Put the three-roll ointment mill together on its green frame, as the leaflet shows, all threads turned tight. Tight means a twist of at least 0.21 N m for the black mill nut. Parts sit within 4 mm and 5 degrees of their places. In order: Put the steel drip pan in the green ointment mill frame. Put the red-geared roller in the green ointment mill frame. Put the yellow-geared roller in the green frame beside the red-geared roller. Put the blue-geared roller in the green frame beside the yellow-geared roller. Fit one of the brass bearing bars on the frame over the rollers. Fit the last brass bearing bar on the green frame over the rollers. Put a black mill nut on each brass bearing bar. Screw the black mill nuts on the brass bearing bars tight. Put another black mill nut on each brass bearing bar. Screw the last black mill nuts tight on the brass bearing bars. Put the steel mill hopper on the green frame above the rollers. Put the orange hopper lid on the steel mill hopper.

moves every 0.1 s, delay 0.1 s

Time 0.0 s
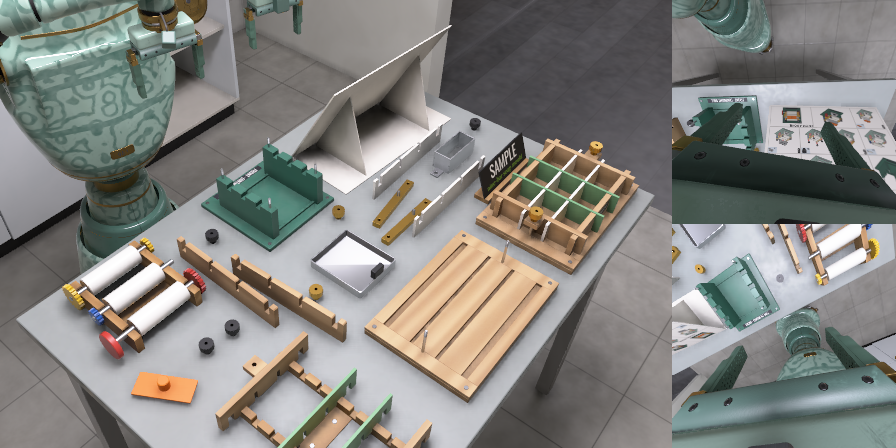C545 R422684531500600500418500443110e353640512 L468703608500600500583500556110e434630670

hold
R499498501 L499498501
R499491501e499491503 L499492501e500492501
R499483501e498482506 L499484501e501483502
R499477502e497477507 L499478501e500478502
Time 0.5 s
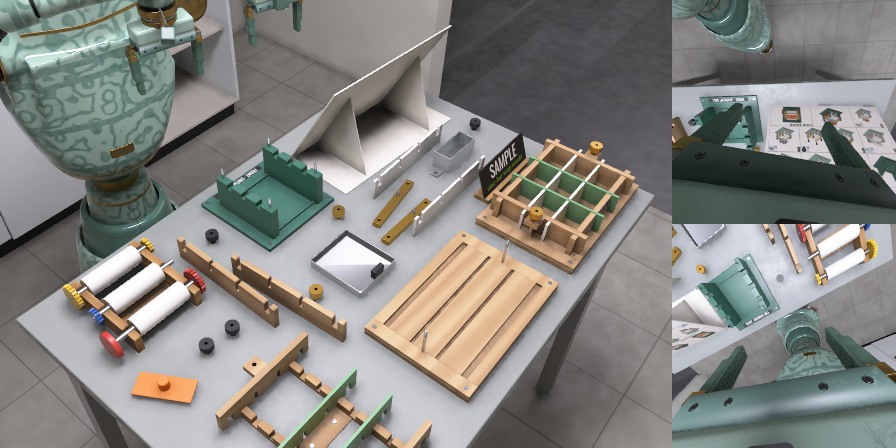C545 R422680531499600501418500443110e353638512 L468700608500600500583500556110e434629670

R499476502e498478508 L499475501e499478502
R499479500499500500500e498479506 L500478500e500479502
R500480499e498480505 L500480499e501479501
R500481499e499481505 L500482500e502480501
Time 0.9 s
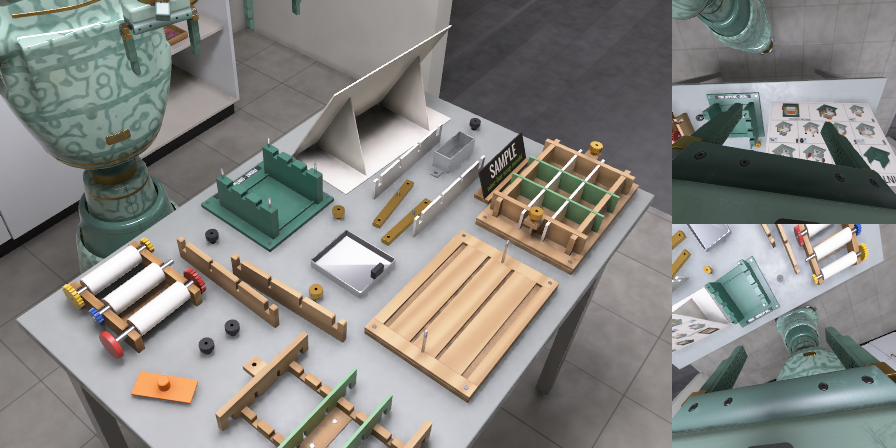C545 R422670532500600500418499443110e352629516 L467690608500600500583500556110e434619671

R500482500e499481505 L500482500e502480502
R500483500e499481504 L500482500e503480501
R500482499e499481504 L500482500e503480501
R500484499e499482503 L500484499e504480501
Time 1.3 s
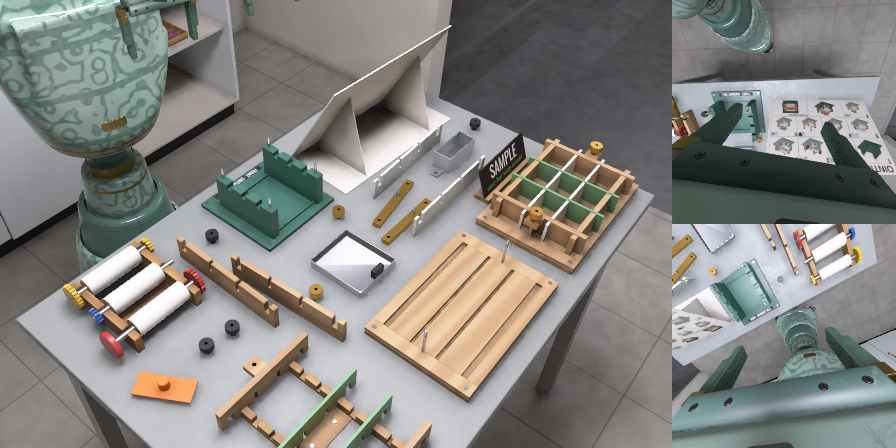C545 R422662531499600500418500443110e352620518 L468681608500600500583500556110e435610671

R500490499501500500500e500486500 L500490499e506483500
hold
R500501500
hold
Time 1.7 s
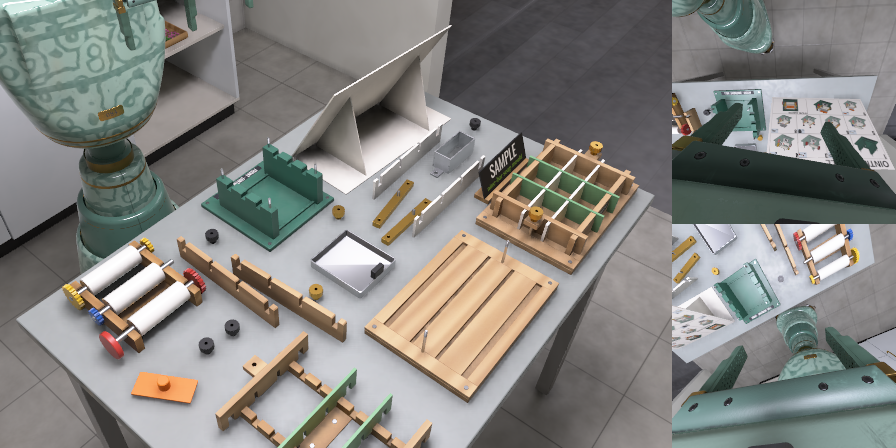C545 R422658531499600501418500443110e352614518 L468678608500600500583500556110e437604671

hold
hold
B501501499
B504506496
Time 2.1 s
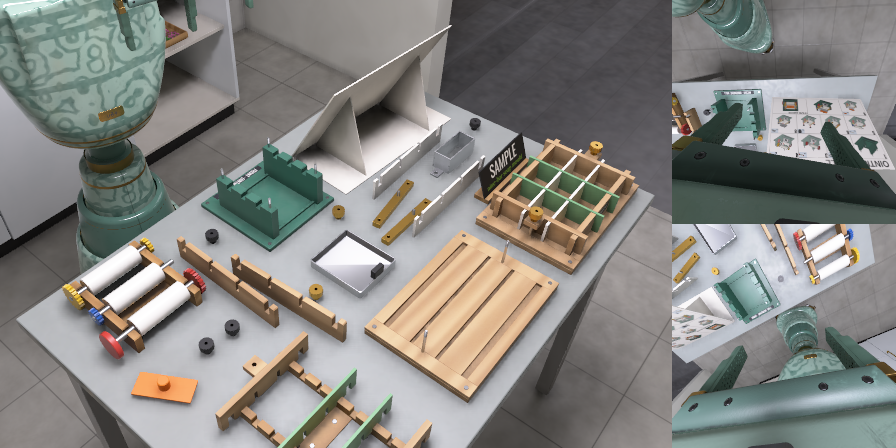C545 R422658531500600501418500443110e352615518 L468678608500600500583500556110e437604671

B508514492
B513523486
B519531481
B523537478
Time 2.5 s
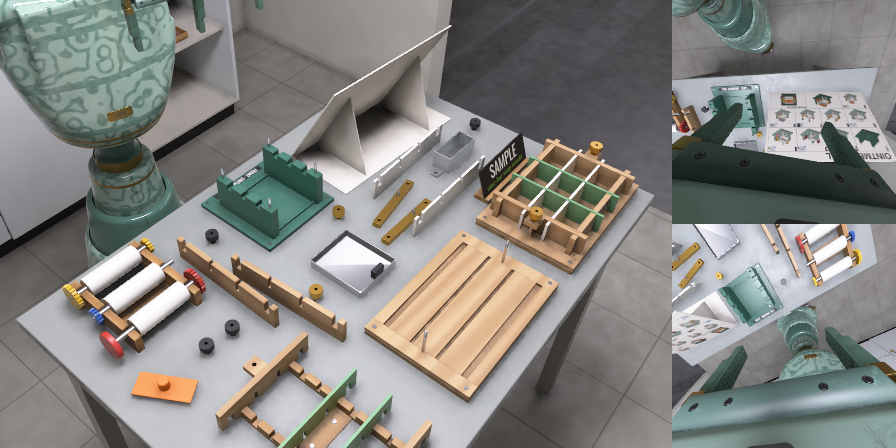C545 R428658529500600501416500446110e356615519 L476677605501600500584500554110e445604669

B526542475
B528545472
B530548470
B531549470
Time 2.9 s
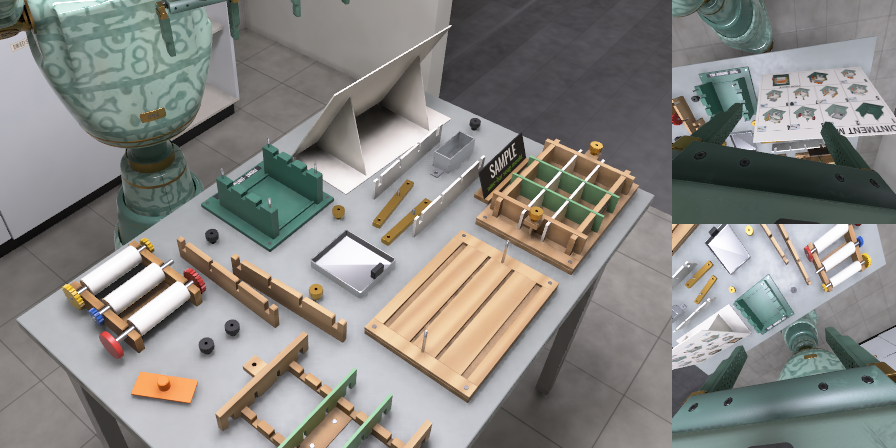C545 R444658524500600501412500453110e371615519 L498677596500600500588500547110e471604662

B531548471
R500501499 B529546472
B527543474
B524538476
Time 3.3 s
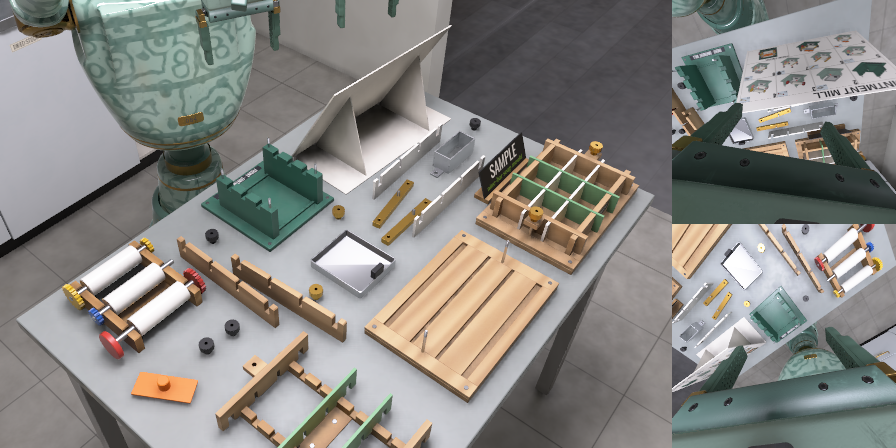C545 R462658516500600501408500461110e388615518 L522678583500600500592500539110e500604652

B520532480
L498500500 B515525485
B510518490
B505509495
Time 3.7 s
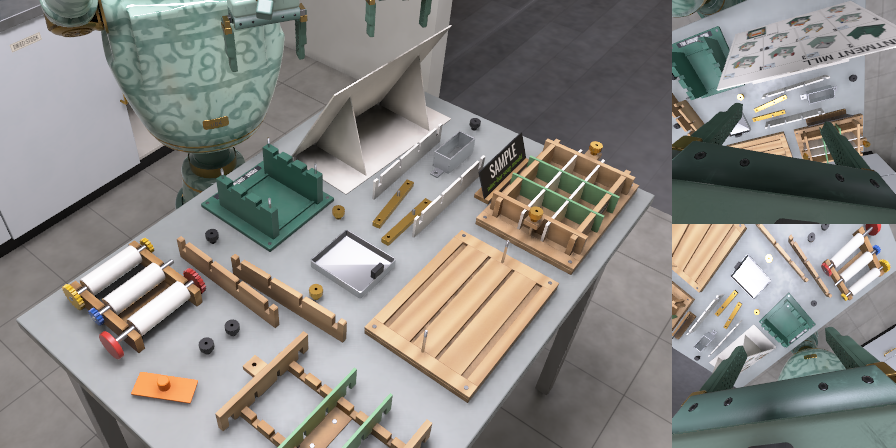C545 R472658511499600501406500466110e399615517 L536678574500600500594500534110e520604643

hold
hold
hold
hold
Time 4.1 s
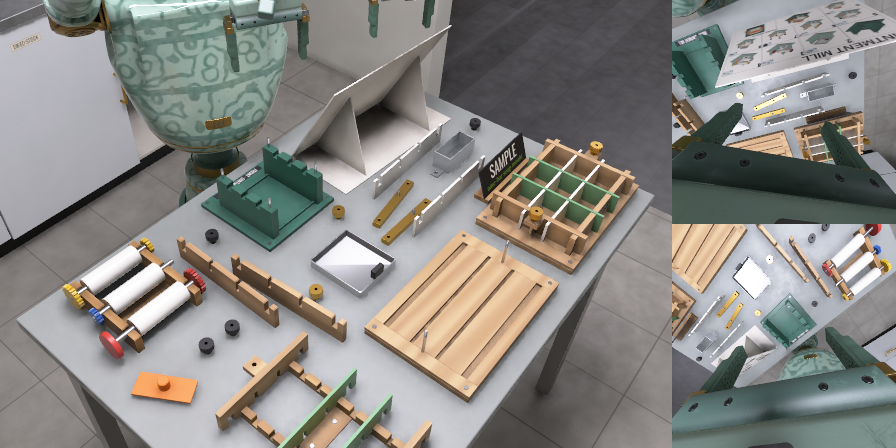C545 R472658511500600501406500466110e401615517 L536677573500600500594500533110e523604642

hold
hold
hold
hold
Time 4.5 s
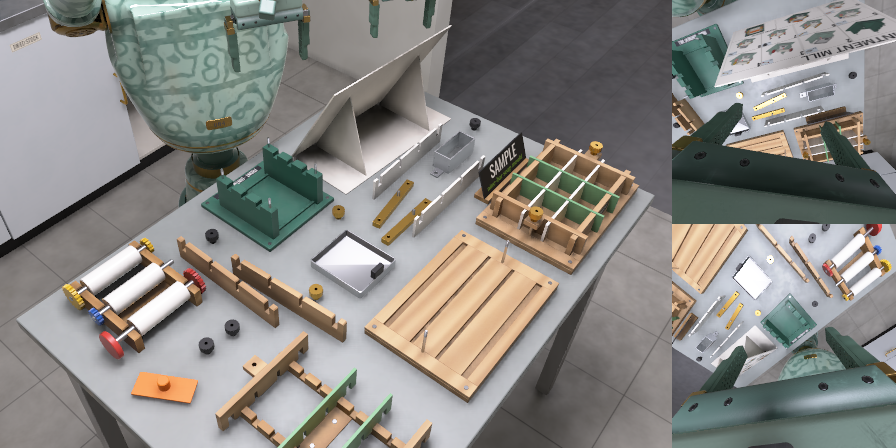C545 R473658511500600501406500466110e401615517 L537678573500600500594500533110e523604642

hold
hold
hold
L502501499499500500500
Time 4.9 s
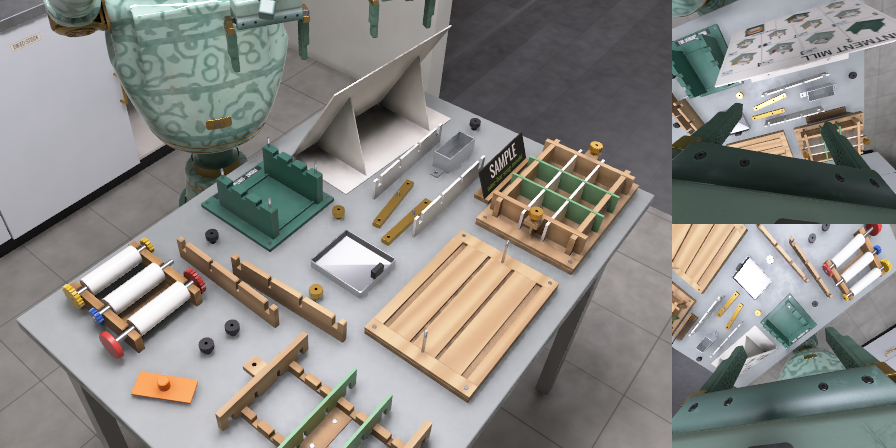C545 R473658511500600501406500466110e401615517 L537678573500600500594500533110e523604642

L506501498497500501500
L510501496496501502500e512512506
L514503495495501503500e517517507
L518505494494501504500e520522508
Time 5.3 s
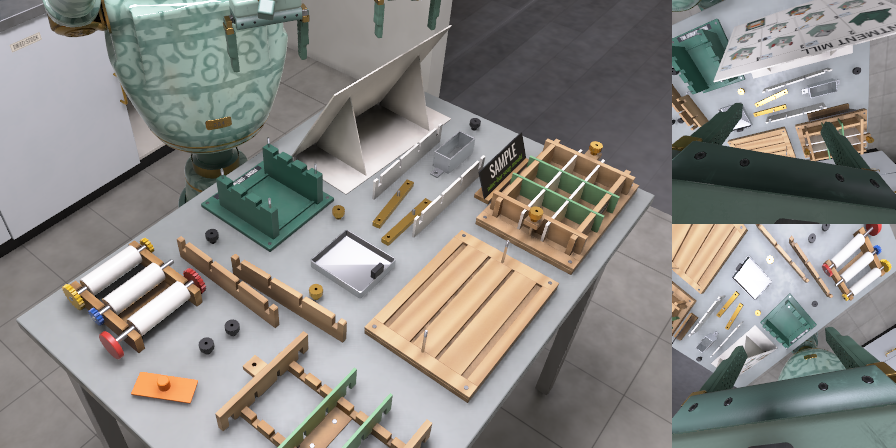C545 R473658511500600501406500466110e401615517 L540678572498600495595503532110e526607643

L521507492492501504500e523527509
L523510490491501504500e526532508
L525514489492502505500e528537505
L526519486492503506500e529541501
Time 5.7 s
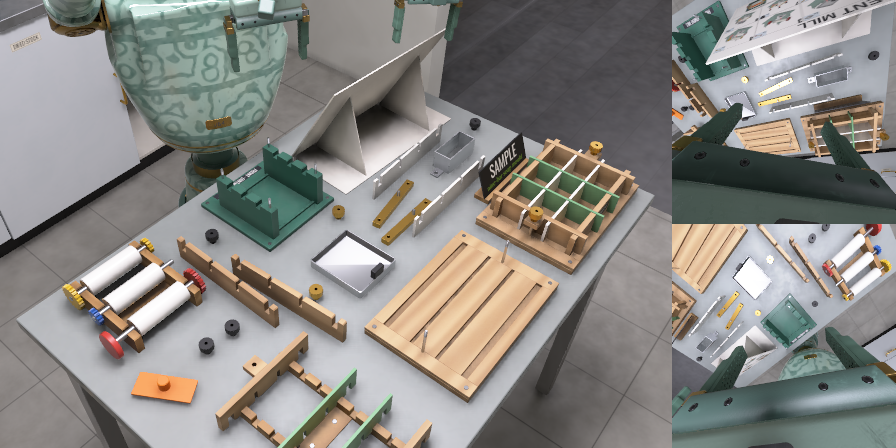C545 R473658511500600501406500466110e401614517 L549682568491598484595514530110e536618647

L526525483492503506500e530546496
L524531479493504505500e530550491
L520536475494506505500e528552484
L515541470495507505500e526553475
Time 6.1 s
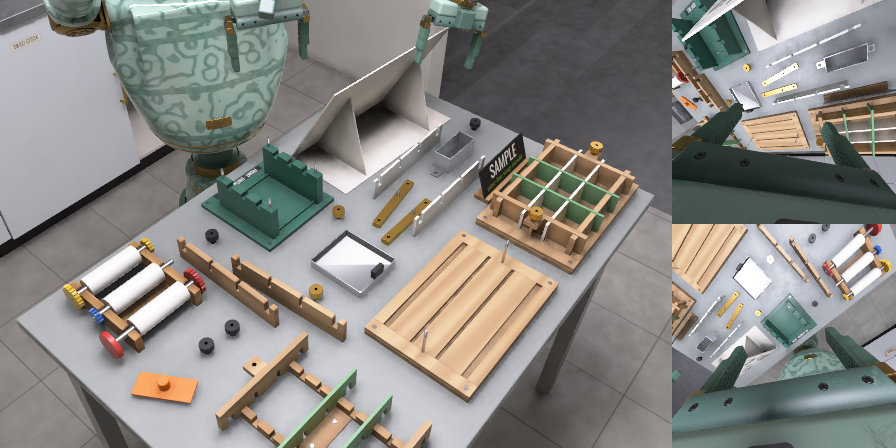C545 R473658511500600501406500466110e401614517 L560693560480595474594526521110e549638645

L509544464496508505500e523553468
L502546459497510503500
L494547456499512502500
L487545453500514500500e509541447
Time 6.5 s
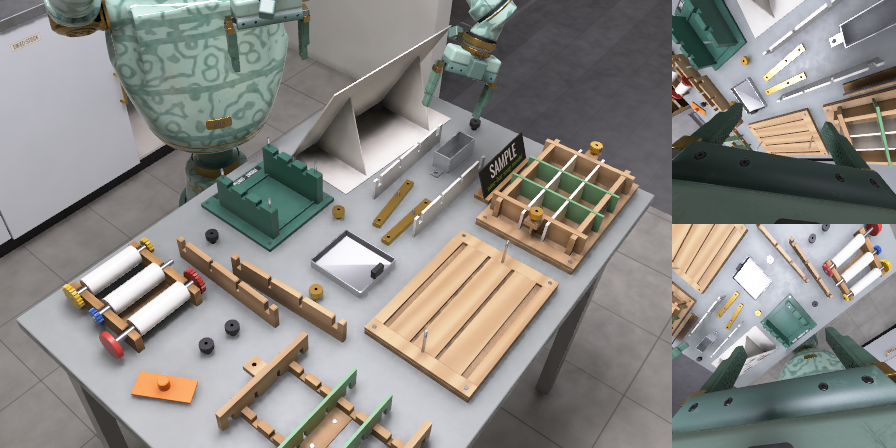C545 R473658511500600501406500466110e401615517 L563713543469591474594533506110e559661631

L481542450500515498500e503534445
L476537448501516496500e498527441
L471534449502517495500e493522439
L469526450502518493500e488516440
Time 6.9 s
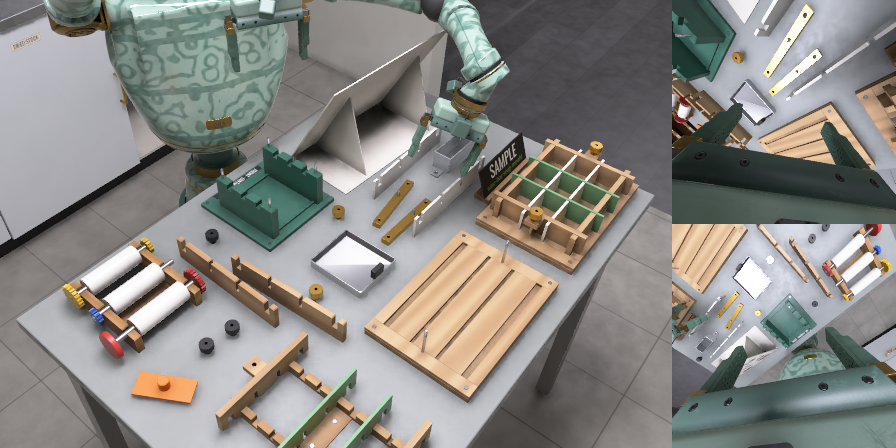C545 R473658511500600501406500466110e401615517 L554730521466593484594531484110e561677606

L468521454502518492500e484510443
L468516457501517490500e481505446
L470511461501516489500e479501451
L472506464501515489500e477499455
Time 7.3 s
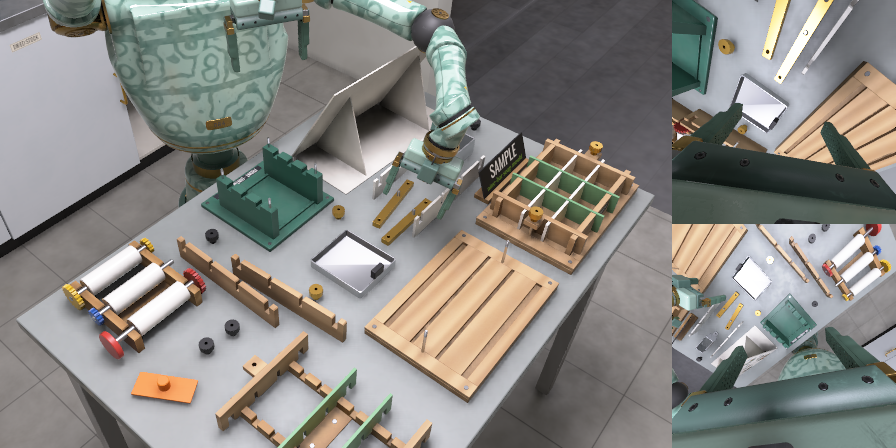C545 R473658510500600501406500466110e401615517 L540738502475597495589521460110e554682580

L475502468500514489500e478496461
L478500473500513489500e479493467
L482498478500511490500e481493473
L486497482500509492500e483494478
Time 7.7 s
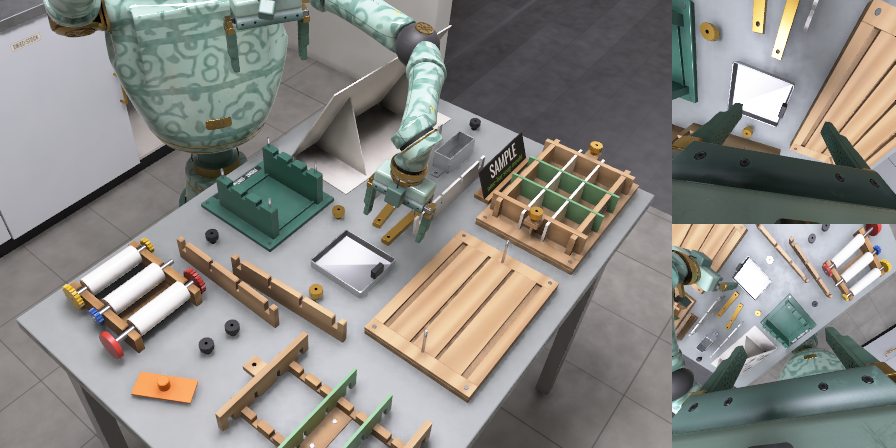C545 R473658510500600501406500466110e401615517 L530739488491600500581507442110e544681563

L489497486500506494500
L493497490499504495500
L496499495499503497500
L498500499
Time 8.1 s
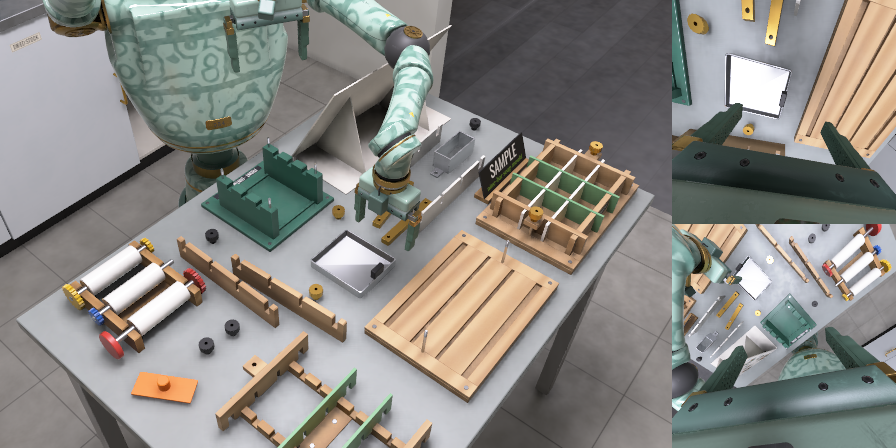C545 R473658510500600501406500466110e401615517 L526737483500600500576500435110e538679555

hold
hold
R496506497500502500460 L500507500500499500460
R491513493500504500460 L500516500500499500460
R485522487500507500460 L499526500500500500460
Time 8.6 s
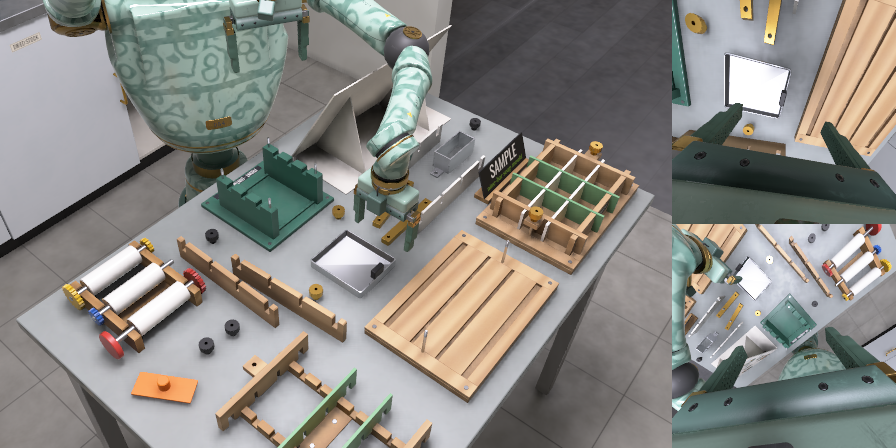C545 R472659510500600501405500468109e400615516 L526738482500600500576500435109e537679555

R480531482500510500484 L499531501500500500460
R475539477500513500500 L499527501500500500466
R471544473500515500500 L500519500
R469546472500516500500 L500510500
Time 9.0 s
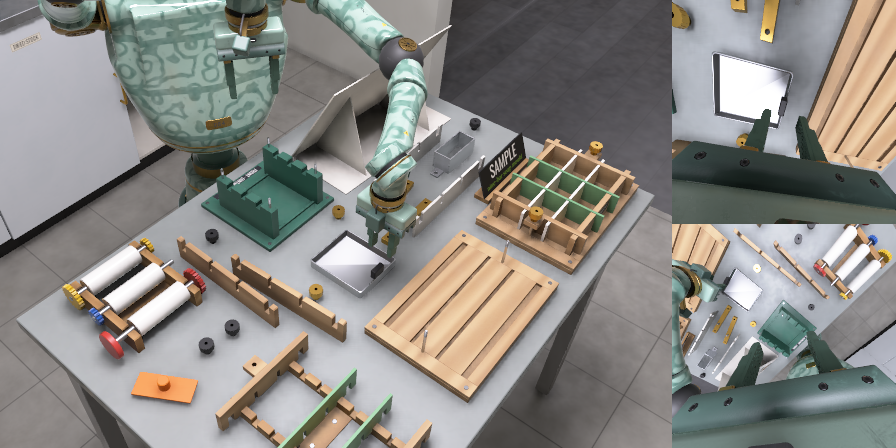C545 R464672502500600501402500482062e392620507 L525750483500600500576500435035e535685554

R469547473500516500500
R469547473500516500500
R469547472500516500500
R469547472500516501500
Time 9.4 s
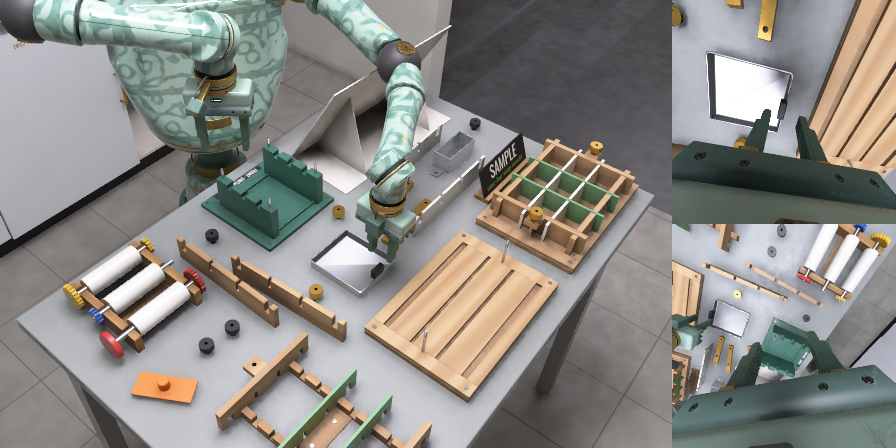C545 R451692490500600501400500506062e379631498 L525752482500600500576500435035e534686554

R469547472500516501500
R469547472499516500500
R469546473499515500500
R469546473500516500500
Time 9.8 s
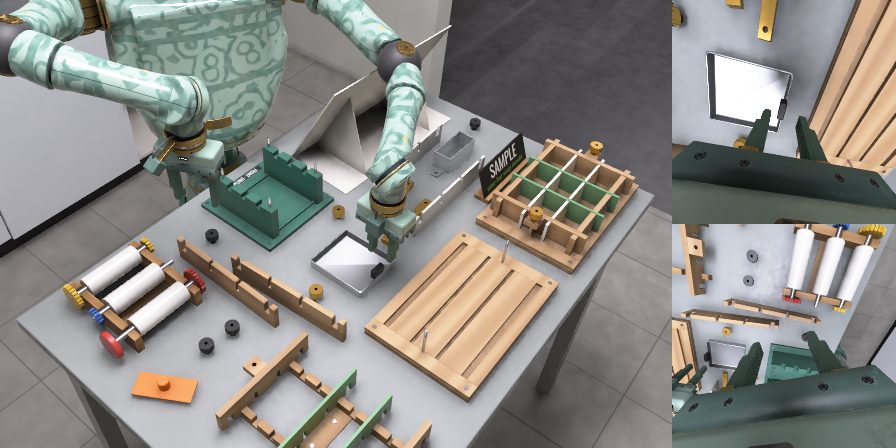C545 R437713477500600501405500530062e368643494 L525752482500600500576500435035e534686554

R470547472500516500500
R470547472499516500500
R471545473499515500500
R475543477499512500500
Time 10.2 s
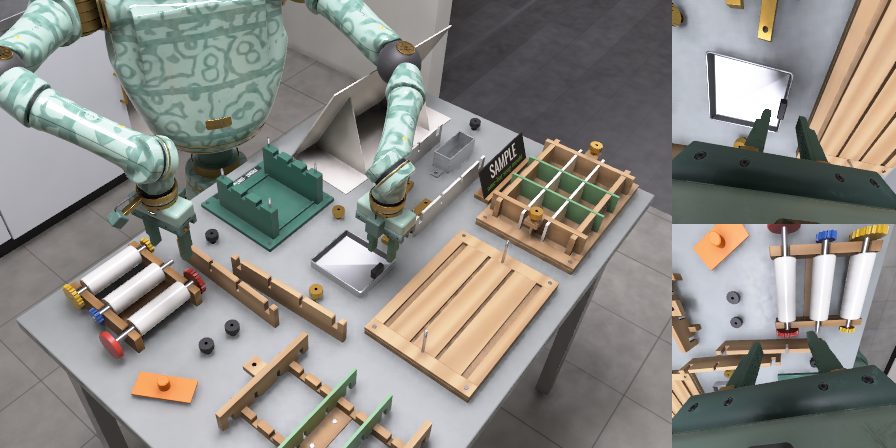C545 R424733464500600501415499552062e361655492 L525752482500600500576500435035e534686554

R482538483499509500500
R490529491499505500500
R496520496499502500500
R499510499
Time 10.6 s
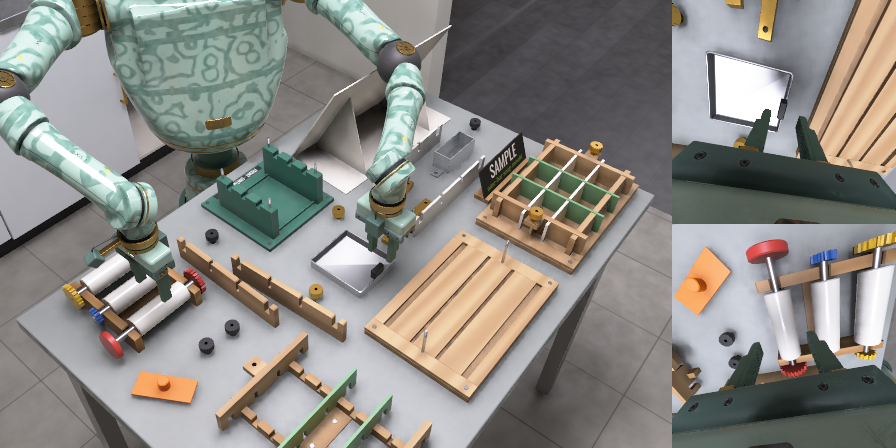C545 R416749457500600501423499564062e359665492 L525752482500600500576500435035e534686554

hold
hold
R499507500 L498507500
R499516500 L497515499500501500500
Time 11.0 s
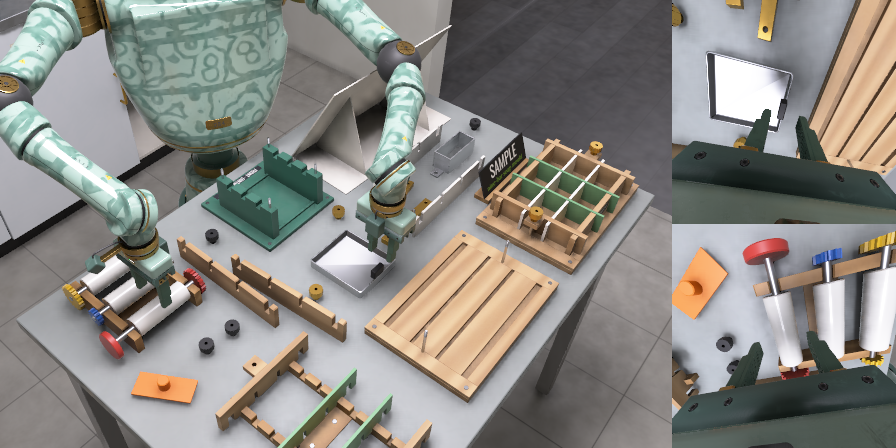C545 R416752456500600500424500565062e360667492 L525752482500600500576500435035e534686554

R498525500500501500500 L497525498
R499530500 L498530498
R499526501 L498527499
R500518501 L499518500
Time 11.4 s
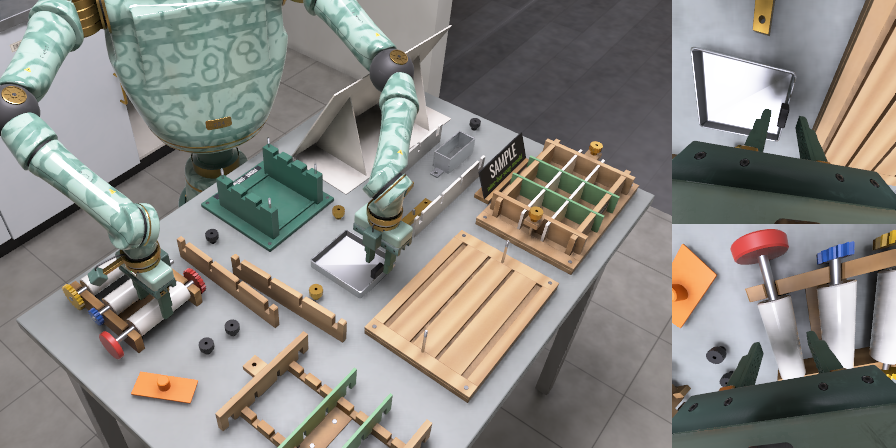C545 R415762456500600500424500565062e362673492 L524762482500600501576501435035e530691553

R500509500 L500510501
hold
R500501501
R500501501500500500460 L499500500500501500464
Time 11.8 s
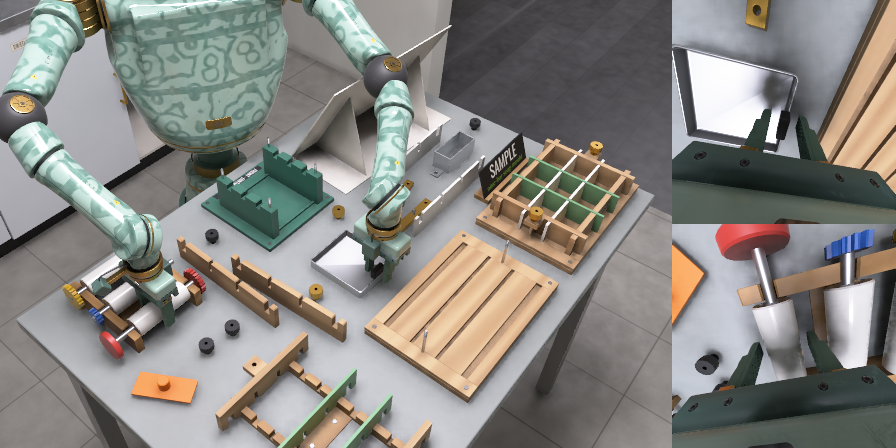C545 R415767456500600500424500565062e363676492 L524767482500600501576501435035e528693552

R500500501500500500460
R500500500500500500460
R500500500500500500490
R500500500499500500490 L500500501
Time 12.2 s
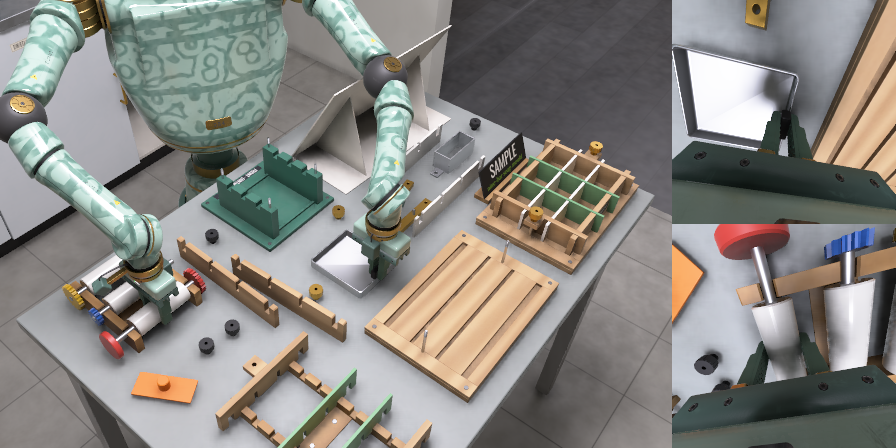C545 R415767456500600500424500565043e363676492 L524767482500600501575500434011e527693552

R500500500499500500490
hold
R500500500500500500500
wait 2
R500492500 L500492500
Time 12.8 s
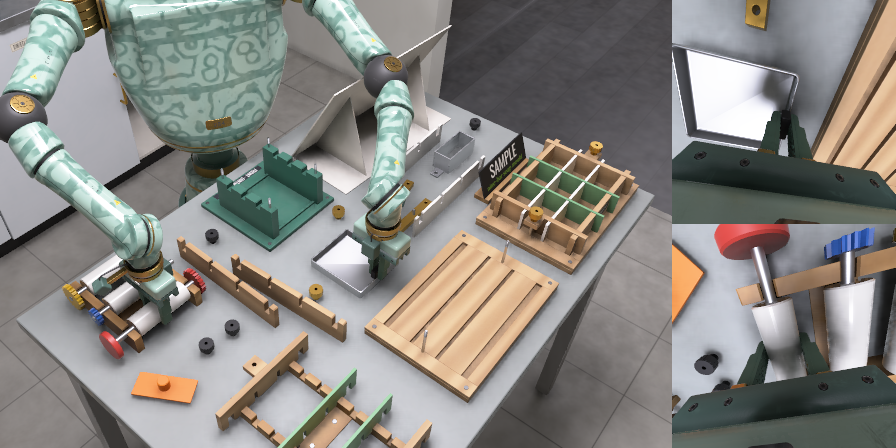C545 R415767456500600500424500565043e363676492 L524767482500600500575500434011e528693552

R500483500 L500481500
R500469501 L500467501e514482503
R499458502 L500456502e516476503
R492452506 L498449503
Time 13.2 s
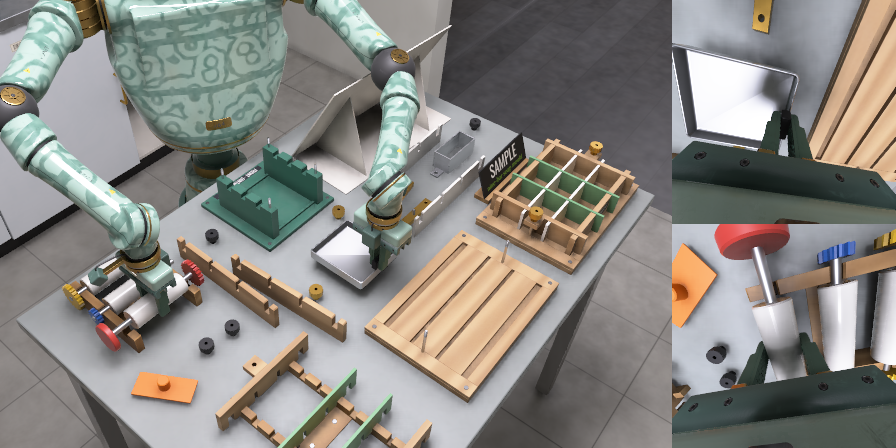C545 R415758456500600500424500565043e361672492 L524756481500600500575500434011e531689553

R483454511 L494448504
R468468520 L480455509
R456482527 L465464515
R454491529 L450478521501500501500
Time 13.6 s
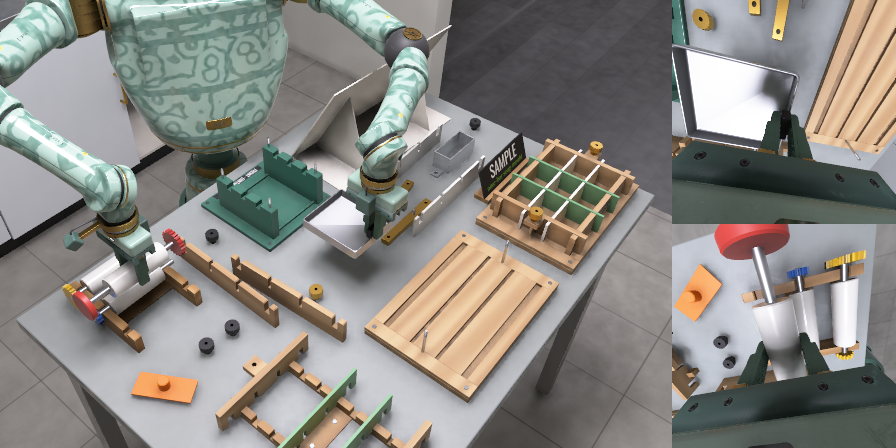C545 R405742462500600499424500565043e349660494 L518736484500600500575499434011e537679555

R460495526501500500500 L441489524
R471498520 L438496526
R481498513 L438498526
R490498507 L443498524
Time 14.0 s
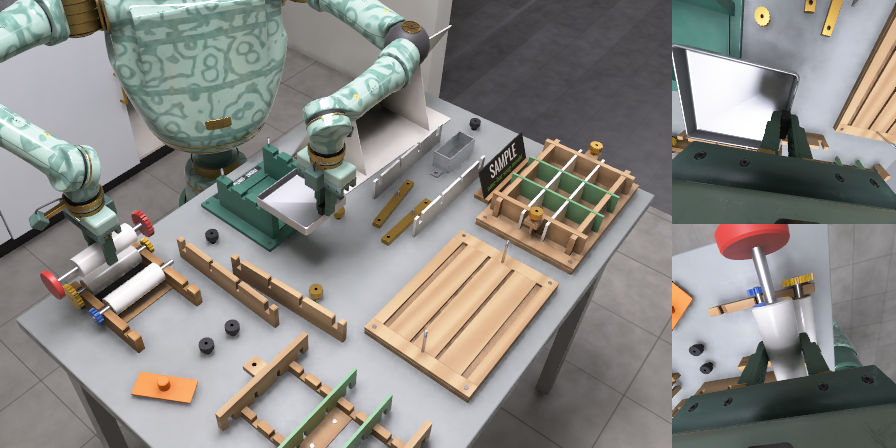C545 R390740471500600500424500565043e331658502 L494731494501600499575499434011e537675554

L450498521502500501500
L463498516
L476499510
L488499506
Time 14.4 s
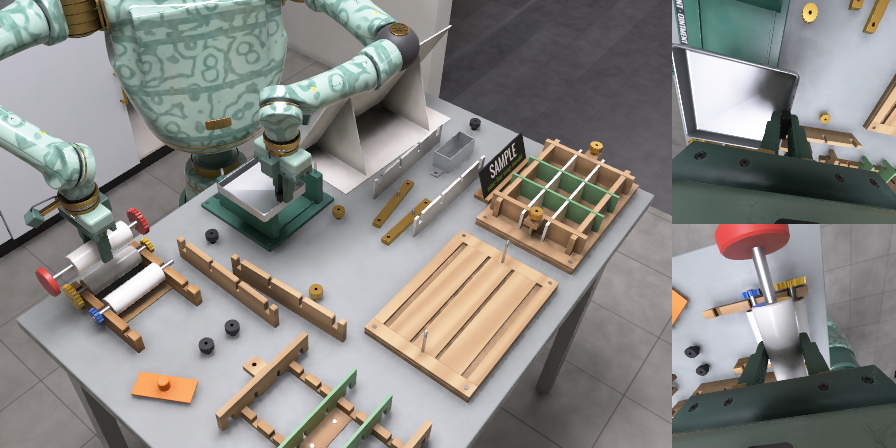C545 R388740472500600500424500565043e328658503 L475731501500600500575500434011e532673548

L496500503
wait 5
R500499501 L500500502
hold
hold
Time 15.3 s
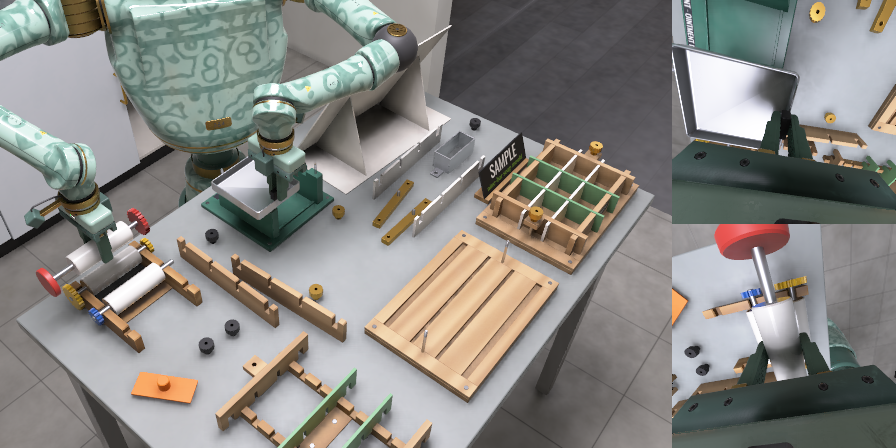C545 R388740472500600500424500565043e328658503 L473731502500600500575500434011e531673548

hold
B496499504
B484497514
B468494528
B456492539
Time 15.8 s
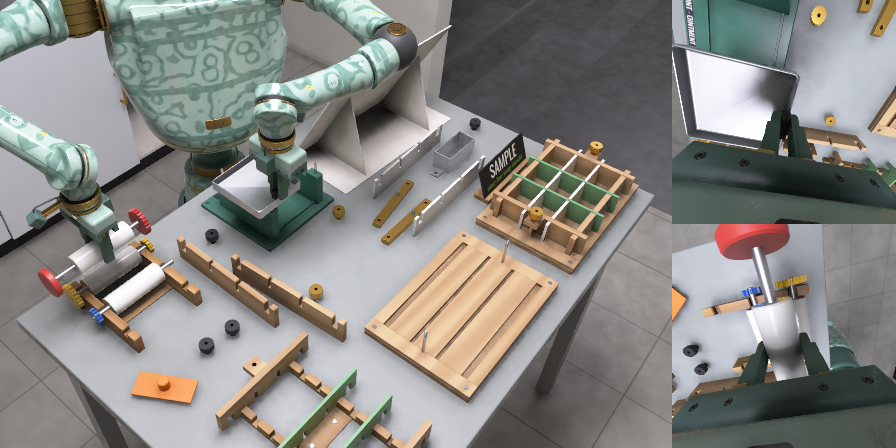C545 R389741473500600500423500564043e329658504 L474731504500600501576501436011e530673552

B451489545
B452490542
B461492534
B475496522
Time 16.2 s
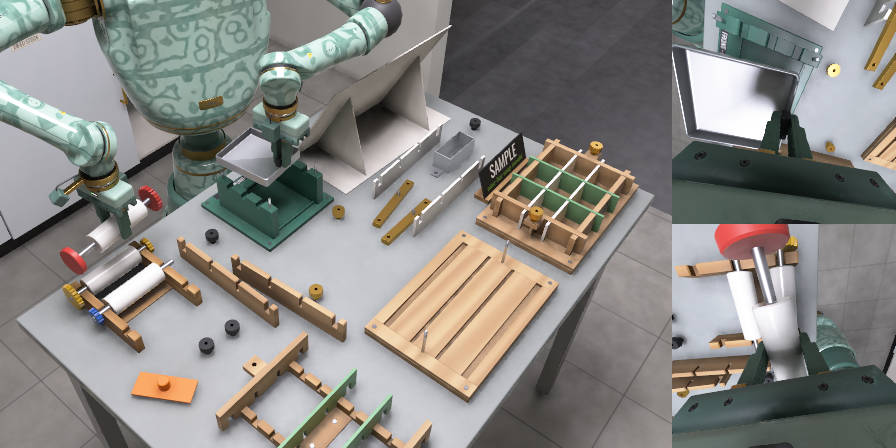C545 R394740489500600499416500554043e330658510 L474730530500600500584500445011e524673583

hold
hold
hold
hold
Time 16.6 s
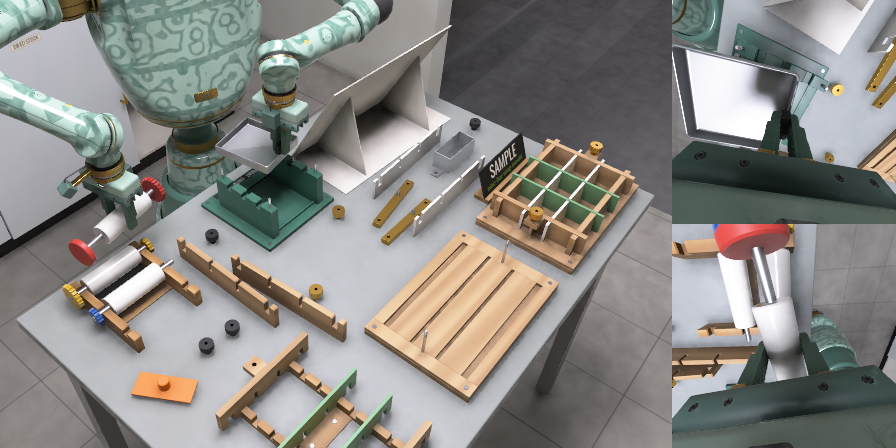C545 R395740493500600500414500550043e331658512 L473731537500600500586500449011e522673593

hold
hold
hold
hold
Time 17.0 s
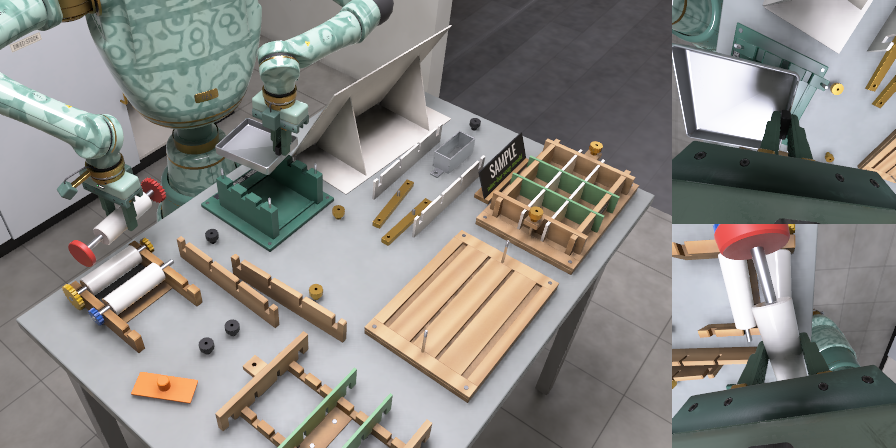C545 R395740493500600500414500550043e331658512 L473730537500600500586500449011e522673592

hold
hold
L497500500500506500500
L494500497500513500500
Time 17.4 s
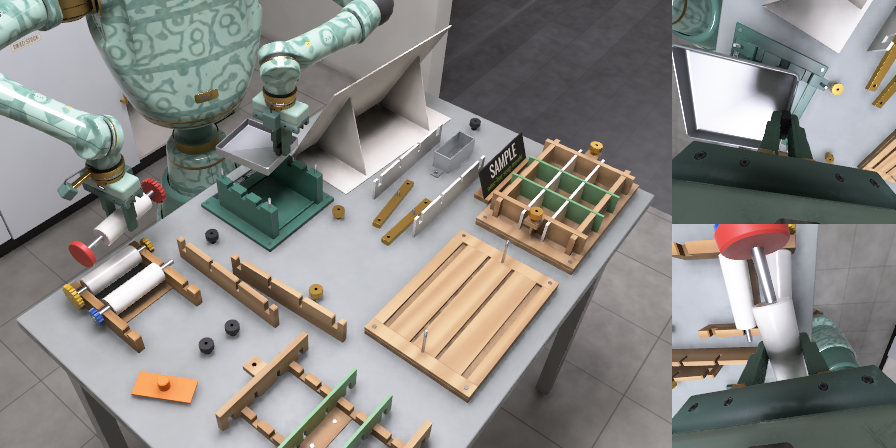C545 R395740493500600500414500550043e331658512 L473731537500600500586500449011e522673592

L489500494499523501500
L485500492499532501500
L481500491499540500500
L478501490499545500500
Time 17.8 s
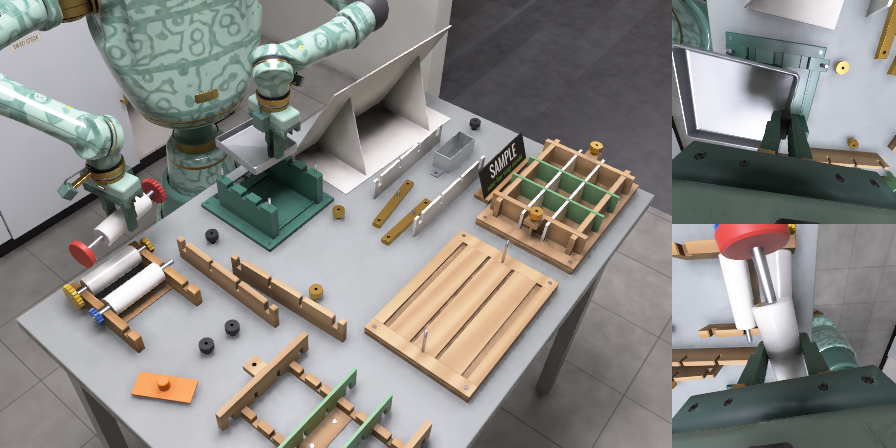C545 R395740493500600500414500550043e331658512 L469731535500600500564500423011e518676589

L478501490498547501500
L479501492498548501500e482516490
L482500495499548501500e483516492
L484500499499548500500
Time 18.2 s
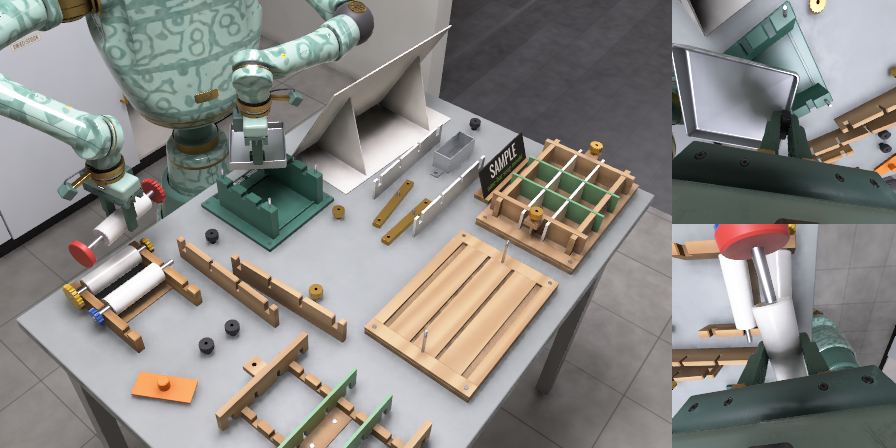C545 R395741493500600500414500550043e331658512 L460731530500600500499500400011e510681584

L487501503498548500500
L489501507499549501500
L492500511500548501500
L495500515499548500500e499514505
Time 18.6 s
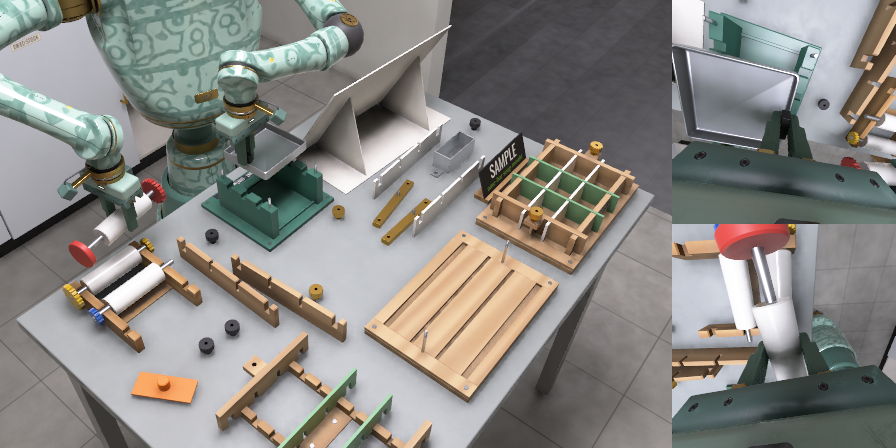C545 R395740493500600500414500550043e331658512 L454731531500600500431500427011e505687582

L498501520499548500500e503516509
L500501524500548500500e506515511
L502500526500548500500
L503501527500547500500
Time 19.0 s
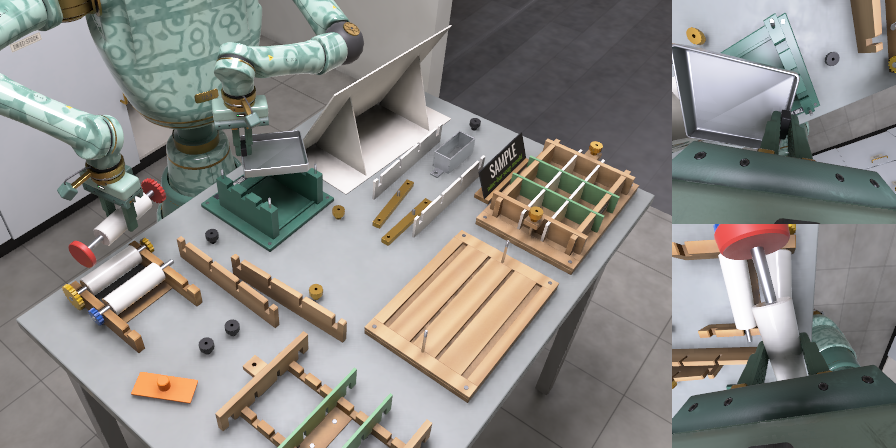C545 R395740493500600500414500550043e331658512 L452731538500600500400500492011e506693586

L502502524500542500500
L502503520500536500500
L501506514500525500500
L501507509500514500500
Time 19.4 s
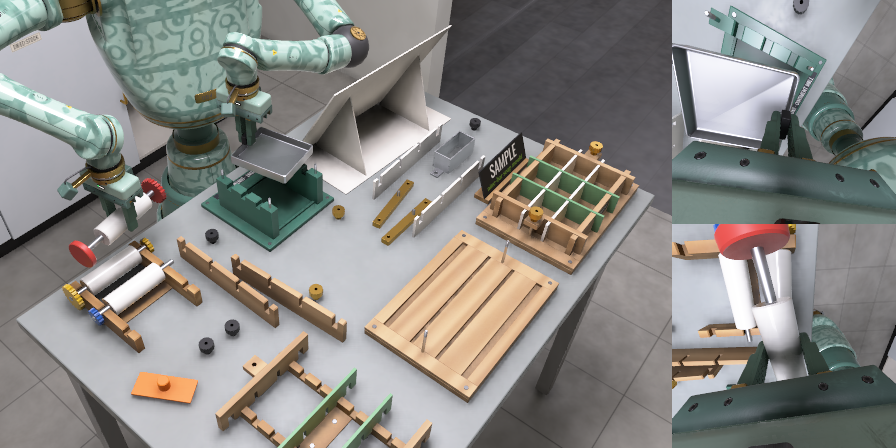C545 R395740493500600500414500550043e331658512 L453732548500600500416500554011e510698591

L500505505500507500500
hold
hold
hold
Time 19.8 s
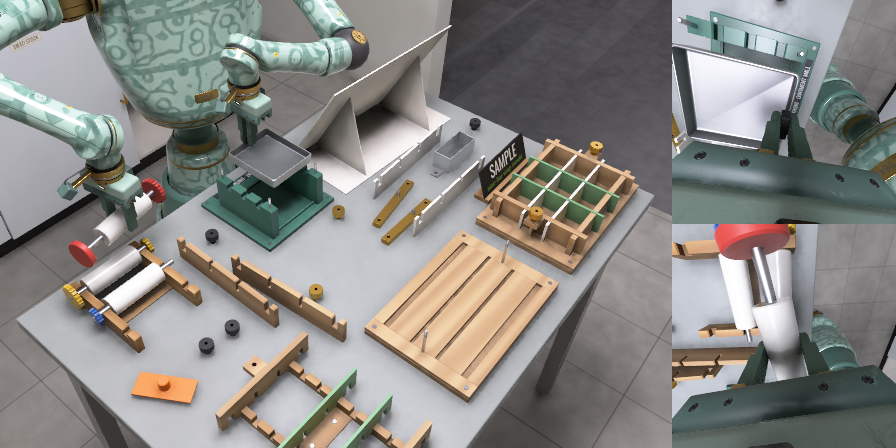C545 R395740493500600500414500550043e331658512 L454734550500600500424499565011e510701593

L498506497499500499500
L496513494498500498500
L496520495
L498525498
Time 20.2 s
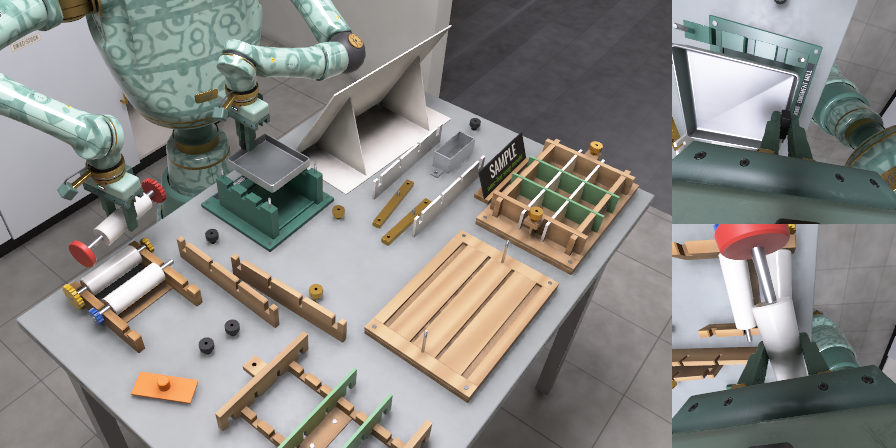C545 R395740493500600500414500550043e331658512 L453738548501600499424501565011e508703593

L500525500
L500523500500500501500
L500525500501500502500
L500529500501500503500e487525517
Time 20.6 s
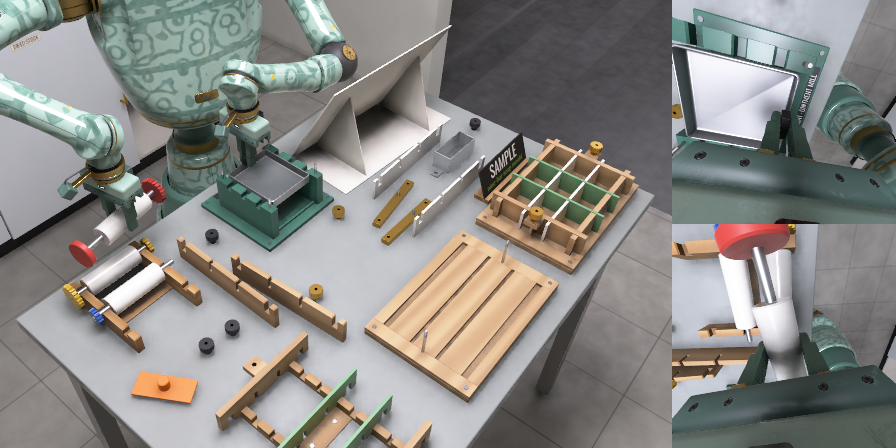C545 R395740493500600500414500550043e331658512 L452749548500600500424500565011e504712597

L501529500501500502500e486523517
L501526501501499502500
L500521500
L500517500
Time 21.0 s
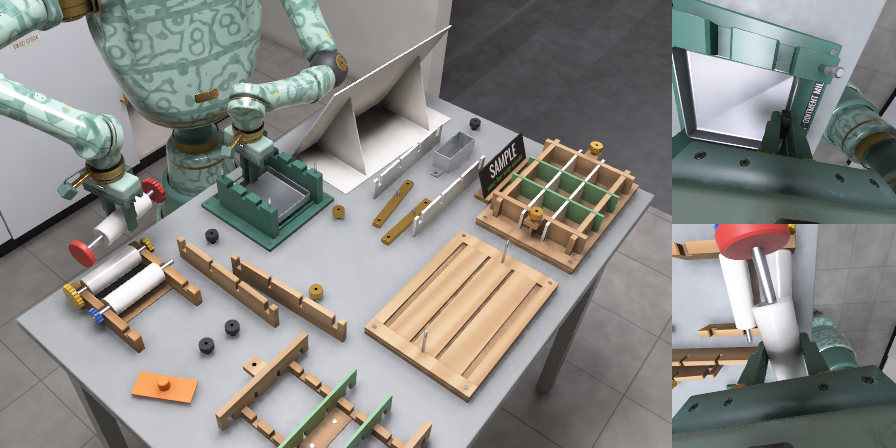C545 R395740493500600500414500550043e331658512 L453761548496600503424495565011e498721603

L501511499499500499500
L502508499
L503507499500500500500
L502508499499500499500
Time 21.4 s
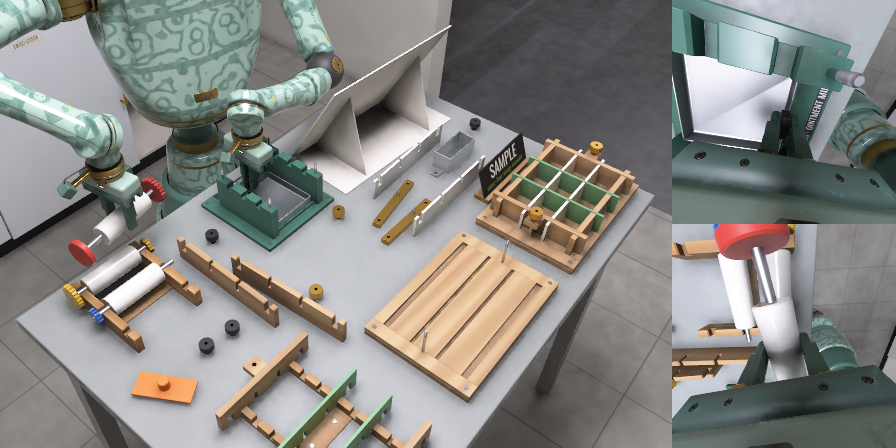C545 R395740493500600500414500550043e331658512 L453764548499600501424498565012e496723605

L502511500498500498500
L501513500498500498500
L501513501
hold
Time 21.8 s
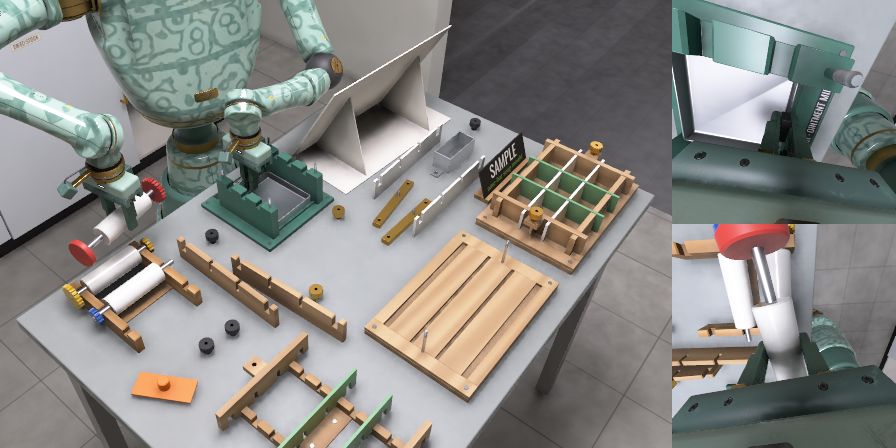C545 R395740493500600500414500550043e331658512 L453765547501600498424502565012e495724606

hold
hold
L502502501
L502495501
L501486501
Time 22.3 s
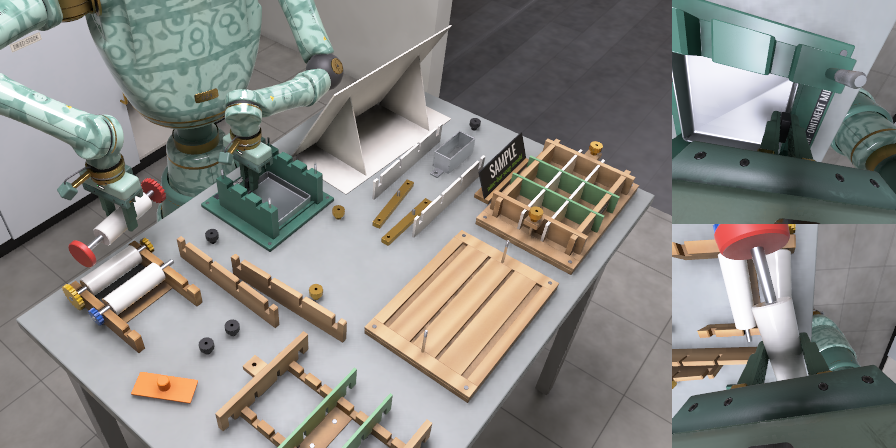C545 R395741493500600500414500550043e331658512 L453765547501600498424502565012e496724606

L501479501e505492492
L500478501e505491492
L500479501
L500479501
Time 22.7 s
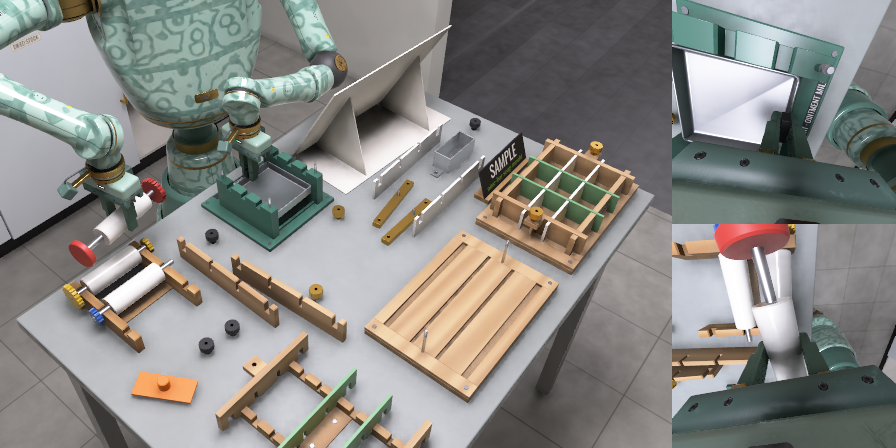C545 R395740493500600500414500550043e331658512 L453757547502600498424503564012e498721603

L500479501
L500479501
L500479501
L500479501501500500500
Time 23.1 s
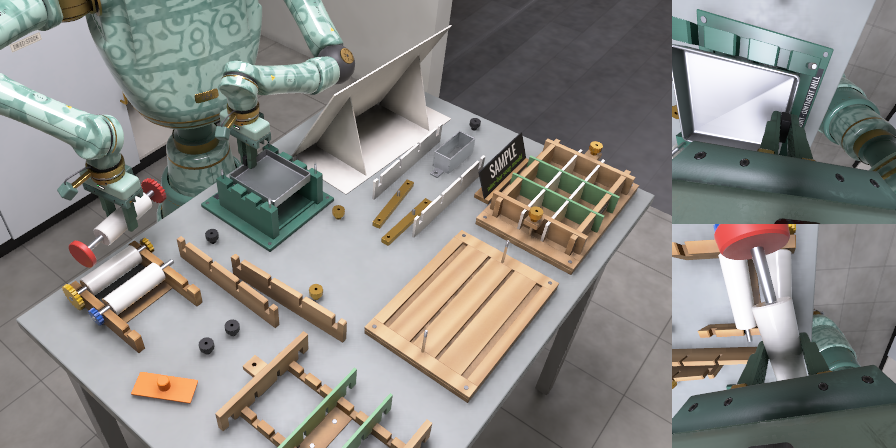C545 R395740493500600500414500550043e331658512 L453747548502600498424503564012e502714599

L500480501e512475486
L500481501e511477488
L500484501e507483492
L500491501e503491496
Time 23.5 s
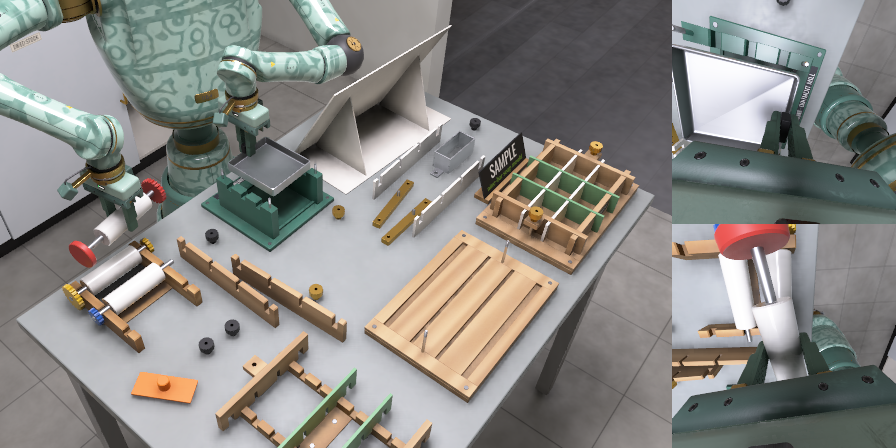C545 R395741493500600500414500550043e331658512 L453739548502600498424502565012e507705593

Le501497499
hold
hold
L499502501497501500500
L499504501495502501500
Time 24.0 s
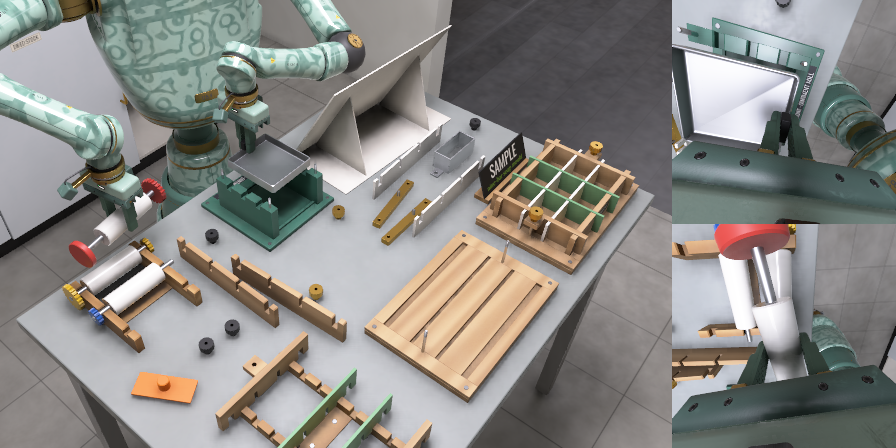C545 R395740493500600500414500550043e331658512 L453738548501600498424502565012e508703593

L499512501496501501500
L500520501
L500522500500500501500
L500521500501500502500
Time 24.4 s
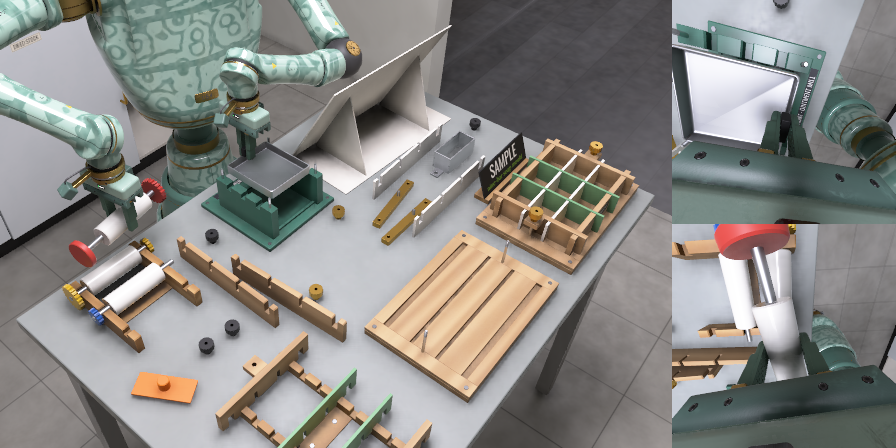C545 R395740493500600500414500550043e331658512 L453744548500600494425504566012e506709597

L500524500501500502500
L501529500501500502500e488522515
L501528500501500502500e488520514
L500524501501500501500e490515511
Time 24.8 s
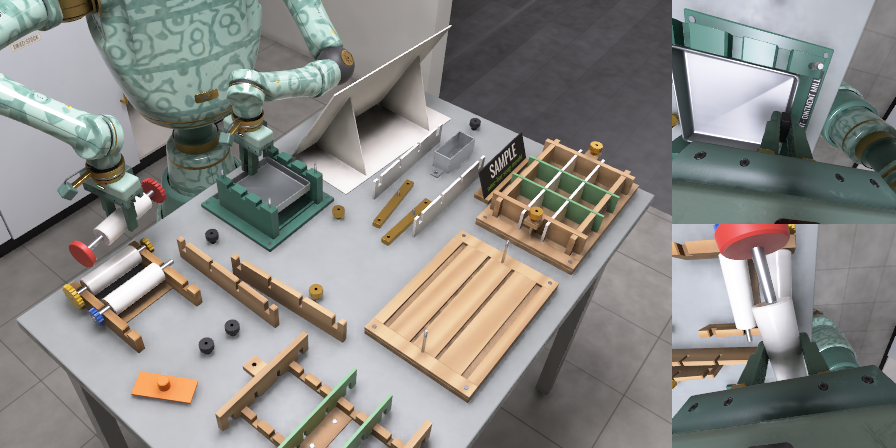C545 R395740493500600500414500550043e331658512 L453755547496600497425499566012e502717602

L500519500
L500515500
L502510499
L503506499498500499500
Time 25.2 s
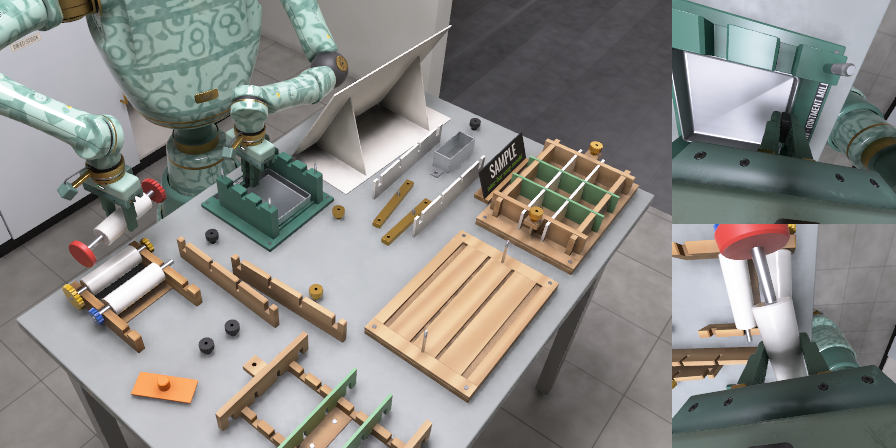C545 R395740493500600500414500550043e331658512 L453763547495600499425497566012e498723606

L503505499497500498500
L503505499497500497500
L502506499497500497500
L502506499498500497500
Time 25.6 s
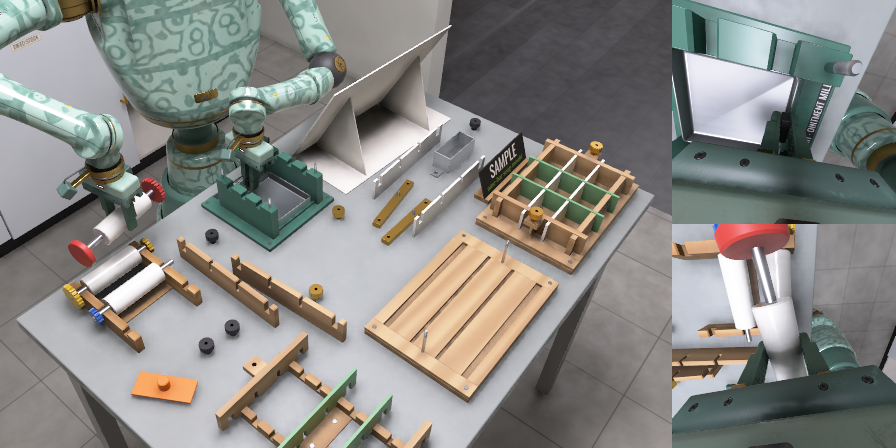C545 R395740493500600500414500550043e331658512 L453765547498600495425502566012e498724607

L503505500498500498500
L503504500
hold
hold
L503504500498500499516
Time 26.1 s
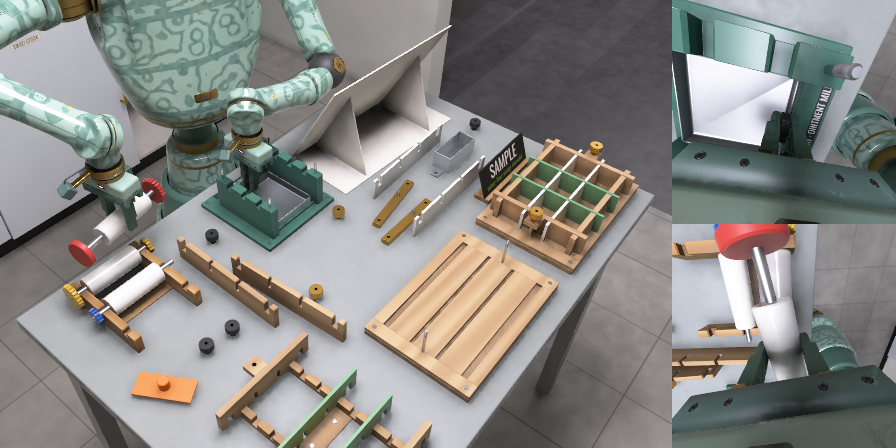C545 R395740493500600500414500550043e331658512 L453765547499600495425503566012e497724607

hold
hold
hold
R500494502 L500496501
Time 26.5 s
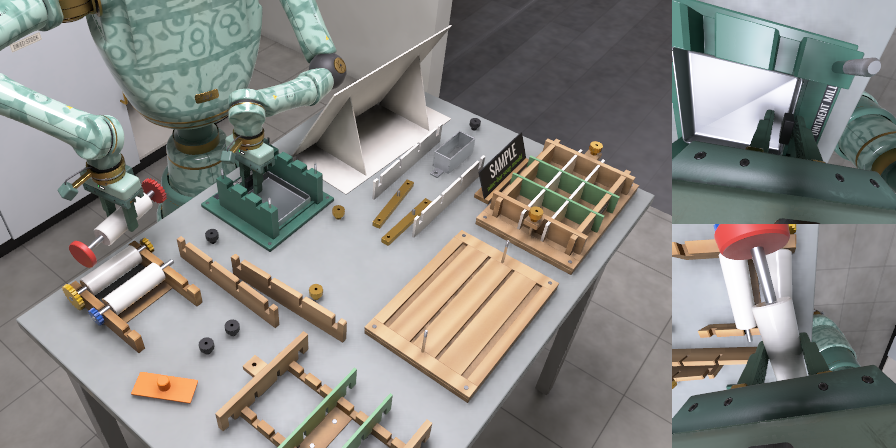C545 R395740493500600500414500550043e331658512 L453766547500600494425504565028e497725608

R502488503 L500488501
R509483508500501500500 L500476501
R519482516 L500464501501500500500
R529486525500502500500 L503456500e515474479
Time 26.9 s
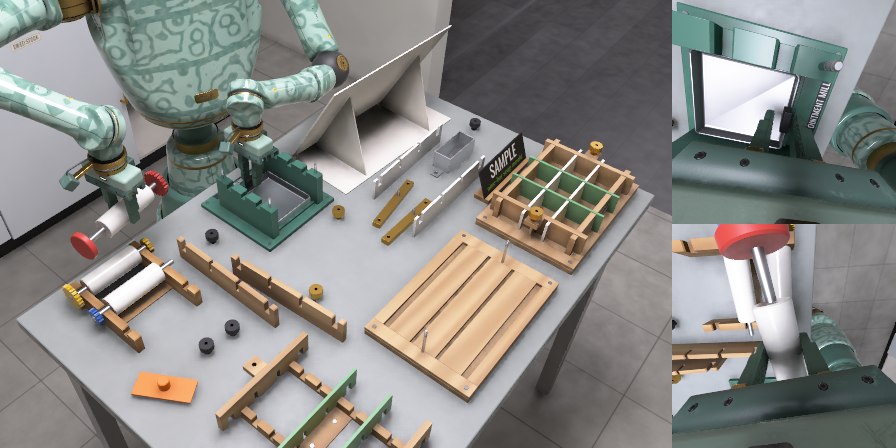C545 R398736495500600500414500551043e331656512 L453759547500600493424505565028e499722606

R538492533500503500500 L508452497e519467477
R544497539500504500500 L519456491501499500500e521465482
R546498541500504500500 L535466483501498500500e521470490
R546499541500503500500 L547476477501497500500e518479498
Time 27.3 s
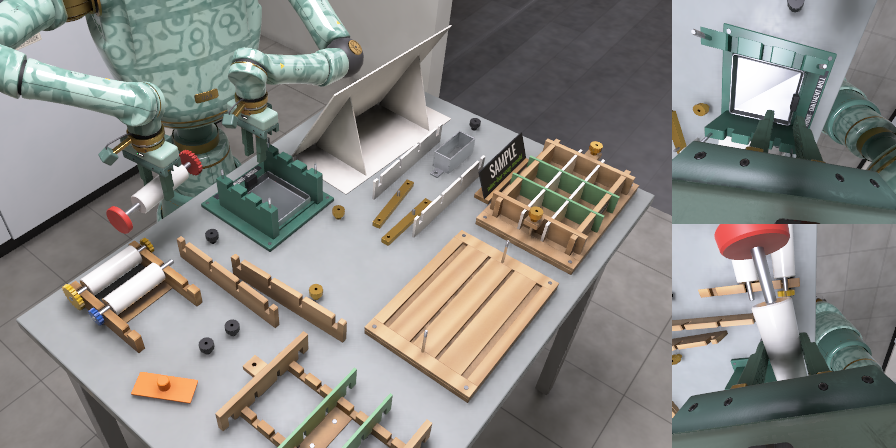C545 R415733510499600500417500556043e344654509 L459739544500600494424504565028e507709598

R546499541500503499500 L555485475501496500500e514487502
R547499541500504499500 L559488478501496500500
R547499541500504500500 L561489483501496500500
R546500541500503500500 L562489491500496500500
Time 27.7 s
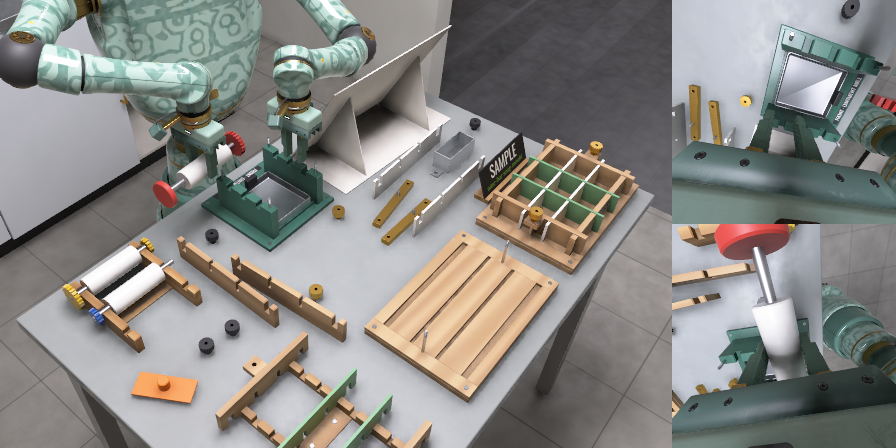C545 R435733527499600499420500560043e366656507 L483732534500600496420502561028e514702598

R546501540500503499500 L563489500500496499500
R540508535500503499500 L563489509500496499500e519491517
R530518527500502499500 L561488517501496499500e520492521
R518523517500501499500 L557489525501496499500
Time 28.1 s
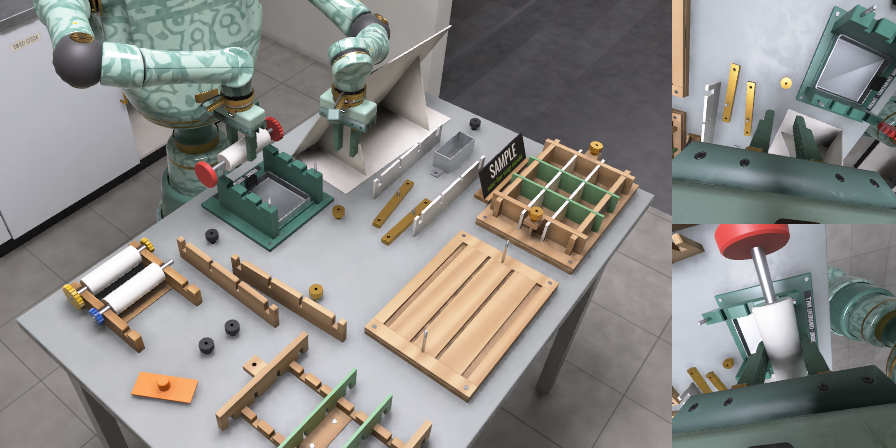C545 R453736543499600499423500564043e389659512 L511727535499600497417501556028e522697603

R508521507 L554489531501496499500
R501513502 L549490533501496500500
R499505500 L543492532501497500500
L534494526501498499500
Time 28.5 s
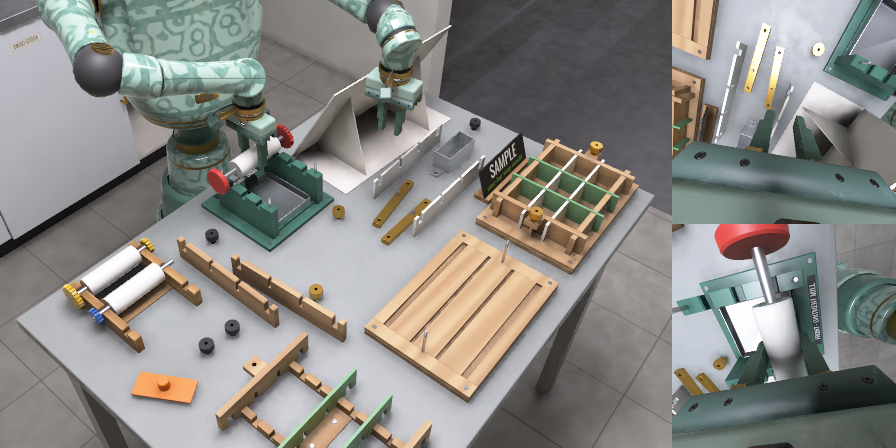C545 R457744547500600500424500565043e395666515 L534722548500600499414500551028e531693616

L523495518501498499500
L512497510
L504499504
hold
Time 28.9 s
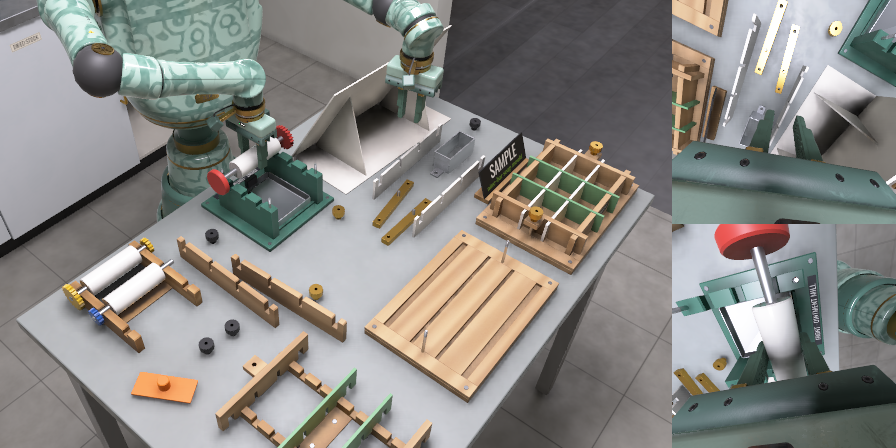C545 R457744546500600500424500565043e395666515 L543721555500600500413500549028e535690623

hold
hold
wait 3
R498504500500501500500
R497509500
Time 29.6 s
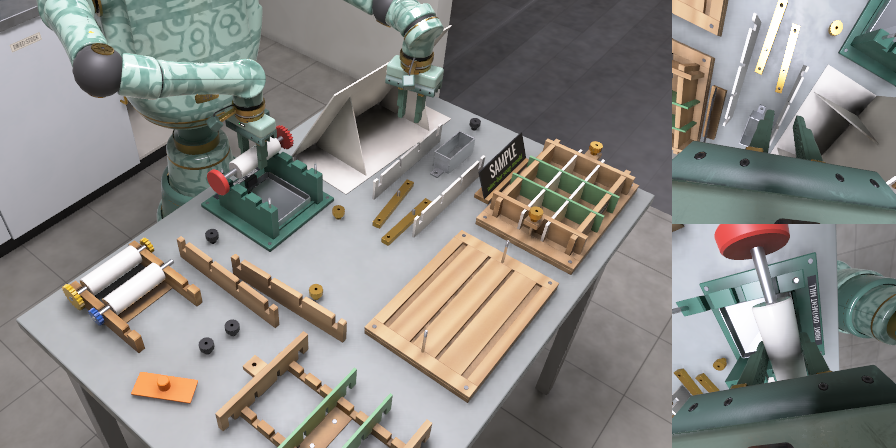C545 R457744546500600500424500565043e395666515 L543721555500600500413500549028e535690624

R498511500
R499510500
R500510500
R500509501
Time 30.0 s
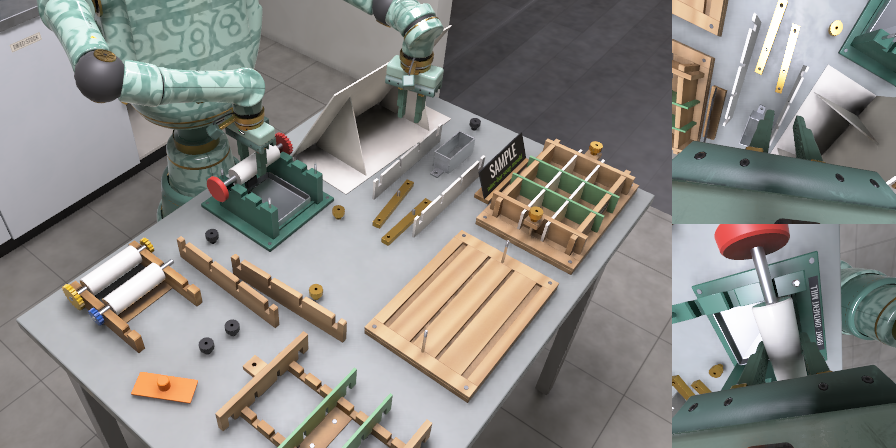C545 R456750546500600500424500565043e395669515 L543721555500600500413500549028e535690623

R499509501
R499508501
hold
R500500500
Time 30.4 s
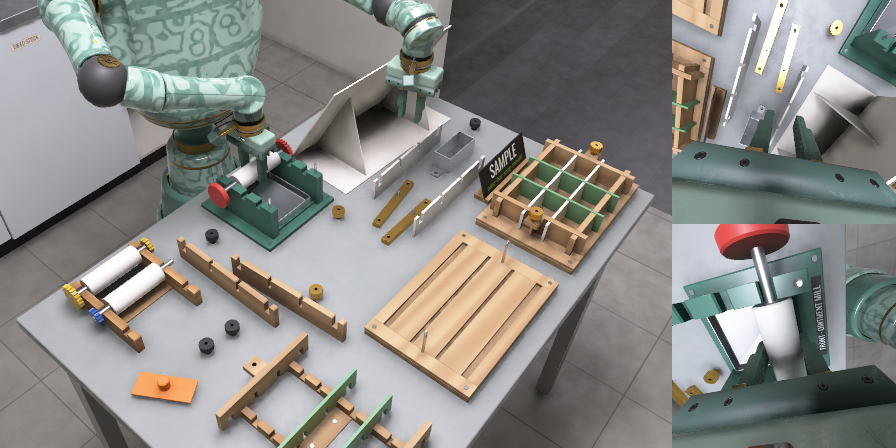C545 R456754546500600500424500565043e396672516 L543721555500600500413500549028e535690624

hold
hold
R499502500500500500511
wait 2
R500501501
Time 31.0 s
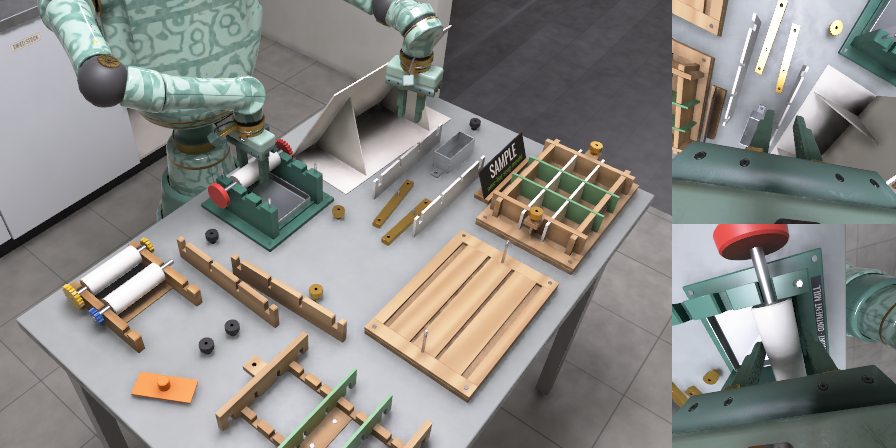C545 R456754546500600500424500565054e396672516 L543721555500600500413500549028e535690624

R500496501
R500488500
R497477498
R492467494
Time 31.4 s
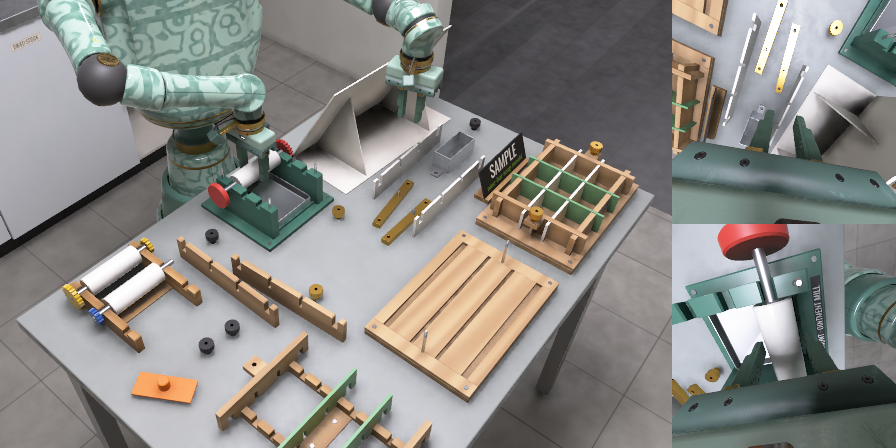C545 R456751546500600500424500565054e395671515 L543721555500600500413500549028e535690623

R482467484501500500508
R468478472
R458489462
R453497458
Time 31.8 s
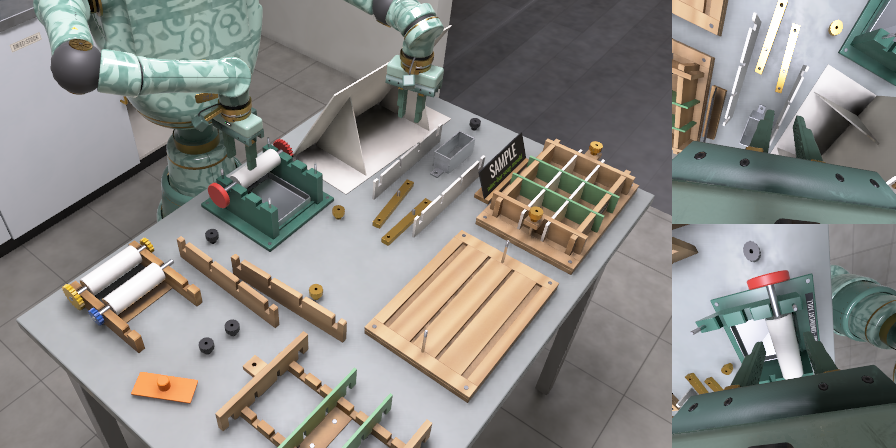C545 R448739539500600500424500565054e385661511 L543721555500600500413500549028e535690624

R451501457
R452502457
R452502457
R451501457
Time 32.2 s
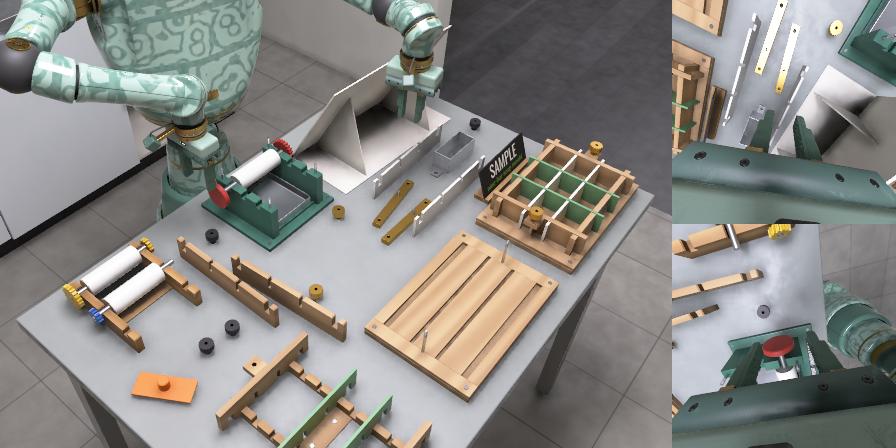C545 R428738520501600500424500565062e360658507 L543721555500600500413500549028e535690624

R451501457
R452502456
R452503456
R452503457
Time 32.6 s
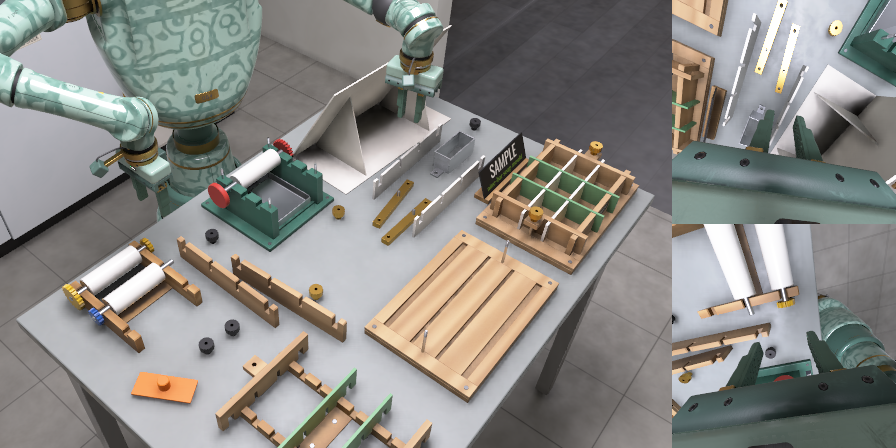C545 R407738501500600500424500565062e339657509 L543721555500600500413500549028e535690624

R458510462
R468521471
R479526481
R490524491
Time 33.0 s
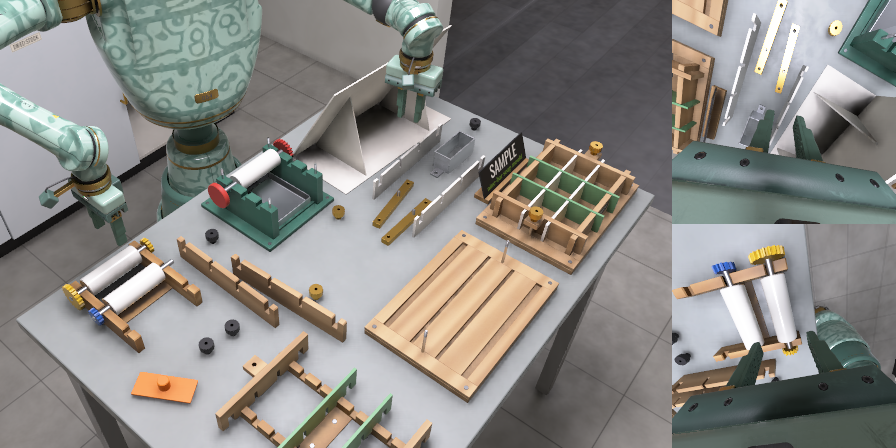C545 R389743485500600501424500565062e328660513 L543721555500600500413500549028e535690624

R497516498
R500507501
hold
hold
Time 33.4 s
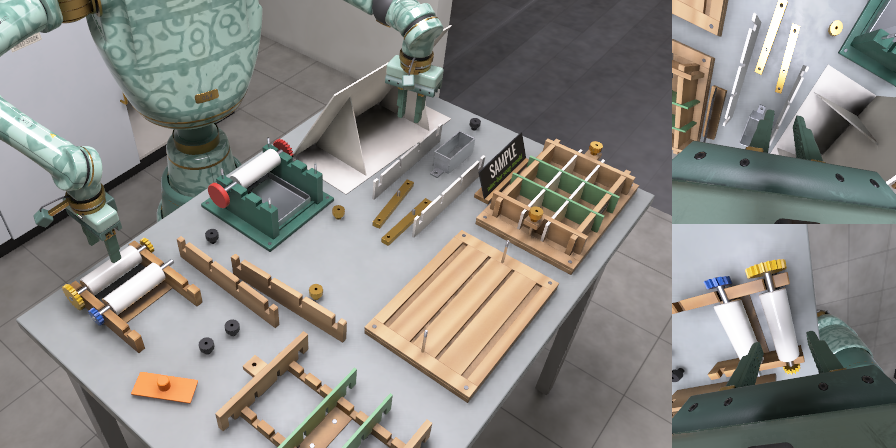C545 R387750482500600501424500565062e329663513 L543721555500600500413500549028e535690624

R500501500
R500504499
R500511499
R500520498499500500500
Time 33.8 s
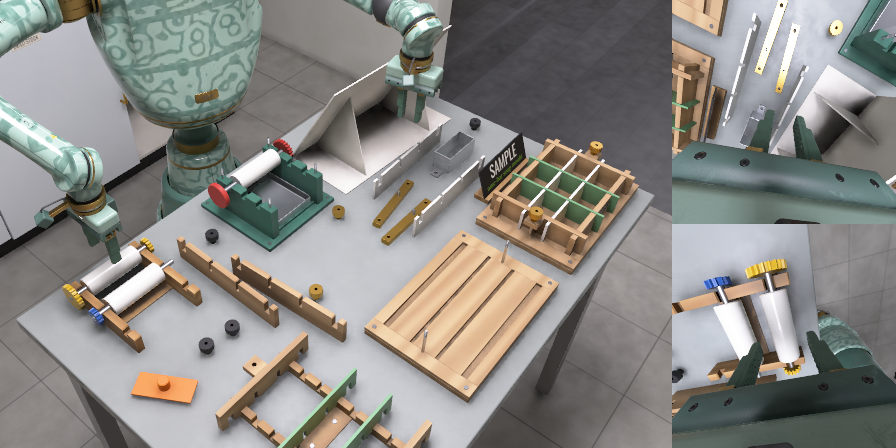C545 R387751482500600500424500565062e329663513 L543721555500600500413500549028e535690623

R500529498
R500530498
R500524499
R500514500
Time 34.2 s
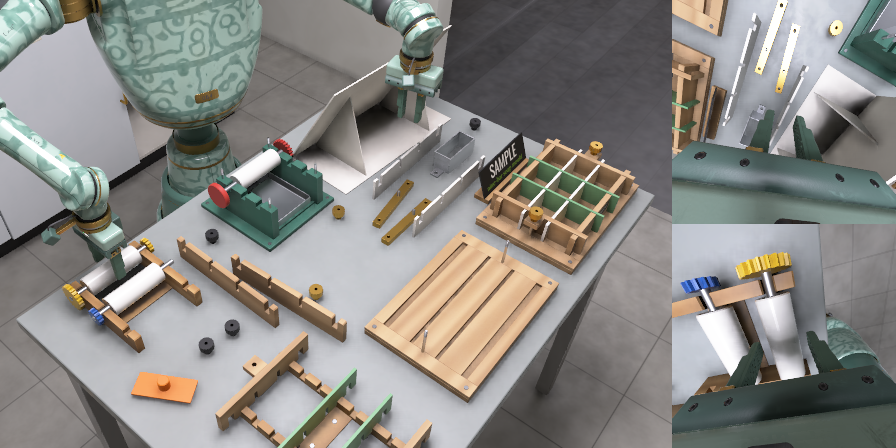C545 R387762481500600500424500565062e332669512 L543721555500600500413500549028e535690624

R500506501
hold
hold
R500500500500500500460
R500500500500500500460
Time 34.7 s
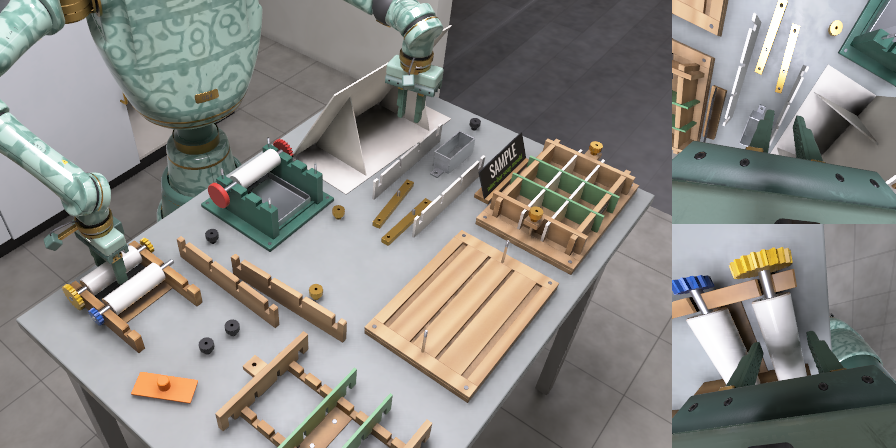C545 R387765481500600500424500565062e333671511 L543721555500600500413500549028e535690624

R500500500500500500460
R500500500500500500490
R500500500500500500490
R500500500500500500490
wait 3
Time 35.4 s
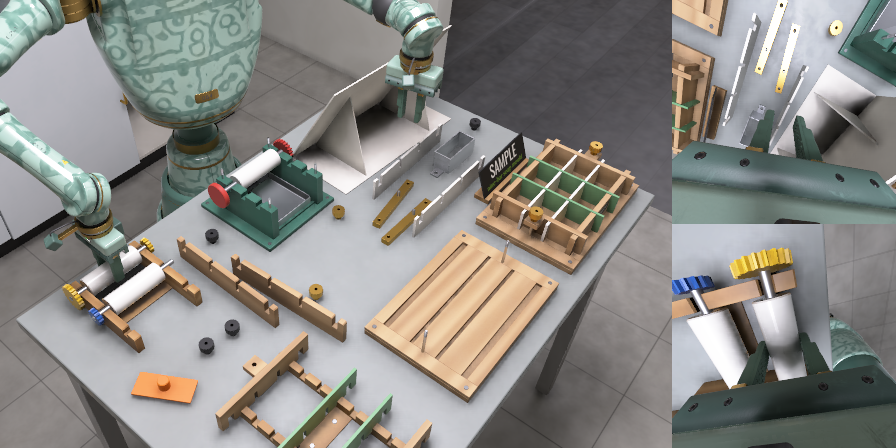C545 R387765481500600500424500565043e334671511 L543721555500600500413500549028e535690624

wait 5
R500493500
R500485500
R501473500
R501461501
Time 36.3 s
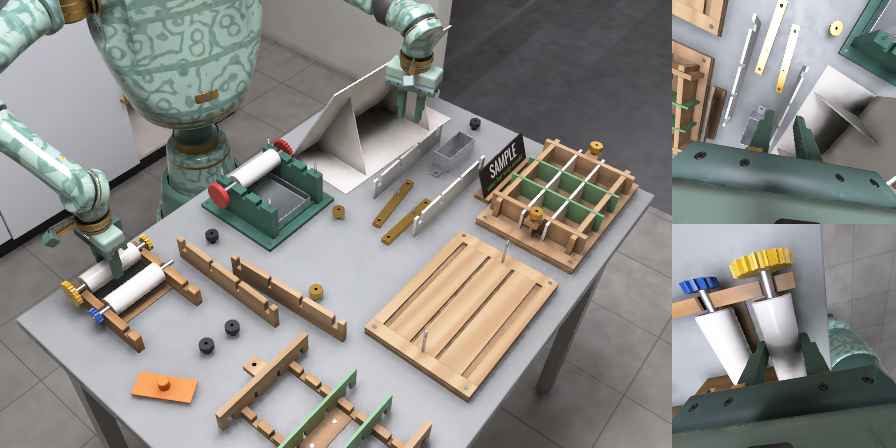C545 R387761481500600500424500565043e333669511 L543721554500600500413500549028e535690623

R505454506e492475503
R509454511
R515461516
R518471520
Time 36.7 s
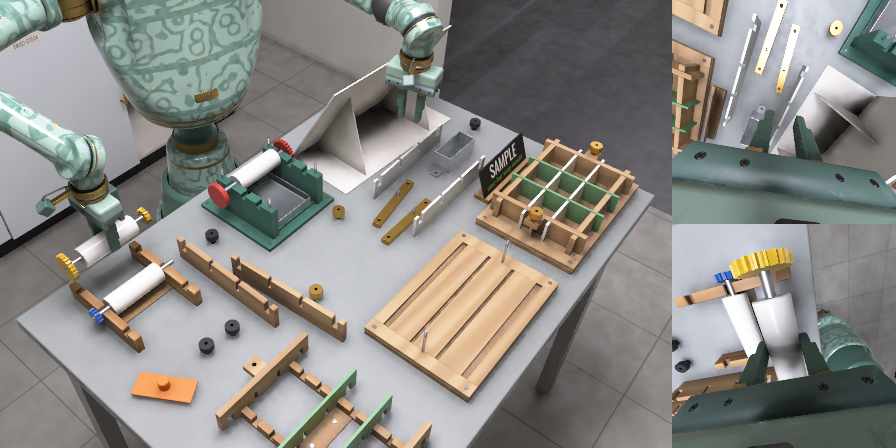C545 R389742484500600499424500565043e329660513 L543721555500600500413500549028e535690624

R517481518
R512489514
R506495508
hold
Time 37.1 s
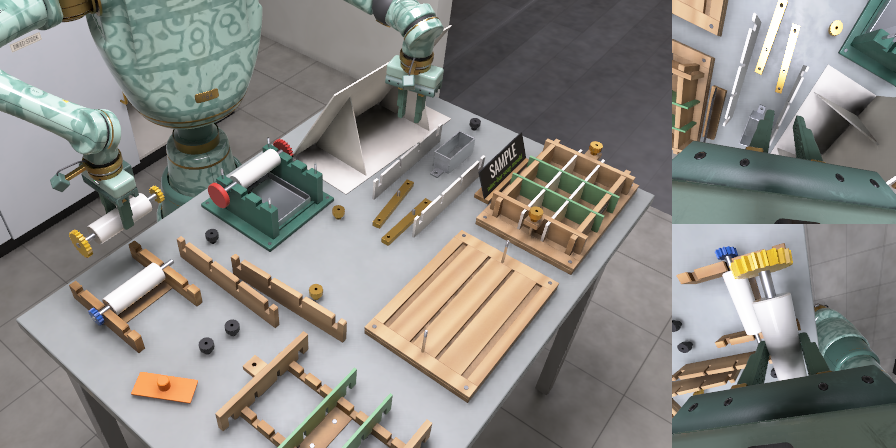C545 R396735491499600500424500565043e331656512 L543721555500600500413500549028e535690624

hold
hold
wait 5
B501502499
B501503498
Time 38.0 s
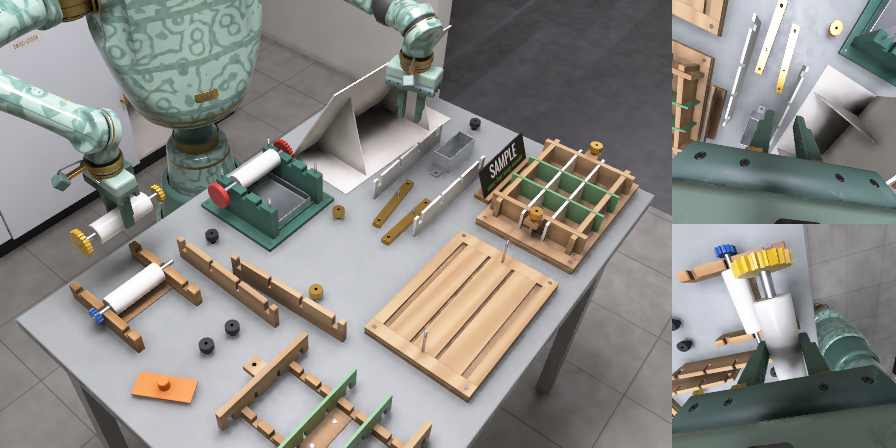C545 R396736491500600500424500565043e331656512 L543721555500600500413500549028e535690624

B501505497
B502506496
B503508495
B503509494
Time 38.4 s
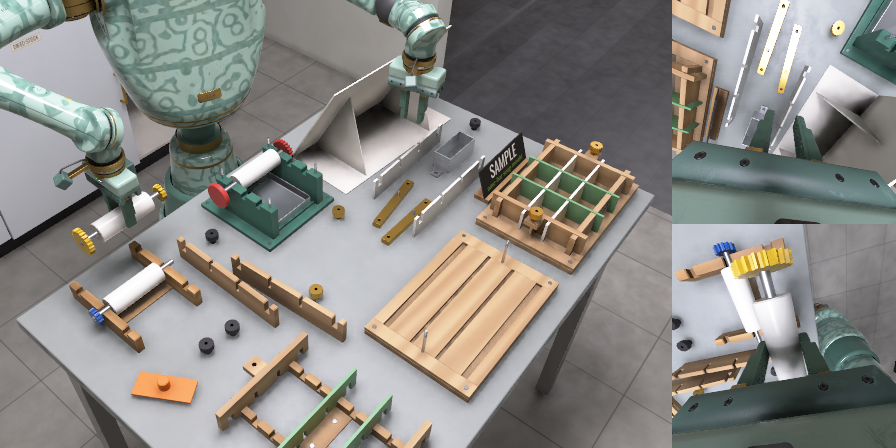C545 R397735491500600500425500566043e332656513 L545721554500600500413500550028e537690623

B503509494
B503509494
B503509494
B503509494
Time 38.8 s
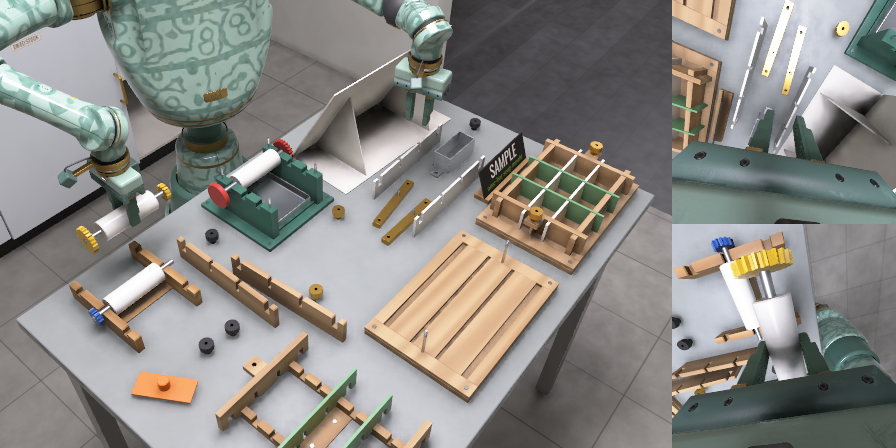C545 R399736492500600500426500567043e334656516 L548721552500600500414500551028e541690621

B503509495
B502508495
B502506496
B502505497
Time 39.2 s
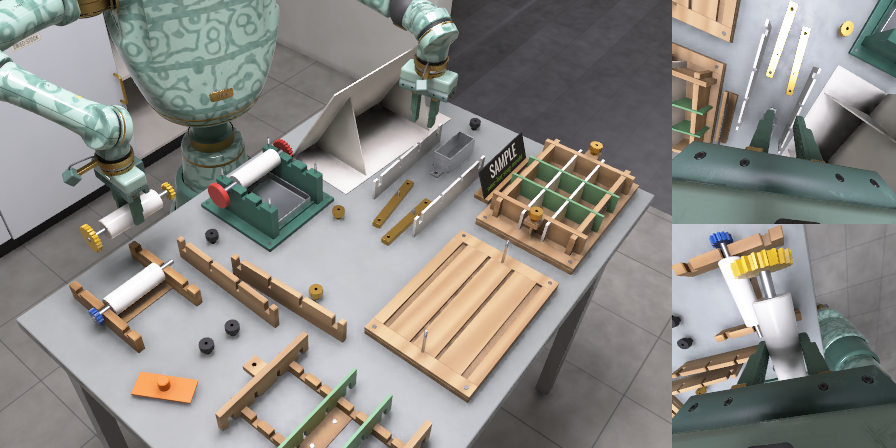C545 R400736493499600500427500569043e336656518 L550721550500600500415500553028e545690620

B501503498
hold
hold
B500501500
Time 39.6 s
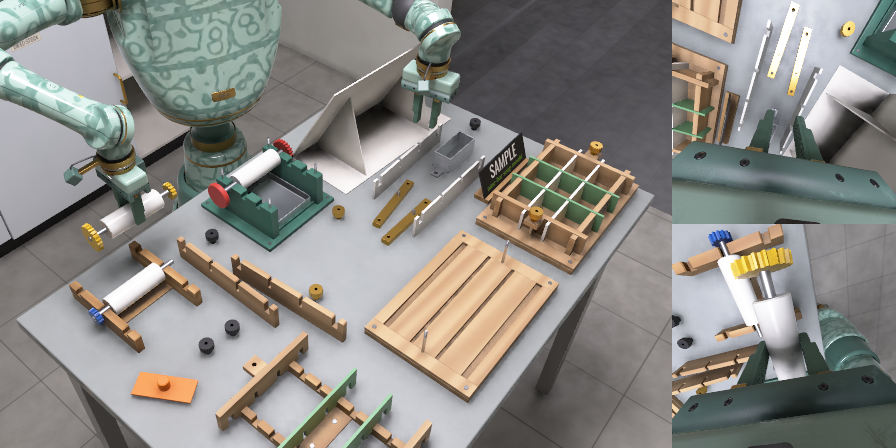C545 R401736494499600500427500569043e337656518 L551721550500600500415500553028e546690619

hold
B500501499
B501502499
B501502499
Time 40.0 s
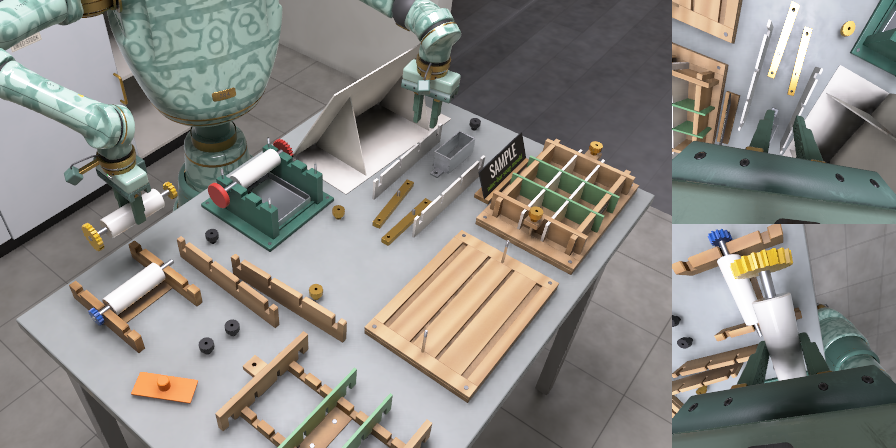C545 R401736494499600500428500569043e337656519 L551721550500600500415500553028e547690619

B501502499
B501502498
B501503498
B501503498
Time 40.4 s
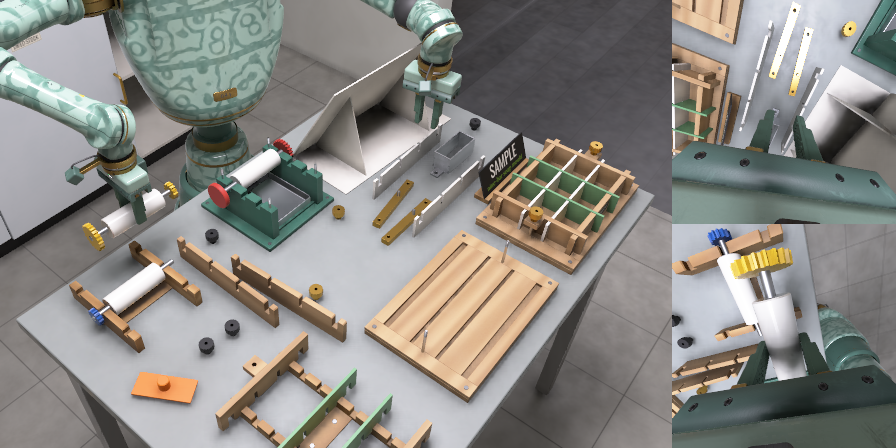C545 R401736494500600500428500569043e338656519 L552721549500600500415500553028e548690619

B501503498
B501504498
B501504497
B501504497
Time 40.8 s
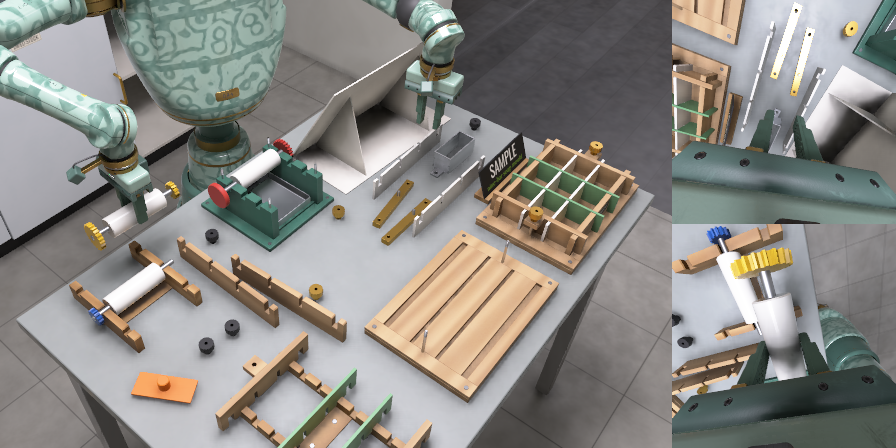C545 R402736494500600500428500570043e338656520 L553721549500600500416500554028e549690618

B501504497
B501504497
B502505497
B502505497
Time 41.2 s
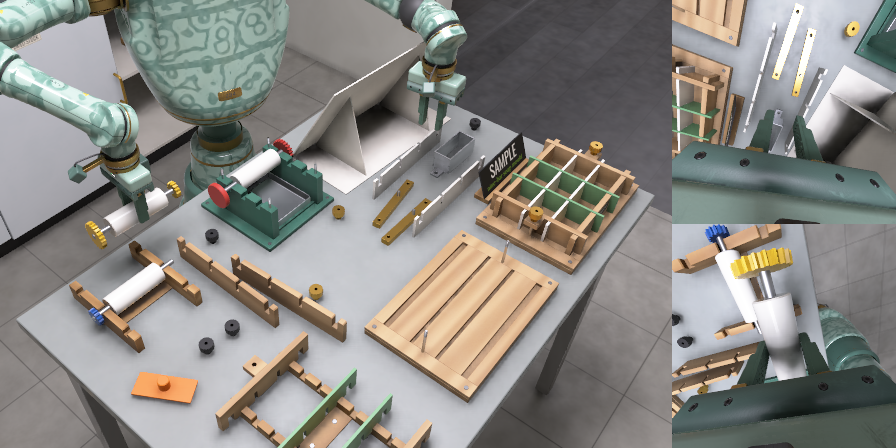C545 R403736495500600500429500570043e339656521 L554721548500600500416500555028e551690617

B502505497
B501505497
B501505497
B502505497
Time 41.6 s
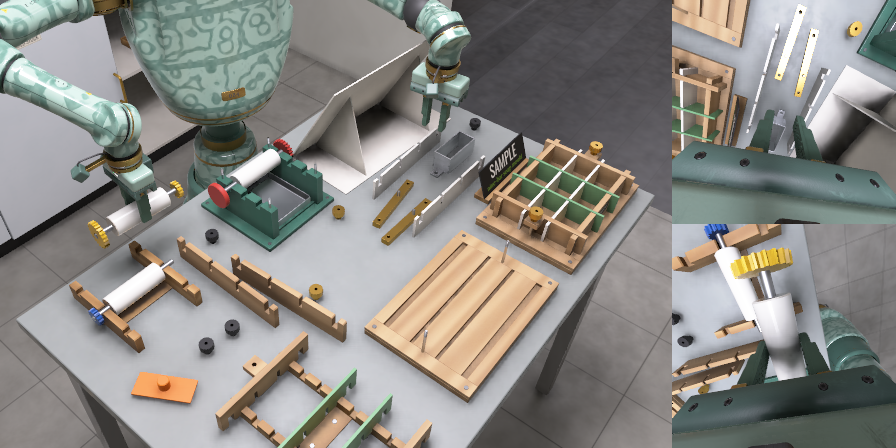C545 R404736495500600500430500571043e341656522 L556721547500600500417500556028e553690616

B502505497
B502505497
B501505497
B501505496
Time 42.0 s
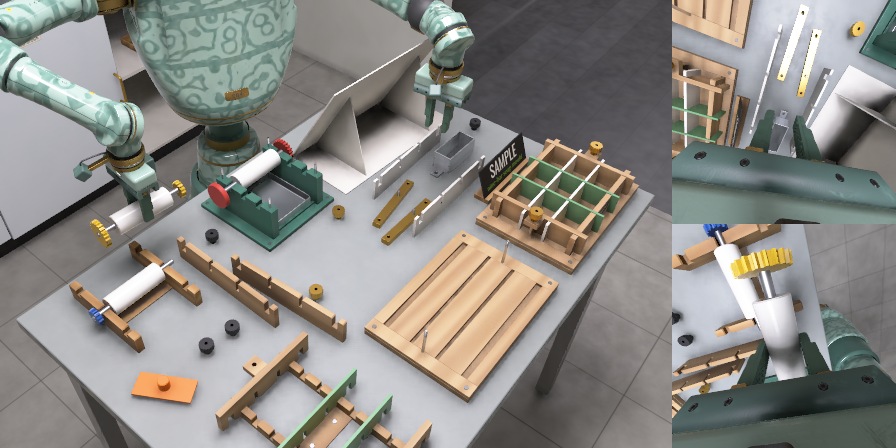C545 R405736496500600500430500572043e342656523 L557721546500600500417500556028e555690616

B502505496
B502505497
B502505497
B501505497
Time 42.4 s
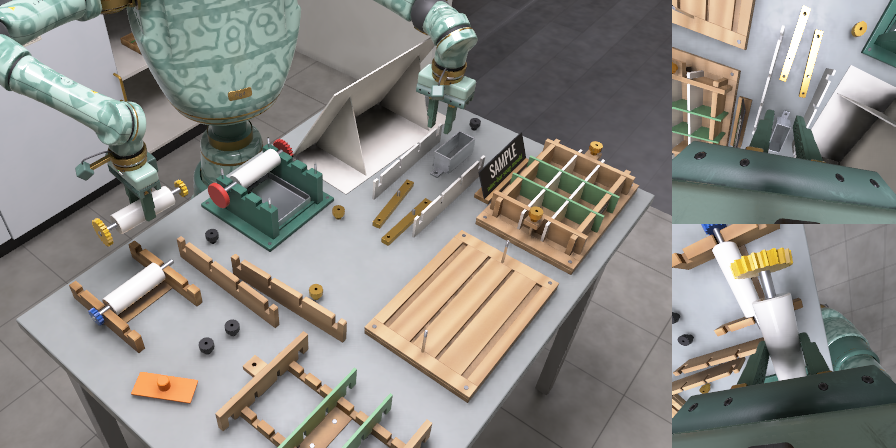C545 R406736496500600500431500572043e343656524 L559721545500600500418500557028e557690614

B501505497
B501504497
B502504498
B502504498
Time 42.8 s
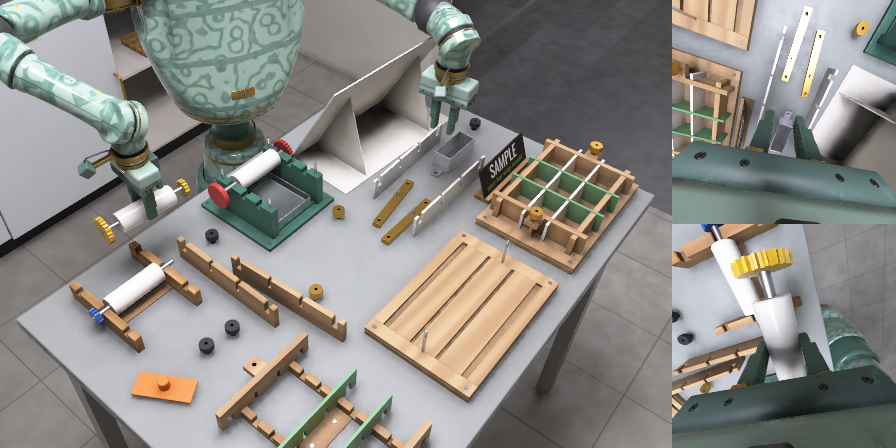C545 R407735497500600500432500573043e344656525 L560721544500600500419500558028e559690614

B501504498
B501504497
B501503498
B501503498
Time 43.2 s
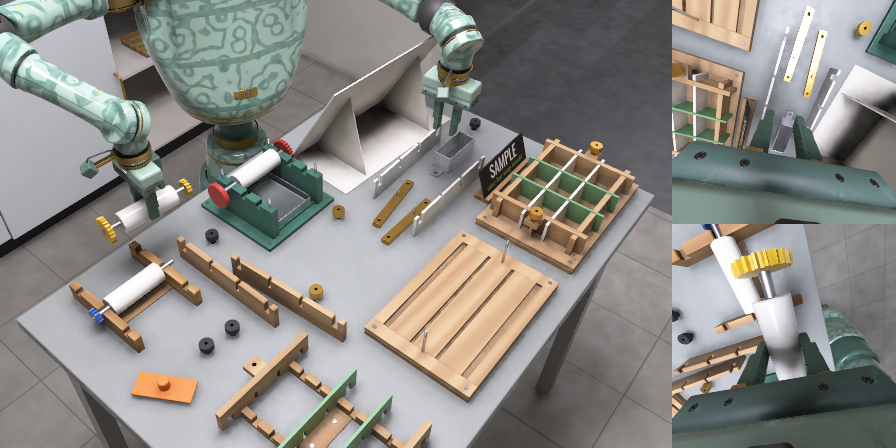C545 R407735497500600500432500574043e345656526 L561721543500600500419500559028e561690613

hold
B501502498
B501502498
B500502499
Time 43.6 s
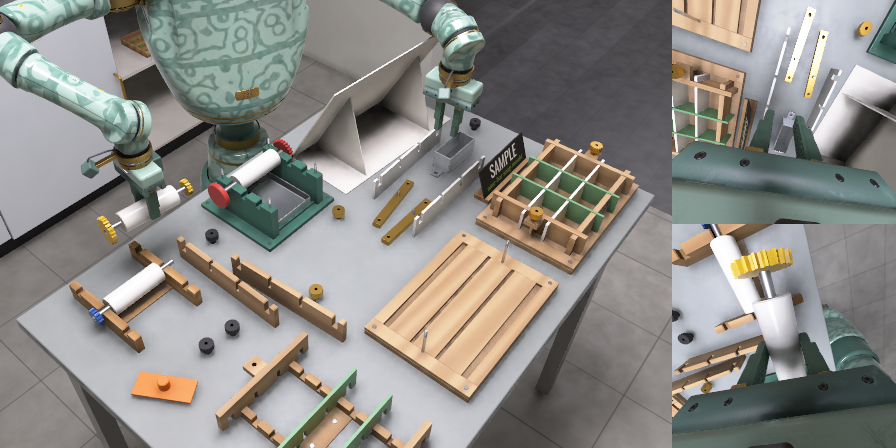C545 R408735497500600500433500574043e346656527 L562721543500600500419500559028e562690612

B500502500
hold
hold
B500500499
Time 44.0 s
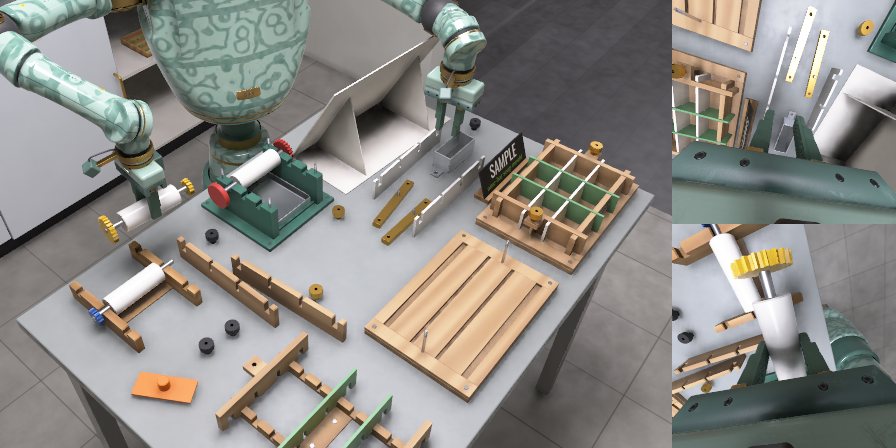C545 R408735498499600500433500574043e347656527 L562721543500600500419500559028e563690612

B502506495
B506518488
B510529482
B511531481
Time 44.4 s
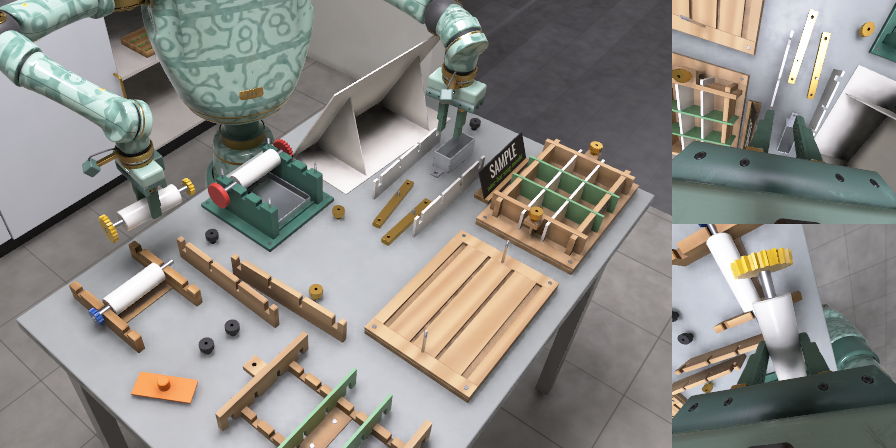C545 R409736499500600500435500576043e348656529 L564720540501600500421501561028e566690610

B507523486
hold
hold
hold
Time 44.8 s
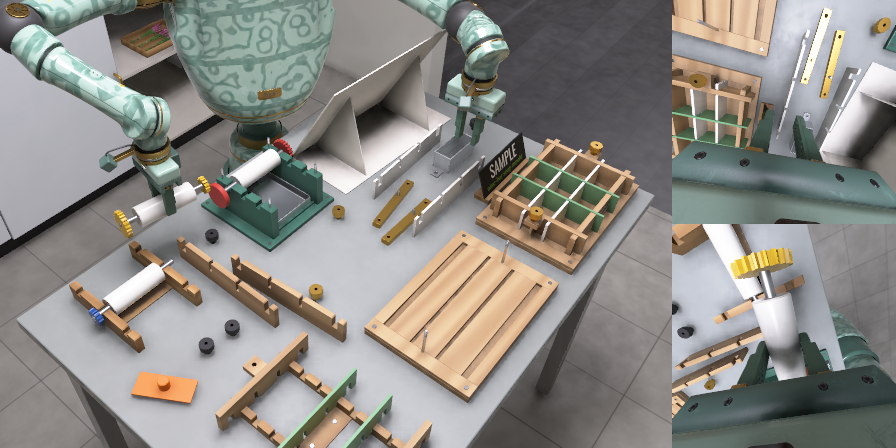C545 R415735500499600500437500578043e355656533 L571721537500600500423500564028e575690606

hold
hold
hold
hold
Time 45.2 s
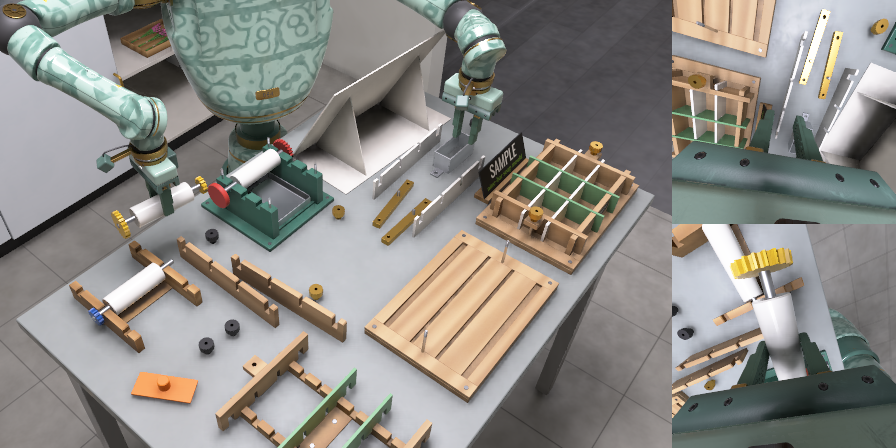C545 R415735500499600500437500578043e354656533 L571721537500600500423500563028e575690606

hold
hold
hold
R502491502
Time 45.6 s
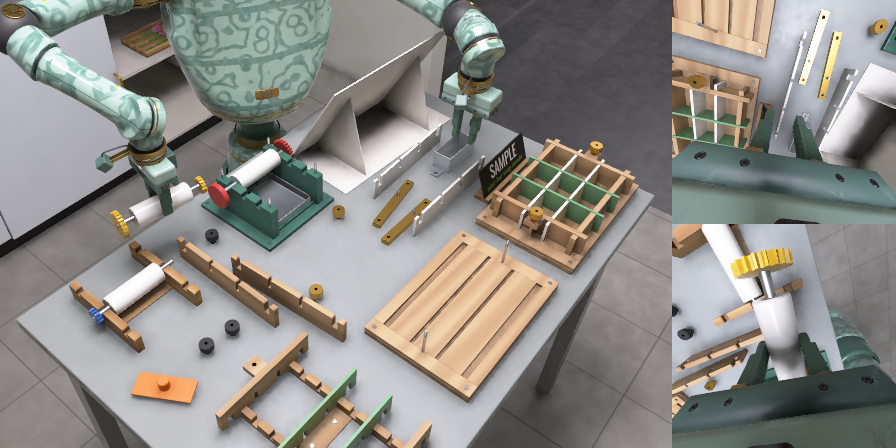C545 R414736500500600500437500578043e354656533 L570721537500600500423500564028e575690606

R504484505501500501500
R514481512504498504500
R526483520506497508500
R538489528509496511500
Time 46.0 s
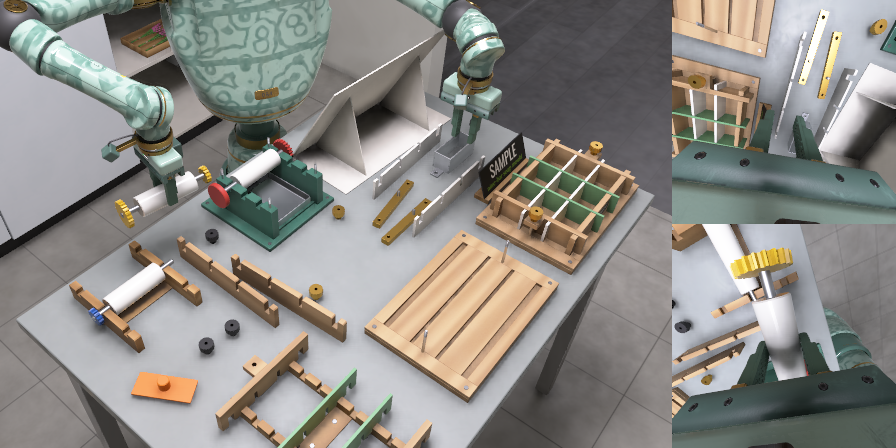C545 R418730504495600504436494577043e356654532 L570720537500600500423500564028e575690606

R545494534511496512500
R548497537512495512500
R549498538513495512500
R549498539513495513500
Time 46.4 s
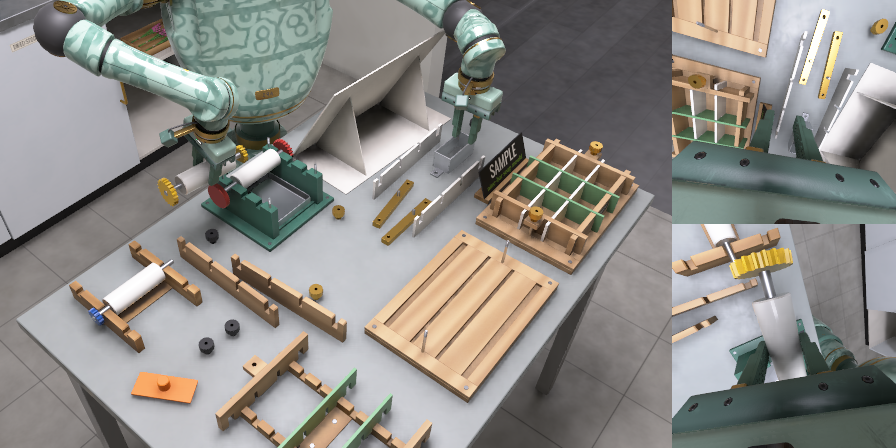C545 R438728519477595520434469569043e380650524 L570721537500600500423500564028e575690606

R549498538513495512500
R548502536513496511500
R544508533512497510500
R531521524509497508500
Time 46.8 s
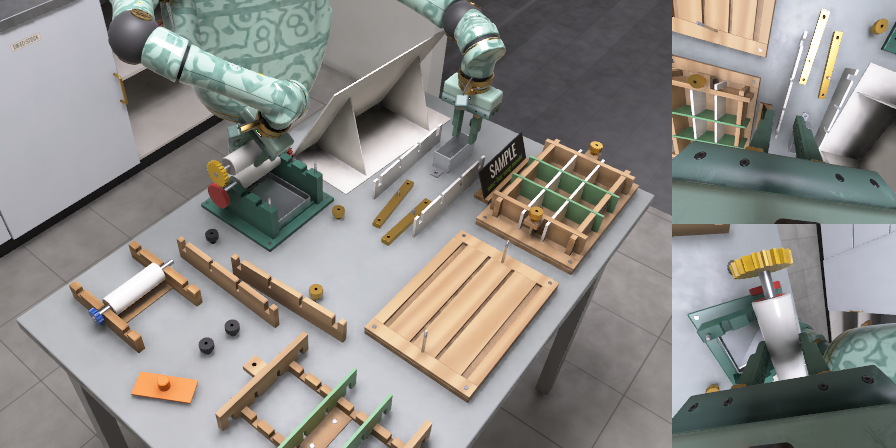C545 R459728535458583536438445556043e412654523 L571721537500600500423500564028e575690606

R517531514505498504500
R506530506
R500522501500500500500
R499511499
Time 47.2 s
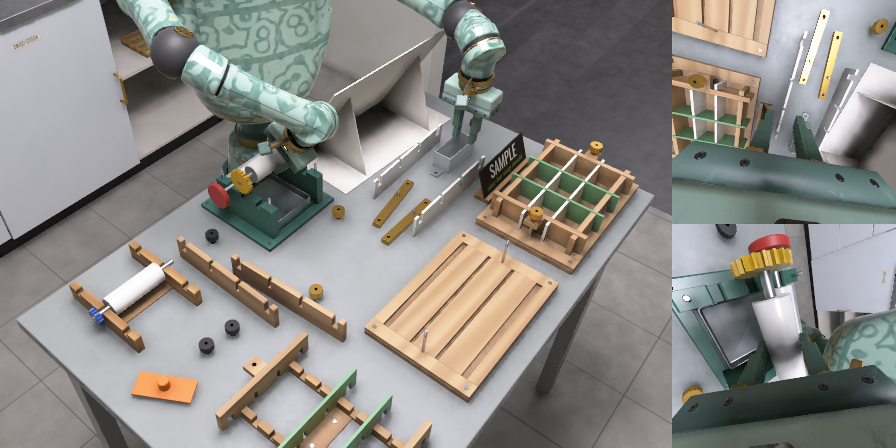C545 R466740541453578541440437550043e427664528 L571721537500600500423500564028e575690606

hold
hold
hold
hold
R500499500500500501500
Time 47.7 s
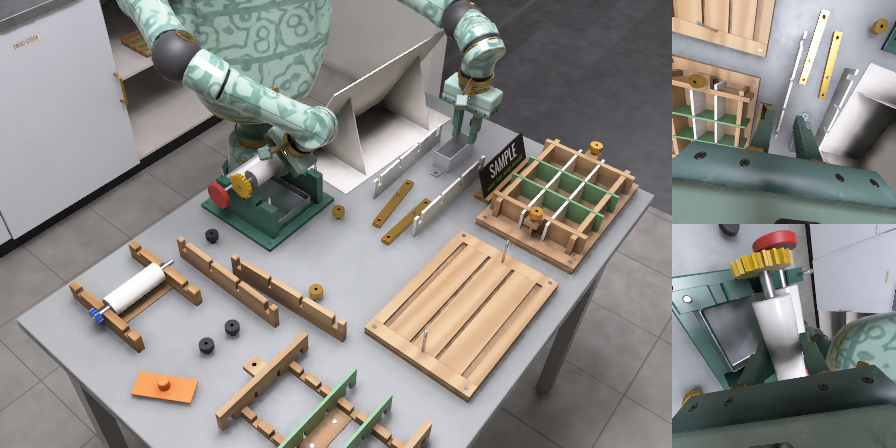C545 R466742541453578541440438550043e428666528 L571721537500600500423500564028e575690606

R498501500
R495505501
R494509500500500501500
R496512500
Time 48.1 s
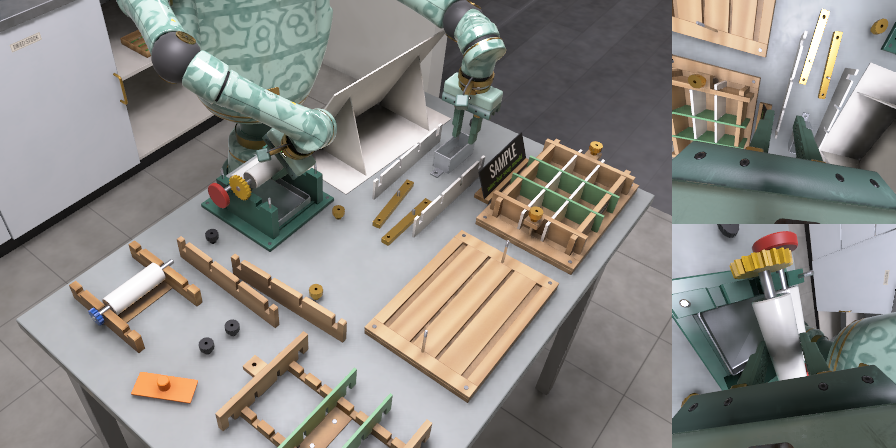C545 R465743541452578541441437550043e427667528 L571721537500600500423500564028e575690606

R499512500
R500511501
R500511501
R500510500
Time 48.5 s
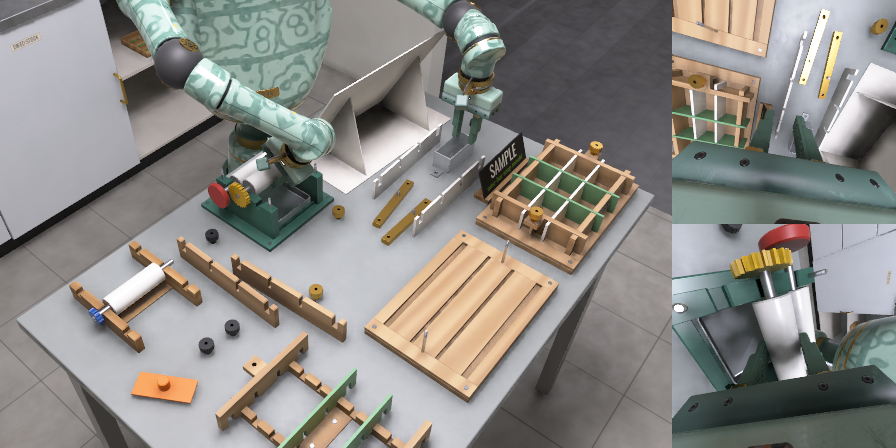C545 R464749541452577541441437550043e428671528 L571721537500600500423500564028e575690606

R500507500
R499503501
hold
hold
R499502501500500500510 L496503502500495500503
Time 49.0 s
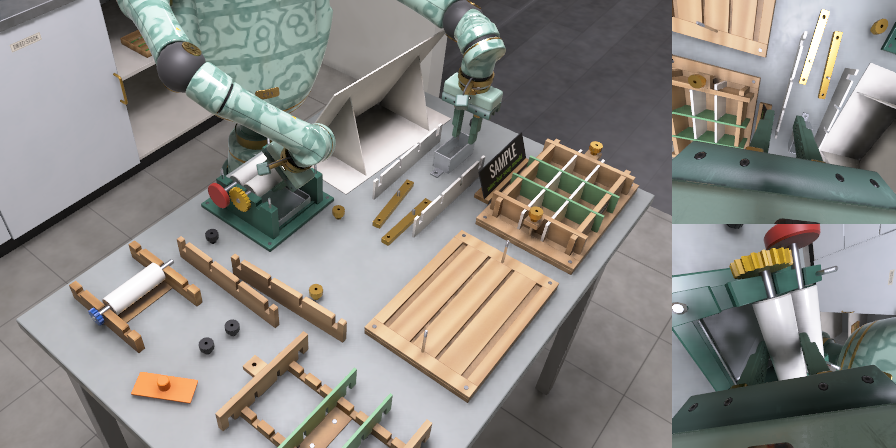C545 R465751540452578541441437550043e429673529 L571721537500600500423500564028e575690606

R500501501500500500506 L492507503500488500500
R503496498 L487512505500478500500
R507489494 L482516506500470500500
R512480489 L478521508501461500500
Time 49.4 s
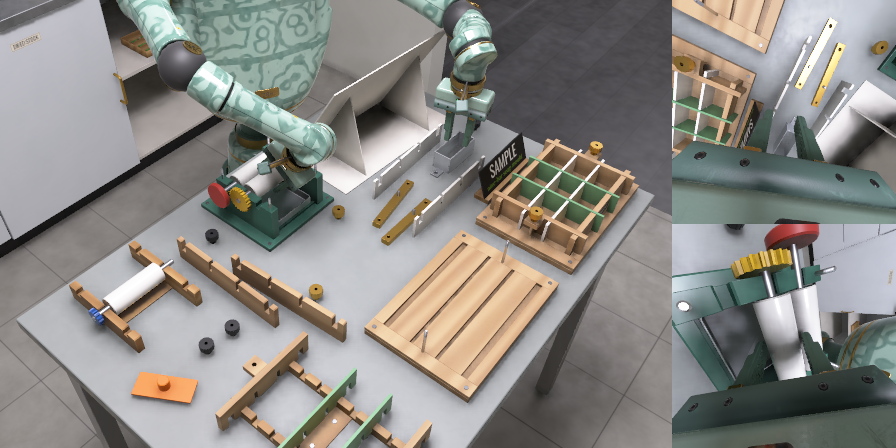C545 R466750540452578541441437550049e429673529 L566724538501600500410501543031e575691607

R515473487500500500513 L473525509501455501500
R514466488 L472526510500452501500
R509463490 L471526510500451501500e498510506
R497470488498500498500 L471525510501451501500
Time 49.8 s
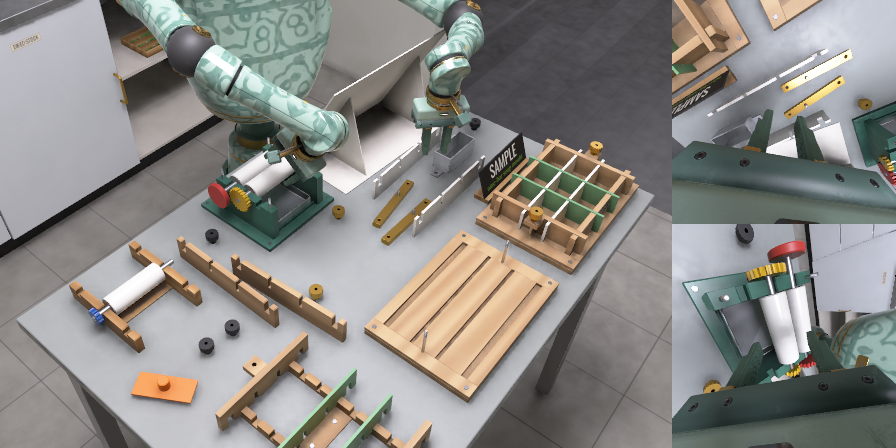C545 R471737534452578541441437550062e434666531 L555735542500600500403500476031e576693611

R483482484497500496500 L472526510501453500500
R472491476496500495500 L475527508501459500500
R465497470494500493500 L480527506500468501500
R460501465493500492500 L489523503500481500500
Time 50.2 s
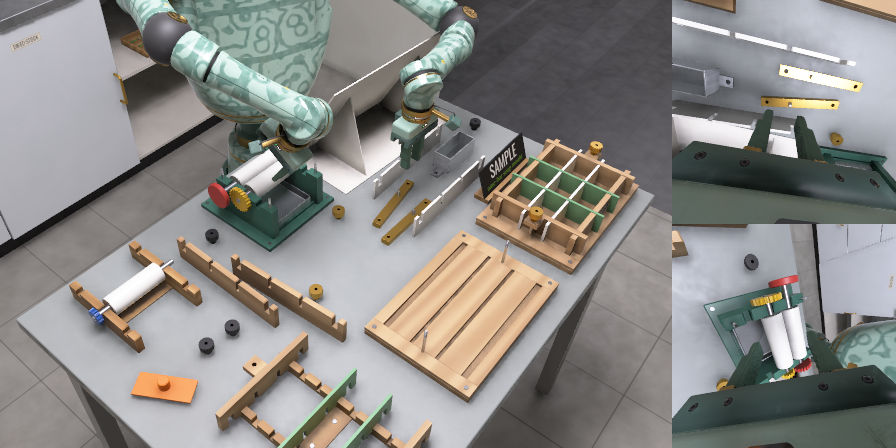C545 R463730525457583536437444554062e425657527 L544747545500600500437500422031e575697612

R456501462492500491500 L496518502500492500500
R454502460492500491500 L498511501
R454502460492500491500
R455501461492500491500 L500500501500500500500
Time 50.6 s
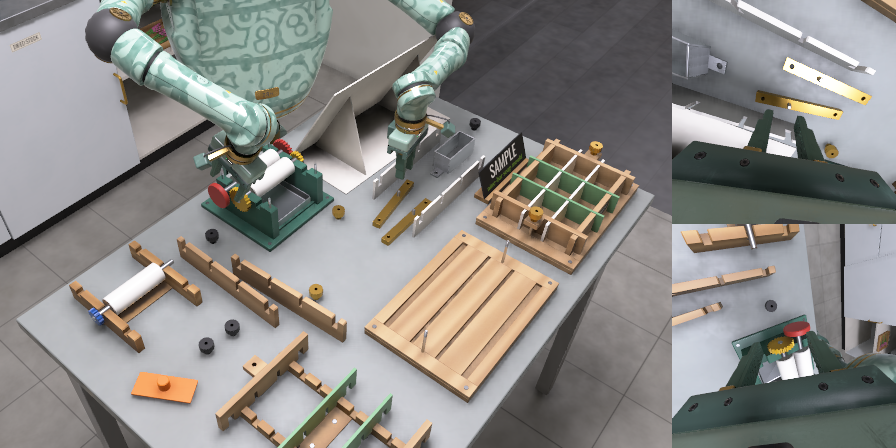C545 R444730508469592526430460559062e402652522 L542753546500600500448500415031e573701613

R455501460492500491500
R455501460492500491500
R455501460491499491500
R455501460491499491500
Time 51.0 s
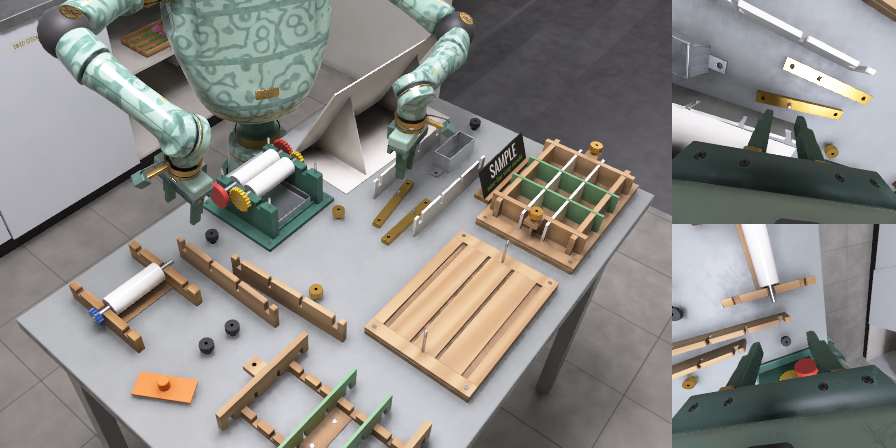C545 R424731490483598515426478563062e381652523 L542753546500600500448500415031e573701613

R455502460492500491500
R460511464493500492500 L500501500
R467522471493500493500
R479532482495500496500
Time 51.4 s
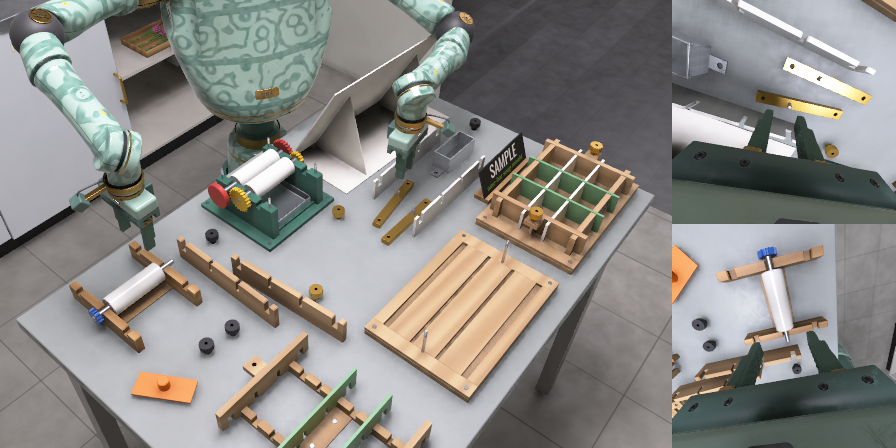C545 R406734474496600503424495564062e367655527 L542753546500600500448500415031e573701613

R490538492
R498533497499500499500
R501522500
R501511501
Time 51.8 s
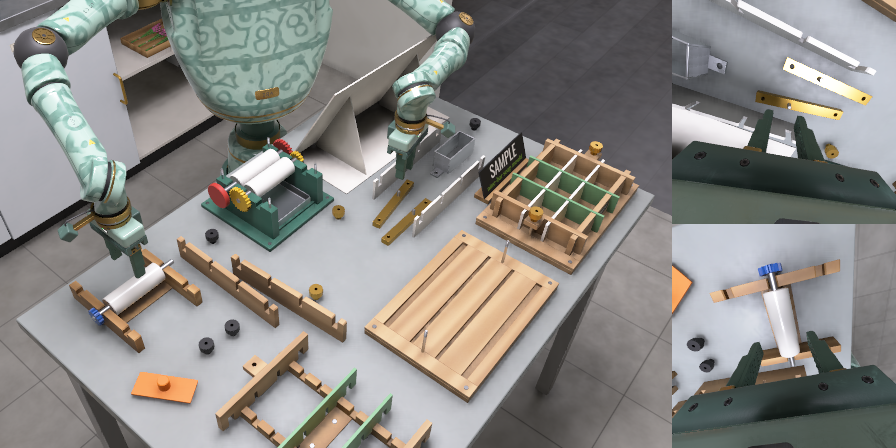C545 R402748470500600500424499565062e366664527 L542753546500600500448500415031e573701613

hold
hold
hold
R499508500 L497507497
R498516499 L494515495500501500500
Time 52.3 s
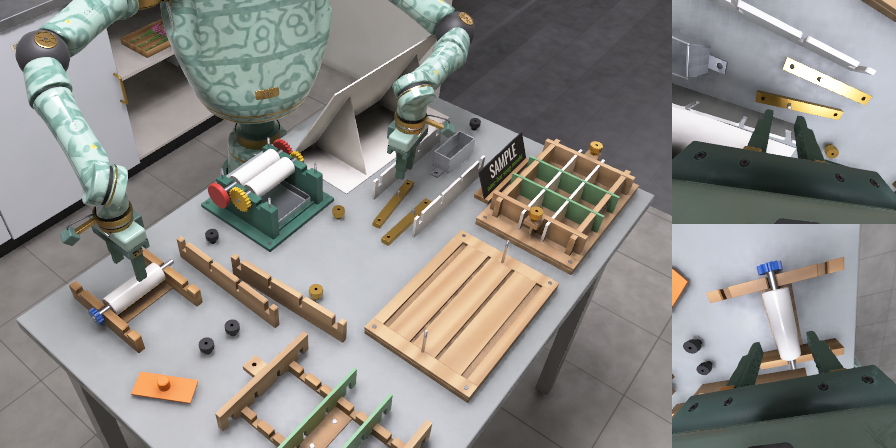C545 R402749470500600500424500565062e367666526 L542753546500600500448500415031e573701613

R499526499 L495527496
R499532499 L497535497
R499529500 L499531499
R501500501 L501501501500500500500
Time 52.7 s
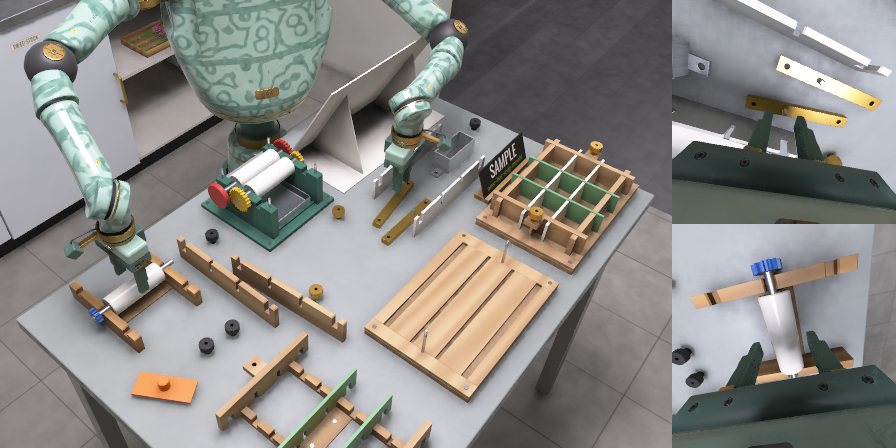C545 R402759469500600500424500565062e370672526 L541763544500600500447500415031e569705612

hold
hold
R500501500
hold
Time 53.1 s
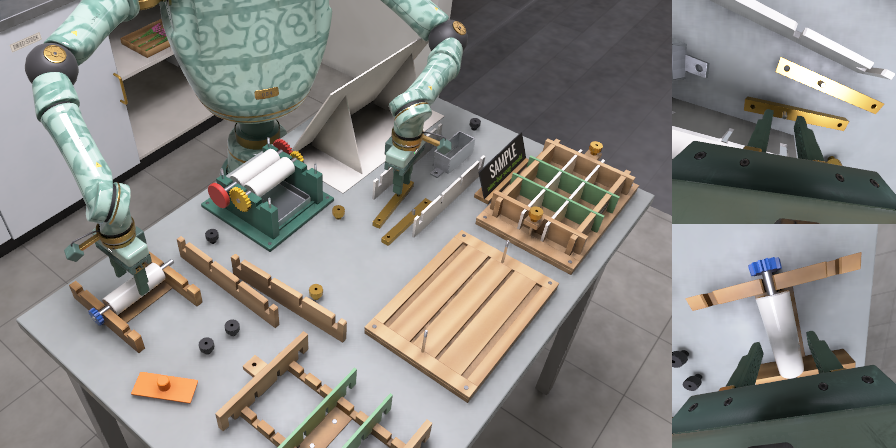C545 R401760470500600500424500565062e369672526 L541763544501600500447500415031e569705612

L501501501
hold
Le503494498
hold
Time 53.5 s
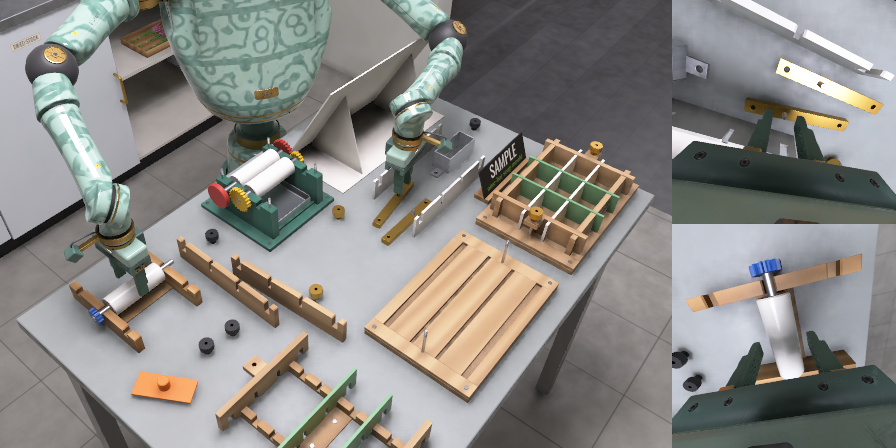C545 R401760469500600500424500565062e370672526 L541762544501600500447500415031e569705612

Le503494499
hold
hold
hold
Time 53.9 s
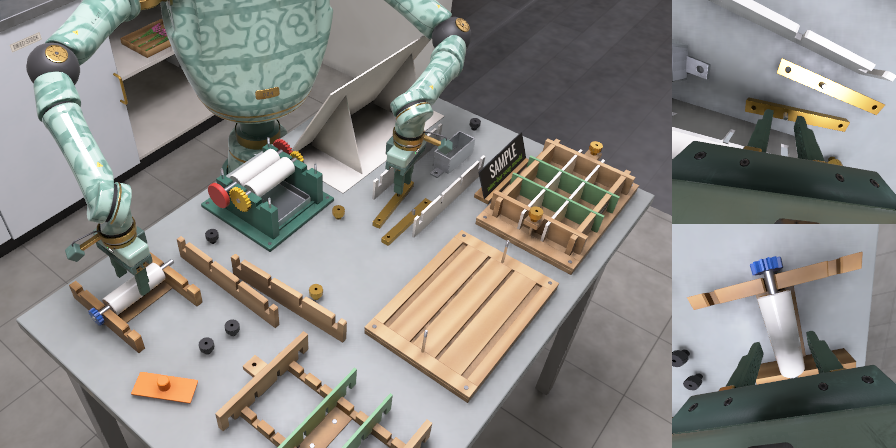C545 R402759469500600500424500565062e370672526 L541763544500600500447500415031e571703611

hold
hold
R500500501 L500500500
R500497501 L500496500
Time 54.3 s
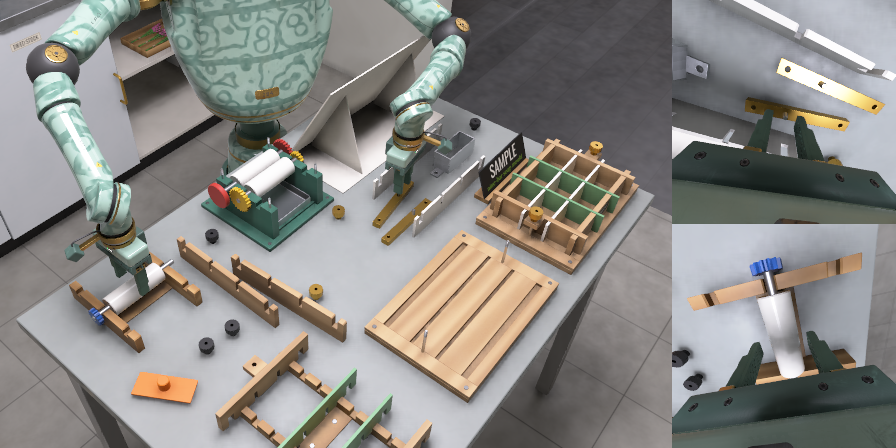C545 R402759469500600500424500565062e370672526 L541763544500600500447500415031e571703611

R500492501 L500491501
R500485500 L500485501
R500482500 L499481501
R500485501 L499484500
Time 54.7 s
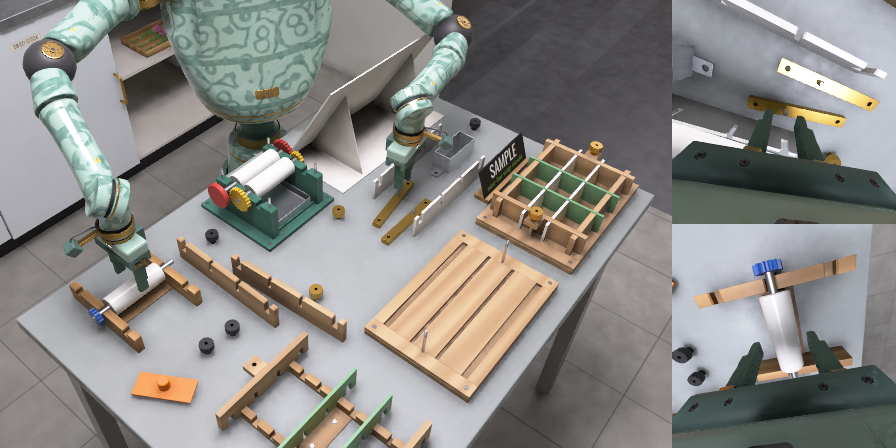C545 R402755469500600500424500565062e368669526 L541758544500600500447500415031e572701611

R500489501 L500489500
R500494500 L500494500
hold
hold
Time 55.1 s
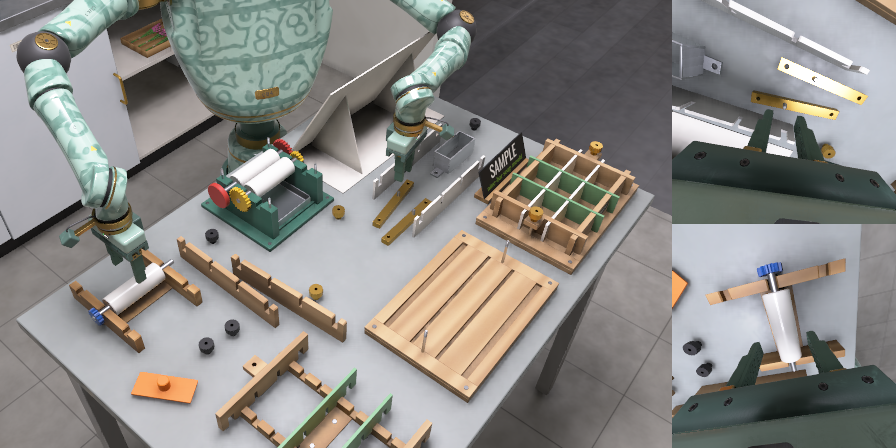C545 R402750469500600500424500565062e367666526 L541753544500600500447500415031e573698610

hold
hold
R500508501 L499508501
R500516501 L498517501
R499525500 L497528501
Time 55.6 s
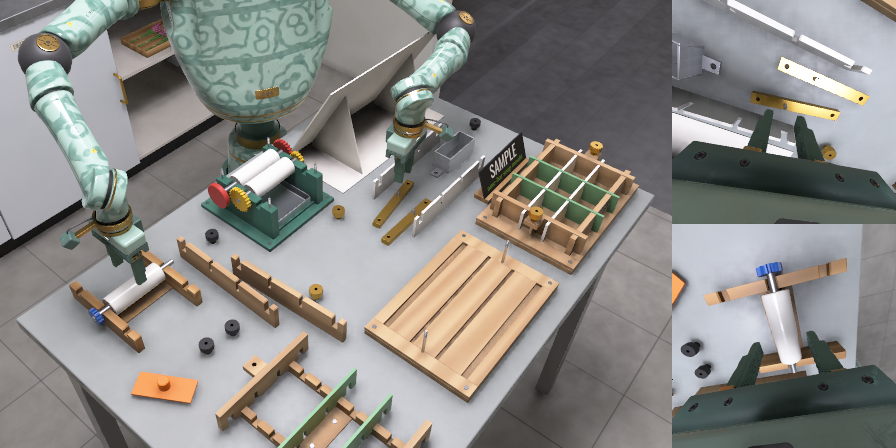C545 R402752470500600500424500565062e367667526 L541755544500600500447500415031e573699610

R499530500 L497534500
R500527500 L498530500
R500519500 L500521501
R500510501 L499512501
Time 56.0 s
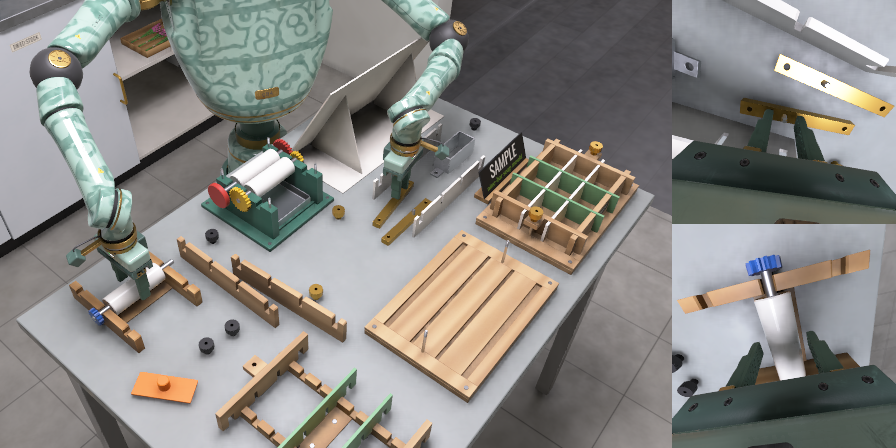C545 R402763469500600501424500565062e371674526 L540767544500600500447501415031e569705611

hold
hold
R500500500500500500460 L498501501500500501469
R500500500500500500460
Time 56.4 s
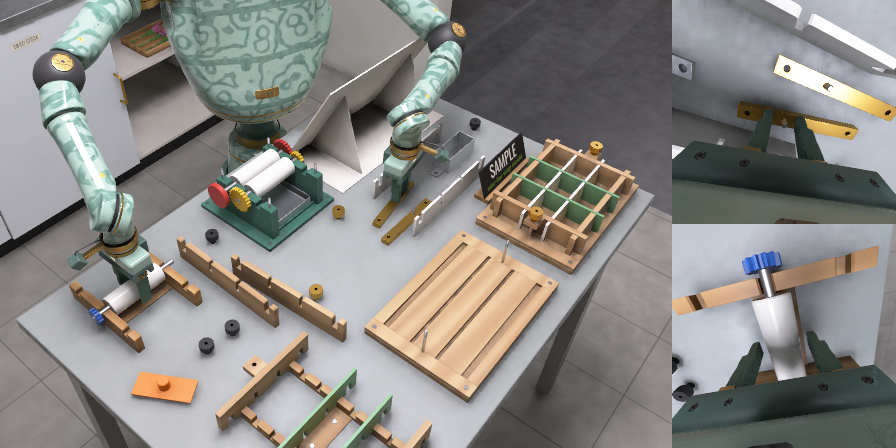C545 R402765469500600500424500565060e371676526 L540769544500600500447500415030e569706611

R500500501500500500460 L499502502
R500500501500500500490
R500500501500500500490
R500500501500500500490
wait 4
L498502502e502497499
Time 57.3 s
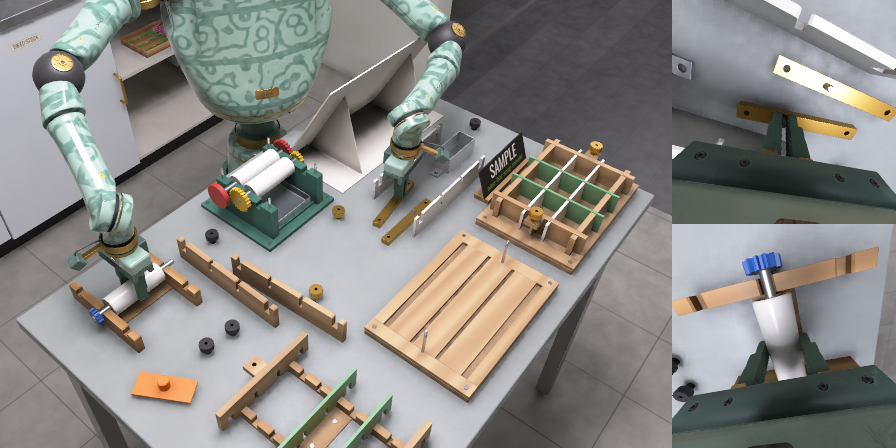C545 R401765469500600500424500565043e371676526 L540769544500600500447500415007e569706611

Le506487495
Le509479492
Le509477491
Le508477491
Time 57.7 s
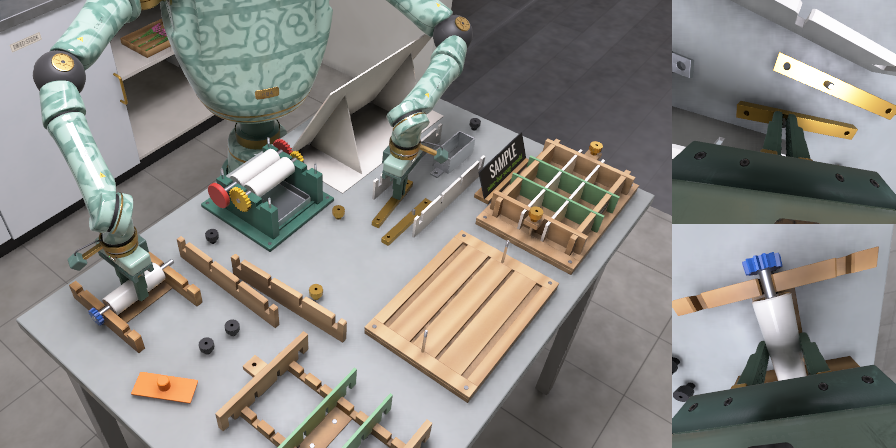C545 R401765469500600500424500565043e371676526 L540769544500600500447500415007e571701609

L499502502e507477490
Le505477489
Le503477489
Le502477488
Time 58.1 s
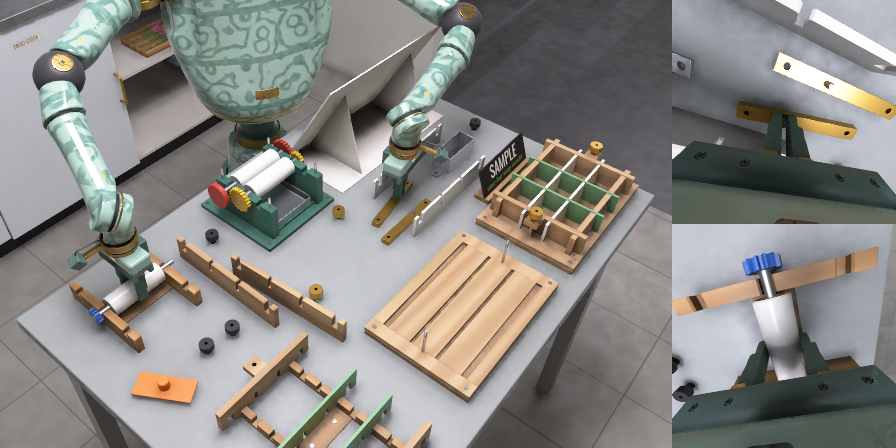C545 R402765469500600500424500565043e371676526 L540769544500600500447500415007e574691605

Le501483491
hold
hold
hold
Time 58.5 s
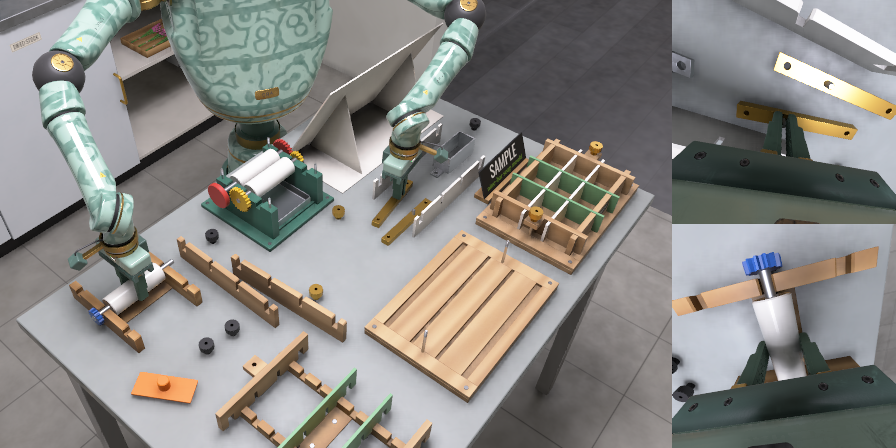C545 R402765469500600500424500565043e371676526 L540769544501600500447500415007e575683601

R500492501 L499496501
R500483501 L499488501
R500468500500500499500 L499475500
R500458501 L500465501
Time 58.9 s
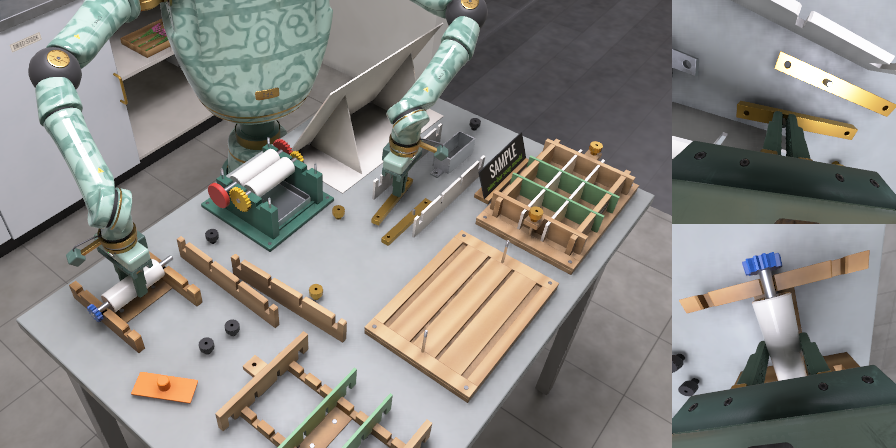C545 R402761469500600501424499565043e370674526 L540766544501600500447501415007e575682601

R500450501 L502457501
R501448501 L505455501500500501500
R504449504501500501500 L516459505
R510452509502500502500 L527465509
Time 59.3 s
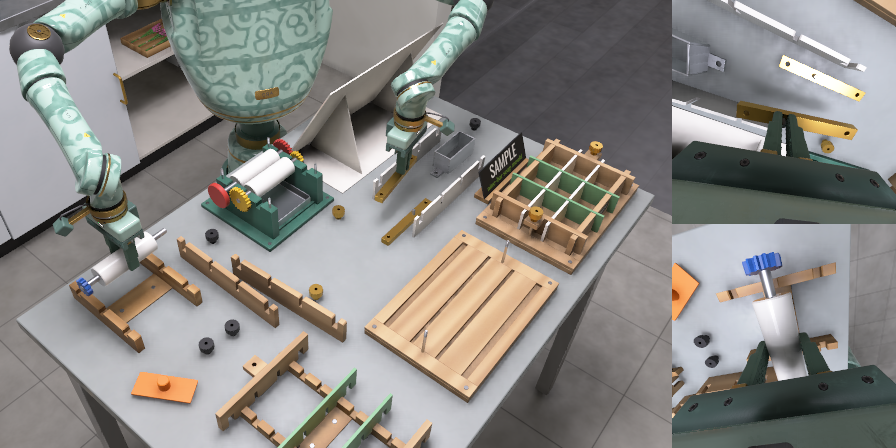C545 R402740470500600501424500565043e365662527 L542748545500600500447500415007e578674604

R523463520504500504500 L533476511
R535477531506500507500 L533486511
R543489537507500509500 L526493509
R547495540508500509500 L517496506
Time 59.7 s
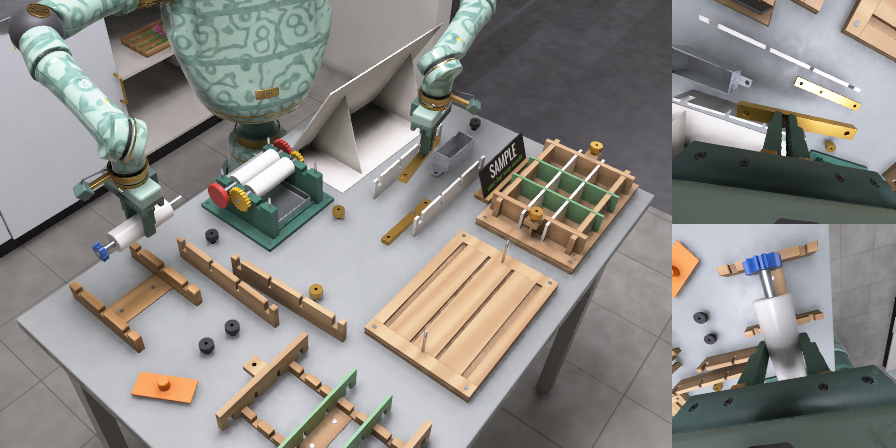C545 R413727479492599507424489565043e367653527 L555739549500600501447500415007e583668614

R547498542508500509500 L508498503
R547498543508500509500
R547498543508500509500 L500499501499500500500
R547498542508500508500
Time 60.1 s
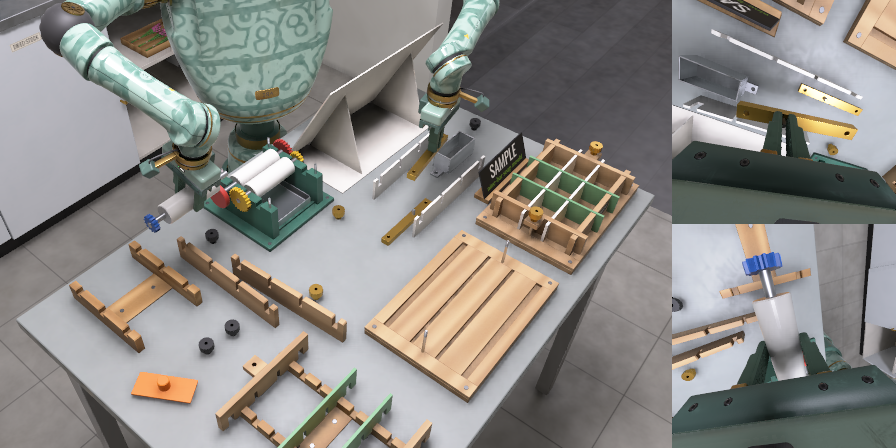C545 R433726497478596519427471562043e383650523 L559738550500600501447500415007e584668617

R548498542508500508500
R547497542508499509500
R547497541507499509500
R546499540507500509500
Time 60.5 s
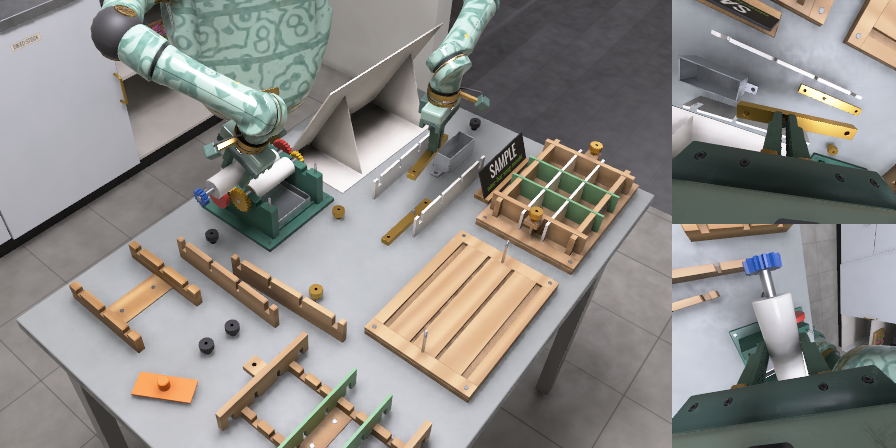C545 R454725516466589530432454557043e405651522 L559738550500600500447500415007e584668617

R543505539507500508500
R538513534506500507500
R525526523504500505500
R513535513502500502500
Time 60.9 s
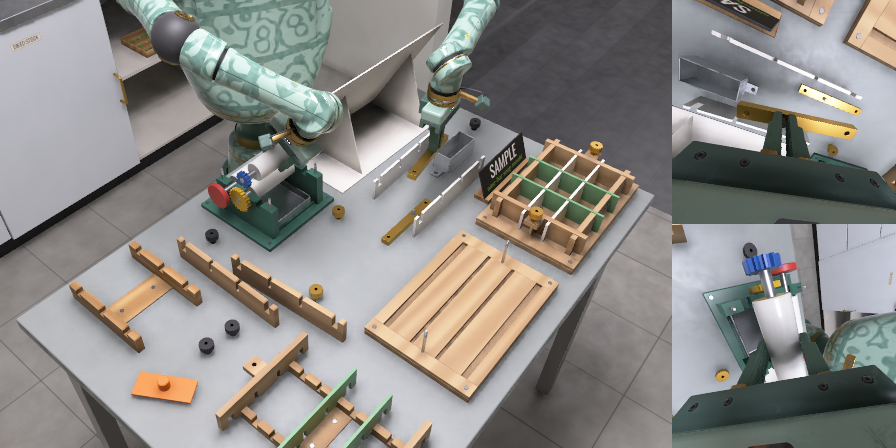C545 R472729531455581539438441552043e429657529 L559738550500600500447500415007e584668617

R504531505
R499521500500500500500
R498510499
R499503500
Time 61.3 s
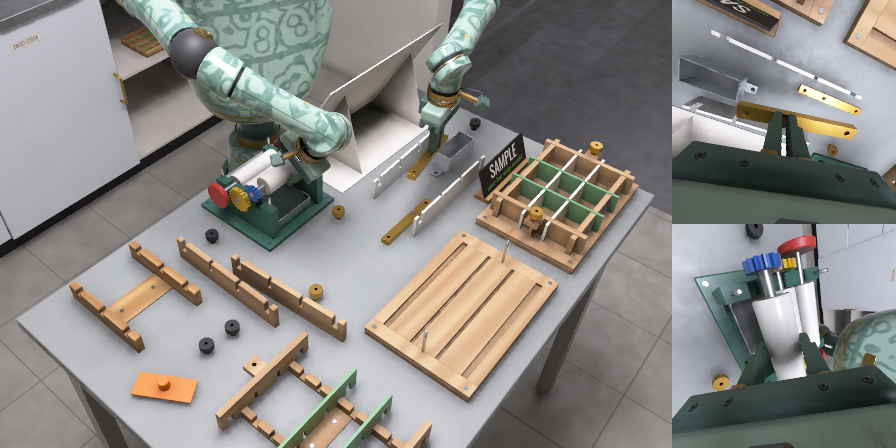C545 R474741533455580540439440551043e435667532 L559738550500600500447500415007e584668617

hold
hold
hold
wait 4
R498504501
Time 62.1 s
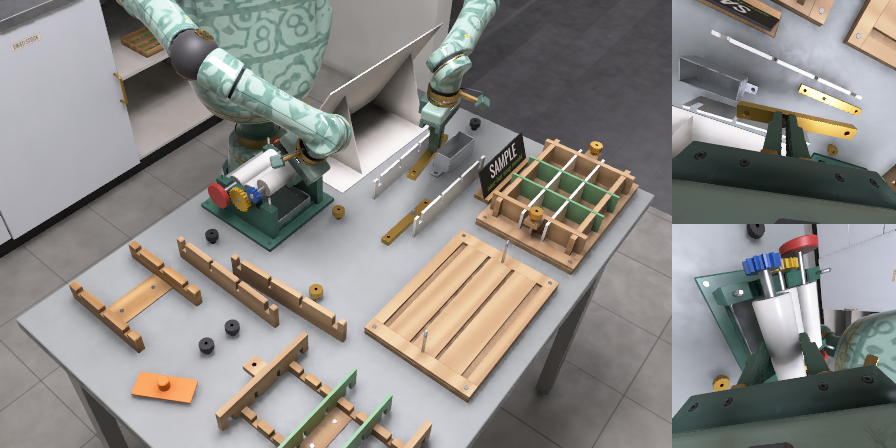C545 R474741533455580540439440551043e435668532 L559738550500600500447500415007e584668617

R498510502500499501500
R498512501
R499512501
R500511501
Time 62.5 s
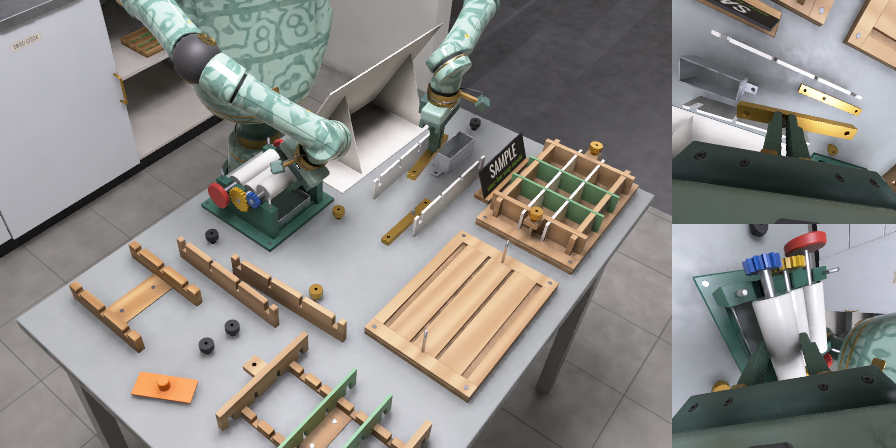C545 R473746533454579539439439551043e436671533 L559738550500600500447500415007e584668617

R500511501
R500510501
R499508500
R499505501
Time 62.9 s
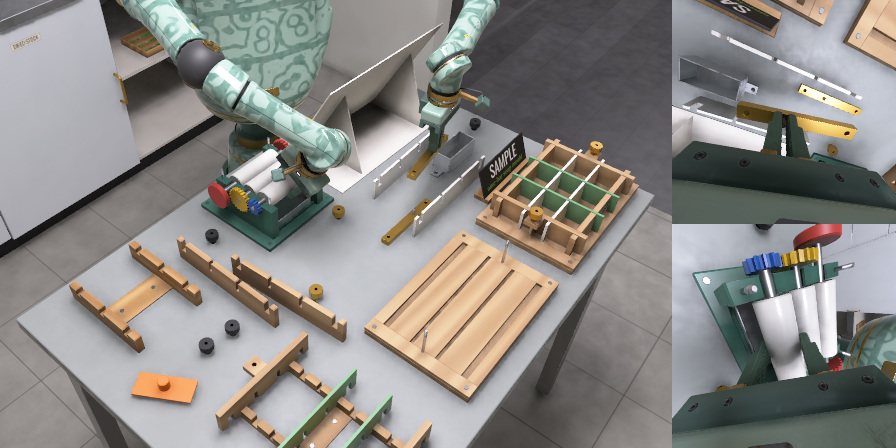C545 R473751533454580539439439551043e437674534 L559738550500600500447500415007e584668617

hold
R499501501
hold
R498502502499500500510
R498502502499500500506
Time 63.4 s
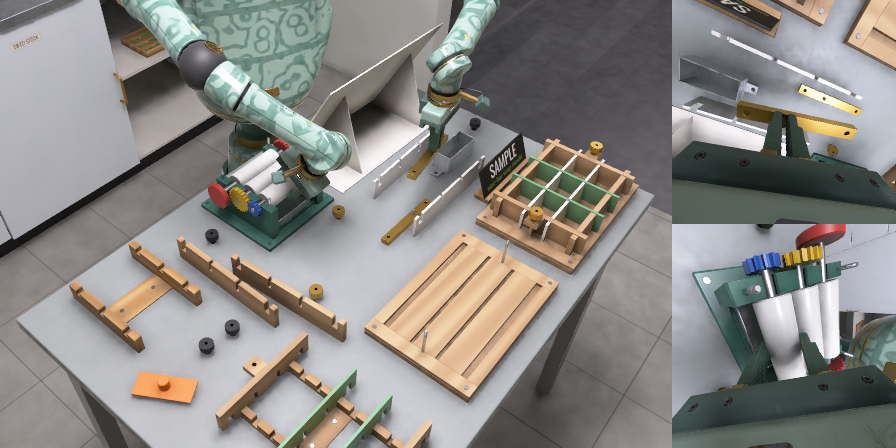C545 R473752533454579540439439551043e438675534 L559738550500600500447500415007e584668617

R499502501
R502497498
R506490495 L499499500500501500500
R512480490 L495498497500503500500
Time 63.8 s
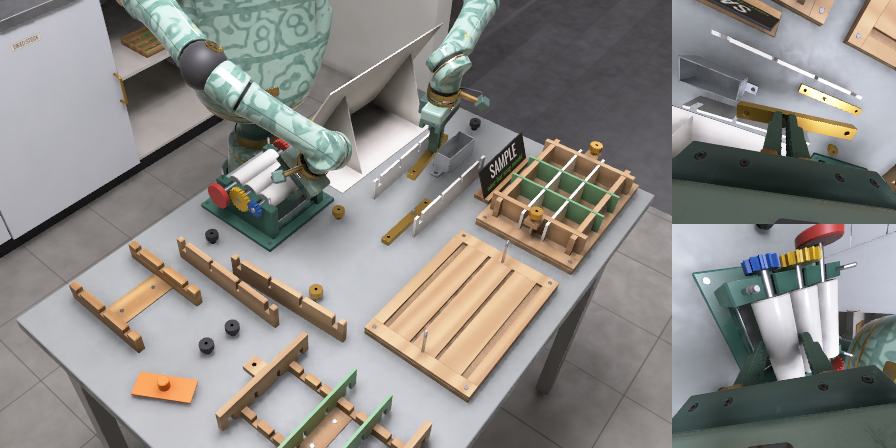C545 R473751533453579540439439551049e438675535 L559738550500600500447500415007e584668617

R515474488 L489498494499507500500e497497490
R512472488e511495508 L481497489499513500500
R506474489499500499500 L473496484499518500500
R497484488498500498500 L463496478499523500500
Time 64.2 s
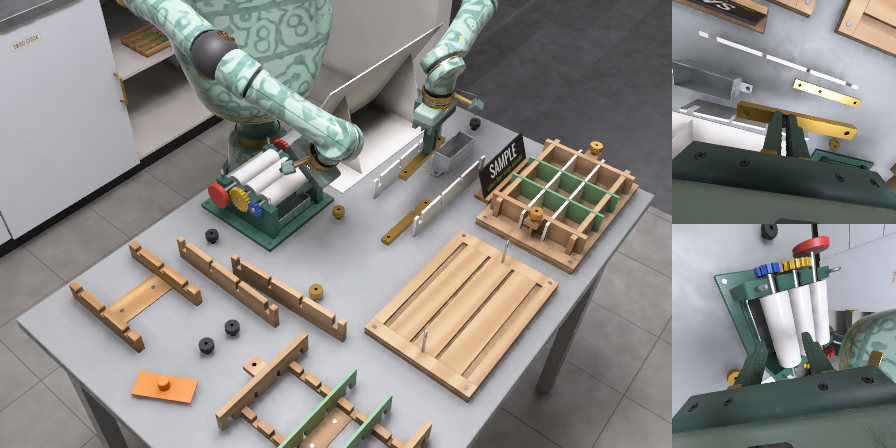C545 R479740528454579539439439551049e444672538 L554738547500600500438500422007e583667613

R489493487497500497500 L455495475499528500500
R484499485497500496500 L449494477499533500500
R480501481496500495500 L445493481499535500500
R473502474494500493500 L443493489499536500500
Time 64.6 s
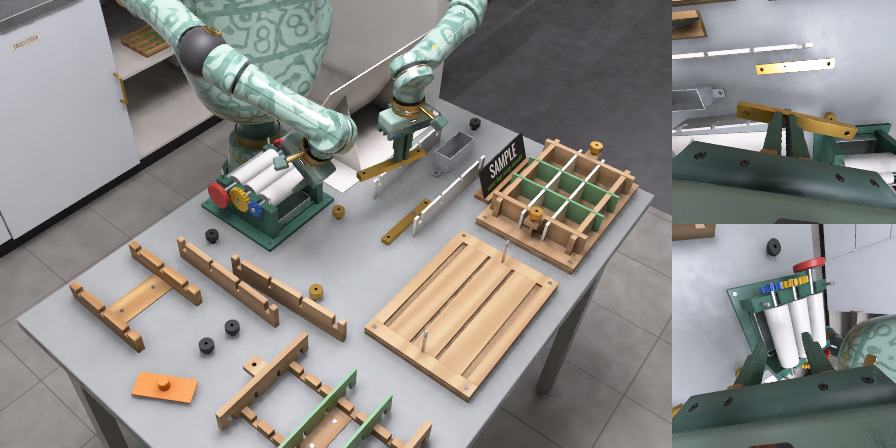C545 R476736522457583536437444553049e437667533 L536736537501600500411500454007e575669598

R467502467492500491500 L442493497499538500500
R462502461491500489500 L442493506499538500500
R459503458491500488500 L443493514499536500500e477498477
R458502457491500488500 L447494521499533501500
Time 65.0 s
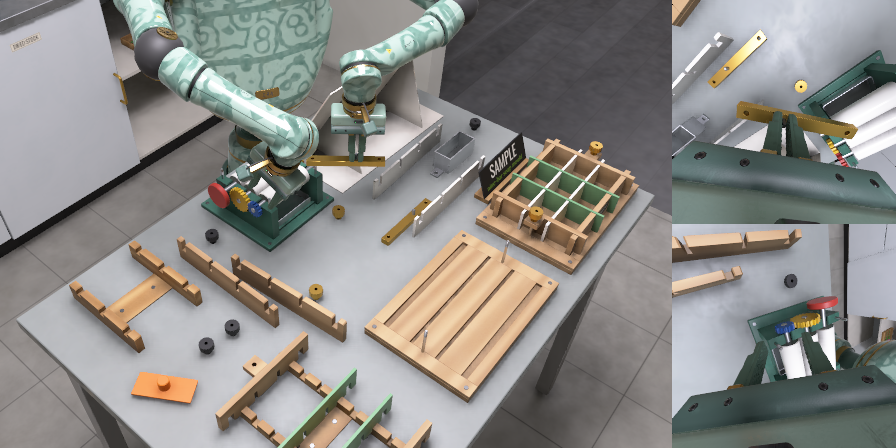C545 R462737508469591526430459559049e418663524 L511733535502600499400502509007e564670584

R458502457490500489500 L452494524500530501500
R459502458490500489500 L461495522500525500500
R461502459491500489500 L469496518500520500500
R465501463492500491500 L478497513501514500500
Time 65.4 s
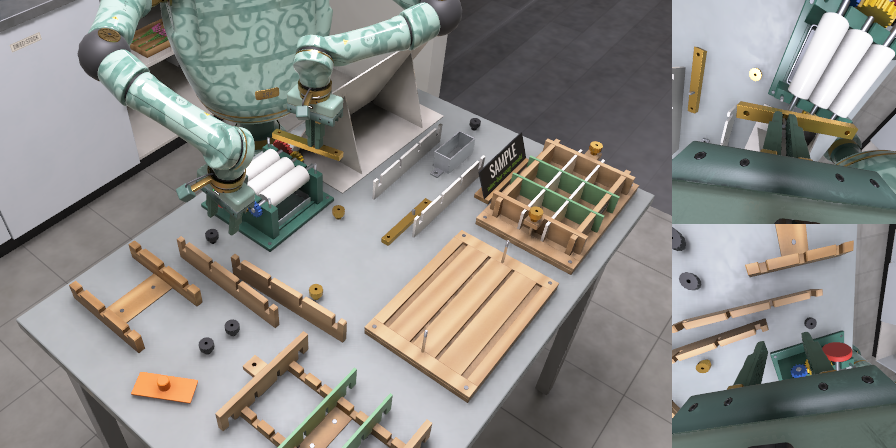C545 R444737488486598512425481563049e395662521 L490731544502600498415503553007e555670576

R470501469492500492500 L486498509501509500500
R479501478494500494500 L494499505500504501500
R487500486496500496500
R494500493
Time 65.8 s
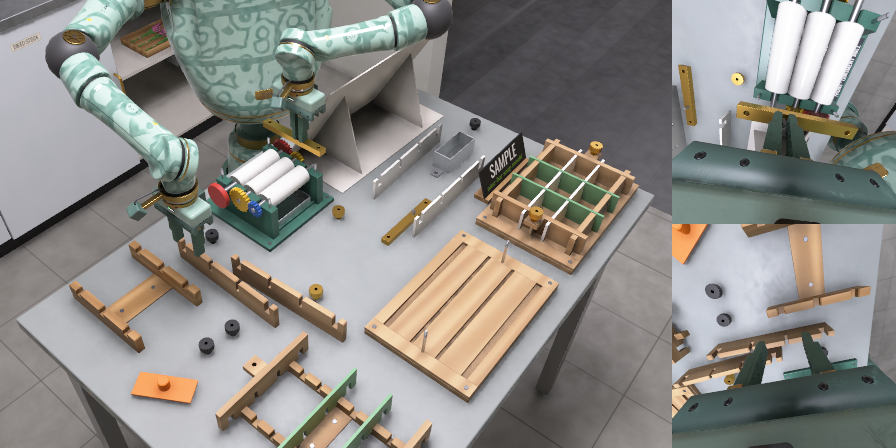C545 R431738474498600502424498564049e381663522 L482730548502600498424503565007e551670573

L500500500501500500500
hold
hold
hold
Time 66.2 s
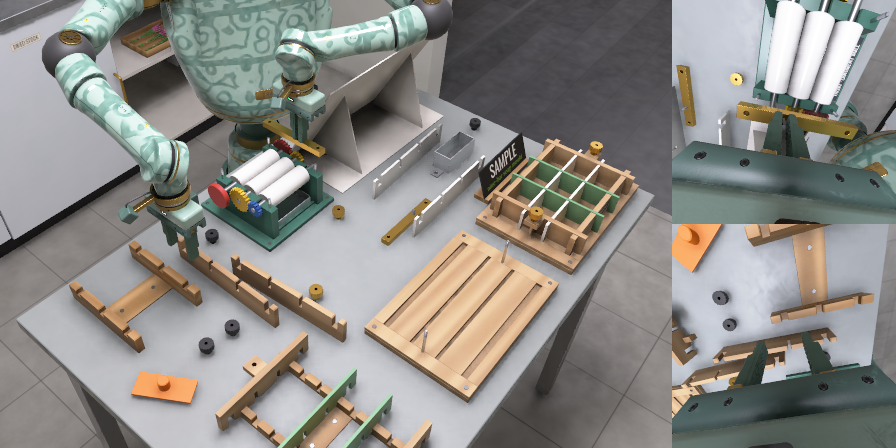C545 R429738472500600500424500564049e380664522 L483731548501600499424502566007e550670573

hold
R501500501
L500499501
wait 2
L497507500
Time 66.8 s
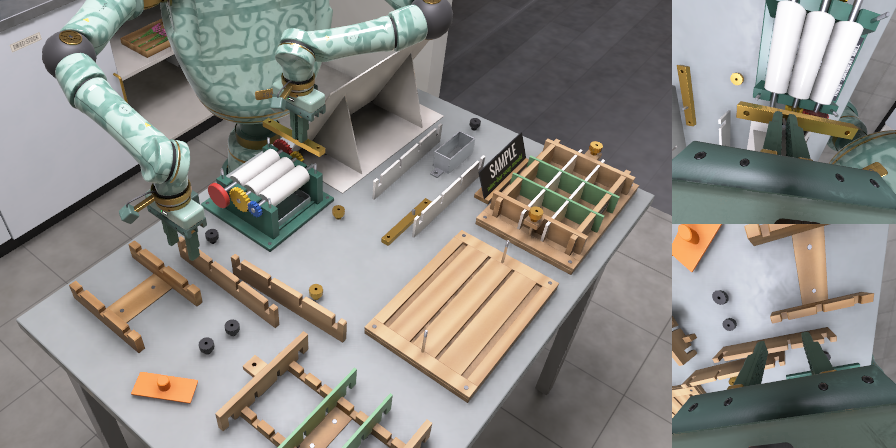C545 R430738472500600500424500565049e380664522 L483730548501600499424502565007e551670573

L495514499501500500500
L496516499
L499515500
L500512501
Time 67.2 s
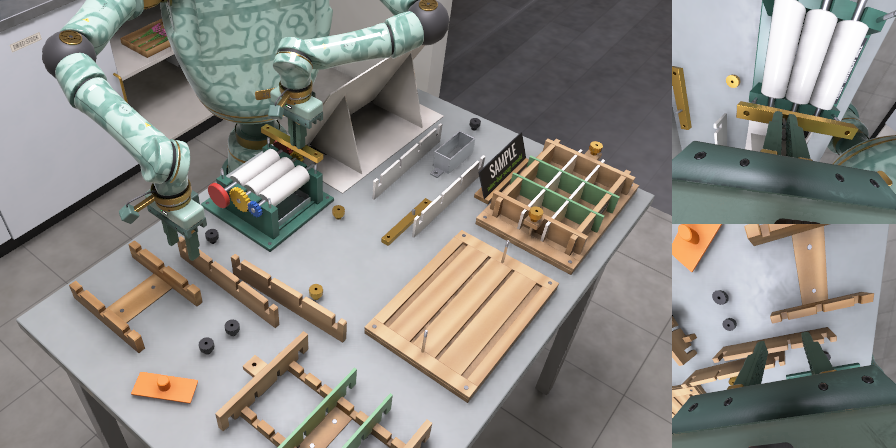C545 R430738472500600500424500564049e380664522 L481735547502600500424502565007e549673573

L500510501
L500510500
L500512500
L500512500
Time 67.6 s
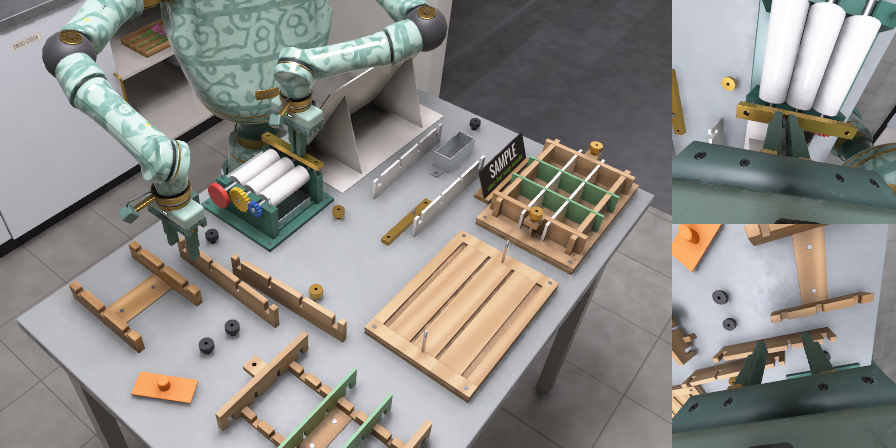C545 R430738473500600500424500564049e380664522 L481741547502600499424502565007e549677573

L501513501
hold
R501502499 L501514501
hold
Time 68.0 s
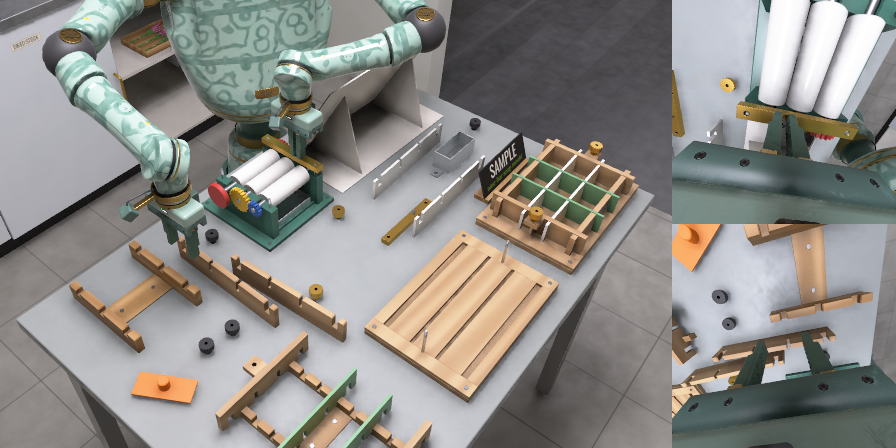C545 R430737473500600500424500564049e380664522 L481742547502600499425502566007e548678573

R500501499 L500500499500500500500
hold
hold
R500500501
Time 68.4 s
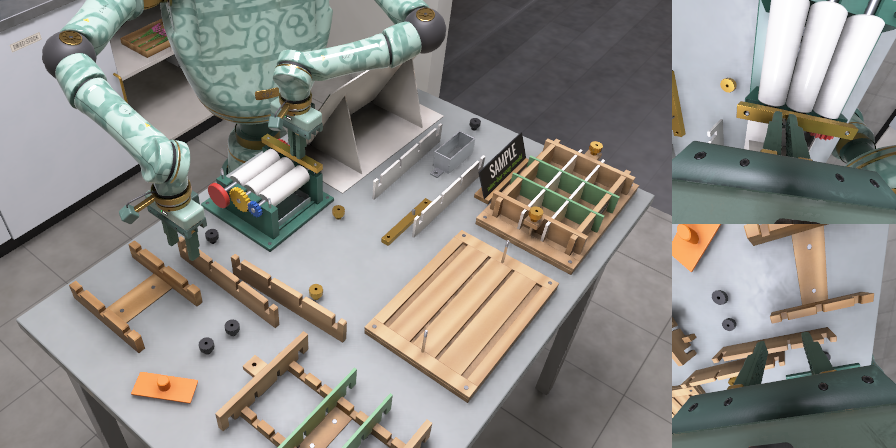C545 R430738472500600500424500565049e380664522 L481742547502600499425502566007e548678573

hold
L501499499
L501494499
L501488499
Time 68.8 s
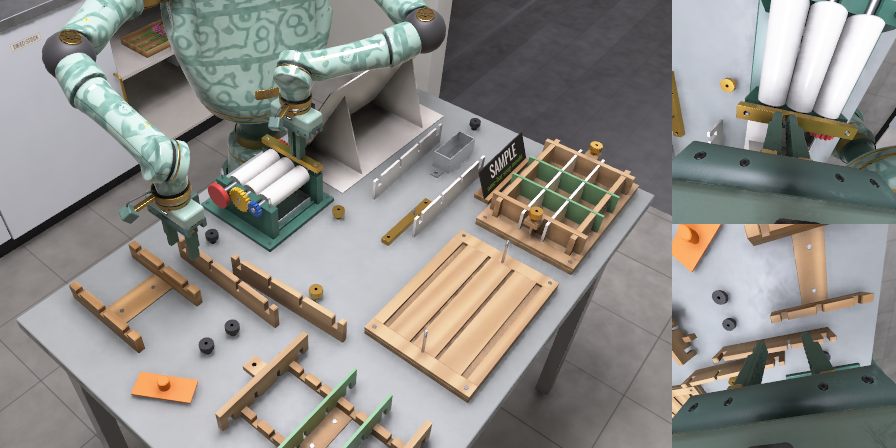C545 R430738473500600500424500565049e380664522 L481742547502600499425502566007e548678573

L501482499
L501479499
L501480500500500500500
L500485501
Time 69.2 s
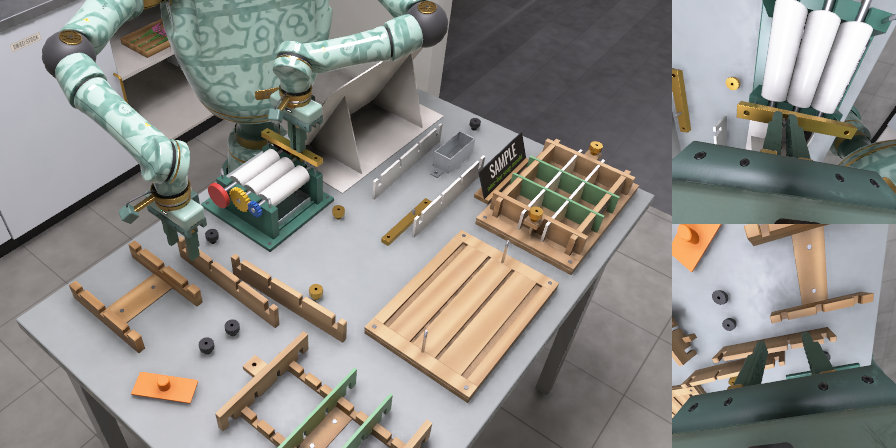C545 R430738473500600500424500565049e380664522 L481735547502600499424502565007e549673573

L499491501
hold
hold
hold
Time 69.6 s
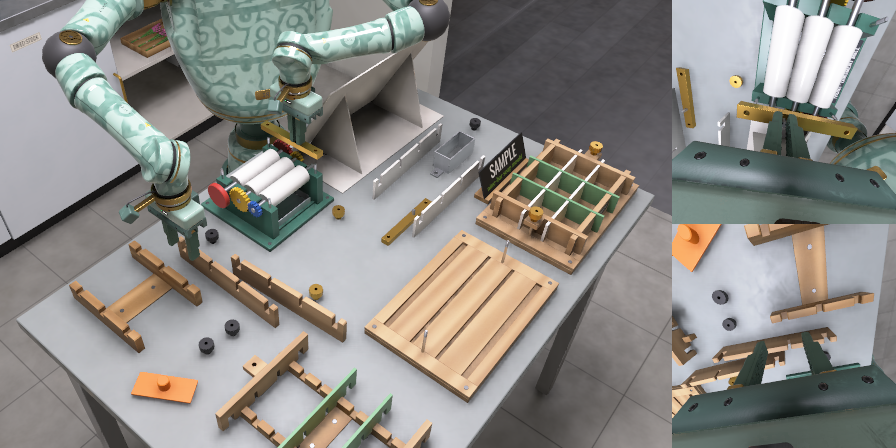C545 R430738473500600500424500564049e380664522 L481731547502600499424502565007e549670572

hold
L500506501500500501500
L500513502
L500515502501500501500
L500513501
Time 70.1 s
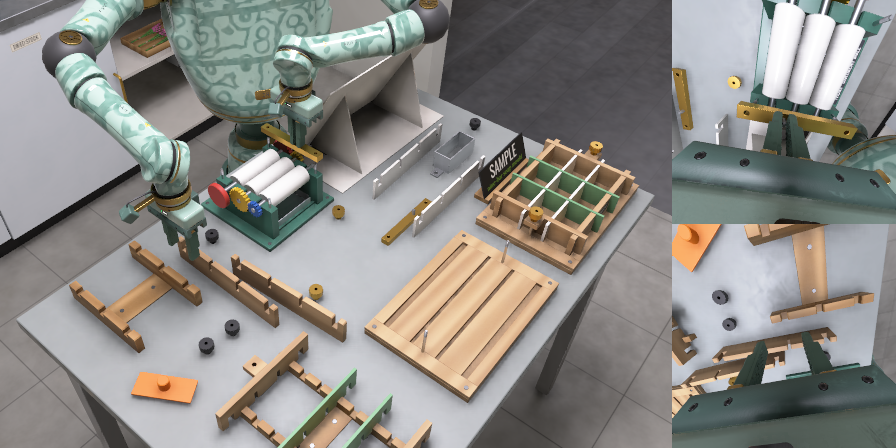C545 R430738473500600500424500564049e380664522 L481734547501600499424502565007e549672573

L500510501
L500509501
L500512501
L500517501
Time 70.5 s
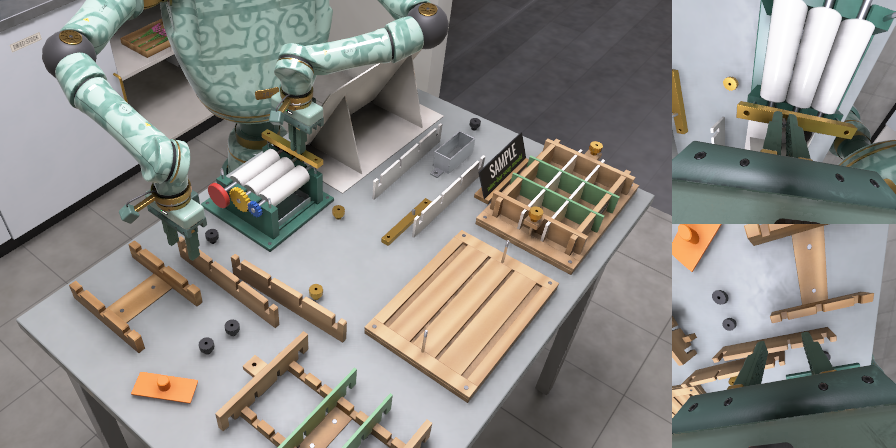C545 R430738473500600500424500565049e380664522 L481738547501600499424501566007e549675573

L500522501
L500500499501500500500
L500500498
hold
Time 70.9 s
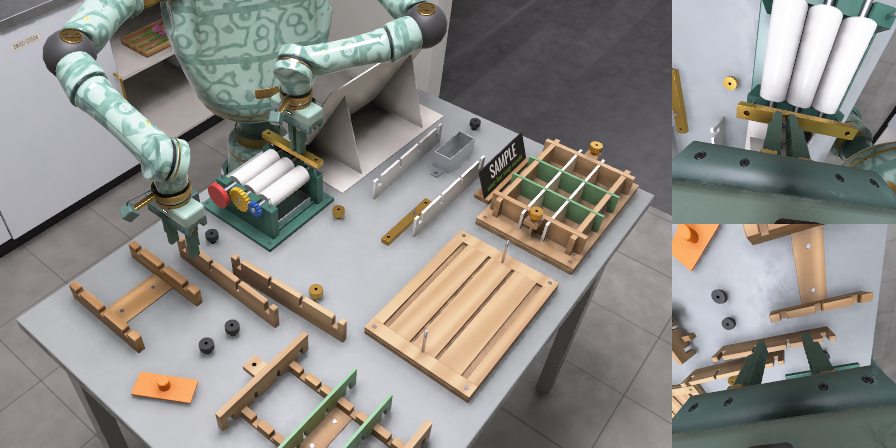C545 R430738473500600500424500564049e380664522 L481738547502600499425502566007e549675573

hold
hold
L500493501
L500486500500500500500
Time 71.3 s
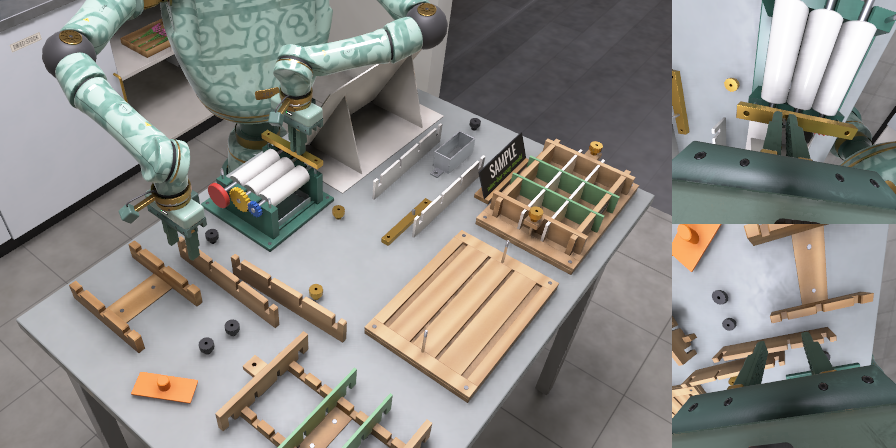C545 R430738473500600500424500565049e380664522 L481738547502600499425502566007e549675573

L500482500
L500484501
L500490501
hold
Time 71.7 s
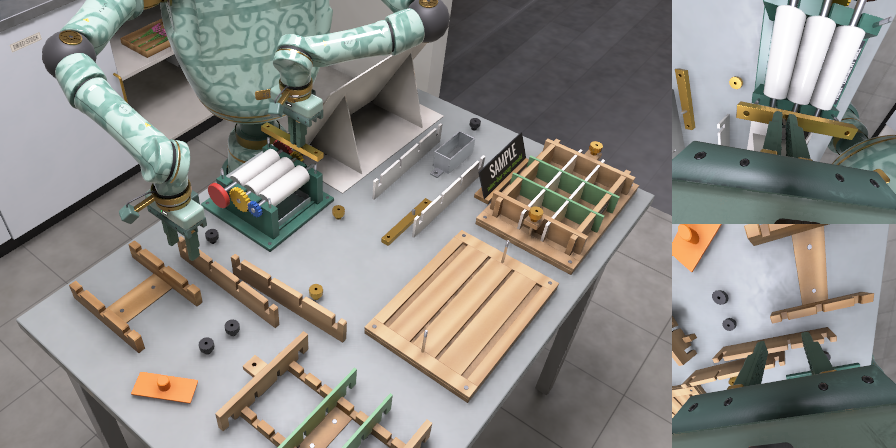C545 R430738473500600500424500565049e380664522 L482732546502600499425502566007e549671572

hold
hold
L499506503500500501500
L498513504
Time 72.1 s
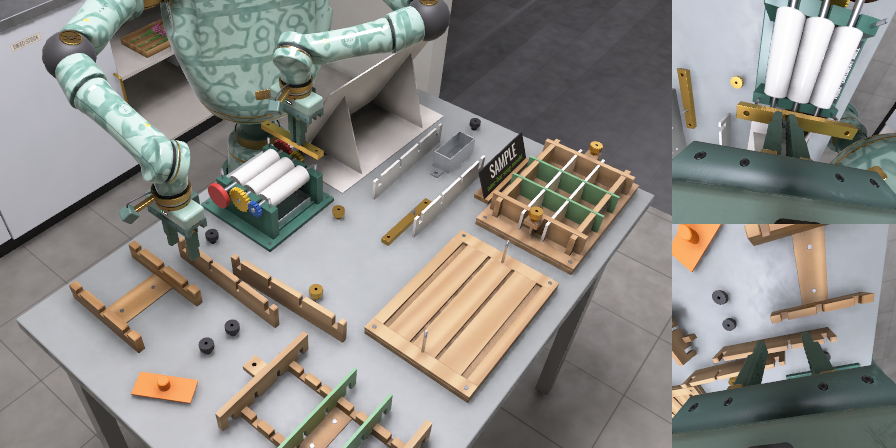C545 R430738473500600500424500565049e380664522 L481731547502600499425502566007e549670572

L499515503
L500514501
L500512501
L500510501
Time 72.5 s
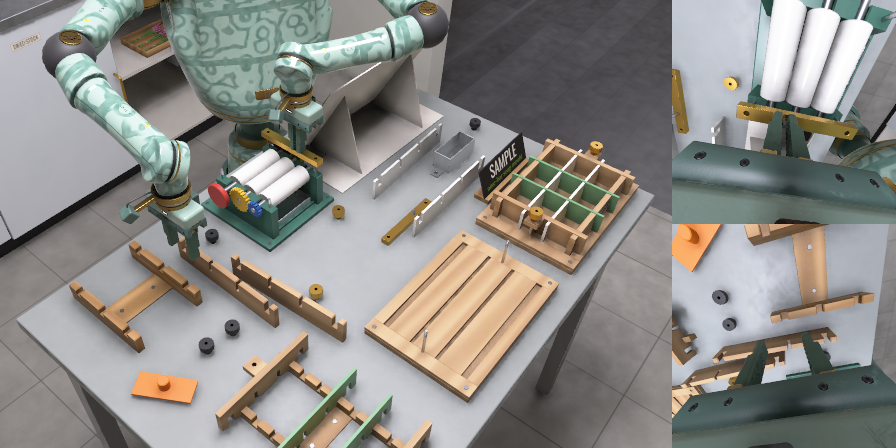C545 R430738473500600500424500564049e380664522 L481738547501600499425502566007e549675573

L500510501
L500511501
L500511500
L500510500
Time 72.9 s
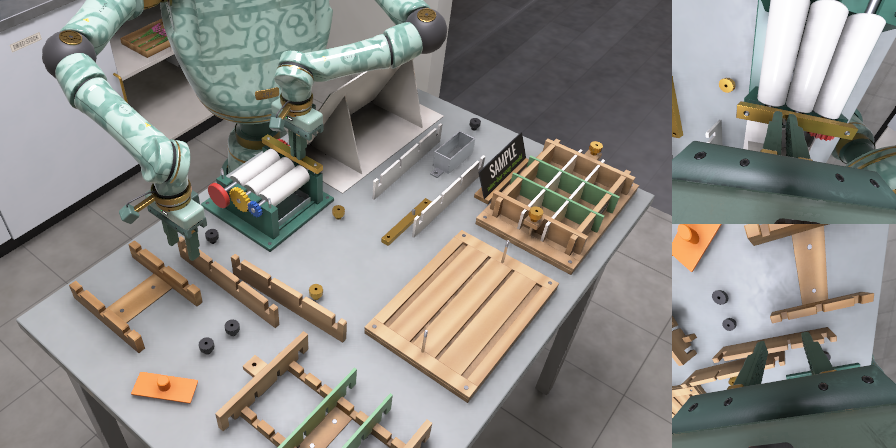C545 R430738473500600500424500565049e380664522 L481743547501600499425501566007e549678573

L500506501
L500502501
hold
hold
L500501500500500500517
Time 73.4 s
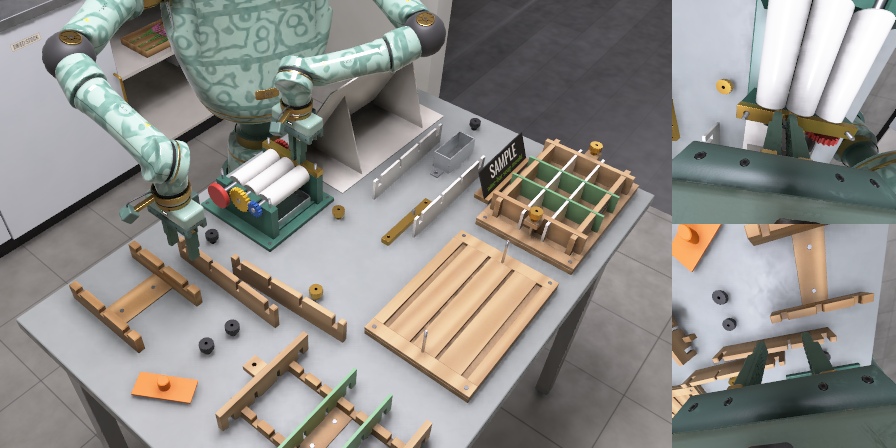C545 R430738473500600500424500565049e380664522 L481745547501600499425502566007e548680574

hold
hold
L500501501
L500497501
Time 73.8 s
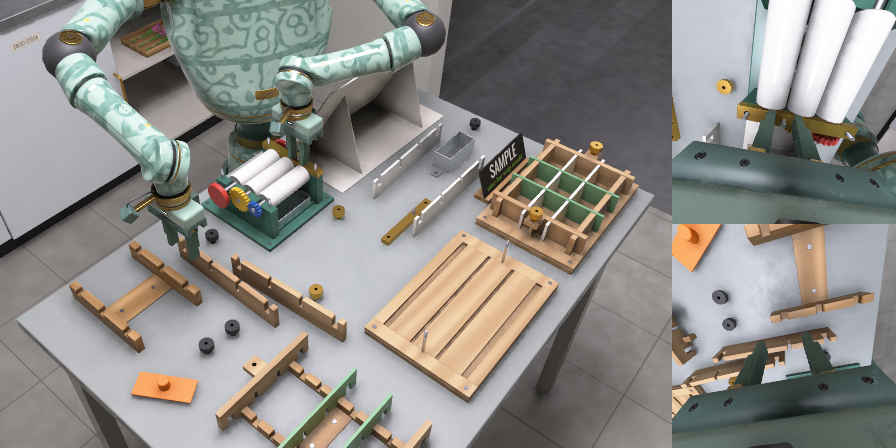C545 R430738473500600500424500565049e380664522 L481745547501600499425502566024e548680574

L501489500
L505478497500496501500
L512469493500491500500
L526471486500482500506
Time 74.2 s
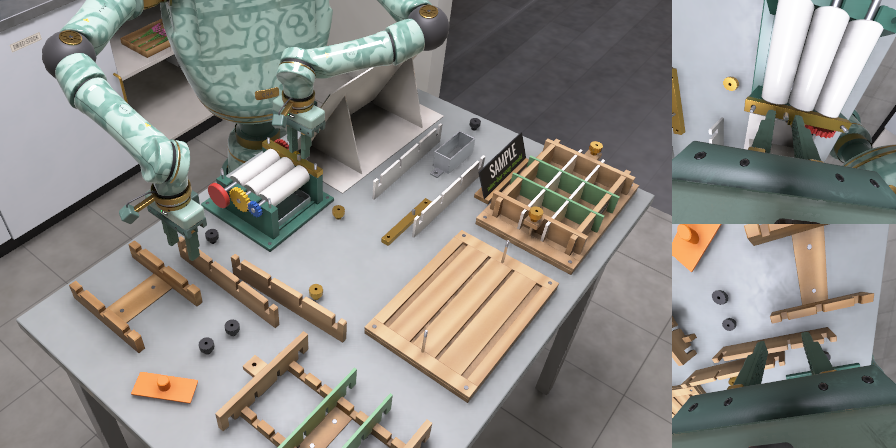C545 R430738473500600500424500564049e380664522 L483738546501600499422501562024e550677574

L541484477500470500500
L552495473501462501500
L558500473501459501500
L561501477501458500500
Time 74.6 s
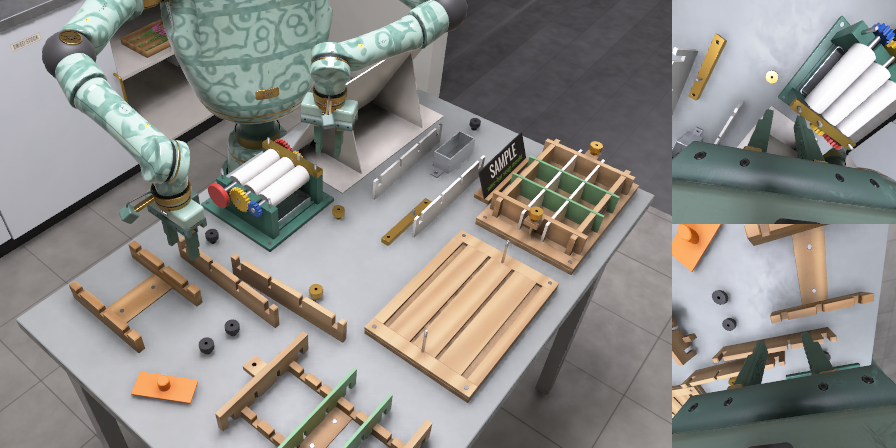C545 R430738473500600500424500565049e380664522 L502731536500600499402500520030e559669579

L562501483500458499500
L563500489500458499500
L565501496501459500500
L560508500501463500500
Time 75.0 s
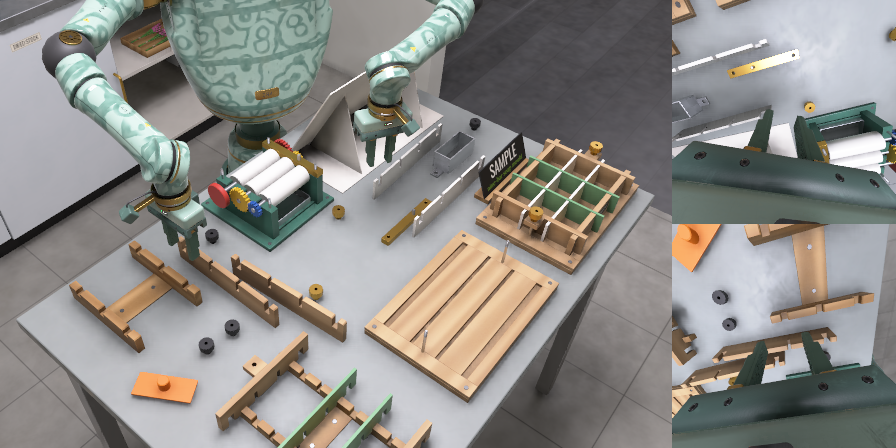C545 R430738473500600500424500565049e380664522 L529731530500600499410500457030e569666589

L550519501500469500500
L533532501500478499500
L516542501500489499500
L505541501
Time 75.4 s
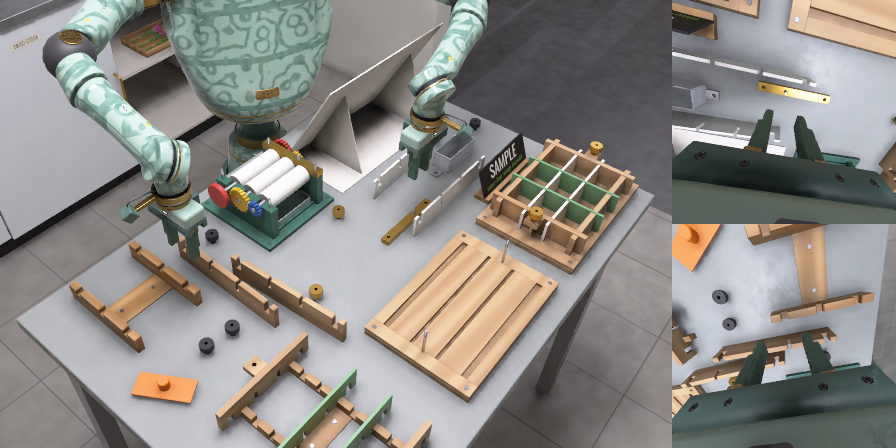C545 R430738473500600500424500565049e380664522 L548741530500600500435500424030e575669597

L500530500
L499518500
hold
hold
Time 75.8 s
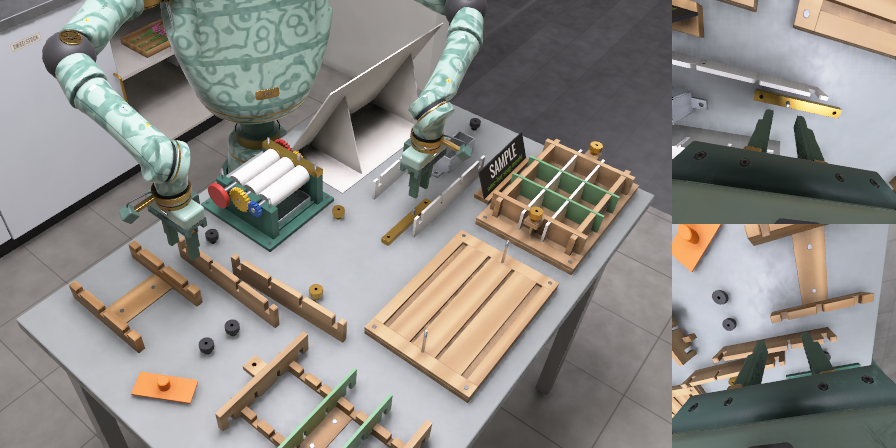C545 R430738473500600500424500565049e380664522 L549753530500600500435500424030e573677596

hold
hold
L499508499
L497517498
L497527497
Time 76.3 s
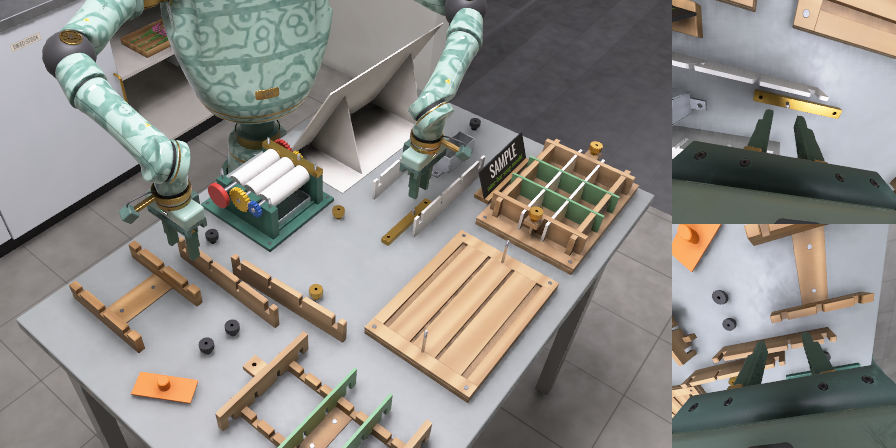C545 R430738473500600500424500565049e380664522 L549754530500600500435500424030e573678596

L497533497e490515492
L499530499
L500521500
L499511501
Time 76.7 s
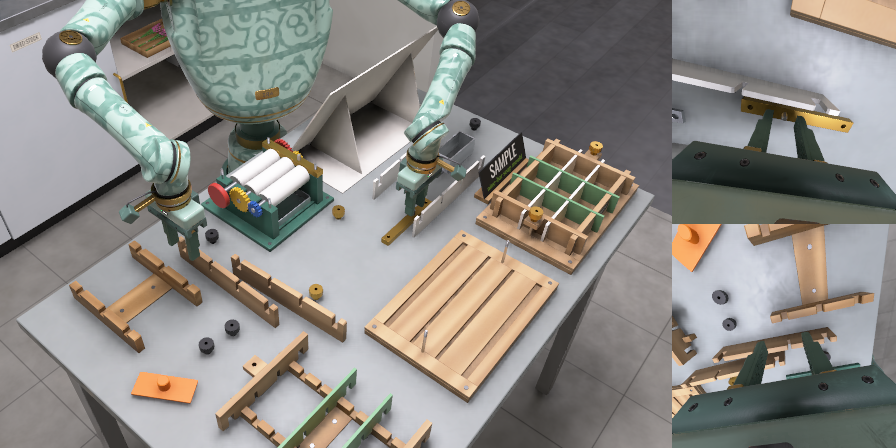C545 R430738472500600500424500565049e380664522 L548766528500600500435500424030e569684593

hold
hold
L499502501500500500469
hold
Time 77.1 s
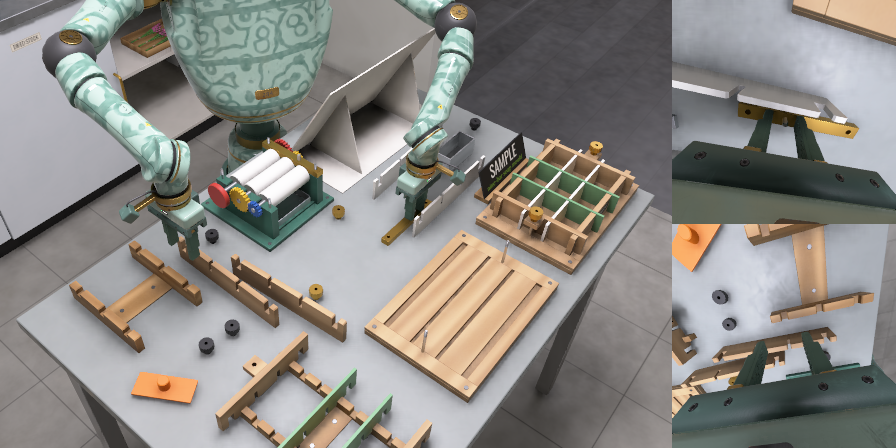C545 R430738473500600500424500564049e380664522 L548769529500600500435500424031e568685593

hold
hold
hold
hold
L500494501
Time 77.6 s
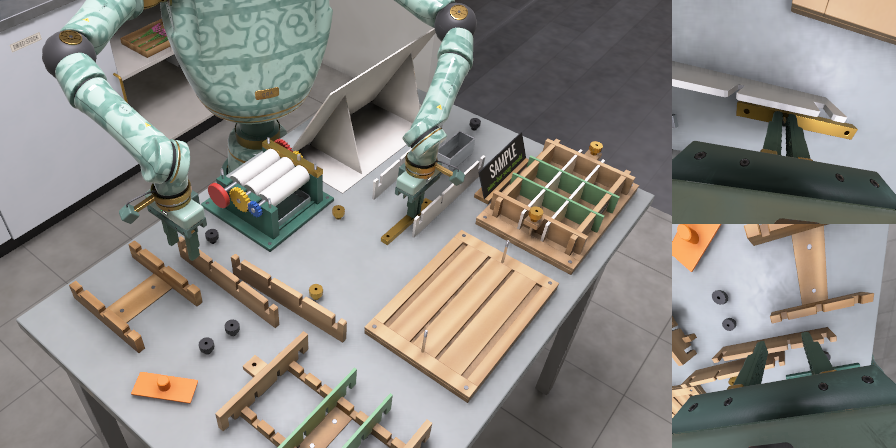C545 R430738473500600500424500565049e380664522 L548769529501600500435500424007e568685593

L500484501
L500467499
L498455499
L491449497
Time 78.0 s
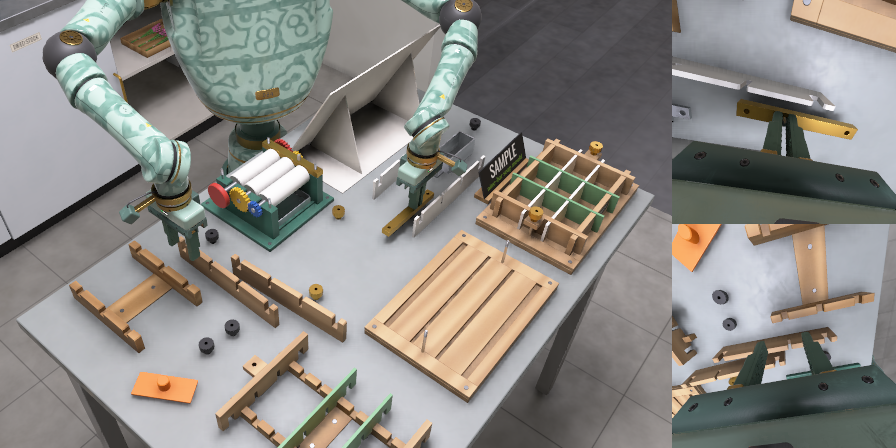C545 R430738472500600500424500564049e380664522 L548759529500600500435500424007e570681594

L482450493
L466459487e489477481
L451470482501500501500e478481471
L443477479e471486468
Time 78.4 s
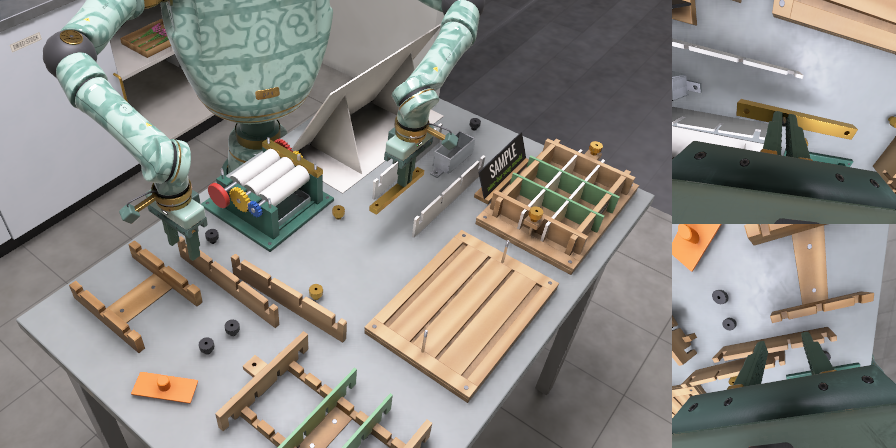C545 R430738473500600500424500564049e380664522 L537740525500600500435500424007e570671590

L443481478e466490467
L448484480e466492471
L454486483e468493476
L467489488e476495484
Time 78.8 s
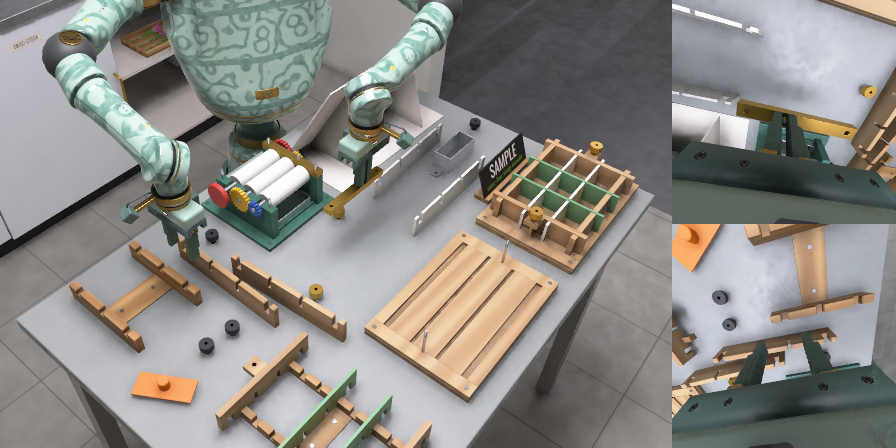C545 R430738472500600500424500565049e380664522 L514733515500600501435501424007e556666576

L479492493e484496490
L490496497
hold
hold
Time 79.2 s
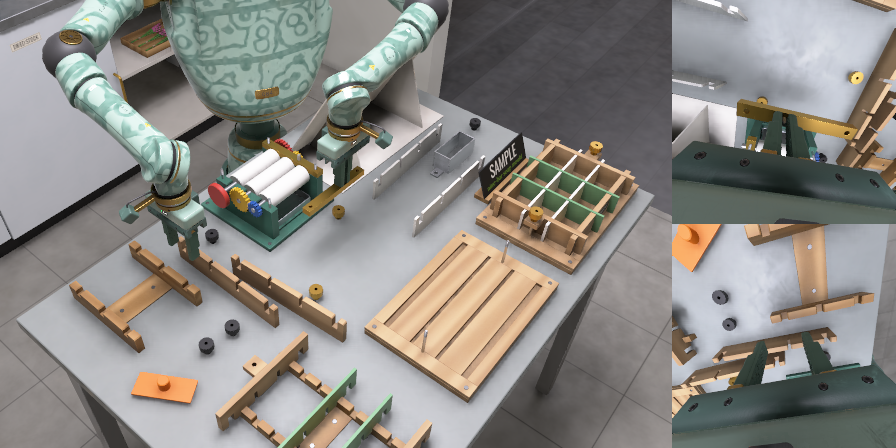C545 R430738473500600500424500564049e381663522 L505730512500600500435500424007e548665571

hold
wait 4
B500498502
B499493507
B498486515
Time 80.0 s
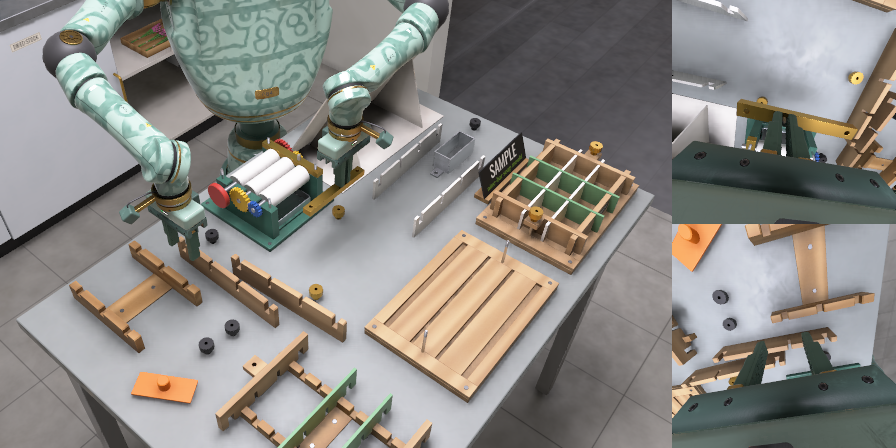C545 R430738472500600500423500564049e380663522 L506730513500600500435500424007e548665571

B497478522
B497470529
B497464535
B496459541
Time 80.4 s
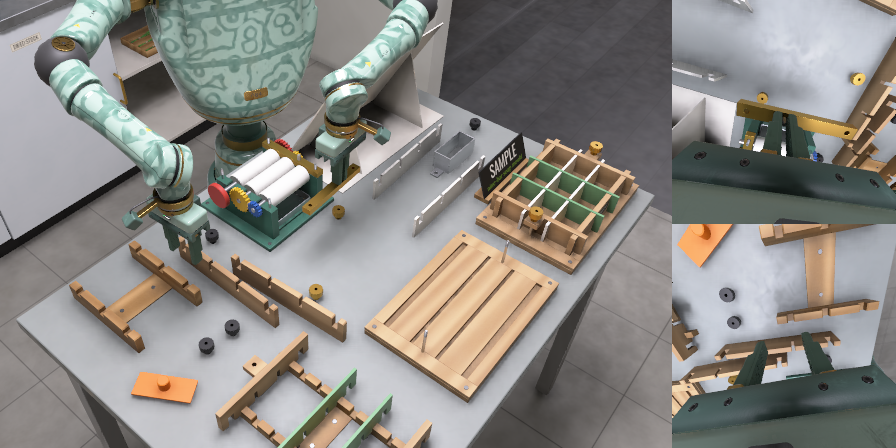C545 R431738469500600500419500558049e378663516 L504730515500600500441500419007e542665576

B496455545
L500499501 B496452548
B496450550
B495448552
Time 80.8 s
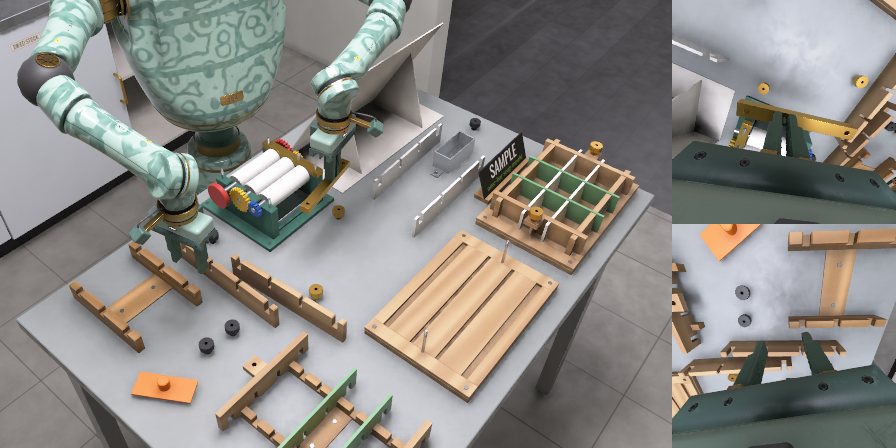C545 R434738462500600500411500546049e376663502 L500730518500600500453500412007e530665583

B495448552
B496450550
B496453547
B496456543
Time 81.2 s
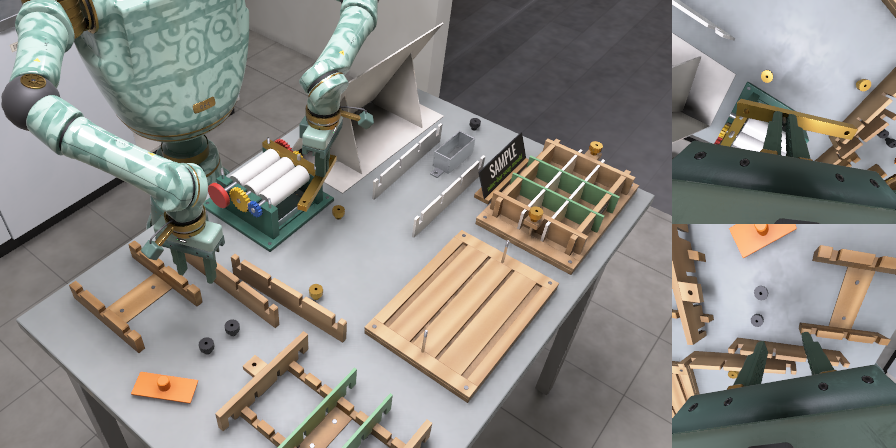C545 R439738456500600500405500532049e375663486 L495730521500600500467500405007e515665590

B496461538
B497467533
B497474526
B498481519
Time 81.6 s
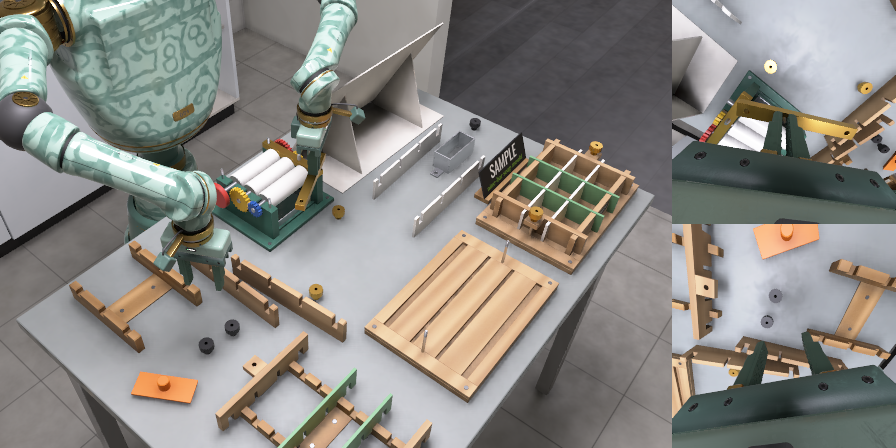C545 R443738451500600500402500521049e376663474 L491730522500600500478500402007e502665594

B499488512
hold
hold
hold
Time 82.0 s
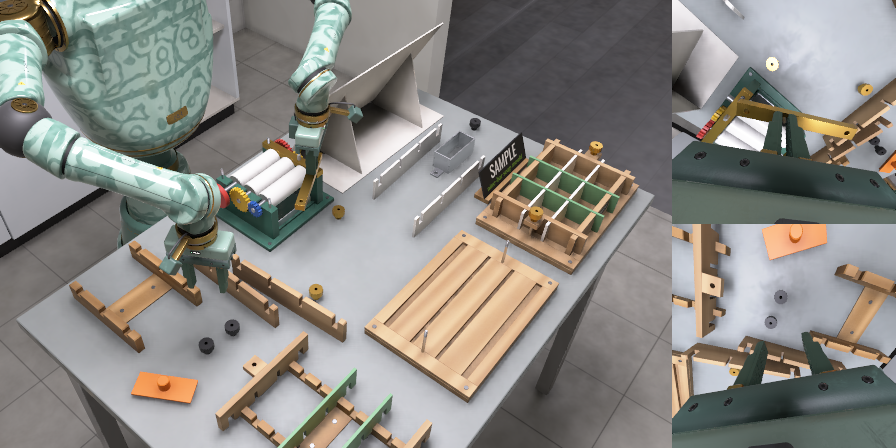C545 R444738450500600500402500518049e377663469 L490730522500600500481500402007e498665595

hold
hold
hold
hold
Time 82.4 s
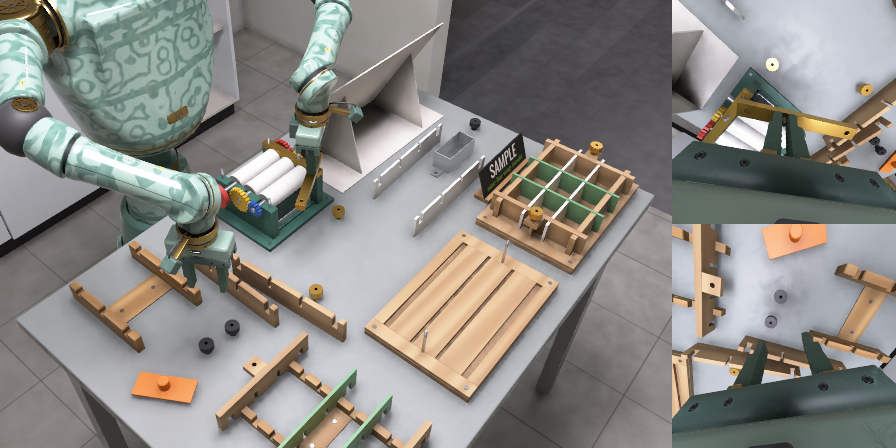C545 R444738450500600500402500518049e376663470 L490730522500600500481500402007e498665595

R500501501500499500497 L499499501500501500500
R502504500500497500500 L496499500499505500500
R506508499500494500500 L493499500499512500500
R511514499500489500500 L488500500499521500500
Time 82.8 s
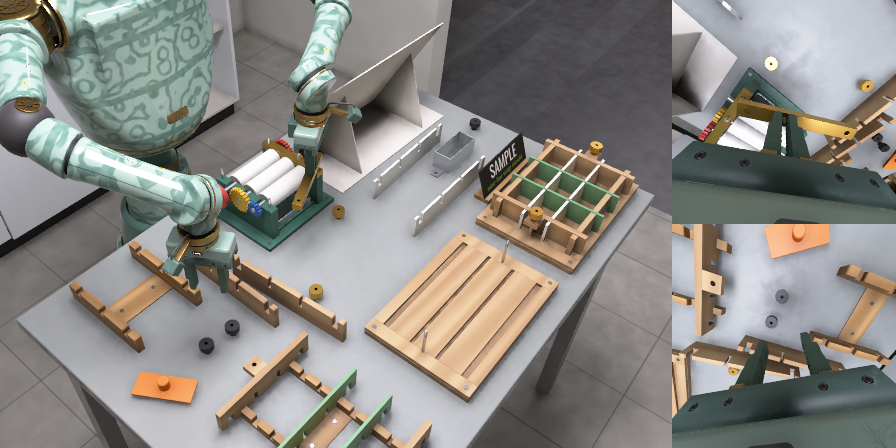C545 R445739450500600500401500515046e377664470 L489730522500600500475500403007e498665595

R514520498500486500500 L483500499499529499500
R512526498499487500500 L478500499499537499500
R509528498499489499500 L474499499499543499500
R505524499 L473499498499546499500
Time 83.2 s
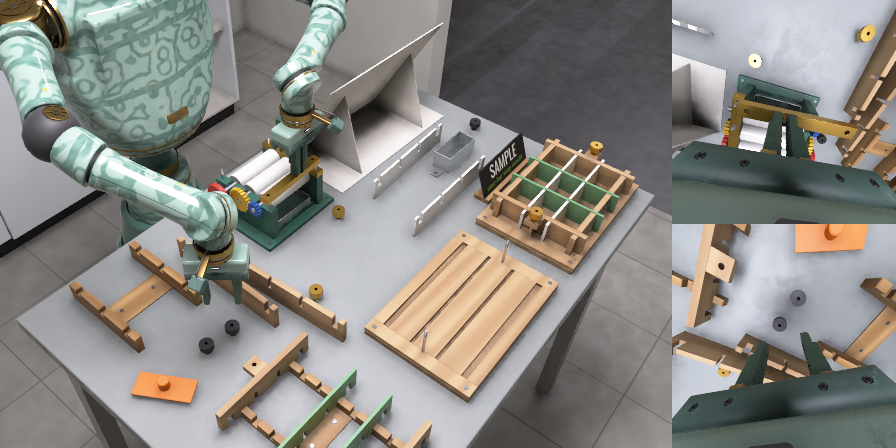C545 R450749449500600500400500497046e385670473 L482731522501600500433500426007e497668594

R502517500500498500500 L473500499499546499500
R501508501 L473500499499546499500
L472500499499546500500e493508491
R499500500 L473499499499546500500e493507491
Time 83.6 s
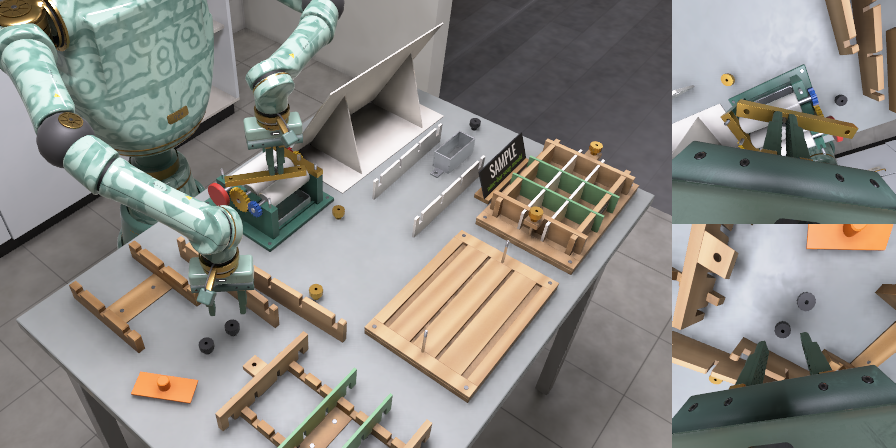C545 R451755449500600500400500493046e388675476 L470731521502600499401502487007e495672591

L473499498499545500500e492509491
L477500499500540499500e492509492
L481500499500534499500e492507492
L486500500500524500500e495505495
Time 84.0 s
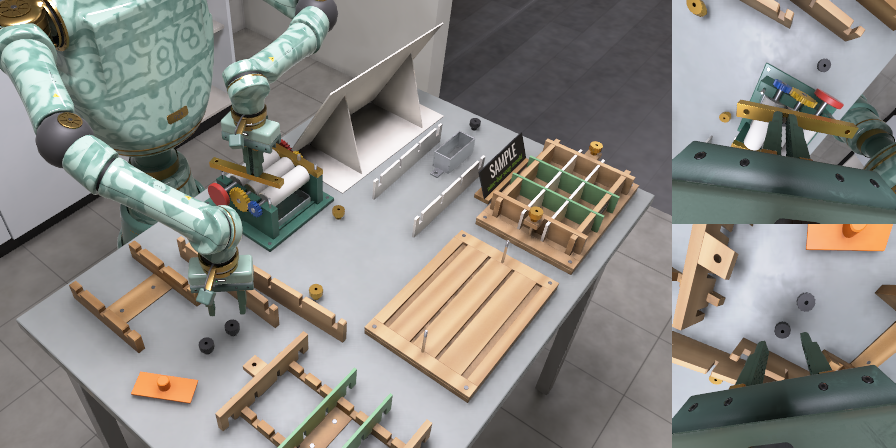C545 R451755449500600500400500493046e388675476 L459731520503600499413503549007e491676587

L490499500500515500500e497503497
L495500500500508500500e498501498
hold
hold
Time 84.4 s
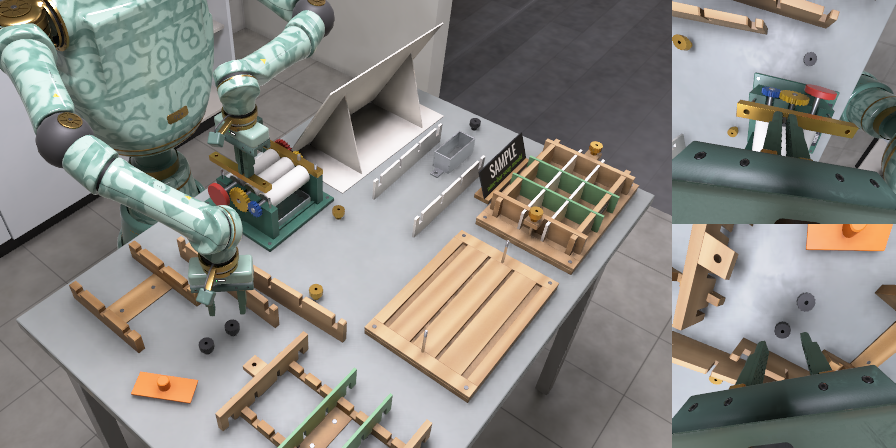C545 R451755449500600500400500493046e388675476 L456731520503600498425503566007e490677585

L500499501
R500502501500499500500 L501500501
R501506501500496500500 L504505502502499501500
R501513502499492500500 L506511502504499501500
R502524502499490500500 L505514501
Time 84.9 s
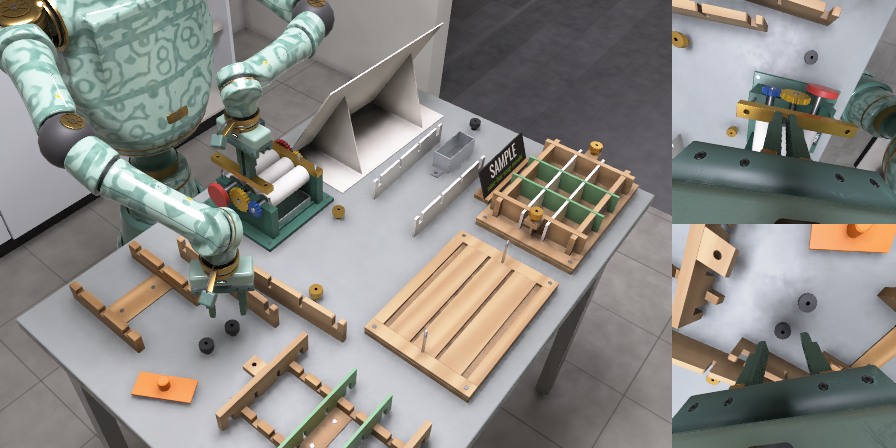C545 R451756449500600500401500489046e389676476 L457733520502600500424501566007e490678585

R501531501499491500500 L502514501
R501528501500495499500 L500512501
R500520501500498499500 L500509501500499500500
R500511501 L500510501
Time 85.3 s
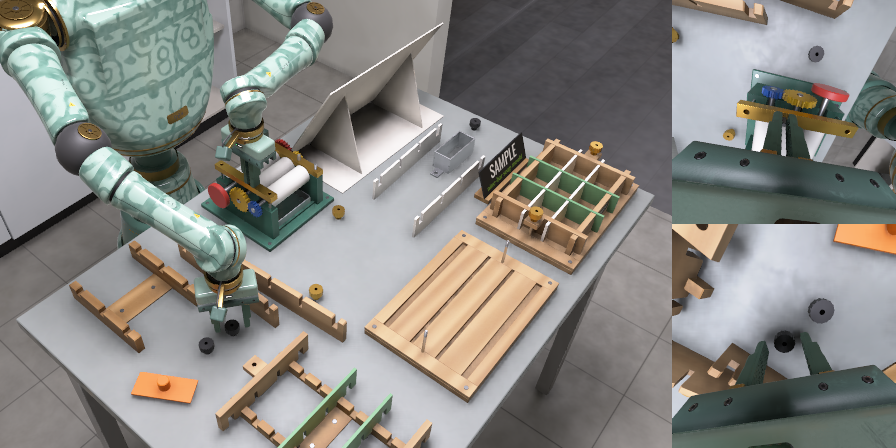C545 R452768450500600500402500478046e393683480 L458738520502600502424500565007e489682586

L500513501
R500501500 L500512501
R499500500500500500460 L500513501
R500501499500500500460 L500514501
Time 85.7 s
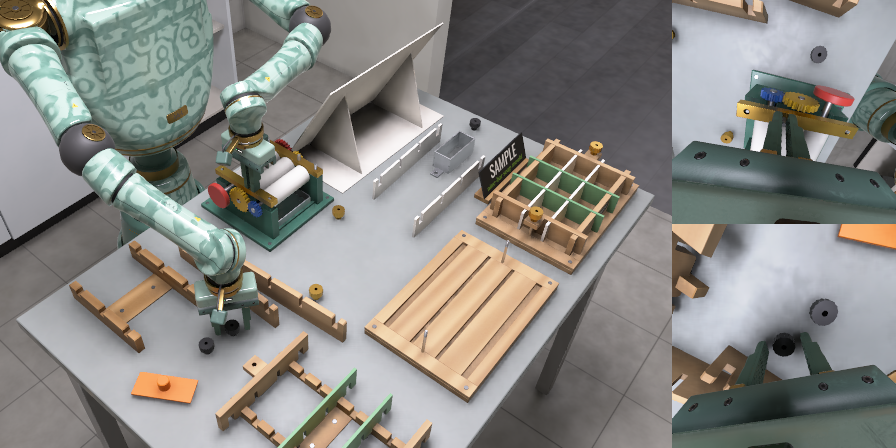C545 R452770450500600500402500478044e394685482 L458741520503600501424501565007e488684586

R501502499500500500471
R501502499
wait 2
L500508501
L500502501
L500494501
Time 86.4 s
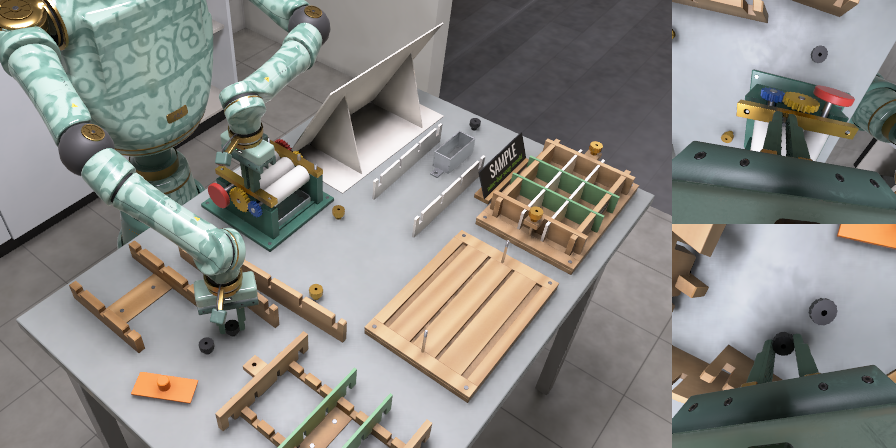C545 R452770450501600500402500478027e393685481 L458741520503600501424501565007e488684585

L500486501
L500481501
L500480500
L500482500
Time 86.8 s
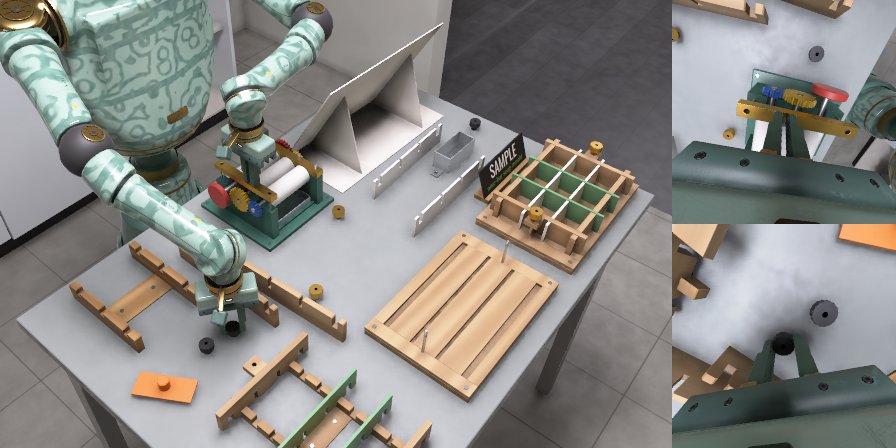C545 R452770450501600500402500478027e393685481 L458737521502600502424500565007e489681586

L499486500
L499492500
hold
hold
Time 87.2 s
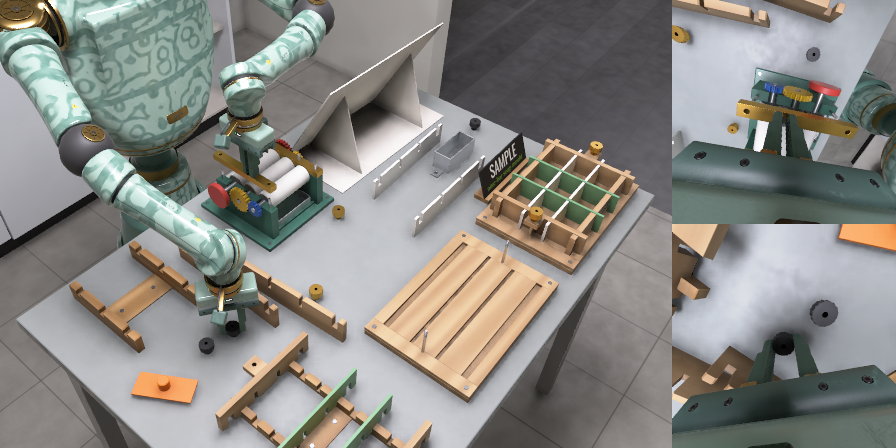C545 R452770450501600500402500478027e393685481 L458731520502600502424501565007e490677585

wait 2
L499507501501500500500
L499514501
L499516500501500499500
L499513500
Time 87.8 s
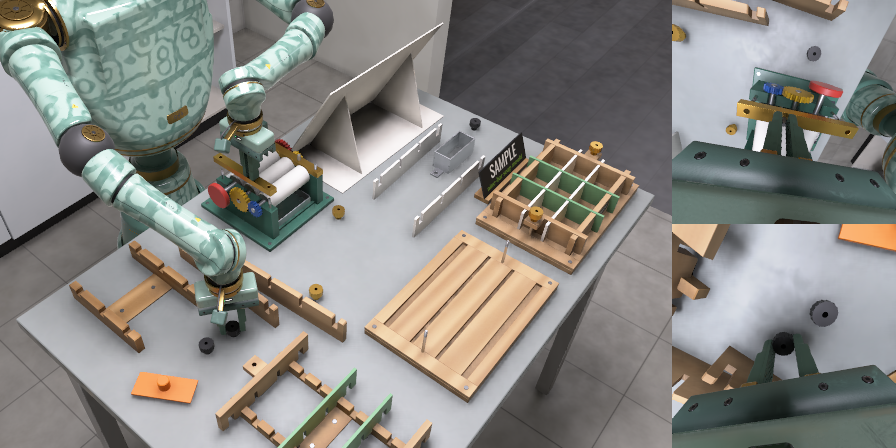C545 R452770450501600500402500478027e393685481 L458734520502600503424500565007e489679585

L499511501
L500510501
L501511501
L500511501
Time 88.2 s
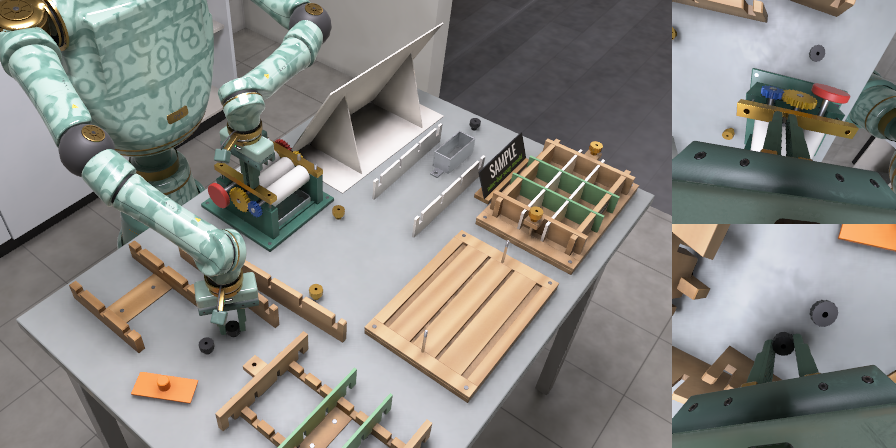C545 R452770450501600500402500478027e393685481 L458740520503600503424501565007e488682585

L500511500
L500514501
hold
hold
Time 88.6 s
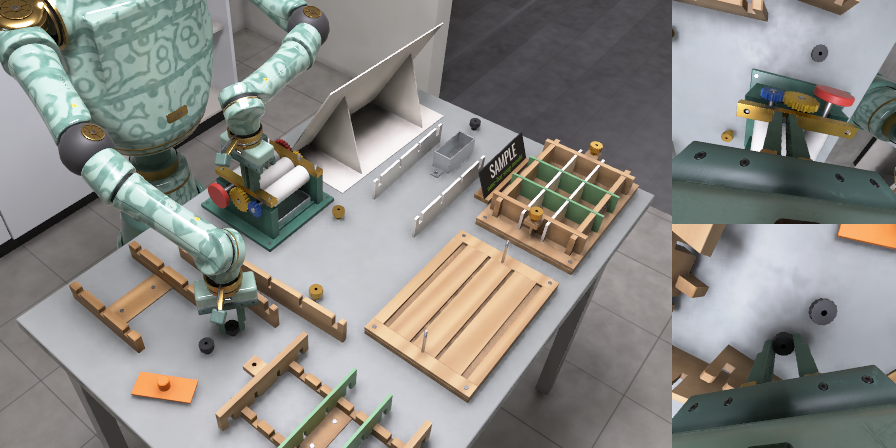C545 R452770450501600500402501478027e393685481 L458741520504600502424501565007e487684585

L500509501
L500503501
L500495501
L500487501
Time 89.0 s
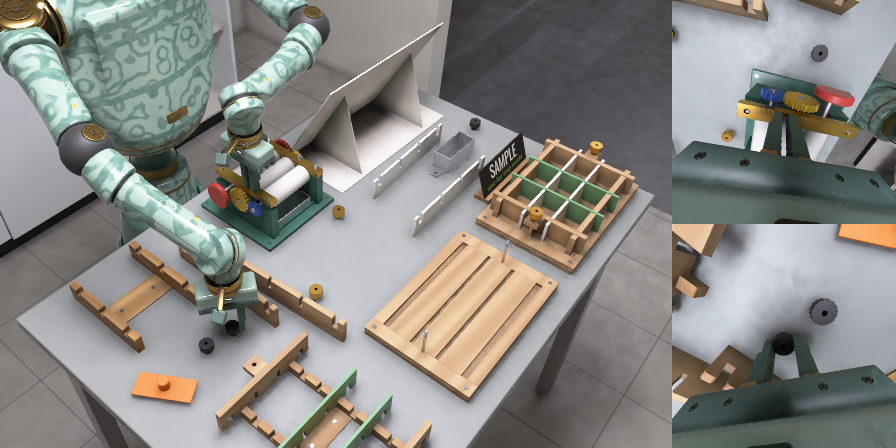C545 R452770450500600500402500478027e393685481 L458741520504600502424501565007e488684585

L500481501
L500480501
L500482500
L500486500
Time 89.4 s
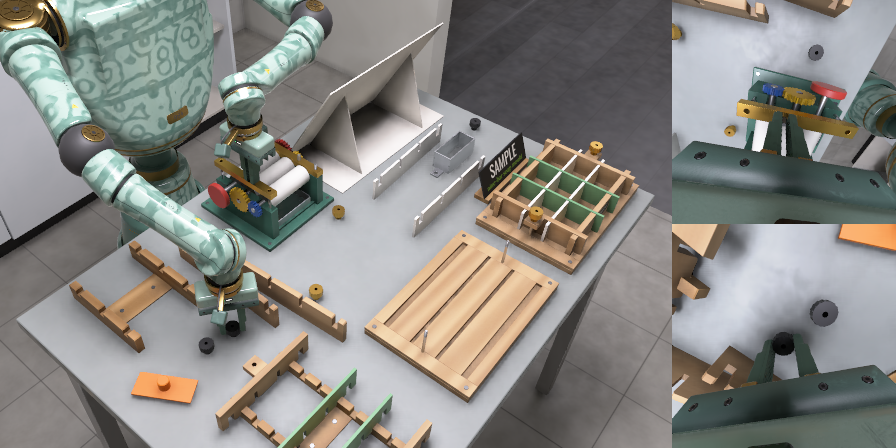C545 R452770450501600500402500478027e393685481 L458735521503600503424501565007e489679585

L499492500
hold
hold
hold
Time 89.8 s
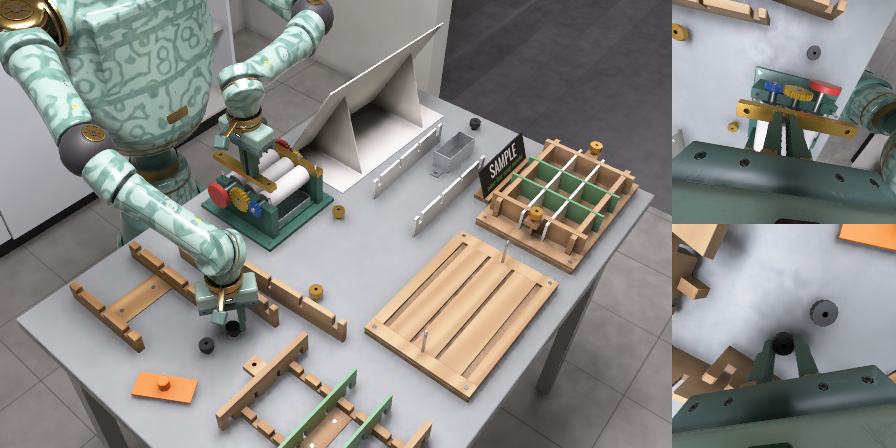C545 R452770450500600500402500478027e393685481 L458731521503600503424501565007e489677585

hold
L499507500
L499514500
L499515500
L500513500
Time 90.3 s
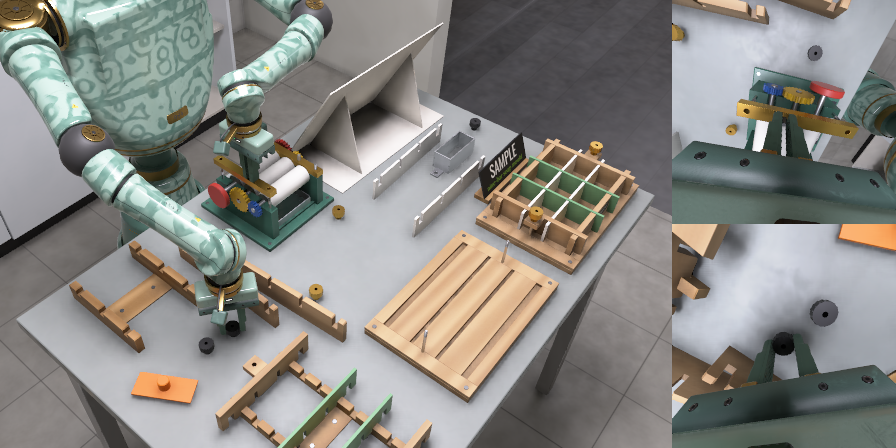C545 R452770450500600500402500478027e393685481 L458735520503600503424501565007e489679585

L500511500
L500509501
L500510501
L500512501
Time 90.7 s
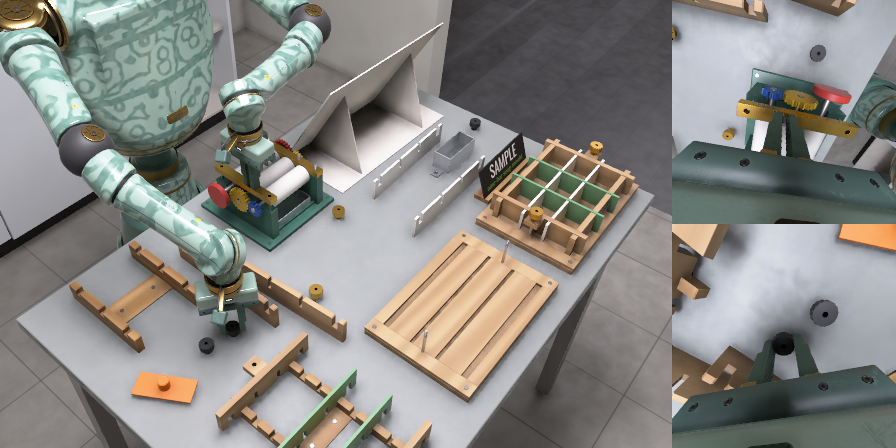C545 R452770450501600500402500478027e393685481 L458740520503600503424501565007e488682585

L500512500
L500513500
L500514501500500501500
hold
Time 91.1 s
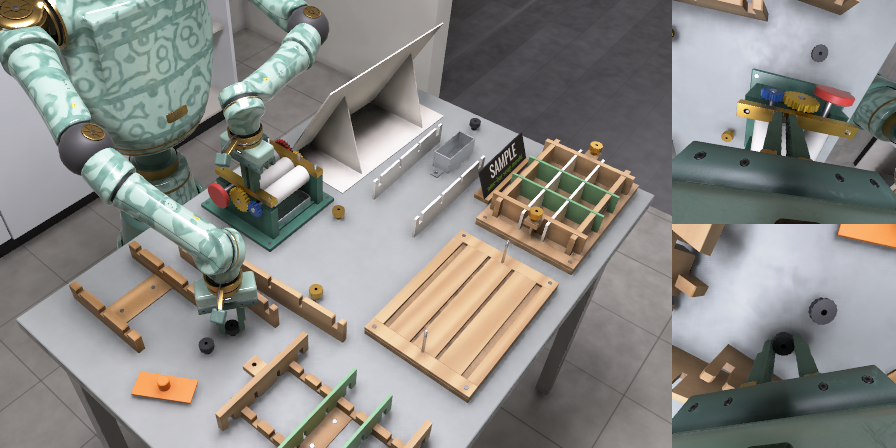C545 R452770450501600500402501478027e393685481 L458741520504600502424501565007e487684585

hold
L499506501
L499498501
L498497500
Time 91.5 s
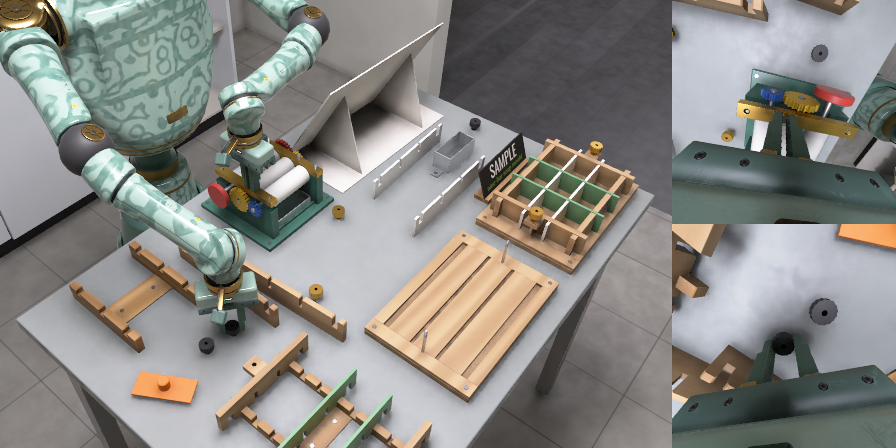C545 R452770450500600500402500478027e393685481 L458741520504600502424501565007e487684585

L498497499
L498500499
L499502500
L500505500
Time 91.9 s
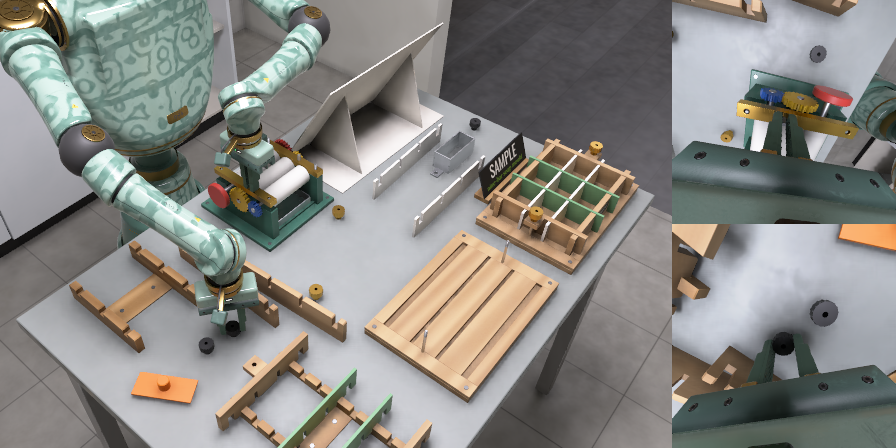C545 R452770450501600500402500478027e393685481 L458741520503600503424501565007e487684585

L500507500
L500507501
L500506501
L500504500
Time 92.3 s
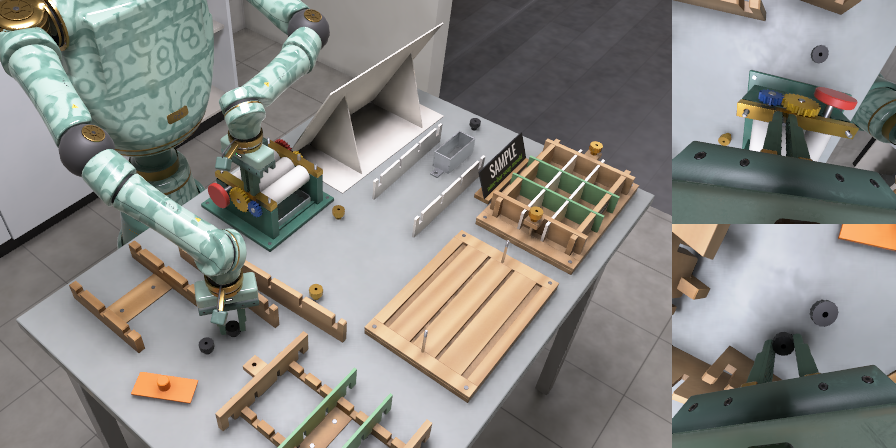C545 R452770450501600500402500478027e393685481 L458744520503600503424500565007e487685585

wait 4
L499501501
hold
hold
R500494501 L500502500500500500517
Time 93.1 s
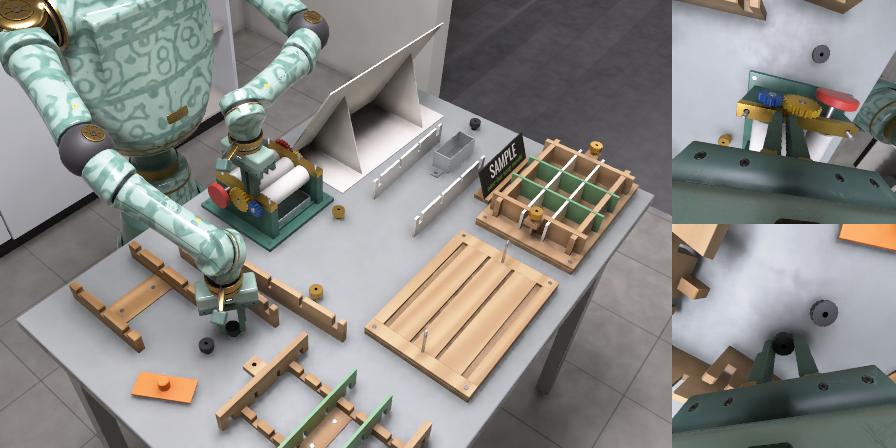C545 R452770450501600500402500478027e393685481 L458745520503600502424501565007e487686585

R500485501 L499501500500499500500
R499472500 L499494500501497500500
R499462500 L499487499501494500500
R496455498 L495484498500482500500
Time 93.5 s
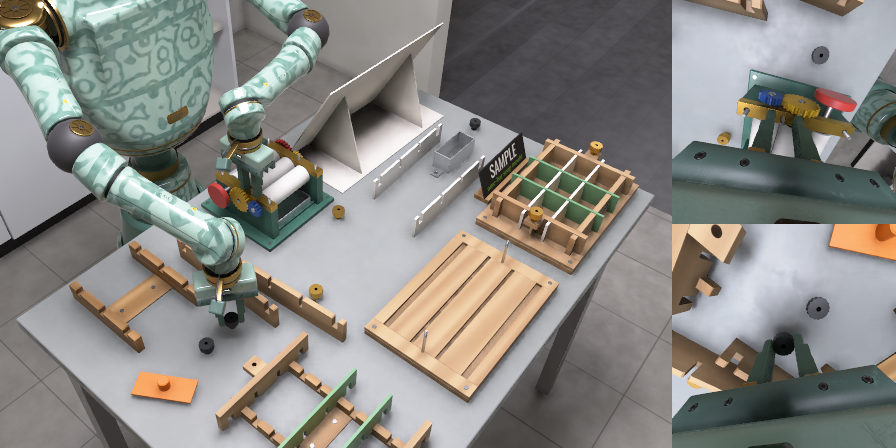C545 R452761450501600499402500478027e391680478 L458743520503600503422501562024e487685585

R490454494 L491486498499469500500
R477462484 L489492497499459499500
R466472474501501501500 L487498495500453499500
R463483471 L485501494500450500500
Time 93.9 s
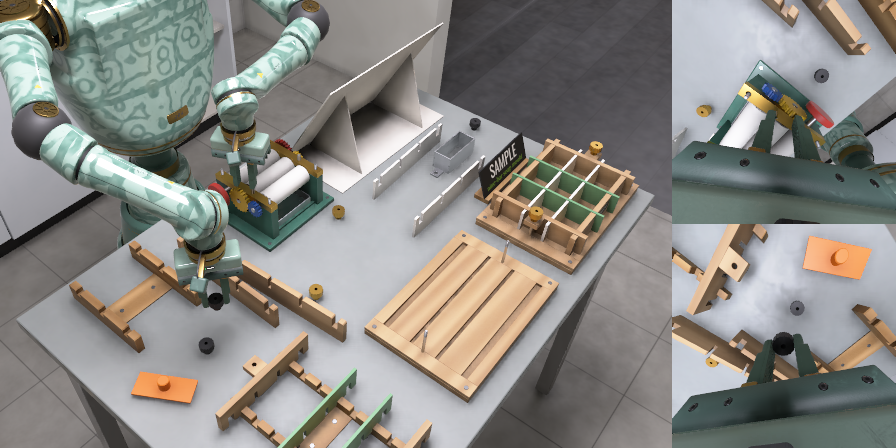C545 R445742445501600499402500478027e382667472 L454738519503600502402502517024e487679583

R466490473 L486501495500449500522
R474494480 L487501496500449500500
R483496487 L487501496500450500500
R492499494 L487501495500450500500
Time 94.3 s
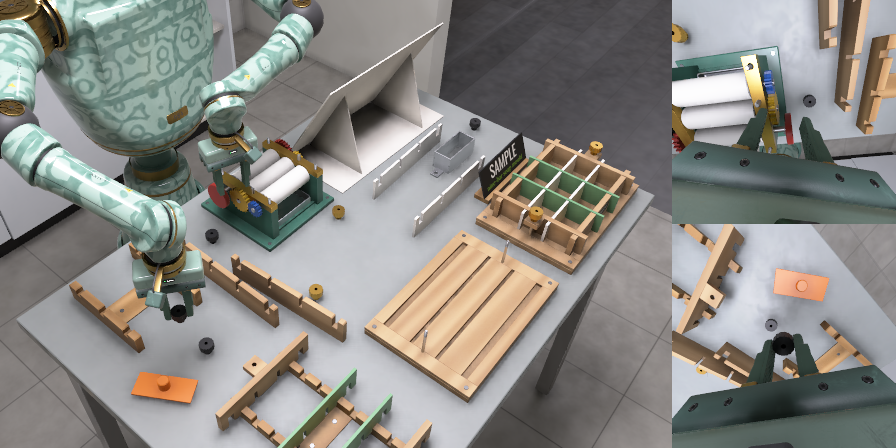C545 R432738434500600500402500479027e371664468 L448738516501600502417502444046e484674579

L487502495500449500500e491485490
R499501500 L487501495500450500500
L486501496501450500500
L486501496501450500500
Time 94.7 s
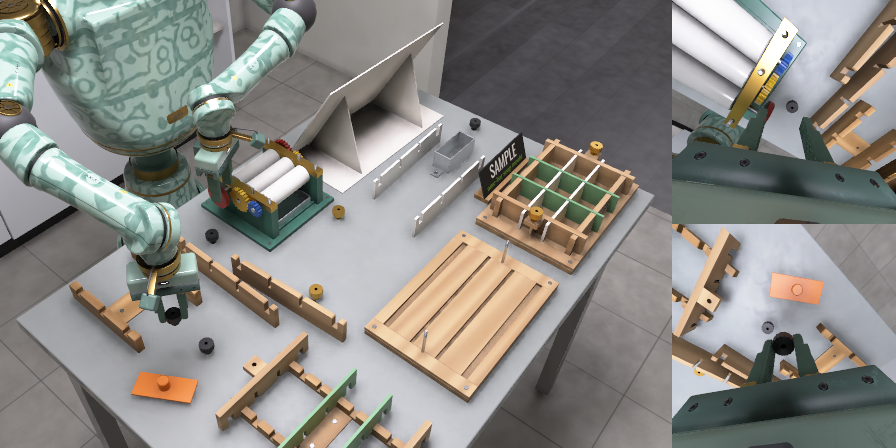C545 R431738433500600500402500478027e370663468 L442739514501600501479501402046e480668574

L486501495500449500500
L487504495501449500500
L488510496501452501500
L490523497500463501500
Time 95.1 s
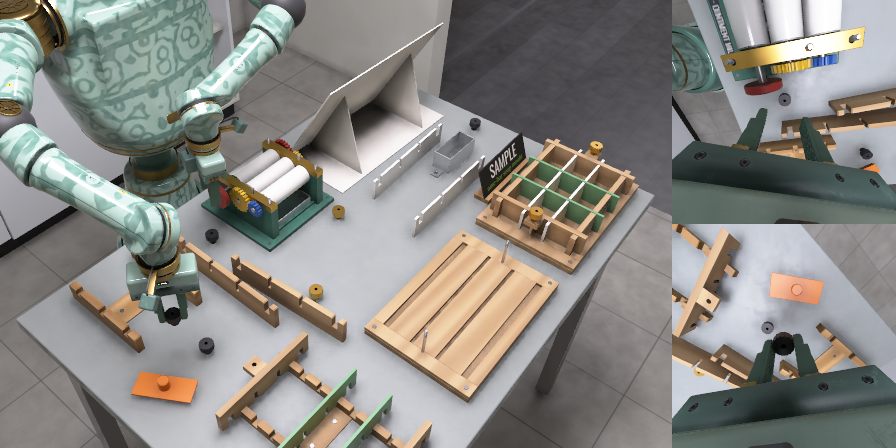C545 R431738433500600500402500479027e370664468 L436740512500600501552500415046e475664570

L493534498500476500500
L496532499500489500500
L498523500500497500500e494512497
R500500501 L500512501
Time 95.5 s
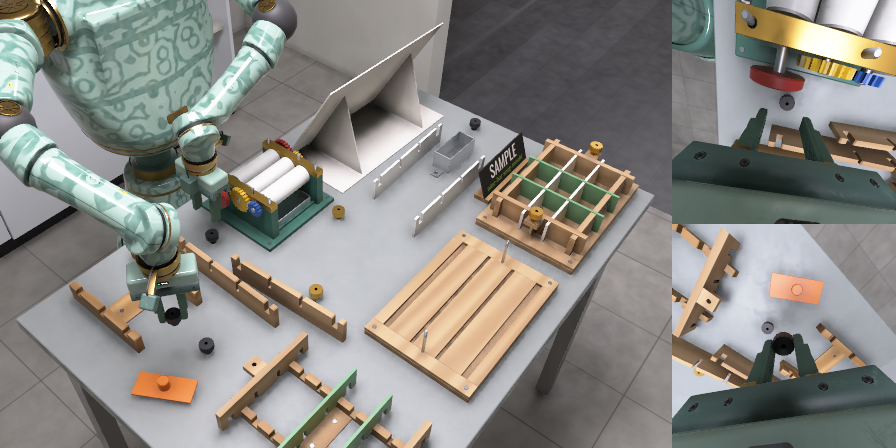C545 R431738433500600500402500479027e370664468 L434752511500600500576500435046e471669568

L500504501
hold
hold
L500507500500496500500
L501515499500493500500
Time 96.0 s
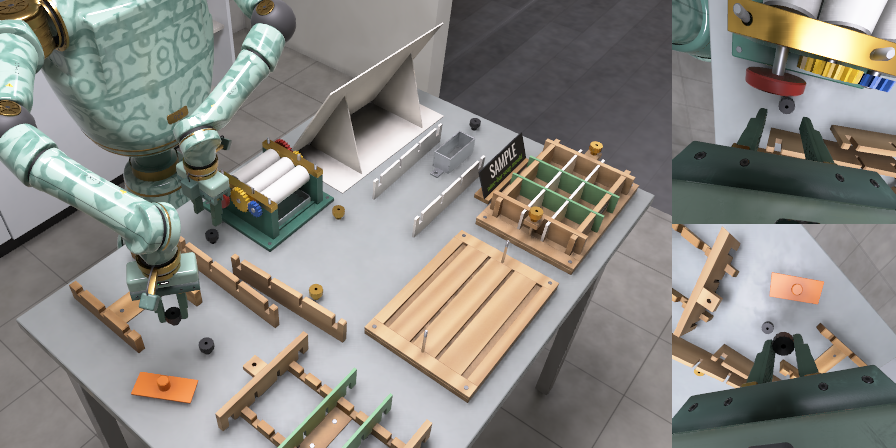C545 R431738433500600500402500479027e370664468 L434754511500600500576500435046e470671567

L502524498500492500500
L502531498500493500500e494529503
L501529500e495528504
L500521501
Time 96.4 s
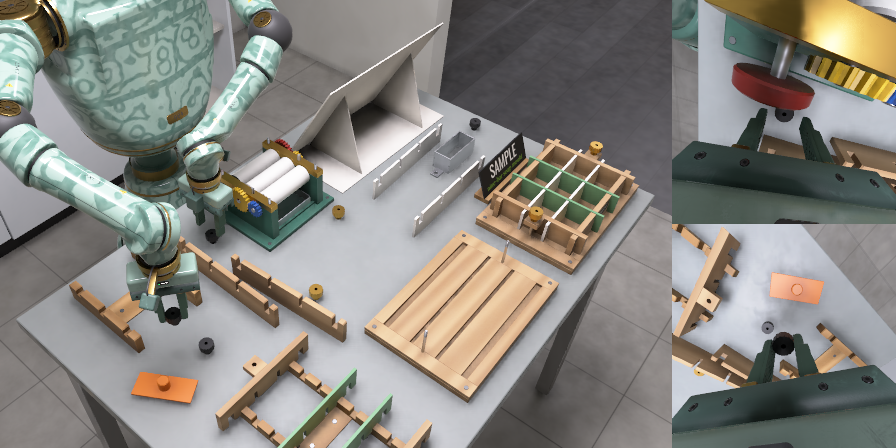C545 R431738433500600500402500479027e370664468 L435764510499600500582501443046e468679568

L500511500
hold
hold
L500500501500499500460
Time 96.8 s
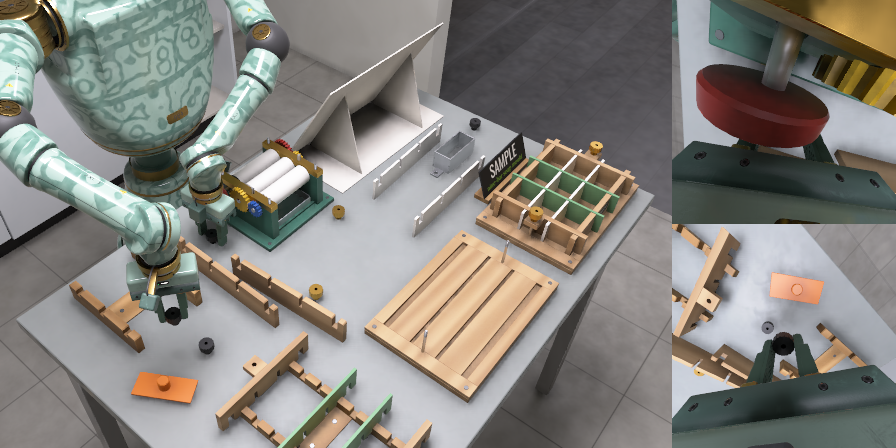C545 R431738433500600500402500479027e370664468 L435770510500600500583500444046e466684568

L500500501500499500460
L500500500500500500460
L500500500500500500490
L499501501500500500490
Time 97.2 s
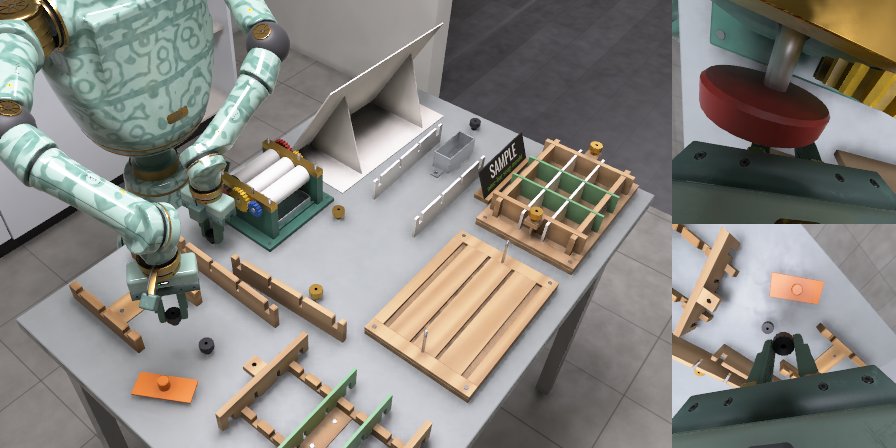C545 R431738433500600500402500479027e370664468 L435769510500600500583500444025e466683568

L499501501499500500490
hold
L500500500500500500500
hold
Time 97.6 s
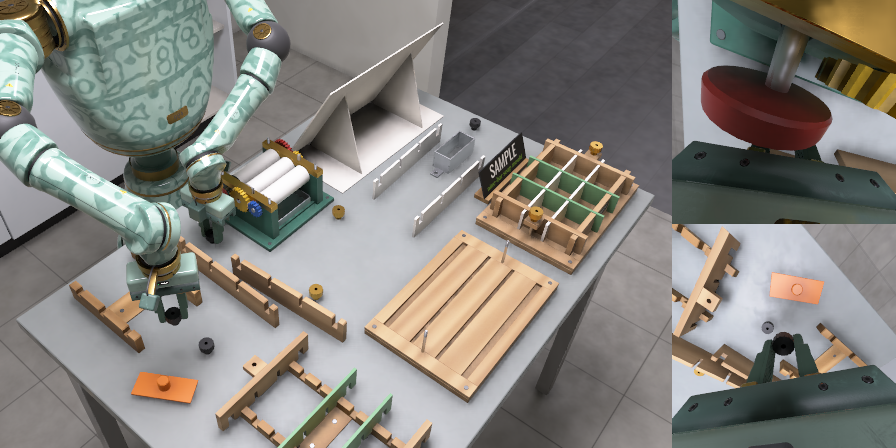C545 R431738433500600500402500479027e370664468 L435769510500600499583500444025e466683568

hold
hold
L500493501
R500500501500499500500 L500484500
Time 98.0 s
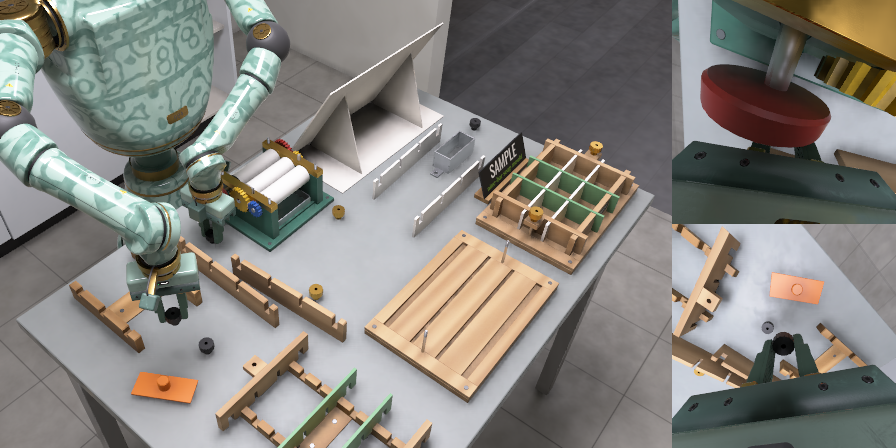C545 R431738433500600500402500479027e370664468 L435769510500600500583500444025e466683568

R502500506500497500500 L500472500
R505500514500495500500 L500462501
R510499524500491500500 L500456501
R514498533500487500500 L501453502501499500500
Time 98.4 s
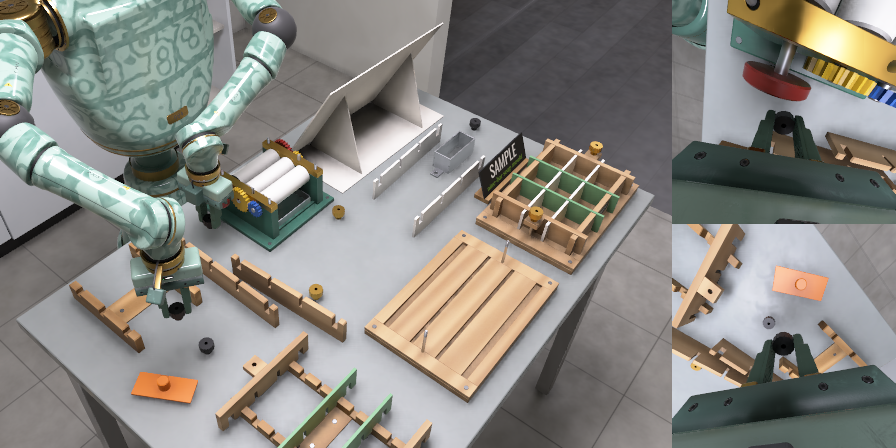C545 R433738437500600500404500473027e370663468 L435755510500600499583500444025e470675568

R518497543500482500500 L504454508501491500500
R521496550501479500500 L508459517501481500500e516459511
R523496555501478500500 L514473528501469500500
R524496556501478500500 L519488536502459500500
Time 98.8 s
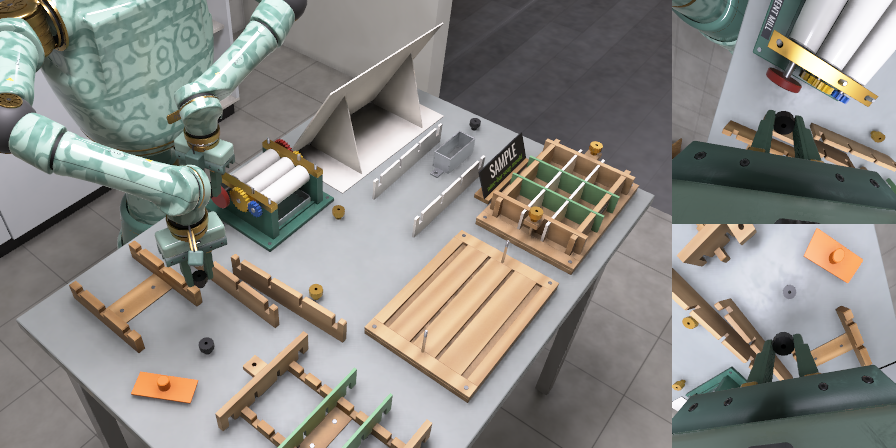C545 R441736456500600500415500447027e372660468 L437736515500600499593499462025e476659571

R524497556501477500500 L521496540502454500500
R524497555501477500500 L521497541502453500500
R523497555500477500500 L521498542502453500500
R523496555500477499500 L521498542501452500500
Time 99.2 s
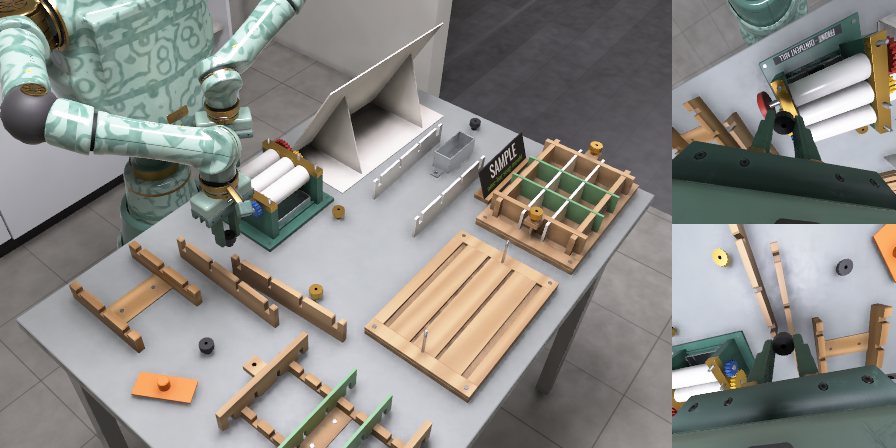C545 R451734480500600500438500421027e381658471 L447734532501600499596499529025e485646581

R523496555501478499500 L521498541501452500500
R522496552501479500500 L520498541501453500500
R519497545500481500500 L520498540501454500500
R515498537500485500500 L519498538501456500500
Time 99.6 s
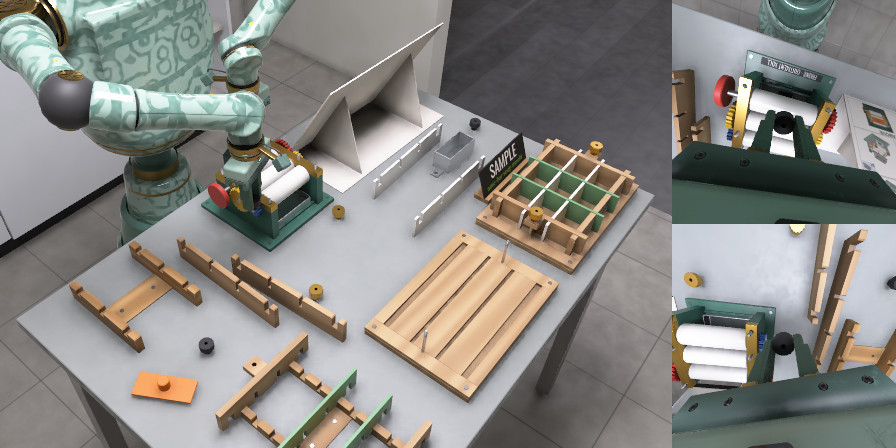C545 R461733504500600500467500405027e394657478 L456732549502600499554500584025e490634593

R511498527500489500500 L515499532501463500500
R507499517500493499500 L512499525501470500500
R503500507 L509499517501479500500
R500501502501499500500 L505500511501487500500
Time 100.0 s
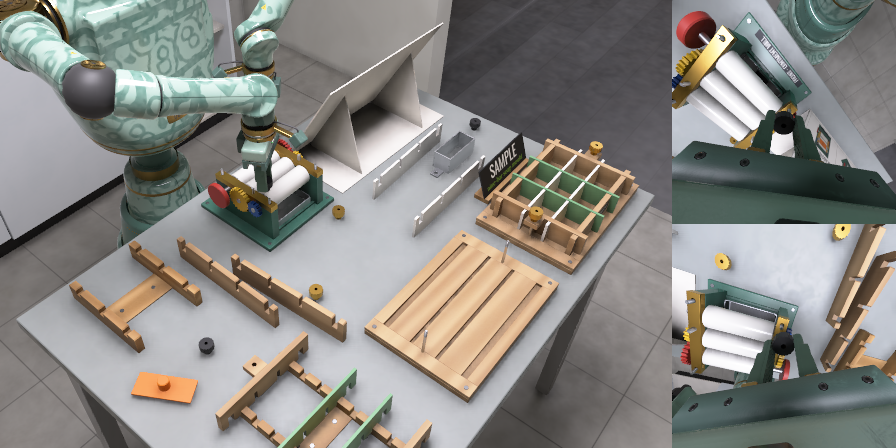C545 R466732514501600500482500402027e402656484 L463731562502600499505501600025e492626603

L502501506501493499500
hold
L500500500
hold
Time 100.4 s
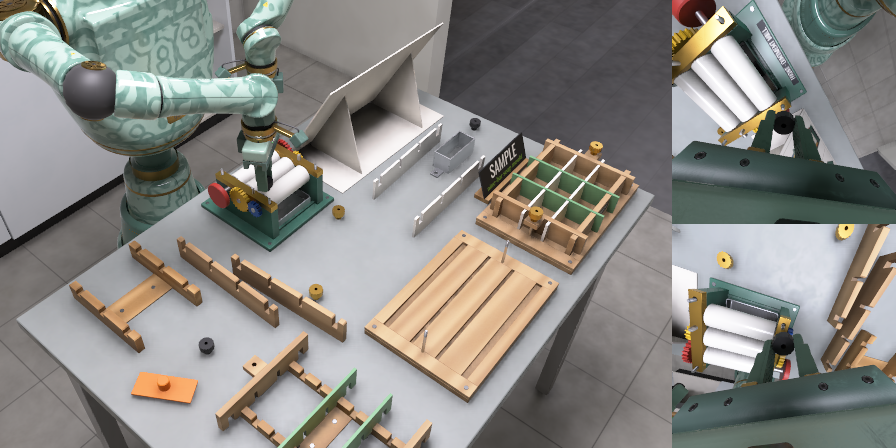C545 R465732514500600501482501402027e402656484 L464731564503600500495500600025e492624605

hold
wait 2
R499501499
hold
hold
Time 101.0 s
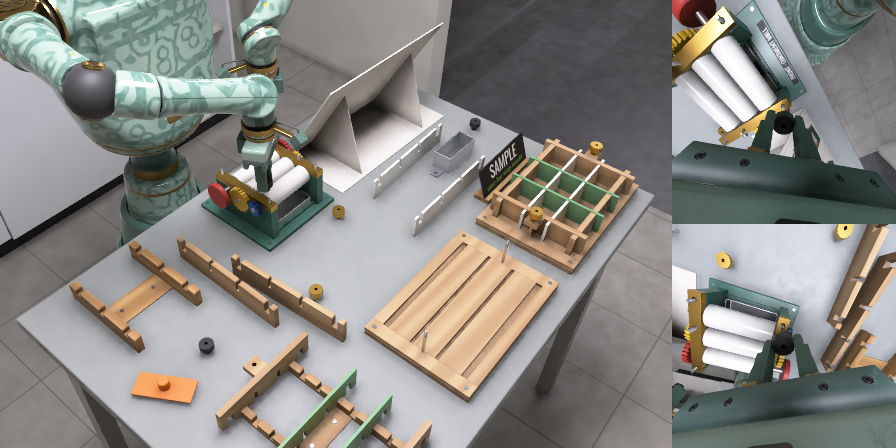C545 R465732514500600501482501402027e402656484 L464731564503600500496500600025e492624605

hold
R502506501499500500500 L501508500
R504511502 L502514500
R503514501 L501517500
R500513501 L500516500e505514495
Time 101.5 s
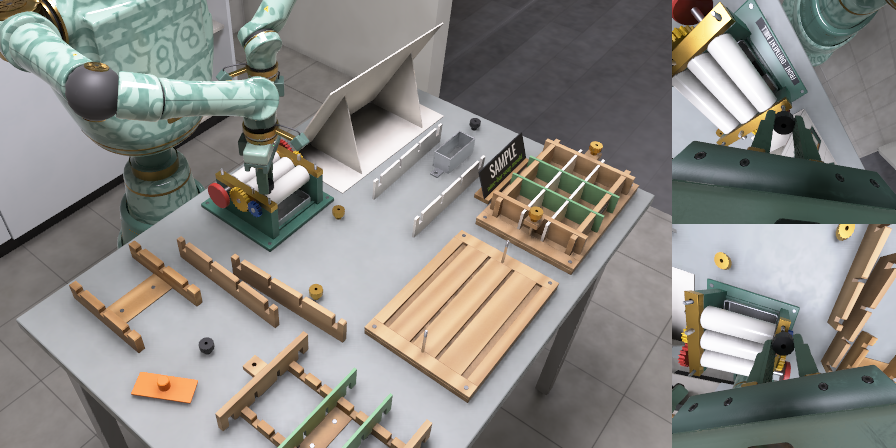C545 R466734514500600500482500402027e403658485 L464734564503600500496500600025e493626603

R499511501 L500512500e507516499
R500509501 L500509501e507514501
R500509500 L500509501e507512502
R499509500 L500510500e506514500
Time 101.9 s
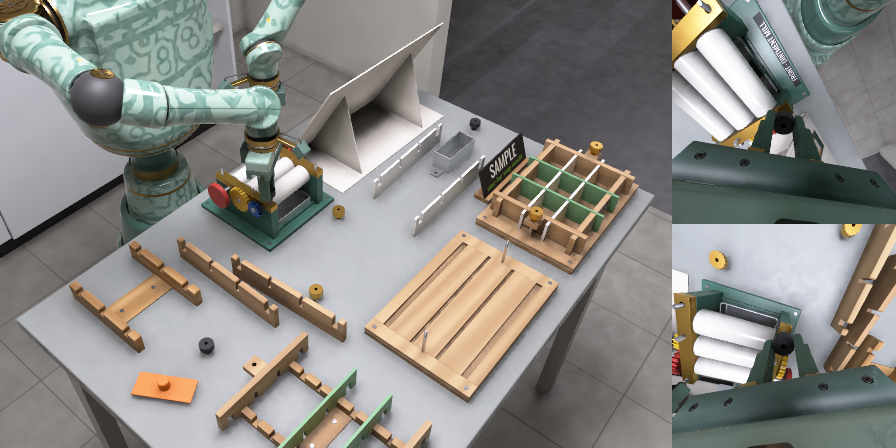C545 R467739514500600500482500402027e404661485 L465740564503600500496500600025e495632602

R499506500 L500507500e504509500
Le500502499
hold
hold
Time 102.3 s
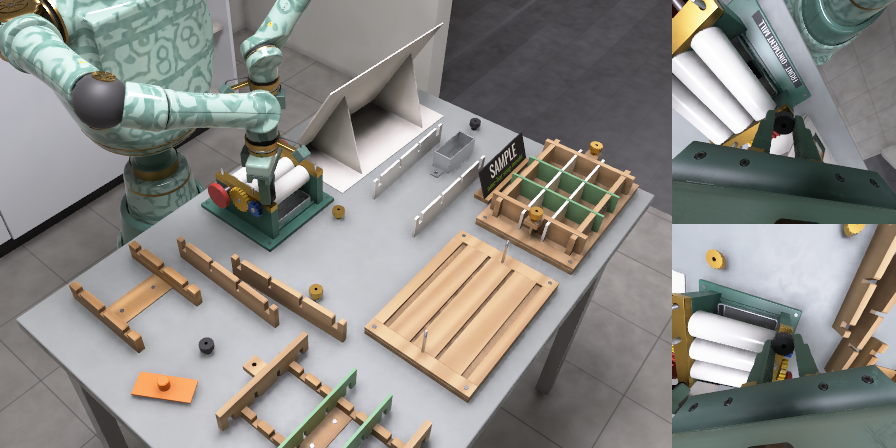C545 R467741514501600500482500402027e404662486 L465742564503600500496501600025e497636603

R500502501500525500500 L500503501500525500500e514523513
R500502502500550500500 L501503501500550500500e524540525
R500502502500559500500 L501502502500559500500
R500502502500559500500 L501502502500560500500e509518512
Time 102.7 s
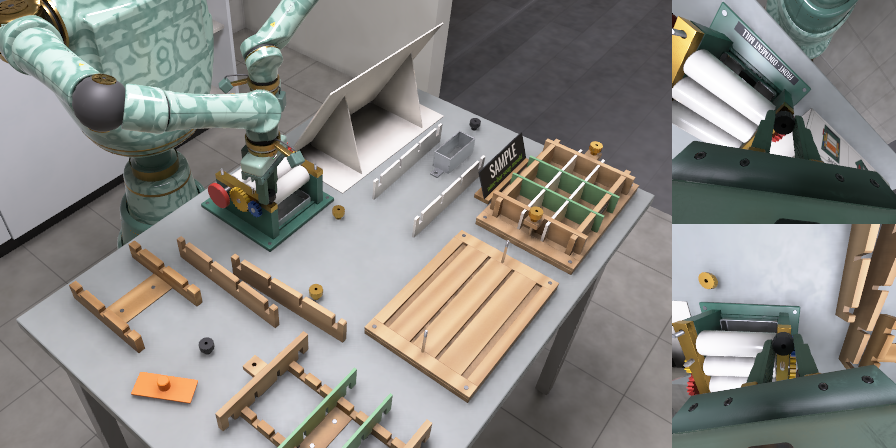C545 R467741514500600500448500414027e404663485 L464742564503600500531499595025e502644608

R501502501500560500500 L502502501500560500500
R501502501500560500500 L502502501499560499500
R501502501500560500500 L502502501499560500500
R501502501500560499500e497514499 L502502501500560500500
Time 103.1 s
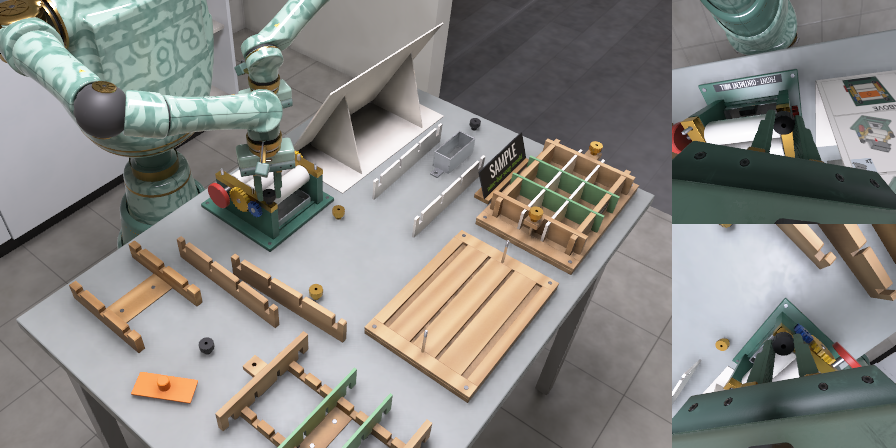C545 R467741515500600500401500486027e404667485 L465742564503600500594498535025e504650611

R501502500500560499500 L502502501500560499500
R501502500501560499500 L502502501499560499500
R501502500500560499500 L502502501500560499500
R501502500500560500500 L503502501500560499500
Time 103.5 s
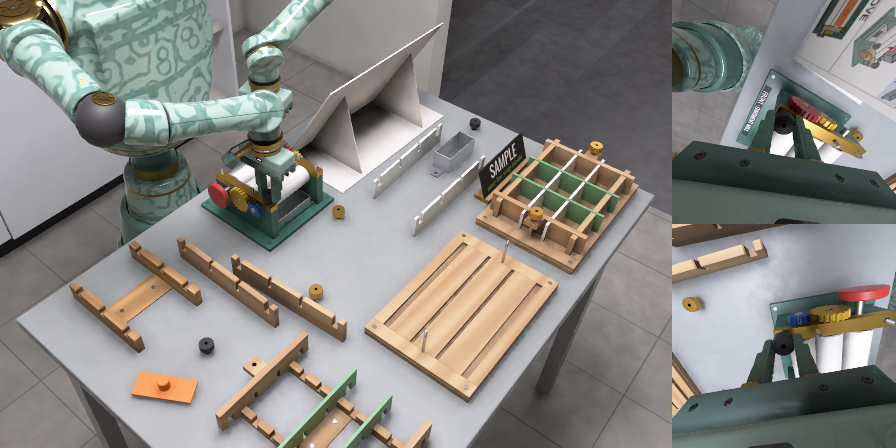C545 R467741514500600500428500569027e403672485 L465742564502600500586498449025e506654614

R501502500500560499500 L502502500499560499500
R500502500500560499500 L502502500499560499500
R500502500500560500500e496516501 L502502500499561499500
R500502500500560500500 L502502500499561499500
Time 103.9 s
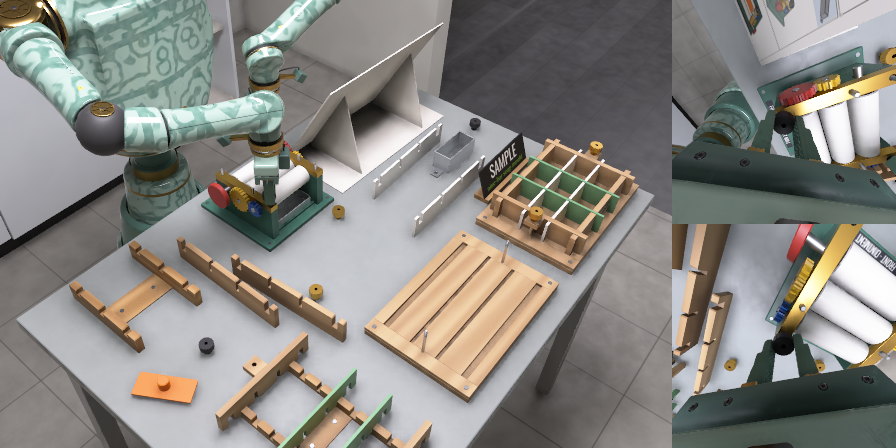C545 R468741514500600500509500600027e402676485 L465742564502600500514500401025e506657615

R499502500500560499500 L502502500499560500500
R499502500500560499500 L502502500499560500500
R499502501500560500500 L502502500499560500500
R499502501500560500500 L502502500499560500500
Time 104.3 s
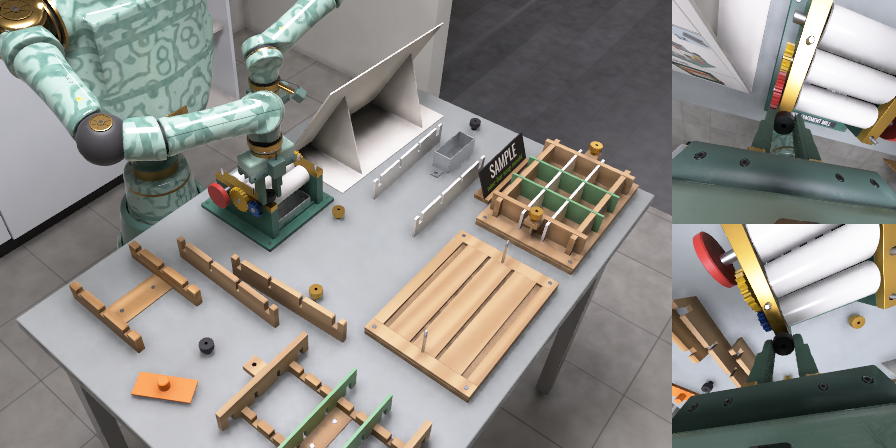C545 R467741513500600500583500555027e400683486 L465742564502600500431502428025e507661616

R499502501500560500500e498507501 L502502500499560500500
R499502501500560500500e498503500 L502502501499560500500
R499502502500560499500e498501499 L501502501499560500500
R499502502500560499500e498499498 L501502501500560500500
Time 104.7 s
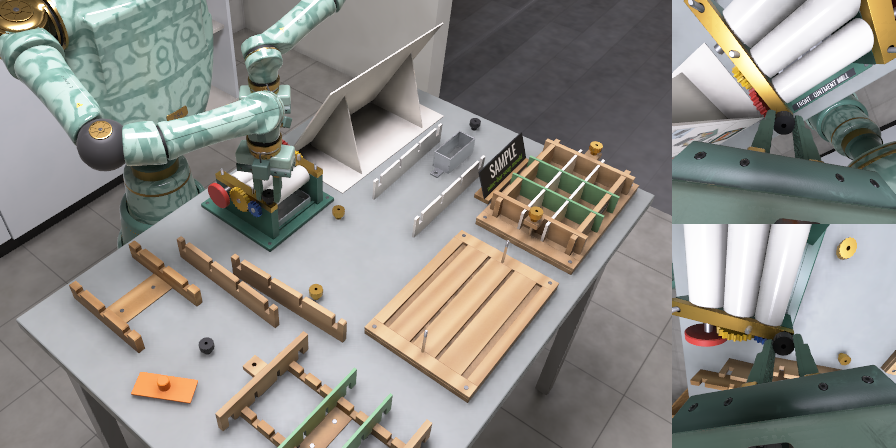C545 R467741513500600500595500469027e400686486 L464742564503600500400503509025e507664617

R499502502500559499500 L501502501500560500500
R499502502500555499500 L502502501499556500500
R499502502500535499500 L502502501500535500500
R500502502500513500510 L502502501500513499511
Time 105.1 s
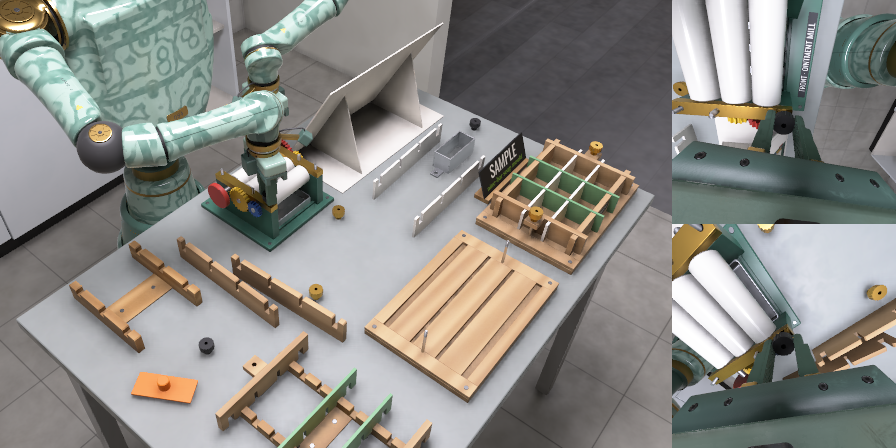C545 R467741513500600500538500407027e399688487 L464742564502600500443501582025e507668619

R500501502500502500509
hold
hold
R499501499500496500500 L499500500500496500500
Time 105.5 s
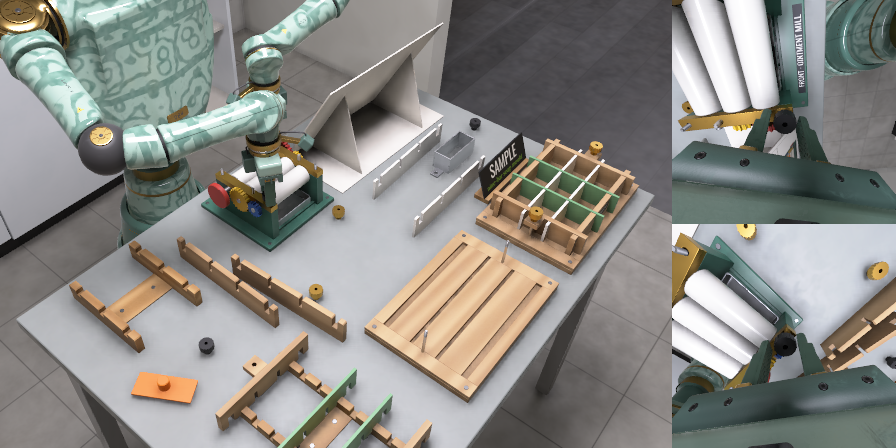C545 R467741514500600500527500404036e399689487 L465743564503600500452502588036e507669619

R499501499500475500500 L499500500500476500500
R500501499500453500500 L500500500500453500500
R501500500500444501500 L500500500500443500500
R501500500500442501500 L500500500500441500500
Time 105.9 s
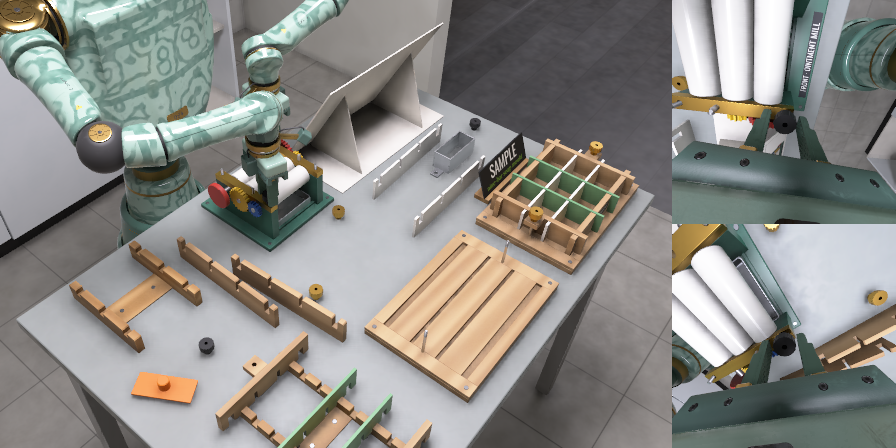C545 R467742514500600500560500420036e399686486 L465742564503600500424502565036e507667618

R501500500500441500500 L500500500500440500500
R501500500500441500500 L500501500500440500500
R501501500500441500500 L500501500500441500500
R501501500500441500500 L500500501500441500500
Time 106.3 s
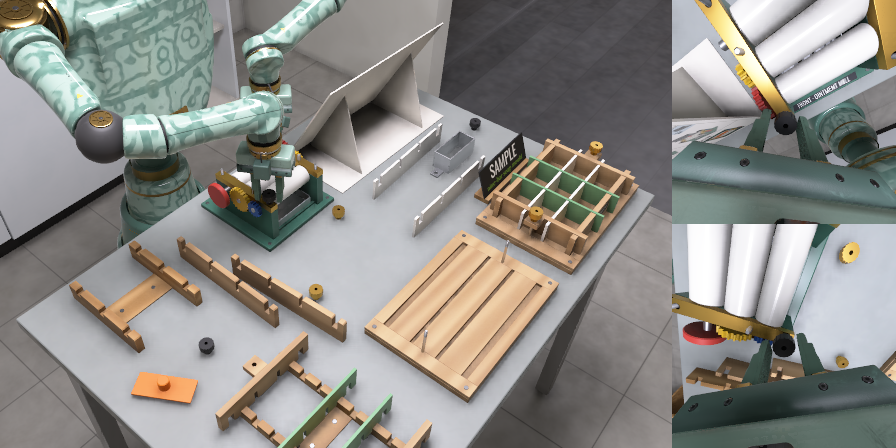C545 R467742514500600500600500495036e401679485 L465742564503600500402503481036e507663617

R500500501500442501500 L500500501500441500500
R500500501500442501500 L499500500500441500500
R500501501501441500500 L500501501500441500500
R499501501501441500500 L500501501500441500500
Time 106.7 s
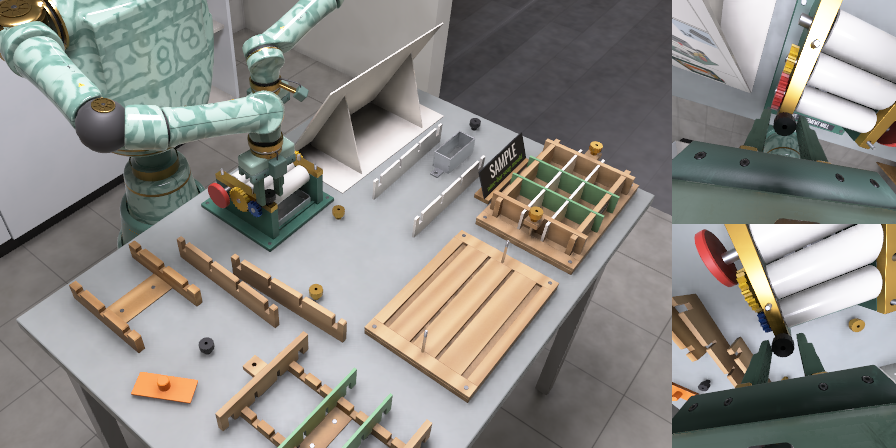C545 R468742514500600500566501575036e402673485 L465742564503600500453501412036e507660616

R499500500500442500500 L499501501500441500500
R500500501500442500500 L499500500500441500500
R500500501500441500500 L499500500500441500500
R499501500500441500500 L499500500500441500500
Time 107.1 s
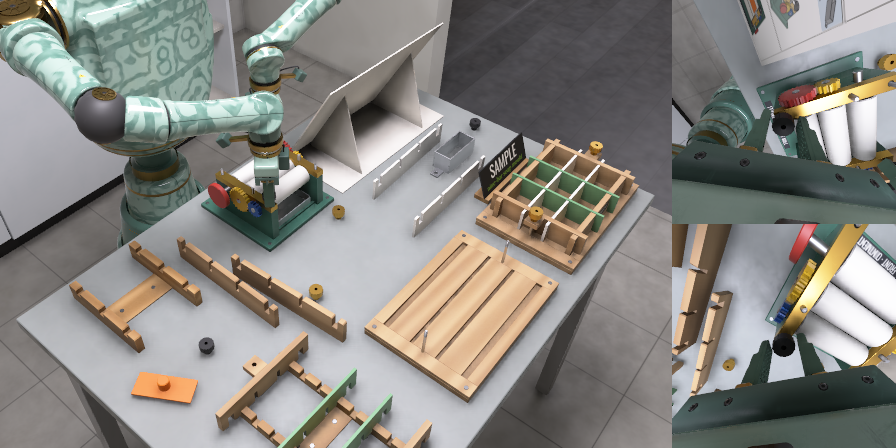C545 R467742514500600500484500599036e403669485 L465742564503600500539498408036e506657615

R499500500500441500500 L499501501500440501500
R499500500500441500500 L499501501500440501500
R499500500500441500500 L499500500501441500500
R499501500500442500500 L499500500501441500500
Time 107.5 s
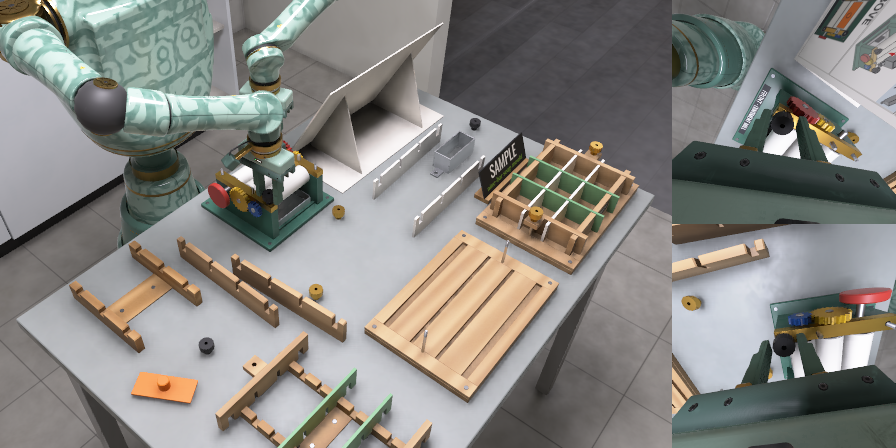C545 R467742514500600500413500549036e404664486 L465742564503600499596497474036e505653613

R500501499500442500500 L500500500500441500500
R500501500500441501500 L500501500500441500500
R500500500500441501500 L500501500500441501500
R500500500500446500500 L499500500500445501500
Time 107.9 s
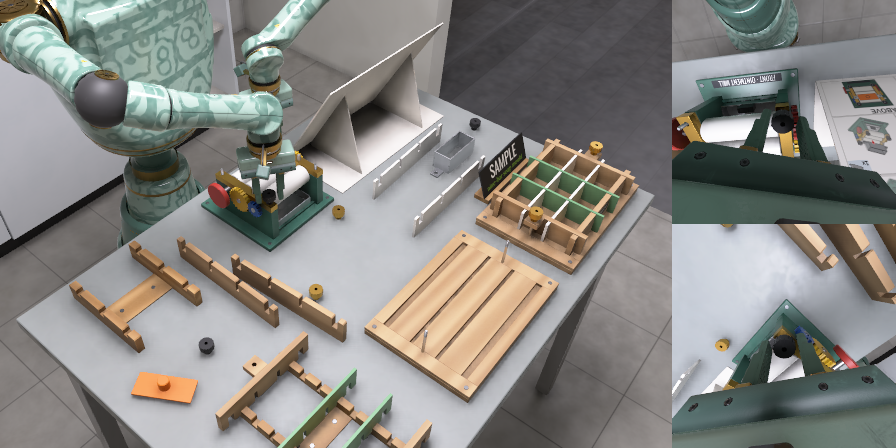C545 R467742514500600500407500463036e405661486 L465742564503600500581497559036e504649611

R500500500500466500500 L499500500500465500500
R499500501500488500500
R499501501500498500500
hold
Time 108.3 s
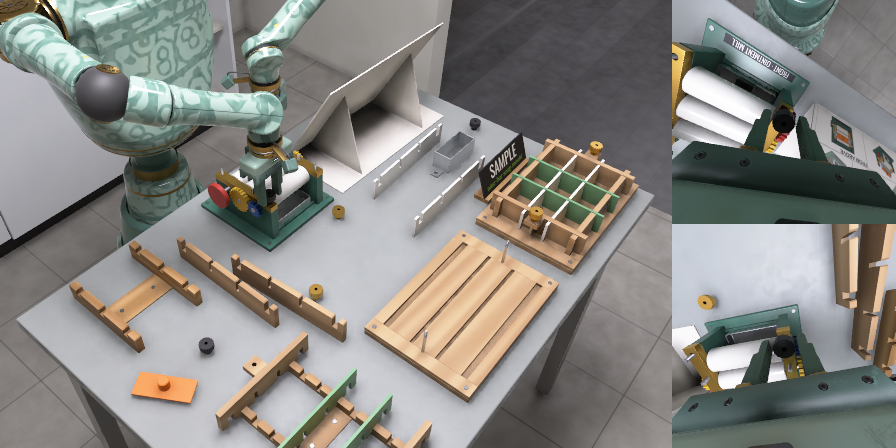C545 R467742514500600500438500422036e405660487 L465742564503600500540499592036e503647610

L500501501500500500500
hold
R500500500500500500464 L499500500500500500464
L499500500
hold
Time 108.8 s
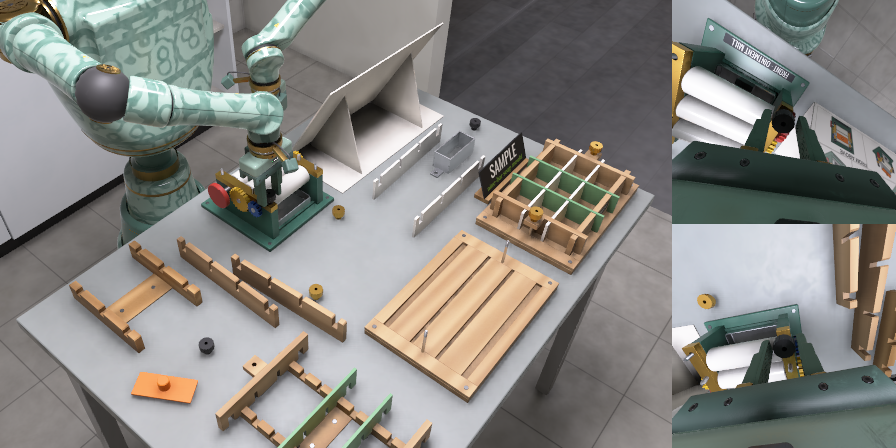C545 R467742514500600500438500421026e405660487 L465742564502600500540499592026e503647610

hold
R499501500500504500500 L500501501500504500500
R499501500500523500500e498505498 L500501501500523500500
R499501501500543500500 L500501501500543500500
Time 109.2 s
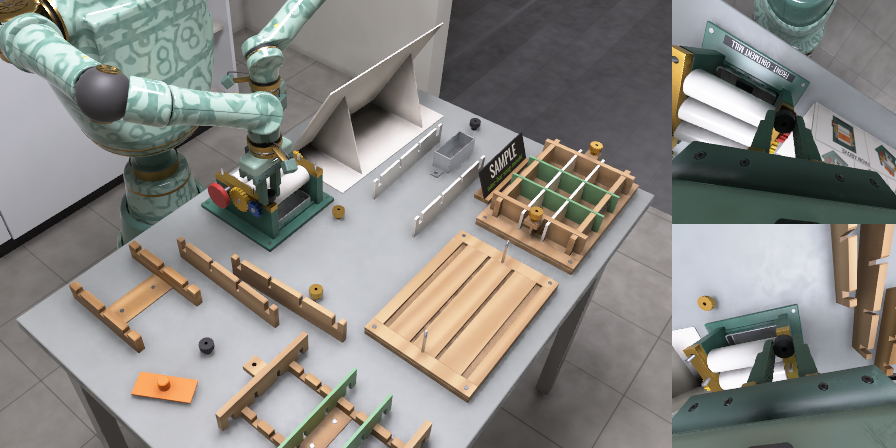C545 R467742514500600500433500426026e405660487 L465742564502600500546499589026e503647610

R500501501500553500500 L501501501500553500500
R500501501500554500500 L501501501500555500500
R500501501500554500500 L501501501499555499500
R500501501500555500500 L501501501499555500500
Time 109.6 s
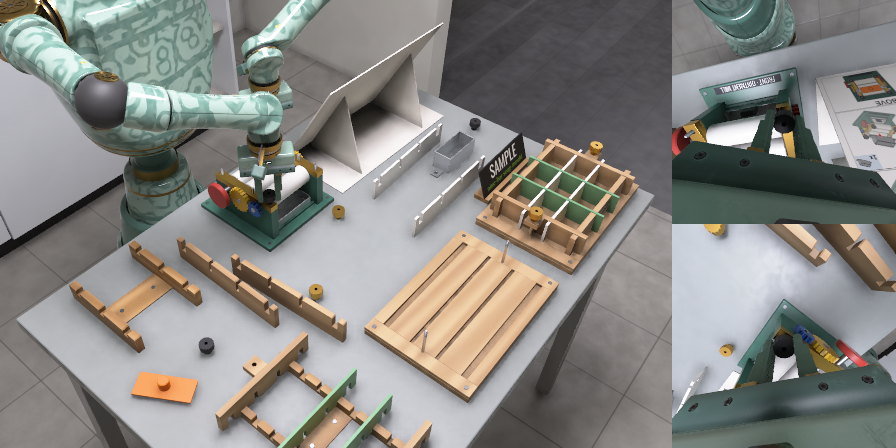C545 R467742514500600500400500495026e405662486 L465742564502600500595498531026e504650611

R500501501500555500500 L501501502500555500500
R500501501500554499500 L501501502500555499500
R500501501500554499500e498511498 L502501502500555499500
R500501501500554500500 L502501502500555499500
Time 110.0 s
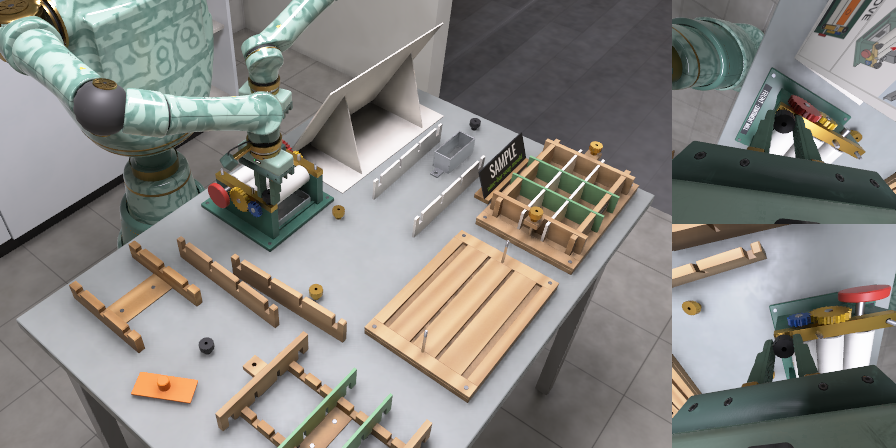C545 R467742514500600500428500569026e404665485 L464742564502600500587498451026e505653613

R501501501500555500500 L502501502500555499500
R501501501500555500500 L502500501500555499500
R501501501500554499500 L502500501500555499500
R501501501500554499500 L502500501499555499500
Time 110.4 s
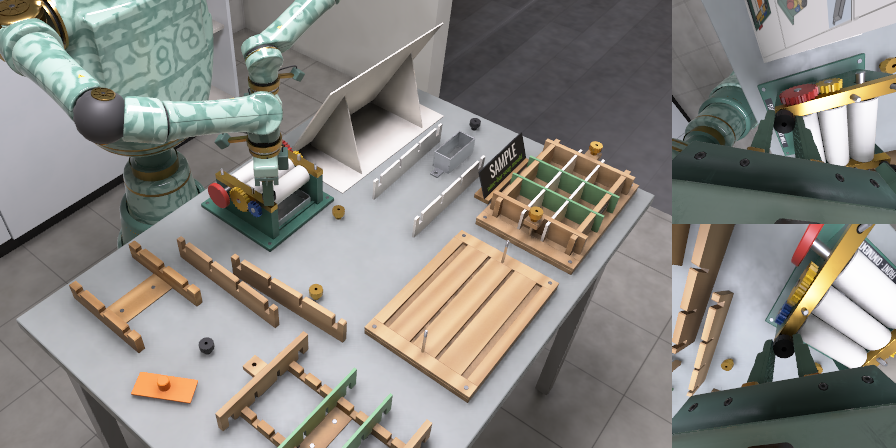C545 R467742514500600500503500600026e403669485 L464742564502600500523499403026e506657614

R501501501500554500500 L502500501499554499500
R501501501500554500500 L502500501500555499500
R501501501500555500500e497514500 L503500501500555500500
R501501501500555500500 L502500501500555500500
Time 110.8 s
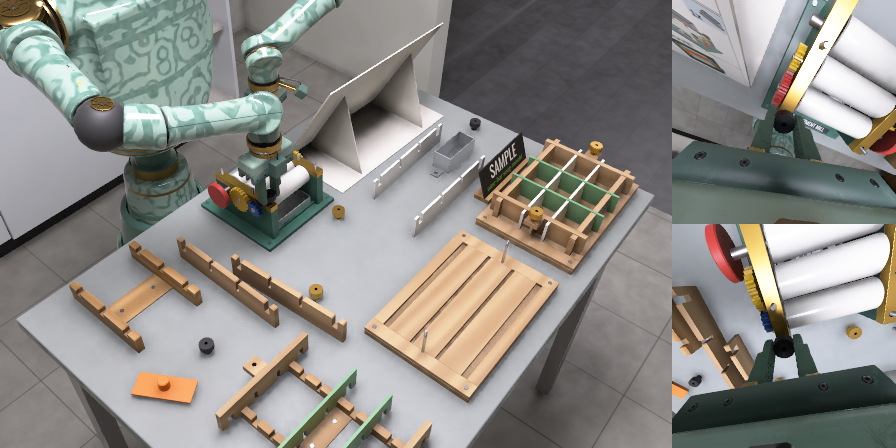C545 R467742514500600500575500566026e402673485 L464742564502600500445501417026e507660616

R501501501500554500500 L502500501499555499500
R500501501499554500500 L502500501499555500500
R500501501499554500500 L502500501500555500500
R500500501500554500500 L502500501500555499500
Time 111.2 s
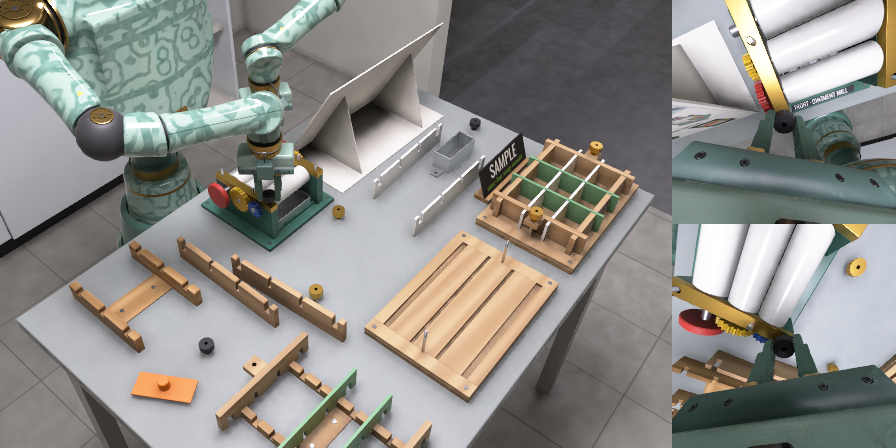C545 R467742514500600500599500490026e401679485 L464742564502600500401502484026e507663617

R500500501500554499500 L502500501500554499500
R500500501500551499500 L502500501500551500500
R500500501500532500500 L502500501500532500500e500501502
L502500501500512500500
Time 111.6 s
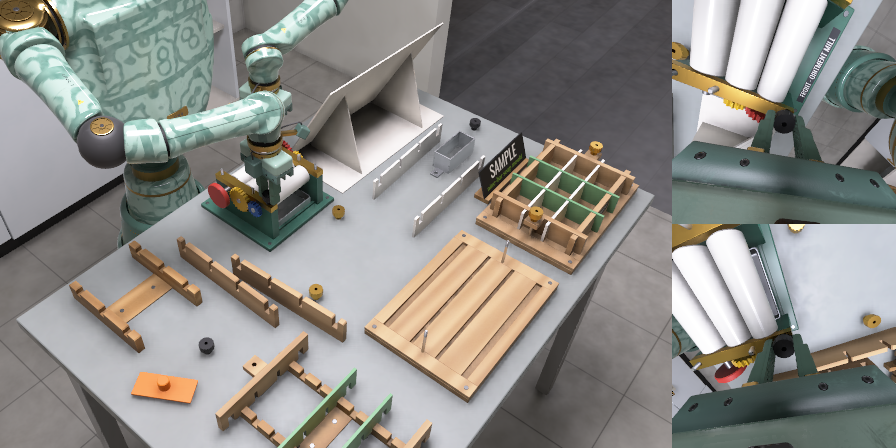C545 R467742514500600500565500424026e400684486 L465742564502600500417502556026e507667619

hold
hold
R500501501500500500511 L502500501500500499510
hold
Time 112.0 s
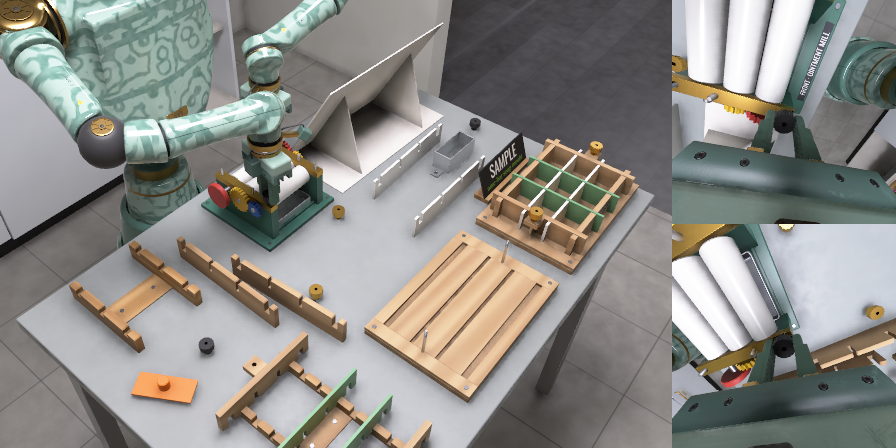C545 R467742514500600500562500422025e400684486 L465742564502600500420502560026e507666619

hold
hold
R499500500500496499500 L499501500500496500500
R499500500500475500500 L499501500500477500500
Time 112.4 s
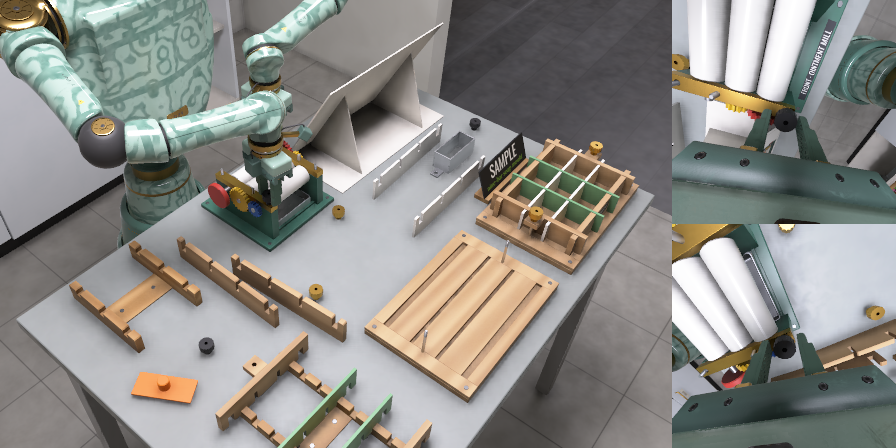C545 R467742514500600500563500422036e400684486 L465742564503600500419502559035e507666619

R499500500500453500500 L500500500500457500500
R500500500500443500500 L500500500500448500500
R500500500500441500500e502490498 L499501500500447500500
R500500500500441501500 L499501500500446500500
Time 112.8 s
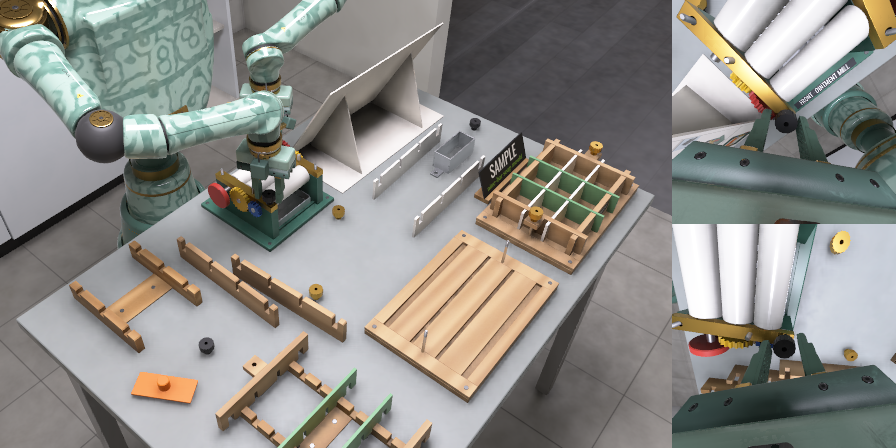C545 R467742514500600500598500480036e401680485 L465742564503600500400503500035e507664618

R499501500500442501500 L499500500500446500500
R500500500500442500500 L500500501500447500500
R500500500500441500500 L500500500500447500500
R499500500500441500500 L499501500500446500500
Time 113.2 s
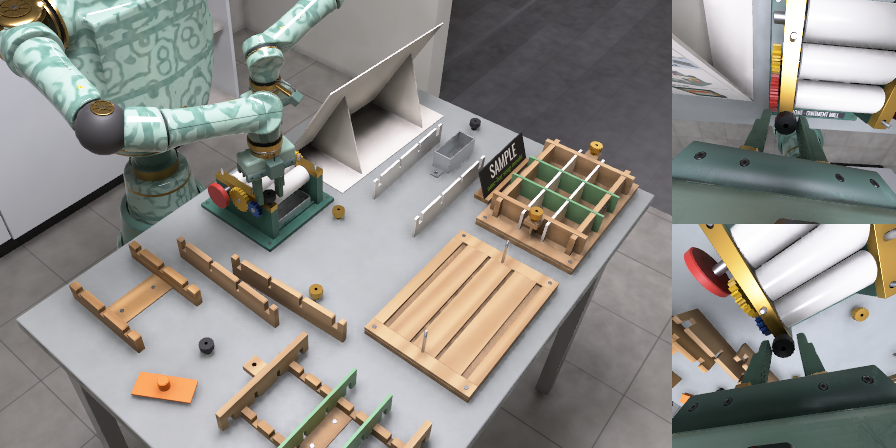C545 R467742514500600500577500564036e402675485 L465742564503600500431502428035e507661617

R499500500500441500500 L499501500500446500500
R500501500500442501500 L500500500500447500500
R500501500500441501500 L500500500500446500500
R500500500500441500500 L500500500500446500500
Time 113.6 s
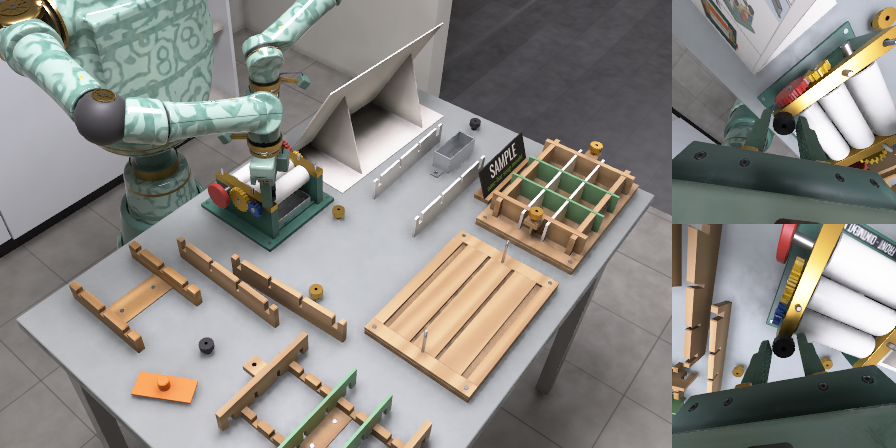C545 R467742514500600500499500600036e403670485 L465742564503600500505500400035e507658615

R499500501501441500500 L499501501500447500500
R500500501501442500500 L499501500500447500500
R500500500500441500500 L499501500500446501500
R500500500500441500500 L500500501500446501500
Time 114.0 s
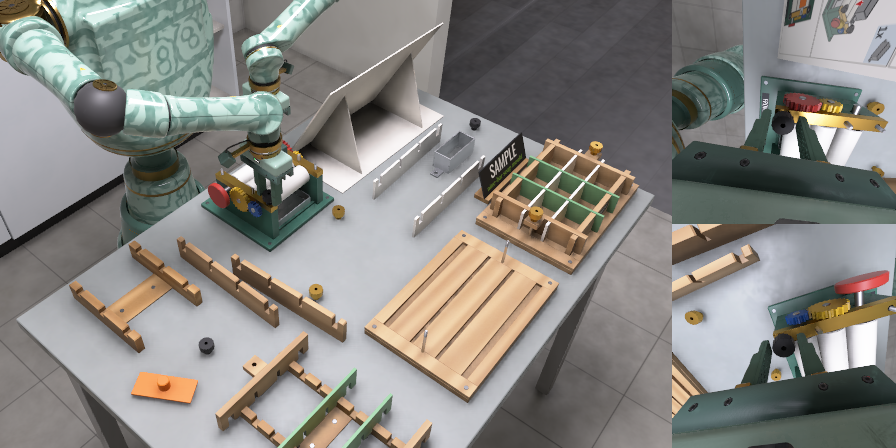C545 R467742514500600500422500562036e404666485 L465742564503600500576498435035e506655614

R499501500500441500500 L500500501500446500500
R500500500500442500500 L499501500501447500500
R499500500500442500500 L499500499500447500500
R500500500500441500500 L500500500500446500500
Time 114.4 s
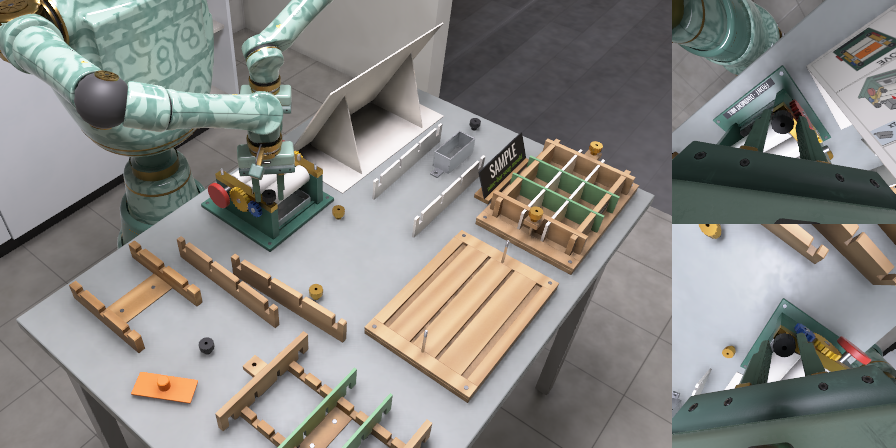C545 R467742514500600500402500478036e405662486 L465742564503600500599497510035e505652612

R500500500499441500500 L499501501500446501500
R500501500499441501500 L499501501500447501500
R500501500500446501500 L499500500500451500500
R499500500500466500500 L500500500500469500500
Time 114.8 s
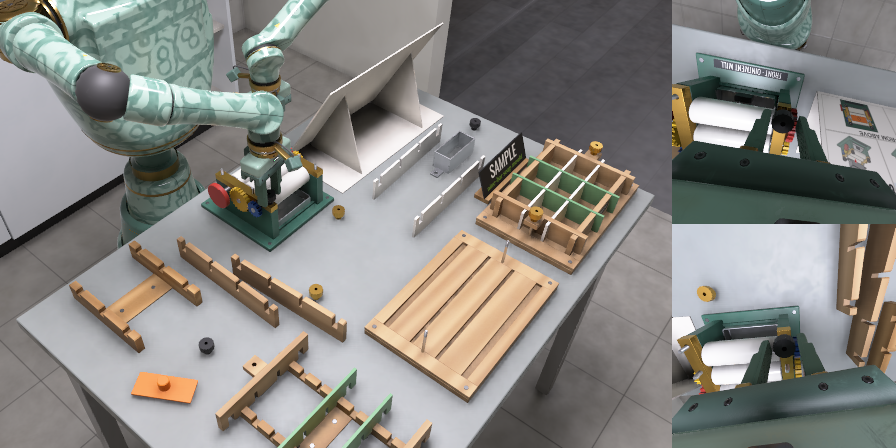C545 R467742514500600500455500411036e406659487 L465742564503600500562499579035e504648611

R499500500500488500464 L500501500500489500464
hold
hold
hold
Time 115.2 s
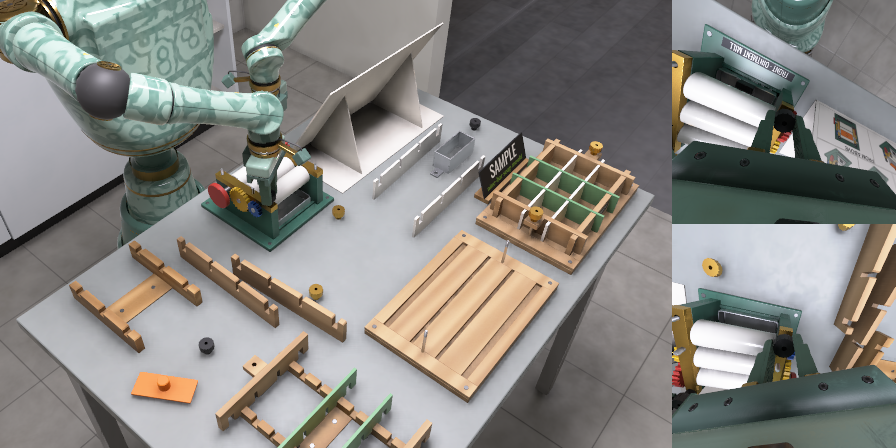C545 R467742514500600500474500403026e406658487 L465742564503600499546499589025e503647610

R499501500500504500500 L500501502500504500500
R499501500500525500500 L500501502500525500500
R499501500500547500500e498509497 L500501502500547500500
R499501500500557500500 L500501502500557500500
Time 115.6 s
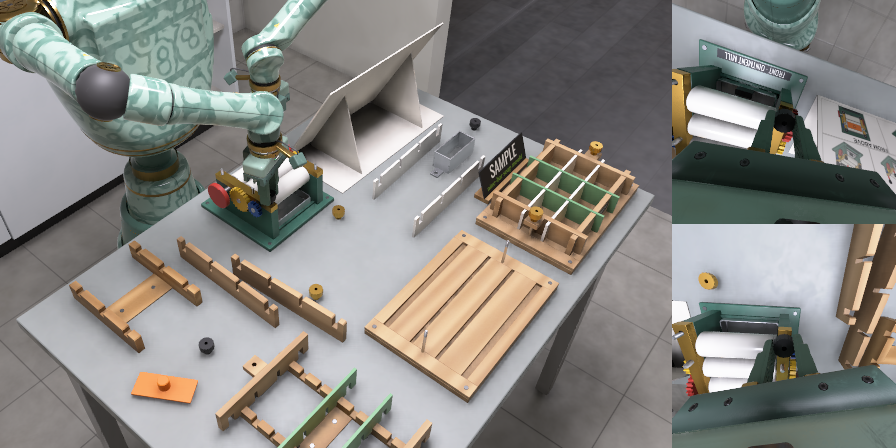C545 R467742514500600500450500413026e406659487 L465742564503600499567499575025e504648610

R499501500500559500500 L500500502500559499500
R500501501500559500500 L501500502500560499500
R500501501500559500500 L501500502500560500500
R500501501500558500500 L501500503500559500500
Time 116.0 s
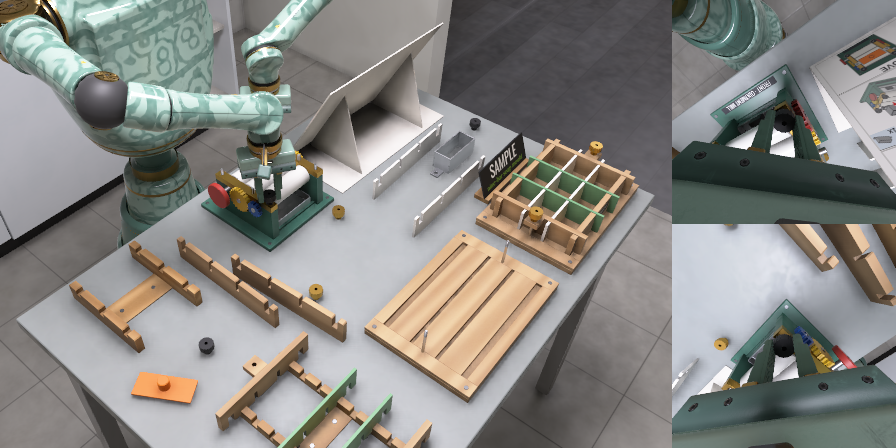C545 R467742514500600500401500483026e405662486 L465742564502600500600498497025e505651612

R500501501500558500500 L502500503500560499500
R500501501500559499500 L502500502500560499500
R500501501500559499500 L502500502500560499500
R500501501500558500500 L503500502500560499500
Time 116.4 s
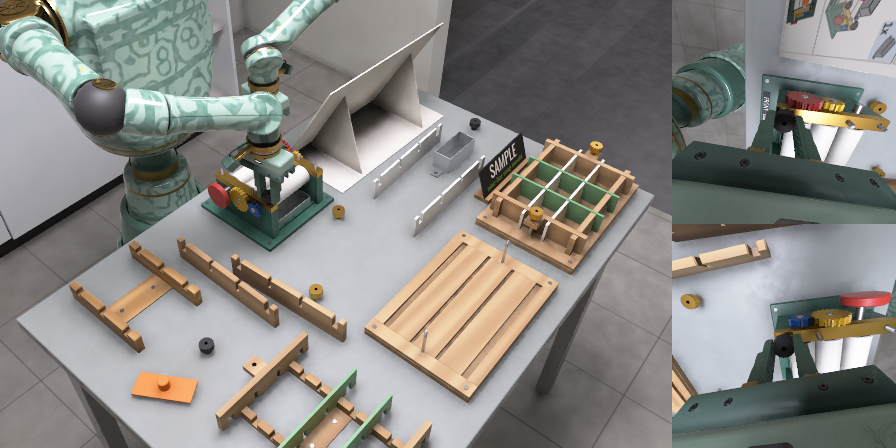C545 R467742514500600500424500566026e404665485 L464742564502600500561499421025e506655613

R500501501500558500500 L503500502499560499500
R501501501500559500500 L503500502499559499500
R501501501500559500500 L504500501499559499500
R501501501500558500500e498514500 L504500501499560499500
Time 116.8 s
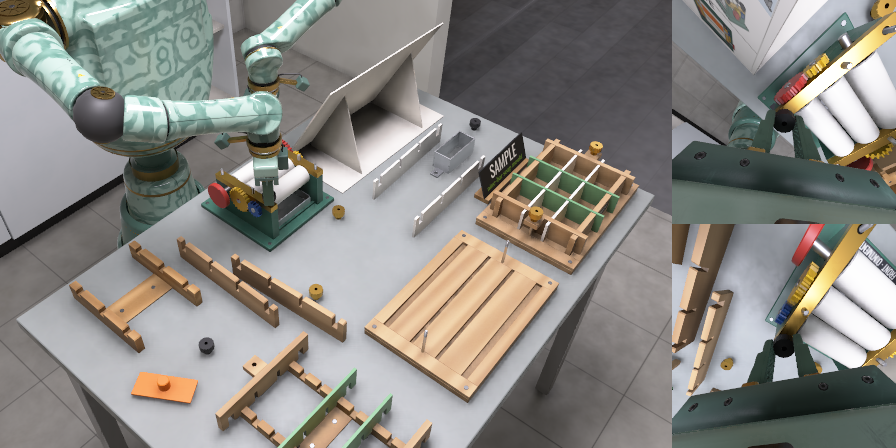C545 R467742514500600500503500600026e403669485 L464742564502600500477501403025e506659615

R501501501500558500500 L504500500499560499500
R501501501500559500500 L503500500499560499500
R501501501500558500500 L503500500499559499500
R501501501500558500500 L503500500499559500500
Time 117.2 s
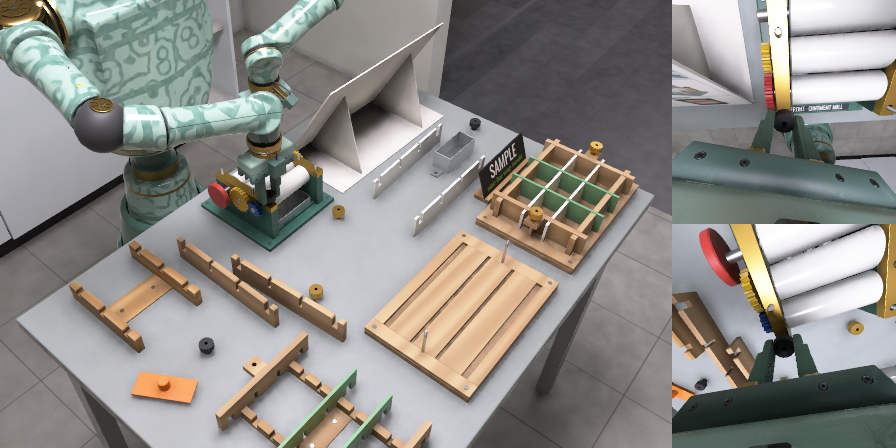C545 R467742514500600500579500561026e402674485 L464742564502600501410502456025e507662616

R501501501500558500500 L503500500499560500500
R500501501500558500500 L502500500499560500500
R500501501500559500500 L502500500499559500500
R500501501500559500500 L502500500499559500500
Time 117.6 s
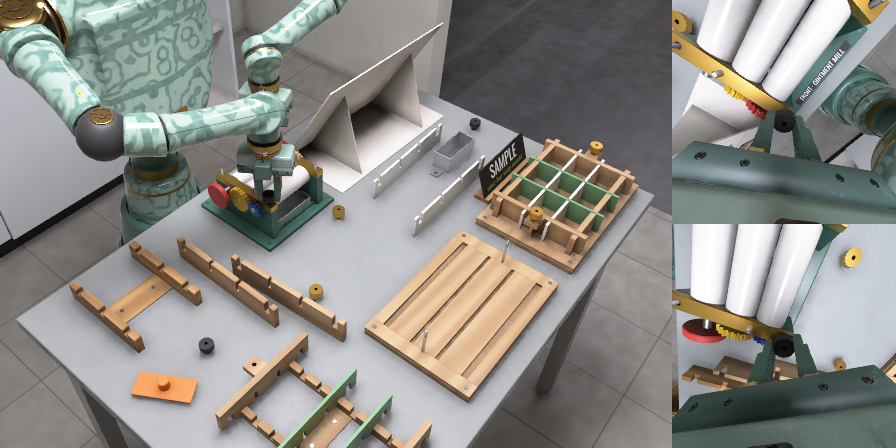C545 R467742514500600500598500478026e401679485 L465742564503600501409502542025e507665618

R500501501499554499500 L502500500499556500500
R500501501499534499500 L501500500499536500500
R500501501500512500500
hold
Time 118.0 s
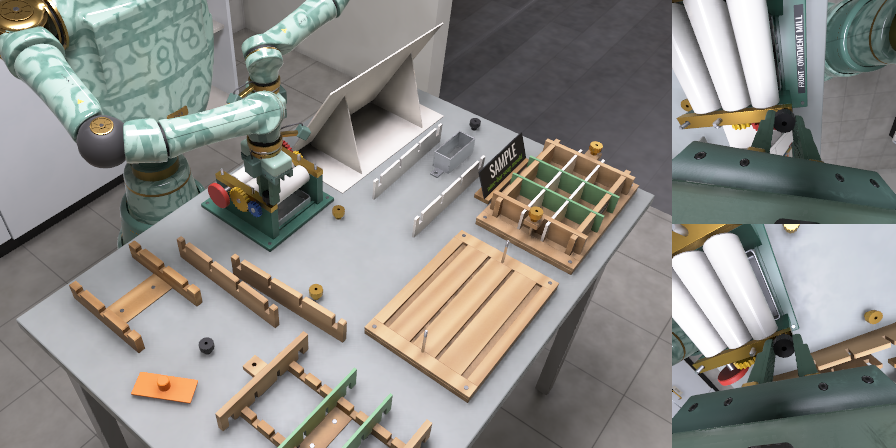C545 R467742514500600500565500424026e400684486 L465742564503600500451502587025e507669619

L501500500500501500500
hold
hold
R500501501500500500510 L501500500500500500511
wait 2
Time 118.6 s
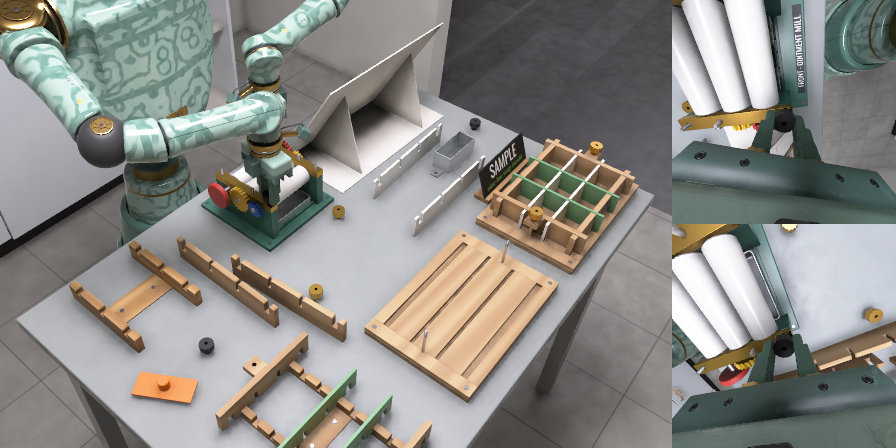C545 R467742514500600500565500424030e400684486 L465742564503600500452502588029e507669619

hold
R499500500500495500500 L499500501500496500500
R499500500500475500500 L499500501500475500500
R500500500500453500500 L500500500500453500500
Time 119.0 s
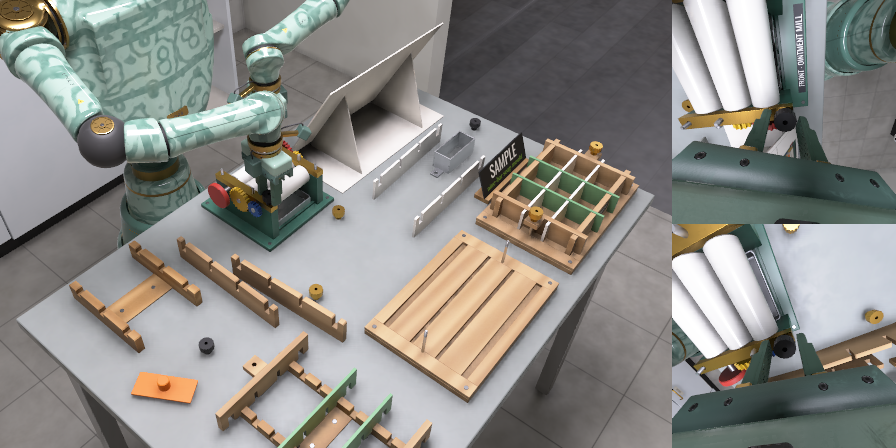C545 R467742514500600500567500426036e400683486 L465742564503600500450501587036e507669619

R500500500500443500500 L500501500500443500500
R499500500500441500500 L499501500500441500500e500489496
R499500500500441501500 L499500500500441500500
R500500500500441501500 L499500500500441500500
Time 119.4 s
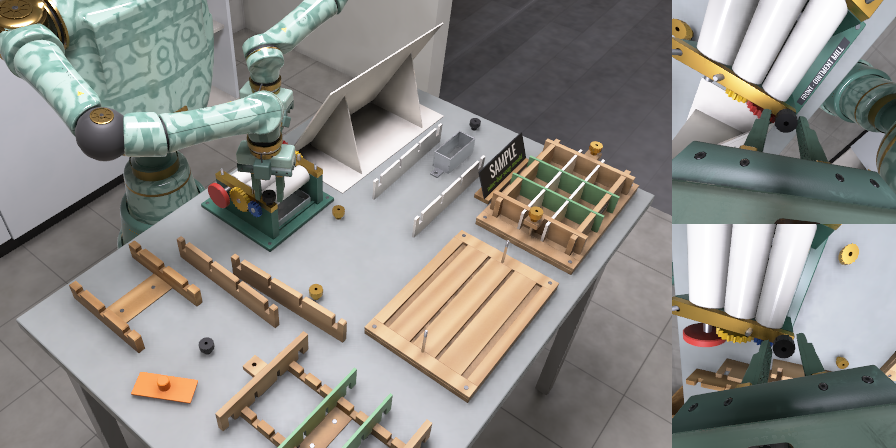C545 R467742514500600500600500495036e401678485 L465742564503600500403503526036e507665618

R500501500500441500500 L500501500500440500500
R499501500500441500500 L500501501500441500500
R499500500500440500500e501492500 L499500500500441500500
R500500500500441500500 L499500500500441500500
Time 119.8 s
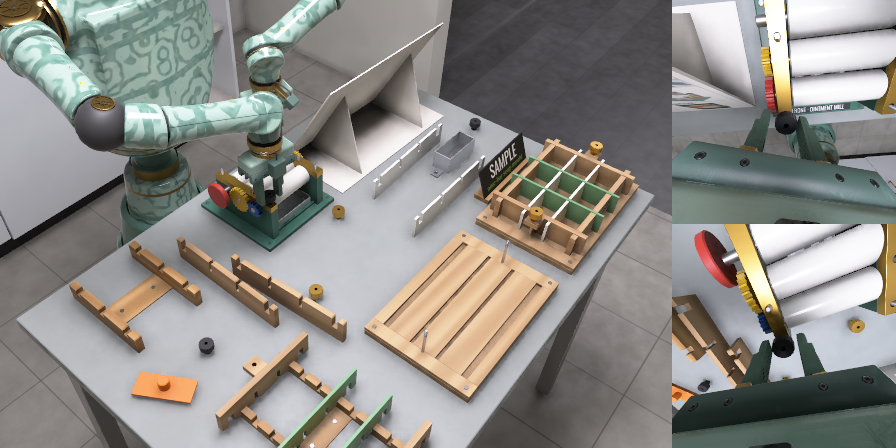C545 R467742514500600500566500575036e402672485 L465742564503600500420502441036e507661617

R500500500500441500500 L500500500500440500500
R500501500500441500500 L500501501500440500500
R500500500500441501500 L499501500500441500500
R500500500500445501500 L499500500500445500500
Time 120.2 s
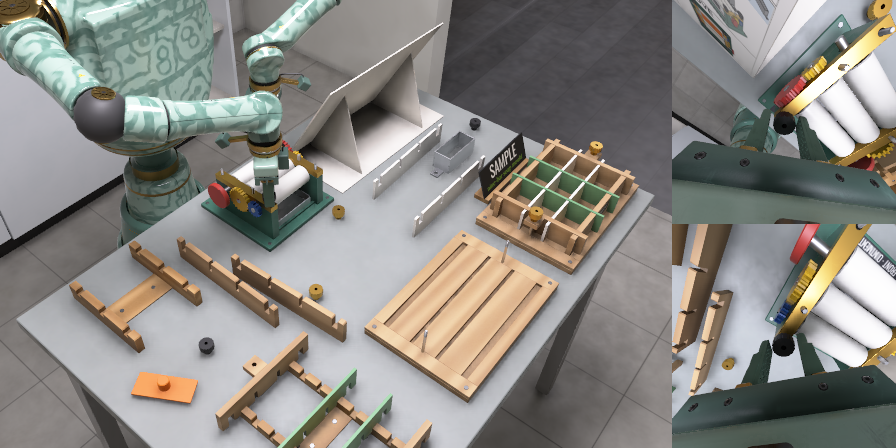C545 R467742514500600500483500598036e403668485 L465742564503600500497500400036e506658615

R500500500500466500500 L499500500500466500500
R499501500500487500464 L500501500500488500464
R499500500 L500501501
L500501500500500500500
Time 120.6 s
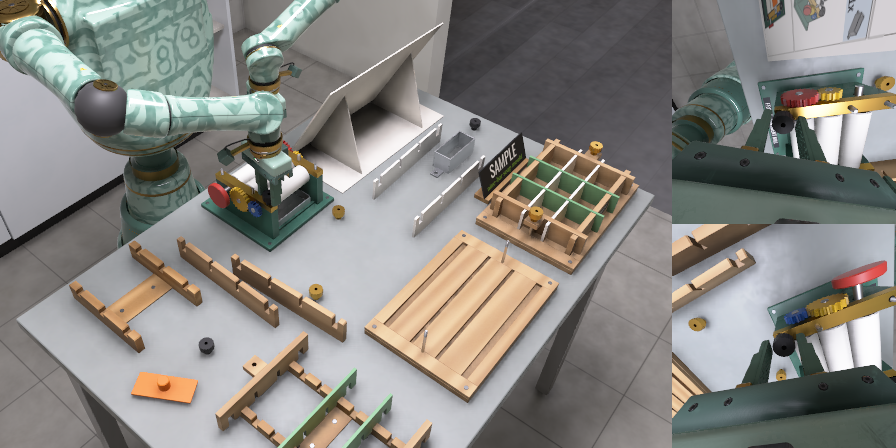C545 R467742514500600500434500576026e404666486 L465742564503600500548498412025e506656614

hold
R500500500500504500500 L500501500500504500500
R500500500500523500500 L500501500500523500500
R500500500500543499500 L500501500500542500500
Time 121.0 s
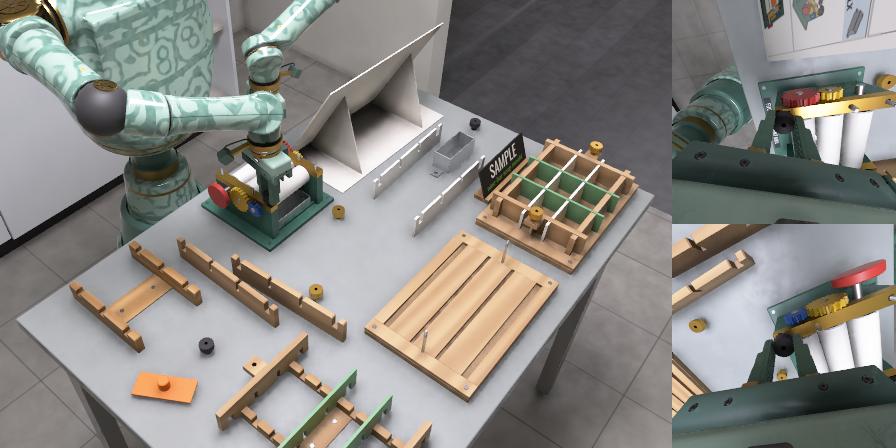C545 R467742514500600500440500580026e404666486 L465742564503600500542498409025e506656614

R500500500500551499500 L500501501500551500500
R500500500500552500500 L500501501500553500500
R499500501500553500500 L500501501500553500500
R499500501500553499500 L500501501500553500500
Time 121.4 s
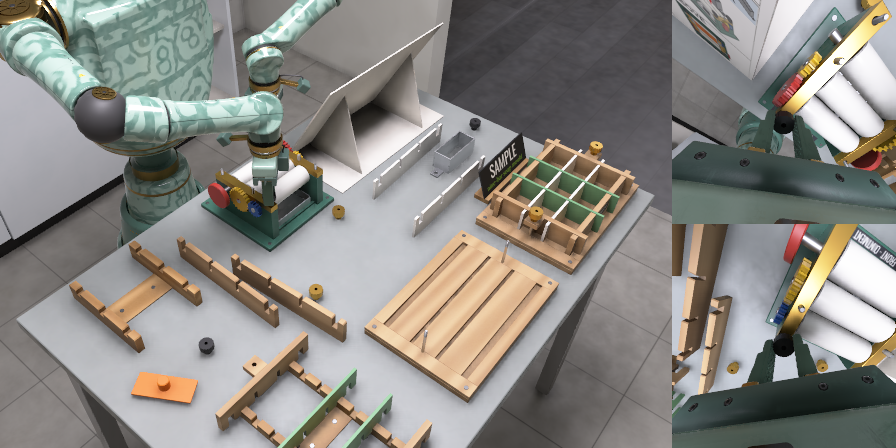C545 R467742514500600500512500599026e403669485 L465742564503600500467501405025e507659616

R499500501500553499500e498513499 L500501502500553500500
R500500501500553500500 L501500502500553500500
R500500501500553500500 L501500502500553500500
R500500501500553500500 L501500502500553500500
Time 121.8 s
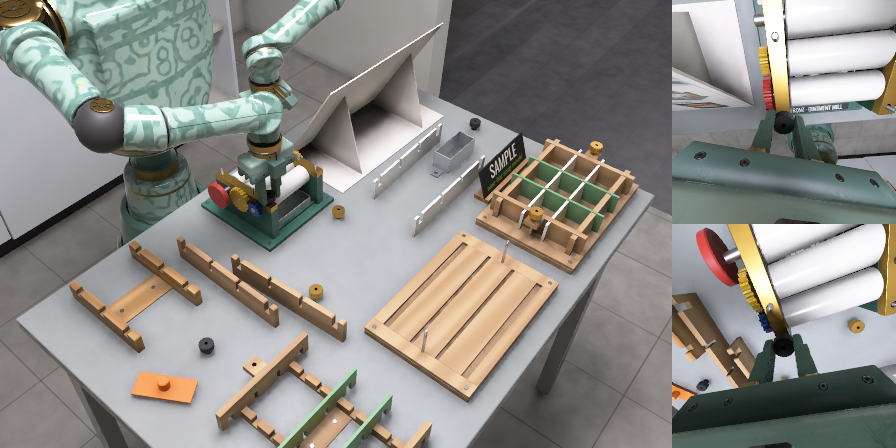C545 R467742514500600500580500560025e402674485 L465742564502600500409502458025e507662617

R500500501500553500500 L501500502499553500500
R500500501500553499500 L502500502499553500500
R500500502500553499500 L502500503500553500500
R500500502500552500500 L503500503500552499500
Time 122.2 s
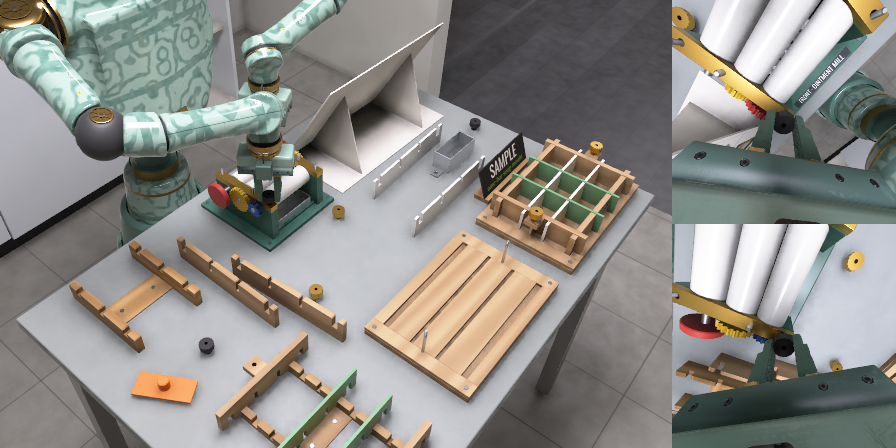C545 R467742514500600500599500484025e401678485 L464742564502600500407502536025e507665618

R500500502500550500500 L503500502500550499500
R500500502500547500500 L503500502500548500500
R500500502500533500500 L503500502500534499500e501515508
R500500502500515500500 L504500502500515499500
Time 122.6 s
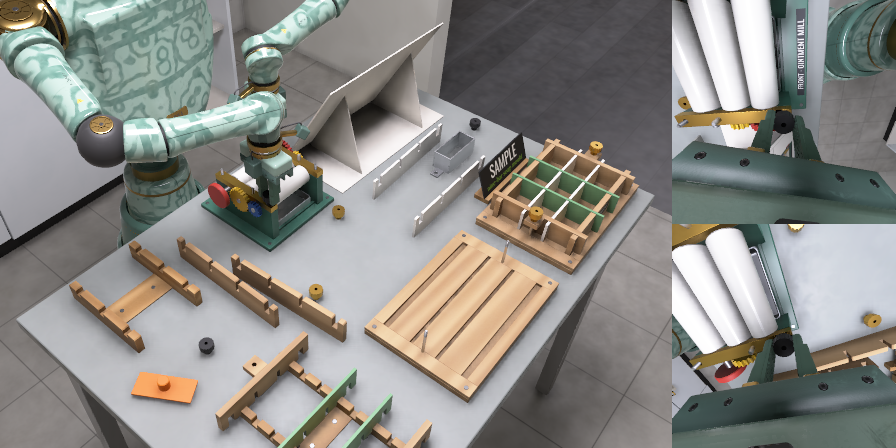C545 R467742514500600500565500424026e400683486 L464742564502600500452501588026e507669619

hold
hold
L502500501500501499510
hold
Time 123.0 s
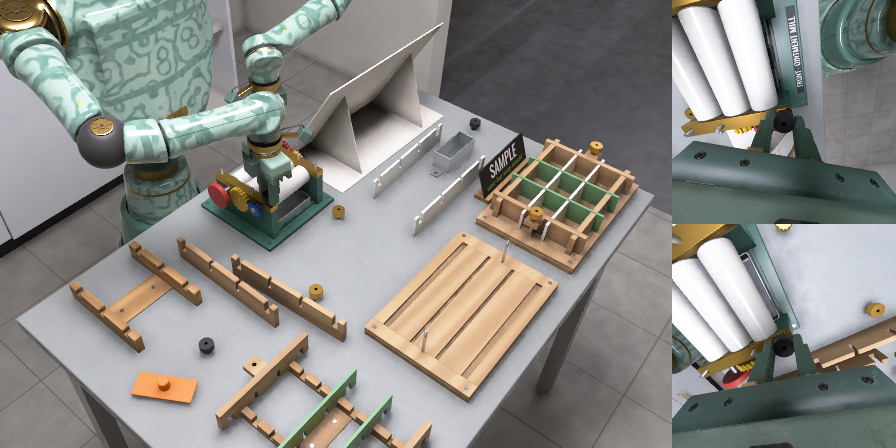C545 R467742514500600500560500420026e400684486 L464742564502600500458501591026e507672621

hold
L500501501
L500501501500495500500
L500501501500480500500
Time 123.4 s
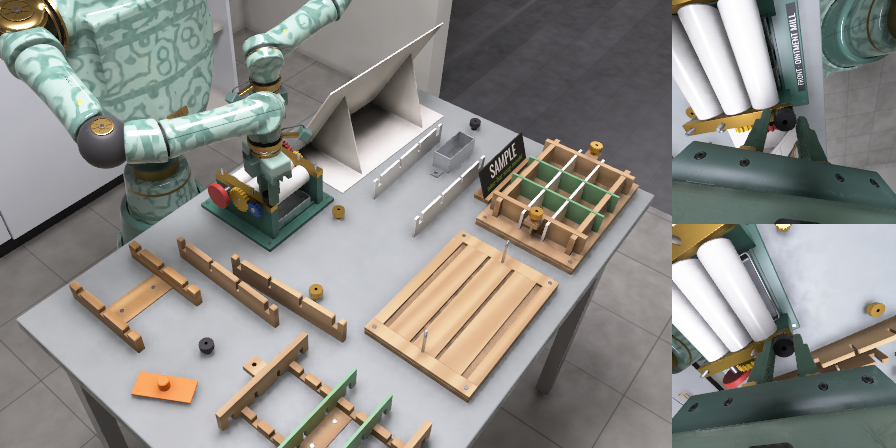C545 R467742514500600500560500420026e400684486 L465742564503600500458501591036e507672621

L500500500500466500500
L499500500500461500500
R500500501 L499500501500460500500
L499500501500460500500
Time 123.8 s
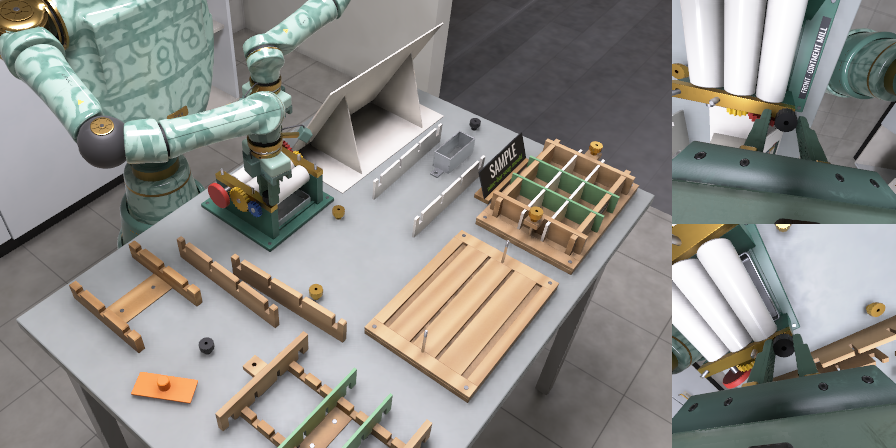C545 R467742514500600500560500420026e400684486 L465742564502600500420502560036e507670620

L499501500500466500500
L500501500500481500500
L500500501500494500500
hold
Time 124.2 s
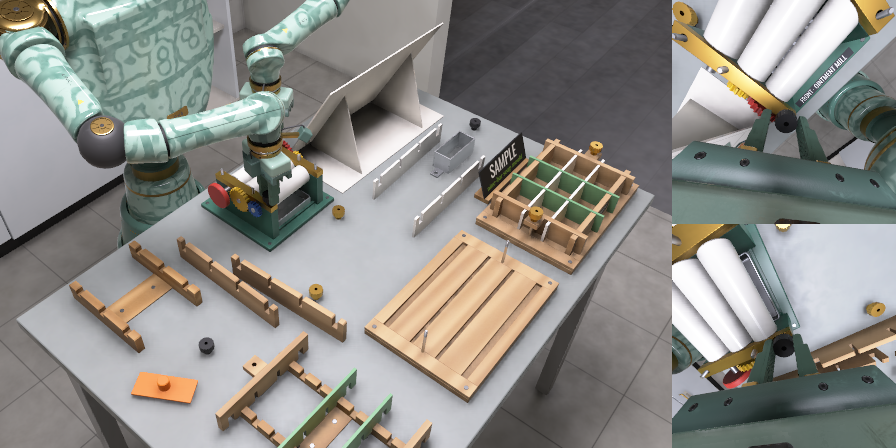C545 R467742514499600500560500420026e400684486 L465742564502600500403502523036e507668619

hold
L500501500500500500464
hold
hold
hold
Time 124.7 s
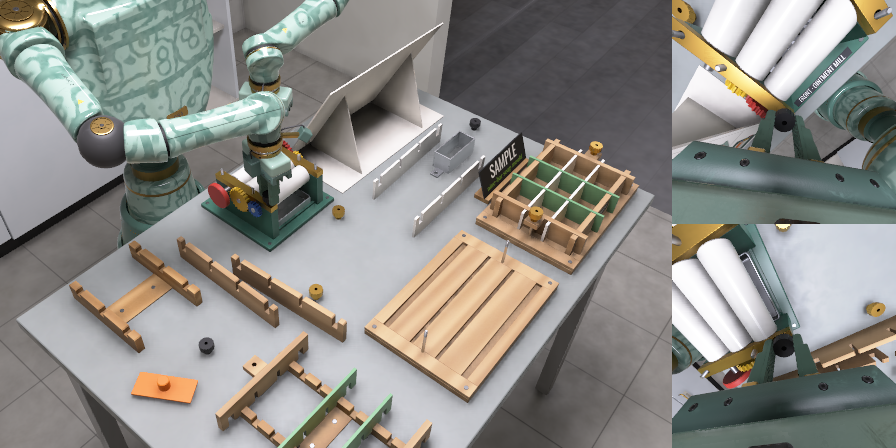C545 R467742514500600500560500420026e400684486 L464742564502600500403502523025e507668619

L502501500499507499500
L502501500499526499500
L502501500499538499500
L502501500500527499500
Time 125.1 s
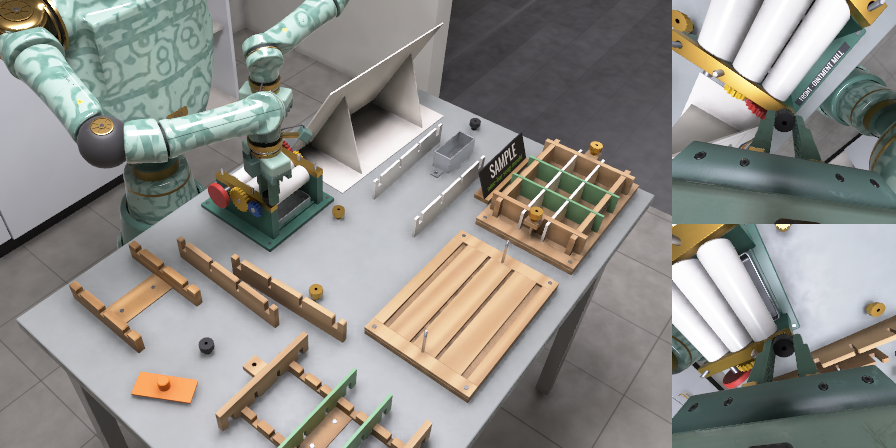C545 R467742514500600500560500420026e400684486 L465742564502600500407502538026e507669620

hold
hold
L502501500500502500509
hold
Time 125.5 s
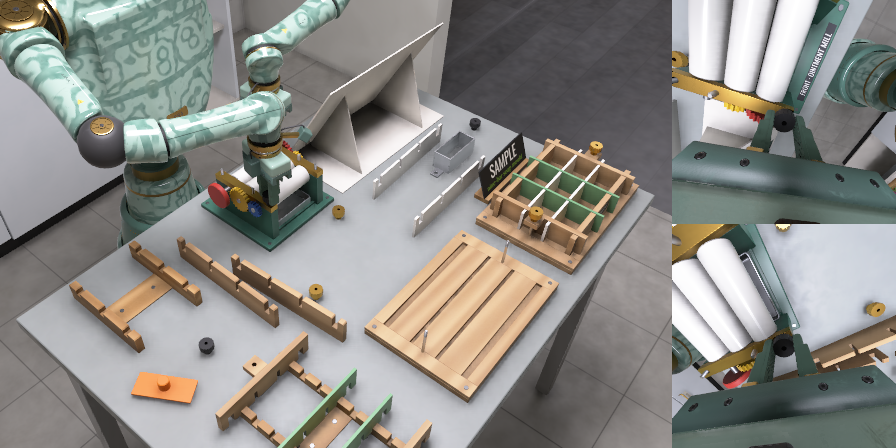C545 R467742514500600500560500420026e400684486 L465742564502600500418502557027e507670620

hold
hold
L499500501500499500500
L499500501500484500500
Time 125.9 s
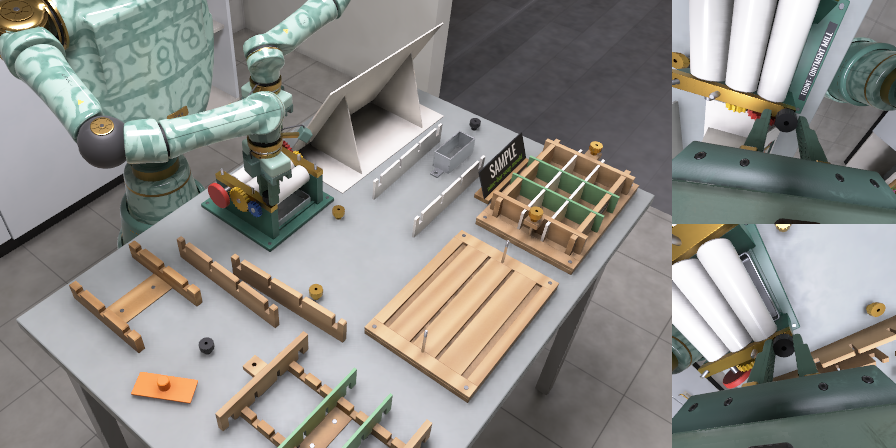C545 R467742514500600500560500420026e400684486 L465742564502600500419502558036e507670620

L500501501500464500500
L500501500500452500500
L499500500500449499500
L499500500500464499500
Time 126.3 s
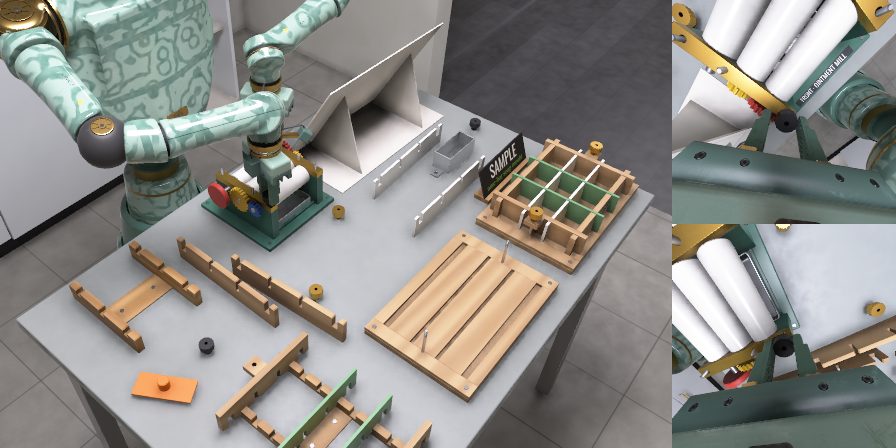C545 R467742514499600500560500420026e400684486 L465742564502600500401502516036e508668620

L500501501500485500500
L500501501
hold
L499500500500500500464
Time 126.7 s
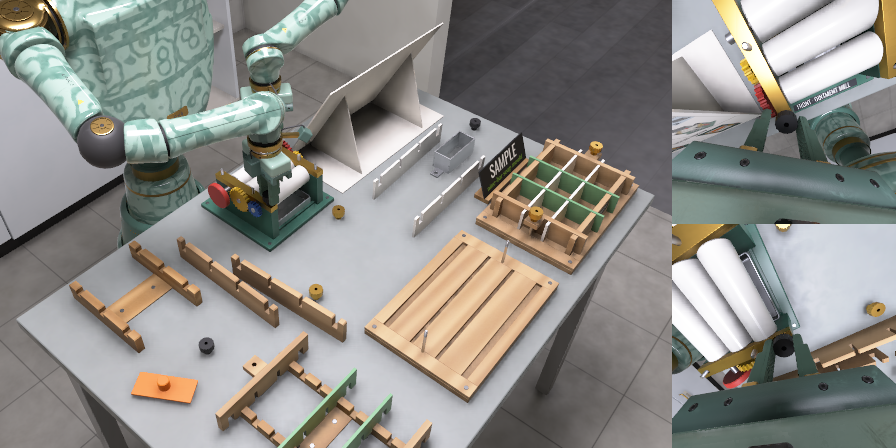C545 R467742514499600500560500420026e400684486 L465742564503600500401503484036e507667619

hold
hold
hold
L502500501499507499500
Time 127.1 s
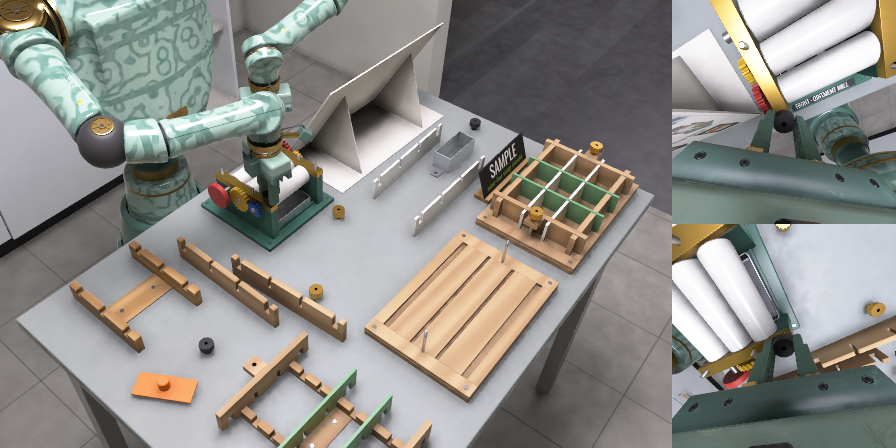C545 R467742514500600500560500420026e400684486 L464742564502600500401502483027e507667618

L502500501499526499500
L502500501500544500500
L502501502500552500500
L502501501500547499500
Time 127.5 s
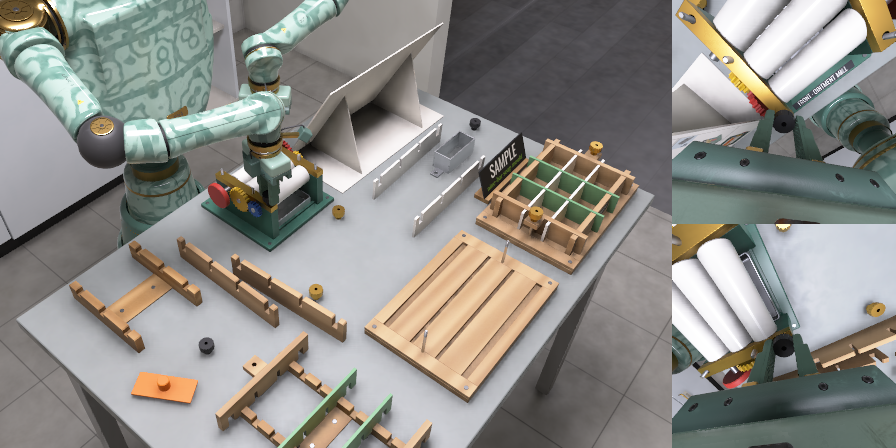C545 R467742514500600500560500420026e400684486 L464742564502600500402502518027e507668619

L502501500500528499500
hold
hold
R500500501500500500514 L502501501500502500513
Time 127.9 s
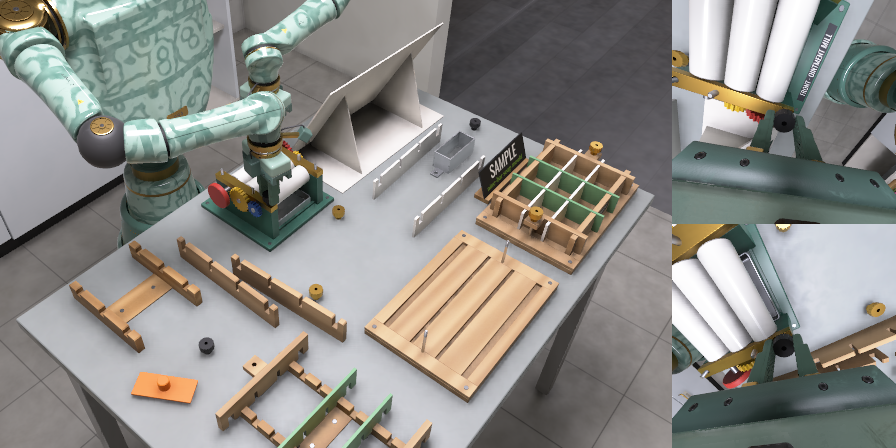C545 R467742514500600500560500420026e400684486 L465742564503600500418502557027e507670620

hold
hold
hold
hold
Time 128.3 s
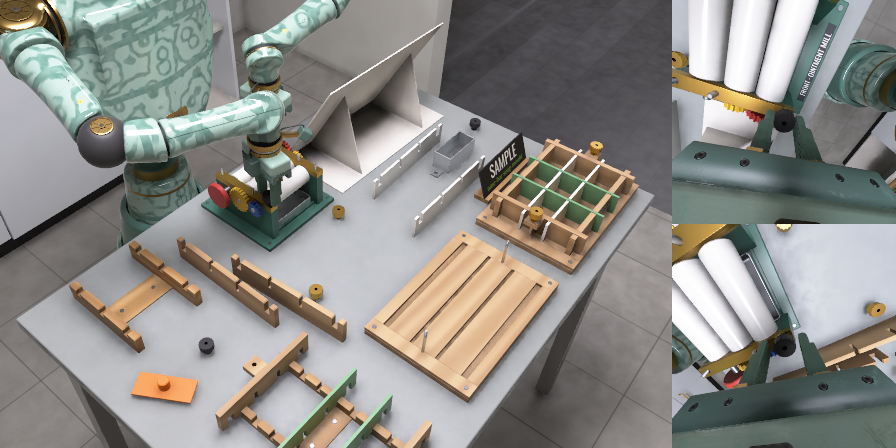C545 R467742514500600500560500420040e400684486 L465742564502600500418502557027e507670620

hold
L499500500
R499495499 L500495501
R498488497500498500500 L502489502
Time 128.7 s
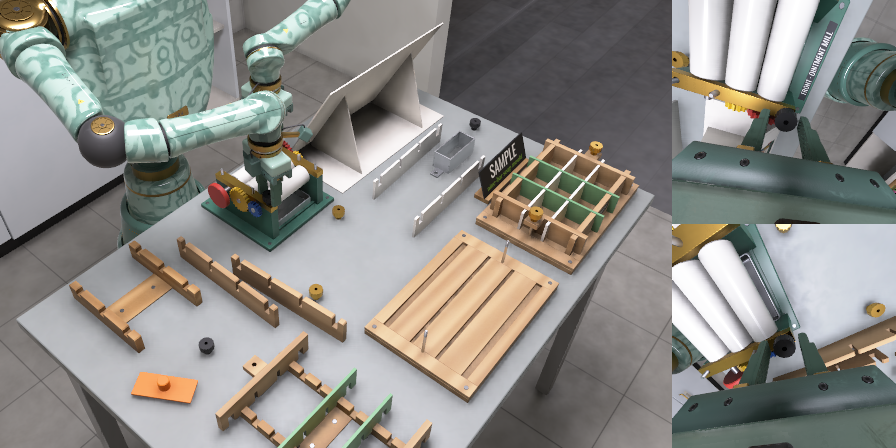C545 R467742514500600500560500420040e400684486 L465742564502600500418502558040e507670620

R495484488500490500500 L507483508500498500500
R491485475500480500506 L514478517500496500500
R486491462500470500500 L522478527500494500500
R482498451500461500500 L530482535500491501500
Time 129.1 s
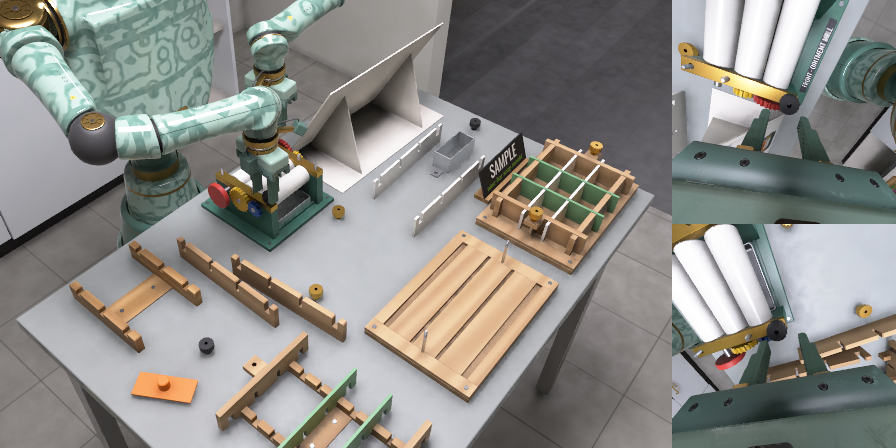C545 R465736508500600500572500430046e397679482 L469735568503600500417502556040e509665626

R479502443500456500500 L535485541500490501500
R477503440500453501500 L537486543500490501500
R477503439500452501500 L536486543500490500500
R477503438500451500500 L536486542500490500500
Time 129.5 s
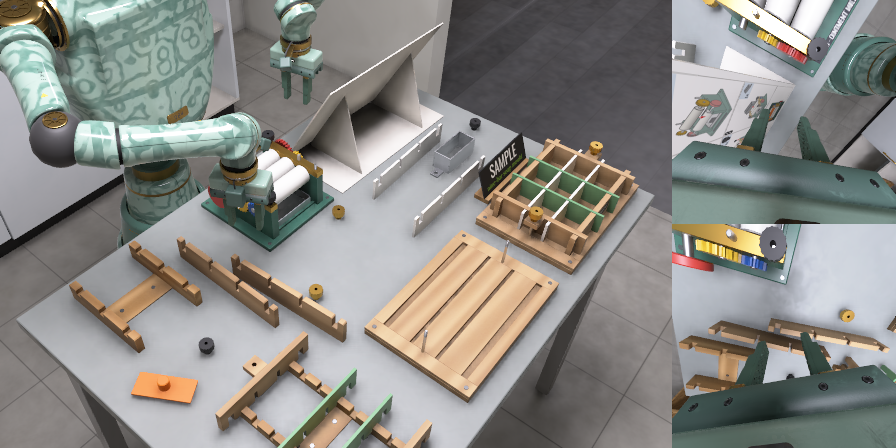C545 R457736484500600500599500487046e385673474 L483727585501600499410501543040e507661653

R477503437499451500500 L533488538501491501500
R478503437499451500500 L529490533501492501500
R479506441499453500500 L522493525501494500500
R480510446499457500500 L515495517501495500500
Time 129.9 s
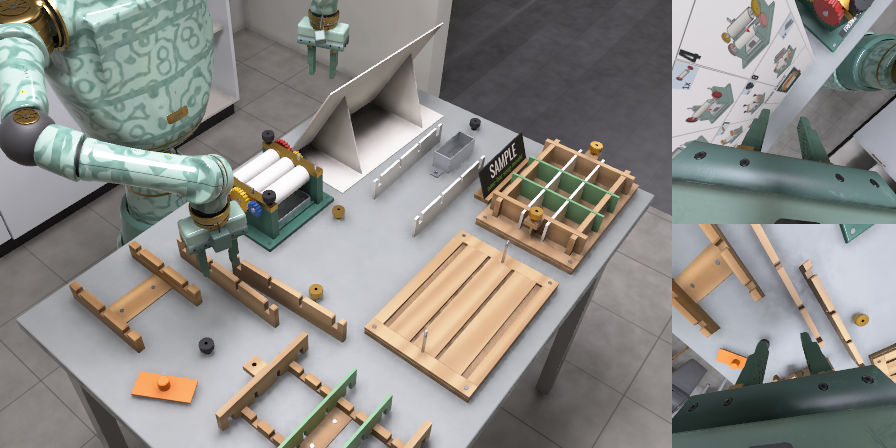C545 R447737457500600500582500557046e376669470 L497721602499600499405500531040e498661675

R485522459499467501500 L508498509
R491536475499480501500 L503500503
R496537490499490500500
R499528498
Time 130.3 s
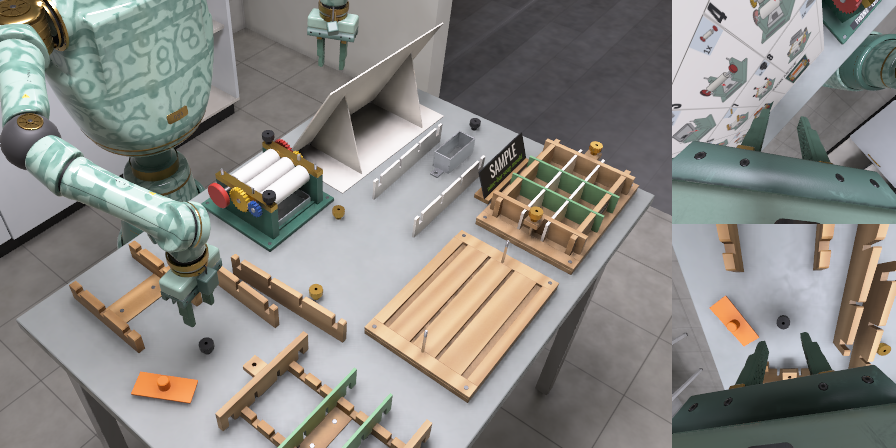C545 R440746439500600500546500589046e378673470 L501720606499600500404499526040e495662679

R501515501
R500506501
hold
hold
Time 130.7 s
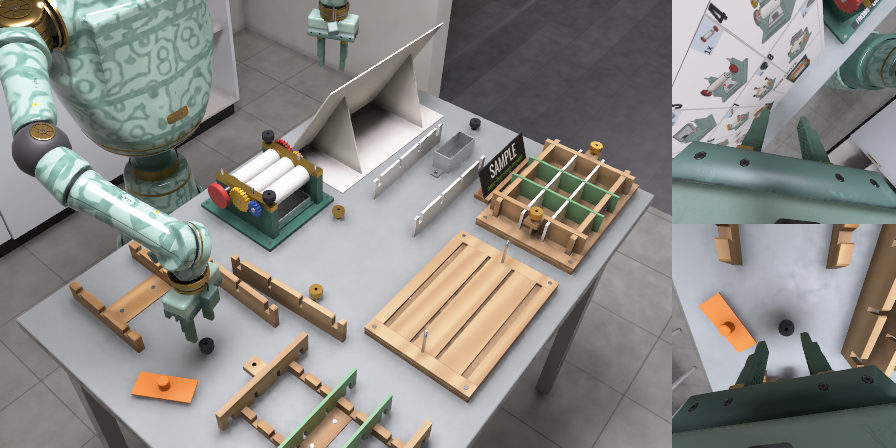C545 R440754438500600499543501590046e379677472 L502720606499600500404499527040e496662679

R501507501500497500500
R502515502501493500500
R502525502501492500500
R502532501500493500500
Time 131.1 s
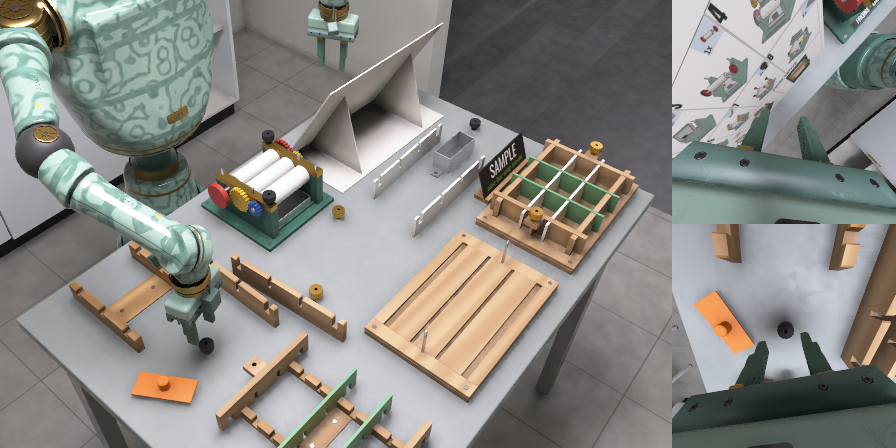C545 R440757439500600500539500592046e380679473 L501720606499600500404499527040e496662679

R501530501500495500500
R500521500
R500511500
hold
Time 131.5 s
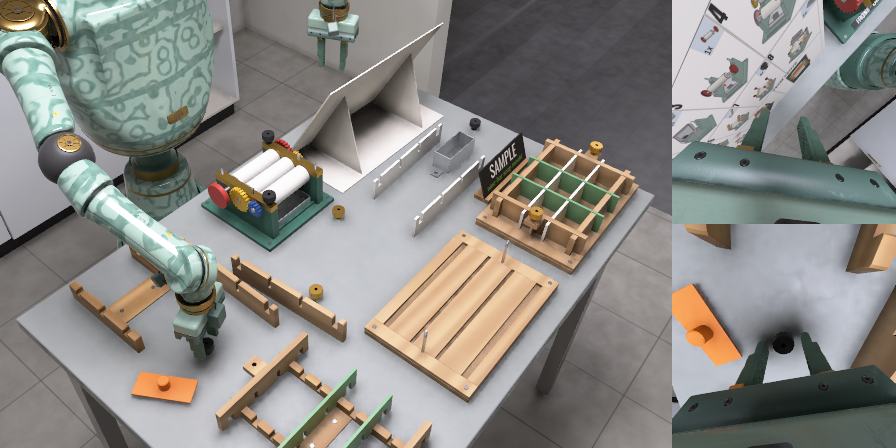C545 R441769439500600501532499595046e386687477 L502720606499600500404499527040e496662679

hold
R499500500500500500460
R499500500500500500460
R500501500500500500460
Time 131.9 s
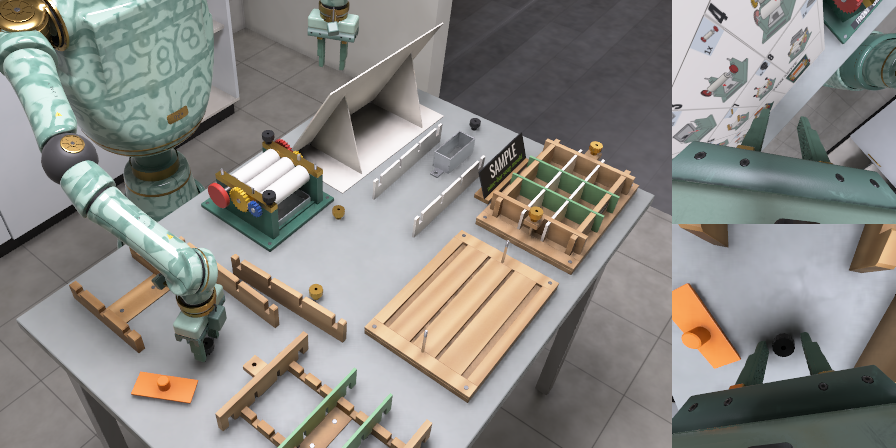C545 R441770439500600501532499595046e386687478 L502720606499600500404499527040e496662679

hold
R500501501500500500460
R500500500499500500490
R499500500499500500490
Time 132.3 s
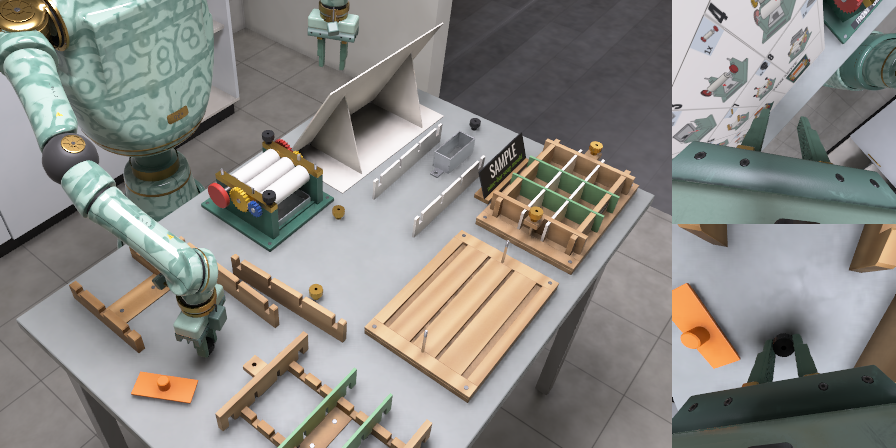C545 R441770439500600501532499595025e386687478 L502720606499600500404499527040e496662679

R499500500500500500490
hold
hold
R500501501
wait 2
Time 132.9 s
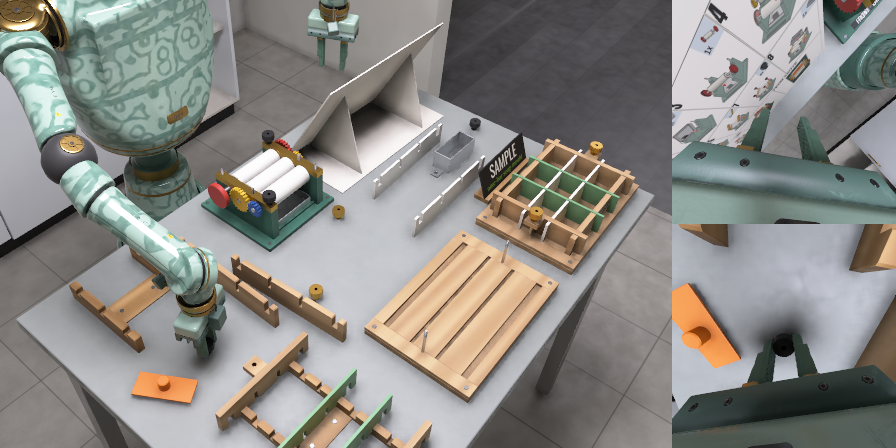C545 R441770439500600500532500595025e386687478 L502720606499600500404499527040e496662679

hold
R500498500 L500498501
R500491500e502492503 L500492501500500499500e499496501
R500483500e504484506 L500484501e498491501
R499476500e503478506 L499477501e498487501
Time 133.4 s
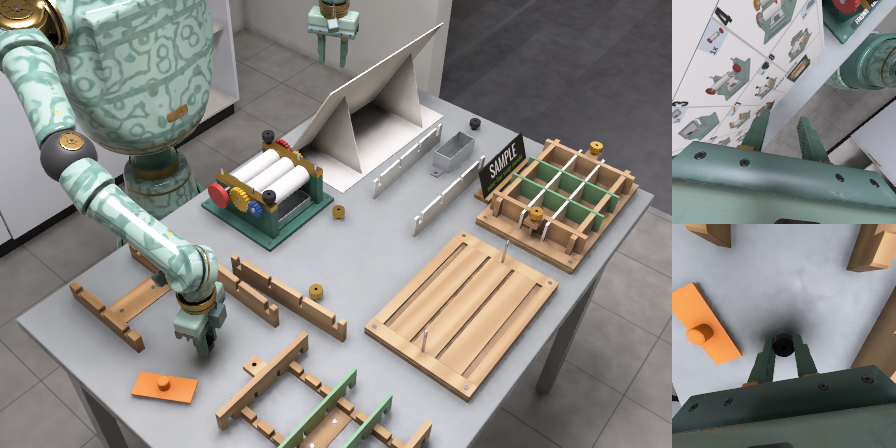C545 R441767439500600500532500595025e386686478 L502717606500600500404500527040e495661679

R499474500e501476504 L499474501e499486500
R500477500e503478505 L500478500e499486500
R500482500e505481507 L500482500e499486500
R500483500e505482507 L500482500e499486500
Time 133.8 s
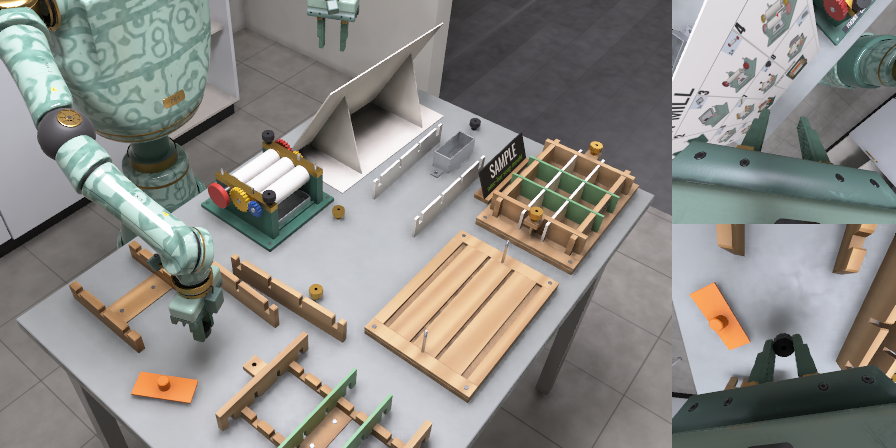C545 R441756439500600500532500595025e387676480 L502707606500600499404500527040e495655680

R500483500e506484507 L500483501e499488499
R499487500e509487511 L499487500e499490499
R500494501e513493514 L500494500e499494499
R500499500e508499509
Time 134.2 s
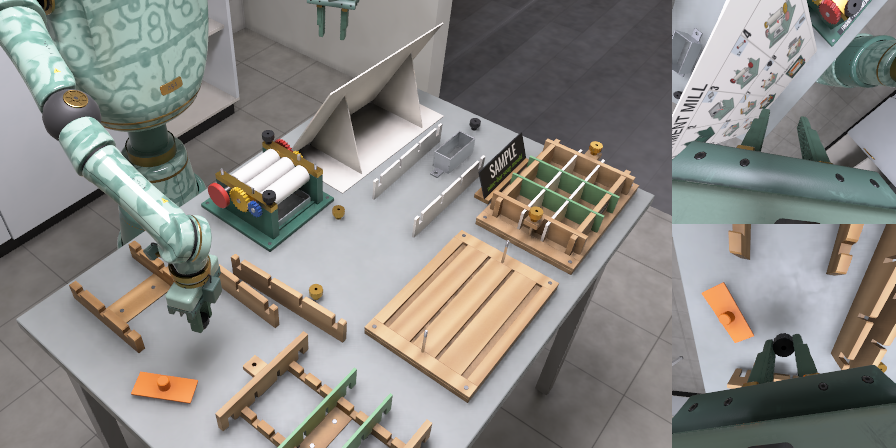C545 R441750439500600501532499595025e390669484 L501700606500600499404500527040e494650679

hold
L499500500
hold
hold
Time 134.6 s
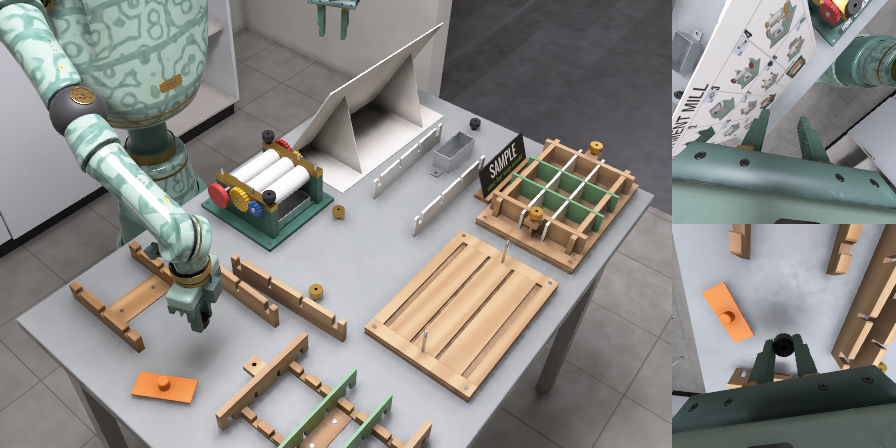C545 R441750439500600501532500595025e393669486 L502700606500600499404500526040e494649679

R499494502 L505498501
R497487504 L512496501
R490485511 L519494502501499500500
R484486520 L524492502
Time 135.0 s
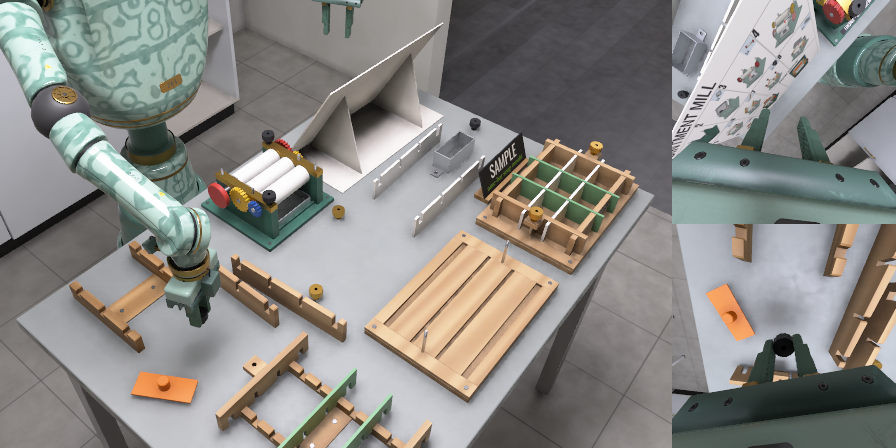C545 R440746440500600500532500595025e387666481 L505699607499600500404500526040e494649679

R476488529 L524491502500499499500
R468493540 L520493502500499499500
R464496546 L514495502
R465498543502501501500
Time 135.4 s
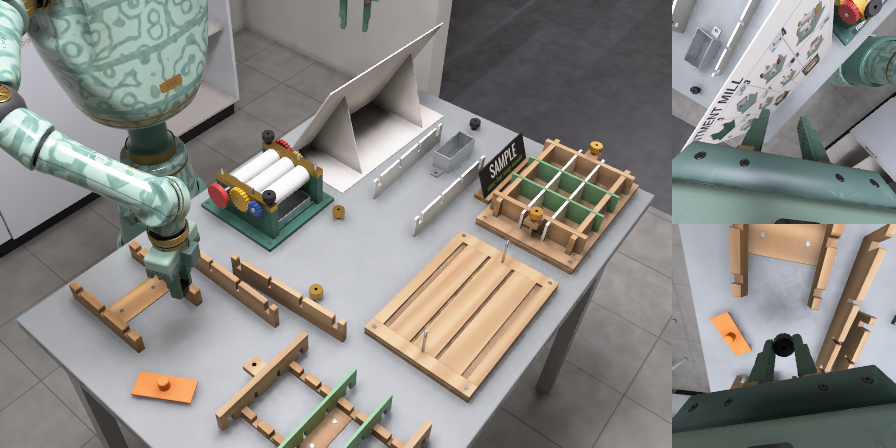C545 R429741454500600498532501595025e367658471 L515695607500600500403499525040e495649678

R472499535
R480500525
R488500515
hold
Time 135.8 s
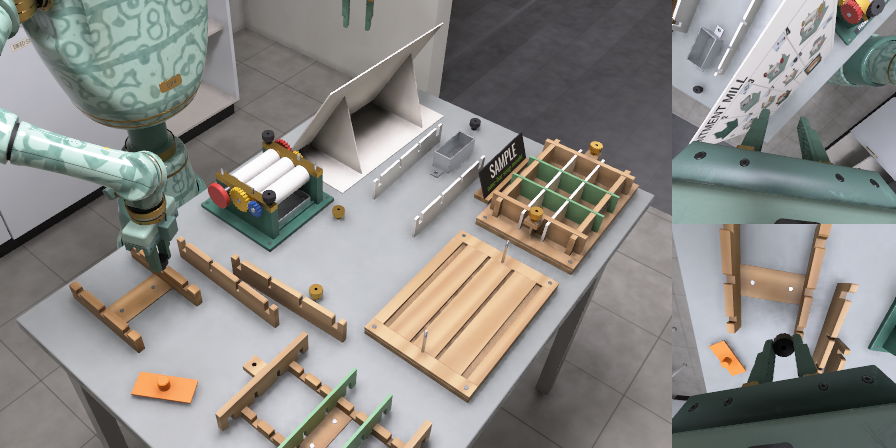C545 R418740467500600499532501595025e353655469 L516695608500600500403500525040e495649677

R499501501
hold
hold
B500502499
B501507495
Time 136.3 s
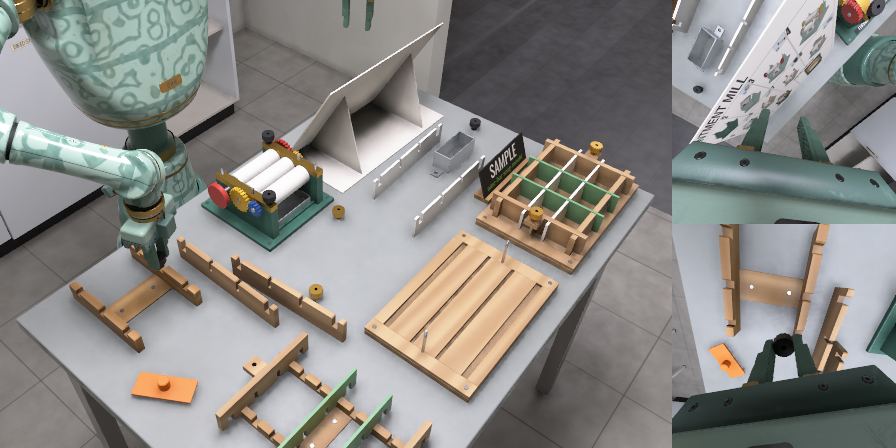C545 R418740468499600500532500595025e352655468 L516695607500600500403500525040e495649677

B502514489
B502522483
B503530478
B504537473
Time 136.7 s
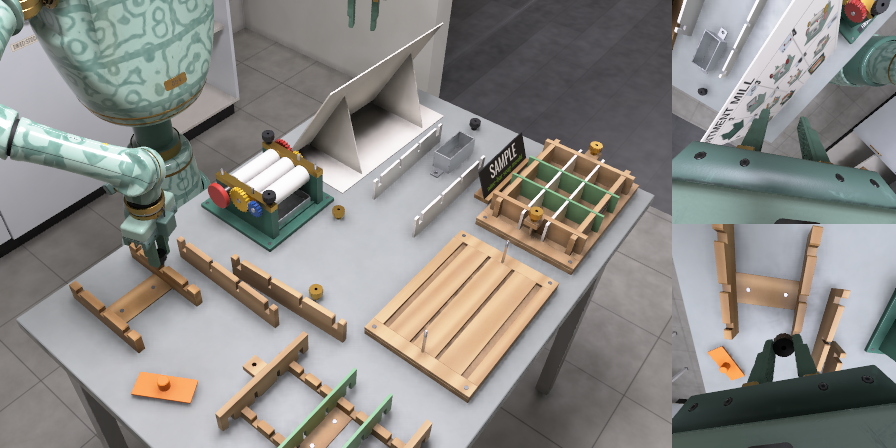C545 R418740470500600500535500594025e352655473 L520695607500600501404500528040e502649678

B505542469
B506547465
B507551462
B507553460
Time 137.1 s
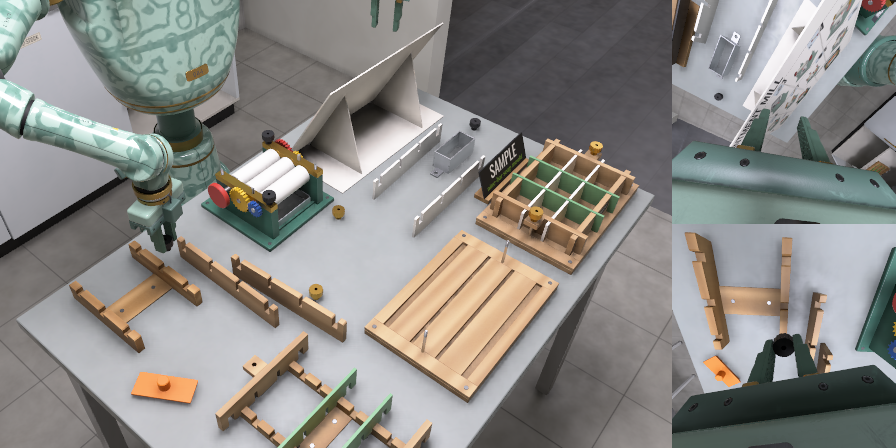C545 R420740480500600500544500590025e355655489 L534695607500600500407500537040e523649678

B507555459
B507555459
B507554459
B507552461
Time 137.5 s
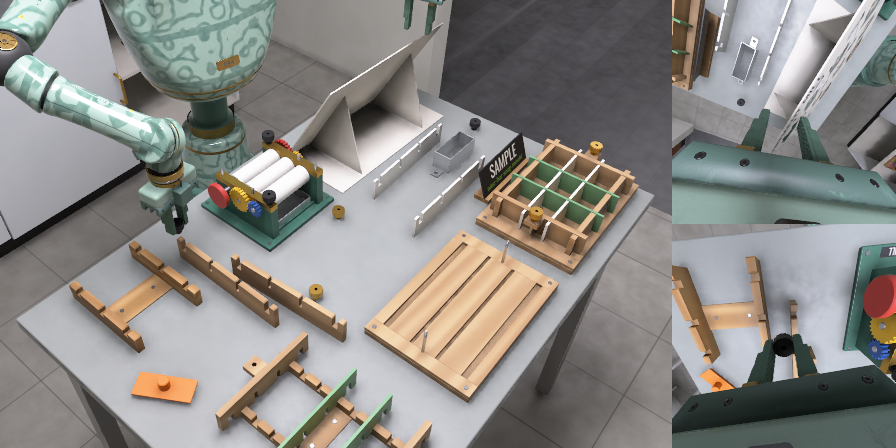C545 R424740492499600500555500584025e360655509 L553695603500600500412500548040e550649676

B506548464
B505544468
B504538472
B504532476
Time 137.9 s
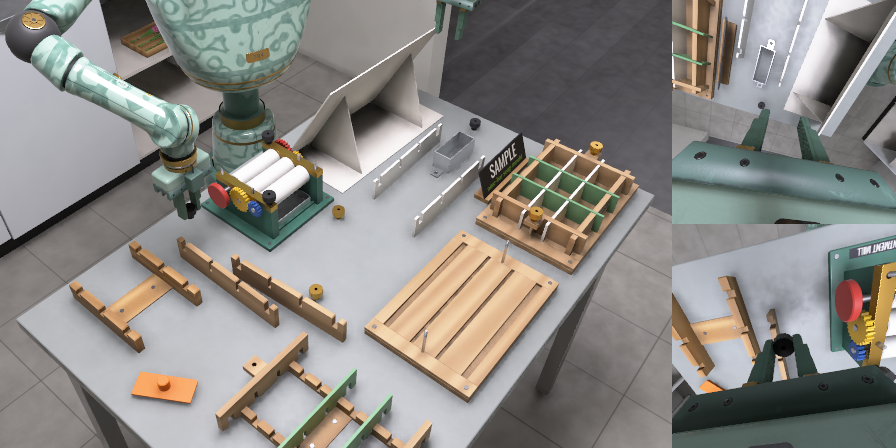C545 R428740502499600500564500577025e367655526 L569695598500600500418500557040e574649671

B503525481
B502517487
B501509494
hold
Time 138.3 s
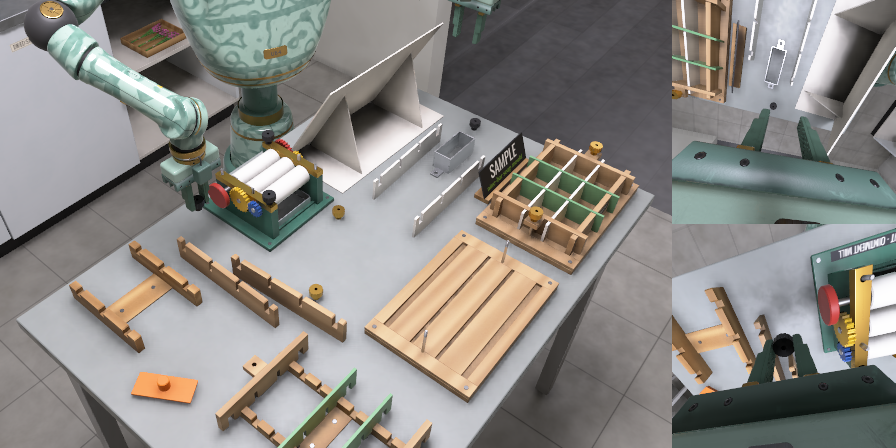C545 R431740507499600500568501573025e371655534 L578695595500600500422500562040e587649667

hold
hold
hold
hold
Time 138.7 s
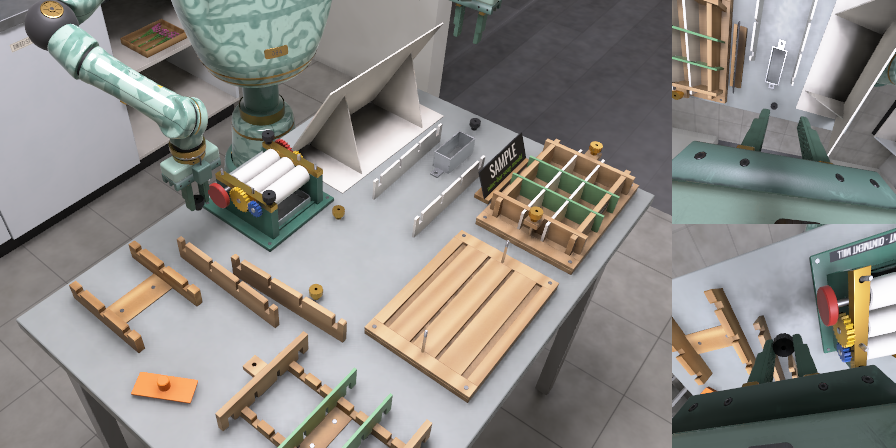C545 R431740507500600500568500573025e371655535 L577695595500600500422500562040e588649667

hold
hold
L502506503500496500506
L505513506500491500500
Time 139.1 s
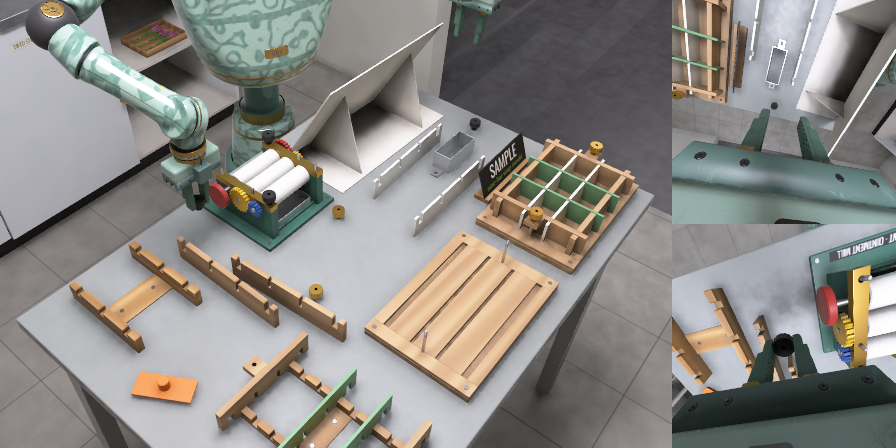C545 R431740507499600500568500573025e372655535 L578695595500600500422500562040e588649667

L509523510500484500500
L513532513500478500500
L517542517500471500500
L520549521500465499500
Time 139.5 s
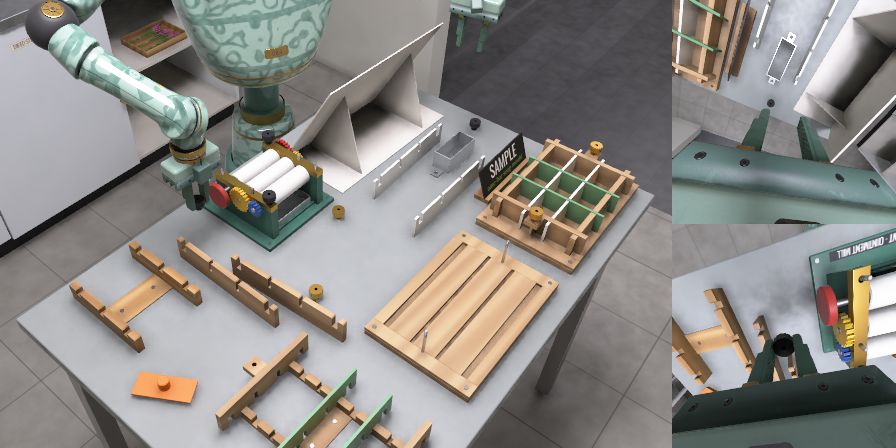C545 R431740507499600500568500573025e371655535 L581704599500600501410500543040e587649672

L522553523500462499500
L523555524499461500500
L523555523499461500500
L521552522500463499500
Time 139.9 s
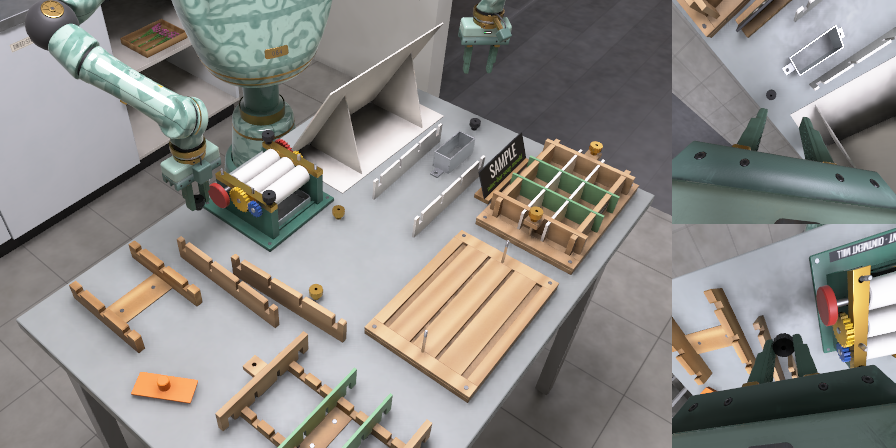C545 R431740507499600500568500573025e371655535 L591727608499600500401500488046e585650678

L517548517500471499500
L512543512500480500500
L506533507499489500500
L502522503499495499500
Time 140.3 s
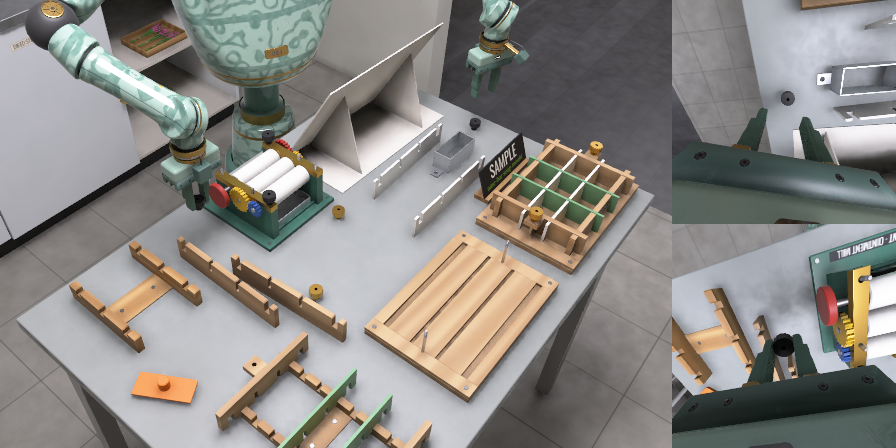C545 R431740507499600500568500573025e371655535 L598748616499600500415500447046e585655677

L500511501
hold
L500501500500500500500
hold
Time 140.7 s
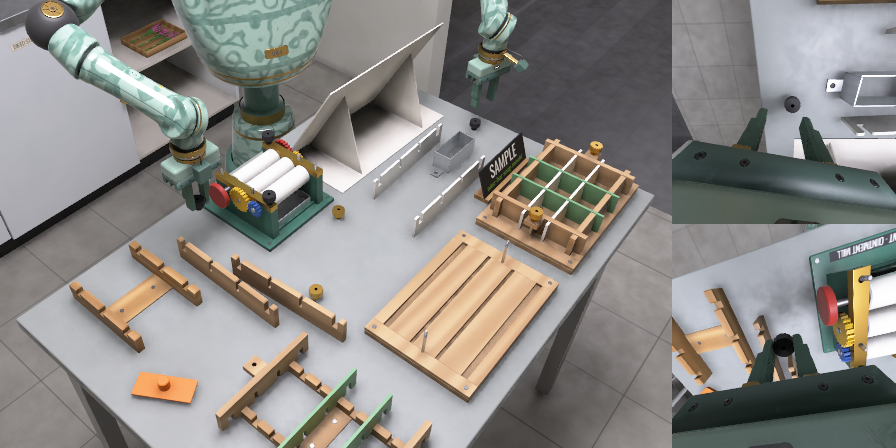C545 R431740507499600500568500573025e372655535 L599754617500600500418500443046e585658676

L500501499
L496506496500499500500
L493513493500497500500
L493525494
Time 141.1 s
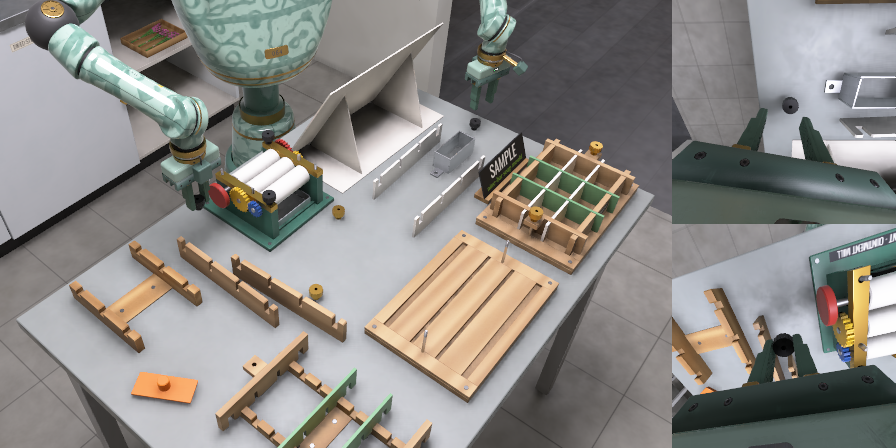C545 R431740507499600500568500573025e372655535 L598756616500600500419500442046e585658675

L496534497500498500500
L498532499
L499522500500500500500
L500511501
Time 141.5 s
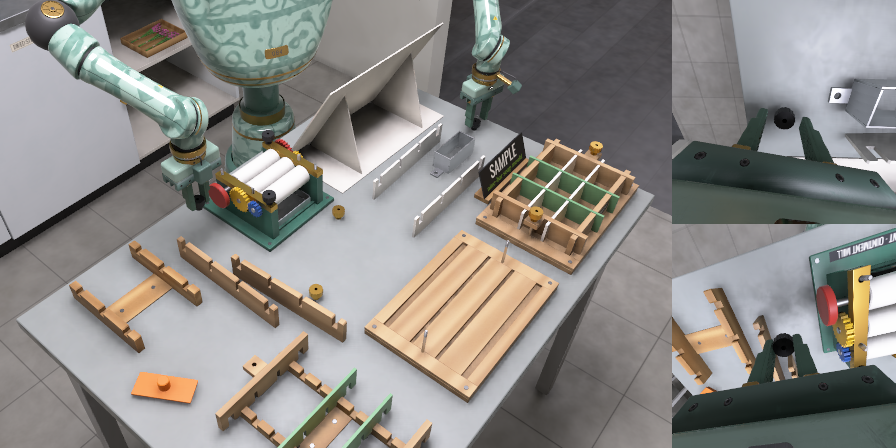C545 R431740507499600500568500573025e371655535 L596769614500600500420500440046e584666670

hold
L500501500
L500501500500500500460
L500500500500500500460
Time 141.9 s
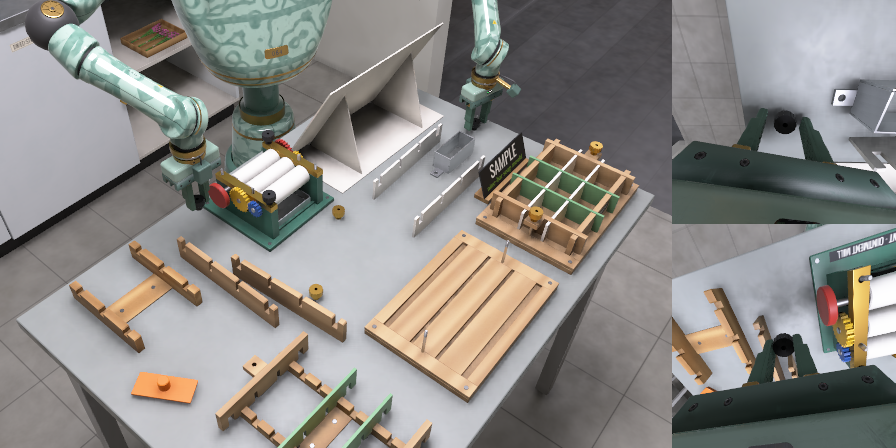C545 R431740507499600500568500573025e371655535 L596770614500600500420500440045e584668669

L500500500500500500468
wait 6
L500500500
hold
hold
hold
R499500503500494500500 L499493500
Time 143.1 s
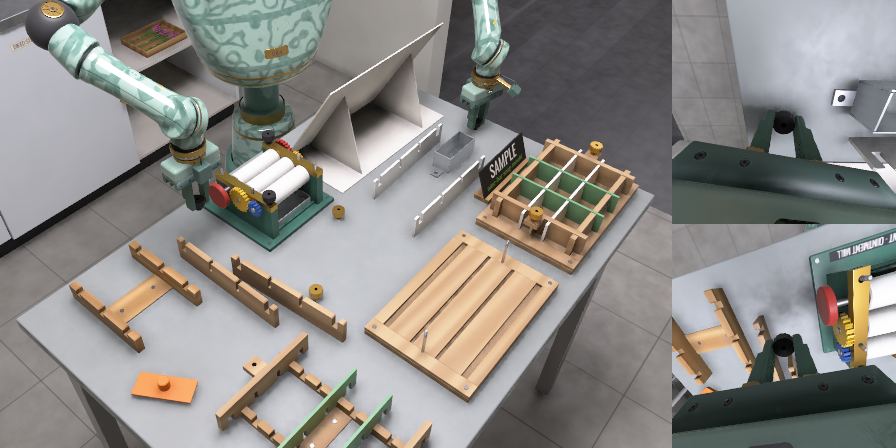C545 R431740507499600500568500573025e372655535 L596770614500600500420500440027e584668669

R499499506500486500500 L499483500
R498498510500476500500 L500470500
R497498514501467500500 L499460500
R496497517501460500500 L495454496500499500500
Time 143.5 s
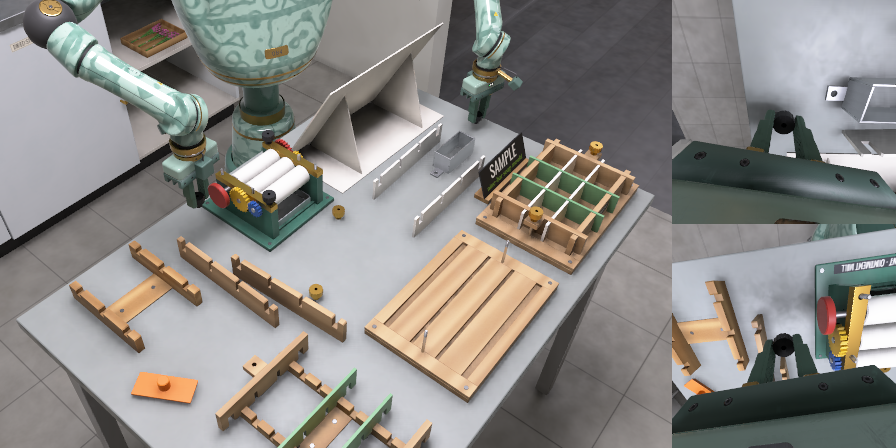C545 R431740509499600500552501586025e370654535 L596762614500600500420500440027e584664671

R496496519501454500500 L488454490500496500500
R496496519501452499500 L476465478501491501500
R497497519501451499500 L464479467501487501500e503505480
R499497518500451500500 L457489460501485501500e503513469
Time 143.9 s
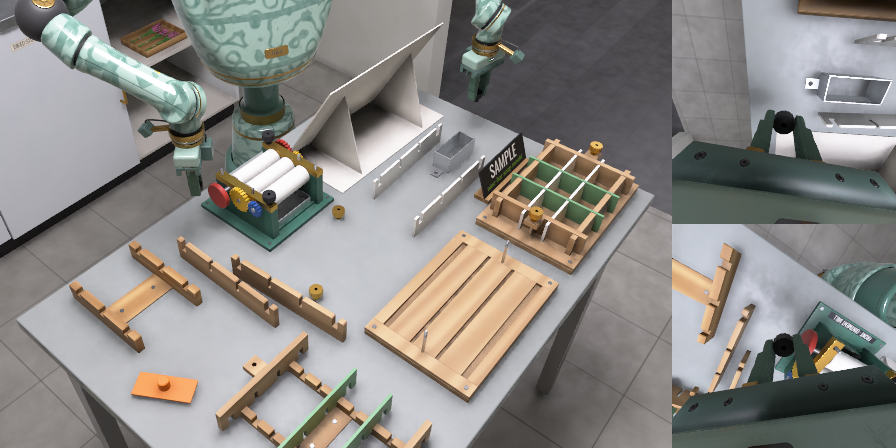C545 R429738517500600500487500599025e367650536 L591744609500600500424500435027e585656674

R502496517500451500500 L455494457501484500500e501518462
R504496517501452500500 L454496456500484500500e498520457
R505496516501452500500 L454496456500483500500e496517456
R506497515501451500500 L454496457500483500500
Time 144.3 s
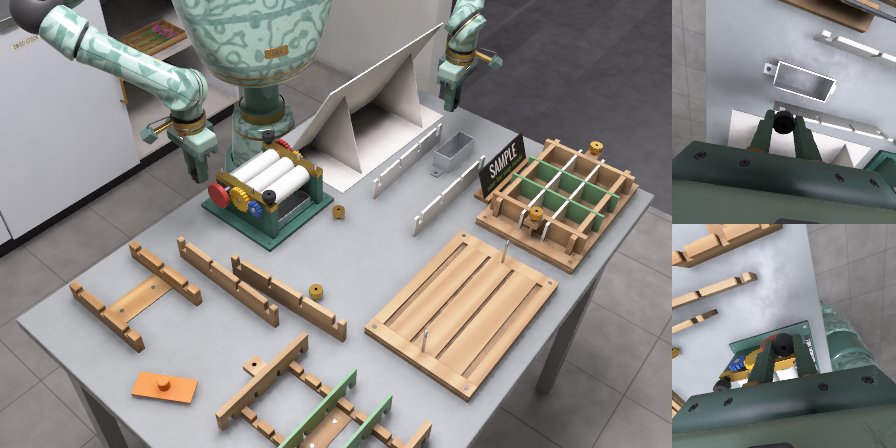C545 R430736525500600500423500564025e367647536 L572740590501600500441501419027e586663659

R508496515500451499500 L454496457500483500500
R511496515500451499500 L454496457500483500500
R512496514500452500500e513496495 L454496457500483500500
R514496513501452500500 L454496456500483500500
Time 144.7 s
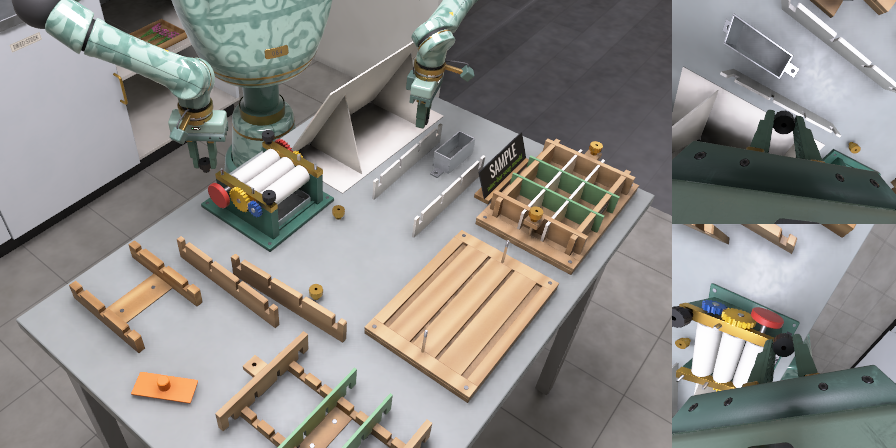C545 R433734531500600500400500496025e370643534 L552738571501600501464501407027e581670637

R514497513501452500500 L454496456500483500500
R513497512500456499500 L454496456499483500500
R511497510500463499500 L454496457499483500500
R508498507500473500500 L453495459499483500500
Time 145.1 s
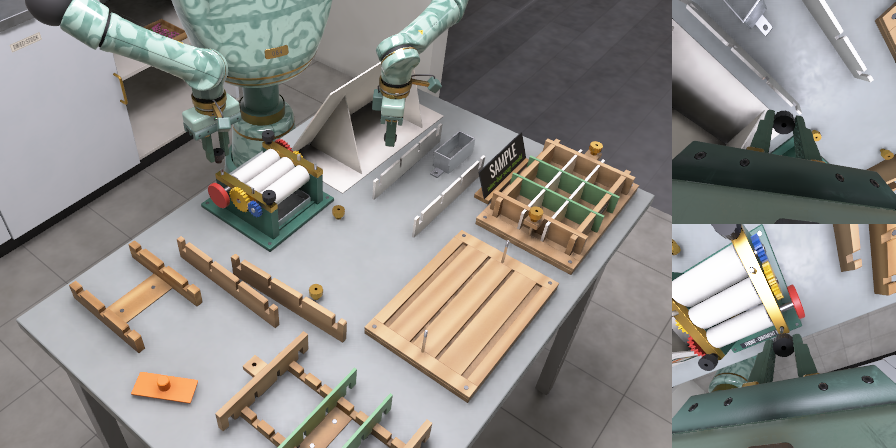C545 R439732537500600500427500432025e377640532 L531736552502600501489501401027e568672614

R506499505500482500500 L452495461499482500500
R502499503500491500500 L449495468499480500500
R500500501 L447494478499479500500
L453494496500480500500
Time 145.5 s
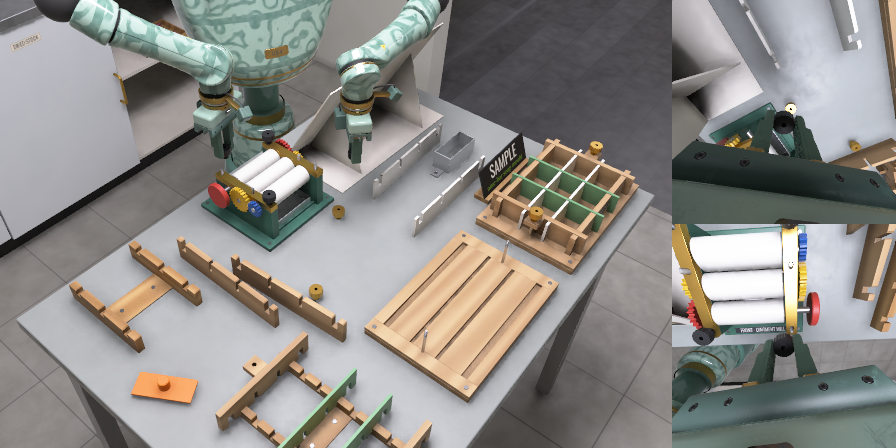C545 R442731539500600500451500413025e381638531 L510733535502600501516500401027e550670595

L462495512500483500500
L476497518500488500500
R501500501500500500500 L487499516500493500500
L495500509
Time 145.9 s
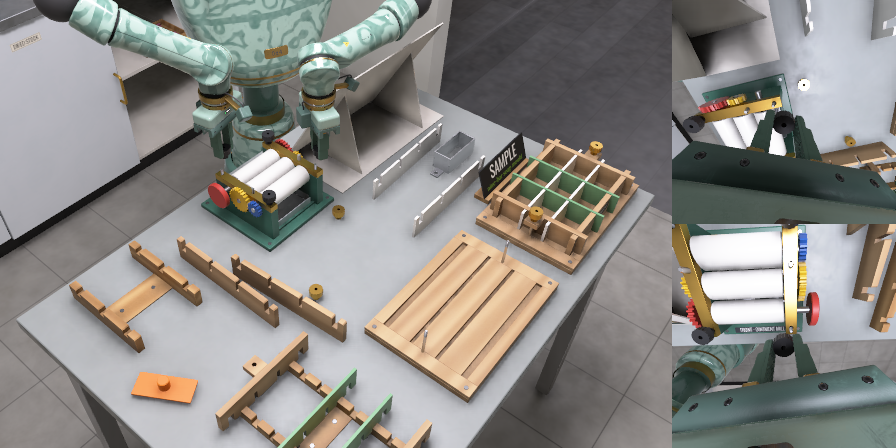C545 R442732539500600500451500413025e381638531 L493731537503600500540499409027e542668590

L499500504501499500500
L500501501
hold
R499501500 L500502501
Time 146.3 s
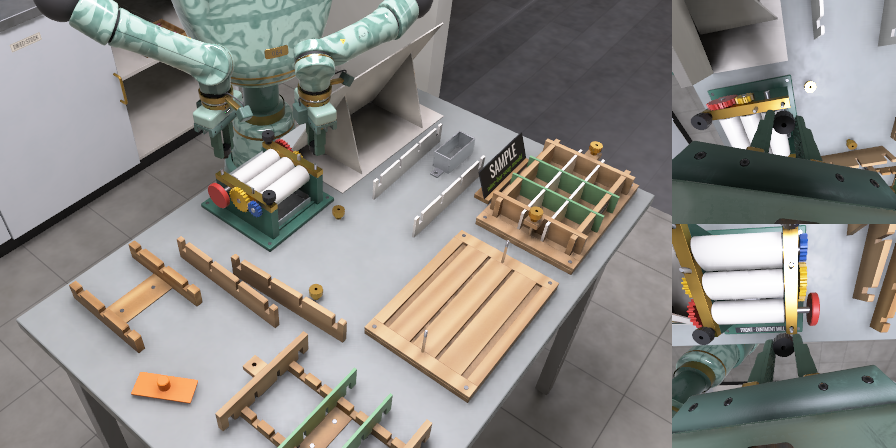C545 R442731539500600501451500413025e381638531 L492730540503600500543499410027e542668591

R495503497 L499507502
R491507494499500500500 L499514502499500500500
R493514495 L499518502
R497519498 L500517501
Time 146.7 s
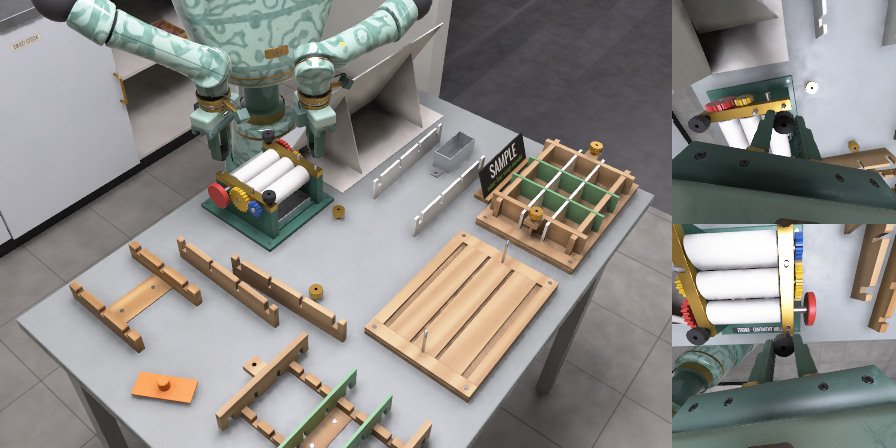C545 R440733537500600500451500413025e380638531 L491733540503600500543499410027e542670591

R500516500 L500514501
R500511501 L500510500
R500510500 L500509501
R499510500 L499510501
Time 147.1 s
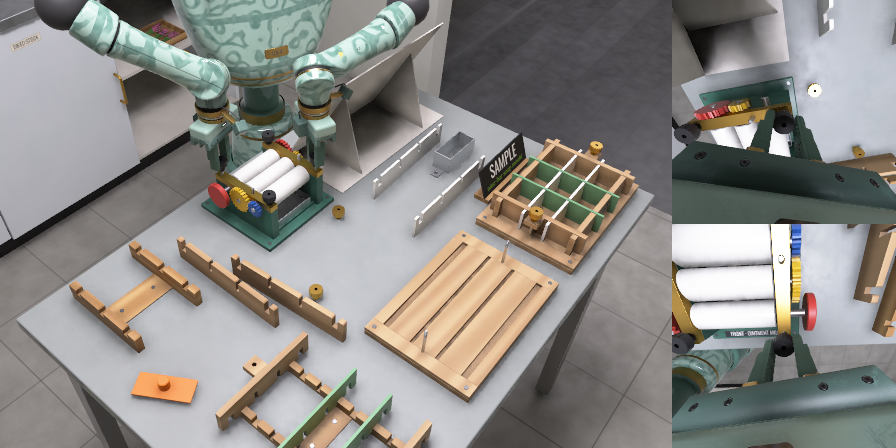C545 R440739537500600500451500413025e381642531 L492739540503600500543499410027e541673592

R500507501 L500507500
R499503501
hold
hold
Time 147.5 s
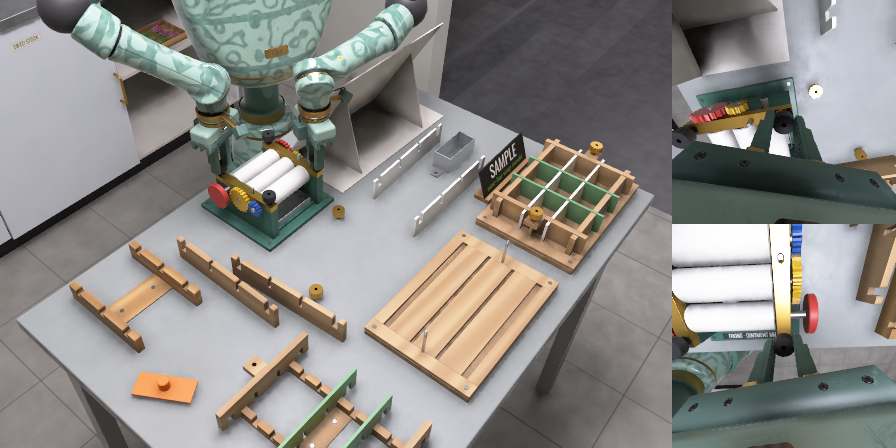C545 R440741537500600500451500413025e381644531 L491741540503600500543498410027e540675592

R499503501500522500500 L500503500500522500500
R500503501500544500500 L500503500500544500500
R500503501500553500500 L500503500500552501500
R500503501500554500500 L500503500500554501500
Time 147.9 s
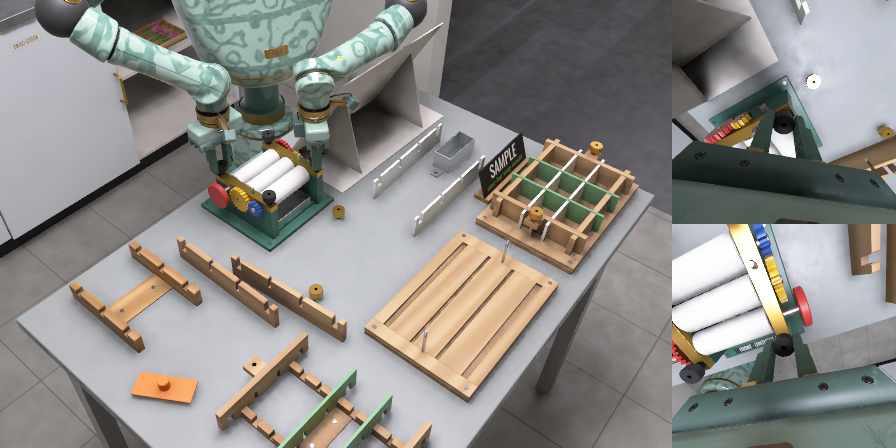C545 R440741537500600499420500441025e380646531 L491741540503600499503499400027e540675593

R500503501500554500500 L500503500500554500500
R500503501500553500500 L500503500500554500500
R500503501500553500500 L500503500501554500500
R500503501500554500500 L500503500500553500500
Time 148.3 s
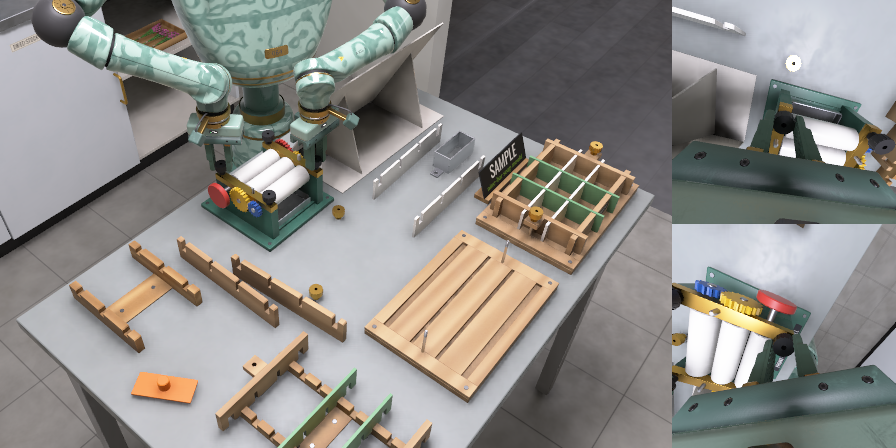C545 R440741537500600499401500516025e376652533 L491741540502600499430501429027e540677593

R500503501500554500500 L500503500500553500500
R500503501500553500500 L500503500500554500500
R500503501500553499500 L500503500500554500500
R500503501500554499500 L500503500500553500500
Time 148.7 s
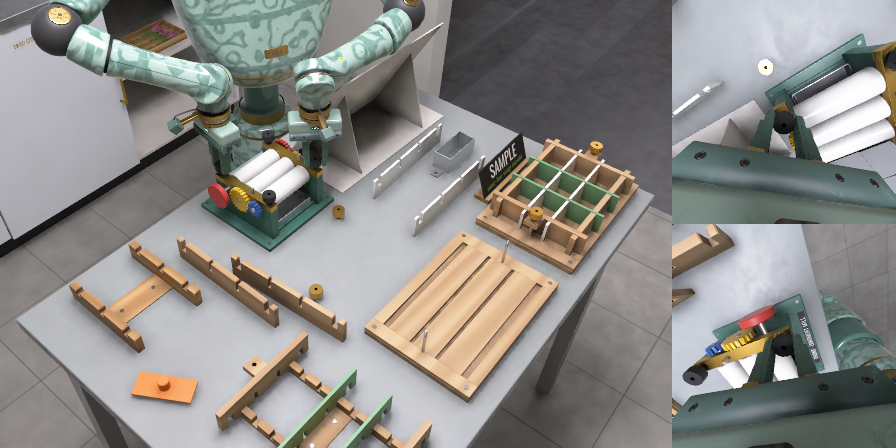C545 R440741537500600499443500582025e374657534 L491741540502600499400502501027e539678594

R500503501500554500500 L500503500500553500500
R500503501500553500500 L500503500500554500500
R500503501500554500500e496510504 L500503500500554500500
R500503501500550500500 L500503500500550500500
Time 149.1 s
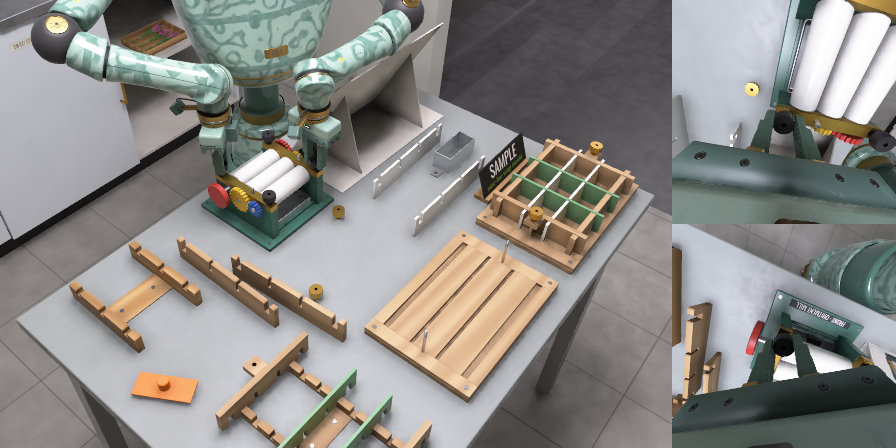C545 R440741536500600500520500598025e371663537 L491742540502600499431502572027e539679594

R500503501500531500500 L500503500500532500500
R500503501500512500511 L500503500500512500510
L500503500500502500509
hold
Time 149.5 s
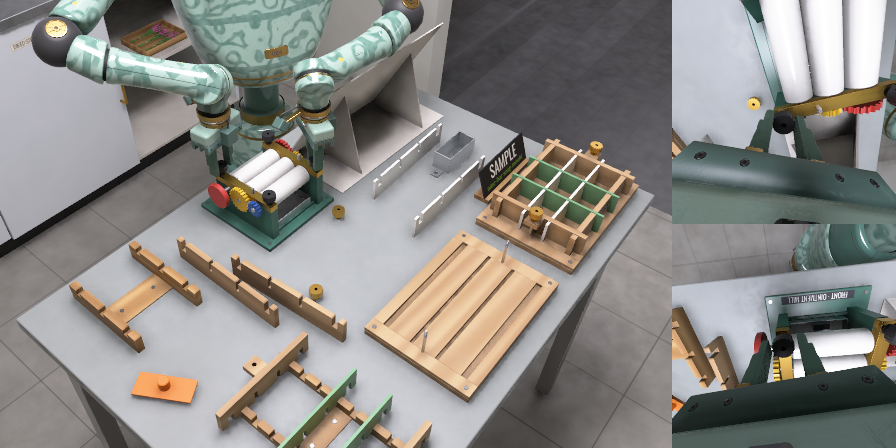C545 R440742537500600500555500583036e370665538 L491742540502600499463501593036e539680595

hold
R500500501500496500500 L500500501500497500500
R500500501500478500500 L500500500500480500500
R500501500500458500500 L501500500500463500500
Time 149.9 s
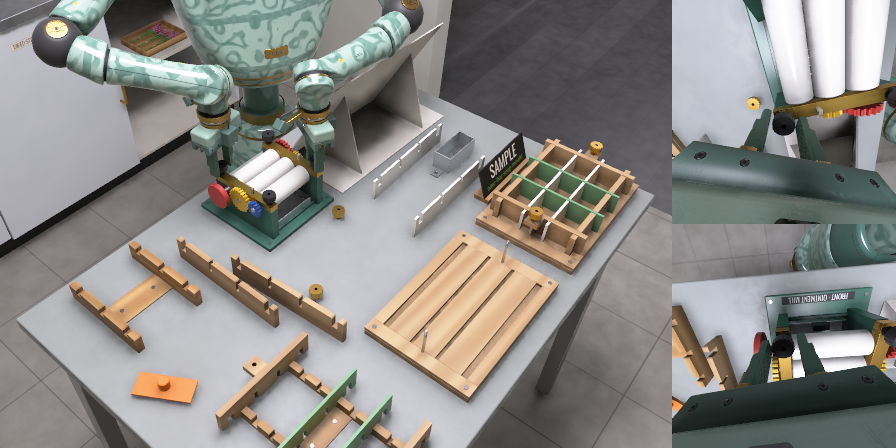C545 R440742537500600500550500587036e371665538 L491742540502600500458501591036e539680595

R500501500500449500500 L501500500500455500500
R500500501500448500500 L501501501500453500500
R500500501500448500500 L500501501500453500500
R499501501500448500500 L500500501500454500500
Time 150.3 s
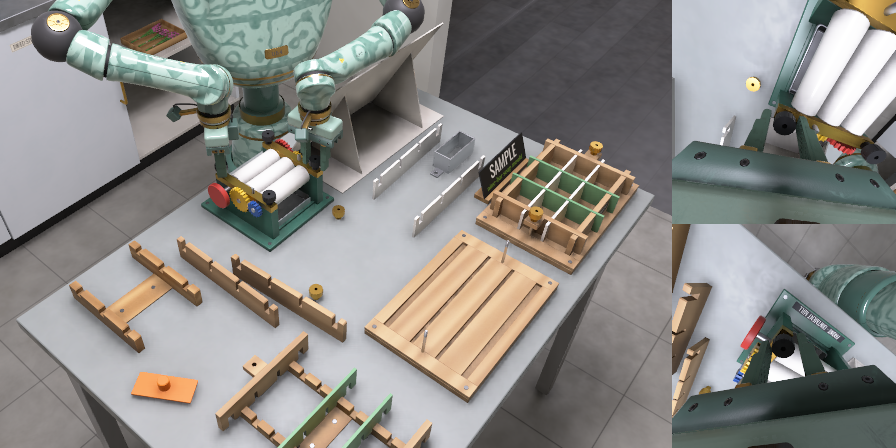C545 R440742537500600499477501597036e372661536 L491742540502600500410502544036e539679594

R499501501501448500500 L500500500500454499500
R500501500501448500500 L500501500500453499500
R500500500500448500500 L499501500500453500500
R500500500500447500500 L500500501500453500500
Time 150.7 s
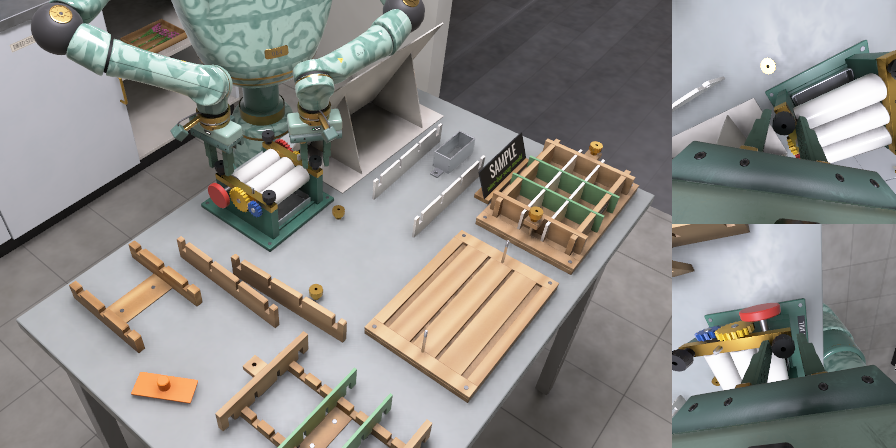C545 R440742537500600500414500552036e374656534 L491742540503600500403503476036e539678594

R500500500500447500500 L500500501500453500500
R500501500500448500500e507486496 L500501501500454500500
R499501500500448500500 L500501500500454500500
R499501500500448500500 L500500500500453500500
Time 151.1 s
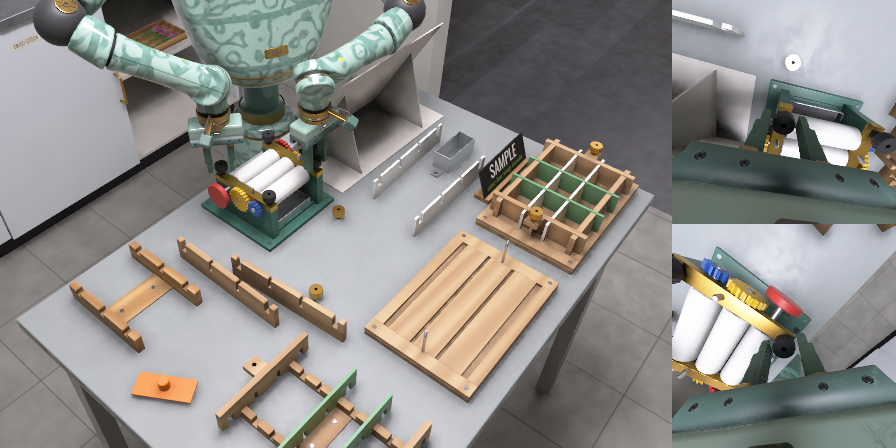C545 R440742537500600500403500475036e377651532 L491742540502600500442501419036e539677593

R500500501500448500500 L500500501500453500500
R500500501500451500500 L500501501500457499500
R500500500500470500500 L500501500500473499500
R500501500500490500464 L500500500500491500464
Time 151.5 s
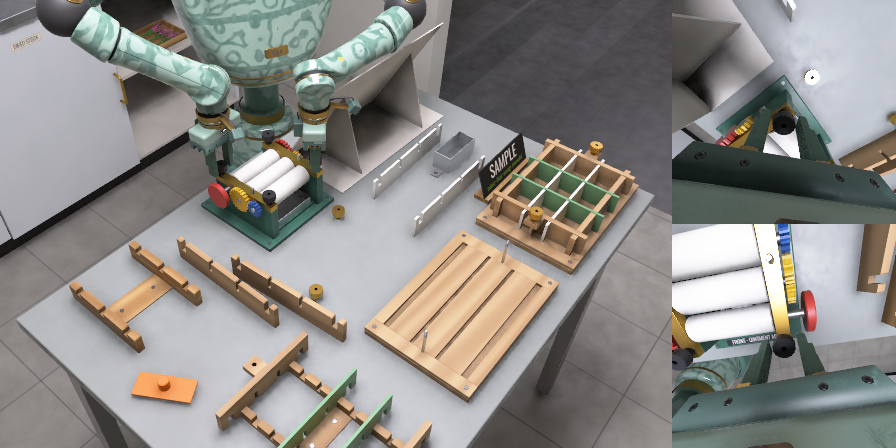C545 R440742537500600500445500416036e381645531 L491742540503600500503500400036e540676593

hold
hold
L500501500500500500500
R500500500500504500500 L500501500500503500500
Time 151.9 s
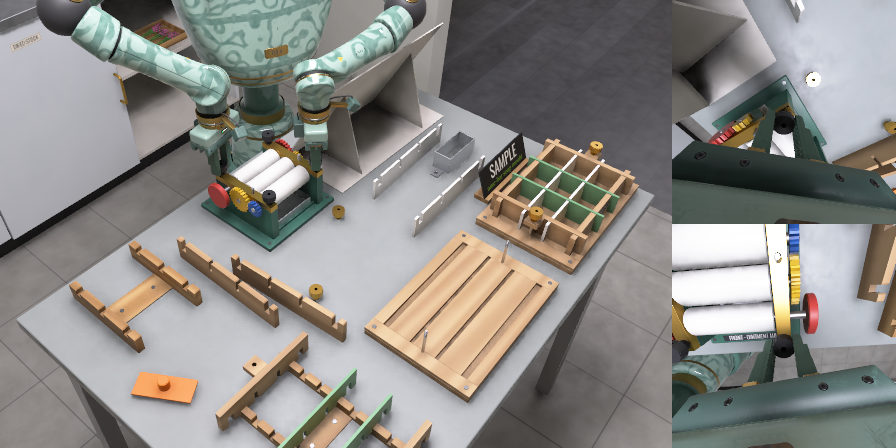C545 R440742537500600500448500415025e381645531 L491742540503600500506500400025e540676593

R500500500500522500500 L500501500500520500500
R500500501500542500500 L500501500500537500500
R500500500500551500500 L500501500500545500500
R500500500500552500500 L500501500500546500500
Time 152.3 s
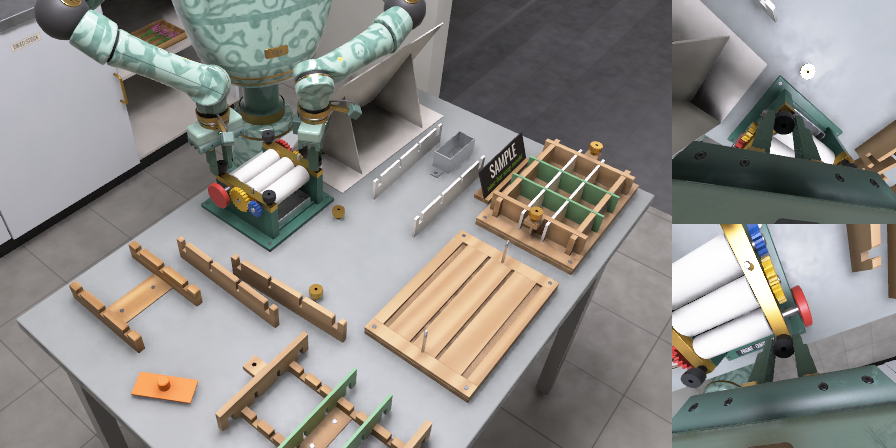C545 R440742537500600500417500444025e379647531 L491742540503600500469501405025e539676593

R500500500500552500500 L500501500500547500500
R500500500500552500500 L500501500500547501500
R500500500500552500500 L500500500500547501500
R500500500500553500500 L500500500500547500500
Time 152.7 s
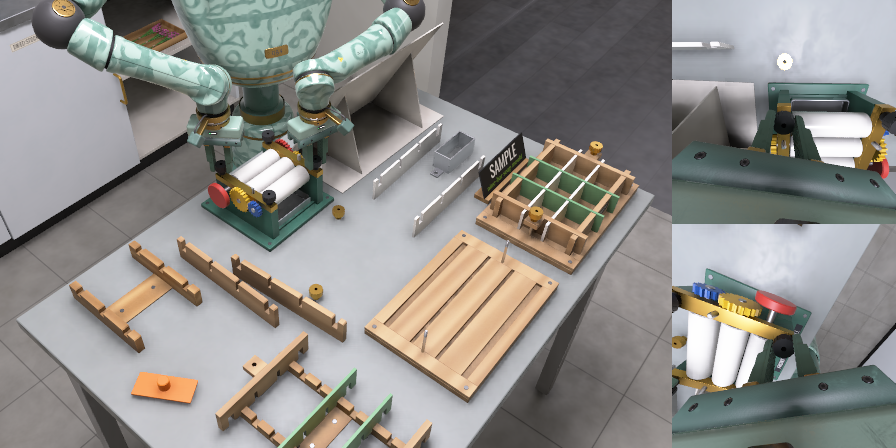C545 R440742537500600499402500519025e376653533 L491742540503600500415502448025e539678594

R499500500500553500500 L500500500500546500500
R499500501500552500500 L500500500501546500500
R499500501500552500500e496508503 L500500500501547500500
R499500501501553500500 L500500500501547500500
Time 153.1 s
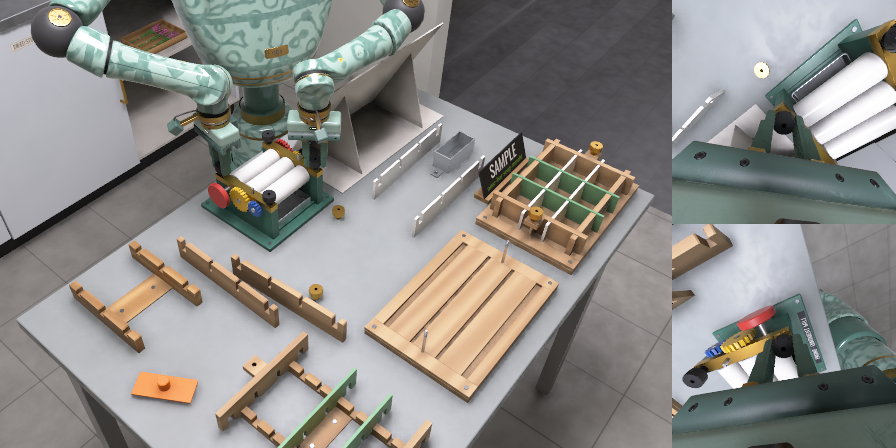C545 R440742537500600499445501583025e373658535 L491742540503600500401503515025e539679594

R499500501501553500500 L500500500500547500500
R499500501500552500500 L500500500500547500500
R499500501500552500500 L501500500501547500500
R499500501500548500500 L501500500501543500500
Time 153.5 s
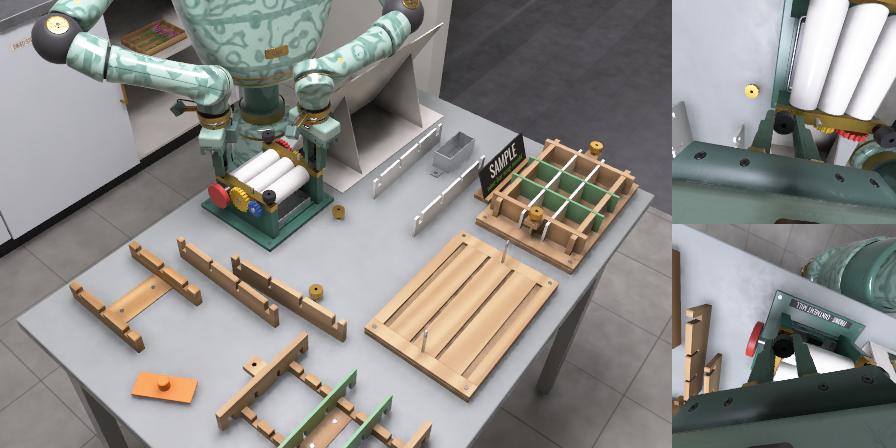C545 R440742536500600499521501598025e371663537 L491742540503600499435502576025e539680595

R499500502500530500500 L501500500501527500500
R499500502500511500500
hold
hold
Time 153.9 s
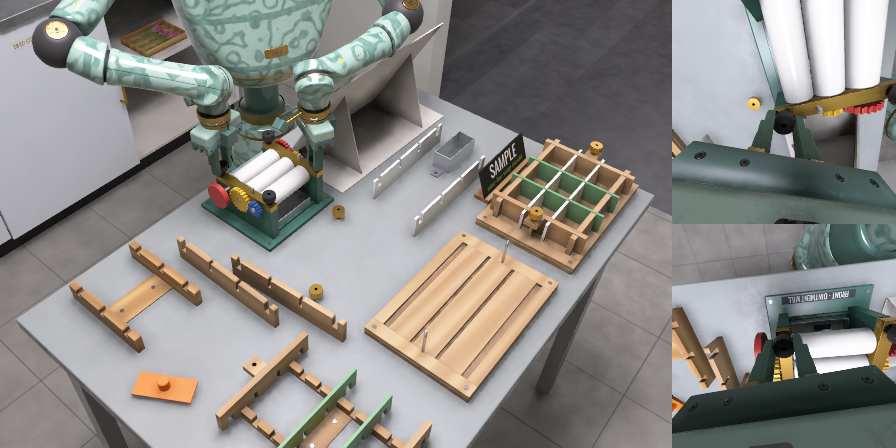C545 R440742536500600499555501583025e370666538 L491742540503600499463502593025e539680595

R499500502500499500511 L501500500500500500511
hold
hold
hold
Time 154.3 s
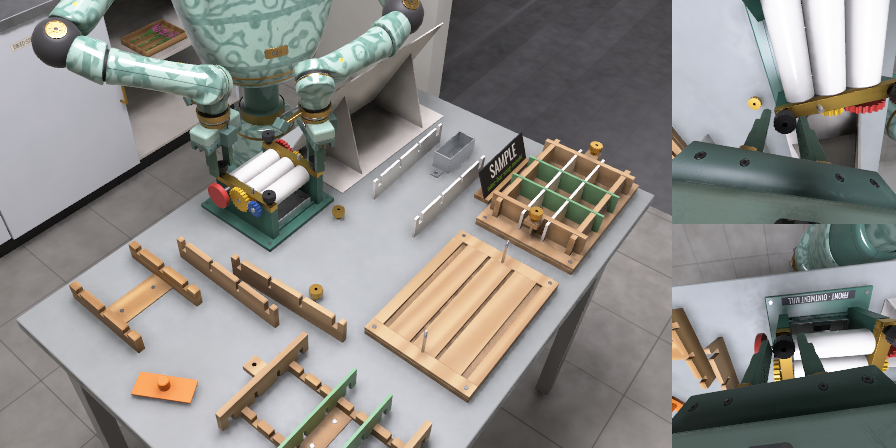C545 R440742537500600499555501583036e370666538 L491742540503600499463502593036e539680595

R500501500500496500500 L499501501501495500500
R500501500500475500500 L499501501500475500500
R500501501500453500500 L500500500500453500500
R500500501500443500500 L501500500500443500500
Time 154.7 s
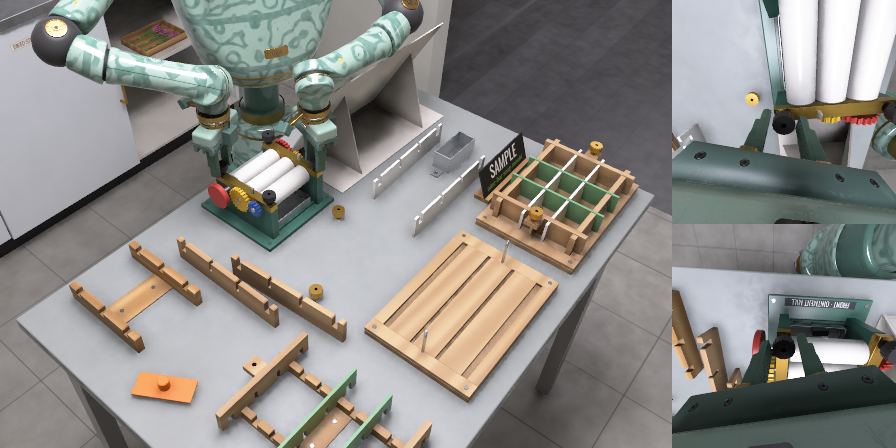C545 R440742537500600499532501595036e370665538 L491742540503600500441502581036e539680595

R500500501501441500500 L500501501500441500500
R500500500501441500500 L500501501500440500500
R500501500500441500500 L500501500500440500500
R500501500500441500500 L500501500500441499500
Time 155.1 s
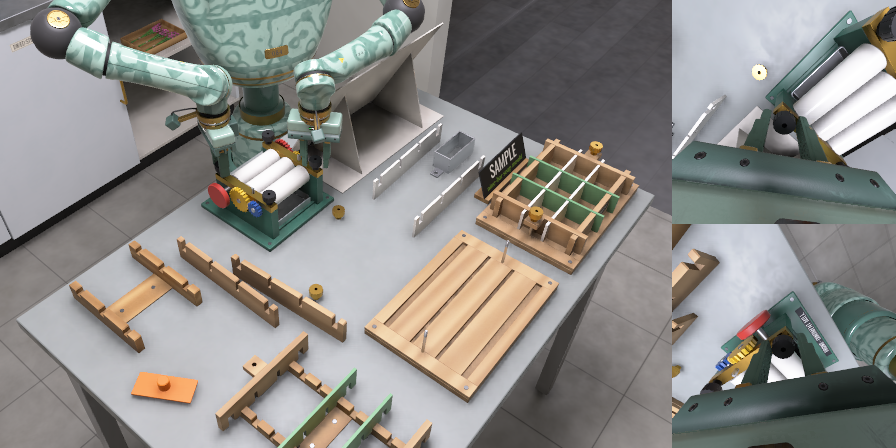C545 R440742537500600500446500584036e372659535 L491742540502600500400502504036e539679594

R500500501500441500500e508484494 L499500501500441499500
R500500500500441500500 L499500501500441500500
R500500500500440500500 L500501500500440500500
R500500501500441500500 L500500500500440500500
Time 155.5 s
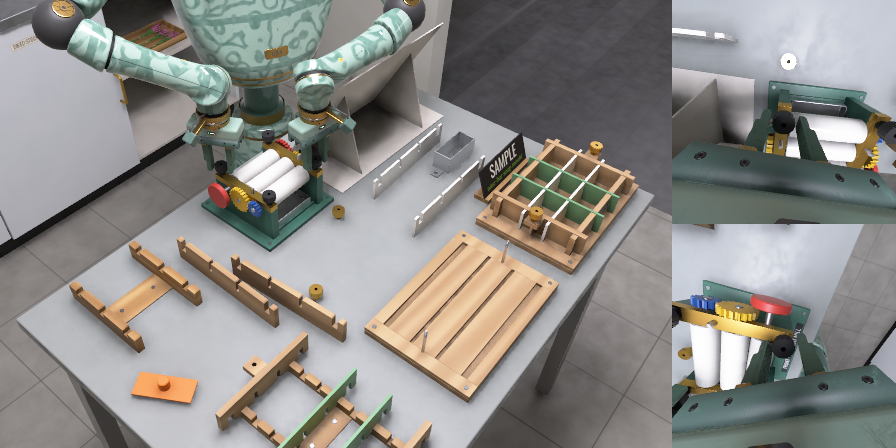C545 R440742537500600499401500511036e376653533 L491742540502600500434501425036e539678594

R500500501500441500500 L500500501500441499500
R500501500500441500500 L500501501500441499500
R500501500500445500500 L500501500500445500500
R500500500500465500500 L500500500500465500500
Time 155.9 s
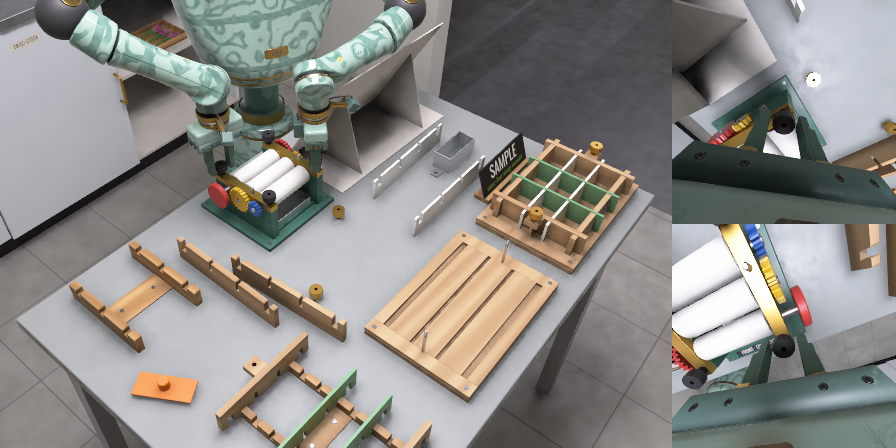C545 R440742537501600499429500429036e379647531 L491742540503600500518499402036e540676593

R500500501500488500464 L500500501500488500464
hold
hold
hold
R500501501500504500500 L500501500500504500500
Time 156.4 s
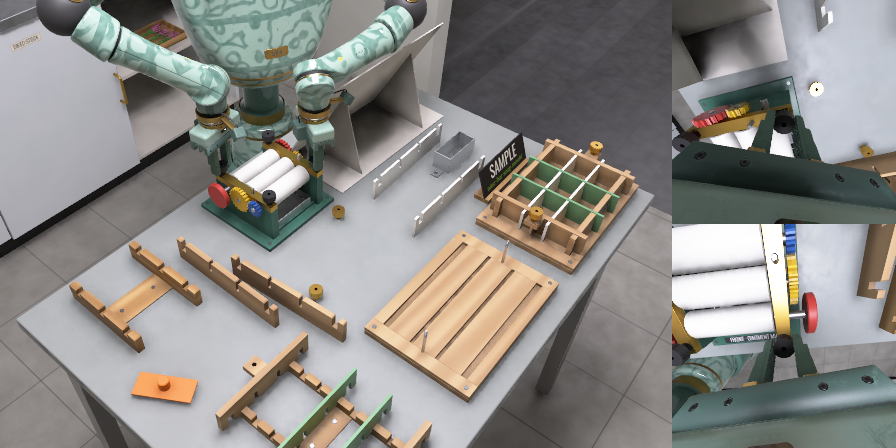C545 R440742537501600500445500416025e381645531 L491742540502600500537499407025e540676593

R500501501500525500500 L500501500500525500500
R500501501500548500500 L500501500500547500500
R500501501501558500500 L500501500500557500500
R500501501501559500500 L500501500500559500500
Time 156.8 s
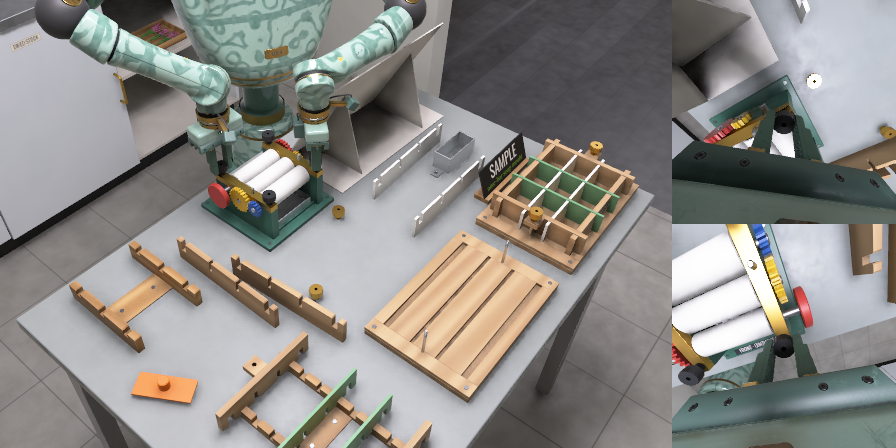C545 R440742537500600499419500442025e379647531 L491742540503600500501500400025e540676593

R500501501501559500500 L500501500500560500500
R500501501501559500500 L500501500500560501500
R500501501501559500500 L500501500500559501500
R500501501501560500500 L500501500500559500500
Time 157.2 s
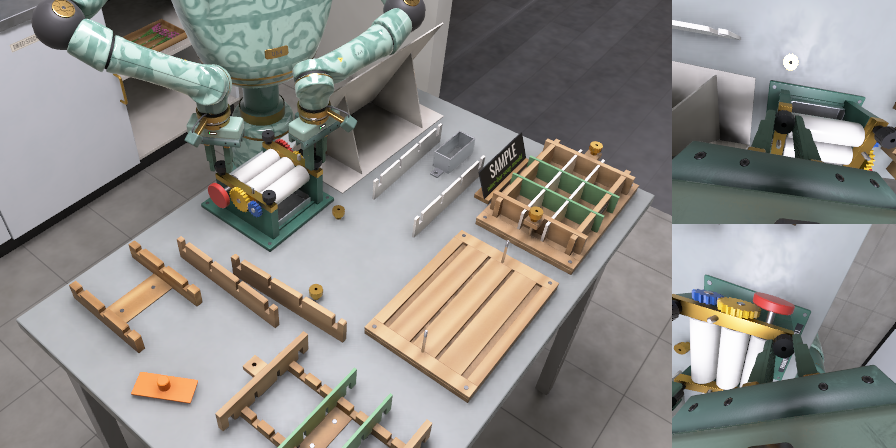C545 R440742537500600499404500527025e375654533 L491742540503600500423502437025e539678594

R500501501501560500500 L500501500501560500500
R499501501501559500500 L500501500501560500500
R499501501501559500500 L500500500501559501500
R499501501500560500500 L500500500501559501500
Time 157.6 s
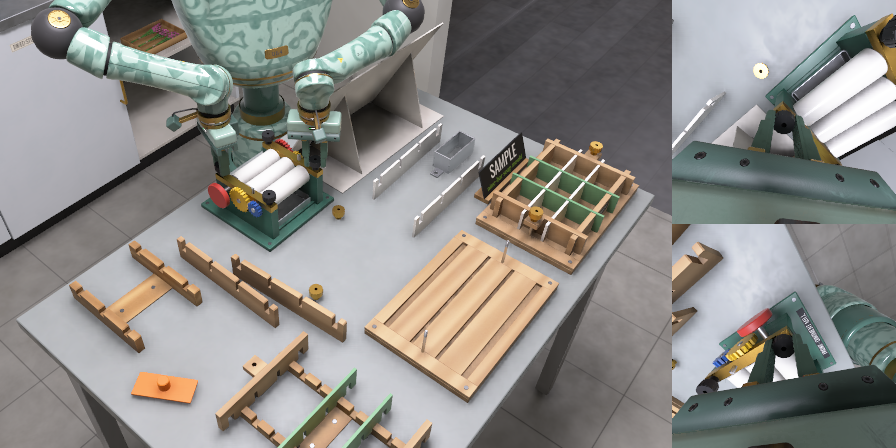C545 R440742537500600499461501592025e373660535 L491742540503600500402503521025e539679594

R500501501500559500500e495510505 L500500500500559500500
R500501501500555499500 L500500500500555500500
R499501501500535499500 L500500500500535500500
L500500500500513500500
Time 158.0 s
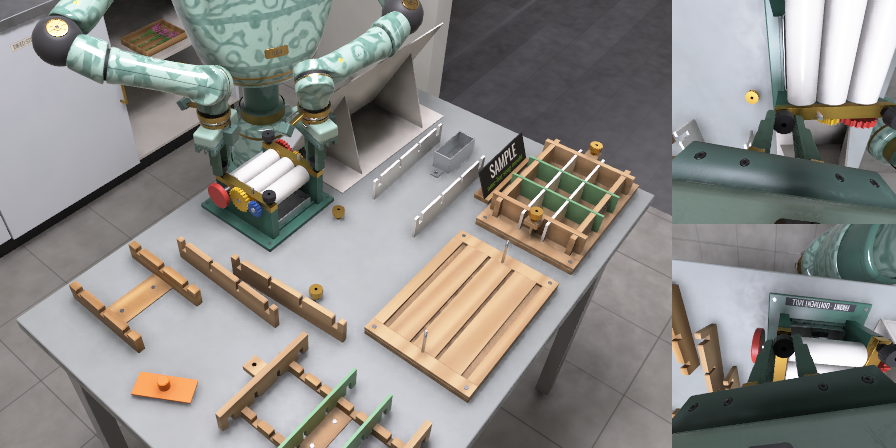C545 R440742536500600500546500589025e371665538 L491742540503600499453502588025e539680595

hold
hold
R500501502500500500511 L500500500500499500511
hold
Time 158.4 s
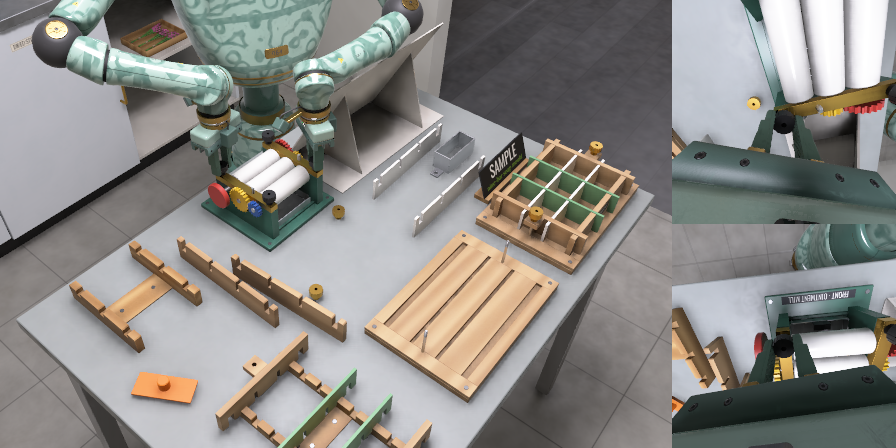C545 R440742536500600499555500583025e370666538 L491742540503600499463502593025e539681595

hold
R500500500
R500500500500495500500 L500501500500496500500
R500500500500475500500 L500501500500475500500
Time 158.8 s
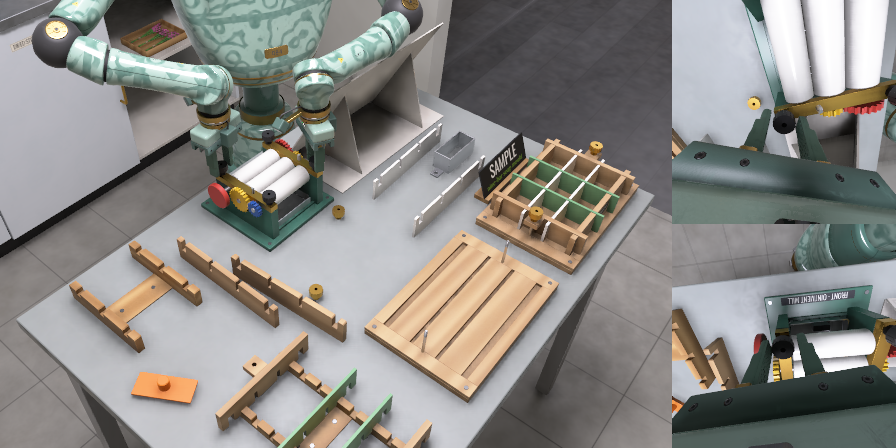C545 R440742537500600500555500583036e370666538 L491742540503600499463502593036e538680595

R500501500500453500500 L500501501500453500500
R500501500500442500500 L500500501500443500500
R500500501500441500500 L500500500500441500500
R500500501500441500500 L500501500500440500500e502494497
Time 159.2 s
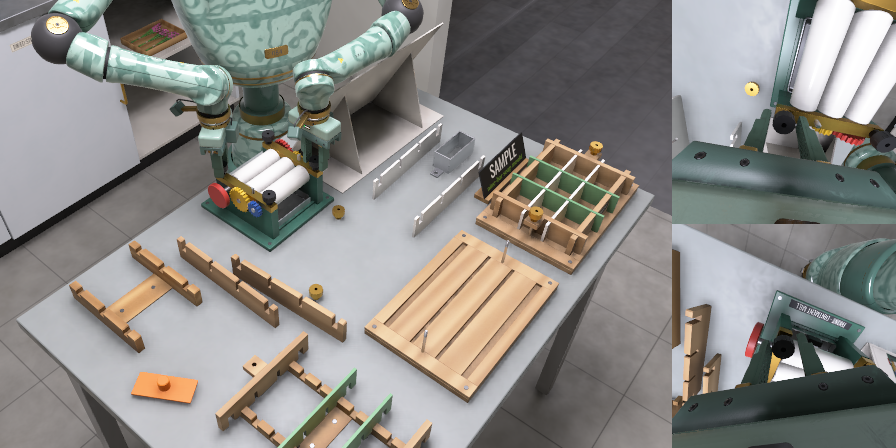C545 R440742537500600499499501600036e372662536 L491742540503600500418502557036e539680595

R500500500501441500500 L500501501500441500500
R500500500501441500500 L500500501500441500500
R500500500500441500500 L500501501500441500500
R500501501500441500500e507485495 L500501500500441499500
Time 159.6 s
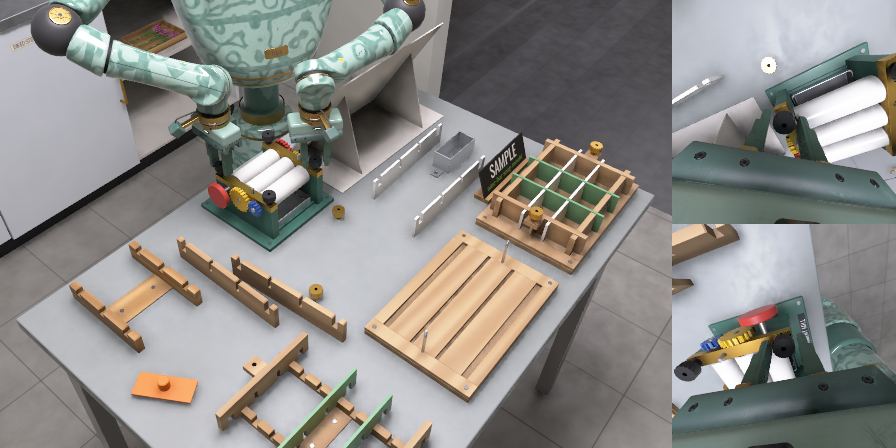C545 R440742537500600500421500562036e374656534 L491742540502600500404502471036e539678594

R500501501500441500500 L500500500500441499500
R499500500500441500500 L500500501500440500500
R500500500500441500500 L500501501500440500500
R500500500500441500500 L500501500500441500500
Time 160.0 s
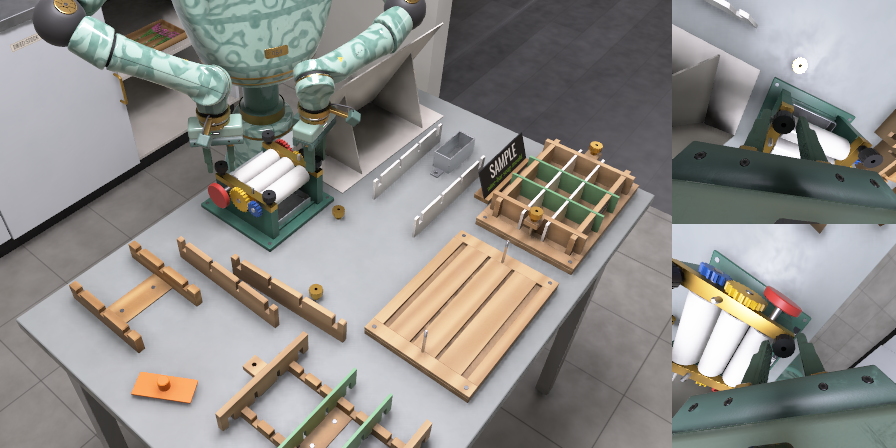C545 R440742537500600500403500477036e377650532 L491742540502600500463501407036e540676593

R500500500500445500500 L500500500500445500500
R500500500500465500500 L500500501500465500500
R500501500500488500464 L499501501500488500464
hold
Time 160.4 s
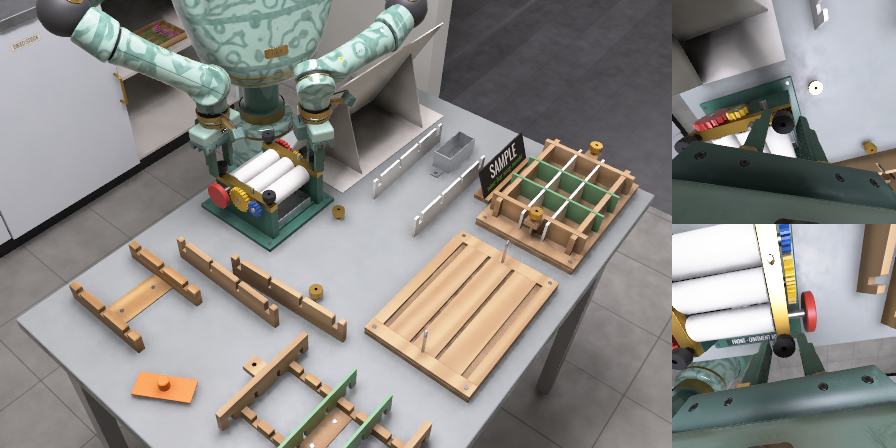C545 R440742537500600500444500417036e381645531 L491742540502600500536499407036e540675593

hold
R500501501500500500500 L500501500500500500500
R500501501500504500500 L500501500500504500500
R500501501500525500500 L500501500500525500500
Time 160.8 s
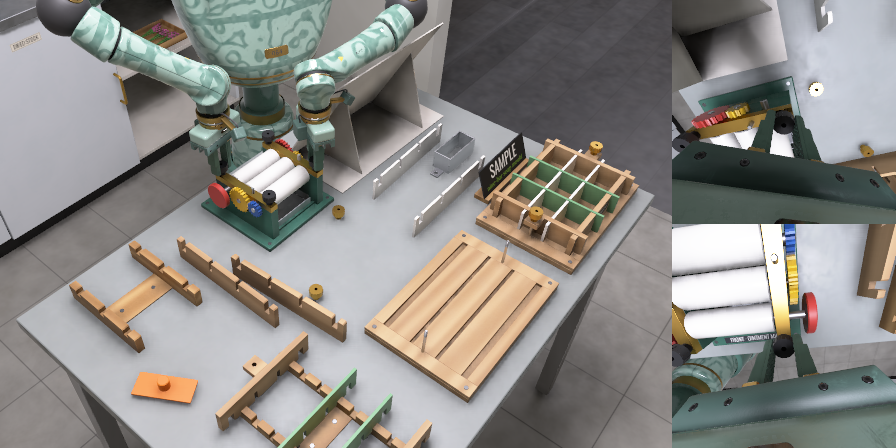C545 R440742537500600500445500416025e381645531 L491742540502600500537499407025e540675593

R500501501500547500500 L500500500500547500500
R500501501500557500500 L500500500500557500500
R500501501500559500500 L500500500500559500500
R500501501500559500500 L500500500500560500500
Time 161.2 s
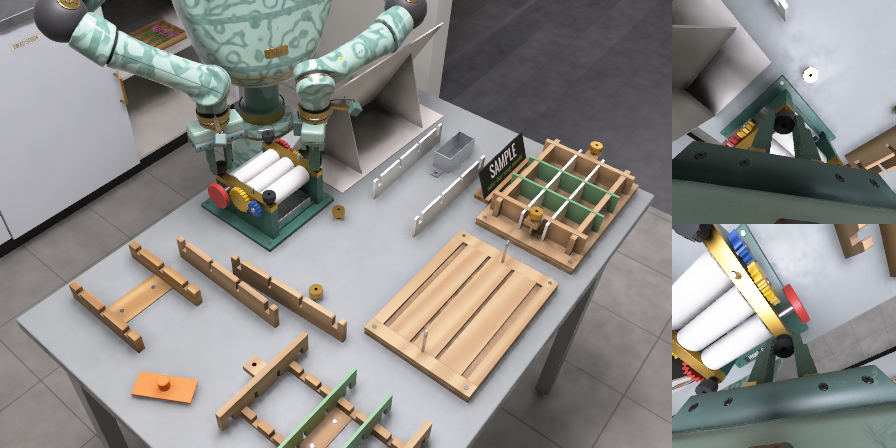C545 R440742537500600499408500461025e378649532 L491742540502600500479500402025e540676593

R500501501500560500500e494511503 L500500500500560500500
R500501501501560500500 L500500500500559500500
R500501501501559500500 L500500500500559500500
R500501501500559500500 L500500500500560500500
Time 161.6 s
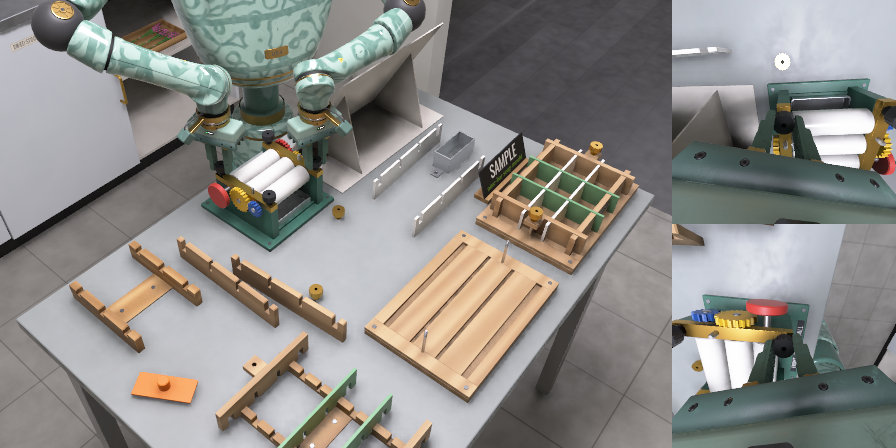C545 R440742537500600499412501548025e375655533 L491742540503600500411502455025e539678594

R500501501500559500500 L500500501500560500500
R500501501501560500500 L500500501500559500500
R500501501500560500500 L500500501501559500500
R500501501500559500500 L501500500501560500500
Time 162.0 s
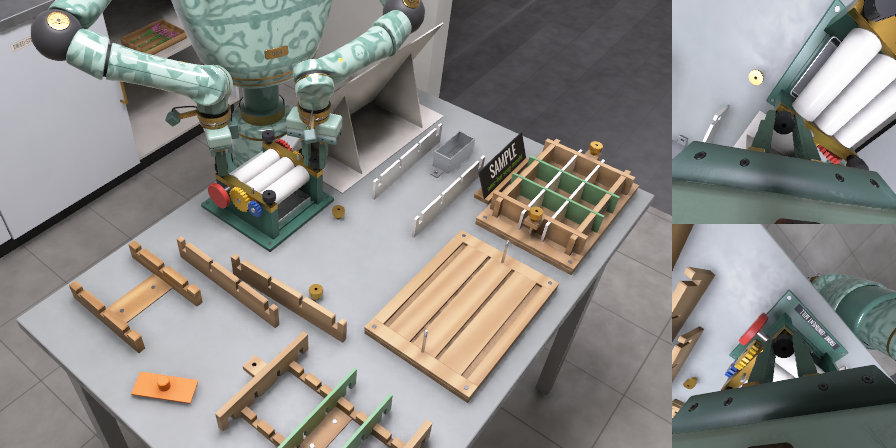C545 R440742536500600499483501599025e372661536 L491742540503600499409503542025e539679594

R500500501500555500500 L501500500501556500500
R500500501500534500500 L501500500501534500500
R500500502500512500500 L501500500501512500500
hold
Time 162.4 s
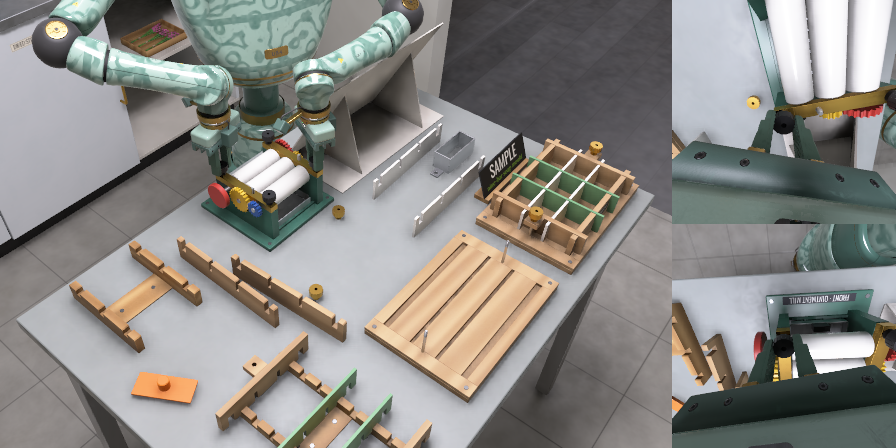C545 R440742536500600499553501585025e370666538 L491742540502600499461502592025e539680595

hold
R500500502500500500511 L501500500500499500511
hold
R500500501
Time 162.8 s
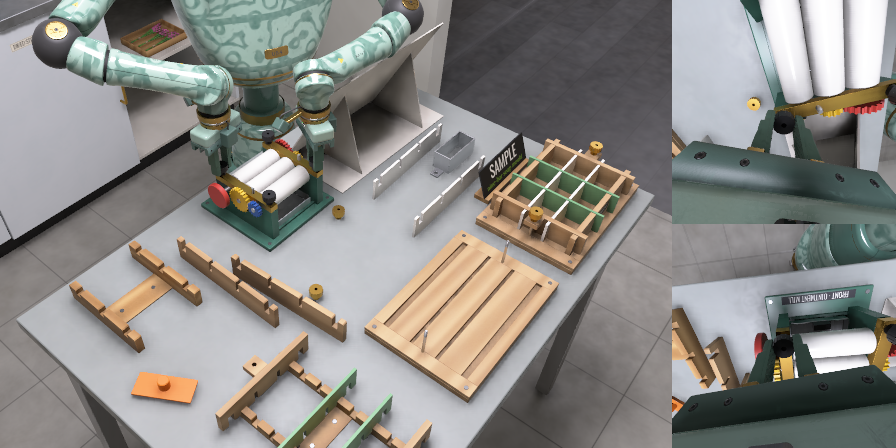C545 R440742537500600500556500583032e370666538 L491742540503600499463502593036e539680595

hold
R500501500500495500500 L500501501501496500500
R500501500500474500500 L500501501500475500500
R500501500500453500500 L500500500500453500500
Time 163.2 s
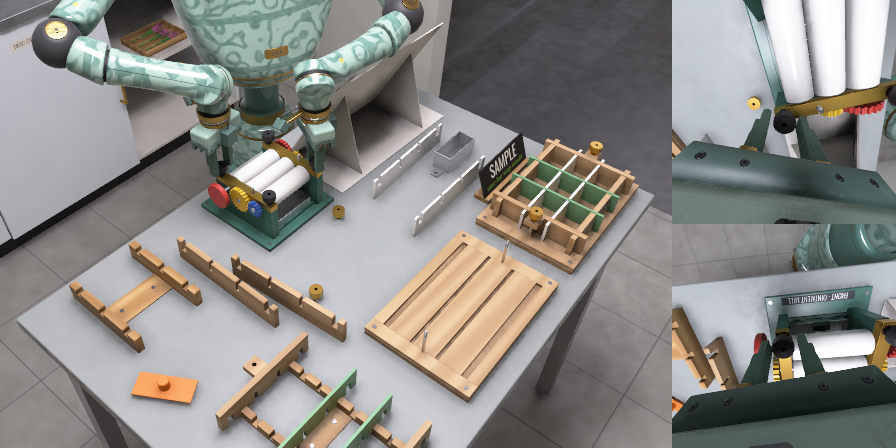C545 R440742537500600500553500585036e370666538 L491742540502600500461501592036e539680595

R500500500500443500500 L500500500500443500500
R500500501501441500500 L499501501500441500500
R500500501501440500500 L500501501500440500500
R500501500500441499500e507483494 L500501501500440499500
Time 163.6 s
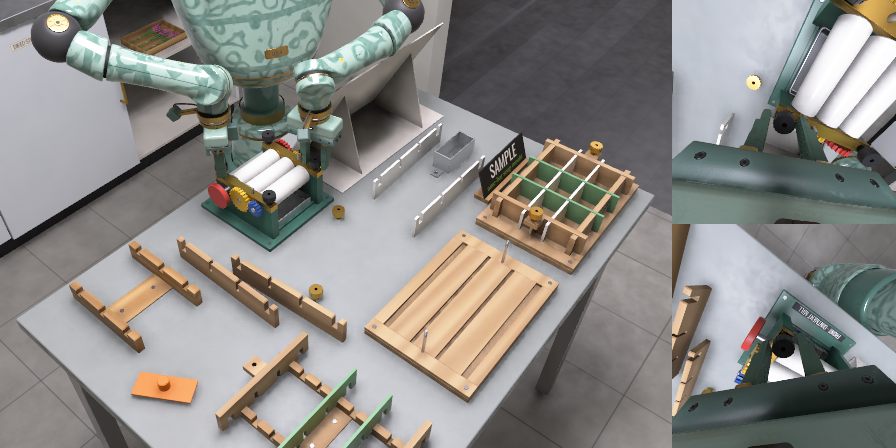C545 R440742537500600500477500597036e372661536 L491742540502600500407502537036e539679594

R500501500500441499500 L500500500500441499500
R500500500500441500500 L500500500500441500500
R499500501500441500500 L500501501500440500500
R500500501500441500500 L500501501500440500500
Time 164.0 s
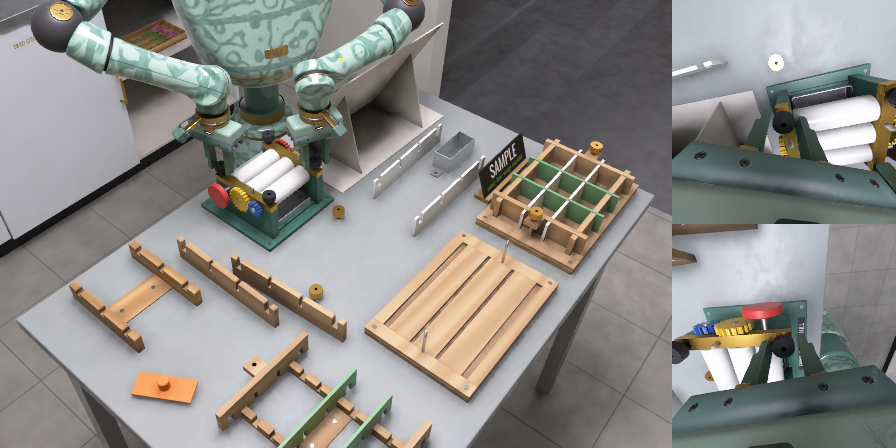C545 R440742537501600500410501543036e375654533 L491742540502600500413502451036e539678594

R500500500500441500500 L500500500500441500500
R500501500500441500500 L500500500500441499500
R500501500500441500500 L500501500500441499500
R499500500500445500500 L500501501500445500500
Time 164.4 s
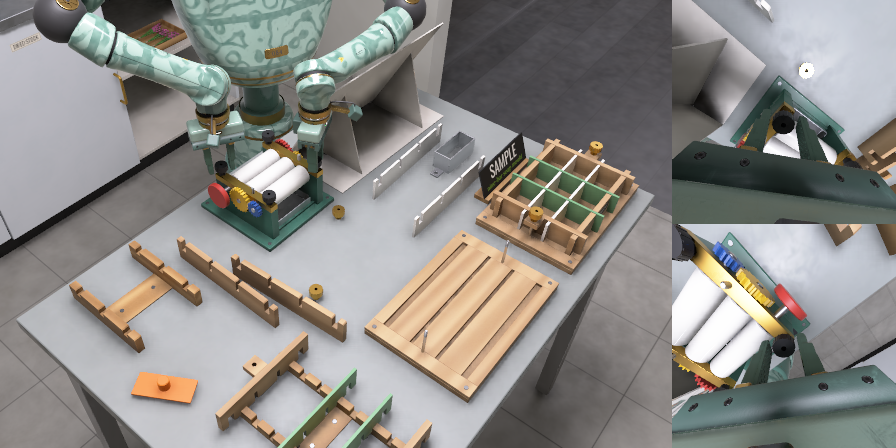C545 R440742537501600500410501456036e378648532 L491742540503600500485500401036e540676593

R500500501500466500500 L500500501500465500500
R500500501499488500464 L500500501500488500464
hold
L500501500500500500500
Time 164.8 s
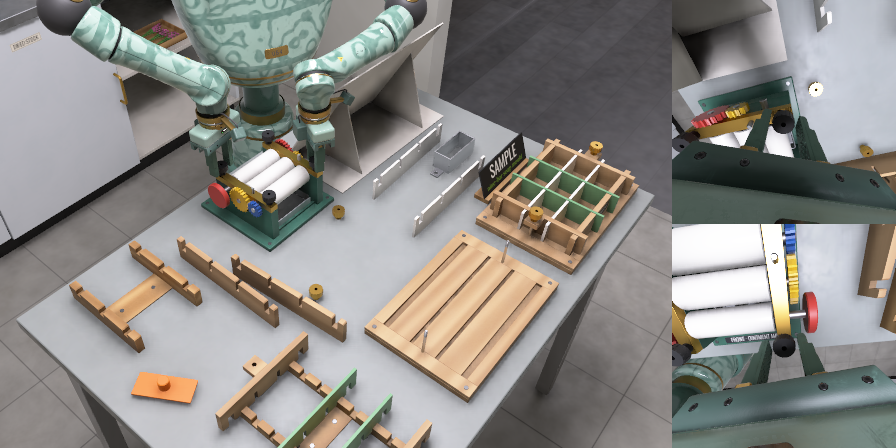C545 R440742537501600500445500416032e381644531 L491742540502600500537499407025e540675593

hold
R500501500500504500500 L500501500500504500500
R500501501500525500500 L500501500500525500500
R500501501500547500500 L500501500500548500500
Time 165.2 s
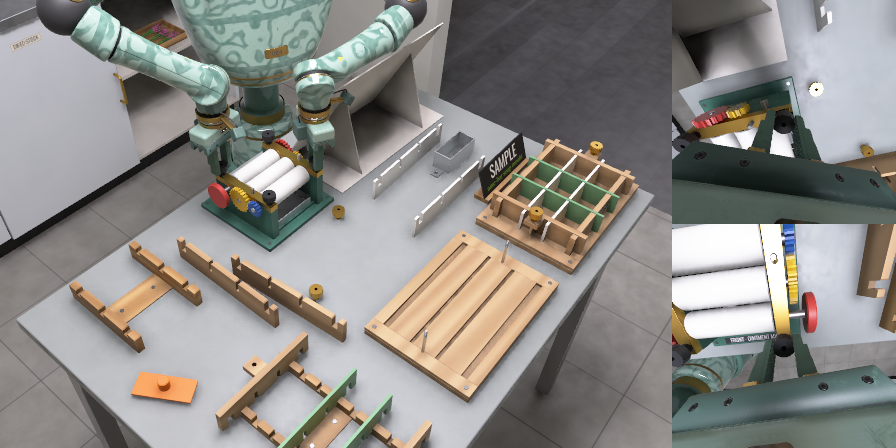C545 R440742537501600499443500418025e381645531 L491742540502600500535499406025e540675593

R500501501501557500500 L500501500500558500500
R500501501501559500500 L500501500500559500500
R500501500501560500500 L500501500500559500500
R500501500501559500500 L500501500500559501500
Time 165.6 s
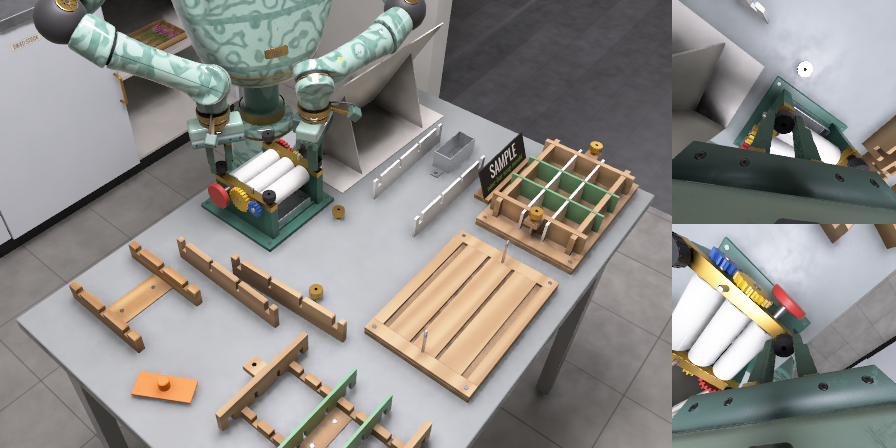C545 R440742537500600499402500483025e377650532 L491742540503600500458501409025e540677593

R500501500501559500500 L500501500500559501500
R500501501501560500500 L500501500500560500500
R499501501501559500500 L500501500501560500500
R499501501500559500500 L500501500501559500500
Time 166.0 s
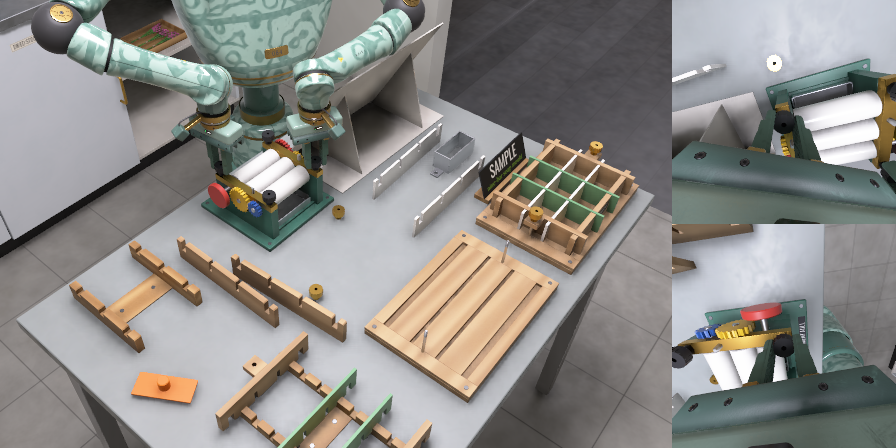C545 R440742537500600499425500566025e374657534 L491742540503600499403502476025e539678594

R499501501500560500500 L500501500501559500500
R499501501500559500500 L501501500500559500500
R499501501500559500500 L501501500500559500500
R499501501500555500500 L501500500501555500500
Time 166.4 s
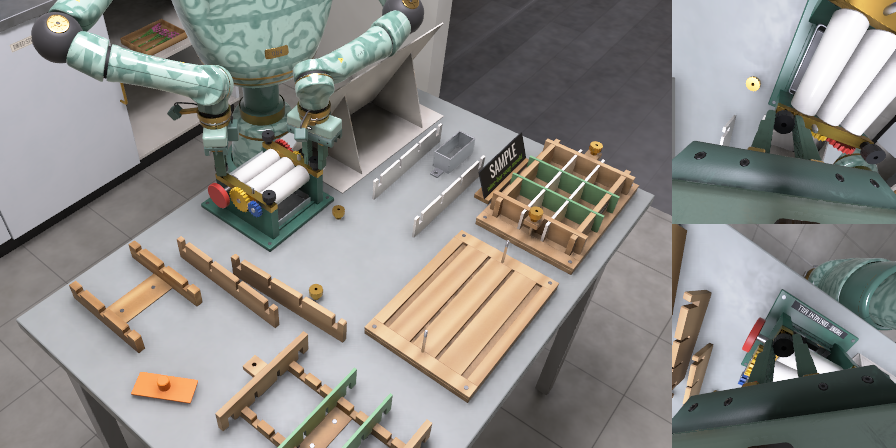C545 R440742536500600500505500600025e372663537 L491742540503600499421502561025e539680595

R499501502500534500500 L501500500501535500500
R499501502500512500500
hold
L501500500500500500500
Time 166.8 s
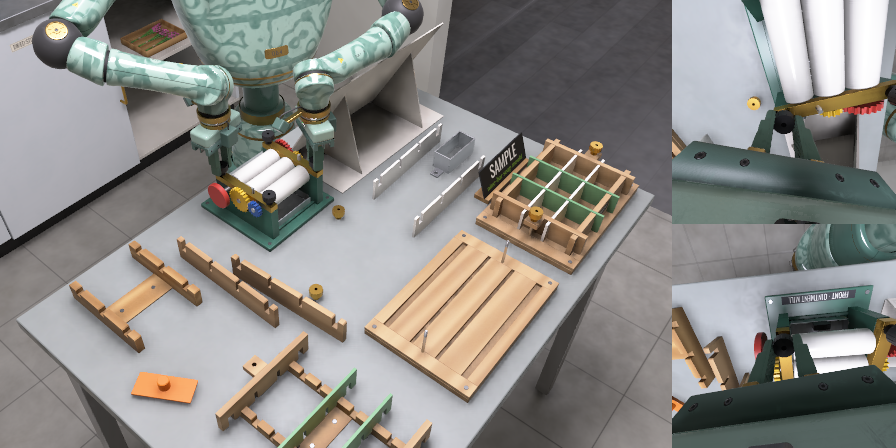C545 R440742536500600500555500583025e370666538 L491742540503600499463501593025e539680595

hold
hold
R499501502500499500511 L501500500500499500511
hold
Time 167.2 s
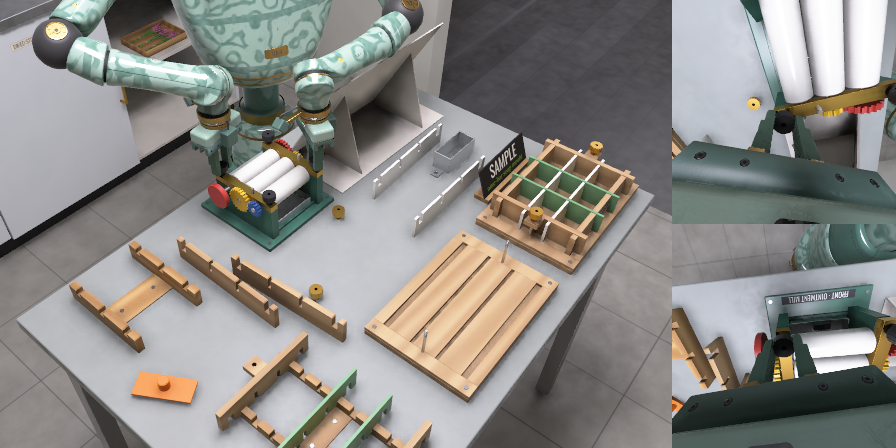C545 R440742536500600500555500583025e370666538 L491742540503600499464501593025e539680595

hold
hold
R501500500500496500500 L500501500500496500500
R500500500500475499500 L499501500500475500500
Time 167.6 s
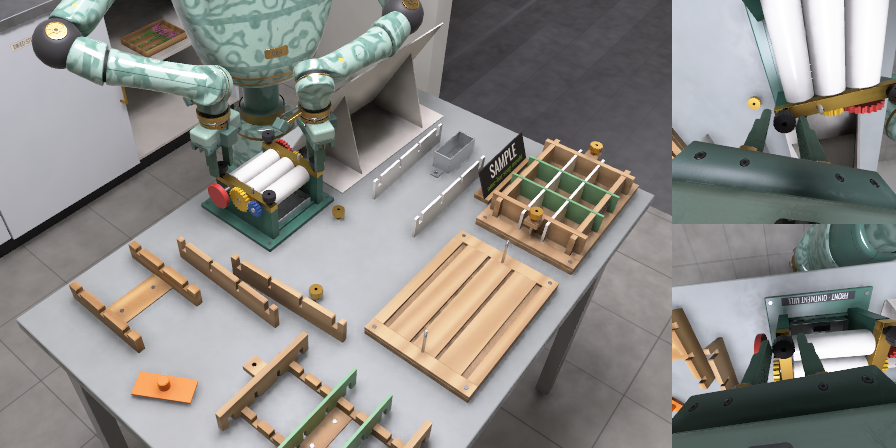C545 R440742537500600500555500584036e370666538 L491742540503600499463501593036e539680595

R500500500500453499500e504486494 L499501501500453500500
R500501500500443500500 L500500501500443500500
R500501500500441500500 L501500501500440500500
R500500501500441500500 L500501500500440500500
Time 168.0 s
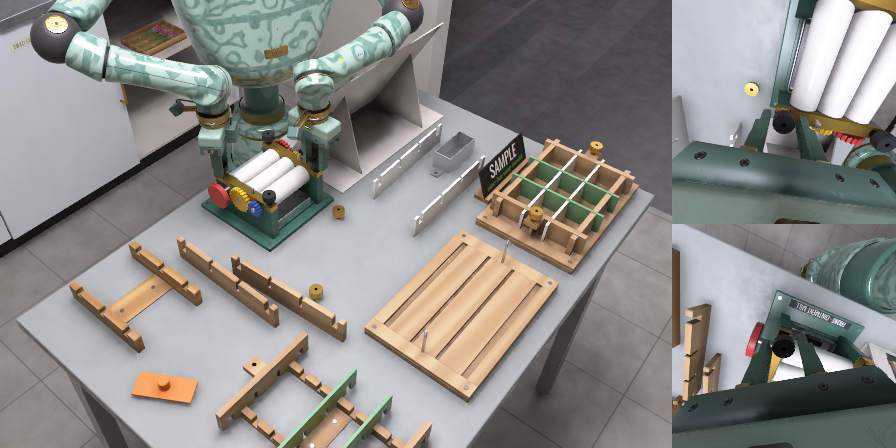C545 R440742537500600500499500600036e372662536 L491742540503600500418502557036e539680594

R500500501500441500500 L499501500500441500500
R500500500500441500500 L499500501500441500500
R500500500500440500500 L500500501500440499500
R500500500500440500500 L500501500500441499500
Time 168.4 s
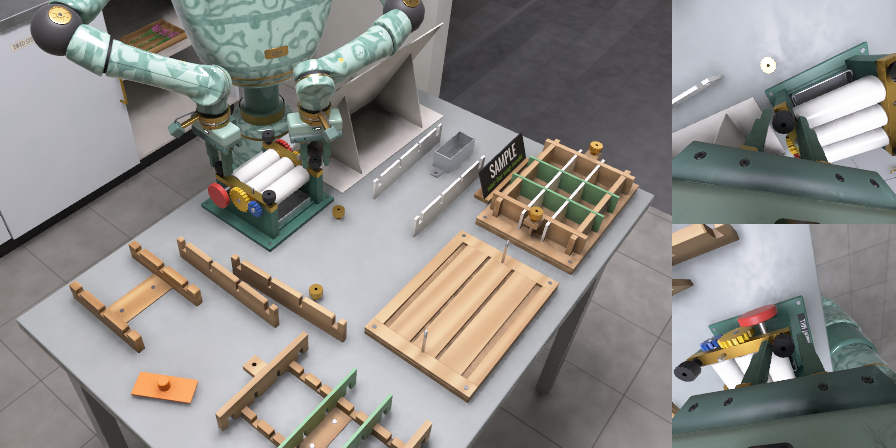C545 R440742537500600500422500562036e374656534 L491742540502600500404502471036e539679594

R500501501500441500500 L500501500500441500500
R500501501500442500500 L500501501500441500500
R500500500500441500500 L500500501500440500500
R500500500500441500500 L500500500500441500500
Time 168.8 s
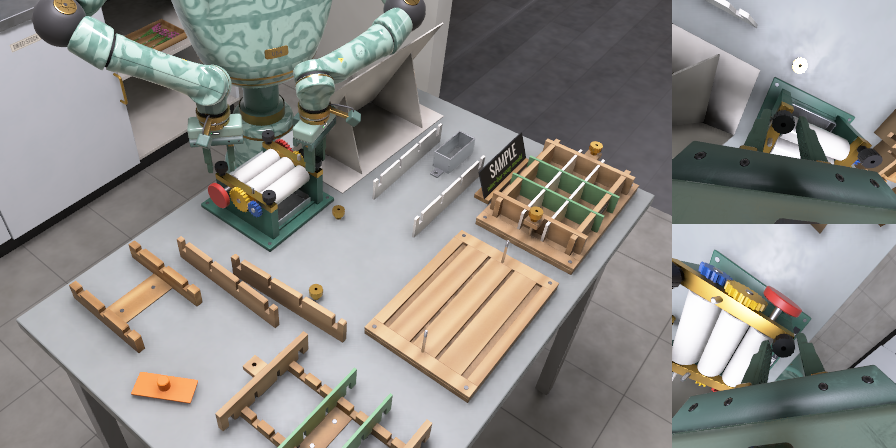C545 R440742537500600500403500477036e377650532 L491742540502600500463501407036e540677593

R500500500500445500500 L500501500500445499500
R500500500500466500500 L500501501500465499500
R500501500500488500464 L500500501500487500464
R499501501
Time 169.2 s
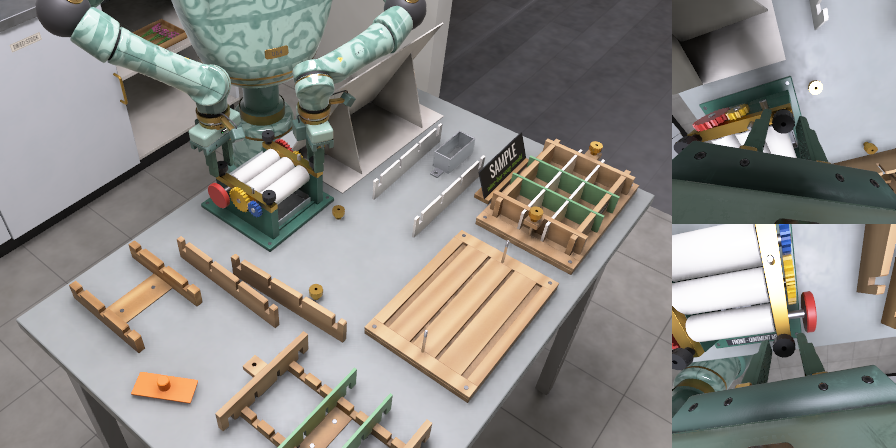C545 R440742537501600500444500417036e381645531 L491742540503600500536499407036e540676593

hold
hold
R500500501500504500500 L500501500500505500500
R500500501500525500500 L500501500500525500500
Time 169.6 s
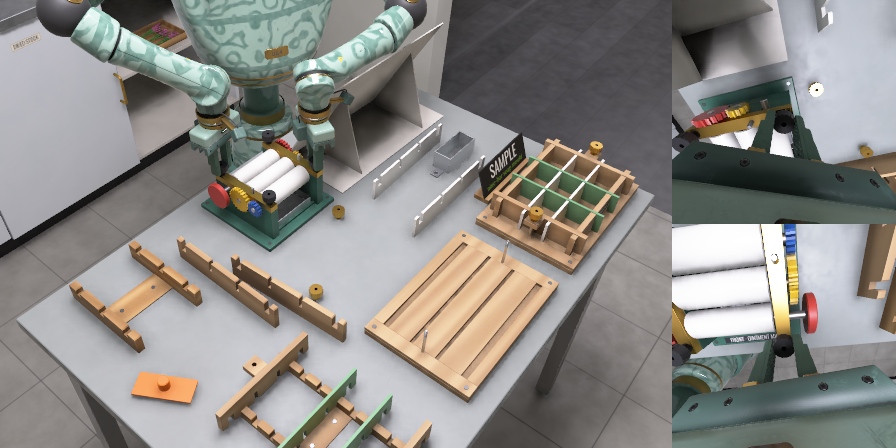C545 R440742537501600500445500416025e381645531 L491742540503600500537499407025e540676593

R500500501500547500500 L500501500500547500500
R500500501500558500500 L500500500500558500500
R500500501500560500500e493511503 L500500500500560501500
R500500501500559500500 L500500500500559501500
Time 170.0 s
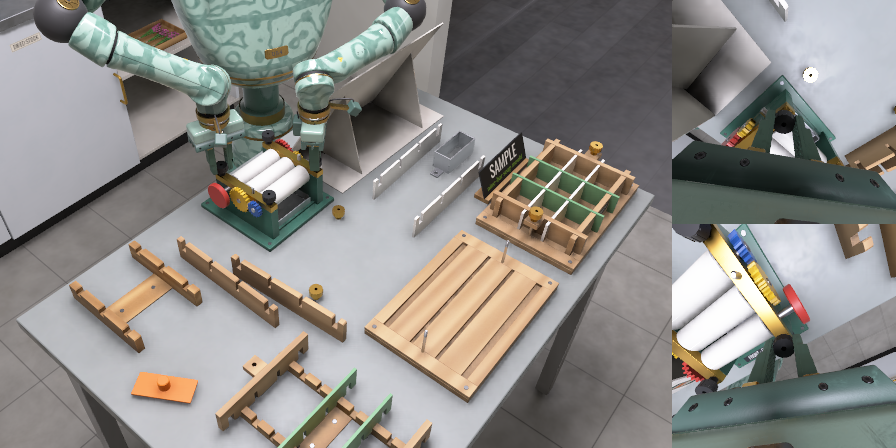C545 R440742537501600499408500461025e378649532 L491742540503600500479500402025e540677593

R500500501501559500500 L500500500500559500500
R500500501501559500500 L500500500500559500500
R500500501501559500500 L500500500501560500500
R500500501501559500500 L500500500501560500500
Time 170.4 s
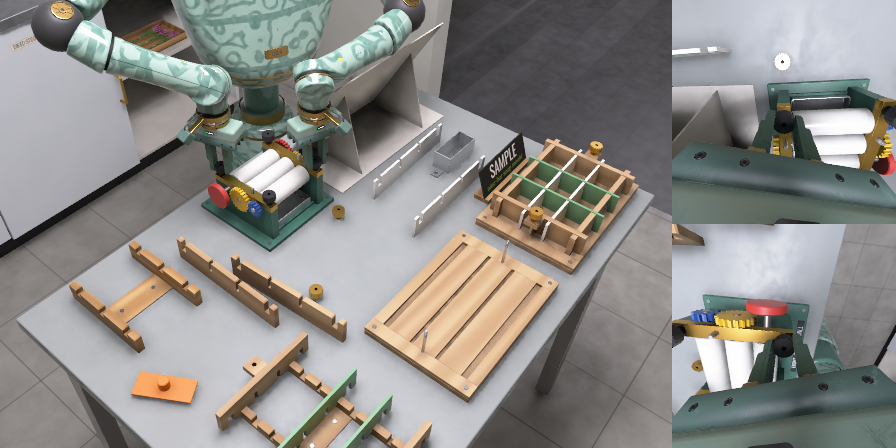C545 R440742537500600499412501548025e375655534 L491742540503600499411502455025e539679594

R500500501501560500500 L500500500501559500500
R500500501501560500500 L500500500500559500500
R500500501501559500500 L500500500500560500500
R500500501500559500500 L500500500501560500500
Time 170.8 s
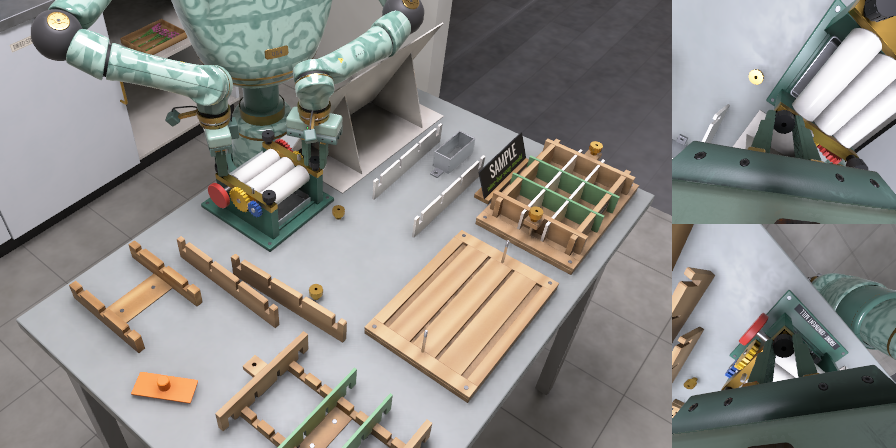C545 R440742536500600499483501599025e372661536 L491742540503600499409503542025e539680595

R500500501500555500500 L500500500501555500500
R500500501500534500500 L501500500500534500500
R500500501500513500500 L501500500500513500500
hold
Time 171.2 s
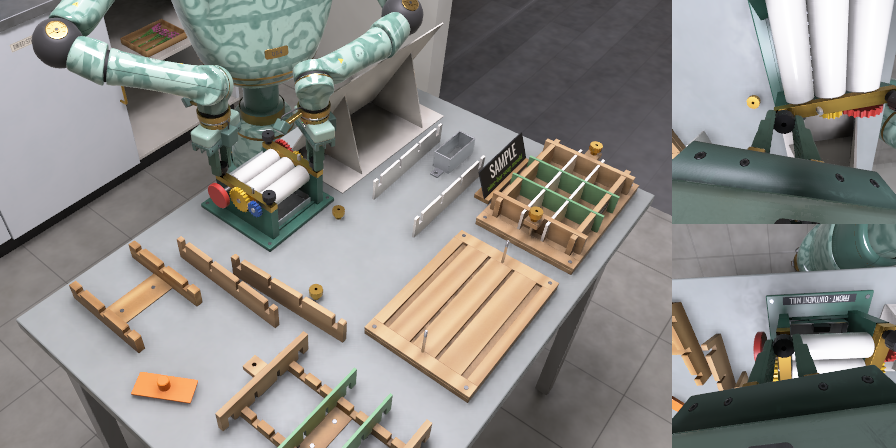C545 R440742536500600499553501585025e370666538 L491742540503600500461502592025e539681595

hold
R500500501500500500511 L500500500500499500511
hold
hold
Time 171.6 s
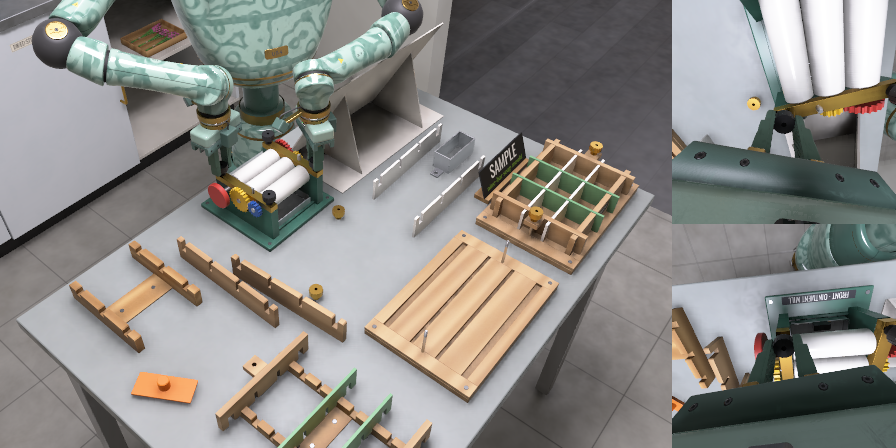C545 R440742536500600499555501584025e370666538 L491742540503600499464502593032e539681595

hold
hold
hold
R500501501500497500500 L500501500500496500500
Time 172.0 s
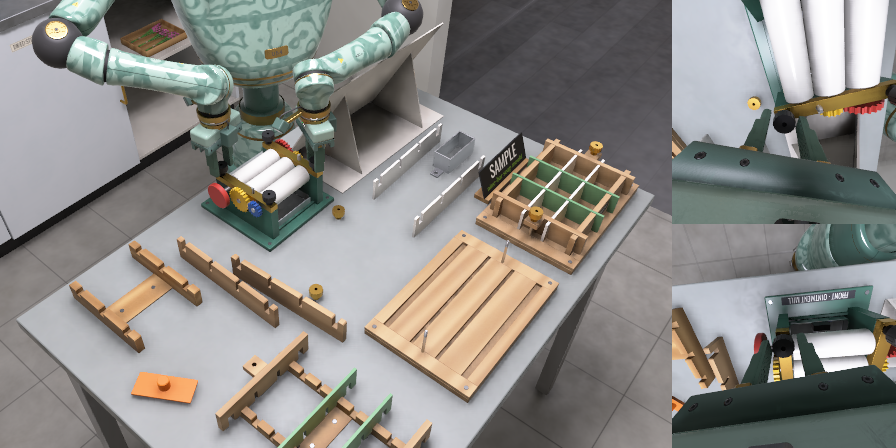C545 R440742537500600499555501584036e370666538 L491742540503600500463501593036e539681595

R500501501500478500500 L500501500500478500500
R500500500500459500500 L500500501500459500500
R500500500500450500500 L500500501500450500500
R500501501501452500500 L501501500500452500500
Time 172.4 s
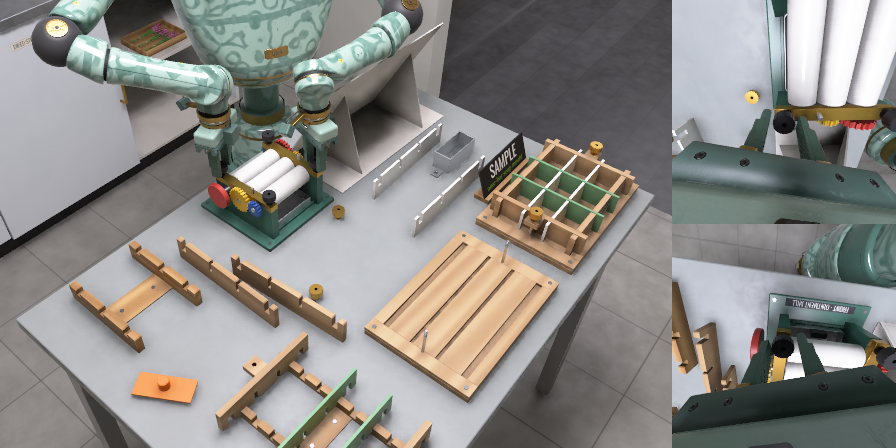C545 R440742537500600499526501597036e371664537 L491742540503600500436502576036e539680595

R500501500501470500500 L501501500500470500500
R500500500 L500501501500489500500
hold
hold
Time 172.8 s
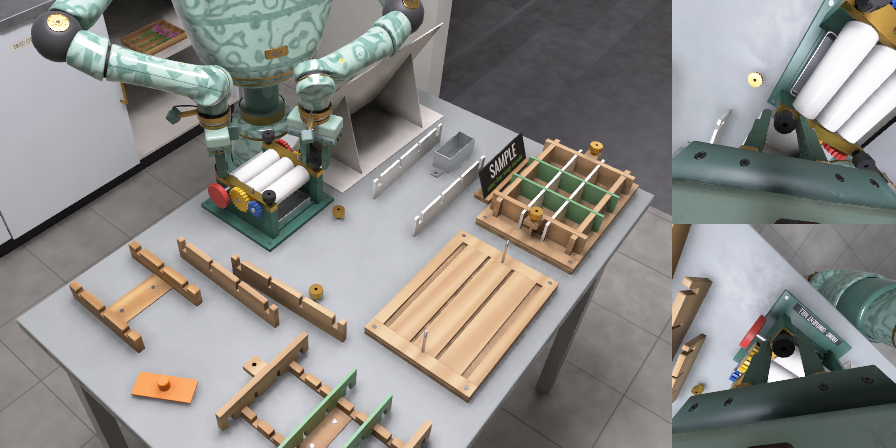C545 R440742537500600500480500598036e372661536 L491742540502600500408502539036e539680594

R500501500500500500464 L500500500500501500464
hold
hold
hold
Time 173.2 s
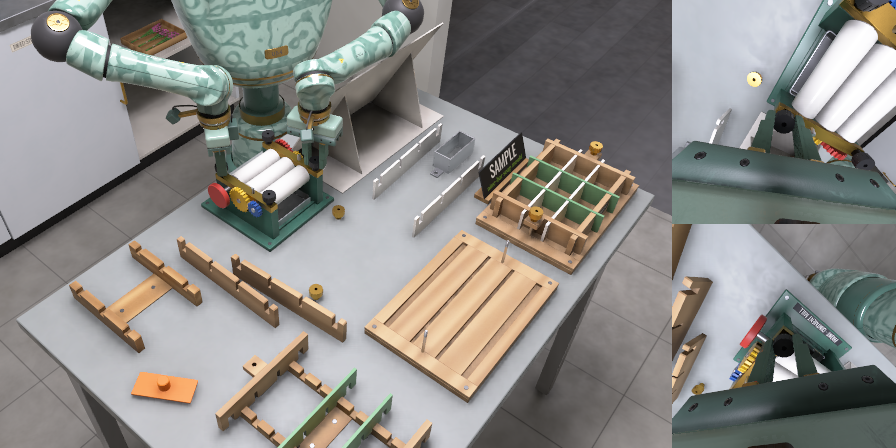C545 R440742536500600500480500598025e372661536 L491742540502600500408502540025e539680594

R500501501500501500500 L500500500500503500500
R500501501500509500500 L500500500500519500500
R500501501500518500500 L500500500500536500500
R500501501500523500500 L500500500500544500500
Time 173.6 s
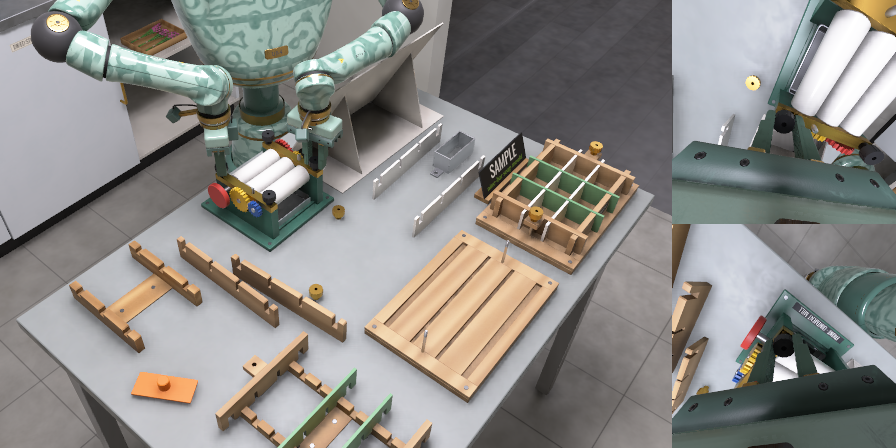C545 R440742536500600500488500599025e372661536 L491742540502600500417502556025e539680594

R500501501500522500500 L500500500500543500500
R500501501500514500500 L500500500500527500500
hold
R499501501500503500500 L501500500500503500500
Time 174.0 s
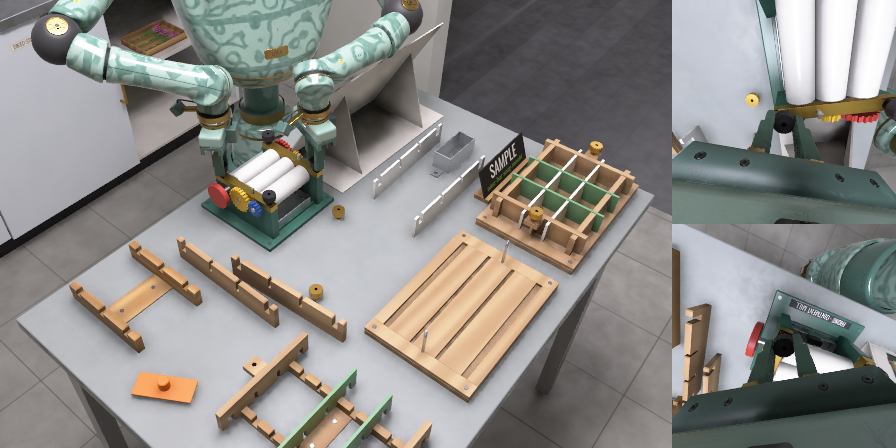C545 R440742536500600500511500599025e371663537 L491742540503600500452501588025e538681595

hold
hold
R499501501500502500515 L501500500500501500515
hold
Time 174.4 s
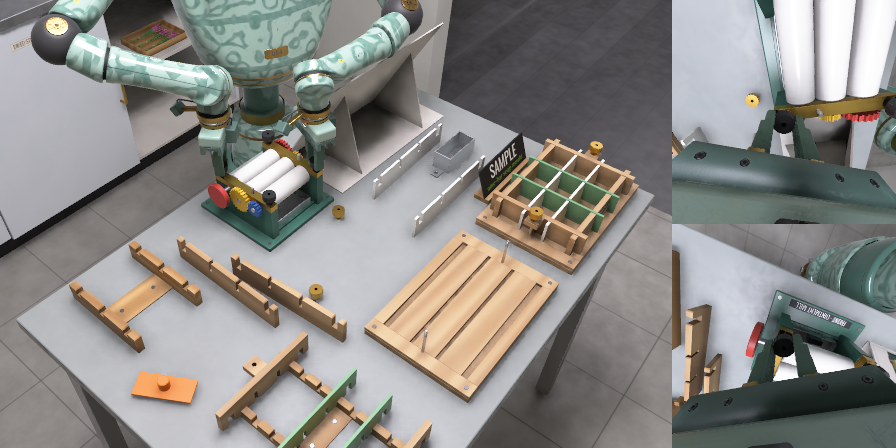C545 R440742536500600500512500599026e371663537 L491742540503600500453501588025e538681595

R500500501
hold
R500499500 L500500500
R498494500 L501493499500499500500
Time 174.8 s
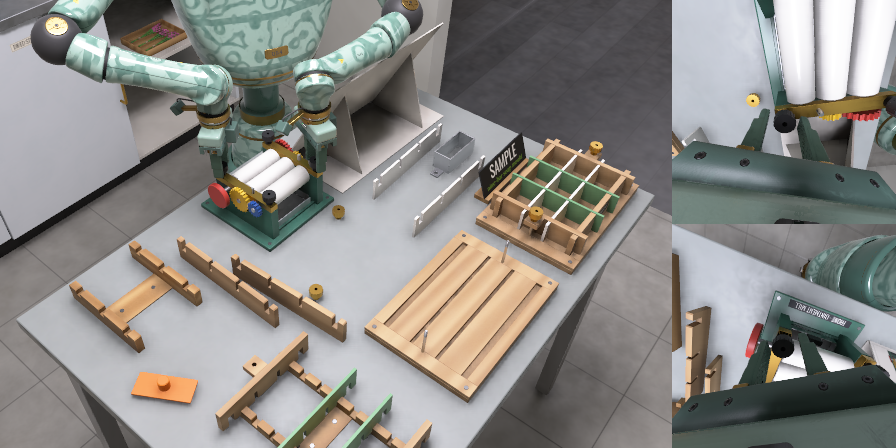C545 R440742537500600500513500599040e371663537 L491742540503600500453501588040e538681595

R494488499 L502486496500496500500
R484485498 L507485486500486500500
R472487496 L514489477499476500530
R458493494 L523496476499464500500
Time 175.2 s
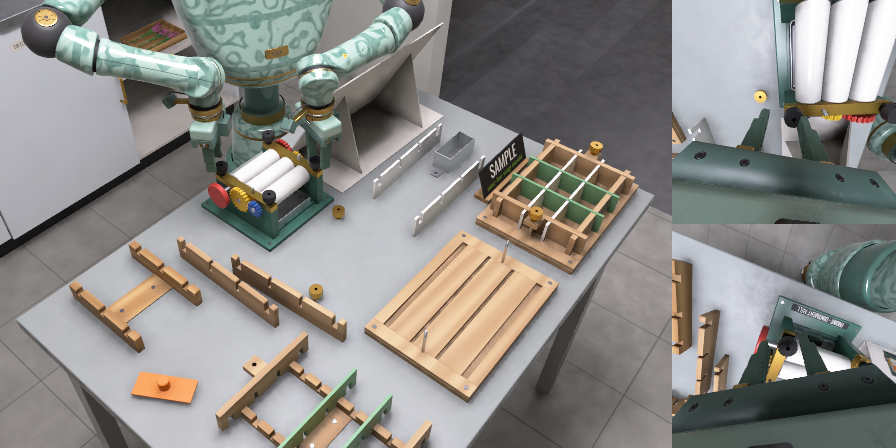C545 R435737536500600500513500599040e367660538 L494736536503600500441501581040e539677593

R448499493 L531503482500456500500e505492499
R443503492 L537506497500452501500e519495507
R443504492 L542506512499450500500
R449503493 L545506524499450500500
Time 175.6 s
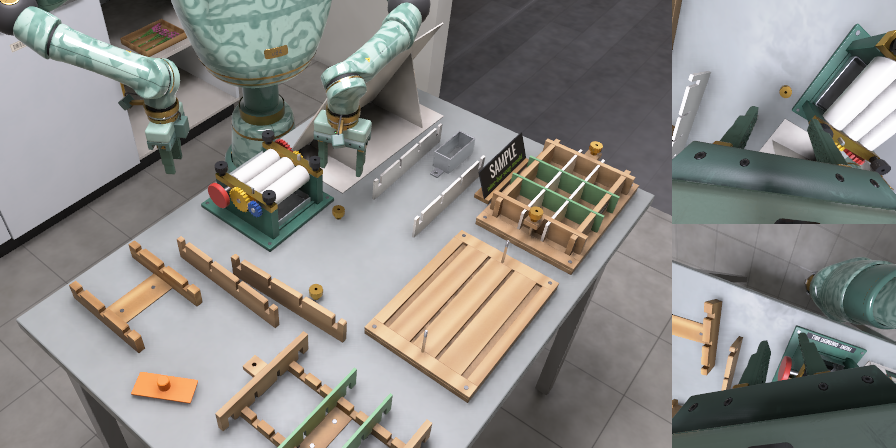C545 R412736532500600500513500599040e349654549 L508737531502600500404501526070e542674593

R457502494 L546507531500450500500
R469502495 L546507535501450501500
R480502497 L546506536501450501500
R490501499 L547506536501450500500
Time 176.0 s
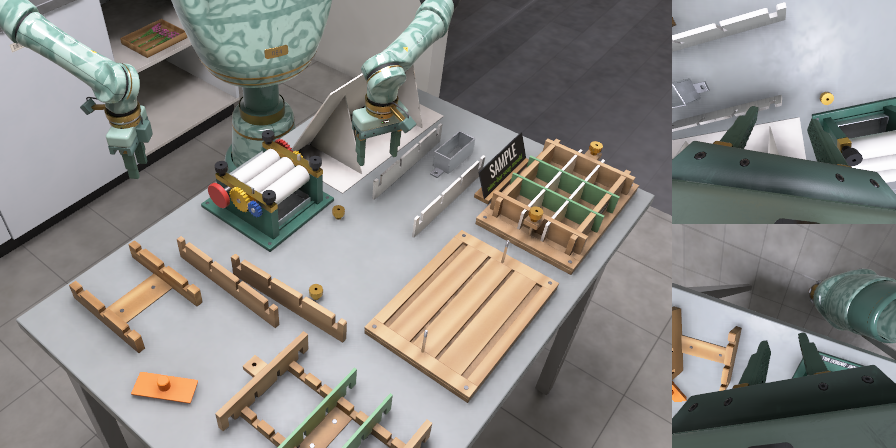C545 R395737530500600500513500599040e338650560 L528740544501600499412500453070e560674606

L547507537501449500500
R500501500 L547507537501449501500
L546506536501450501500
L546506536501450501500
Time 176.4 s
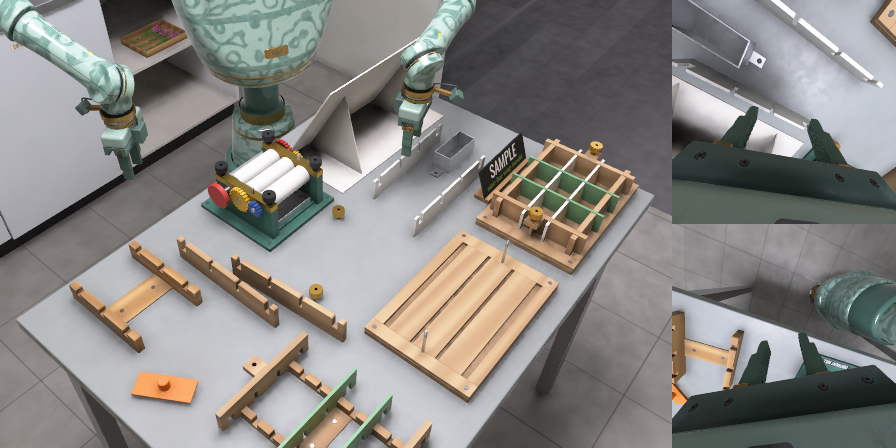C545 R393737529500600500513500599040e337650561 L549742560500600499470499405070e575672624

L546506536501450500500
L545506535501452500500
L543507532501455501500
L537508527501461501500
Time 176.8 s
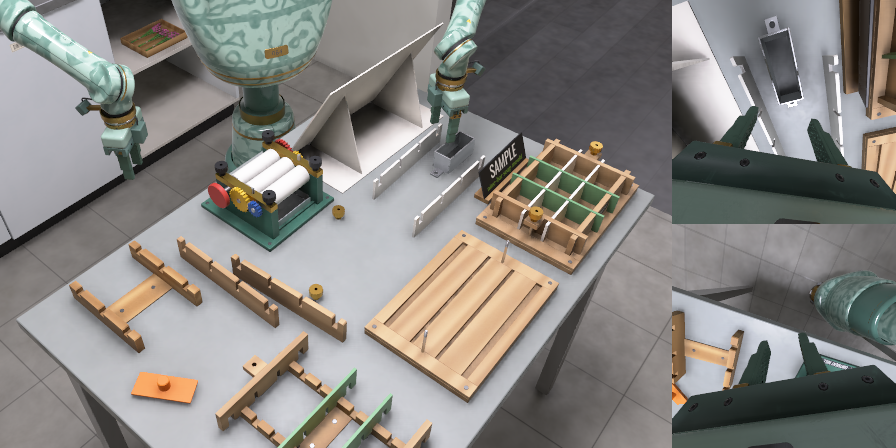C545 R393737529500600500513500599040e337650561 L569745575500600499542499409070e582669642

L528511522501469500500
L518513514501481500500
L509514507500491500500
L503510502500496500500
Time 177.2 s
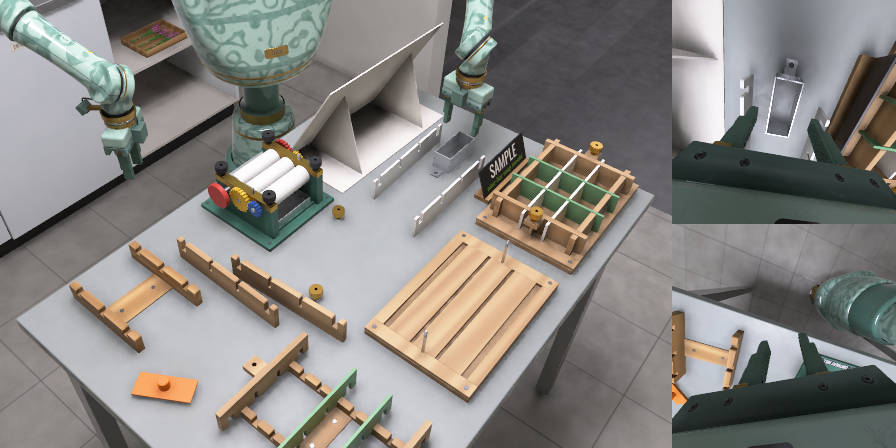C545 R393737529500600500513500599040e337650561 L580750583499600500574500433070e584667651

hold
hold
hold
L496506497500502499500
L493513494
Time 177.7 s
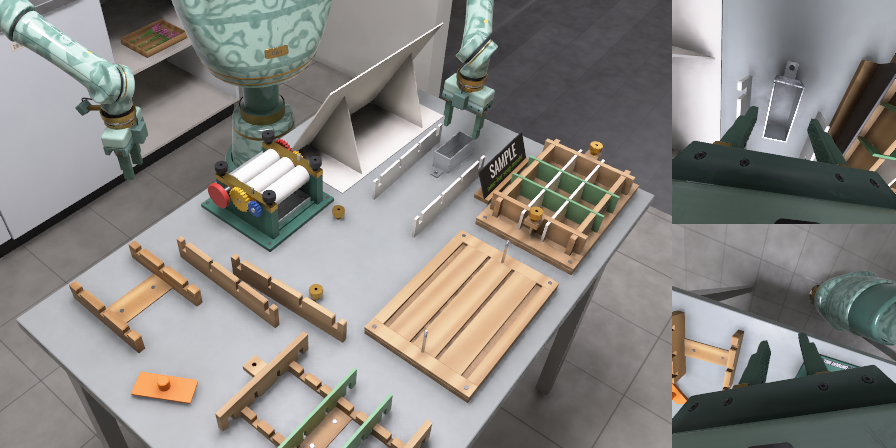C545 R393737529500600500513500599040e337650561 L580751584499600500576501435070e584668651

L493524495501502499500
L496532497
L498529499
L500521500
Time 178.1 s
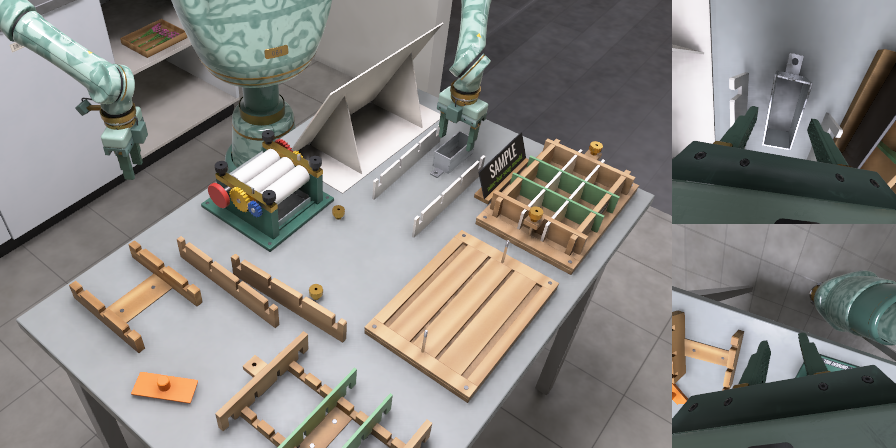C545 R393737529500600500513500599040e337650561 L578761581500600501574501433070e581674647

L500511500
hold
hold
L500501501500500499460
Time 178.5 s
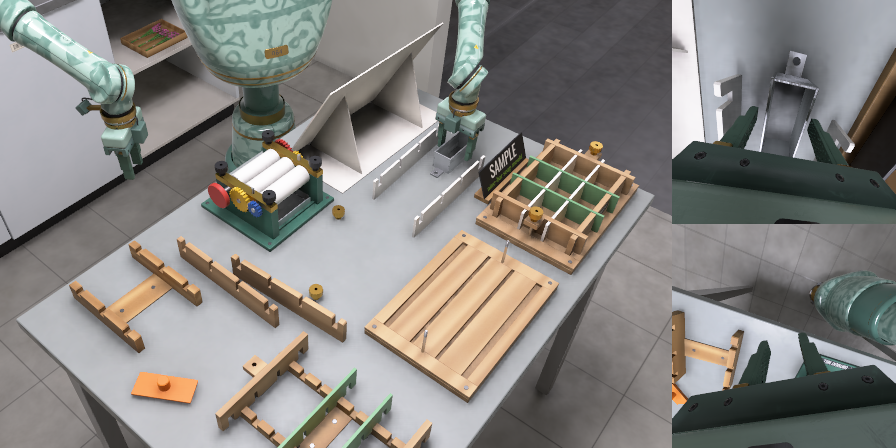C545 R393737529500600500513500599040e337650561 L577766581500600501574500433070e580676645

L500501501500500500460
L499501500500500500460
L500500500500500500490
L500500500499500500490
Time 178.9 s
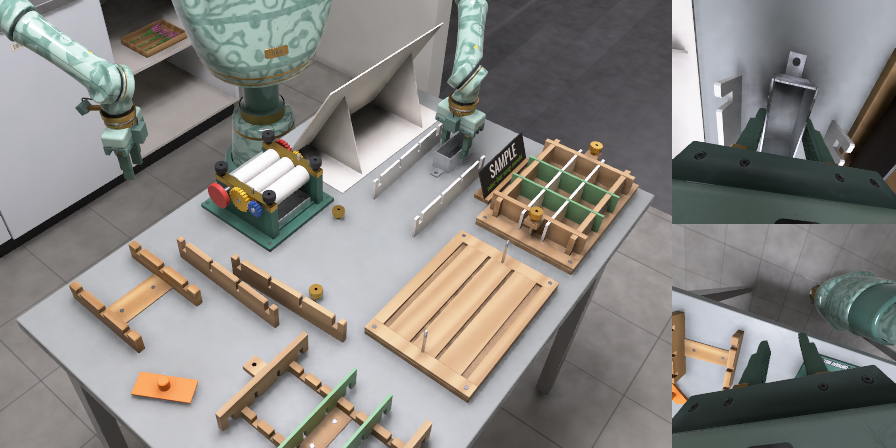C545 R393737529500600500513500599040e337650561 L577766581501600501574500433047e580676645

L500500500499500500490
hold
hold
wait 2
L500493500
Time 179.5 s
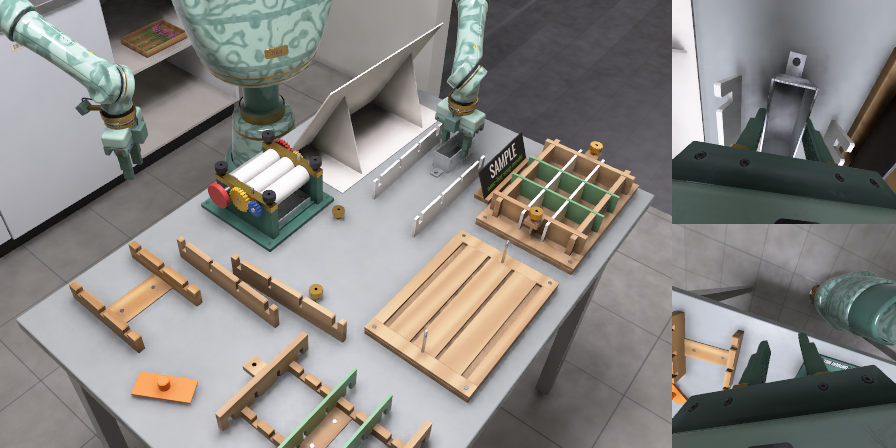C545 R393737529500600500513500599040e337650561 L577766581501600501574499432047e580676645

L500484500
L500472500e508483504
L498462500
L497455500501500501500
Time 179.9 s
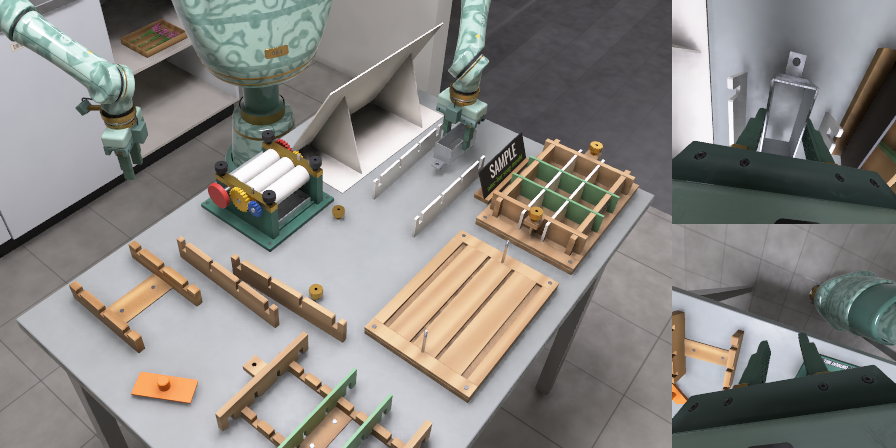C545 R393737529500600500513500599040e337650561 L578757581502600500574499432047e582672647

L493452499
L484451497
L475452496
L466454494
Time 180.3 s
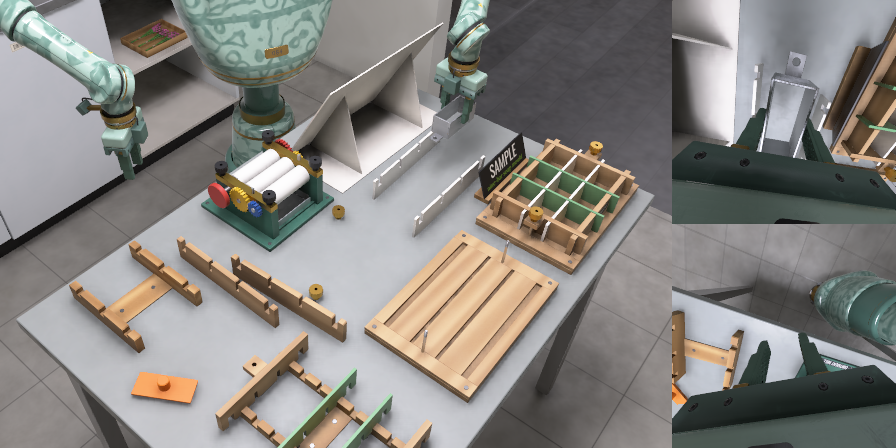C545 R394737529500600500513500599040e337650561 L573736580501600500574499433047e585663650

L459457492
L456458491501500501500
L456458492
L456458492
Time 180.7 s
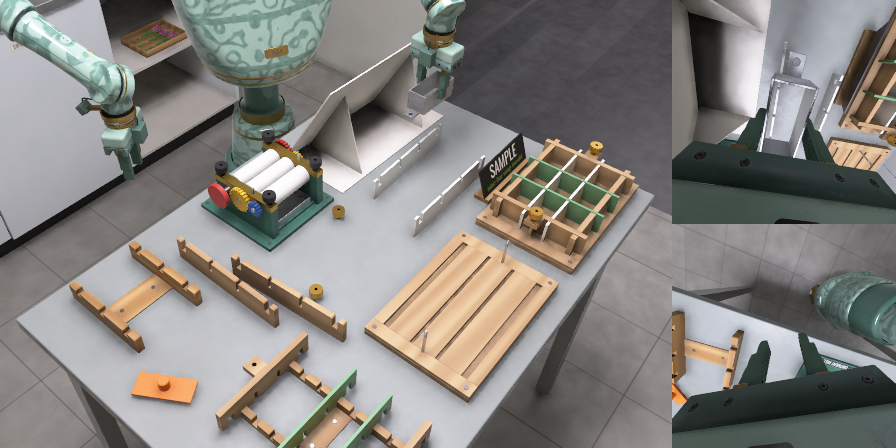C545 R393737529500600500513500599040e337650561 L555717577501600500574499433047e586657644

L456459492
L456459492
L456459492
L461463492
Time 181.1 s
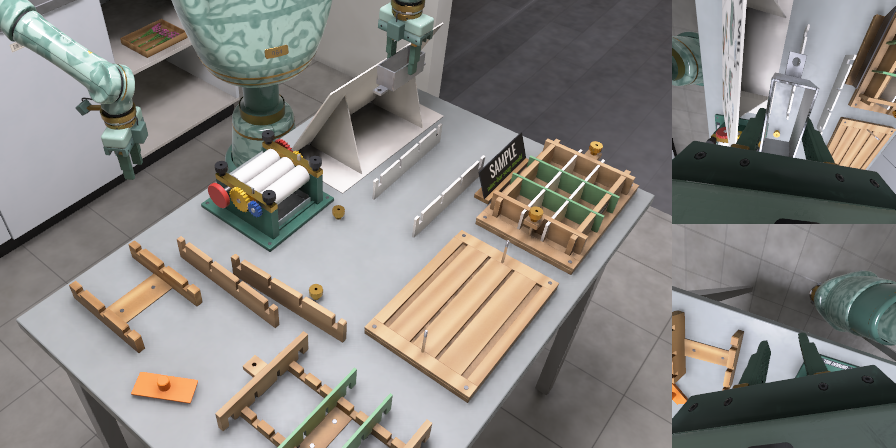C545 R393737529500600500513500599040e337650561 L537699573501600500574499433047e584649631

L467469494
L476477496500500501500
L485486497
L493494499
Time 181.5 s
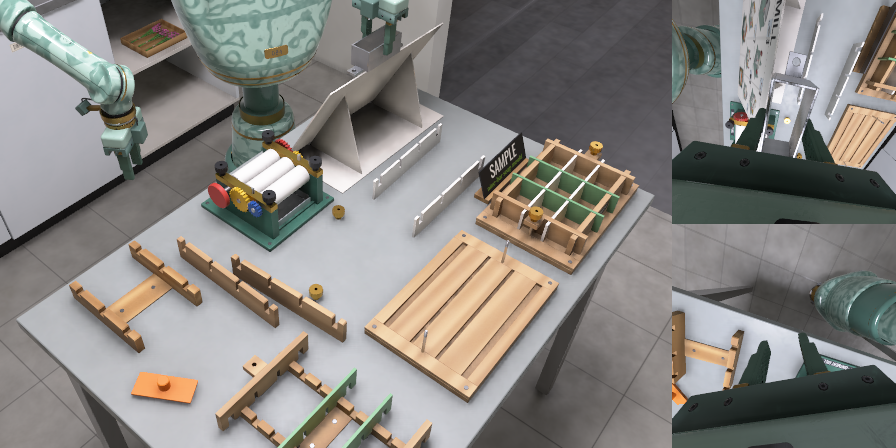C545 R393737529500600500513500599040e337650561 L524687571501600500574499433047e579639620

L498498500
hold
hold
hold
B500497503
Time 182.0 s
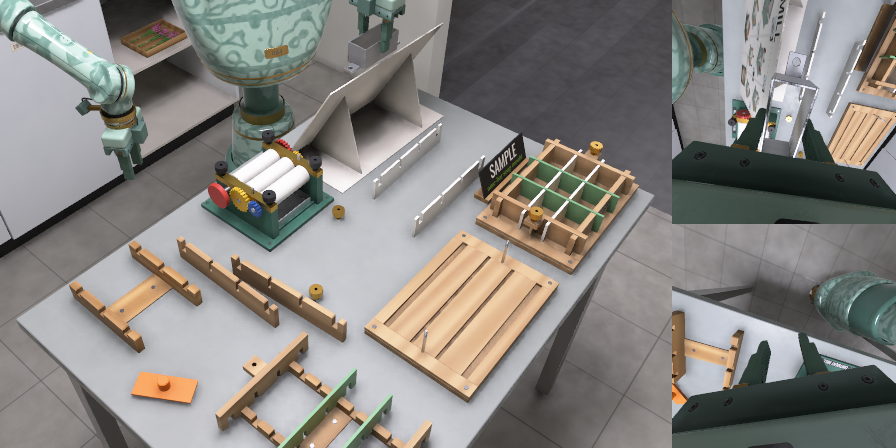C545 R393737529500600500513500599040e337650561 L523685571500600500574499433047e578637618

B500491509
B500484516
B501478523
B501472529
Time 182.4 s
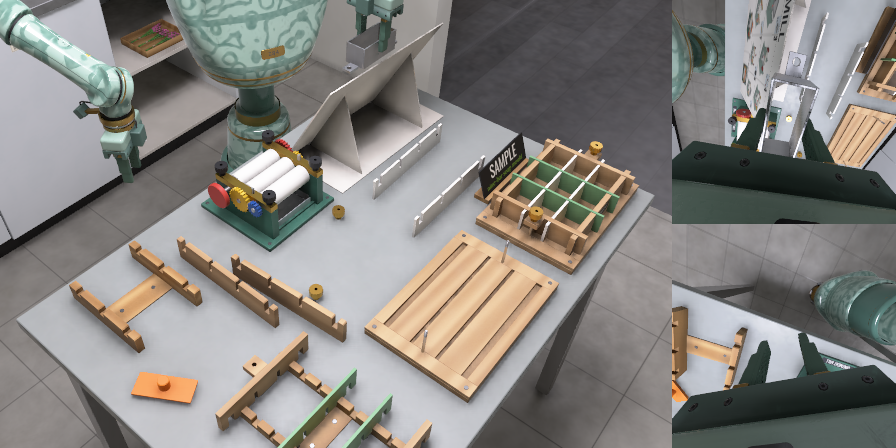C545 R393737525500600500510500600040e336650557 L521686571500600500576500435047e575637620

B501467534
B501462538
B502458543
B502455546
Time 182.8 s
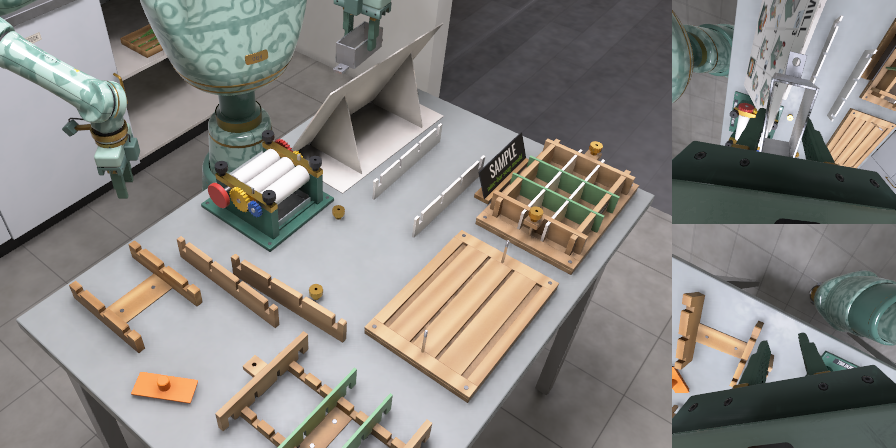C545 R392737513500600500499500600040e332650539 L514685572500600500583499444047e564637626

B502452549
B502450551
B503449551
B503449551
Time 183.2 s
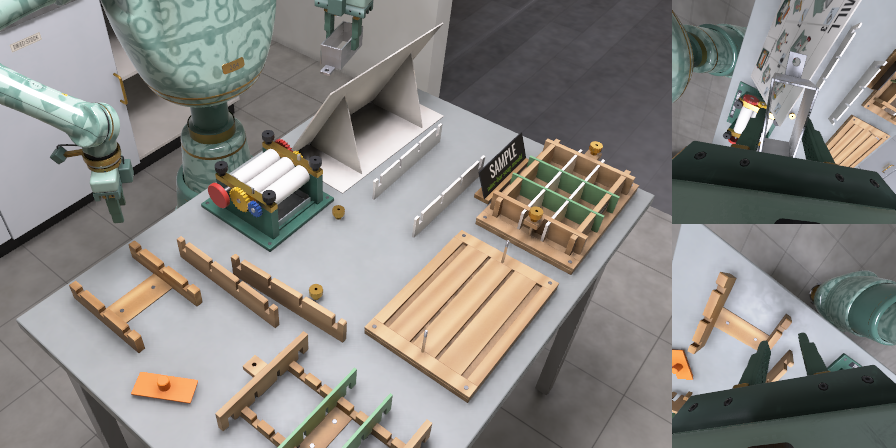C545 R393737494500600500484500599040e330650512 L505685572501600500590499457047e546637633

B502450551
B502453549
B502455546
B502458542
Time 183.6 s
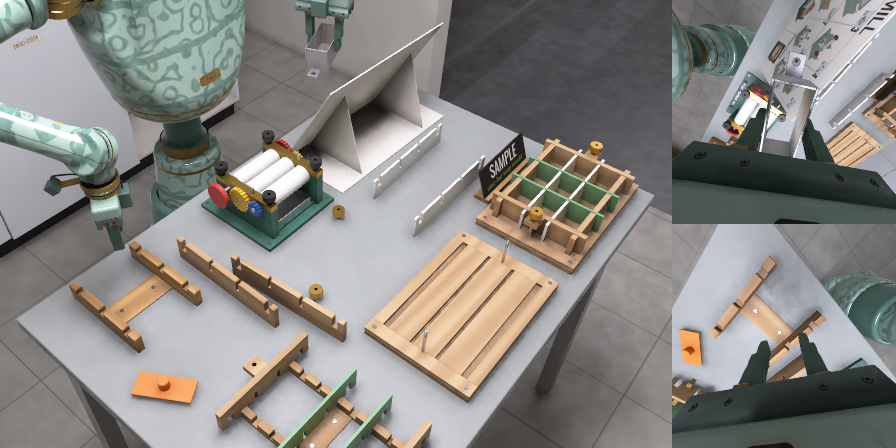C545 R397737476500600500469500595040e332650484 L496685570501600500596499471047e527637636

B502462539
B501467534
B501472528
B500478522
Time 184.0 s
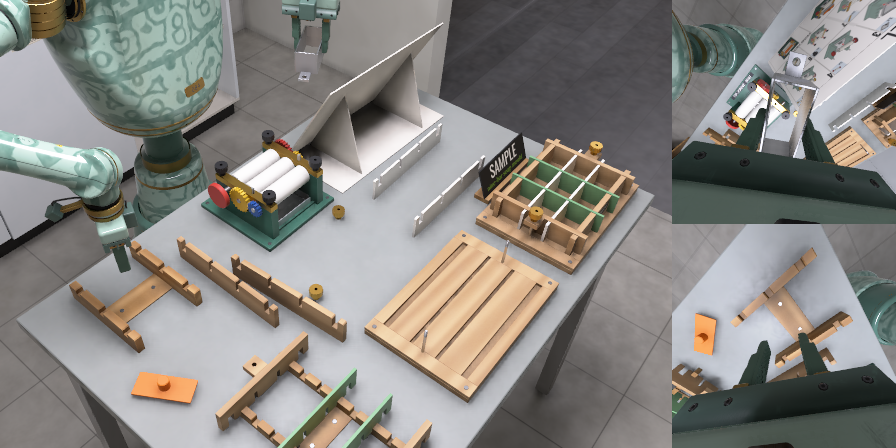C545 R402737463500600500458500591040e337650463 L489685567501600500598499482047e512637637

B500485516
B500491509
hold
hold
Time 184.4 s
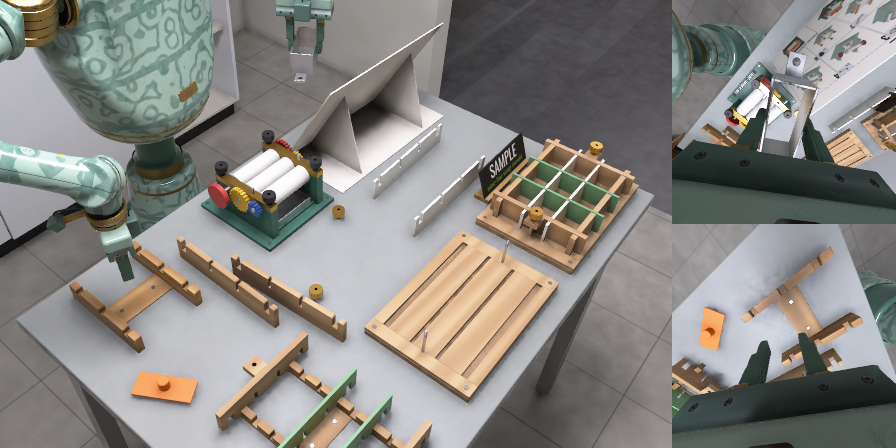C545 R404737459500600500455500589040e339650454 L487685566501600500599499486047e506637637

hold
hold
hold
R503502494500503500504 L497504496500502500500
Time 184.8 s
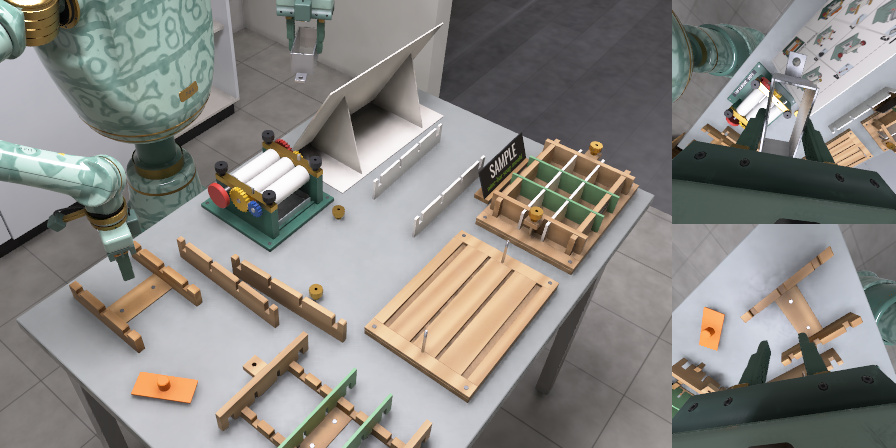C545 R404737459500600500455500589040e339650454 L487685566501600500599499486047e506637637

R507504486500506500500 L494508491500505500500
R512506475500510500500 L491514483500509500500
R516508465500515500500 L488520476500512499500
R521511455500519500500 L483526468499516499500
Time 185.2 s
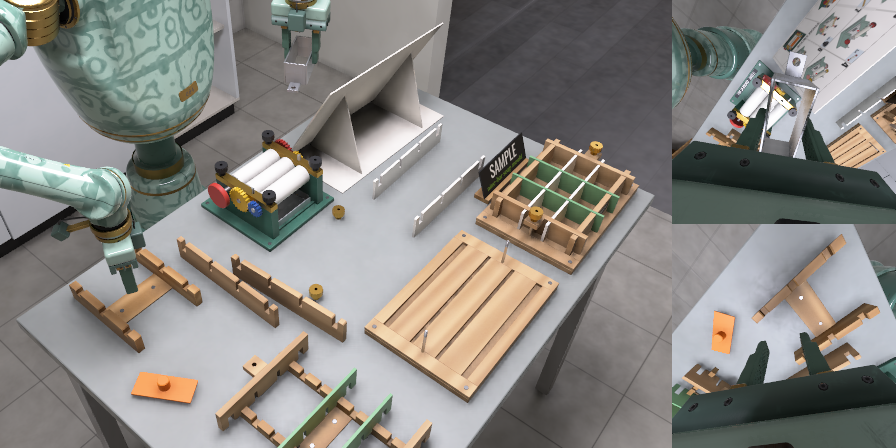C545 R408739451500600500466500594044e342651453 L484690561501600500597499476047e506640632

R525512448499522500500 L480531463499520499500
R526512445499523500500 L478534461499521499500
R525512447499523500500 L479535461499521499500e487535458
R521517456499519500500 L481538465499518499500e484538465
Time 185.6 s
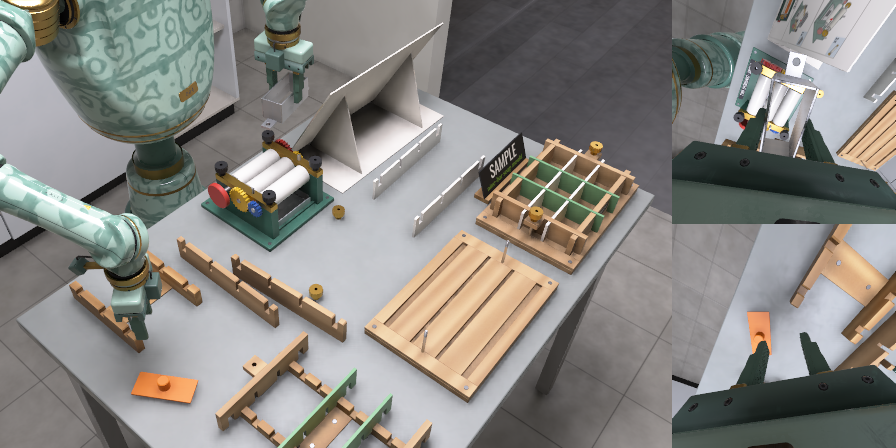C545 R419744429499600501498499600044e355655450 L476704545502600500586498449047e504650615

R516520467499514499500 L484542473499514500500e483538474
R509520480498508499500 L490542484499509500500
R504518492498503500500 L495539493499505499500
R501510498499501500500 L498530498
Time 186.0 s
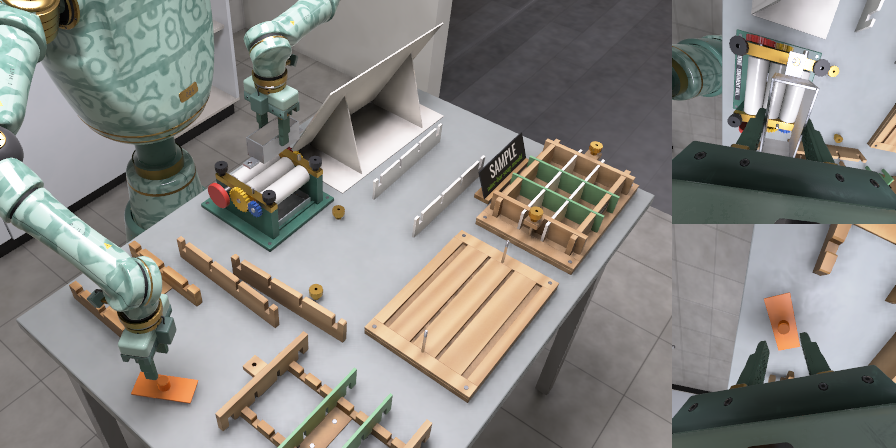C545 R424752417500600501517499599044e370662451 L470721535502600500576498434047e497666603

R499504500 L499520500
L500509500
L500503500
hold
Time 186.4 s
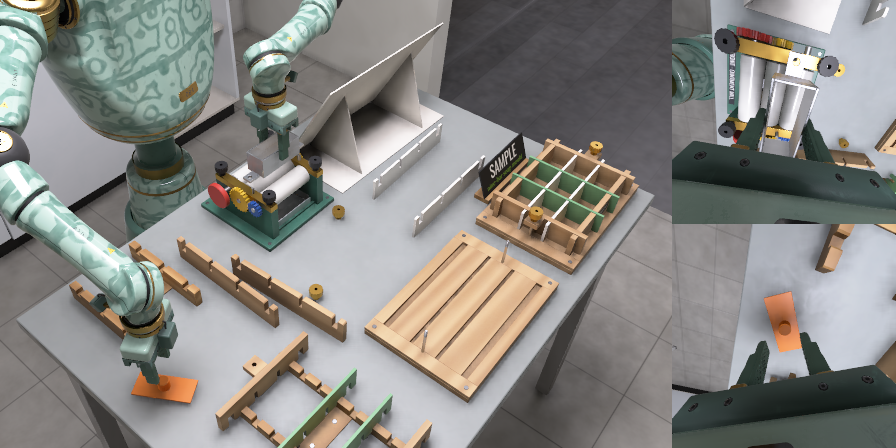C545 R425754417500600500517500599044e372664452 L470729534503600500575497434047e495672603

hold
R500507501 L501506502500500501500
R500516502 L502512503
R500525502 L501514502
R499530501499500500500 L501513501
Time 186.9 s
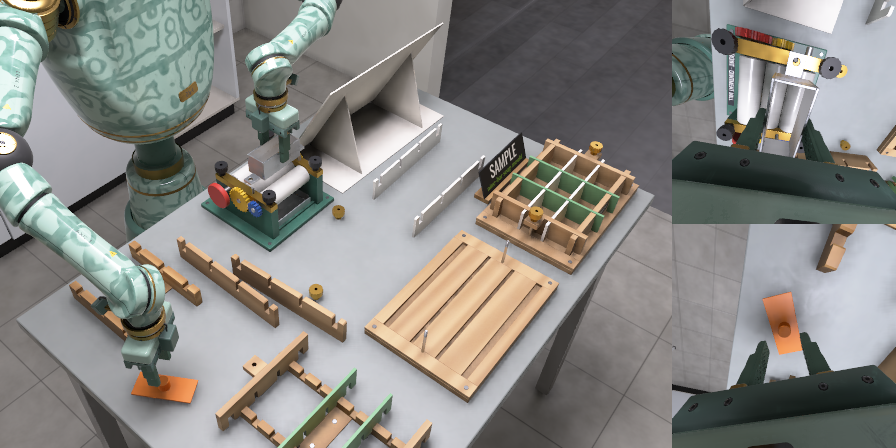C545 R425757417500600500517500599044e373666452 L470731535502600500575498434047e494674604

R499527500 L500511501
R499520500 L499509501
R500510501 L500509501
L500510501
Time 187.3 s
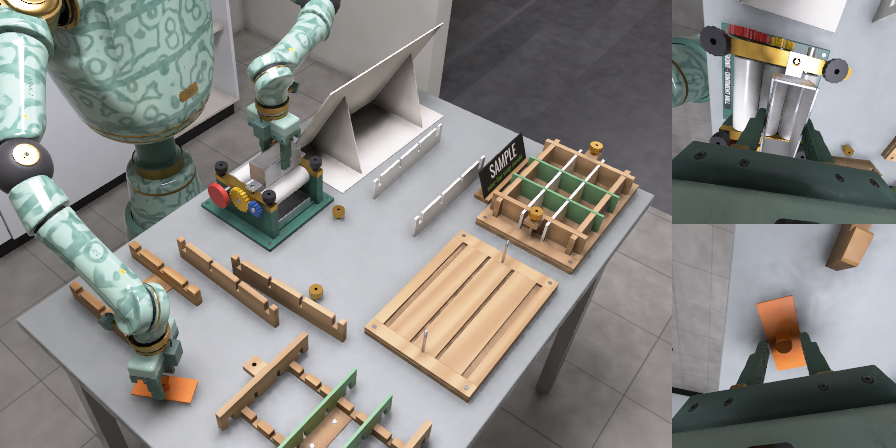C545 R424768417500600500517500599044e378673456 L471736535502600500575498434047e493677604

L499506500
hold
hold
R500501500500500500460
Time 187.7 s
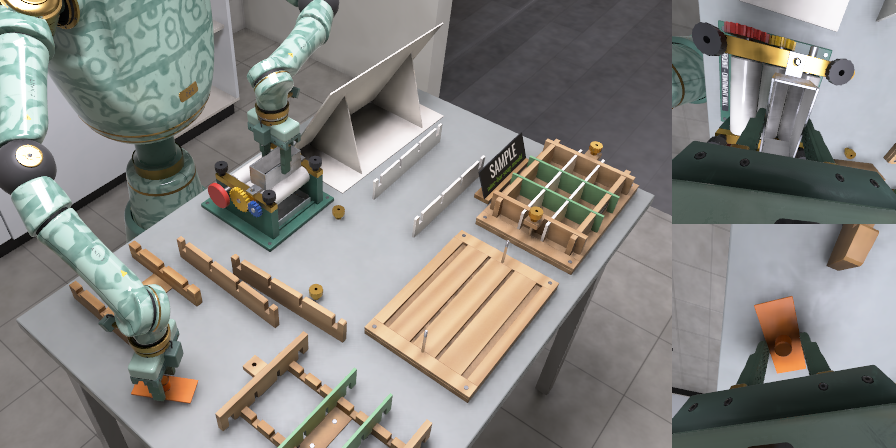C545 R424769418500600500517500599044e378673456 L470739535502600500575498434047e492678604

R500501500500500500460
R499500500500500500460
R499500500500500500490
R500500500500500500490
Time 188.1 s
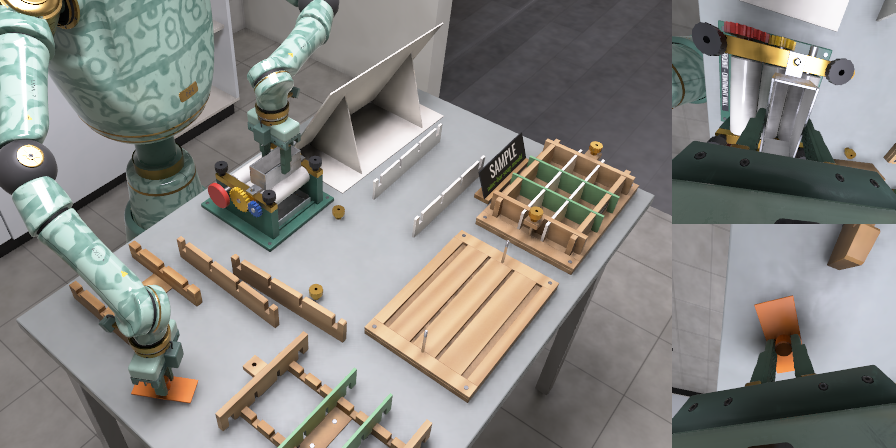C545 R424769417500600500517500599021e378674456 L470739535502600500575498434047e492678604

R500500501500500500490
hold
hold
hold
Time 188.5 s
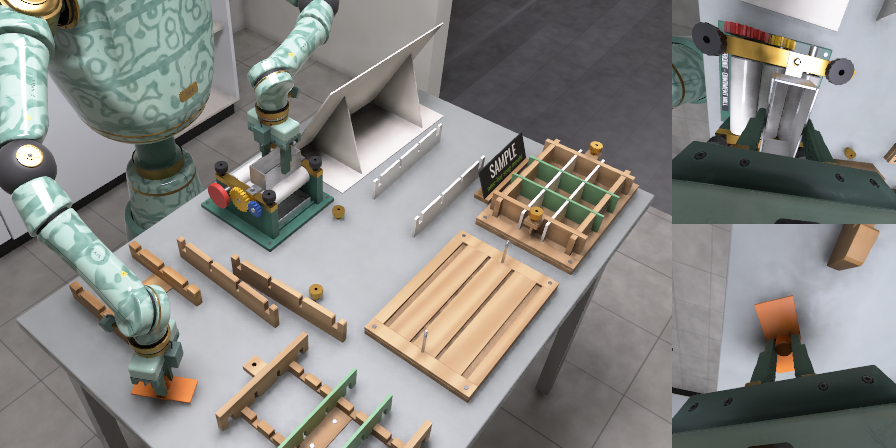C545 R424769417500600500517500599021e378674456 L470739535502600500575498434047e492678604

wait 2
R500493500 L500501501500500500515
R500483501 L500500501
R500470501 L500493502
R500459502 L500485504
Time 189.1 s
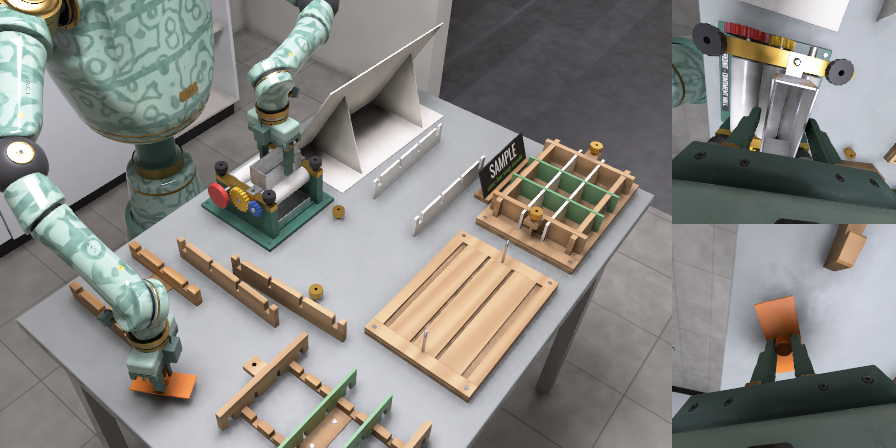C545 R424764417500600499517501599021e376671455 L471738535502600500575498434062e492678604

R502453508501499500500 L500478513
R505454516 L501475525e513487520
R512463532501498500500 L502482541501500501500
R518475547501497500500 L503492554
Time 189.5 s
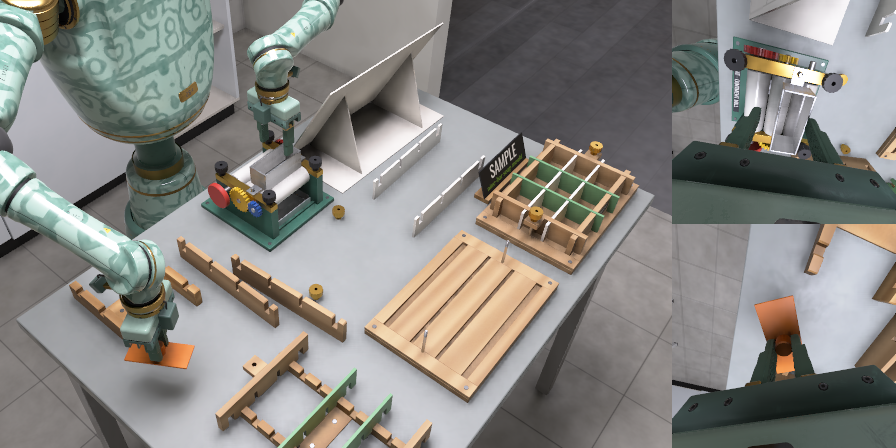C545 R426744422500600499516501599021e367659450 L471728542502600499575498434062e497673609

R522484556501496500500 L505498561
R523489560501495500500e510495499 L507500562500500501500
R523492561500494500500 L510501561
R524492561500493500500 L515501560501500501500
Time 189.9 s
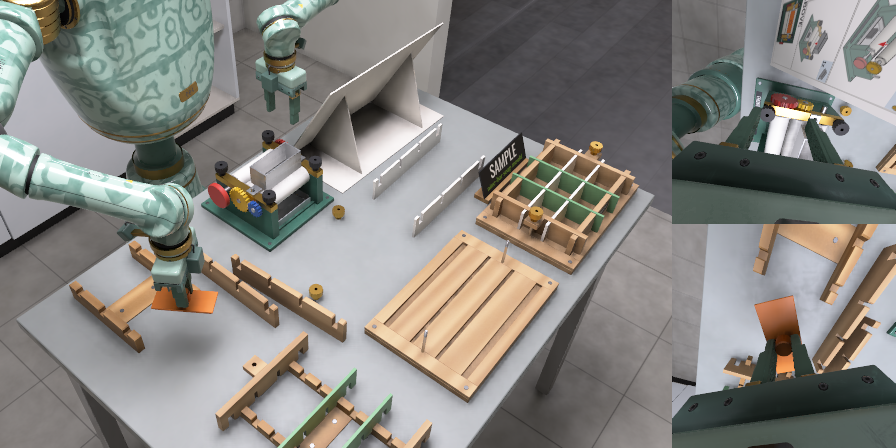C545 R436737446500600499509501600021e367656450 L474727568501600499575498434062e501671633

R524492560501492500500 L519501559
R523491559501490500500 L524501557
R523491559501487500500 L527502553
R523492560500485500500 L527502549500500500500
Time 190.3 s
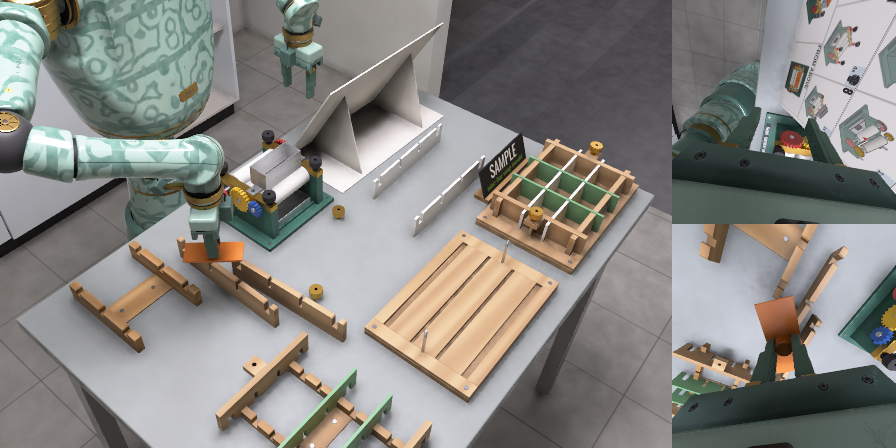C545 R446733472500600499495501600021e378656451 L483727593500600500575500434062e496665662

R523492559500483500500 L524506540
R523492558500481500500 L519511531
R523492559501479501500 L512514519
R523492558501477500500 L505514509
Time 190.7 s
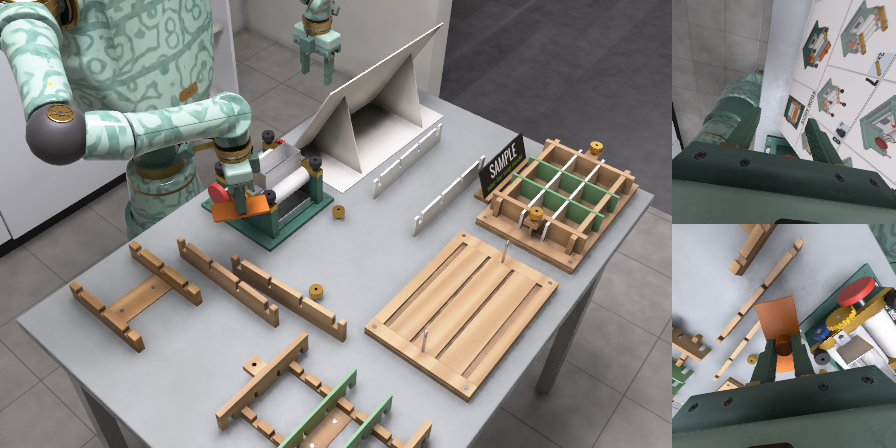C545 R456729498500600499469501595021e396657456 L493731609500600500575500434062e487659679

R523491558500475500500 L502510503
R522492557500476500500
R520493550500479500500
R516494541501482499500
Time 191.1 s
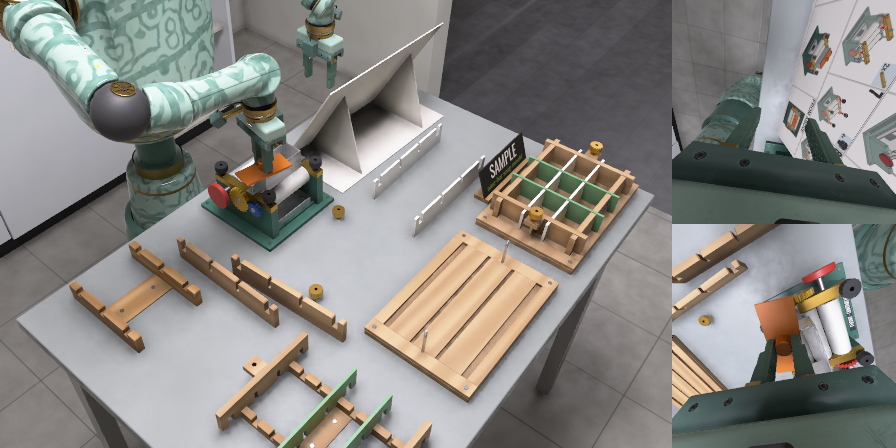C545 R466725523500600499437501578021e417655469 L494734611500600500575501434062e486659681

R511495529501487499500 L499500500
R507497518500492500500
R503499509500496500500
hold
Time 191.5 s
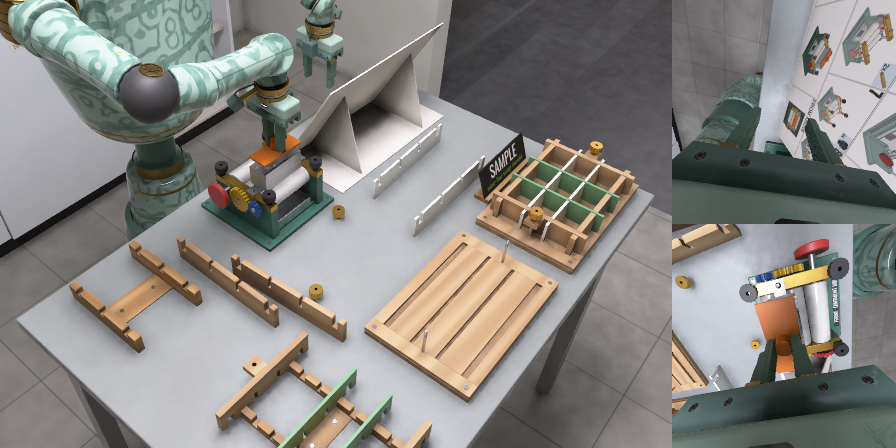C545 R470723535500600499424500565021e427654478 L494734611500600500575500434062e486659681

R500501500
hold
hold
R498504501501500502500
R497507502502500504500
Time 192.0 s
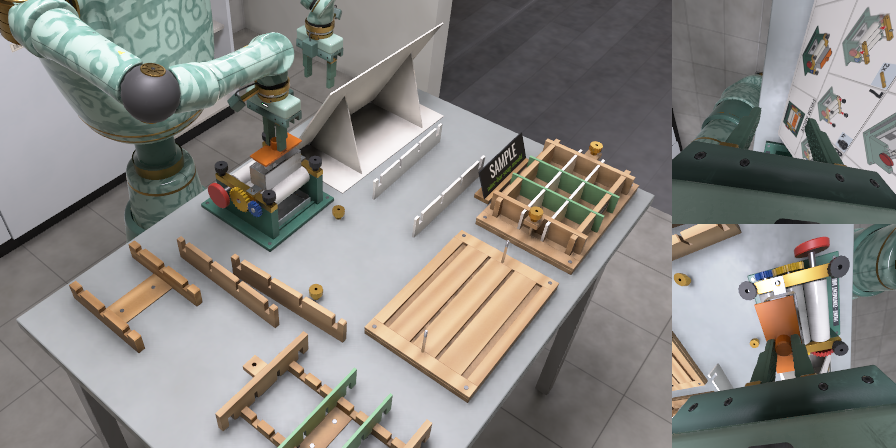C545 R471724535500600499424500565021e427654479 L494734611500600500575500434062e486659681

R497508502502501506500
R498508501502501508500
R498508501501500506500
R499508500
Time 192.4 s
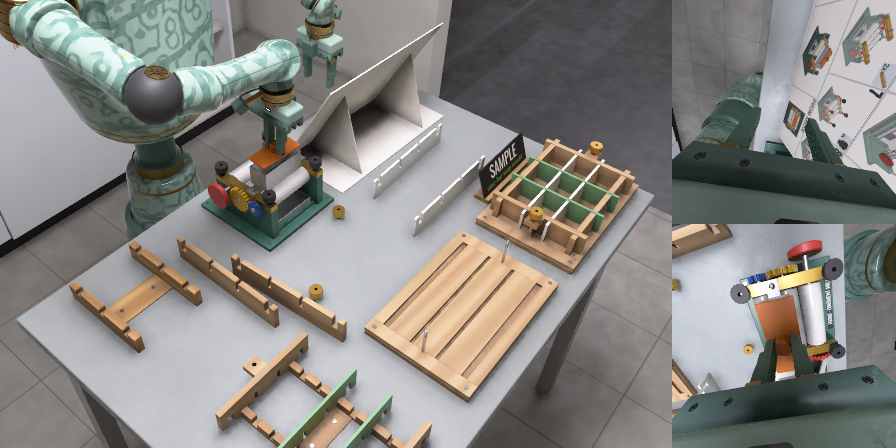C545 R470727536491600503425492566021e428656481 L494734611500600500575500434062e486659681

R502505500
R504502500
R502503500499500497500
R499505500499500493500
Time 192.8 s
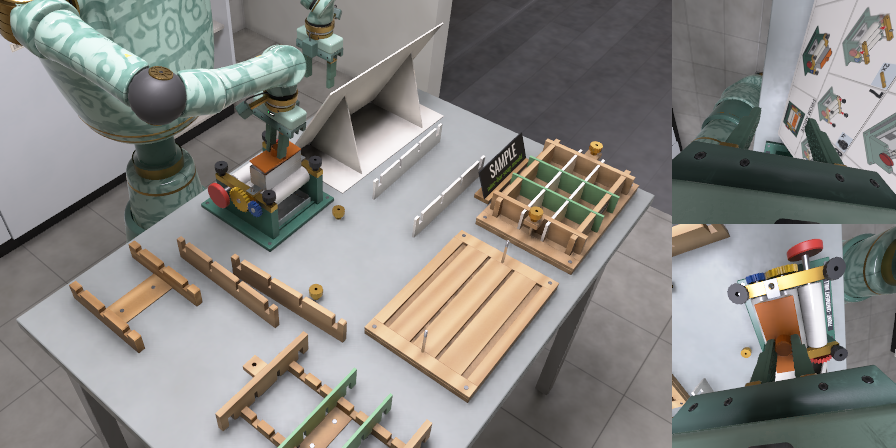C545 R470729536489599503425490565021e429657482 L494734611500600500575500434062e486659681

R498506500498500492500
R497505500498500494500
R498503500499500497500
hold
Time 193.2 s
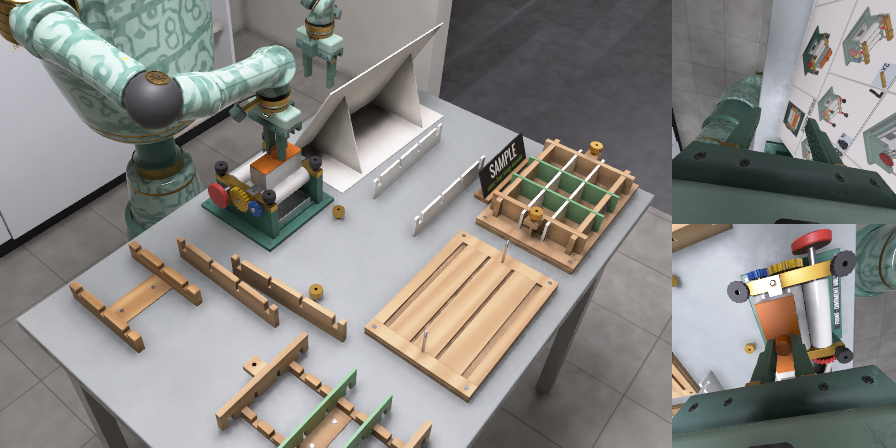C545 R470731536500600500425499566021e427658480 L494734611500600500575500434062e486659681

hold
R499502500500500500515
hold
hold
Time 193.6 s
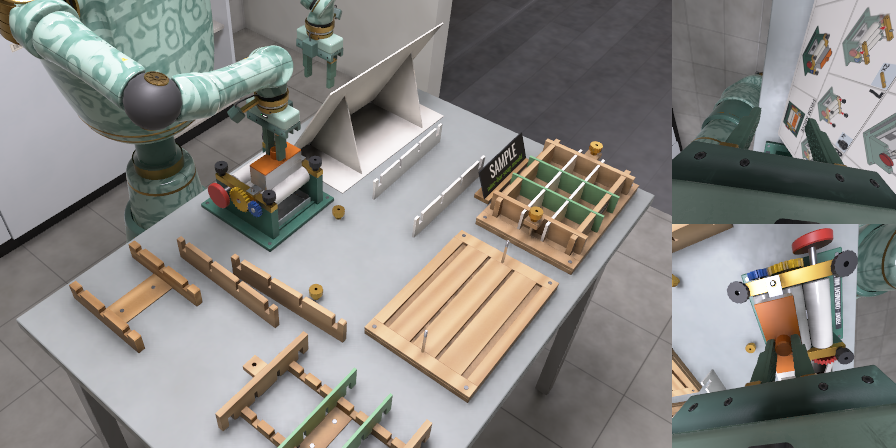C545 R470731536500600500425500566022e427658480 L494734611500600500575500434062e486659681

hold
R499497501
R498489501
R492479499
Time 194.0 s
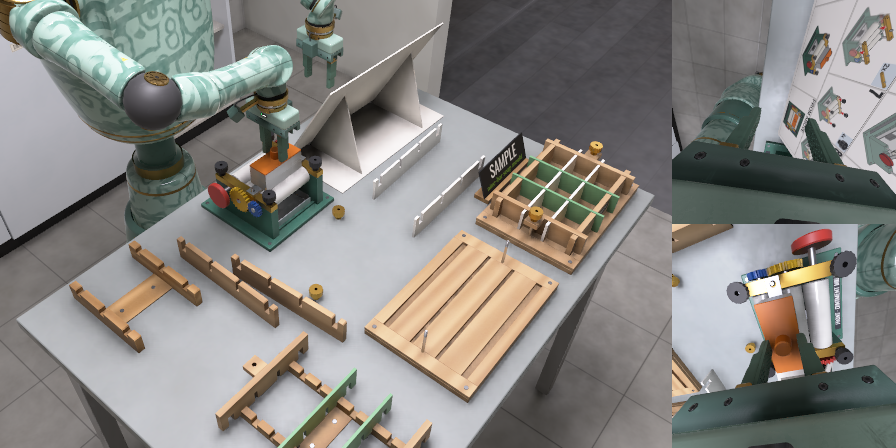C545 R470730536500600500425500566036e427658480 L494734611500600500575500434062e486659681

R483469498
R473462497500500500534
R464458497
R461459497501500501500
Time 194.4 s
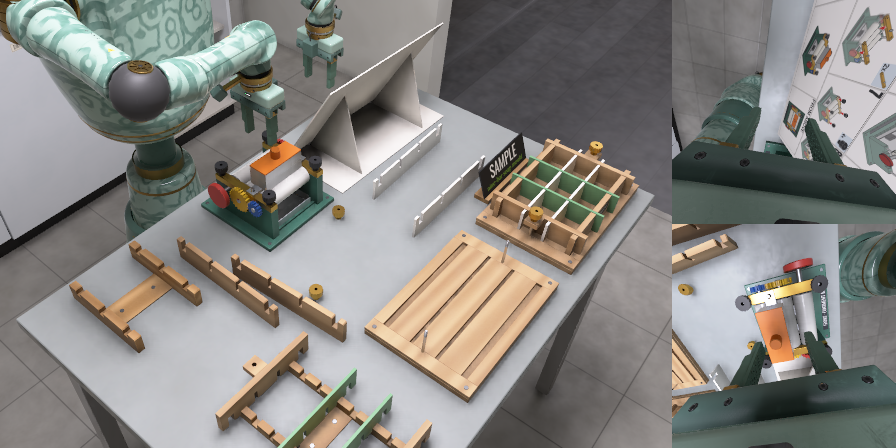C545 R461715535501600500425501566069e424650475 L494734611500600500575500434062e486659681

R464463497
R471471497
R480480498
R488489499
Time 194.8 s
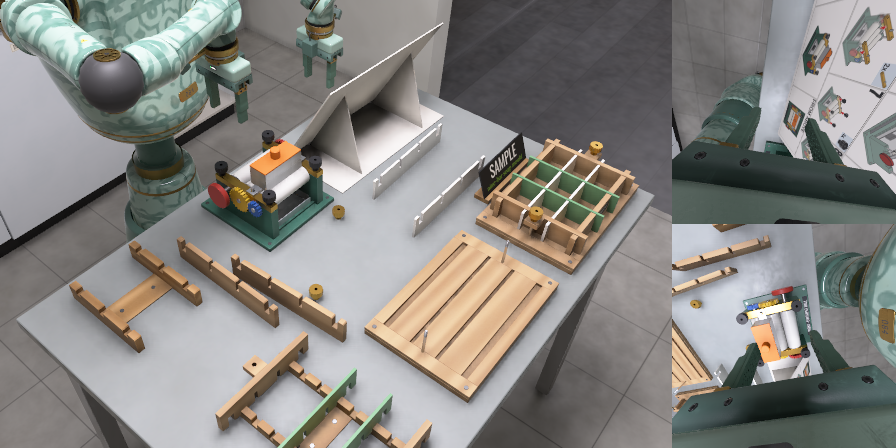C545 R447700533501600501424500565070e417641468 L494734611500600500575500434062e486659681

R495496500
hold
hold
hold
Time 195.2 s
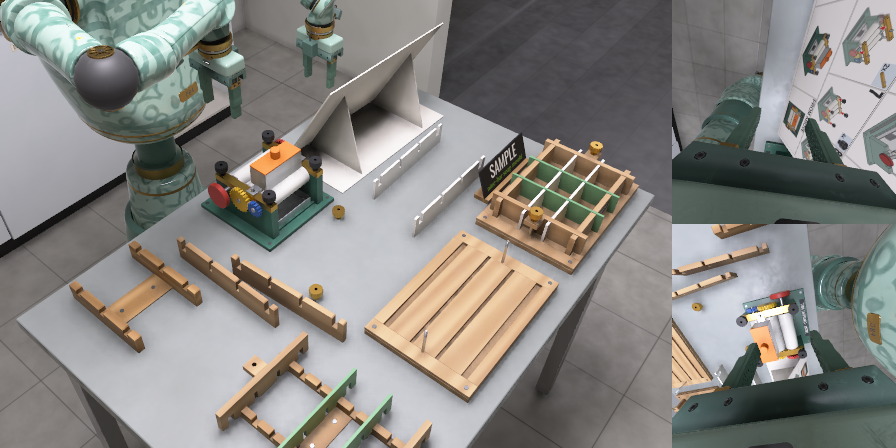C545 R445698533500600500424500566070e416639467 L494734611500600500575500434062e486659681

hold
hold
hold
hold
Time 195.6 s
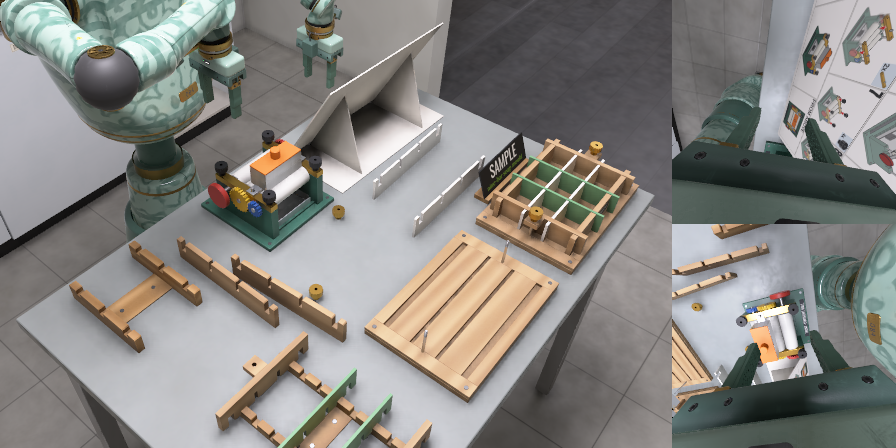C545 R445698533500600500424500565070e416639467 L494734611500600500575500434062e486659681

hold
hold
hold
hold
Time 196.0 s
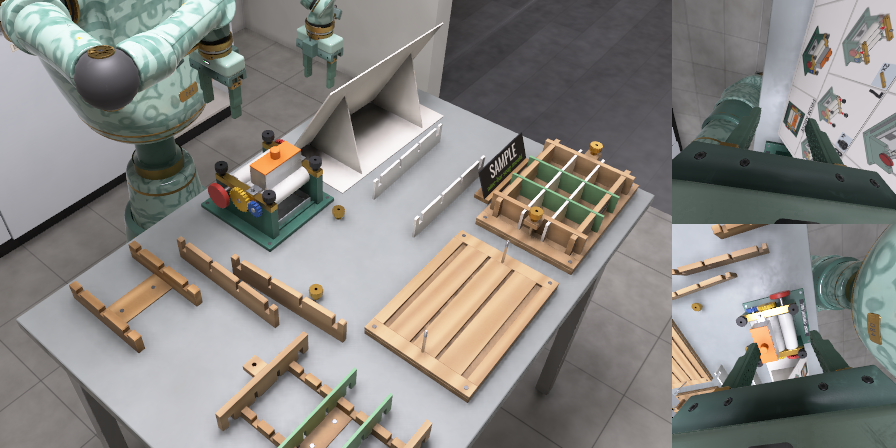C545 R445699533500600500424500565070e416639467 L494734611500600500575500434062e486659681

done
